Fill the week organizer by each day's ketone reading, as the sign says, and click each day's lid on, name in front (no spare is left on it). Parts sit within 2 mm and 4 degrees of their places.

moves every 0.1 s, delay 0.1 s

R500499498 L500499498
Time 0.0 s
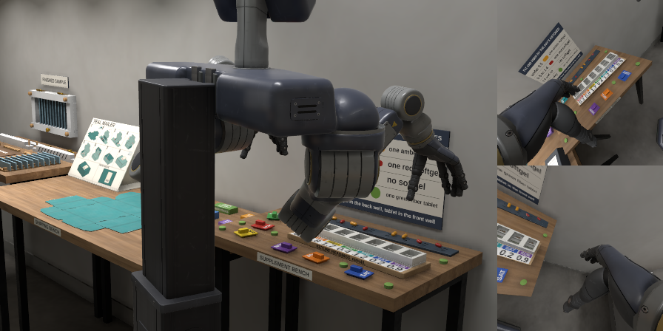C512 R601590588500600499589500547096t515488623i521606624m504606625r487607622l472604602e529593556 L510578642500600500411500453096t515512623i521394624m504394625r487393622l472396602e439588633

B501503502
B505510506
R499500500 L499500500 B509519511
B513528516
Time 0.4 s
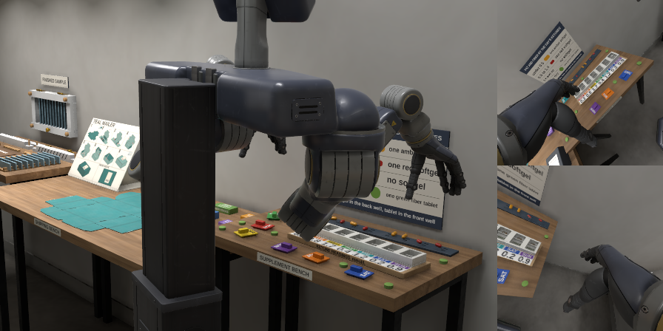C512 R600589593500600500588500548096t515488623i521606624m504606625r487607622l472604602e528593561 L508578645500600500412500452096t515512623i521394624m504394625r487393622l472396602e437588637

B517537521
B520545526
B523550529
B524554531
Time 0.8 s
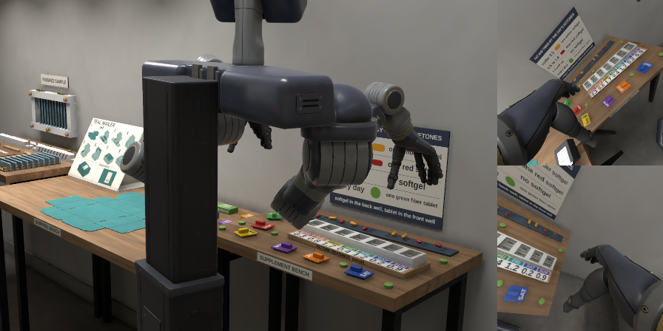C512 R593590623500600499584500555096t515488623i521606624m504606625r487607622l472604602e524593584 L497578668500600500416500445096t515512623i521394624m504394625r487393622l472396602e428588653

B525556533
B525557533
B525556532
B524553531
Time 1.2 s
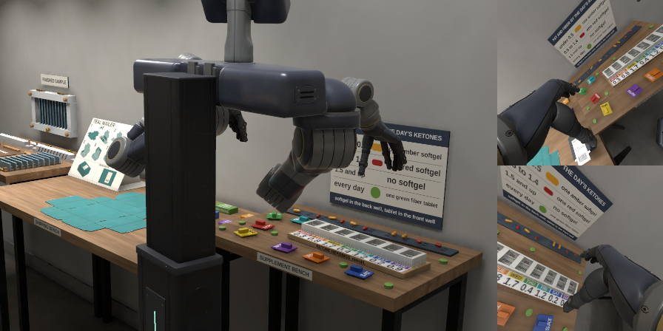C512 R581590660500600499578500563096t515488623i521606624m504606625r487607622l472604602e516593615 L481578695500600499422500437096t515512623i521394624m504394625r487393622l472396602e413588673

B522549529
B519543525
B516536521
B513528517
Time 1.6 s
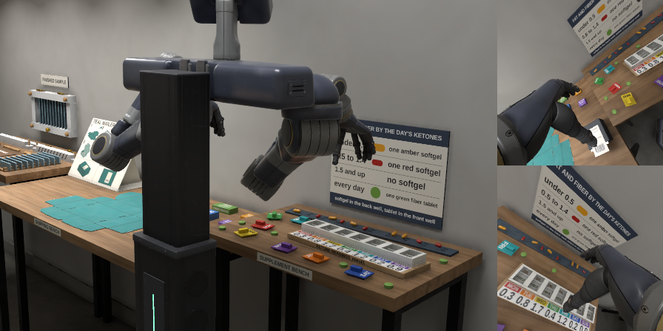C512 R568590688500600499573501569096t515488623i521606624m504606625r487607622l472604602e507593637 L466579715500600499427500431096t515512623i521394624m504394625r487393622l472396602e400588688

B509519512
B505510505
hold
hold
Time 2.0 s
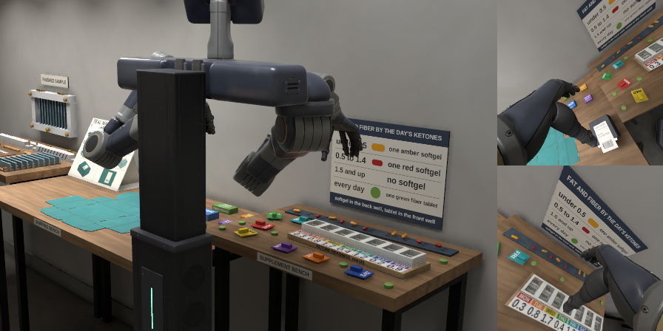C512 R565590695500600499571500570096t515488623i521606624m504606625r487607622l472604602e505593644 L462578720500600499429500430096t515512623i521394624m504394625r487393622l472396602e397587692

hold
hold
hold
R499500500
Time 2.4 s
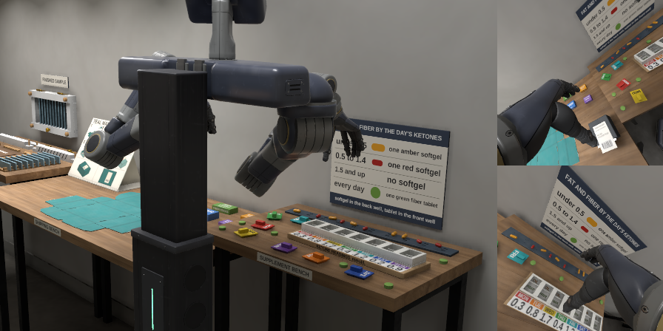C512 R565590695500600499571500570096t515488623i521606624m504606625r487607622l472604602e505593643 L462578720500600500429500430096t515512623i521394624m504394625r487393622l472396602e397588692

Li499500500m500508500r500502501
Li497500500m500530494r500525500l501510505
Li495500500m501552474r501555484l504540505
Li495500500m502550454r502558458l507562483
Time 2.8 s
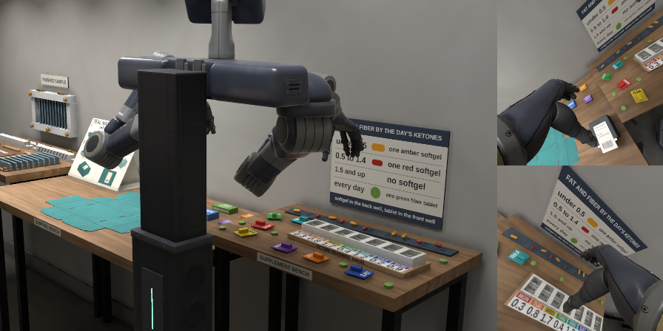C512 R565590695500600499571500570096t515488623i521606624m504606625r487607622l472604602e505593644 L462578720500600500429500430085t515512623i518395624m504429616r488425620l473412609e397588692

Lm502528459r502535448l506550456
Lm501508477r501511464l503522457
Lr501501485l500501478
Lm500500498l500499494
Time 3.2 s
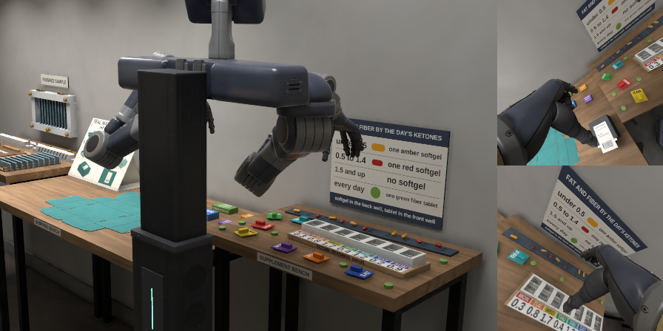C512 R565590695500600499571500570096t515488623i521606624m504606625r487607622l472604602e505593644 L462578720500600500429500430072t515512623i515395624m506456575r490460568l479462564e397588692

Ll501500498
Lr500500499l501500498
hold
Ll500500498
Ll500500499
hold
Ll500499499
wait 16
R505495493500493500500 L504501502t500495502i500511502
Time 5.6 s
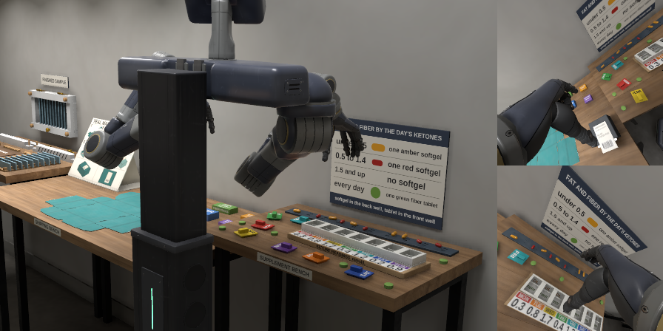C512 R565590695500600499571500570096t515488623i521606624m504606625r487607622l472604602e505593644 L462578720500600500429500430072t515512623i515395624m506456575r490460566l479461559e397588692

R510492485500485500500 L509505507500501500500t500488501i500518498
R519495473500480500500 L516516511t500489501i500515496e502505499
R527498462500477500500e518491512 L522527512t500489499i500512487e504512495
R531499457500476500500e516478517 L524534510t500490493i501511485
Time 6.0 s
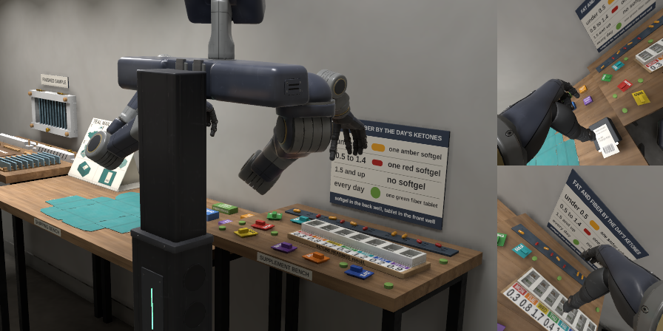C512 R571588686500600499553501585096t515488623i521606624m504606625r487607622l472604602e511591647 L467584724500600499428499430051t515501624i515413621m506456575r490460566l479461559e398590692

R531499456500475500500e519467522 L524537509501501499500t500488486i501510489
R531499457500475500500e526458524 L523538509501502499500t501489484i502510495
R530501459500476499500e526443523 L521539508t501489489i501508499
R522507469500479499500e521446516 L520539506t501489495
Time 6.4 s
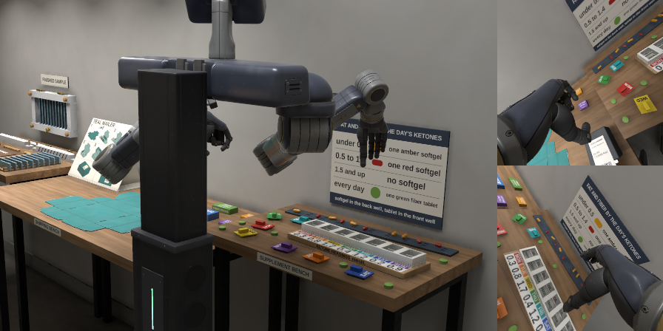C512 R584588668500600500519500598096t515488623i521606624m504606625r487607622l472604602e522572657 L477600729500600499427500432028t516485609i517428608m506456575r490460566l479461559e405602688

R513511480499483500500e514463509 L518538505501501500500t500495499
R506508489499490499500e509483503 L517538504t500494498i502509497m500500498r500500498l500500499
L516538502t500499499i500501500m500500499r499500500l500501500
L514538501501501500500t500498500r500500501
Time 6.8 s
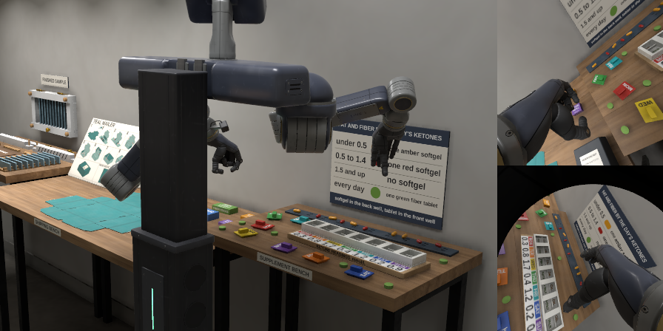C512 R588591660500600500498500600096t515488623i521606624m504606625r487607622l472604602e526562659 L485615731500600499426500433017t517477607i518433607m506456574r490460565l479461559e410609683

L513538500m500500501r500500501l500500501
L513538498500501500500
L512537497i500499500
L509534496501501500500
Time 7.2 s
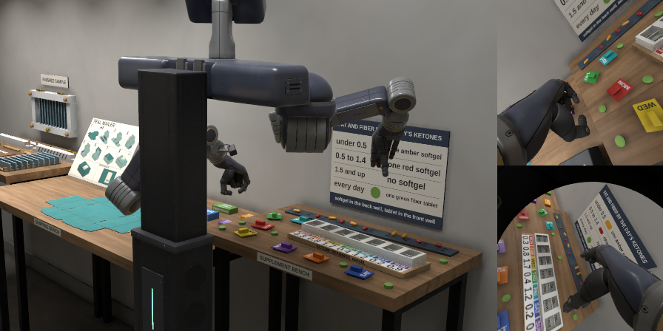C512 R588591660501600500498500600096t515488623i521606624m504606625r487607622l472604602e526562659 L491633731500600499425500434016t517475607i517432608m506456574r490460566l478461560e415616673

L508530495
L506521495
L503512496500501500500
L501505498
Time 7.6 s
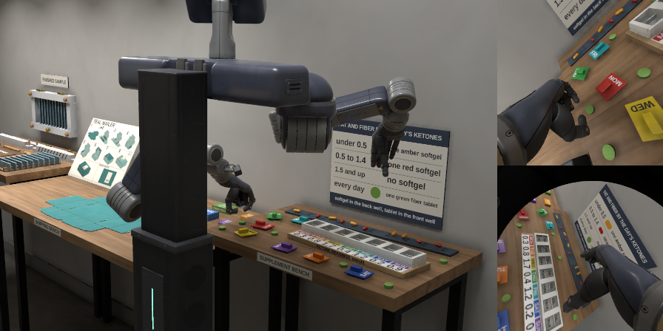C512 R588591660501600500498500600096t515488623i521606624m504606625r487607622l472604602e526562659 L495647730500600500425500434016t517475607i517432608m506456574r490460566l478461560e417618666

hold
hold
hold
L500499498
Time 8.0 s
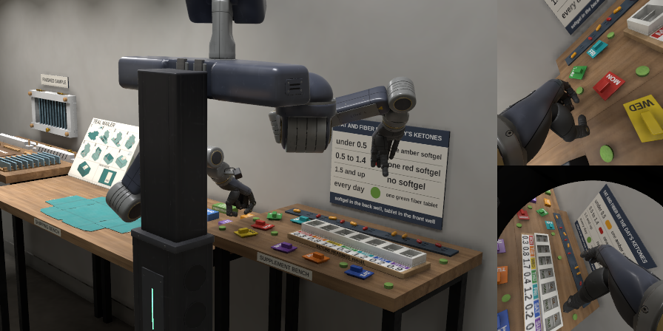C512 R588591660501600500498500600096t515488623i521606624m504606625r487607622l472604602e526562659 L495648729500600500424500435016t517475607i517432608m506456574r490460566l478461560e417618666

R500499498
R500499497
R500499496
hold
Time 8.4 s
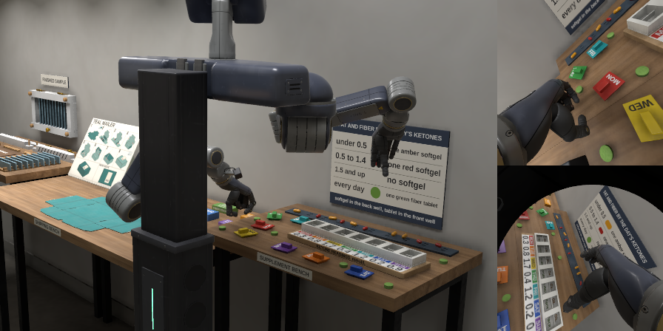C512 R588591660501600500498500600096t515488623i521606624m504606625r487607622l472604602e526562659 L495648729500600500424500435016t517475607i517432608m506456574r490460566l478461560e417618666

hold
hold
R508498491e508488502 L493497492500505500500
R518496483e521478503 L485495484500511500500e474484496
R529496472e535472501 L476496474500516500500
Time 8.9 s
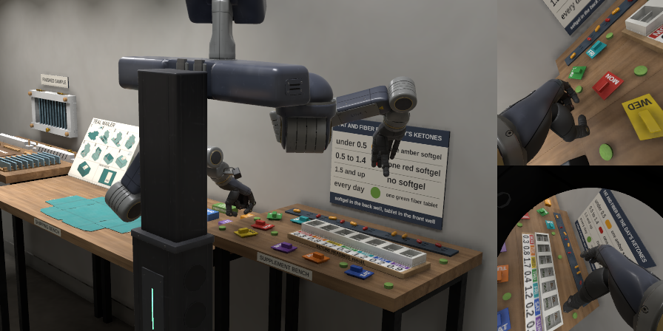C512 R591591657501600500498500600096t515488623i521606624m504606625r487607622l472604602e530557659 L493647728500600500421500439016t517475607i517432608m506456574r490460566l478461560e411615665

R536499465500500501500e546468497 L470499467500518500500
R531502469e538471495 L475501471500517500500
R521503479e526481494 L484502480500513500500
R510503490e511490497 L492503491500507500500
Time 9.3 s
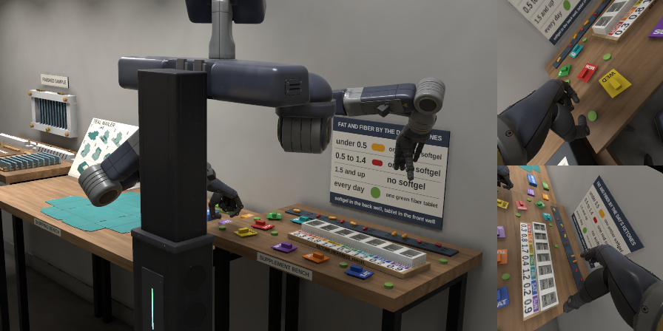C512 R603591644499600500498500600096t515488623i521606624m504606625r487607622l472604602e546546657 L481647716500600501408500461016t517475607i517432608m506456574r490460566l478461560e397602658

L497502497
hold
hold
R500499498
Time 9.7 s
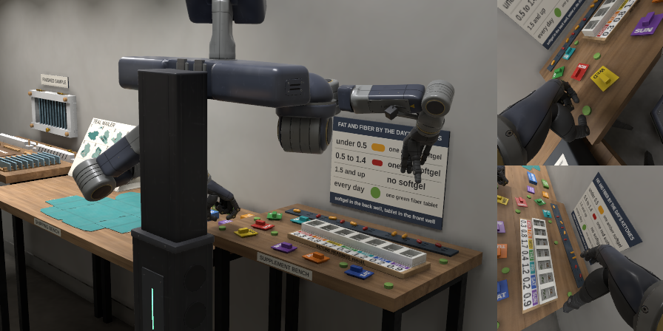C512 R605591643500600500498500600096t515488623i521606624m504606625r487607622l472604602e547545656 L480648715500600500407500464016t517475607i517431608m506456574r490460566l478461560e397601657

hold
L500499498
L500498498
L500499498
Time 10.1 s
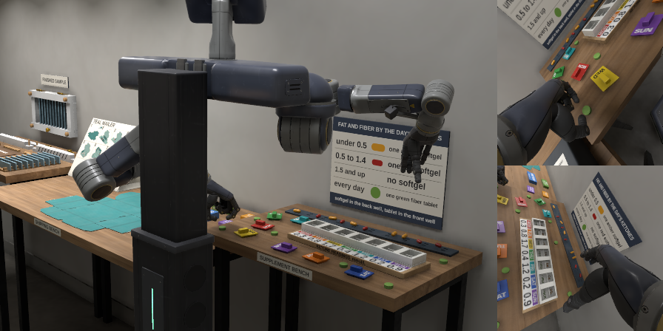C512 R605591643500600500498500600096t515488623i521606624m504606625r487607622l472604602e547545656 L480647715500600500407500464016t517475607i517431608m506456574r490460566l478461560e397601657

hold
hold
L502511499
L504522498500501500500
L503520498
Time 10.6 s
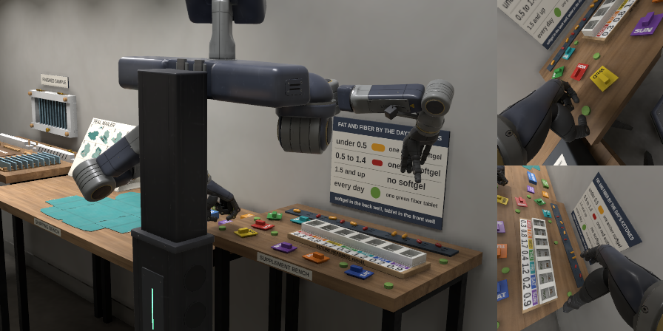C512 R605591643500600500498500600096t515488623i521606624m504606625r487607622l472604602e547545656 L481651715500600500407500464016t517475607i517431608m506456574r490460566l478461560e398602657

L501512499
L500506499
L499503498
Lt501500500
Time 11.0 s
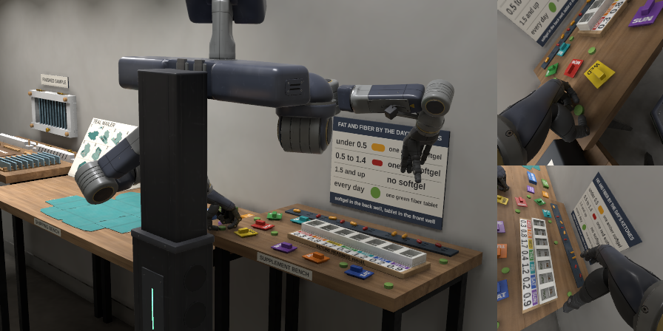C512 R605591643500600500498500600096t515488623i521606624m504606625r487607622l472604602e547545656 L481655715500600500406500465016t516475606i517432607m506456574r490460566l478461560e398603656

L499503499499500500500
Li500500502
hold
Li499499502
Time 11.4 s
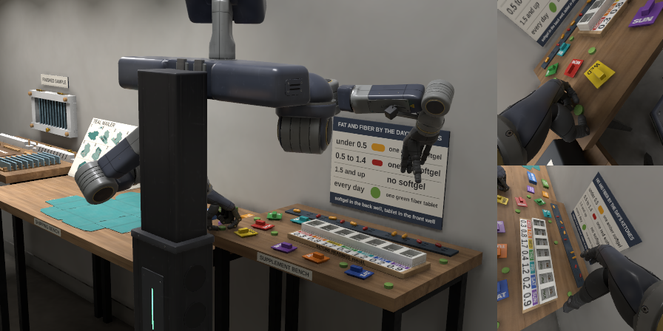C512 R605591643500600500498500600096t515488623i521606624m504606625r487607622l472604602e547545656 L481655715501600500406501465015t517475606i518432607m506456574r490460566l478461560e398603656

L499498498t501500501
L499494498t501496501i500503502
Lt500495500i500505500
L500497499i501506499
Lt500497500i501506499
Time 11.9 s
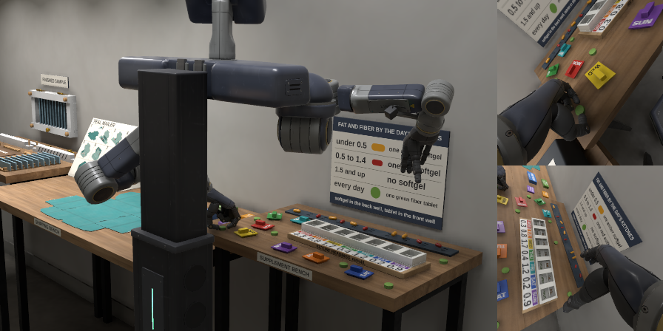C512 R605591643500600500498500600096t515488623i521606624m504606625r487607622l472604602e547545656 L481654715500600500406500465010t518471607i517435608m506456574r490460566l478461560e398603656

Li501505500
Lt500502499i500501499
Lt500500498i500502498m500500497r500500498l501500497
L500496499t500499498r500500497
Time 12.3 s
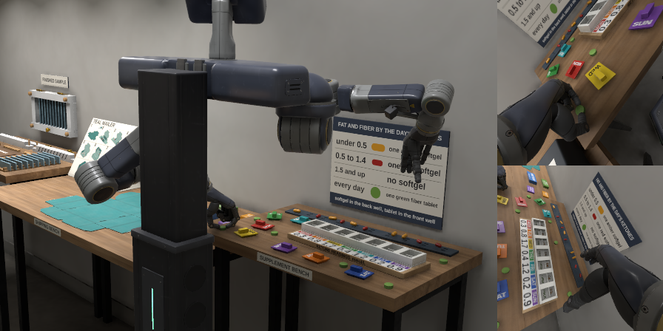C512 R605591643500600500498500600096t515488623i521606624m504606625r487607622l472604602e547545656 L481654715500600500406500465009t517471606i518438608m506456574r490460566l478461560e398603657

L501489498t500496499i500503499m500500497r500500497
L509476497500498500500m500500497r500500497l500500497
L520466495501496500500t500497499m500500497r500500497
L535468493501494500500t500498499m500500497l500499498
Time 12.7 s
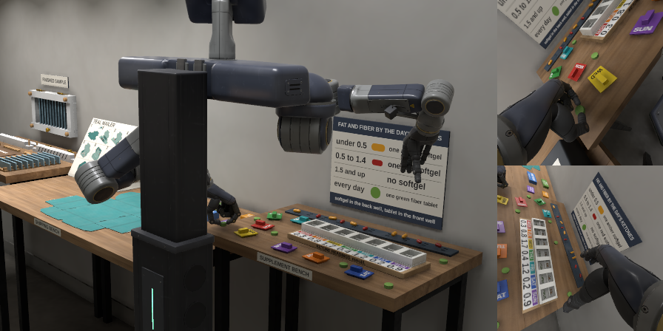C512 R605591643500600500498500600096t515488623i521606624m504606625r487607622l472604602e547545656 L484646714500600500407500463008t518470607i518438608m506456570r490460562l479461556e400605659

L548476491500493500500m500500497r500499498
L554487490500493500500e548536529
L555495489500493500500e556534520
L554498489500492500500
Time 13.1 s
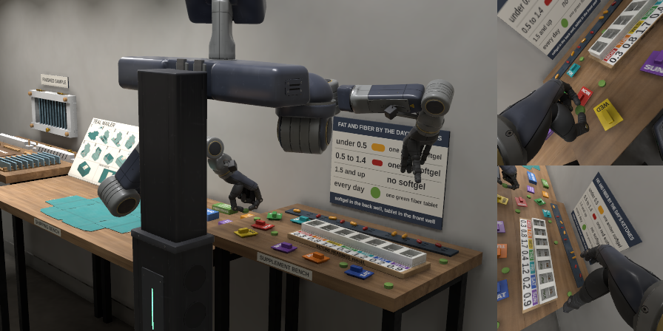C512 R605591643500600500498500600096t515488623i521606624m504606625r487607622l472604602e547545656 L505638710500600500411500454008t518470607i518438608m506456566r490459560l478460554e420620669

L553498489501492500500
L546499490501494500500
L537501490500495500500
L534501491500495500500e561500456
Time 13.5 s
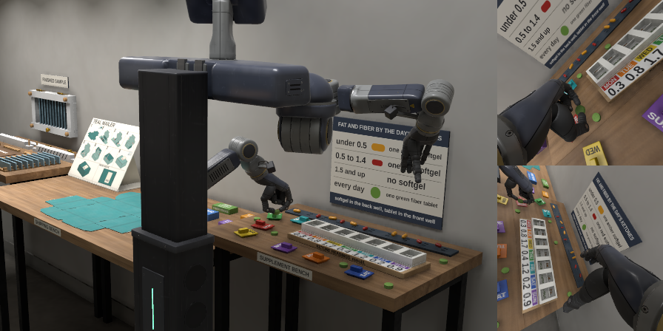C512 R605591643500600500498500600096t515488623i521606624m504606625r487607622l472604602e547545656 L526638705500600499417500445008t518470607i518438608m506456566r490459560l479460554e452629655

L539499492501495500500e557492463
L546499493501494500500e555487469
L541504492501494499500e537489480
L528510494501495499500
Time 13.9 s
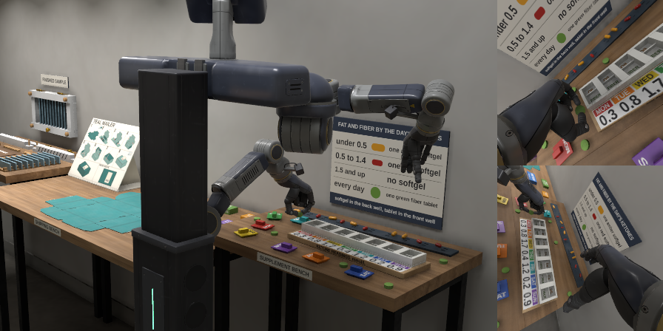C512 R605591643500600500498500600096t515488623i521606624m504606625r487607622l472604602e547545656 L544638700500600499422499438008t518470607i518438608m506456566r490459560l479460554e474625641

L513509496501497499500
hold
hold
L498499500500500500500
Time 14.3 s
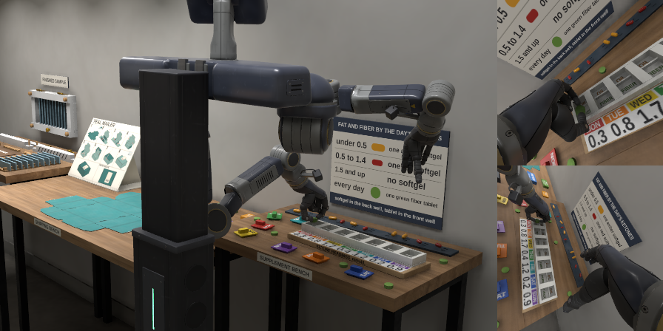C512 R605591643500600500498500600096t515488623i521606624m504606625r487607622l472604602e547545656 L550641699500600500424500435008t518470607i518438608m506456566r490459560l479460554e474625640

L499500500
hold
L499503500
L499507500
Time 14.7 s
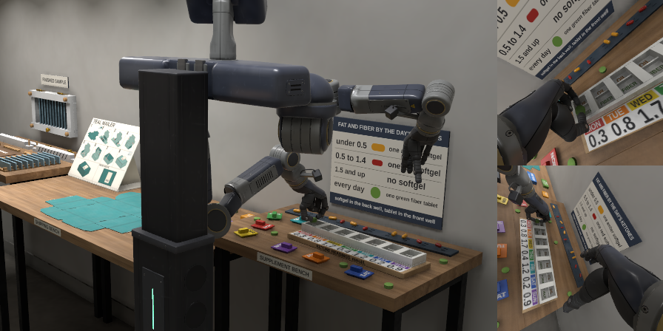C512 R605591643500600500498500600096t515488623i521606624m504606625r487607622l472604602e547545656 L550641699500600500424500435008t518470607i518438608m506456566r490459560l479460554e474625640

L499507500
L499505500r500499499l500499499
Lt500499499i500501499l500500499
Lt500501500i500499500r500501500l500501500
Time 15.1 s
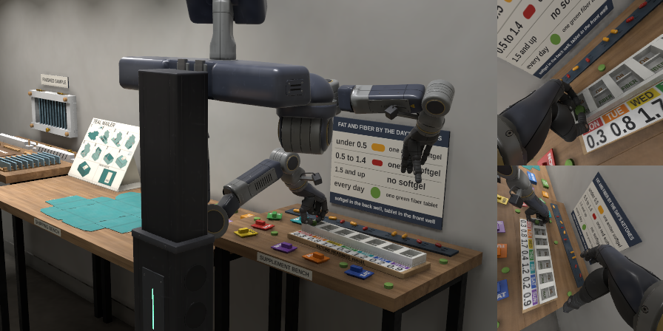C512 R605591643500600500498500600096t515488623i521606624m504606625r487607622l472604602e547545656 L550644699500600500424500435008t518470607i518438608m506456566r490459559l478459554e472625641

Lt500502500i500498500r500501501l500501501
Lt500504500i500497500l500500501
Lt500502500i500496500m500500503r500500502l501500502
Li500498500m500500505r500500503l501500503
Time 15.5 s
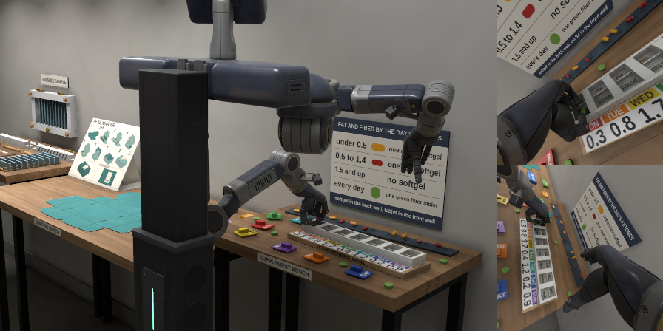C512 R605591643500600500498500600096t515488623i521606624m504606625r487607622l472604602e547545656 L550644699500600500424500435012t518473607i518435608m506456566r490460560l478460554e472625641

Lm500500506r500500504l501501504
hold
L499496499m500500503r500500502l500500502
L498490500r500500502
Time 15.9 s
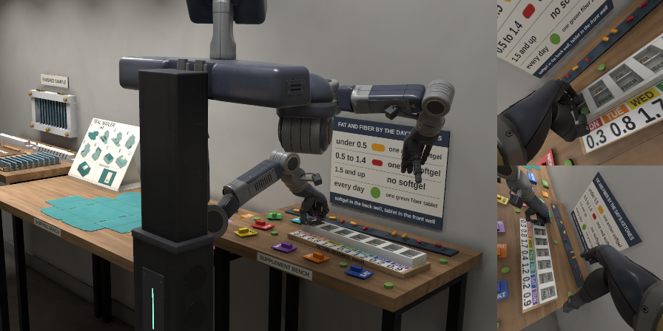C512 R605591643500600500498500600096t515488623i521606624m504606625r487607622l472604602e547545656 L550644699500600500424500435013t518473607i518433608m506456573r490460564l479461559e473625641

L490481501
L479473501t499502500i499498500
L463479502
L449492504e458512519
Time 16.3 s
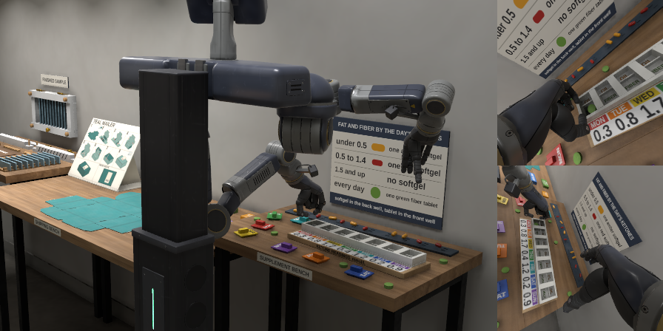C512 R605591643499600500498500600096t515488623i521606624m504606625r487607622l472604602e547545656 L544635700501600500424501435015t517474607i517432608m506456574r490460566l479461559e471626642

L452502504e441512533
L467508503
L478511503e437496556
L481513502e447489543
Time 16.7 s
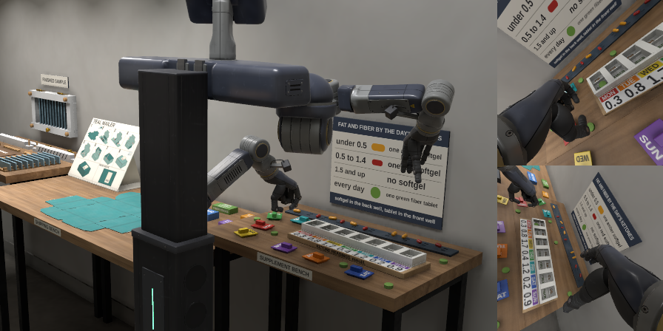C512 R605591643500600500498500600096t515488623i521606624m504606625r487607622l472604602e547545656 L526637703500600501424501435016t517475607i517431608m506456574r490460566l479461559e443628664

L482515500e456487525
L487519499e468489511
L493522499e478491505
L497516499
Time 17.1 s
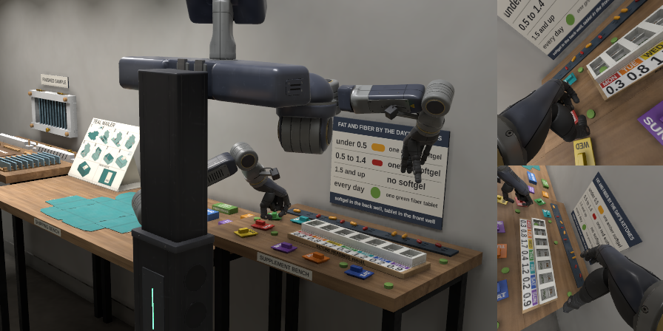C512 R605591643500600500498500600096t515488623i521606624m504606625r487607622l472604602e547545656 L520643703500600500424500435016t517475607i517431608m506456574r490460566l479461559e430624671

hold
hold
hold
L501507499
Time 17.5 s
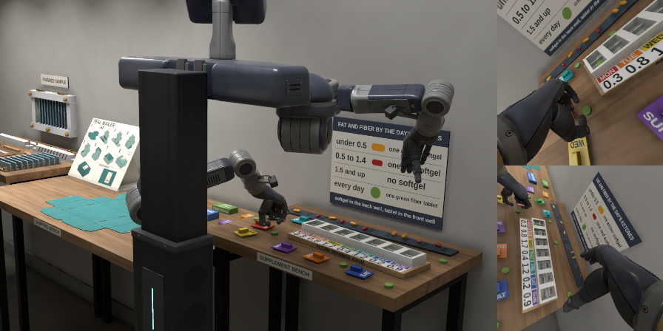C512 R605591643500600500498500600096t515488623i521606624m504606625r487607622l472604602e547545656 L520647703500600500424500435016t517475607i517431608m506456574r490460566l479461559e427622672

L503514499
L502514499
L501511499
L500507499
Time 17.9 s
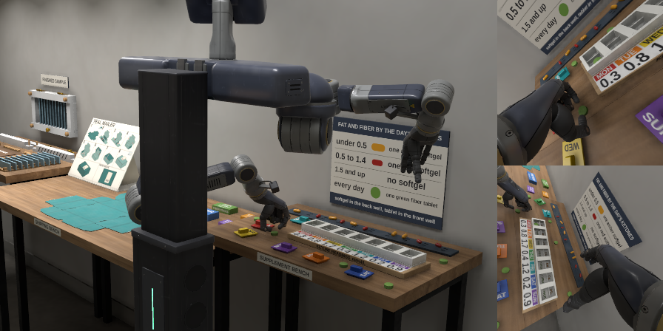C512 R605591643500600500498500600096t515488623i521606624m504606625r487607622l472604602e547545656 L521652703500600500424500435016t517475607i517431608m506456574r490460566l479461559e426622673

L500503499
hold
hold
Lt501495500i501505500
hold
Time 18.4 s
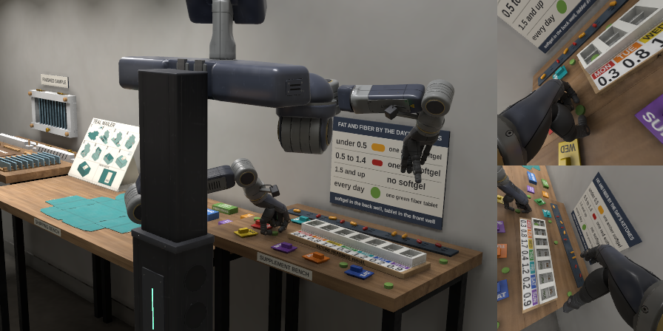C512 R605591643500600500498500600096t515488623i521606624m504606625r487607622l472604602e547545656 L521654703500600500424500435016t517475607i517431608m506456574r490460566l479461559e426622673

Li501506500
Lt500498500i501506500
Li501506500
L499500499t500501499i500502499
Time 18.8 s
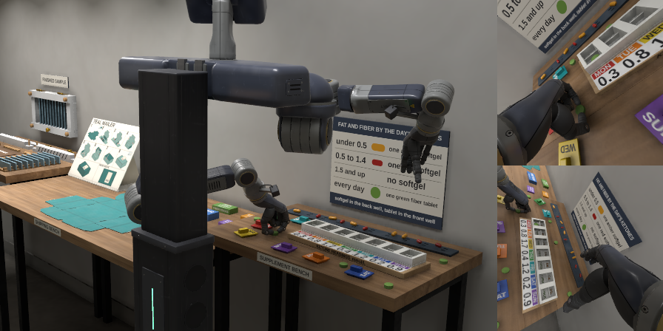C512 R605591643500600500498500600096t515488623i521606624m504606625r487607622l472604602e547545656 L521654703500600500424500435009t518471607i518438609m506456574r490460566l479461559e426622673

L499500499t500499498i500502497m500500497r500500497l500500498
L499496499t500498498i500501498
L501489499t500495499i500504499m500500497r500500497l501500497
L508477497t500496499m500500497r500500497
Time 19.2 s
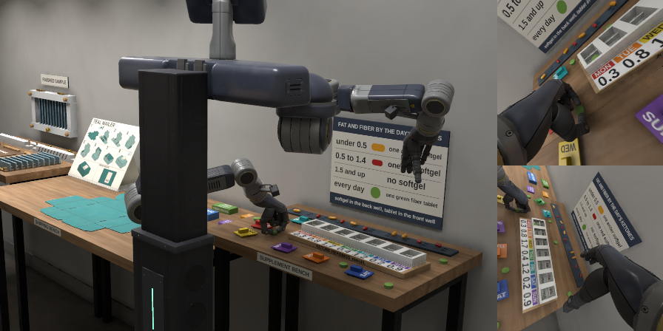C512 R605591643500600500498500600096t515488623i521606624m504606625r487607622l472604602e547545656 L521653703500600500424500435009t518471606i518438608m506456572r490460564l479461558e426622673

L517468493t500497499m500500497l500499498
L527472490r499499498e558518470
L533482487
L537490484
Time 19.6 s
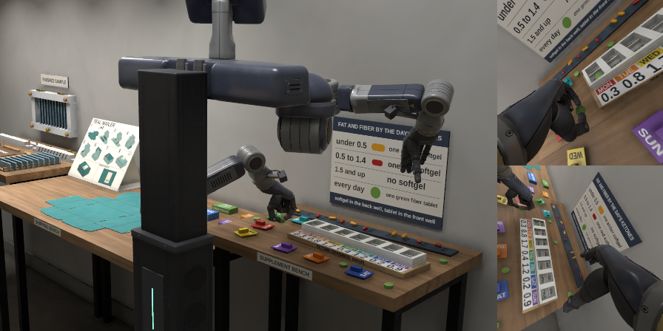C512 R605591643500600500498500600096t515488623i521606624m504606625r487607622l472604602e547545656 L530641700500600500424500435008t518470607i518438609m506456568r490459560l479460555e449629658

L542495483
L545498483
L545498484
L538500486
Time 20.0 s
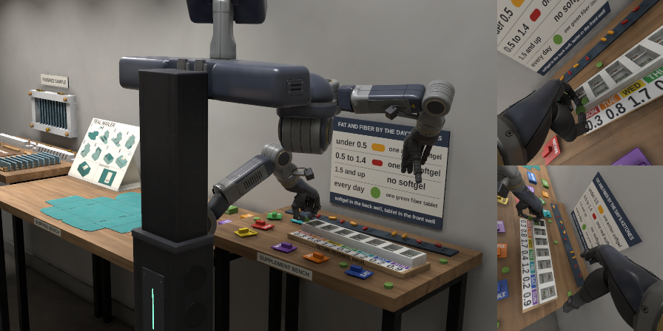C512 R605591643500600500498500600096t515488623i521606624m504606625r487607622l472604602e547545656 L546640694500600500424499435008t518470607i518438609m506456568r490459560l478460555e467627643

L527505490
L514506495
L504502498
L500500499
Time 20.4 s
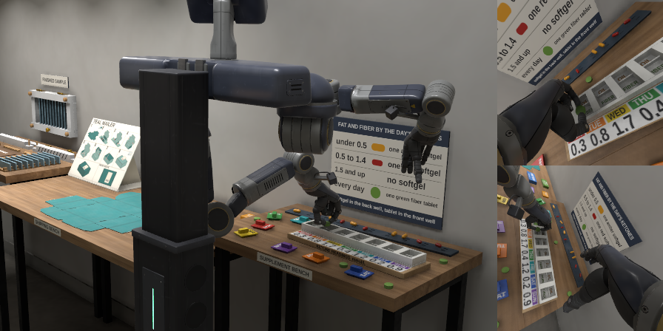C512 R605591643500600500498500600096t515488623i521606624m504606625r487607622l472604602e547545656 L559641689500600500424500435008t518470607i518438609m506456568r490459560l478460555e477623638

hold
hold
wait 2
L497500500
L497500501
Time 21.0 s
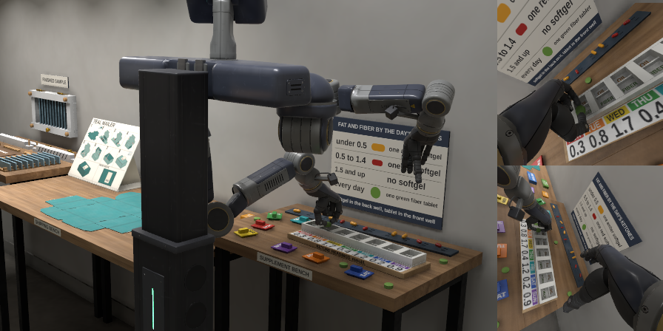C512 R605591643500600500498500600096t515488623i521606624m504606625r487607622l472604602e547545656 L559641689500600500424500435008t518470607i518438609m506456568r490459560l478460555e476623638

hold
hold
hold
R500500499 L499503499
Re500492499 L499507499
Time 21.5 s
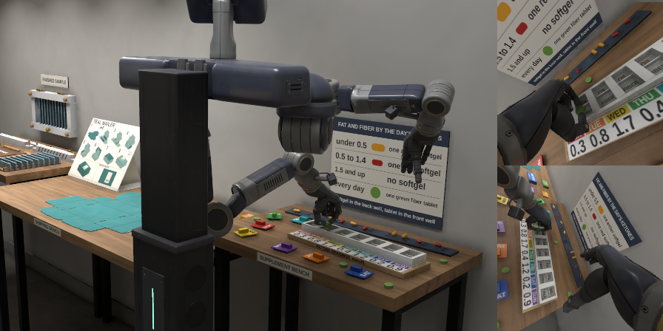C512 R605591643500600500498500600096t515488623i521606624m504606625r487607622l472604602e547545656 L559642689500600500424500435008t518470607i518438609m506456568r490459560l478460555e476623638

L499507499
L499504499t500499499i501504498
Li500501500
R499499499 Lt500501500i500499500
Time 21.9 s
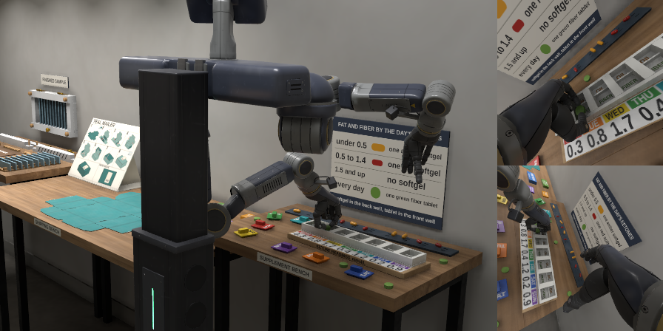C512 R605591643500600500498500600096t515488623i521606624m504606625r487607622l472604602e547542656 L558644689500600500424500435008t518470607i518438609m506456568r490459560l478460555e475624639

L499500500t500503500i500498500
Lt500504500i500496500
Lt499502500i499495499m500500503r500500502l500500502
Li500497499m500500504r500501503
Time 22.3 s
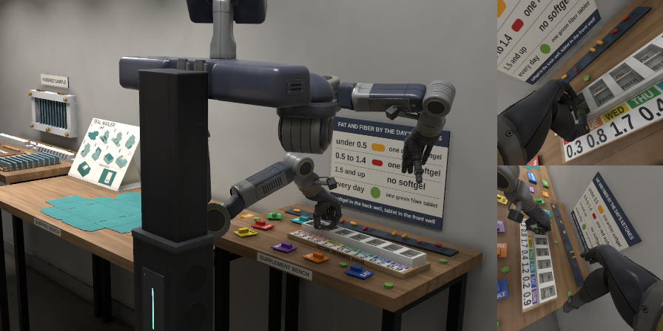C512 R605591643500600500498500600096t515488623i521606624m504606625r487607622l472604602e547542656 L558644689500600500424500435013t518473607i518435609m506456568r490459560l478460555e475624639

Lt500499500i500499499m500500504r500501503
L499498499m500500503r500501503l500500502
L499494499m500500502r500500502
R499499500500501500500 L499489501r500500502
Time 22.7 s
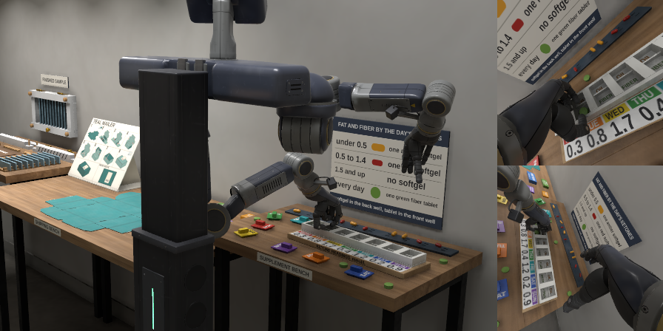C512 R605591643500600500498500600096t515488623i521606624m504606625r487607622l472604602e547542656 L558644689500600500424500435013t517473607i517433608m506457573r490460564l478460558e475624639

R503497500500507500500e497491499 L498479509500503500500m500500501l501501501
R508497500500515500500e495485498 L496472519500506500500t500502500i500498500
R514505500500520500500e495494500 L494479533500509500500
R519516501500523500500e497506502 L493491545500511500500
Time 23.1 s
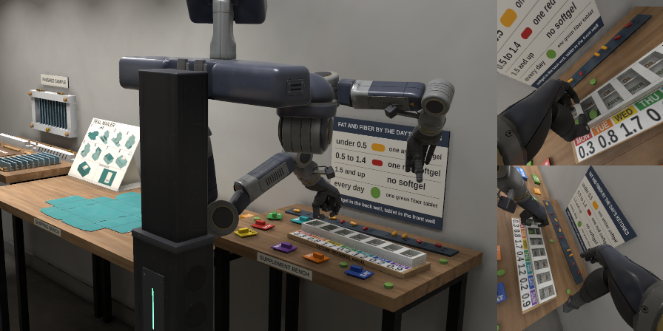C512 R608591643499600500514500599096t515488623i521606624m504606625r487607622l472604602e545539656 L558635695500600500420500440014t517474607i517432608m506457574r490460566l479461559e484621639

R522528502500525500500e498514503 L492499552500511500500
R523538502500525499500e497521504 L492503552500512500500
R522545501500525499500e497527504 L493515545501512500500
R522547500500525499500e497526503 L494526535501511499500
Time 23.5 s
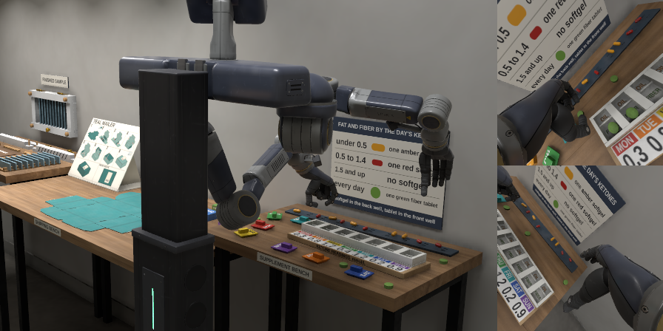C512 R618605643499600500549500587096t515488623i521606624m504606625r487607622l472604602e545547657 L556635717500600499411499455016t517475607i517431608m506457574r490460566l479461559e496617650

R522545500500525499500e498525502 L495529520501508499500
R521540500500525499500e497523501 L497524507500505500500e495502504
R516529500500521499500e495516501 L499514501e496502502
R509518500500516499500e494510501 Le498502501
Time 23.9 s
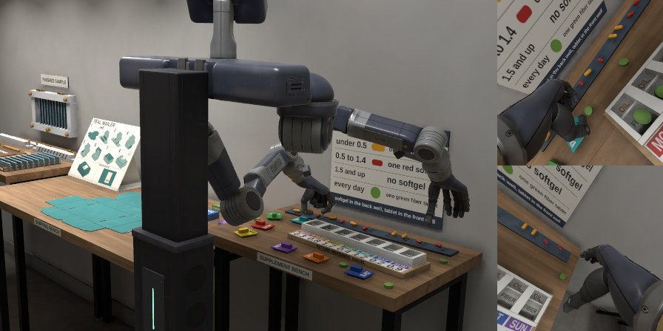C512 R628624643499600500578501563096t515488623i521606624m504606625r487607622l472604602e544556658 L555647725500600499407499465016t517475607i517431608m506457574r490460566l479461559e495618654

R504508500500509499500
hold
hold
L499499499
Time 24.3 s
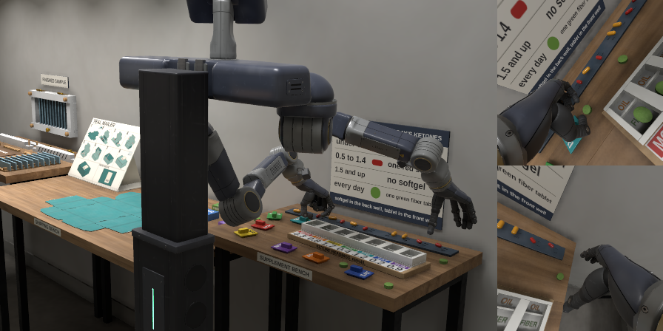C512 R630627644500600500584500554096t515488623i521606624m504606625r487607622l472604602e543557658 L555647725500600500407500464016t517475607i517431608m506457574r490460566l479461559e494618654

hold
hold
hold
R498500500
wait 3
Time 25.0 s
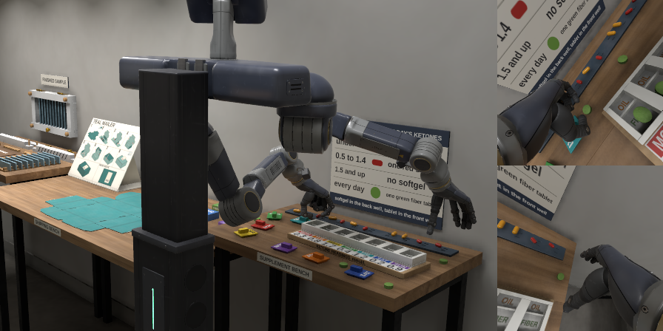C512 R630627644500600500584500554096t515488623i521606624m504606625r487607622l472604602e542557658 L555647725500600500407500464016t517475607i517431608m506457574r490460566l479461559e494618654

Re497511500
R500499499e495529498
Re493542495
Re493548491
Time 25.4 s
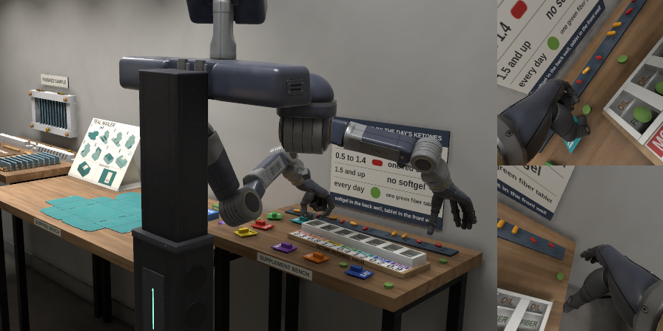C512 R630627643500600500584500554096t515488623i521606624m504606625r487607622l472604602e540568657 L555647725500600500407500464016t517475607i517431608m506457574r490460566l479461559e494618654

Re494547488
Re496544485
Re499542482
Re501541479
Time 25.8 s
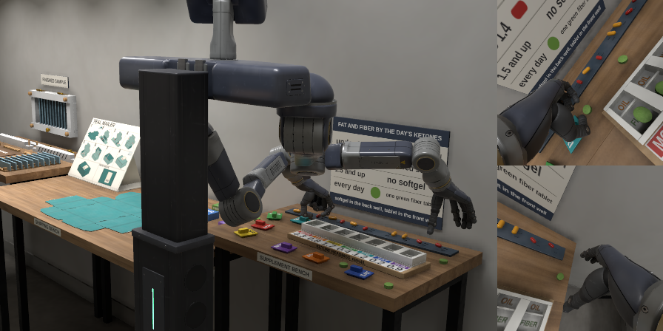C512 R630627644500600500584500554096t515488623i521606624m504606625r487607622l472604602e538583653 L555647725500600500407500464016t517475607i517431608m506457574r490460566l479461559e494618654

Re503539476
R499499500e505536474
Re507533473
Re509530472
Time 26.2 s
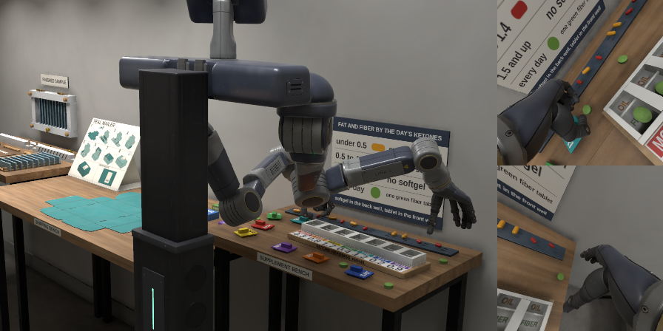C512 R630627644500600500584500554096t515488623i521606624m504606625r487607622l472604602e540604639 L555647725500600500407500464016t517475607i517431608m506457574r490460566l479461559e494618654

Re510526472
Re510523472
Re511520472
Re512517472
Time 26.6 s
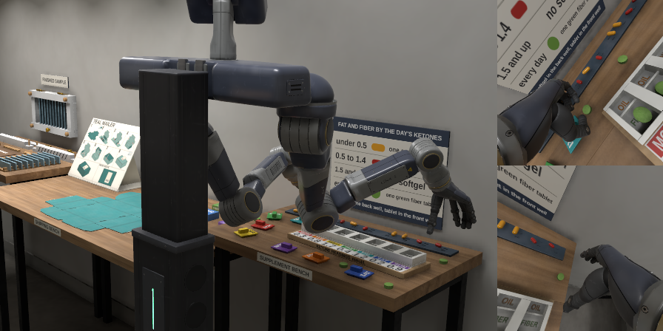C512 R630627644500600500584500554096t515488623i521606624m504606625r487607622l472604602e544615626 L555647725500600500407500464016t517475607i517431608m506457574r490460566l479461559e494618654

Re512514473
Re511512475
Re511510476
Re512508477
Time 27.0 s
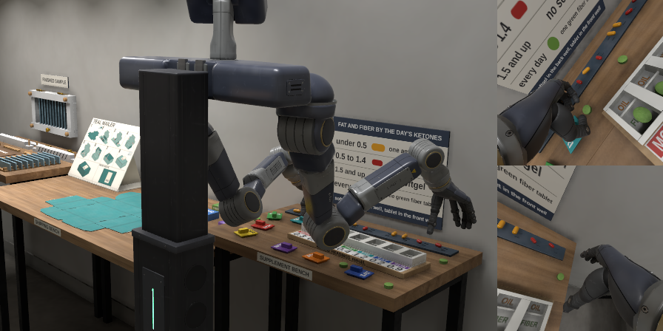C512 R630627644500600500584500554096t515488623i521606624m504606625r487607622l472604602e548620615 L555647725500600500407500464016t517475607i517431608m506457574r490460566l479461559e494618654

Re511506477
Re511505478
Re511504479
R498500500e511503481
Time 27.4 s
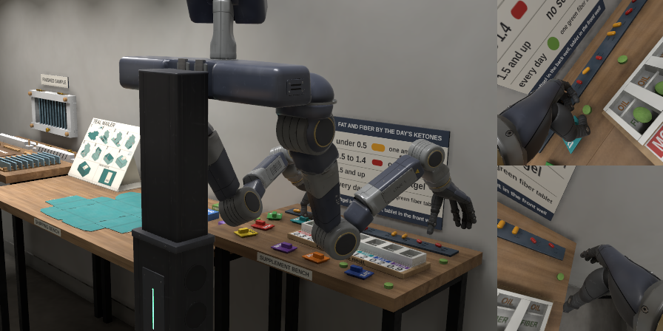C512 R630627644500600500584500554096t515488623i521606624m504606625r487607622l472604602e553622605 L555647725500600500407500464016t517475607i517431608m506457574r490460566l479461559e494618654

Re507501487
hold
hold
hold
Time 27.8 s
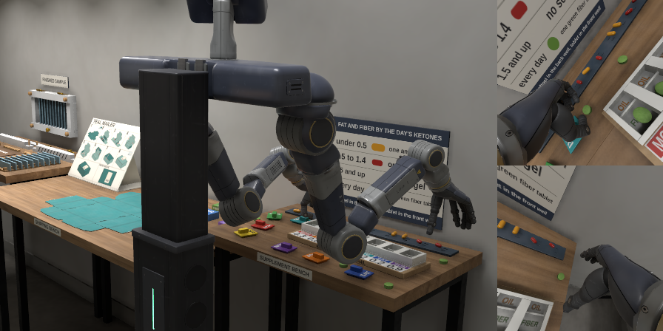C512 R630627644500600500584500554096t515488623i521606624m504606625r487607622l472604602e554623601 L555647725500600500407500464016t517475607i517431608m506457574r490460566l479461559e494618654

L501507499
L503515498
L502515499
L500511500
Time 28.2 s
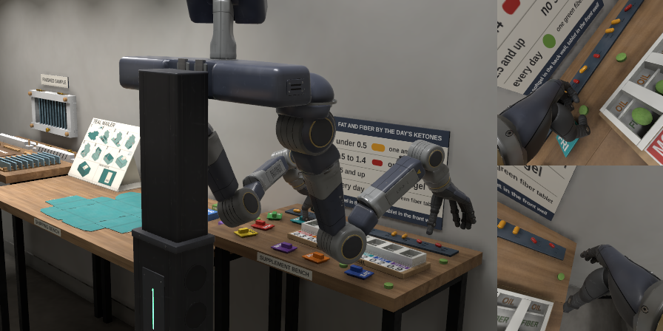C512 R630627644500600500584500554096t515488623i521606624m504606625r487607622l472604602e554623601 L556652725500600499407499464016t517475607i517431608m506457574r490460566l479461559e493619654

L499506500
L499503499
hold
hold
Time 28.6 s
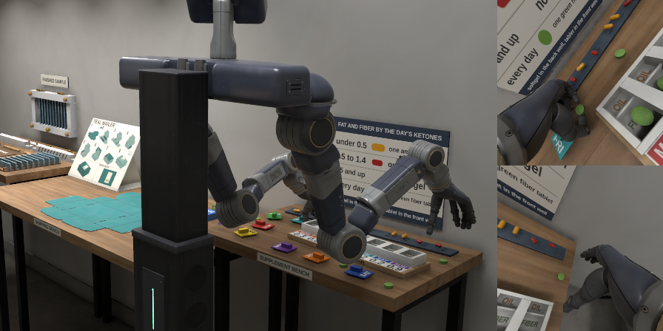C512 R630627644500600500584500554096t515488623i521606624m504606625r487607622l472604602e554623601 L556654724500600500407500464016t517475607i517431608m506457574r490460566l479461559e492619654

L499499500t500495500i500504500
Li500505500
Li500505500
Li501505500
Li501505500
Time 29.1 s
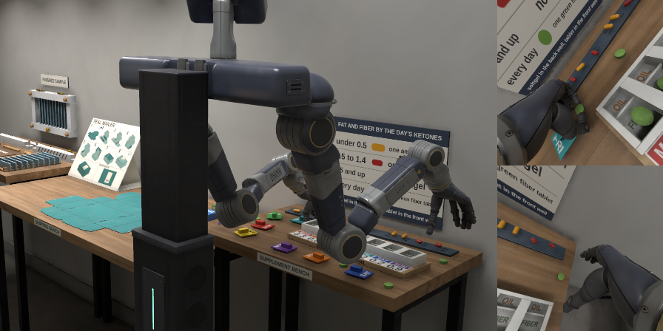C512 R630627644500600500584500554096t515488623i521606624m504606625r487607622l472604602e554623601 L556654725500600500407500464009t517470607i518436608m506457574r490460566l479461559e492619654

Lt500502499i500501499
L499499500t500499498i500502498m500500497r500499498l500500498
L499495500r500500497
L499489499t500496499i500503499m500500497r500500497l501500497
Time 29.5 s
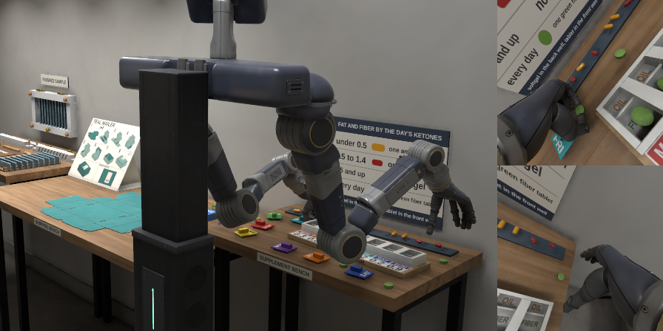C512 R630627644500600500584500554096t515488623i521606624m504606625r487607622l472604602e554623601 L556654725500600500407499464009t517471606i518438607m506457573r490460565l479461558e492619654

L499477498501499500500t500498499m500500497r500500497
R499499499 L501468494501497500500i500503499m500500497l500499498e512493497
L504470482500495500500r500499498e507495488
L508478469500492500500t500499499e497500481
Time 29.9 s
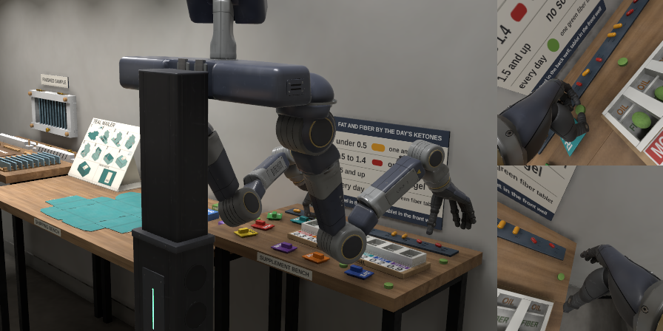C512 R630627644500600500584500554096t515488623i521606624m504606625r487607622l472604602e554623601 L557643723500600500408500461008t517470606i518437608m506456569r490460561l479460555e495617652

L511489458500491500500e488504476
L513496451500491500500e483506474
L513499449500491500500e482505476
L513500450500490500500e484503479
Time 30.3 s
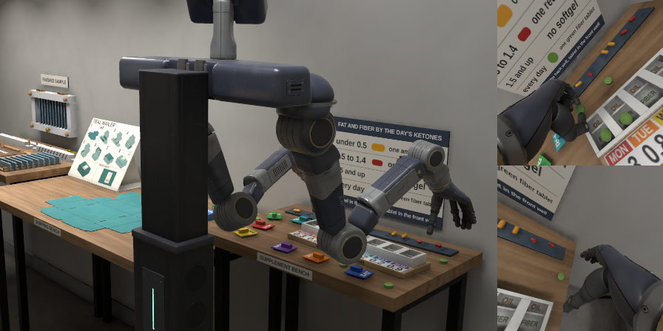C512 R630627643500600500584500554096t515488623i521606624m504606625r487607622l472604602e554623601 L561639703500600501414500449008t518470606i518437608m506457568r490459561l478460555e487620641

L514500451499490500500t500498499e487500481
L513500453499491500500m500499499r500499499l501500499e491498483
L509504464500492500500e493498487
L505508477500494500500i501504499m500500498r500499499
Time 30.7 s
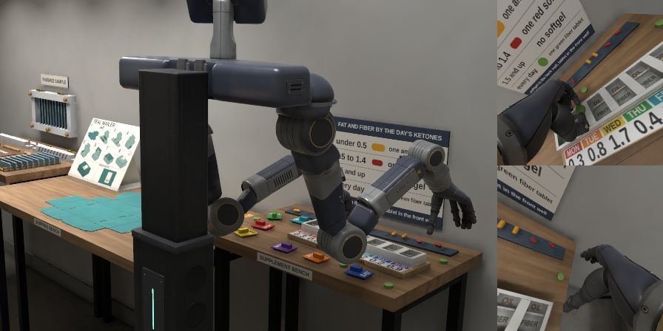C512 R630627644500600500584500554096t515488623i521606624m504606625r487607622l472604602e554623601 L567639682500600500422500438008t518470607i518437608m506456568r490459560l479460554e482620634

L502506489
Lt500499499i501503499
Lm500500501
hold
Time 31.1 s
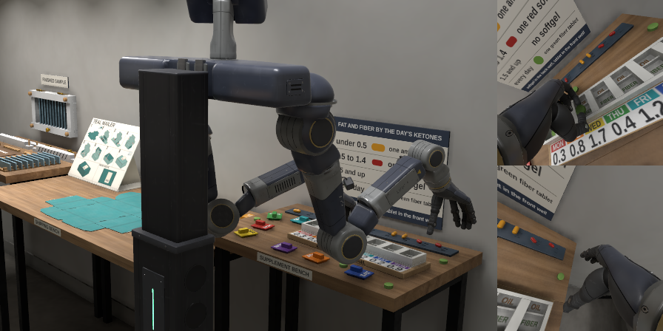C512 R630627644500600500584500554096t515488623i521606624m504606625r487607622l472604602e554623601 L568642678500600500424500435008t518470607i518438608m506456566r490458560l479460554e481620633

Lr500500501l500500501
L499503500
L499507500
L498507501
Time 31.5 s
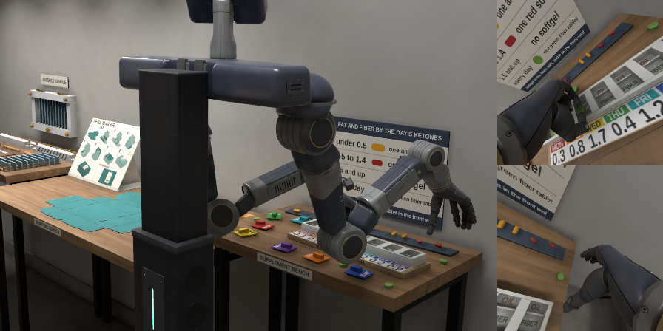C512 R630627643500600500584500554096t515488623i521606624m504606625r487607622l472604602e554623601 L568643678500600500424500435008t518470607i518438608m506456567r490458561l479460555e480620634

L499504500i500502499
L499502500t500499500i500501500
Lt500501500i500499500
Lt500503500i500498500
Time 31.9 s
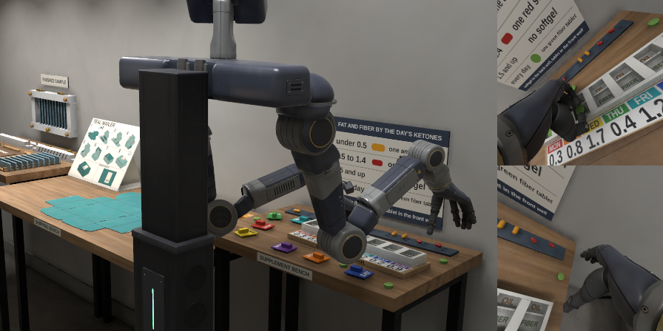C512 R630627644500600500584500554096t515488623i521606624m504606625r487607622l472604602e554623601 L568645678500600500424500435009t518470607i518437608m506456567r490458561l479460555e480621634

Lt500504501i500496500
Lt500502500m500500502r500501501l500500501
Lm500500504r500501503l500501502
Lr500500502l500500502
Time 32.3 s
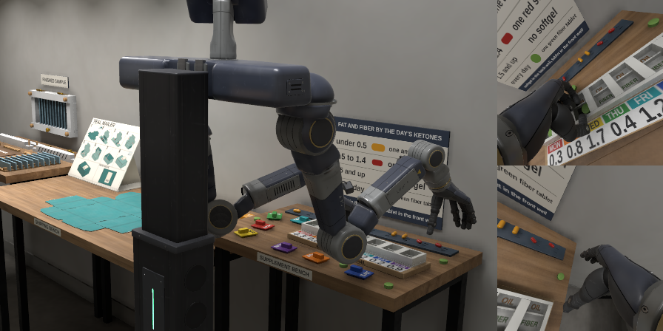C512 R630627644500600500584500554096t515488623i521606624m504606625r487607622l472604602e554623601 L568645678500600500424500435014t518473607i518433608m506456569r490459562l478460556e480621634

L499498500i499500499m500500503r500500502l500500502
L499494500m500500503r500500502l500500502
L499489501500498500500
L503480505500491499500r500500502
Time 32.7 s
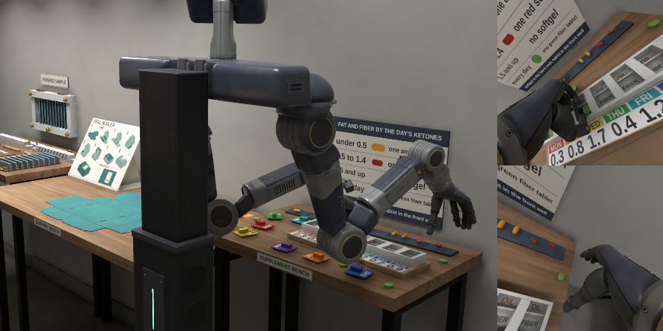C512 R630627644500600500584500554096t515488623i521606624m504606625r487607622l472604602e554623601 L568643679500600500424500435013t518473607i517433608m506456573r490459564l478460558e480620634

L508474512500482500500t499502500i500498500r500501501
L514481521500475500500l501501501
L520492529500471500500
L521498532500470500500m500500501
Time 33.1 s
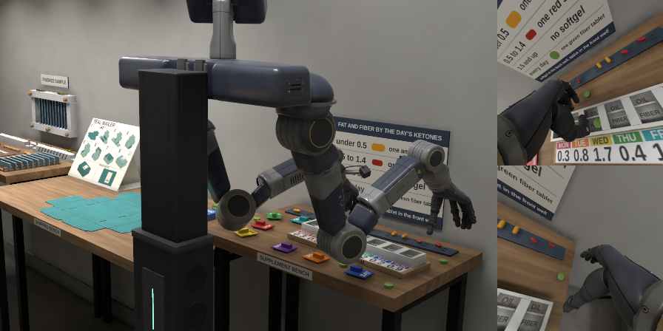C512 R630627643500600500584500554096t515488623i521606624m504606625r487607622l472604602e554623601 L575635687500600500452500412016t517475607i517432608m506456574r490460566l479461559e496611631

L519501530500470500500
L513512521501470500500
L507523511501473499500
L502527504501482499500e509494509
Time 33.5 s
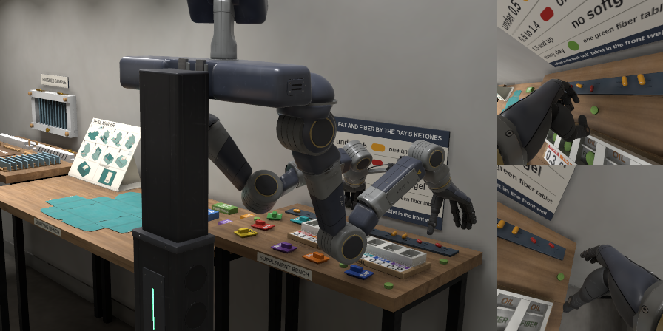C512 R630627644500600500584500554096t515488623i521606624m504606625r487607622l472604602e554623601 L582640696499600500494500400016t517475607i517431608m506456575r490460566l479461560e509602637

L499525501500492499500e503499505
L498515499
hold
L499500499500500500500
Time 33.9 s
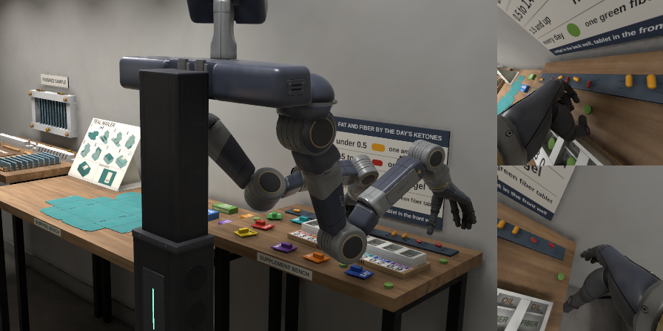C512 R630627644500600500584500554096t515488623i521606624m504606625r487607622l472604602e554623601 L582647697500600500502500400016t517475607i517431608m506456575r490460566l479461560e509602638

hold
L499499500
hold
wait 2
L498498501
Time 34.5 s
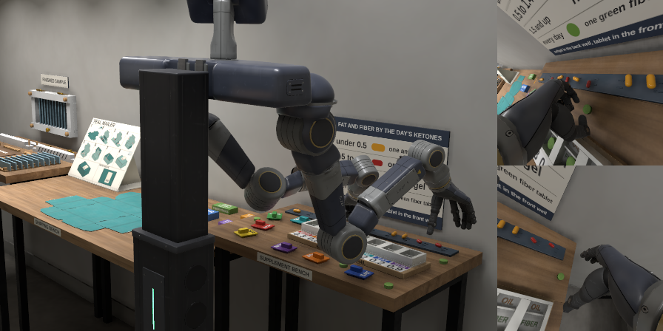C512 R630627644500600500584500554096t515488623i521606624m504606625r487607622l472604602e554623601 L582647697500600500502500400016t517475607i517431608m506456575r490460566l479461560e510602638

hold
L499499500
hold
hold
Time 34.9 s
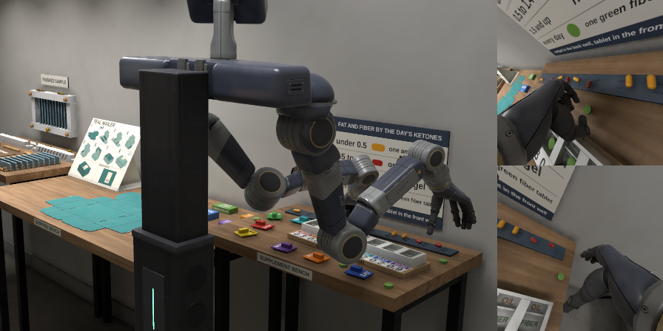C512 R630627644500600500584500554096t515488623i521606624m504606625r487607622l472604602e554623601 L582647697500600500502500400016t517475607i517431608m506456575r490460566l479461560e510601638

Rm500499500
Ri498500500m500485500r500492501l500499501
Ri496500500m500453485r500462496l502480507
Ri495500500m501446465r502438471l505448498
Rm502461454r502449450l507439471
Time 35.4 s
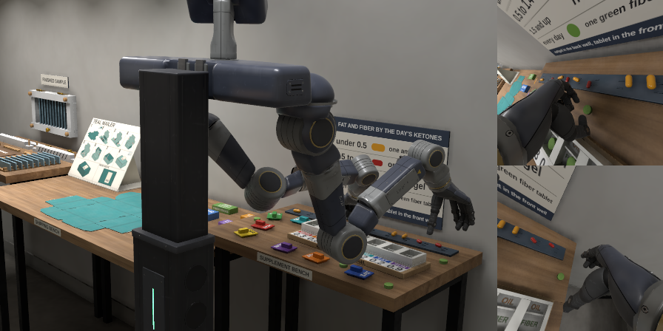C512 R630627644500600500584500554080t515488623i517606624m504559609r487563614l474577609e554623601 L582647697500600500502500400016t517475607i517431608m506456575r490460566l479461560e510601638

Ri498500500m502484466r503477452l505461452
Rl502488465
Rr500500492l500501484
Rr500500498l501500497
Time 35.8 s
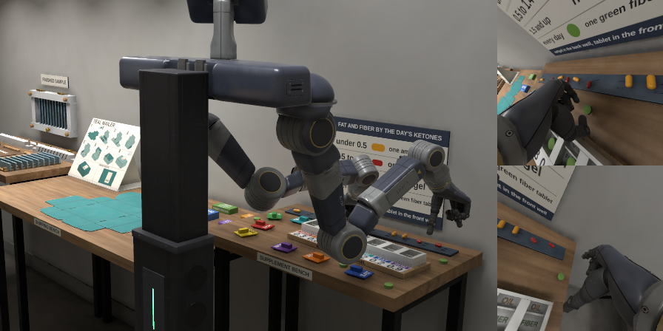C512 R630627644500600500584500554072t515488623i515605624m506544575r490540567l479538563e554623601 L582647697500600500502500400016t517475607i517431608m506456575r490460566l479461560e510601638

Rl501500498 L499504501
Rl500500498 L500511503
R499499499l500500499 L501514504
Rl500501499 L500513502
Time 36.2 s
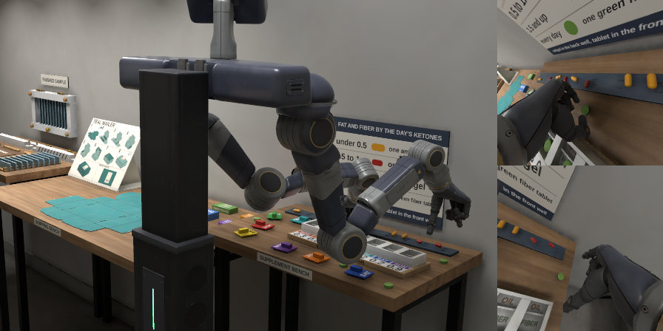C512 R630627643500600500584500554072t515488623i515606624m506543575r490540566l479538560e554623601 L583651698500600500502500400016t517475607i517431608m506456575r490460566l479461560e510602639

R499499500 L499509501
L498504500
L498501500t500495500i500505500
hold
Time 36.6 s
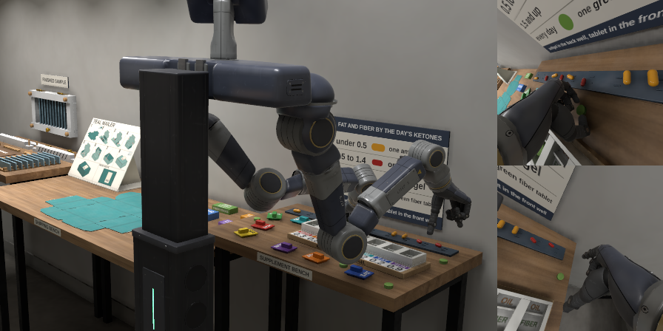C512 R630627643500600500584500554072t515488623i515606624m506543575r490540566l479539560e554623601 L583654698500600500502500400015t517474607i517433608m506456575r490460566l479461560e510603640

Li501505500
Lt501498500i501505500
Li501505500
Lt500502499i500501499
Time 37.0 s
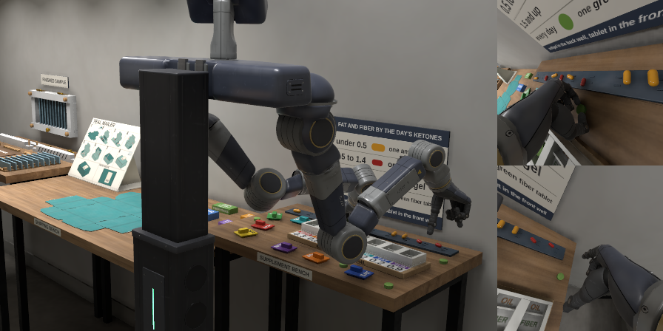C512 R630627643500600500584500554072t515488623i515606624m506543575r490540566l479539560e554623601 L583654698500600500502500400009t518471607i518438608m506456575r490460566l479461560e510602640

Lt500499498i500502498m500500497r500499498l500499498
Li500501499r500500497l500500497
Rt500508502i500492502 L498497500t500497499i500503499m500500497
Rt500512502i500489502 L498493500m500500497r500500497l500500498
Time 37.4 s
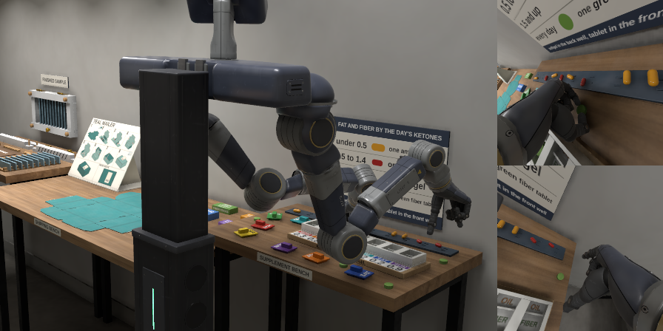C512 R630627643500600500584500554069t515490624i515603625m506543575r490540566l479539560e554623601 L583653698500600500502500400009t518471606i518438607m507456572r491460563l479461557e510602640

Rt500511501i500487501 L499483499500502500500m500500497l501499498
Rt500509498i500489494 L499470498500505500500m500500497r500499498
Rt500509493i500490489 L497465490500512499500m500500497r499499498l500499498
Rt500511487i501489483 L495469478500521500500e486506478
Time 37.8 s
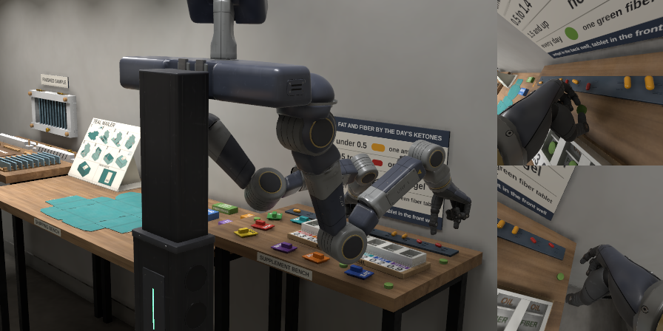C512 R630627643500600500584500554047t515503624i515587622m506543575r490540566l479539560e554623601 L583644697500600500496500400008t518470607i518438608m507456568r491459561l479460555e510602639

Rt501511485i501490488 L493479468501527500500
Rt501511489i501490494 L492489461500529500500
Rt501512494i501491499 L492496457500530500500
Rt500502498i500500499m500500499r500500499l500500499 L493499457500530500500
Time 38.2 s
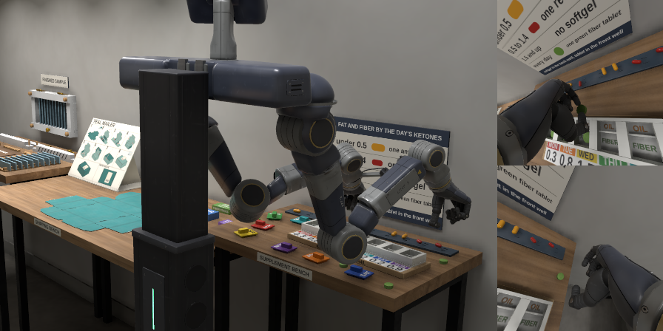C512 R630627643500600500584500554023t517520607i517571608m506543575r490540566l479539560e554623601 L579637680500600500451500413008t518470607i518438608m507456567r490459560l478459554e496609628

Rt500502499i500497500r500499500l501500500 L493505464500527500500
Rt500501500l501500500 L495513475500522500500
Rt500503500r500500501 L497514486499515500500
R499500500t500500499 L498507495
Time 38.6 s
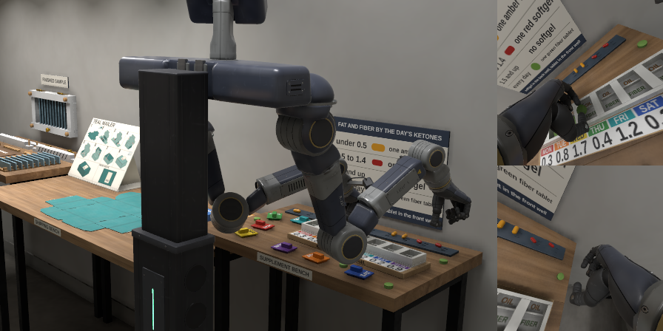C512 R630627643500600500584500554019t517523607i517569608m506543574r490540566l479539560e554623601 L577641668500600500425500434008t518470607i518438608m507456567r490459560l478459554e486616629

Rt500503499i500497499m500500499r500501498l500500499
Rt500502500i500500499m500500501r500500499l499500500
Rt500501500i500499499m499500500
Rt501501500i500501500m500500501r500500501l500500501
hold
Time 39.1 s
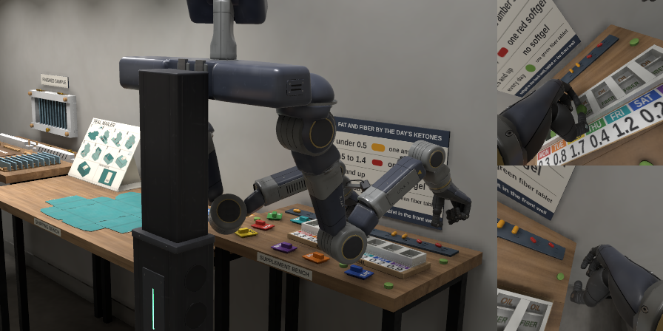C512 R630627643500600500584500554016t517525606i517568607m506543574r490540566l478539560e554623601 L577641668500600500425500434008t518470607i518438608m507456567r490459560l478459554e486616629

R498498501
hold
hold
hold
L498504500
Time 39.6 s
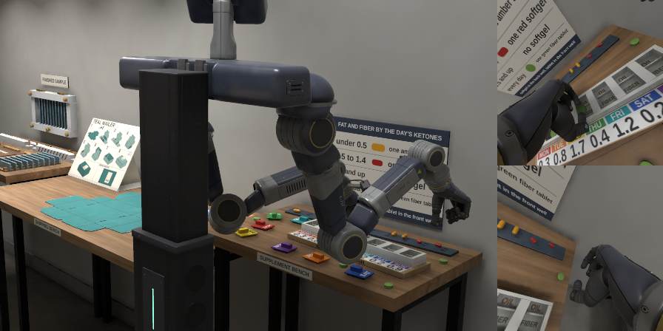C512 R630627644500600500584500554015t517526606i517568607m506543574r490540566l479539560e554623601 L577641668500600500425500434008t518470607i518438608m507456567r490459560l478459554e486616629

L499508500
L499507500
L498504500t500499499
Li500501500
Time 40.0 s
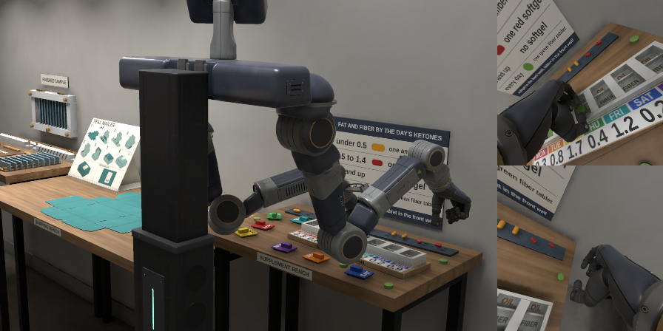C512 R630627644500600500584500554015t517526606i517568607m506543574r490540566l479539560e554623601 L577644668500600500425500434008t518470607i518438608m507456567r490459560l478459554e485617630

Lt500501500i500499500
Lt500503500i500498500
Lt500504500i500497500
Lt500502500i500496500m500500503r500500502l500500502
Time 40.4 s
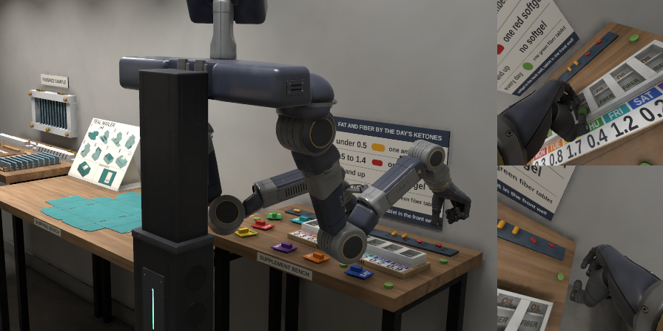C512 R630627644500600500584500554015t517526606i517568607m506543574r490540566l479539560e554623601 L577644668500600500425500434012t518473606i518436608m507456567r490459560l478459554e485617630

L499499500m500500505r500499503l500500503
L499495500t500499500m500500506r500500504e503497496
L498488501r500500502
R499499501500499500500 L495475507m500500503r500500502l500500501
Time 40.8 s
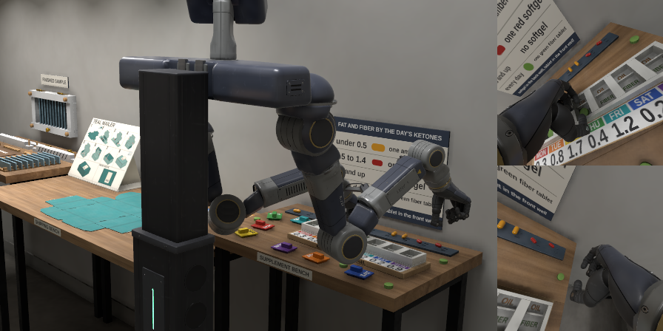C512 R630627644500600500584500554015t517526606i517568607m506543574r490540566l479539560e554623601 L577642668500600500425500434013t518473606i518433608m507456573r490459563l478459557e486616629

R500500502500497500500 L492465515r500500502l500500501
R501509503500495500500 L486465527
R501520504500494500500 L481470536
R501533504500494500500 L479479541r500501501l501501501e514495509
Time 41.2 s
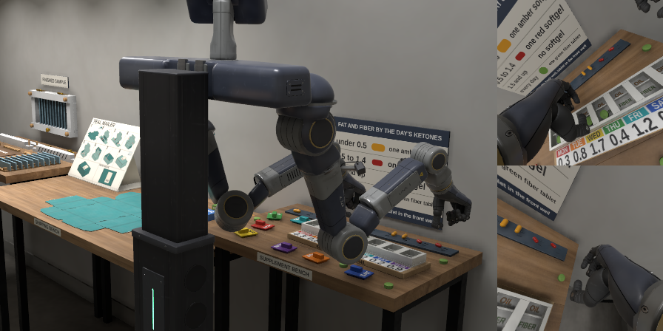C512 R631632645500600500580500559015t517526606i517568607m506543575r490540566l479539560e554623600 L572628679500600500425500434013t518473606i518433608m507456574r490459565l478459558e492613630

R501539503500495499500 L479488542e512496510
R501533502500496499500 L479495542
R500523502500496500500 L479498541l500501501
R499512501 L478500541
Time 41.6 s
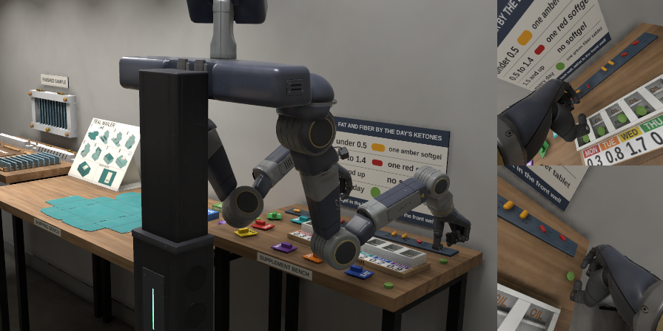C512 R632646646500600500576500565015t517526606i517568607m506543575r490540566l479539560e550625597 L564625698500600500425500434013t518473606i518433608m507456574r490460566l479461559e496613636

L480501538
L484504529
L489507519
L495506509
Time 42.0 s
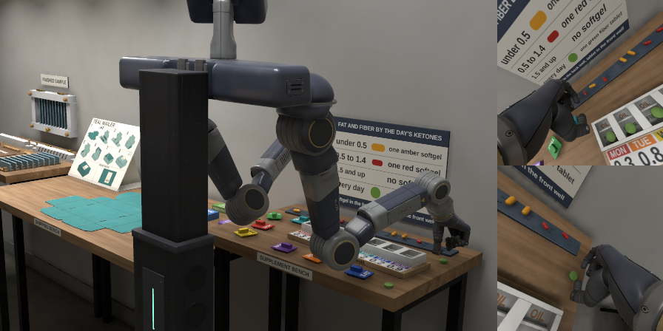C512 R632647646500600500576500565015t517526606i517568607m506543575r490540566l479539560e549625597 L558626711500600500425500434013t518473606i518433608m507456574r490460566l478461559e498613641

L498502502e501499499
Le502498497
hold
R499501500
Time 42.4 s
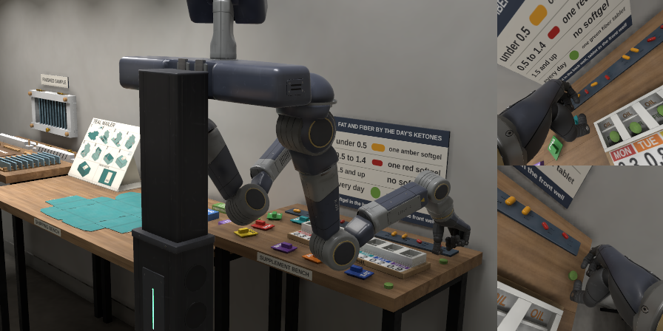C512 R632647646500600500576500565015t517526606i517568607m506543575r490540566l479539560e549625597 L558627712500600500425500434013t518473606i518433608m507456574r490460566l478461559e499613641

R499511502
R499520504
R499519503
R499512501
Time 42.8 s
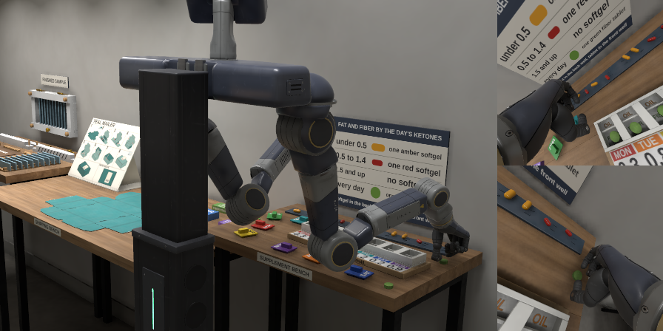C512 R632654647500600500576500565015t517526606i517568607m506543575r490540566l479539560e548626597 L558627712500600500425500434013t518473606i518433608m507456574r490460566l478461559e499613641

R499506500
R499502500
Ri500501501
hold
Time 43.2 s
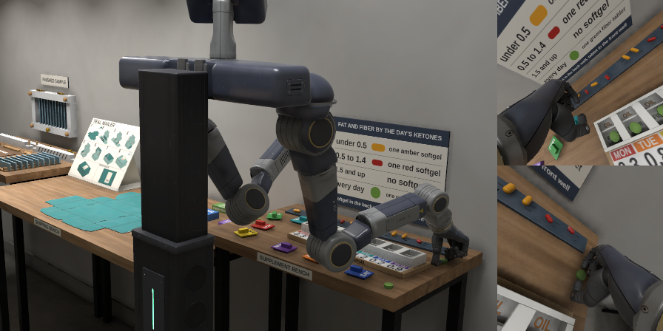C512 R633655648500600500576500565015t517526606i518568607m506543575r490540566l479539560e548626596 L558627712500600500425500434013t518473606i518433608m507456574r490460566l478461559e499613641

R499501500500500500500
Rt499500501
Ri499502502
R498498499
R499495499t500504500i500497501
R499495499t501505500i501495500
Ri501494499
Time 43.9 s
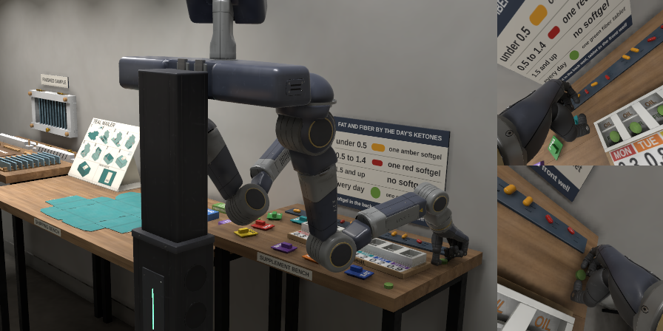C512 R632654647500600500576500565013t517528607i517567608m506543575r490540566l479539560e548626596 L558627712500600500425500434013t518473606i518433608m507456574r490460566l478461559e499613641

Ri500494500
Rt500498500i500499500
R499499500t500499499i501498499m500500499r500500499l500500499
Rt500501498i501498498m500500497r500500497l500500497
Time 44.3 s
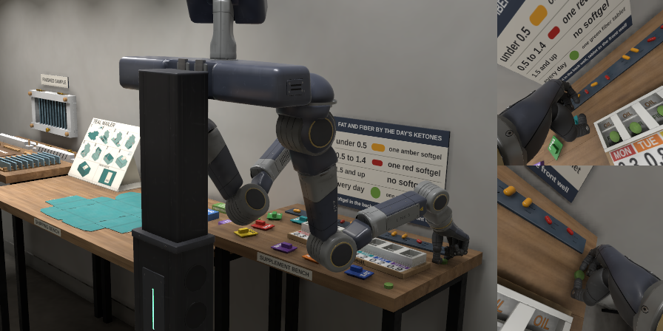C512 R632654647500600500576500565010t518529607i518563608m506543574r490540566l479539560e548626596 L558627712500600500425500434013t518473606i518433608m507456574r490460566l478461559e499613641

R499495500t500503498i500496498l501500497
R498488500t500503499i500497499m500500497r500500497
R491476501m500500497r500500497l501501498
R482467503t500501499m500500497l500500498
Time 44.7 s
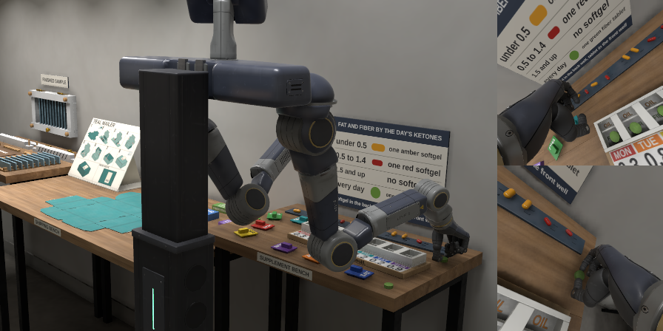C512 R632651647500600500576500565008t518530606i518562608m507543571r490540562l479539557e548626597 L558627712500600500425500434013t518473606i518433608m507456574r490460566l478461559e499613641

R470470505m500500497r500501498l500501498
R460479506
R455489507
R454496507
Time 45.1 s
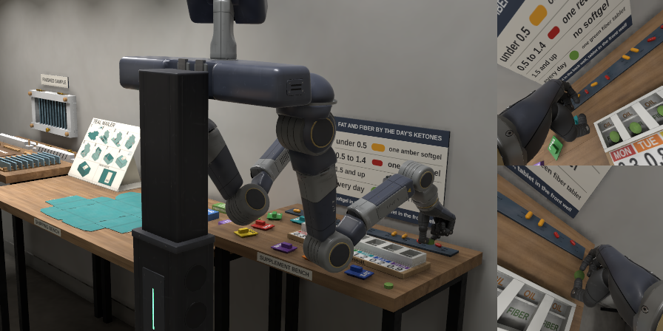C512 R618639650501600500576500565008t518530606i518562608m507544567r490541560l479540554e542627595 L558627712500600500425500434013t518473606i518433608m507456574r490460566l478461559e499613641

R454499507
R455500507
R456500507t500502499i501496498
R458500507r499501499l500500499
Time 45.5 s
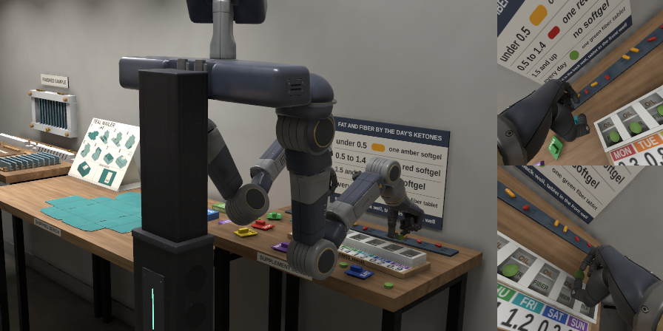C512 R599639654501600500576500565008t518530606i518562608m507543567r490541560l479541554e533629588 L558627712500600500425500434013t518473606i518433608m507456574r490460566l478461559e499613641

R468504505m500501499
R479508503
R490506501
hold
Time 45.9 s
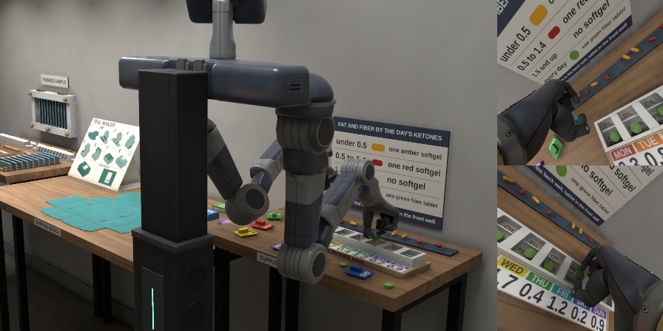C512 R587641657500600500576500565009t518530607i518562608m507544566r490542559l478541554e529629584 L558627712500600500425500434013t518473606i518433608m507456574r490460566l478461559e499613641

R499500500
hold
hold
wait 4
R500504499
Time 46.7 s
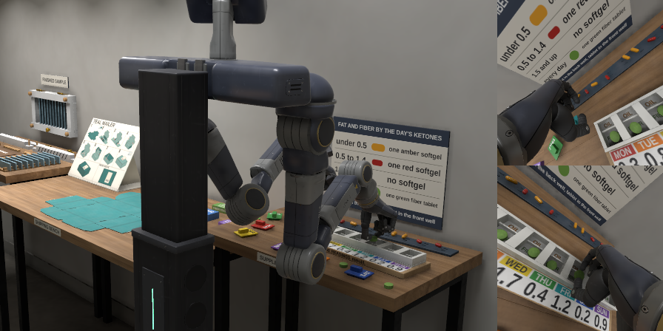C512 R586642657500600500576500565009t518530607i518562608m507544566r490542559l478541554e529629584 L558627712500600500425500434013t518473606i518433608m507456574r490460566l478461559e499613641

R500508499
R500507500
R499503500t499501499i500497499
R499501500i500499500
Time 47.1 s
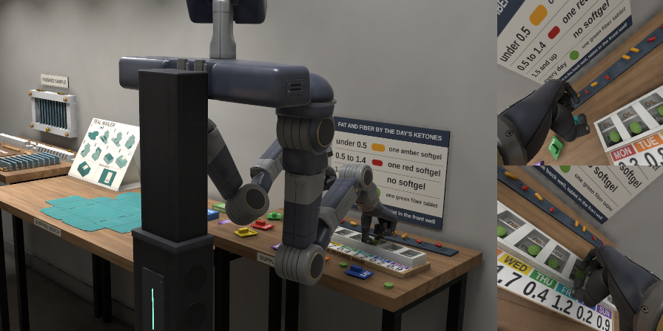C512 R587644657500600500576500565009t518530607i518562608m507544566r490542559l478541554e528629583 L558627712500600500425500434013t518473606i518433608m507456574r490460566l478461559e499613641

Rt500499500i500501500
Rt500497500i500502500
Rt500496501i500503500
Rt500498500i500503500m500500502r500500502l500500502
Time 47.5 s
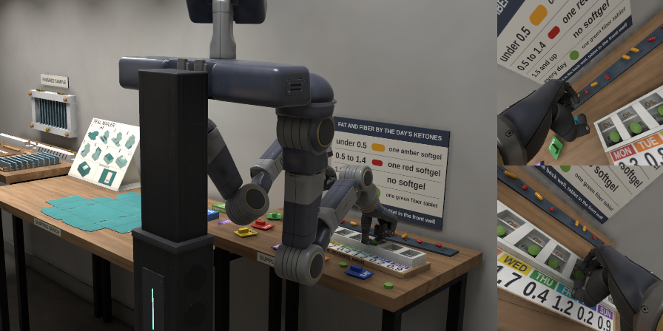C512 R587645657500600500576500565011t518528607i518564608m507544566r490542559l478541554e528629582 L558627712500600500425500434013t518473606i518433608m507456574r490460566l478461559e499613641

Rm500499505r500498503l501498503
R499495499m500499505r500498504
R498488499500501500500m500500505r500499503l501499503
R493478495500506500500l500500503
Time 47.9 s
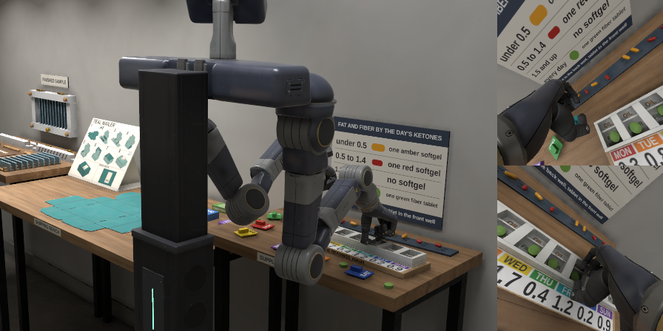C512 R587643657500600500576500565013t518527607i518566608m507543571r490540563l479539557e529629583 L558627712500600500425500434013t518473606i518433608m507456574r490460566l478461559e499613641

R486472489500513500500t499499500i499502500r500500502l500500502
R477480481500518500500r500500502
R470492474500521500500l500500501
R466499470500523500500
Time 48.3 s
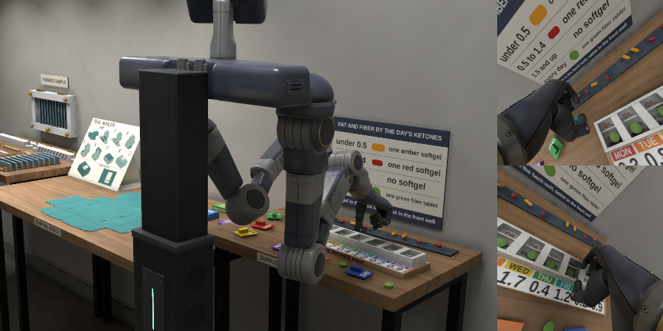C512 R579634651500600500588500548015t517526607i517568608m507544574r490540565l479539559e527629580 L558627712500600500425500434013t518473606i518433608m507456574r490460566l478461559e499613641

R466503471500523500500
R470514474499523500500
R475526479499522501500
R484530488499516501500
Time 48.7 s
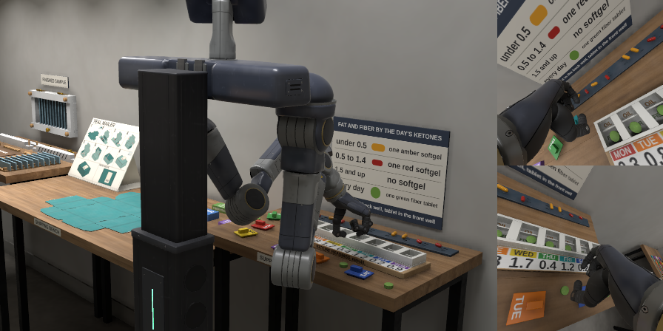C512 R565638640501600501599499515015t517526607i517568608m507544574r490540566l478539560e523627569 L558627712500600500425500434013t518473606i518433608m507456574r490460566l478461559e499613642

R493526495499510500500
R498515498500505500500
hold
hold
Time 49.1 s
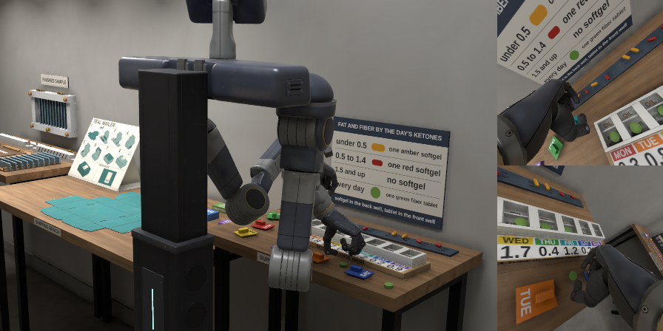C512 R563647638500600500600500501015t517526607i517568608m507544574r490540566l478539560e522627566 L558627712500600500425500434013t518473606i518433608m507456574r490460566l478461559e499613642

hold
R501507501
R502514503
R501514502
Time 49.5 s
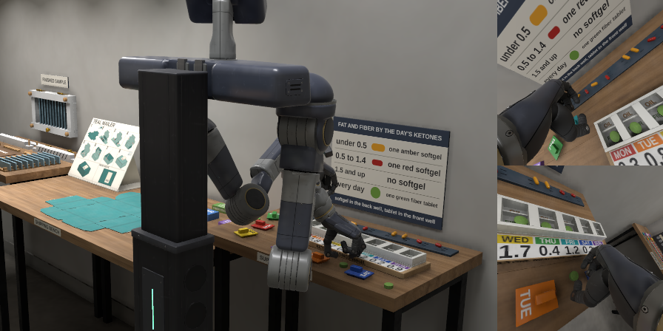C512 R563650638500600500600500501015t517526607i517568608m507544574r490540566l478539560e521626565 L558627712500600500425500434013t518473606i518433608m507456574r490460566l478461559e499613642

R500511500
R499507499
R499503500t501504500i501495500
Rt501505500
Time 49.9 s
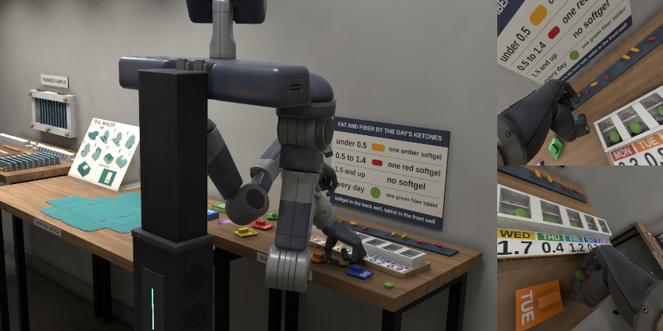C512 R564654638500600500600500502014t517527607i517567608m507544574r490540566l478539560e520626564 L558627712500600500425500434013t518473606i518433608m507456574r490460566l478461559e499613642

Ri501494500
Ri500494500
Rt500498499i500499499
Rt500501499i501498498m500500499r500500498l501501498
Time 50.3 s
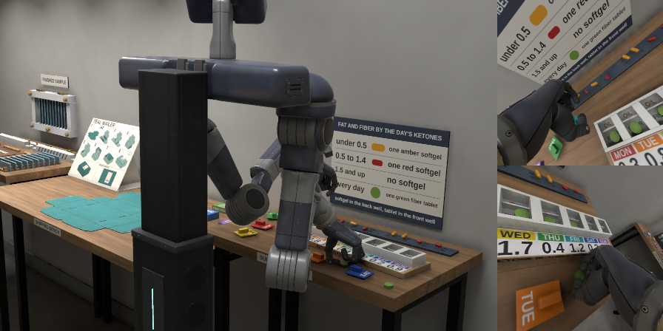C512 R564654639500600500600500502009t518529607i518562609m507544574r490540566l478539560e520626564 L558627712500600500425500434013t518473606i518433608m507456574r490460566l478461559e499613642

R499499499t500502498m500500497r500500497
R499496499t500503499i500497499r500500497l501500497
R500490500500499500500m500500497r500500497l500500498
R506476502500494500500i500496499m500500497r500500497l500500498
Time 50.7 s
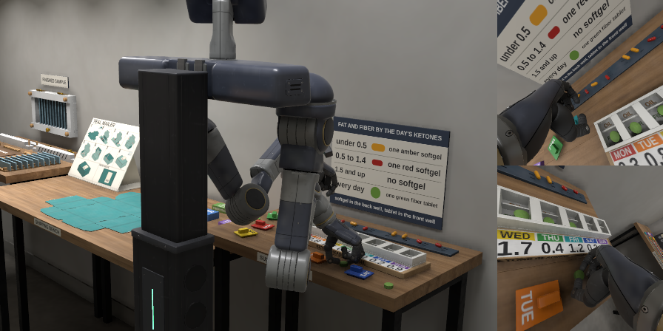C512 R564652639500600500600500502008t518530606i518562608m507544570r490540562l479539557e521626565 L558627712500600500425500434013t518473606i518433608m507456574r490460566l478461559e499613642

R514466504500488500500m500500497l500500498
R524467507500483500500m500500497r500501498l500501498
R533474509500480500500
R537484510500479499500
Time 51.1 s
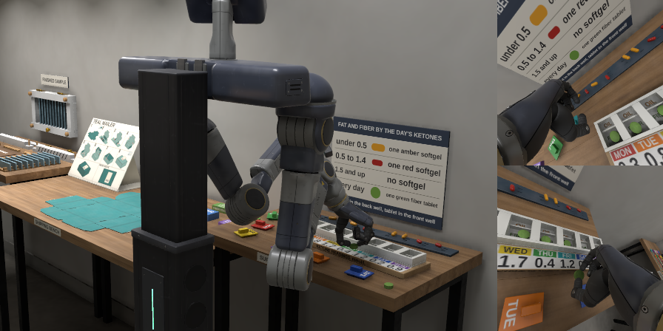C512 R574639641499600500597501526008t518530607i518562608m507544567r490541560l478540554e523628572 L558627712500600500425500434013t518473606i518433608m507456574r490460566l478461559e499613642

R538493510500479499500
R537497510500478500500
R535500509500479499500
R527508507501482499500
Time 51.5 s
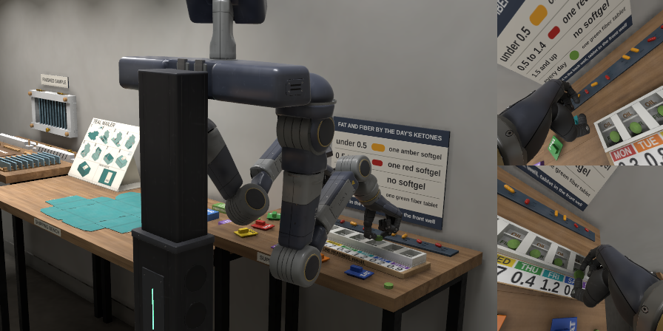C512 R591637645500600500584501555008t518530607i518562608m507544566r490541560l478540554e527629582 L558627712500600500425500434013t518473606i518433608m507456574r490460566l478461559e499613641

R516515504501486499500
R507511501
R501504500500498499500
hold
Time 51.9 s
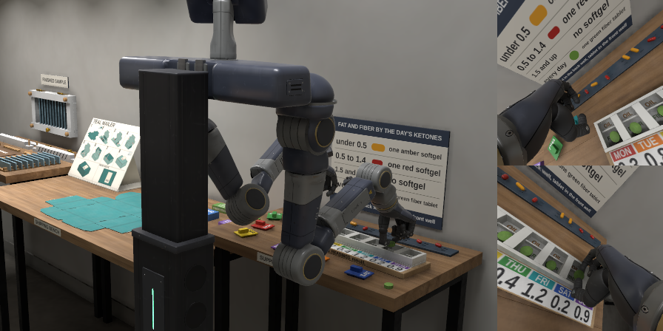C512 R596641646500600500576500565008t518530607i518562608m507544566r490541560l478540554e528629583 L558627712500600500425500434013t518473606i518433608m507456574r490460566l478461559e499613641

hold
hold
hold
R498503499
R498507499
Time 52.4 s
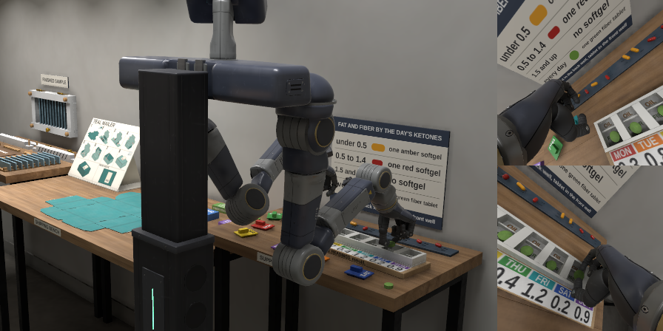C512 R596642646501600500576500565008t518530607i518562608m507544566r490541560l478540554e527629583 L558627712500600500425500434013t518473606i518433608m507456574r490460566l478461559e499613641

R499507500
R499504500t500501499i501497499r500501499
R499502500i500499500r500501500
Rt500499500i500501500r500499500
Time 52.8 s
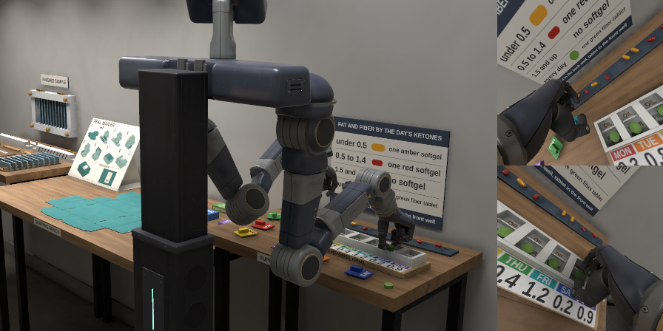C512 R596645646500600500576500565008t518530606i518562608m507544566r490542559l478540554e526629582 L558627712500600500425500434013t518473606i518433608m507456574r490460566l478461559e499613641

Rt500497500i500502500r500499500
Rt500496500i500503499
Rt500498500i500504500m500500502r500500502l500500501
Ri499503500m500499505l501499503
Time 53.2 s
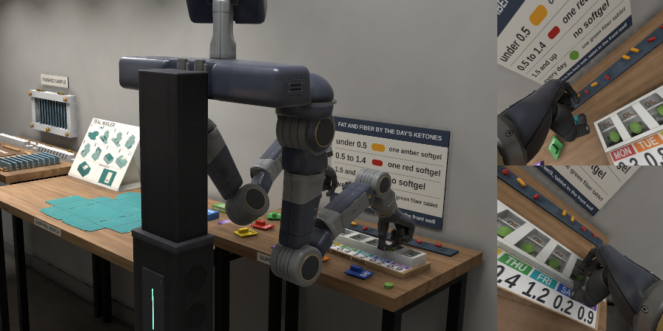C512 R596645646500600500576500565013t518526606i518566608m507544567r490541560l478540554e526629582 L558627712500600500425500434013t518473606i518433608m507456574r490460566l478461559e499613641

Rm500500506l501498503
R499498500r500500502l501499503
R499494499m500500503r500500502l500500502
R499489498500499500500i500499500r500500502
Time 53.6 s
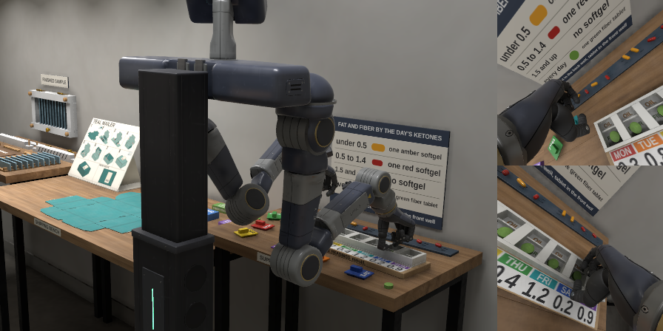C512 R596644646500600500576500565014t518527606i517567608m507544573r490540563l479539558e526629582 L558627712500600500425500434013t518473606i518433608m507456574r490460566l478461559e499613641

R497479489500495501500r500500502l500500502
R495471477500490500500t499499500i500501500r500500502
R492478460500486500500r500500502
R489490446500484500500
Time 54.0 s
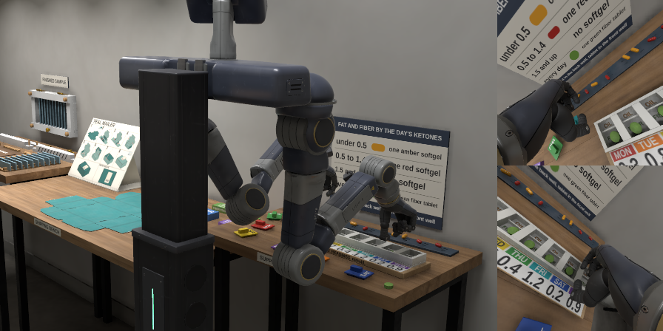C512 R594634636500600500566500575015t517526606i517568608m507543574r490540565l479539560e526629583 L558627712500600500425500434013t518473606i518433608m507456574r490460566l478461559e499613641

R487498439500483500500
R487504439499483500500
R489516446499483500500
R491528457500483501500
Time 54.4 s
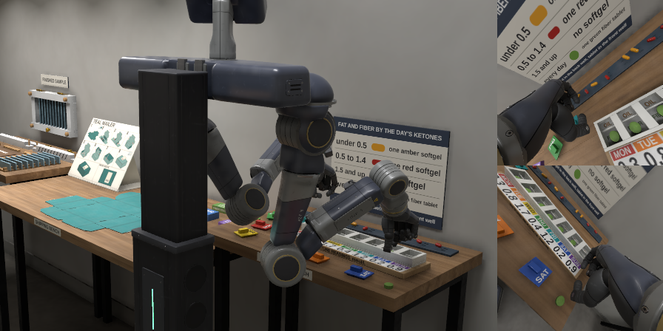C512 R588636611501600500545499589015t517526606i517568608m507543574r490540566l479539560e516628580 L558627712500600500425500434013t518473606i518433608m507456574r490460566l478461559e499613641

R494531474500487501500
R497526489499493500500
R498514497499497500500
hold
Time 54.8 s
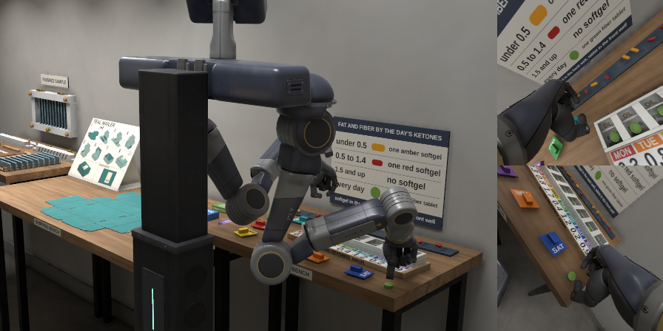C512 R586647604500600500533500594015t517526606i517568608m507543574r490540566l479539560e512627579 L558627712500600500425500434013t518473606i518433608m507456574r490460566l478461559e499613642

hold
R499507502
R498515504
R497515503
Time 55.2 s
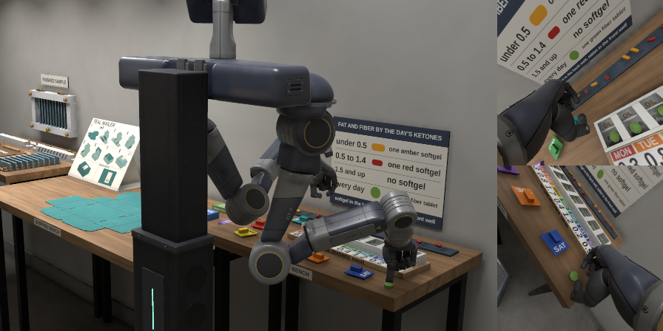C512 R586651605500600500533500594015t517526606i517568608m507543574r490540566l479539560e510627578 L558627712500600500425500434013t518473606i518433608m507456574r490460566l478461559e499613642

R498510501
R499506500
R499503500t501504500i501495500
Rt501505500
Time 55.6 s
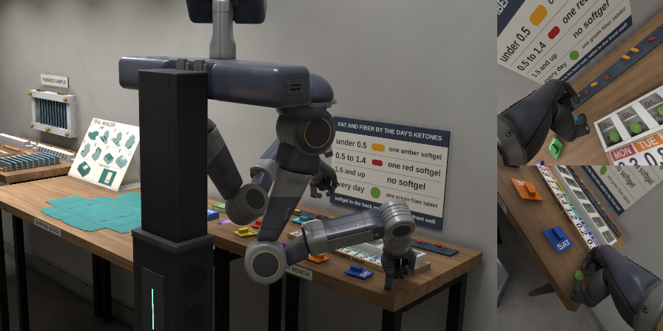C512 R586654606500600500533500594014t517526606i517567608m507543574r490540566l479539560e509626578 L558627712500600500425500434013t518473606i518433608m507456574r490460566l478461559e499613642

Ri500494500
Ri500494500
Rt499498499i500499499
Rt500501499i501497498m500500498r500500498l500500498
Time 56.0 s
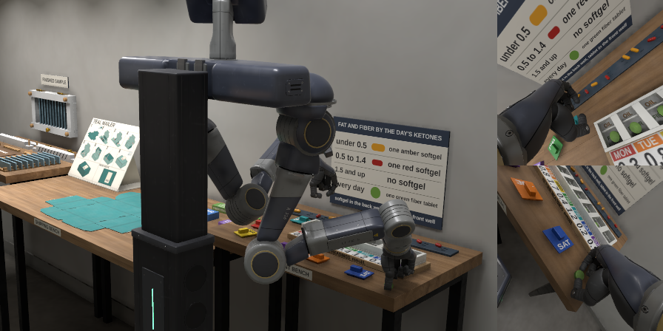C512 R586654606500600500533500594009t517529607i518562609m507543574r490540566l479539560e509626578 L558627712500600500425500434013t518473606i518433608m507456574r490460566l478461559e499613642

R499499499i501498498m500500497r500500497l501500497
R499495499t500503499i500497499m500500497
R500489501500501500500t500503499i500497499m500500497r500500497l501500497
R504477509500506500500t500502499m500500497r500500497
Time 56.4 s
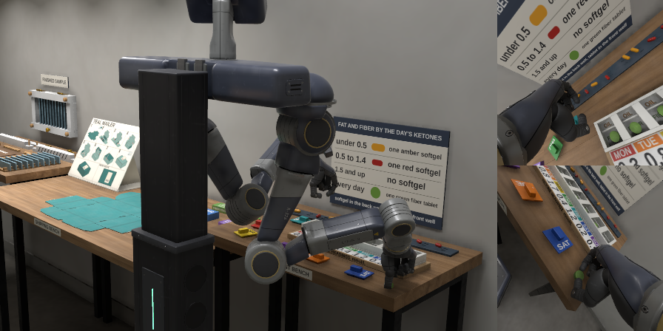C512 R586652606500600500533500594008t518530607i518562608m507543570r490540563l479539557e509626578 L558627712500600500425500434013t518473606i518433608m507456574r490460566l478461559e499613642

R510468519500511500500t500501499r500501498l500501498
R518471533500516500500
R525481545500519500500
R527490550500521499500
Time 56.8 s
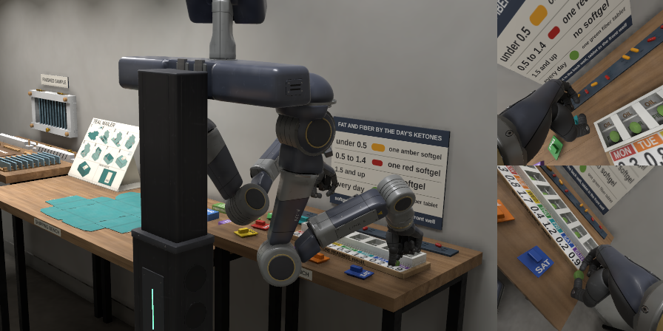C512 R594641619499600500554501584008t518530607i518562608m507543568r491541561l479540555e520629581 L558627712500600500425500434013t518473606i518433608m507456574r490460566l478461559e499613642

R526497548500521499500
R520502536500518499500
R512505523501513499500
R505504511501507500500
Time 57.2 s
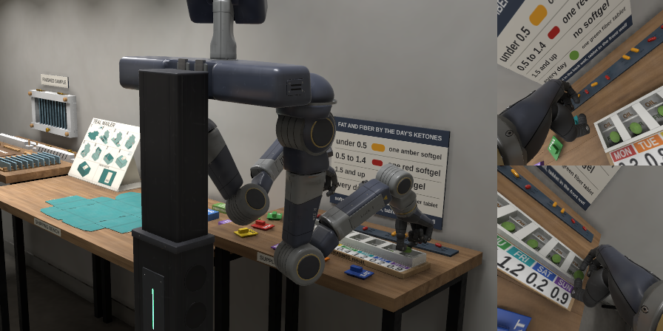C512 R605641635500600500574500567008t518530607i518562608m507543568r491541561l479540555e528629585 L558627712500600500425500434013t518473606i518433608m507456574r490460566l478461559e499613641

hold
R499500500500501499500
hold
R498500500500500500500
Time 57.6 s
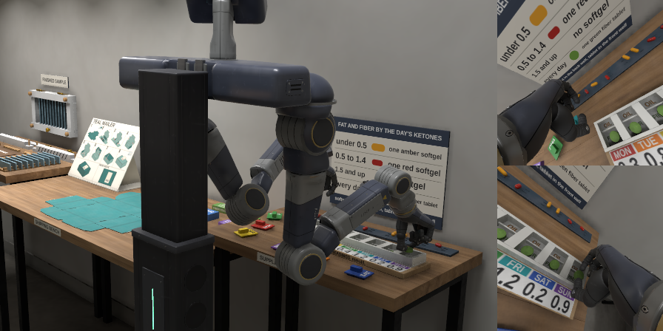C512 R605641636500600500576500565008t518530607i518562608m507543568r491541561l479540555e529629585 L558627712500600500425500434013t518473606i518433608m507456574r490460566l478461559e499613641

hold
R499504499
R499508499
R499507499
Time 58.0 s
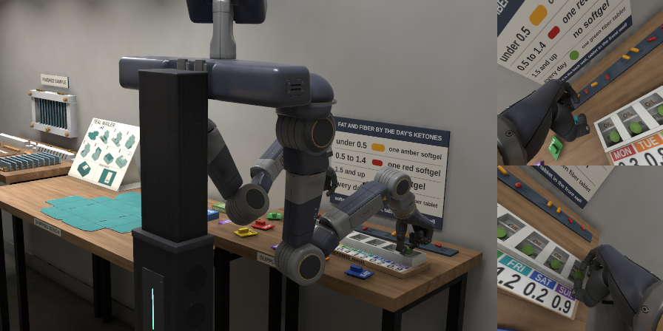C512 R605643636500600500576500565008t518530607i518562608m507543568r491541561l479540555e528629584 L558627712500600500425500434013t518473606i518433608m507456574r490460566l478461559e499613641

R499504500i500498499
Ri500499500
Rt500499500i500501500
Rt500497500i500502500
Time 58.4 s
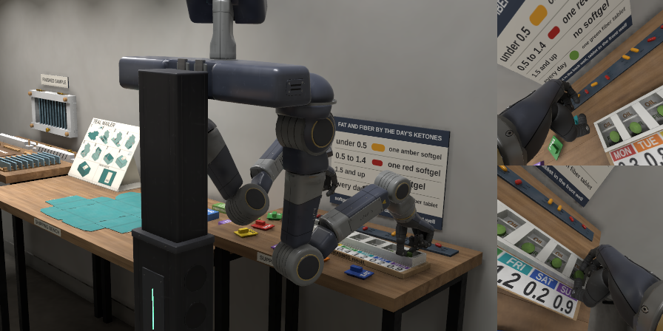C512 R605645636500600500576500565008t518530606i518562608m507543568r491541561l479540555e527629584 L558627712500600500425500434013t518473606i518433608m507456574r490460566l478461559e499613641

R499499499t500496500i500504499
Rt500498500m500500503r500500502l500500502
Rm500500504r500499503l500499503
Rt499501500m500500504l500499504
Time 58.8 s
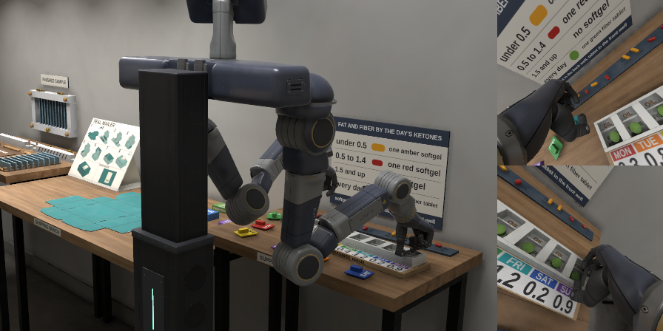C512 R605645635500600500576500565013t518526606i518566607m507543571r491541562l479540557e527629584 L558627712500600500425500434013t518473606i518433608m507456574r490460566l478461559e499613641

R499499500m500500503r499500502l500500502
R499495500r499500502l500500502
R500488500500499500500r500500502 L498498501t500496500i500504500
R504475503500492500500 L495494507500498500500t500498499i500502499m500500499r500500499
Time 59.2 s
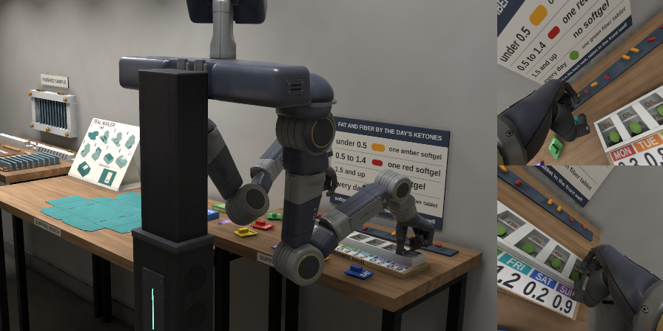C512 R605642635500600500575500566013t517527606i518566607m507543574r490540565l478539560e528629585 L558627713500600500425500434012t518472606i518434608m507456574r490460566l478461559e499613642

R510465507500485500500r500500501 L492491515500497500500t500497500i500503500m499500500r500499500
R519465512500479500500 L488494527500496500500t500500499i500501500
R526472515500475500500 L484499538500495500500t500499499i500503499m500500497r500500498l501499498
R529482517500474500500 L482501542500494500500t500501500i500501500m501500500r500501500l501500500
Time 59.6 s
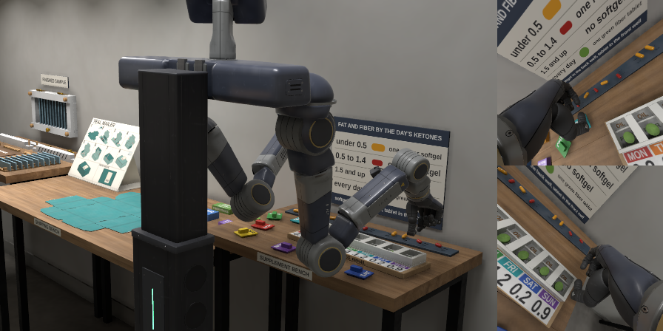C512 R613629640500600500552500585013t517527606i518566607m507543574r490540566l478539560e547626597 L554625724500600500429500430008t518470605i518437607m506456573r490459565l478461559e504611647

R527491516500475500500 L481505542500494500500t500498500i500503499m500500499r500500499l501500499
R520497511500478500500 L480515542501494500500t500500501i500501500m500500502r500500501l500500501e505497522
R512501507501483499500 L480526542501494499500t500497499i500502499m500500499r500499499l500500499e501500521
R505502503501491499500 L481534541501495499500t500500501i500499501m500500501r500500501l500500501e497503522
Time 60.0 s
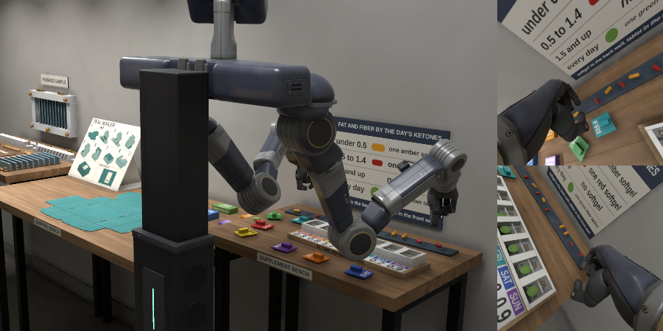C512 R623627645500600500521500598013t517527606i518566607m507543574r490540566l478539560e562620602 L547631743500600500436500424006t518469606i518439607m506457573r490460565l479461559e506609657

R500500500500497500500 L481537539501495500500m500500501e495503522
R498499500 L486531530501495500500t500501501
L491521519500496500500
L495510508
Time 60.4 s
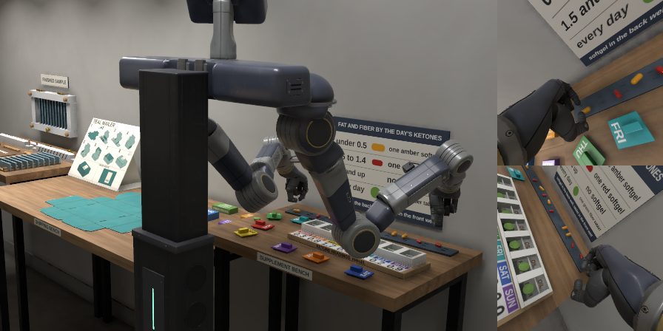C512 R624627646500600500519500598013t517527606i518566607m507543574r490540566l478539560e562619602 L541645757500600499441499419007t518469607i518438608m506457574r490460566l479461560e505610665

L498502502
L499500499501500500500
hold
L500501499
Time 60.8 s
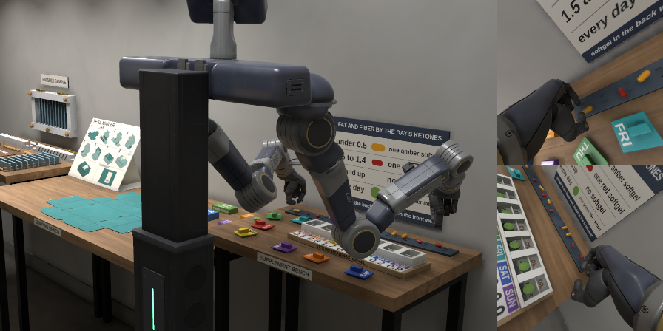C512 R624627645500600500519500598013t517527606i518566607m507543574r490540566l478539560e562619602 L541646758500600500441500419007t518469607i518438608m506457574r490460566l479461560e505610665

L502507500
L503513501
L501514501
L500511500
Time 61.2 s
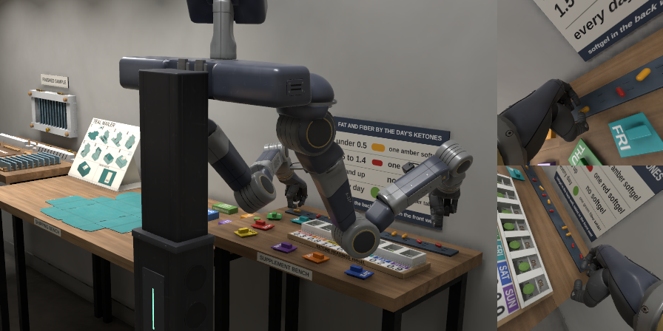C512 R624627645500600500519500598013t517527606i518566607m507543574r490540566l478539560e562619602 L542650758500600500441500419007t518469607i518438608m506457574r490460566l479461560e504611665

L499506499
L499502499
hold
hold
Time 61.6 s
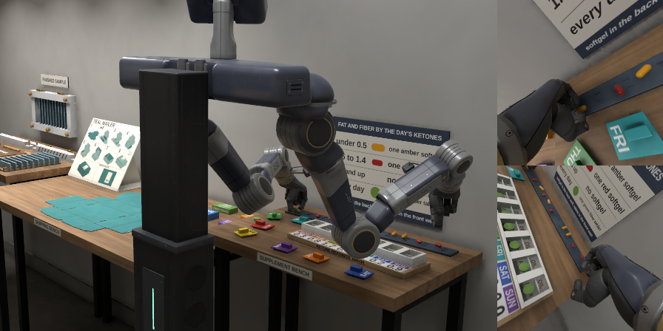C512 R624627645500600500519500598013t517527606i518566607m507543574r490540566l478539560e562619602 L542652758500600500441500419007t518469607i518438608m506457574r490460566l479461560e503612665

L499500500t500496500i500504500
Lt500495500i500505500
Li501505500
Lt500499500i501505500
Lt500501499i500502499
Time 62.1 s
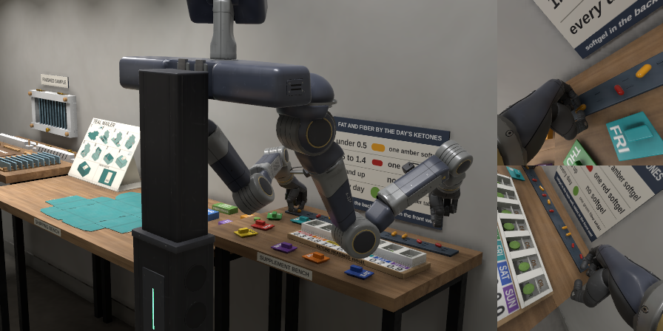C512 R624627645500600500519500598013t517527606i518566607m507543574r490540566l478539560e562619602 L542652758500600500441500419001t518465607i519442609m506457574r490460566l479461560e503612665

Lt500499498i500502498m500500497r500500497l500500498
L499499499
L499495499t500496499i500503499m500500497r500500497l501500497
L499489498m500500497r500500497
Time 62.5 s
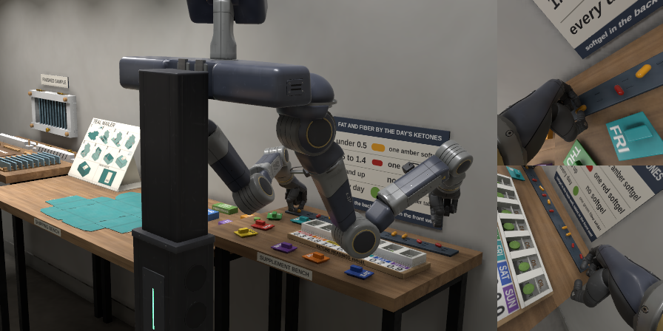C512 R624627645500600500519500598013t517527606i518566607m507543574r490540566l478539560e562619602 L542651758500600500441500419001t517466606i518443608m507457571r490460563l479461557e503612665

L502477491500502500500m500500497r500500497l501499498
L504469481500503500500t501497498m500500497l500499498
L507472467500504500500r500499498e502500480
L511482455500505500500e496505471
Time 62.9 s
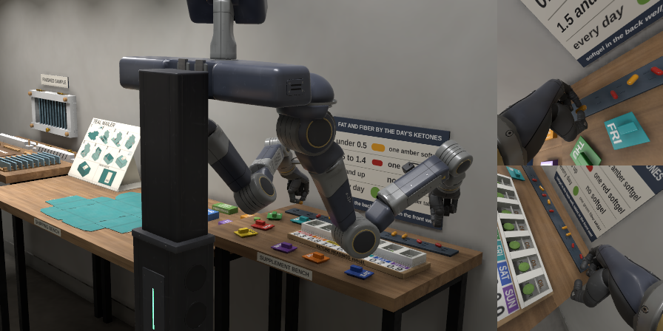C512 R624627645500600500519500598013t517527606i518566607m507543574r490540566l478539560e562619602 L544641750500600501438500422001t518466606i518443608m507457567r490460560l479460555e504611660

L512492449500506500500e488509469
L512498449499506500500
L513500449499506500500
L512500449499506500500
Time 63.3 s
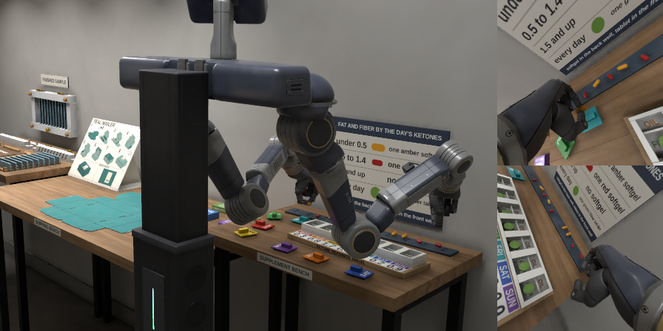C512 R624627645500600500519500598013t517527606i518566607m507543574r490540566l478539560e562619602 L549639727500600501431500427001t518466606i518443608m507457567r490459560l479460554e495616647

L512500450500505500500
L511501453500505500500e480507481
L508505465499505500500
L505509478499504500500
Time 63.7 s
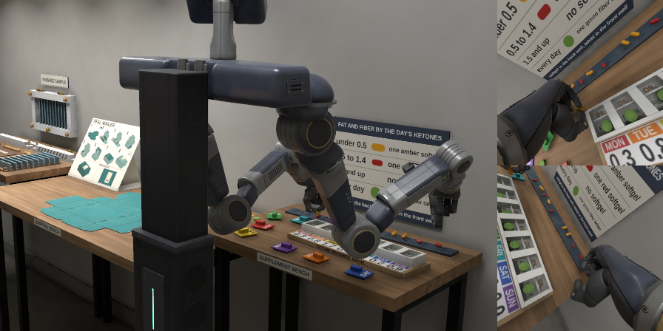C512 R624627645500600500519500598013t517527606i518566607m507543574r490540566l478539560e562619602 L554639707500600501426501433001t518466606i518443608m507457567r490459560l479460554e485620639

L502507489
hold
hold
hold
L499504500
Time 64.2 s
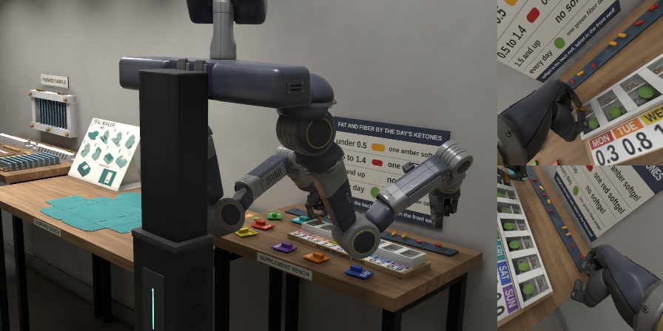C512 R624627645500600500519500598013t517527606i518566607m507543574r490540566l478539560e562619602 L554641705500600500425500434001t518466606i518443608m507457567r490459560l479460554e483621639

L498508500
L498507500
L499504500t500498499l500500499
Lt500499500i500501500l500500499
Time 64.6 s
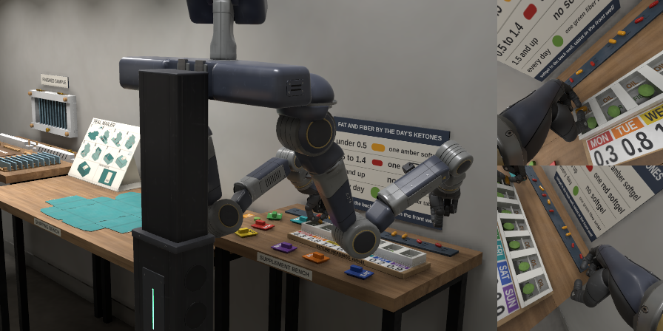C512 R624627645500600500519500598013t517527606i518566607m507543574r490540566l478539560e562619602 L554644705500600500425500434001t518466606i518443608m507457567r490459560l479460554e481622639

Lt500501500i500499500l500500501
Lt500502500i500497500l500500501
Lt500504500i500496500
Lt500501500i500496500m500500503r500500502l500500502
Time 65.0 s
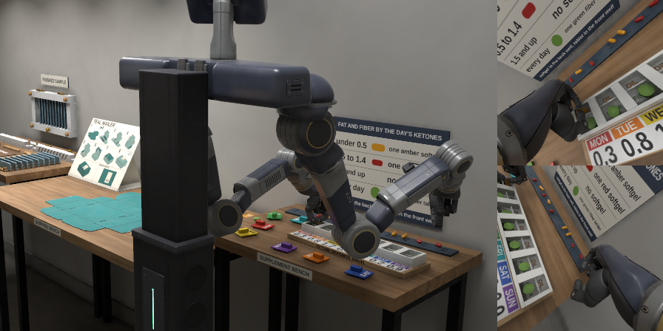C512 R624627645500600500519500598013t517527606i518566607m507543574r490540566l478539560e562619602 L554644705500600500425500434003t518467606i518441608m507457567r490459559l478460555e481622639

Lm500500505
L498495499m500500505r500500502l500500502
L499488500500502500500m500500504r500500502l500500502
L505476501500509500500
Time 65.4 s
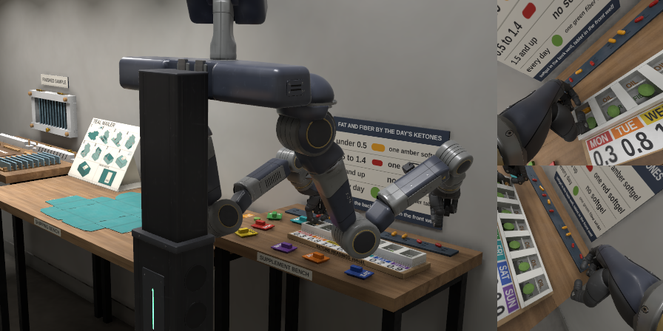C512 R624627645500600500519500598013t517527606i518566607m507543574r490540566l478539560e562619602 L554643705500600500424500434005t518468606i518438608m507457572r490459562l478460557e483622639

L513467503500518500500t499501500i499499499r500500502
L522469506500525500500r500500502l501500501
L530477508500529500500t500501500e543476521
L533487510500530499500r500500502e539475525
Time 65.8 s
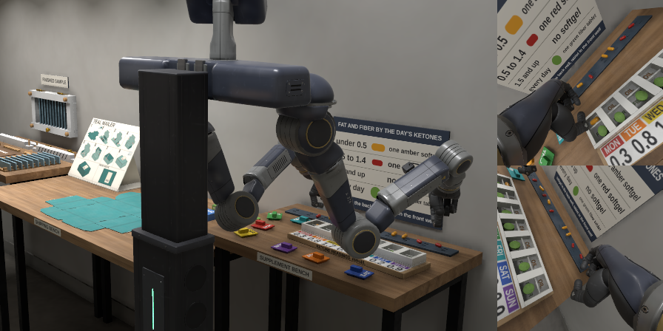C512 R624627645500600500519500598013t517527606i518566607m507543574r490540566l478539560e562619602 L562631706500600500409500460006t517468606i518437607m507457574r490459564l478460558e499614645

L534496510500531499500r500501501l500501501
L534505509500531499500r500501501
L533513508500531499500
L531523508500529500500
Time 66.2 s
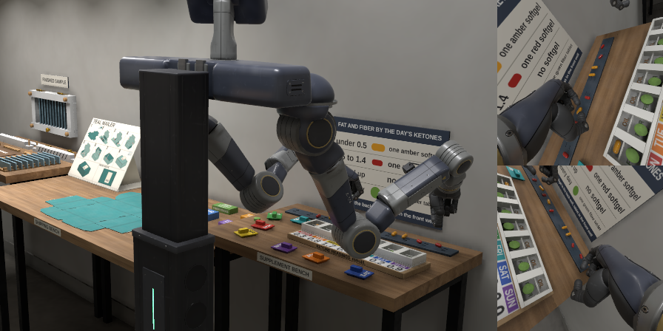C512 R624627645500600500519500598013t517527606i518566607m507543574r490540566l478539560e562619602 L578630710500600500400500506007t518469606i518437607m507457574r490460566l478461559e511604658

L530531508500527500500
L524531506500525499500
L516526503500521499500
L507517500500513499500
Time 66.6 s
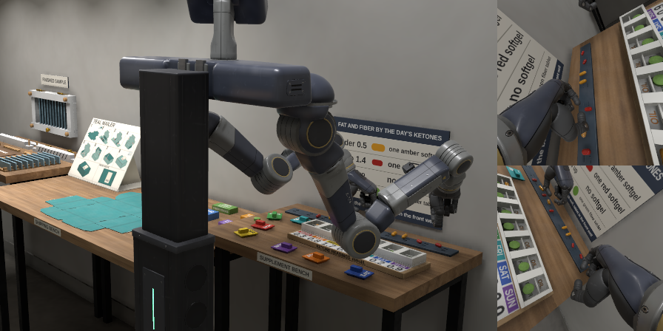C512 R624627645500600500519500598013t517527606i518566607m507543574r490540566l478539560e562619602 L590642713499600500410499544007t518469606i518437607m507457574r490460566l478461559e516595674

L501506499500505499500
L499501499500501499500
hold
hold
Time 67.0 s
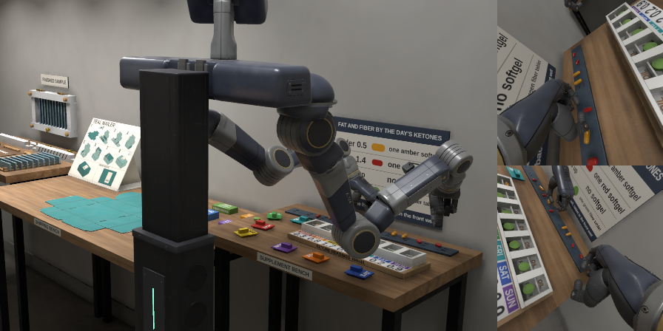C512 R624627645500600500519500598013t517527606i518566607m507543574r490540566l478539560e562619602 L592645713500600500414500552007t518469606i518437607m507457574r490460566l478461559e516594677

L499505498
L499512495
L499515495
L499512498
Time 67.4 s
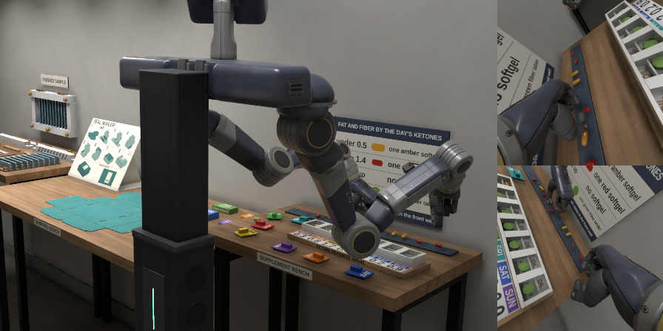C512 R624627645500600500519500598013t517527606i518566607m507543574r490540566l478539560e562619602 L592649712500600500414500552007t518469606i518437607m507457574r490460566l478461559e515596676

L498507499
L499503499t500499500i500501500
L499501500t500495500i501504500
hold
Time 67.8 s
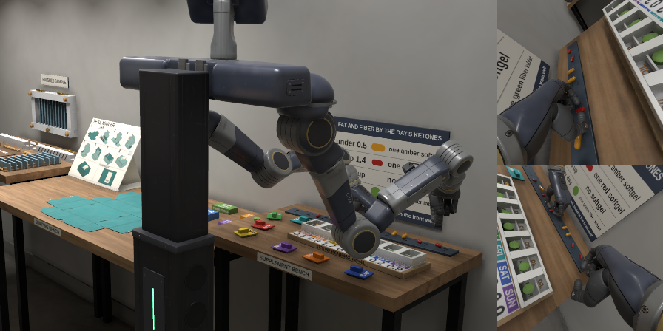C512 R624627645500600500519500598013t517527606i518566607m507543574r490540566l478539560e562619602 L592652711500600500414500551006t518468606i518438607m507457574r490460566l478461559e515596677

Li500504500
L498499499i500504500
Lt500503500i499500500
Lt500501499i500502499m500500499r500500499l501500499
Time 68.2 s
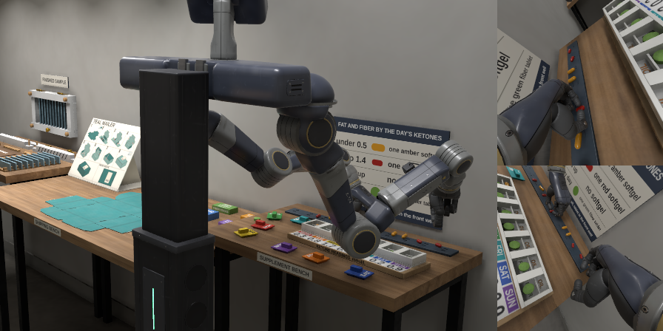C512 R624627645500600500519500598013t517527606i518566607m507543574r490540566l478539560e562619602 L592652712500600500414500551000t518464606i518442608m507457574r490460566l478461559e515596677

Lt500500499m500500497r500500497l501500497
Lt500498499i500503499
L499496500t500498499m500500497r500500497l500500497
L498491499m500500497r500500497
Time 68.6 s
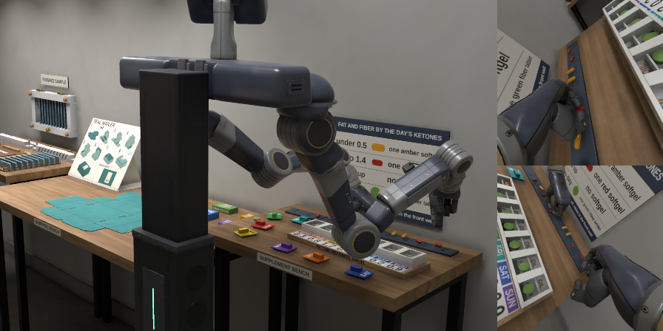C512 R624627645500600500519500598013t517527606i518566607m507543574r490540566l478539560e562619602 L592652712500600500414500551000t518465605i519443607m507457571r490460563l479461557e515596677

L495481497500494500500t500497499i500502499m500500497l500499498e503502486
L491471495500485500500m500500497r500499498
L484472489500477500500m500499498l500499499
L476482484500472500500i500503499l500499499
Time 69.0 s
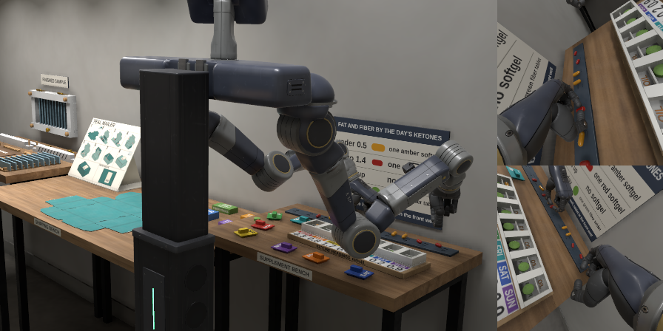C512 R624627645500600500519500598013t517527606i518566607m507543574r490540566l478539560e562619602 L590643710500600500407500538000t517465606i519443607m507457567r491460560l479460554e514601665

L472492482500470500500r499499499
L471497483500469501500
L471499484500469501500e472521463
L472500483500469500500e471517465
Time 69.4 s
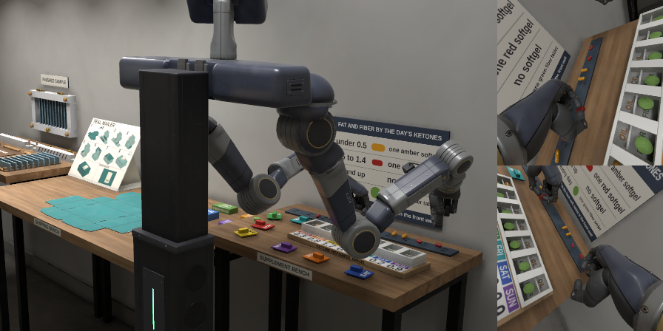C512 R624627645500600500519500598013t517527606i518566607m507543574r490540566l478539560e562619602 L578640703500600500400500493000t517465606i519443608m507456566r490459559l478459554e501613647

L472500483500469500500
L473500483500469501500
L478502487500472500500
L485505491500477500500
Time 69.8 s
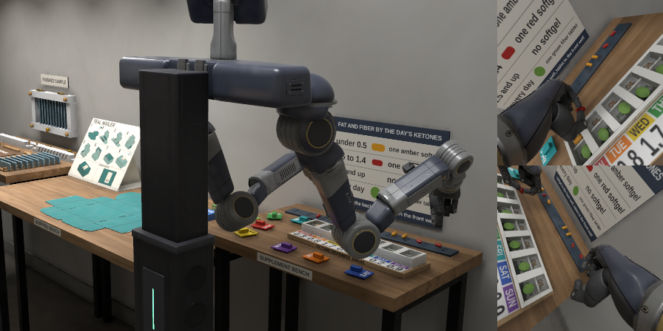C512 R624627645500600500519500598013t517527606i518566607m507543574r490540566l478539560e562619602 L566640696500600500414501449000t517465606i519443608m507456566r490459559l478459554e487619637

L491505495500486501500
hold
hold
L499500500499500500500
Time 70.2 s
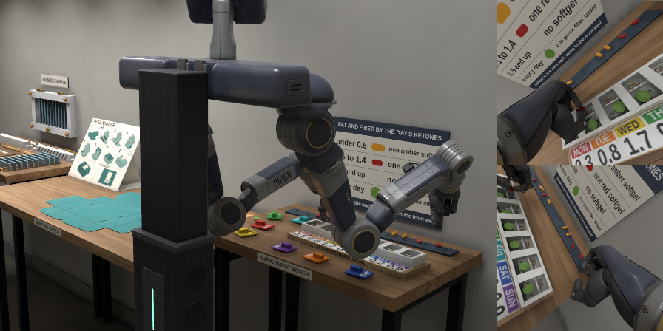C512 R624627645500600500519500598013t517527606i518566607m507543574r490540566l478539560e562619602 L563641695500600501424501435000t517465606i519443608m507456566r490459559l478459554e484620636

hold
hold
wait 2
L499500499
hold
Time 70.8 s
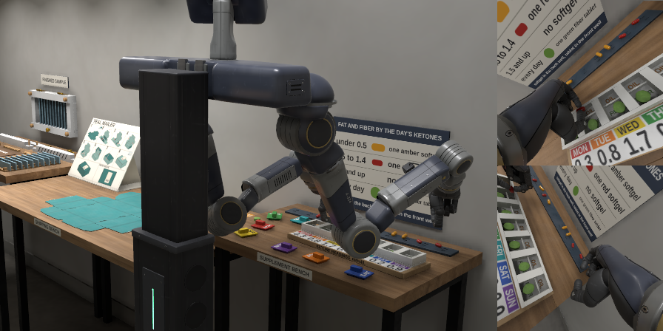C512 R624627645500600500519500598013t517527606i518566607m507543574r490540566l478539560e562619602 L563641695500600500424500435000t517465606i519443608m507456566r490459559l478459554e484619636

hold
L498504499
L498507499
L498507500
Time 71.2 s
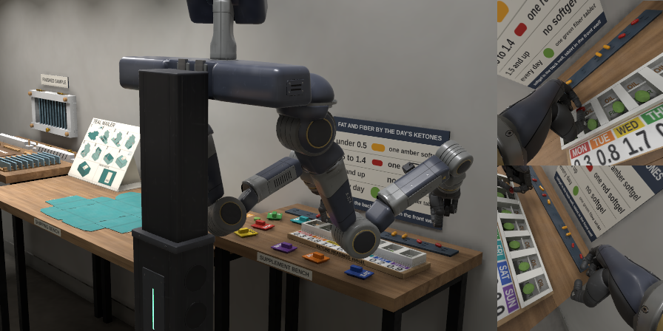C512 R624627645500600500519500598013t517527606i518566607m507543574r490540566l478539560e562619602 L563643694500600500424500435000t517465606i519443608m507456566r490459559l478459554e483620636

L499504500t501498500
Lt500499500i500501500
L498500500t500501500i500499500
Lt500502500i500497500
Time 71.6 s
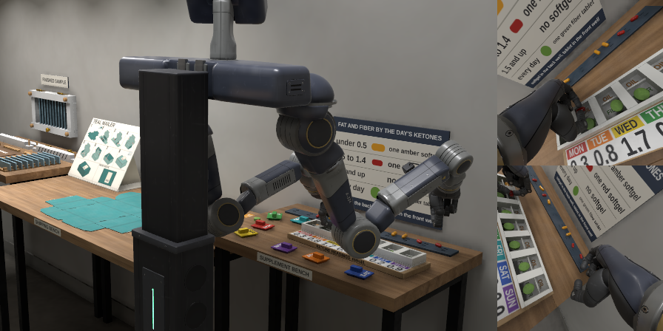C512 R624627645500600500519500598013t517527606i518566607m507543574r490540566l478539560e562619602 L563644694500600500424500435001t518465606i519444608m507456566r490459559l478459554e483620636

Lt500504500i500496500
Lt500502500
L499499500
L499495500
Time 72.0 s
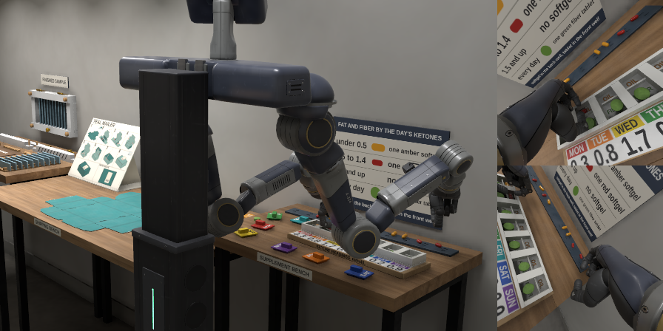C512 R624627645500600500519500598013t517527606i518566607m507543574r490540566l478539560e562619602 L563645694500600500424500435005t517468606i519440608m507456567r490459559l478459554e483620636

L499490501500499500500i499499500m500500502r500500502l500500502
L500488511500495500500m500501505r500502503e515492497
L501490523500492500500t500501500i500498500m500501505r500502503e523488500
L503494540500488500500m499500505r500501503l500500502e530486508
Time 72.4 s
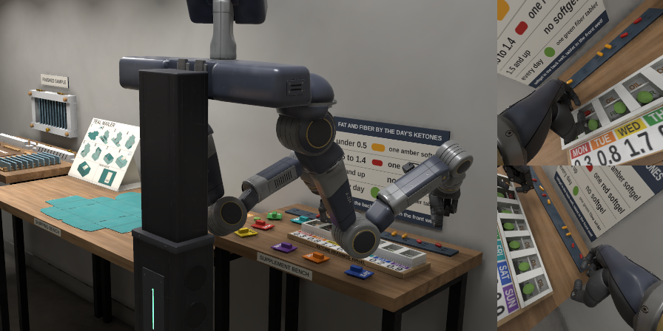C512 R624627645500600500519500598013t517527606i518566607m507543574r490540566l478539560e562619602 L563641698500600500428500431005t517468606i518439608m507457570r490460562l478459555e489617635

L504498554500486500500i500499500m499500502e535483517
L504499561500485499500m500500502r500500502l500500502e537481524
L504499561501485499500r500500502
L503499554501485500500
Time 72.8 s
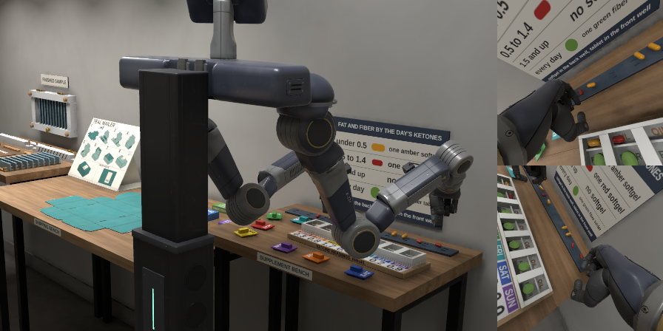C512 R624627645500600500519500598013t517527606i518566607m507543574r490540566l478539560e562619602 L567640721500600499444499417007t517469606i518437608m506457574r490461565l478459558e505609645

L502501543501486500500r500499501l501501501
L501510525501489500500l501502502
L500519510501493499500l501501501
L499515502
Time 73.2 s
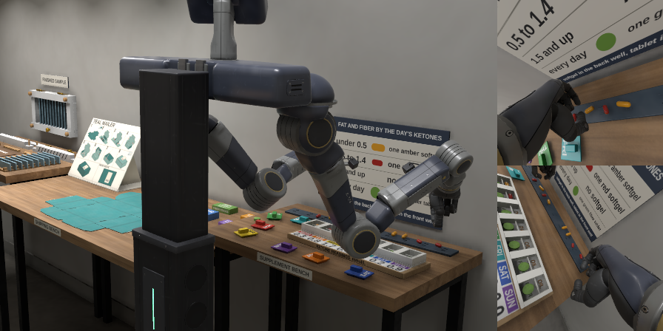C512 R624627645500600500519500598013t517527606i518566607m507543574r490540566l478539560e562619602 L569643736499600500460499408007t517469606i518437608m506457574r490460566l479461559e510606652

hold
hold
hold
L501507501500499500500
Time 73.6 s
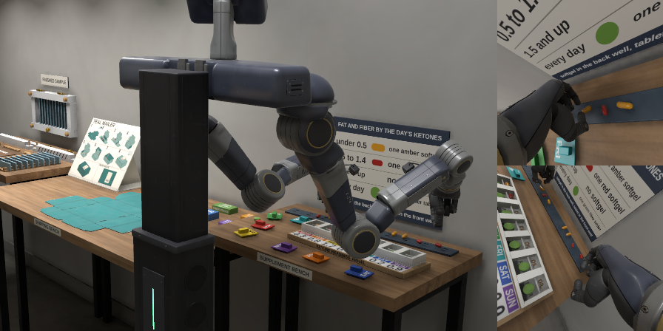C512 R624627645500600500519500598013t517527606i518566607m507543574r490540566l478539560e562619602 L569646737500600500461500408007t517469606i518437608m506457574r490460566l479460559e509606652

L502514502
L501514501
L500511500
L499506500
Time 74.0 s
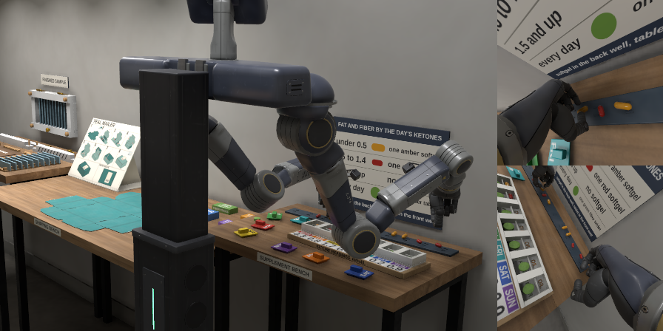C512 R624627645500600500519500598013t517527606i518566607m507543574r490540566l478539560e562619602 L570651737500600500462500408007t517469606i518437608m506457574r490460566l479460559e508607654

L498503500
hold
hold
Lt500496500i500504500
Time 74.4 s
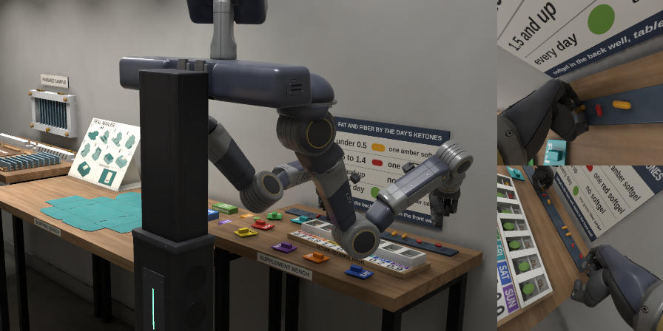C512 R624627645500600500519500598013t517527606i518566607m507543574r490540566l478539560e562619602 L570652737500600500462500408007t517469606i518437608m506457574r490460566l479460559e508608654

Li500505500
Lt500496500i501505500
Li501505500
Lt500502500i500501499
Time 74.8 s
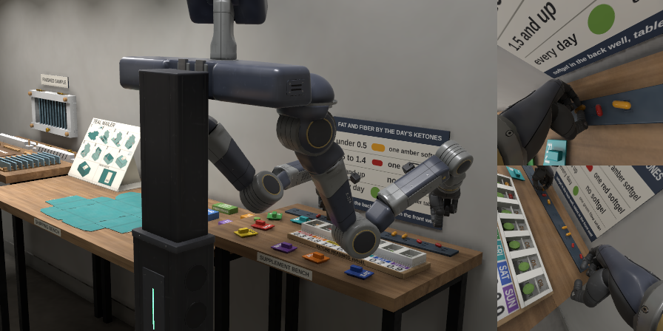C512 R624627645500600500519500598013t517527606i518566607m507543574r490540566l478539560e562619602 L570652737500600500462500408001t517465606i519442609m507457574r490460566l479460559e508608654

Lt500500499i500502498m500500498r500500498l500500498
L499499500m500500497r500500497
L499495500t501497498i501503499m500500497r500500497l500500497
L499489498m500500497r500500497
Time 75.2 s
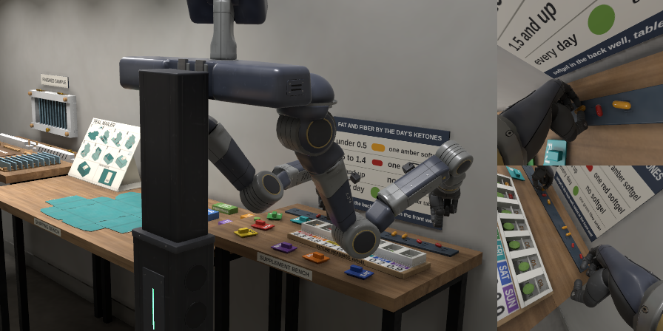C512 R624627645500600500519500598013t517527606i518566607m507543574r490540566l478539560e562619602 L570652738500600500462500408001t518466606i519443607m507457571r490460563l479460557e508607654

L501477491500503500500t500497499m500500497r500500497l500499498e506493493
L503468481500506500500m500500497l500499498
L507471466500508500500m500500497r500499498l500499498
L509480455500509500500i500503499m500499498
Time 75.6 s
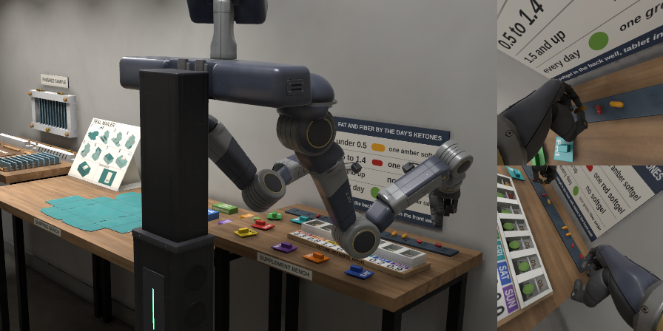C512 R624627645500600500519500598013t517527606i518566607m507543574r490540566l478539560e562619602 L571641729500600500455500411000t518465606i519443608m507457567r490460560l478459554e509606648

L510490450500509500500
L510497449500509500500e487505476
L510500450499510500500e487505477
L510500450499510500500e487505481
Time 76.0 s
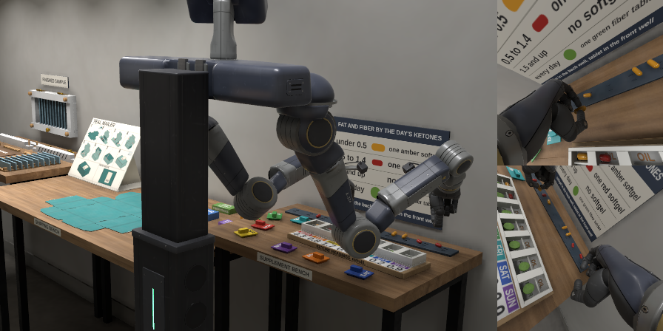C512 R624627645500600500519500598013t517527606i518566607m507543574r490540566l478539560e562619602 L576638707500600501442501418001t518465606i519443608m507456566r490459560l478459554e502609637

L510500449500510500500e486505483
L510499449500510500500e487503484
L510499450500509500500
L509501454499509500500
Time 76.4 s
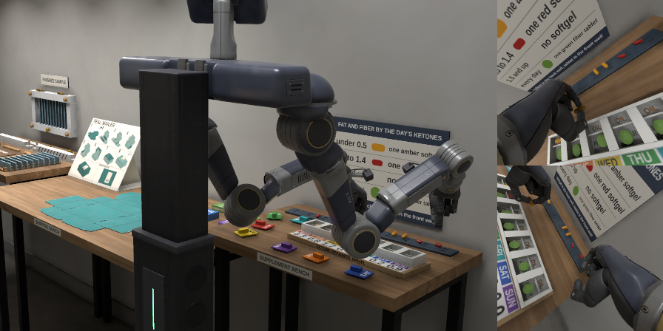C512 R624627645500600500519500598013t517527606i518566607m507543574r490540566l478539560e562619602 L580638684500600501431501427001t518465606i519443608m507456566r490459560l478459554e495611630

L507507465499508500500
L504510477500506500500
L501507489500504500500
hold
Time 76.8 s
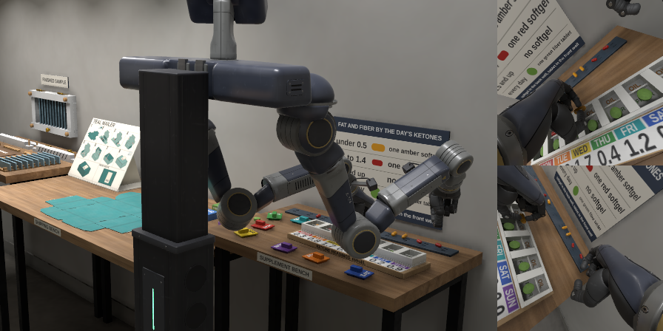C512 R624627645500600500519500598013t517527606i518566607m507543574r490540566l478539560e562619602 L582641673500600501424501434001t518465606i519443608m507456566r490459560l478459554e491613628

hold
hold
hold
L499504500
R499500500 L498508500
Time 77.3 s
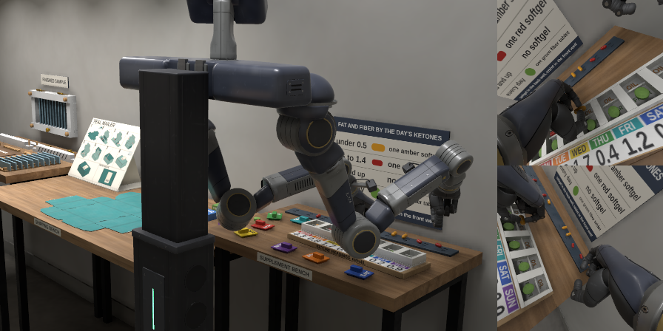C512 R624627645500600500519500598013t517527606i518566607m507543574r490540566l478539560e562619602 L582642673500600500424500435001t518465606i519443608m507456566r490459560l478459554e491613628

L498507500
L499503500i500502499
L499501500t500499500i500501500
Lt500501500i500499500
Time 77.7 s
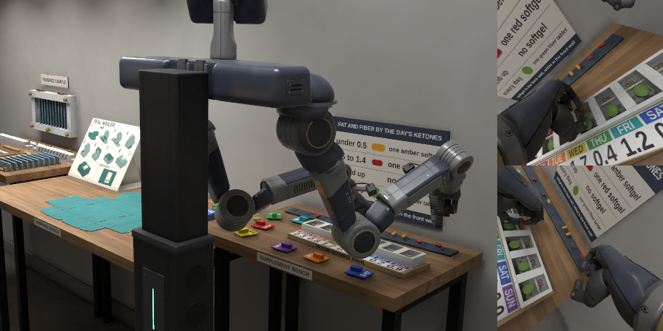C512 R624628645500600500519500598013t517527606i518566607m507543574r490540566l478539560e562619602 L582644673500600500424500435001t518465606i518443608m507456566r490459560l478459554e490613629

Lt500503500i500498500
Lt500504500i500497500
Lt500502500i500497500
L498499500t500499500
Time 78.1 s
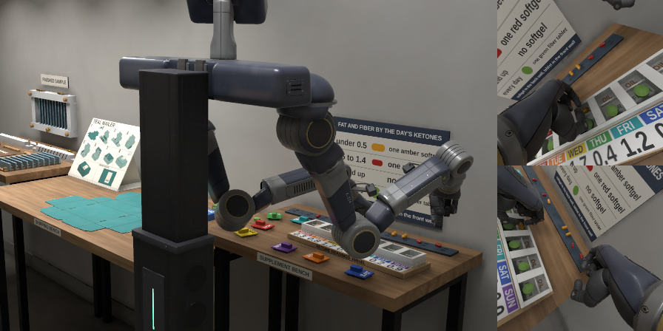C512 R624628645500600500519500598013t517527606i518566607m507543574r490540566l478539560e562619602 L582644673500600500424500435005t518469606i519441608m507456566r490459560l478459554e490613629

L498495500t500499500
R498498501500501500500t500504500i500496500 L497488500i499498500m500500503r500500502l500500502
R498495506500508500500t500502499i500498499l500500499 L490475504500504500500m500501505r500500503l501502503e504495496
R499493513500516500500t500503500i500498500l501500500 L480465508500508500500i500499500m500501505r500500503l501501503
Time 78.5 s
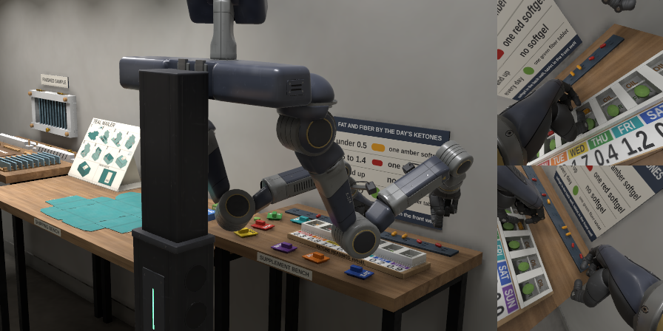C512 R624627646499600500521500598010t517529606i518564607m507543574r490540566l478539560e562619602 L581641673500600500424500435005t517467606i518439608m507456568r490459561l478459555e491613628

R498495522500522500500t501500500i500499500 L466464515500510500500m500500502r500500502l501501503
R498497530500526499500t500502499i500498499m500500497r500500497l500500498 L453469520500512500500m500500502r500500502l500500502
R498500533500527499500t500499500i500499500m499500500r501500500l500500499 L447478523499513500500m500500503r500500502l500500502
R498503534500527500500t500502499i500498499m500500499r500500499l500500499 L446487524499514501500r500500502e490512513
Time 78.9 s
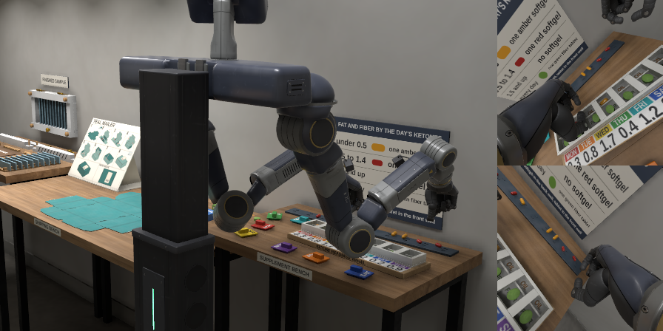C512 R624626656500600500553500585007t517531606i518563607m507543572r490540565l479539558e557620606 L565626681501600500414501448005t517468606i518438608m507457572r490459564l479461558e487616631

R498513534500528500500t500500501i500500501m500500502r500500501l500500501 L447495524500514501500e489512515
R499524534500528499500t500503500i500498500m500500499r499500499l500500499 L448499523500513500500e488512518
R498533533500528499500t500500501i500501501m500500502r500500501l500500501 L448500523500513500500e490511520
R498537531500527500500 L450501522500513501500e494508520
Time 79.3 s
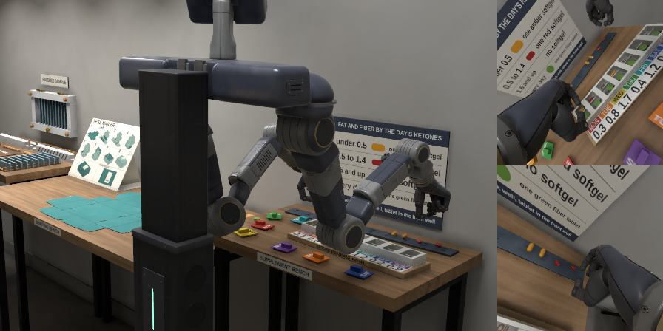C512 R625633671500600500583500556005t517532606i518562607m506543573r490540565l478539558e553620612 L543624692501600500406501467005t517468606i518438608m507457574r490459566l479460559e482622639

R498531524500523500500 L462506516499511501500
R499521515500518499500 L476510510499509500500
R499511506501510499500 L488507504
L496502500
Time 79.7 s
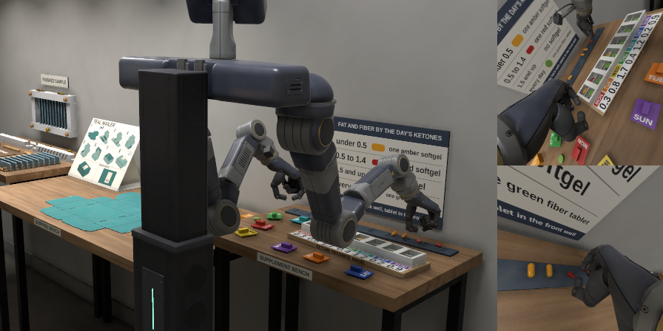C512 R625645680500600499596500529006t517532607i518563608m507543575r490540566l478539559e552619616 L530627699501600500402501481005t517468606i518438608m507457574r490459566l479460559e479624644

R500499498500501500500
R500499499
hold
L499500500
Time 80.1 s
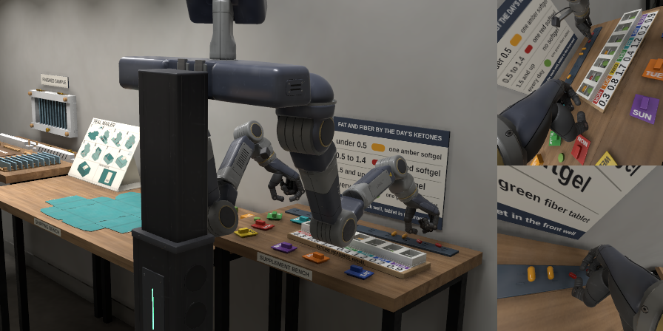C512 R625646681500600500597500526006t517532607i518563608m507543575r490540566l478539559e551618616 L529627699500600500402500482005t517468606i518438608m507457574r490459566l479460559e478624644

hold
R500503500
R501511501
R501515502
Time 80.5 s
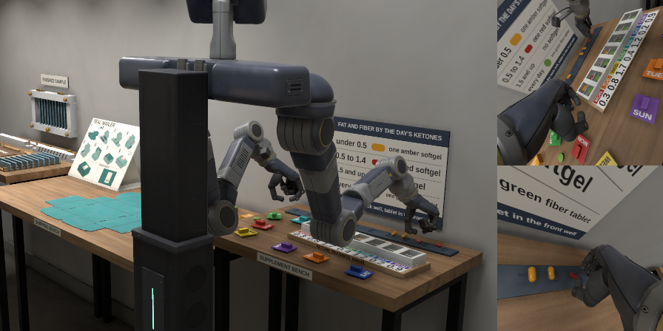C512 R625647681500600500597500526006t517532607i518563608m507543575r490540566l478539559e551618616 L529627699500600500402500482005t517468606i518438608m507457574r490459566l479460559e478624644

R501513501
R500508500
R499504499
hold
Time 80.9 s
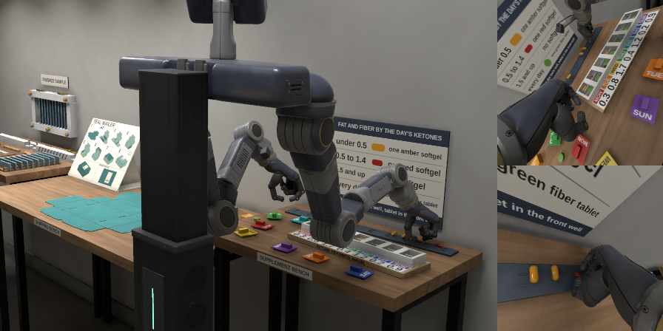C512 R626652682500600500597500526006t517532607i518563608m507543575r490540566l478539559e551619615 L529627699500600500402500482005t517468606i518438608m507457574r490459566l479460559e478624644

R499500499
Rt500504500i500496500
Rt500505500i500495500
Ri500495500
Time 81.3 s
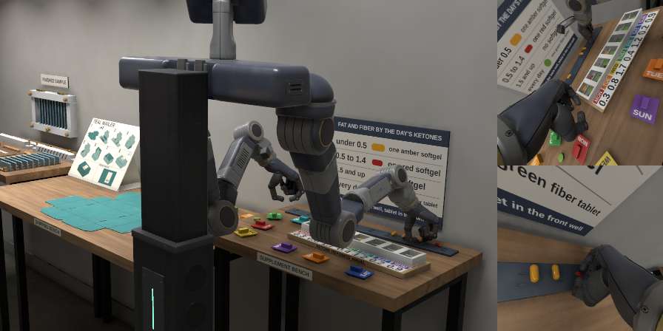C512 R626652682500600500597500526002t517535607i518560608m507543575r490540566l478539559e551619615 L529627699500600500402500482005t517468606i518438608m507457574r490459566l479460559e478624644

Ri501495500
Rt500497499i500499499
Rt500499498i500498498m500500498r500500499l501500499
Rt500501498m500500497r500500497l501500497
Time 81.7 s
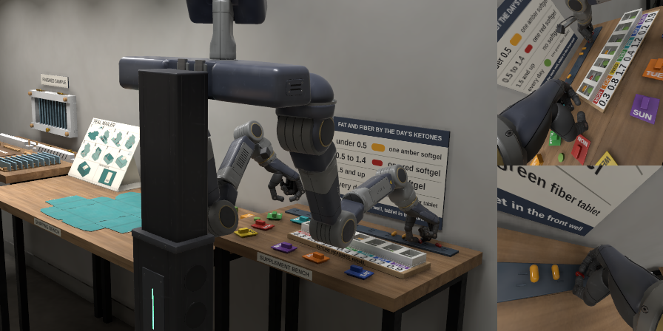C512 R626652682500600500597500526001t517534606i518557608m507543575r490540566l478539559e551619615 L529627699500600500402500482005t517468606i518438608m507457574r490459566l479460559e478624644

R499495499i500497499m500500497
R498489499m500500497r500500497l500500497
R493477495500496500500t500502500m500500497r500500497
R485468489500492500500t501503499m500500497l500501498
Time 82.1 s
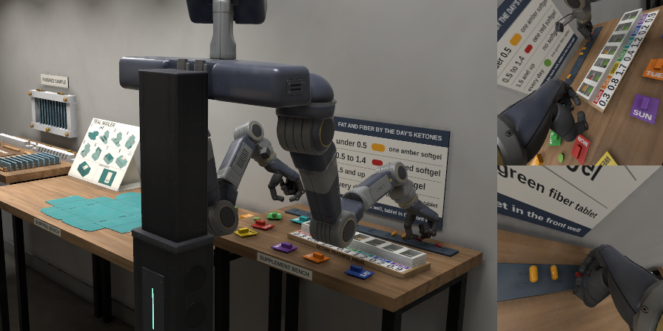C512 R624647681500600500596500528000t517535606i519556607m507543570r490540562l479539556e551619615 L529627699500600500402500482005t517468606i518438608m507457574r490459566l479460559e478624644

R474474481500489500500m500500497r500501498
R464484475500487501500i501497499l500501499
R460493472500486501500t500503499m500501498l500501499
R460498472500486500500
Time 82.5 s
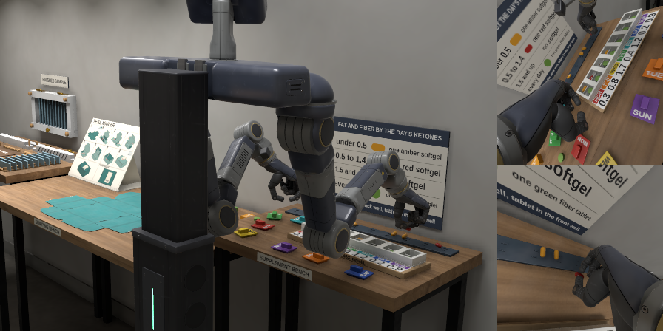C512 R610639672500600500589500545000t518535606i519556607m507544567r490541560l478541554e544625605 L529627699500600500402500482005t517468606i518438608m507457574r490459566l479460559e478624644

R461500473500486500500
R463501474500486501500
R471504480500488501500
R481507487500491500500
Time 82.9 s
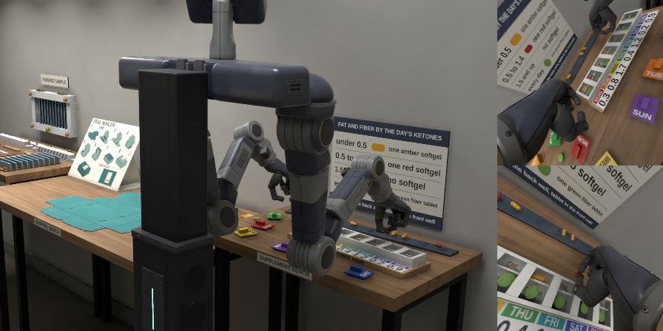C512 R596640663500600500579500561000t517535606i519556608m507544566r490541560l478541554e536628595 L529627699500600500402500482005t517468606i518438608m507457574r490459566l479460559e479624644

R491505493
R497501498499499501500
hold
R500500500
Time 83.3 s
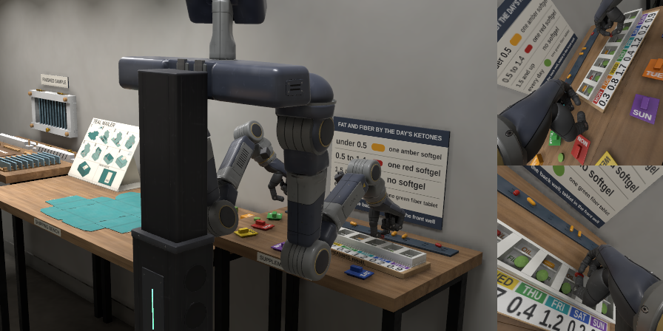C512 R593641660500600500576501565000t517535606i519556608m507544566r490541560l478541554e533629590 L529627699500600500402500482005t517468606i518438608m507457574r490459566l479460559e479624644

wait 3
R500500499
hold
R499500499
hold
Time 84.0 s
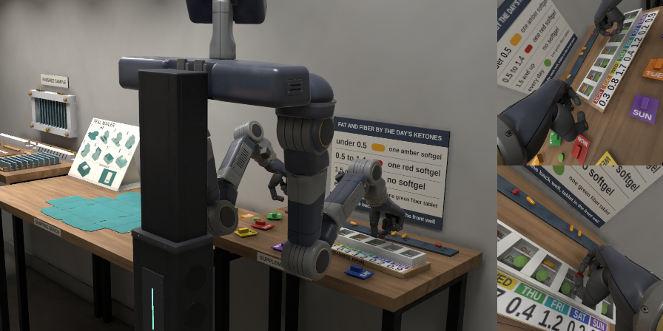C512 R593642660499600499576501565000t517535606i519556608m507544566r490541560l478541554e533629590 L529627699500600500402500482005t517468606i518438608m507457574r490459566l479460559e479624644

hold
R499503499
R499507499
R499507499
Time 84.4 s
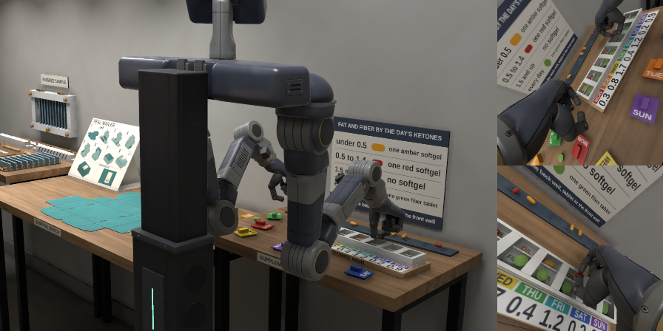C512 R593643660500600499576501565000t517535606i519556608m507544566r490541560l478541554e532629589 L529627699500600500402500482005t517468606i518438608m507457574r490459566l479460559e479624644

R499504499i500498499r500501499
Rt500501500i500499500r500501500
Rt500499500i500501500r500499500
Rt500497500i500502500r500499500
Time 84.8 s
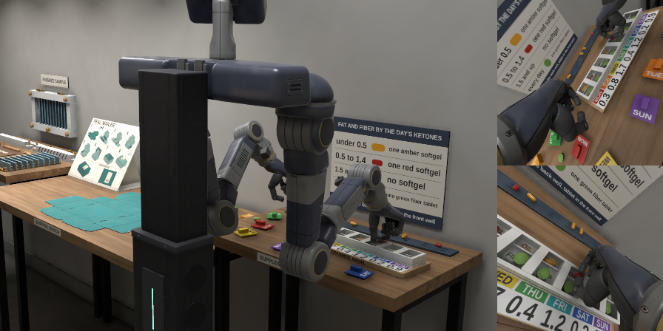C512 R593645660500600499576501565001t517535606i519556608m507544566r491541559l478541554e532629588 L529627699500600500402500482005t517468606i518438608m507457574r490459566l479460559e479624644

Rt500496500i500504500
Rt500498500i499504500m500499504r500500502l500500502
Ri499503500m500500505r500500504l500500503
R499495499t500501500i499502500m500500506r500500504
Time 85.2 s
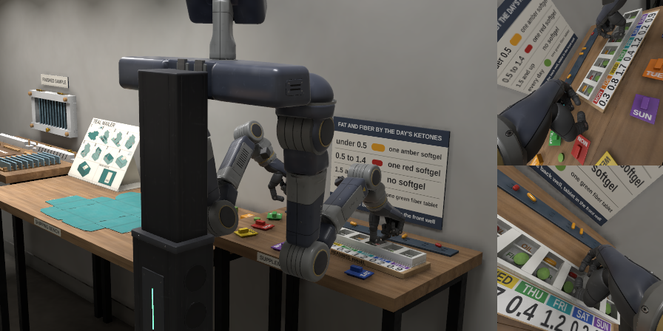C512 R593645660500600499576501565006t517532606i518561608m507543569r491541561l478541555e532629588 L529627699500600500402500482005t517468606i518438608m507457574r490459566l479460559e479624644

R499488501r500500504
R498477509501501499500l500500502
R496470520t500499500i500501500m499500502l501498503
R493477534500503500500
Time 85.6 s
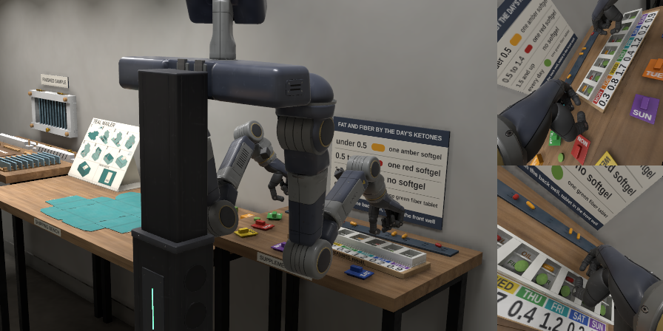C512 R592636664500600500576499565006t517532606i518562608m506544573r491541565l479540558e536628594 L529627699500600500402500482005t517468606i518438608m507457574r490459566l479460559e479624644

R491488546499504500500m500500501r499500501l500499501
R489495553500504500500
R489498554500504500500
R489499553500503500500
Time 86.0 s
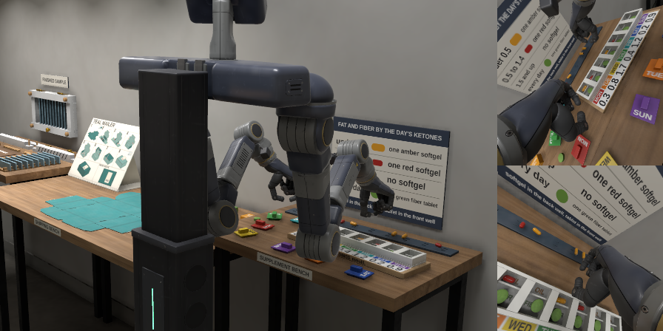C512 R589633687500600499580501560007t517532606i518563608m506544574r490540566l478539559e542623610 L529627699500600500402500482005t517468606i518438608m507457574r490459566l479460559e479624644

R490499552501503500500
R490500553501504500500
R490502552501504500500
R491513545501504499500
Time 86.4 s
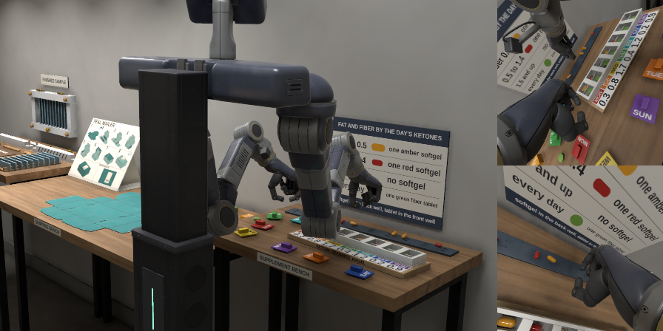C512 R586633710500600499583501555007t517532606i518563608m506544574r490540566l478539559e545614627 L529627699500600500402500482005t517468606i518438608m507457574r490459566l479460559e478624644

R493525536501503500500
R496529521501502500500
R498526507
R500515499501501500500
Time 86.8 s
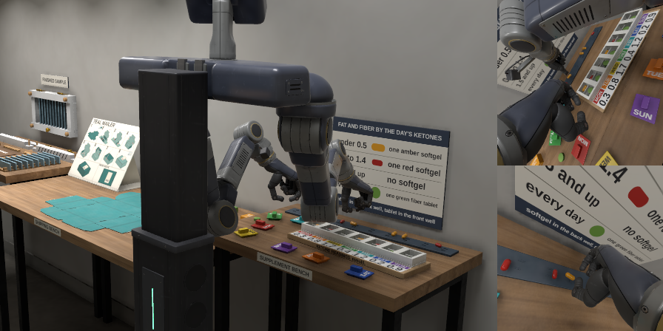C512 R584644721500600499585500552007t517532606i518563608m506544574r490540566l478539559e545610632 L529627699500600500402500482005t517468606i518438608m507457574r490459566l479460559e478624644

R500505498
hold
hold
R501507501
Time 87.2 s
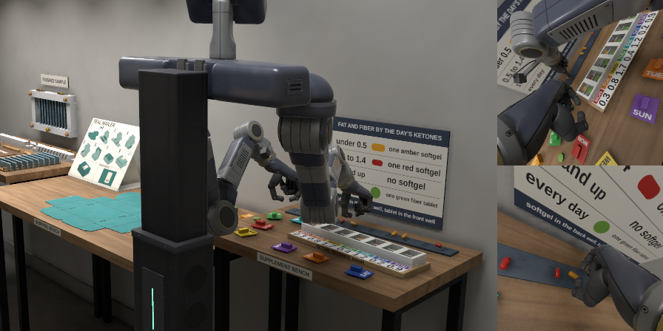C512 R584646721500600500586500552007t517532606i518563608m506544574r490540566l478539559e544610632 L529627699500600500402500482005t517468606i518438608m507457574r490459566l479460559e478624644

R502514502
R501514502
R500510501
R500506499
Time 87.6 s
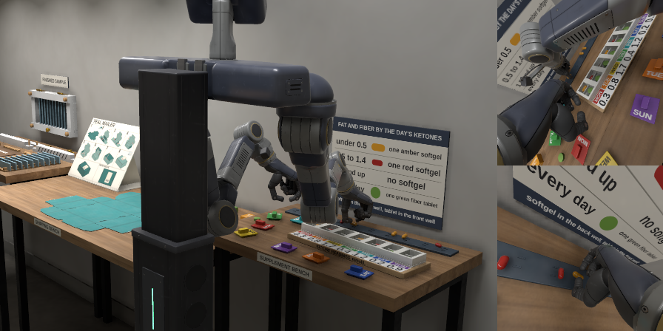C512 R585652722500600500586500552007t517532606i518563608m506544574r490540566l478539559e545610632 L529627699500600500402500482005t517468606i518438608m507457574r490459566l479460559e478624644

hold
R500500499
R499500499t500504500i500496500
Rt500505500i500495500
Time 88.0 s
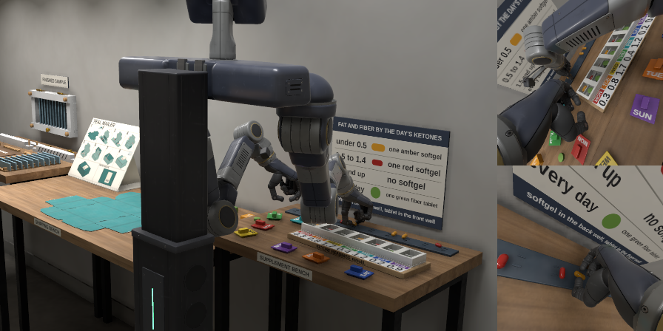C512 R585652722500600500586500552006t517532606i518562608m506544574r490540566l478539559e545610632 L529627699500600500402500482005t517468606i518438608m507457574r490459566l479460559e478624644

Ri500495500
R500499499t500498500i500495500
Ri500499500
Rt501501498i501498498m500500499r500500499
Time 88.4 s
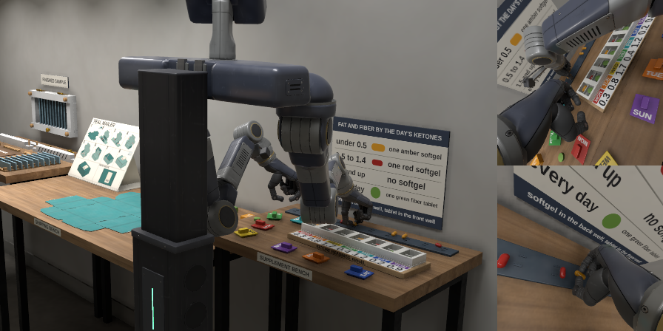C512 R585652722500600500586500552003t517533607i518557608m507544574r490540566l478539559e545610632 L529627699500600500402500482005t517468606i518438608m507457574r490459566l479460559e478624644

R500499499i501498498m500500497r500500497l501500497
R499495499t500503499i500497499
R500489497m500500497r500500497
R502477491500499500500i500497499m500500497r500500497l500500498
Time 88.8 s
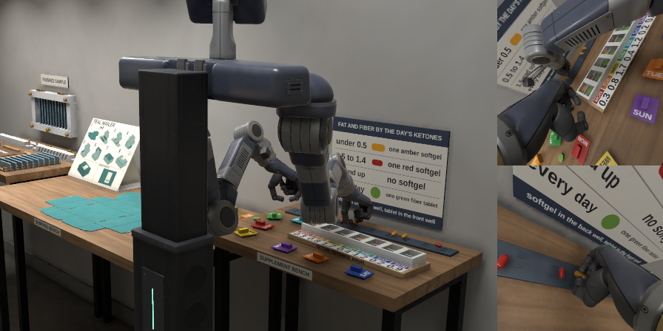C512 R585650722500600500586500552001t518534606i519556608m507544571r490540563l479539557e545610632 L529627699500600500402500482005t517468606i518438608m507457574r490459566l479460559e478624644

R504467481500498500500t500503499m500500497l500501498
R508470468500498500500i501496498m500500497r500501498
R511480457500497500500
R513490451500497500500
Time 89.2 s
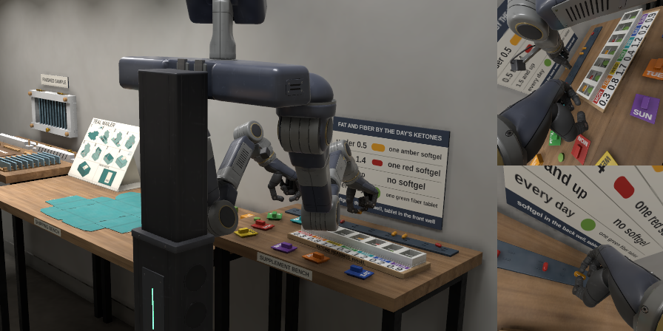C512 R588639709500600501584500554001t518534606i519556608m507544567r490541560l478540555e545616624 L529627699500600500402500482005t517468606i518438608m507457574r490459566l479460559e478624644

R513496450499497500500m500500499r500501498l500500499
R512500451499497500500
R512500452500497500500
R513500451500497500500
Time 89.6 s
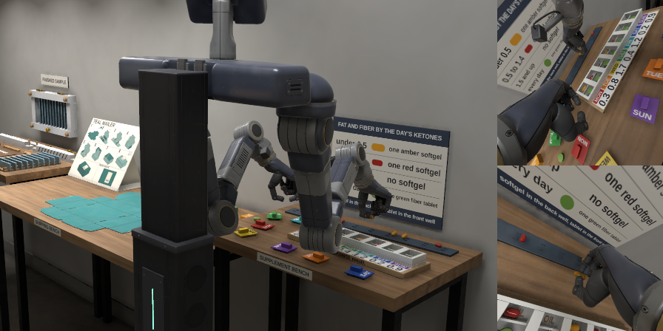C512 R593638688500600501581500558001t518534606i519556608m507544566r490542559l478540554e543624609 L529627699500600500402500482005t517468606i518438608m507457574r490459566l479460559e479624644

R513500451499496500500
R513500451499497500500
R512500452500497500500
R512500453500497500500
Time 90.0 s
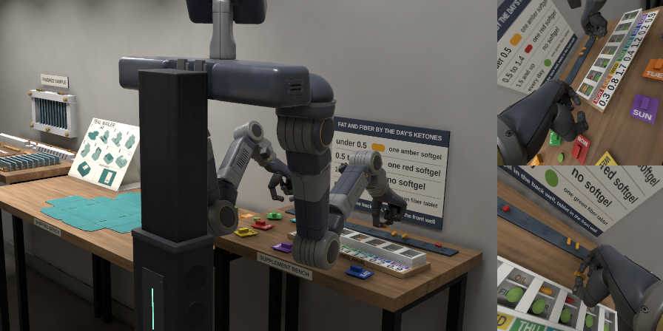C512 R598638666500600500578500562001t518534606i519556608m507544566r490542559l478540554e538628596 L529627699500600500402500482005t517468606i518438608m507457574r490459566l479460559e479624644

R511500455500497500500
R508506465499497500500
R505512478
R503509490500499500500
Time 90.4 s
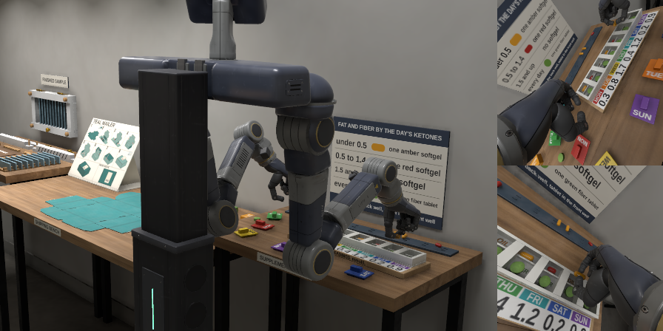C512 R601641651500600500576500565001t518534606i519556608m507544566r490542559l478540554e533629589 L529627699500600500402500482005t517468606i518438608m507457574r490459566l479460559e479624644

hold
R499500500
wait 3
R499499500
hold
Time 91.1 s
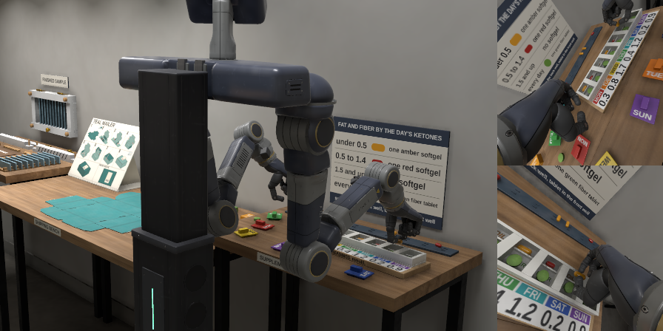C512 R602642650500600500575500566001t518534606i519556608m507544566r490542559l478540554e532629588 L529627699500600500402500482005t517468606i518438608m507457574r490459566l479460559e479624644

hold
R498503500
R498507500
R499507499
R499504499t500502499i500497499
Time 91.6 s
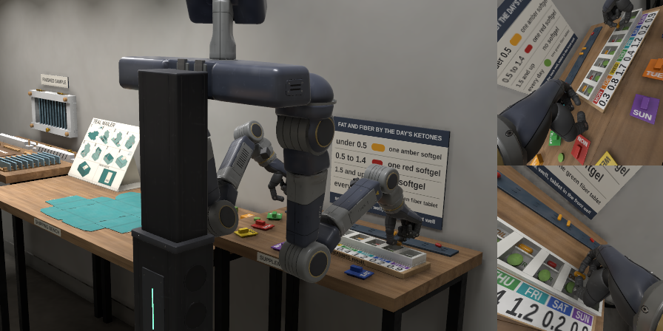C512 R601644650500600500575500566001t518534606i519556608m507544566r490542559l478540554e531629587 L529627699500600500402500482005t517468606i518438608m507457574r490459566l479460559e479624644

R499502499t500501500i500499500
Rt500499500i500501500
Rt500497500i500502499
Rt500496501i500504499
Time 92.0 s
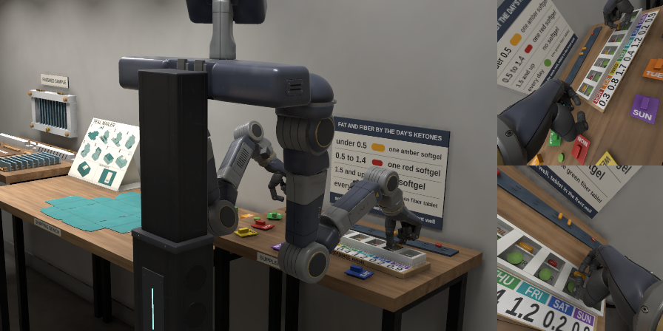C512 R601644650500600500575500566003t518533606i519557608m507544566r490542559l478540554e531629587 L529627699500600500402500482005t517468606i518438608m507457574r490459566l479460559e479624644

Rt500498500i500505500m500500502r500500502l500500501
R500498500t500501500m500500505r500500503l501499503
R500494500i499501500m500500506r500500504l501498503
R500490500500501500500i499500500l501499503
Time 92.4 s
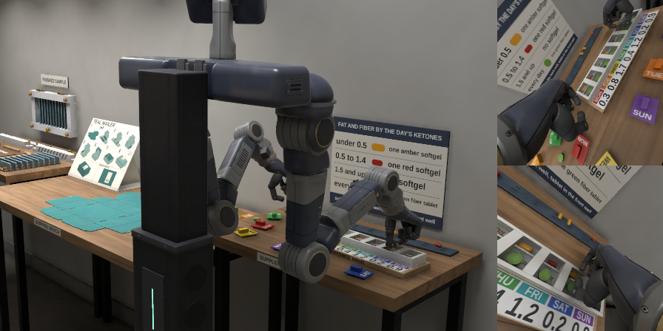C512 R601643650500600500575500566006t518532607i518562608m507544571r490541562l479539556e531629587 L529627699500600500402500482005t517468606i518438608m507457574r490459566l479460559e479624644

R507489505500503500500m500500503r500500502
R517490513500505500500t500499500i500501500r500500502l500500502
R532494523500507500500
R543498531500509500500
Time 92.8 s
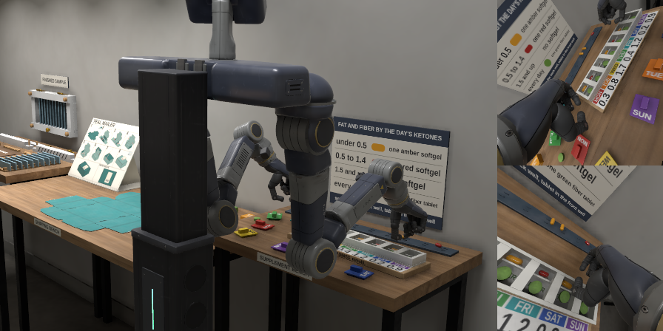C512 R610640656500600500580500560006t518532606i518562608m507543574r490541564l479539559e539628596 L529627699500600500402500482005t517468606i518438608m507457574r490459566l479460559e479624644

R548499534500510500500r500499501
R548499534500510499500
R543499529500509499500r500499501
R534501523501509499500
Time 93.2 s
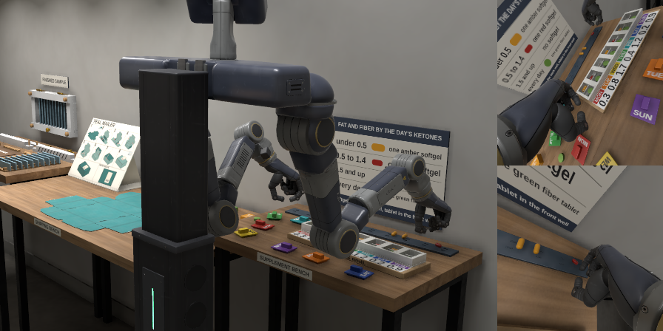C512 R631640669499600499588501548007t518531606i518563608m507544574r490540565l479539559e554620611 L529627699500600500402500482005t517468606i518438608m507457574r490459566l479460559e478624644

R520510514501507499500
R507518505500504499500
R500514500500502499500
hold
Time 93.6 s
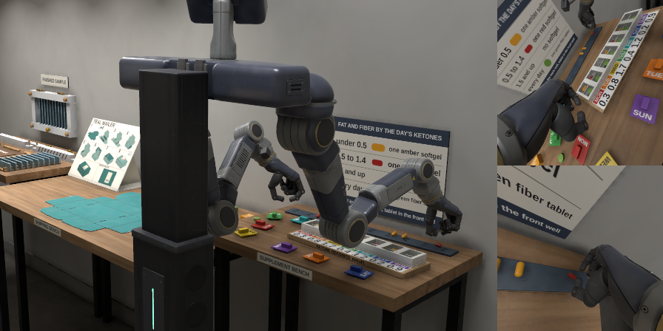C512 R637645673500600500591501542007t518531606i518563608m507544574r490540566l479539559e556618613 L529627699500600500402500482005t517468606i518438608m507457574r490459566l479460559e478624644

hold
hold
R501508502
R501515503
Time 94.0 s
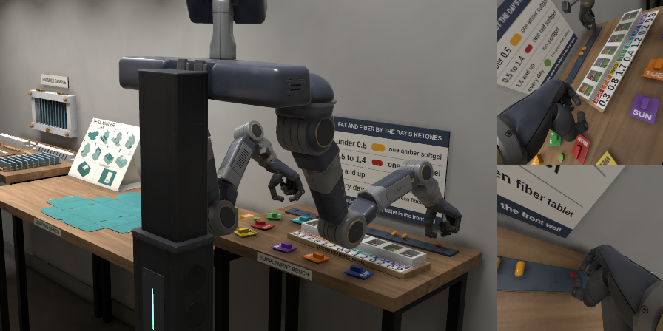C512 R637647673500600500591500542007t518531606i518563608m507544574r490540566l479539559e556618613 L529627699500600500402500482005t517468606i518438608m507457574r490459566l479460559e478624644

R501514502
R500510501
R499506500
R499503499
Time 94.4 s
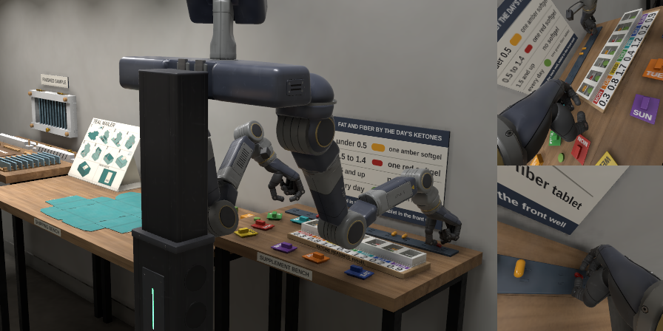C512 R637652674500600500591500542007t518531606i518563608m507544574r490540566l479539559e556618613 L529627699500600500402500482005t517468606i518438608m507457574r490459566l479460559e478624644

hold
hold
Rt500504500i500496500
Rt500505500i501495500
Ri501495500
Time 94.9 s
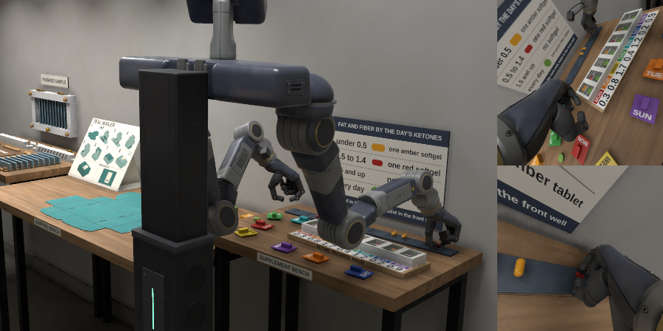C512 R637653674500600500591500542004t518533607i518561608m507544574r490540566l479539559e556618613 L529627699500600500402500482005t517468606i518438608m507457574r490459566l479460559e478624644

Ri501495500
Rt500497499i500499499
Rt500500498i500498498m500500498r500500498l500501499
R499499500m500500497r500500497l501501498
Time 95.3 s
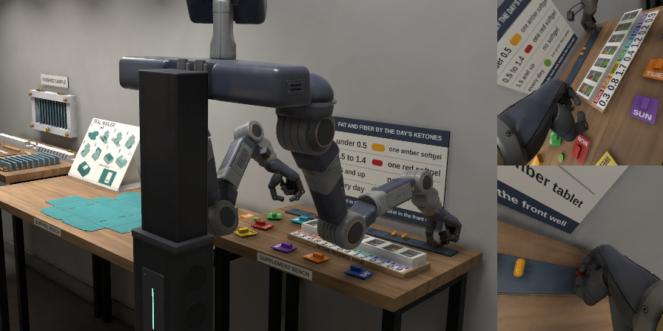C512 R637652674500600500591500542002t517534606i519557608m507544574r490540566l479539559e556618613 L529627699500600500402500482005t517468606i518438608m507457574r490459566l479460559e478624644

R499495500t500502499i500498499m500500497r500500497l501501497
R498489498t500502500i500497500m500500497r500500497
R494477492500498500500m500500497r500500497l500500498
R488469483500495500500t500503499m500500497l500500498
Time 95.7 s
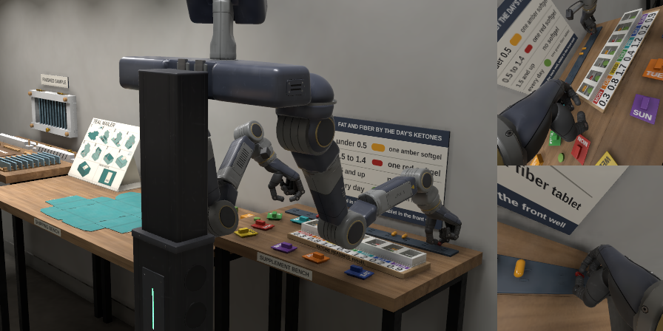C512 R637649674500600500591500542001t517534606i519556608m507544570r490540562l479540556e556618612 L529627699500600500402500482005t517468606i518438608m507457574r490459566l479460559e478624644

R479473471500493500500i501497499m500500497r500501498l500501498
R472483461500492500500i501496498
R470492456500491500500
R469498455500491500500
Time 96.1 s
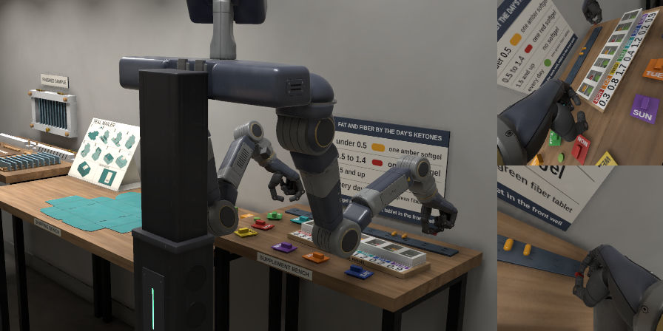C512 R627639660501600500586499551000t517534606i519556608m507544566r490541559l479541554e548624603 L529627699500600500402500482005t517468606i518438608m507457574r490459566l479460559e478624644

R469501455500491501500
R471501458500491501500
R478504468499493501500
R486508479499495501500
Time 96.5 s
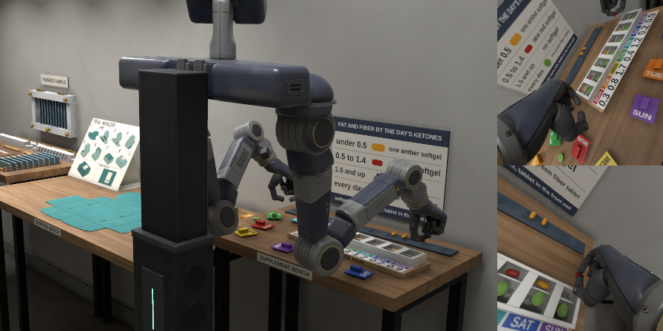C512 R614639643501600501578499562000t517534606i519556608m507544566r490541559l479541554e536629591 L529627699500600500402500482005t517468606i518438608m507457574r490459566l479460559e479624644

R493506490500497501500
R497502497
hold
hold
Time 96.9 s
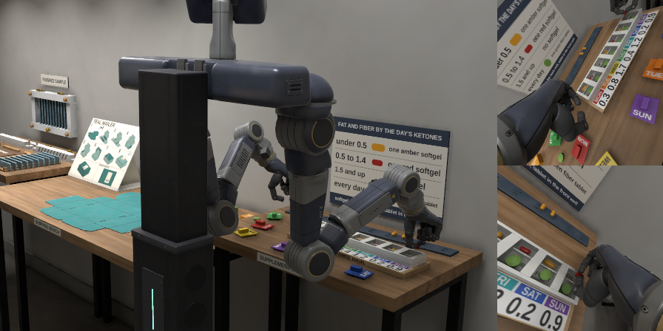C512 R611641639500600500576500565000t517534606i519556608m507544566r490541559l479541554e534629589 L529627699500600500402500482005t517468606i518438608m507457574r490459566l479460559e479624644

R499504500
R499508500
R499507499
R499504499i500497498
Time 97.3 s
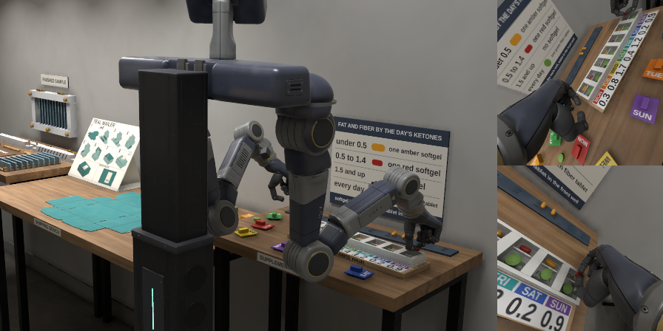C512 R611644639500600500576500565000t517534606i519556608m507544566r490541559l479541554e533629588 L529627699500600500402500482005t517468606i518438608m507457574r490459566l479460559e479624644

Rt500501500i500499500
Rt500499500i500501500
Rt500497500i500502500
Rt500496500i500504500
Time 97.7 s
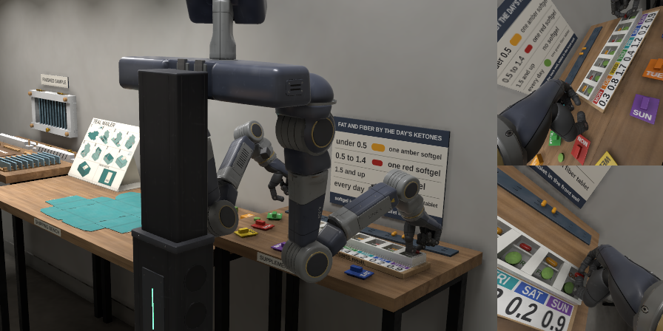C512 R611645639500600500576500565001t517534606i519556608m507544566r490541559l479541554e533629588 L529627699500600500402500482005t517468606i518438608m507457574r490459566l479460559e479624644

Rt500499500i499505500m500500504r500500502l500499502
Rm500500506l500498503
Rm499500506
R499498500r500500502l501499503
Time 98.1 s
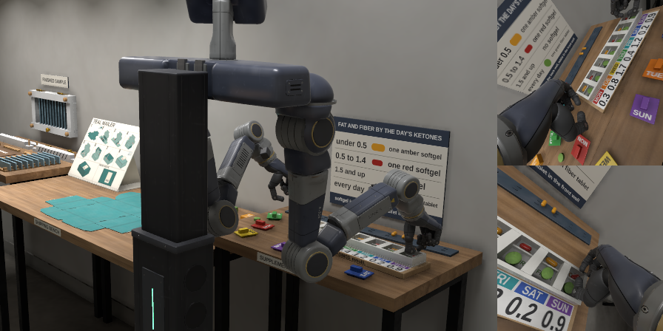C512 R611645639500600500576500565005t517532606i518561608m507543571r490541561l478539556e533629588 L529627699500600500402500482005t517468606i518438608m507457574r490459566l479460559e479624644

R499494500
R499488501m500500501r500500502
R495476505r500500502l500500501
R490466512m500500501
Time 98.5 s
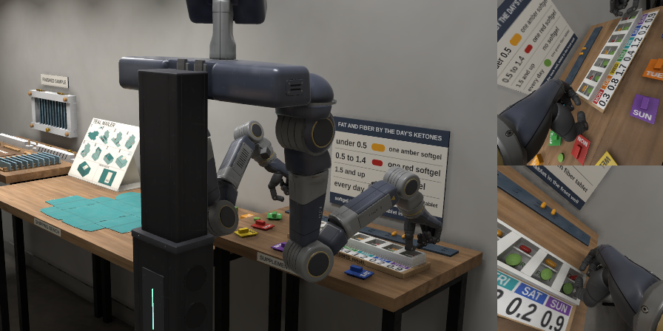C512 R611641640500600500576500565005t517532606i518562608m506543573r490541564l479538558e535629590 L529627699500600500402500482005t517468606i518438608m507457574r490459566l479460559e479624644

R483467521r500500502l500501501
R477474529
R475484532r500499501
R476493531
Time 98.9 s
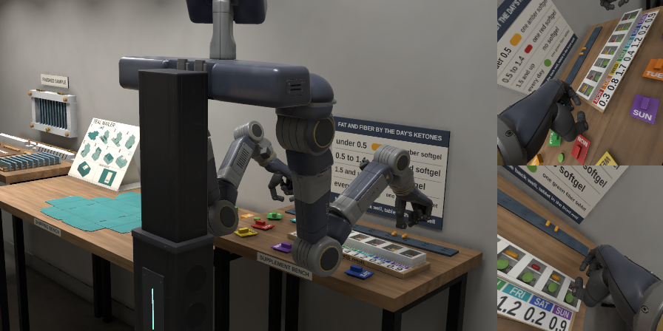C512 R604628650500600500576500565005t517532606i518562608m506543574r491541566l479539559e540628596 L529627699500600500402500482005t517468606i518438608m507457574r490459566l479460559e479624644

R482500523
R488503514
R494503507500499500500
hold
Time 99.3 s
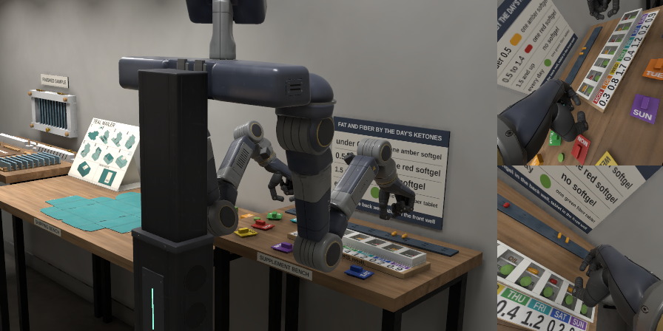C512 R597628660500600500576500565005t517532606i518562608m506543574r491540566l479539559e540627597 L529627699500600500402500482005t517468606i518438608m507457574r490459566l479460559e479624644

hold
R499499499
hold
Rt501497505i499504506m500500505
Rt501485514i500517515m499505523
Rt500471518i502532516m498529544
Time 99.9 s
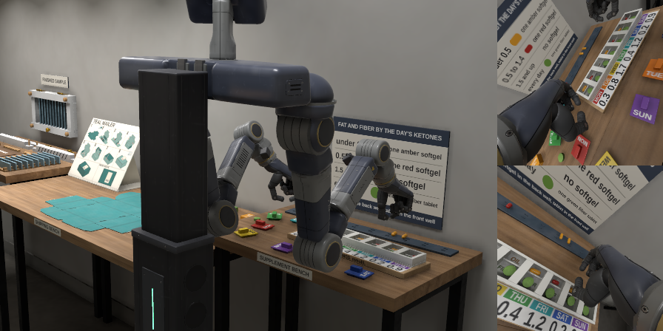C512 R597628660500600500575500566009t518530610i517565613m506543578r491540566l479539559e540627597 L529627699500600500402500482005t517468606i518438608m507457574r490459566l479460559e479624644

Rt500465511i507536508m498552543
Rt499473503i506523501m501551524
Rt498486499i504510498m502535506
Rt497493498m502516499
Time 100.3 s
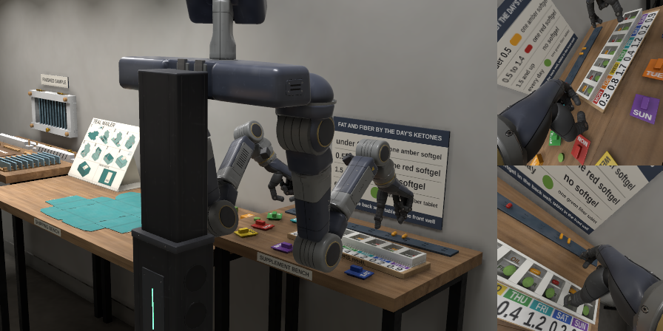C512 R597628660500600500575500566093t517492624i523604625m505596626r491540566l479539559e540627597 L529627699500600500402500482005t517468606i518438608m507457574r490459566l479460559e479624644

Rt498497499m501507499
hold
R498498501t500501500i500498500m500499500 L498499500
R494488507i500498501 L491498506
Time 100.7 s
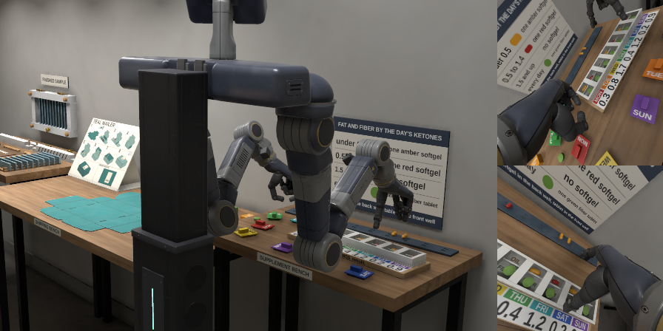C512 R597628660500600500575500566096t515488623i524606624m506606625r491540566l479539559e540627598 L529627699500600500402500482005t517468606i518438608m507457574r490459566l479460559e479624644

R488479515 L483496515
R479484526501500499500 L471497526
R472495536 L464499533e519495523
R469499540 L469502528e515496520
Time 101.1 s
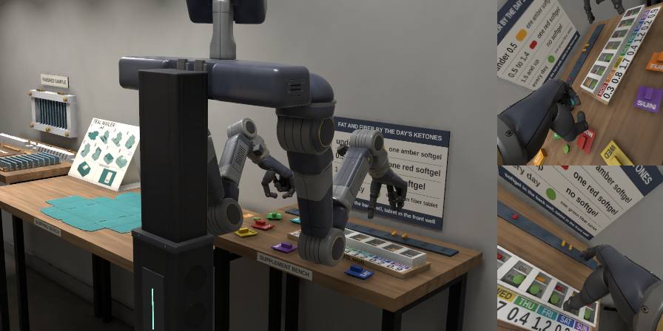C512 R591622669500600501576499566096t515489623i524604625m506605625r491540566l479539559e543625604 L520626708500600500402500482005t517468606i518438608m507457574r490459566l479460559e485623651

R468499540501500499500 L479504518e507498514
R469500540 L489503507e502500507
R469500540
R469500540501500499500
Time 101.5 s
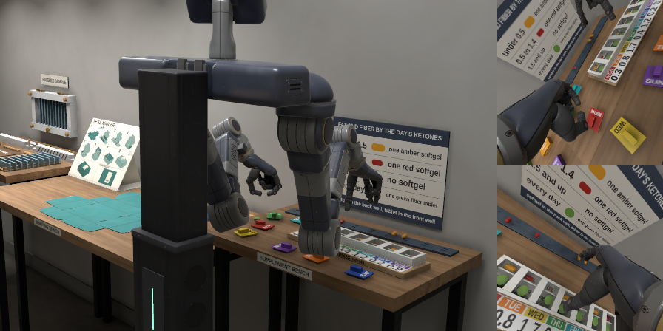C512 R578623688502600501576498565096t515489623i524604625m506605625r491540566l479539559e543622614 L513627715501600500402501482005t517468606i518438608m507457574r490459566l479460559e487622655

R470504539 L500499499
R473516534
R478528527501500500500
R487530515
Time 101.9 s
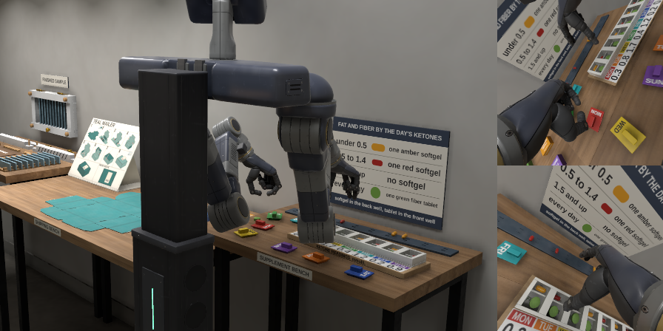C512 R568626703503600502576497565096t515489623i524604625m506605625r491540566l479539559e541619620 L513627715500600500402500482005t517468606i518438608m507457574r490459566l479460559e487622655

R495525504
R499514499501500500500
hold
R500500499
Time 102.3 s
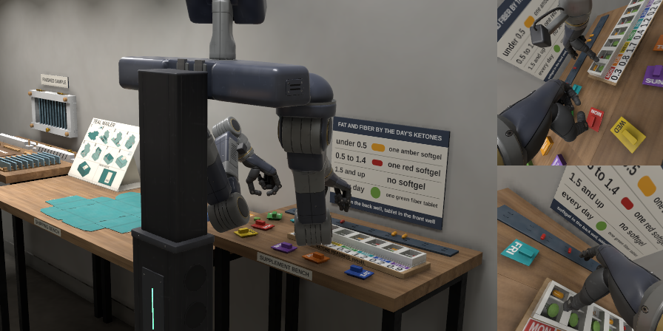C512 R564636708503600502576496565096t515489623i524604625m506605625r491540566l479539559e539620618 L513627715500600500402500482005t517468606i518438608m507457574r490459566l479460559e487622655

hold
hold
hold
R501499498
hold
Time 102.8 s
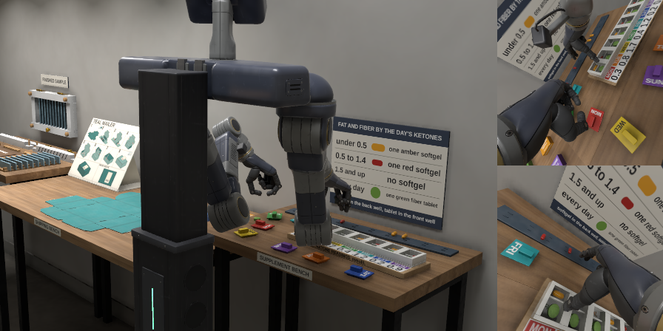C512 R565636708503600503576496565096t515489623i524604625m506605625r491540566l479539559e540620618 L513627715500600500402500482005t517468606i518438608m507457574r490459566l479460559e487622655

R501499498
hold
L501500499
hold
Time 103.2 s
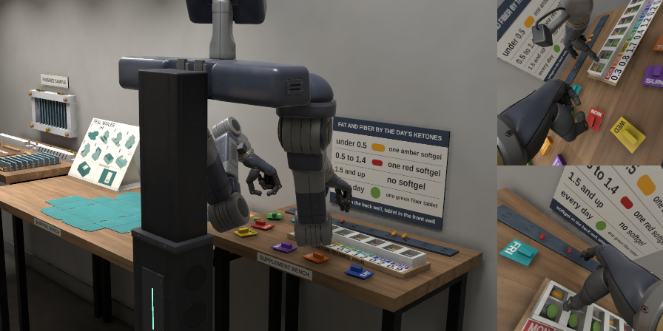C512 R565636708503600503576496565096t515489623i524604625m506605625r491540566l479539559e540620618 L513627715500600500402500482005t517468606i518438608m507457574r490459566l479460559e487622655

L500499498t500501502i499499502
Lt500507509i499490511m499499512
Lt501522517i500474517m498486534
Lt500536515i504464512m499456546
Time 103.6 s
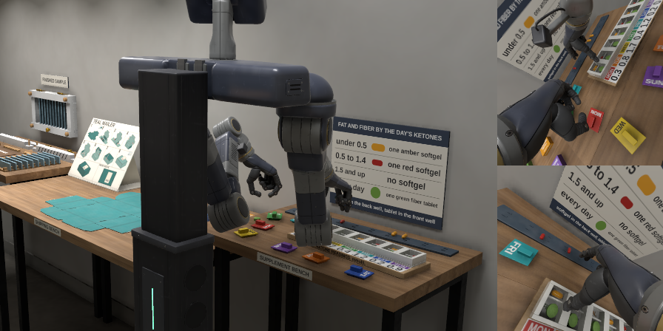C512 R565636708503600503576496565096t515489623i524604625m506605625r491540566l479539559e540620618 L513627715500600500402500482022t518477616i517425621m505455591r490459566l479460559e487622654

Lt500533508i504472504m501443535
Lt498521500i505487499m502456514
Lt497509498i504494499m501477502
Lm500491499
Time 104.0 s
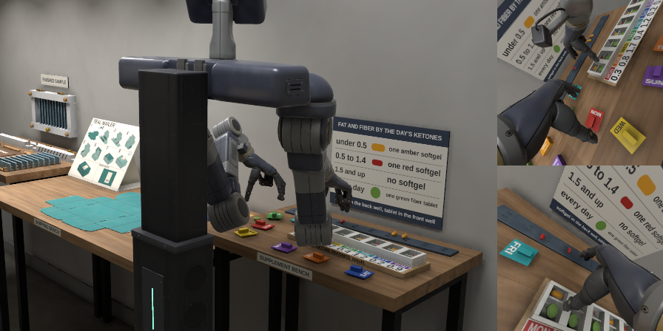C512 R565636708503600503576496565096t515489623i524604625m506605625r491540566l479539559e540620618 L513627715500600500402500482096t516510624i523397625m506397626r490459566l479460559e487622654

hold
Lt500501500
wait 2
R498501499 Lt500499501i500502501m500502501
R492505499 Lt500491501i500512501m500510500
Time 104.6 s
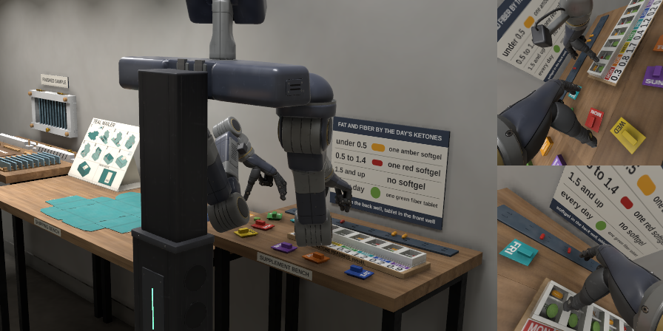C512 R565636708503600503576496565096t515489623i524604625m506605625r491540566l479539559e540620618 L513627715500600500402500482096t515512623i524394624m506394625r490459566l479460559e487622655

R487509499 Lt500489501i500514501m500512500
R490511499 Lt500485501i500511500m500511500
R496511499 Lt500487500i500511499m500512500
R500508499 Lt500488500i500511500m500512500
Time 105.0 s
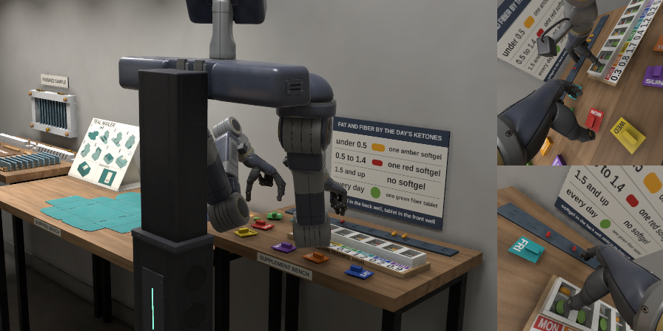C512 R561640708503600503576496565096t515489623i524604625m506605625r491540566l479539559e538621617 L513627715500600500402500482078t515500624i524408626m506406625r490459566l479460559e487622655

R500504499 Lt500488500i500512500m500512500
R500502499 Lt500488500i500512500m500512500
Lt500490500i500512500m500512500
R499500500 Lt500491500i500505500m500511500
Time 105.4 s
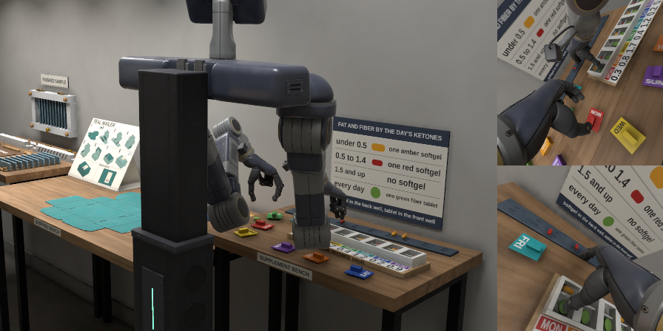C512 R561643708503600503576496565096t515489623i524604625m506605625r491540566l479539559e538622616 L513627715500600500402500482043t515483624i524425625m506423625r490459566l479460559e487622655

R499500501 Lt500493500i500505500m500505500
R499500501 L500500499t500497500m500504500
R499499501 Lt500501500i500501500m500501500
R499498501t500501500 Lt500496499i499502499m500504499r500500499l500500499
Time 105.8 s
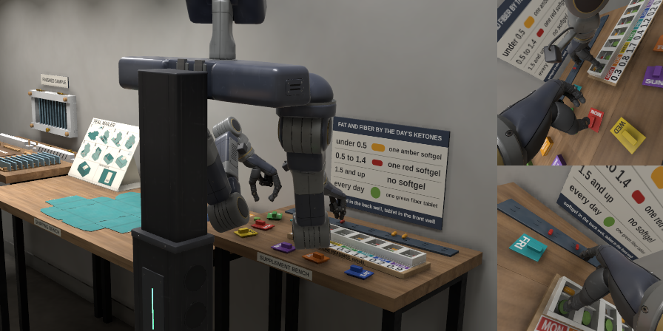C512 R561643708503600502576496565096t515489623i524604625m506605625r491540566l479539559e538621616 L513627715500600500402500482029t515475624i524432625m506432625r490459566l479460559e487622654

R499496500 Lt500498500i500501500m500501500r500501501l500501500
R499494499 Lt500496500i500502500m500502500r500501500
R500492498 Lt500496499i500503500m500502499r500500497l501500498
R504491494 Lt500501500i500499500m500499500r500499500l501500500
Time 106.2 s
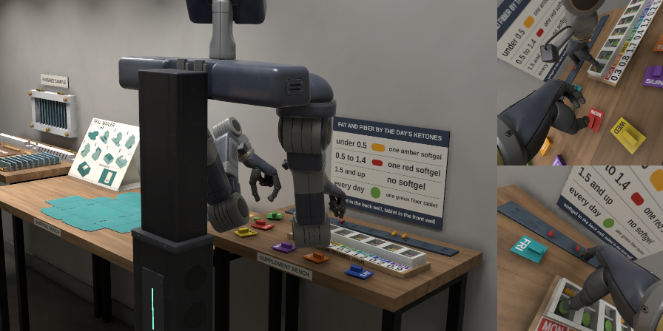C512 R561641709503600503576496565096t515490623i524604625m506605625r491540566l479539559e538621617 L513627715500600500402500482024t515472624i524434625m506434625r490460566l478461559e487622654

R509491488 Li500499500r500500501l500500501
R518496477
R525502470
R518506478
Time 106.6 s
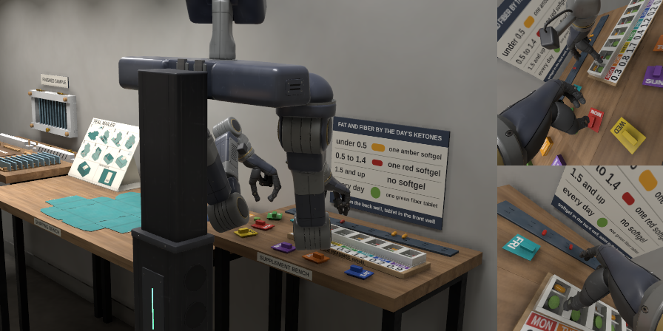C512 R566639702503600503576496565096t515490623i524604625m506605625r491540566l479539559e539624611 L513627715500600500402500482026t515474624i524433625m506433625r490460566l478461559e487622654

R506509492
R500508499
R499505500
R499503500
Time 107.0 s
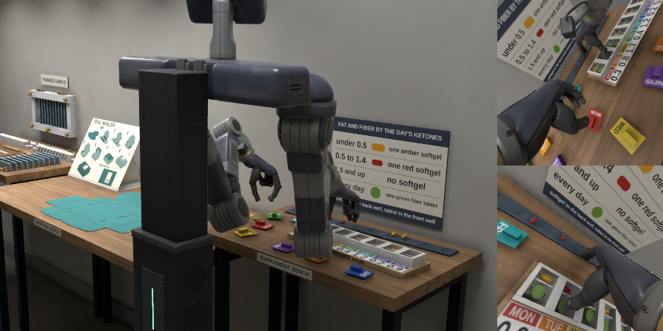C512 R569642698503600503576496565096t515490623i524604625m506605625r491540566l479539559e538625608 L513627715500600500402500482026t515474624i524433625m506433625r490460566l478461559e487622654

hold
R500500499
R501500499
R502500499
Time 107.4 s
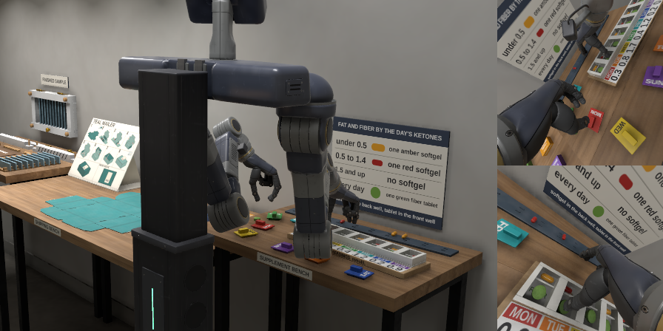C512 R569643698503600503576496565096t515490623i524604625m506605625r491540566l479539559e538625608 L513627715500600500402500482026t515474624i524433625m506433625r490460566l478461559e487622654

R502499499
R501498499
R500496499
R499494499
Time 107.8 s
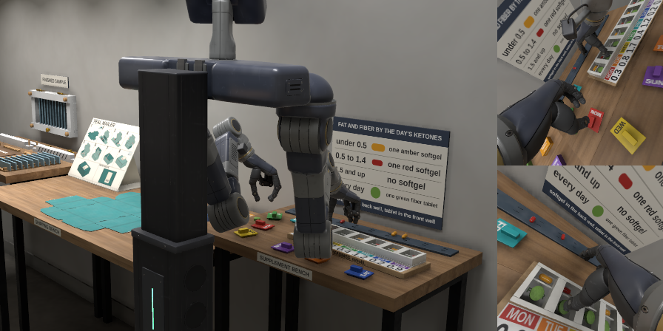C512 R570642698503600502576496565096t515490623i524604625m506605625r491540566l479539559e539625608 L513627715500600500402500482026t515474624i524433625m506433625r490460566l478461559e487622654

R500492499
R503490499
R507490497
R508491496
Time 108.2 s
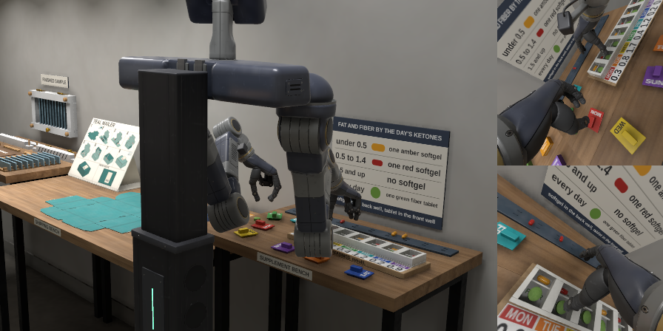C512 R571639698503600503576496565096t515490623i524604625m506605625r491540566l479539559e539624610 L513627715500600500402500482026t515474624i524433625m506433625r490460566l478461559e487622654

R508492497
R505495498
hold
hold
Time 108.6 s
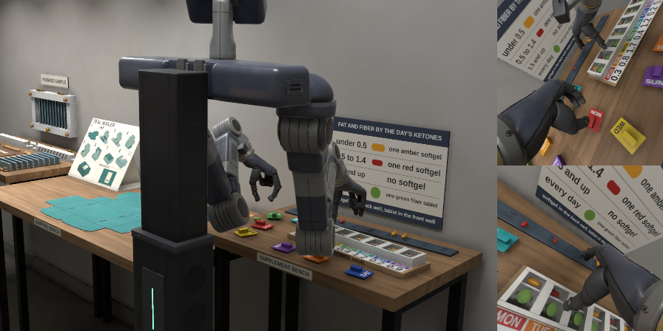C512 R574636697503600503576496565096t515490623i524604625m506605625r491540566l479539559e540624610 L513627715500600500402500482026t515474624i524433625m506433625r490460566l478461559e487622654

hold
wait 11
R497505511t500501501i500499500m500498500
R494510521
R495511516
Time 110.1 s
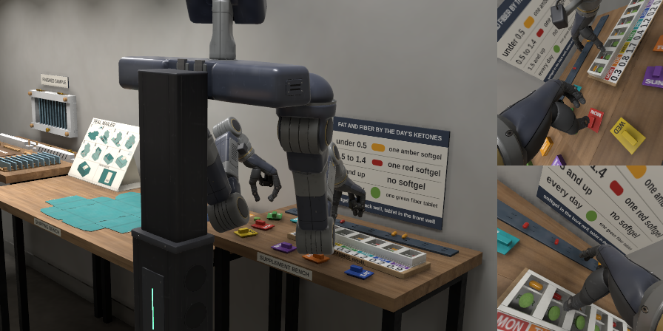C512 R573639702503600502576496565096t515490624i524603625m506603625r491540566l479539559e541623613 L513627715500600500402500482026t515474624i524433625m506433625r490460566l478461559e487622654

R498509505
R500507499
R500505498
hold
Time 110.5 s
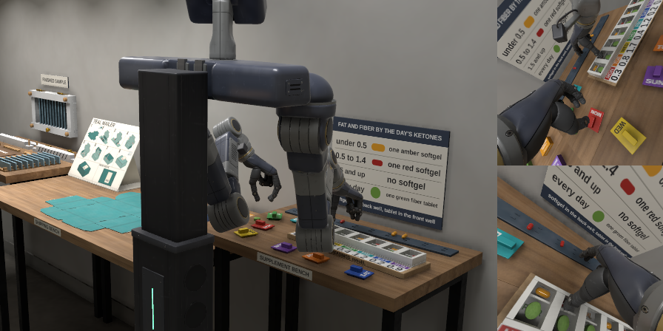C512 R573642703503600502576496565096t515491624i524603625m506603625r491540566l479539559e540623613 L513627715500600500402500482026t515474624i524433625m506433625r490460566l478461559e487622654

R500501499
R501501498
R503500497
R504500496
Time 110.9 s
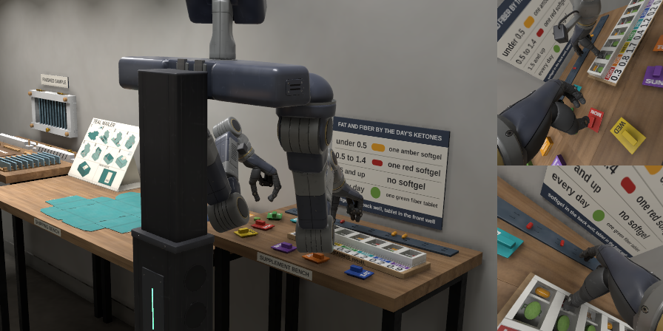C512 R573643703503600502576496565096t515490624i524603625m506603625r491540566l479539559e540623612 L513627715500600500402500482026t515474624i524433625m506433625r490460566l478461559e487622654

R504500496t500501500
hold
hold
R500499499t499501500
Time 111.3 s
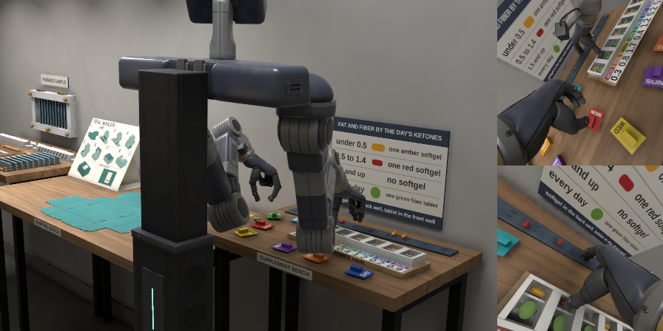C512 R574643702503600502576496565096t515490624i524603625m506603625r491540566l479539559e540623612 L513627715500600500402500482026t515474624i524433625m506433625r490460566l478461559e487622654

R500497499
R500494499
R500492498
R501490494
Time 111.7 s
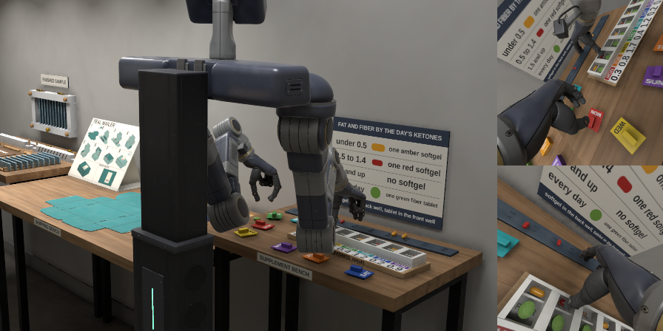C512 R575641702503600502576496565096t515491624i524603625m506603625r491540566l479539559e541623612 L513627715500600500402500482026t515474624i524433625m506433625r490460566l478461559e487622654

R504490488
R508494480t500499500
R511498473
R511501470
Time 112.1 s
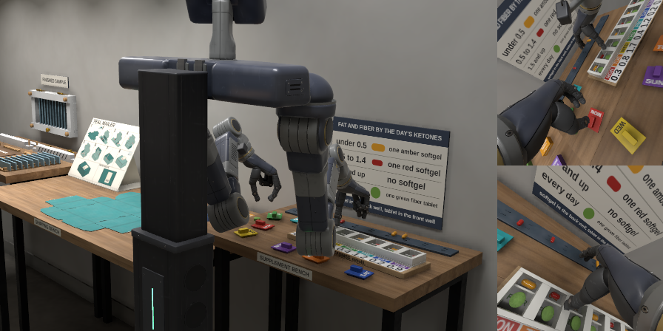C512 R578638694503600503576496565096t515490624i524603625m506603625r491540566l479539559e540625608 L513627715500600500402500482026t515474624i524433625m506433625r490460566l478461559e487622654

R511504472
R507508483
R502510494
R499508499
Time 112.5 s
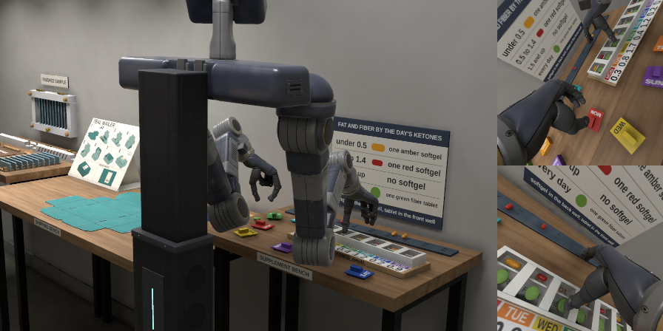C512 R580641686503600503576496565096t515490624i524603625m506603625r491540566l479539559e538627601 L513627715500600500402500482026t515474624i524433625m506433625r490460566l478461559e487622654

R499505500
hold
R499501499
R498501500t501501500
R496501501
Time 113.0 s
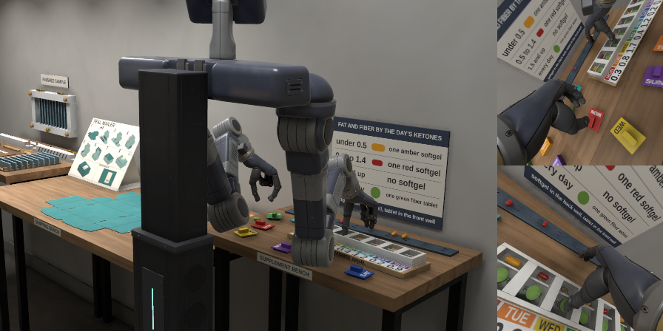C512 R580643686503600503576496565096t514490624i524603625m506603625r491540566l479539559e538627600 L513627715500600500402500482026t515474624i524433625m506433625r490460566l478461559e487622654

R495500502
R495500502
R497498501
R499496500
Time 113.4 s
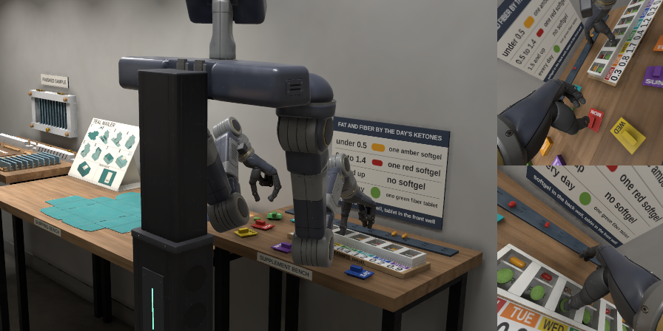C512 R579643687502600502576497565096t515491623i524603625m506603625r491540566l479539559e538627601 L513627715500600500402500482026t515474624i524433625m506433625r490460566l478461559e487622654

R500494499
R500492498
R504490495
R509490491
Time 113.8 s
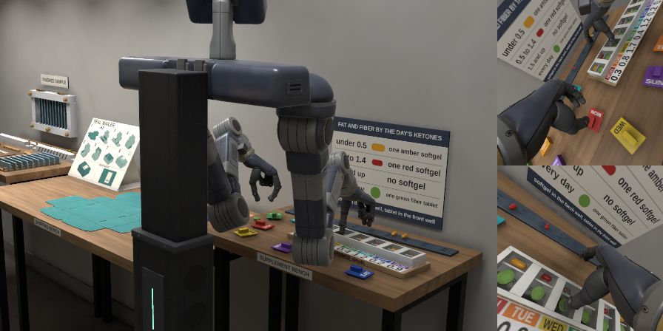C512 R579640687503600502576496565096t515491624i524603625m506603625r491540566l479539559e538627602 L513627715500600500402500482026t515474624i524433625m506433625r490460566l478461559e487622654

R517491486
R523492480
R525495478
R524498479500500499500
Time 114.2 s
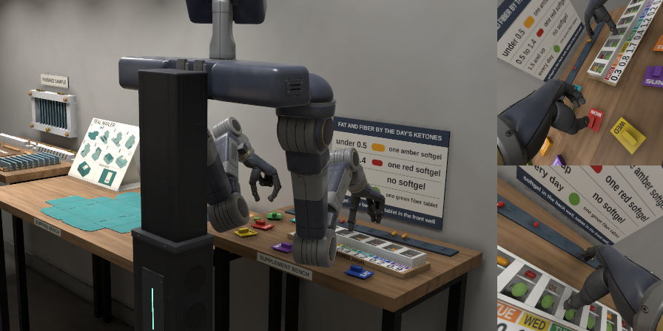C512 R587637680503600503576496565096t515491624i524603625m506603625r491540566l479539559e539627600 L513627715500600500402500482026t515474624i524433625m506433625r490460566l478461559e487622654

R514499487
R504500495
hold
hold
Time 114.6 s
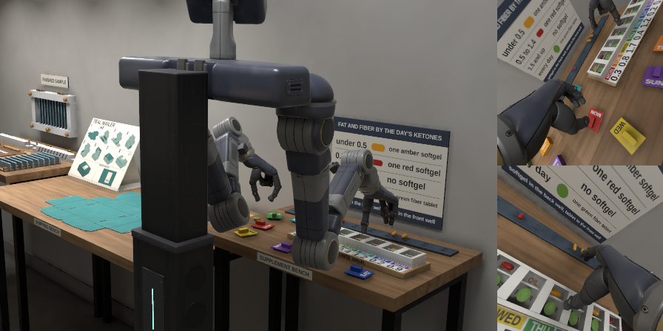C512 R592636675503600503576496565096t515491624i524603625m506603625r491540566l479539559e539627598 L513627715500600500402500482026t515474624i524433625m506433625r490460566l478461559e487622654

hold
hold
R488499516
R476499533
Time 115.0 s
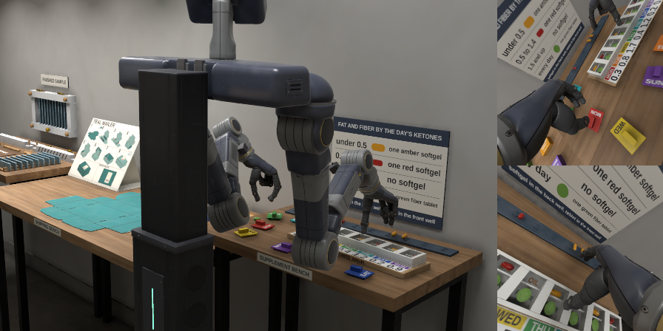C512 R590637678503600503576496565096t515491624i524603625m506603625r491540566l479539559e539627600 L513627715500600500402500482026t515474624i524433625m506433625r490460566l478461559e487622654

R471500539
R471501539
R471505538
R473509535
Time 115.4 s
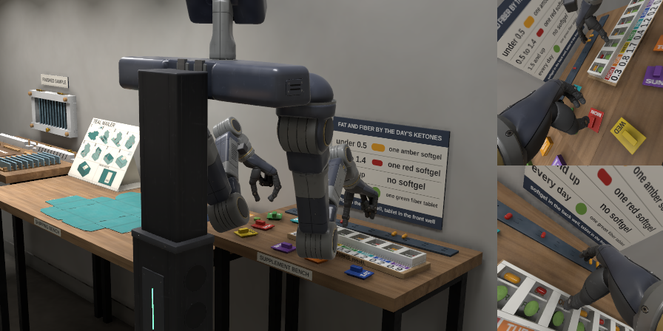C512 R579638696504600502576496565096t515491624i524603625m506603625r491540566l479539559e541624610 L513627715500600500402500482026t515474624i524433625m506433625r490460566l478461559e487622654

R483510521
R494509506
R500507499
R500505498
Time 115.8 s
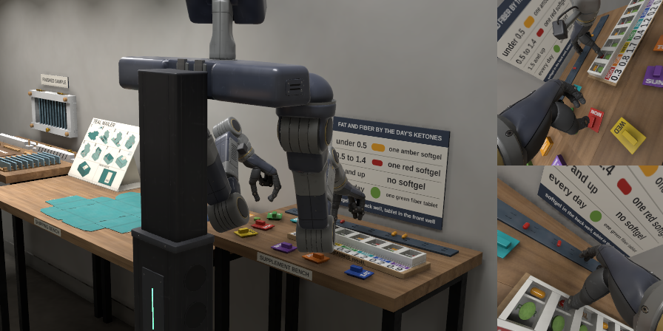C512 R574642702504600502576496565096t515491624i524603625m506603625r491540566l479539559e540623612 L513627715500600500402500482026t515474624i524433625m506433625r490460566l478461559e487622654

R500503498
hold
R498500497
R497500496
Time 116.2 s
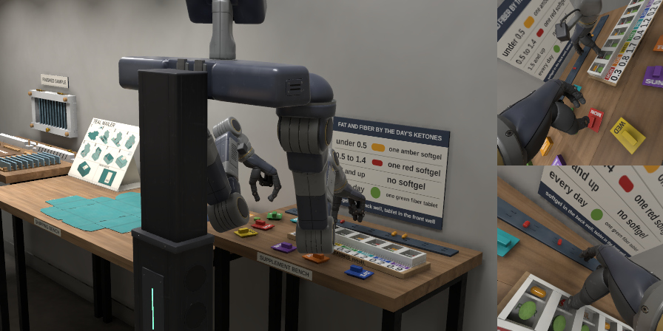C512 R574642702503600502576496565096t515491624i524603625m506603625r491540566l479539559e540623612 L513627715500600500402500482026t515474624i524433625m506433625r490460566l478461559e487622654

R497499496t499500500
R497497497
R499497499
R501497501
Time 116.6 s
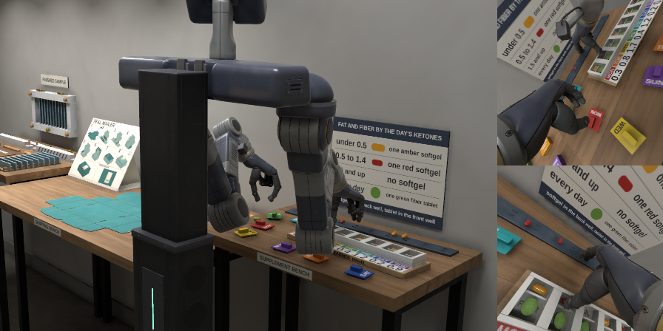C512 R573642701504600502576496565096t515491624i524603625m506603625r491540566l479539559e540623611 L513627715500600500402500482026t515474624i524433625m506433625r490460566l478461559e487622654

R501499501
R501502499
R500503499
hold
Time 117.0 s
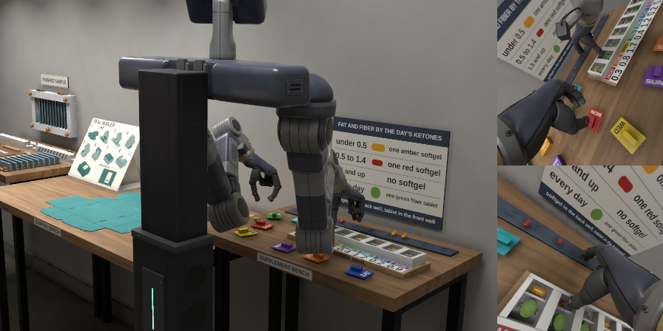C512 R574642702504600502576496565096t515491624i524603625m506603625r491540566l479539559e540623611 L513627715500600500402500482026t515474624i524433625m506433625r490460566l478461559e487622654

R499501500t501500500
R499501501
R500500501
R501500500
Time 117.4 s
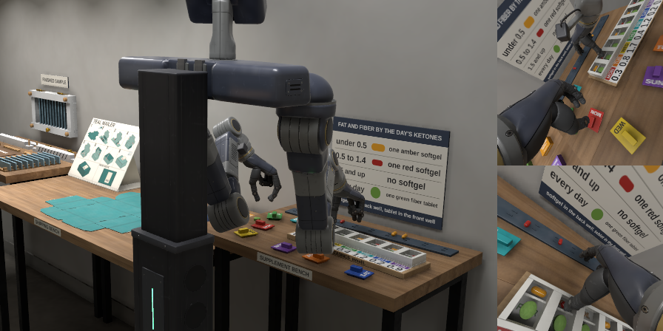C512 R574643702503600502576496565096t514490623i524603625m506603625r491540566l479539559e540623612 L513627715500600500402500482026t515474624i524433625m506433625r490460566l478461559e487622654

Rt502502501
hold
R500498499t502503500
R500496499
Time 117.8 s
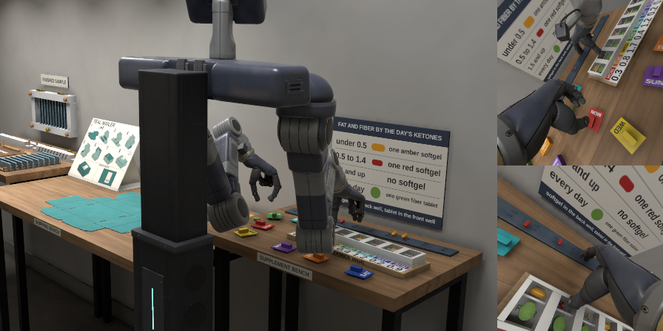C512 R574642702503600502576496565096t515491624i524603625m506603625r491540566l479539559e540623612 L513627715500600500402500482026t515474624i524433625m506433625r490460566l478461559e487622654

R500494499t501502500
R500492499t499500500
R501490494t499499500
R503490488
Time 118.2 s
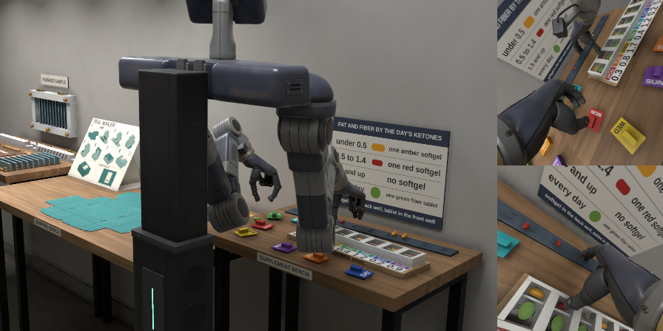C512 R574639701504600503576496565096t516492623i524603625m506603625r491540566l479539559e541623612 L513627715500600500402500482026t515474624i524433625m506433625r490460566l478461559e487622654

R506494480
R509498475
R509502473
R508505475
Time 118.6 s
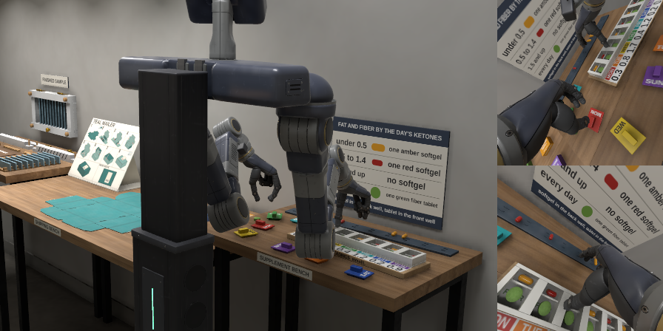C512 R578638691504600503576495565096t515491623i524603625m506603625r491540566l479539559e539625605 L513627715500600500402500482026t515474624i524433625m506433625r490460566l478461559e487622654

R504508485
R501509495
R500508499
R500505500
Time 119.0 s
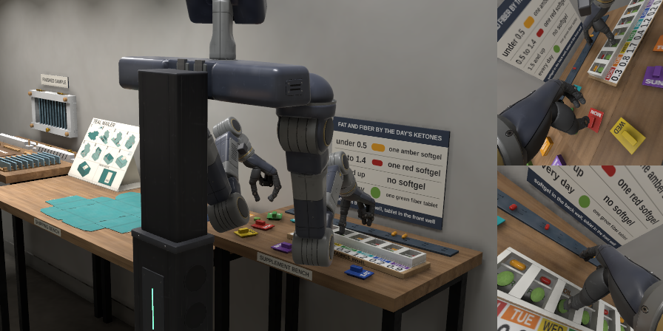C512 R579642688503600503576496565096t515491623i524603625m506603625r491540566l479539559e538627601 L513627715500600500402500482026t515474624i524433625m506433625r490460566l478461559e487622654

R499502500
R499501499
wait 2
R500500498
hold
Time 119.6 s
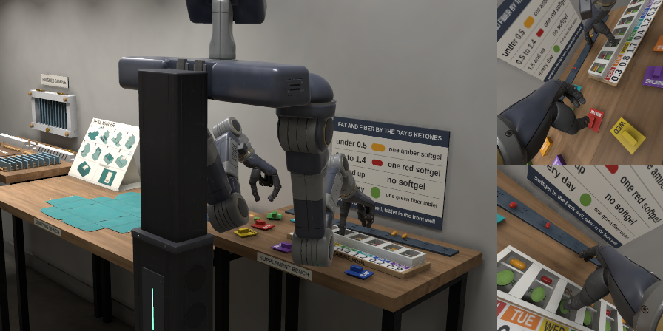C512 R579643688503600502576496565096t515491623i524603625m506603625r491540566l479539559e538627601 L513627715500600500402500482026t515474624i524433625m506433625r490460566l478461559e487622654

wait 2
R499499499t500501500
R499497499t500504500
R500494499
R501492499t500501501
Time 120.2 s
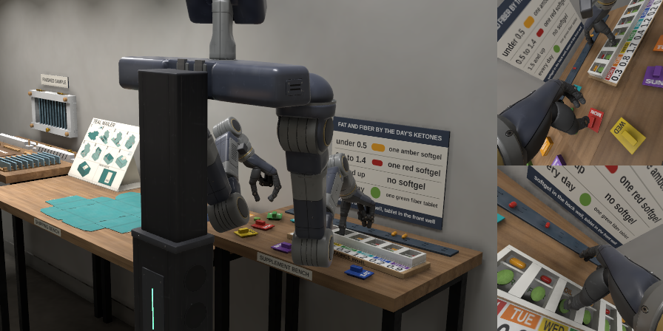C512 R579642687503600502576496565095t515494623i524603625m506603625r491540566l479539559e538627601 L513627715500600500402500482026t515474624i524433625m506433625r490460566l478461559e487622654

R504490495t500497500
R509490491t500497500
R516490486
R522492480
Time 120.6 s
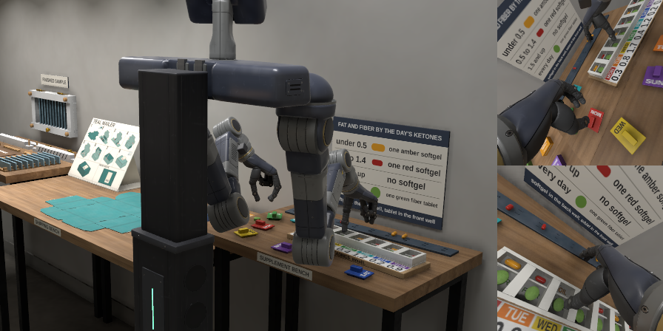C512 R582638685504600503576496565096t515492624i524603625m506603625r491540566l479539559e539627601 L513627715500600500402500482026t515474624i524433625m506433625r490460566l478461559e487622654

R525495478
R524498480
R514500487
R504500495500500500500
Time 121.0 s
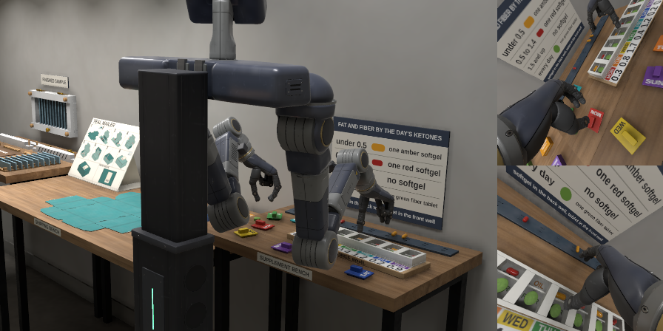C512 R592636676503600503576496565096t515491624i524603625m506603625r491540566l479539559e539627598 L513627715500600500402500482026t515474624i524433625m506433625r490460566l478461559e487622654

hold
hold
hold
hold
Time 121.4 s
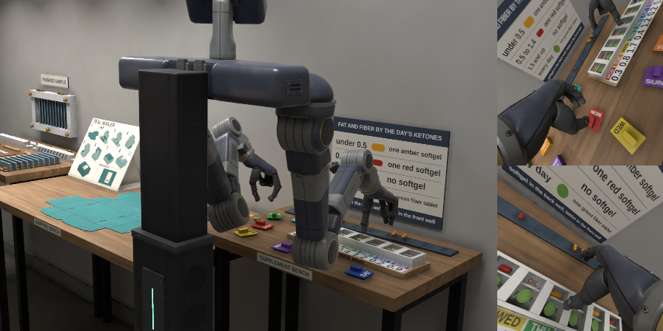C512 R592636676503600503576496565096t515491624i524603625m506603625r491540566l479539559e539627599 L513627715500600500402500482026t515474624i524433625m506433625r490460566l478461559e487622654

R487500515
R475500531
R470499537
R469500538
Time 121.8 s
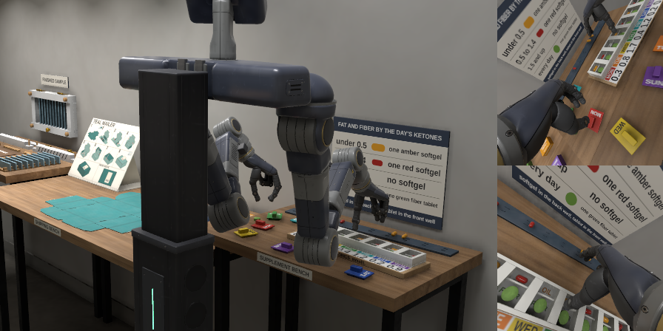C512 R584637687503600502576496565096t515491624i524603625m506603625r491540566l479539559e540626604 L513627715500600500402500482026t515474624i524433625m506433625r490460566l478461559e487622654

R470504537
R473509533
R483510520
R494509506
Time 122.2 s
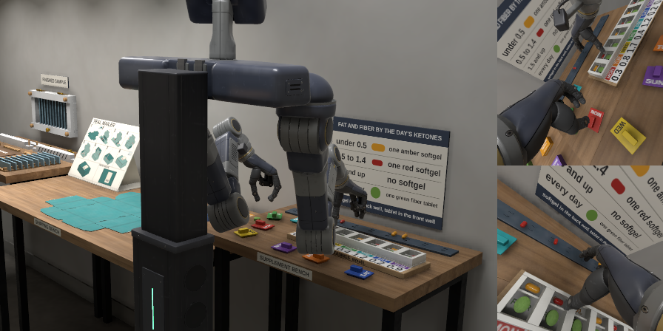C512 R574640701504600502576496565096t515491624i524603625m506603625r491540566l479539559e540623612 L513627715500600500402500482026t515474624i524433625m506433625r490460566l478461559e487622654

R499507499
R500505498
R500503498
R500501499
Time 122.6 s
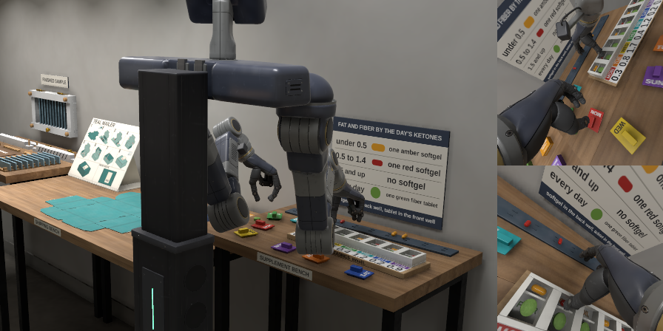C512 R574642701503600503576496565096t515491624i524603625m506603625r491540566l479539559e540623611 L513627715500600500402500482026t515474624i524433625m506433625r490460566l478461559e487622654

R499500501
R499500502
R500500501
R502500500
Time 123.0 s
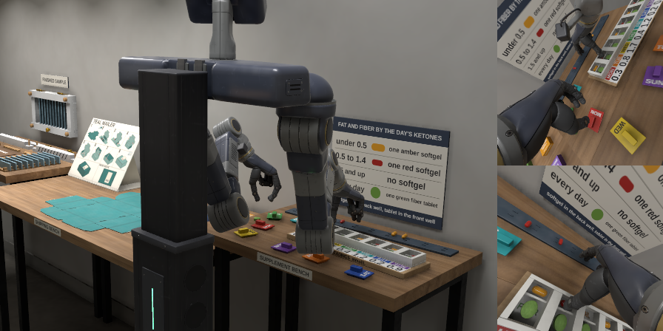C512 R574642702503600503576496565096t515491623i524603625m506603625r491540566l479539559e540623612 L513627715500600500402500482026t515474624i524433625m506433625r490460566l478461559e487622654

hold
Rt500501500
R500498498
R499496498
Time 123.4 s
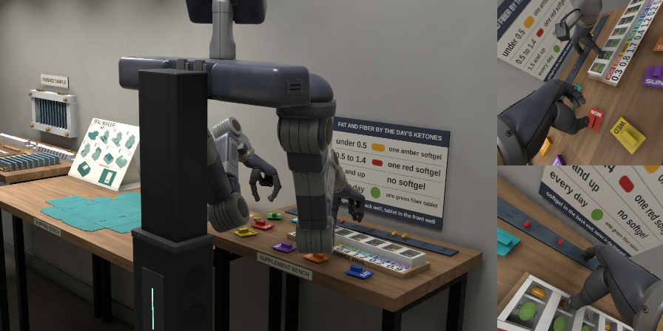C512 R574642702503600502576496565096t515491623i524603625m506603625r491540566l479539559e540623612 L513627715500600500402500482026t515474624i524433625m506433625r490460566l478461559e487622654

R499494499
R500492499
R503491495
R508490489t500499500
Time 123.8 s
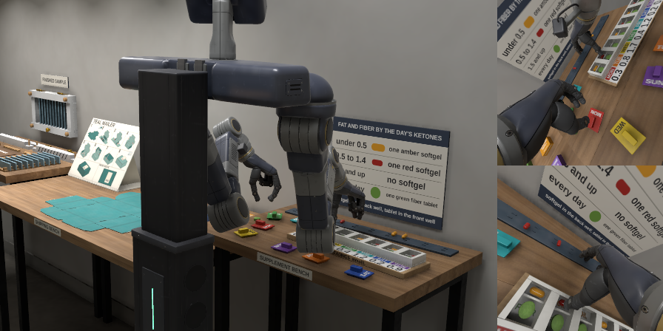C512 R575639701503600503575496565096t515492623i524603625m506603625r491540566l479539559e541623612 L513627715500600500402500482026t515474624i524433625m506433625r490460566l478461559e487622654

R515491478
R522493468
R525496464
R526498464
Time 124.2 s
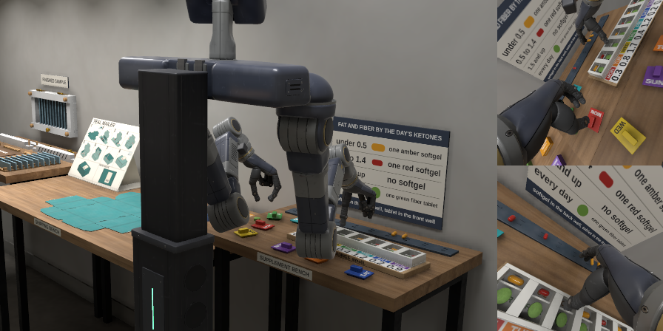C512 R583637689503600503576496565096t515491623i524603625m506603625r491540566l479539559e540625605 L513627715500600500402500482026t515474624i524433625m506433625r490460566l478461559e487622654

R526499464
R523500467
R514500479
hold
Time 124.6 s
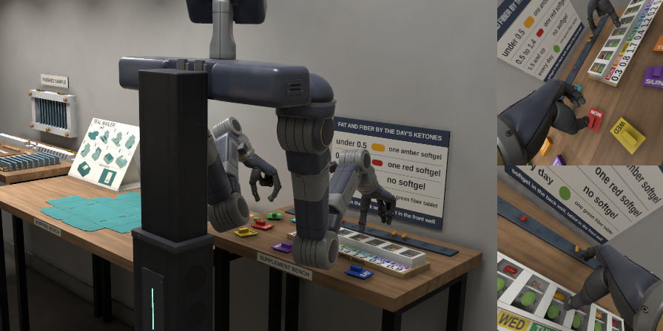C512 R592637676503600503576496565096t515491623i524603625m506603625r491540566l479539559e539627598 L513627715500600500402500482026t515474624i524433625m506433625r490460566l478461559e487622654

hold
hold
hold
R489504501
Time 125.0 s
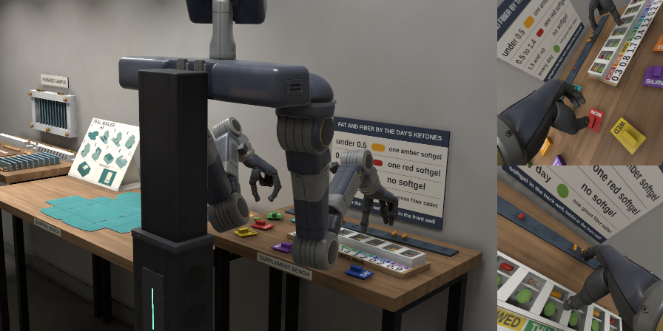C512 R592637676503600503576496565096t515491623i524603625m506603625r491540566l479539559e539627598 L513627715500600500402500482026t515474624i524433625m506433625r490460566l478461559e487622654

R481510503
R486511503
R495510501
R499508499
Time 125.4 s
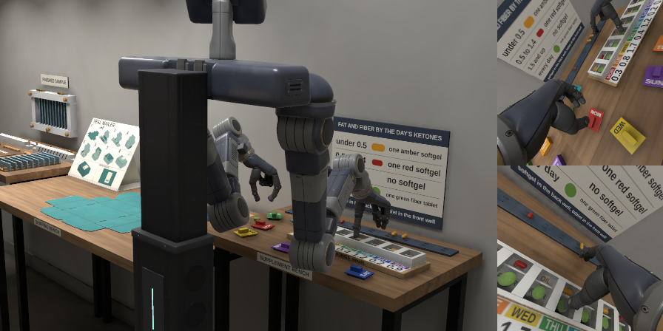C512 R587641677503600503576496565096t515491623i524603625m506603625r491540566l479539559e537628596 L513627715500600500402500482026t515474624i524433625m506433625r490460566l478461559e487622654

R500505499
R500503499
hold
R500500499
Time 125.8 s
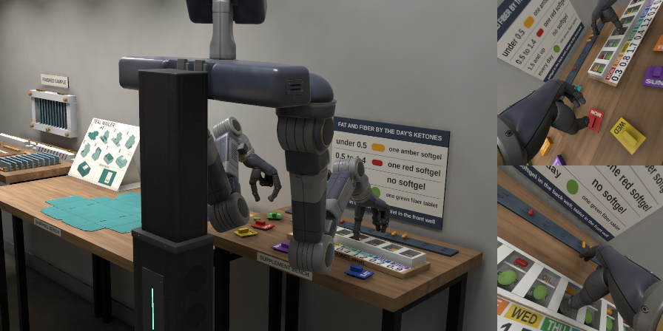C512 R587643677503600503576496565096t515490623i524603625m506603625r491540566l479539559e536628595 L513627715500600500402500482026t515474624i524433625m506433625r490460566l478461559e487622654

R501500499
R502500498
Rt500501500
R500498499
R500496499
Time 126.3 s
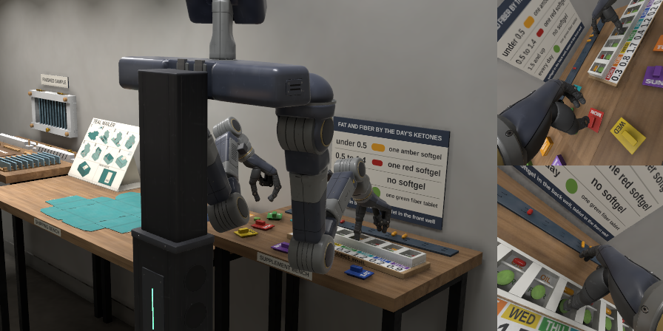C512 R588643677503600502576496565096t515490623i524603625m506603625r491540566l479539559e536628595 L513627715500600500402500482026t515474624i524433625m506433625r490460566l478461559e487622654

R500494499
R500493501
R505495508
R510498515
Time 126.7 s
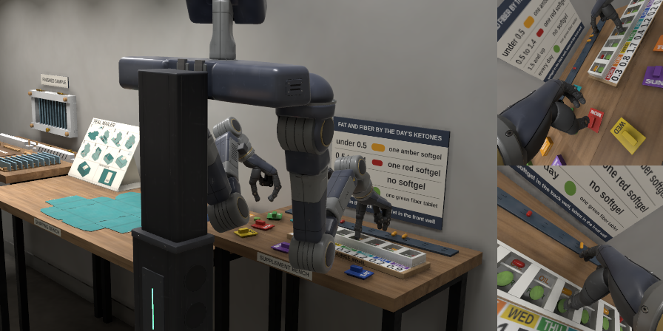C512 R588641677503600503576496565096t515491623i524603625m506603625r491540566l479539559e537628596 L513627715500600500402500482026t515474624i524433625m506433625r490460566l478461559e487622654

R508501511
R502503503
R499503499
R499503499
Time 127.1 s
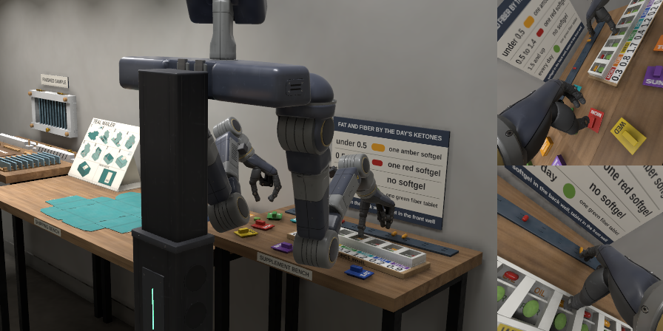C512 R591641681503600502576496565096t515491623i524603625m506603625r491540566l479539559e539627600 L513627715500600500402500482026t515474624i524433625m506433625r490460566l478461559e487622654

R499503499
R500502499
R502501498500502500500
R504500497500505500500
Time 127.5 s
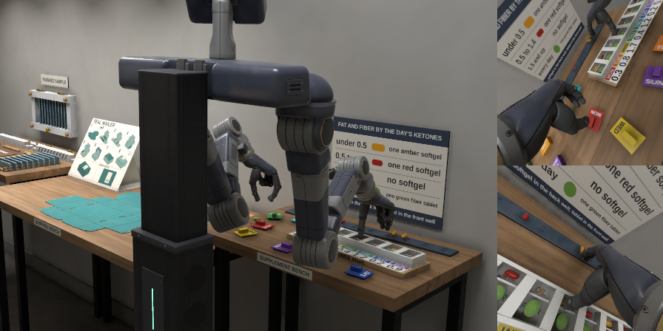C512 R591642681503600503576496565096t516491623i524603625m506603625r491540566l479539559e539627599 L513627715500600500402500482026t515474624i524433625m506433625r490460566l478461559e487622654

R505500496500506500500
R504500496500506500500t499500500
R502500497
R501499499
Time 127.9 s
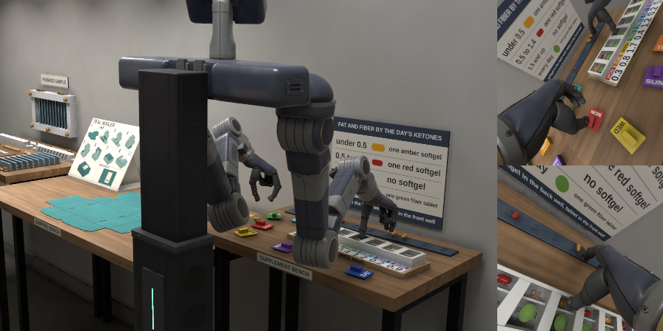C512 R593642680503600502581496559096t515491623i524603625m506603625r491540566l479539559e539627600 L513627715500600500402500482026t515474624i524433625m506433625r490460566l478461559e487622654

R500498499t499501500
R500496499t500502500
R499494499t500503500
R500492499t500500501
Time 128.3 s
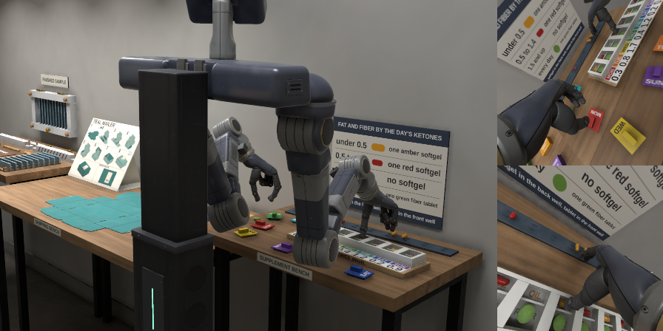C512 R593641680503600502581496558096t515492623i524603625m506603625r491540566l479539559e539627600 L513627715500600500402500482026t515474624i524433625m506433625r490460566l478461559e487622654

R502491495500499500500
R506490489500498500500t500499500
R510491481501497500500
R513493475501496500500
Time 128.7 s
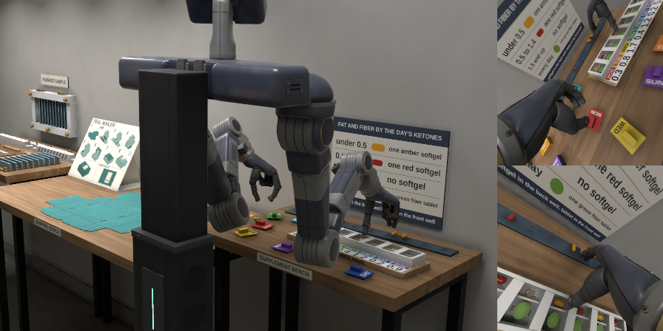C512 R595638676503600502580496560096t515492624i524603625m506603625r491540566l479539559e540627599 L513627715500600500402500482026t515474624i524433625m506433625r490460566l478461559e487622654

R515496472500495500500t500499500
R514499474500495500500
R508500484
hold
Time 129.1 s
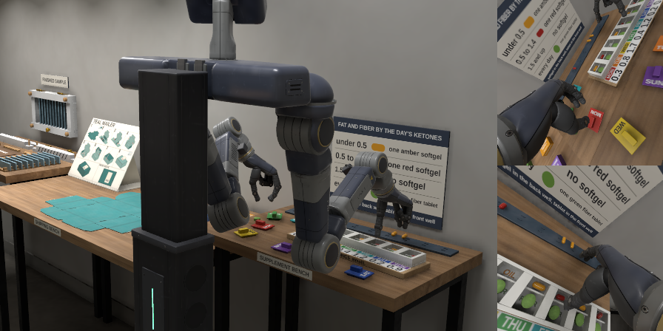C512 R601637665503600503576496565096t515491624i524603625m506603625r491540566l479539559e538628595 L513627715500600500402500482026t515474624i524433625m506433625r490460566l478461559e487622654

R499499500
hold
hold
hold
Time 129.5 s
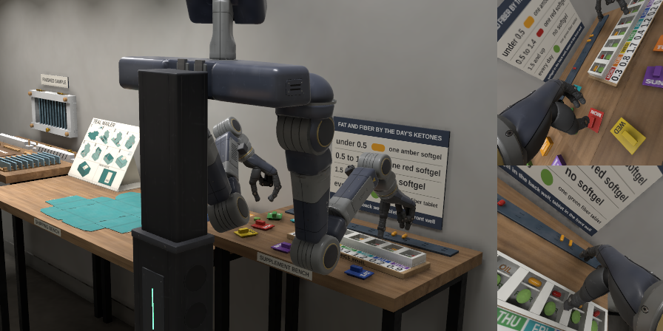C512 R601637665503600503575496565096t515491624i524603625m506603625r491540566l479539559e538628595 L513627715500600500402500482026t515474624i524433625m506433625r490460566l478461559e487622654

R491499514
R482500529
R479505534
R480509532
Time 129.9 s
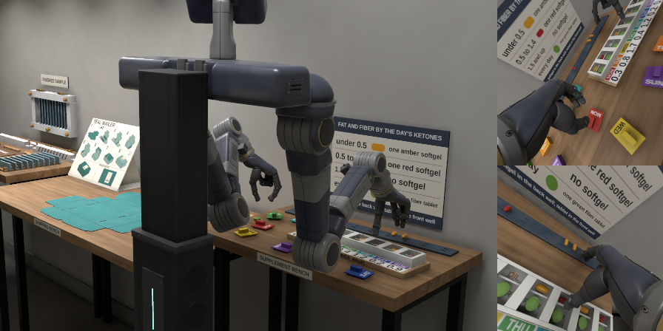C512 R597637673503600503575496565096t515491624i524603625m506603625r491540566l479539559e540627599 L513627715500600500402500482026t515474624i524433625m506433625r490460566l478461559e487622654

R488510519500500500500
R496508505
R499507499
R500505498
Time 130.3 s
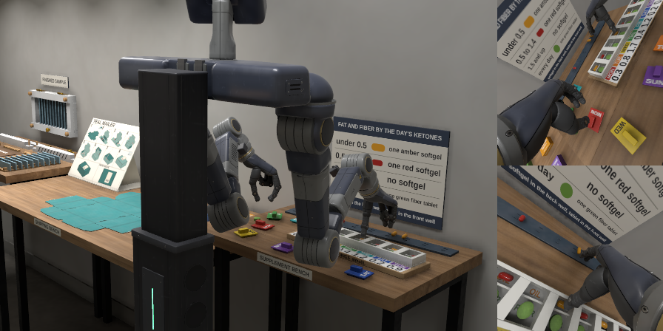C512 R593641681503600503576496565096t515491624i524603625m506603625r491540566l479539559e540627600 L513627715500600500402500482026t515474624i524433625m506433625r490460566l478461559e487622654

R500502499
R499501499
R499501500
hold
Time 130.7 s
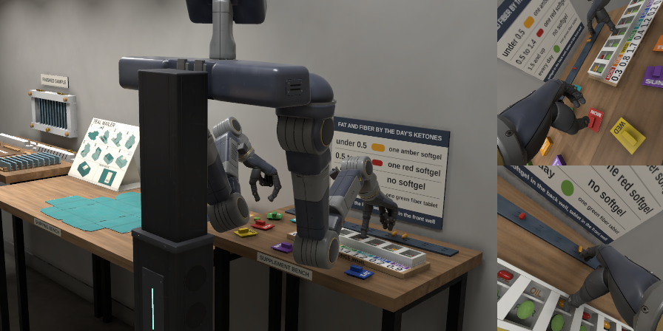C512 R593642681503600503575496565096t515490624i524603625m506603625r491540566l479539559e539627600 L513627715500600500402500482026t515474624i524433625m506433625r490460566l478461559e487622654

R499500500
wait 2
Rt501501500
R499498499
R499496499
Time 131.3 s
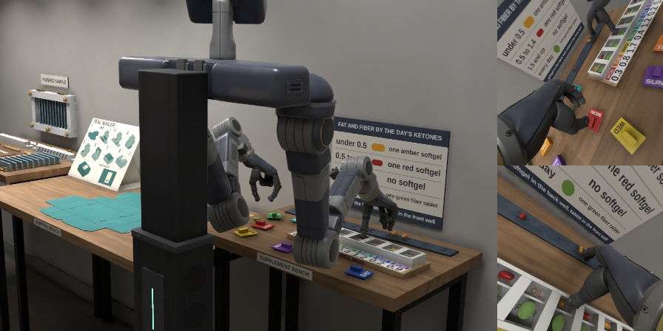C512 R593642681503600502575496566096t514490624i524603625m506603625r491540566l479539559e540627600 L513627715500600500402500482026t515474624i524433625m506433625r490460566l478461559e487622654

R499494500t502501500
R500492499t501500500
R501491494t500499500
R503491487
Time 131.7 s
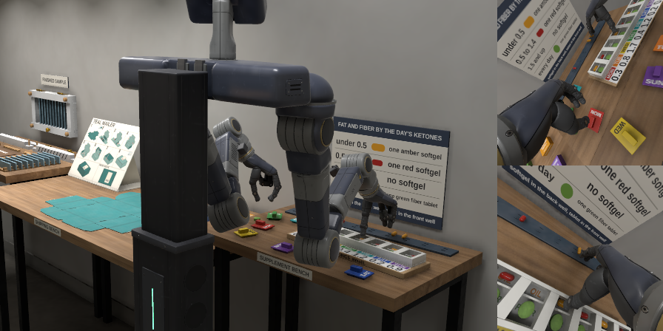C512 R593639680503600503575496566096t516491624i524603625m506603625r491540566l479539559e540627600 L513627715500600500402500482026t515474624i524433625m506433625r490460566l478461559e487622654

R505493480
R507497476
R507503473
R506506475
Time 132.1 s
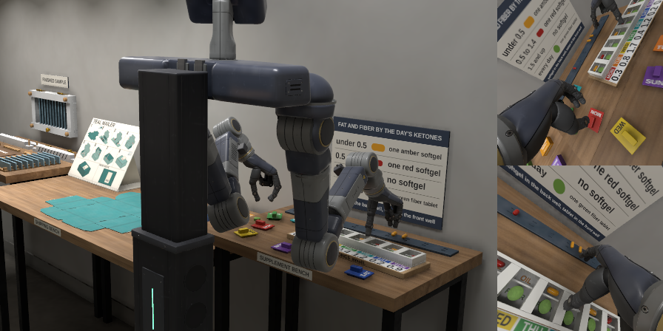C512 R595638670503600503575496566096t515491624i524603625m506603625r491540566l479539559e538628595 L513627715500600500402500482026t515474624i524433625m506433625r490460566l478461559e487622654

R504508485
R501509495
R499508499
R499505500
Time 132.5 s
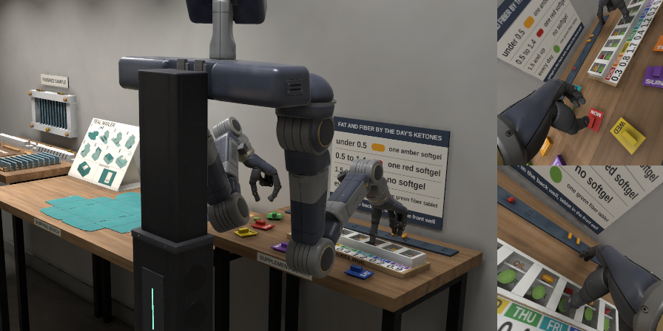C512 R596642666503600503575496566096t515491624i524603625m506603625r491540566l479539559e535629592 L513627715500600500402500482026t515474624i524433625m506433625r490460566l478461559e487622654

R499502500
R499501499
R500501499
R501501499
R501500498
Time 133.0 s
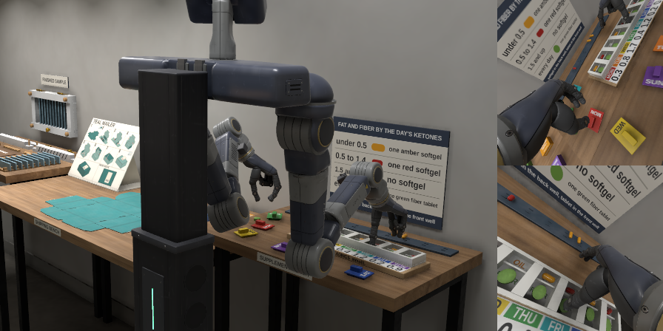C512 R596643666503600503575496566096t516490624i524603625m506603625r491540566l479539559e535629592 L513627715500600500402500482026t515474624i524433625m506433625r490460566l478461559e487622654

R501500498t499501500
R501498499
R500496499t499502500
R499494499
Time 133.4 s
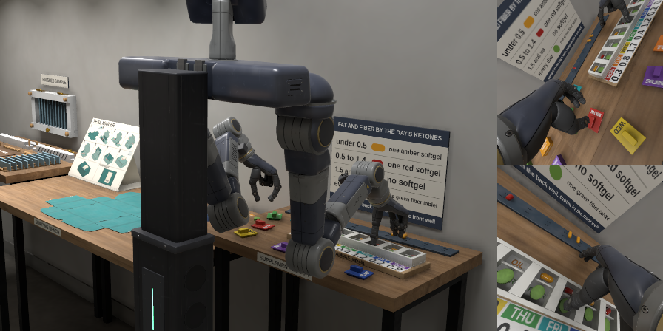C512 R597642666503600503576496565096t515491624i524603625m506603625r491540566l479539559e535629592 L513627715500600500402500482026t515474624i524433625m506433625r490460566l478461559e487622654

R500492499t500500501
R503490499t500499500
R507490498
R509491497
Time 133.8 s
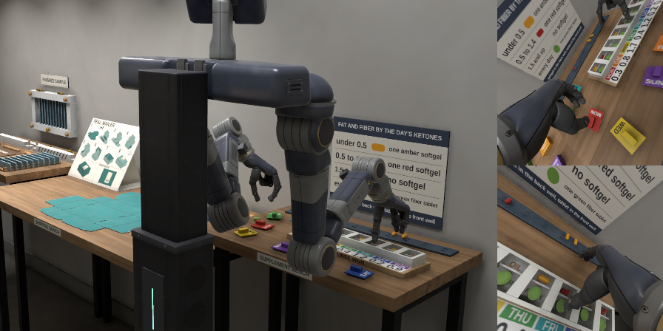C512 R598639666503600503575496566096t515491624i524603625m506603625r491540566l479539559e537628594 L513627715500600500402500482026t515474624i524433625m506433625r490460566l478461559e487622654

R509492498
R505495498
hold
hold
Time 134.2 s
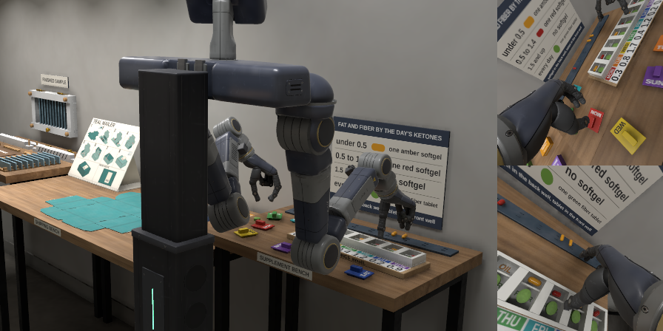C512 R601636665503600503575496565096t515491624i524603625m506603625r491540566l479539559e539628595 L513627715500600500402500482026t515474624i524433625m506433625r490460566l478461559e487622654

hold
R498505510
R498510519
R499511514
R499510504
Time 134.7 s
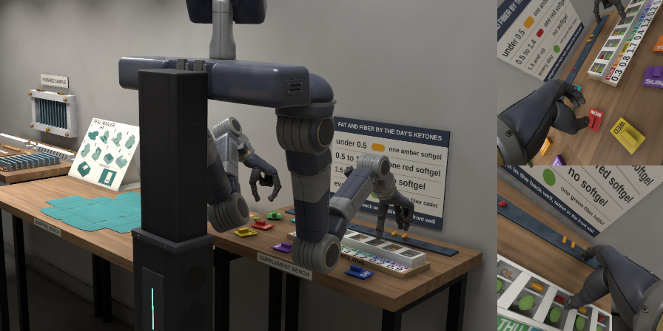C512 R601639670503600503575496566096t515491624i524603625m506603625r491540566l479539559e539627597 L513627715500600500402500482026t515474624i524433625m506433625r490460566l478461559e487622654

R499507499
R499505499
hold
R500501499
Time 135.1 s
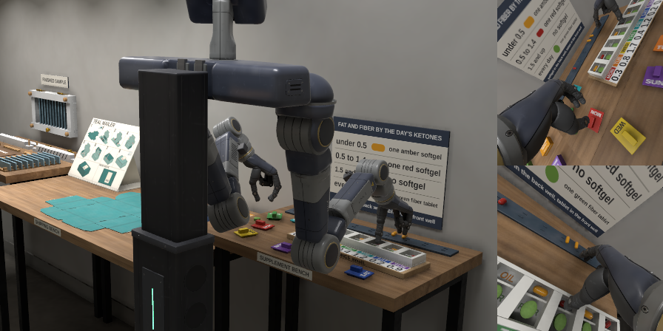C512 R601642670503600503575496565096t515491624i524603625m506603625r491540566l479539559e539628596 L513627715500600500402500482026t515474624i524433625m506433625r490460566l478461559e487622654

R502500497500503500500
R504500496500506500500
R503500497500507499500
R502500497500506499500t500501500
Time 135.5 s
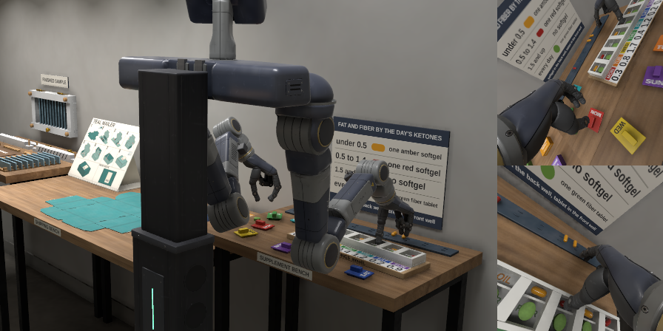C512 R602643669503600502579496561096t515490624i524603625m506603625r491540566l479539559e539628596 L513627715500600500402500482026t515474624i524433625m506433625r490460566l478461559e487622654

R500500498500504500500
Rt501501500
R499498500
R500496499
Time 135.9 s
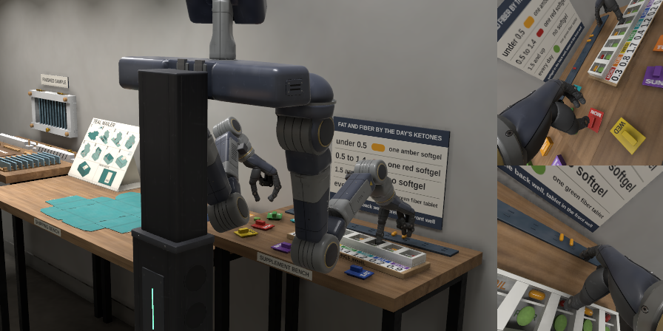C512 R603643669503600502582496557096t515491623i524603625m506603625r491540566l479539559e539628597 L513627715500600500402500482026t515474624i524433625m506433625r490460566l478461559e487622654

R500494499
R500492498
R501491494500499500500t500499500
R504491487500497500500
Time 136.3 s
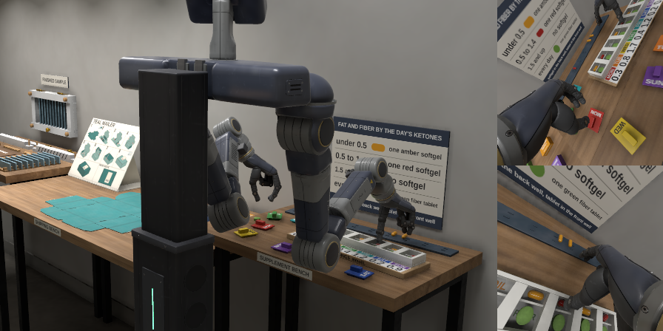C512 R603640669503600502582496557096t516491624i524603625m506603625r491540566l479539559e539627597 L513627715500600500402500482026t515474624i524433625m506433625r490460566l478461559e487622654

R510496472500493500500
R514502462500491500500
R509507472501494500500
R502509490
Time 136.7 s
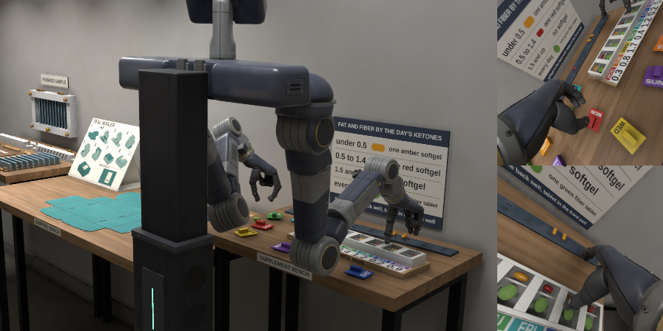C512 R607639656503600502576496565096t515490624i524603625m506603625r491540566l479539559e537629592 L513627715500600500402500482026t515474624i524433625m506433625r490460566l478461559e487622654

R499508499
R499505501
R499503500
hold
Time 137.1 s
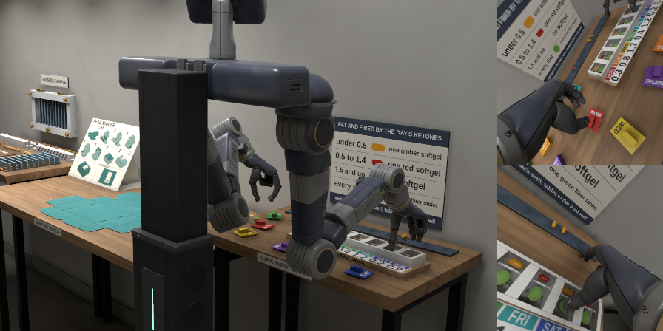C512 R607643656503600503575496565096t515490623i524603625m506603625r491540566l479539559e535629591 L513627715500600500402500482026t515474624i524433625m506433625r490460566l478461559e487622654

R498500499
R497500499
R497500499t499501500
R497500499
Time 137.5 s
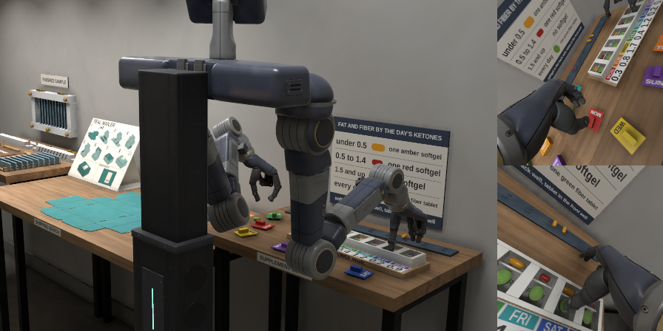C512 R607643655503600503576496565096t515490623i524603625m506603625r491540566l479539559e535629591 L513627715500600500402500482026t515474624i524433625m506433625r490460566l478461559e487622654

R497498499
R498496499
R499495499
R501493499
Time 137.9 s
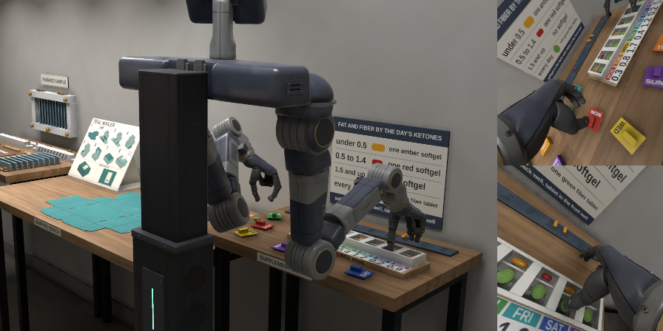C512 R606642655503600503575496565096t514491623i524603625m506603625r491540566l479539559e535629591 L513627715500600500402500482026t515474624i524433625m506433625r490460566l478461559e487622654

R504490499
R507489498
R509490498
R509492498
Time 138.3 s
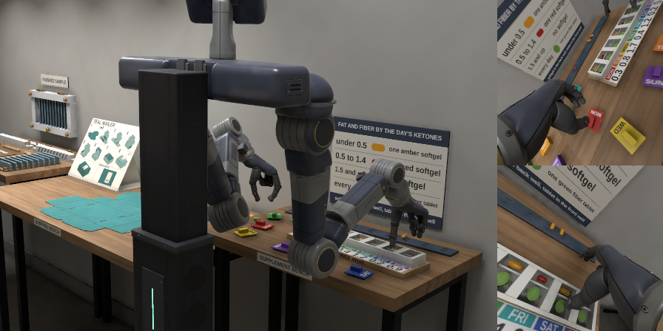C512 R608638655503600503575496565096t514491623i524603625m506603625r491540566l479539559e538628593 L513627715500600500402500482026t515474624i524433625m506433625r490460566l478461559e487622654

R505495498
hold
hold
hold
R490500515
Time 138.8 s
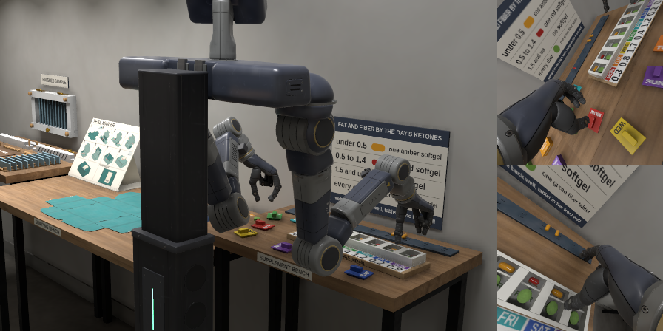C512 R610636654503600503576496565096t514491623i524603625m506603625r491540566l479539559e539628594 L513627715500600500402500482026t515474624i524433625m506433625r490460566l478461559e487622654

R482501530
R478504535
R479509533
R487511520
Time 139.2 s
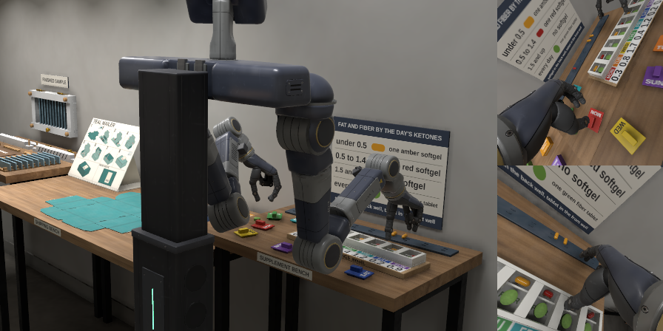C512 R603638667503600503576496565096t514491623i524603625m506603625r491540566l479539559e540627597 L513627715500600500402500482026t515474624i524433625m506433625r490460566l478461559e487622654

R495509506
R499507499
R500505498
hold
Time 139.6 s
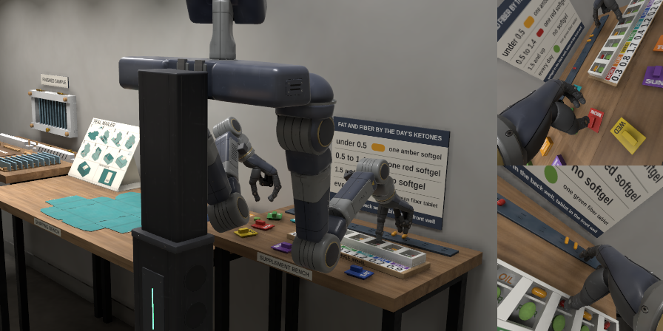C512 R601642670503600503576496565096t514491623i524603625m506603625r491540566l479539559e539628596 L513627715500600500402500482026t515474624i524433625m506433625r490460566l478461559e487622654

R500501499t501500500
R500501499500498500500
R499500499500496500500
R498500500500495499500
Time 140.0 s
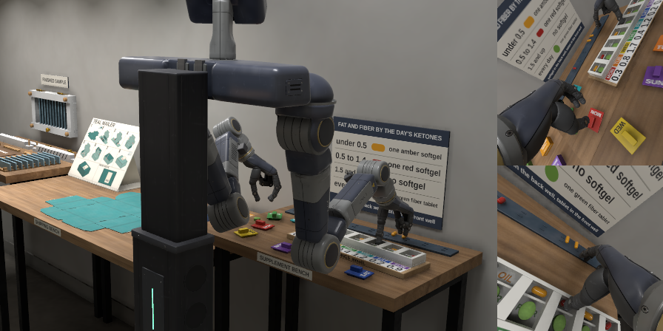C512 R602643670503600503574496567096t515491623i524603625m506603625r491540566l479539559e539628596 L513627715500600500402500482026t515474624i524433625m506433625r490460566l478461559e487622654

R497500501500495499500
R498500501500497500500
hold
R499498500
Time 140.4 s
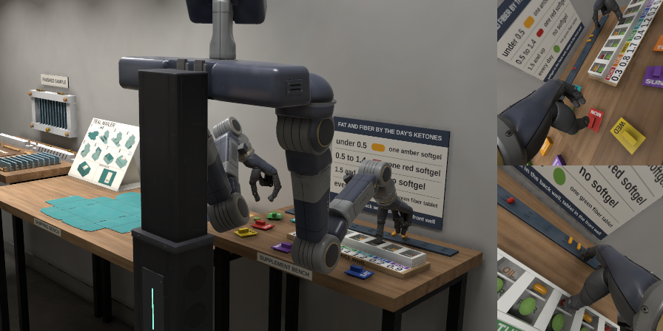C512 R601643671503600503570496571096t515491623i524603625m506603625r491540566l479539559e539628596 L513627715500600500402500482026t515474624i524433625m506433625r490460566l478461559e487622654

R499496499t500502500
R499494499t500503500
R500492499t500500501
R503491495
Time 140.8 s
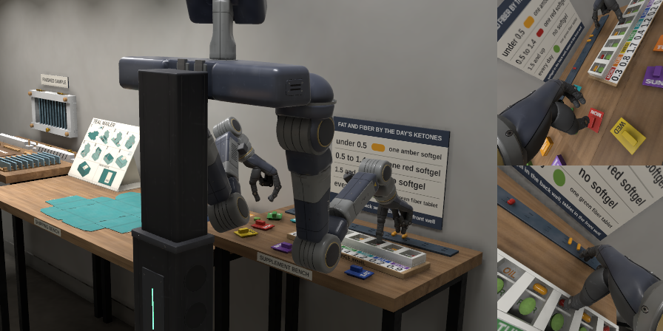C512 R601641671503600503570496571095t515493624i524603625m506603625r491540566l479539559e540627597 L513627715500600500402500482026t515474624i524433625m506433625r490460566l478461559e487622654

R508490491500502500500t500498500
R513493486500503500500
R516498482500504500500
R517502480500504500500
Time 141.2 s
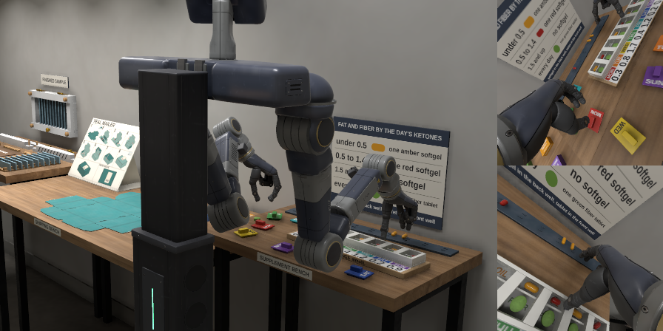C512 R605638666503600502573496569096t515491624i524603625m506603625r491540566l479539559e541627597 L513627715500600500402500482026t515474624i524433625m506433625r490460566l478461559e487622654

R516504481500504500500
R509506488
R502508496
R500507500
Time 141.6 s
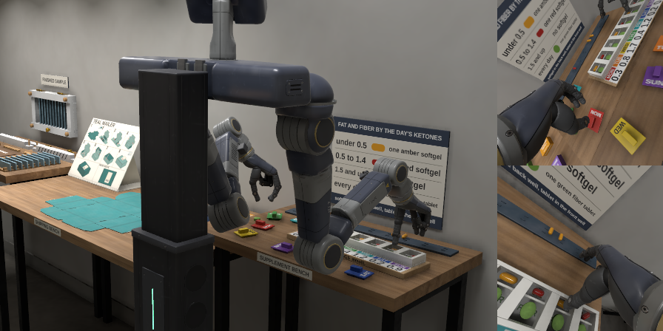C512 R610640660503600502575496566096t515491624i524603625m506603625r491540566l479539559e540628595 L513627715500600500402500482026t515474624i524433625m506433625r490460566l478461559e487622654

R499504500
R499502499
R499501499
R499501499500497500500
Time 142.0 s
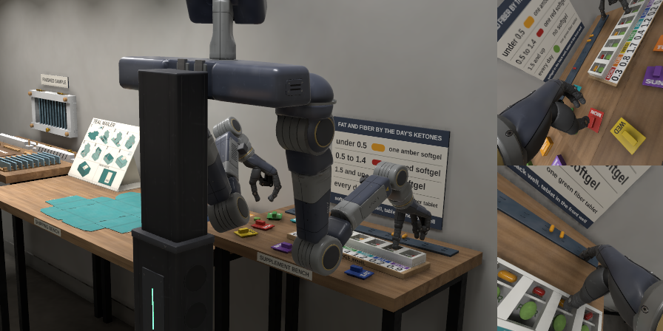C512 R611642660503600502575496566096t515490624i524603625m506603625r491540566l479539559e539628595 L513627715500600500402500482026t515474624i524433625m506433625r490460566l478461559e487622654

R499500500500495500500t500501500
R499500501501494499500
R498500501501494499500
hold
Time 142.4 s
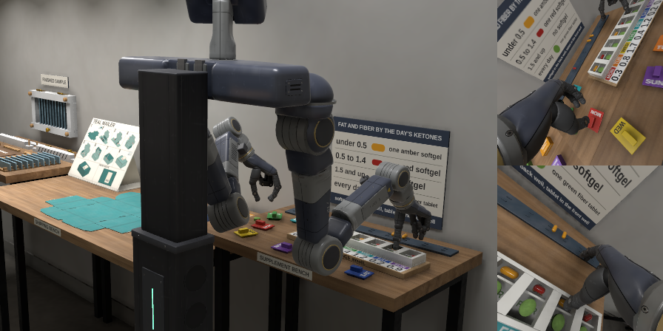C512 R610642660503600503570496571096t515490624i524603625m506603625r491540566l479539559e540628595 L513627715500600500402500482026t515474624i524433625m506433625r490460566l478461559e487622654

R499500500500499500500
R499498500t499501500
R499496500
R499494499
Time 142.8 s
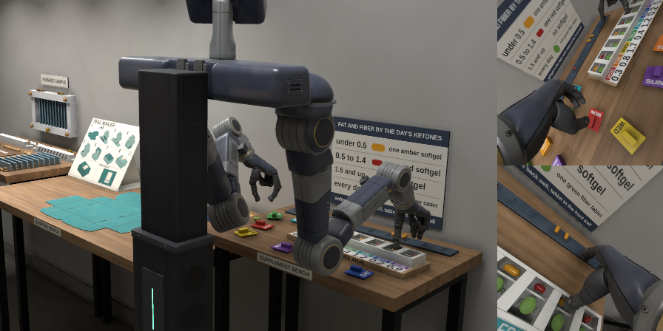C512 R610642661503600503569496572096t515491624i524603625m506603625r491540566l479539559e540628595 L513627715500600500402500482026t515474624i524433625m506433625r490460566l478461559e487622654

R500492498
R502491494500501500500t500499500
R506490489500502500500
R511491480500503500500
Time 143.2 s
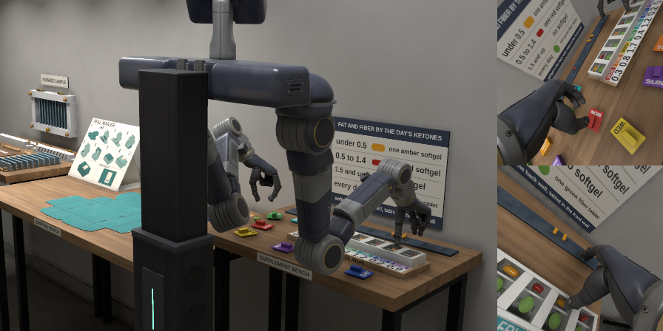C512 R611639659503600503570496572096t515491624i524603625m506603625r491540566l479539559e541627596 L513627715500600500402500482026t515474624i524433625m506433625r490460566l478461559e487622654

R516493472500504500500
R518496468500505500500
R517499470500505500500
R510500481
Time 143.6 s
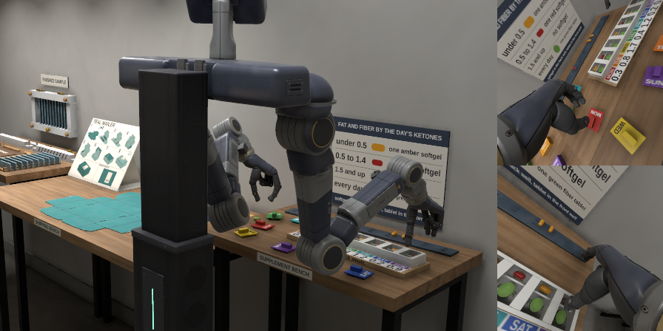C512 R618636647503600503574496567096t515491624i524603625m506603625r491540566l479539559e542628594 L513627715500600500402500482026t515474624i524433625m506433625r490460566l478461559e487622654

R503500494500501500500
hold
R499499500
R497500500
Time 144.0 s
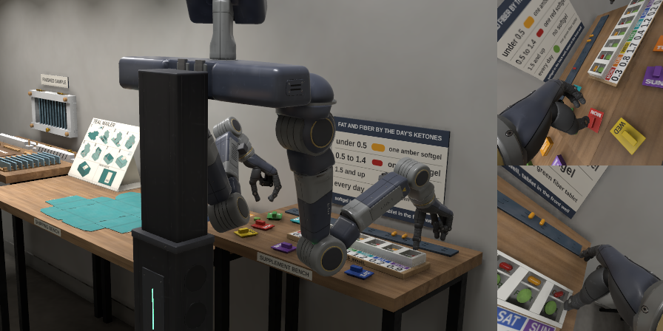C512 R619637644503600503575496566096t515491624i524603625m506603625r491540566l479539559e542628594 L513627715500600500402500482026t515474624i524433625m506433625r490460566l478461559e487622654

R490504502
R484509504
R488511503
R495510501
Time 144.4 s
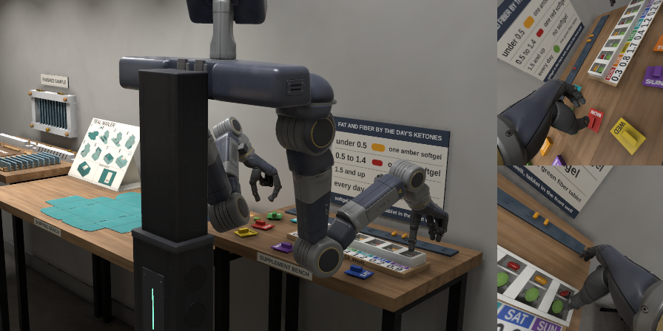C512 R615639645503600503575496566096t515491624i524603625m506603625r491540566l479539559e538628592 L513627715500600500402500482026t515474624i524433625m506433625r490460566l478461559e487622654

R499508500
R500505500
R500502500
R499501499
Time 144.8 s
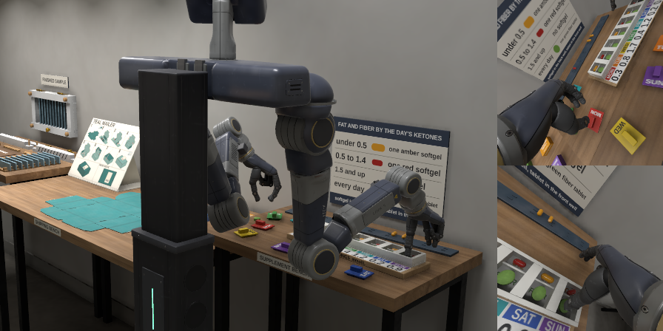C512 R615643645503600503575496566096t515491624i524603625m506603625r491540566l479539559e537629591 L513627715500600500402500482026t515474624i524433625m506433625r490460566l478461559e487622654

hold
R499500498t501500500
R500500498t501501500
hold
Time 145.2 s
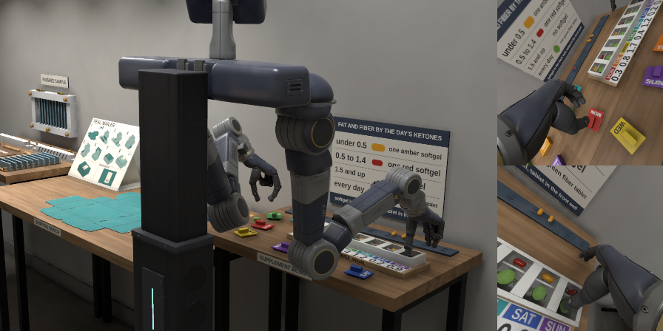C512 R615643645503600502575496566096t515490624i524603625m506603625r491540566l479539559e537629591 L513627715500600500402500482026t515474624i524433625m506433625r490460566l478461559e487622654

R500498499
R499496499
R499494499
R501493501
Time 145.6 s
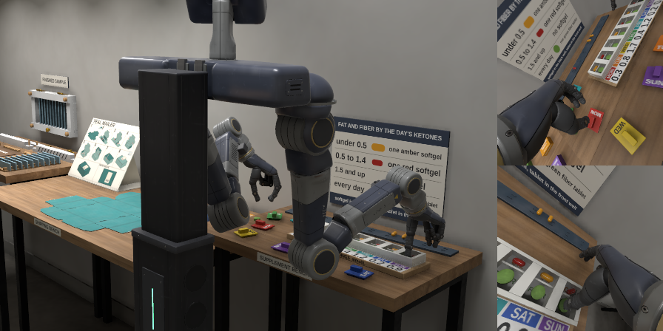C512 R615642645503600502575496566096t516491624i524603625m506603625r491540566l479539559e537629591 L513627715500600500402500482026t515474624i524433625m506433625r490460566l478461559e487622654

R510494507
R517498513
R512502510
R504504503
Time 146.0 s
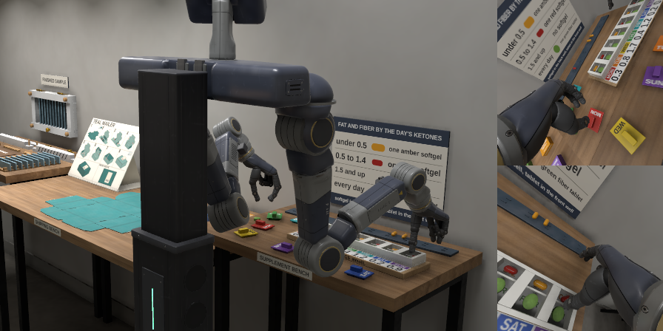C512 R620640648503600503575496566096t516491624i524603625m506603625r491540566l479539559e542627595 L513627715500600500402500482026t515474624i524433625m506433625r490460566l478461559e487622654

R499503499
R498503499
hold
R500502498500504500500
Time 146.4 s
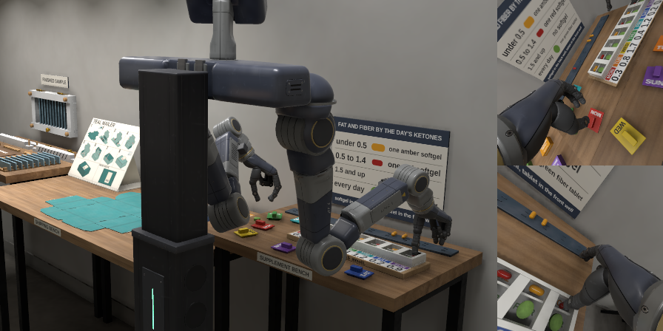C512 R620642649503600503575496566096t516491624i524603625m506603625r491540566l479539559e541628594 L513627715500600500402500482026t515474624i524433625m506433625r490460566l478461559e487622654

R504501492500522500500
R507500485500541500500t499500500
R506500479500549500500
R504500478500548499500
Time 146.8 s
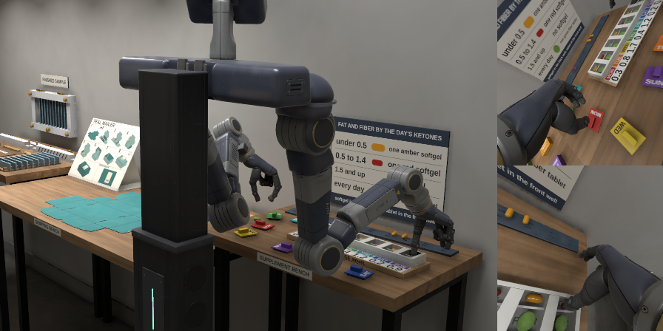C512 R623643644503600501595497530096t514491623i524603625m506603625r491540566l479539559e539628595 L513627715500600500402500482026t515474624i524433625m506433625r490460566l478461559e487622654

R502500486500531499500t501499500
R501499495
R500498498499502500500
R499497499
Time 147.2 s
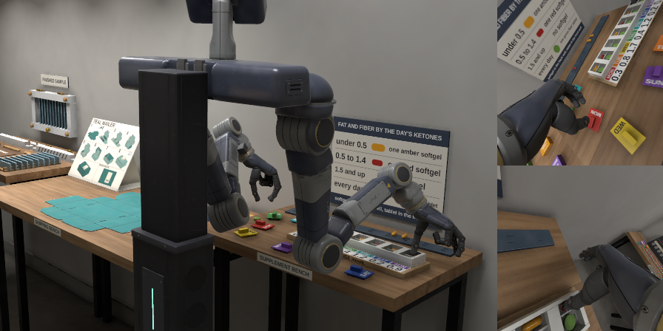C512 R623642639504600500600496493096t515491623i524603625m506603625r491540566l479539559e540627597 L513627715500600500402500482026t515474624i524433625m506433625r490460566l478461559e487622654

R499494500
R499492500500496500500
R495491503500479500500
R492490507500463500500
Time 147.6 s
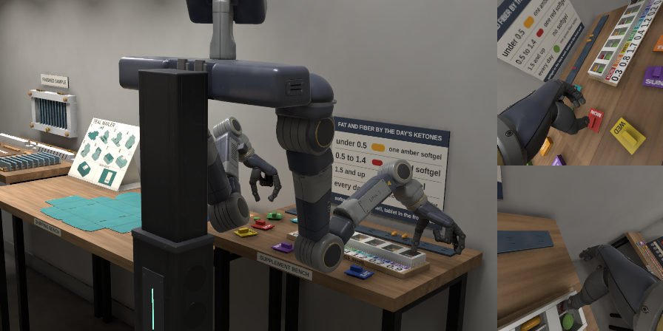C512 R623640640504600500600496500096t515491624i524603625m506603625r491540566l479539559e540628596 L513627715500600500402500482026t515474624i524433625m506433625r490460566l478461559e487622654

R493490506500466499500
R495492503501476499500
R495495503501481500500
R496498503500482500500
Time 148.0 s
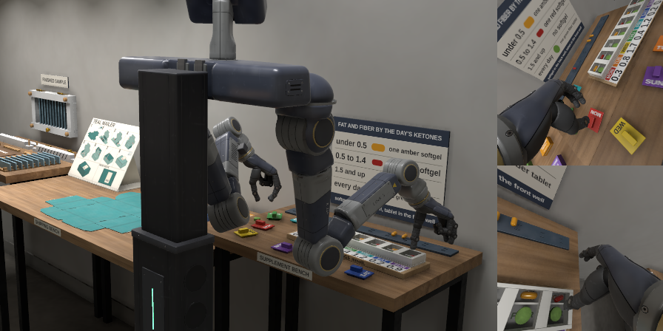C512 R621637642504600502590496544096t515491624i524603625m506603625r491540566l479539559e540628594 L513627715500600500402500482026t515474624i524433625m506433625r490460566l478461559e487622654

R496499503500482500500
R496500503500484500500
R497499501500490500500
hold
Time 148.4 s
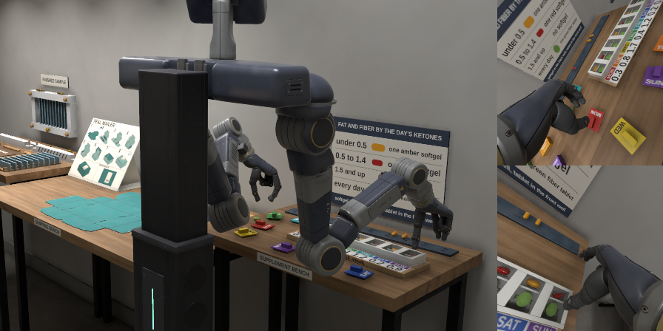C512 R619636644503600502576496565096t515491624i524603625m506603625r491540566l479539559e542628594 L513627715500600500402500482026t515474624i524433625m506433625r490460566l478461559e487622654

hold
hold
R500506508
R500511516
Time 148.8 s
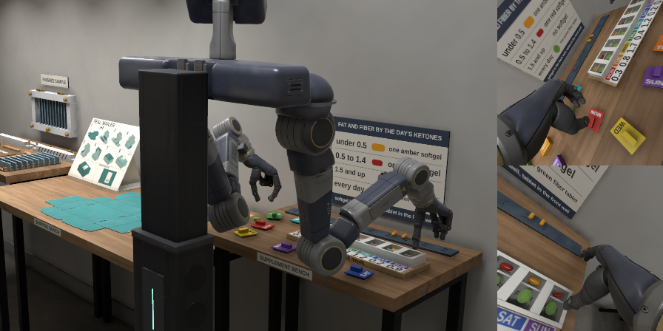C512 R619637644503600503575496565096t515491624i524603625m506603625r491540566l479539559e542628594 L513627715500600500402500482026t515474624i524433625m506433625r490460566l478461559e487622654

R500511512
R500510504
R499508500
R498505499
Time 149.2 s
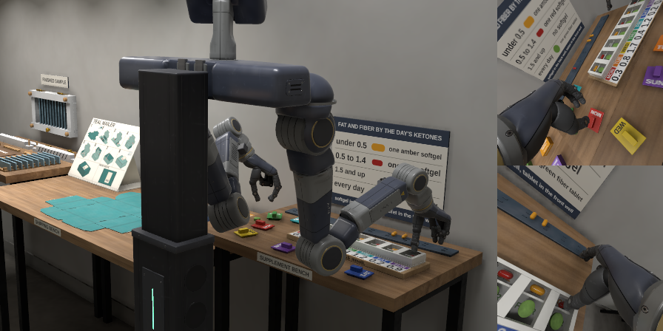C512 R620642648503600502575496565096t515491624i524603625m506603625r491540566l479539559e541628594 L513627715500600500402500482026t515474624i524433625m506433625r490460566l478461559e487622654

R499502499
R500501499500502500500
R503501495500514500500
R506501491500526500500
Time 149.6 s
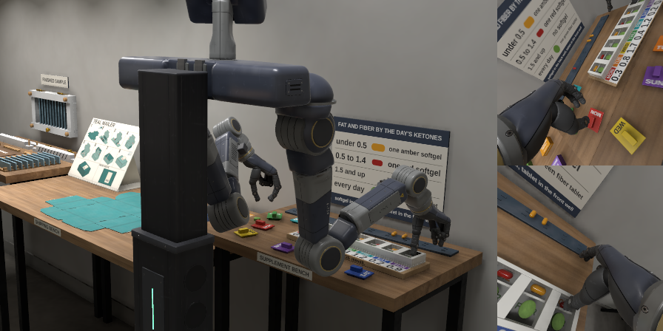C512 R620643648503600502581497559096t515490623i524603625m506603625r491540566l479539559e540628594 L513627715500600500402500482026t515474624i524433625m506433625r490460566l478461559e487622654

R506500488500532500500
R506500487500531499500t501502500
R504500492500519499500
R501500497500507499500
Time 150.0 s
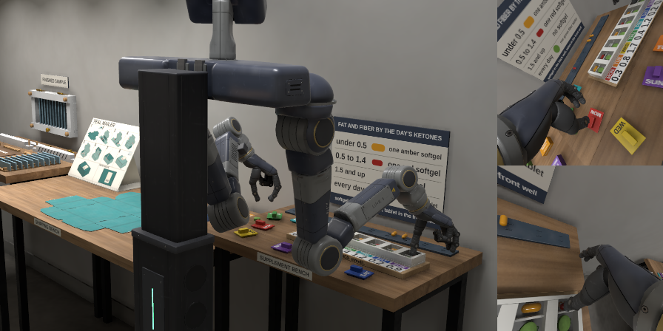C512 R623643643503600501597497523096t515490623i524603625m506603625r491540566l479539559e540628595 L513627715500600500402500482026t515474624i524433625m506433625r490460566l478461559e487622654

R500498499t501502500
R499496499t500502500
R499494499t500503500
R499492499500498500500t500501501
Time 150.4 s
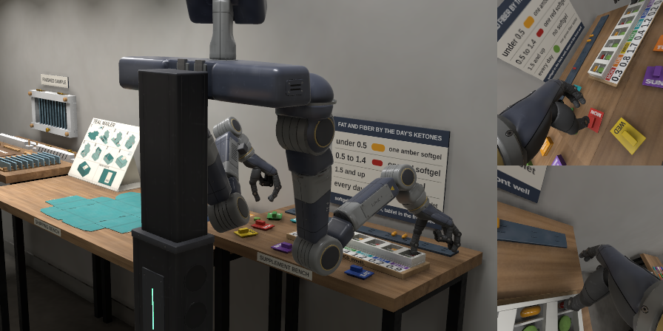C512 R623642643504600500598496521095t515493623i524603625m506603625r491540566l479539559e540628595 L513627715500600500402500482026t515474624i524433625m506433625r490460566l478461559e487622654

R496491500500486500500t500499501
R493490501500475500500
R493490500501475500500t500498500
R494491500501480500500t500499500
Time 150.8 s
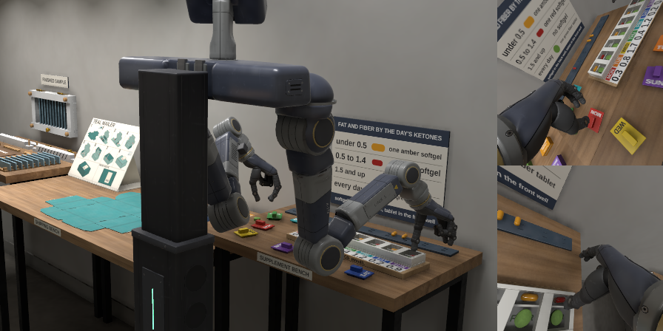C512 R621638643503600502588496548096t515491624i524603625m506603625r491540566l479539559e540628594 L513627715500600500402500482026t515474624i524433625m506433625r490460566l478461559e487622654

R495495500500483500500
R495498501500485500500
R497500500500491500500
hold
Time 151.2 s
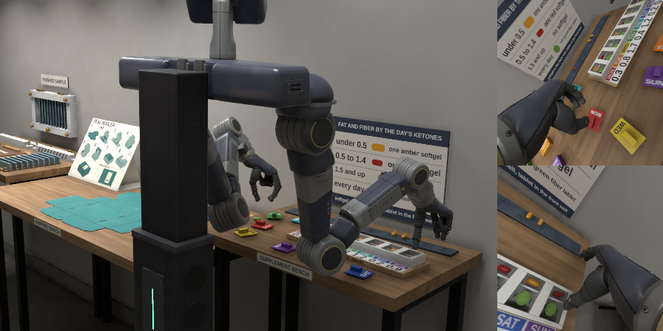C512 R619636644503600502575496565096t515491624i524603625m506603625r491540566l479539559e542628594 L513627715500600500402500482026t515474624i524433625m506433625r490460566l478461559e487622654

hold
hold
R500505509
R500510518
R500511514
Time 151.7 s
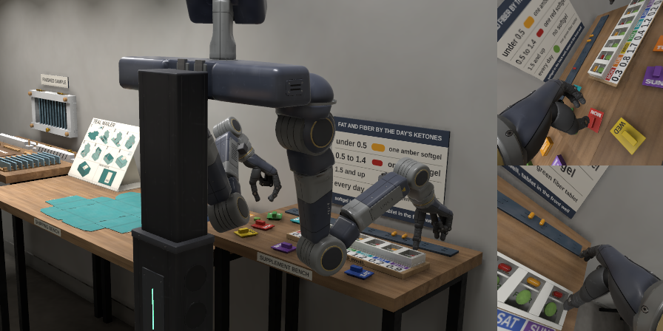C512 R620638646503600502575496565096t515491624i524603625m506603625r491540566l479539559e542627595 L513627715500600500402500482026t515474624i524433625m506433625r490460566l478461559e487622654

R500509505
R499507499
R499504499
R499503499
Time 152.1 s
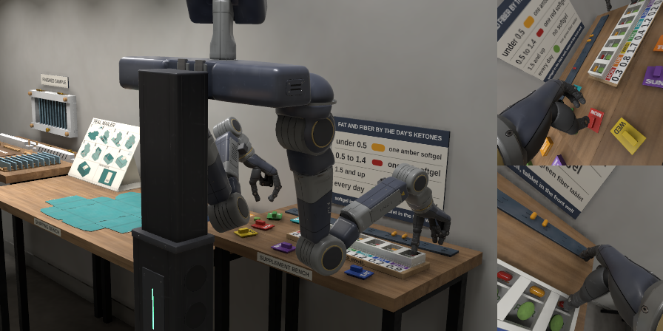C512 R620642649503600502575496565096t515491624i524603625m506603625r491540566l479539559e541628594 L513627715500600500402500482026t515474624i524433625m506433625r490460566l478461559e487622654

hold
R499501499500504500500
R500500498500507500500
R501500497501508499500
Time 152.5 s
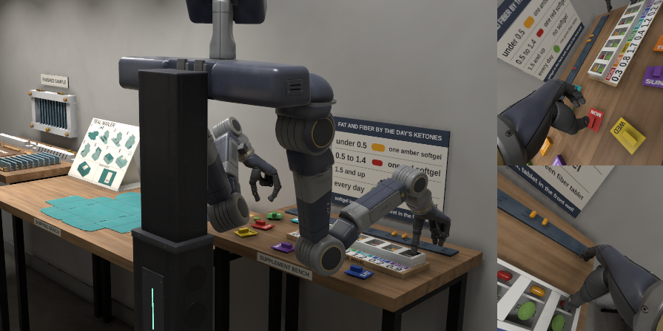C512 R620643649503600502577496564096t515491624i524603625m506603625r491540566l479539559e541628594 L513627715500600500402500482026t515474624i524433625m506433625r490460566l478461559e487622654

R502500496501508499500
R501500497500505500500
R500500499500502500500
R499499500t501501500
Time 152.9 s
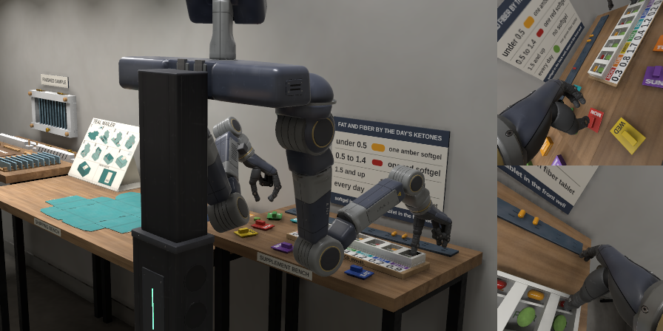C512 R621643648503600502583496555096t514490624i524603625m506603625r491540566l479539559e540628594 L513627715500600500402500482026t515474624i524433625m506433625r490460566l478461559e487622654

R499497500
R499494499
R499492499
R498491495500497500500
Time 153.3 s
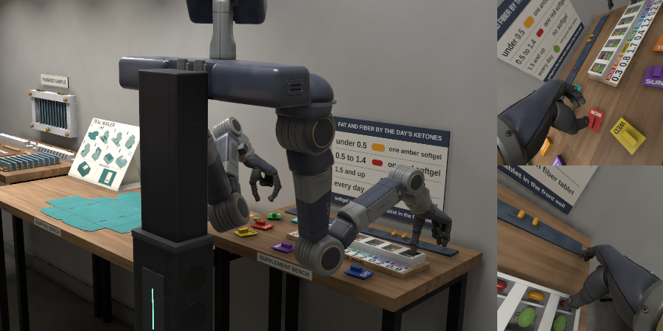C512 R621641648503600502583496555096t515491624i524603625m506603625r491540566l479539559e541628595 L513627715500600500402500482026t515474624i524433625m506433625r490460566l478461559e487622654

R496490492500493500500
R496490491500491500500
R496492491500492500500
R498495494500495500500
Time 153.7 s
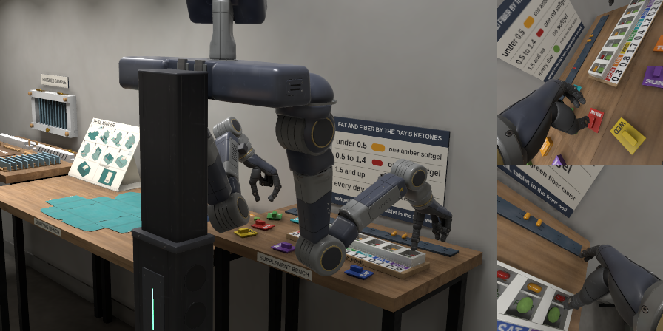C512 R620637645503600502577496563096t515491624i524603625m506603625r491540566l479539559e541628594 L513627715500600500402500482026t515474624i524433625m506433625r490460566l478461559e487622654

hold
R499499499
hold
R499500501
R500505510
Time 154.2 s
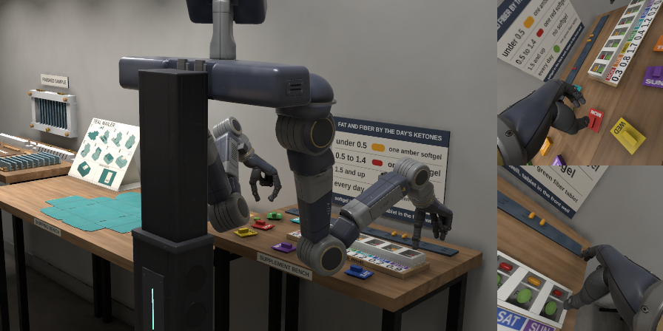C512 R619636644503600502575496565096t515491624i524603625m506603625r491540566l479539559e542628594 L513627715500600500402500482026t515474624i524433625m506433625r490460566l478461559e487622654

R500510518
R500511513
R499510505
R499508500
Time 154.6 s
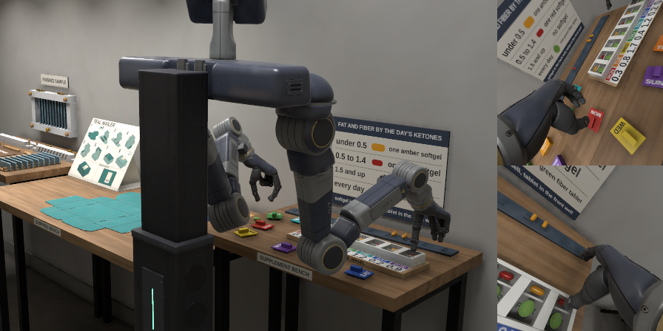C512 R620641649503600502576497565096t515491624i524603625m506603625r491540566l479539559e542628595 L513627715500600500402500482026t515474624i524433625m506433625r490460566l478461559e487622654

R499504499
R499502499
R499501499
R497501497
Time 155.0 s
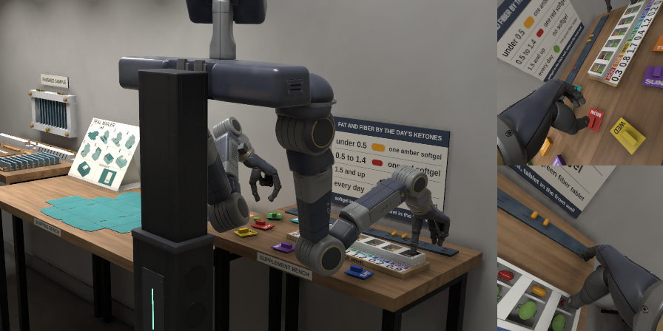C512 R620643649503600502576496565096t515491624i524603625m506603625r491540566l479539559e541628594 L513627715500600500402500482026t515474624i524433625m506433625r490460566l478461559e487622654

R496500496
R496498496
R497497497
R499497499t499496499
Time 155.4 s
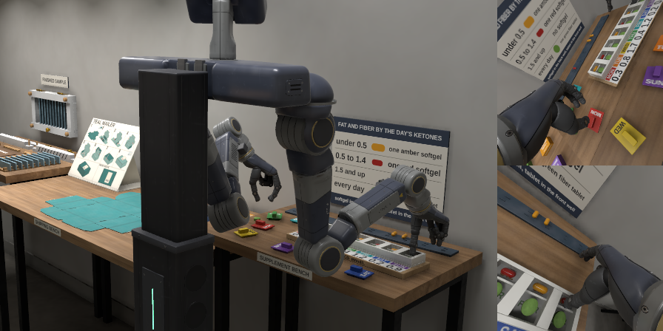C512 R619642648503600502575496565095t515493624i524603625m506603625r491540566l479539559e540628594 L513627715500600500402500482026t515474624i524433625m506433625r490460566l478461559e487622654

R501497501
R501500501t500499500
R500502500
R499502500
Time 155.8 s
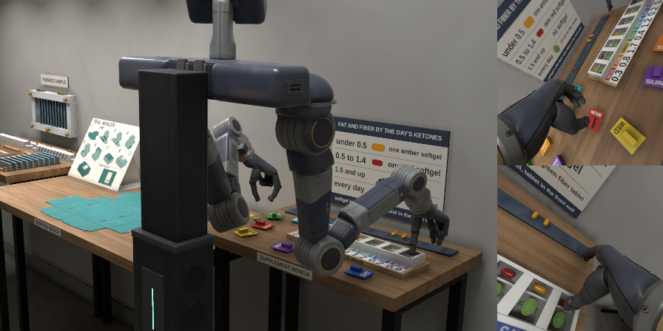C512 R619642648503600502576496565096t515490624i524603625m506603625r491540566l479539559e540628594 L513627715500600500402500482026t515474624i524433625m506433625r490460566l478461559e487622654

R499501500
R499501501t500501500
R499500502
R500500501
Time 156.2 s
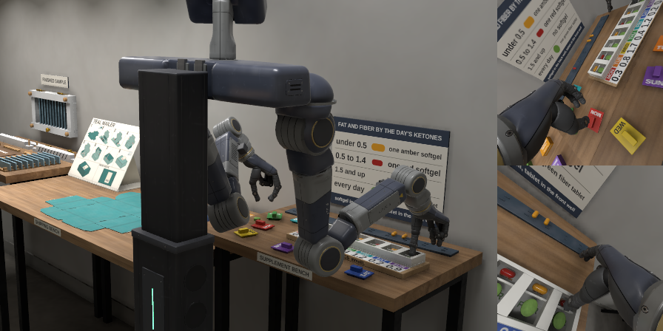C512 R619643649503600502576497565096t515490623i524603625m506603625r491540566l479539559e540628594 L513627715500600500402500482026t515474624i524433625m506433625r490460566l478461559e487622654

R501500500t501502501
R501500499
hold
R500498499
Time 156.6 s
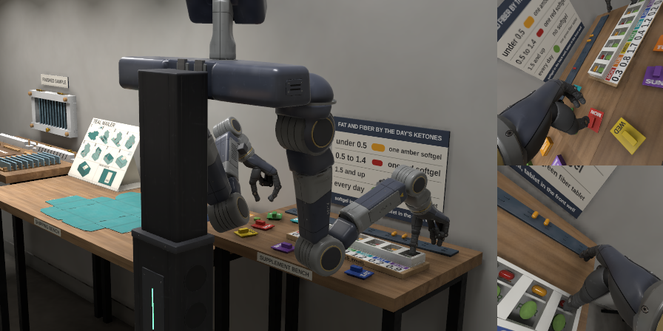C512 R619643649503600502575497565096t516490624i524603625m506603625r491540566l479539559e541628594 L513627715500600500402500482026t515474624i524433625m506433625r490460566l478461559e487622654

R500496499t500503500
R500494499t499502500
R499492499t499499500
R498491495
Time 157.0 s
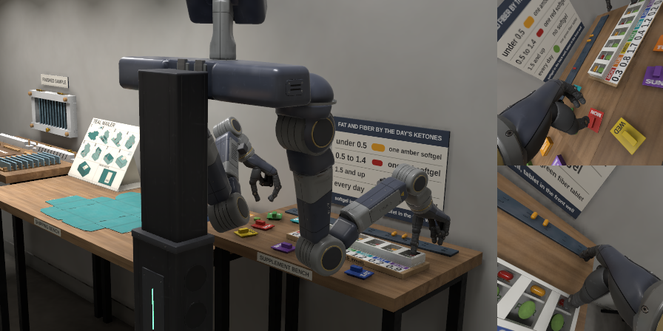C512 R620641649503600502576496565095t516493624i524603625m506603625r491540566l479539559e541628595 L513627715500600500402500482026t515474624i524433625m506433625r490460566l478461559e487622654

R498490490
R498491487
R499492488
R499495493
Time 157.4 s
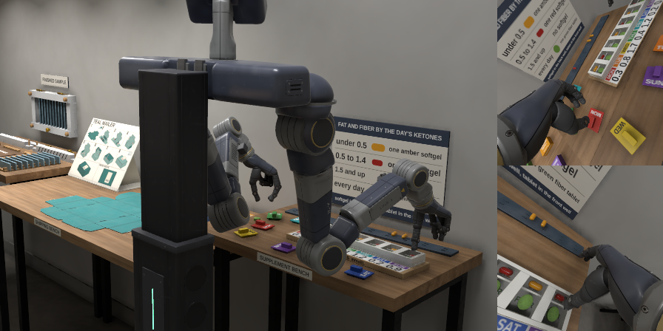C512 R619637645503600503575496565096t515491624i524603625m506603625r491540566l479539559e542628594 L513627715500600500402500482026t515474624i524433625m506433625r490460566l478461559e487622654

hold
hold
R500505510
R500510518
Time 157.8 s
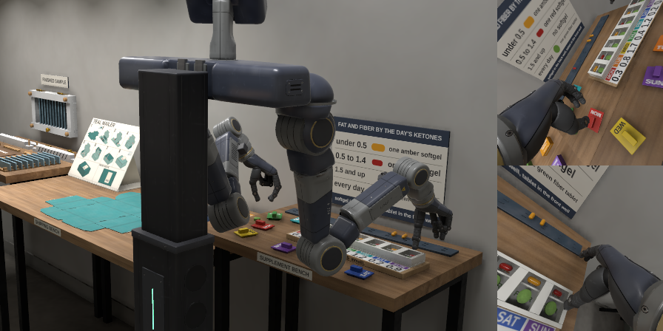C512 R619637644503600502576496565096t515491624i524603625m506603625r491540566l479539559e542627595 L513627715500600500402500482026t515474624i524433625m506433625r490460566l478461559e487622654

R500512514
R499511505
R499508500
R499504499
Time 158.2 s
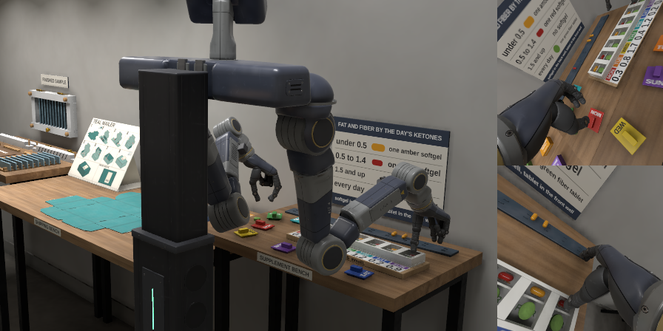C512 R620642649503600502576496565096t515491624i524603625m506603625r491540566l479539559e541628594 L513627715500600500402500482026t515474624i524433625m506433625r490460566l478461559e487622654

R499502499
R499502499
R497501497
R495500496
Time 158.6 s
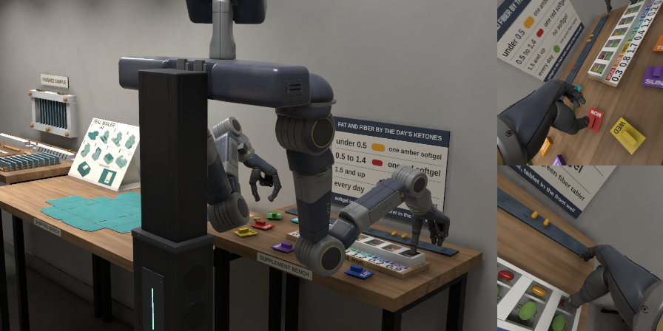C512 R619643649503600502575496565096t515491624i524603625m506603625r491540566l479539559e541628594 L513627715500600500402500482026t515474624i524433625m506433625r490460566l478461559e487622654

R496498496
R497498497
R499497499t501498499
R501497501
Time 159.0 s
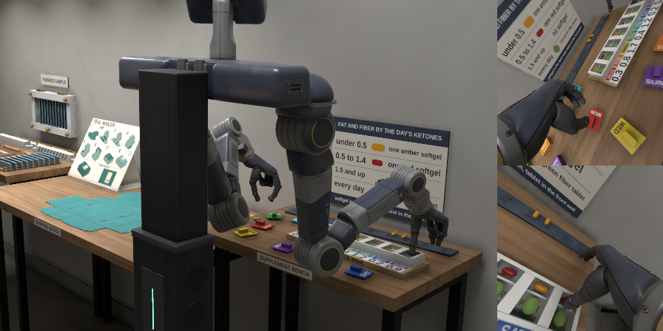C512 R618642648503600502576497565096t515491624i524603625m506603625r491540566l479539559e540628594 L513627715500600500402500482026t515474624i524433625m506433625r490460566l478461559e487622654

R501500501t500499500
R500503500
hold
R499501500t500501500
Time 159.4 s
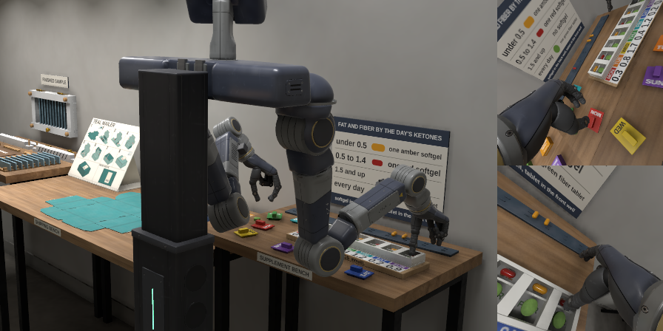C512 R619643648503600502575496565096t515490624i524603625m506603625r491540566l479539559e540628594 L513627715500600500402500482026t515474624i524433625m506433625r490460566l478461559e487622654

R500501500500499499500
R501500500500498499500
R501500501501497500500t500502501
R500500502501497500500
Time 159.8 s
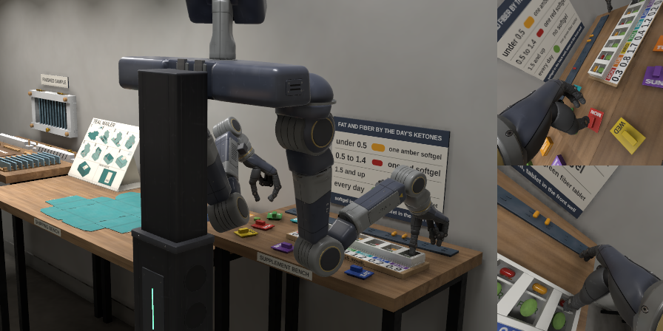C512 R619643649503600502574496567096t515489623i524603625m506603625r491540566l479539559e541628594 L513627715500600500402500482026t515474624i524433625m506433625r490460566l478461559e487622654

R499500501t500503501
hold
R498499500
R499497500
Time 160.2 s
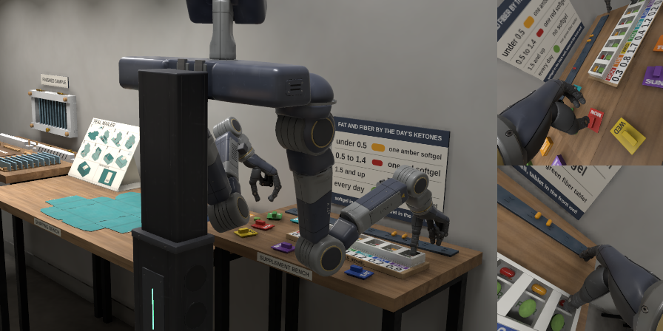C512 R619643649503600503573496568096t515491624i524603625m506603625r491540566l479539559e541628594 L513627715500600500402500482026t515474624i524433625m506433625r490460566l478461559e487622654

R499494500t501502500
R499492498
R499491494500501500500t500499500
R500490489500502500500
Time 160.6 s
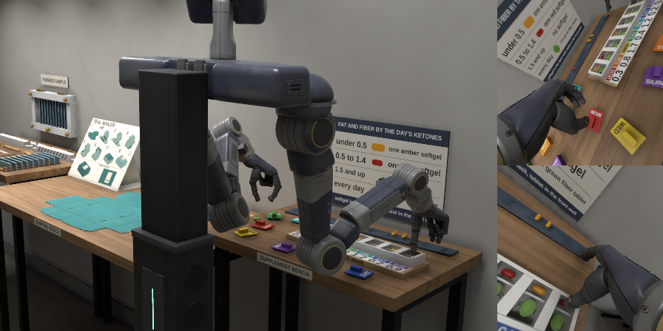C512 R619640649503600503573496568095t515493624i524603625m506603625r491540566l479539559e542628595 L513627715500600500402500482026t515474624i524433625m506433625r490460566l478461559e487622654

R500490487500503500500
R499492487500503500500
R499495492
R500498497
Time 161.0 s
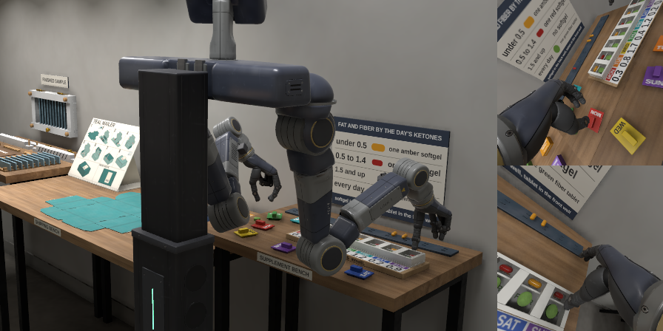C512 R619637644503600503576496565096t515491624i524603625m506603625r491540566l479539559e541628594 L513627715500600500402500482026t515474624i524433625m506433625r490460566l478461559e487622654

hold
hold
R499505510
R499510519
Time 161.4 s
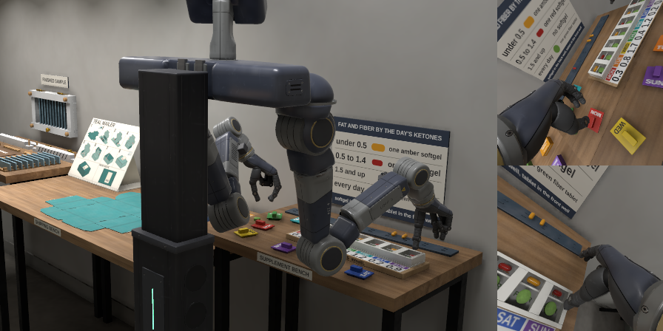C512 R619637644503600503576496565096t515491624i524603625m506603625r491540566l479539559e542628594 L513627715500600500402500482026t515474624i524433625m506433625r490460566l478461559e487622654

R500512514
R500511505
R499508500
R498505499
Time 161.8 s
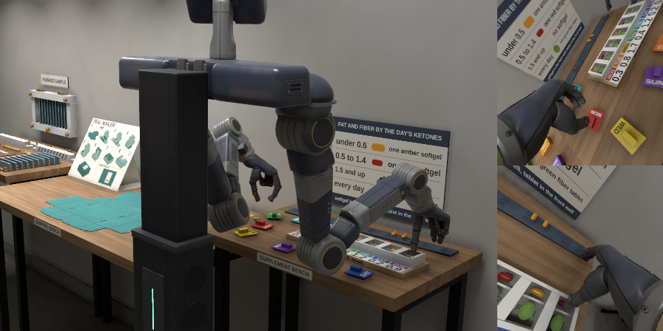C512 R620642649503600502576496565096t515491624i524603625m506603625r491540566l479539559e541628595 L513627715500600500402500482026t515474624i524433625m506433625r490460566l478461559e487622654

hold
R499502499
R498501497
R496500496
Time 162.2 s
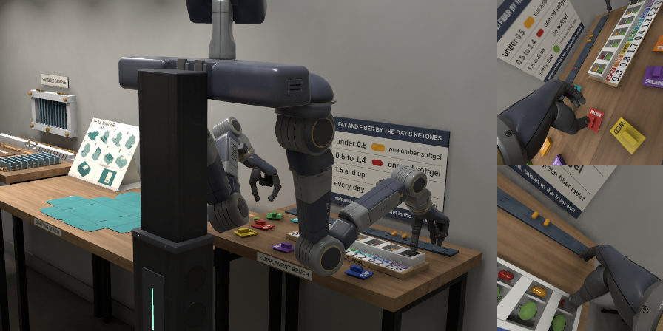C512 R619643649503600502575496566096t515491624i524603625m506603625r491540566l479539559e541628594 L513627715500600500402500482026t515474624i524433625m506433625r490460566l478461559e487622654

R496499496
R497497497
R499497499t501500500
R501498501
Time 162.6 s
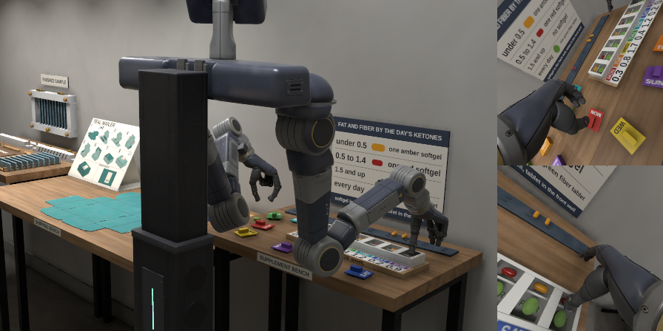C512 R618642648503600502575496565096t515491624i524603625m506603625r491540566l479539559e540628593 L513627715500600500402500482026t515474624i524433625m506433625r490460566l478461559e487622654

R501500501t500499500
R500502500
hold
R499501499t500501500
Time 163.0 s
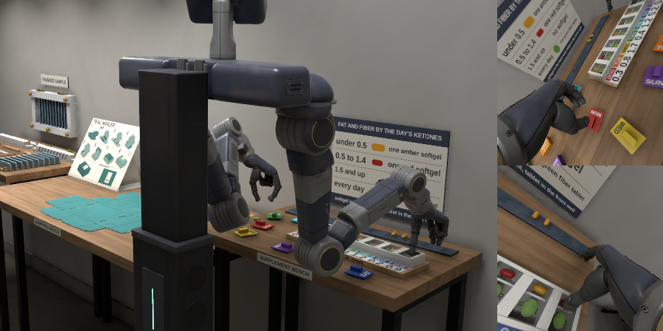C512 R619643649503600503576496565096t515490624i524603625m506603625r491540566l479539559e540628594 L513627715500600500402500482026t515474624i524433625m506433625r490460566l478461559e487622654

R501501499
R502501499
R501501500
R500500501
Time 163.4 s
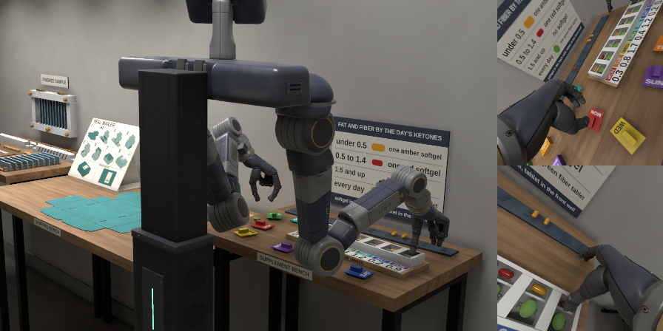C512 R619643648503600502576497565096t515490623i524603625m506603625r491540566l479539559e541628594 L513627715500600500402500482026t515474624i524433625m506433625r490460566l478461559e487622654

Rt500502501
R499500501t500503501
R499499500
R499497500
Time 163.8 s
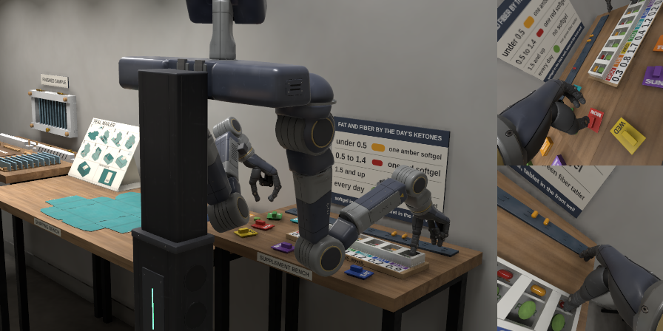C512 R619643649503600502576497565096t515490624i524603625m506603625r491540566l479539559e541628594 L513627715500600500402500482026t515474624i524433625m506433625r490460566l478461559e487622654

R500494500t500502500
R499492499t500501500
R499491494t500499500
R499490489
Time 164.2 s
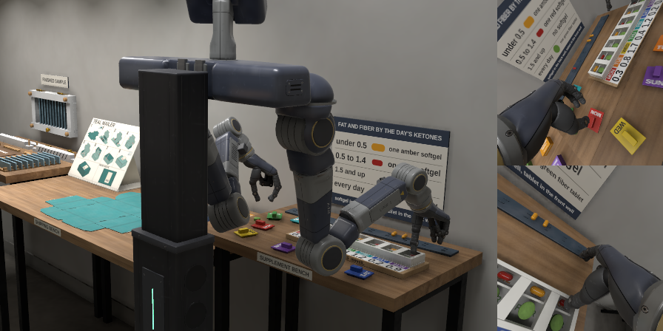C512 R619640649503600502575496566095t515493624i524603625m506603625r491540566l479539559e541628595 L513627715500600500402500482026t515474624i524433625m506433625r490460566l478461559e487622654

R498490488
R498492489
R499495492
hold
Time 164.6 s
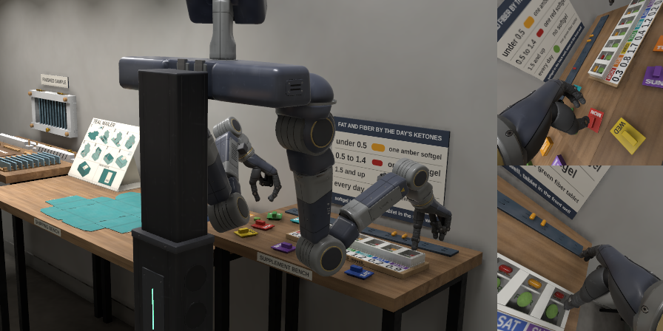C512 R619637644503600503575496565096t515491624i524603625m506603625r491540566l479539559e541628594 L513627715500600500402500482026t515474624i524433625m506433625r490460566l478461559e487622654

hold
hold
R499504510
R500510518
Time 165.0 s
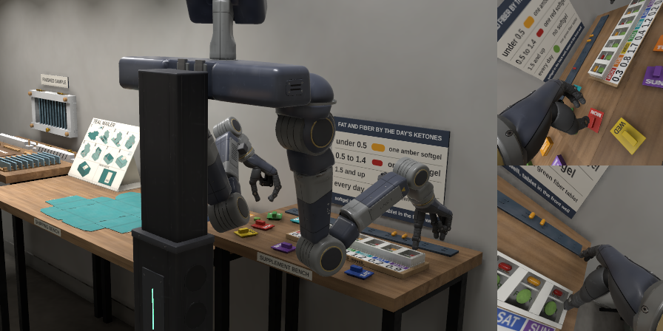C512 R619637645503600503576496565096t515491624i524603625m506603625r491540566l479539559e542628594 L513627715500600500402500482026t515474624i524433625m506433625r490460566l478461559e487622654

R500511514
R499510505
R499507499
R499504498
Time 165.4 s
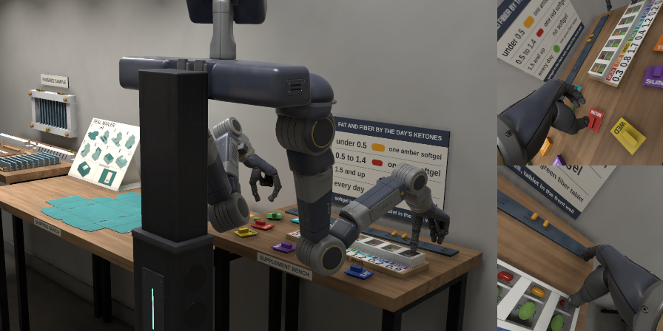C512 R619642649503600502575496566096t515491624i524603625m506603625r491540566l479539559e541628594 L513627715500600500402500482026t515474624i524433625m506433625r490460566l478461559e487622654

R499502499
R499502500
R497501498
R496500497
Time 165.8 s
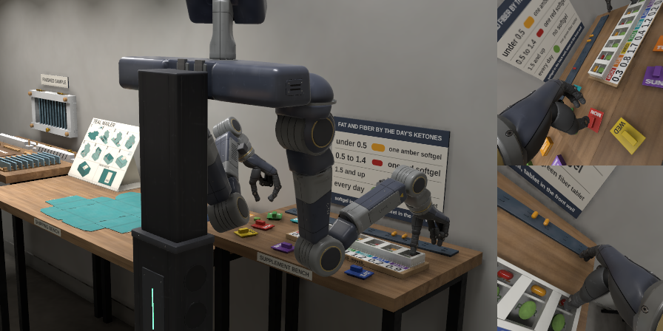C512 R619643649503600502576496565096t514491624i524603625m506603625r491540566l479539559e540628594 L513627715500600500402500482026t515474624i524433625m506433625r490460566l478461559e487622654

R496498497
R497497497
R498494498t501498499
R497493497
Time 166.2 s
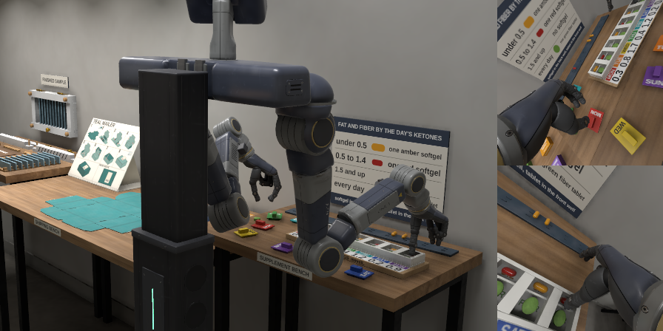C512 R618641648503600502575496565096t515491624i524603625m506603625r491540566l479539559e540628593 L513627715500600500402500482026t515474624i524433625m506433625r490460566l478461559e487622654

R492495494t500499500
R487498490
R490502492
R496505497
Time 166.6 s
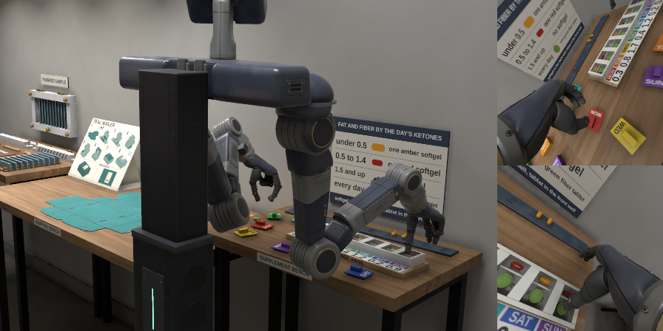C512 R614641645503600503576496565096t515490624i524603625m506603625r491540566l479539559e537629591 L513627715500600500402500482026t515474624i524433625m506433625r490460566l478461559e487622654

R499505500
R500504500
hold
R499501499
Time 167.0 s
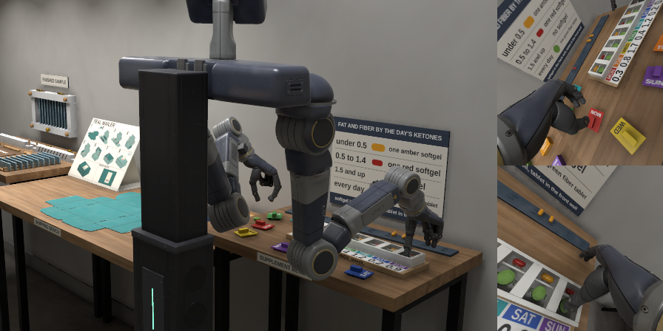C512 R614643645503600503575496565096t515490624i524603625m506603625r491540566l479539559e536629590 L513627715500600500402500482026t515474624i524433625m506433625r490460566l478461559e487622654

Rt500501500
R499501498
hold
R499500498
R499498498
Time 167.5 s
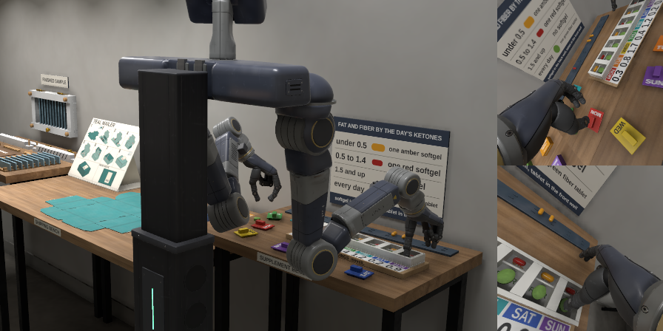C512 R614643645503600502576496565096t515491624i524603625m506603625r491540566l479539559e536629590 L513627715500600500402500482026t515474624i524433625m506433625r490460566l478461559e487622654

R500497498
R500494499
R500492500
R503490500
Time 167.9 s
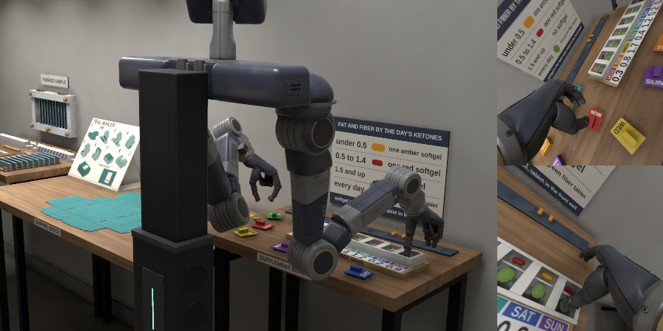C512 R614641644503600503576496565096t515491624i524603625m506603625r491540566l479539559e537629591 L513627715500600500402500482026t515474624i524433625m506433625r490460566l478461559e487622654

R507490498
R509490498
R508492498
R505495498
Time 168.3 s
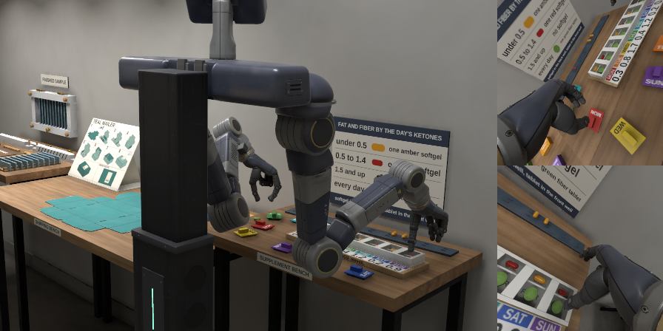C512 R618637644503600503575496565096t515491624i524603625m506603625r491540566l479539559e541628594 L513627715500600500402500482026t515474624i524433625m506433625r490460566l478461559e487622654

hold
hold
hold
hold
R499505510
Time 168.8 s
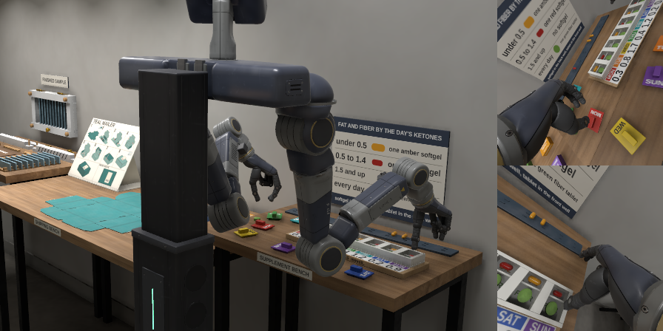C512 R619636644503600503576496565096t515491624i524603625m506603625r491540566l479539559e541628594 L513627715500600500402500482026t515474624i524433625m506433625r490460566l478461559e487622654

R500510518
R500511514
R499509505
R499507499
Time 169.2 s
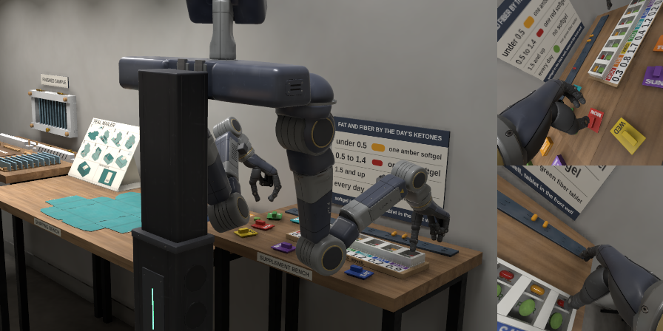C512 R619641649503600502576496565096t515491624i524603625m506603625r491540566l479539559e541628594 L513627715500600500402500482026t515474624i524433625m506433625r490460566l478461559e487622654

R499505498
R499503499
hold
R499500500500502499500
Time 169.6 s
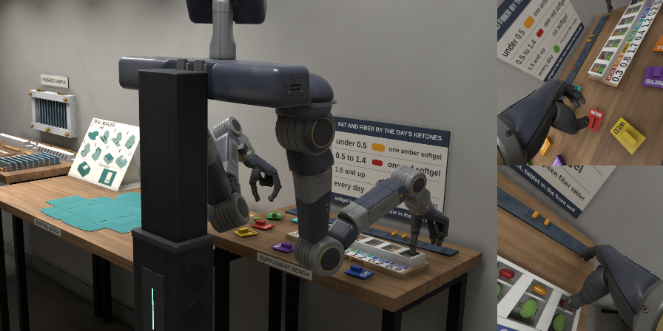C512 R619643649503600503576496565096t515491624i524603625m506603625r491540566l479539559e540628594 L513627715500600500402500482026t515474624i524433625m506433625r490460566l478461559e487622654

R499500500500503499500
R500500499500504500500
R502500497500504500500
Rt501501500
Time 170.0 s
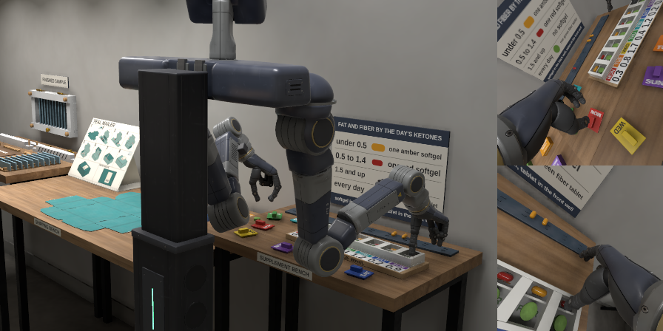C512 R619643649503600502579496562096t514491624i524603625m506603625r491540566l479539559e540628594 L513627715500600500402500482026t515474624i524433625m506433625r490460566l478461559e487622654

Rt501501500
R500498499t501501500
R500496499
R499494499
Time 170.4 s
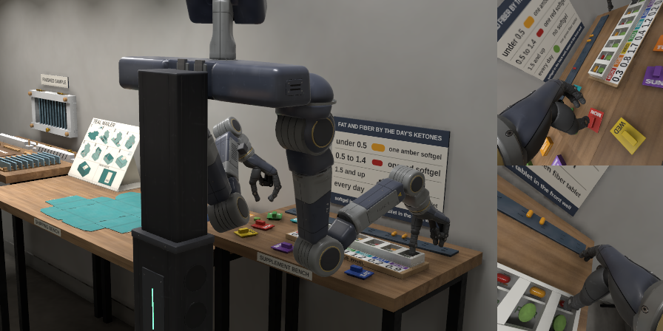C512 R620642648503600502579496561096t515491623i524603625m506603625r491540566l479539559e540628594 L513627715500600500402500482026t515474624i524433625m506433625r490460566l478461559e487622654

R499492499
R498491496501499500500t499500500
R497490491501497500500
R497491489500496500500
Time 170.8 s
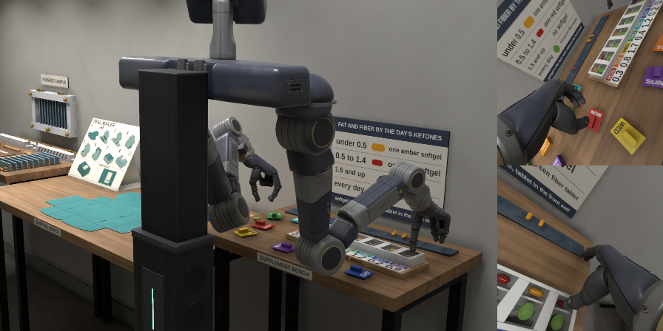C512 R619639647503600503578496562096t515491623i524603625m506603625r491540566l479539559e541628594 L513627715500600500402500482026t515474624i524433625m506433625r490460566l478461559e487622654

R497492490500496500500
R498495494500497500500
hold
hold
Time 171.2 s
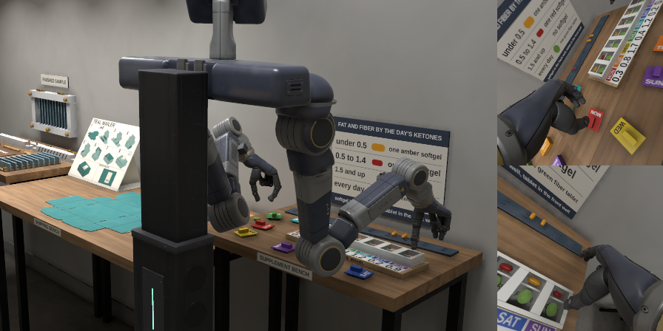C512 R618636644503600503575496566096t515491623i524603625m506603625r491540566l479539559e541628594 L513627715500600500402500482026t515474624i524433625m506433625r490460566l478461559e487622654

hold
R490499514
R481500530
R478505536
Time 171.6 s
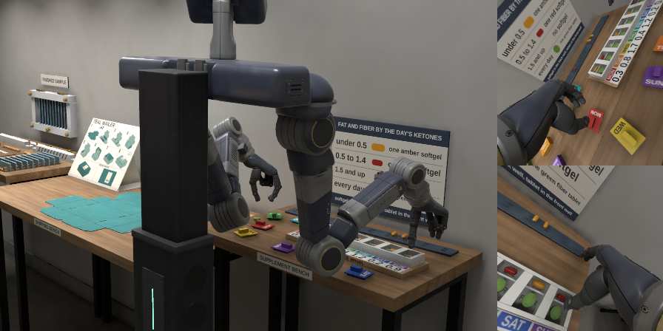C512 R615637650503600503575496566096t515491623i524603625m506603625r491540566l479539559e541628594 L513627715500600500402500482026t515474624i524433625m506433625r490460566l478461559e487622654

R479509533
R487511519
R495509505
R499507499
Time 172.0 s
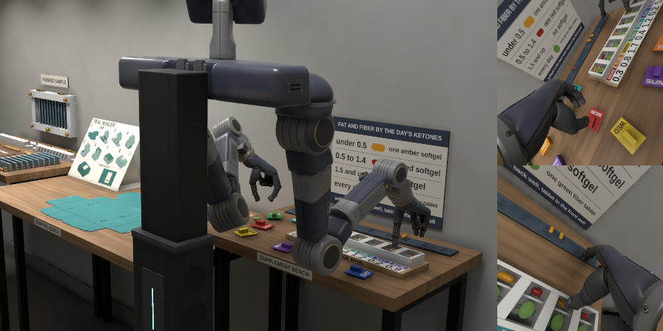C512 R610641660503600502575496566096t515491623i524603625m506603625r491540566l479539559e540628595 L513627715500600500402500482026t515474624i524433625m506433625r490460566l478461559e487622654

R500504499
R500502499
R499501499
R497501498
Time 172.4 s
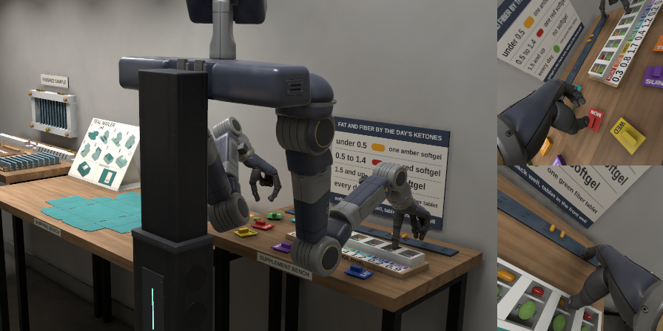C512 R610642660503600503575496566096t515491623i524603625m506603625r491540566l479539559e539628594 L513627715500600500402500482026t515474624i524433625m506433625r490460566l478461559e487622654

R496501497t500499500
R496499497
R498497498t501500500
R500497499t501501500
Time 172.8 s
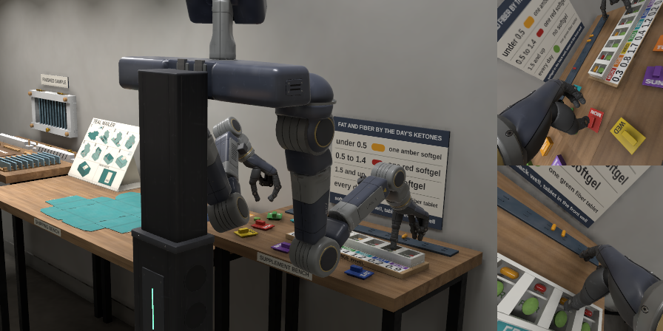C512 R609642659503600503575496566096t515490623i524603625m506603625r491540566l479539559e538628593 L513627715500600500402500482026t515474624i524433625m506433625r490460566l478461559e487622654

R501497500
R500499500
R499502500
R499503500
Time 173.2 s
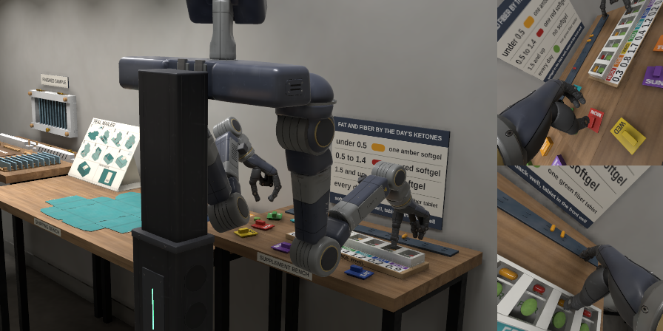C512 R609642659503600503575496566096t515491623i524603625m506603625r491540566l479539559e538628593 L513627715500600500402500482026t515474624i524433625m506433625r490460566l478461559e487622654

hold
R500500499500499500500
R501500499500498500500
R500500500500498500500
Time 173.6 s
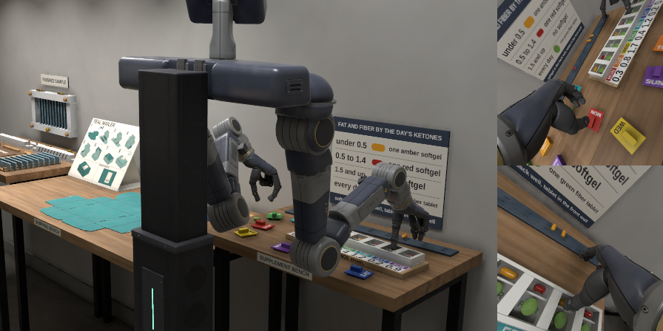C512 R609642659503600503575496566096t516491623i524603625m506603625r491540566l479539559e538628593 L513627715500600500402500482026t515474624i524433625m506433625r490460566l478461559e487622654

R498500501500498500500t499501500
R498500501
hold
R499498500t500502500
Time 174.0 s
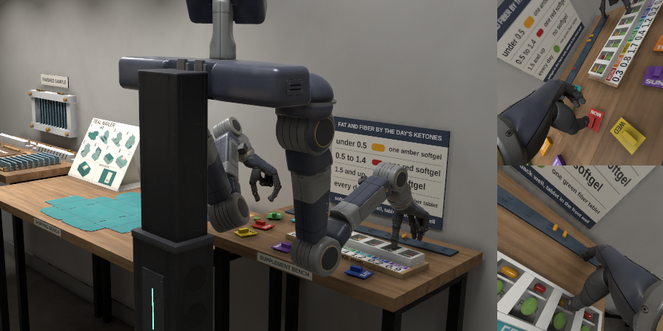C512 R609642659503600502573496568096t515491623i524603625m506603625r491540566l479539559e539628594 L513627715500600500402500482026t515474624i524433625m506433625r490460566l478461559e487622654

R500496500t501504501
R500494500
R498493498t500499501
R492495491500502499500t500497500
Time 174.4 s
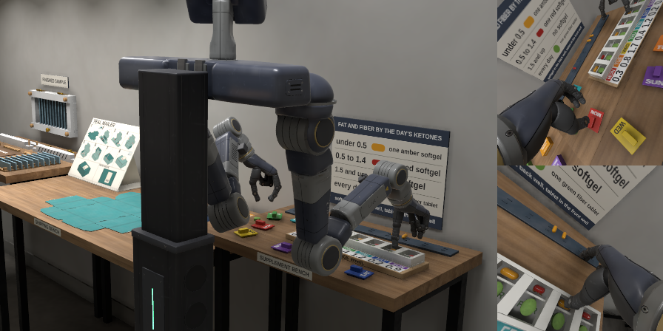C512 R609640660503600503573496568095t515494624i524603625m506603625r491540566l479539559e539628594 L513627715500600500402500482026t515474624i524433625m506433625r490460566l478461559e487622654

R487499485500503500500
R489503488500502500500
R495505495
R499505499
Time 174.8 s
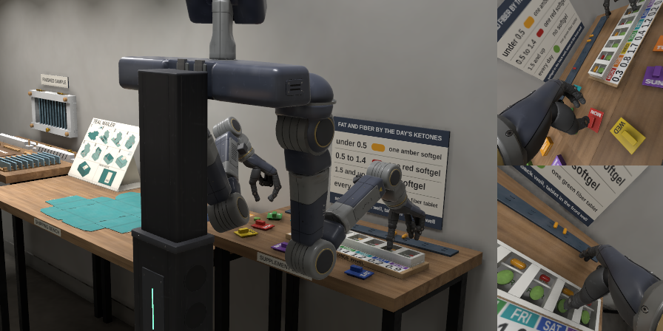C512 R605641655503600502575496566096t515491624i524603625m506603625r491540566l479539559e535629590 L513627715500600500402500482026t515474624i524433625m506433625r490460566l478461559e487622654

R500504500
R500503500
hold
hold
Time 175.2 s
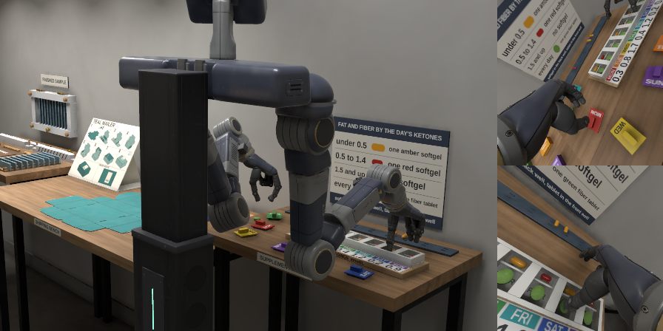C512 R605643656503600502575496566096t515491624i524603625m506603625r491540566l479539559e535629590 L513627715500600500402500482026t515474624i524433625m506433625r490460566l478461559e487622654

R498500499
R498501498
R498500498
R499498499
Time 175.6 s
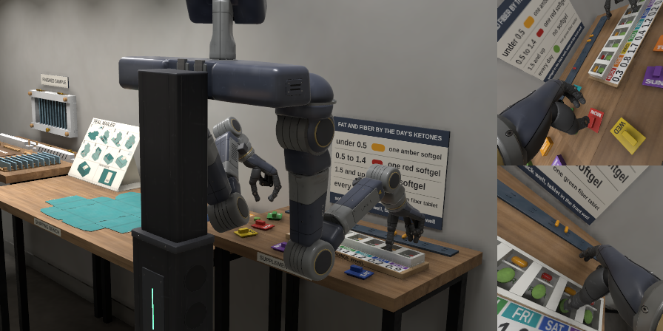C512 R605643655503600502575496566096t515491624i524603625m506603625r491540566l479539559e534629590 L513627715500600500402500482026t515474624i524433625m506433625r490460566l478461559e487622654

R499497499
R499494499
R500492499
R504490499
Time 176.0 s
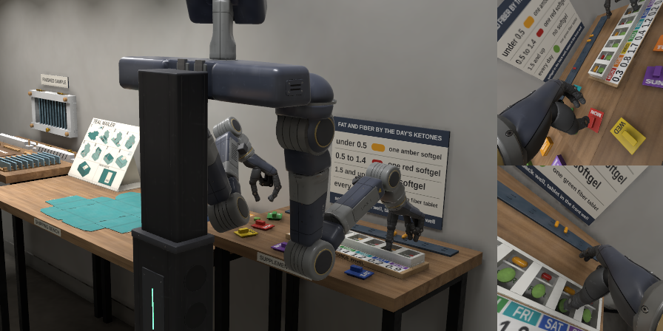C512 R605641655503600502575496566096t515491624i524603625m506603625r491540566l479539559e535629590 L513627715500600500402500482026t515474624i524433625m506433625r490460566l478461559e487622654

R507490498
R505494499
hold
hold
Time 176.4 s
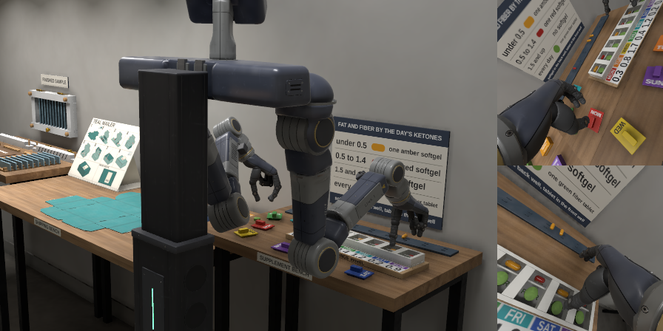C512 R607638655503600502575496566096t515491624i524603625m506603625r491540566l479539559e537628592 L513627715500600500402500482026t515474624i524433625m506433625r490460566l478461559e487622654

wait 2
R503496498
R507493497
R505495498
hold
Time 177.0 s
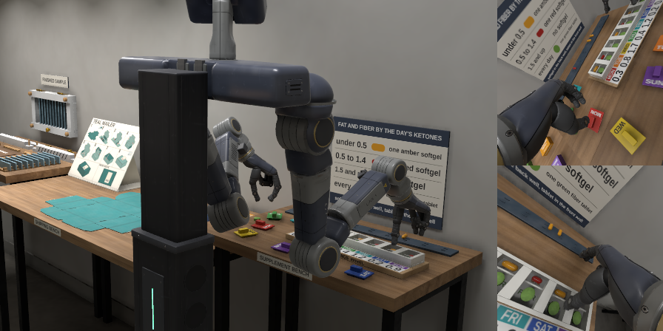C512 R609637654503600502575496566096t515491624i524603625m506603625r491540566l479539559e539628594 L513627715500600500402500482026t515474624i524433625m506433625r490460566l478461559e487622654

hold
hold
hold
R490499515
R482500530
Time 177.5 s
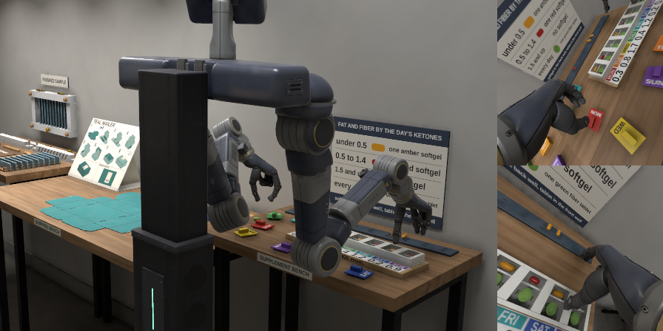C512 R608636657503600502575496566096t515491624i524603625m506603625r491540566l479539559e539628594 L513627715500600500402500482026t515474624i524433625m506433625r490460566l478461559e487622654

R478505536
R479509533501500500500
R487511519
R495510505
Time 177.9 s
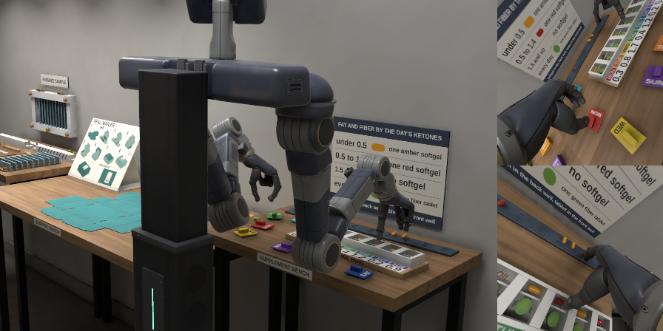C512 R601640670503600503575496566096t515491624i524603625m506603625r491540566l479539559e539628596 L513627715500600500402500482026t515474624i524433625m506433625r490460566l478461559e487622654

R499507499
R500505499
hold
R499501499
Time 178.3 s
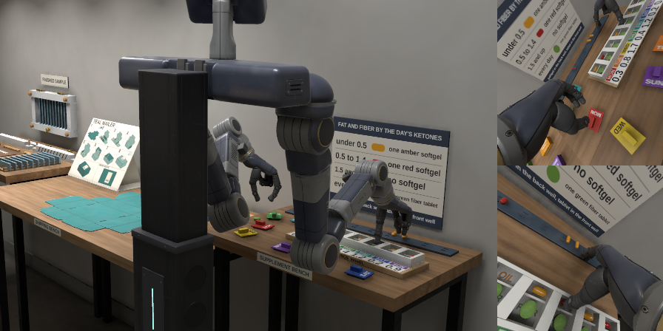C512 R600642670503600503575496566096t515491624i524603625m506603625r491540566l479539559e538628595 L513627715500600500402500482026t515474624i524433625m506433625r490460566l478461559e487622654

R498501498
R496500496
R496498496
R497498497
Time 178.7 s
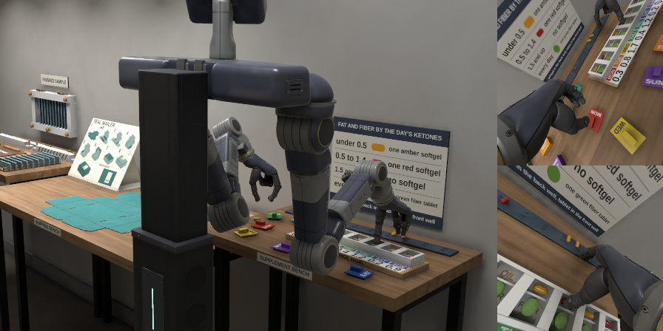C512 R600642669503600503575496566094t515494624i524603625m506603625r491540566l479539559e538628595 L513627715500600500402500482026t515474624i524433625m506433625r490460566l478461559e487622654

R499499499t500497499
R501500501
R501501501t500499500
hold
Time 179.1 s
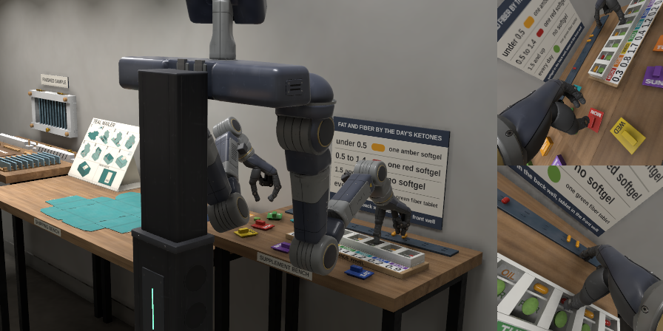C512 R600642670503600503575496566096t515490623i524603625m506603625r491540566l479539559e538628595 L513627715500600500402500482026t515474624i524433625m506433625r490460566l478461559e487622654

R501501499
R502500498t500501500
R501500499
R499500500
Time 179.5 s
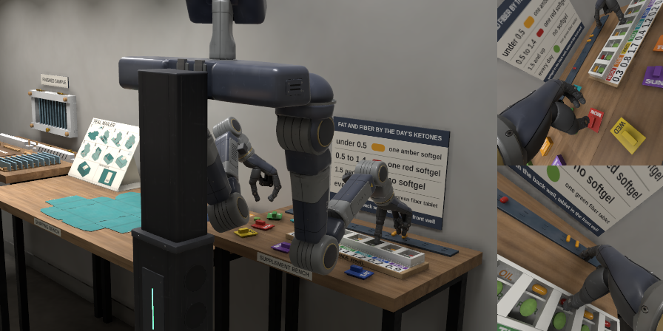C512 R600643669503600503575496566096t515490623i524603625m506603625r491540566l479539559e538628595 L513627715500600500402500482026t515474624i524433625m506433625r490460566l478461559e487622654

R499500501
Rt500502500
R499498500
R499496499t500503501
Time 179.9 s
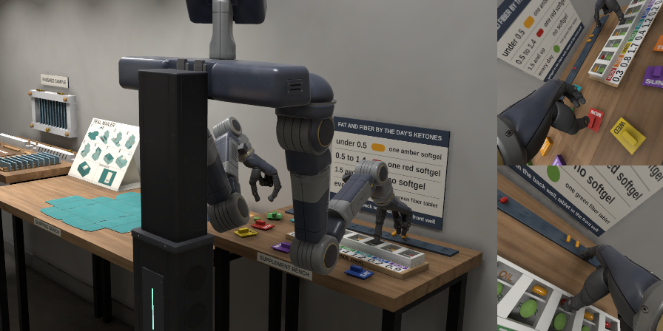C512 R600642670503600503575496566096t515491623i524603625m506603625r491540566l479539559e538628595 L513627715500600500402500482026t515474624i524433625m506433625r490460566l478461559e487622654

R500494499t500501501
R498493498
R491495492t500499500
R485498486
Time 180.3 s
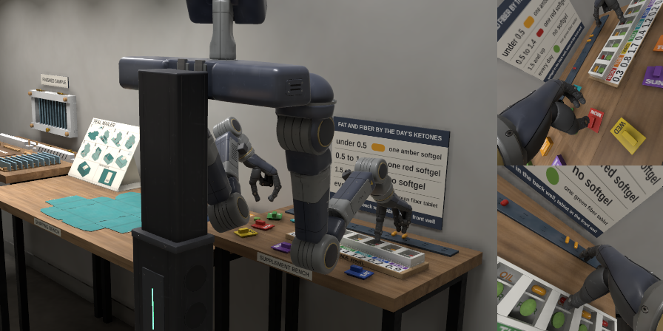C512 R599640669503600503575496566096t515491624i524603625m506603625r491540566l479539559e537628595 L513627715500600500402500482026t515474624i524433625m506433625r490460566l478461559e487622654

R489502489
R496505496
R499505500
R499505500
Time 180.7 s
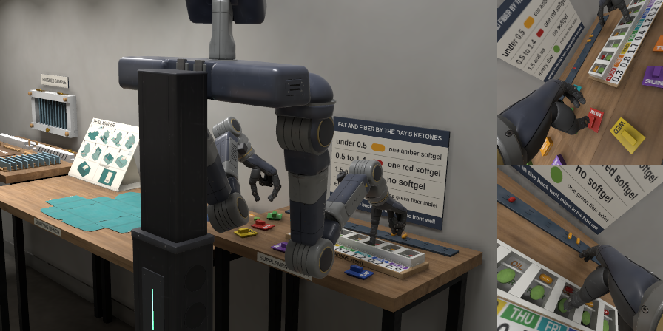C512 R596642666503600503575495566096t515491624i524603625m506603625r491540566l479539559e535629591 L513627715500600500402500482026t515474624i524433625m506433625r490460566l478461559e487622654

R499503499
R499501499
hold
R499501499
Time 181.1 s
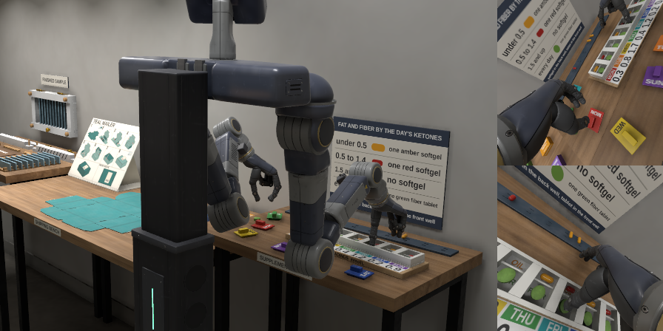C512 R596643666503600503575496566096t515490624i524603625m506603625r491540566l479539559e535629591 L513627715500600500402500482026t515474624i524433625m506433625r490460566l478461559e487622654

R499501498
R498500498
R499499498
R499497499t501501500
R499494499
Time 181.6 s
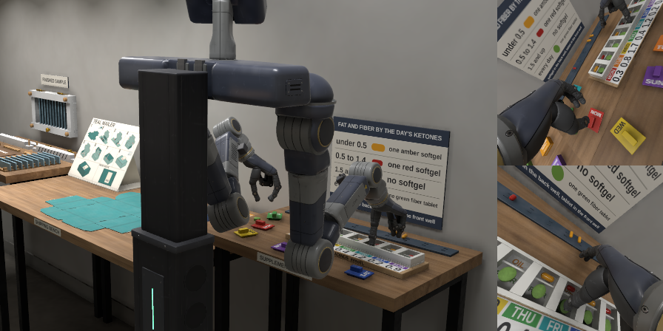C512 R596643666503600503575496566096t515490624i524603625m506603625r491540566l479539559e534629591 L513627715500600500402500482026t515474624i524433625m506433625r490460566l478461559e487622654

R500492500
R504491499
R507490498t499499500
R509490497
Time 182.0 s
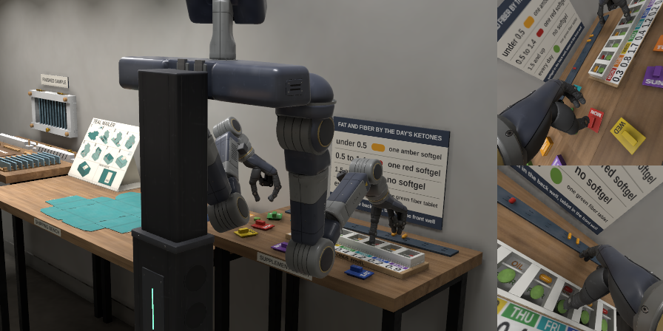C512 R597639665503600503575496566096t516491624i524603625m506603625r491540566l479539559e536628593 L513627715500600500402500482026t515474624i524433625m506433625r490460566l478461559e487622654

R509491497
R505495498
R501498499
hold
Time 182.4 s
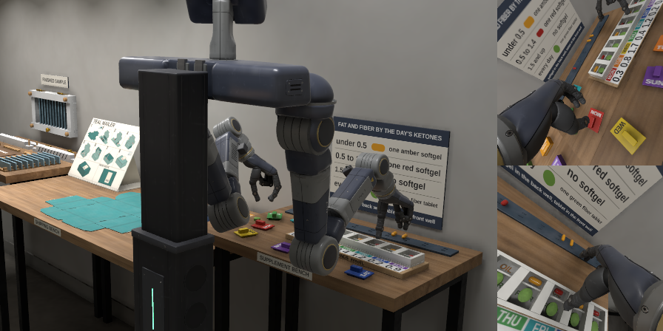C512 R600636665503600503575496566096t515490624i524603625m506603625r491540566l479539559e538628594 L513627715500600500402500482026t515474624i524433625m506433625r490460566l478461559e487622654

hold
R500505510
R501510519
R501511514
R500510504
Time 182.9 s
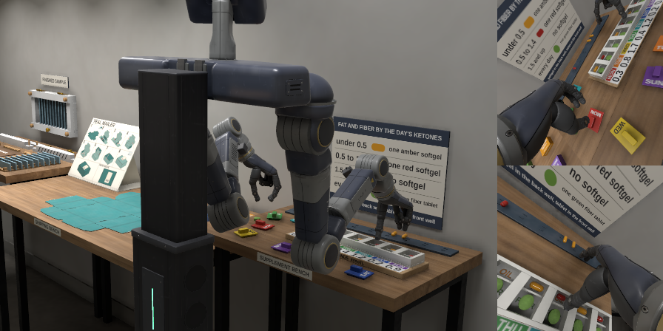C512 R600639670503600503575496566096t515490624i524603625m506603625r491540566l479539559e539628596 L513627715500600500402500482026t515474624i524433625m506433625r490460566l478461559e487622654

R499508499
R499505499
R499502499
R499501499t500501500
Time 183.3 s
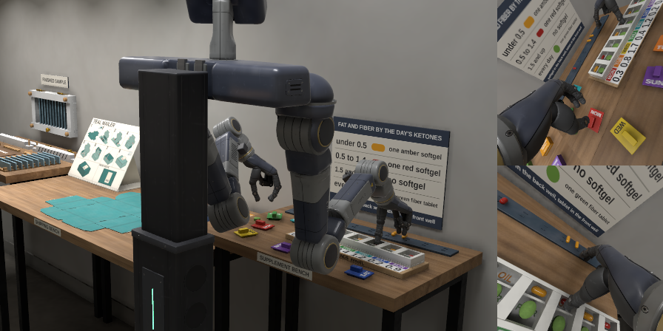C512 R601643670503600503575496566096t515490624i524603625m506603625r491540566l479539559e538628595 L513627715500600500402500482026t515474624i524433625m506433625r490460566l478461559e487622654

R498500498
R497500496
R496499496
R497497497t501500500
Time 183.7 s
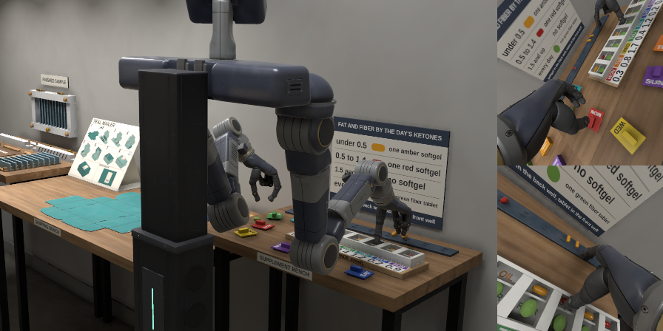C512 R600642670503600503575496566096t515491624i524603625m506603625r491540566l479539559e538628595 L513627715500600500402500482026t515474624i524433625m506433625r490460566l478461559e487622654

R498494498
R499492498
R499491495
R500490492
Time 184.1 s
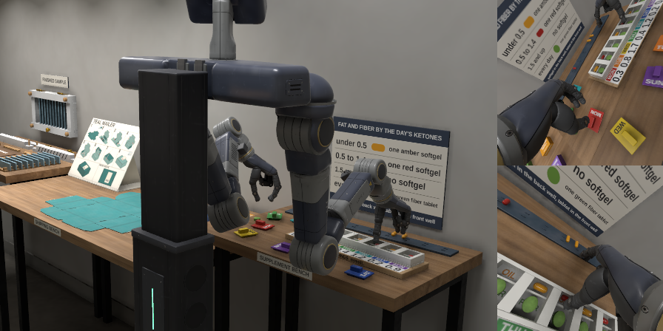C512 R599640669503600503575496566096t516491624i524603625m506603625r491540566l479539559e538628595 L513627715500600500402500482026t515474624i524433625m506433625r490460566l478461559e487622654

R501490490
R502492490t499500500
R501496494
hold
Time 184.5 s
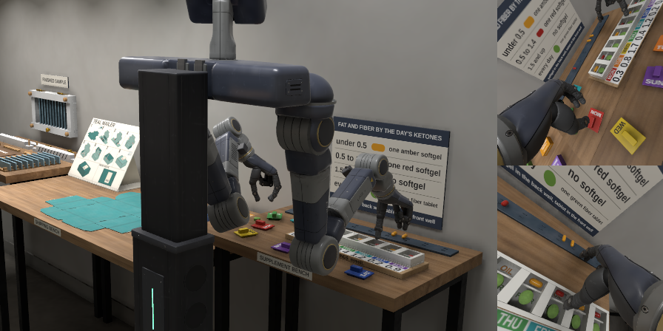C512 R600636665503600503575495566096t515491624i524603625m506603625r491540566l479539559e538628594 L513627715500600500402500482026t515474624i524433625m506433625r490460566l478461559e487622654

hold
R501504510
R502509519
R501511515
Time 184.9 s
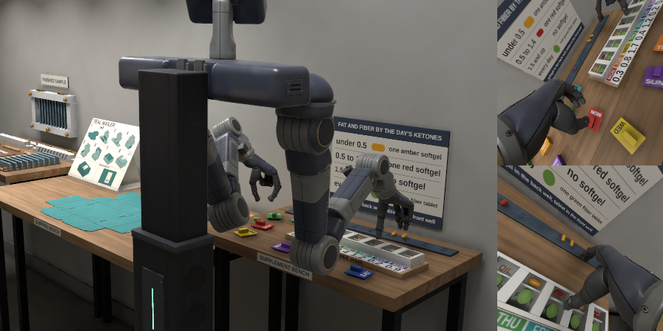C512 R600638668503600503575496566096t515491624i524603625m506603625r491540566l479539559e539628596 L513627715500600500402500482026t515474624i524433625m506433625r490460566l478461559e487622654

R500510505
R499507499500500500500
R499505498
hold
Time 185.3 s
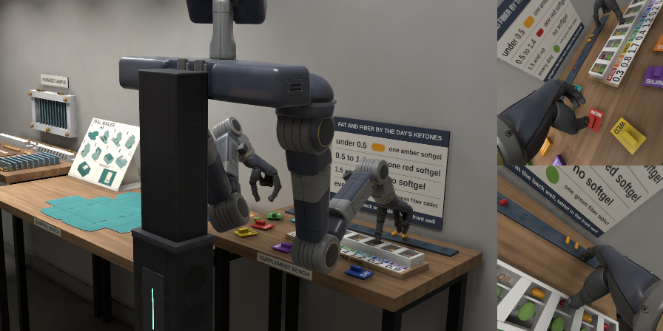C512 R601642670503600503575496566096t515491624i524603625m506603625r491540566l479539559e539628596 L513627715500600500402500482026t515474624i524433625m506433625r490460566l478461559e487622654

R499501499
R498500498
R496500496t501500500
R496498497
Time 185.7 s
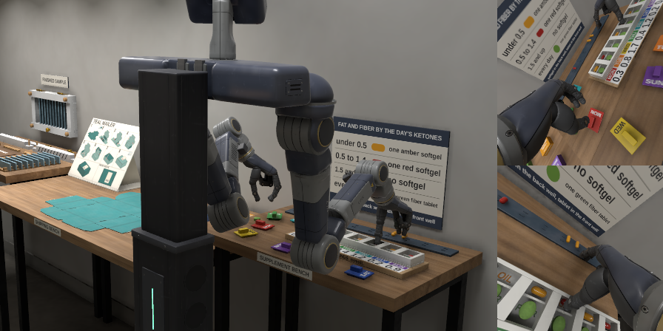C512 R600643670503600503575496566096t515491624i524603625m506603625r491540566l479539559e538628595 L513627715500600500402500482026t515474624i524433625m506433625r490460566l478461559e487622654

R497497498
R498494498
R499492498
R500491495
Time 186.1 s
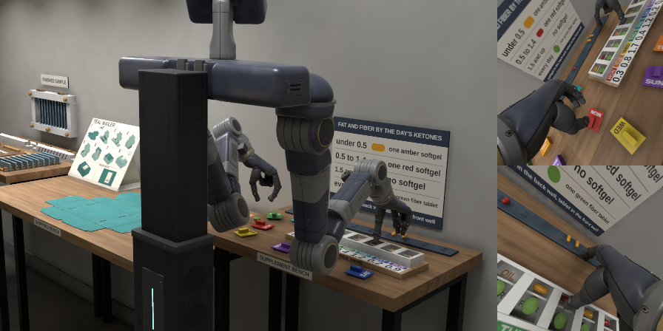C512 R599641669503600503575496566096t515491624i524603625m506603625r491540566l479539559e538628595 L513627715500600500402500482026t515474624i524433625m506433625r490460566l478461559e487622654

R500490491
R500491489
R500492490
R500495493
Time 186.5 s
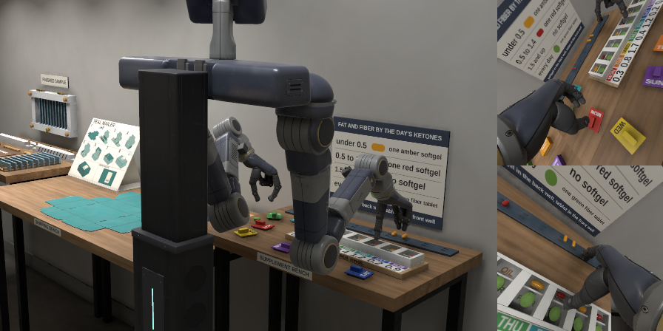C512 R599637666503600503575496566096t516491624i524603625m506603625r491540566l479539559e538628595 L513627715500600500402500482026t515474624i524433625m506433625r490460566l478461559e487622654

hold
hold
hold
R501505510
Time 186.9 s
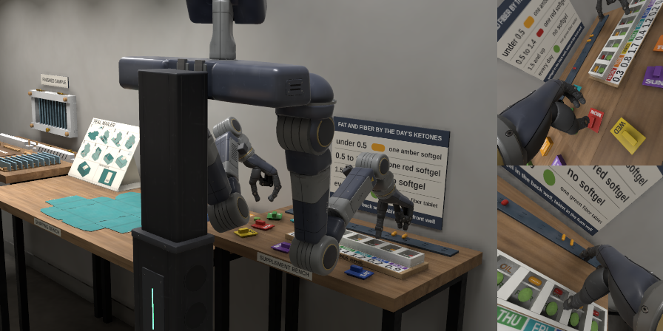C512 R600636665503600503575496566096t516491624i524603625m506603625r491540566l479539559e538628595 L513627715500600500402500482026t515474624i524433625m506433625r490460566l478461559e487622654

R501510519
R500511515
R500509505
R499507499
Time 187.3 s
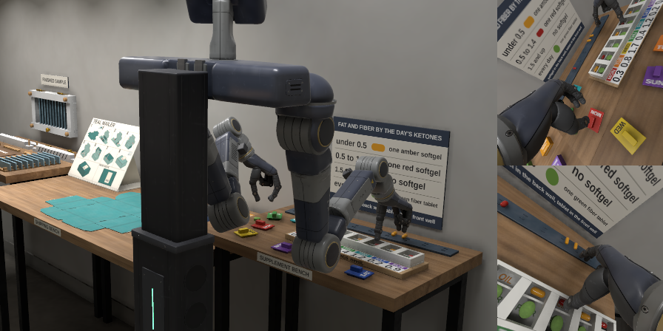C512 R600641670503600502575496566096t516491624i524603625m506603625r491540566l479539559e539628596 L513627715500600500402500482026t515474624i524433625m506433625r490460566l478461559e487622654

R499505498
R500503499
hold
Rt499500500
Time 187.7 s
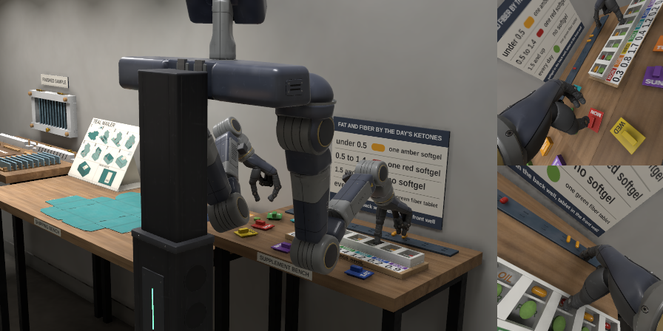C512 R600643670503600503575496566096t516490624i524603625m506603625r491540566l479539559e538628596 L513627715500600500402500482026t515474624i524433625m506433625r490460566l478461559e487622654

R499500499
R498500498
Rt499501500
R498500498
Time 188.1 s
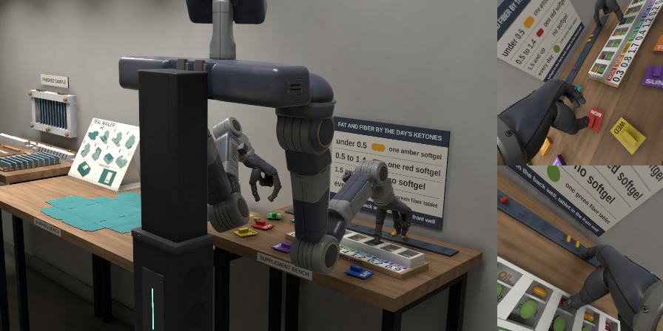C512 R600643670503600503575496566096t515490624i524603625m506603625r491540566l479539559e538628595 L513627715500600500402500482026t515474624i524433625m506433625r490460566l478461559e487622654

R498501497t500502500
R498500498
R498500498
hold
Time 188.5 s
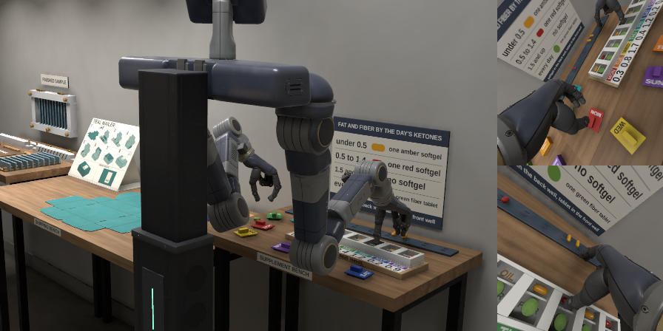C512 R599643669503600503575496566096t515492624i524603625m506603625r491540566l479539559e538628595 L513627715500600500402500482026t515474624i524433625m506433625r490460566l478461559e487622654

R498499498
R498498498t500502500
R499496499t500502500
R499494499
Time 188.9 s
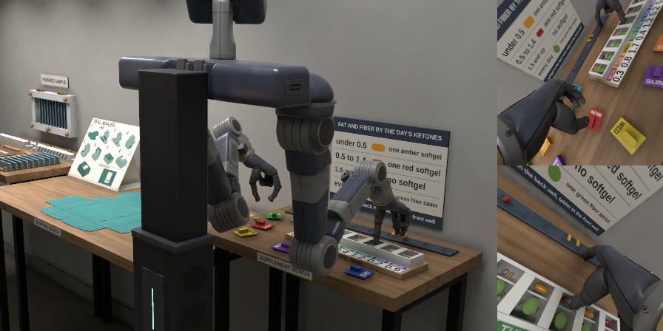C512 R599642669503600503575496566094t515494624i524603625m506603625r491540566l479539559e537628595 L513627715500600500402500482026t515474624i524433625m506433625r490460566l478461559e487622654

R499492498t500498500
R499490495t500496500
R501490492
R501491490
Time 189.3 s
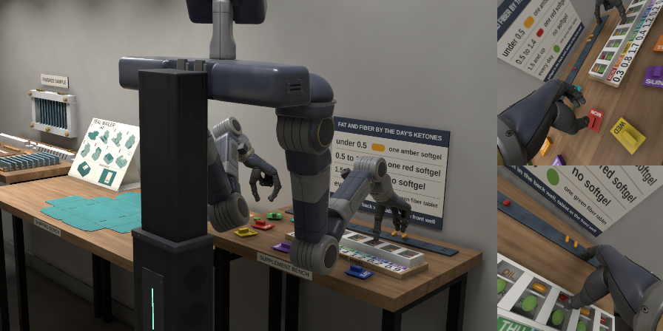C512 R599638667503600503575496566096t515491624i524603625m506603625r491540566l479539559e538628595 L513627715500600500402500482026t515474624i524433625m506433625r490460566l478461559e487622654

R501493490
R500496493
hold
hold
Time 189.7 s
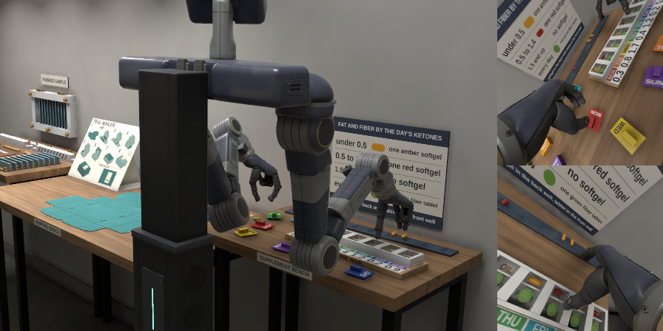C512 R599637664503600503575496566096t515491624i524603625m506603625r491540566l479539559e538628594 L513627715500600500402500482026t515474624i524433625m506433625r490460566l478461559e487622654

R500499500
R500500501
R501505509
R502509517
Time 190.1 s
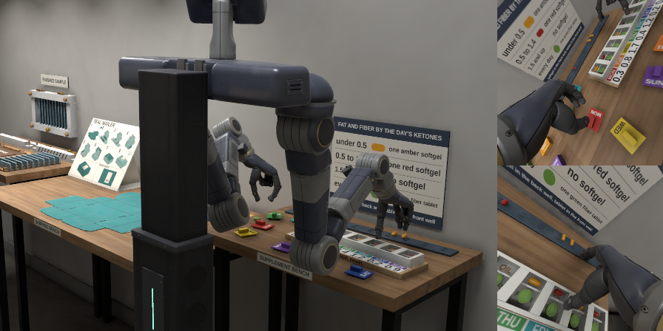C512 R600638666503600503575496566096t515491624i524603625m506603625r491540566l479539559e538628595 L513627715500600500402500482026t515474624i524433625m506433625r490460566l478461559e487622654

R501510513
R500509506
R499507500500501500500
R499505499
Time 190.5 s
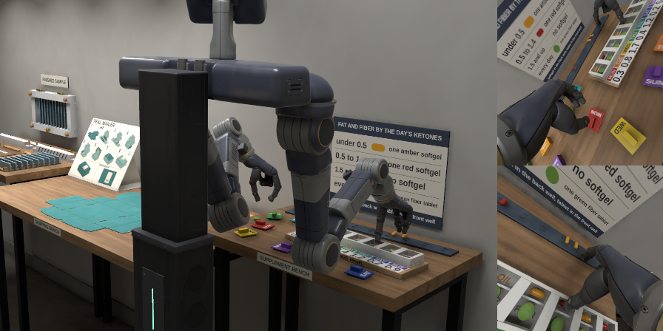C512 R601642670503600502576496565096t515490624i524603625m506603625r491540566l479539559e539628596 L513627715500600500402500482026t515474624i524433625m506433625r490460566l478461559e487622654

R499503499
hold
hold
hold
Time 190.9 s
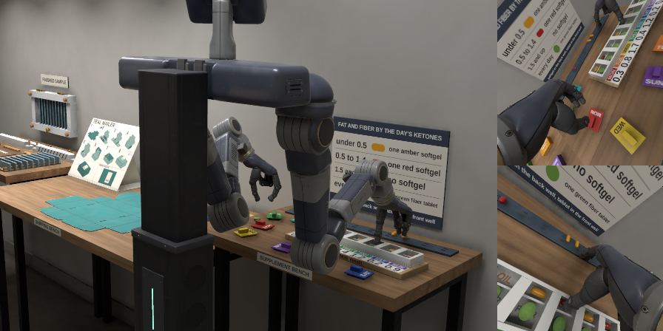C512 R600643670503600502576497565096t515490624i524603625m506603625r491540566l479539559e538628596 L513627715500600500402500482026t515474624i524433625m506433625r490460566l478461559e487622654

hold
Rt500501500
hold
R499500499
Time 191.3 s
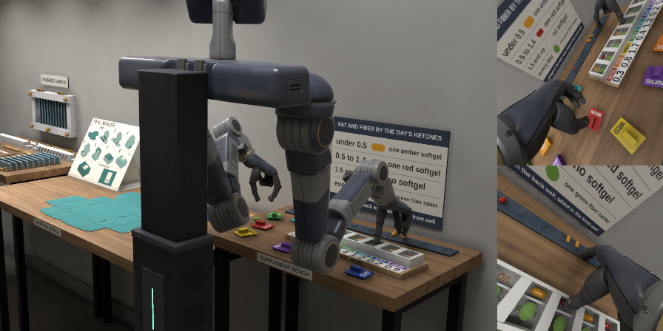C512 R600643670503600502576496565096t515490623i524603625m506603625r491540566l479539559e538628596 L513627715500600500402500482026t515474624i524433625m506433625r490460566l478461559e487622654

hold
R498500498t500501500
hold
R498500498t500502500
R498500498t500504500
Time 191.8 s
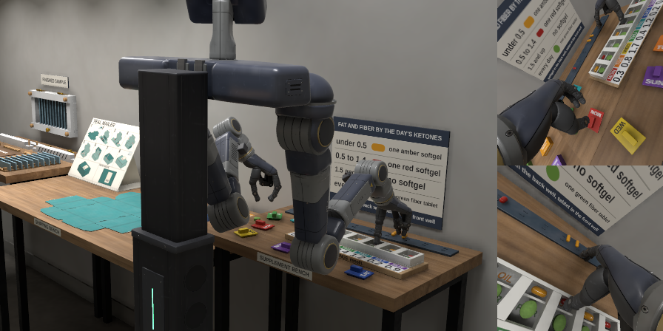C512 R600643670503600502576496565096t515491623i524603625m506603625r491540566l479539559e538628595 L513627715500600500402500482026t515474624i524433625m506433625r490460566l478461559e487622654

R498500498
hold
Rt500502501
hold
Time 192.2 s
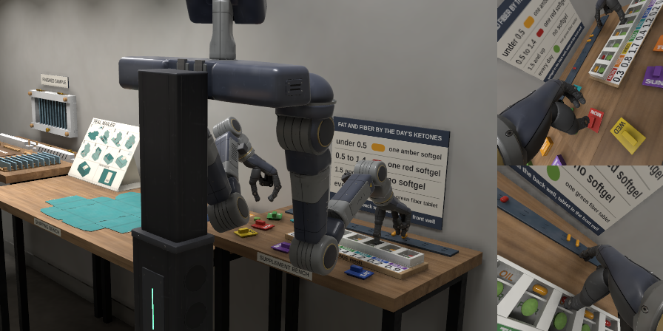C512 R600643669503600502576496565094t515494623i524603625m506603625r491540566l479539559e538628595 L513627715500600500402500482026t515474624i524433625m506433625r490460566l478461559e487622654

hold
hold
Rt501501500
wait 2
R499500499
R498500498
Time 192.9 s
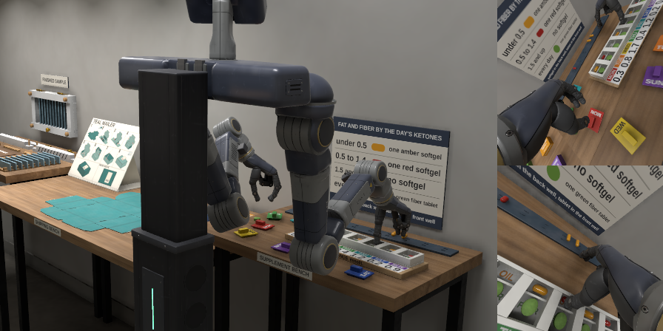C512 R600643669503600502576497565094t515494624i524603625m506603625r491540566l479539559e538628595 L513627715500600500402500482026t515474624i524433625m506433625r490460566l478461559e487622654

hold
R498499499
hold
R499500499
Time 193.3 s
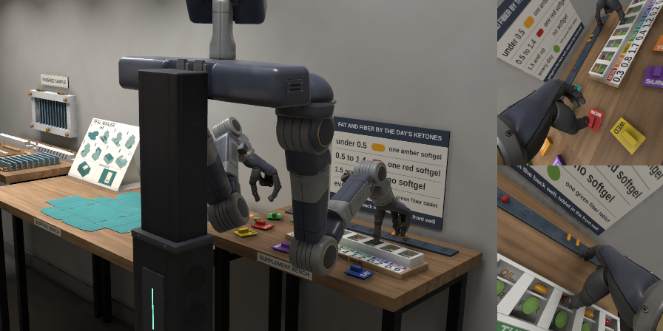C512 R599643669503600502576497565093t516495624i524603625m506603625r491540566l479539559e537628594 L513627715500600500402500482026t515474624i524433625m506433625r490460566l478461559e487622654

hold
hold
hold
hold
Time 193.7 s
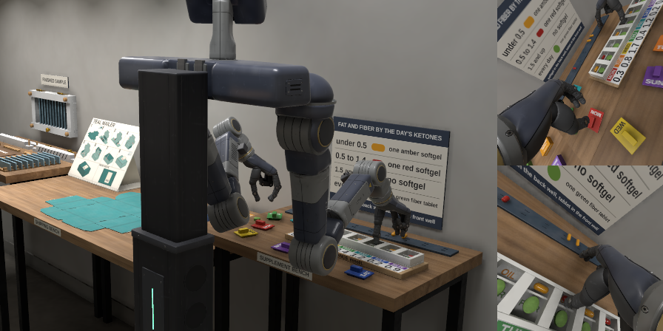C512 R599643669503600502576496565093t516495624i524603625m506603625r491540566l479539559e537628594 L513627715500600500402500482026t515474624i524433625m506433625r490460566l478461559e487622654

hold
hold
R499499499
hold
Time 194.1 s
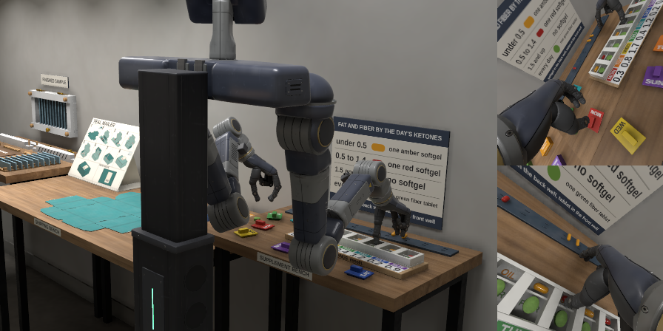C512 R599643669503600502576497565093t516495624i524603625m506603625r491540566l479539559e537628594 L513627715500600500402500482026t515474624i524433625m506433625r490460566l478461559e487622654

R498500498
hold
hold
hold
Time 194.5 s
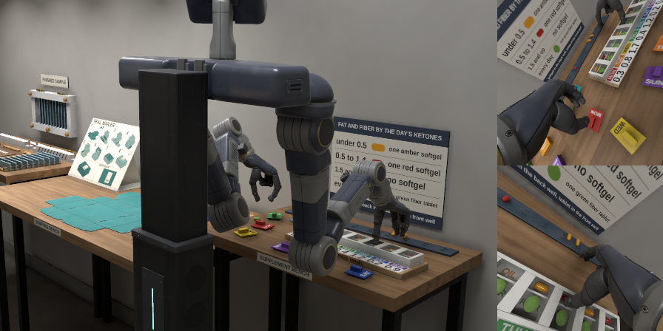C512 R599643668503600502576496565093t516496624i524603625m506603625r491540566l479539559e537628594 L513627715500600500402500482026t515474624i524433625m506433625r490460566l478461559e487622654

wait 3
R499499499
R498499499
hold
R498499498t500499500
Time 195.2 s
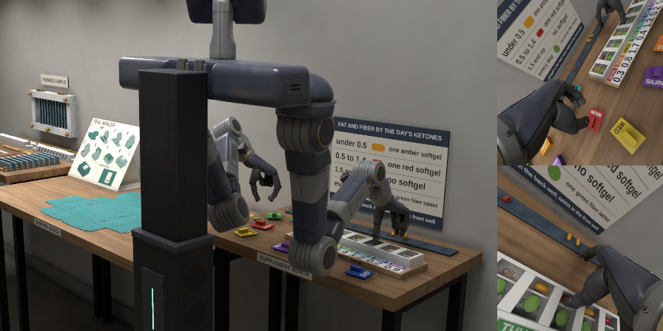C512 R598642668503600502576496565092t516496624i524603625m506603625r491540566l479539559e537628594 L513627715500600500402500482026t515474624i524433625m506433625r490460566l478461559e487622654

hold
R499499499
R499497499
R499495499
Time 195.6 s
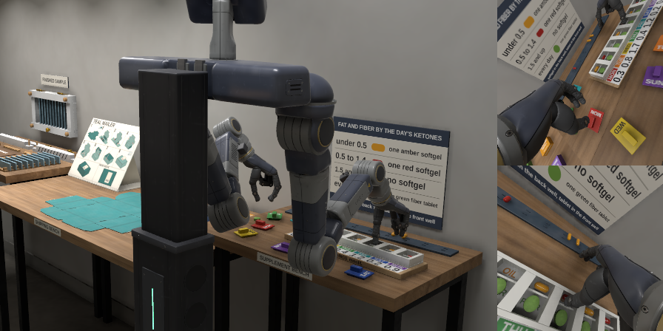C512 R598642668503600502576496565092t516496624i524603625m506603625r491540566l479539559e537628594 L513627715500600500402500482026t515474624i524433625m506433625r490460566l478461559e487622654

R500492497t499498500
R501489495t499496500
R503488492
R504489490t500498500
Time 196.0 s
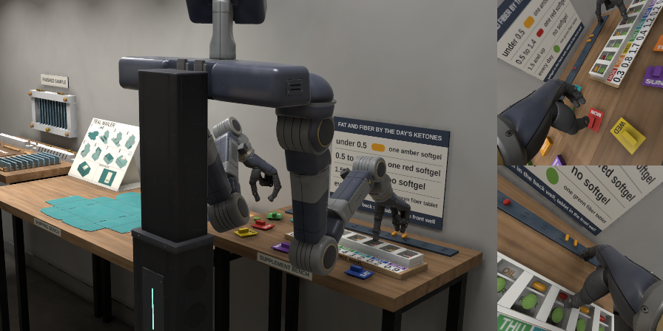C512 R599638666503600502576496565096t515491624i524603625m506603625r491540566l479539559e538628594 L513627715500600500402500482026t515474624i524433625m506433625r490460566l478461559e487622654

R502493493
R500498497
hold
hold
R500505509
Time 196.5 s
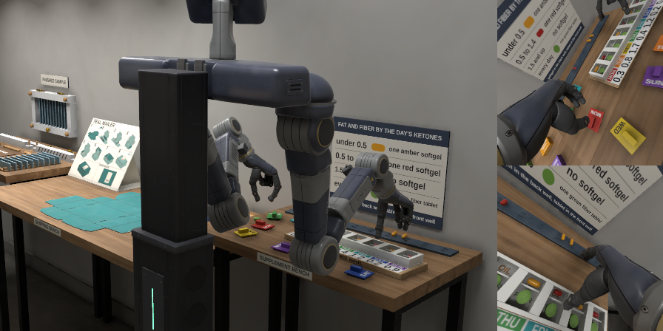C512 R599636664503600502576496565096t515491624i524603625m506603625r491540566l479539559e538628594 L513627715500600500402500482026t515474624i524433625m506433625r490460566l478461559e487622654

R501510517
R501511514
R499509506
R498507500
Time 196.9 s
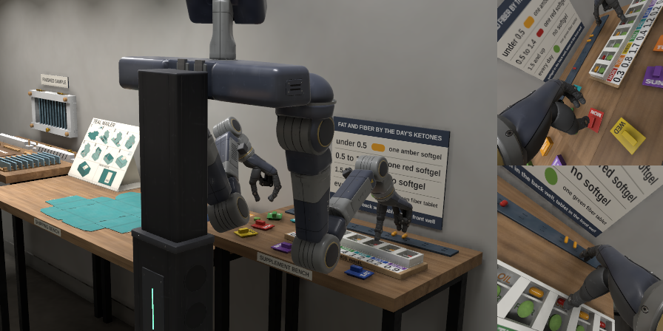C512 R600641670503600502576497565096t515491624i524603625m506603625r491540566l479539559e539628596 L513627715500600500402500482026t515474624i524433625m506433625r490460566l478461559e487622654

R499505499
hold
R500501499
R499501498
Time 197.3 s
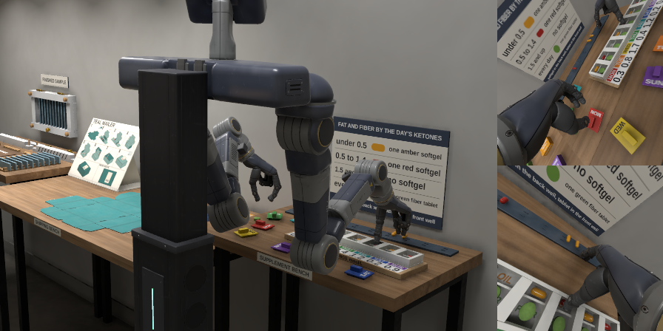C512 R600642670503600502576496565096t515491624i524603625m506603625r491540566l479539559e538628595 L513627715500600500402500482026t515474624i524433625m506433625r490460566l478461559e487622654

R499501497
R500500497
R500500496
R501500496
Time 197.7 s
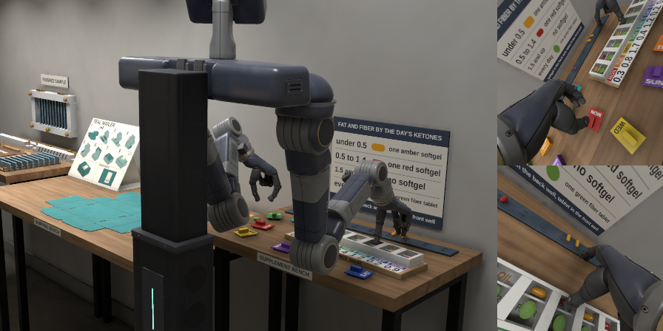C512 R600643669503600502576497565096t516490624i524603625m506603625r491540566l479539559e538628595 L513627715500600500402500482026t515474624i524433625m506433625r490460566l478461559e487622654

R501500496t499501500
hold
hold
R498500500
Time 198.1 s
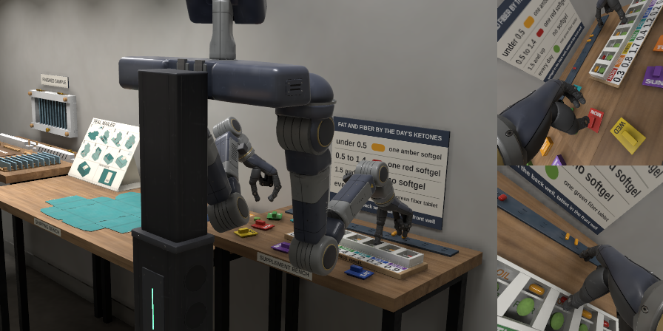C512 R600643668503600502576497565096t516490624i524603625m506603625r491540566l479539559e537628594 L513627715500600500402500482026t515474624i524433625m506433625r490460566l478461559e487622654

R497500501t499502500
R496500501
R496500502t500502501
Rt501502501
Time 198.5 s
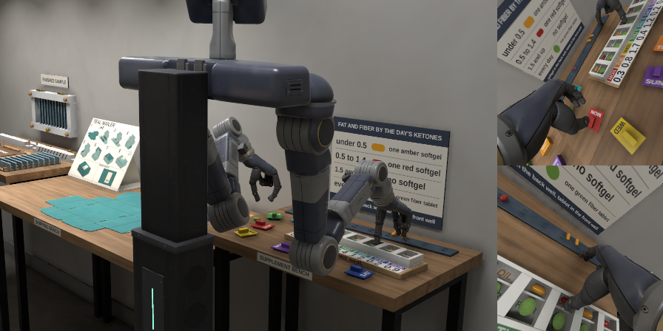C512 R599643668503600502576497565096t514491623i524603625m506603625r491540566l479539559e537628594 L513627715500600500402500482026t515474624i524433625m506433625r490460566l478461559e487622654

hold
hold
Rt502502500
hold
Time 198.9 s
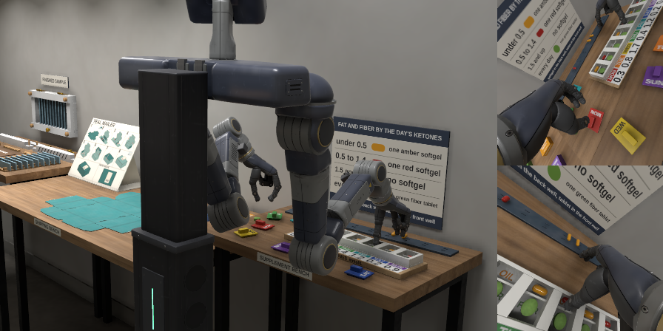C512 R599643669503600502576497565096t513491624i524603625m506603625r491540566l479539559e537628594 L513627715500600500402500482026t515474624i524433625m506433625r490460566l478461559e487622654

Rt503502500
hold
hold
hold
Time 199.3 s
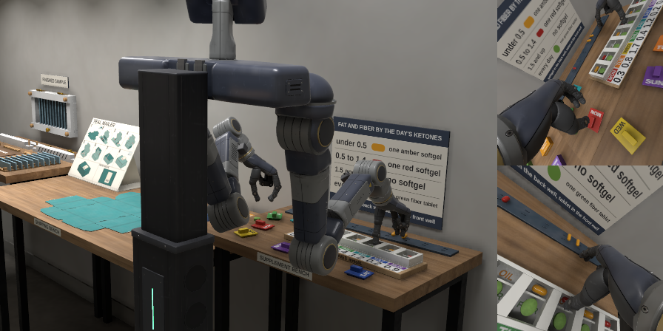C512 R599643669502600502576497565096t515491623i524603625m506603625r491540566l479539559e537628594 L513627715500600500402500482026t515474624i524433625m506433625r490460566l478461559e487622654

Rt502504501
hold
hold
hold
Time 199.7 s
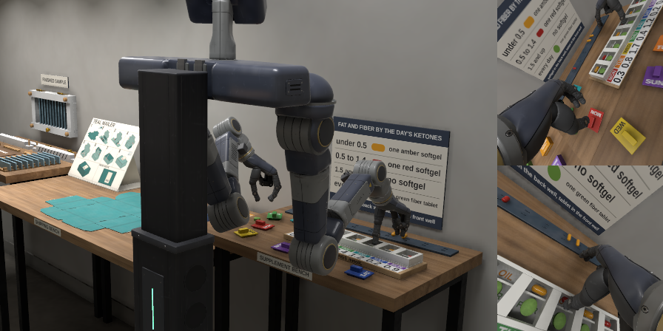C512 R599643669502600502576497565096t516492623i524603625m506603625r491540566l479539559e537628595 L513627715500600500402500482026t515474624i524433625m506433625r490460566l478461559e487622654

hold
hold
Rt500503500
hold
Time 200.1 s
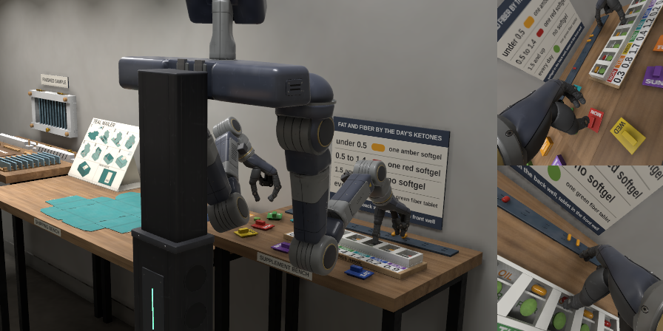C512 R599643669502600502576497565096t516492623i524603625m506603625r491540566l479539559e538628595 L513627715500600500402500482026t515474624i524433625m506433625r490460566l478461559e487622654

hold
Rt499500501
Rt499499500
Rt499500500
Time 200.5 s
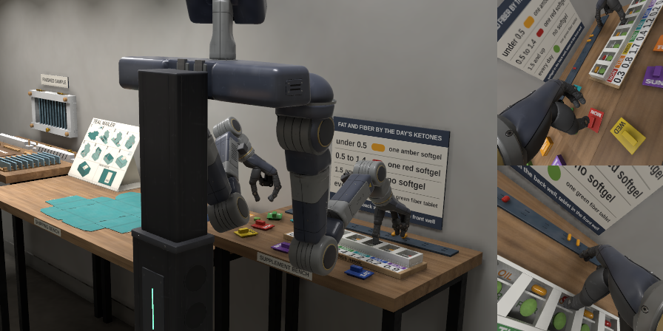C512 R599643669503600502576497565095t516493624i524603625m506603625r491540566l479539559e537628594 L513627715500600500402500482026t515474624i524433625m506433625r490460566l478461559e487622654

Rt499502500
R499499499
R498497500500499499500
R498494501
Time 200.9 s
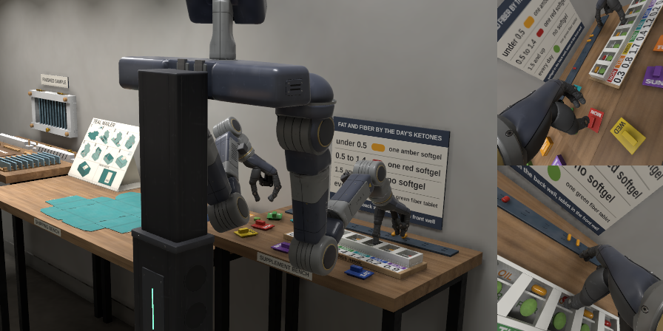C512 R599643669503600502576496565094t515494624i524603625m506603625r491540566l479539559e537628594 L513627715500600500402500482026t515474624i524433625m506433625r490460566l478461559e487622654

R497490500t500499500
R493490494t500497500
R483494483t500497500
R473498474t500498500
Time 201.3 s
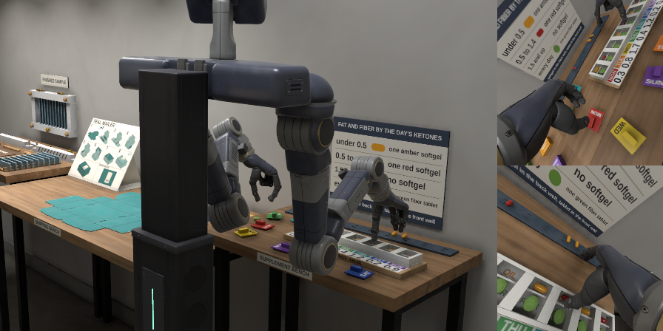C512 R595639666503600502575496566096t515492624i524603625m506603625r491540566l479539559e536629592 L513627715500600500402500482026t515474624i524433625m506433625r490460566l478461559e487622654

R469499470
R470499469
R472500472
R477503478
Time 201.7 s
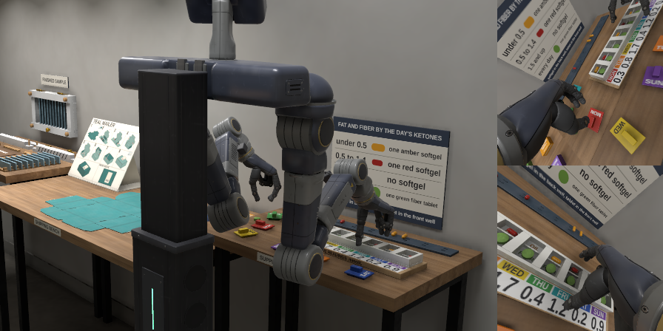C512 R582639654504600503575495566096t515491624i524603625m506603625r491540566l479539559e525629578 L513627715500600500402500482026t515474624i524433625m506433625r490460566l478461559e487622654

R488508489
R497510497
R500509500
R501506500
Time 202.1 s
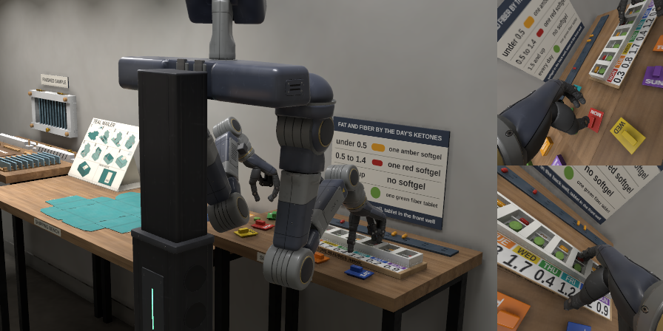C512 R579643651504600502575496566096t515491624i524603625m506603625r491540566l479539559e522628573 L513627715500600500402500482026t515474624i524433625m506433625r490460566l478461559e487622654

R500503500
hold
hold
R500501499
hold
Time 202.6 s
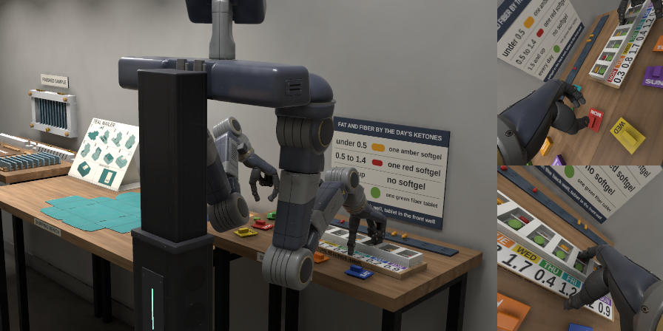C512 R579643651504600503575495566096t515491624i524603625m506603625r491540566l479539559e521628573 L513627715500600500402500482026t515474624i524433625m506433625r490460566l478461559e487622654

R500501499500500501500
Rm500501501
hold
hold
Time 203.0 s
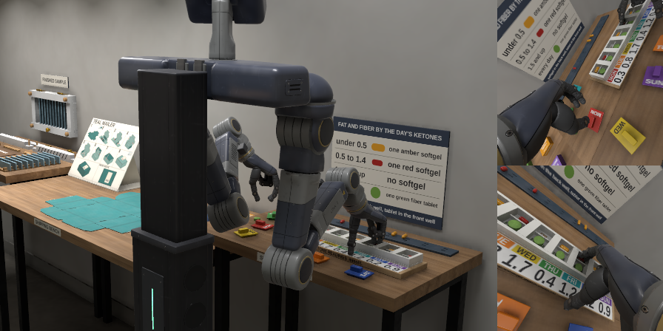C512 R579643651504600503575495566096t515491624i524603625m507603625r491540566l479539559e521628573 L513627715500600500402500482026t515474624i524433625m506433625r490460566l478461559e487622654

hold
hold
hold
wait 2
Rm499501500
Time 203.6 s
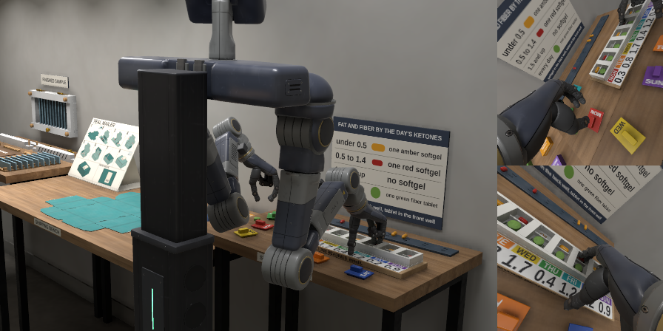C512 R579643651504600503575495566096t515491624i524603625m507603626r491540566l479539559e521628573 L513627715500600500402500482026t515474624i524433625m506433625r490460566l478461559e487622654

hold
hold
hold
hold
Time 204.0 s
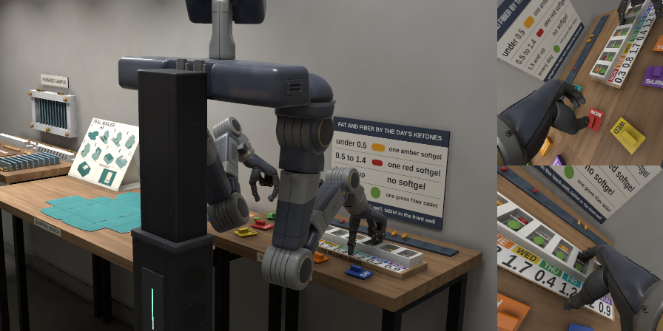C512 R579643651504600503575495566096t515491624i524603625m506603625r491540566l479539559e521628573 L513627715500600500402500482026t515474624i524433625m506433625r490460566l478461559e487622654

hold
hold
hold
hold
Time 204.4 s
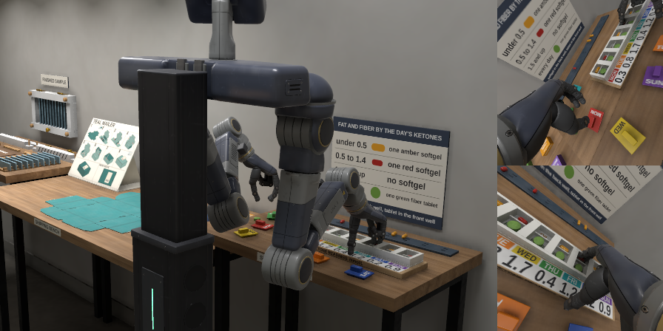C512 R579643651504600503575495566096t515491624i524603625m506603625r491540566l479539559e521628573 L513627715500600500402500482026t515474624i524433625m506433625r490460566l478461559e487622654

hold
hold
hold
hold
hold
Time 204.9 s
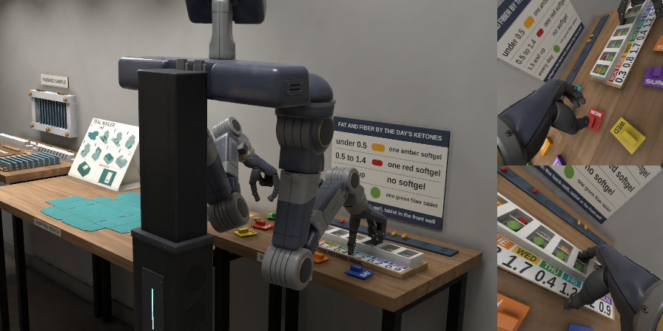C512 R579643651504600503575495566096t515491624i524603625m506603625r491540566l479539559e521628573 L513627715500600500402500482026t515474624i524433625m506433625r490460566l478461559e487622654

Rm501500500
hold
hold
hold
hold
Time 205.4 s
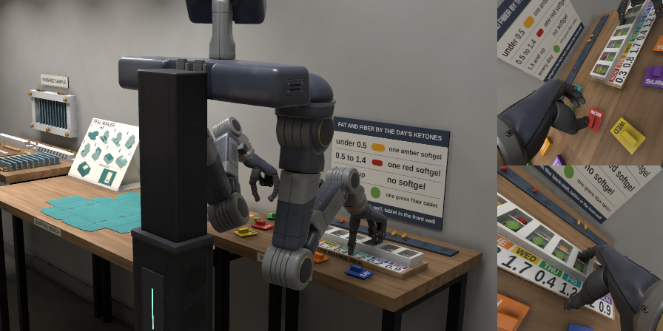C512 R579643651504600503575495566096t515491624i524603625m507603625r491540566l479539559e521628573 L513627715500600500402500482026t515474624i524433625m506433625r490460566l478461559e487622654

Rm499500500
hold
hold
hold
hold
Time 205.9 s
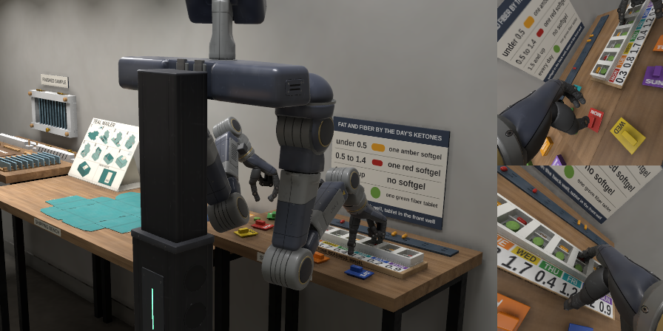C512 R579643651504600503575495566096t515491624i524603625m506603625r491540566l479539559e521628573 L513627715500600500402500482026t515474624i524433625m506433625r490460566l478461559e487622654

hold
hold
Rm500499501
hold
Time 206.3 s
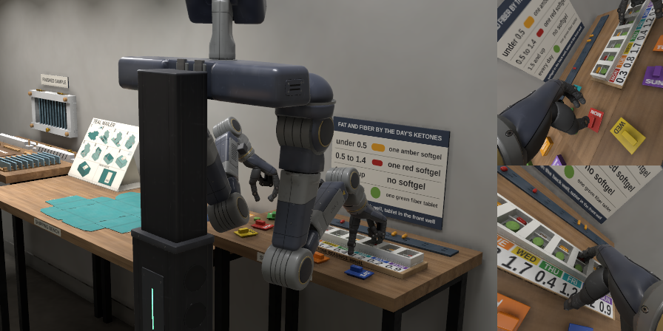C512 R579643651504600503575495566096t515491624i524603625m506603625r491540566l479539559e521628573 L513627715500600500402500482026t515474624i524433625m506433625r490460566l478461559e487622654

hold
hold
R499501499
R498501499
R498501498
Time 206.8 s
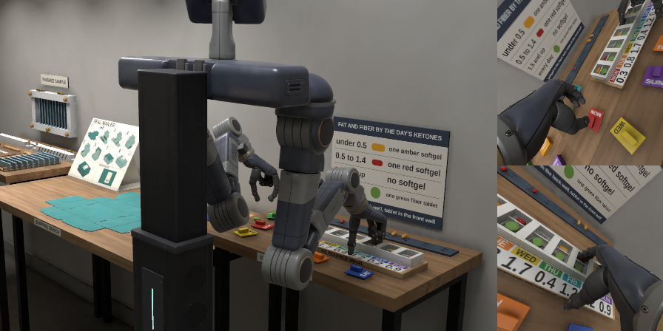C512 R579643651504600503575495566096t515491624i524603625m506603626r491540566l479539559e521628573 L513627715500600500402500482026t515474624i524433625m506433625r490460566l478461559e487622654

R498501498
R498501498m500499500
R498501498
R498501498
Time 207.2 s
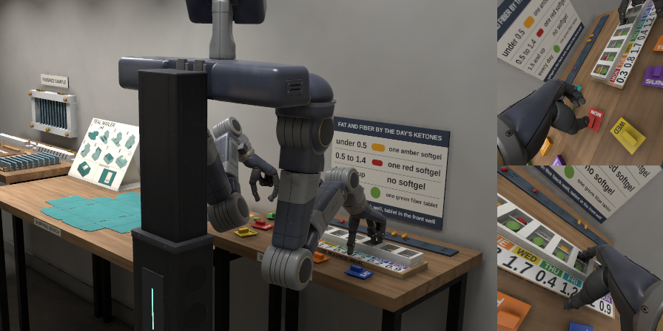C512 R578643651504600503575495566096t515491624i524603625m506603625r491540566l479539559e521628572 L513627715500600500402500482026t515474624i524433625m506433625r490460566l478461559e487622654

hold
hold
hold
hold
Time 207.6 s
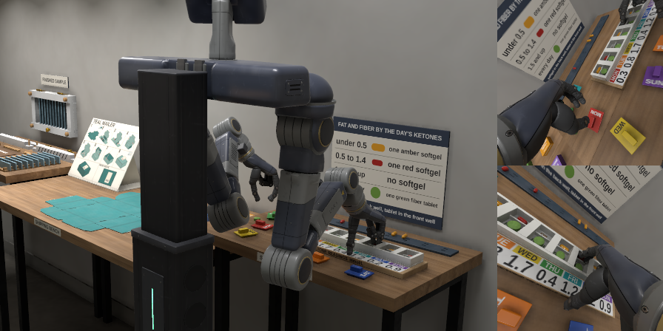C512 R578643651503600503575496566096t515491624i524603625m506602625r491540566l479539559e521628572 L513627715500600500402500482026t515474624i524433625m506433625r490460566l478461559e487622654

hold
hold
hold
Rm500501500
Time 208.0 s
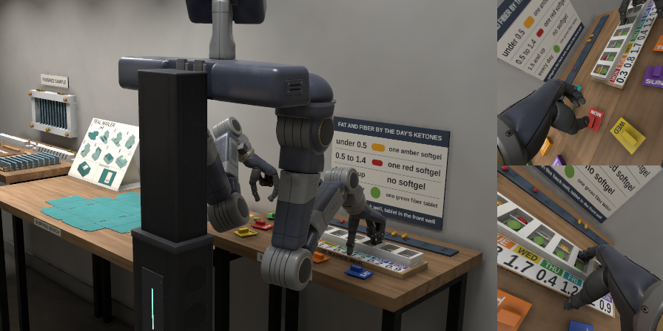C512 R578643651503600503575496566096t515491624i524603625m506602625r491540566l479539559e521628572 L513627715500600500402500482026t515474624i524433625m506433625r490460566l478461559e487622654

hold
Rm500502500
hold
hold
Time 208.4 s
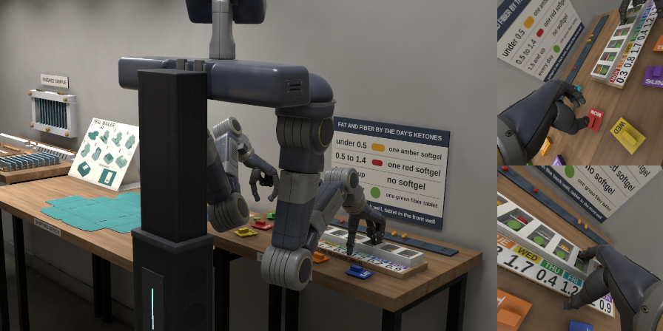C512 R578643651503600503575496566096t515491624i524603625m506602625r491540566l479539559e521628572 L513627715500600500402500482026t515474624i524433625m506433625r490460566l478461559e487622654

R499500499500500500500m500502500
R498501498
R498501498
R498500498500500500500
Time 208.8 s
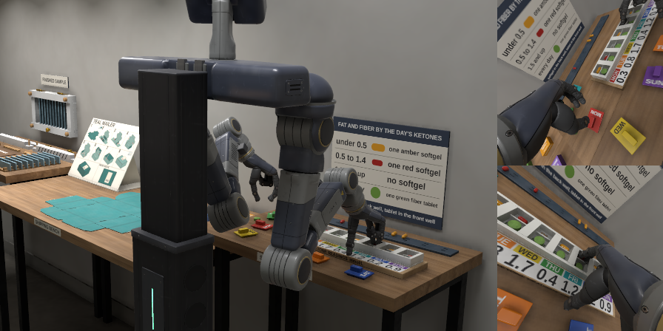C512 R578643650504600503575495566096t515491624i524603625m506603625r491540566l479539559e520628571 L513627715500600500402500482026t515474624i524433625m506433625r490460566l478461559e487622654

R498500498
hold
R499497499m500499500
R499493499
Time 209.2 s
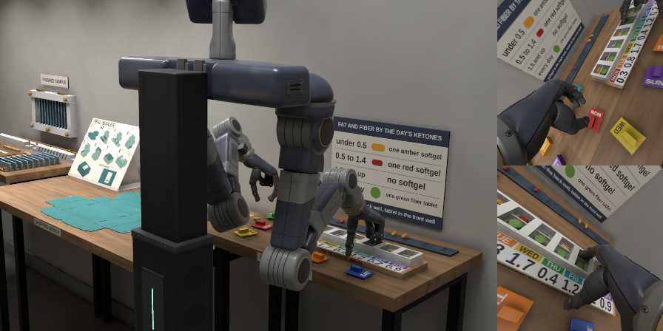C512 R577643650504600503575495566096t515491624i524603625m506604625r491540566l479539559e520628571 L513627715500600500402500482026t515474624i524433625m506433625r490460566l478461559e487622654

R499489499
R504487503
R515491511500499500500
R525495519
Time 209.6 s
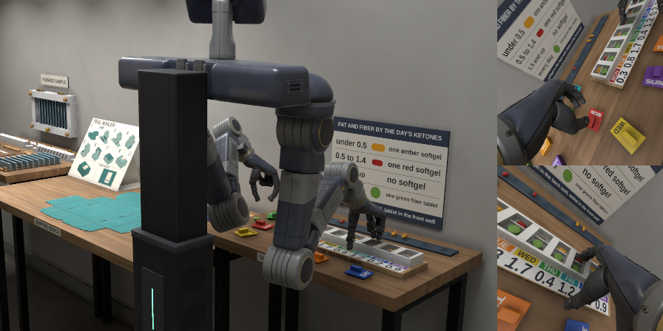C512 R579639651504600503575495566096t515491624i524603625m506603625r491540566l479539559e522628573 L513627715500600500402500482026t515474624i524433625m506433625r490460566l478461559e487622654

R532495525500498500500
R534495526500498500500
R532495524500498500500
R524495518
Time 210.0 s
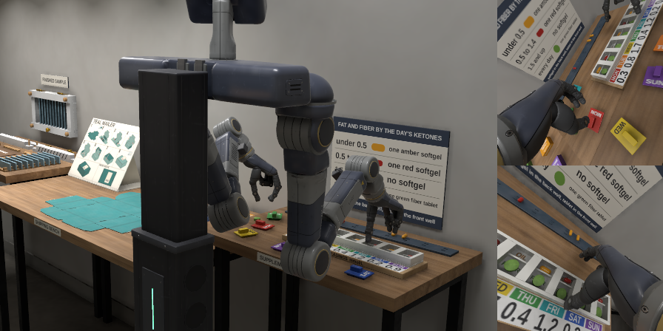C512 R595637663503600502573496568096t515491624i524603625m506603625r491540566l479539559e535629591 L513627715500600500402500482026t515474624i524433625m506433625r490460566l478461559e487622654

R512497508
hold
hold
hold
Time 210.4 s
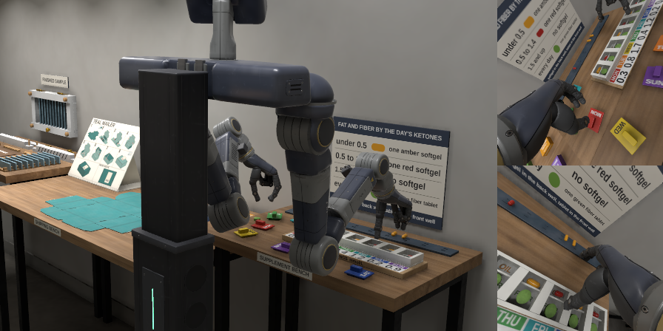C512 R598636665503600503573496569096t515491624i524603625m506603625r491540566l479539559e537628594 L513627715500600500402500482026t515474624i524433625m506433625r490460566l478461559e487622654

hold
R501505510
R502510517
R501511512
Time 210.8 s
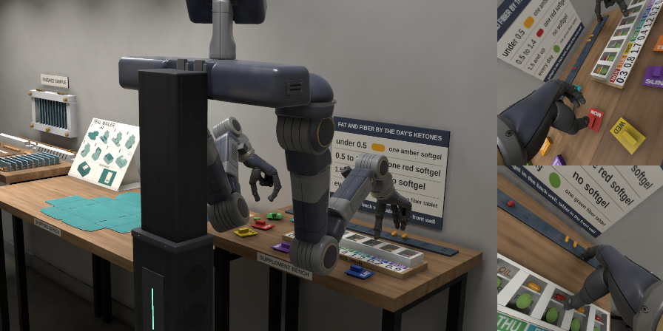C512 R599639669503600503573496569096t515491624i524603625m506603625r491540566l479539559e538628596 L513627715500600500402500482026t515474624i524433625m506433625r490460566l478461559e487622654

R500509504
R499507499
R499505498
hold
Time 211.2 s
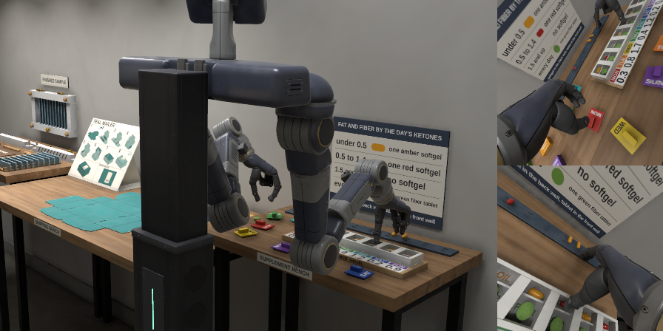C512 R599642670503600503573496569096t515491624i524603625m506603625r491540566l479539559e538628595 L513627715500600500402500482026t515474624i524433625m506433625r490460566l478461559e487622654

R500501499
R500501499500502500500
R500500499500505500500
R499500499500505500500
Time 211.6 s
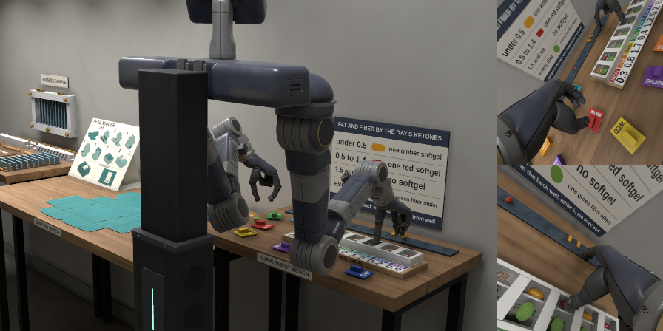C512 R599643669503600503575496566096t515491624i524603625m506603625r491540566l479539559e538628595 L513627715500600500402500482026t515474624i524433625m506433625r490460566l478461559e487622654

R499500499500505500500
hold
hold
R499498499
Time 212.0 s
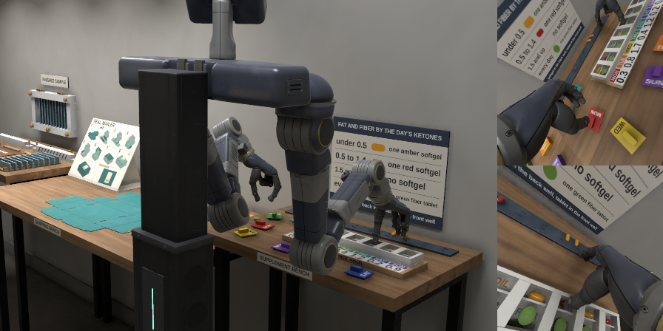C512 R599643669503600502578496562096t515491624i524603625m506603625r491540566l479539559e538628595 L513627715500600500402500482026t515474624i524433625m506433625r490460566l478461559e487622654

R499497499t501501500
R500494499
R498493498
R489495491500496499500t500499500
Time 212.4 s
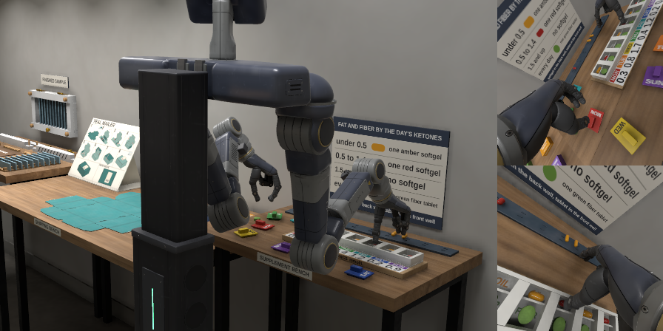C512 R599641669503600502578496562096t515492624i524603625m506603625r491540566l479539559e538628595 L513627715500600500402500482026t515474624i524433625m506433625r490460566l478461559e487622654

R480498485500492499500
R485502488500494500500
R494504495
R499505499
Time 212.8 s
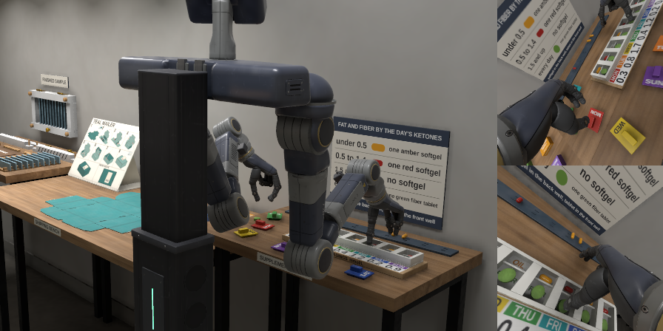C512 R593641665503600502573496568096t515491624i524603625m506603625r491540566l479539559e534629590 L513627715500600500402500482026t515474624i524433625m506433625r490460566l478461559e487622654

R500505500
R500503500
hold
hold
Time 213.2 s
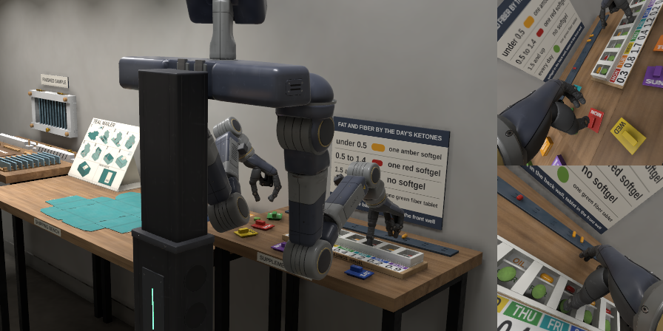C512 R594643665503600502573496568096t515490624i524603625m506603625r491540566l479539559e534629590 L513627715500600500402500482026t515474624i524433625m506433625r490460566l478461559e487622654

R500500500
R501501501
R501500501t500501500
R500498500
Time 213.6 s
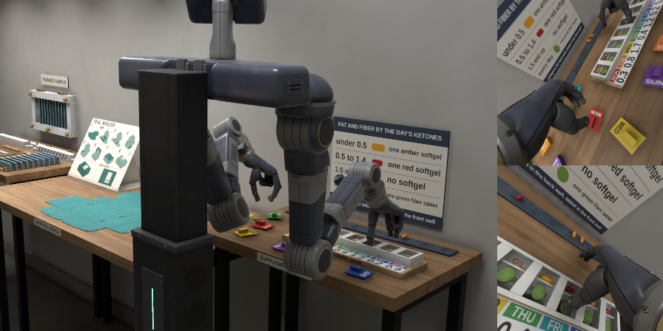C512 R594643666503600502573496568096t515490623i524603625m506603625r491540566l479539559e534629590 L513627715500600500402500482026t515474624i524433625m506433625r490460566l478461559e487622654

R499497500
R499494500
R500492499
R504490498
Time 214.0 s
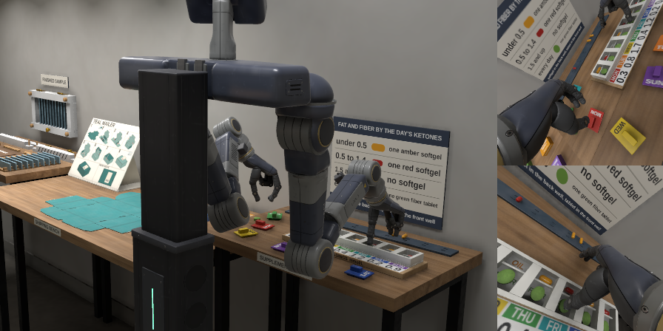C512 R594641666503600502573496568096t515491624i524603625m506603625r491540566l479539559e535629591 L513627715500600500402500482026t515474624i524433625m506433625r490460566l478461559e487622654

R507490498
R509490498
R509492498
R505495498
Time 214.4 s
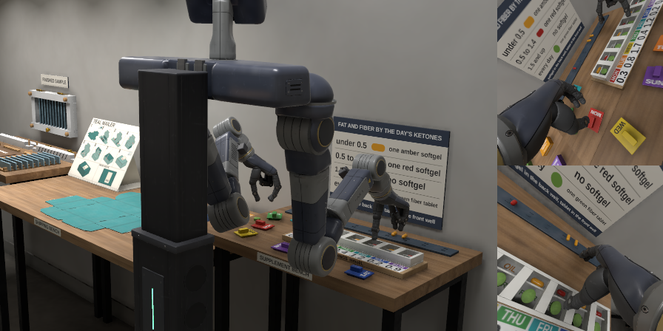C512 R598637665503600502573496568096t515491624i524603625m506603625r491540566l479539559e537628594 L513627715500600500402500482026t515474624i524433625m506433625r490460566l478461559e487622654

hold
hold
hold
R489500514
R480501528
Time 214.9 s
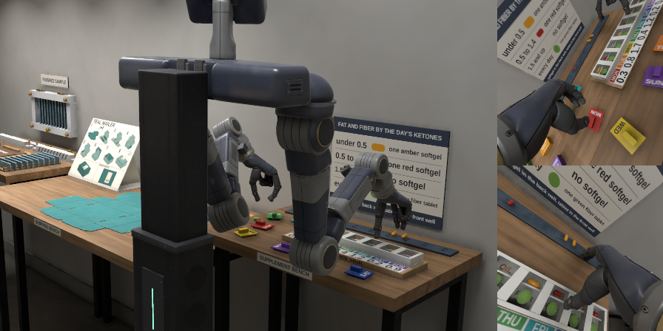C512 R598636665503600502573496568096t515491624i524603625m506603625r491540566l479539559e538628595 L513627715500600500402500482026t515474624i524433625m506433625r490460566l478461559e487622654

R476505533
R478509530e498498510
R486510517501499500500e496499505
R495508505
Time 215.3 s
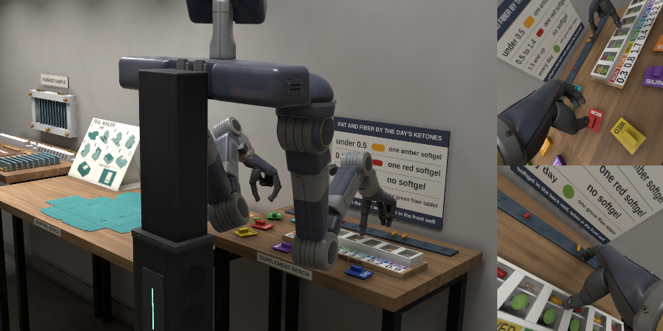C512 R589639679503600502573496569096t515491624i524603625m506603625r491540566l479539559e538627599 L513627715500600500402500482026t515474624i524433625m506433625r490460566l478461559e486622654

R499507499
R500505498
R500503499
hold
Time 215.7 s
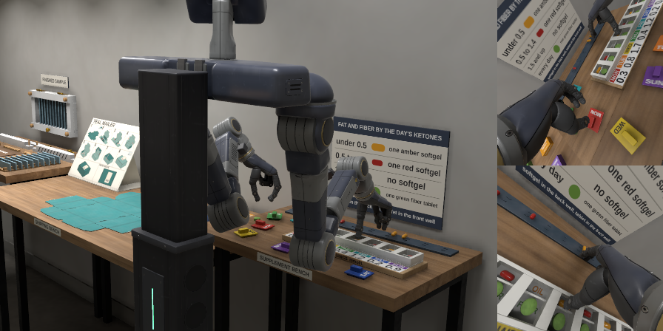C512 R589642680503600503572496569096t515491624i524603625m506603625r491540566l479539559e537628598 L513627715500600500402500482026t515474624i524433625m506433625r490460566l478461559e486622654

R498500501500499500500
R497501503500498500500
R499500502500497500500
R501500500500497500500
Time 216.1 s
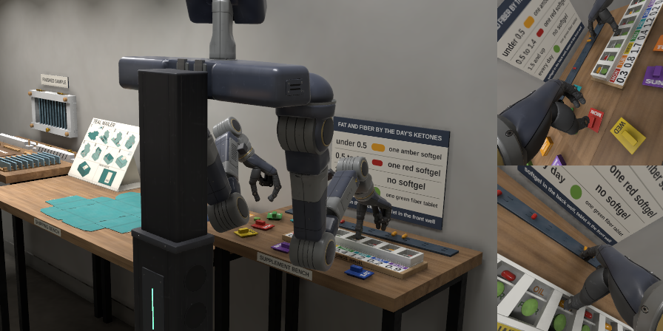C512 R588642681503600503571496570096t515491623i524603625m506603625r491540566l479539559e537627598 L513627715500600500402500482026t515474624i524433625m506433625r490460566l478461559e487622654

hold
hold
R499498499
R499496499
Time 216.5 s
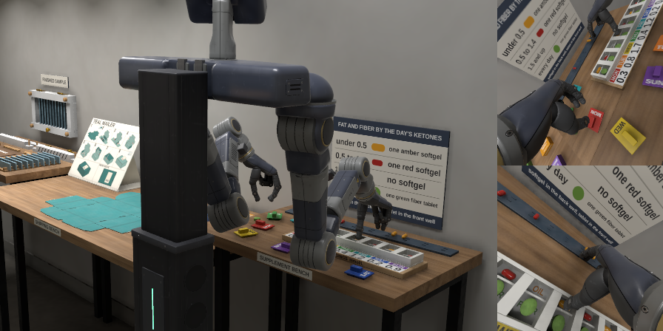C512 R589642681502600503570496572096t515491623i524603625m506603625r491540566l479539559e538627598 L513627715500600500402500482026t515474624i524433625m506433625r490460566l478461559e487622654

R500494500t500503500
R499492500t500501500
R494491501t500499500
R488490503500501499500
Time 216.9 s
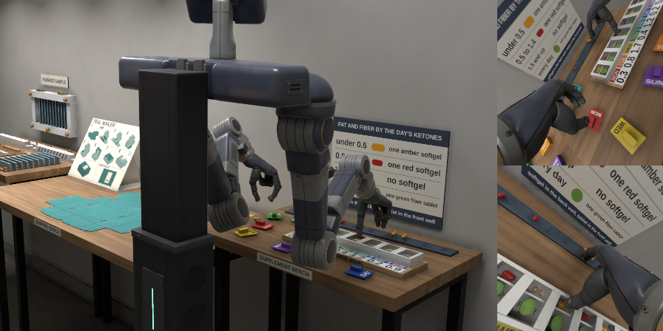C512 R588640681503600503570496572096t515492624i524603625m506603625r491540566l479539559e538627600 L513627715500600500402500482026t515474624i524433625m506433625r490460566l478461559e487622654

R481493506500502499500
R476498508500502500500
R475503508500502500500
R477506508500502500500
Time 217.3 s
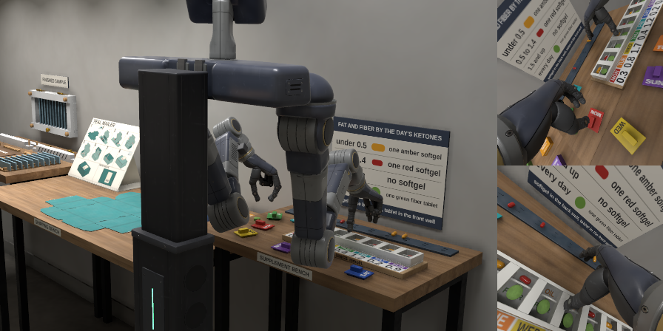C512 R580638684503600503571496570096t515491624i524603625m506603625r491540566l479539559e537627600 L513627715500600500402500482026t515474624i524433625m506433625r490460566l478461559e487622654

R485508505
R495509501
R499508499
R500505499
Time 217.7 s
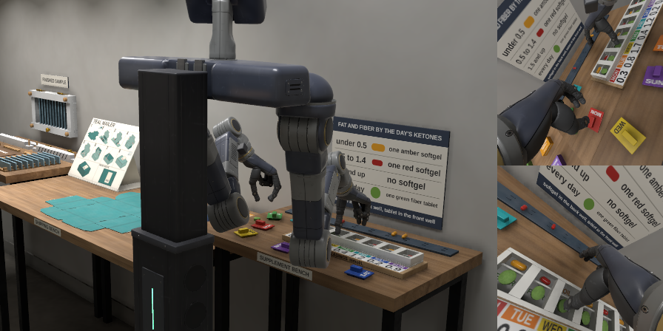C512 R575642687503600503572496569096t515491624i524603625m506603625r491540566l479539559e536627599 L513627715500600500402500482026t515474624i524433625m506433625r490460566l478461559e487622654

R500502499
R500501499
hold
R499500498
hold
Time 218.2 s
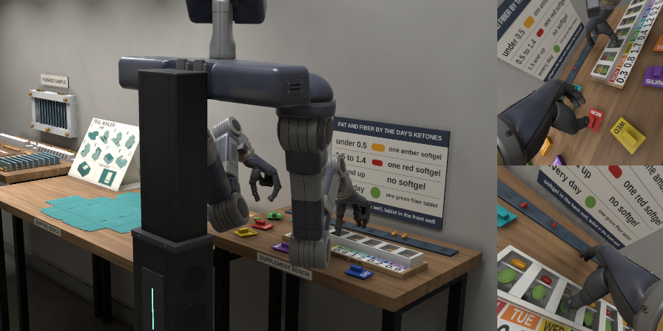C512 R575643687503600503572496569096t515491624i524603625m506603625r491540566l479539559e536627599 L513627715500600500402500482026t515474624i524433625m506433625r490460566l478461559e487622654

R498500498
R499499498
R499497499t500501500
R500494499
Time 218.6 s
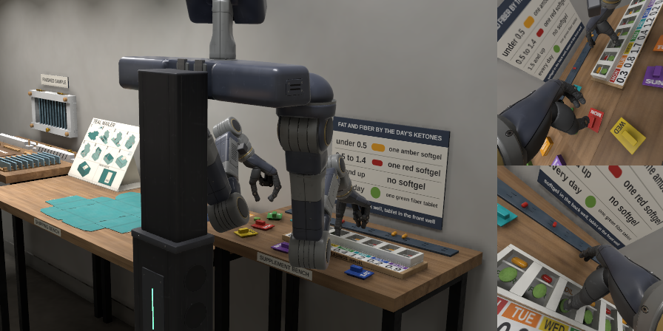C512 R575642686503600503572496569096t515491624i524603625m506603625r491540566l479539559e536628599 L513627715500600500402500482026t515474624i524433625m506433625r490460566l478461559e487622654

R500492499
R503491499t500499500
R507489498
R509490498
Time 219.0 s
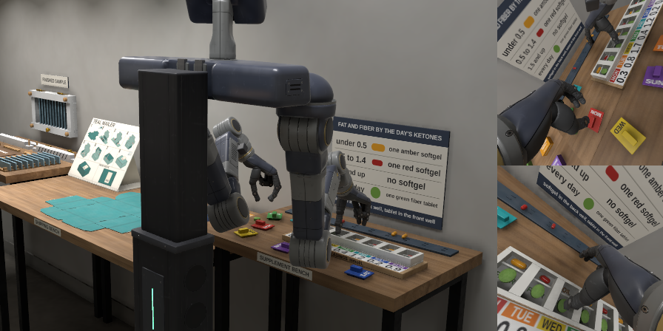C512 R576639686503600503572496569096t515491624i524603625m506603625r491540566l479539559e537627601 L513627715500600500402500482026t515474624i524433625m506433625r490460566l478461559e487622654

R509492498
R505495498
hold
hold
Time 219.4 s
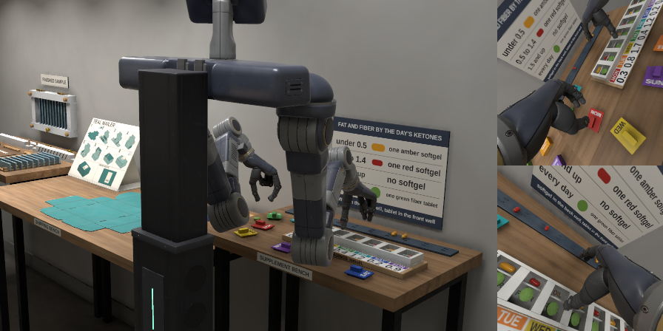C512 R579636685503600503572496569096t515491624i524603625m506603625r491540566l479539559e538627602 L513627715500600500402500482026t515474624i524433625m506433625r490460566l478461559e487622654

hold
R490500514
R481501528
R477504533
R478509530
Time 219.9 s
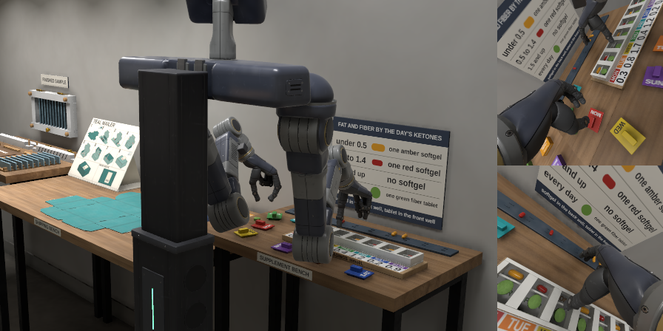C512 R574637693503600503572496569096t515491624i524603625m506603625r491540566l479539559e539625608 L513627715500600500402500482026t515474624i524433625m506433625r490460566l478461559e486622654

R487511517
R495510504
R499507499
R500505498 L500499498
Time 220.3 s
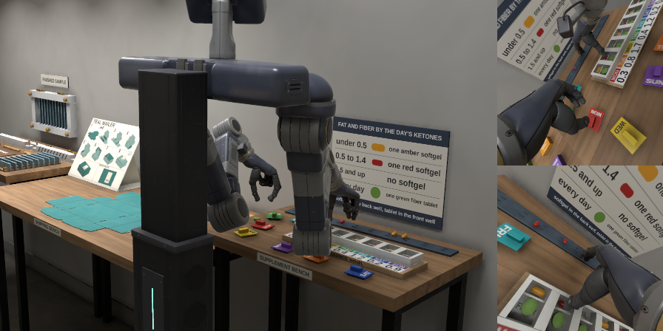C512 R570642700503600503572496569096t515491624i524603625m506603625r491540566l479539559e538624610 L513627715500600500402500482026t515474624i524433625m506433625r490460566l478461559e486622654

hold
R500501500
R498501502500497500500
R496500503500494500500
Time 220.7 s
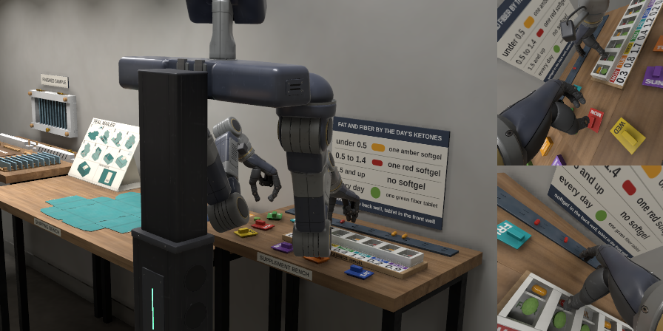C512 R570643701503600503572496569096t515490623i524603625m506603625r491540566l479539559e538624610 L513627715500600500402500482026t515474624i524433625m506433625r490460566l478461559e486622654

R496500502500493500500t501502501
R498500500501494500500
R499500499501496500500
hold
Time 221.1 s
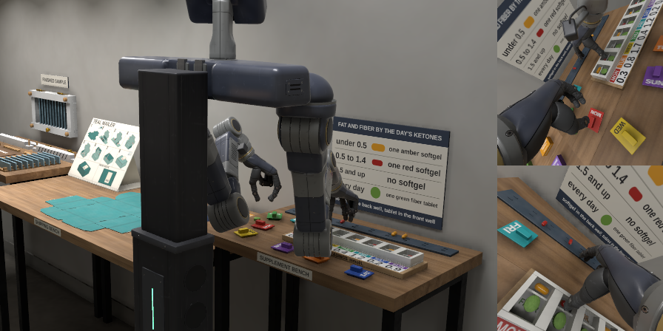C512 R569643702503600503565496576096t515490624i524603625m506603625r491540566l479539559e539624609 L513627715500600500402500482026t515474624i524433625m506433625r490460566l478461559e487622654

R500499499
R500497499
R500494499
R499492500
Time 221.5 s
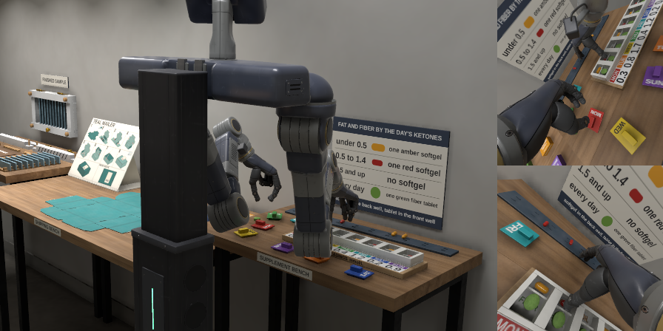C512 R569642702502600503565496576096t515491624i524603625m506603625r491540566l479539559e539624609 L513627715500600500402500482026t515474624i524433625m506433625r490460566l478461559e487622654

R494490502500501500500
R487490504500503500500
R474496509500507500500t500499500
R465503513500509500500
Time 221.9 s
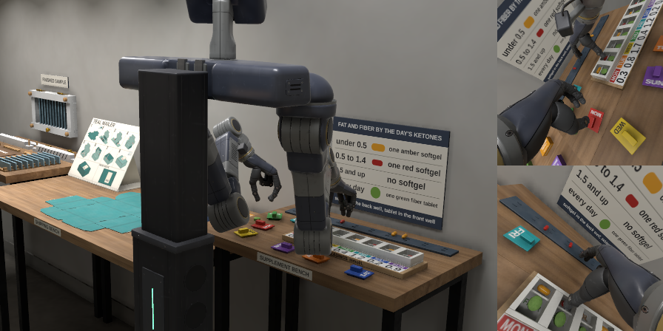C512 R565638703502600503567496574096t515491624i524603625m506603625r491540566l479539559e538623613 L513627715500600500402500482026t515474624i524433625m506433625r490460566l478461559e487622654

R475507509500506499500
R491509502
R499508499
R501505498
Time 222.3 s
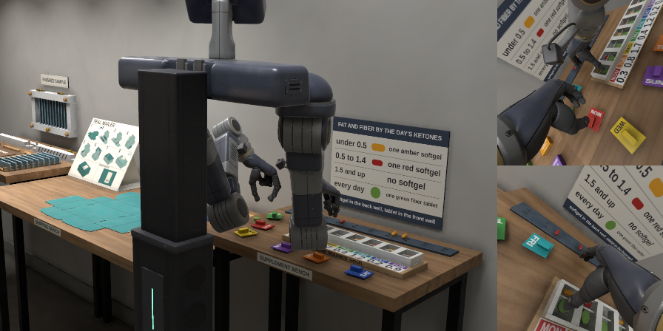C512 R556642707504600502572496569096t515491624i524603625m506603625r491540566l479539559e536622615 L513627715500600500402500482026t515474624i524433625m506433625r490460566l478461559e487622654

hold
R500501499
R498501499
R497501498t500501500
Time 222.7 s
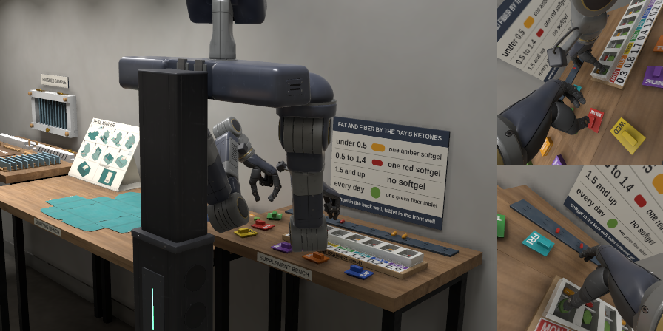C512 R557643707503600502572496569096t515490624i524603625m506603625r491540566l479539559e536623614 L513627715500600500402500482026t515474624i524433625m506433625r490460566l478461559e487622654

hold
R498500498
R498499498
R498497498
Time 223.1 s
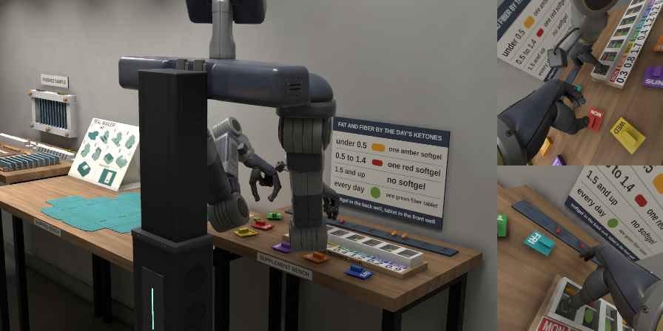C512 R556643707503600502572496569096t515491624i524603625m506603625r491540566l479539559e536623614 L513627715500600500402500482026t515474624i524433625m506433625r490460566l478461559e487622654

R499494499
R501492499
R505490496
R510490491
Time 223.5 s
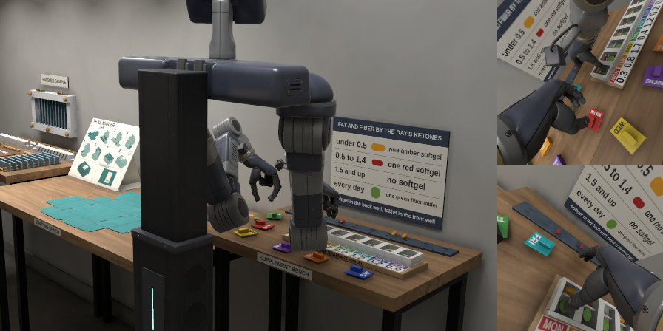C512 R556640706503600502572496569096t515491624i524603625m506603625r491540566l479539559e536622615 L513627715500600500402500482026t515474624i524433625m506433625r490460566l478461559e487622654

R517491485
R524492481
R527495480
R525498481
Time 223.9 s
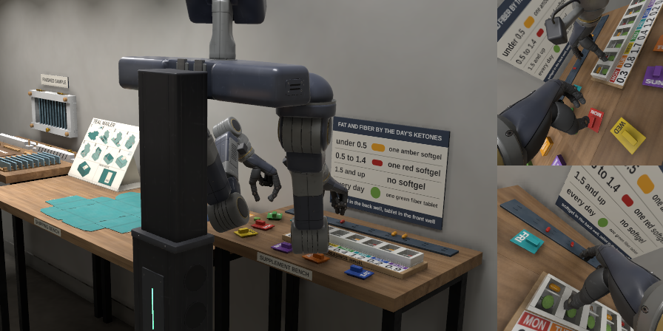C512 R564637700503600503572496569096t515491624i524603625m506603625r491540566l479539559e538624610 L513627715500600500402500482026t515474624i524433625m506433625r490460566l478461559e487622654

R515499488
hold
hold
hold
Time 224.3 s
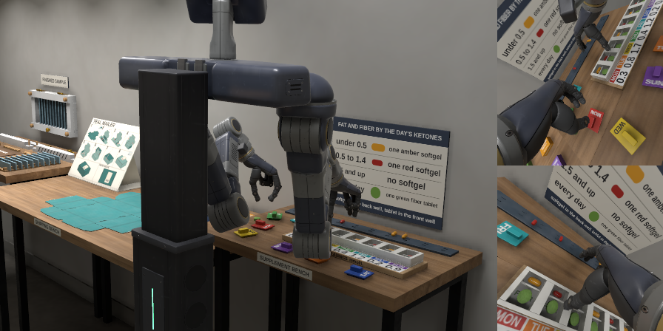C512 R569636695503600503572496569096t515491624i524603625m506603625r491540566l479539559e538625608 L513627715500600500402500482026t515474624i524433625m506433625r490460566l478461559e487622654

R499500499
R500501500
R500505508
R500509516
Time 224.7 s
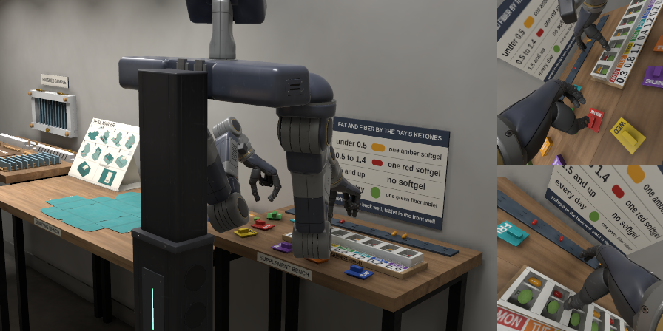C512 R570637696503600503572496569096t515491624i524603625m506603625r491540566l479539559e538624609 L513627715500600500402500482026t515474624i524433625m506433625r490460566l478461559e487622654

R500510512
R500510504
R499507499
R499505498
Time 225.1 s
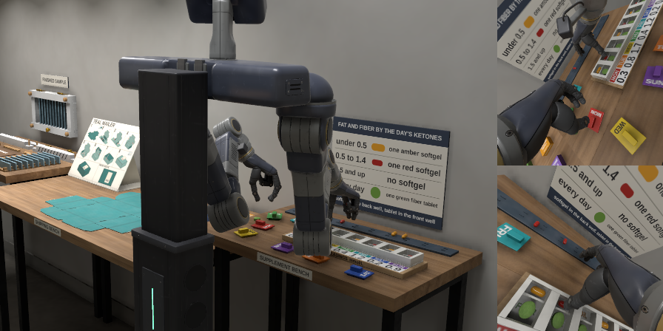C512 R570641701503600502572496569096t515491624i524603625m506603625r491540566l479539559e538624610 L513627715500600500402500482026t515474624i524433625m506433625r490460566l478461559e487622654

hold
R500501499
R498501501500498500500
R497501502500497500500
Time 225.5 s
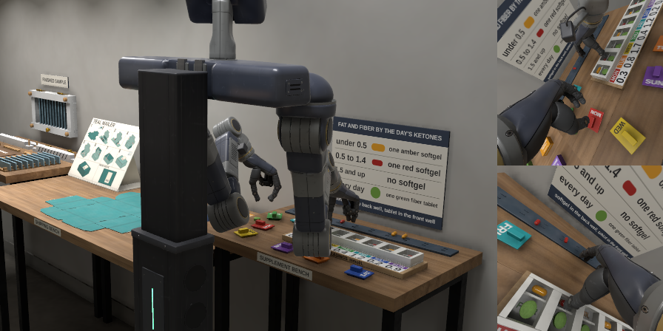C512 R570643701503600502572496569096t515491624i524603625m506603625r491540566l479539559e538624610 L513627715500600500402500482026t515474624i524433625m506433625r490460566l478461559e486622654

R498500501501496500500
R499500500501496500500
hold
hold
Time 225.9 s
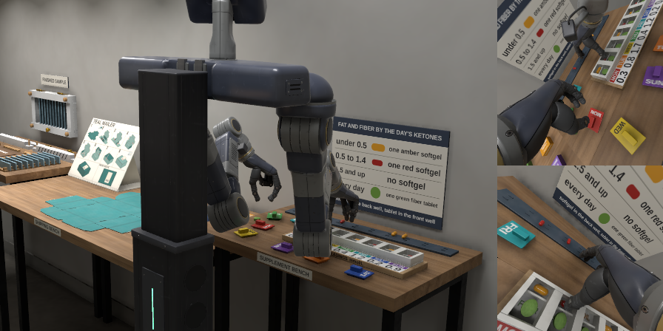C512 R569643701503600503568496573096t514490623i524603625m506603625r491540566l479539559e538624609 L513627715500600500402500482026t515474624i524433625m506433625r490460566l478461559e487622654

R499499499
R499497499500500500500t502501500
R500494499
R499493497t501500500
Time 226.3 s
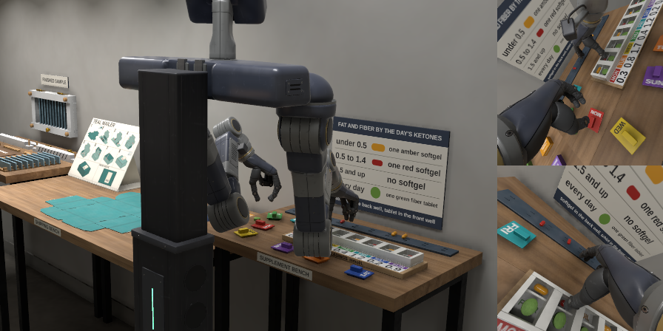C512 R569641701503600503568496573096t516492624i524603625m506603625r491540566l479539559e539624610 L513627715500600500402500482026t515474624i524433625m506433625r490460566l478461559e487622654

R494495490500503500500t499500500
R489498484500506500500
R492501487500505500500t499500500
R497504495
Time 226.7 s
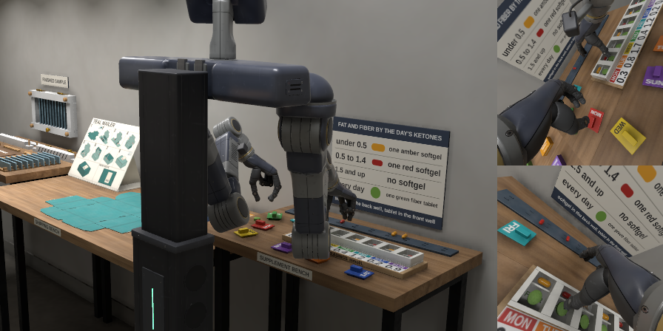C512 R566641697503600503572496569096t515491624i524603625m506603625r491540566l479539559e537625607 L513627715500600500402500482026t515474624i524433625m506433625r490460566l478461559e487622654

R500505499
R500505500
hold
R499501499
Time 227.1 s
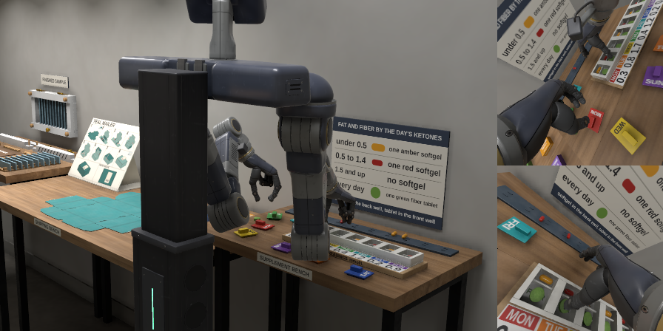C512 R566643697503600502573496569096t515491624i524603625m506603625r491540566l479539559e537625606 L513627715500600500402500482026t515474624i524433625m506433625r490460566l478461559e487622654

hold
R498501498
R498500497
R498500497
R499499498
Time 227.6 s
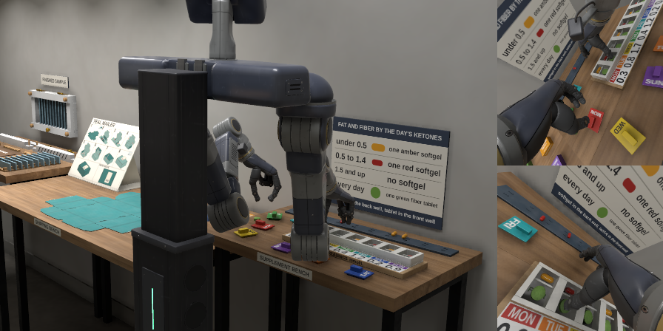C512 R565643696502600502573497569096t515491623i524603625m506603625r491540566l479539559e536626606 L513627715500600500402500482026t515474624i524433625m506433625r490460566l478461559e487622654

R499497499t501500500
R499494500
R500492499
R504490495
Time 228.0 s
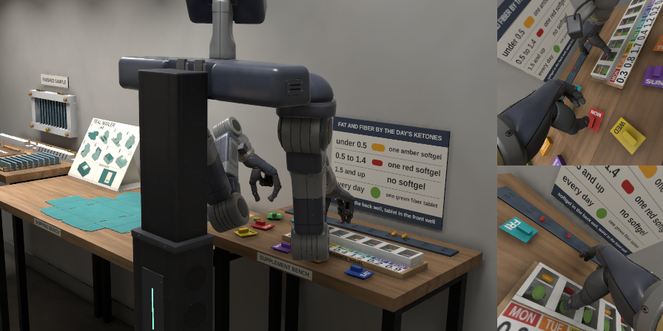C512 R565641696503600502572496569096t515491624i524603625m506603625r491540566l479539559e537625606 L513627715500600500402500482026t515474624i524433625m506433625r490460566l478461559e487622654

R510489491
R520490483t499500500
R529492475
R533496471
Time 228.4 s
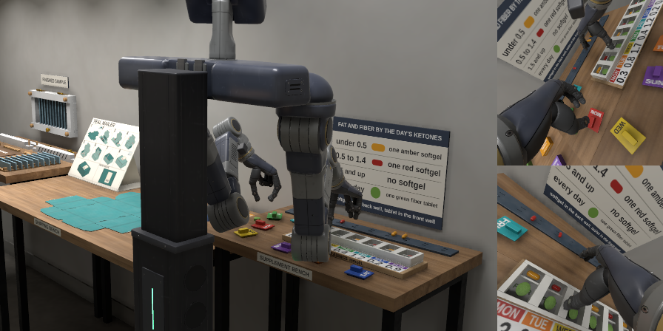C512 R573637689503600503572496569096t515491623i524603625m506603625r491540566l479539559e537626604 L513627715500600500402500482026t515474624i524433625m506433625r490460566l478461559e487622654

R533498471
R533499471
R530499474
R518499484
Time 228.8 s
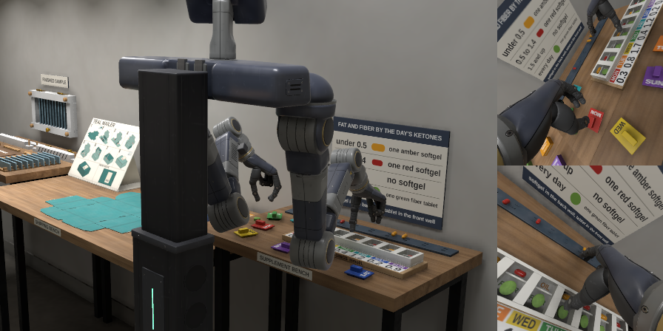C512 R587636676502600503572496569096t515491623i524603625m506603625r491540566l479539559e537628598 L513627715500600500402500482026t515474624i524433625m506433625r490460566l478461559e487622654

R505500494
R500500499
hold
hold
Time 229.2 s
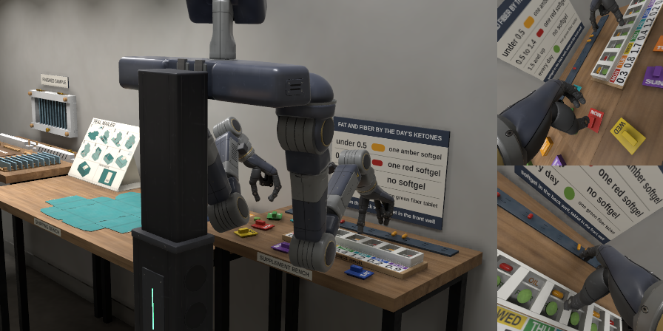C512 R589637675503600502572496569096t515491623i524603625m506603625r491540566l479539559e537628597 L513627715500600500402500482026t515474624i524433625m506433625r490460566l478461559e487622654

hold
R499505509
R499510517
R499510512
R500508504
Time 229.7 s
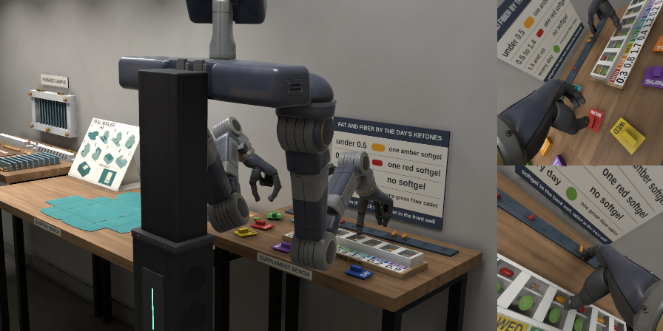C512 R589639680502600502572497569096t515491623i524603625m506603625r491540566l479539559e538627599 L513627715500600500402500482026t515474624i524433625m506433625r490460566l478461559e487622654

R500507500501500499500
R499505498
hold
R499501499
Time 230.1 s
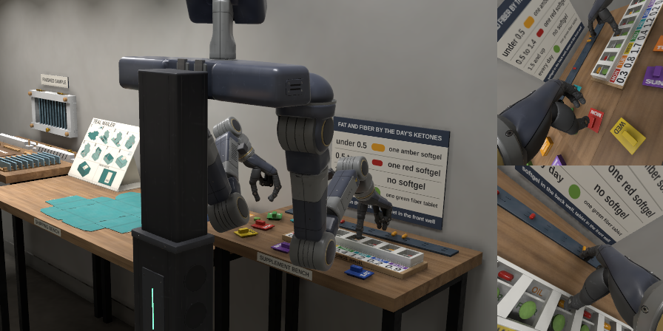C512 R589642680503600503572496569096t515491623i524603625m506603625r491540566l479539559e537628598 L513627715500600500402500482026t515474624i524433625m506433625r490460566l478461559e487622654

R499501501
Rt501500500
hold
R501500499
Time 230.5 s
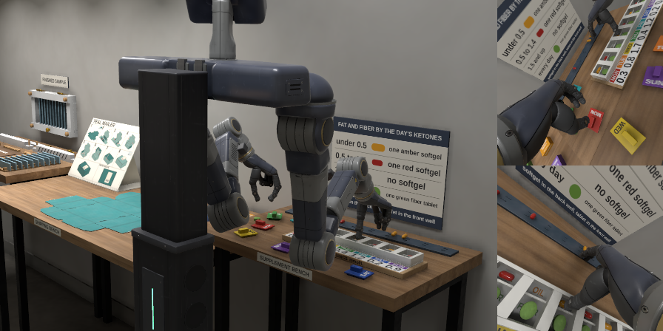C512 R589642680503600503572496569096t514490623i524603625m506603625r491540566l479539559e537627598 L513627715500600500402500482026t515474624i524433625m506433625r490460566l478461559e487622654

hold
hold
R499498499t501502500
R499496499
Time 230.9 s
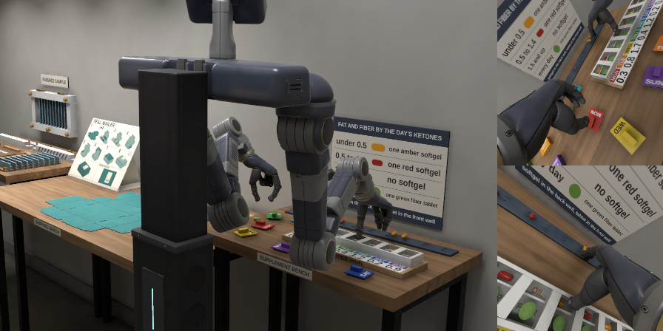C512 R589642680503600503572496569096t515490623i524603625m506603625r491540566l479539559e537627598 L513627715500600500402500482026t515474624i524433625m506433625r490460566l478461559e487622654

R500494499t501504500
R500492499t500500501
R503491495t499498501
R508490489
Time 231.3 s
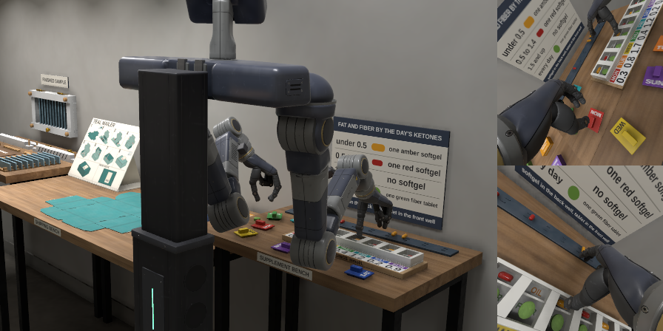C512 R589640680503600503572496569096t516492624i524603625m506603625r491540566l479539559e538627599 L513627715500600500402500482026t515474624i524433625m506433625r490460566l478461559e487622654

R516491478
R523493470
R527496466
R527499465
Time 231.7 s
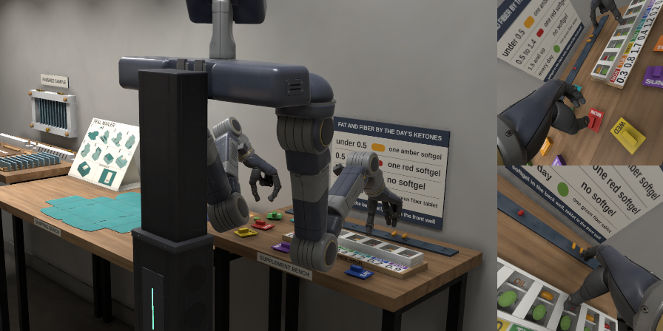C512 R597636670503600503572495569096t515491624i524603625m506603625r491540566l479539559e538628596 L513627715500600500402500482026t515474624i524433625m506433625r490460566l478461559e487622654

R526499465
R524499468
R515500480
hold
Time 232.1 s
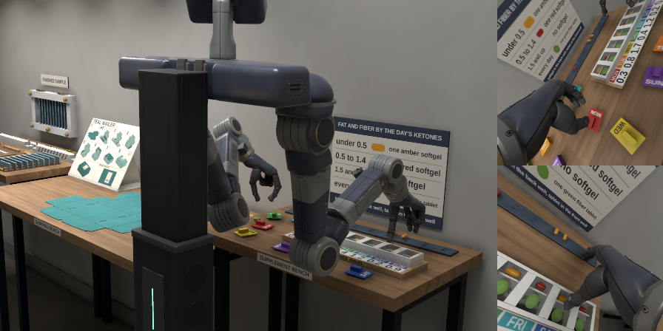C512 R608636655503600503573496569096t515491624i524603625m506603625r491540566l479539559e538628594 L513627715500600500402500482026t515474624i524433625m506433625r490460566l478461559e487622654

hold
R499499500
hold
hold
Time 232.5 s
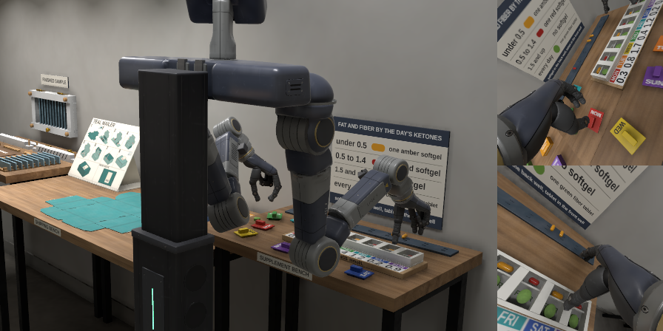C512 R608637655503600503572496569096t515491624i524603625m506603625r491540566l479539559e538628594 L513627715500600500402500482026t515474624i524433625m506433625r490460566l478461559e487622654

R490499514
R480500529
R476505535
R477510532
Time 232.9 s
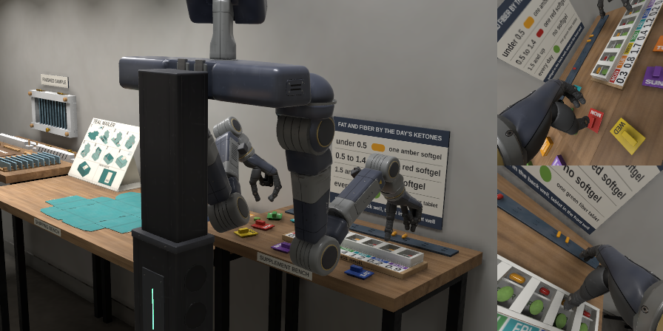C512 R602638665503600503572496569096t515491624i524603625m506603625r491540566l479539559e538628596 L513627715500600500402500482026t515474624i524433625m506433625r490460566l478461559e487622654

R486510519
R495509505
R499507499
R500505498
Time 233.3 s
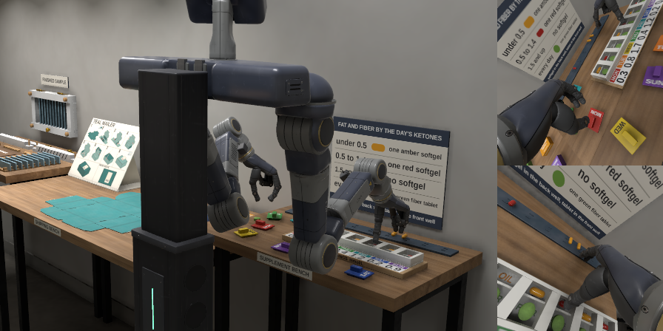C512 R599642670503600503572496569096t515491624i524603625m506603625r491540566l479539559e537628595 L513627715500600500402500482026t515474624i524433625m506433625r490460566l478461559e487622654

R500503499
hold
R500501499500499500500
R500501498500498500500
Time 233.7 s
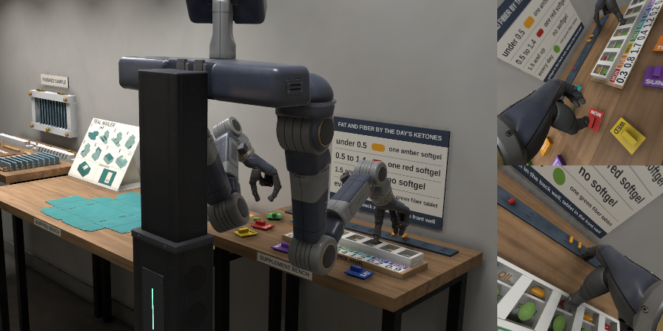C512 R599643670503600503572496569096t515490624i524603625m506603625r491540566l479539559e537628595 L513627715500600500402500482026t515474624i524433625m506433625r490460566l478461559e487622654

R499500499500498500500
R497500500500497500500
hold
hold
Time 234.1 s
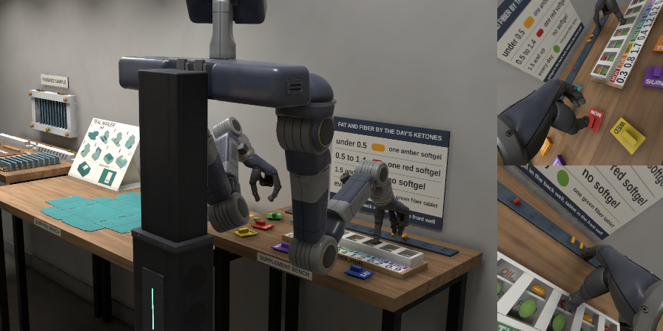C512 R598643670503600503570496572096t514490624i524603625m506603625r491540566l479539559e537628595 L513627715500600500402500482026t515474624i524433625m506433625r490460566l478461559e487622654

R499498500t501501500
R499497500
R499494499
R500492498
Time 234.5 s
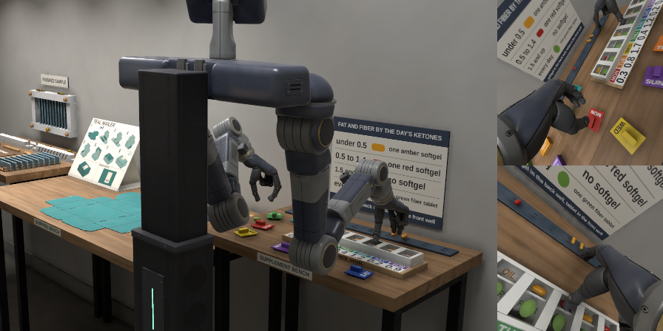C512 R598641670503600503570496572096t515491624i524603625m506603625r491540566l479539559e537628595 L513627715500600500402500482026t515474624i524433625m506433625r490460566l478461559e487622654

R504490495
R508490491500501500500
R513493486500502500500
R516498482500502500500
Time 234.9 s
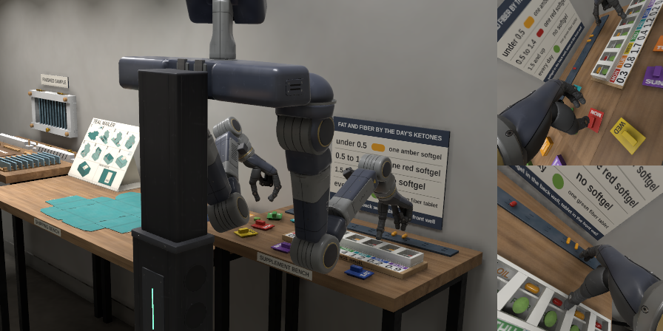C512 R602638667503600503571496571096t516491624i524603625m506603625r491540566l479539559e539628596 L513627715500600500402500482026t515474624i524433625m506433625r490460566l478461559e487622654

R518502480500502500500
R517504481500503500500
R510507488
R502508496
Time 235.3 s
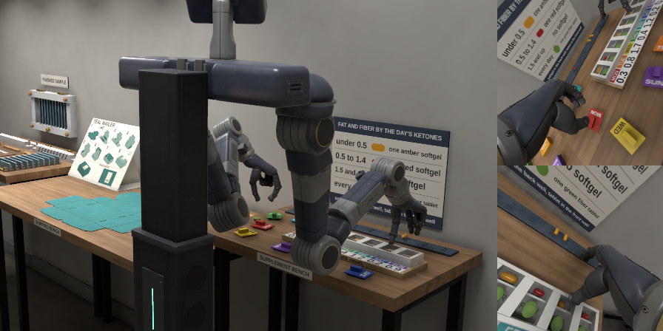C512 R608640659502600503573496568096t515492624i524603625m506603625r491540566l479539559e538628595 L513627715500600500402500482026t515474624i524433625m506433625r490460566l478461559e487622654

R499506500
R499504500t501499500
R499503499
R499502500t499499500
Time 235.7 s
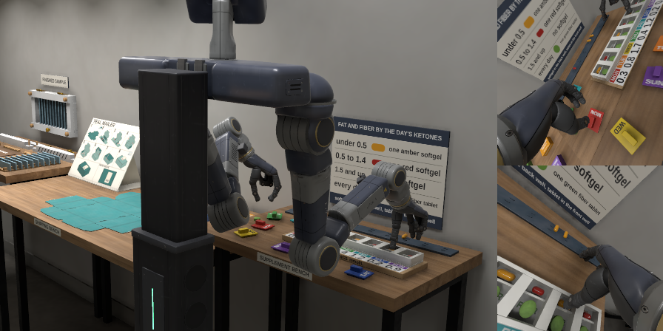C512 R608642659503600503573496568096t516491624i524603625m506603625r491540566l479539559e538628594 L513627715500600500402500482026t515474624i524433625m506433625r490460566l478461559e487622654

R498501502500499499500
R497500503
R499500501501498500500
R501500500
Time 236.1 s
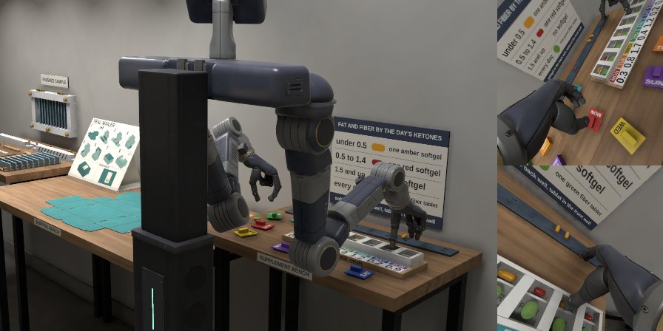C512 R608642660503600503572496570096t514490624i524603625m506603625r491540566l479539559e538628594 L513627715500600500402500482026t515474624i524433625m506433625r490460566l478461559e487622654

R502500499
hold
R500498499
R499497499t500502500
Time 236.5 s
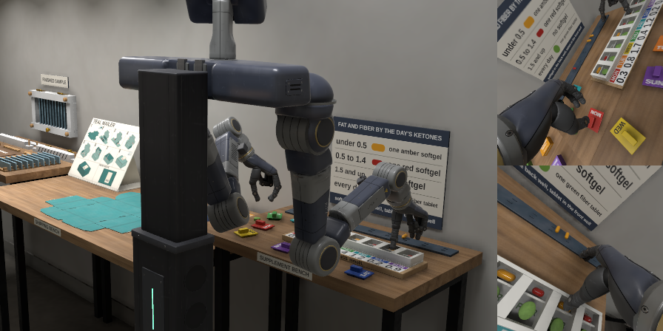C512 R608642660503600503571496570096t515490624i524603625m506603625r491540566l479539559e538628594 L513627715500600500402500482026t515474624i524433625m506433625r490460566l478461559e487622654

R499494500
R499492499
R502491495t500499500
R506490489
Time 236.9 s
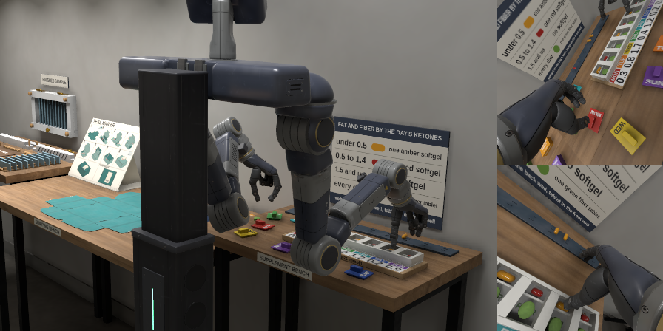C512 R609639659503600503571496570096t515491624i524603625m506603625r491540566l479539559e539628595 L513627715500600500402500482026t515474624i524433625m506433625r490460566l478461559e487622654

R512490480
R517493473500501500500
R518496470500502500500
R516498472
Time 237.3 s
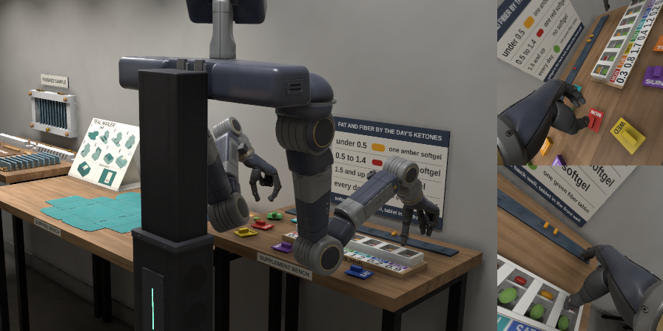C512 R615636649503600503572496569096t515491624i524603625m506603625r491540566l479539559e540628595 L513627715500600500402500482026t515474624i524433625m506433625r490460566l478461559e487622654

R510500483
R503500494
hold
hold
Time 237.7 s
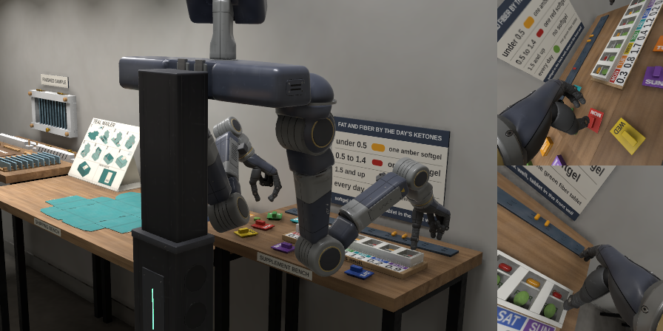C512 R618637644503600503573496569096t515491624i524603625m506603625r491540566l479539559e541628594 L513627715500600500402500482026t515474624i524433625m506433625r490460566l478461559e487622654

hold
hold
R489499513
R479500527
R475505533
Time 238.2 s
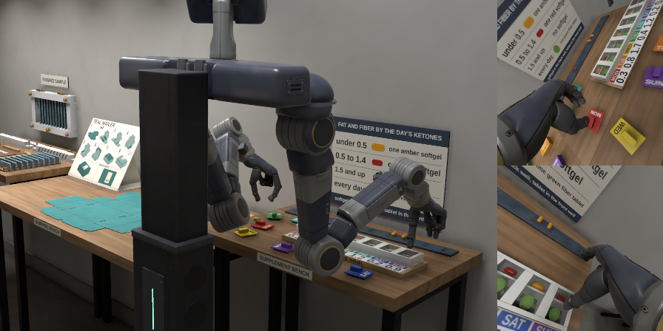C512 R614637650503600503572496569096t515491624i524603625m506603625r491540566l479539559e540628594 L513627715500600500402500482026t515474624i524433625m506433625r490460566l478461559e487622654

R476509531
R485510518
R495509505
R499507499
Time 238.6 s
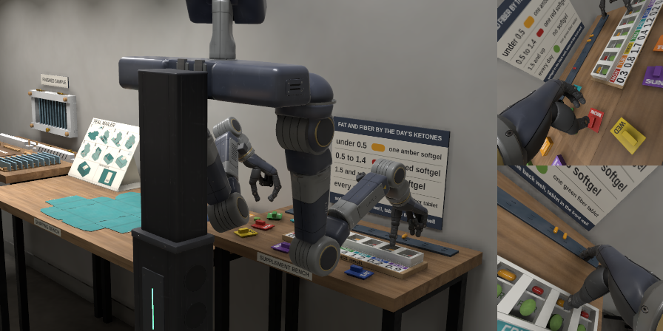C512 R608640659503600503573496569096t515491624i524603625m506603625r491540566l479539559e538628594 L513627715500600500402500482026t515474624i524433625m506433625r490460566l478461559e487622654

R500505499500500500500
hold
R499501500
R498501501
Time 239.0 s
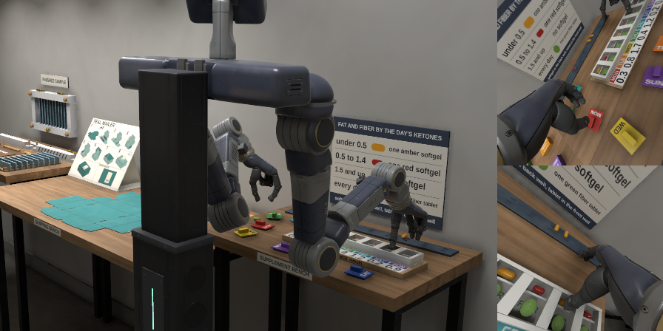C512 R608642659503600503573496569096t515491624i524603625m506603625r491540566l479539559e537628593 L513627715500600500402500482026t515474624i524433625m506433625r490460566l478461559e487622654

R498500502
R500500501
R502500500
hold
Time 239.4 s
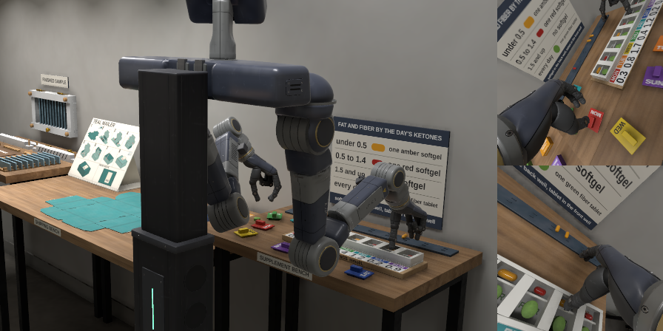C512 R608642660503600503573496569096t515490624i524603625m506603625r491540566l479539559e538628594 L513627715500600500402500482026t515474624i524433625m506433625r490460566l478461559e487622654

Rt500502500
R500499499
R499497499
R499494499
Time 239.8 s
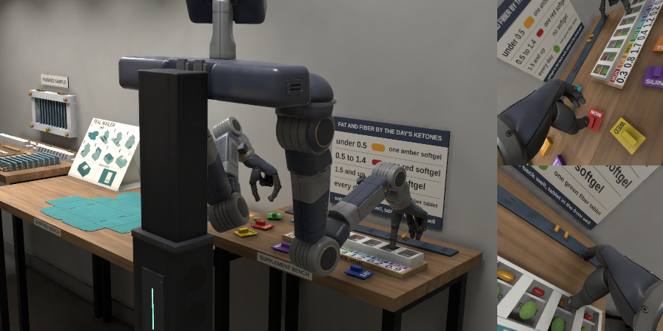C512 R608642660503600503573496569096t515491624i524603625m506603625r491540566l479539559e538628594 L513627715500600500402500482026t515474624i524433625m506433625r490460566l478461559e487622654

R498493498
R490495490t500499500
R482499482
R485502486
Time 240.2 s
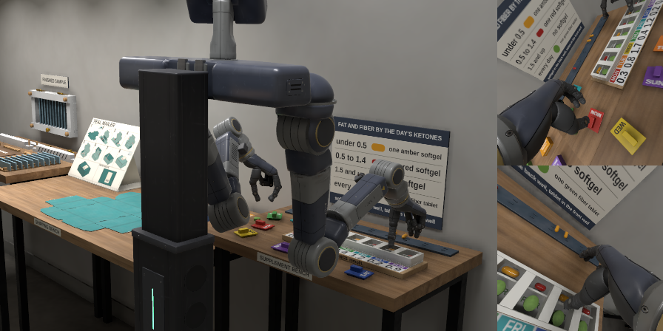C512 R604640656503600503573496569096t515491624i524603625m506603625r491540566l479539559e535629591 L513627715500600500402500482026t515474624i524433625m506433625r490460566l478461559e487622654

R494504495
R499505500
R500505500
R500503500
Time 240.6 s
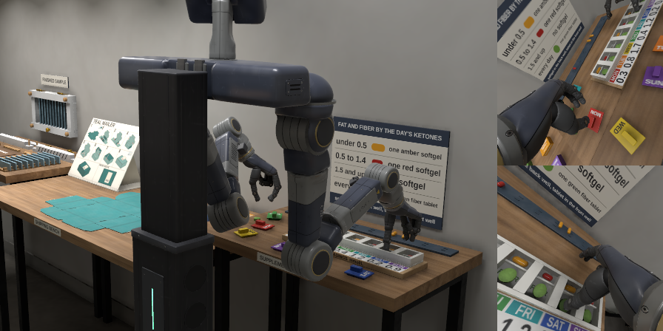C512 R603642655503600503573496569096t515491624i524603625m506603625r491540566l479539559e533629589 L513627715500600500402500482026t515474624i524433625m506433625r490460566l478461559e487622654

hold
R500500500
R501501500
hold
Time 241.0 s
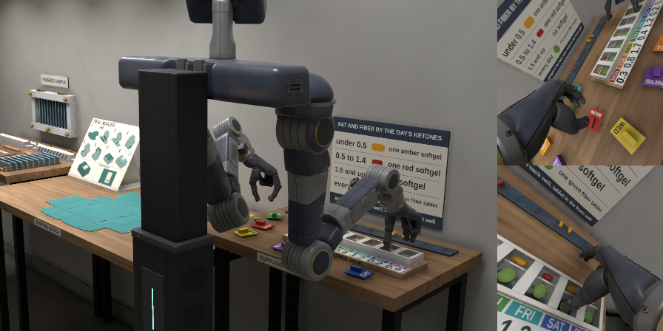C512 R603643655503600503573496569096t515490623i524603625m506603625r491540566l479539559e533629589 L513627715500600500402500482026t515474624i524433625m506433625r490460566l478461559e487622654

R501500500
R501498500
R500496500t500502500
R500494500
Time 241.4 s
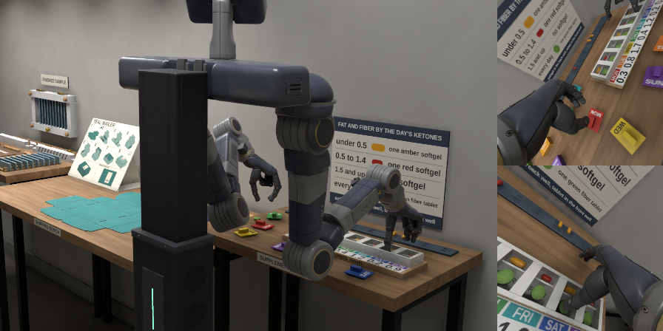C512 R604642655503600503573496569096t515491624i524603625m506603625r491540566l479539559e534629590 L513627715500600500402500482026t515474624i524433625m506433625r490460566l478461559e487622654

R500492499
R504490496t500499500
R509490492
R517491486
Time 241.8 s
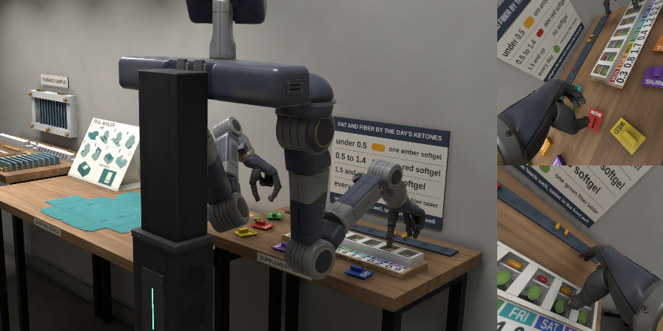C512 R606639654503600503573496569096t515491623i524603625m506603625r491540566l479539559e536629591 L513627715500600500402500482026t515474624i524433625m506433625r490460566l478461559e487622654

R523492482
R526495480
R525498481
R515499488
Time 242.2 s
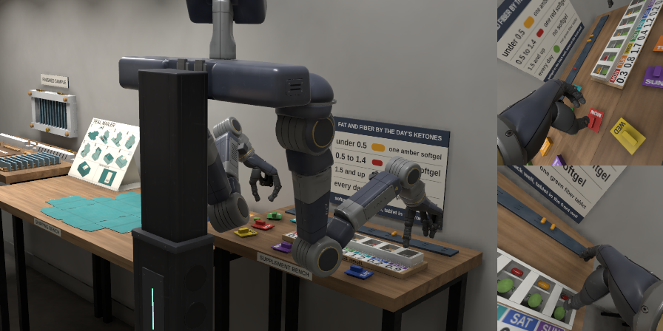C512 R616637645503600503573496569096t515491624i524603625m506603625r491540566l479539559e540628594 L513627715500600500402500482026t515474624i524433625m506433625r490460566l478461559e487622654

hold
R499499499
hold
hold
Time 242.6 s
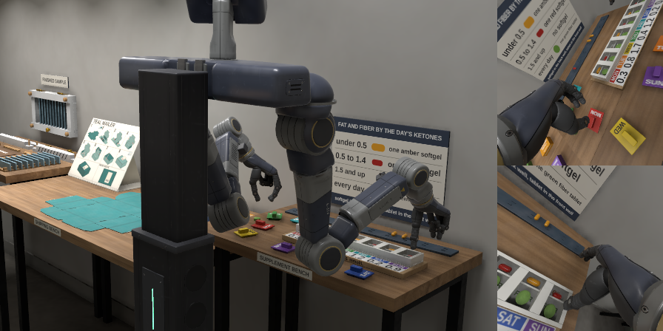C512 R618636644503600503573496569096t515491624i524603625m506603625r491540566l479539559e541628594 L513627715500600500402500482026t515474624i524433625m506433625r490460566l478461559e487622654

hold
R498505508
R497510515
R498511511
R498510503
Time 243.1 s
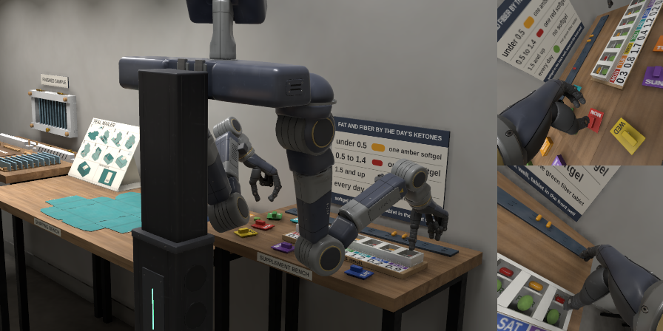C512 R617639648503600503573496569096t515491624i524603625m506603625r491540566l479539559e540628595 L513627715500600500402500482026t515474624i524433625m506433625r490460566l478461559e487622654

R499507499
R499504499
R499502500
R499502500
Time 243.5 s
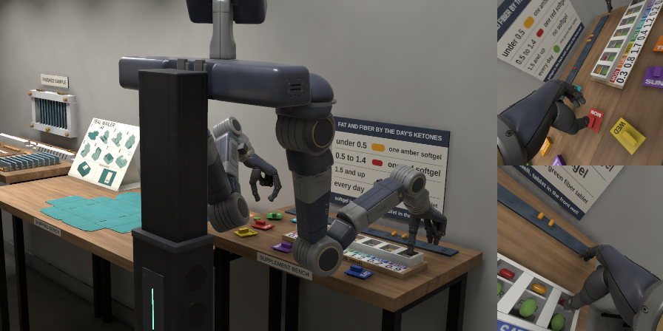C512 R617642649503600503573496569096t515491624i524603625m506603625r491540566l479539559e539628594 L513627715500600500402500482026t515474624i524433625m506433625r490460566l478461559e487622654

R499501502
R498500503
R500500502
R502500499
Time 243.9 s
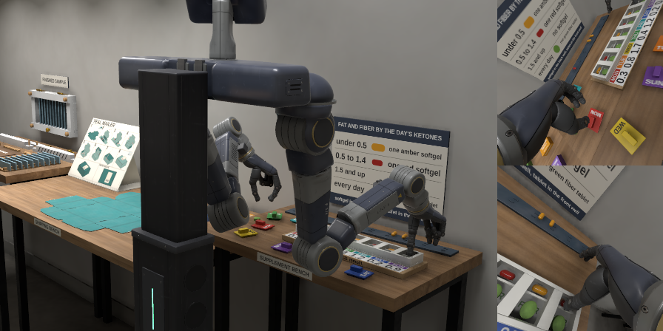C512 R617643650503600503572496569096t515490623i524603625m506603625r491540566l479539559e540628594 L513627715500600500402500482026t515474624i524433625m506433625r490460566l478461559e487622654

Rt500502500
hold
R500498500
R500496500t499503500
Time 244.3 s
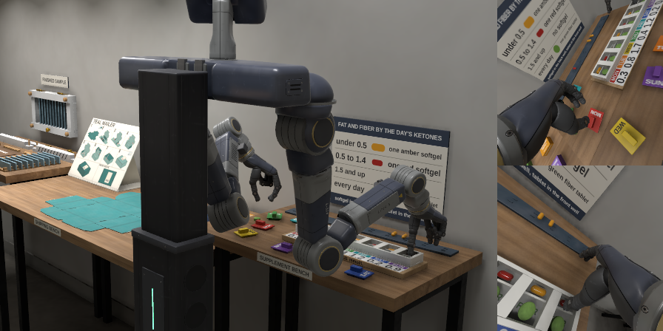C512 R618643650503600503573496569096t515490623i524603625m506603625r491540566l479539559e540628594 L513627715500600500402500482026t515474624i524433625m506433625r490460566l478461559e487622654

R499494500t500501501
R497493498t500499501
R489495490
R482498482
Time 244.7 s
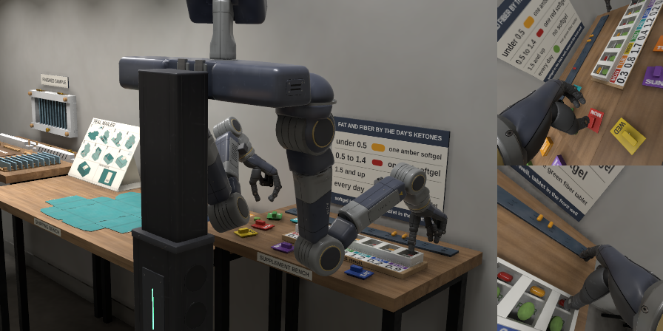C512 R617640649503600503573496569096t515491624i524603625m506603625r491540566l479539559e539628593 L513627715500600500402500482026t515474624i524433625m506433625r490460566l478461559e487622654

R486502486
R494505495
R499505500
R500504500
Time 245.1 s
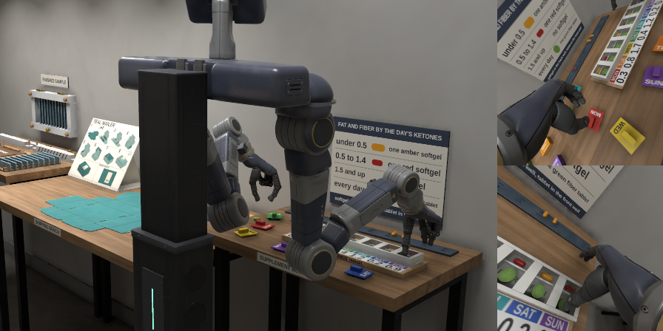C512 R612642645503600503573496569096t515491624i524603625m506603625r491540566l479539559e535629590 L513627715500600500402500482026t515474624i524433625m506433625r490460566l478461559e487622654

R500503500
hold
hold
R501501500
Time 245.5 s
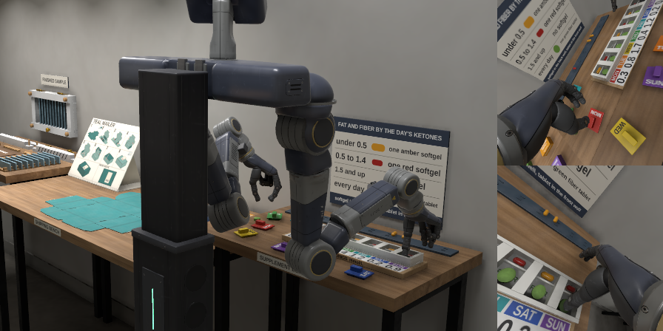C512 R612643645503600503573496569096t515491624i524603625m506603625r491540566l479539559e535629590 L513627715500600500402500482026t515474624i524433625m506433625r490460566l478461559e487622654

R502501501
R502500501
R501498500
R500496500
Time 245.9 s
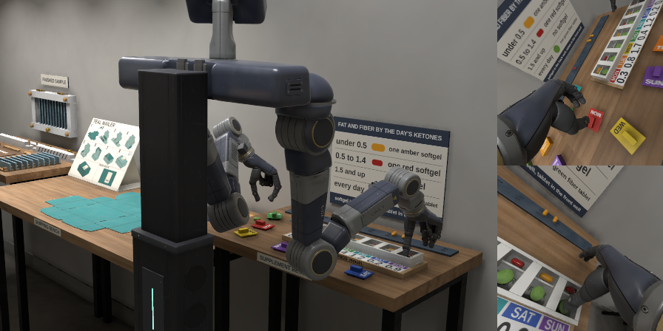C512 R613643645503600503573496569096t515490624i524603625m506603625r491540566l479539559e536629591 L513627715500600500402500482026t515474624i524433625m506433625r490460566l478461559e487622654

R499494500t500502500
R499492499t500501500
R503491499
R507490498t500499500
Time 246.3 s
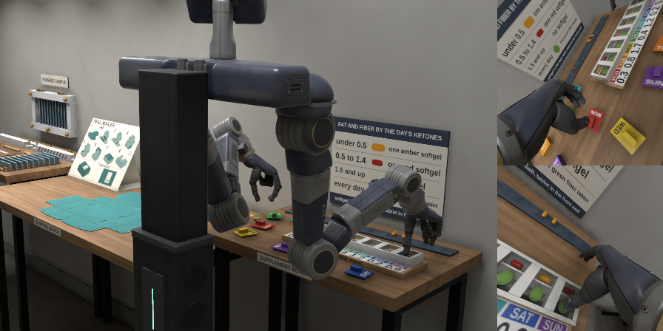C512 R613641645503600503573496569096t515492624i524603625m506603625r491540566l479539559e536629591 L513627715500600500402500482026t515474624i524433625m506433625r490460566l478461559e487622654

R509490497
R508492497
R504495498
hold
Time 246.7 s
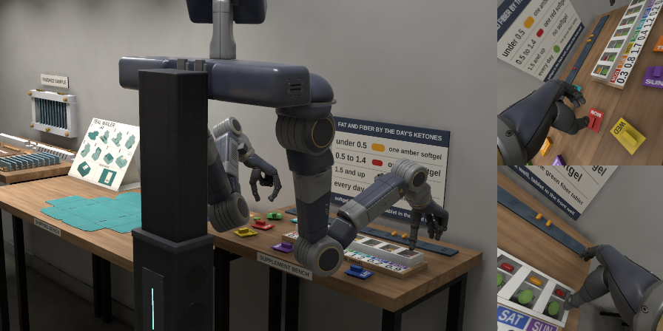C512 R617637644503600503573496569096t515491624i524603625m506603625r491540566l479539559e541628594 L513627715500600500402500482026t515474624i524433625m506433625r490460566l478461559e487622654

hold
hold
hold
R485500510
R471500520
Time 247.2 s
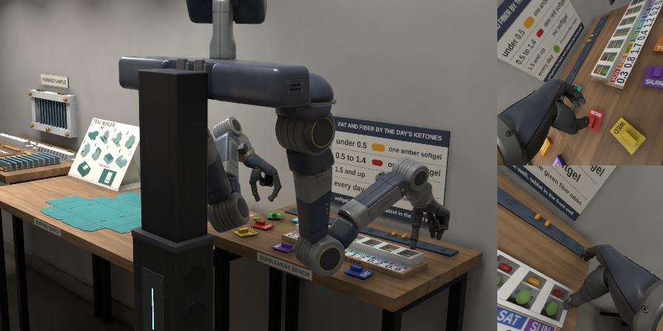C512 R617637645503600503573496568096t515491624i524603625m506603625r491540566l479539559e540628594 L513627715500600500402500482026t515474624i524433625m506433625r490460566l478461559e487622654

R465504523
R468509521
R480512513
R493511504
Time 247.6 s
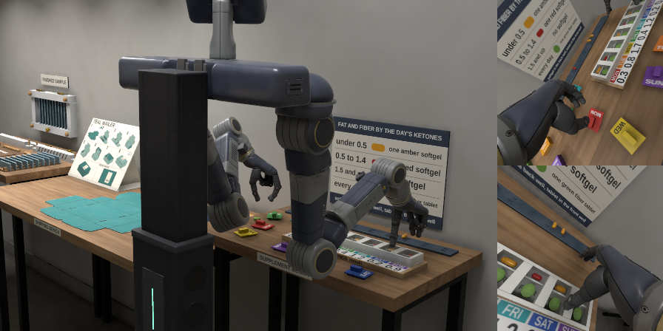C512 R604639655503600503573496569096t515491624i524603625m506603625r491540566l479539559e534629590 L513627715500600500402500482026t515474624i524433625m506433625r490460566l478461559e487622654

R499508500
R500505499
hold
R499501499
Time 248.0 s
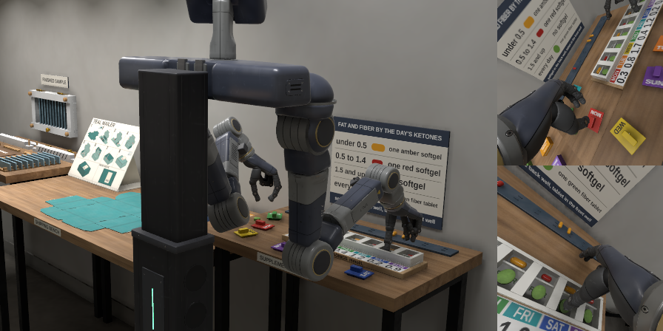C512 R603643655503600503573496569096t515491624i524603625m506603625r491540566l479539559e533629589 L513627715500600500402500482026t515474624i524433625m506433625r490460566l478461559e487622654

R500501500
hold
R500500500
R500500500t500501500
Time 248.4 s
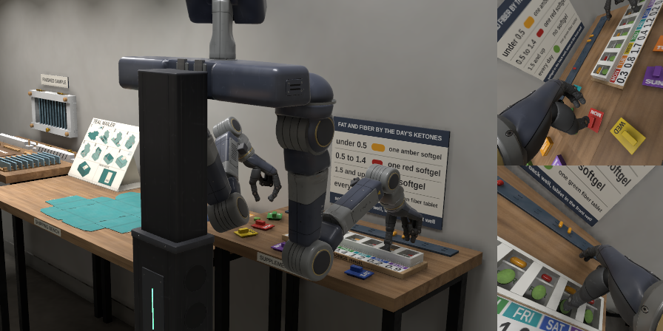C512 R603643656503600503573496569096t515490624i524603625m506603625r491540566l479539559e534629589 L513627715500600500402500482026t515474624i524433625m506433625r490460566l478461559e487622654

R500499500
R500496500
R499494499
R499492500
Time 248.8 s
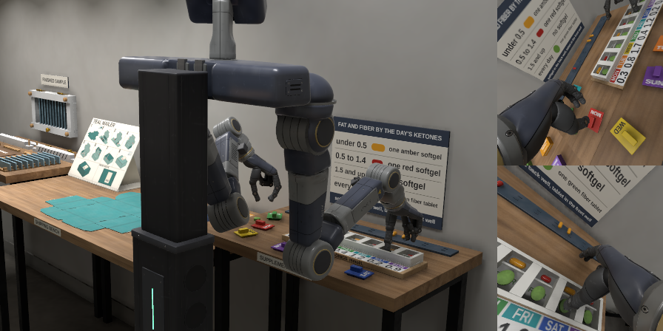C512 R603642656503600503573496569096t515491624i524603625m506603625r491540566l479539559e534629590 L513627715500600500402500482026t515474624i524433625m506433625r490460566l478461559e487622654

R497490505
R495490511
R491494517
R489498523
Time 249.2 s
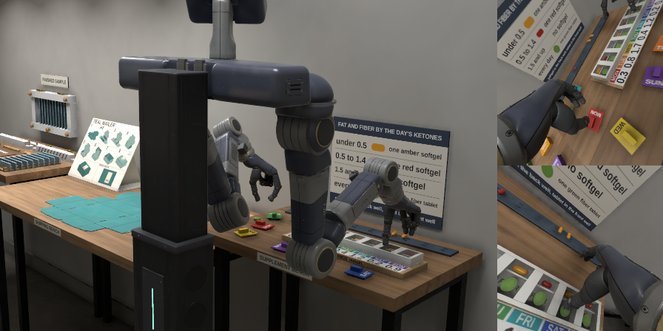C512 R602638660503600503573496569096t515491624i524603625m506603625r491540566l479539559e536628593 L513627715500600500402500482026t515474624i524433625m506433625r490460566l478461559e487622654

R489501525
R489504523
R493507514
R497508504
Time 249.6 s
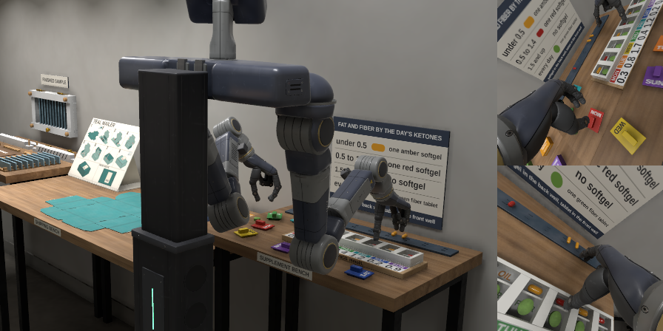C512 R598640670503600503573496569096t515491624i524603625m506603625r491540566l479539559e538628596 L513627715500600500402500482026t515474624i524433625m506433625r490460566l478461559e487622654

R499507499
R499505499
R500503499
hold
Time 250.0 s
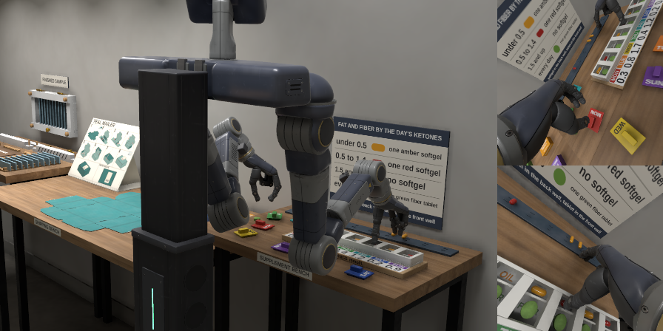C512 R598642670503600503573496569096t515491624i524603625m506603625r491540566l479539559e537628595 L513627715500600500402500482026t515474624i524433625m506433625r490460566l478461559e487622654

R501501498
R502501498
R501500499
R499500500
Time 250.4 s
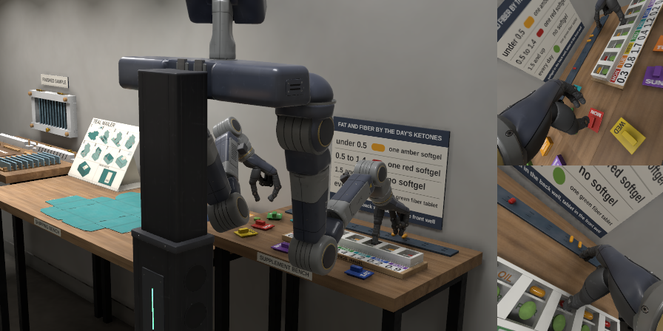C512 R599643670503600503573496569096t516490624i524603625m506603625r491540566l479539559e537628595 L513627715500600500402500482026t515474624i524433625m506433625r490460566l478461559e487622654

Rt499501500
hold
R499498500t500502500
R499496500
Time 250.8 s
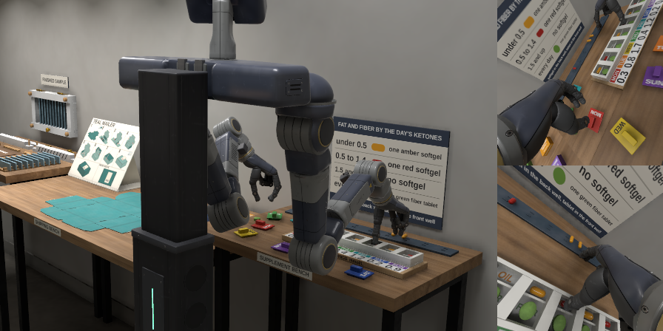C512 R598642670503600503573496569096t515491623i524603625m506603625r491540566l479539559e537628595 L513627715500600500402500482026t515474624i524433625m506433625r490460566l478461559e487622654

R499494499
R500493498t500499500
R503491494
R506489489
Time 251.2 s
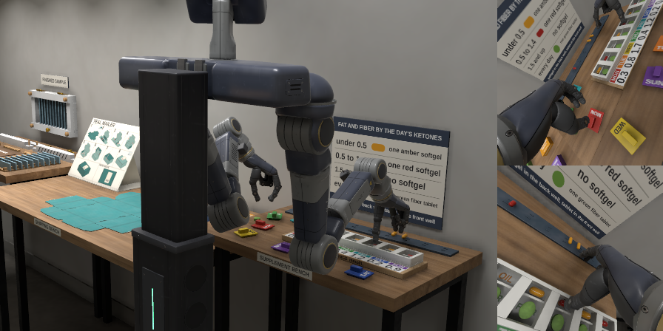C512 R599640669503600503573496569096t515491623i524603625m506603625r491540566l479539559e538628596 L513627715500600500402500482026t515474624i524433625m506433625r490460566l478461559e487622654

R512490481
R516492474
R518496471
R517499473
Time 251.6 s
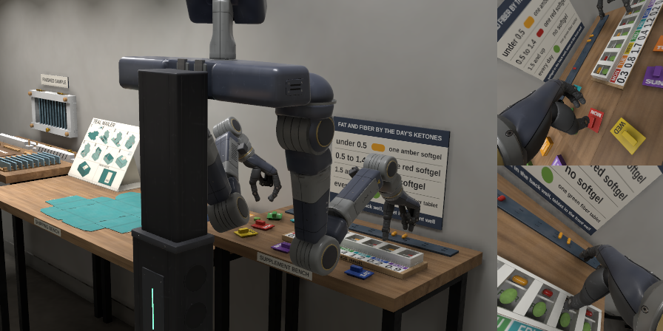C512 R605636659503600503573496569096t515491623i524603625m506603625r491540566l479539559e538628594 L513627715500600500402500482026t515474624i524433625m506433625r490460566l478461559e487622654

R510500483
hold
hold
hold
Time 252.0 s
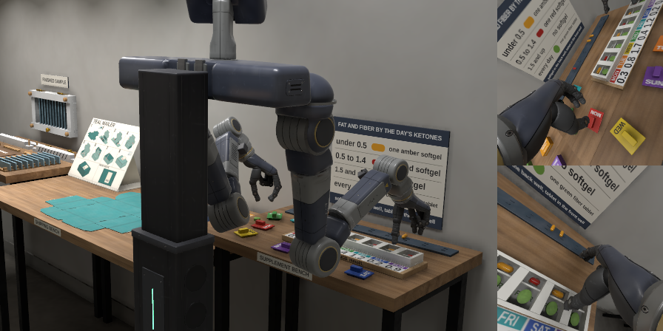C512 R608637655503600503573496569096t515491623i524603625m506603625r491540566l479539559e538628593 L513627715500600500402500482026t515474624i524433625m506433625r490460566l478461559e487622654

hold
R485499514
R470499528
R464499533
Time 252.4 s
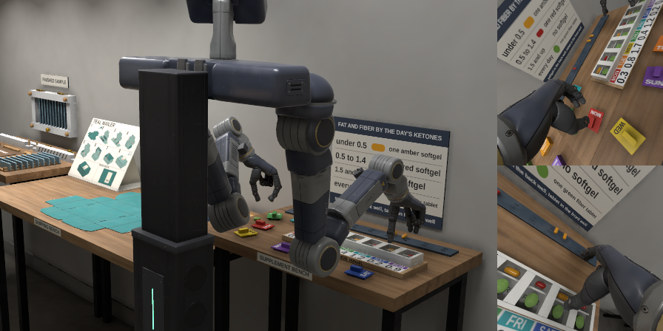C512 R604637659503600503573496569096t515491623i524603625m506603625r491540566l479539559e538628594 L513627715500600500402500482026t515474624i524433625m506433625r490460566l478461559e487622654

R464499532
R465499532
R466500532
R466500532
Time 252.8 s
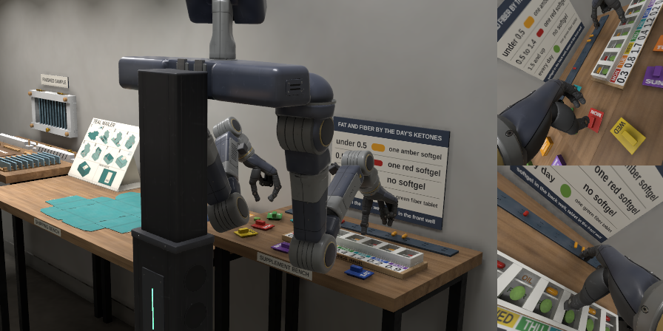C512 R587637676503600503573496569096t515491623i524603625m506603625r491540566l479539559e537628597 L513627715500600500402500482026t515474624i524433625m506433625r490460566l478461559e487622654

R467499530
R479499518
hold
hold
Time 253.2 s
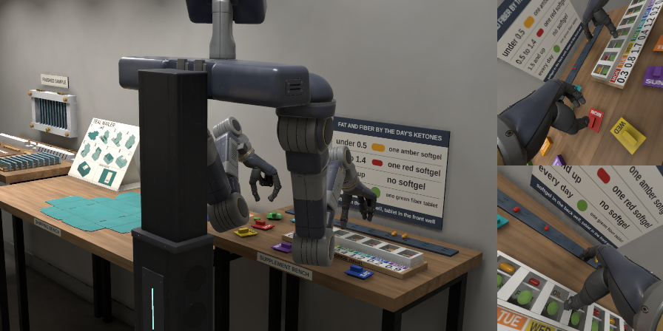C512 R578636685503600503573496569096t515491623i524603625m506603625r491540566l479539559e538627601 L513627715500600500402500482026t515474624i524433625m506433625r490460566l478461559e487622654

hold
R500500499
R497500502
R487499515
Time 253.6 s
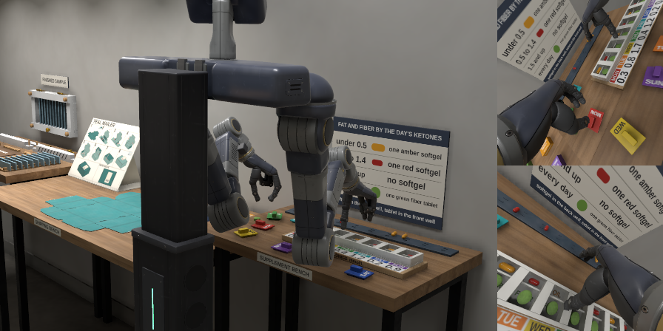C512 R578637685503600503573496569096t515491623i524603625m506603625r491540566l479539559e538627601 L513627715500600500402500482026t515474624i524433625m506433625r490460566l478461559e487622654

R476499530
R470499536
R469500537
R470505536
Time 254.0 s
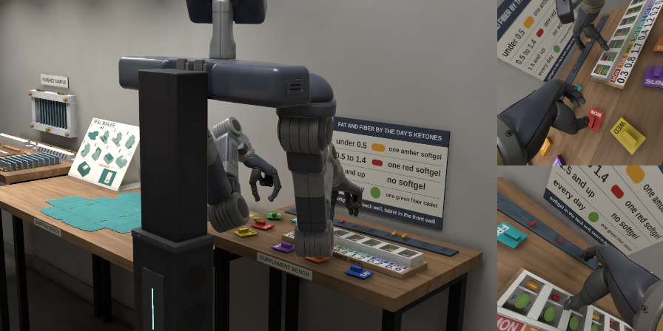C512 R567637701503600503573496569096t515491623i524603625m506603625r491540566l479539559e539623612 L513627715500600500402500482026t515474624i524433625m506433625r490460566l478461559e487622654

R472510533
R483510519
R494509505
R500506499
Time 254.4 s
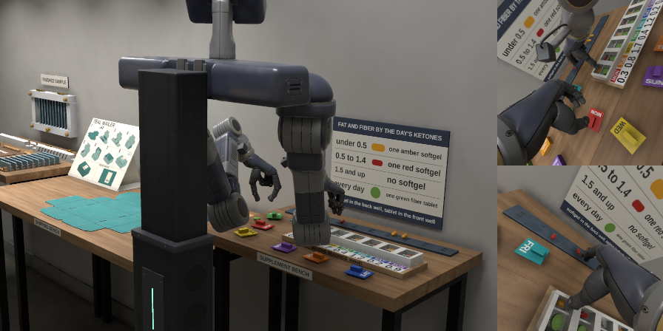C512 R560641711503600503573496569096t515491623i524603625m506603625r491540566l479539559e538621618 L513627715500600500402500482026t515474624i524433625m506433625r490460566l478461559e486622654

R501504498
R501503498
R500502499
R498501500
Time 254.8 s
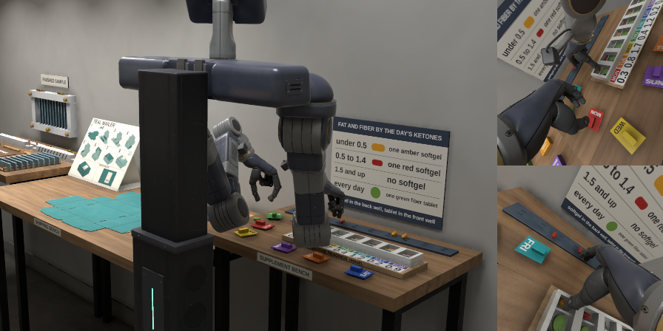C512 R560642711503600503573496569096t515491623i524603625m506603625r491540566l479539559e538621617 L513627715500600500402500482026t515474624i524433625m506433625r490460566l478461559e486622654

R497500500
hold
R500500499t501501500
R501500498
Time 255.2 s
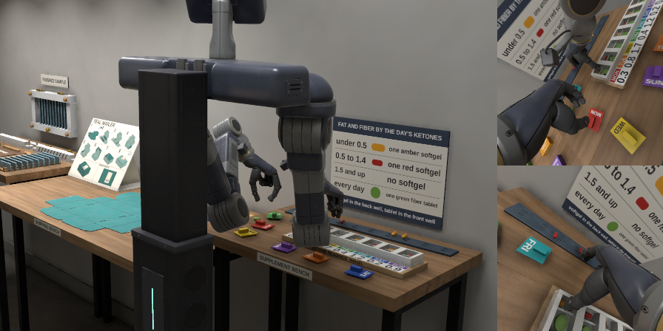C512 R560642711503600503573496569096t514491623i524603625m506603625r491540566l479539559e538621617 L513627715500600500402500482026t515474624i524433625m506433625r490460566l478461559e486622654

hold
R500498499t501501500
R500496499t501502500
R500494499t501504501
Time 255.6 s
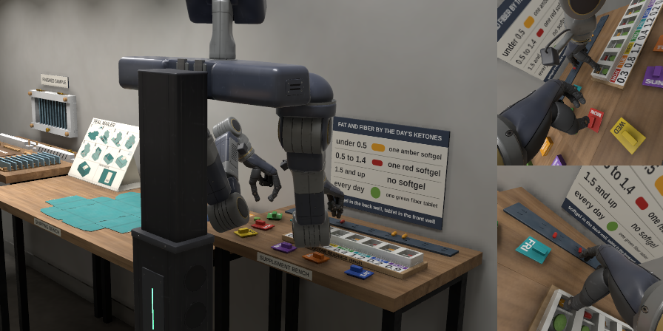C512 R560642711503600503573496569096t516492623i524603625m506603625r491540566l479539559e538621617 L513627715500600500402500482026t515474624i524433625m506433625r490460566l478461559e487622654

R499493498t499500501
R492495490
R486499483t499498500
R489503487
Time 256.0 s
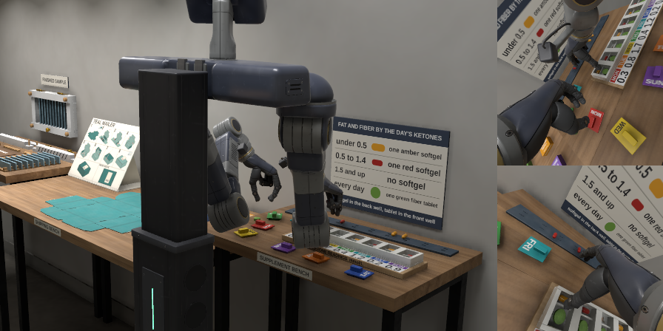C512 R557640707503600503573496569096t515491624i524603625m506603625r491540566l479539559e537622615 L513627715500600500402500482026t515474624i524433625m506433625r490460566l478461559e487622654

R496505495
R500505499
R500504500
R500503499
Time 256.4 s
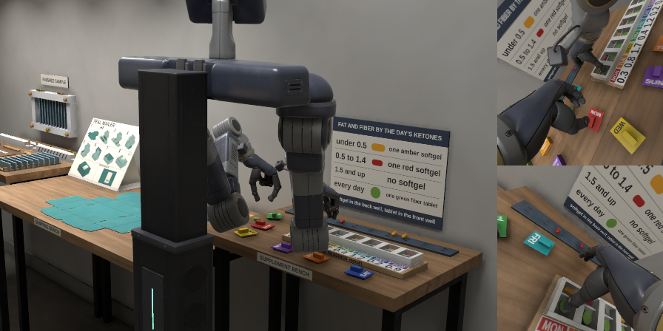C512 R556642706503600503573496569096t515491624i524603625m506603625r491540566l479539559e537623614 L513627715500600500402500482026t515474624i524433625m506433625r490460566l478461559e487622654

hold
hold
R499501499
R498501499
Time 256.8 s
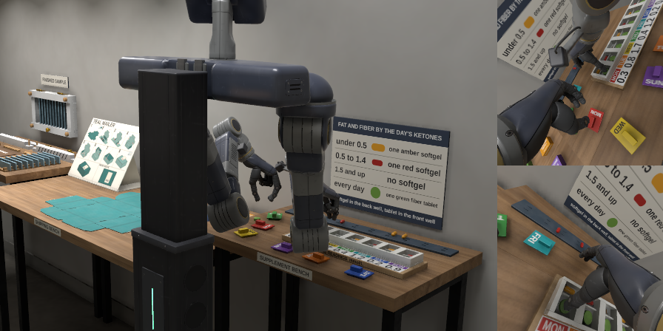C512 R556643706503600503573496569096t515490624i524603625m506603625r491540566l479539559e537623613 L513627715500600500402500482026t515474624i524433625m506433625r490460566l478461559e487622654

R498500499
R499499499
R499497499t501501500
R499494499
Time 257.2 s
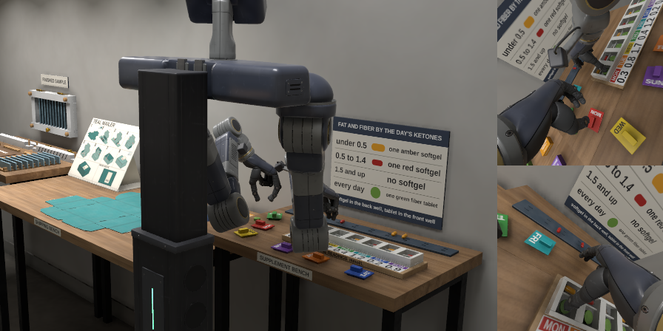C512 R555642706503600503573496569096t515491624i524603625m506603625r491540566l479539559e537623614 L513627715500600500402500482026t515474624i524433625m506433625r490460566l478461559e487622654

R500492499
R504490496
R510490491
R520491482
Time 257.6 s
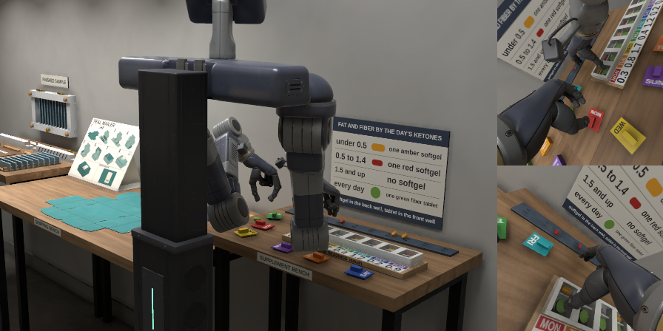C512 R557639705503600503573496569096t515491624i524603625m506603625r491540566l479539559e537623614 L513627715500600500402500482026t515474624i524433625m506433625r490460566l478461559e487622654

R529492475
R533495471
R533498471
R533499472
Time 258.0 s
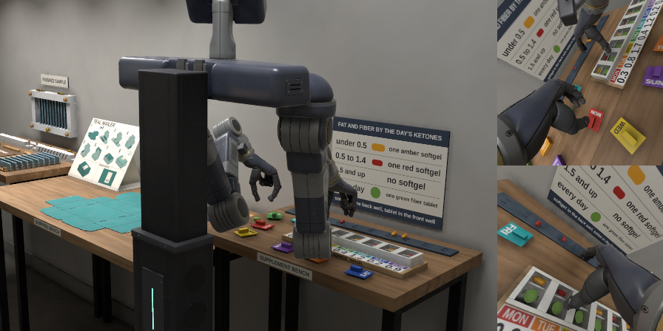C512 R570637692503600503573496569096t515491624i524603625m506603625r491540566l479539559e538626606 L513627715500600500402500482026t515474624i524433625m506433625r490460566l478461559e487622654

R531499474
R519500483
hold
hold
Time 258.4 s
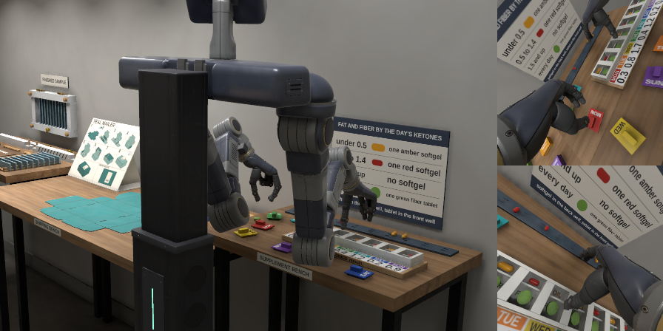C512 R579637685503600503573496569096t515491624i524603625m506603625r491540566l479539559e538627601 L513627715500600500402500482026t515474624i524433625m506433625r490460566l478461559e487622654

hold
hold
R504483489500495500500 L499499500500491500500
R509467477499491500500 L498499502500482500500
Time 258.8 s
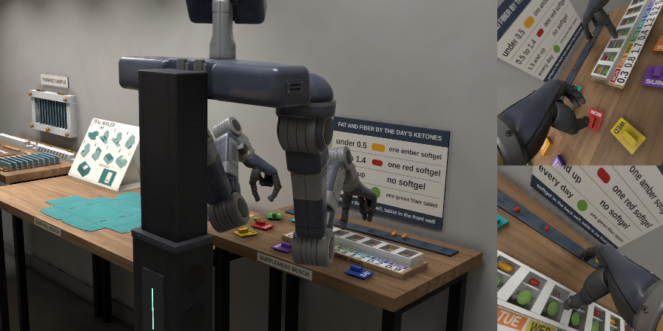C512 R579634684503600503570496571096t515491624i524603625m506603625r491540566l479539559e538627601 L513627715500600500403500476026t515474624i524433625m506433625r490460566l478461559e486623653

R516468462499488501500 L496499504500477500500e492503484
R521479450499486501500 L494502506501473500500e489502481
R522490447499486500500 L494513505500473501500e473507479
R521496450499487500500 L495522506500474500500e476504474
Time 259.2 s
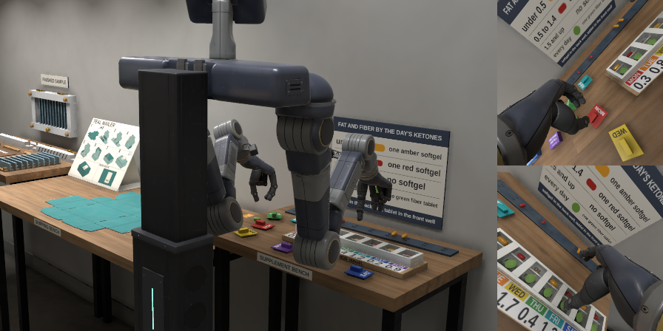C512 R587624664502600502555497583096t515491624i524603625m506603625r491540566l479539559e539627597 L511630718500600500419500442026t515474624i524433625m506433625r490460566l478461559e478624646

R522499449499486501500 L496526507501477500500e500492465
R524500445499485501500 L497526504500480500500e513485464
R525500444499485500500 L498519500500486501500e510488475
R524500444498485500500 L499509499
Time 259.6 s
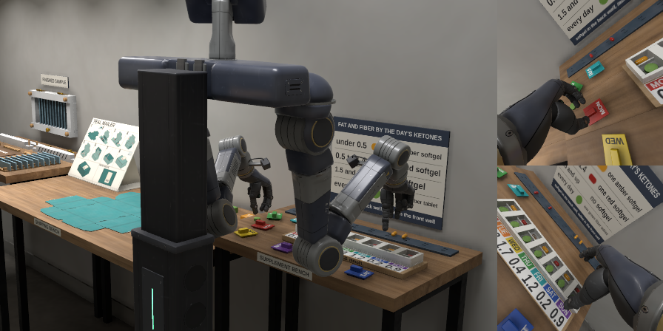C512 R596624640500600502536498593096t515491624i524603625m506603625r491540566l479539559e541628593 L510640720500600500440500420026t515474624i524433625m506433625r490460566l478461559e479620633

R519503454498486500500
R512509469499488500500
R506509483499492500500
R501504494
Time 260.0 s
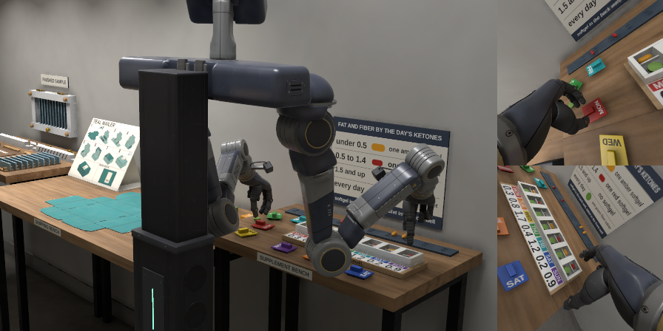C512 R602627625500600501519499598096t515491624i524603625m506603625r491540566l479539559e546627593 L510641720500600500440500420026t515474624i524433625m506433625r490460566l478461559e479620632

R499501499
hold
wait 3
R499499501
hold
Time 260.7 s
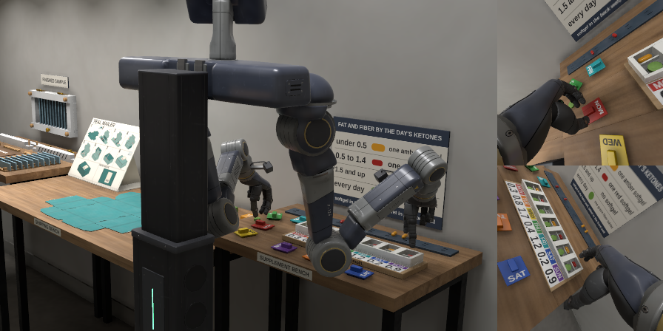C512 R602627625500600500519500598096t515491624i524603625m506603625r491540566l479539559e546627593 L510641720500600500440500420026t515474624i524433625m506433625r490460566l478461559e479620632

hold
L499501500
L500508501
L502515501
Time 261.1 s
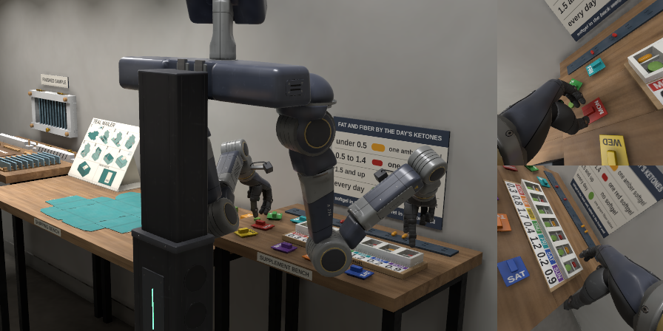C512 R602627625500600500519500598096t515491624i524603625m506603625r491540566l479539559e546627593 L510641720500600500440500420026t515474624i524433625m506433625r490460566l478461559e479620632

L502515500
L500511500
L499507500
Lt500496500i500503500m500504500
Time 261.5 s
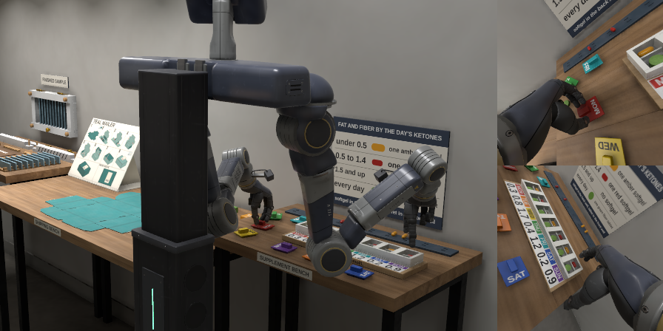C512 R602627625500600500519500598096t515491624i524603625m506603625r491540566l479539559e546627593 L511647721500600500440500420026t515474624i524433625m506433625r490460566l478461559e479619630

L499501499t500495500i500504500m500505500
Lt500495500i500504500m500505500
Lt500496500i500504500m500505500
Lt500496500i500504500m500505500
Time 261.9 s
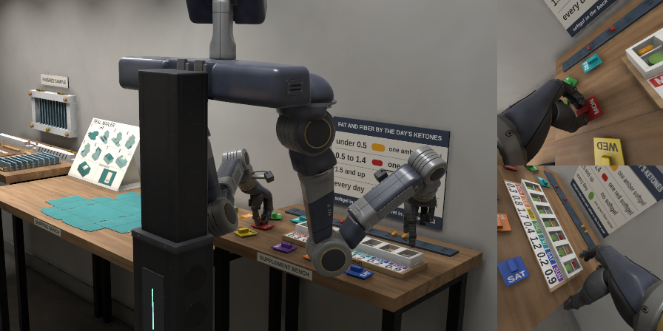C512 R602627625500600500519500598096t515491624i524603625m506603625r491540566l479539559e546627593 L511648721500600500440500420015t515468624i524438625m506439625r490460566l478461559e479619629

Lt500496500i500504500m500505500
Lt500501500i500504500m501500500
Lt500497499i500501500m500502499
Lt501488496i499504498m500506497r500500498l501499498
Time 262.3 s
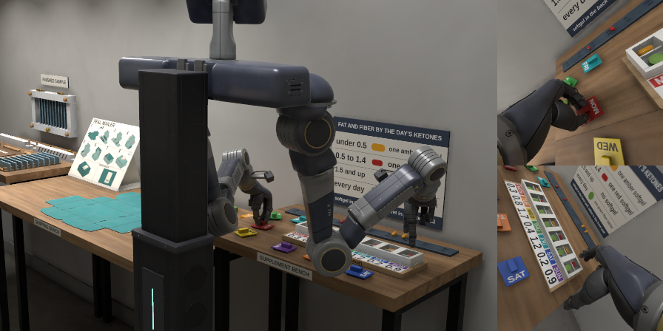C512 R602627625500600500519500598096t515491624i524603625m506603625r491540566l479539559e546627593 L511648721500600500440500420012t515468625i524441626m507441626r490460566l478461559e479619629

Lt502480493i498507497m499509496r500500497
Rt500507501i500494501m500496500 L499499500t502478492i498509496m499510495r500500497l501500497
Rt500514501i500486501m500488500 L499495500t502480493r500500497l500500498
Rt500513500m500488500 L499489500500501499500r500500497l500500498
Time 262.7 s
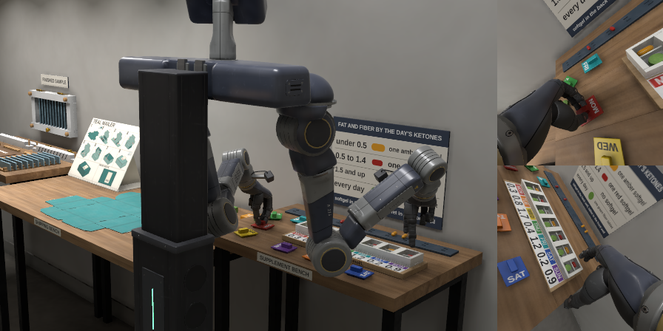C512 R602627625500600500519500598083t515499625i524596626m506598625r491540566l479539559e546627593 L511647721499600500440500420009t516465624i523441625m506442625r490460562l479461556e479619630

Rt500510500i500490500m500488500 L504477498500509499500t501481493r500500497l500500498
Rt500511499i500491499m500488500 L509467495500518500500r500500497l501499498
Rt500514500i500490500m500488500 L515471491500525500500
Rt500512500i500489500m500488500 L520480487500529500500r500499498l500499498
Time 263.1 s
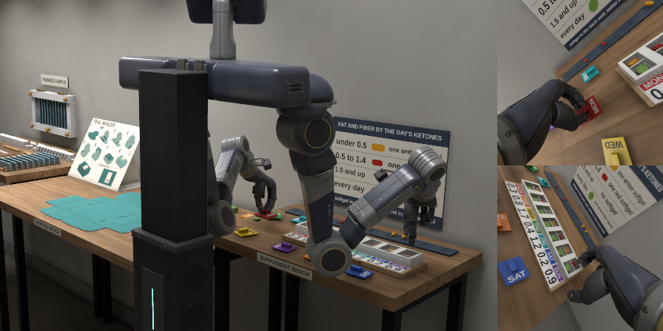C512 R602627625500600500519500598053t515514624i524582625m506581625r491540566l479539559e546627593 L515635718500600500423500437009t515465624i523441625m506442625r491460559l479460554e477624641

Rt500510500i500488500m500488500 L524490486500531500500
Rt500502500i500495500m500496500 L526496486499531499500e521495515
Rt500505499i500497499m500497499r500500499l500500499 L526499486499531499500r499499499l500499498e523492513
Rt500501500i500496500m500497500r499500500l500499500 L525499487500531499500e522492513
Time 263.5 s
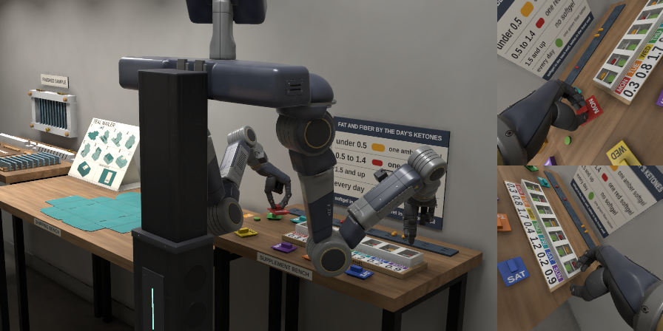C512 R602627625500600500519500598035t515522624i524572625m506572625r491540566l479539559e546627593 L526633712500600500402500479009t515465624i523441625m506442625r490459557l479459552e484623648

Rt500503500i500495500m500495500 L524499487500531500500e520492514
Rt500499500i500501500m500501500l500500501 L525499486500531500500r500499499e520491514
Rt500509498i500496499m500496499r500501499l500501499 L525500487500530499500e519490514
Rt500502500i500498500m500499500r500501500l501500500 L524500487500530499500e518490514
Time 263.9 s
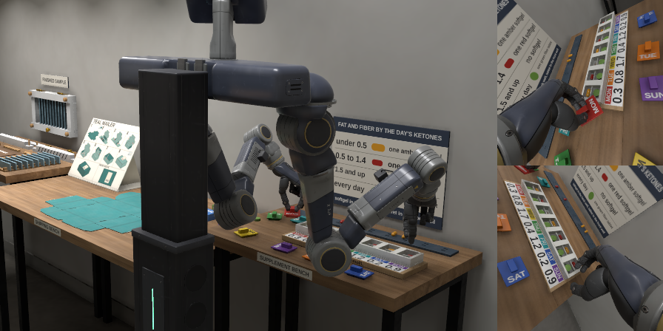C512 R602627625500600500519500598029t515526624i524569625m506569625r490540566l478539559e545627593 L537633706500600500403500526009t515465624i523441625m506442625r490458556l478458551e493619654

Rt500504500i500497500m500497500 L520499489500525500500
Rt501511497i499494498m500494498r500500497l500500498 L515499491500520500500
Rt500498500i500501500m500500501r500500501l499500500 L513499493500518499500e503498515
Rt499495501m500502501r500500501l500500501 L512501493500517499500e491505523
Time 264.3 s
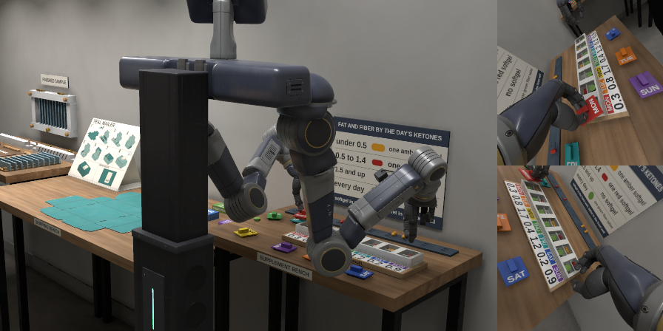C512 R602627625500600500519500598015t516534622i523564624m506564624r490540564l478539558e545627593 L545633701500600500418500557009t515465624i523441625m506442625r490458556l478458551e498616659

L509506494499518500500e485507527
L505507496499514500500e489504520
L502504498500507499500
hold
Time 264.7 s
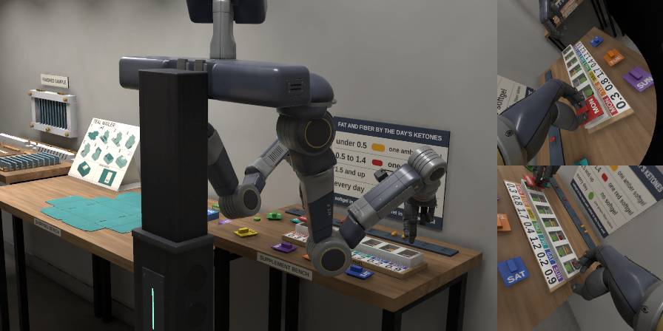C512 R602627625500600500519500598026t515526624i524567625m506567625r490540566l479539560e545627593 L548635700500600500431500572009t515465624i523441625m506442625r490458556l478458551e493618667

L499499499
hold
hold
L498503500500503500500e497501505
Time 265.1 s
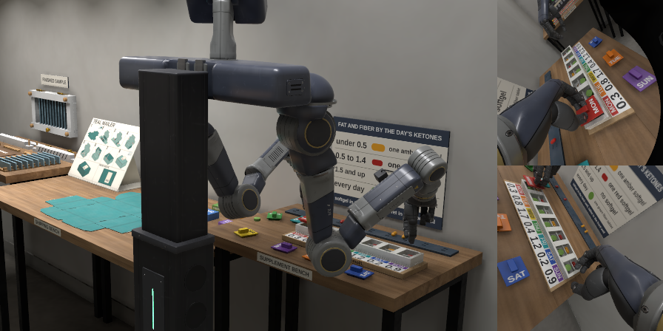C512 R602627625500600500519500598026t515526624i524567625m506567625r490540566l479539560e545627593 L548635700500600500431500572009t515465624i523441625m506442625r490458556l478458551e493618667

L497507499500506500500e494502508
L497507499500505500500t500481493r500499499e495502506
L499506499
L499506499
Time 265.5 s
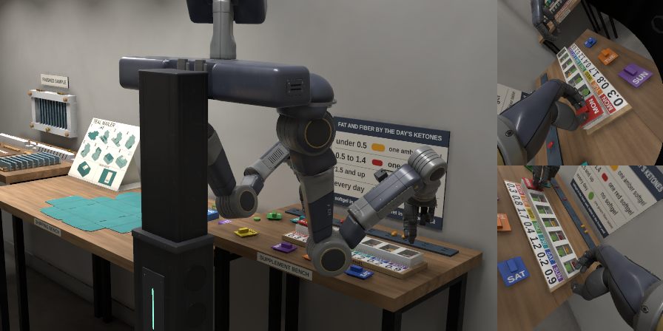C512 R602627625500600500519500598026t515526624i524567625m506567625r490540566l479539560e545627593 L548638699500600500436500577009t515465624i523441625m506442625r490457556l478458551e491619669

L499508499
L498510499
L498514499
Lt503480492
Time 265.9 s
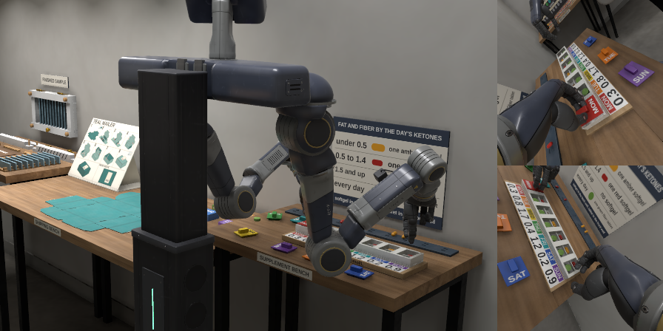C512 R602627625500600500519500598026t515526624i524567625m506567625r490540566l479539560e545627593 L548639699501600501436500577009t515465624i523441624m506442625r490457556l478458551e491619669

L498514500
hold
hold
L498507500
L499501500500500500500t502485495i499507498m500507497
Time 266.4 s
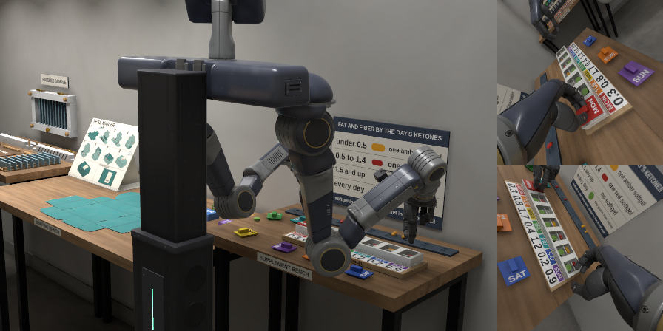C512 R602627625500600500519500598026t515526624i524567625m506567625r490540566l479539560e545627593 L548639699501600501436500577009t515465623i523441624m506442625r490457556l478458551e491619670

L499500500t501495498i500502499m500502499
Lt499501500i500499500m500499500
Lt499502500i500498500m500498500
Lt499503500i500497500m500497500
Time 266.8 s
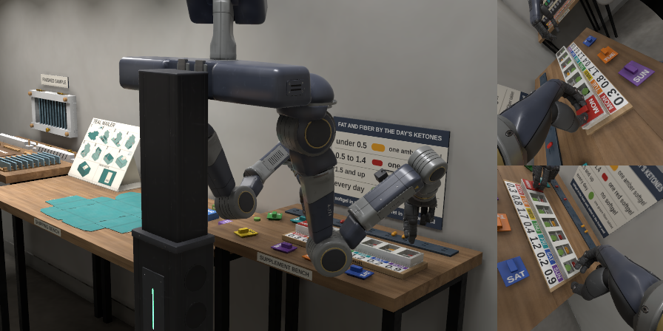C512 R602627625500600500519500598026t515526624i524567625m506567625r490540566l479539560e546627593 L548639699501600501436500577012t515467623i524440624m506441625r490457556l478458551e491620669

hold
Lt500503500i500498500
hold
L499499499
L499494499i500499500
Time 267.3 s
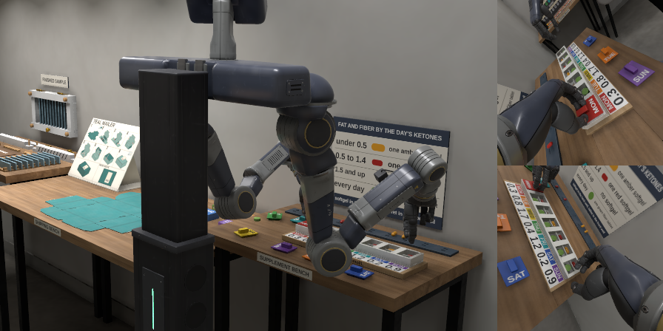C512 R602627625500600500519500598026t515526624i524567625m506567625r490540566l479539560e546627593 L548639699501600501436500577017t515469623i524438624m506438625r490457556l478458551e491620669

L499487498m500497500r500501502l500501501
L500478492t500501501i500499501r500502504l500502504e493501514
L500471483t500504501i500496501m500494501r500502507l500502506e482503524
L498478468499499500500t500510501i500490501m500490501e483506510
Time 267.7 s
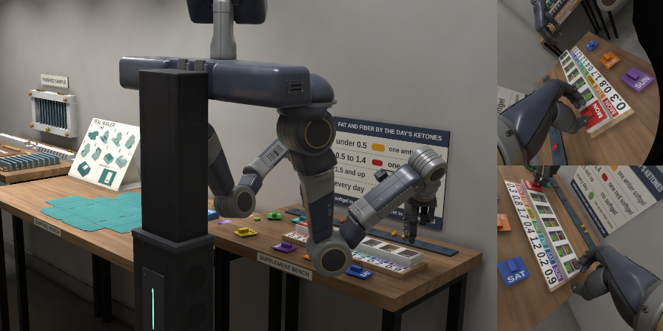C512 R602627625500600500519500598026t515526624i524567625m506567625r490540566l479539560e546627593 L549632697501600501436500577020t515471624i524436625m506436625r490459559l478460553e490620672

L499490454499499500500e487509490
L501496446i500494500r500500502l501500502
L502498444m500498500r500500502
L501500445499499500500i500499500r500500502l500500502
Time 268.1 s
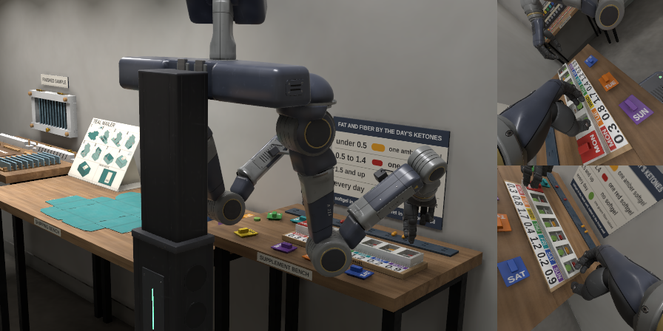C512 R602627625500600500519500598026t515526624i524567625m506567625r490540566l479539560e546627593 L548627674501600501435500576039t515480624i524426625m506426626r490459564l479461558e482624669

L500502446r500500502l500500502
L500513452
L500525460
L500529475500499500500
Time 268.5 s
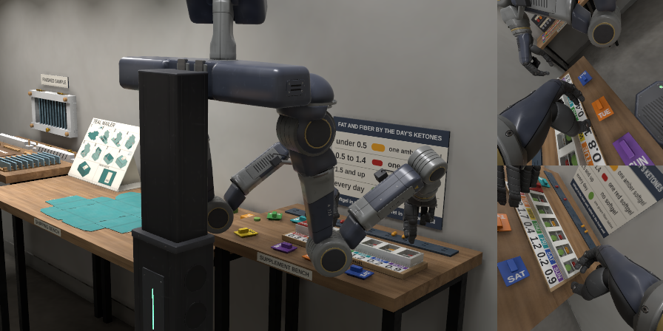C512 R602627625500600500519500598026t515526624i524567625m506567625r490540566l479539560e546627593 L548633652500600500434500575040t515481624i524426626m506426626r490459566l478461560e474627662

L499526489
L499517497
L499506500
hold
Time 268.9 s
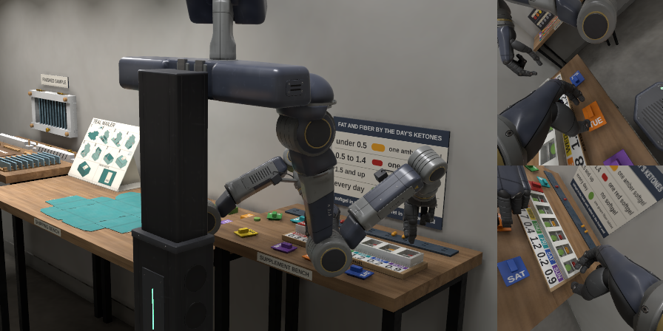C512 R602627625500600500519500598026t515526624i524567625m506567625r490540566l479539560e546627593 L548641650500600500434500575040t515481624i524426626m506426626r490459566l478461560e469628661

hold
L499508498
L499516496
L499516496
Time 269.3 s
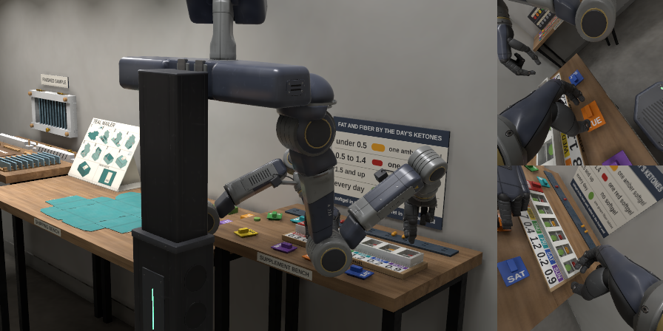C512 R602627625500600500519500598026t515526624i524567625m506567625r490540566l479539560e546627593 L548644649500600500434500575040t515481624i524426626m506426626r490459566l478461560e467629661

L499511498
L499506499
L499503500t500495500i500505500m500505500
Lt500494500m500506500
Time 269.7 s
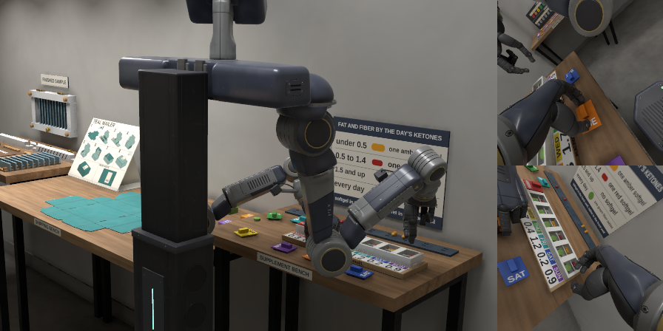C512 R602627625500600500519500598026t515526624i524567625m506567625r490540566l479539560e546627593 L548648648500600500434500575038t515480625i524427626m506427626r490459566l478461560e465629660

Li500506500m500506500
Lt500495500i500506500m500506500
Lt500500499i500506500m500501500
Li500503500m500500499
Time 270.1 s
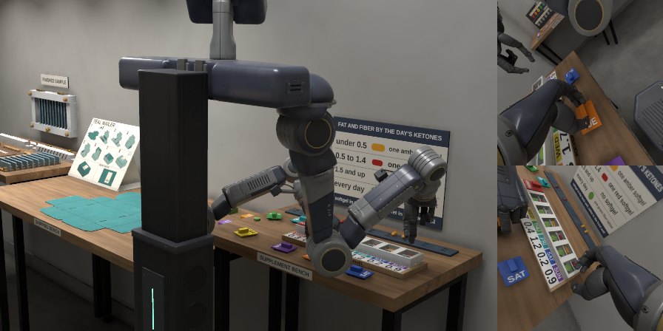C512 R602627625500600500519500598026t515526624i524567625m506567625r490540566l479539560e546627593 L548648648500600500434500575028t515476625i524434626m506432626r490459566l478461560e465629660

Lt501491498i499503499m500505498r500500499l500500499
Lt502481496i499506498m500509497r500500497l501500497
L498499500t502476493i499510496m500511496
L498495499t502479494i499511496r500500497l501499497
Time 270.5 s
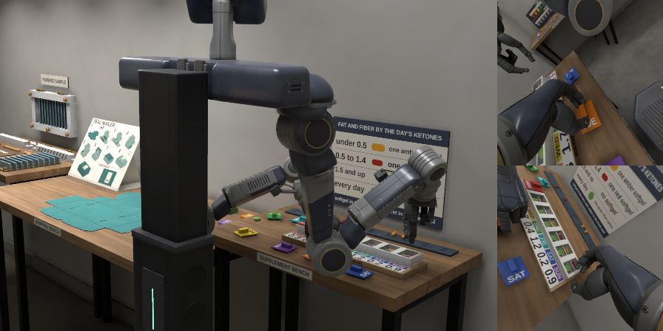C512 R602627625500600500519500598026t515526624i524567625m506567625r490540566l479539560e546627593 L548648648500600500434500575024t515473624i524434626m506435625r490459563l479461557e465629660

L499489500500499500500t501486497i499509498m500507498r500500497
L500477505500492500500t503488497i498511497m500502499r500500497l500500498
L501468511500484500500i497512497m500501500r500500497l500500498
L503470518500477500500m500501500l500500498
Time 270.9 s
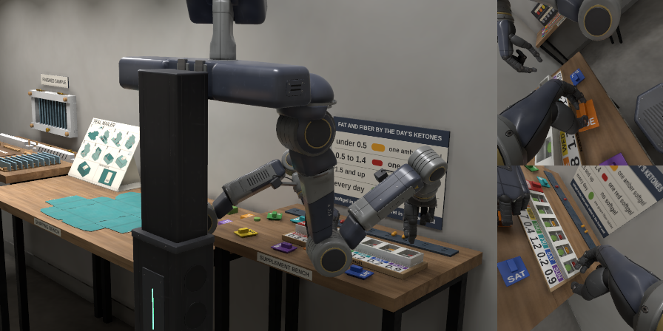C512 R602627625500600500519500598026t515526624i524567625m506567625r490540566l479539560e546627593 L548639651500600500425500566021t514471624i525433626m506439624r490460560l479460554e467628661

L504478524500473500500r500499497l500499498
L504489527500471500500
L505496528500471500500
L505499527500471500500t504487497r499499499l500499498
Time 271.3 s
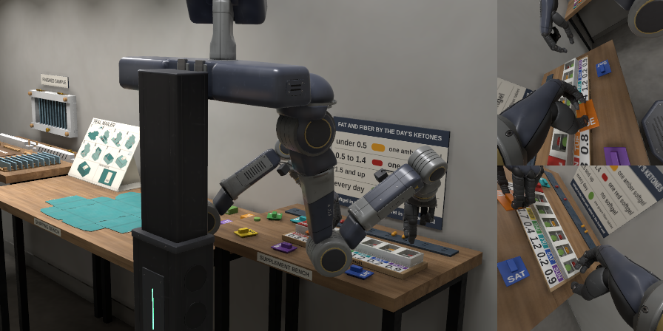C512 R602627625500600500519500598026t515526624i524567625m506567625r490540566l479539560e546627593 L551633662500600500404500529021t514472624i524433626m506439624r490459557l479459552e468628661

L505500527500471500500t504488497r499499499
L504500527500472500500
L505499528501472500500r500499499
L505499528501471500500
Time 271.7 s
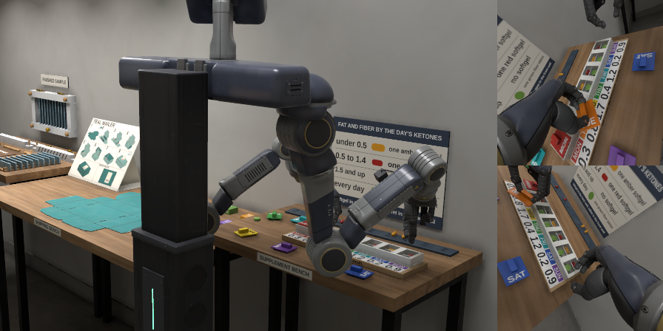C512 R602627625500600500519500598026t515526624i524567625m506567625r490540566l479539560e546627593 L554633674500600499401499486021t515472624i524433626m506439624r490458556l478458551e469628661

L505500527501471500500t503487497i498513496
L504500527500471500500t503485496i498514496
L504500525500472499500t503482495i498515495m500502499
L503503519501476499500t503488497i498513496m500499500
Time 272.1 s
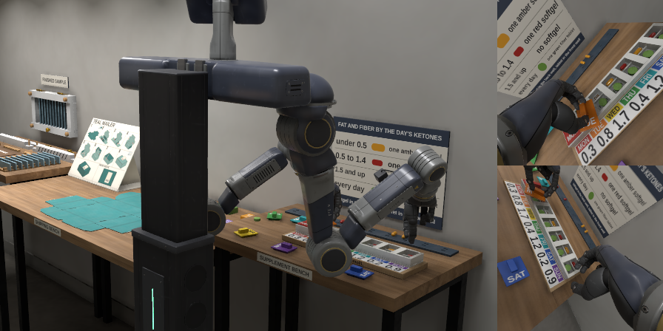C512 R602627625500600500519500598026t515526624i524567625m506567625r490540566l479539560e546627593 L557633686500600499417500445021t515471624i525433626m506439624r490457556l478458551e473627661

L501506512501482500500
L500505505500490500500e503499496
Lm500501500
hold
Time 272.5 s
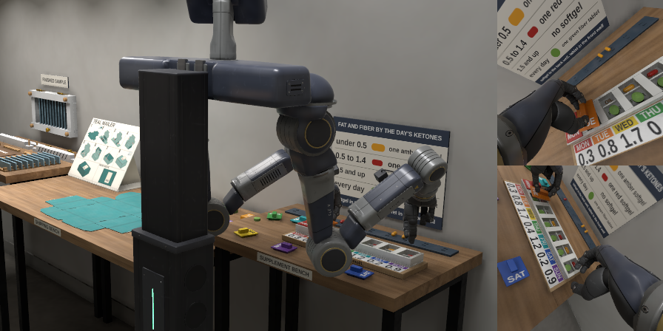C512 R602627625500600500519500598026t515526624i524567625m506567625r490540566l479539560e546627593 L558635689500600500428500431021t515472624i525433626m506438624r490457556l478458551e474627660

L498500500501500500500
hold
hold
L498502499500492500500
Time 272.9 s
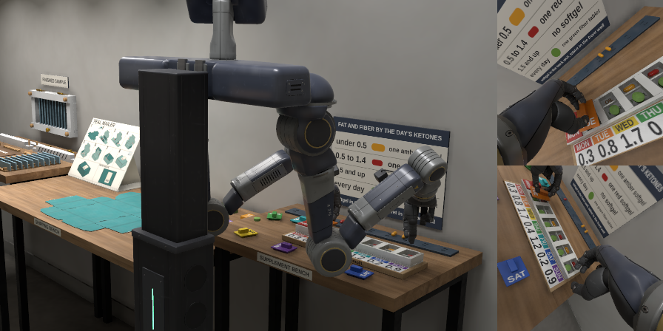C512 R602627625500600500519500598026t515526624i524567625m506567625r490540566l479539560e546627593 L558635690500600500428501431021t515472624i525433626m506439624r490457556l478458551e474627660

L497506499500486500500
L497507499500490500500
L498506499
L499506500
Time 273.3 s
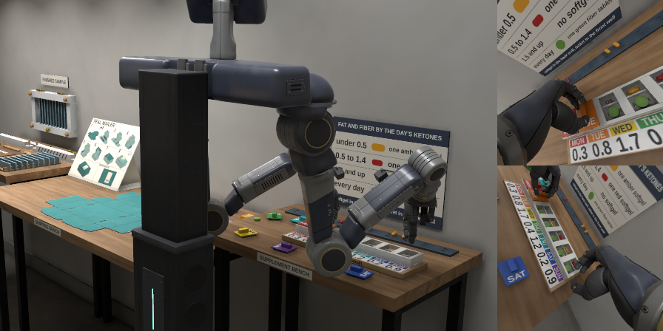C512 R602627625500600500519500598026t515526624i524567625m506567625r490540566l479539560e546627593 L557638689500600500438500422021t515472624i525433626m506439624r490457556l478458551e474627659

L499508500
L498510499t504487496i497514496
L498514499499500501500t505484496i497514496
Lt502482495i498512497m500505498
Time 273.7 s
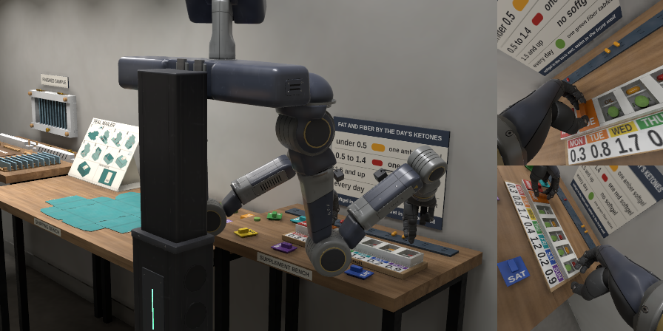C512 R602627625500600500519500598026t515526624i524567625m506567625r490540566l479539560e545627593 L558639689502600500438501422021t514472624i524433625m506439624r490457556l478458551e473627659

L498514499t503481495
Lt503480494i498513497m500506498
hold
L498512499500500502500
L499507499500500501500
R499499500 L499501500500500500500t502485496i498511498
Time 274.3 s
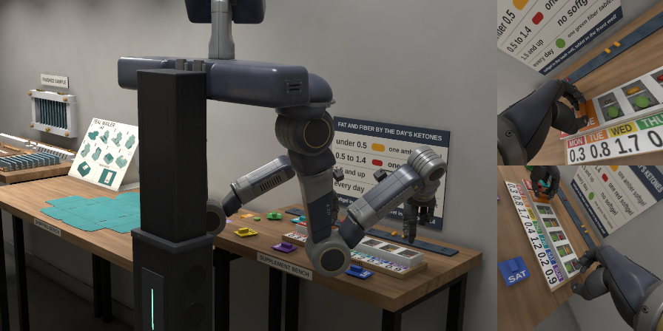C512 R602627625500600500519500598026t515526624i524567625m506567625r490540566l479539560e546627593 L558639689502600500439501421020t514471624i525433626m506441624r490457556l478458551e473627659

L499500500t501495499i499504499m500501499
Lt500501500i500499500m500499500
R498499499 Lt500502500i500497500m500497500
L499500499t500503500i500496500m500496500
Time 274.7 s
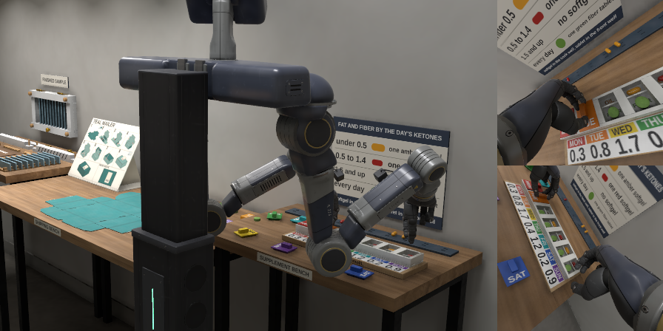C512 R602627625500600500519500598026t515526624i524567625m506567625r490540566l479539560e545627593 L558639690502600500439501421023t514473624i525431626m505440623r490457556l478458551e473627659

Lt500504500i500496500m500495500
Lt501507500m500489501r500500503l500502504
Lt502507501i499499500m501488502r500501504l500501503
Lt502507501m501489502r500502507l501502506
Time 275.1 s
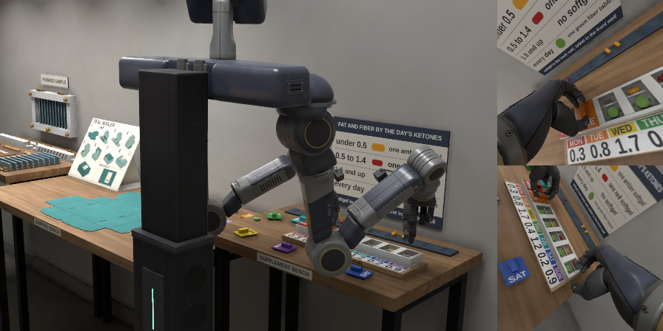C512 R602627625500600500519500598026t515526624i524567625m506567625r490540566l479539560e545627593 L558639689502600500438501421035t514478624i524427626m506429624r490458559l478460553e473627659

Lm501498501r500501504l500500503
L498499500t501504501m500502500r500499503l500500503
L499494500r500500502l500500502
R497498501 L498487501500501500500t500501500r500500502
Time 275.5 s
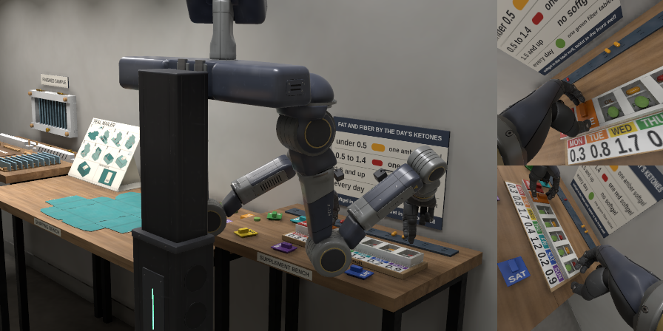C512 R602627625500600500519500598026t515526624i524567625m506567625r490540566l479539560e545627593 L558638689502600500438501421041t516483625i524427626m506427625r490458564l478460558e473627659

R491492505500497500500 L492475506500506500500t500497500
R482487511500495500500 L483467514500512500500t499496500r500501501l501500501
R468490521500493499500e493502495 L471471526500517500500r500501501
R456496528500492500500 L462480535500520500500
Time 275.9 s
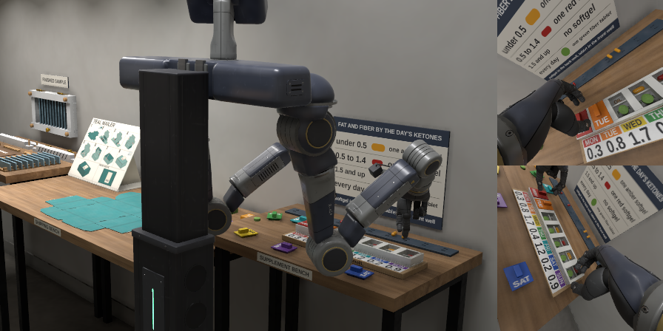C512 R595623630500600500512500599026t515526624i524567625m506567625r490540566l479539560e544627592 L551626696501600500426501432037t515479625i524427626m506427625r490459565l479460559e475627661

R451499531500491500500 L457489539500521500500l500501501
R451499532501491500500 L457496539500522501500
R452500531501491500500 L457500539500522501500
R452500531500491501500 L458500539500522500500
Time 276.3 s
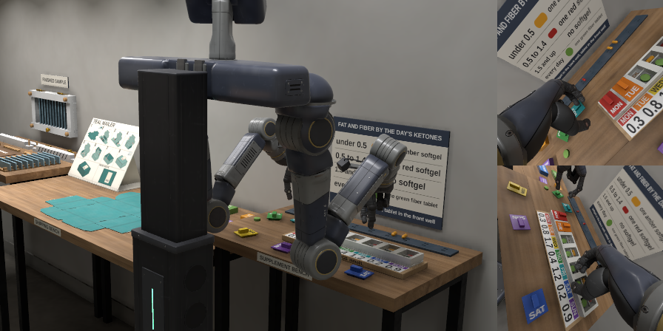C512 R574623645501600500499500600026t515526624i524568625m506567625r490540566l479539560e537629590 L533624714501600499409500459037t515479625i524427626m506427625r490460566l479461560e473627666

R452500531500491501500 L458500539500522500500
R454500530500492500500 L460500537501521501500
R461499524501494500500 L467499530501517500500
R470499518501495500500 L474499523501513500500
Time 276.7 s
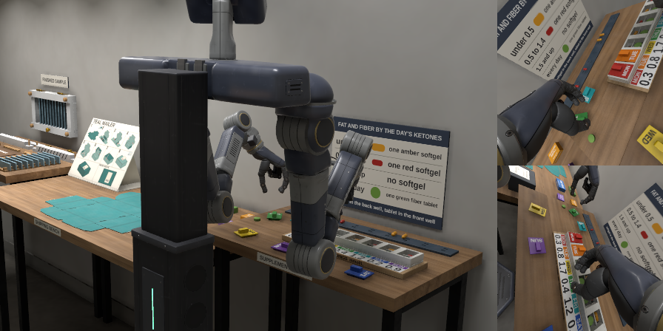C512 R555623659500600500487501599026t515526624i524568625m506567625r490540566l479539560e536629590 L517624731501600499401501488037t515479625i524427626m506427625r490460566l479461560e476624678

R475500515501495500500 L479499519501512501500
R473500517501495501500 L481501517500512501500e488494524
R464500523500493501500 L482508515500512501500e478497521
R455499529500492500500 L484512513500511500500e482499513
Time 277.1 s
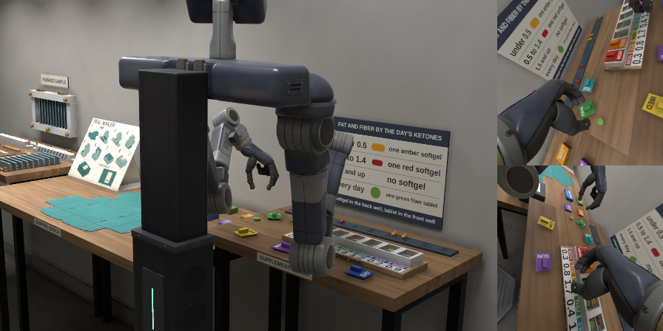C512 R542623668500600500478500598026t515526624i524568625m506567625r490540566l479539560e537628594 L509625739500600500400500507037t515479625i524427626m506427625r490460566l479461560e472621688

R452499531500492500500 L492508507e492499506
R452499530501491500500 L498502501e498500502
R453500530501491500500
R453502530501491501500
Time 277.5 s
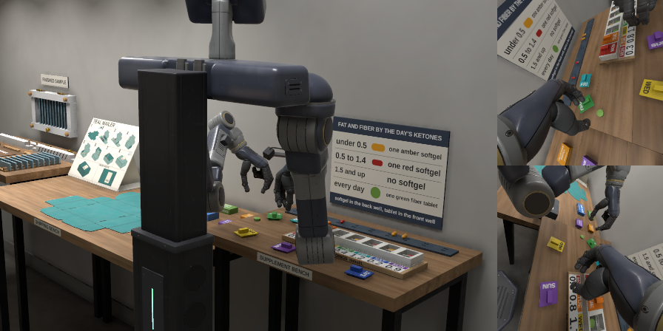C512 R522623683501600499465501594026t515526624i524568625m506567625r490540566l479539560e540625605 L507627742500600499401500512037t515479625i524427626m506427625r490460566l479461560e470621689

R453507530501491501500
R455516529501492500500
R461528525501492500500
R470534519501492501500
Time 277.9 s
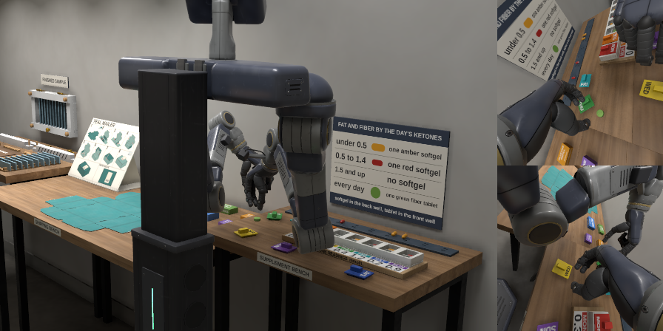C512 R503631697501600500454501589026t515526624i524568625m506567625r490540566l479539560e538622615 L507627742500600499401500512037t515479625i524427626m506427625r490460566l479461560e470621689

R484530509501494501500
R495521502501497501500
R500511499
hold
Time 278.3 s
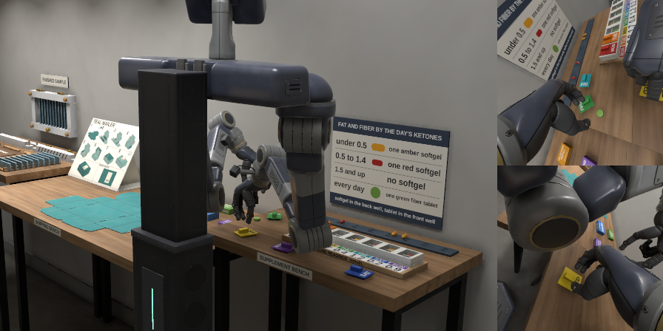C512 R498640700500600500448500586026t515526624i524568625m506567625r490540566l479539560e537623614 L507627741500600499401500512037t515479625i524427626m506427625r490460566l479461560e470621689

R501500499500500500500
hold
hold
hold
R501499498 L501499498
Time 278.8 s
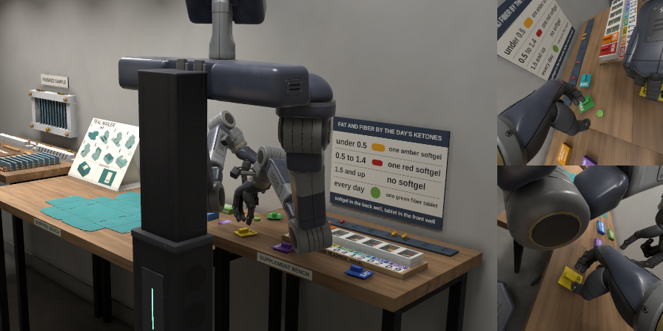C512 R498641700500600500448500586026t515526624i524568625m506567625r490540566l479539560e537623614 L507627742500600499401500512037t515479625i524427626m506427625r490460566l479461560e470621689

R501499497
R501499498
L500499498
hold
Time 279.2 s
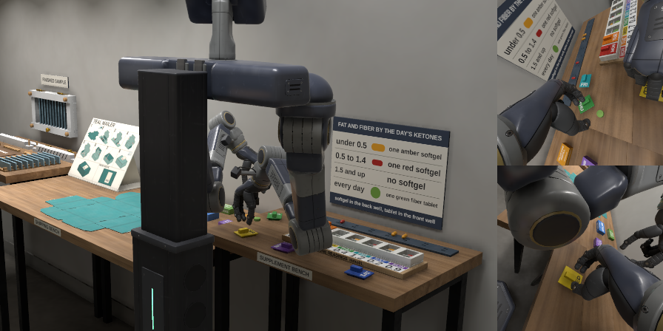C512 R499640700500600500448500586026t515526624i524568625m506567625r490540566l479539560e537623613 L507627741500600499401500512037t515479625i524427626m506427625r490460566l479461560e470621689

hold
R499506499
R497514500
R496516499
R498513499
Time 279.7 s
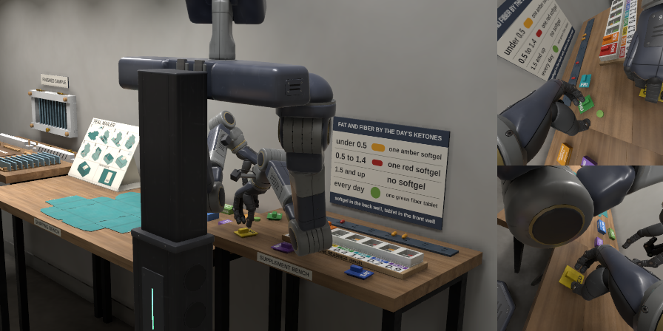C512 R498644700500600500448500586026t515526624i524568625m506567625r490540566l479539560e537624612 L507627741500600499401500512037t515479625i524427626m506427625r490460566l479461560e470621689

R499508499
R500504499t500501500i500499500m500498500
Rt500504500i500496500m500495500
Rm500495500
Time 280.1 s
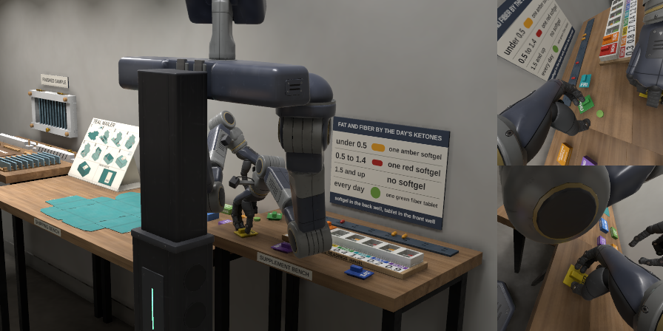C512 R498648700500600500448500586025t515527624i524567625m506566625r490540566l479539560e537624611 L507627741500600499401500512037t515479625i524427626m506427625r490460566l479461560e470621689

Rt500504500i500496500m500495500
Rt500503500i500496500m500495500
Rt500503500i500496500m500495500
Rt500503500i500495500m500495500
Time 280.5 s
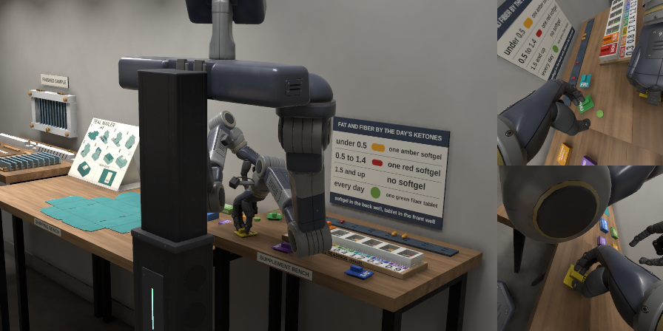C512 R498648700500600500448500586014t515532624i524561625m506559626r490540566l479539560e537624611 L507627741500600499401500512037t515479625i524427626m506427625r490460566l479461560e470621689

Rt500499500i500495500m500499500
Ri500495500
Rt501507498i499498499m500496498l500500499
Rt502517495i499496498m500492496r500500497l500500497
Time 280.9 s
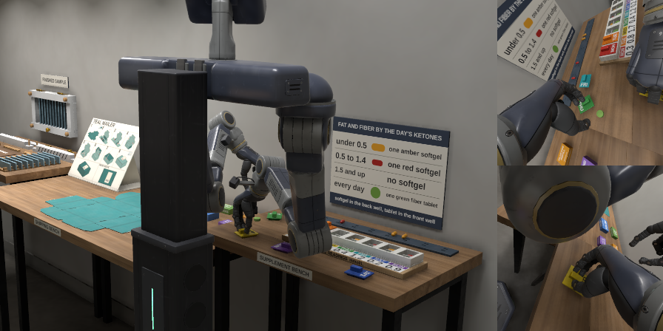C512 R498648700500600500448500586012t515530624i524557626m506558626r490540566l479539560e537624611 L507627741500600499401500512037t515479625i524427626m506427625r490460566l479461560e470621689

Rt503524492i498493497m499489495l501500497
Ri498491496r500500497
R500496498t502520493r500500497l501501497
R500492498
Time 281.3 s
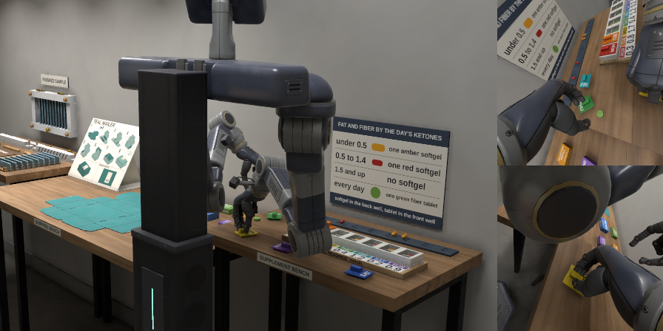C512 R498648700500600500448500586009t515534624i523558625m505557625r490540563l479539557e537624611 L507627741500600499401500512037t515479625i524427626m506427625r490460566l479461560e470621689

R503480498500506500500r500500497l500500498
R508466497500515500500t501520493r500501497l500500498
R515460495500523500500
R522462493500528500500r500501497l500501498
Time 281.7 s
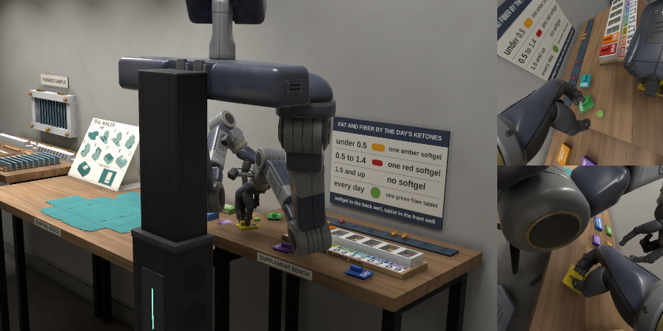C512 R500637699500600500462500592009t515534624i523558625m505556625r490541559l479540553e536623613 L507627741500600499401500512037t515479625i524427626m506427625r490460566l479461560e470621689

R526467492500530500500
R528471492500531500500
R528477492500532499500r500501499l500501499
R528484492499531499500
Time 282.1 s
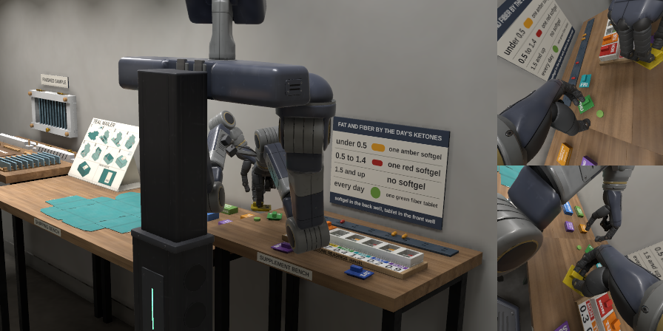C512 R511623696500600501507499600009t515534624i523558625m505557625r490541557l478541552e535622616 L507627741500600499401500512037t515479625i524427626m506427625r490460566l479461560e470621689

R527491492499531500500
R527497492500531500500
R528499492500531499500
R528500491499531499500
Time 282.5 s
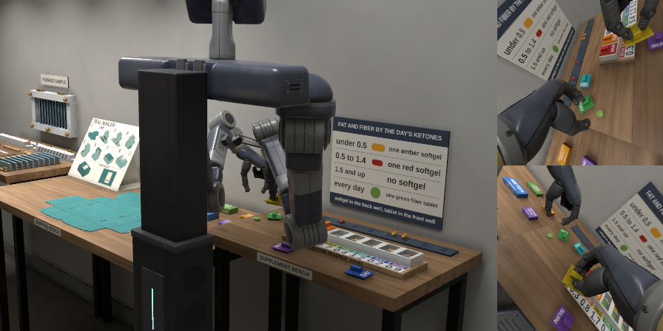C512 R523620693500600501552500585009t515534624i523558625m505557625r490542556l478542551e534621618 L507627741500600499401500512037t515479625i524427626m506427625r490460566l479461560e470621689

R527500492499531500500
R527500492500531500500
R526499493500529499500e480498503
R524499493500527499500e464499501
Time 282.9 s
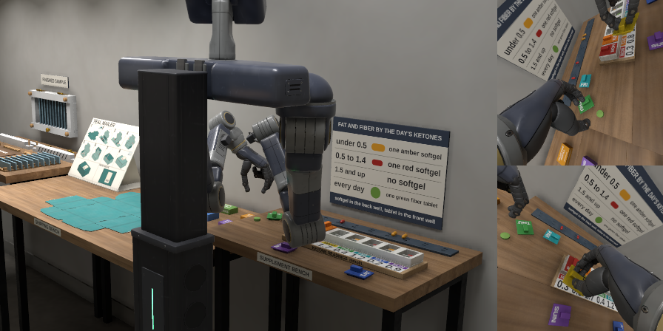C512 R536620689500600501586500552009t515534624i523558625m505557625r490542556l478542551e530620620 L507627741500600499401500512037t515479625i524427626m506427625r490460566l479461560e470621689

R523500492500526500500e462496502
R525500492500528500500t500520493i499491497r499501499e466492505
R527500492499530499500e470488510
R527501491499531499500e474486513
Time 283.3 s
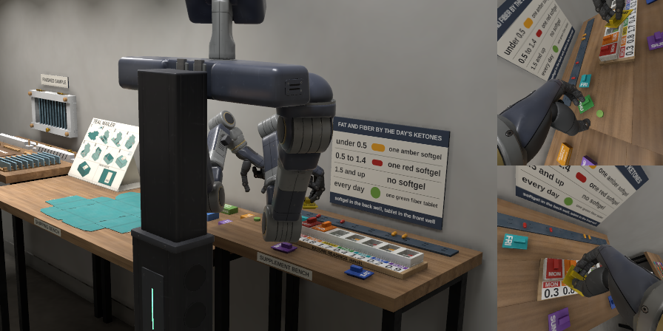C512 R546620686500600500599500512009t515534624i523558625m505557625r490543556l478542551e516617623 L507627741500600500401500512037t515479625i524427626m506427625r490460566l479461560e470621689

R527501491500531500500e479484516
R528503492500530500500e485483518
R528510492500530499500e489483517
R527523492500531499500e490483515
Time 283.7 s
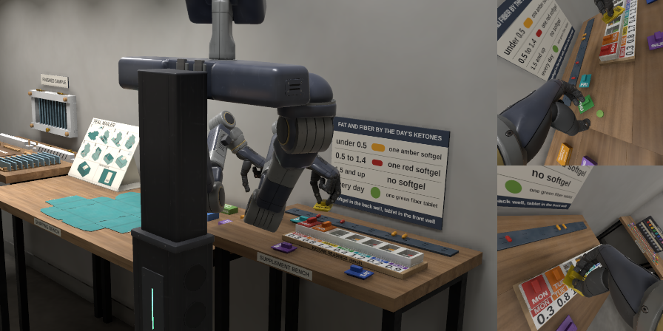C512 R558621682499600500594500465009t515534624i523558625m505557625r489543556l478542551e508610630 L507627741500600499401500512037t515479625i524427626m506427625r490460566l479461560e470621689

R523531492500529500500e491483515
R517529494500524500500e492483515
R510521496500518499500e495485512
R504509498
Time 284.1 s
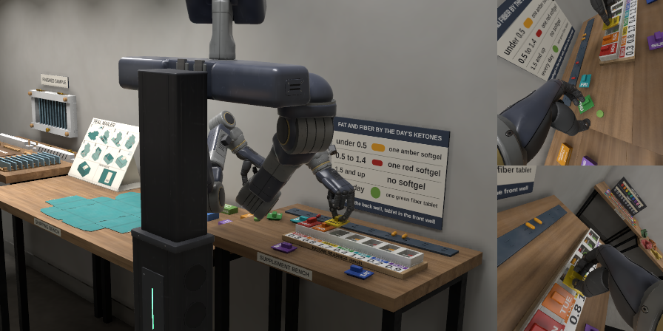C512 R567634679499600499572500431009t515534624i523558625m505557625r489543556l478542551e505603636 L507627741500600499401500512037t515479625i524427626m506427625r490460566l479461560e470621689

R501501498501502500500
L500499498
R500500498500500500500
hold
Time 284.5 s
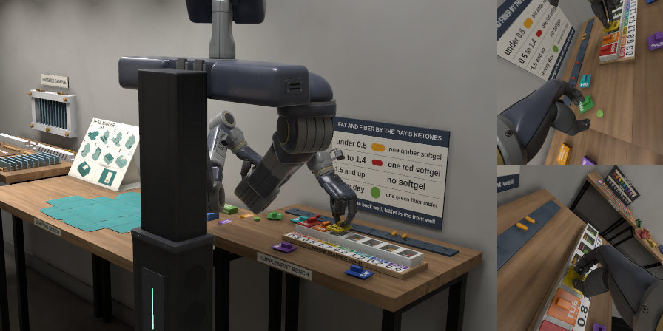C512 R568635679500600500569500428009t515534624i523558625m505557625r489543556l478542551e505603636 L507627741500600499401500512037t515479625i524427626m506427625r490460566l479461560e470621689

hold
R501502498500497500500
R501505497500494500500e495502495
R501506497e493500497
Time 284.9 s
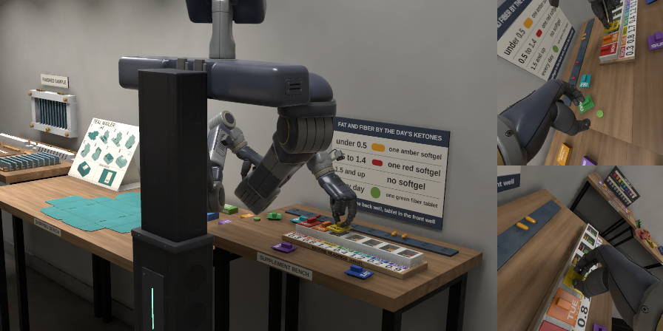C512 R568636679500600499571500430009t515534624i523558625m505557625r489543556l478542551e504603635 L507627741500600499401500512037t515479625i524427626m506427625r490460566l479461560e470621689

R500506498e495498500
R500507499e498499500
R500508499
R500510498
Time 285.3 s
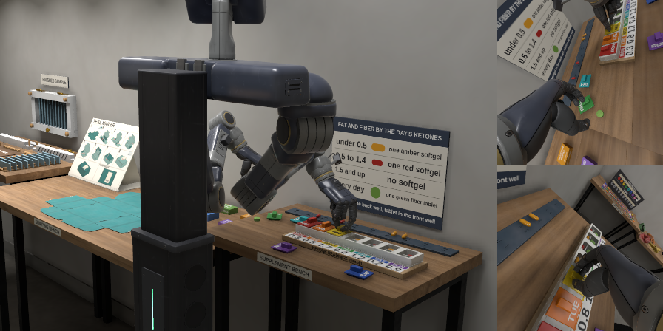C512 R568639679500600499573500431009t514534624i523558625m505557625r489543556l478542551e503603635 L507627741500600499401500512037t515479625i524427626m506427625r490460566l479461560e470621689

R500513498
R500513498t503520492
hold
hold
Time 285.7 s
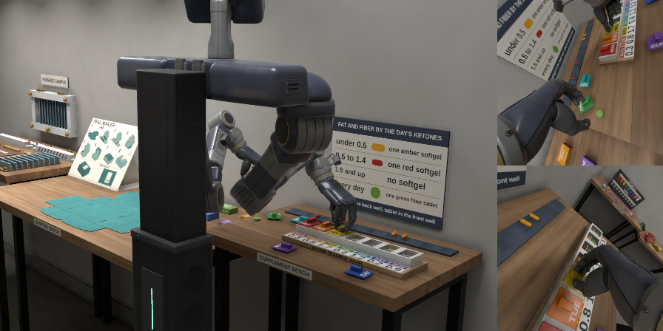C512 R568639679501600501573500431009t514533624i523557625m505556625r489543556l478542551e503603635 L507627741500600500401500512037t515479625i524427626m506427625r490460566l479461560e470621689

hold
R500506499500500500500 L500499499
R500501499t502516495i499494498m500492497
R500499499t501505499i500498499m500497499
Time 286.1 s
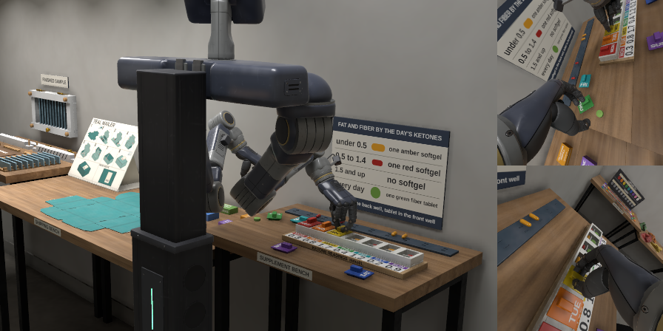C512 R568639679501600500573500431009t515533623i523557625m505556625r489543556l478542551e503604634 L507627741500600499401500512037t515479625i524427626m506427625r490460566l479461560e470621689

Rt500499500i500501500m500501500
Rt500498500i500502500m500502500
Rt500497500i500503500m500503500
Rt500497500i500503500m500503500
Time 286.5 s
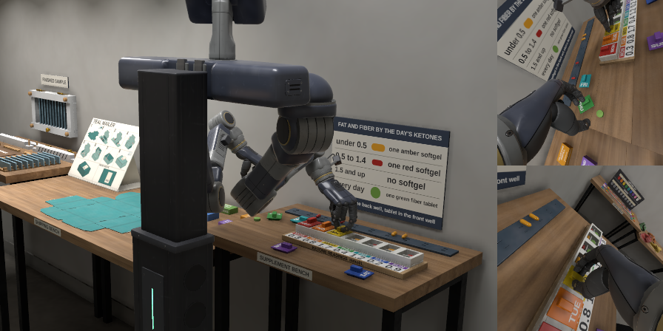C512 R568639679501600500573500431014t514530624i523560625m505559625r489543556l478542551e503604634 L507627741500600499401500512037t515479625i524427626m506427625r490460566l479461560e470621689

L500499498
Rt500500499i500503500m500503500r500500501l500500501
R500499498t500501500i500502500
R500494498m500503500r500499501l500499501
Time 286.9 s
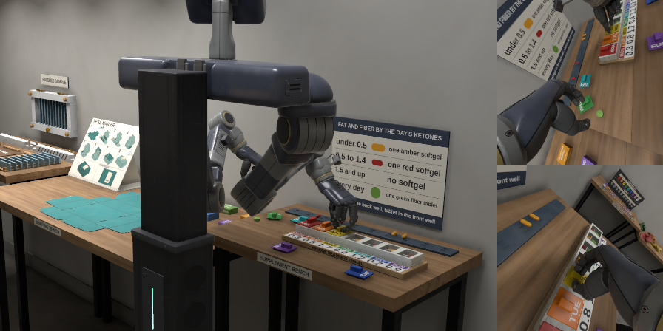C512 R568639679501600500573500431019t514529623i523563625m505562625r490543556l478542552e503604634 L507627741500600499401500512037t515479625i524427626m506427625r490460566l479461560e470621689

R501487498500499500500t500500501i500501500m500503500r500498503l500500501 Lt500495499i500505499m500504500
R503475496500491500500i500501500r500499503l501498503e490492502 L504498500m500505500
R507467492500483500500t501499500m501501500r500499507l501499503e486493498 L510497501t500498500i500502500m501500500
R511472485500476500500t501499500i500501500l501498505e491504489 L517499503t501494499i500503500m500501499l500499499
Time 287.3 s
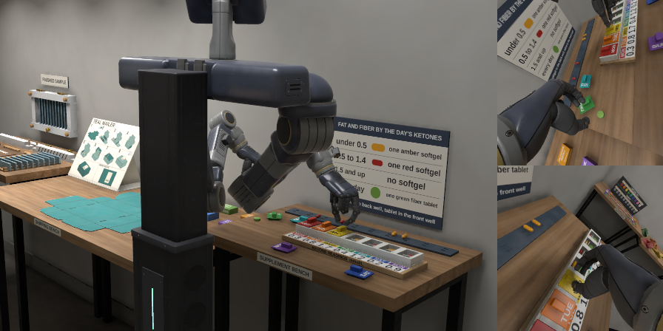C512 R569629678500600500581500442021t514529624i523564625m506565625r490541561l478540554e499601634 L509627742500600499401500512029t515475624i524432625m506431625r490460566l479461560e471621690

R515482480500472500500r500499504e497515482 L522504505t500499500i500501500m500502500
R517492477500470500500r500500502l501499504e501521477 L525516506t501495499i500503499m500504499
R516498476500470500500r500500502l501500502 L524528506501501500500t500501500i500499500m500501500l501500501
R514499475500470499500 L518530504t500496500i500502500m500501500l501500500
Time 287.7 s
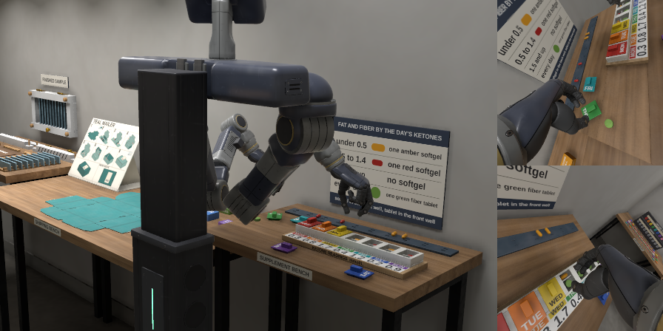C512 R576624668500600501598500482022t515528624i523565625m506565625r490540566l479539559e499610625 L519634744500600499401500512023t515471624i524434625m507433624r490460566l479461559e473620689

R512499474500470499500 L511525502t500502501i500499501m500499501
R510499472500470500500 L505514500
R510500471500470500500 Li500499500
R509500469500470500500e517517478 Ll500500501
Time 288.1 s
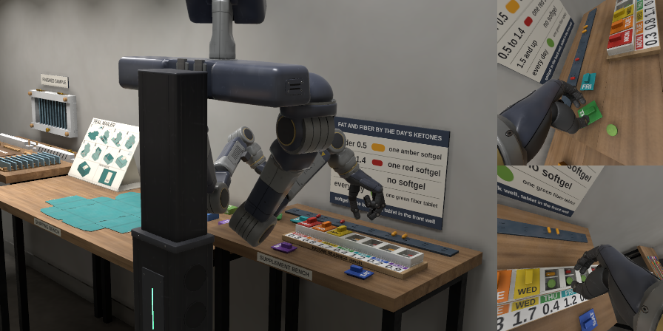C512 R580624657500600501596500527022t515528624i523565625m506565625r490540566l479539559e504619612 L522641745500600500401500513025t515473624i524433626m507432625r490460566l479461559e473621688

R508500468499470500500
R506500468499470500500
R505499467500470500500
R503499465501469500500e527510482
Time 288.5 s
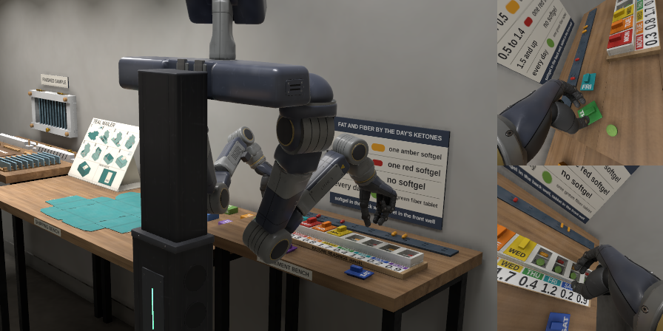C512 R583624642500600500575500567022t515528624i523565625m506565625r490540566l479539559e513625604 L522641745500600500401500513025t515473624i524433625m507432625r490460566l479461560e473621688

R502500464500470500500
R501500468500474500500
R499500473501478500500
R499501477500480500500e519501502
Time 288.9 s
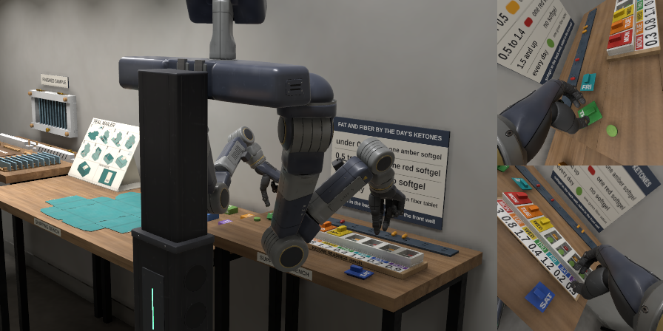C512 R583624628500600501543499590022t515528624i523565625m506565625r490540566l479539559e522627601 L522640745500600500401500513025t515473624i524433625m507432625r490460566l479461560e473621687

R500504482499483500500e518504487
R500507487500487500500e513505476
R499508489500489501500e508504475
R499506492500493501500e505502485
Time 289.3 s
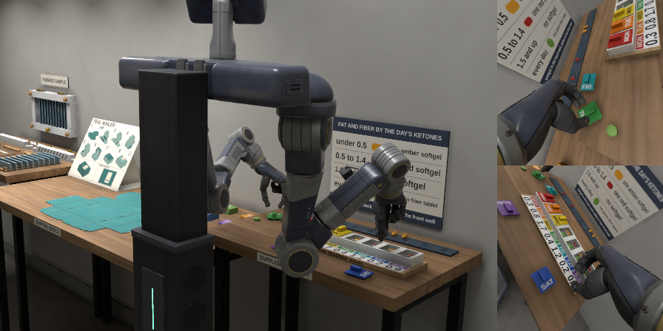C512 R583626622500600500521500598022t515528624i523565625m506565625r490540566l479539559e528629593 L522640745500600500401500513025t515473624i524433625m507432625r490460566l479461560e473621687

R499502497500497500500
R499500500
hold
hold
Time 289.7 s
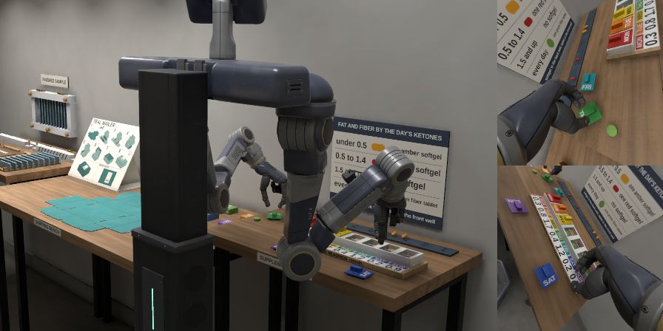C512 R583627622500600500519500598022t515528624i523565625m506565625r490540566l479539559e528629591 L522641745500600500401500513025t515473624i524433625m507432625r490460566l479461560e473621688

hold
L501508497
L502516496
L501516497
L500511499
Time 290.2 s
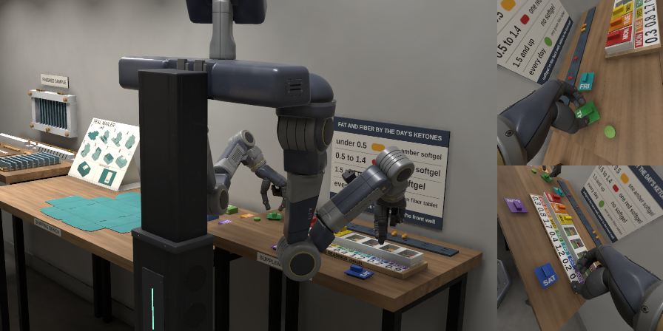C512 R583627622500600500519500598022t515528624i523565625m506565625r490540566l479539559e528629591 L523645744500600500401500513025t515473624i524433625m507432625r490460566l479461560e472622685

L500506499
L500502499t500495500i500504500m500504500
Li500505500m500505500
Lt500495500i500505500m500505500
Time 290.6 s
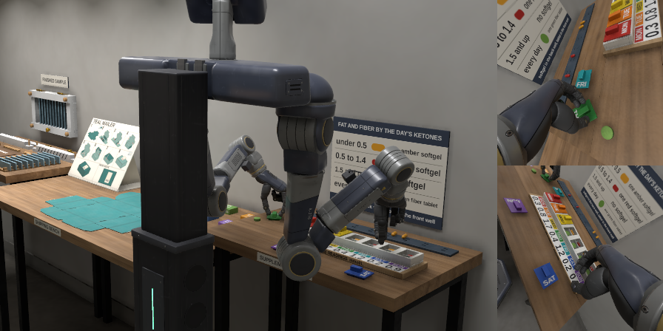C512 R583627622500600500519500598022t515528624i523565625m506565625r490540566l479539559e528629591 L523648744500600500401500512021t515471625i524435625m507435625r490460566l479461560e471623685

Lt500495500i500505500m500505500
Lt500495500i500505500m500505500
Lt500495500i500505500m500505500
Lt500496498i499502499m500502499
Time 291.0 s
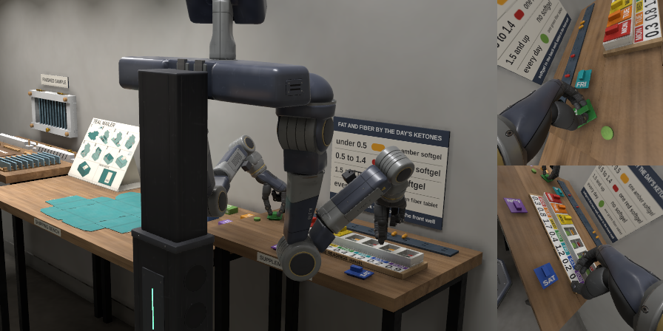C512 R583627622500600500519500598022t515528624i523565625m506565625r490540566l479539559e528629591 L523648744500600500401500513011t515466625i524440626m507440626r490460566l479461560e471623685

Lt501487496i499505498m499505497r500500498l500500498
Lt502480492i498509496m499508495r500500497
Lt502478491i498510496m499510495r500500497l501500497
Lt502479492i498511496r500500497
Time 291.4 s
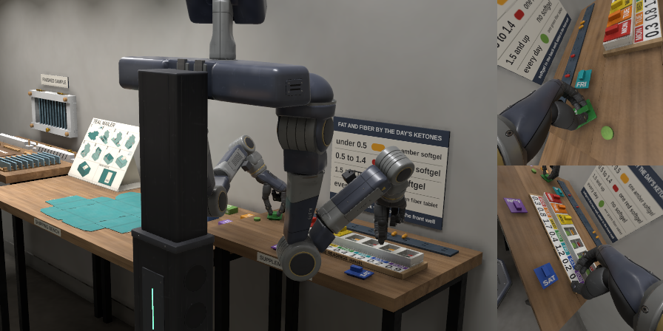C512 R583627622500600500519500598022t515528624i523565625m506565625r490540566l479539559e528629591 L523648744500600500401500512009t515465624i524441625m506441625r490460563l479460558e471623685

L500495499r500500497l501500498
L500489498500498500500r500500497l500500498
L504476493500491500500r500500497l500500498
L510464486500482500500
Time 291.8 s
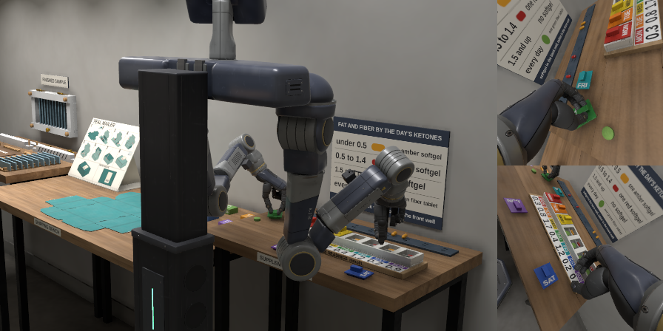C512 R583627622500600500519500598022t515528624i523565625m506565625r490540566l479539559e528629591 L523644744500600500400500509009t515464624i523441625m506441625r490460560l479460555e472623684

L518460476500474500500r500499497l500499498
L525463467500470500500
L528468463500468500500
L528473463499468500500r499499499l500499498
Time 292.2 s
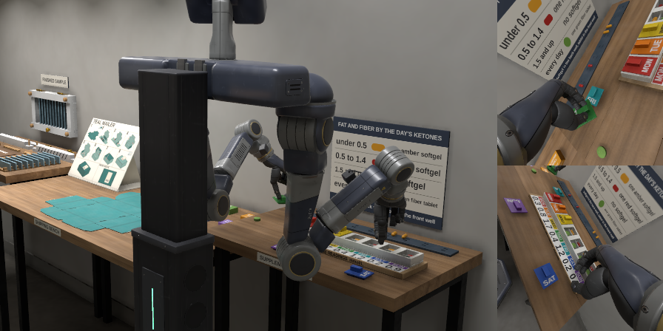C512 R583627622500600500519500598022t515528624i523565625m506565625r490540566l479539559e528629591 L532628732500600500405500470009t515464624i523441625m506441625r490459557l479459553e474625677

L528480464499468500500
L528486464500467500500
L528493463500467500500r500498499
L528497463500467500500
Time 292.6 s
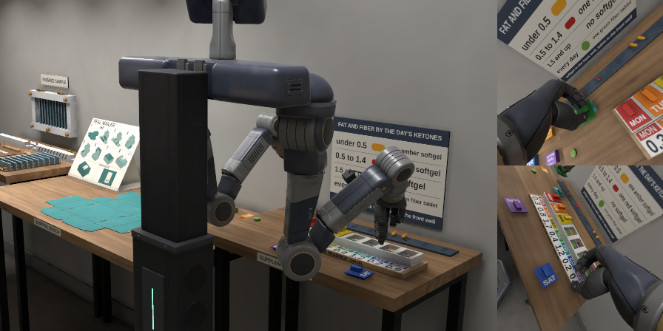C512 R583627622500600500519500598022t515528624i523565625m506565625r490540566l479539559e528629591 L544620715500600500430500429009t515464624i523441625m506441625r490458556l478459551e479624672

L528499464500467500500
L527499465500468500500
L524499468500471499500
L521499472500474499500
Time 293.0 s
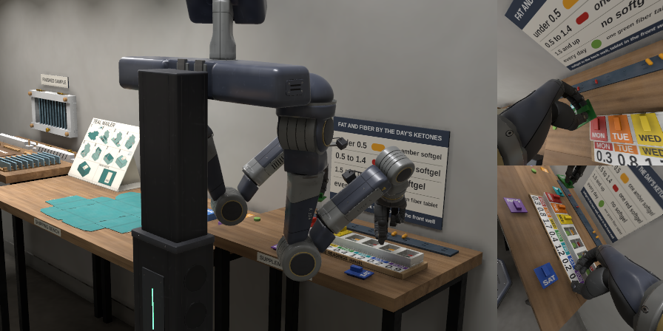C512 R583627622500600500519500598022t515528624i523565625m506565625r490540566l479539559e528629591 L556620699500600500471500404009t515464624i523441625m506441625r490457556l478458551e491620667

L521499474500475500500e532483468
L523499471500473500500e535477446
L524501466499471500500e534469441
L526503464500470500500e533460447
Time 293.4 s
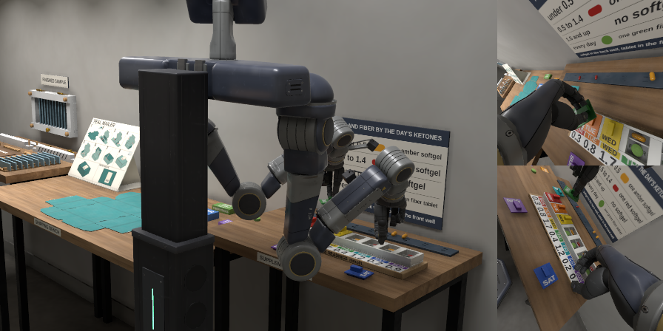C512 R583627622500600500519500598022t515528624i523565625m506565625r490540566l479539559e528629591 L565620686500600500512500401009t515464624i523441625m506441625r490457556l478458551e505609648

L526508464500469500500e531454458
L522520470500470500500e526457478
L517530477500472500500e523464497
L509530486501478500500
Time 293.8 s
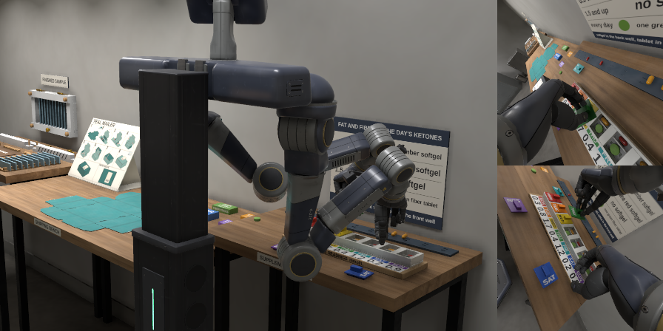C512 R583627621500600500519500598022t515528624i523565625m506565625r490540566l479539559e528629591 L575624673500600500550500413009t515464624i523441625m506441625r490457556l478458551e514595636

L502524494500486499500
L499514499500493499500
Lt501480492
hold
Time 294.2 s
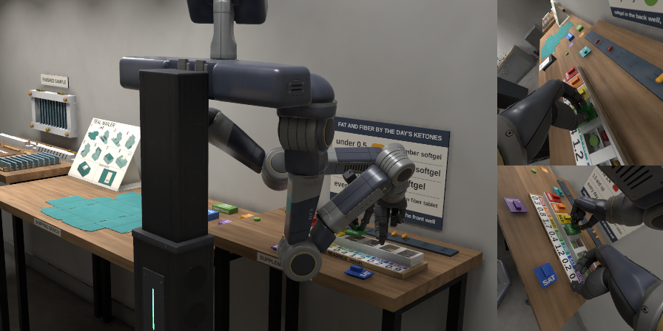C512 R583627622500600500519500598022t515528624i523565625m506565625r490540566l479539559e528629591 L578635669500600500569500428009t515464624i523441625m506441625r490457556l478458551e519588638

hold
hold
hold
L498500501
L497500501
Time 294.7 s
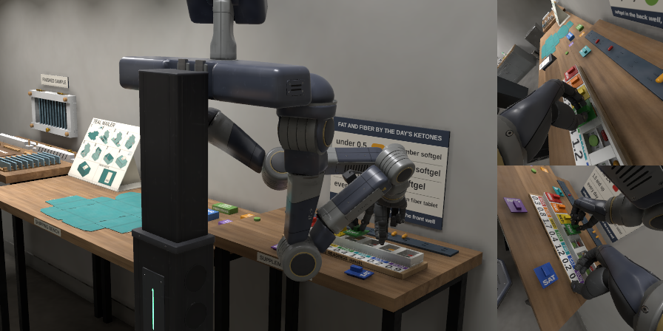C512 R583627622500600500519500598022t515528624i523565625m506565625r490540566l479539559e528629591 L578635669500600500569500428009t515464624i523441625m506441625r490457556l478458551e519588638

L497500501
hold
hold
L499502500
L499506501
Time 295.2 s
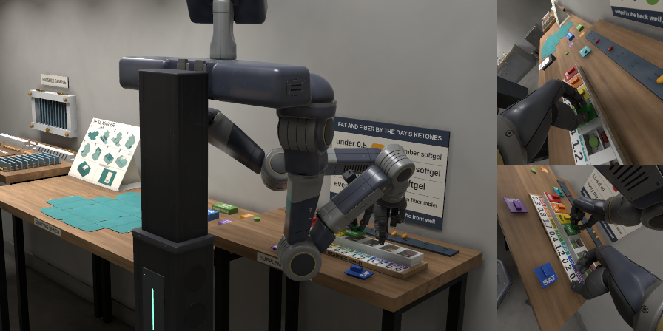C512 R583627622500600500519500598022t515528624i523565625m506565625r490540566l479539559e528629591 L577635669500600500569500428009t515464624i523441625m506441625r490457556l478458551e519589639

L498507501
L498506500
L498506499
L498507500
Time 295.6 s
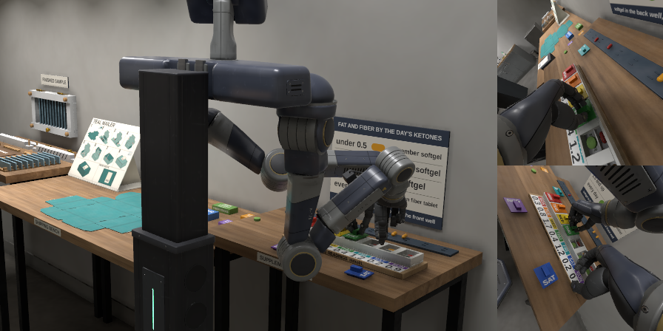C512 R583627622500600500519500598022t515528624i523565625m506565625r490540566l479539559e528629591 L577638669500600500569500428009t515464624i523441625m506441625r490457556l478458551e519589639

L498510500
L498513500
L498513500
L498513500
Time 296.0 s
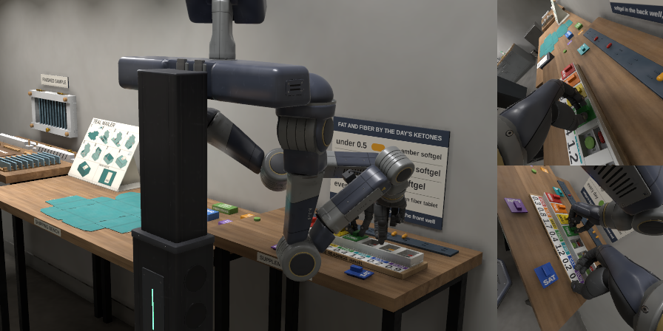C512 R583627621500600500519500598022t515528624i523565625m506565625r490540566l479539559e528629591 L578639669501600501569500428008t515465624i523441625m506441624r490457556l478458551e519589640

hold
hold
R500499500 L498506500
R500499499 L498501500500500500500t502484495i499508498m500507498
Re500500496 L498500500t500494498i500503499m500503499
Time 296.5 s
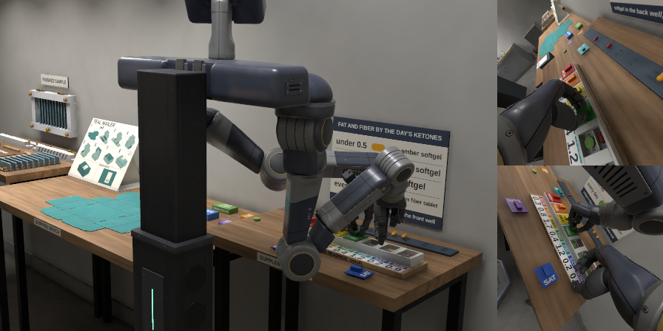C512 R583627621500600500519500598022t515528624i523565625m506565625r490540566l479539559e528629592 L578639669501600501569500428009t515465624i523441625m506441624r490457556l478458551e519589639

R498499499 L498500500t500501500i500499500m500499500
Lt500502500i500498500m500498500
Lt500503500i500497500m500497500
Lt500503500i500496500m500496500
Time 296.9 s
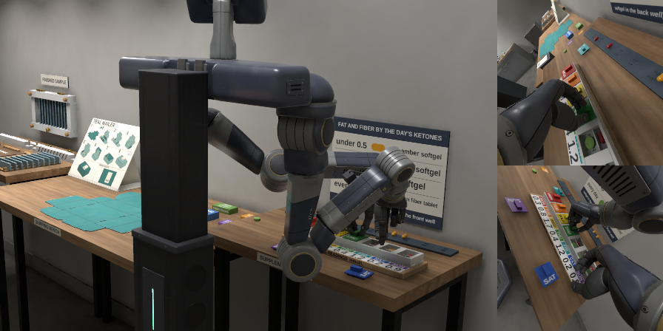C512 R583627621500600500519500598022t515528624i523565625m506565625r490540566l479539559e528629590 L577639669501600501569500428012t514467624i524440625m506440625r490457556l478458551e519590639

Lt500503500m500498500
Lt500503500i500497500
L499499500t500503500
L499494500
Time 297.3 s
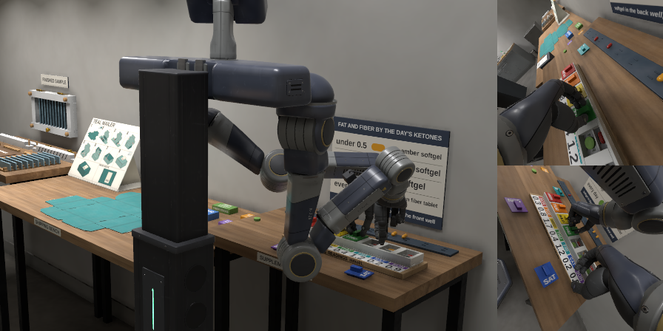C512 R583627621500600500519500598022t515528624i523565625m506565625r490540566l479539559e528629590 L578639670501600501569500428018t514469624i524436625m506437625r490457556l478458551e519590639

Rt500498500i500502500m500502500 L498486501500501500500
L492475505500508500500m500499500r500501502l501502503
Rm500502500 L486467511500517500500r500502506l501502505e484518485
L477471517500523500500m500498500r500501504l500501504e477524480
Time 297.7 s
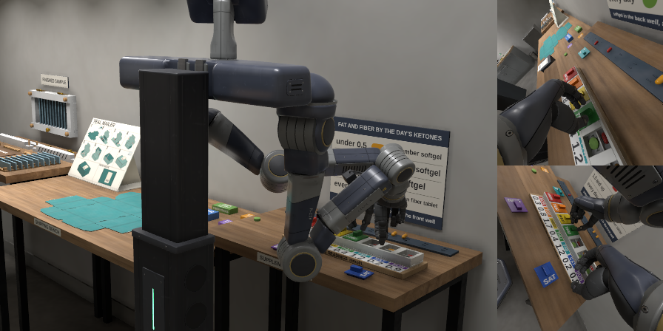C512 R583627621500600500519500598025t515527624i523567625m506567625r490540566l479539559e528629590 L576631671501600501563500422021t514471624i524435625m506436625r490458557l479460553e515594636

L469479523500526500500r500501506l500500502e472526479
L464489526500529500500r500501505l500500502e468526480
R499499501 L461496528500530501500r500502503e465527484
R496494508500502500500 L459500528501530501500r500500502l500500502e464530496
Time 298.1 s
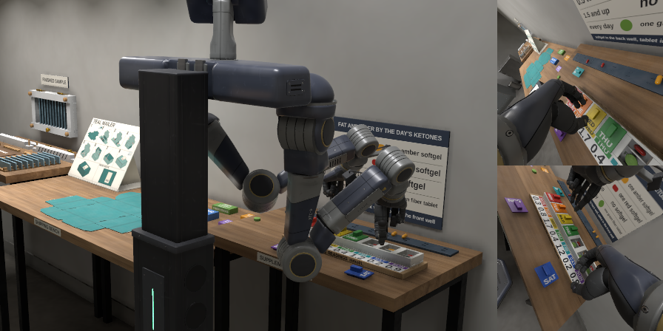C512 R583627621500600500519500598026t515526624i523567625m506567625r490540566l479539559e528629590 L563624682502600499526499403021t514471624i524435625m506435625r490459564l478460557e501605628

R492487517500504500500e505500504 L458500526501530500500r500500501e463532507
R487489532500505500500 L456499524500530500500r500500501l500500502
R482495545500507500500 L455499522500530500500l501500501
R478499552500507500500 L454499521500531500500l501500501
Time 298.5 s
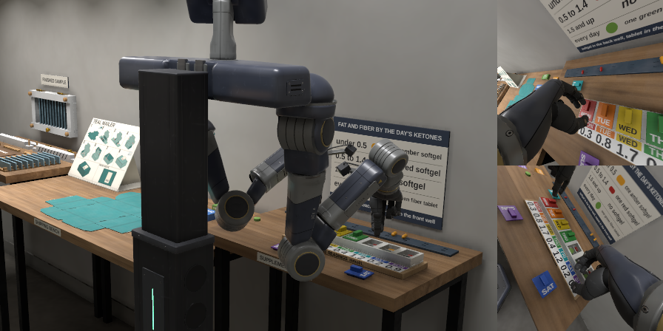C512 R580623632500600500525500597026t515526624i523567625m506567625r490540566l479539559e529629591 L545624694501600499481499402021t514471624i524435625m506435625r490460566l478461559e484619634

R478499553501507499500 L453499520501531501500
R478499554501508499500 L452499518501530500500
R478500554501508500500 L452500516500530500500
R478500554500507500500 L451500515500531500500
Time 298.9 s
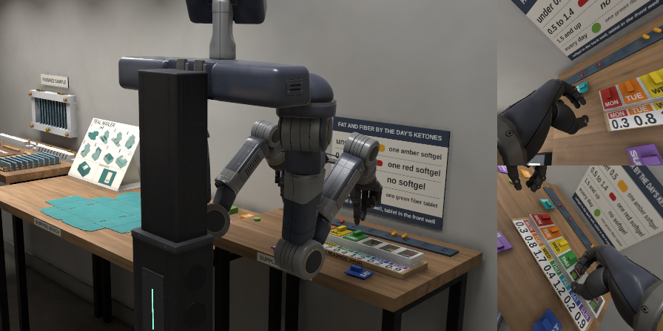C512 R571623656500600500536500593026t515526624i523567625m506567625r490540566l479539559e529629595 L525624703501600500439500421021t514471624i524435625m506435625r490460566l479461559e468627646

R479499553500507500500 L450499513500531500500
R482499546501507500500 L456499509500527500500
R485500536501506500500 L465500506500522500500
R487500531501504500500 L470500504500519500500
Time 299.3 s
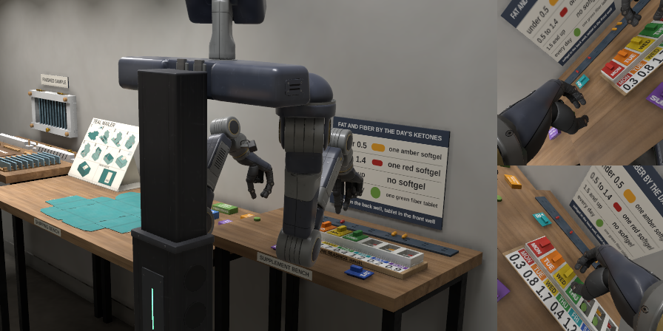C512 R564623678500600499546501589026t515526624i523567625m506567625r490540566l479539559e529626607 L505623710500600500412500453021t514471624i524435625m506435625r490460566l479461559e465628652

R488499530501504500500 L476501503500517500500e516498515
R489499529501504500500 L483505502500514501500e494501513
R488499529500504500500 L486509502500511501500e481503508
R487500530500504500500 L488509501500510500500e479503505
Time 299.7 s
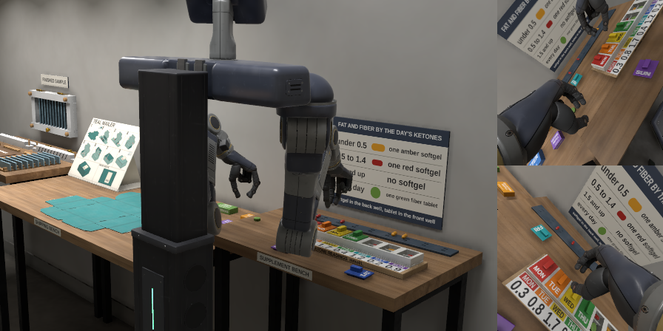C512 R559623692500600500551500586026t515526624i523567625m506567625r490540566l479539559e528622615 L496625712500600500403500475021t514471624i524435625m506435625r490460566l479461559e465629657

R485500537501506499500 L492506500500506500500e487502503
R482500547501507499500
R480505552500507500500
R480513552501507500500
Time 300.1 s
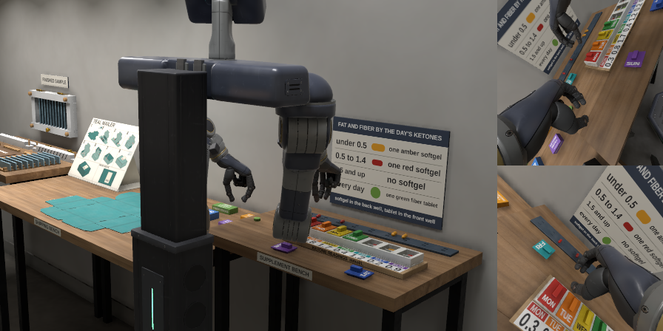C512 R553624711500600499559500581026t515526624i523567625m506567625r490540566l479539559e526615628 L493627712500600500402500482021t514471624i524435625m506435625r490460566l479461559e462629658

R482525545501508500500
R485534536501507500500
R491532521501505500500
R497524508501504500500
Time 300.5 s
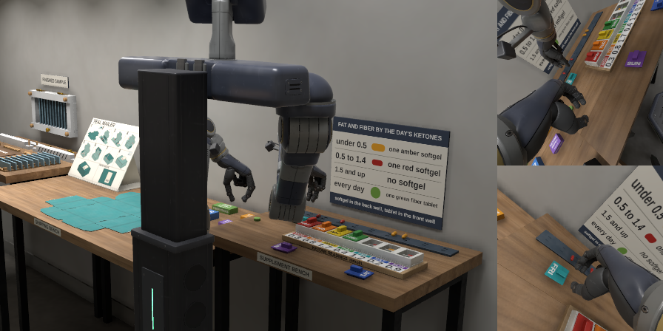C512 R546635730500600499567500574026t515526624i523567625m506567625r490540566l479539559e524608636 L493627713500600500402500482021t514471624i524435625m506435625r490460566l479461559e462629658

R500513501
hold
R500500498
R500500498
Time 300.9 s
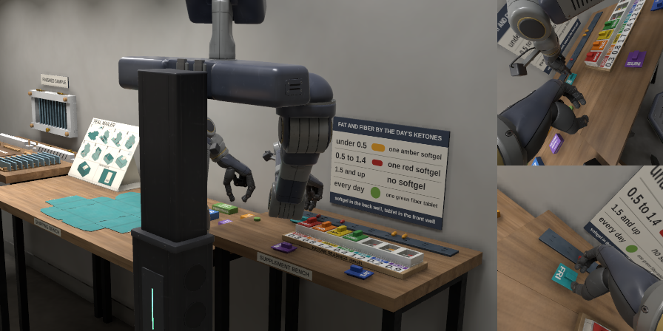C512 R546640731501600500569500572026t515526624i523567625m506567625r490540566l479539559e524609635 L493627712500600500402500482021t514471624i524435625m506435625r490460566l479461559e462629658

hold
hold
L501499498
L502499497
hold
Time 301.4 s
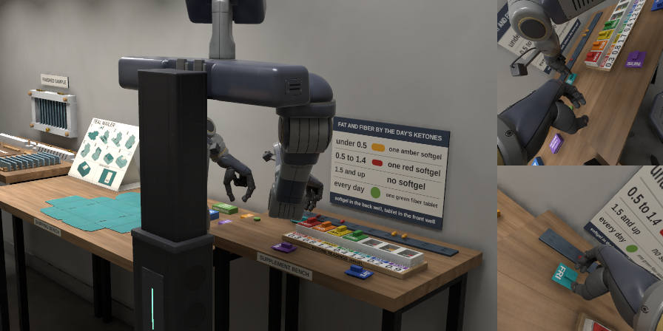C512 R546641731500600500569500572026t515526624i523567625m506567625r490540566l479539559e524609635 L493627712500600500402500482021t514471624i524435625m506435625r490460566l479461559e462629658

hold
R500508501
R500516503
R501515502
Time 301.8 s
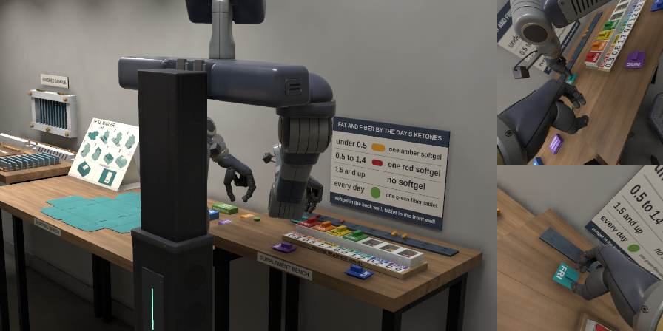C512 R546644732500600500569500573026t515526624i523567625m506567625r490540566l479539559e524609635 L494627712500600500402500482021t514471624i524435625m506435625r490460566l479461559e461629658

R501510500
R500506498
R500503498t500504500i500497500m500496500
Rm500495500
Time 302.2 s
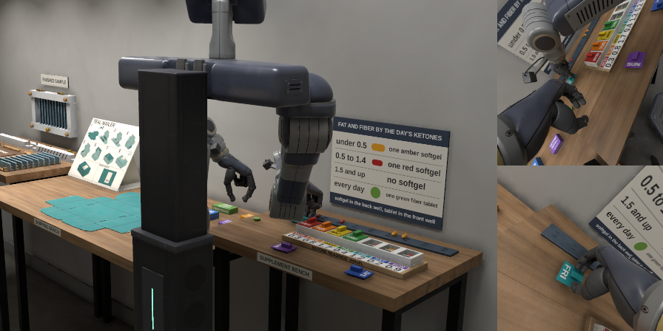C512 R546648732500600500569500572024t515527624i523566625m506566625r490540566l479539559e525609635 L494627712500600500402500482021t514471624i524435625m506435625r490460566l479461559e461629658

Rt500504500i500497500m500495500
Rt500504500i500497500m500495500
Ri500497500m500495500
Rt500503500i500496500m500495500
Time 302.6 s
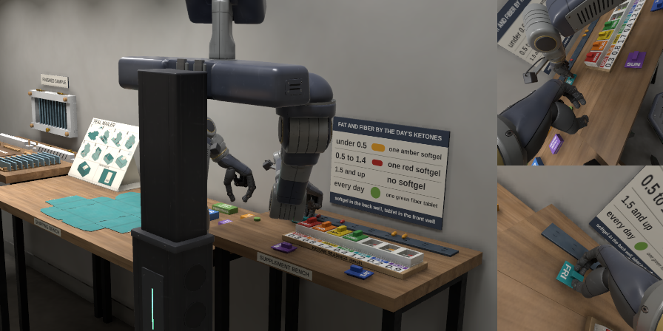C512 R546648732500600500569500572014t515532624i523562625m506560625r490540566l479539559e525609635 L494627712500600500402500482021t514471624i524435625m506435625r490460566l479461559e461629658

Rt500501500i500496500m500497500
Rt500499500i500496500m500501500
Ri500496500
Rt500506499i500499500m500496499r500500499
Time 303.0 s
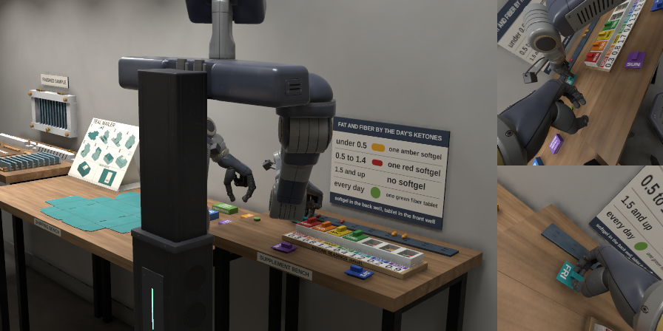C512 R546648732500600500569500572013t515531624i524558625m507559626r490540566l479539559e525609635 L494627712500600500402500482021t514471624i524435625m506435625r490460566l479461559e461629658

Rt501515496i499497498m499492497r500500497l500501498
Rt502522493i499493497m499489496l501500497
R500499499t502521492i498491496m499490495r500500497l501500497
R500495499m499489495r500500497l501500498e496499501
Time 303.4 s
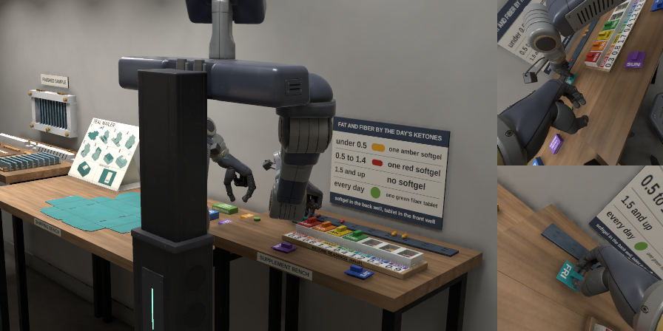C512 R546648732500600500569500572009t516534624i524559625m506557626r490540563l479539557e525609635 L494627712500600500402500482021t514471624i524435625m506435625r490460566l479461559e461629658

R501489497500499501500i498490497r500500497l500500498
R505475491500493501500r500500497l500500498
R510464482500486500500r500500497l500500498 L500499498
R518460469500480500500
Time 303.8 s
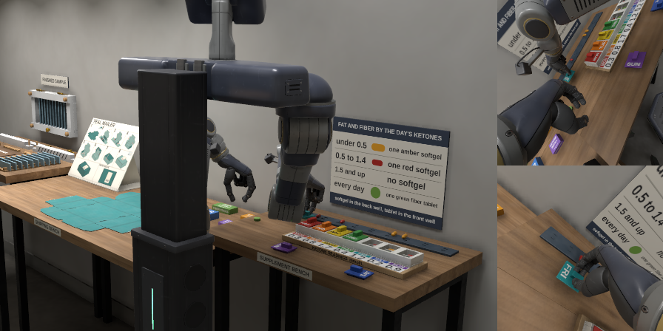C512 R548638729500600500561500579009t516534624i523559625m505557625r490540560l479539554e525611633 L493627712500600500402500482021t514471624i524435625m506435625r490460566l479461559e462629658

R525463458500476500500t501520493i499490496r500501497l500501498
R528468454500475500500
R528473453500475500500
R528479453500475500500r500501499l500501499
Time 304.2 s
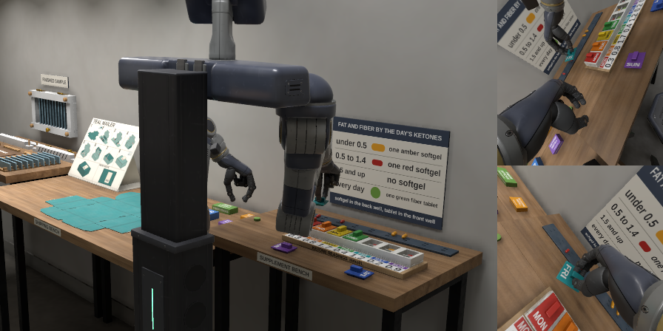C512 R559624710500600501528499596009t515534624i523558625m505557625r490541557l478540552e531617625 L494627712500600500402500482021t514471624i524435625m506435625r490460566l479461559e462629658

R528486453499475500500
R528493453499475501500
R529497453499475501500r500502499l500501499
R529500452499475500500
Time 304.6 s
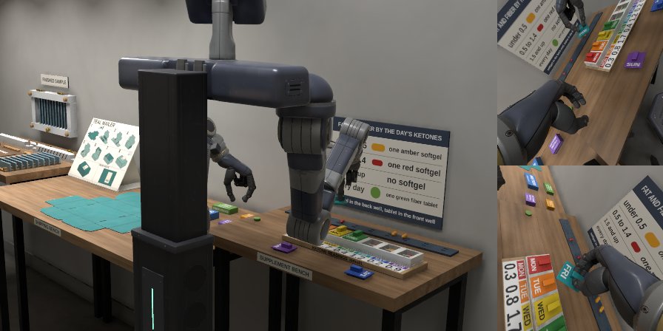C512 R570620689500600500491500600009t515534624i523558625m505557625r490542556l478541551e539619620 L494627712500600500402500482021t514471624i524435625m506435625r490460566l479461559e462629658

R527500454500475500500
R522501462500480501500
R518502471499485501500
R515503476499487500500e526500485
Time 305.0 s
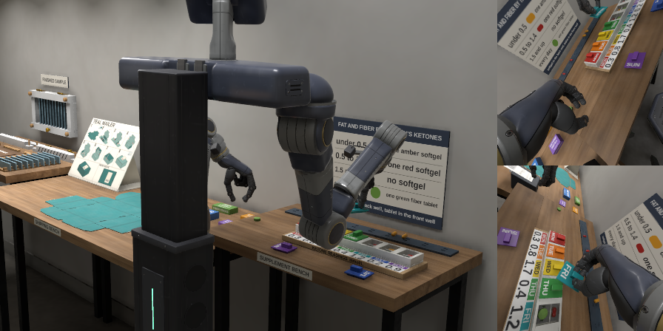C512 R580620672500600501461499592009t515534624i523558625m505557625r490543556l478542550e547619617 L494627712500600500402500482021t514471624i524435625m506435625r490460566l479461559e462629658

R514507476499486500500e535502469
R516521471499481501500e531503463
R516531471500479501500e522503466
R510531481500484500500e512503476
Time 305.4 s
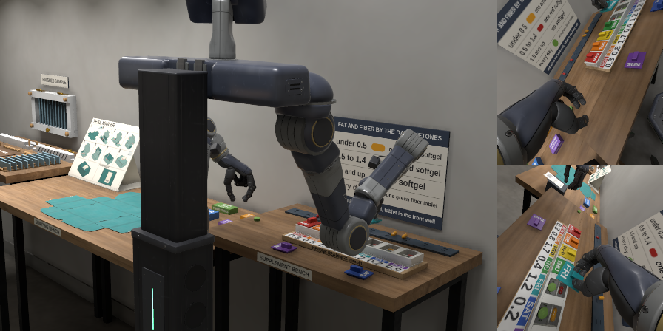C512 R586629661500600500438500578009t515534624i523558625m505557625r490543556l478542550e559621603 L494627712500600500402500482021t514471624i524435625m506435625r490460566l479461559e461629658

R504523493500490500500e504502488
R500512498
hold
hold
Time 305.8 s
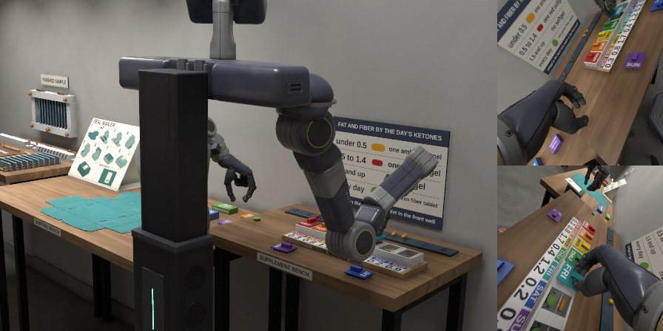C512 R587635659500600500431500572009t515534624i523558625m505557625r490543556l478542550e559621599 L494627712500600500402500482021t514471624i524435625m506435625r490460566l479461559e461629658

hold
hold
hold
R499499500
R499499501
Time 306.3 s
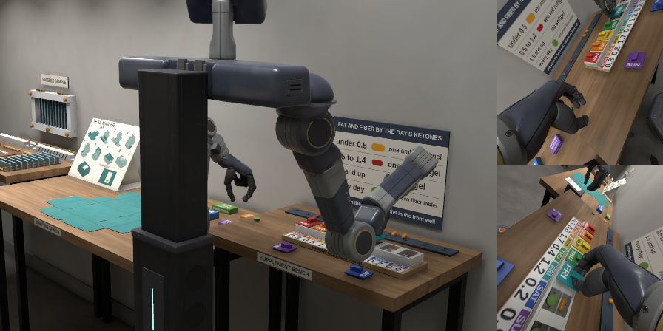C512 R587635659500600500431500572009t515534624i523558625m505557625r490543556l478542550e559621599 L494627712500600500402500482021t514471624i524435625m506435625r490460566l479461559e461629658

hold
hold
R499500499500499500500
R498503498500496500500
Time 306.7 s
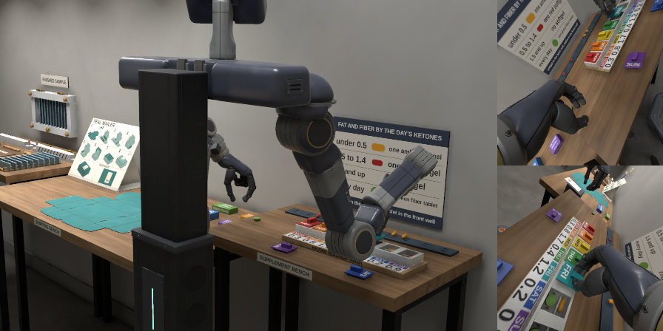C512 R587635659500600500431500572009t515534624i523558625m505557625r490543556l478542550e559621600 L494627712500600500402500482021t514471624i524435625m506435625r490460566l479461559e461629658

R498506498500493500500t500520492
R498507499500495500500
R499506499
R499506499
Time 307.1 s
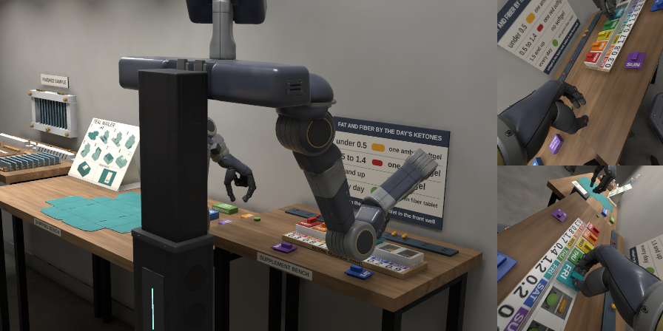C512 R587638659500600500426500567009t514534624i523558625m505557625r490543556l478542550e559621599 L494627712500600500402500482021t514471624i524435625m506435625r490460566l479461559e461629658

R499508499
R499510498
R499513498
R499513498t503521493
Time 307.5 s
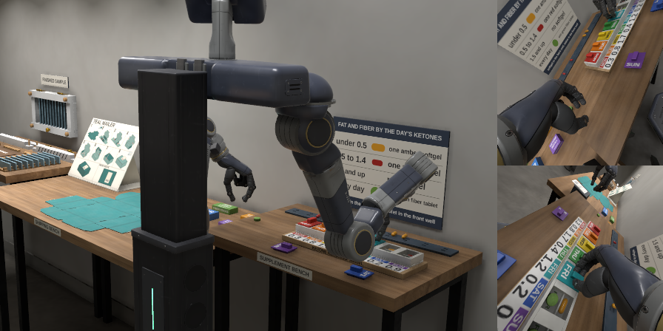C512 R587639659500600501426500567009t514534624i523557625m505557625r490543556l478542550e559621599 L493627712500600500402500482021t514471624i524435625m506435625r490460566l479461559e461629658

hold
hold
hold
R499506499
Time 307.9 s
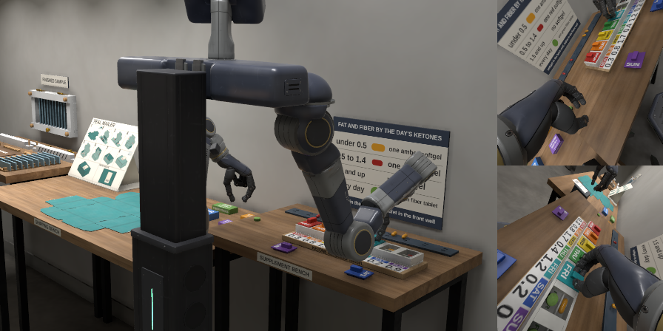C512 R587639659501600500426500567009t514534624i523557625m505557625r490543556l478542550e559621599 L493627712500600500402500482021t514471624i524435625m506435625r490460566l479461559e461629658

R499501499500500500500t502516495i499494498m500492497
R499500499t501506498i500498499m500497499
R499500499t499499500i500501500m500501500
Rt499498500i500502500m500502500
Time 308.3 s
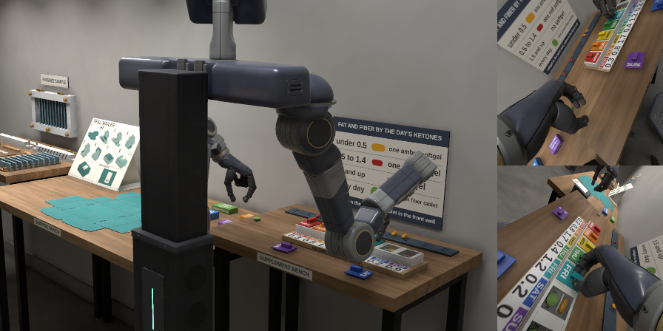C512 R587639659501600500426500567011t515532624i524558625m505557625r490543556l478542550e559622599 L494627712500600500402500482021t514471624i524435625m506435625r490460566l479461559e462629658

Rt499497500i500503500m500503500
Rt500496500i500504500m500504500
hold
Rt500497500
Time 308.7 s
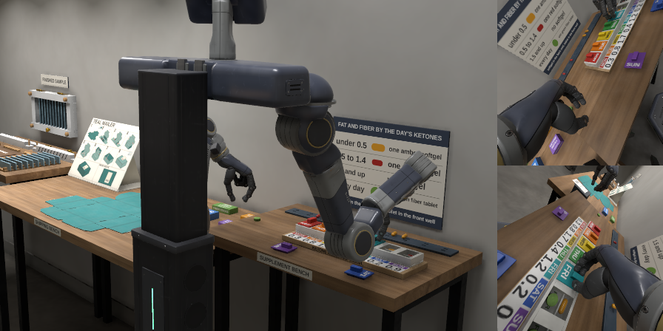C512 R587639659501600500426500567018t514529624i524563625m505561625r490543556l478542550e559622599 L494627712500600500402500482021t514471624i524435625m506435625r490460566l479461559e461629658

R499499499t500497500
R499494499
R499487498t501500500m500503500r500499502l500499501
R497477491i500501500r500496504l501498505e514495491
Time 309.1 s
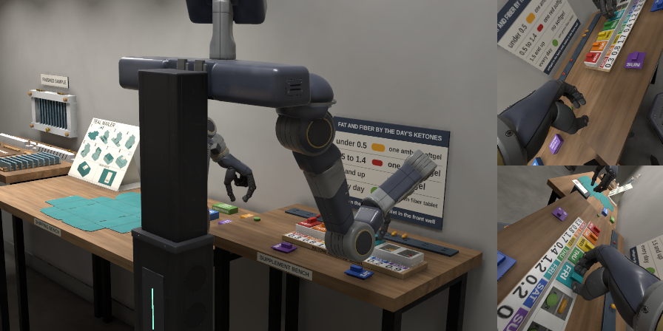C512 R586636659501600500426500567021t514527624i524563625m505563625r490543556l478542551e559621599 L494627712500600500402500482021t514471624i524435625m506435625r490460566l479461559e461629658

R492471481t500497501i500506501m501507500r500499505l501499504e522494474
R486479466t500492501i500511501m501510500r500499503l500500504e516498459
R481492454i500509500r499501504l500499504e503503451
R478498450e493503448
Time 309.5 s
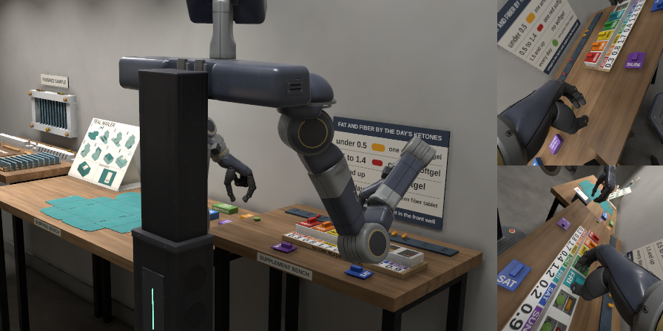C512 R581628646501600501426501567037t515521625i524573626m506573625r490541562l478540556e564621583 L494627712500600500402500482021t514471624i524435625m506435625r490460566l479461559e462629658

R478501451499499501500r500501503l501499503e487502450
R480512457r500500502e475504459
R483524465e465508469
R489528479500500501500r500499501e469506480
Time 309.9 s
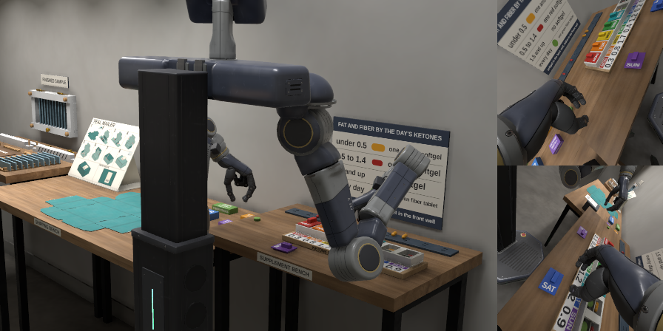C512 R571633628501600500426501567040t515519625i524574625m506574625r490541565l479539559e552623565 L494627712500600500402500482021t514471624i524435625m506435625r490460566l479461559e461629658

R495526491r500499501e481503488
R499516497e492500494
Re498500499
hold
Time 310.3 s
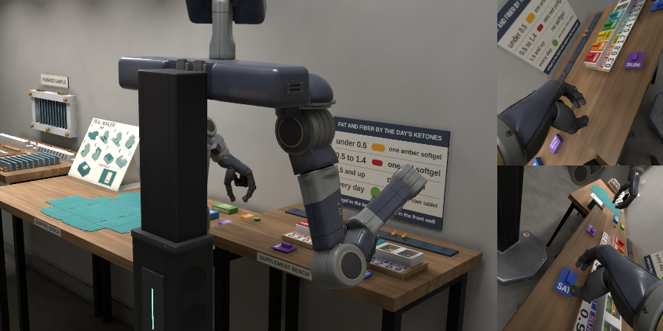C512 R570640625500600500426500567040t515519625i524574625m506574625r490540566l479539559e547624562 L494627712500600500402500482021t514471624i524435625m506435625r490460566l479461559e462629658

hold
R497508499e496500496
R495517499e493499492
R496516499e494499492
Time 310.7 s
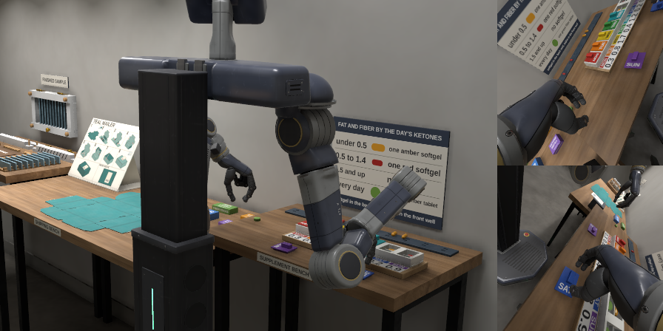C512 R569644625500600500426500567040t515519625i524574625m506574625r490540566l479539559e545624561 L494627712500600500402500482021t514471624i524435625m506435625r490460566l479461559e462629658

R498511499e498498494
R499507500e502497494
Rt500505500i500497500m500496500e504497495
R499501499t500506500i500496500m500495500
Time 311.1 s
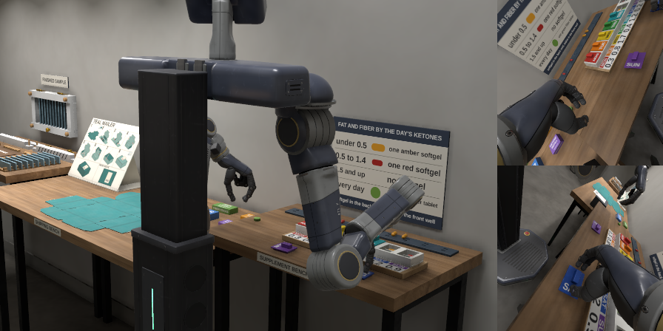C512 R569648625500600500426500567038t515521625i524573625m506573625r490540566l479539559e545623558 L494627712500600500402500482021t514471624i524435625m506435625r490460566l479461559e462629658

R499500499t500506500i500496500m500495500
Rt500506500i500496500m500495500
Rt500505500i500496500m500495500
Rt500500499i500496500m500500499
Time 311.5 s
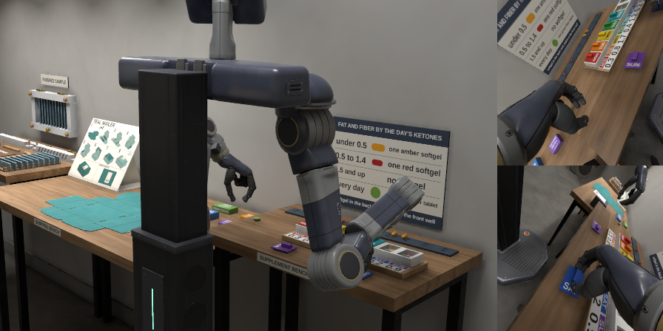C512 R569648625500600500426500567027t515526625i524568625m506568626r490540566l479539559e545623558 L494627712500600500402500482021t514471624i524435625m506435625r490460566l479461559e462629658

Rt500506498i500499500m500497499
Rt501515496i499496499m500494498r500500498l500500498
Rt502523494i499493498m500490497r500500497
Rt502522493i499491497m499489496r500500497l501500497
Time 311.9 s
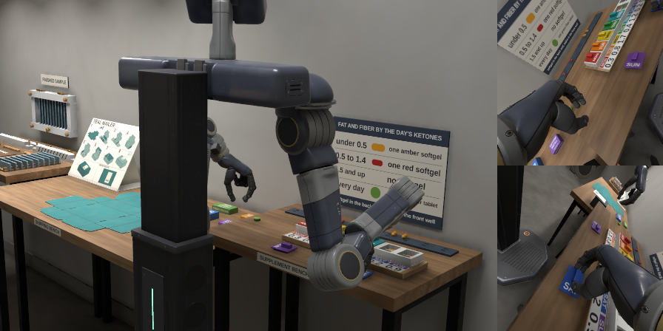C512 R569648625500600500426500567025t515528624i524568625m507568625r490540564l478539558e545623558 L494627712500600500402500482021t514471624i524435625m506435625r490460566l479461559e462629658

Ri499490497m499488495r500500497
R499495499r500500497l501501498e506497497
R500489500500501500500m500488496r500500497l501501498e512494493
R503477502500508500500m500489496r500500497l500500498e517490489
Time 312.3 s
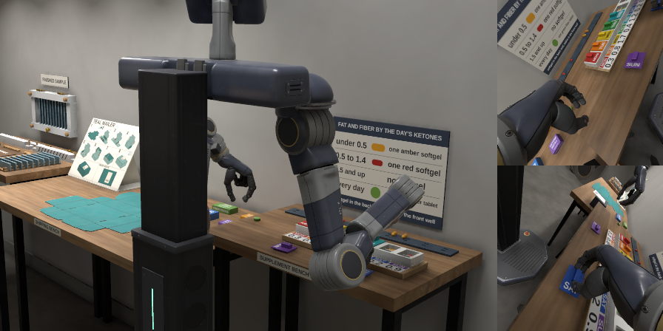C512 R569645625500600500426500567024t515529624i524568625m506567625r490540560l479540555e547622556 L494627712500600500402500482021t514471624i524435625m506435625r490460566l479461559e462629658

R506468505500517500500l500500498e519488488
R510471510500523500500r500501497l500500498e512493494
R514480514500527500500e504500503
R517490516500529500500l500501499e496505507
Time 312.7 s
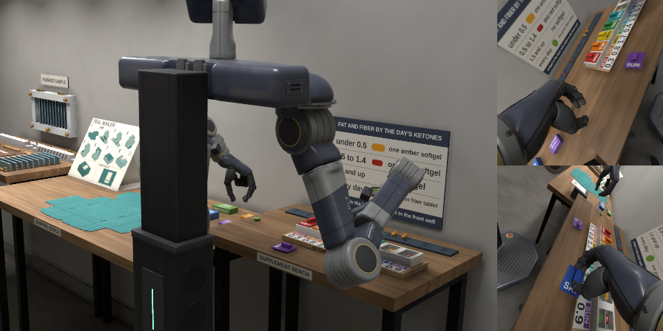C512 R574634629500600499452500587024t515529624i524568625m506567625r490541557l479540552e552619554 L494627712500600500402500482021t514471624i524435625m506435625r490460566l479461559e461629658

R517497517501530500500e490509511
R517499517501530500500r500501499l500501499e486511516
R517499516500530500500e488510517
R517499516500529500500e492507514
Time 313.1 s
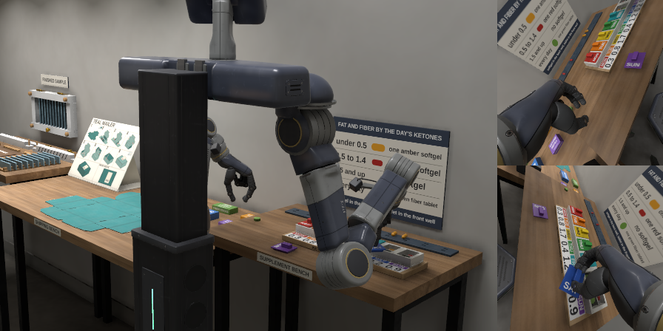C512 R583633637499600500495500600024t515529624i524568625m506567625r490542556l478541551e548623560 L494627712500600500402500482021t514471624i524435625m506435625r490460566l479461559e462629658

R517500516500529499500i498489497r499501499l500501500e495505513
R517500516500529499500e499504512
R517499516500529500500
R517499516500530500500
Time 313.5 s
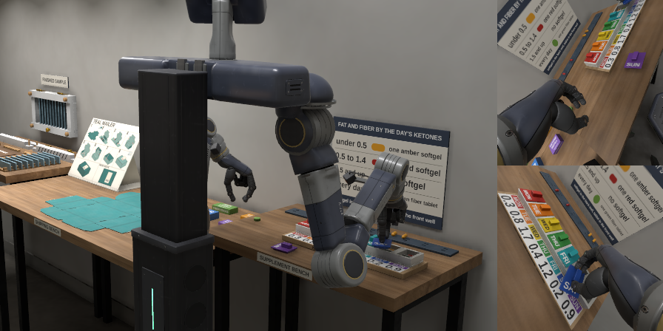C512 R591633644499600500539500592024t515529624i524568625m506567625r490543556l478542551e549624565 L494627712500600500402500482021t514471624i524435625m506435625r490460566l479461559e462629658

R515500515500529499500
R511503511500525499500
R507506507501519500500
R503504503501511500500
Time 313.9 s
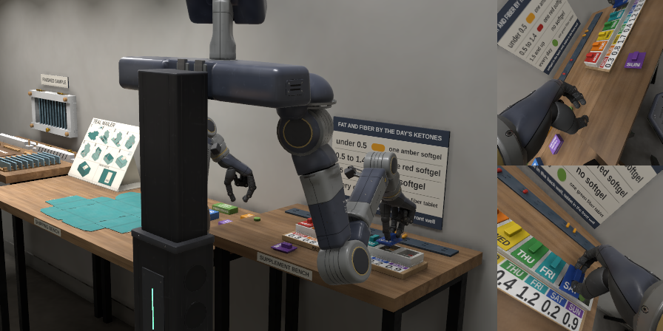C512 R597635649499600500570500572024t515529624i524568625m506567625r489543556l478542551e550625570 L494627712500600500402500482021t514471624i524435625m506435625r490460566l479461559e462629658

hold
hold
hold
hold
R499503498
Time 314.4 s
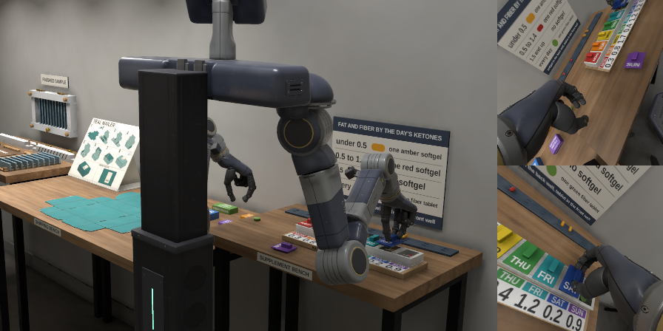C512 R597635649500600500572500569024t515529624i524568625m506567625r489543556l478542551e550625571 L494627712500600500402500482021t514471624i524435625m506435625r490460566l479461559e462629658

R498507498
R498507498
R499506499
R499506499
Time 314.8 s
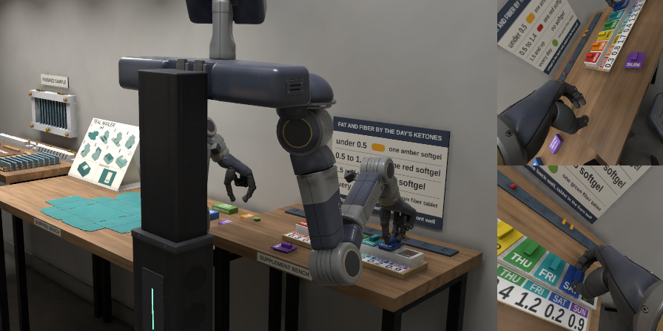C512 R597638649500600501572500569024t515529624i524568625m506567625r489543556l478542551e546626571 L494627712500600500402500482021t514471624i524435625m506435625r490460566l479461559e462629658

R499508499499499500500e495501499
R499510499e492501499
R499514499e488503501
R499514499t502521494i499490498e488504502
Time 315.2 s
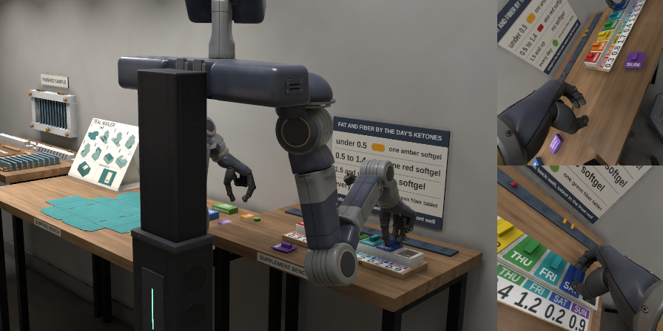C512 R597639649501600501572499570024t515529624i524568625m506568625r489543556l478542551e544626571 L493627712500600500402500482021t514471624i524435625m506435625r490460566l479461559e461629658

R499514499499500501500e491503501
Re490503501
hold
R499512500
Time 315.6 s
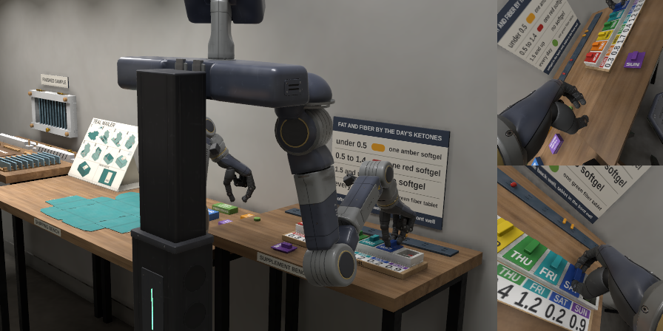C512 R597639648501600501572498570024t515530623i524569625m506568625r489543556l478542551e544627571 L493627712500600500402500482021t514471624i524435625m506435625r490460566l479461559e461629658

R499507500499500500500
R499501499500500500500t501515496i499492498m500491497
R499500499t500505498i500497499m500497499
R499500499t500499500i500501500m500501500
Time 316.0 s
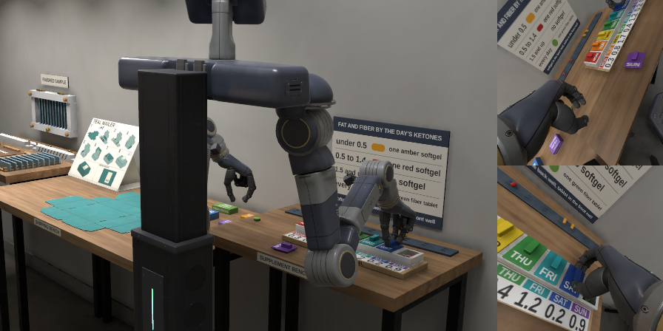C512 R597639648501600501572499570025t515529624i524569625m506568625r489543556l478542551e544627571 L494627712499600500402499482021t514471624i524435625m506435625r490460566l479461559e462629658

Rt500499500i500503500m500502500
Rt500498500i500504500m500503500
Rt500497500m500503500
hold
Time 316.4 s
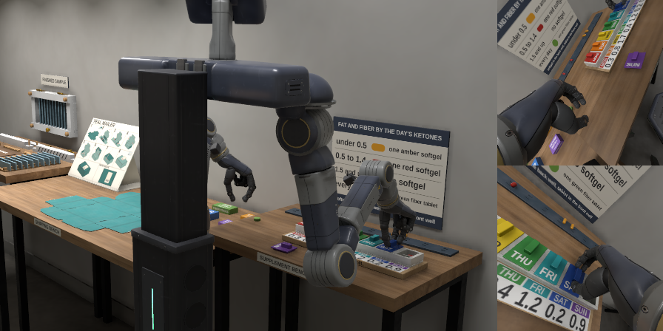C512 R596639648501600501572499570031t515527624i524573625m506572625r489543556l478542551e544627571 L494627712500600500402500482021t514471624i524435625m506435625r490460566l479461559e462629658

Ri500499500m500500499
R499499499t500498500m500499500
R499494499t500498500
R498487500t500497500r500500501l500500501
R491476502r500500503l501498503
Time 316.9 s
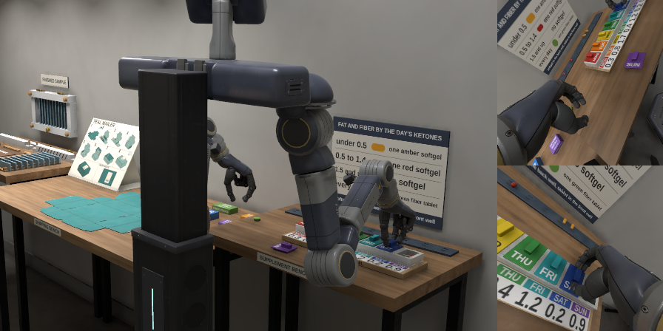C512 R596638648501600501572499570032t515525624i524572625m506572625r489543556l478542551e545627571 L494627712500600500402500482021t514471624i524435625m506435625r490460566l479461559e462629658

R481469504500499500500t500502501i499496500m500496500r501498510l501497508
R466476507500498500500
R454487509500498500500t500501500i499499500m500499500r500499506
R448495510500498500500t500508498i500496499m500496499r500500501l501500500e495502511
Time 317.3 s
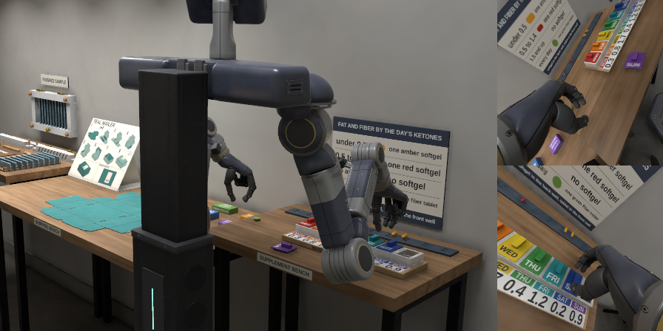C512 R586627651501600501570499571028t515525625i523569625m506569625r490540565l479539559e552625574 L494627712499600500402500482021t514471624i524435625m506435625r490460566l479461559e462629658

R447498511t500504499i500499500m500498500l501500500
R448500511499498501500t501510498i500496499m500495498r500500498l500500499
R448500511499498501500t501514496i499493498m500493497r500500497l500500497
R448500511500498500500t499495502i500501501m501502501r500500501l500500501
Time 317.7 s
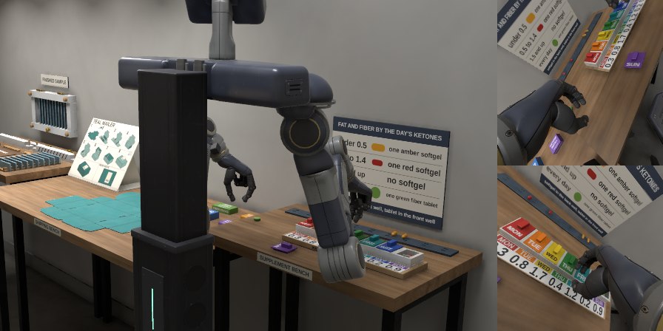C512 R566626657501600501569499572020t516531623i523567625m506566625r490540565l479539559e551626578 L493627712500600500402500482021t514471624i524435625m506435625r490460566l479461559e462629658

R448501511500498500500
R448502511499498501500t499489502m500505502l500500502e509495533
R449505511500498501500t500496500e506494534
R455518509500498501500
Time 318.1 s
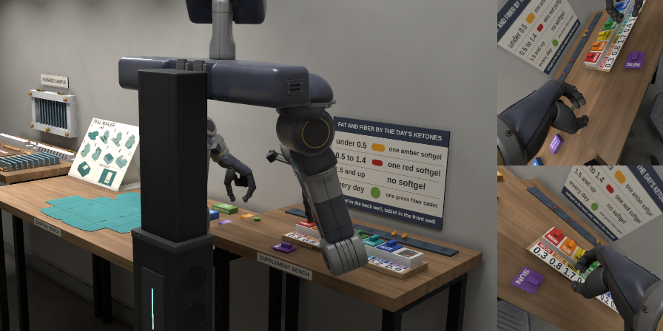C512 R541627664501600500567499574025t515527624i523567626m506567625r490540566l479539559e555624593 L494627712500600500402500482021t514471624i524435625m506435625r490460566l479461559e461629658

R463530507
R477530503500498500500
R491524501
R498514500
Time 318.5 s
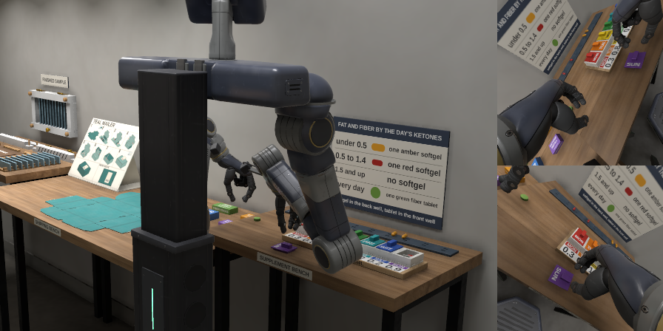C512 R528638667501600500565500576026t515527624i523568626m506568625r490540566l479539559e549626590 L493627712500600500402500482021t514471624i524435625m506435625r490460566l479461559e462629658

R500504499500500501500
hold
hold
R500508501e500500496
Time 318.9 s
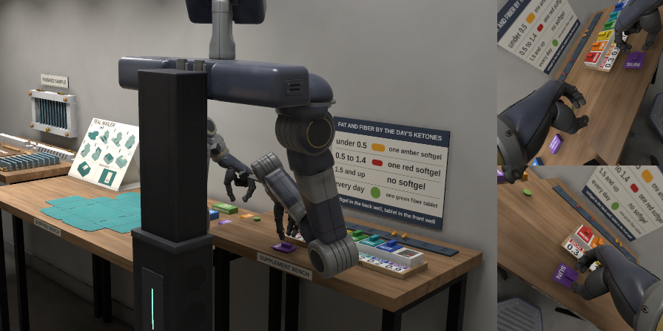C512 R528641667500600500565500576026t515527624i523568626m506568625r490540566l479539559e548627589 L494627712500600500402500482021t514471624i524435625m506435625r490460566l479461559e462629658

R500516503e498501492
R500516502e497501491
R499511500
R500506500
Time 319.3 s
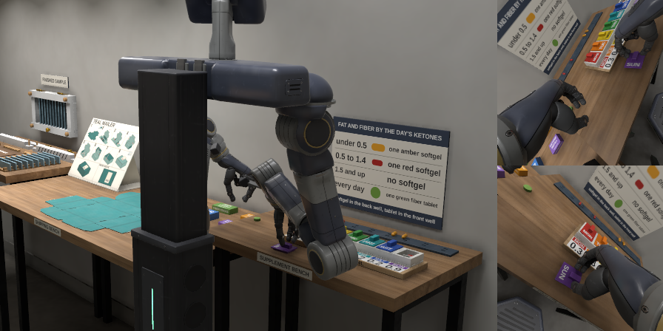C512 R528646668500600500565500576026t515527624i523568626m506568625r490540566l479539559e547627586 L494627712500600500402500482021t514471624i524435625m506435625r490460566l479461559e461629658

R500503500t500504500i500495500m500496500
Rt500505500i500494500m500495500
Ri500494500m500495500
Rt500504500i500494500m500495500
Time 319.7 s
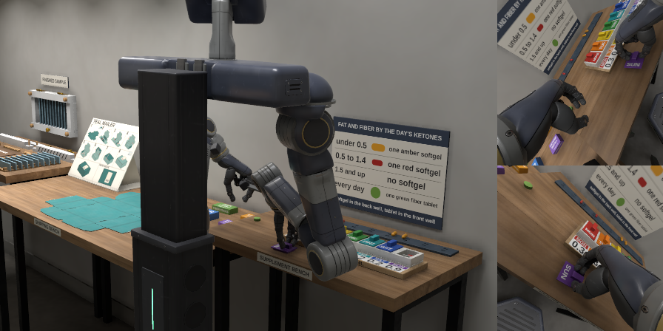C512 R528648668500600500565500576018t515530624i523563626m506564625r490540566l479539559e547627585 L494627712500600500402500482021t514471624i524435625m506435625r490460566l479461559e461629658

Rt500503500i500494500m500495500
Rt500503500i500493499m500495500
Rt500499500i500499499m500495500
Rt501508498i499496498m500497498r500500499
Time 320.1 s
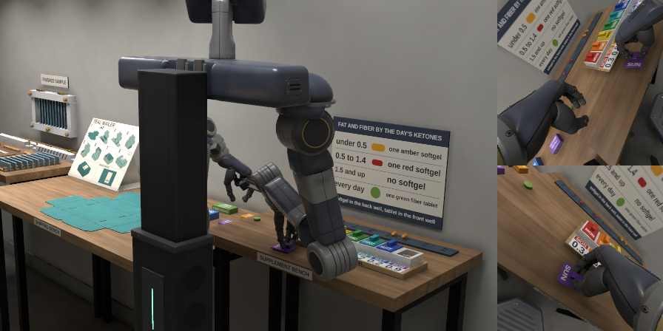C512 R528648668500600500565500576011t515531625i524557626m506558626r490540566l479539559e547627585 L494627712500600500402500482021t514471624i524435625m506435625r490460566l479461559e461629658

Rt502517494i498493497m500495496r500500497l500500498
Rt503524491i498489496m500492495l501500497
Rt502521492r500500497
R500496499t502520493m499491496r500500497l501501497
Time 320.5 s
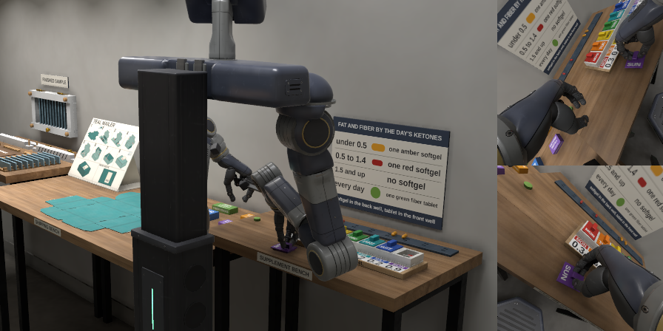C512 R528648668500600500565500576009t515534624i524557625m507558625r490540563l479539557e547627585 L494627712500600500402500482021t514471624i524435625m506435625r490460566l479461559e461629658

R501489498500499500500
R508476496500493500500r500500497l500500498
R519464493500486500500l500500498e520494501
R533461489501482500500r499500497l500500498e534489492
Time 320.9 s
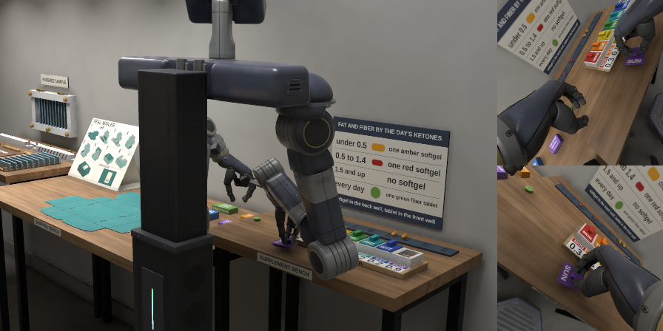C512 R530640667500600500559500581009t515534624i524557625m506558625r491540560l479540554e551626586 L493627712500600500402500482021t514471624i524435625m506435625r490460566l479461559e461629658

R542464485500479500500e538486481
R547469482500477500500t503520493r500501498l500501498e535484472
R549473481500476500500
R550480481500475500500
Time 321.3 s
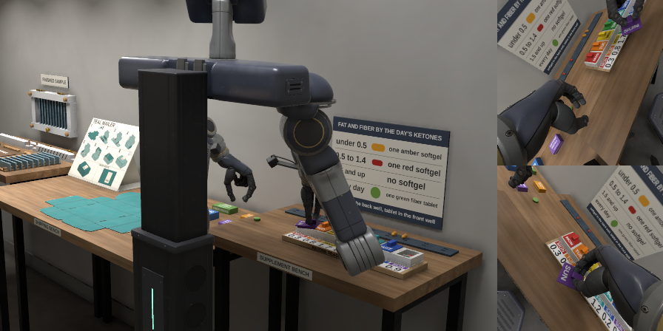C512 R549625660500600500530500595009t515534624i524557625m506558625r490541557l479540552e566619575 L494627712500600500402500482021t514471624i524435625m506435625r490460566l479461559e461629658

R549486482500475500500r499501499l500501499
R549493483500476500500
R549497483500476500500
R549499483500476501500
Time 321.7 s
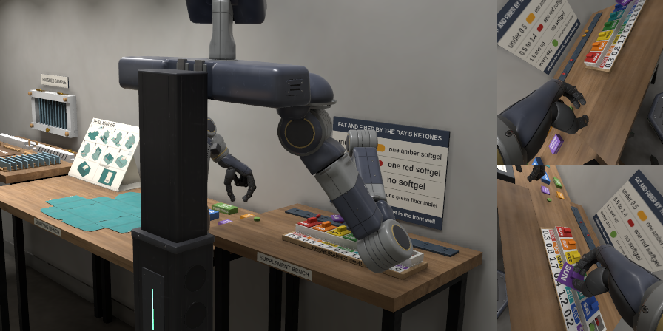C512 R571620652500600500494500600009t515534624i524557625m506558625r490542556l478542551e573610561 L494627712500600500402500482021t514471624i524435625m506435625r490460566l479461559e461629658

R549500483500475500500
R549502483500475500500
R548506483500476500500e522474497
R542518485500476500500e519479501
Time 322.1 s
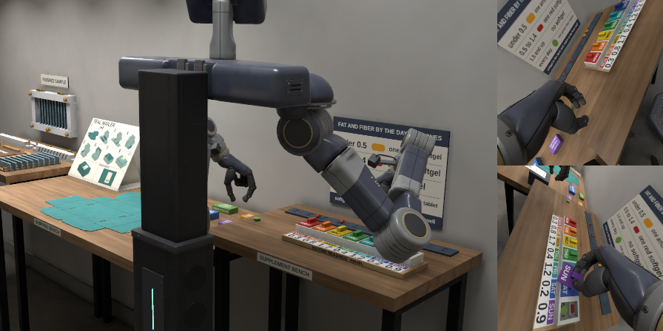C512 R593621644499600500458500591009t515534624i524557625m506558625r490542556l478542551e582601557 L494627712500600500402500482021t514471624i524435625m506435625r490460566l479461559e461629658

R535530487500476499500e513489508
R521531493500482499500e507497510
R508525497500489500500e502501507
R500515499500494500500
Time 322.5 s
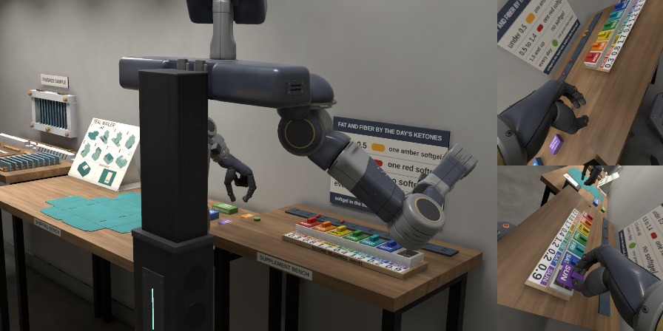C512 R606633639499600500433500575009t515534624i524557625m506558625r490542556l478542551e585598560 L494627712499600500402499482021t514471624i524435625m506435625r490460566l479461559e462629658

R498504499500498499500
hold
hold
R498503500500503500500
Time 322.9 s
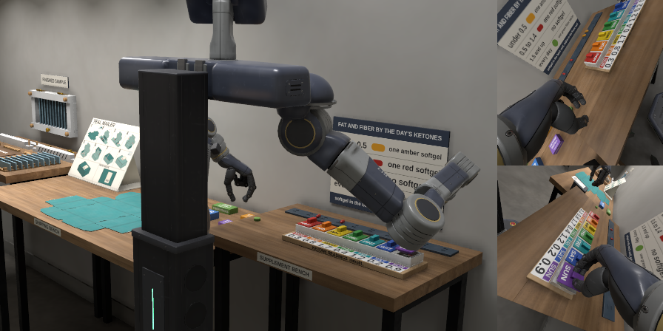C512 R606635638500600500431500572009t515534624i524557625m506558625r490542556l478542551e585598561 L494627712500600500402500482021t514471624i524435625m506435625r490460566l479461559e462629658

R497506500500505500500
R498506499
R499506499
R499507499
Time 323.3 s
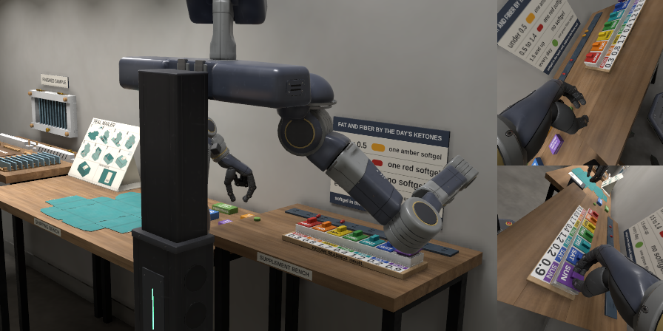C512 R606638638500600500434500575009t515534624i524557625m506558625r490542556l478542551e583600560 L494627712500600500402500482021t514471624i524435625m506435625r490460566l479461559e462629658

R498508499
R498511498
R498514498
hold
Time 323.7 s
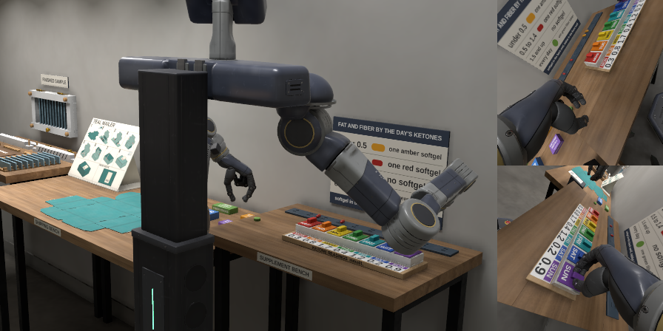C512 R606639639500600501434499575009t514534624i524557625m506558625r490542556l478542551e583601560 L493627712500600500402500482021t514471624i524435625m506435625r490460566l479461559e461629658

R499514498
hold
hold
R499507499500500500500
R499501499t502515495i498492497m500493497r500501500
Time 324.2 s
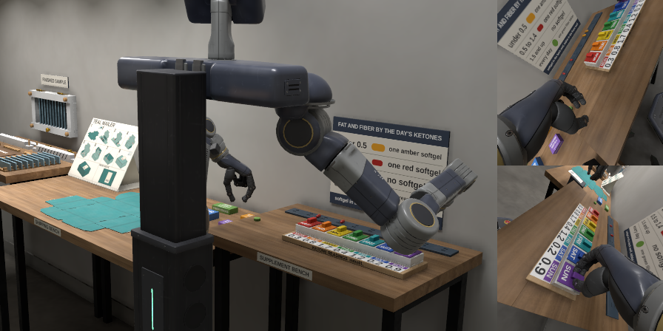C512 R606639639500600501434500575009t514534624i524557625m506558625r490542556l478542551e583601560 L493627712500600500402500482021t514471624i524435625m506435625r490460566l479461559e462629658

R499500499t501505499i499497499m500498499
R499500499t500499500i500501500m500501500r500499500
Rt500498500i500502500m500502500r500499500
Rt500497500i500503500m500503500
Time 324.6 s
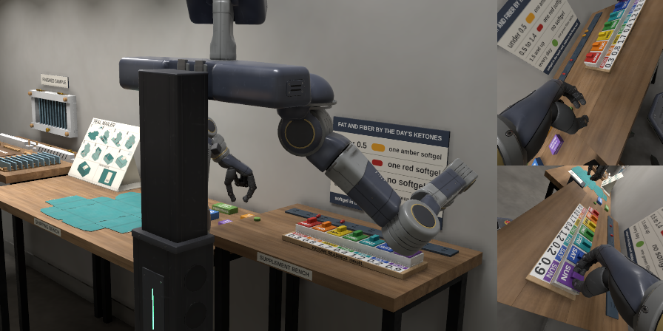C512 R606639639500600501434500575012t514532624i524558625m506559625r490542556l478542551e583601560 L494627712500600500402500482021t514471624i524435625m506435625r490460566l479461559e462629658

Rt500496500i500504500m500504500
Rt500495500i500506500m500504500r500499502l501498502
Rt501495500m500503500r500499506l501498505
R499499500t501495500i500504500r500499505l500499504
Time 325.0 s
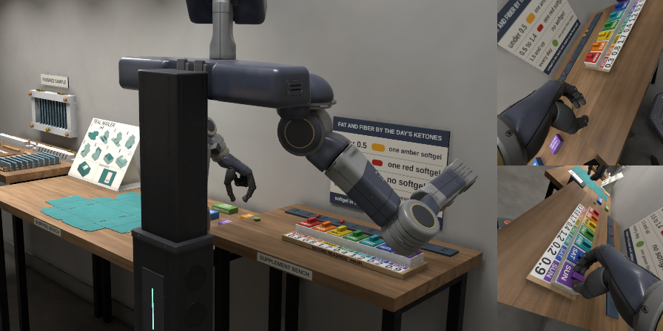C512 R606639639500600501434500575020t514529624i523563625m506564625r490541557l478540552e583601560 L494627712500600500402500482021t514471624i524435625m506435625r490460566l479461559e462629658

R499494500t501497501i500503500l500499503
R500485499t500499501i500501500r500500502l500500503
R503465496t500502500r500500502e512483497
R508448492t500497500i500505500m500506500r500500502l500501503e517475496
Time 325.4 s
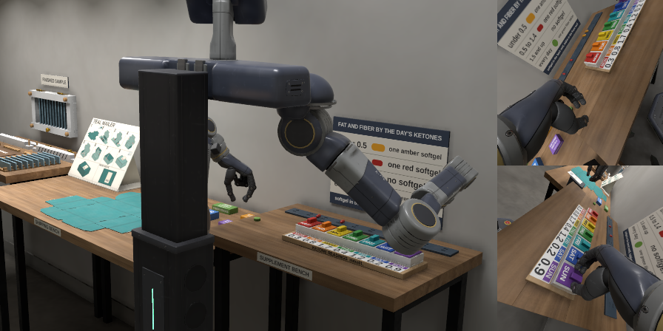C512 R606634638500600501434500575025t515525625i523566625m507565625r490540562l478539557e585598559 L494627712500600500402500482021t514471624i524435625m506435625r490460566l479461559e462629658

R514450485t500488500i500513500m500515500r500500502l501500502e516475496
R517462481m500513500r500500502e512479496
R516479484r500500502
R510494490t500498500
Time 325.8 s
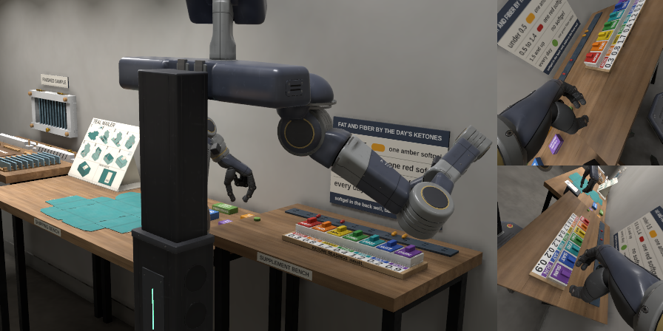C512 R613615632501600501434500575048t515515625i524578625m507578625r490540565l479539559e590589557 L494627712500600500402500482021t514471624i524435625m506435625r490460566l479461559e462629658

R504500495499500500500
hold
hold
hold
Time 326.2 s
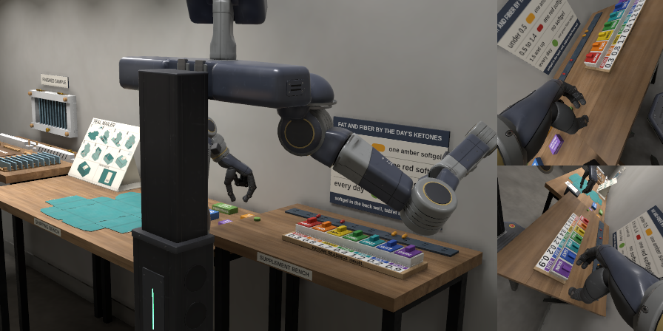C512 R615615630500600500434500576050t515514625i524579625m507579625r490540566l479539559e590589557 L494627712500600500402500482021t514471624i524435625m506435625r490460566l479461559e462629658

hold
hold
hold
R498500500
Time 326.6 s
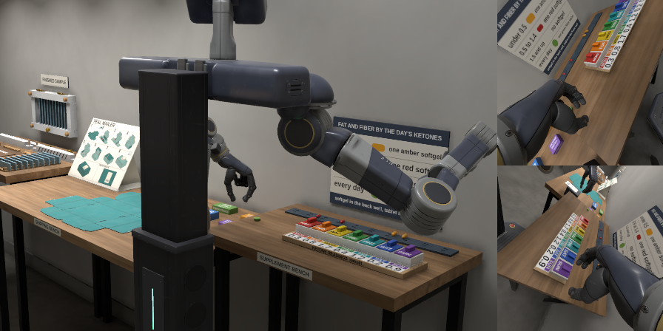C512 R615615630500600500434500576050t515514625i524579625m507579625r490540566l479539559e590589557 L494627712500600500402500482021t514471624i524435625m506435625r490460566l479461559e462629658

hold
hold
hold
hold
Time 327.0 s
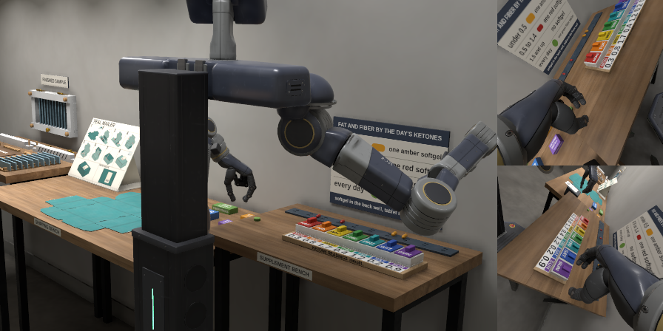C512 R615615630500600500434500575050t515515625i524579625m507579625r490540566l479539559e590589557 L494627712500600500402500482021t514471624i524435625m506435625r490460566l479461559e462629658

done
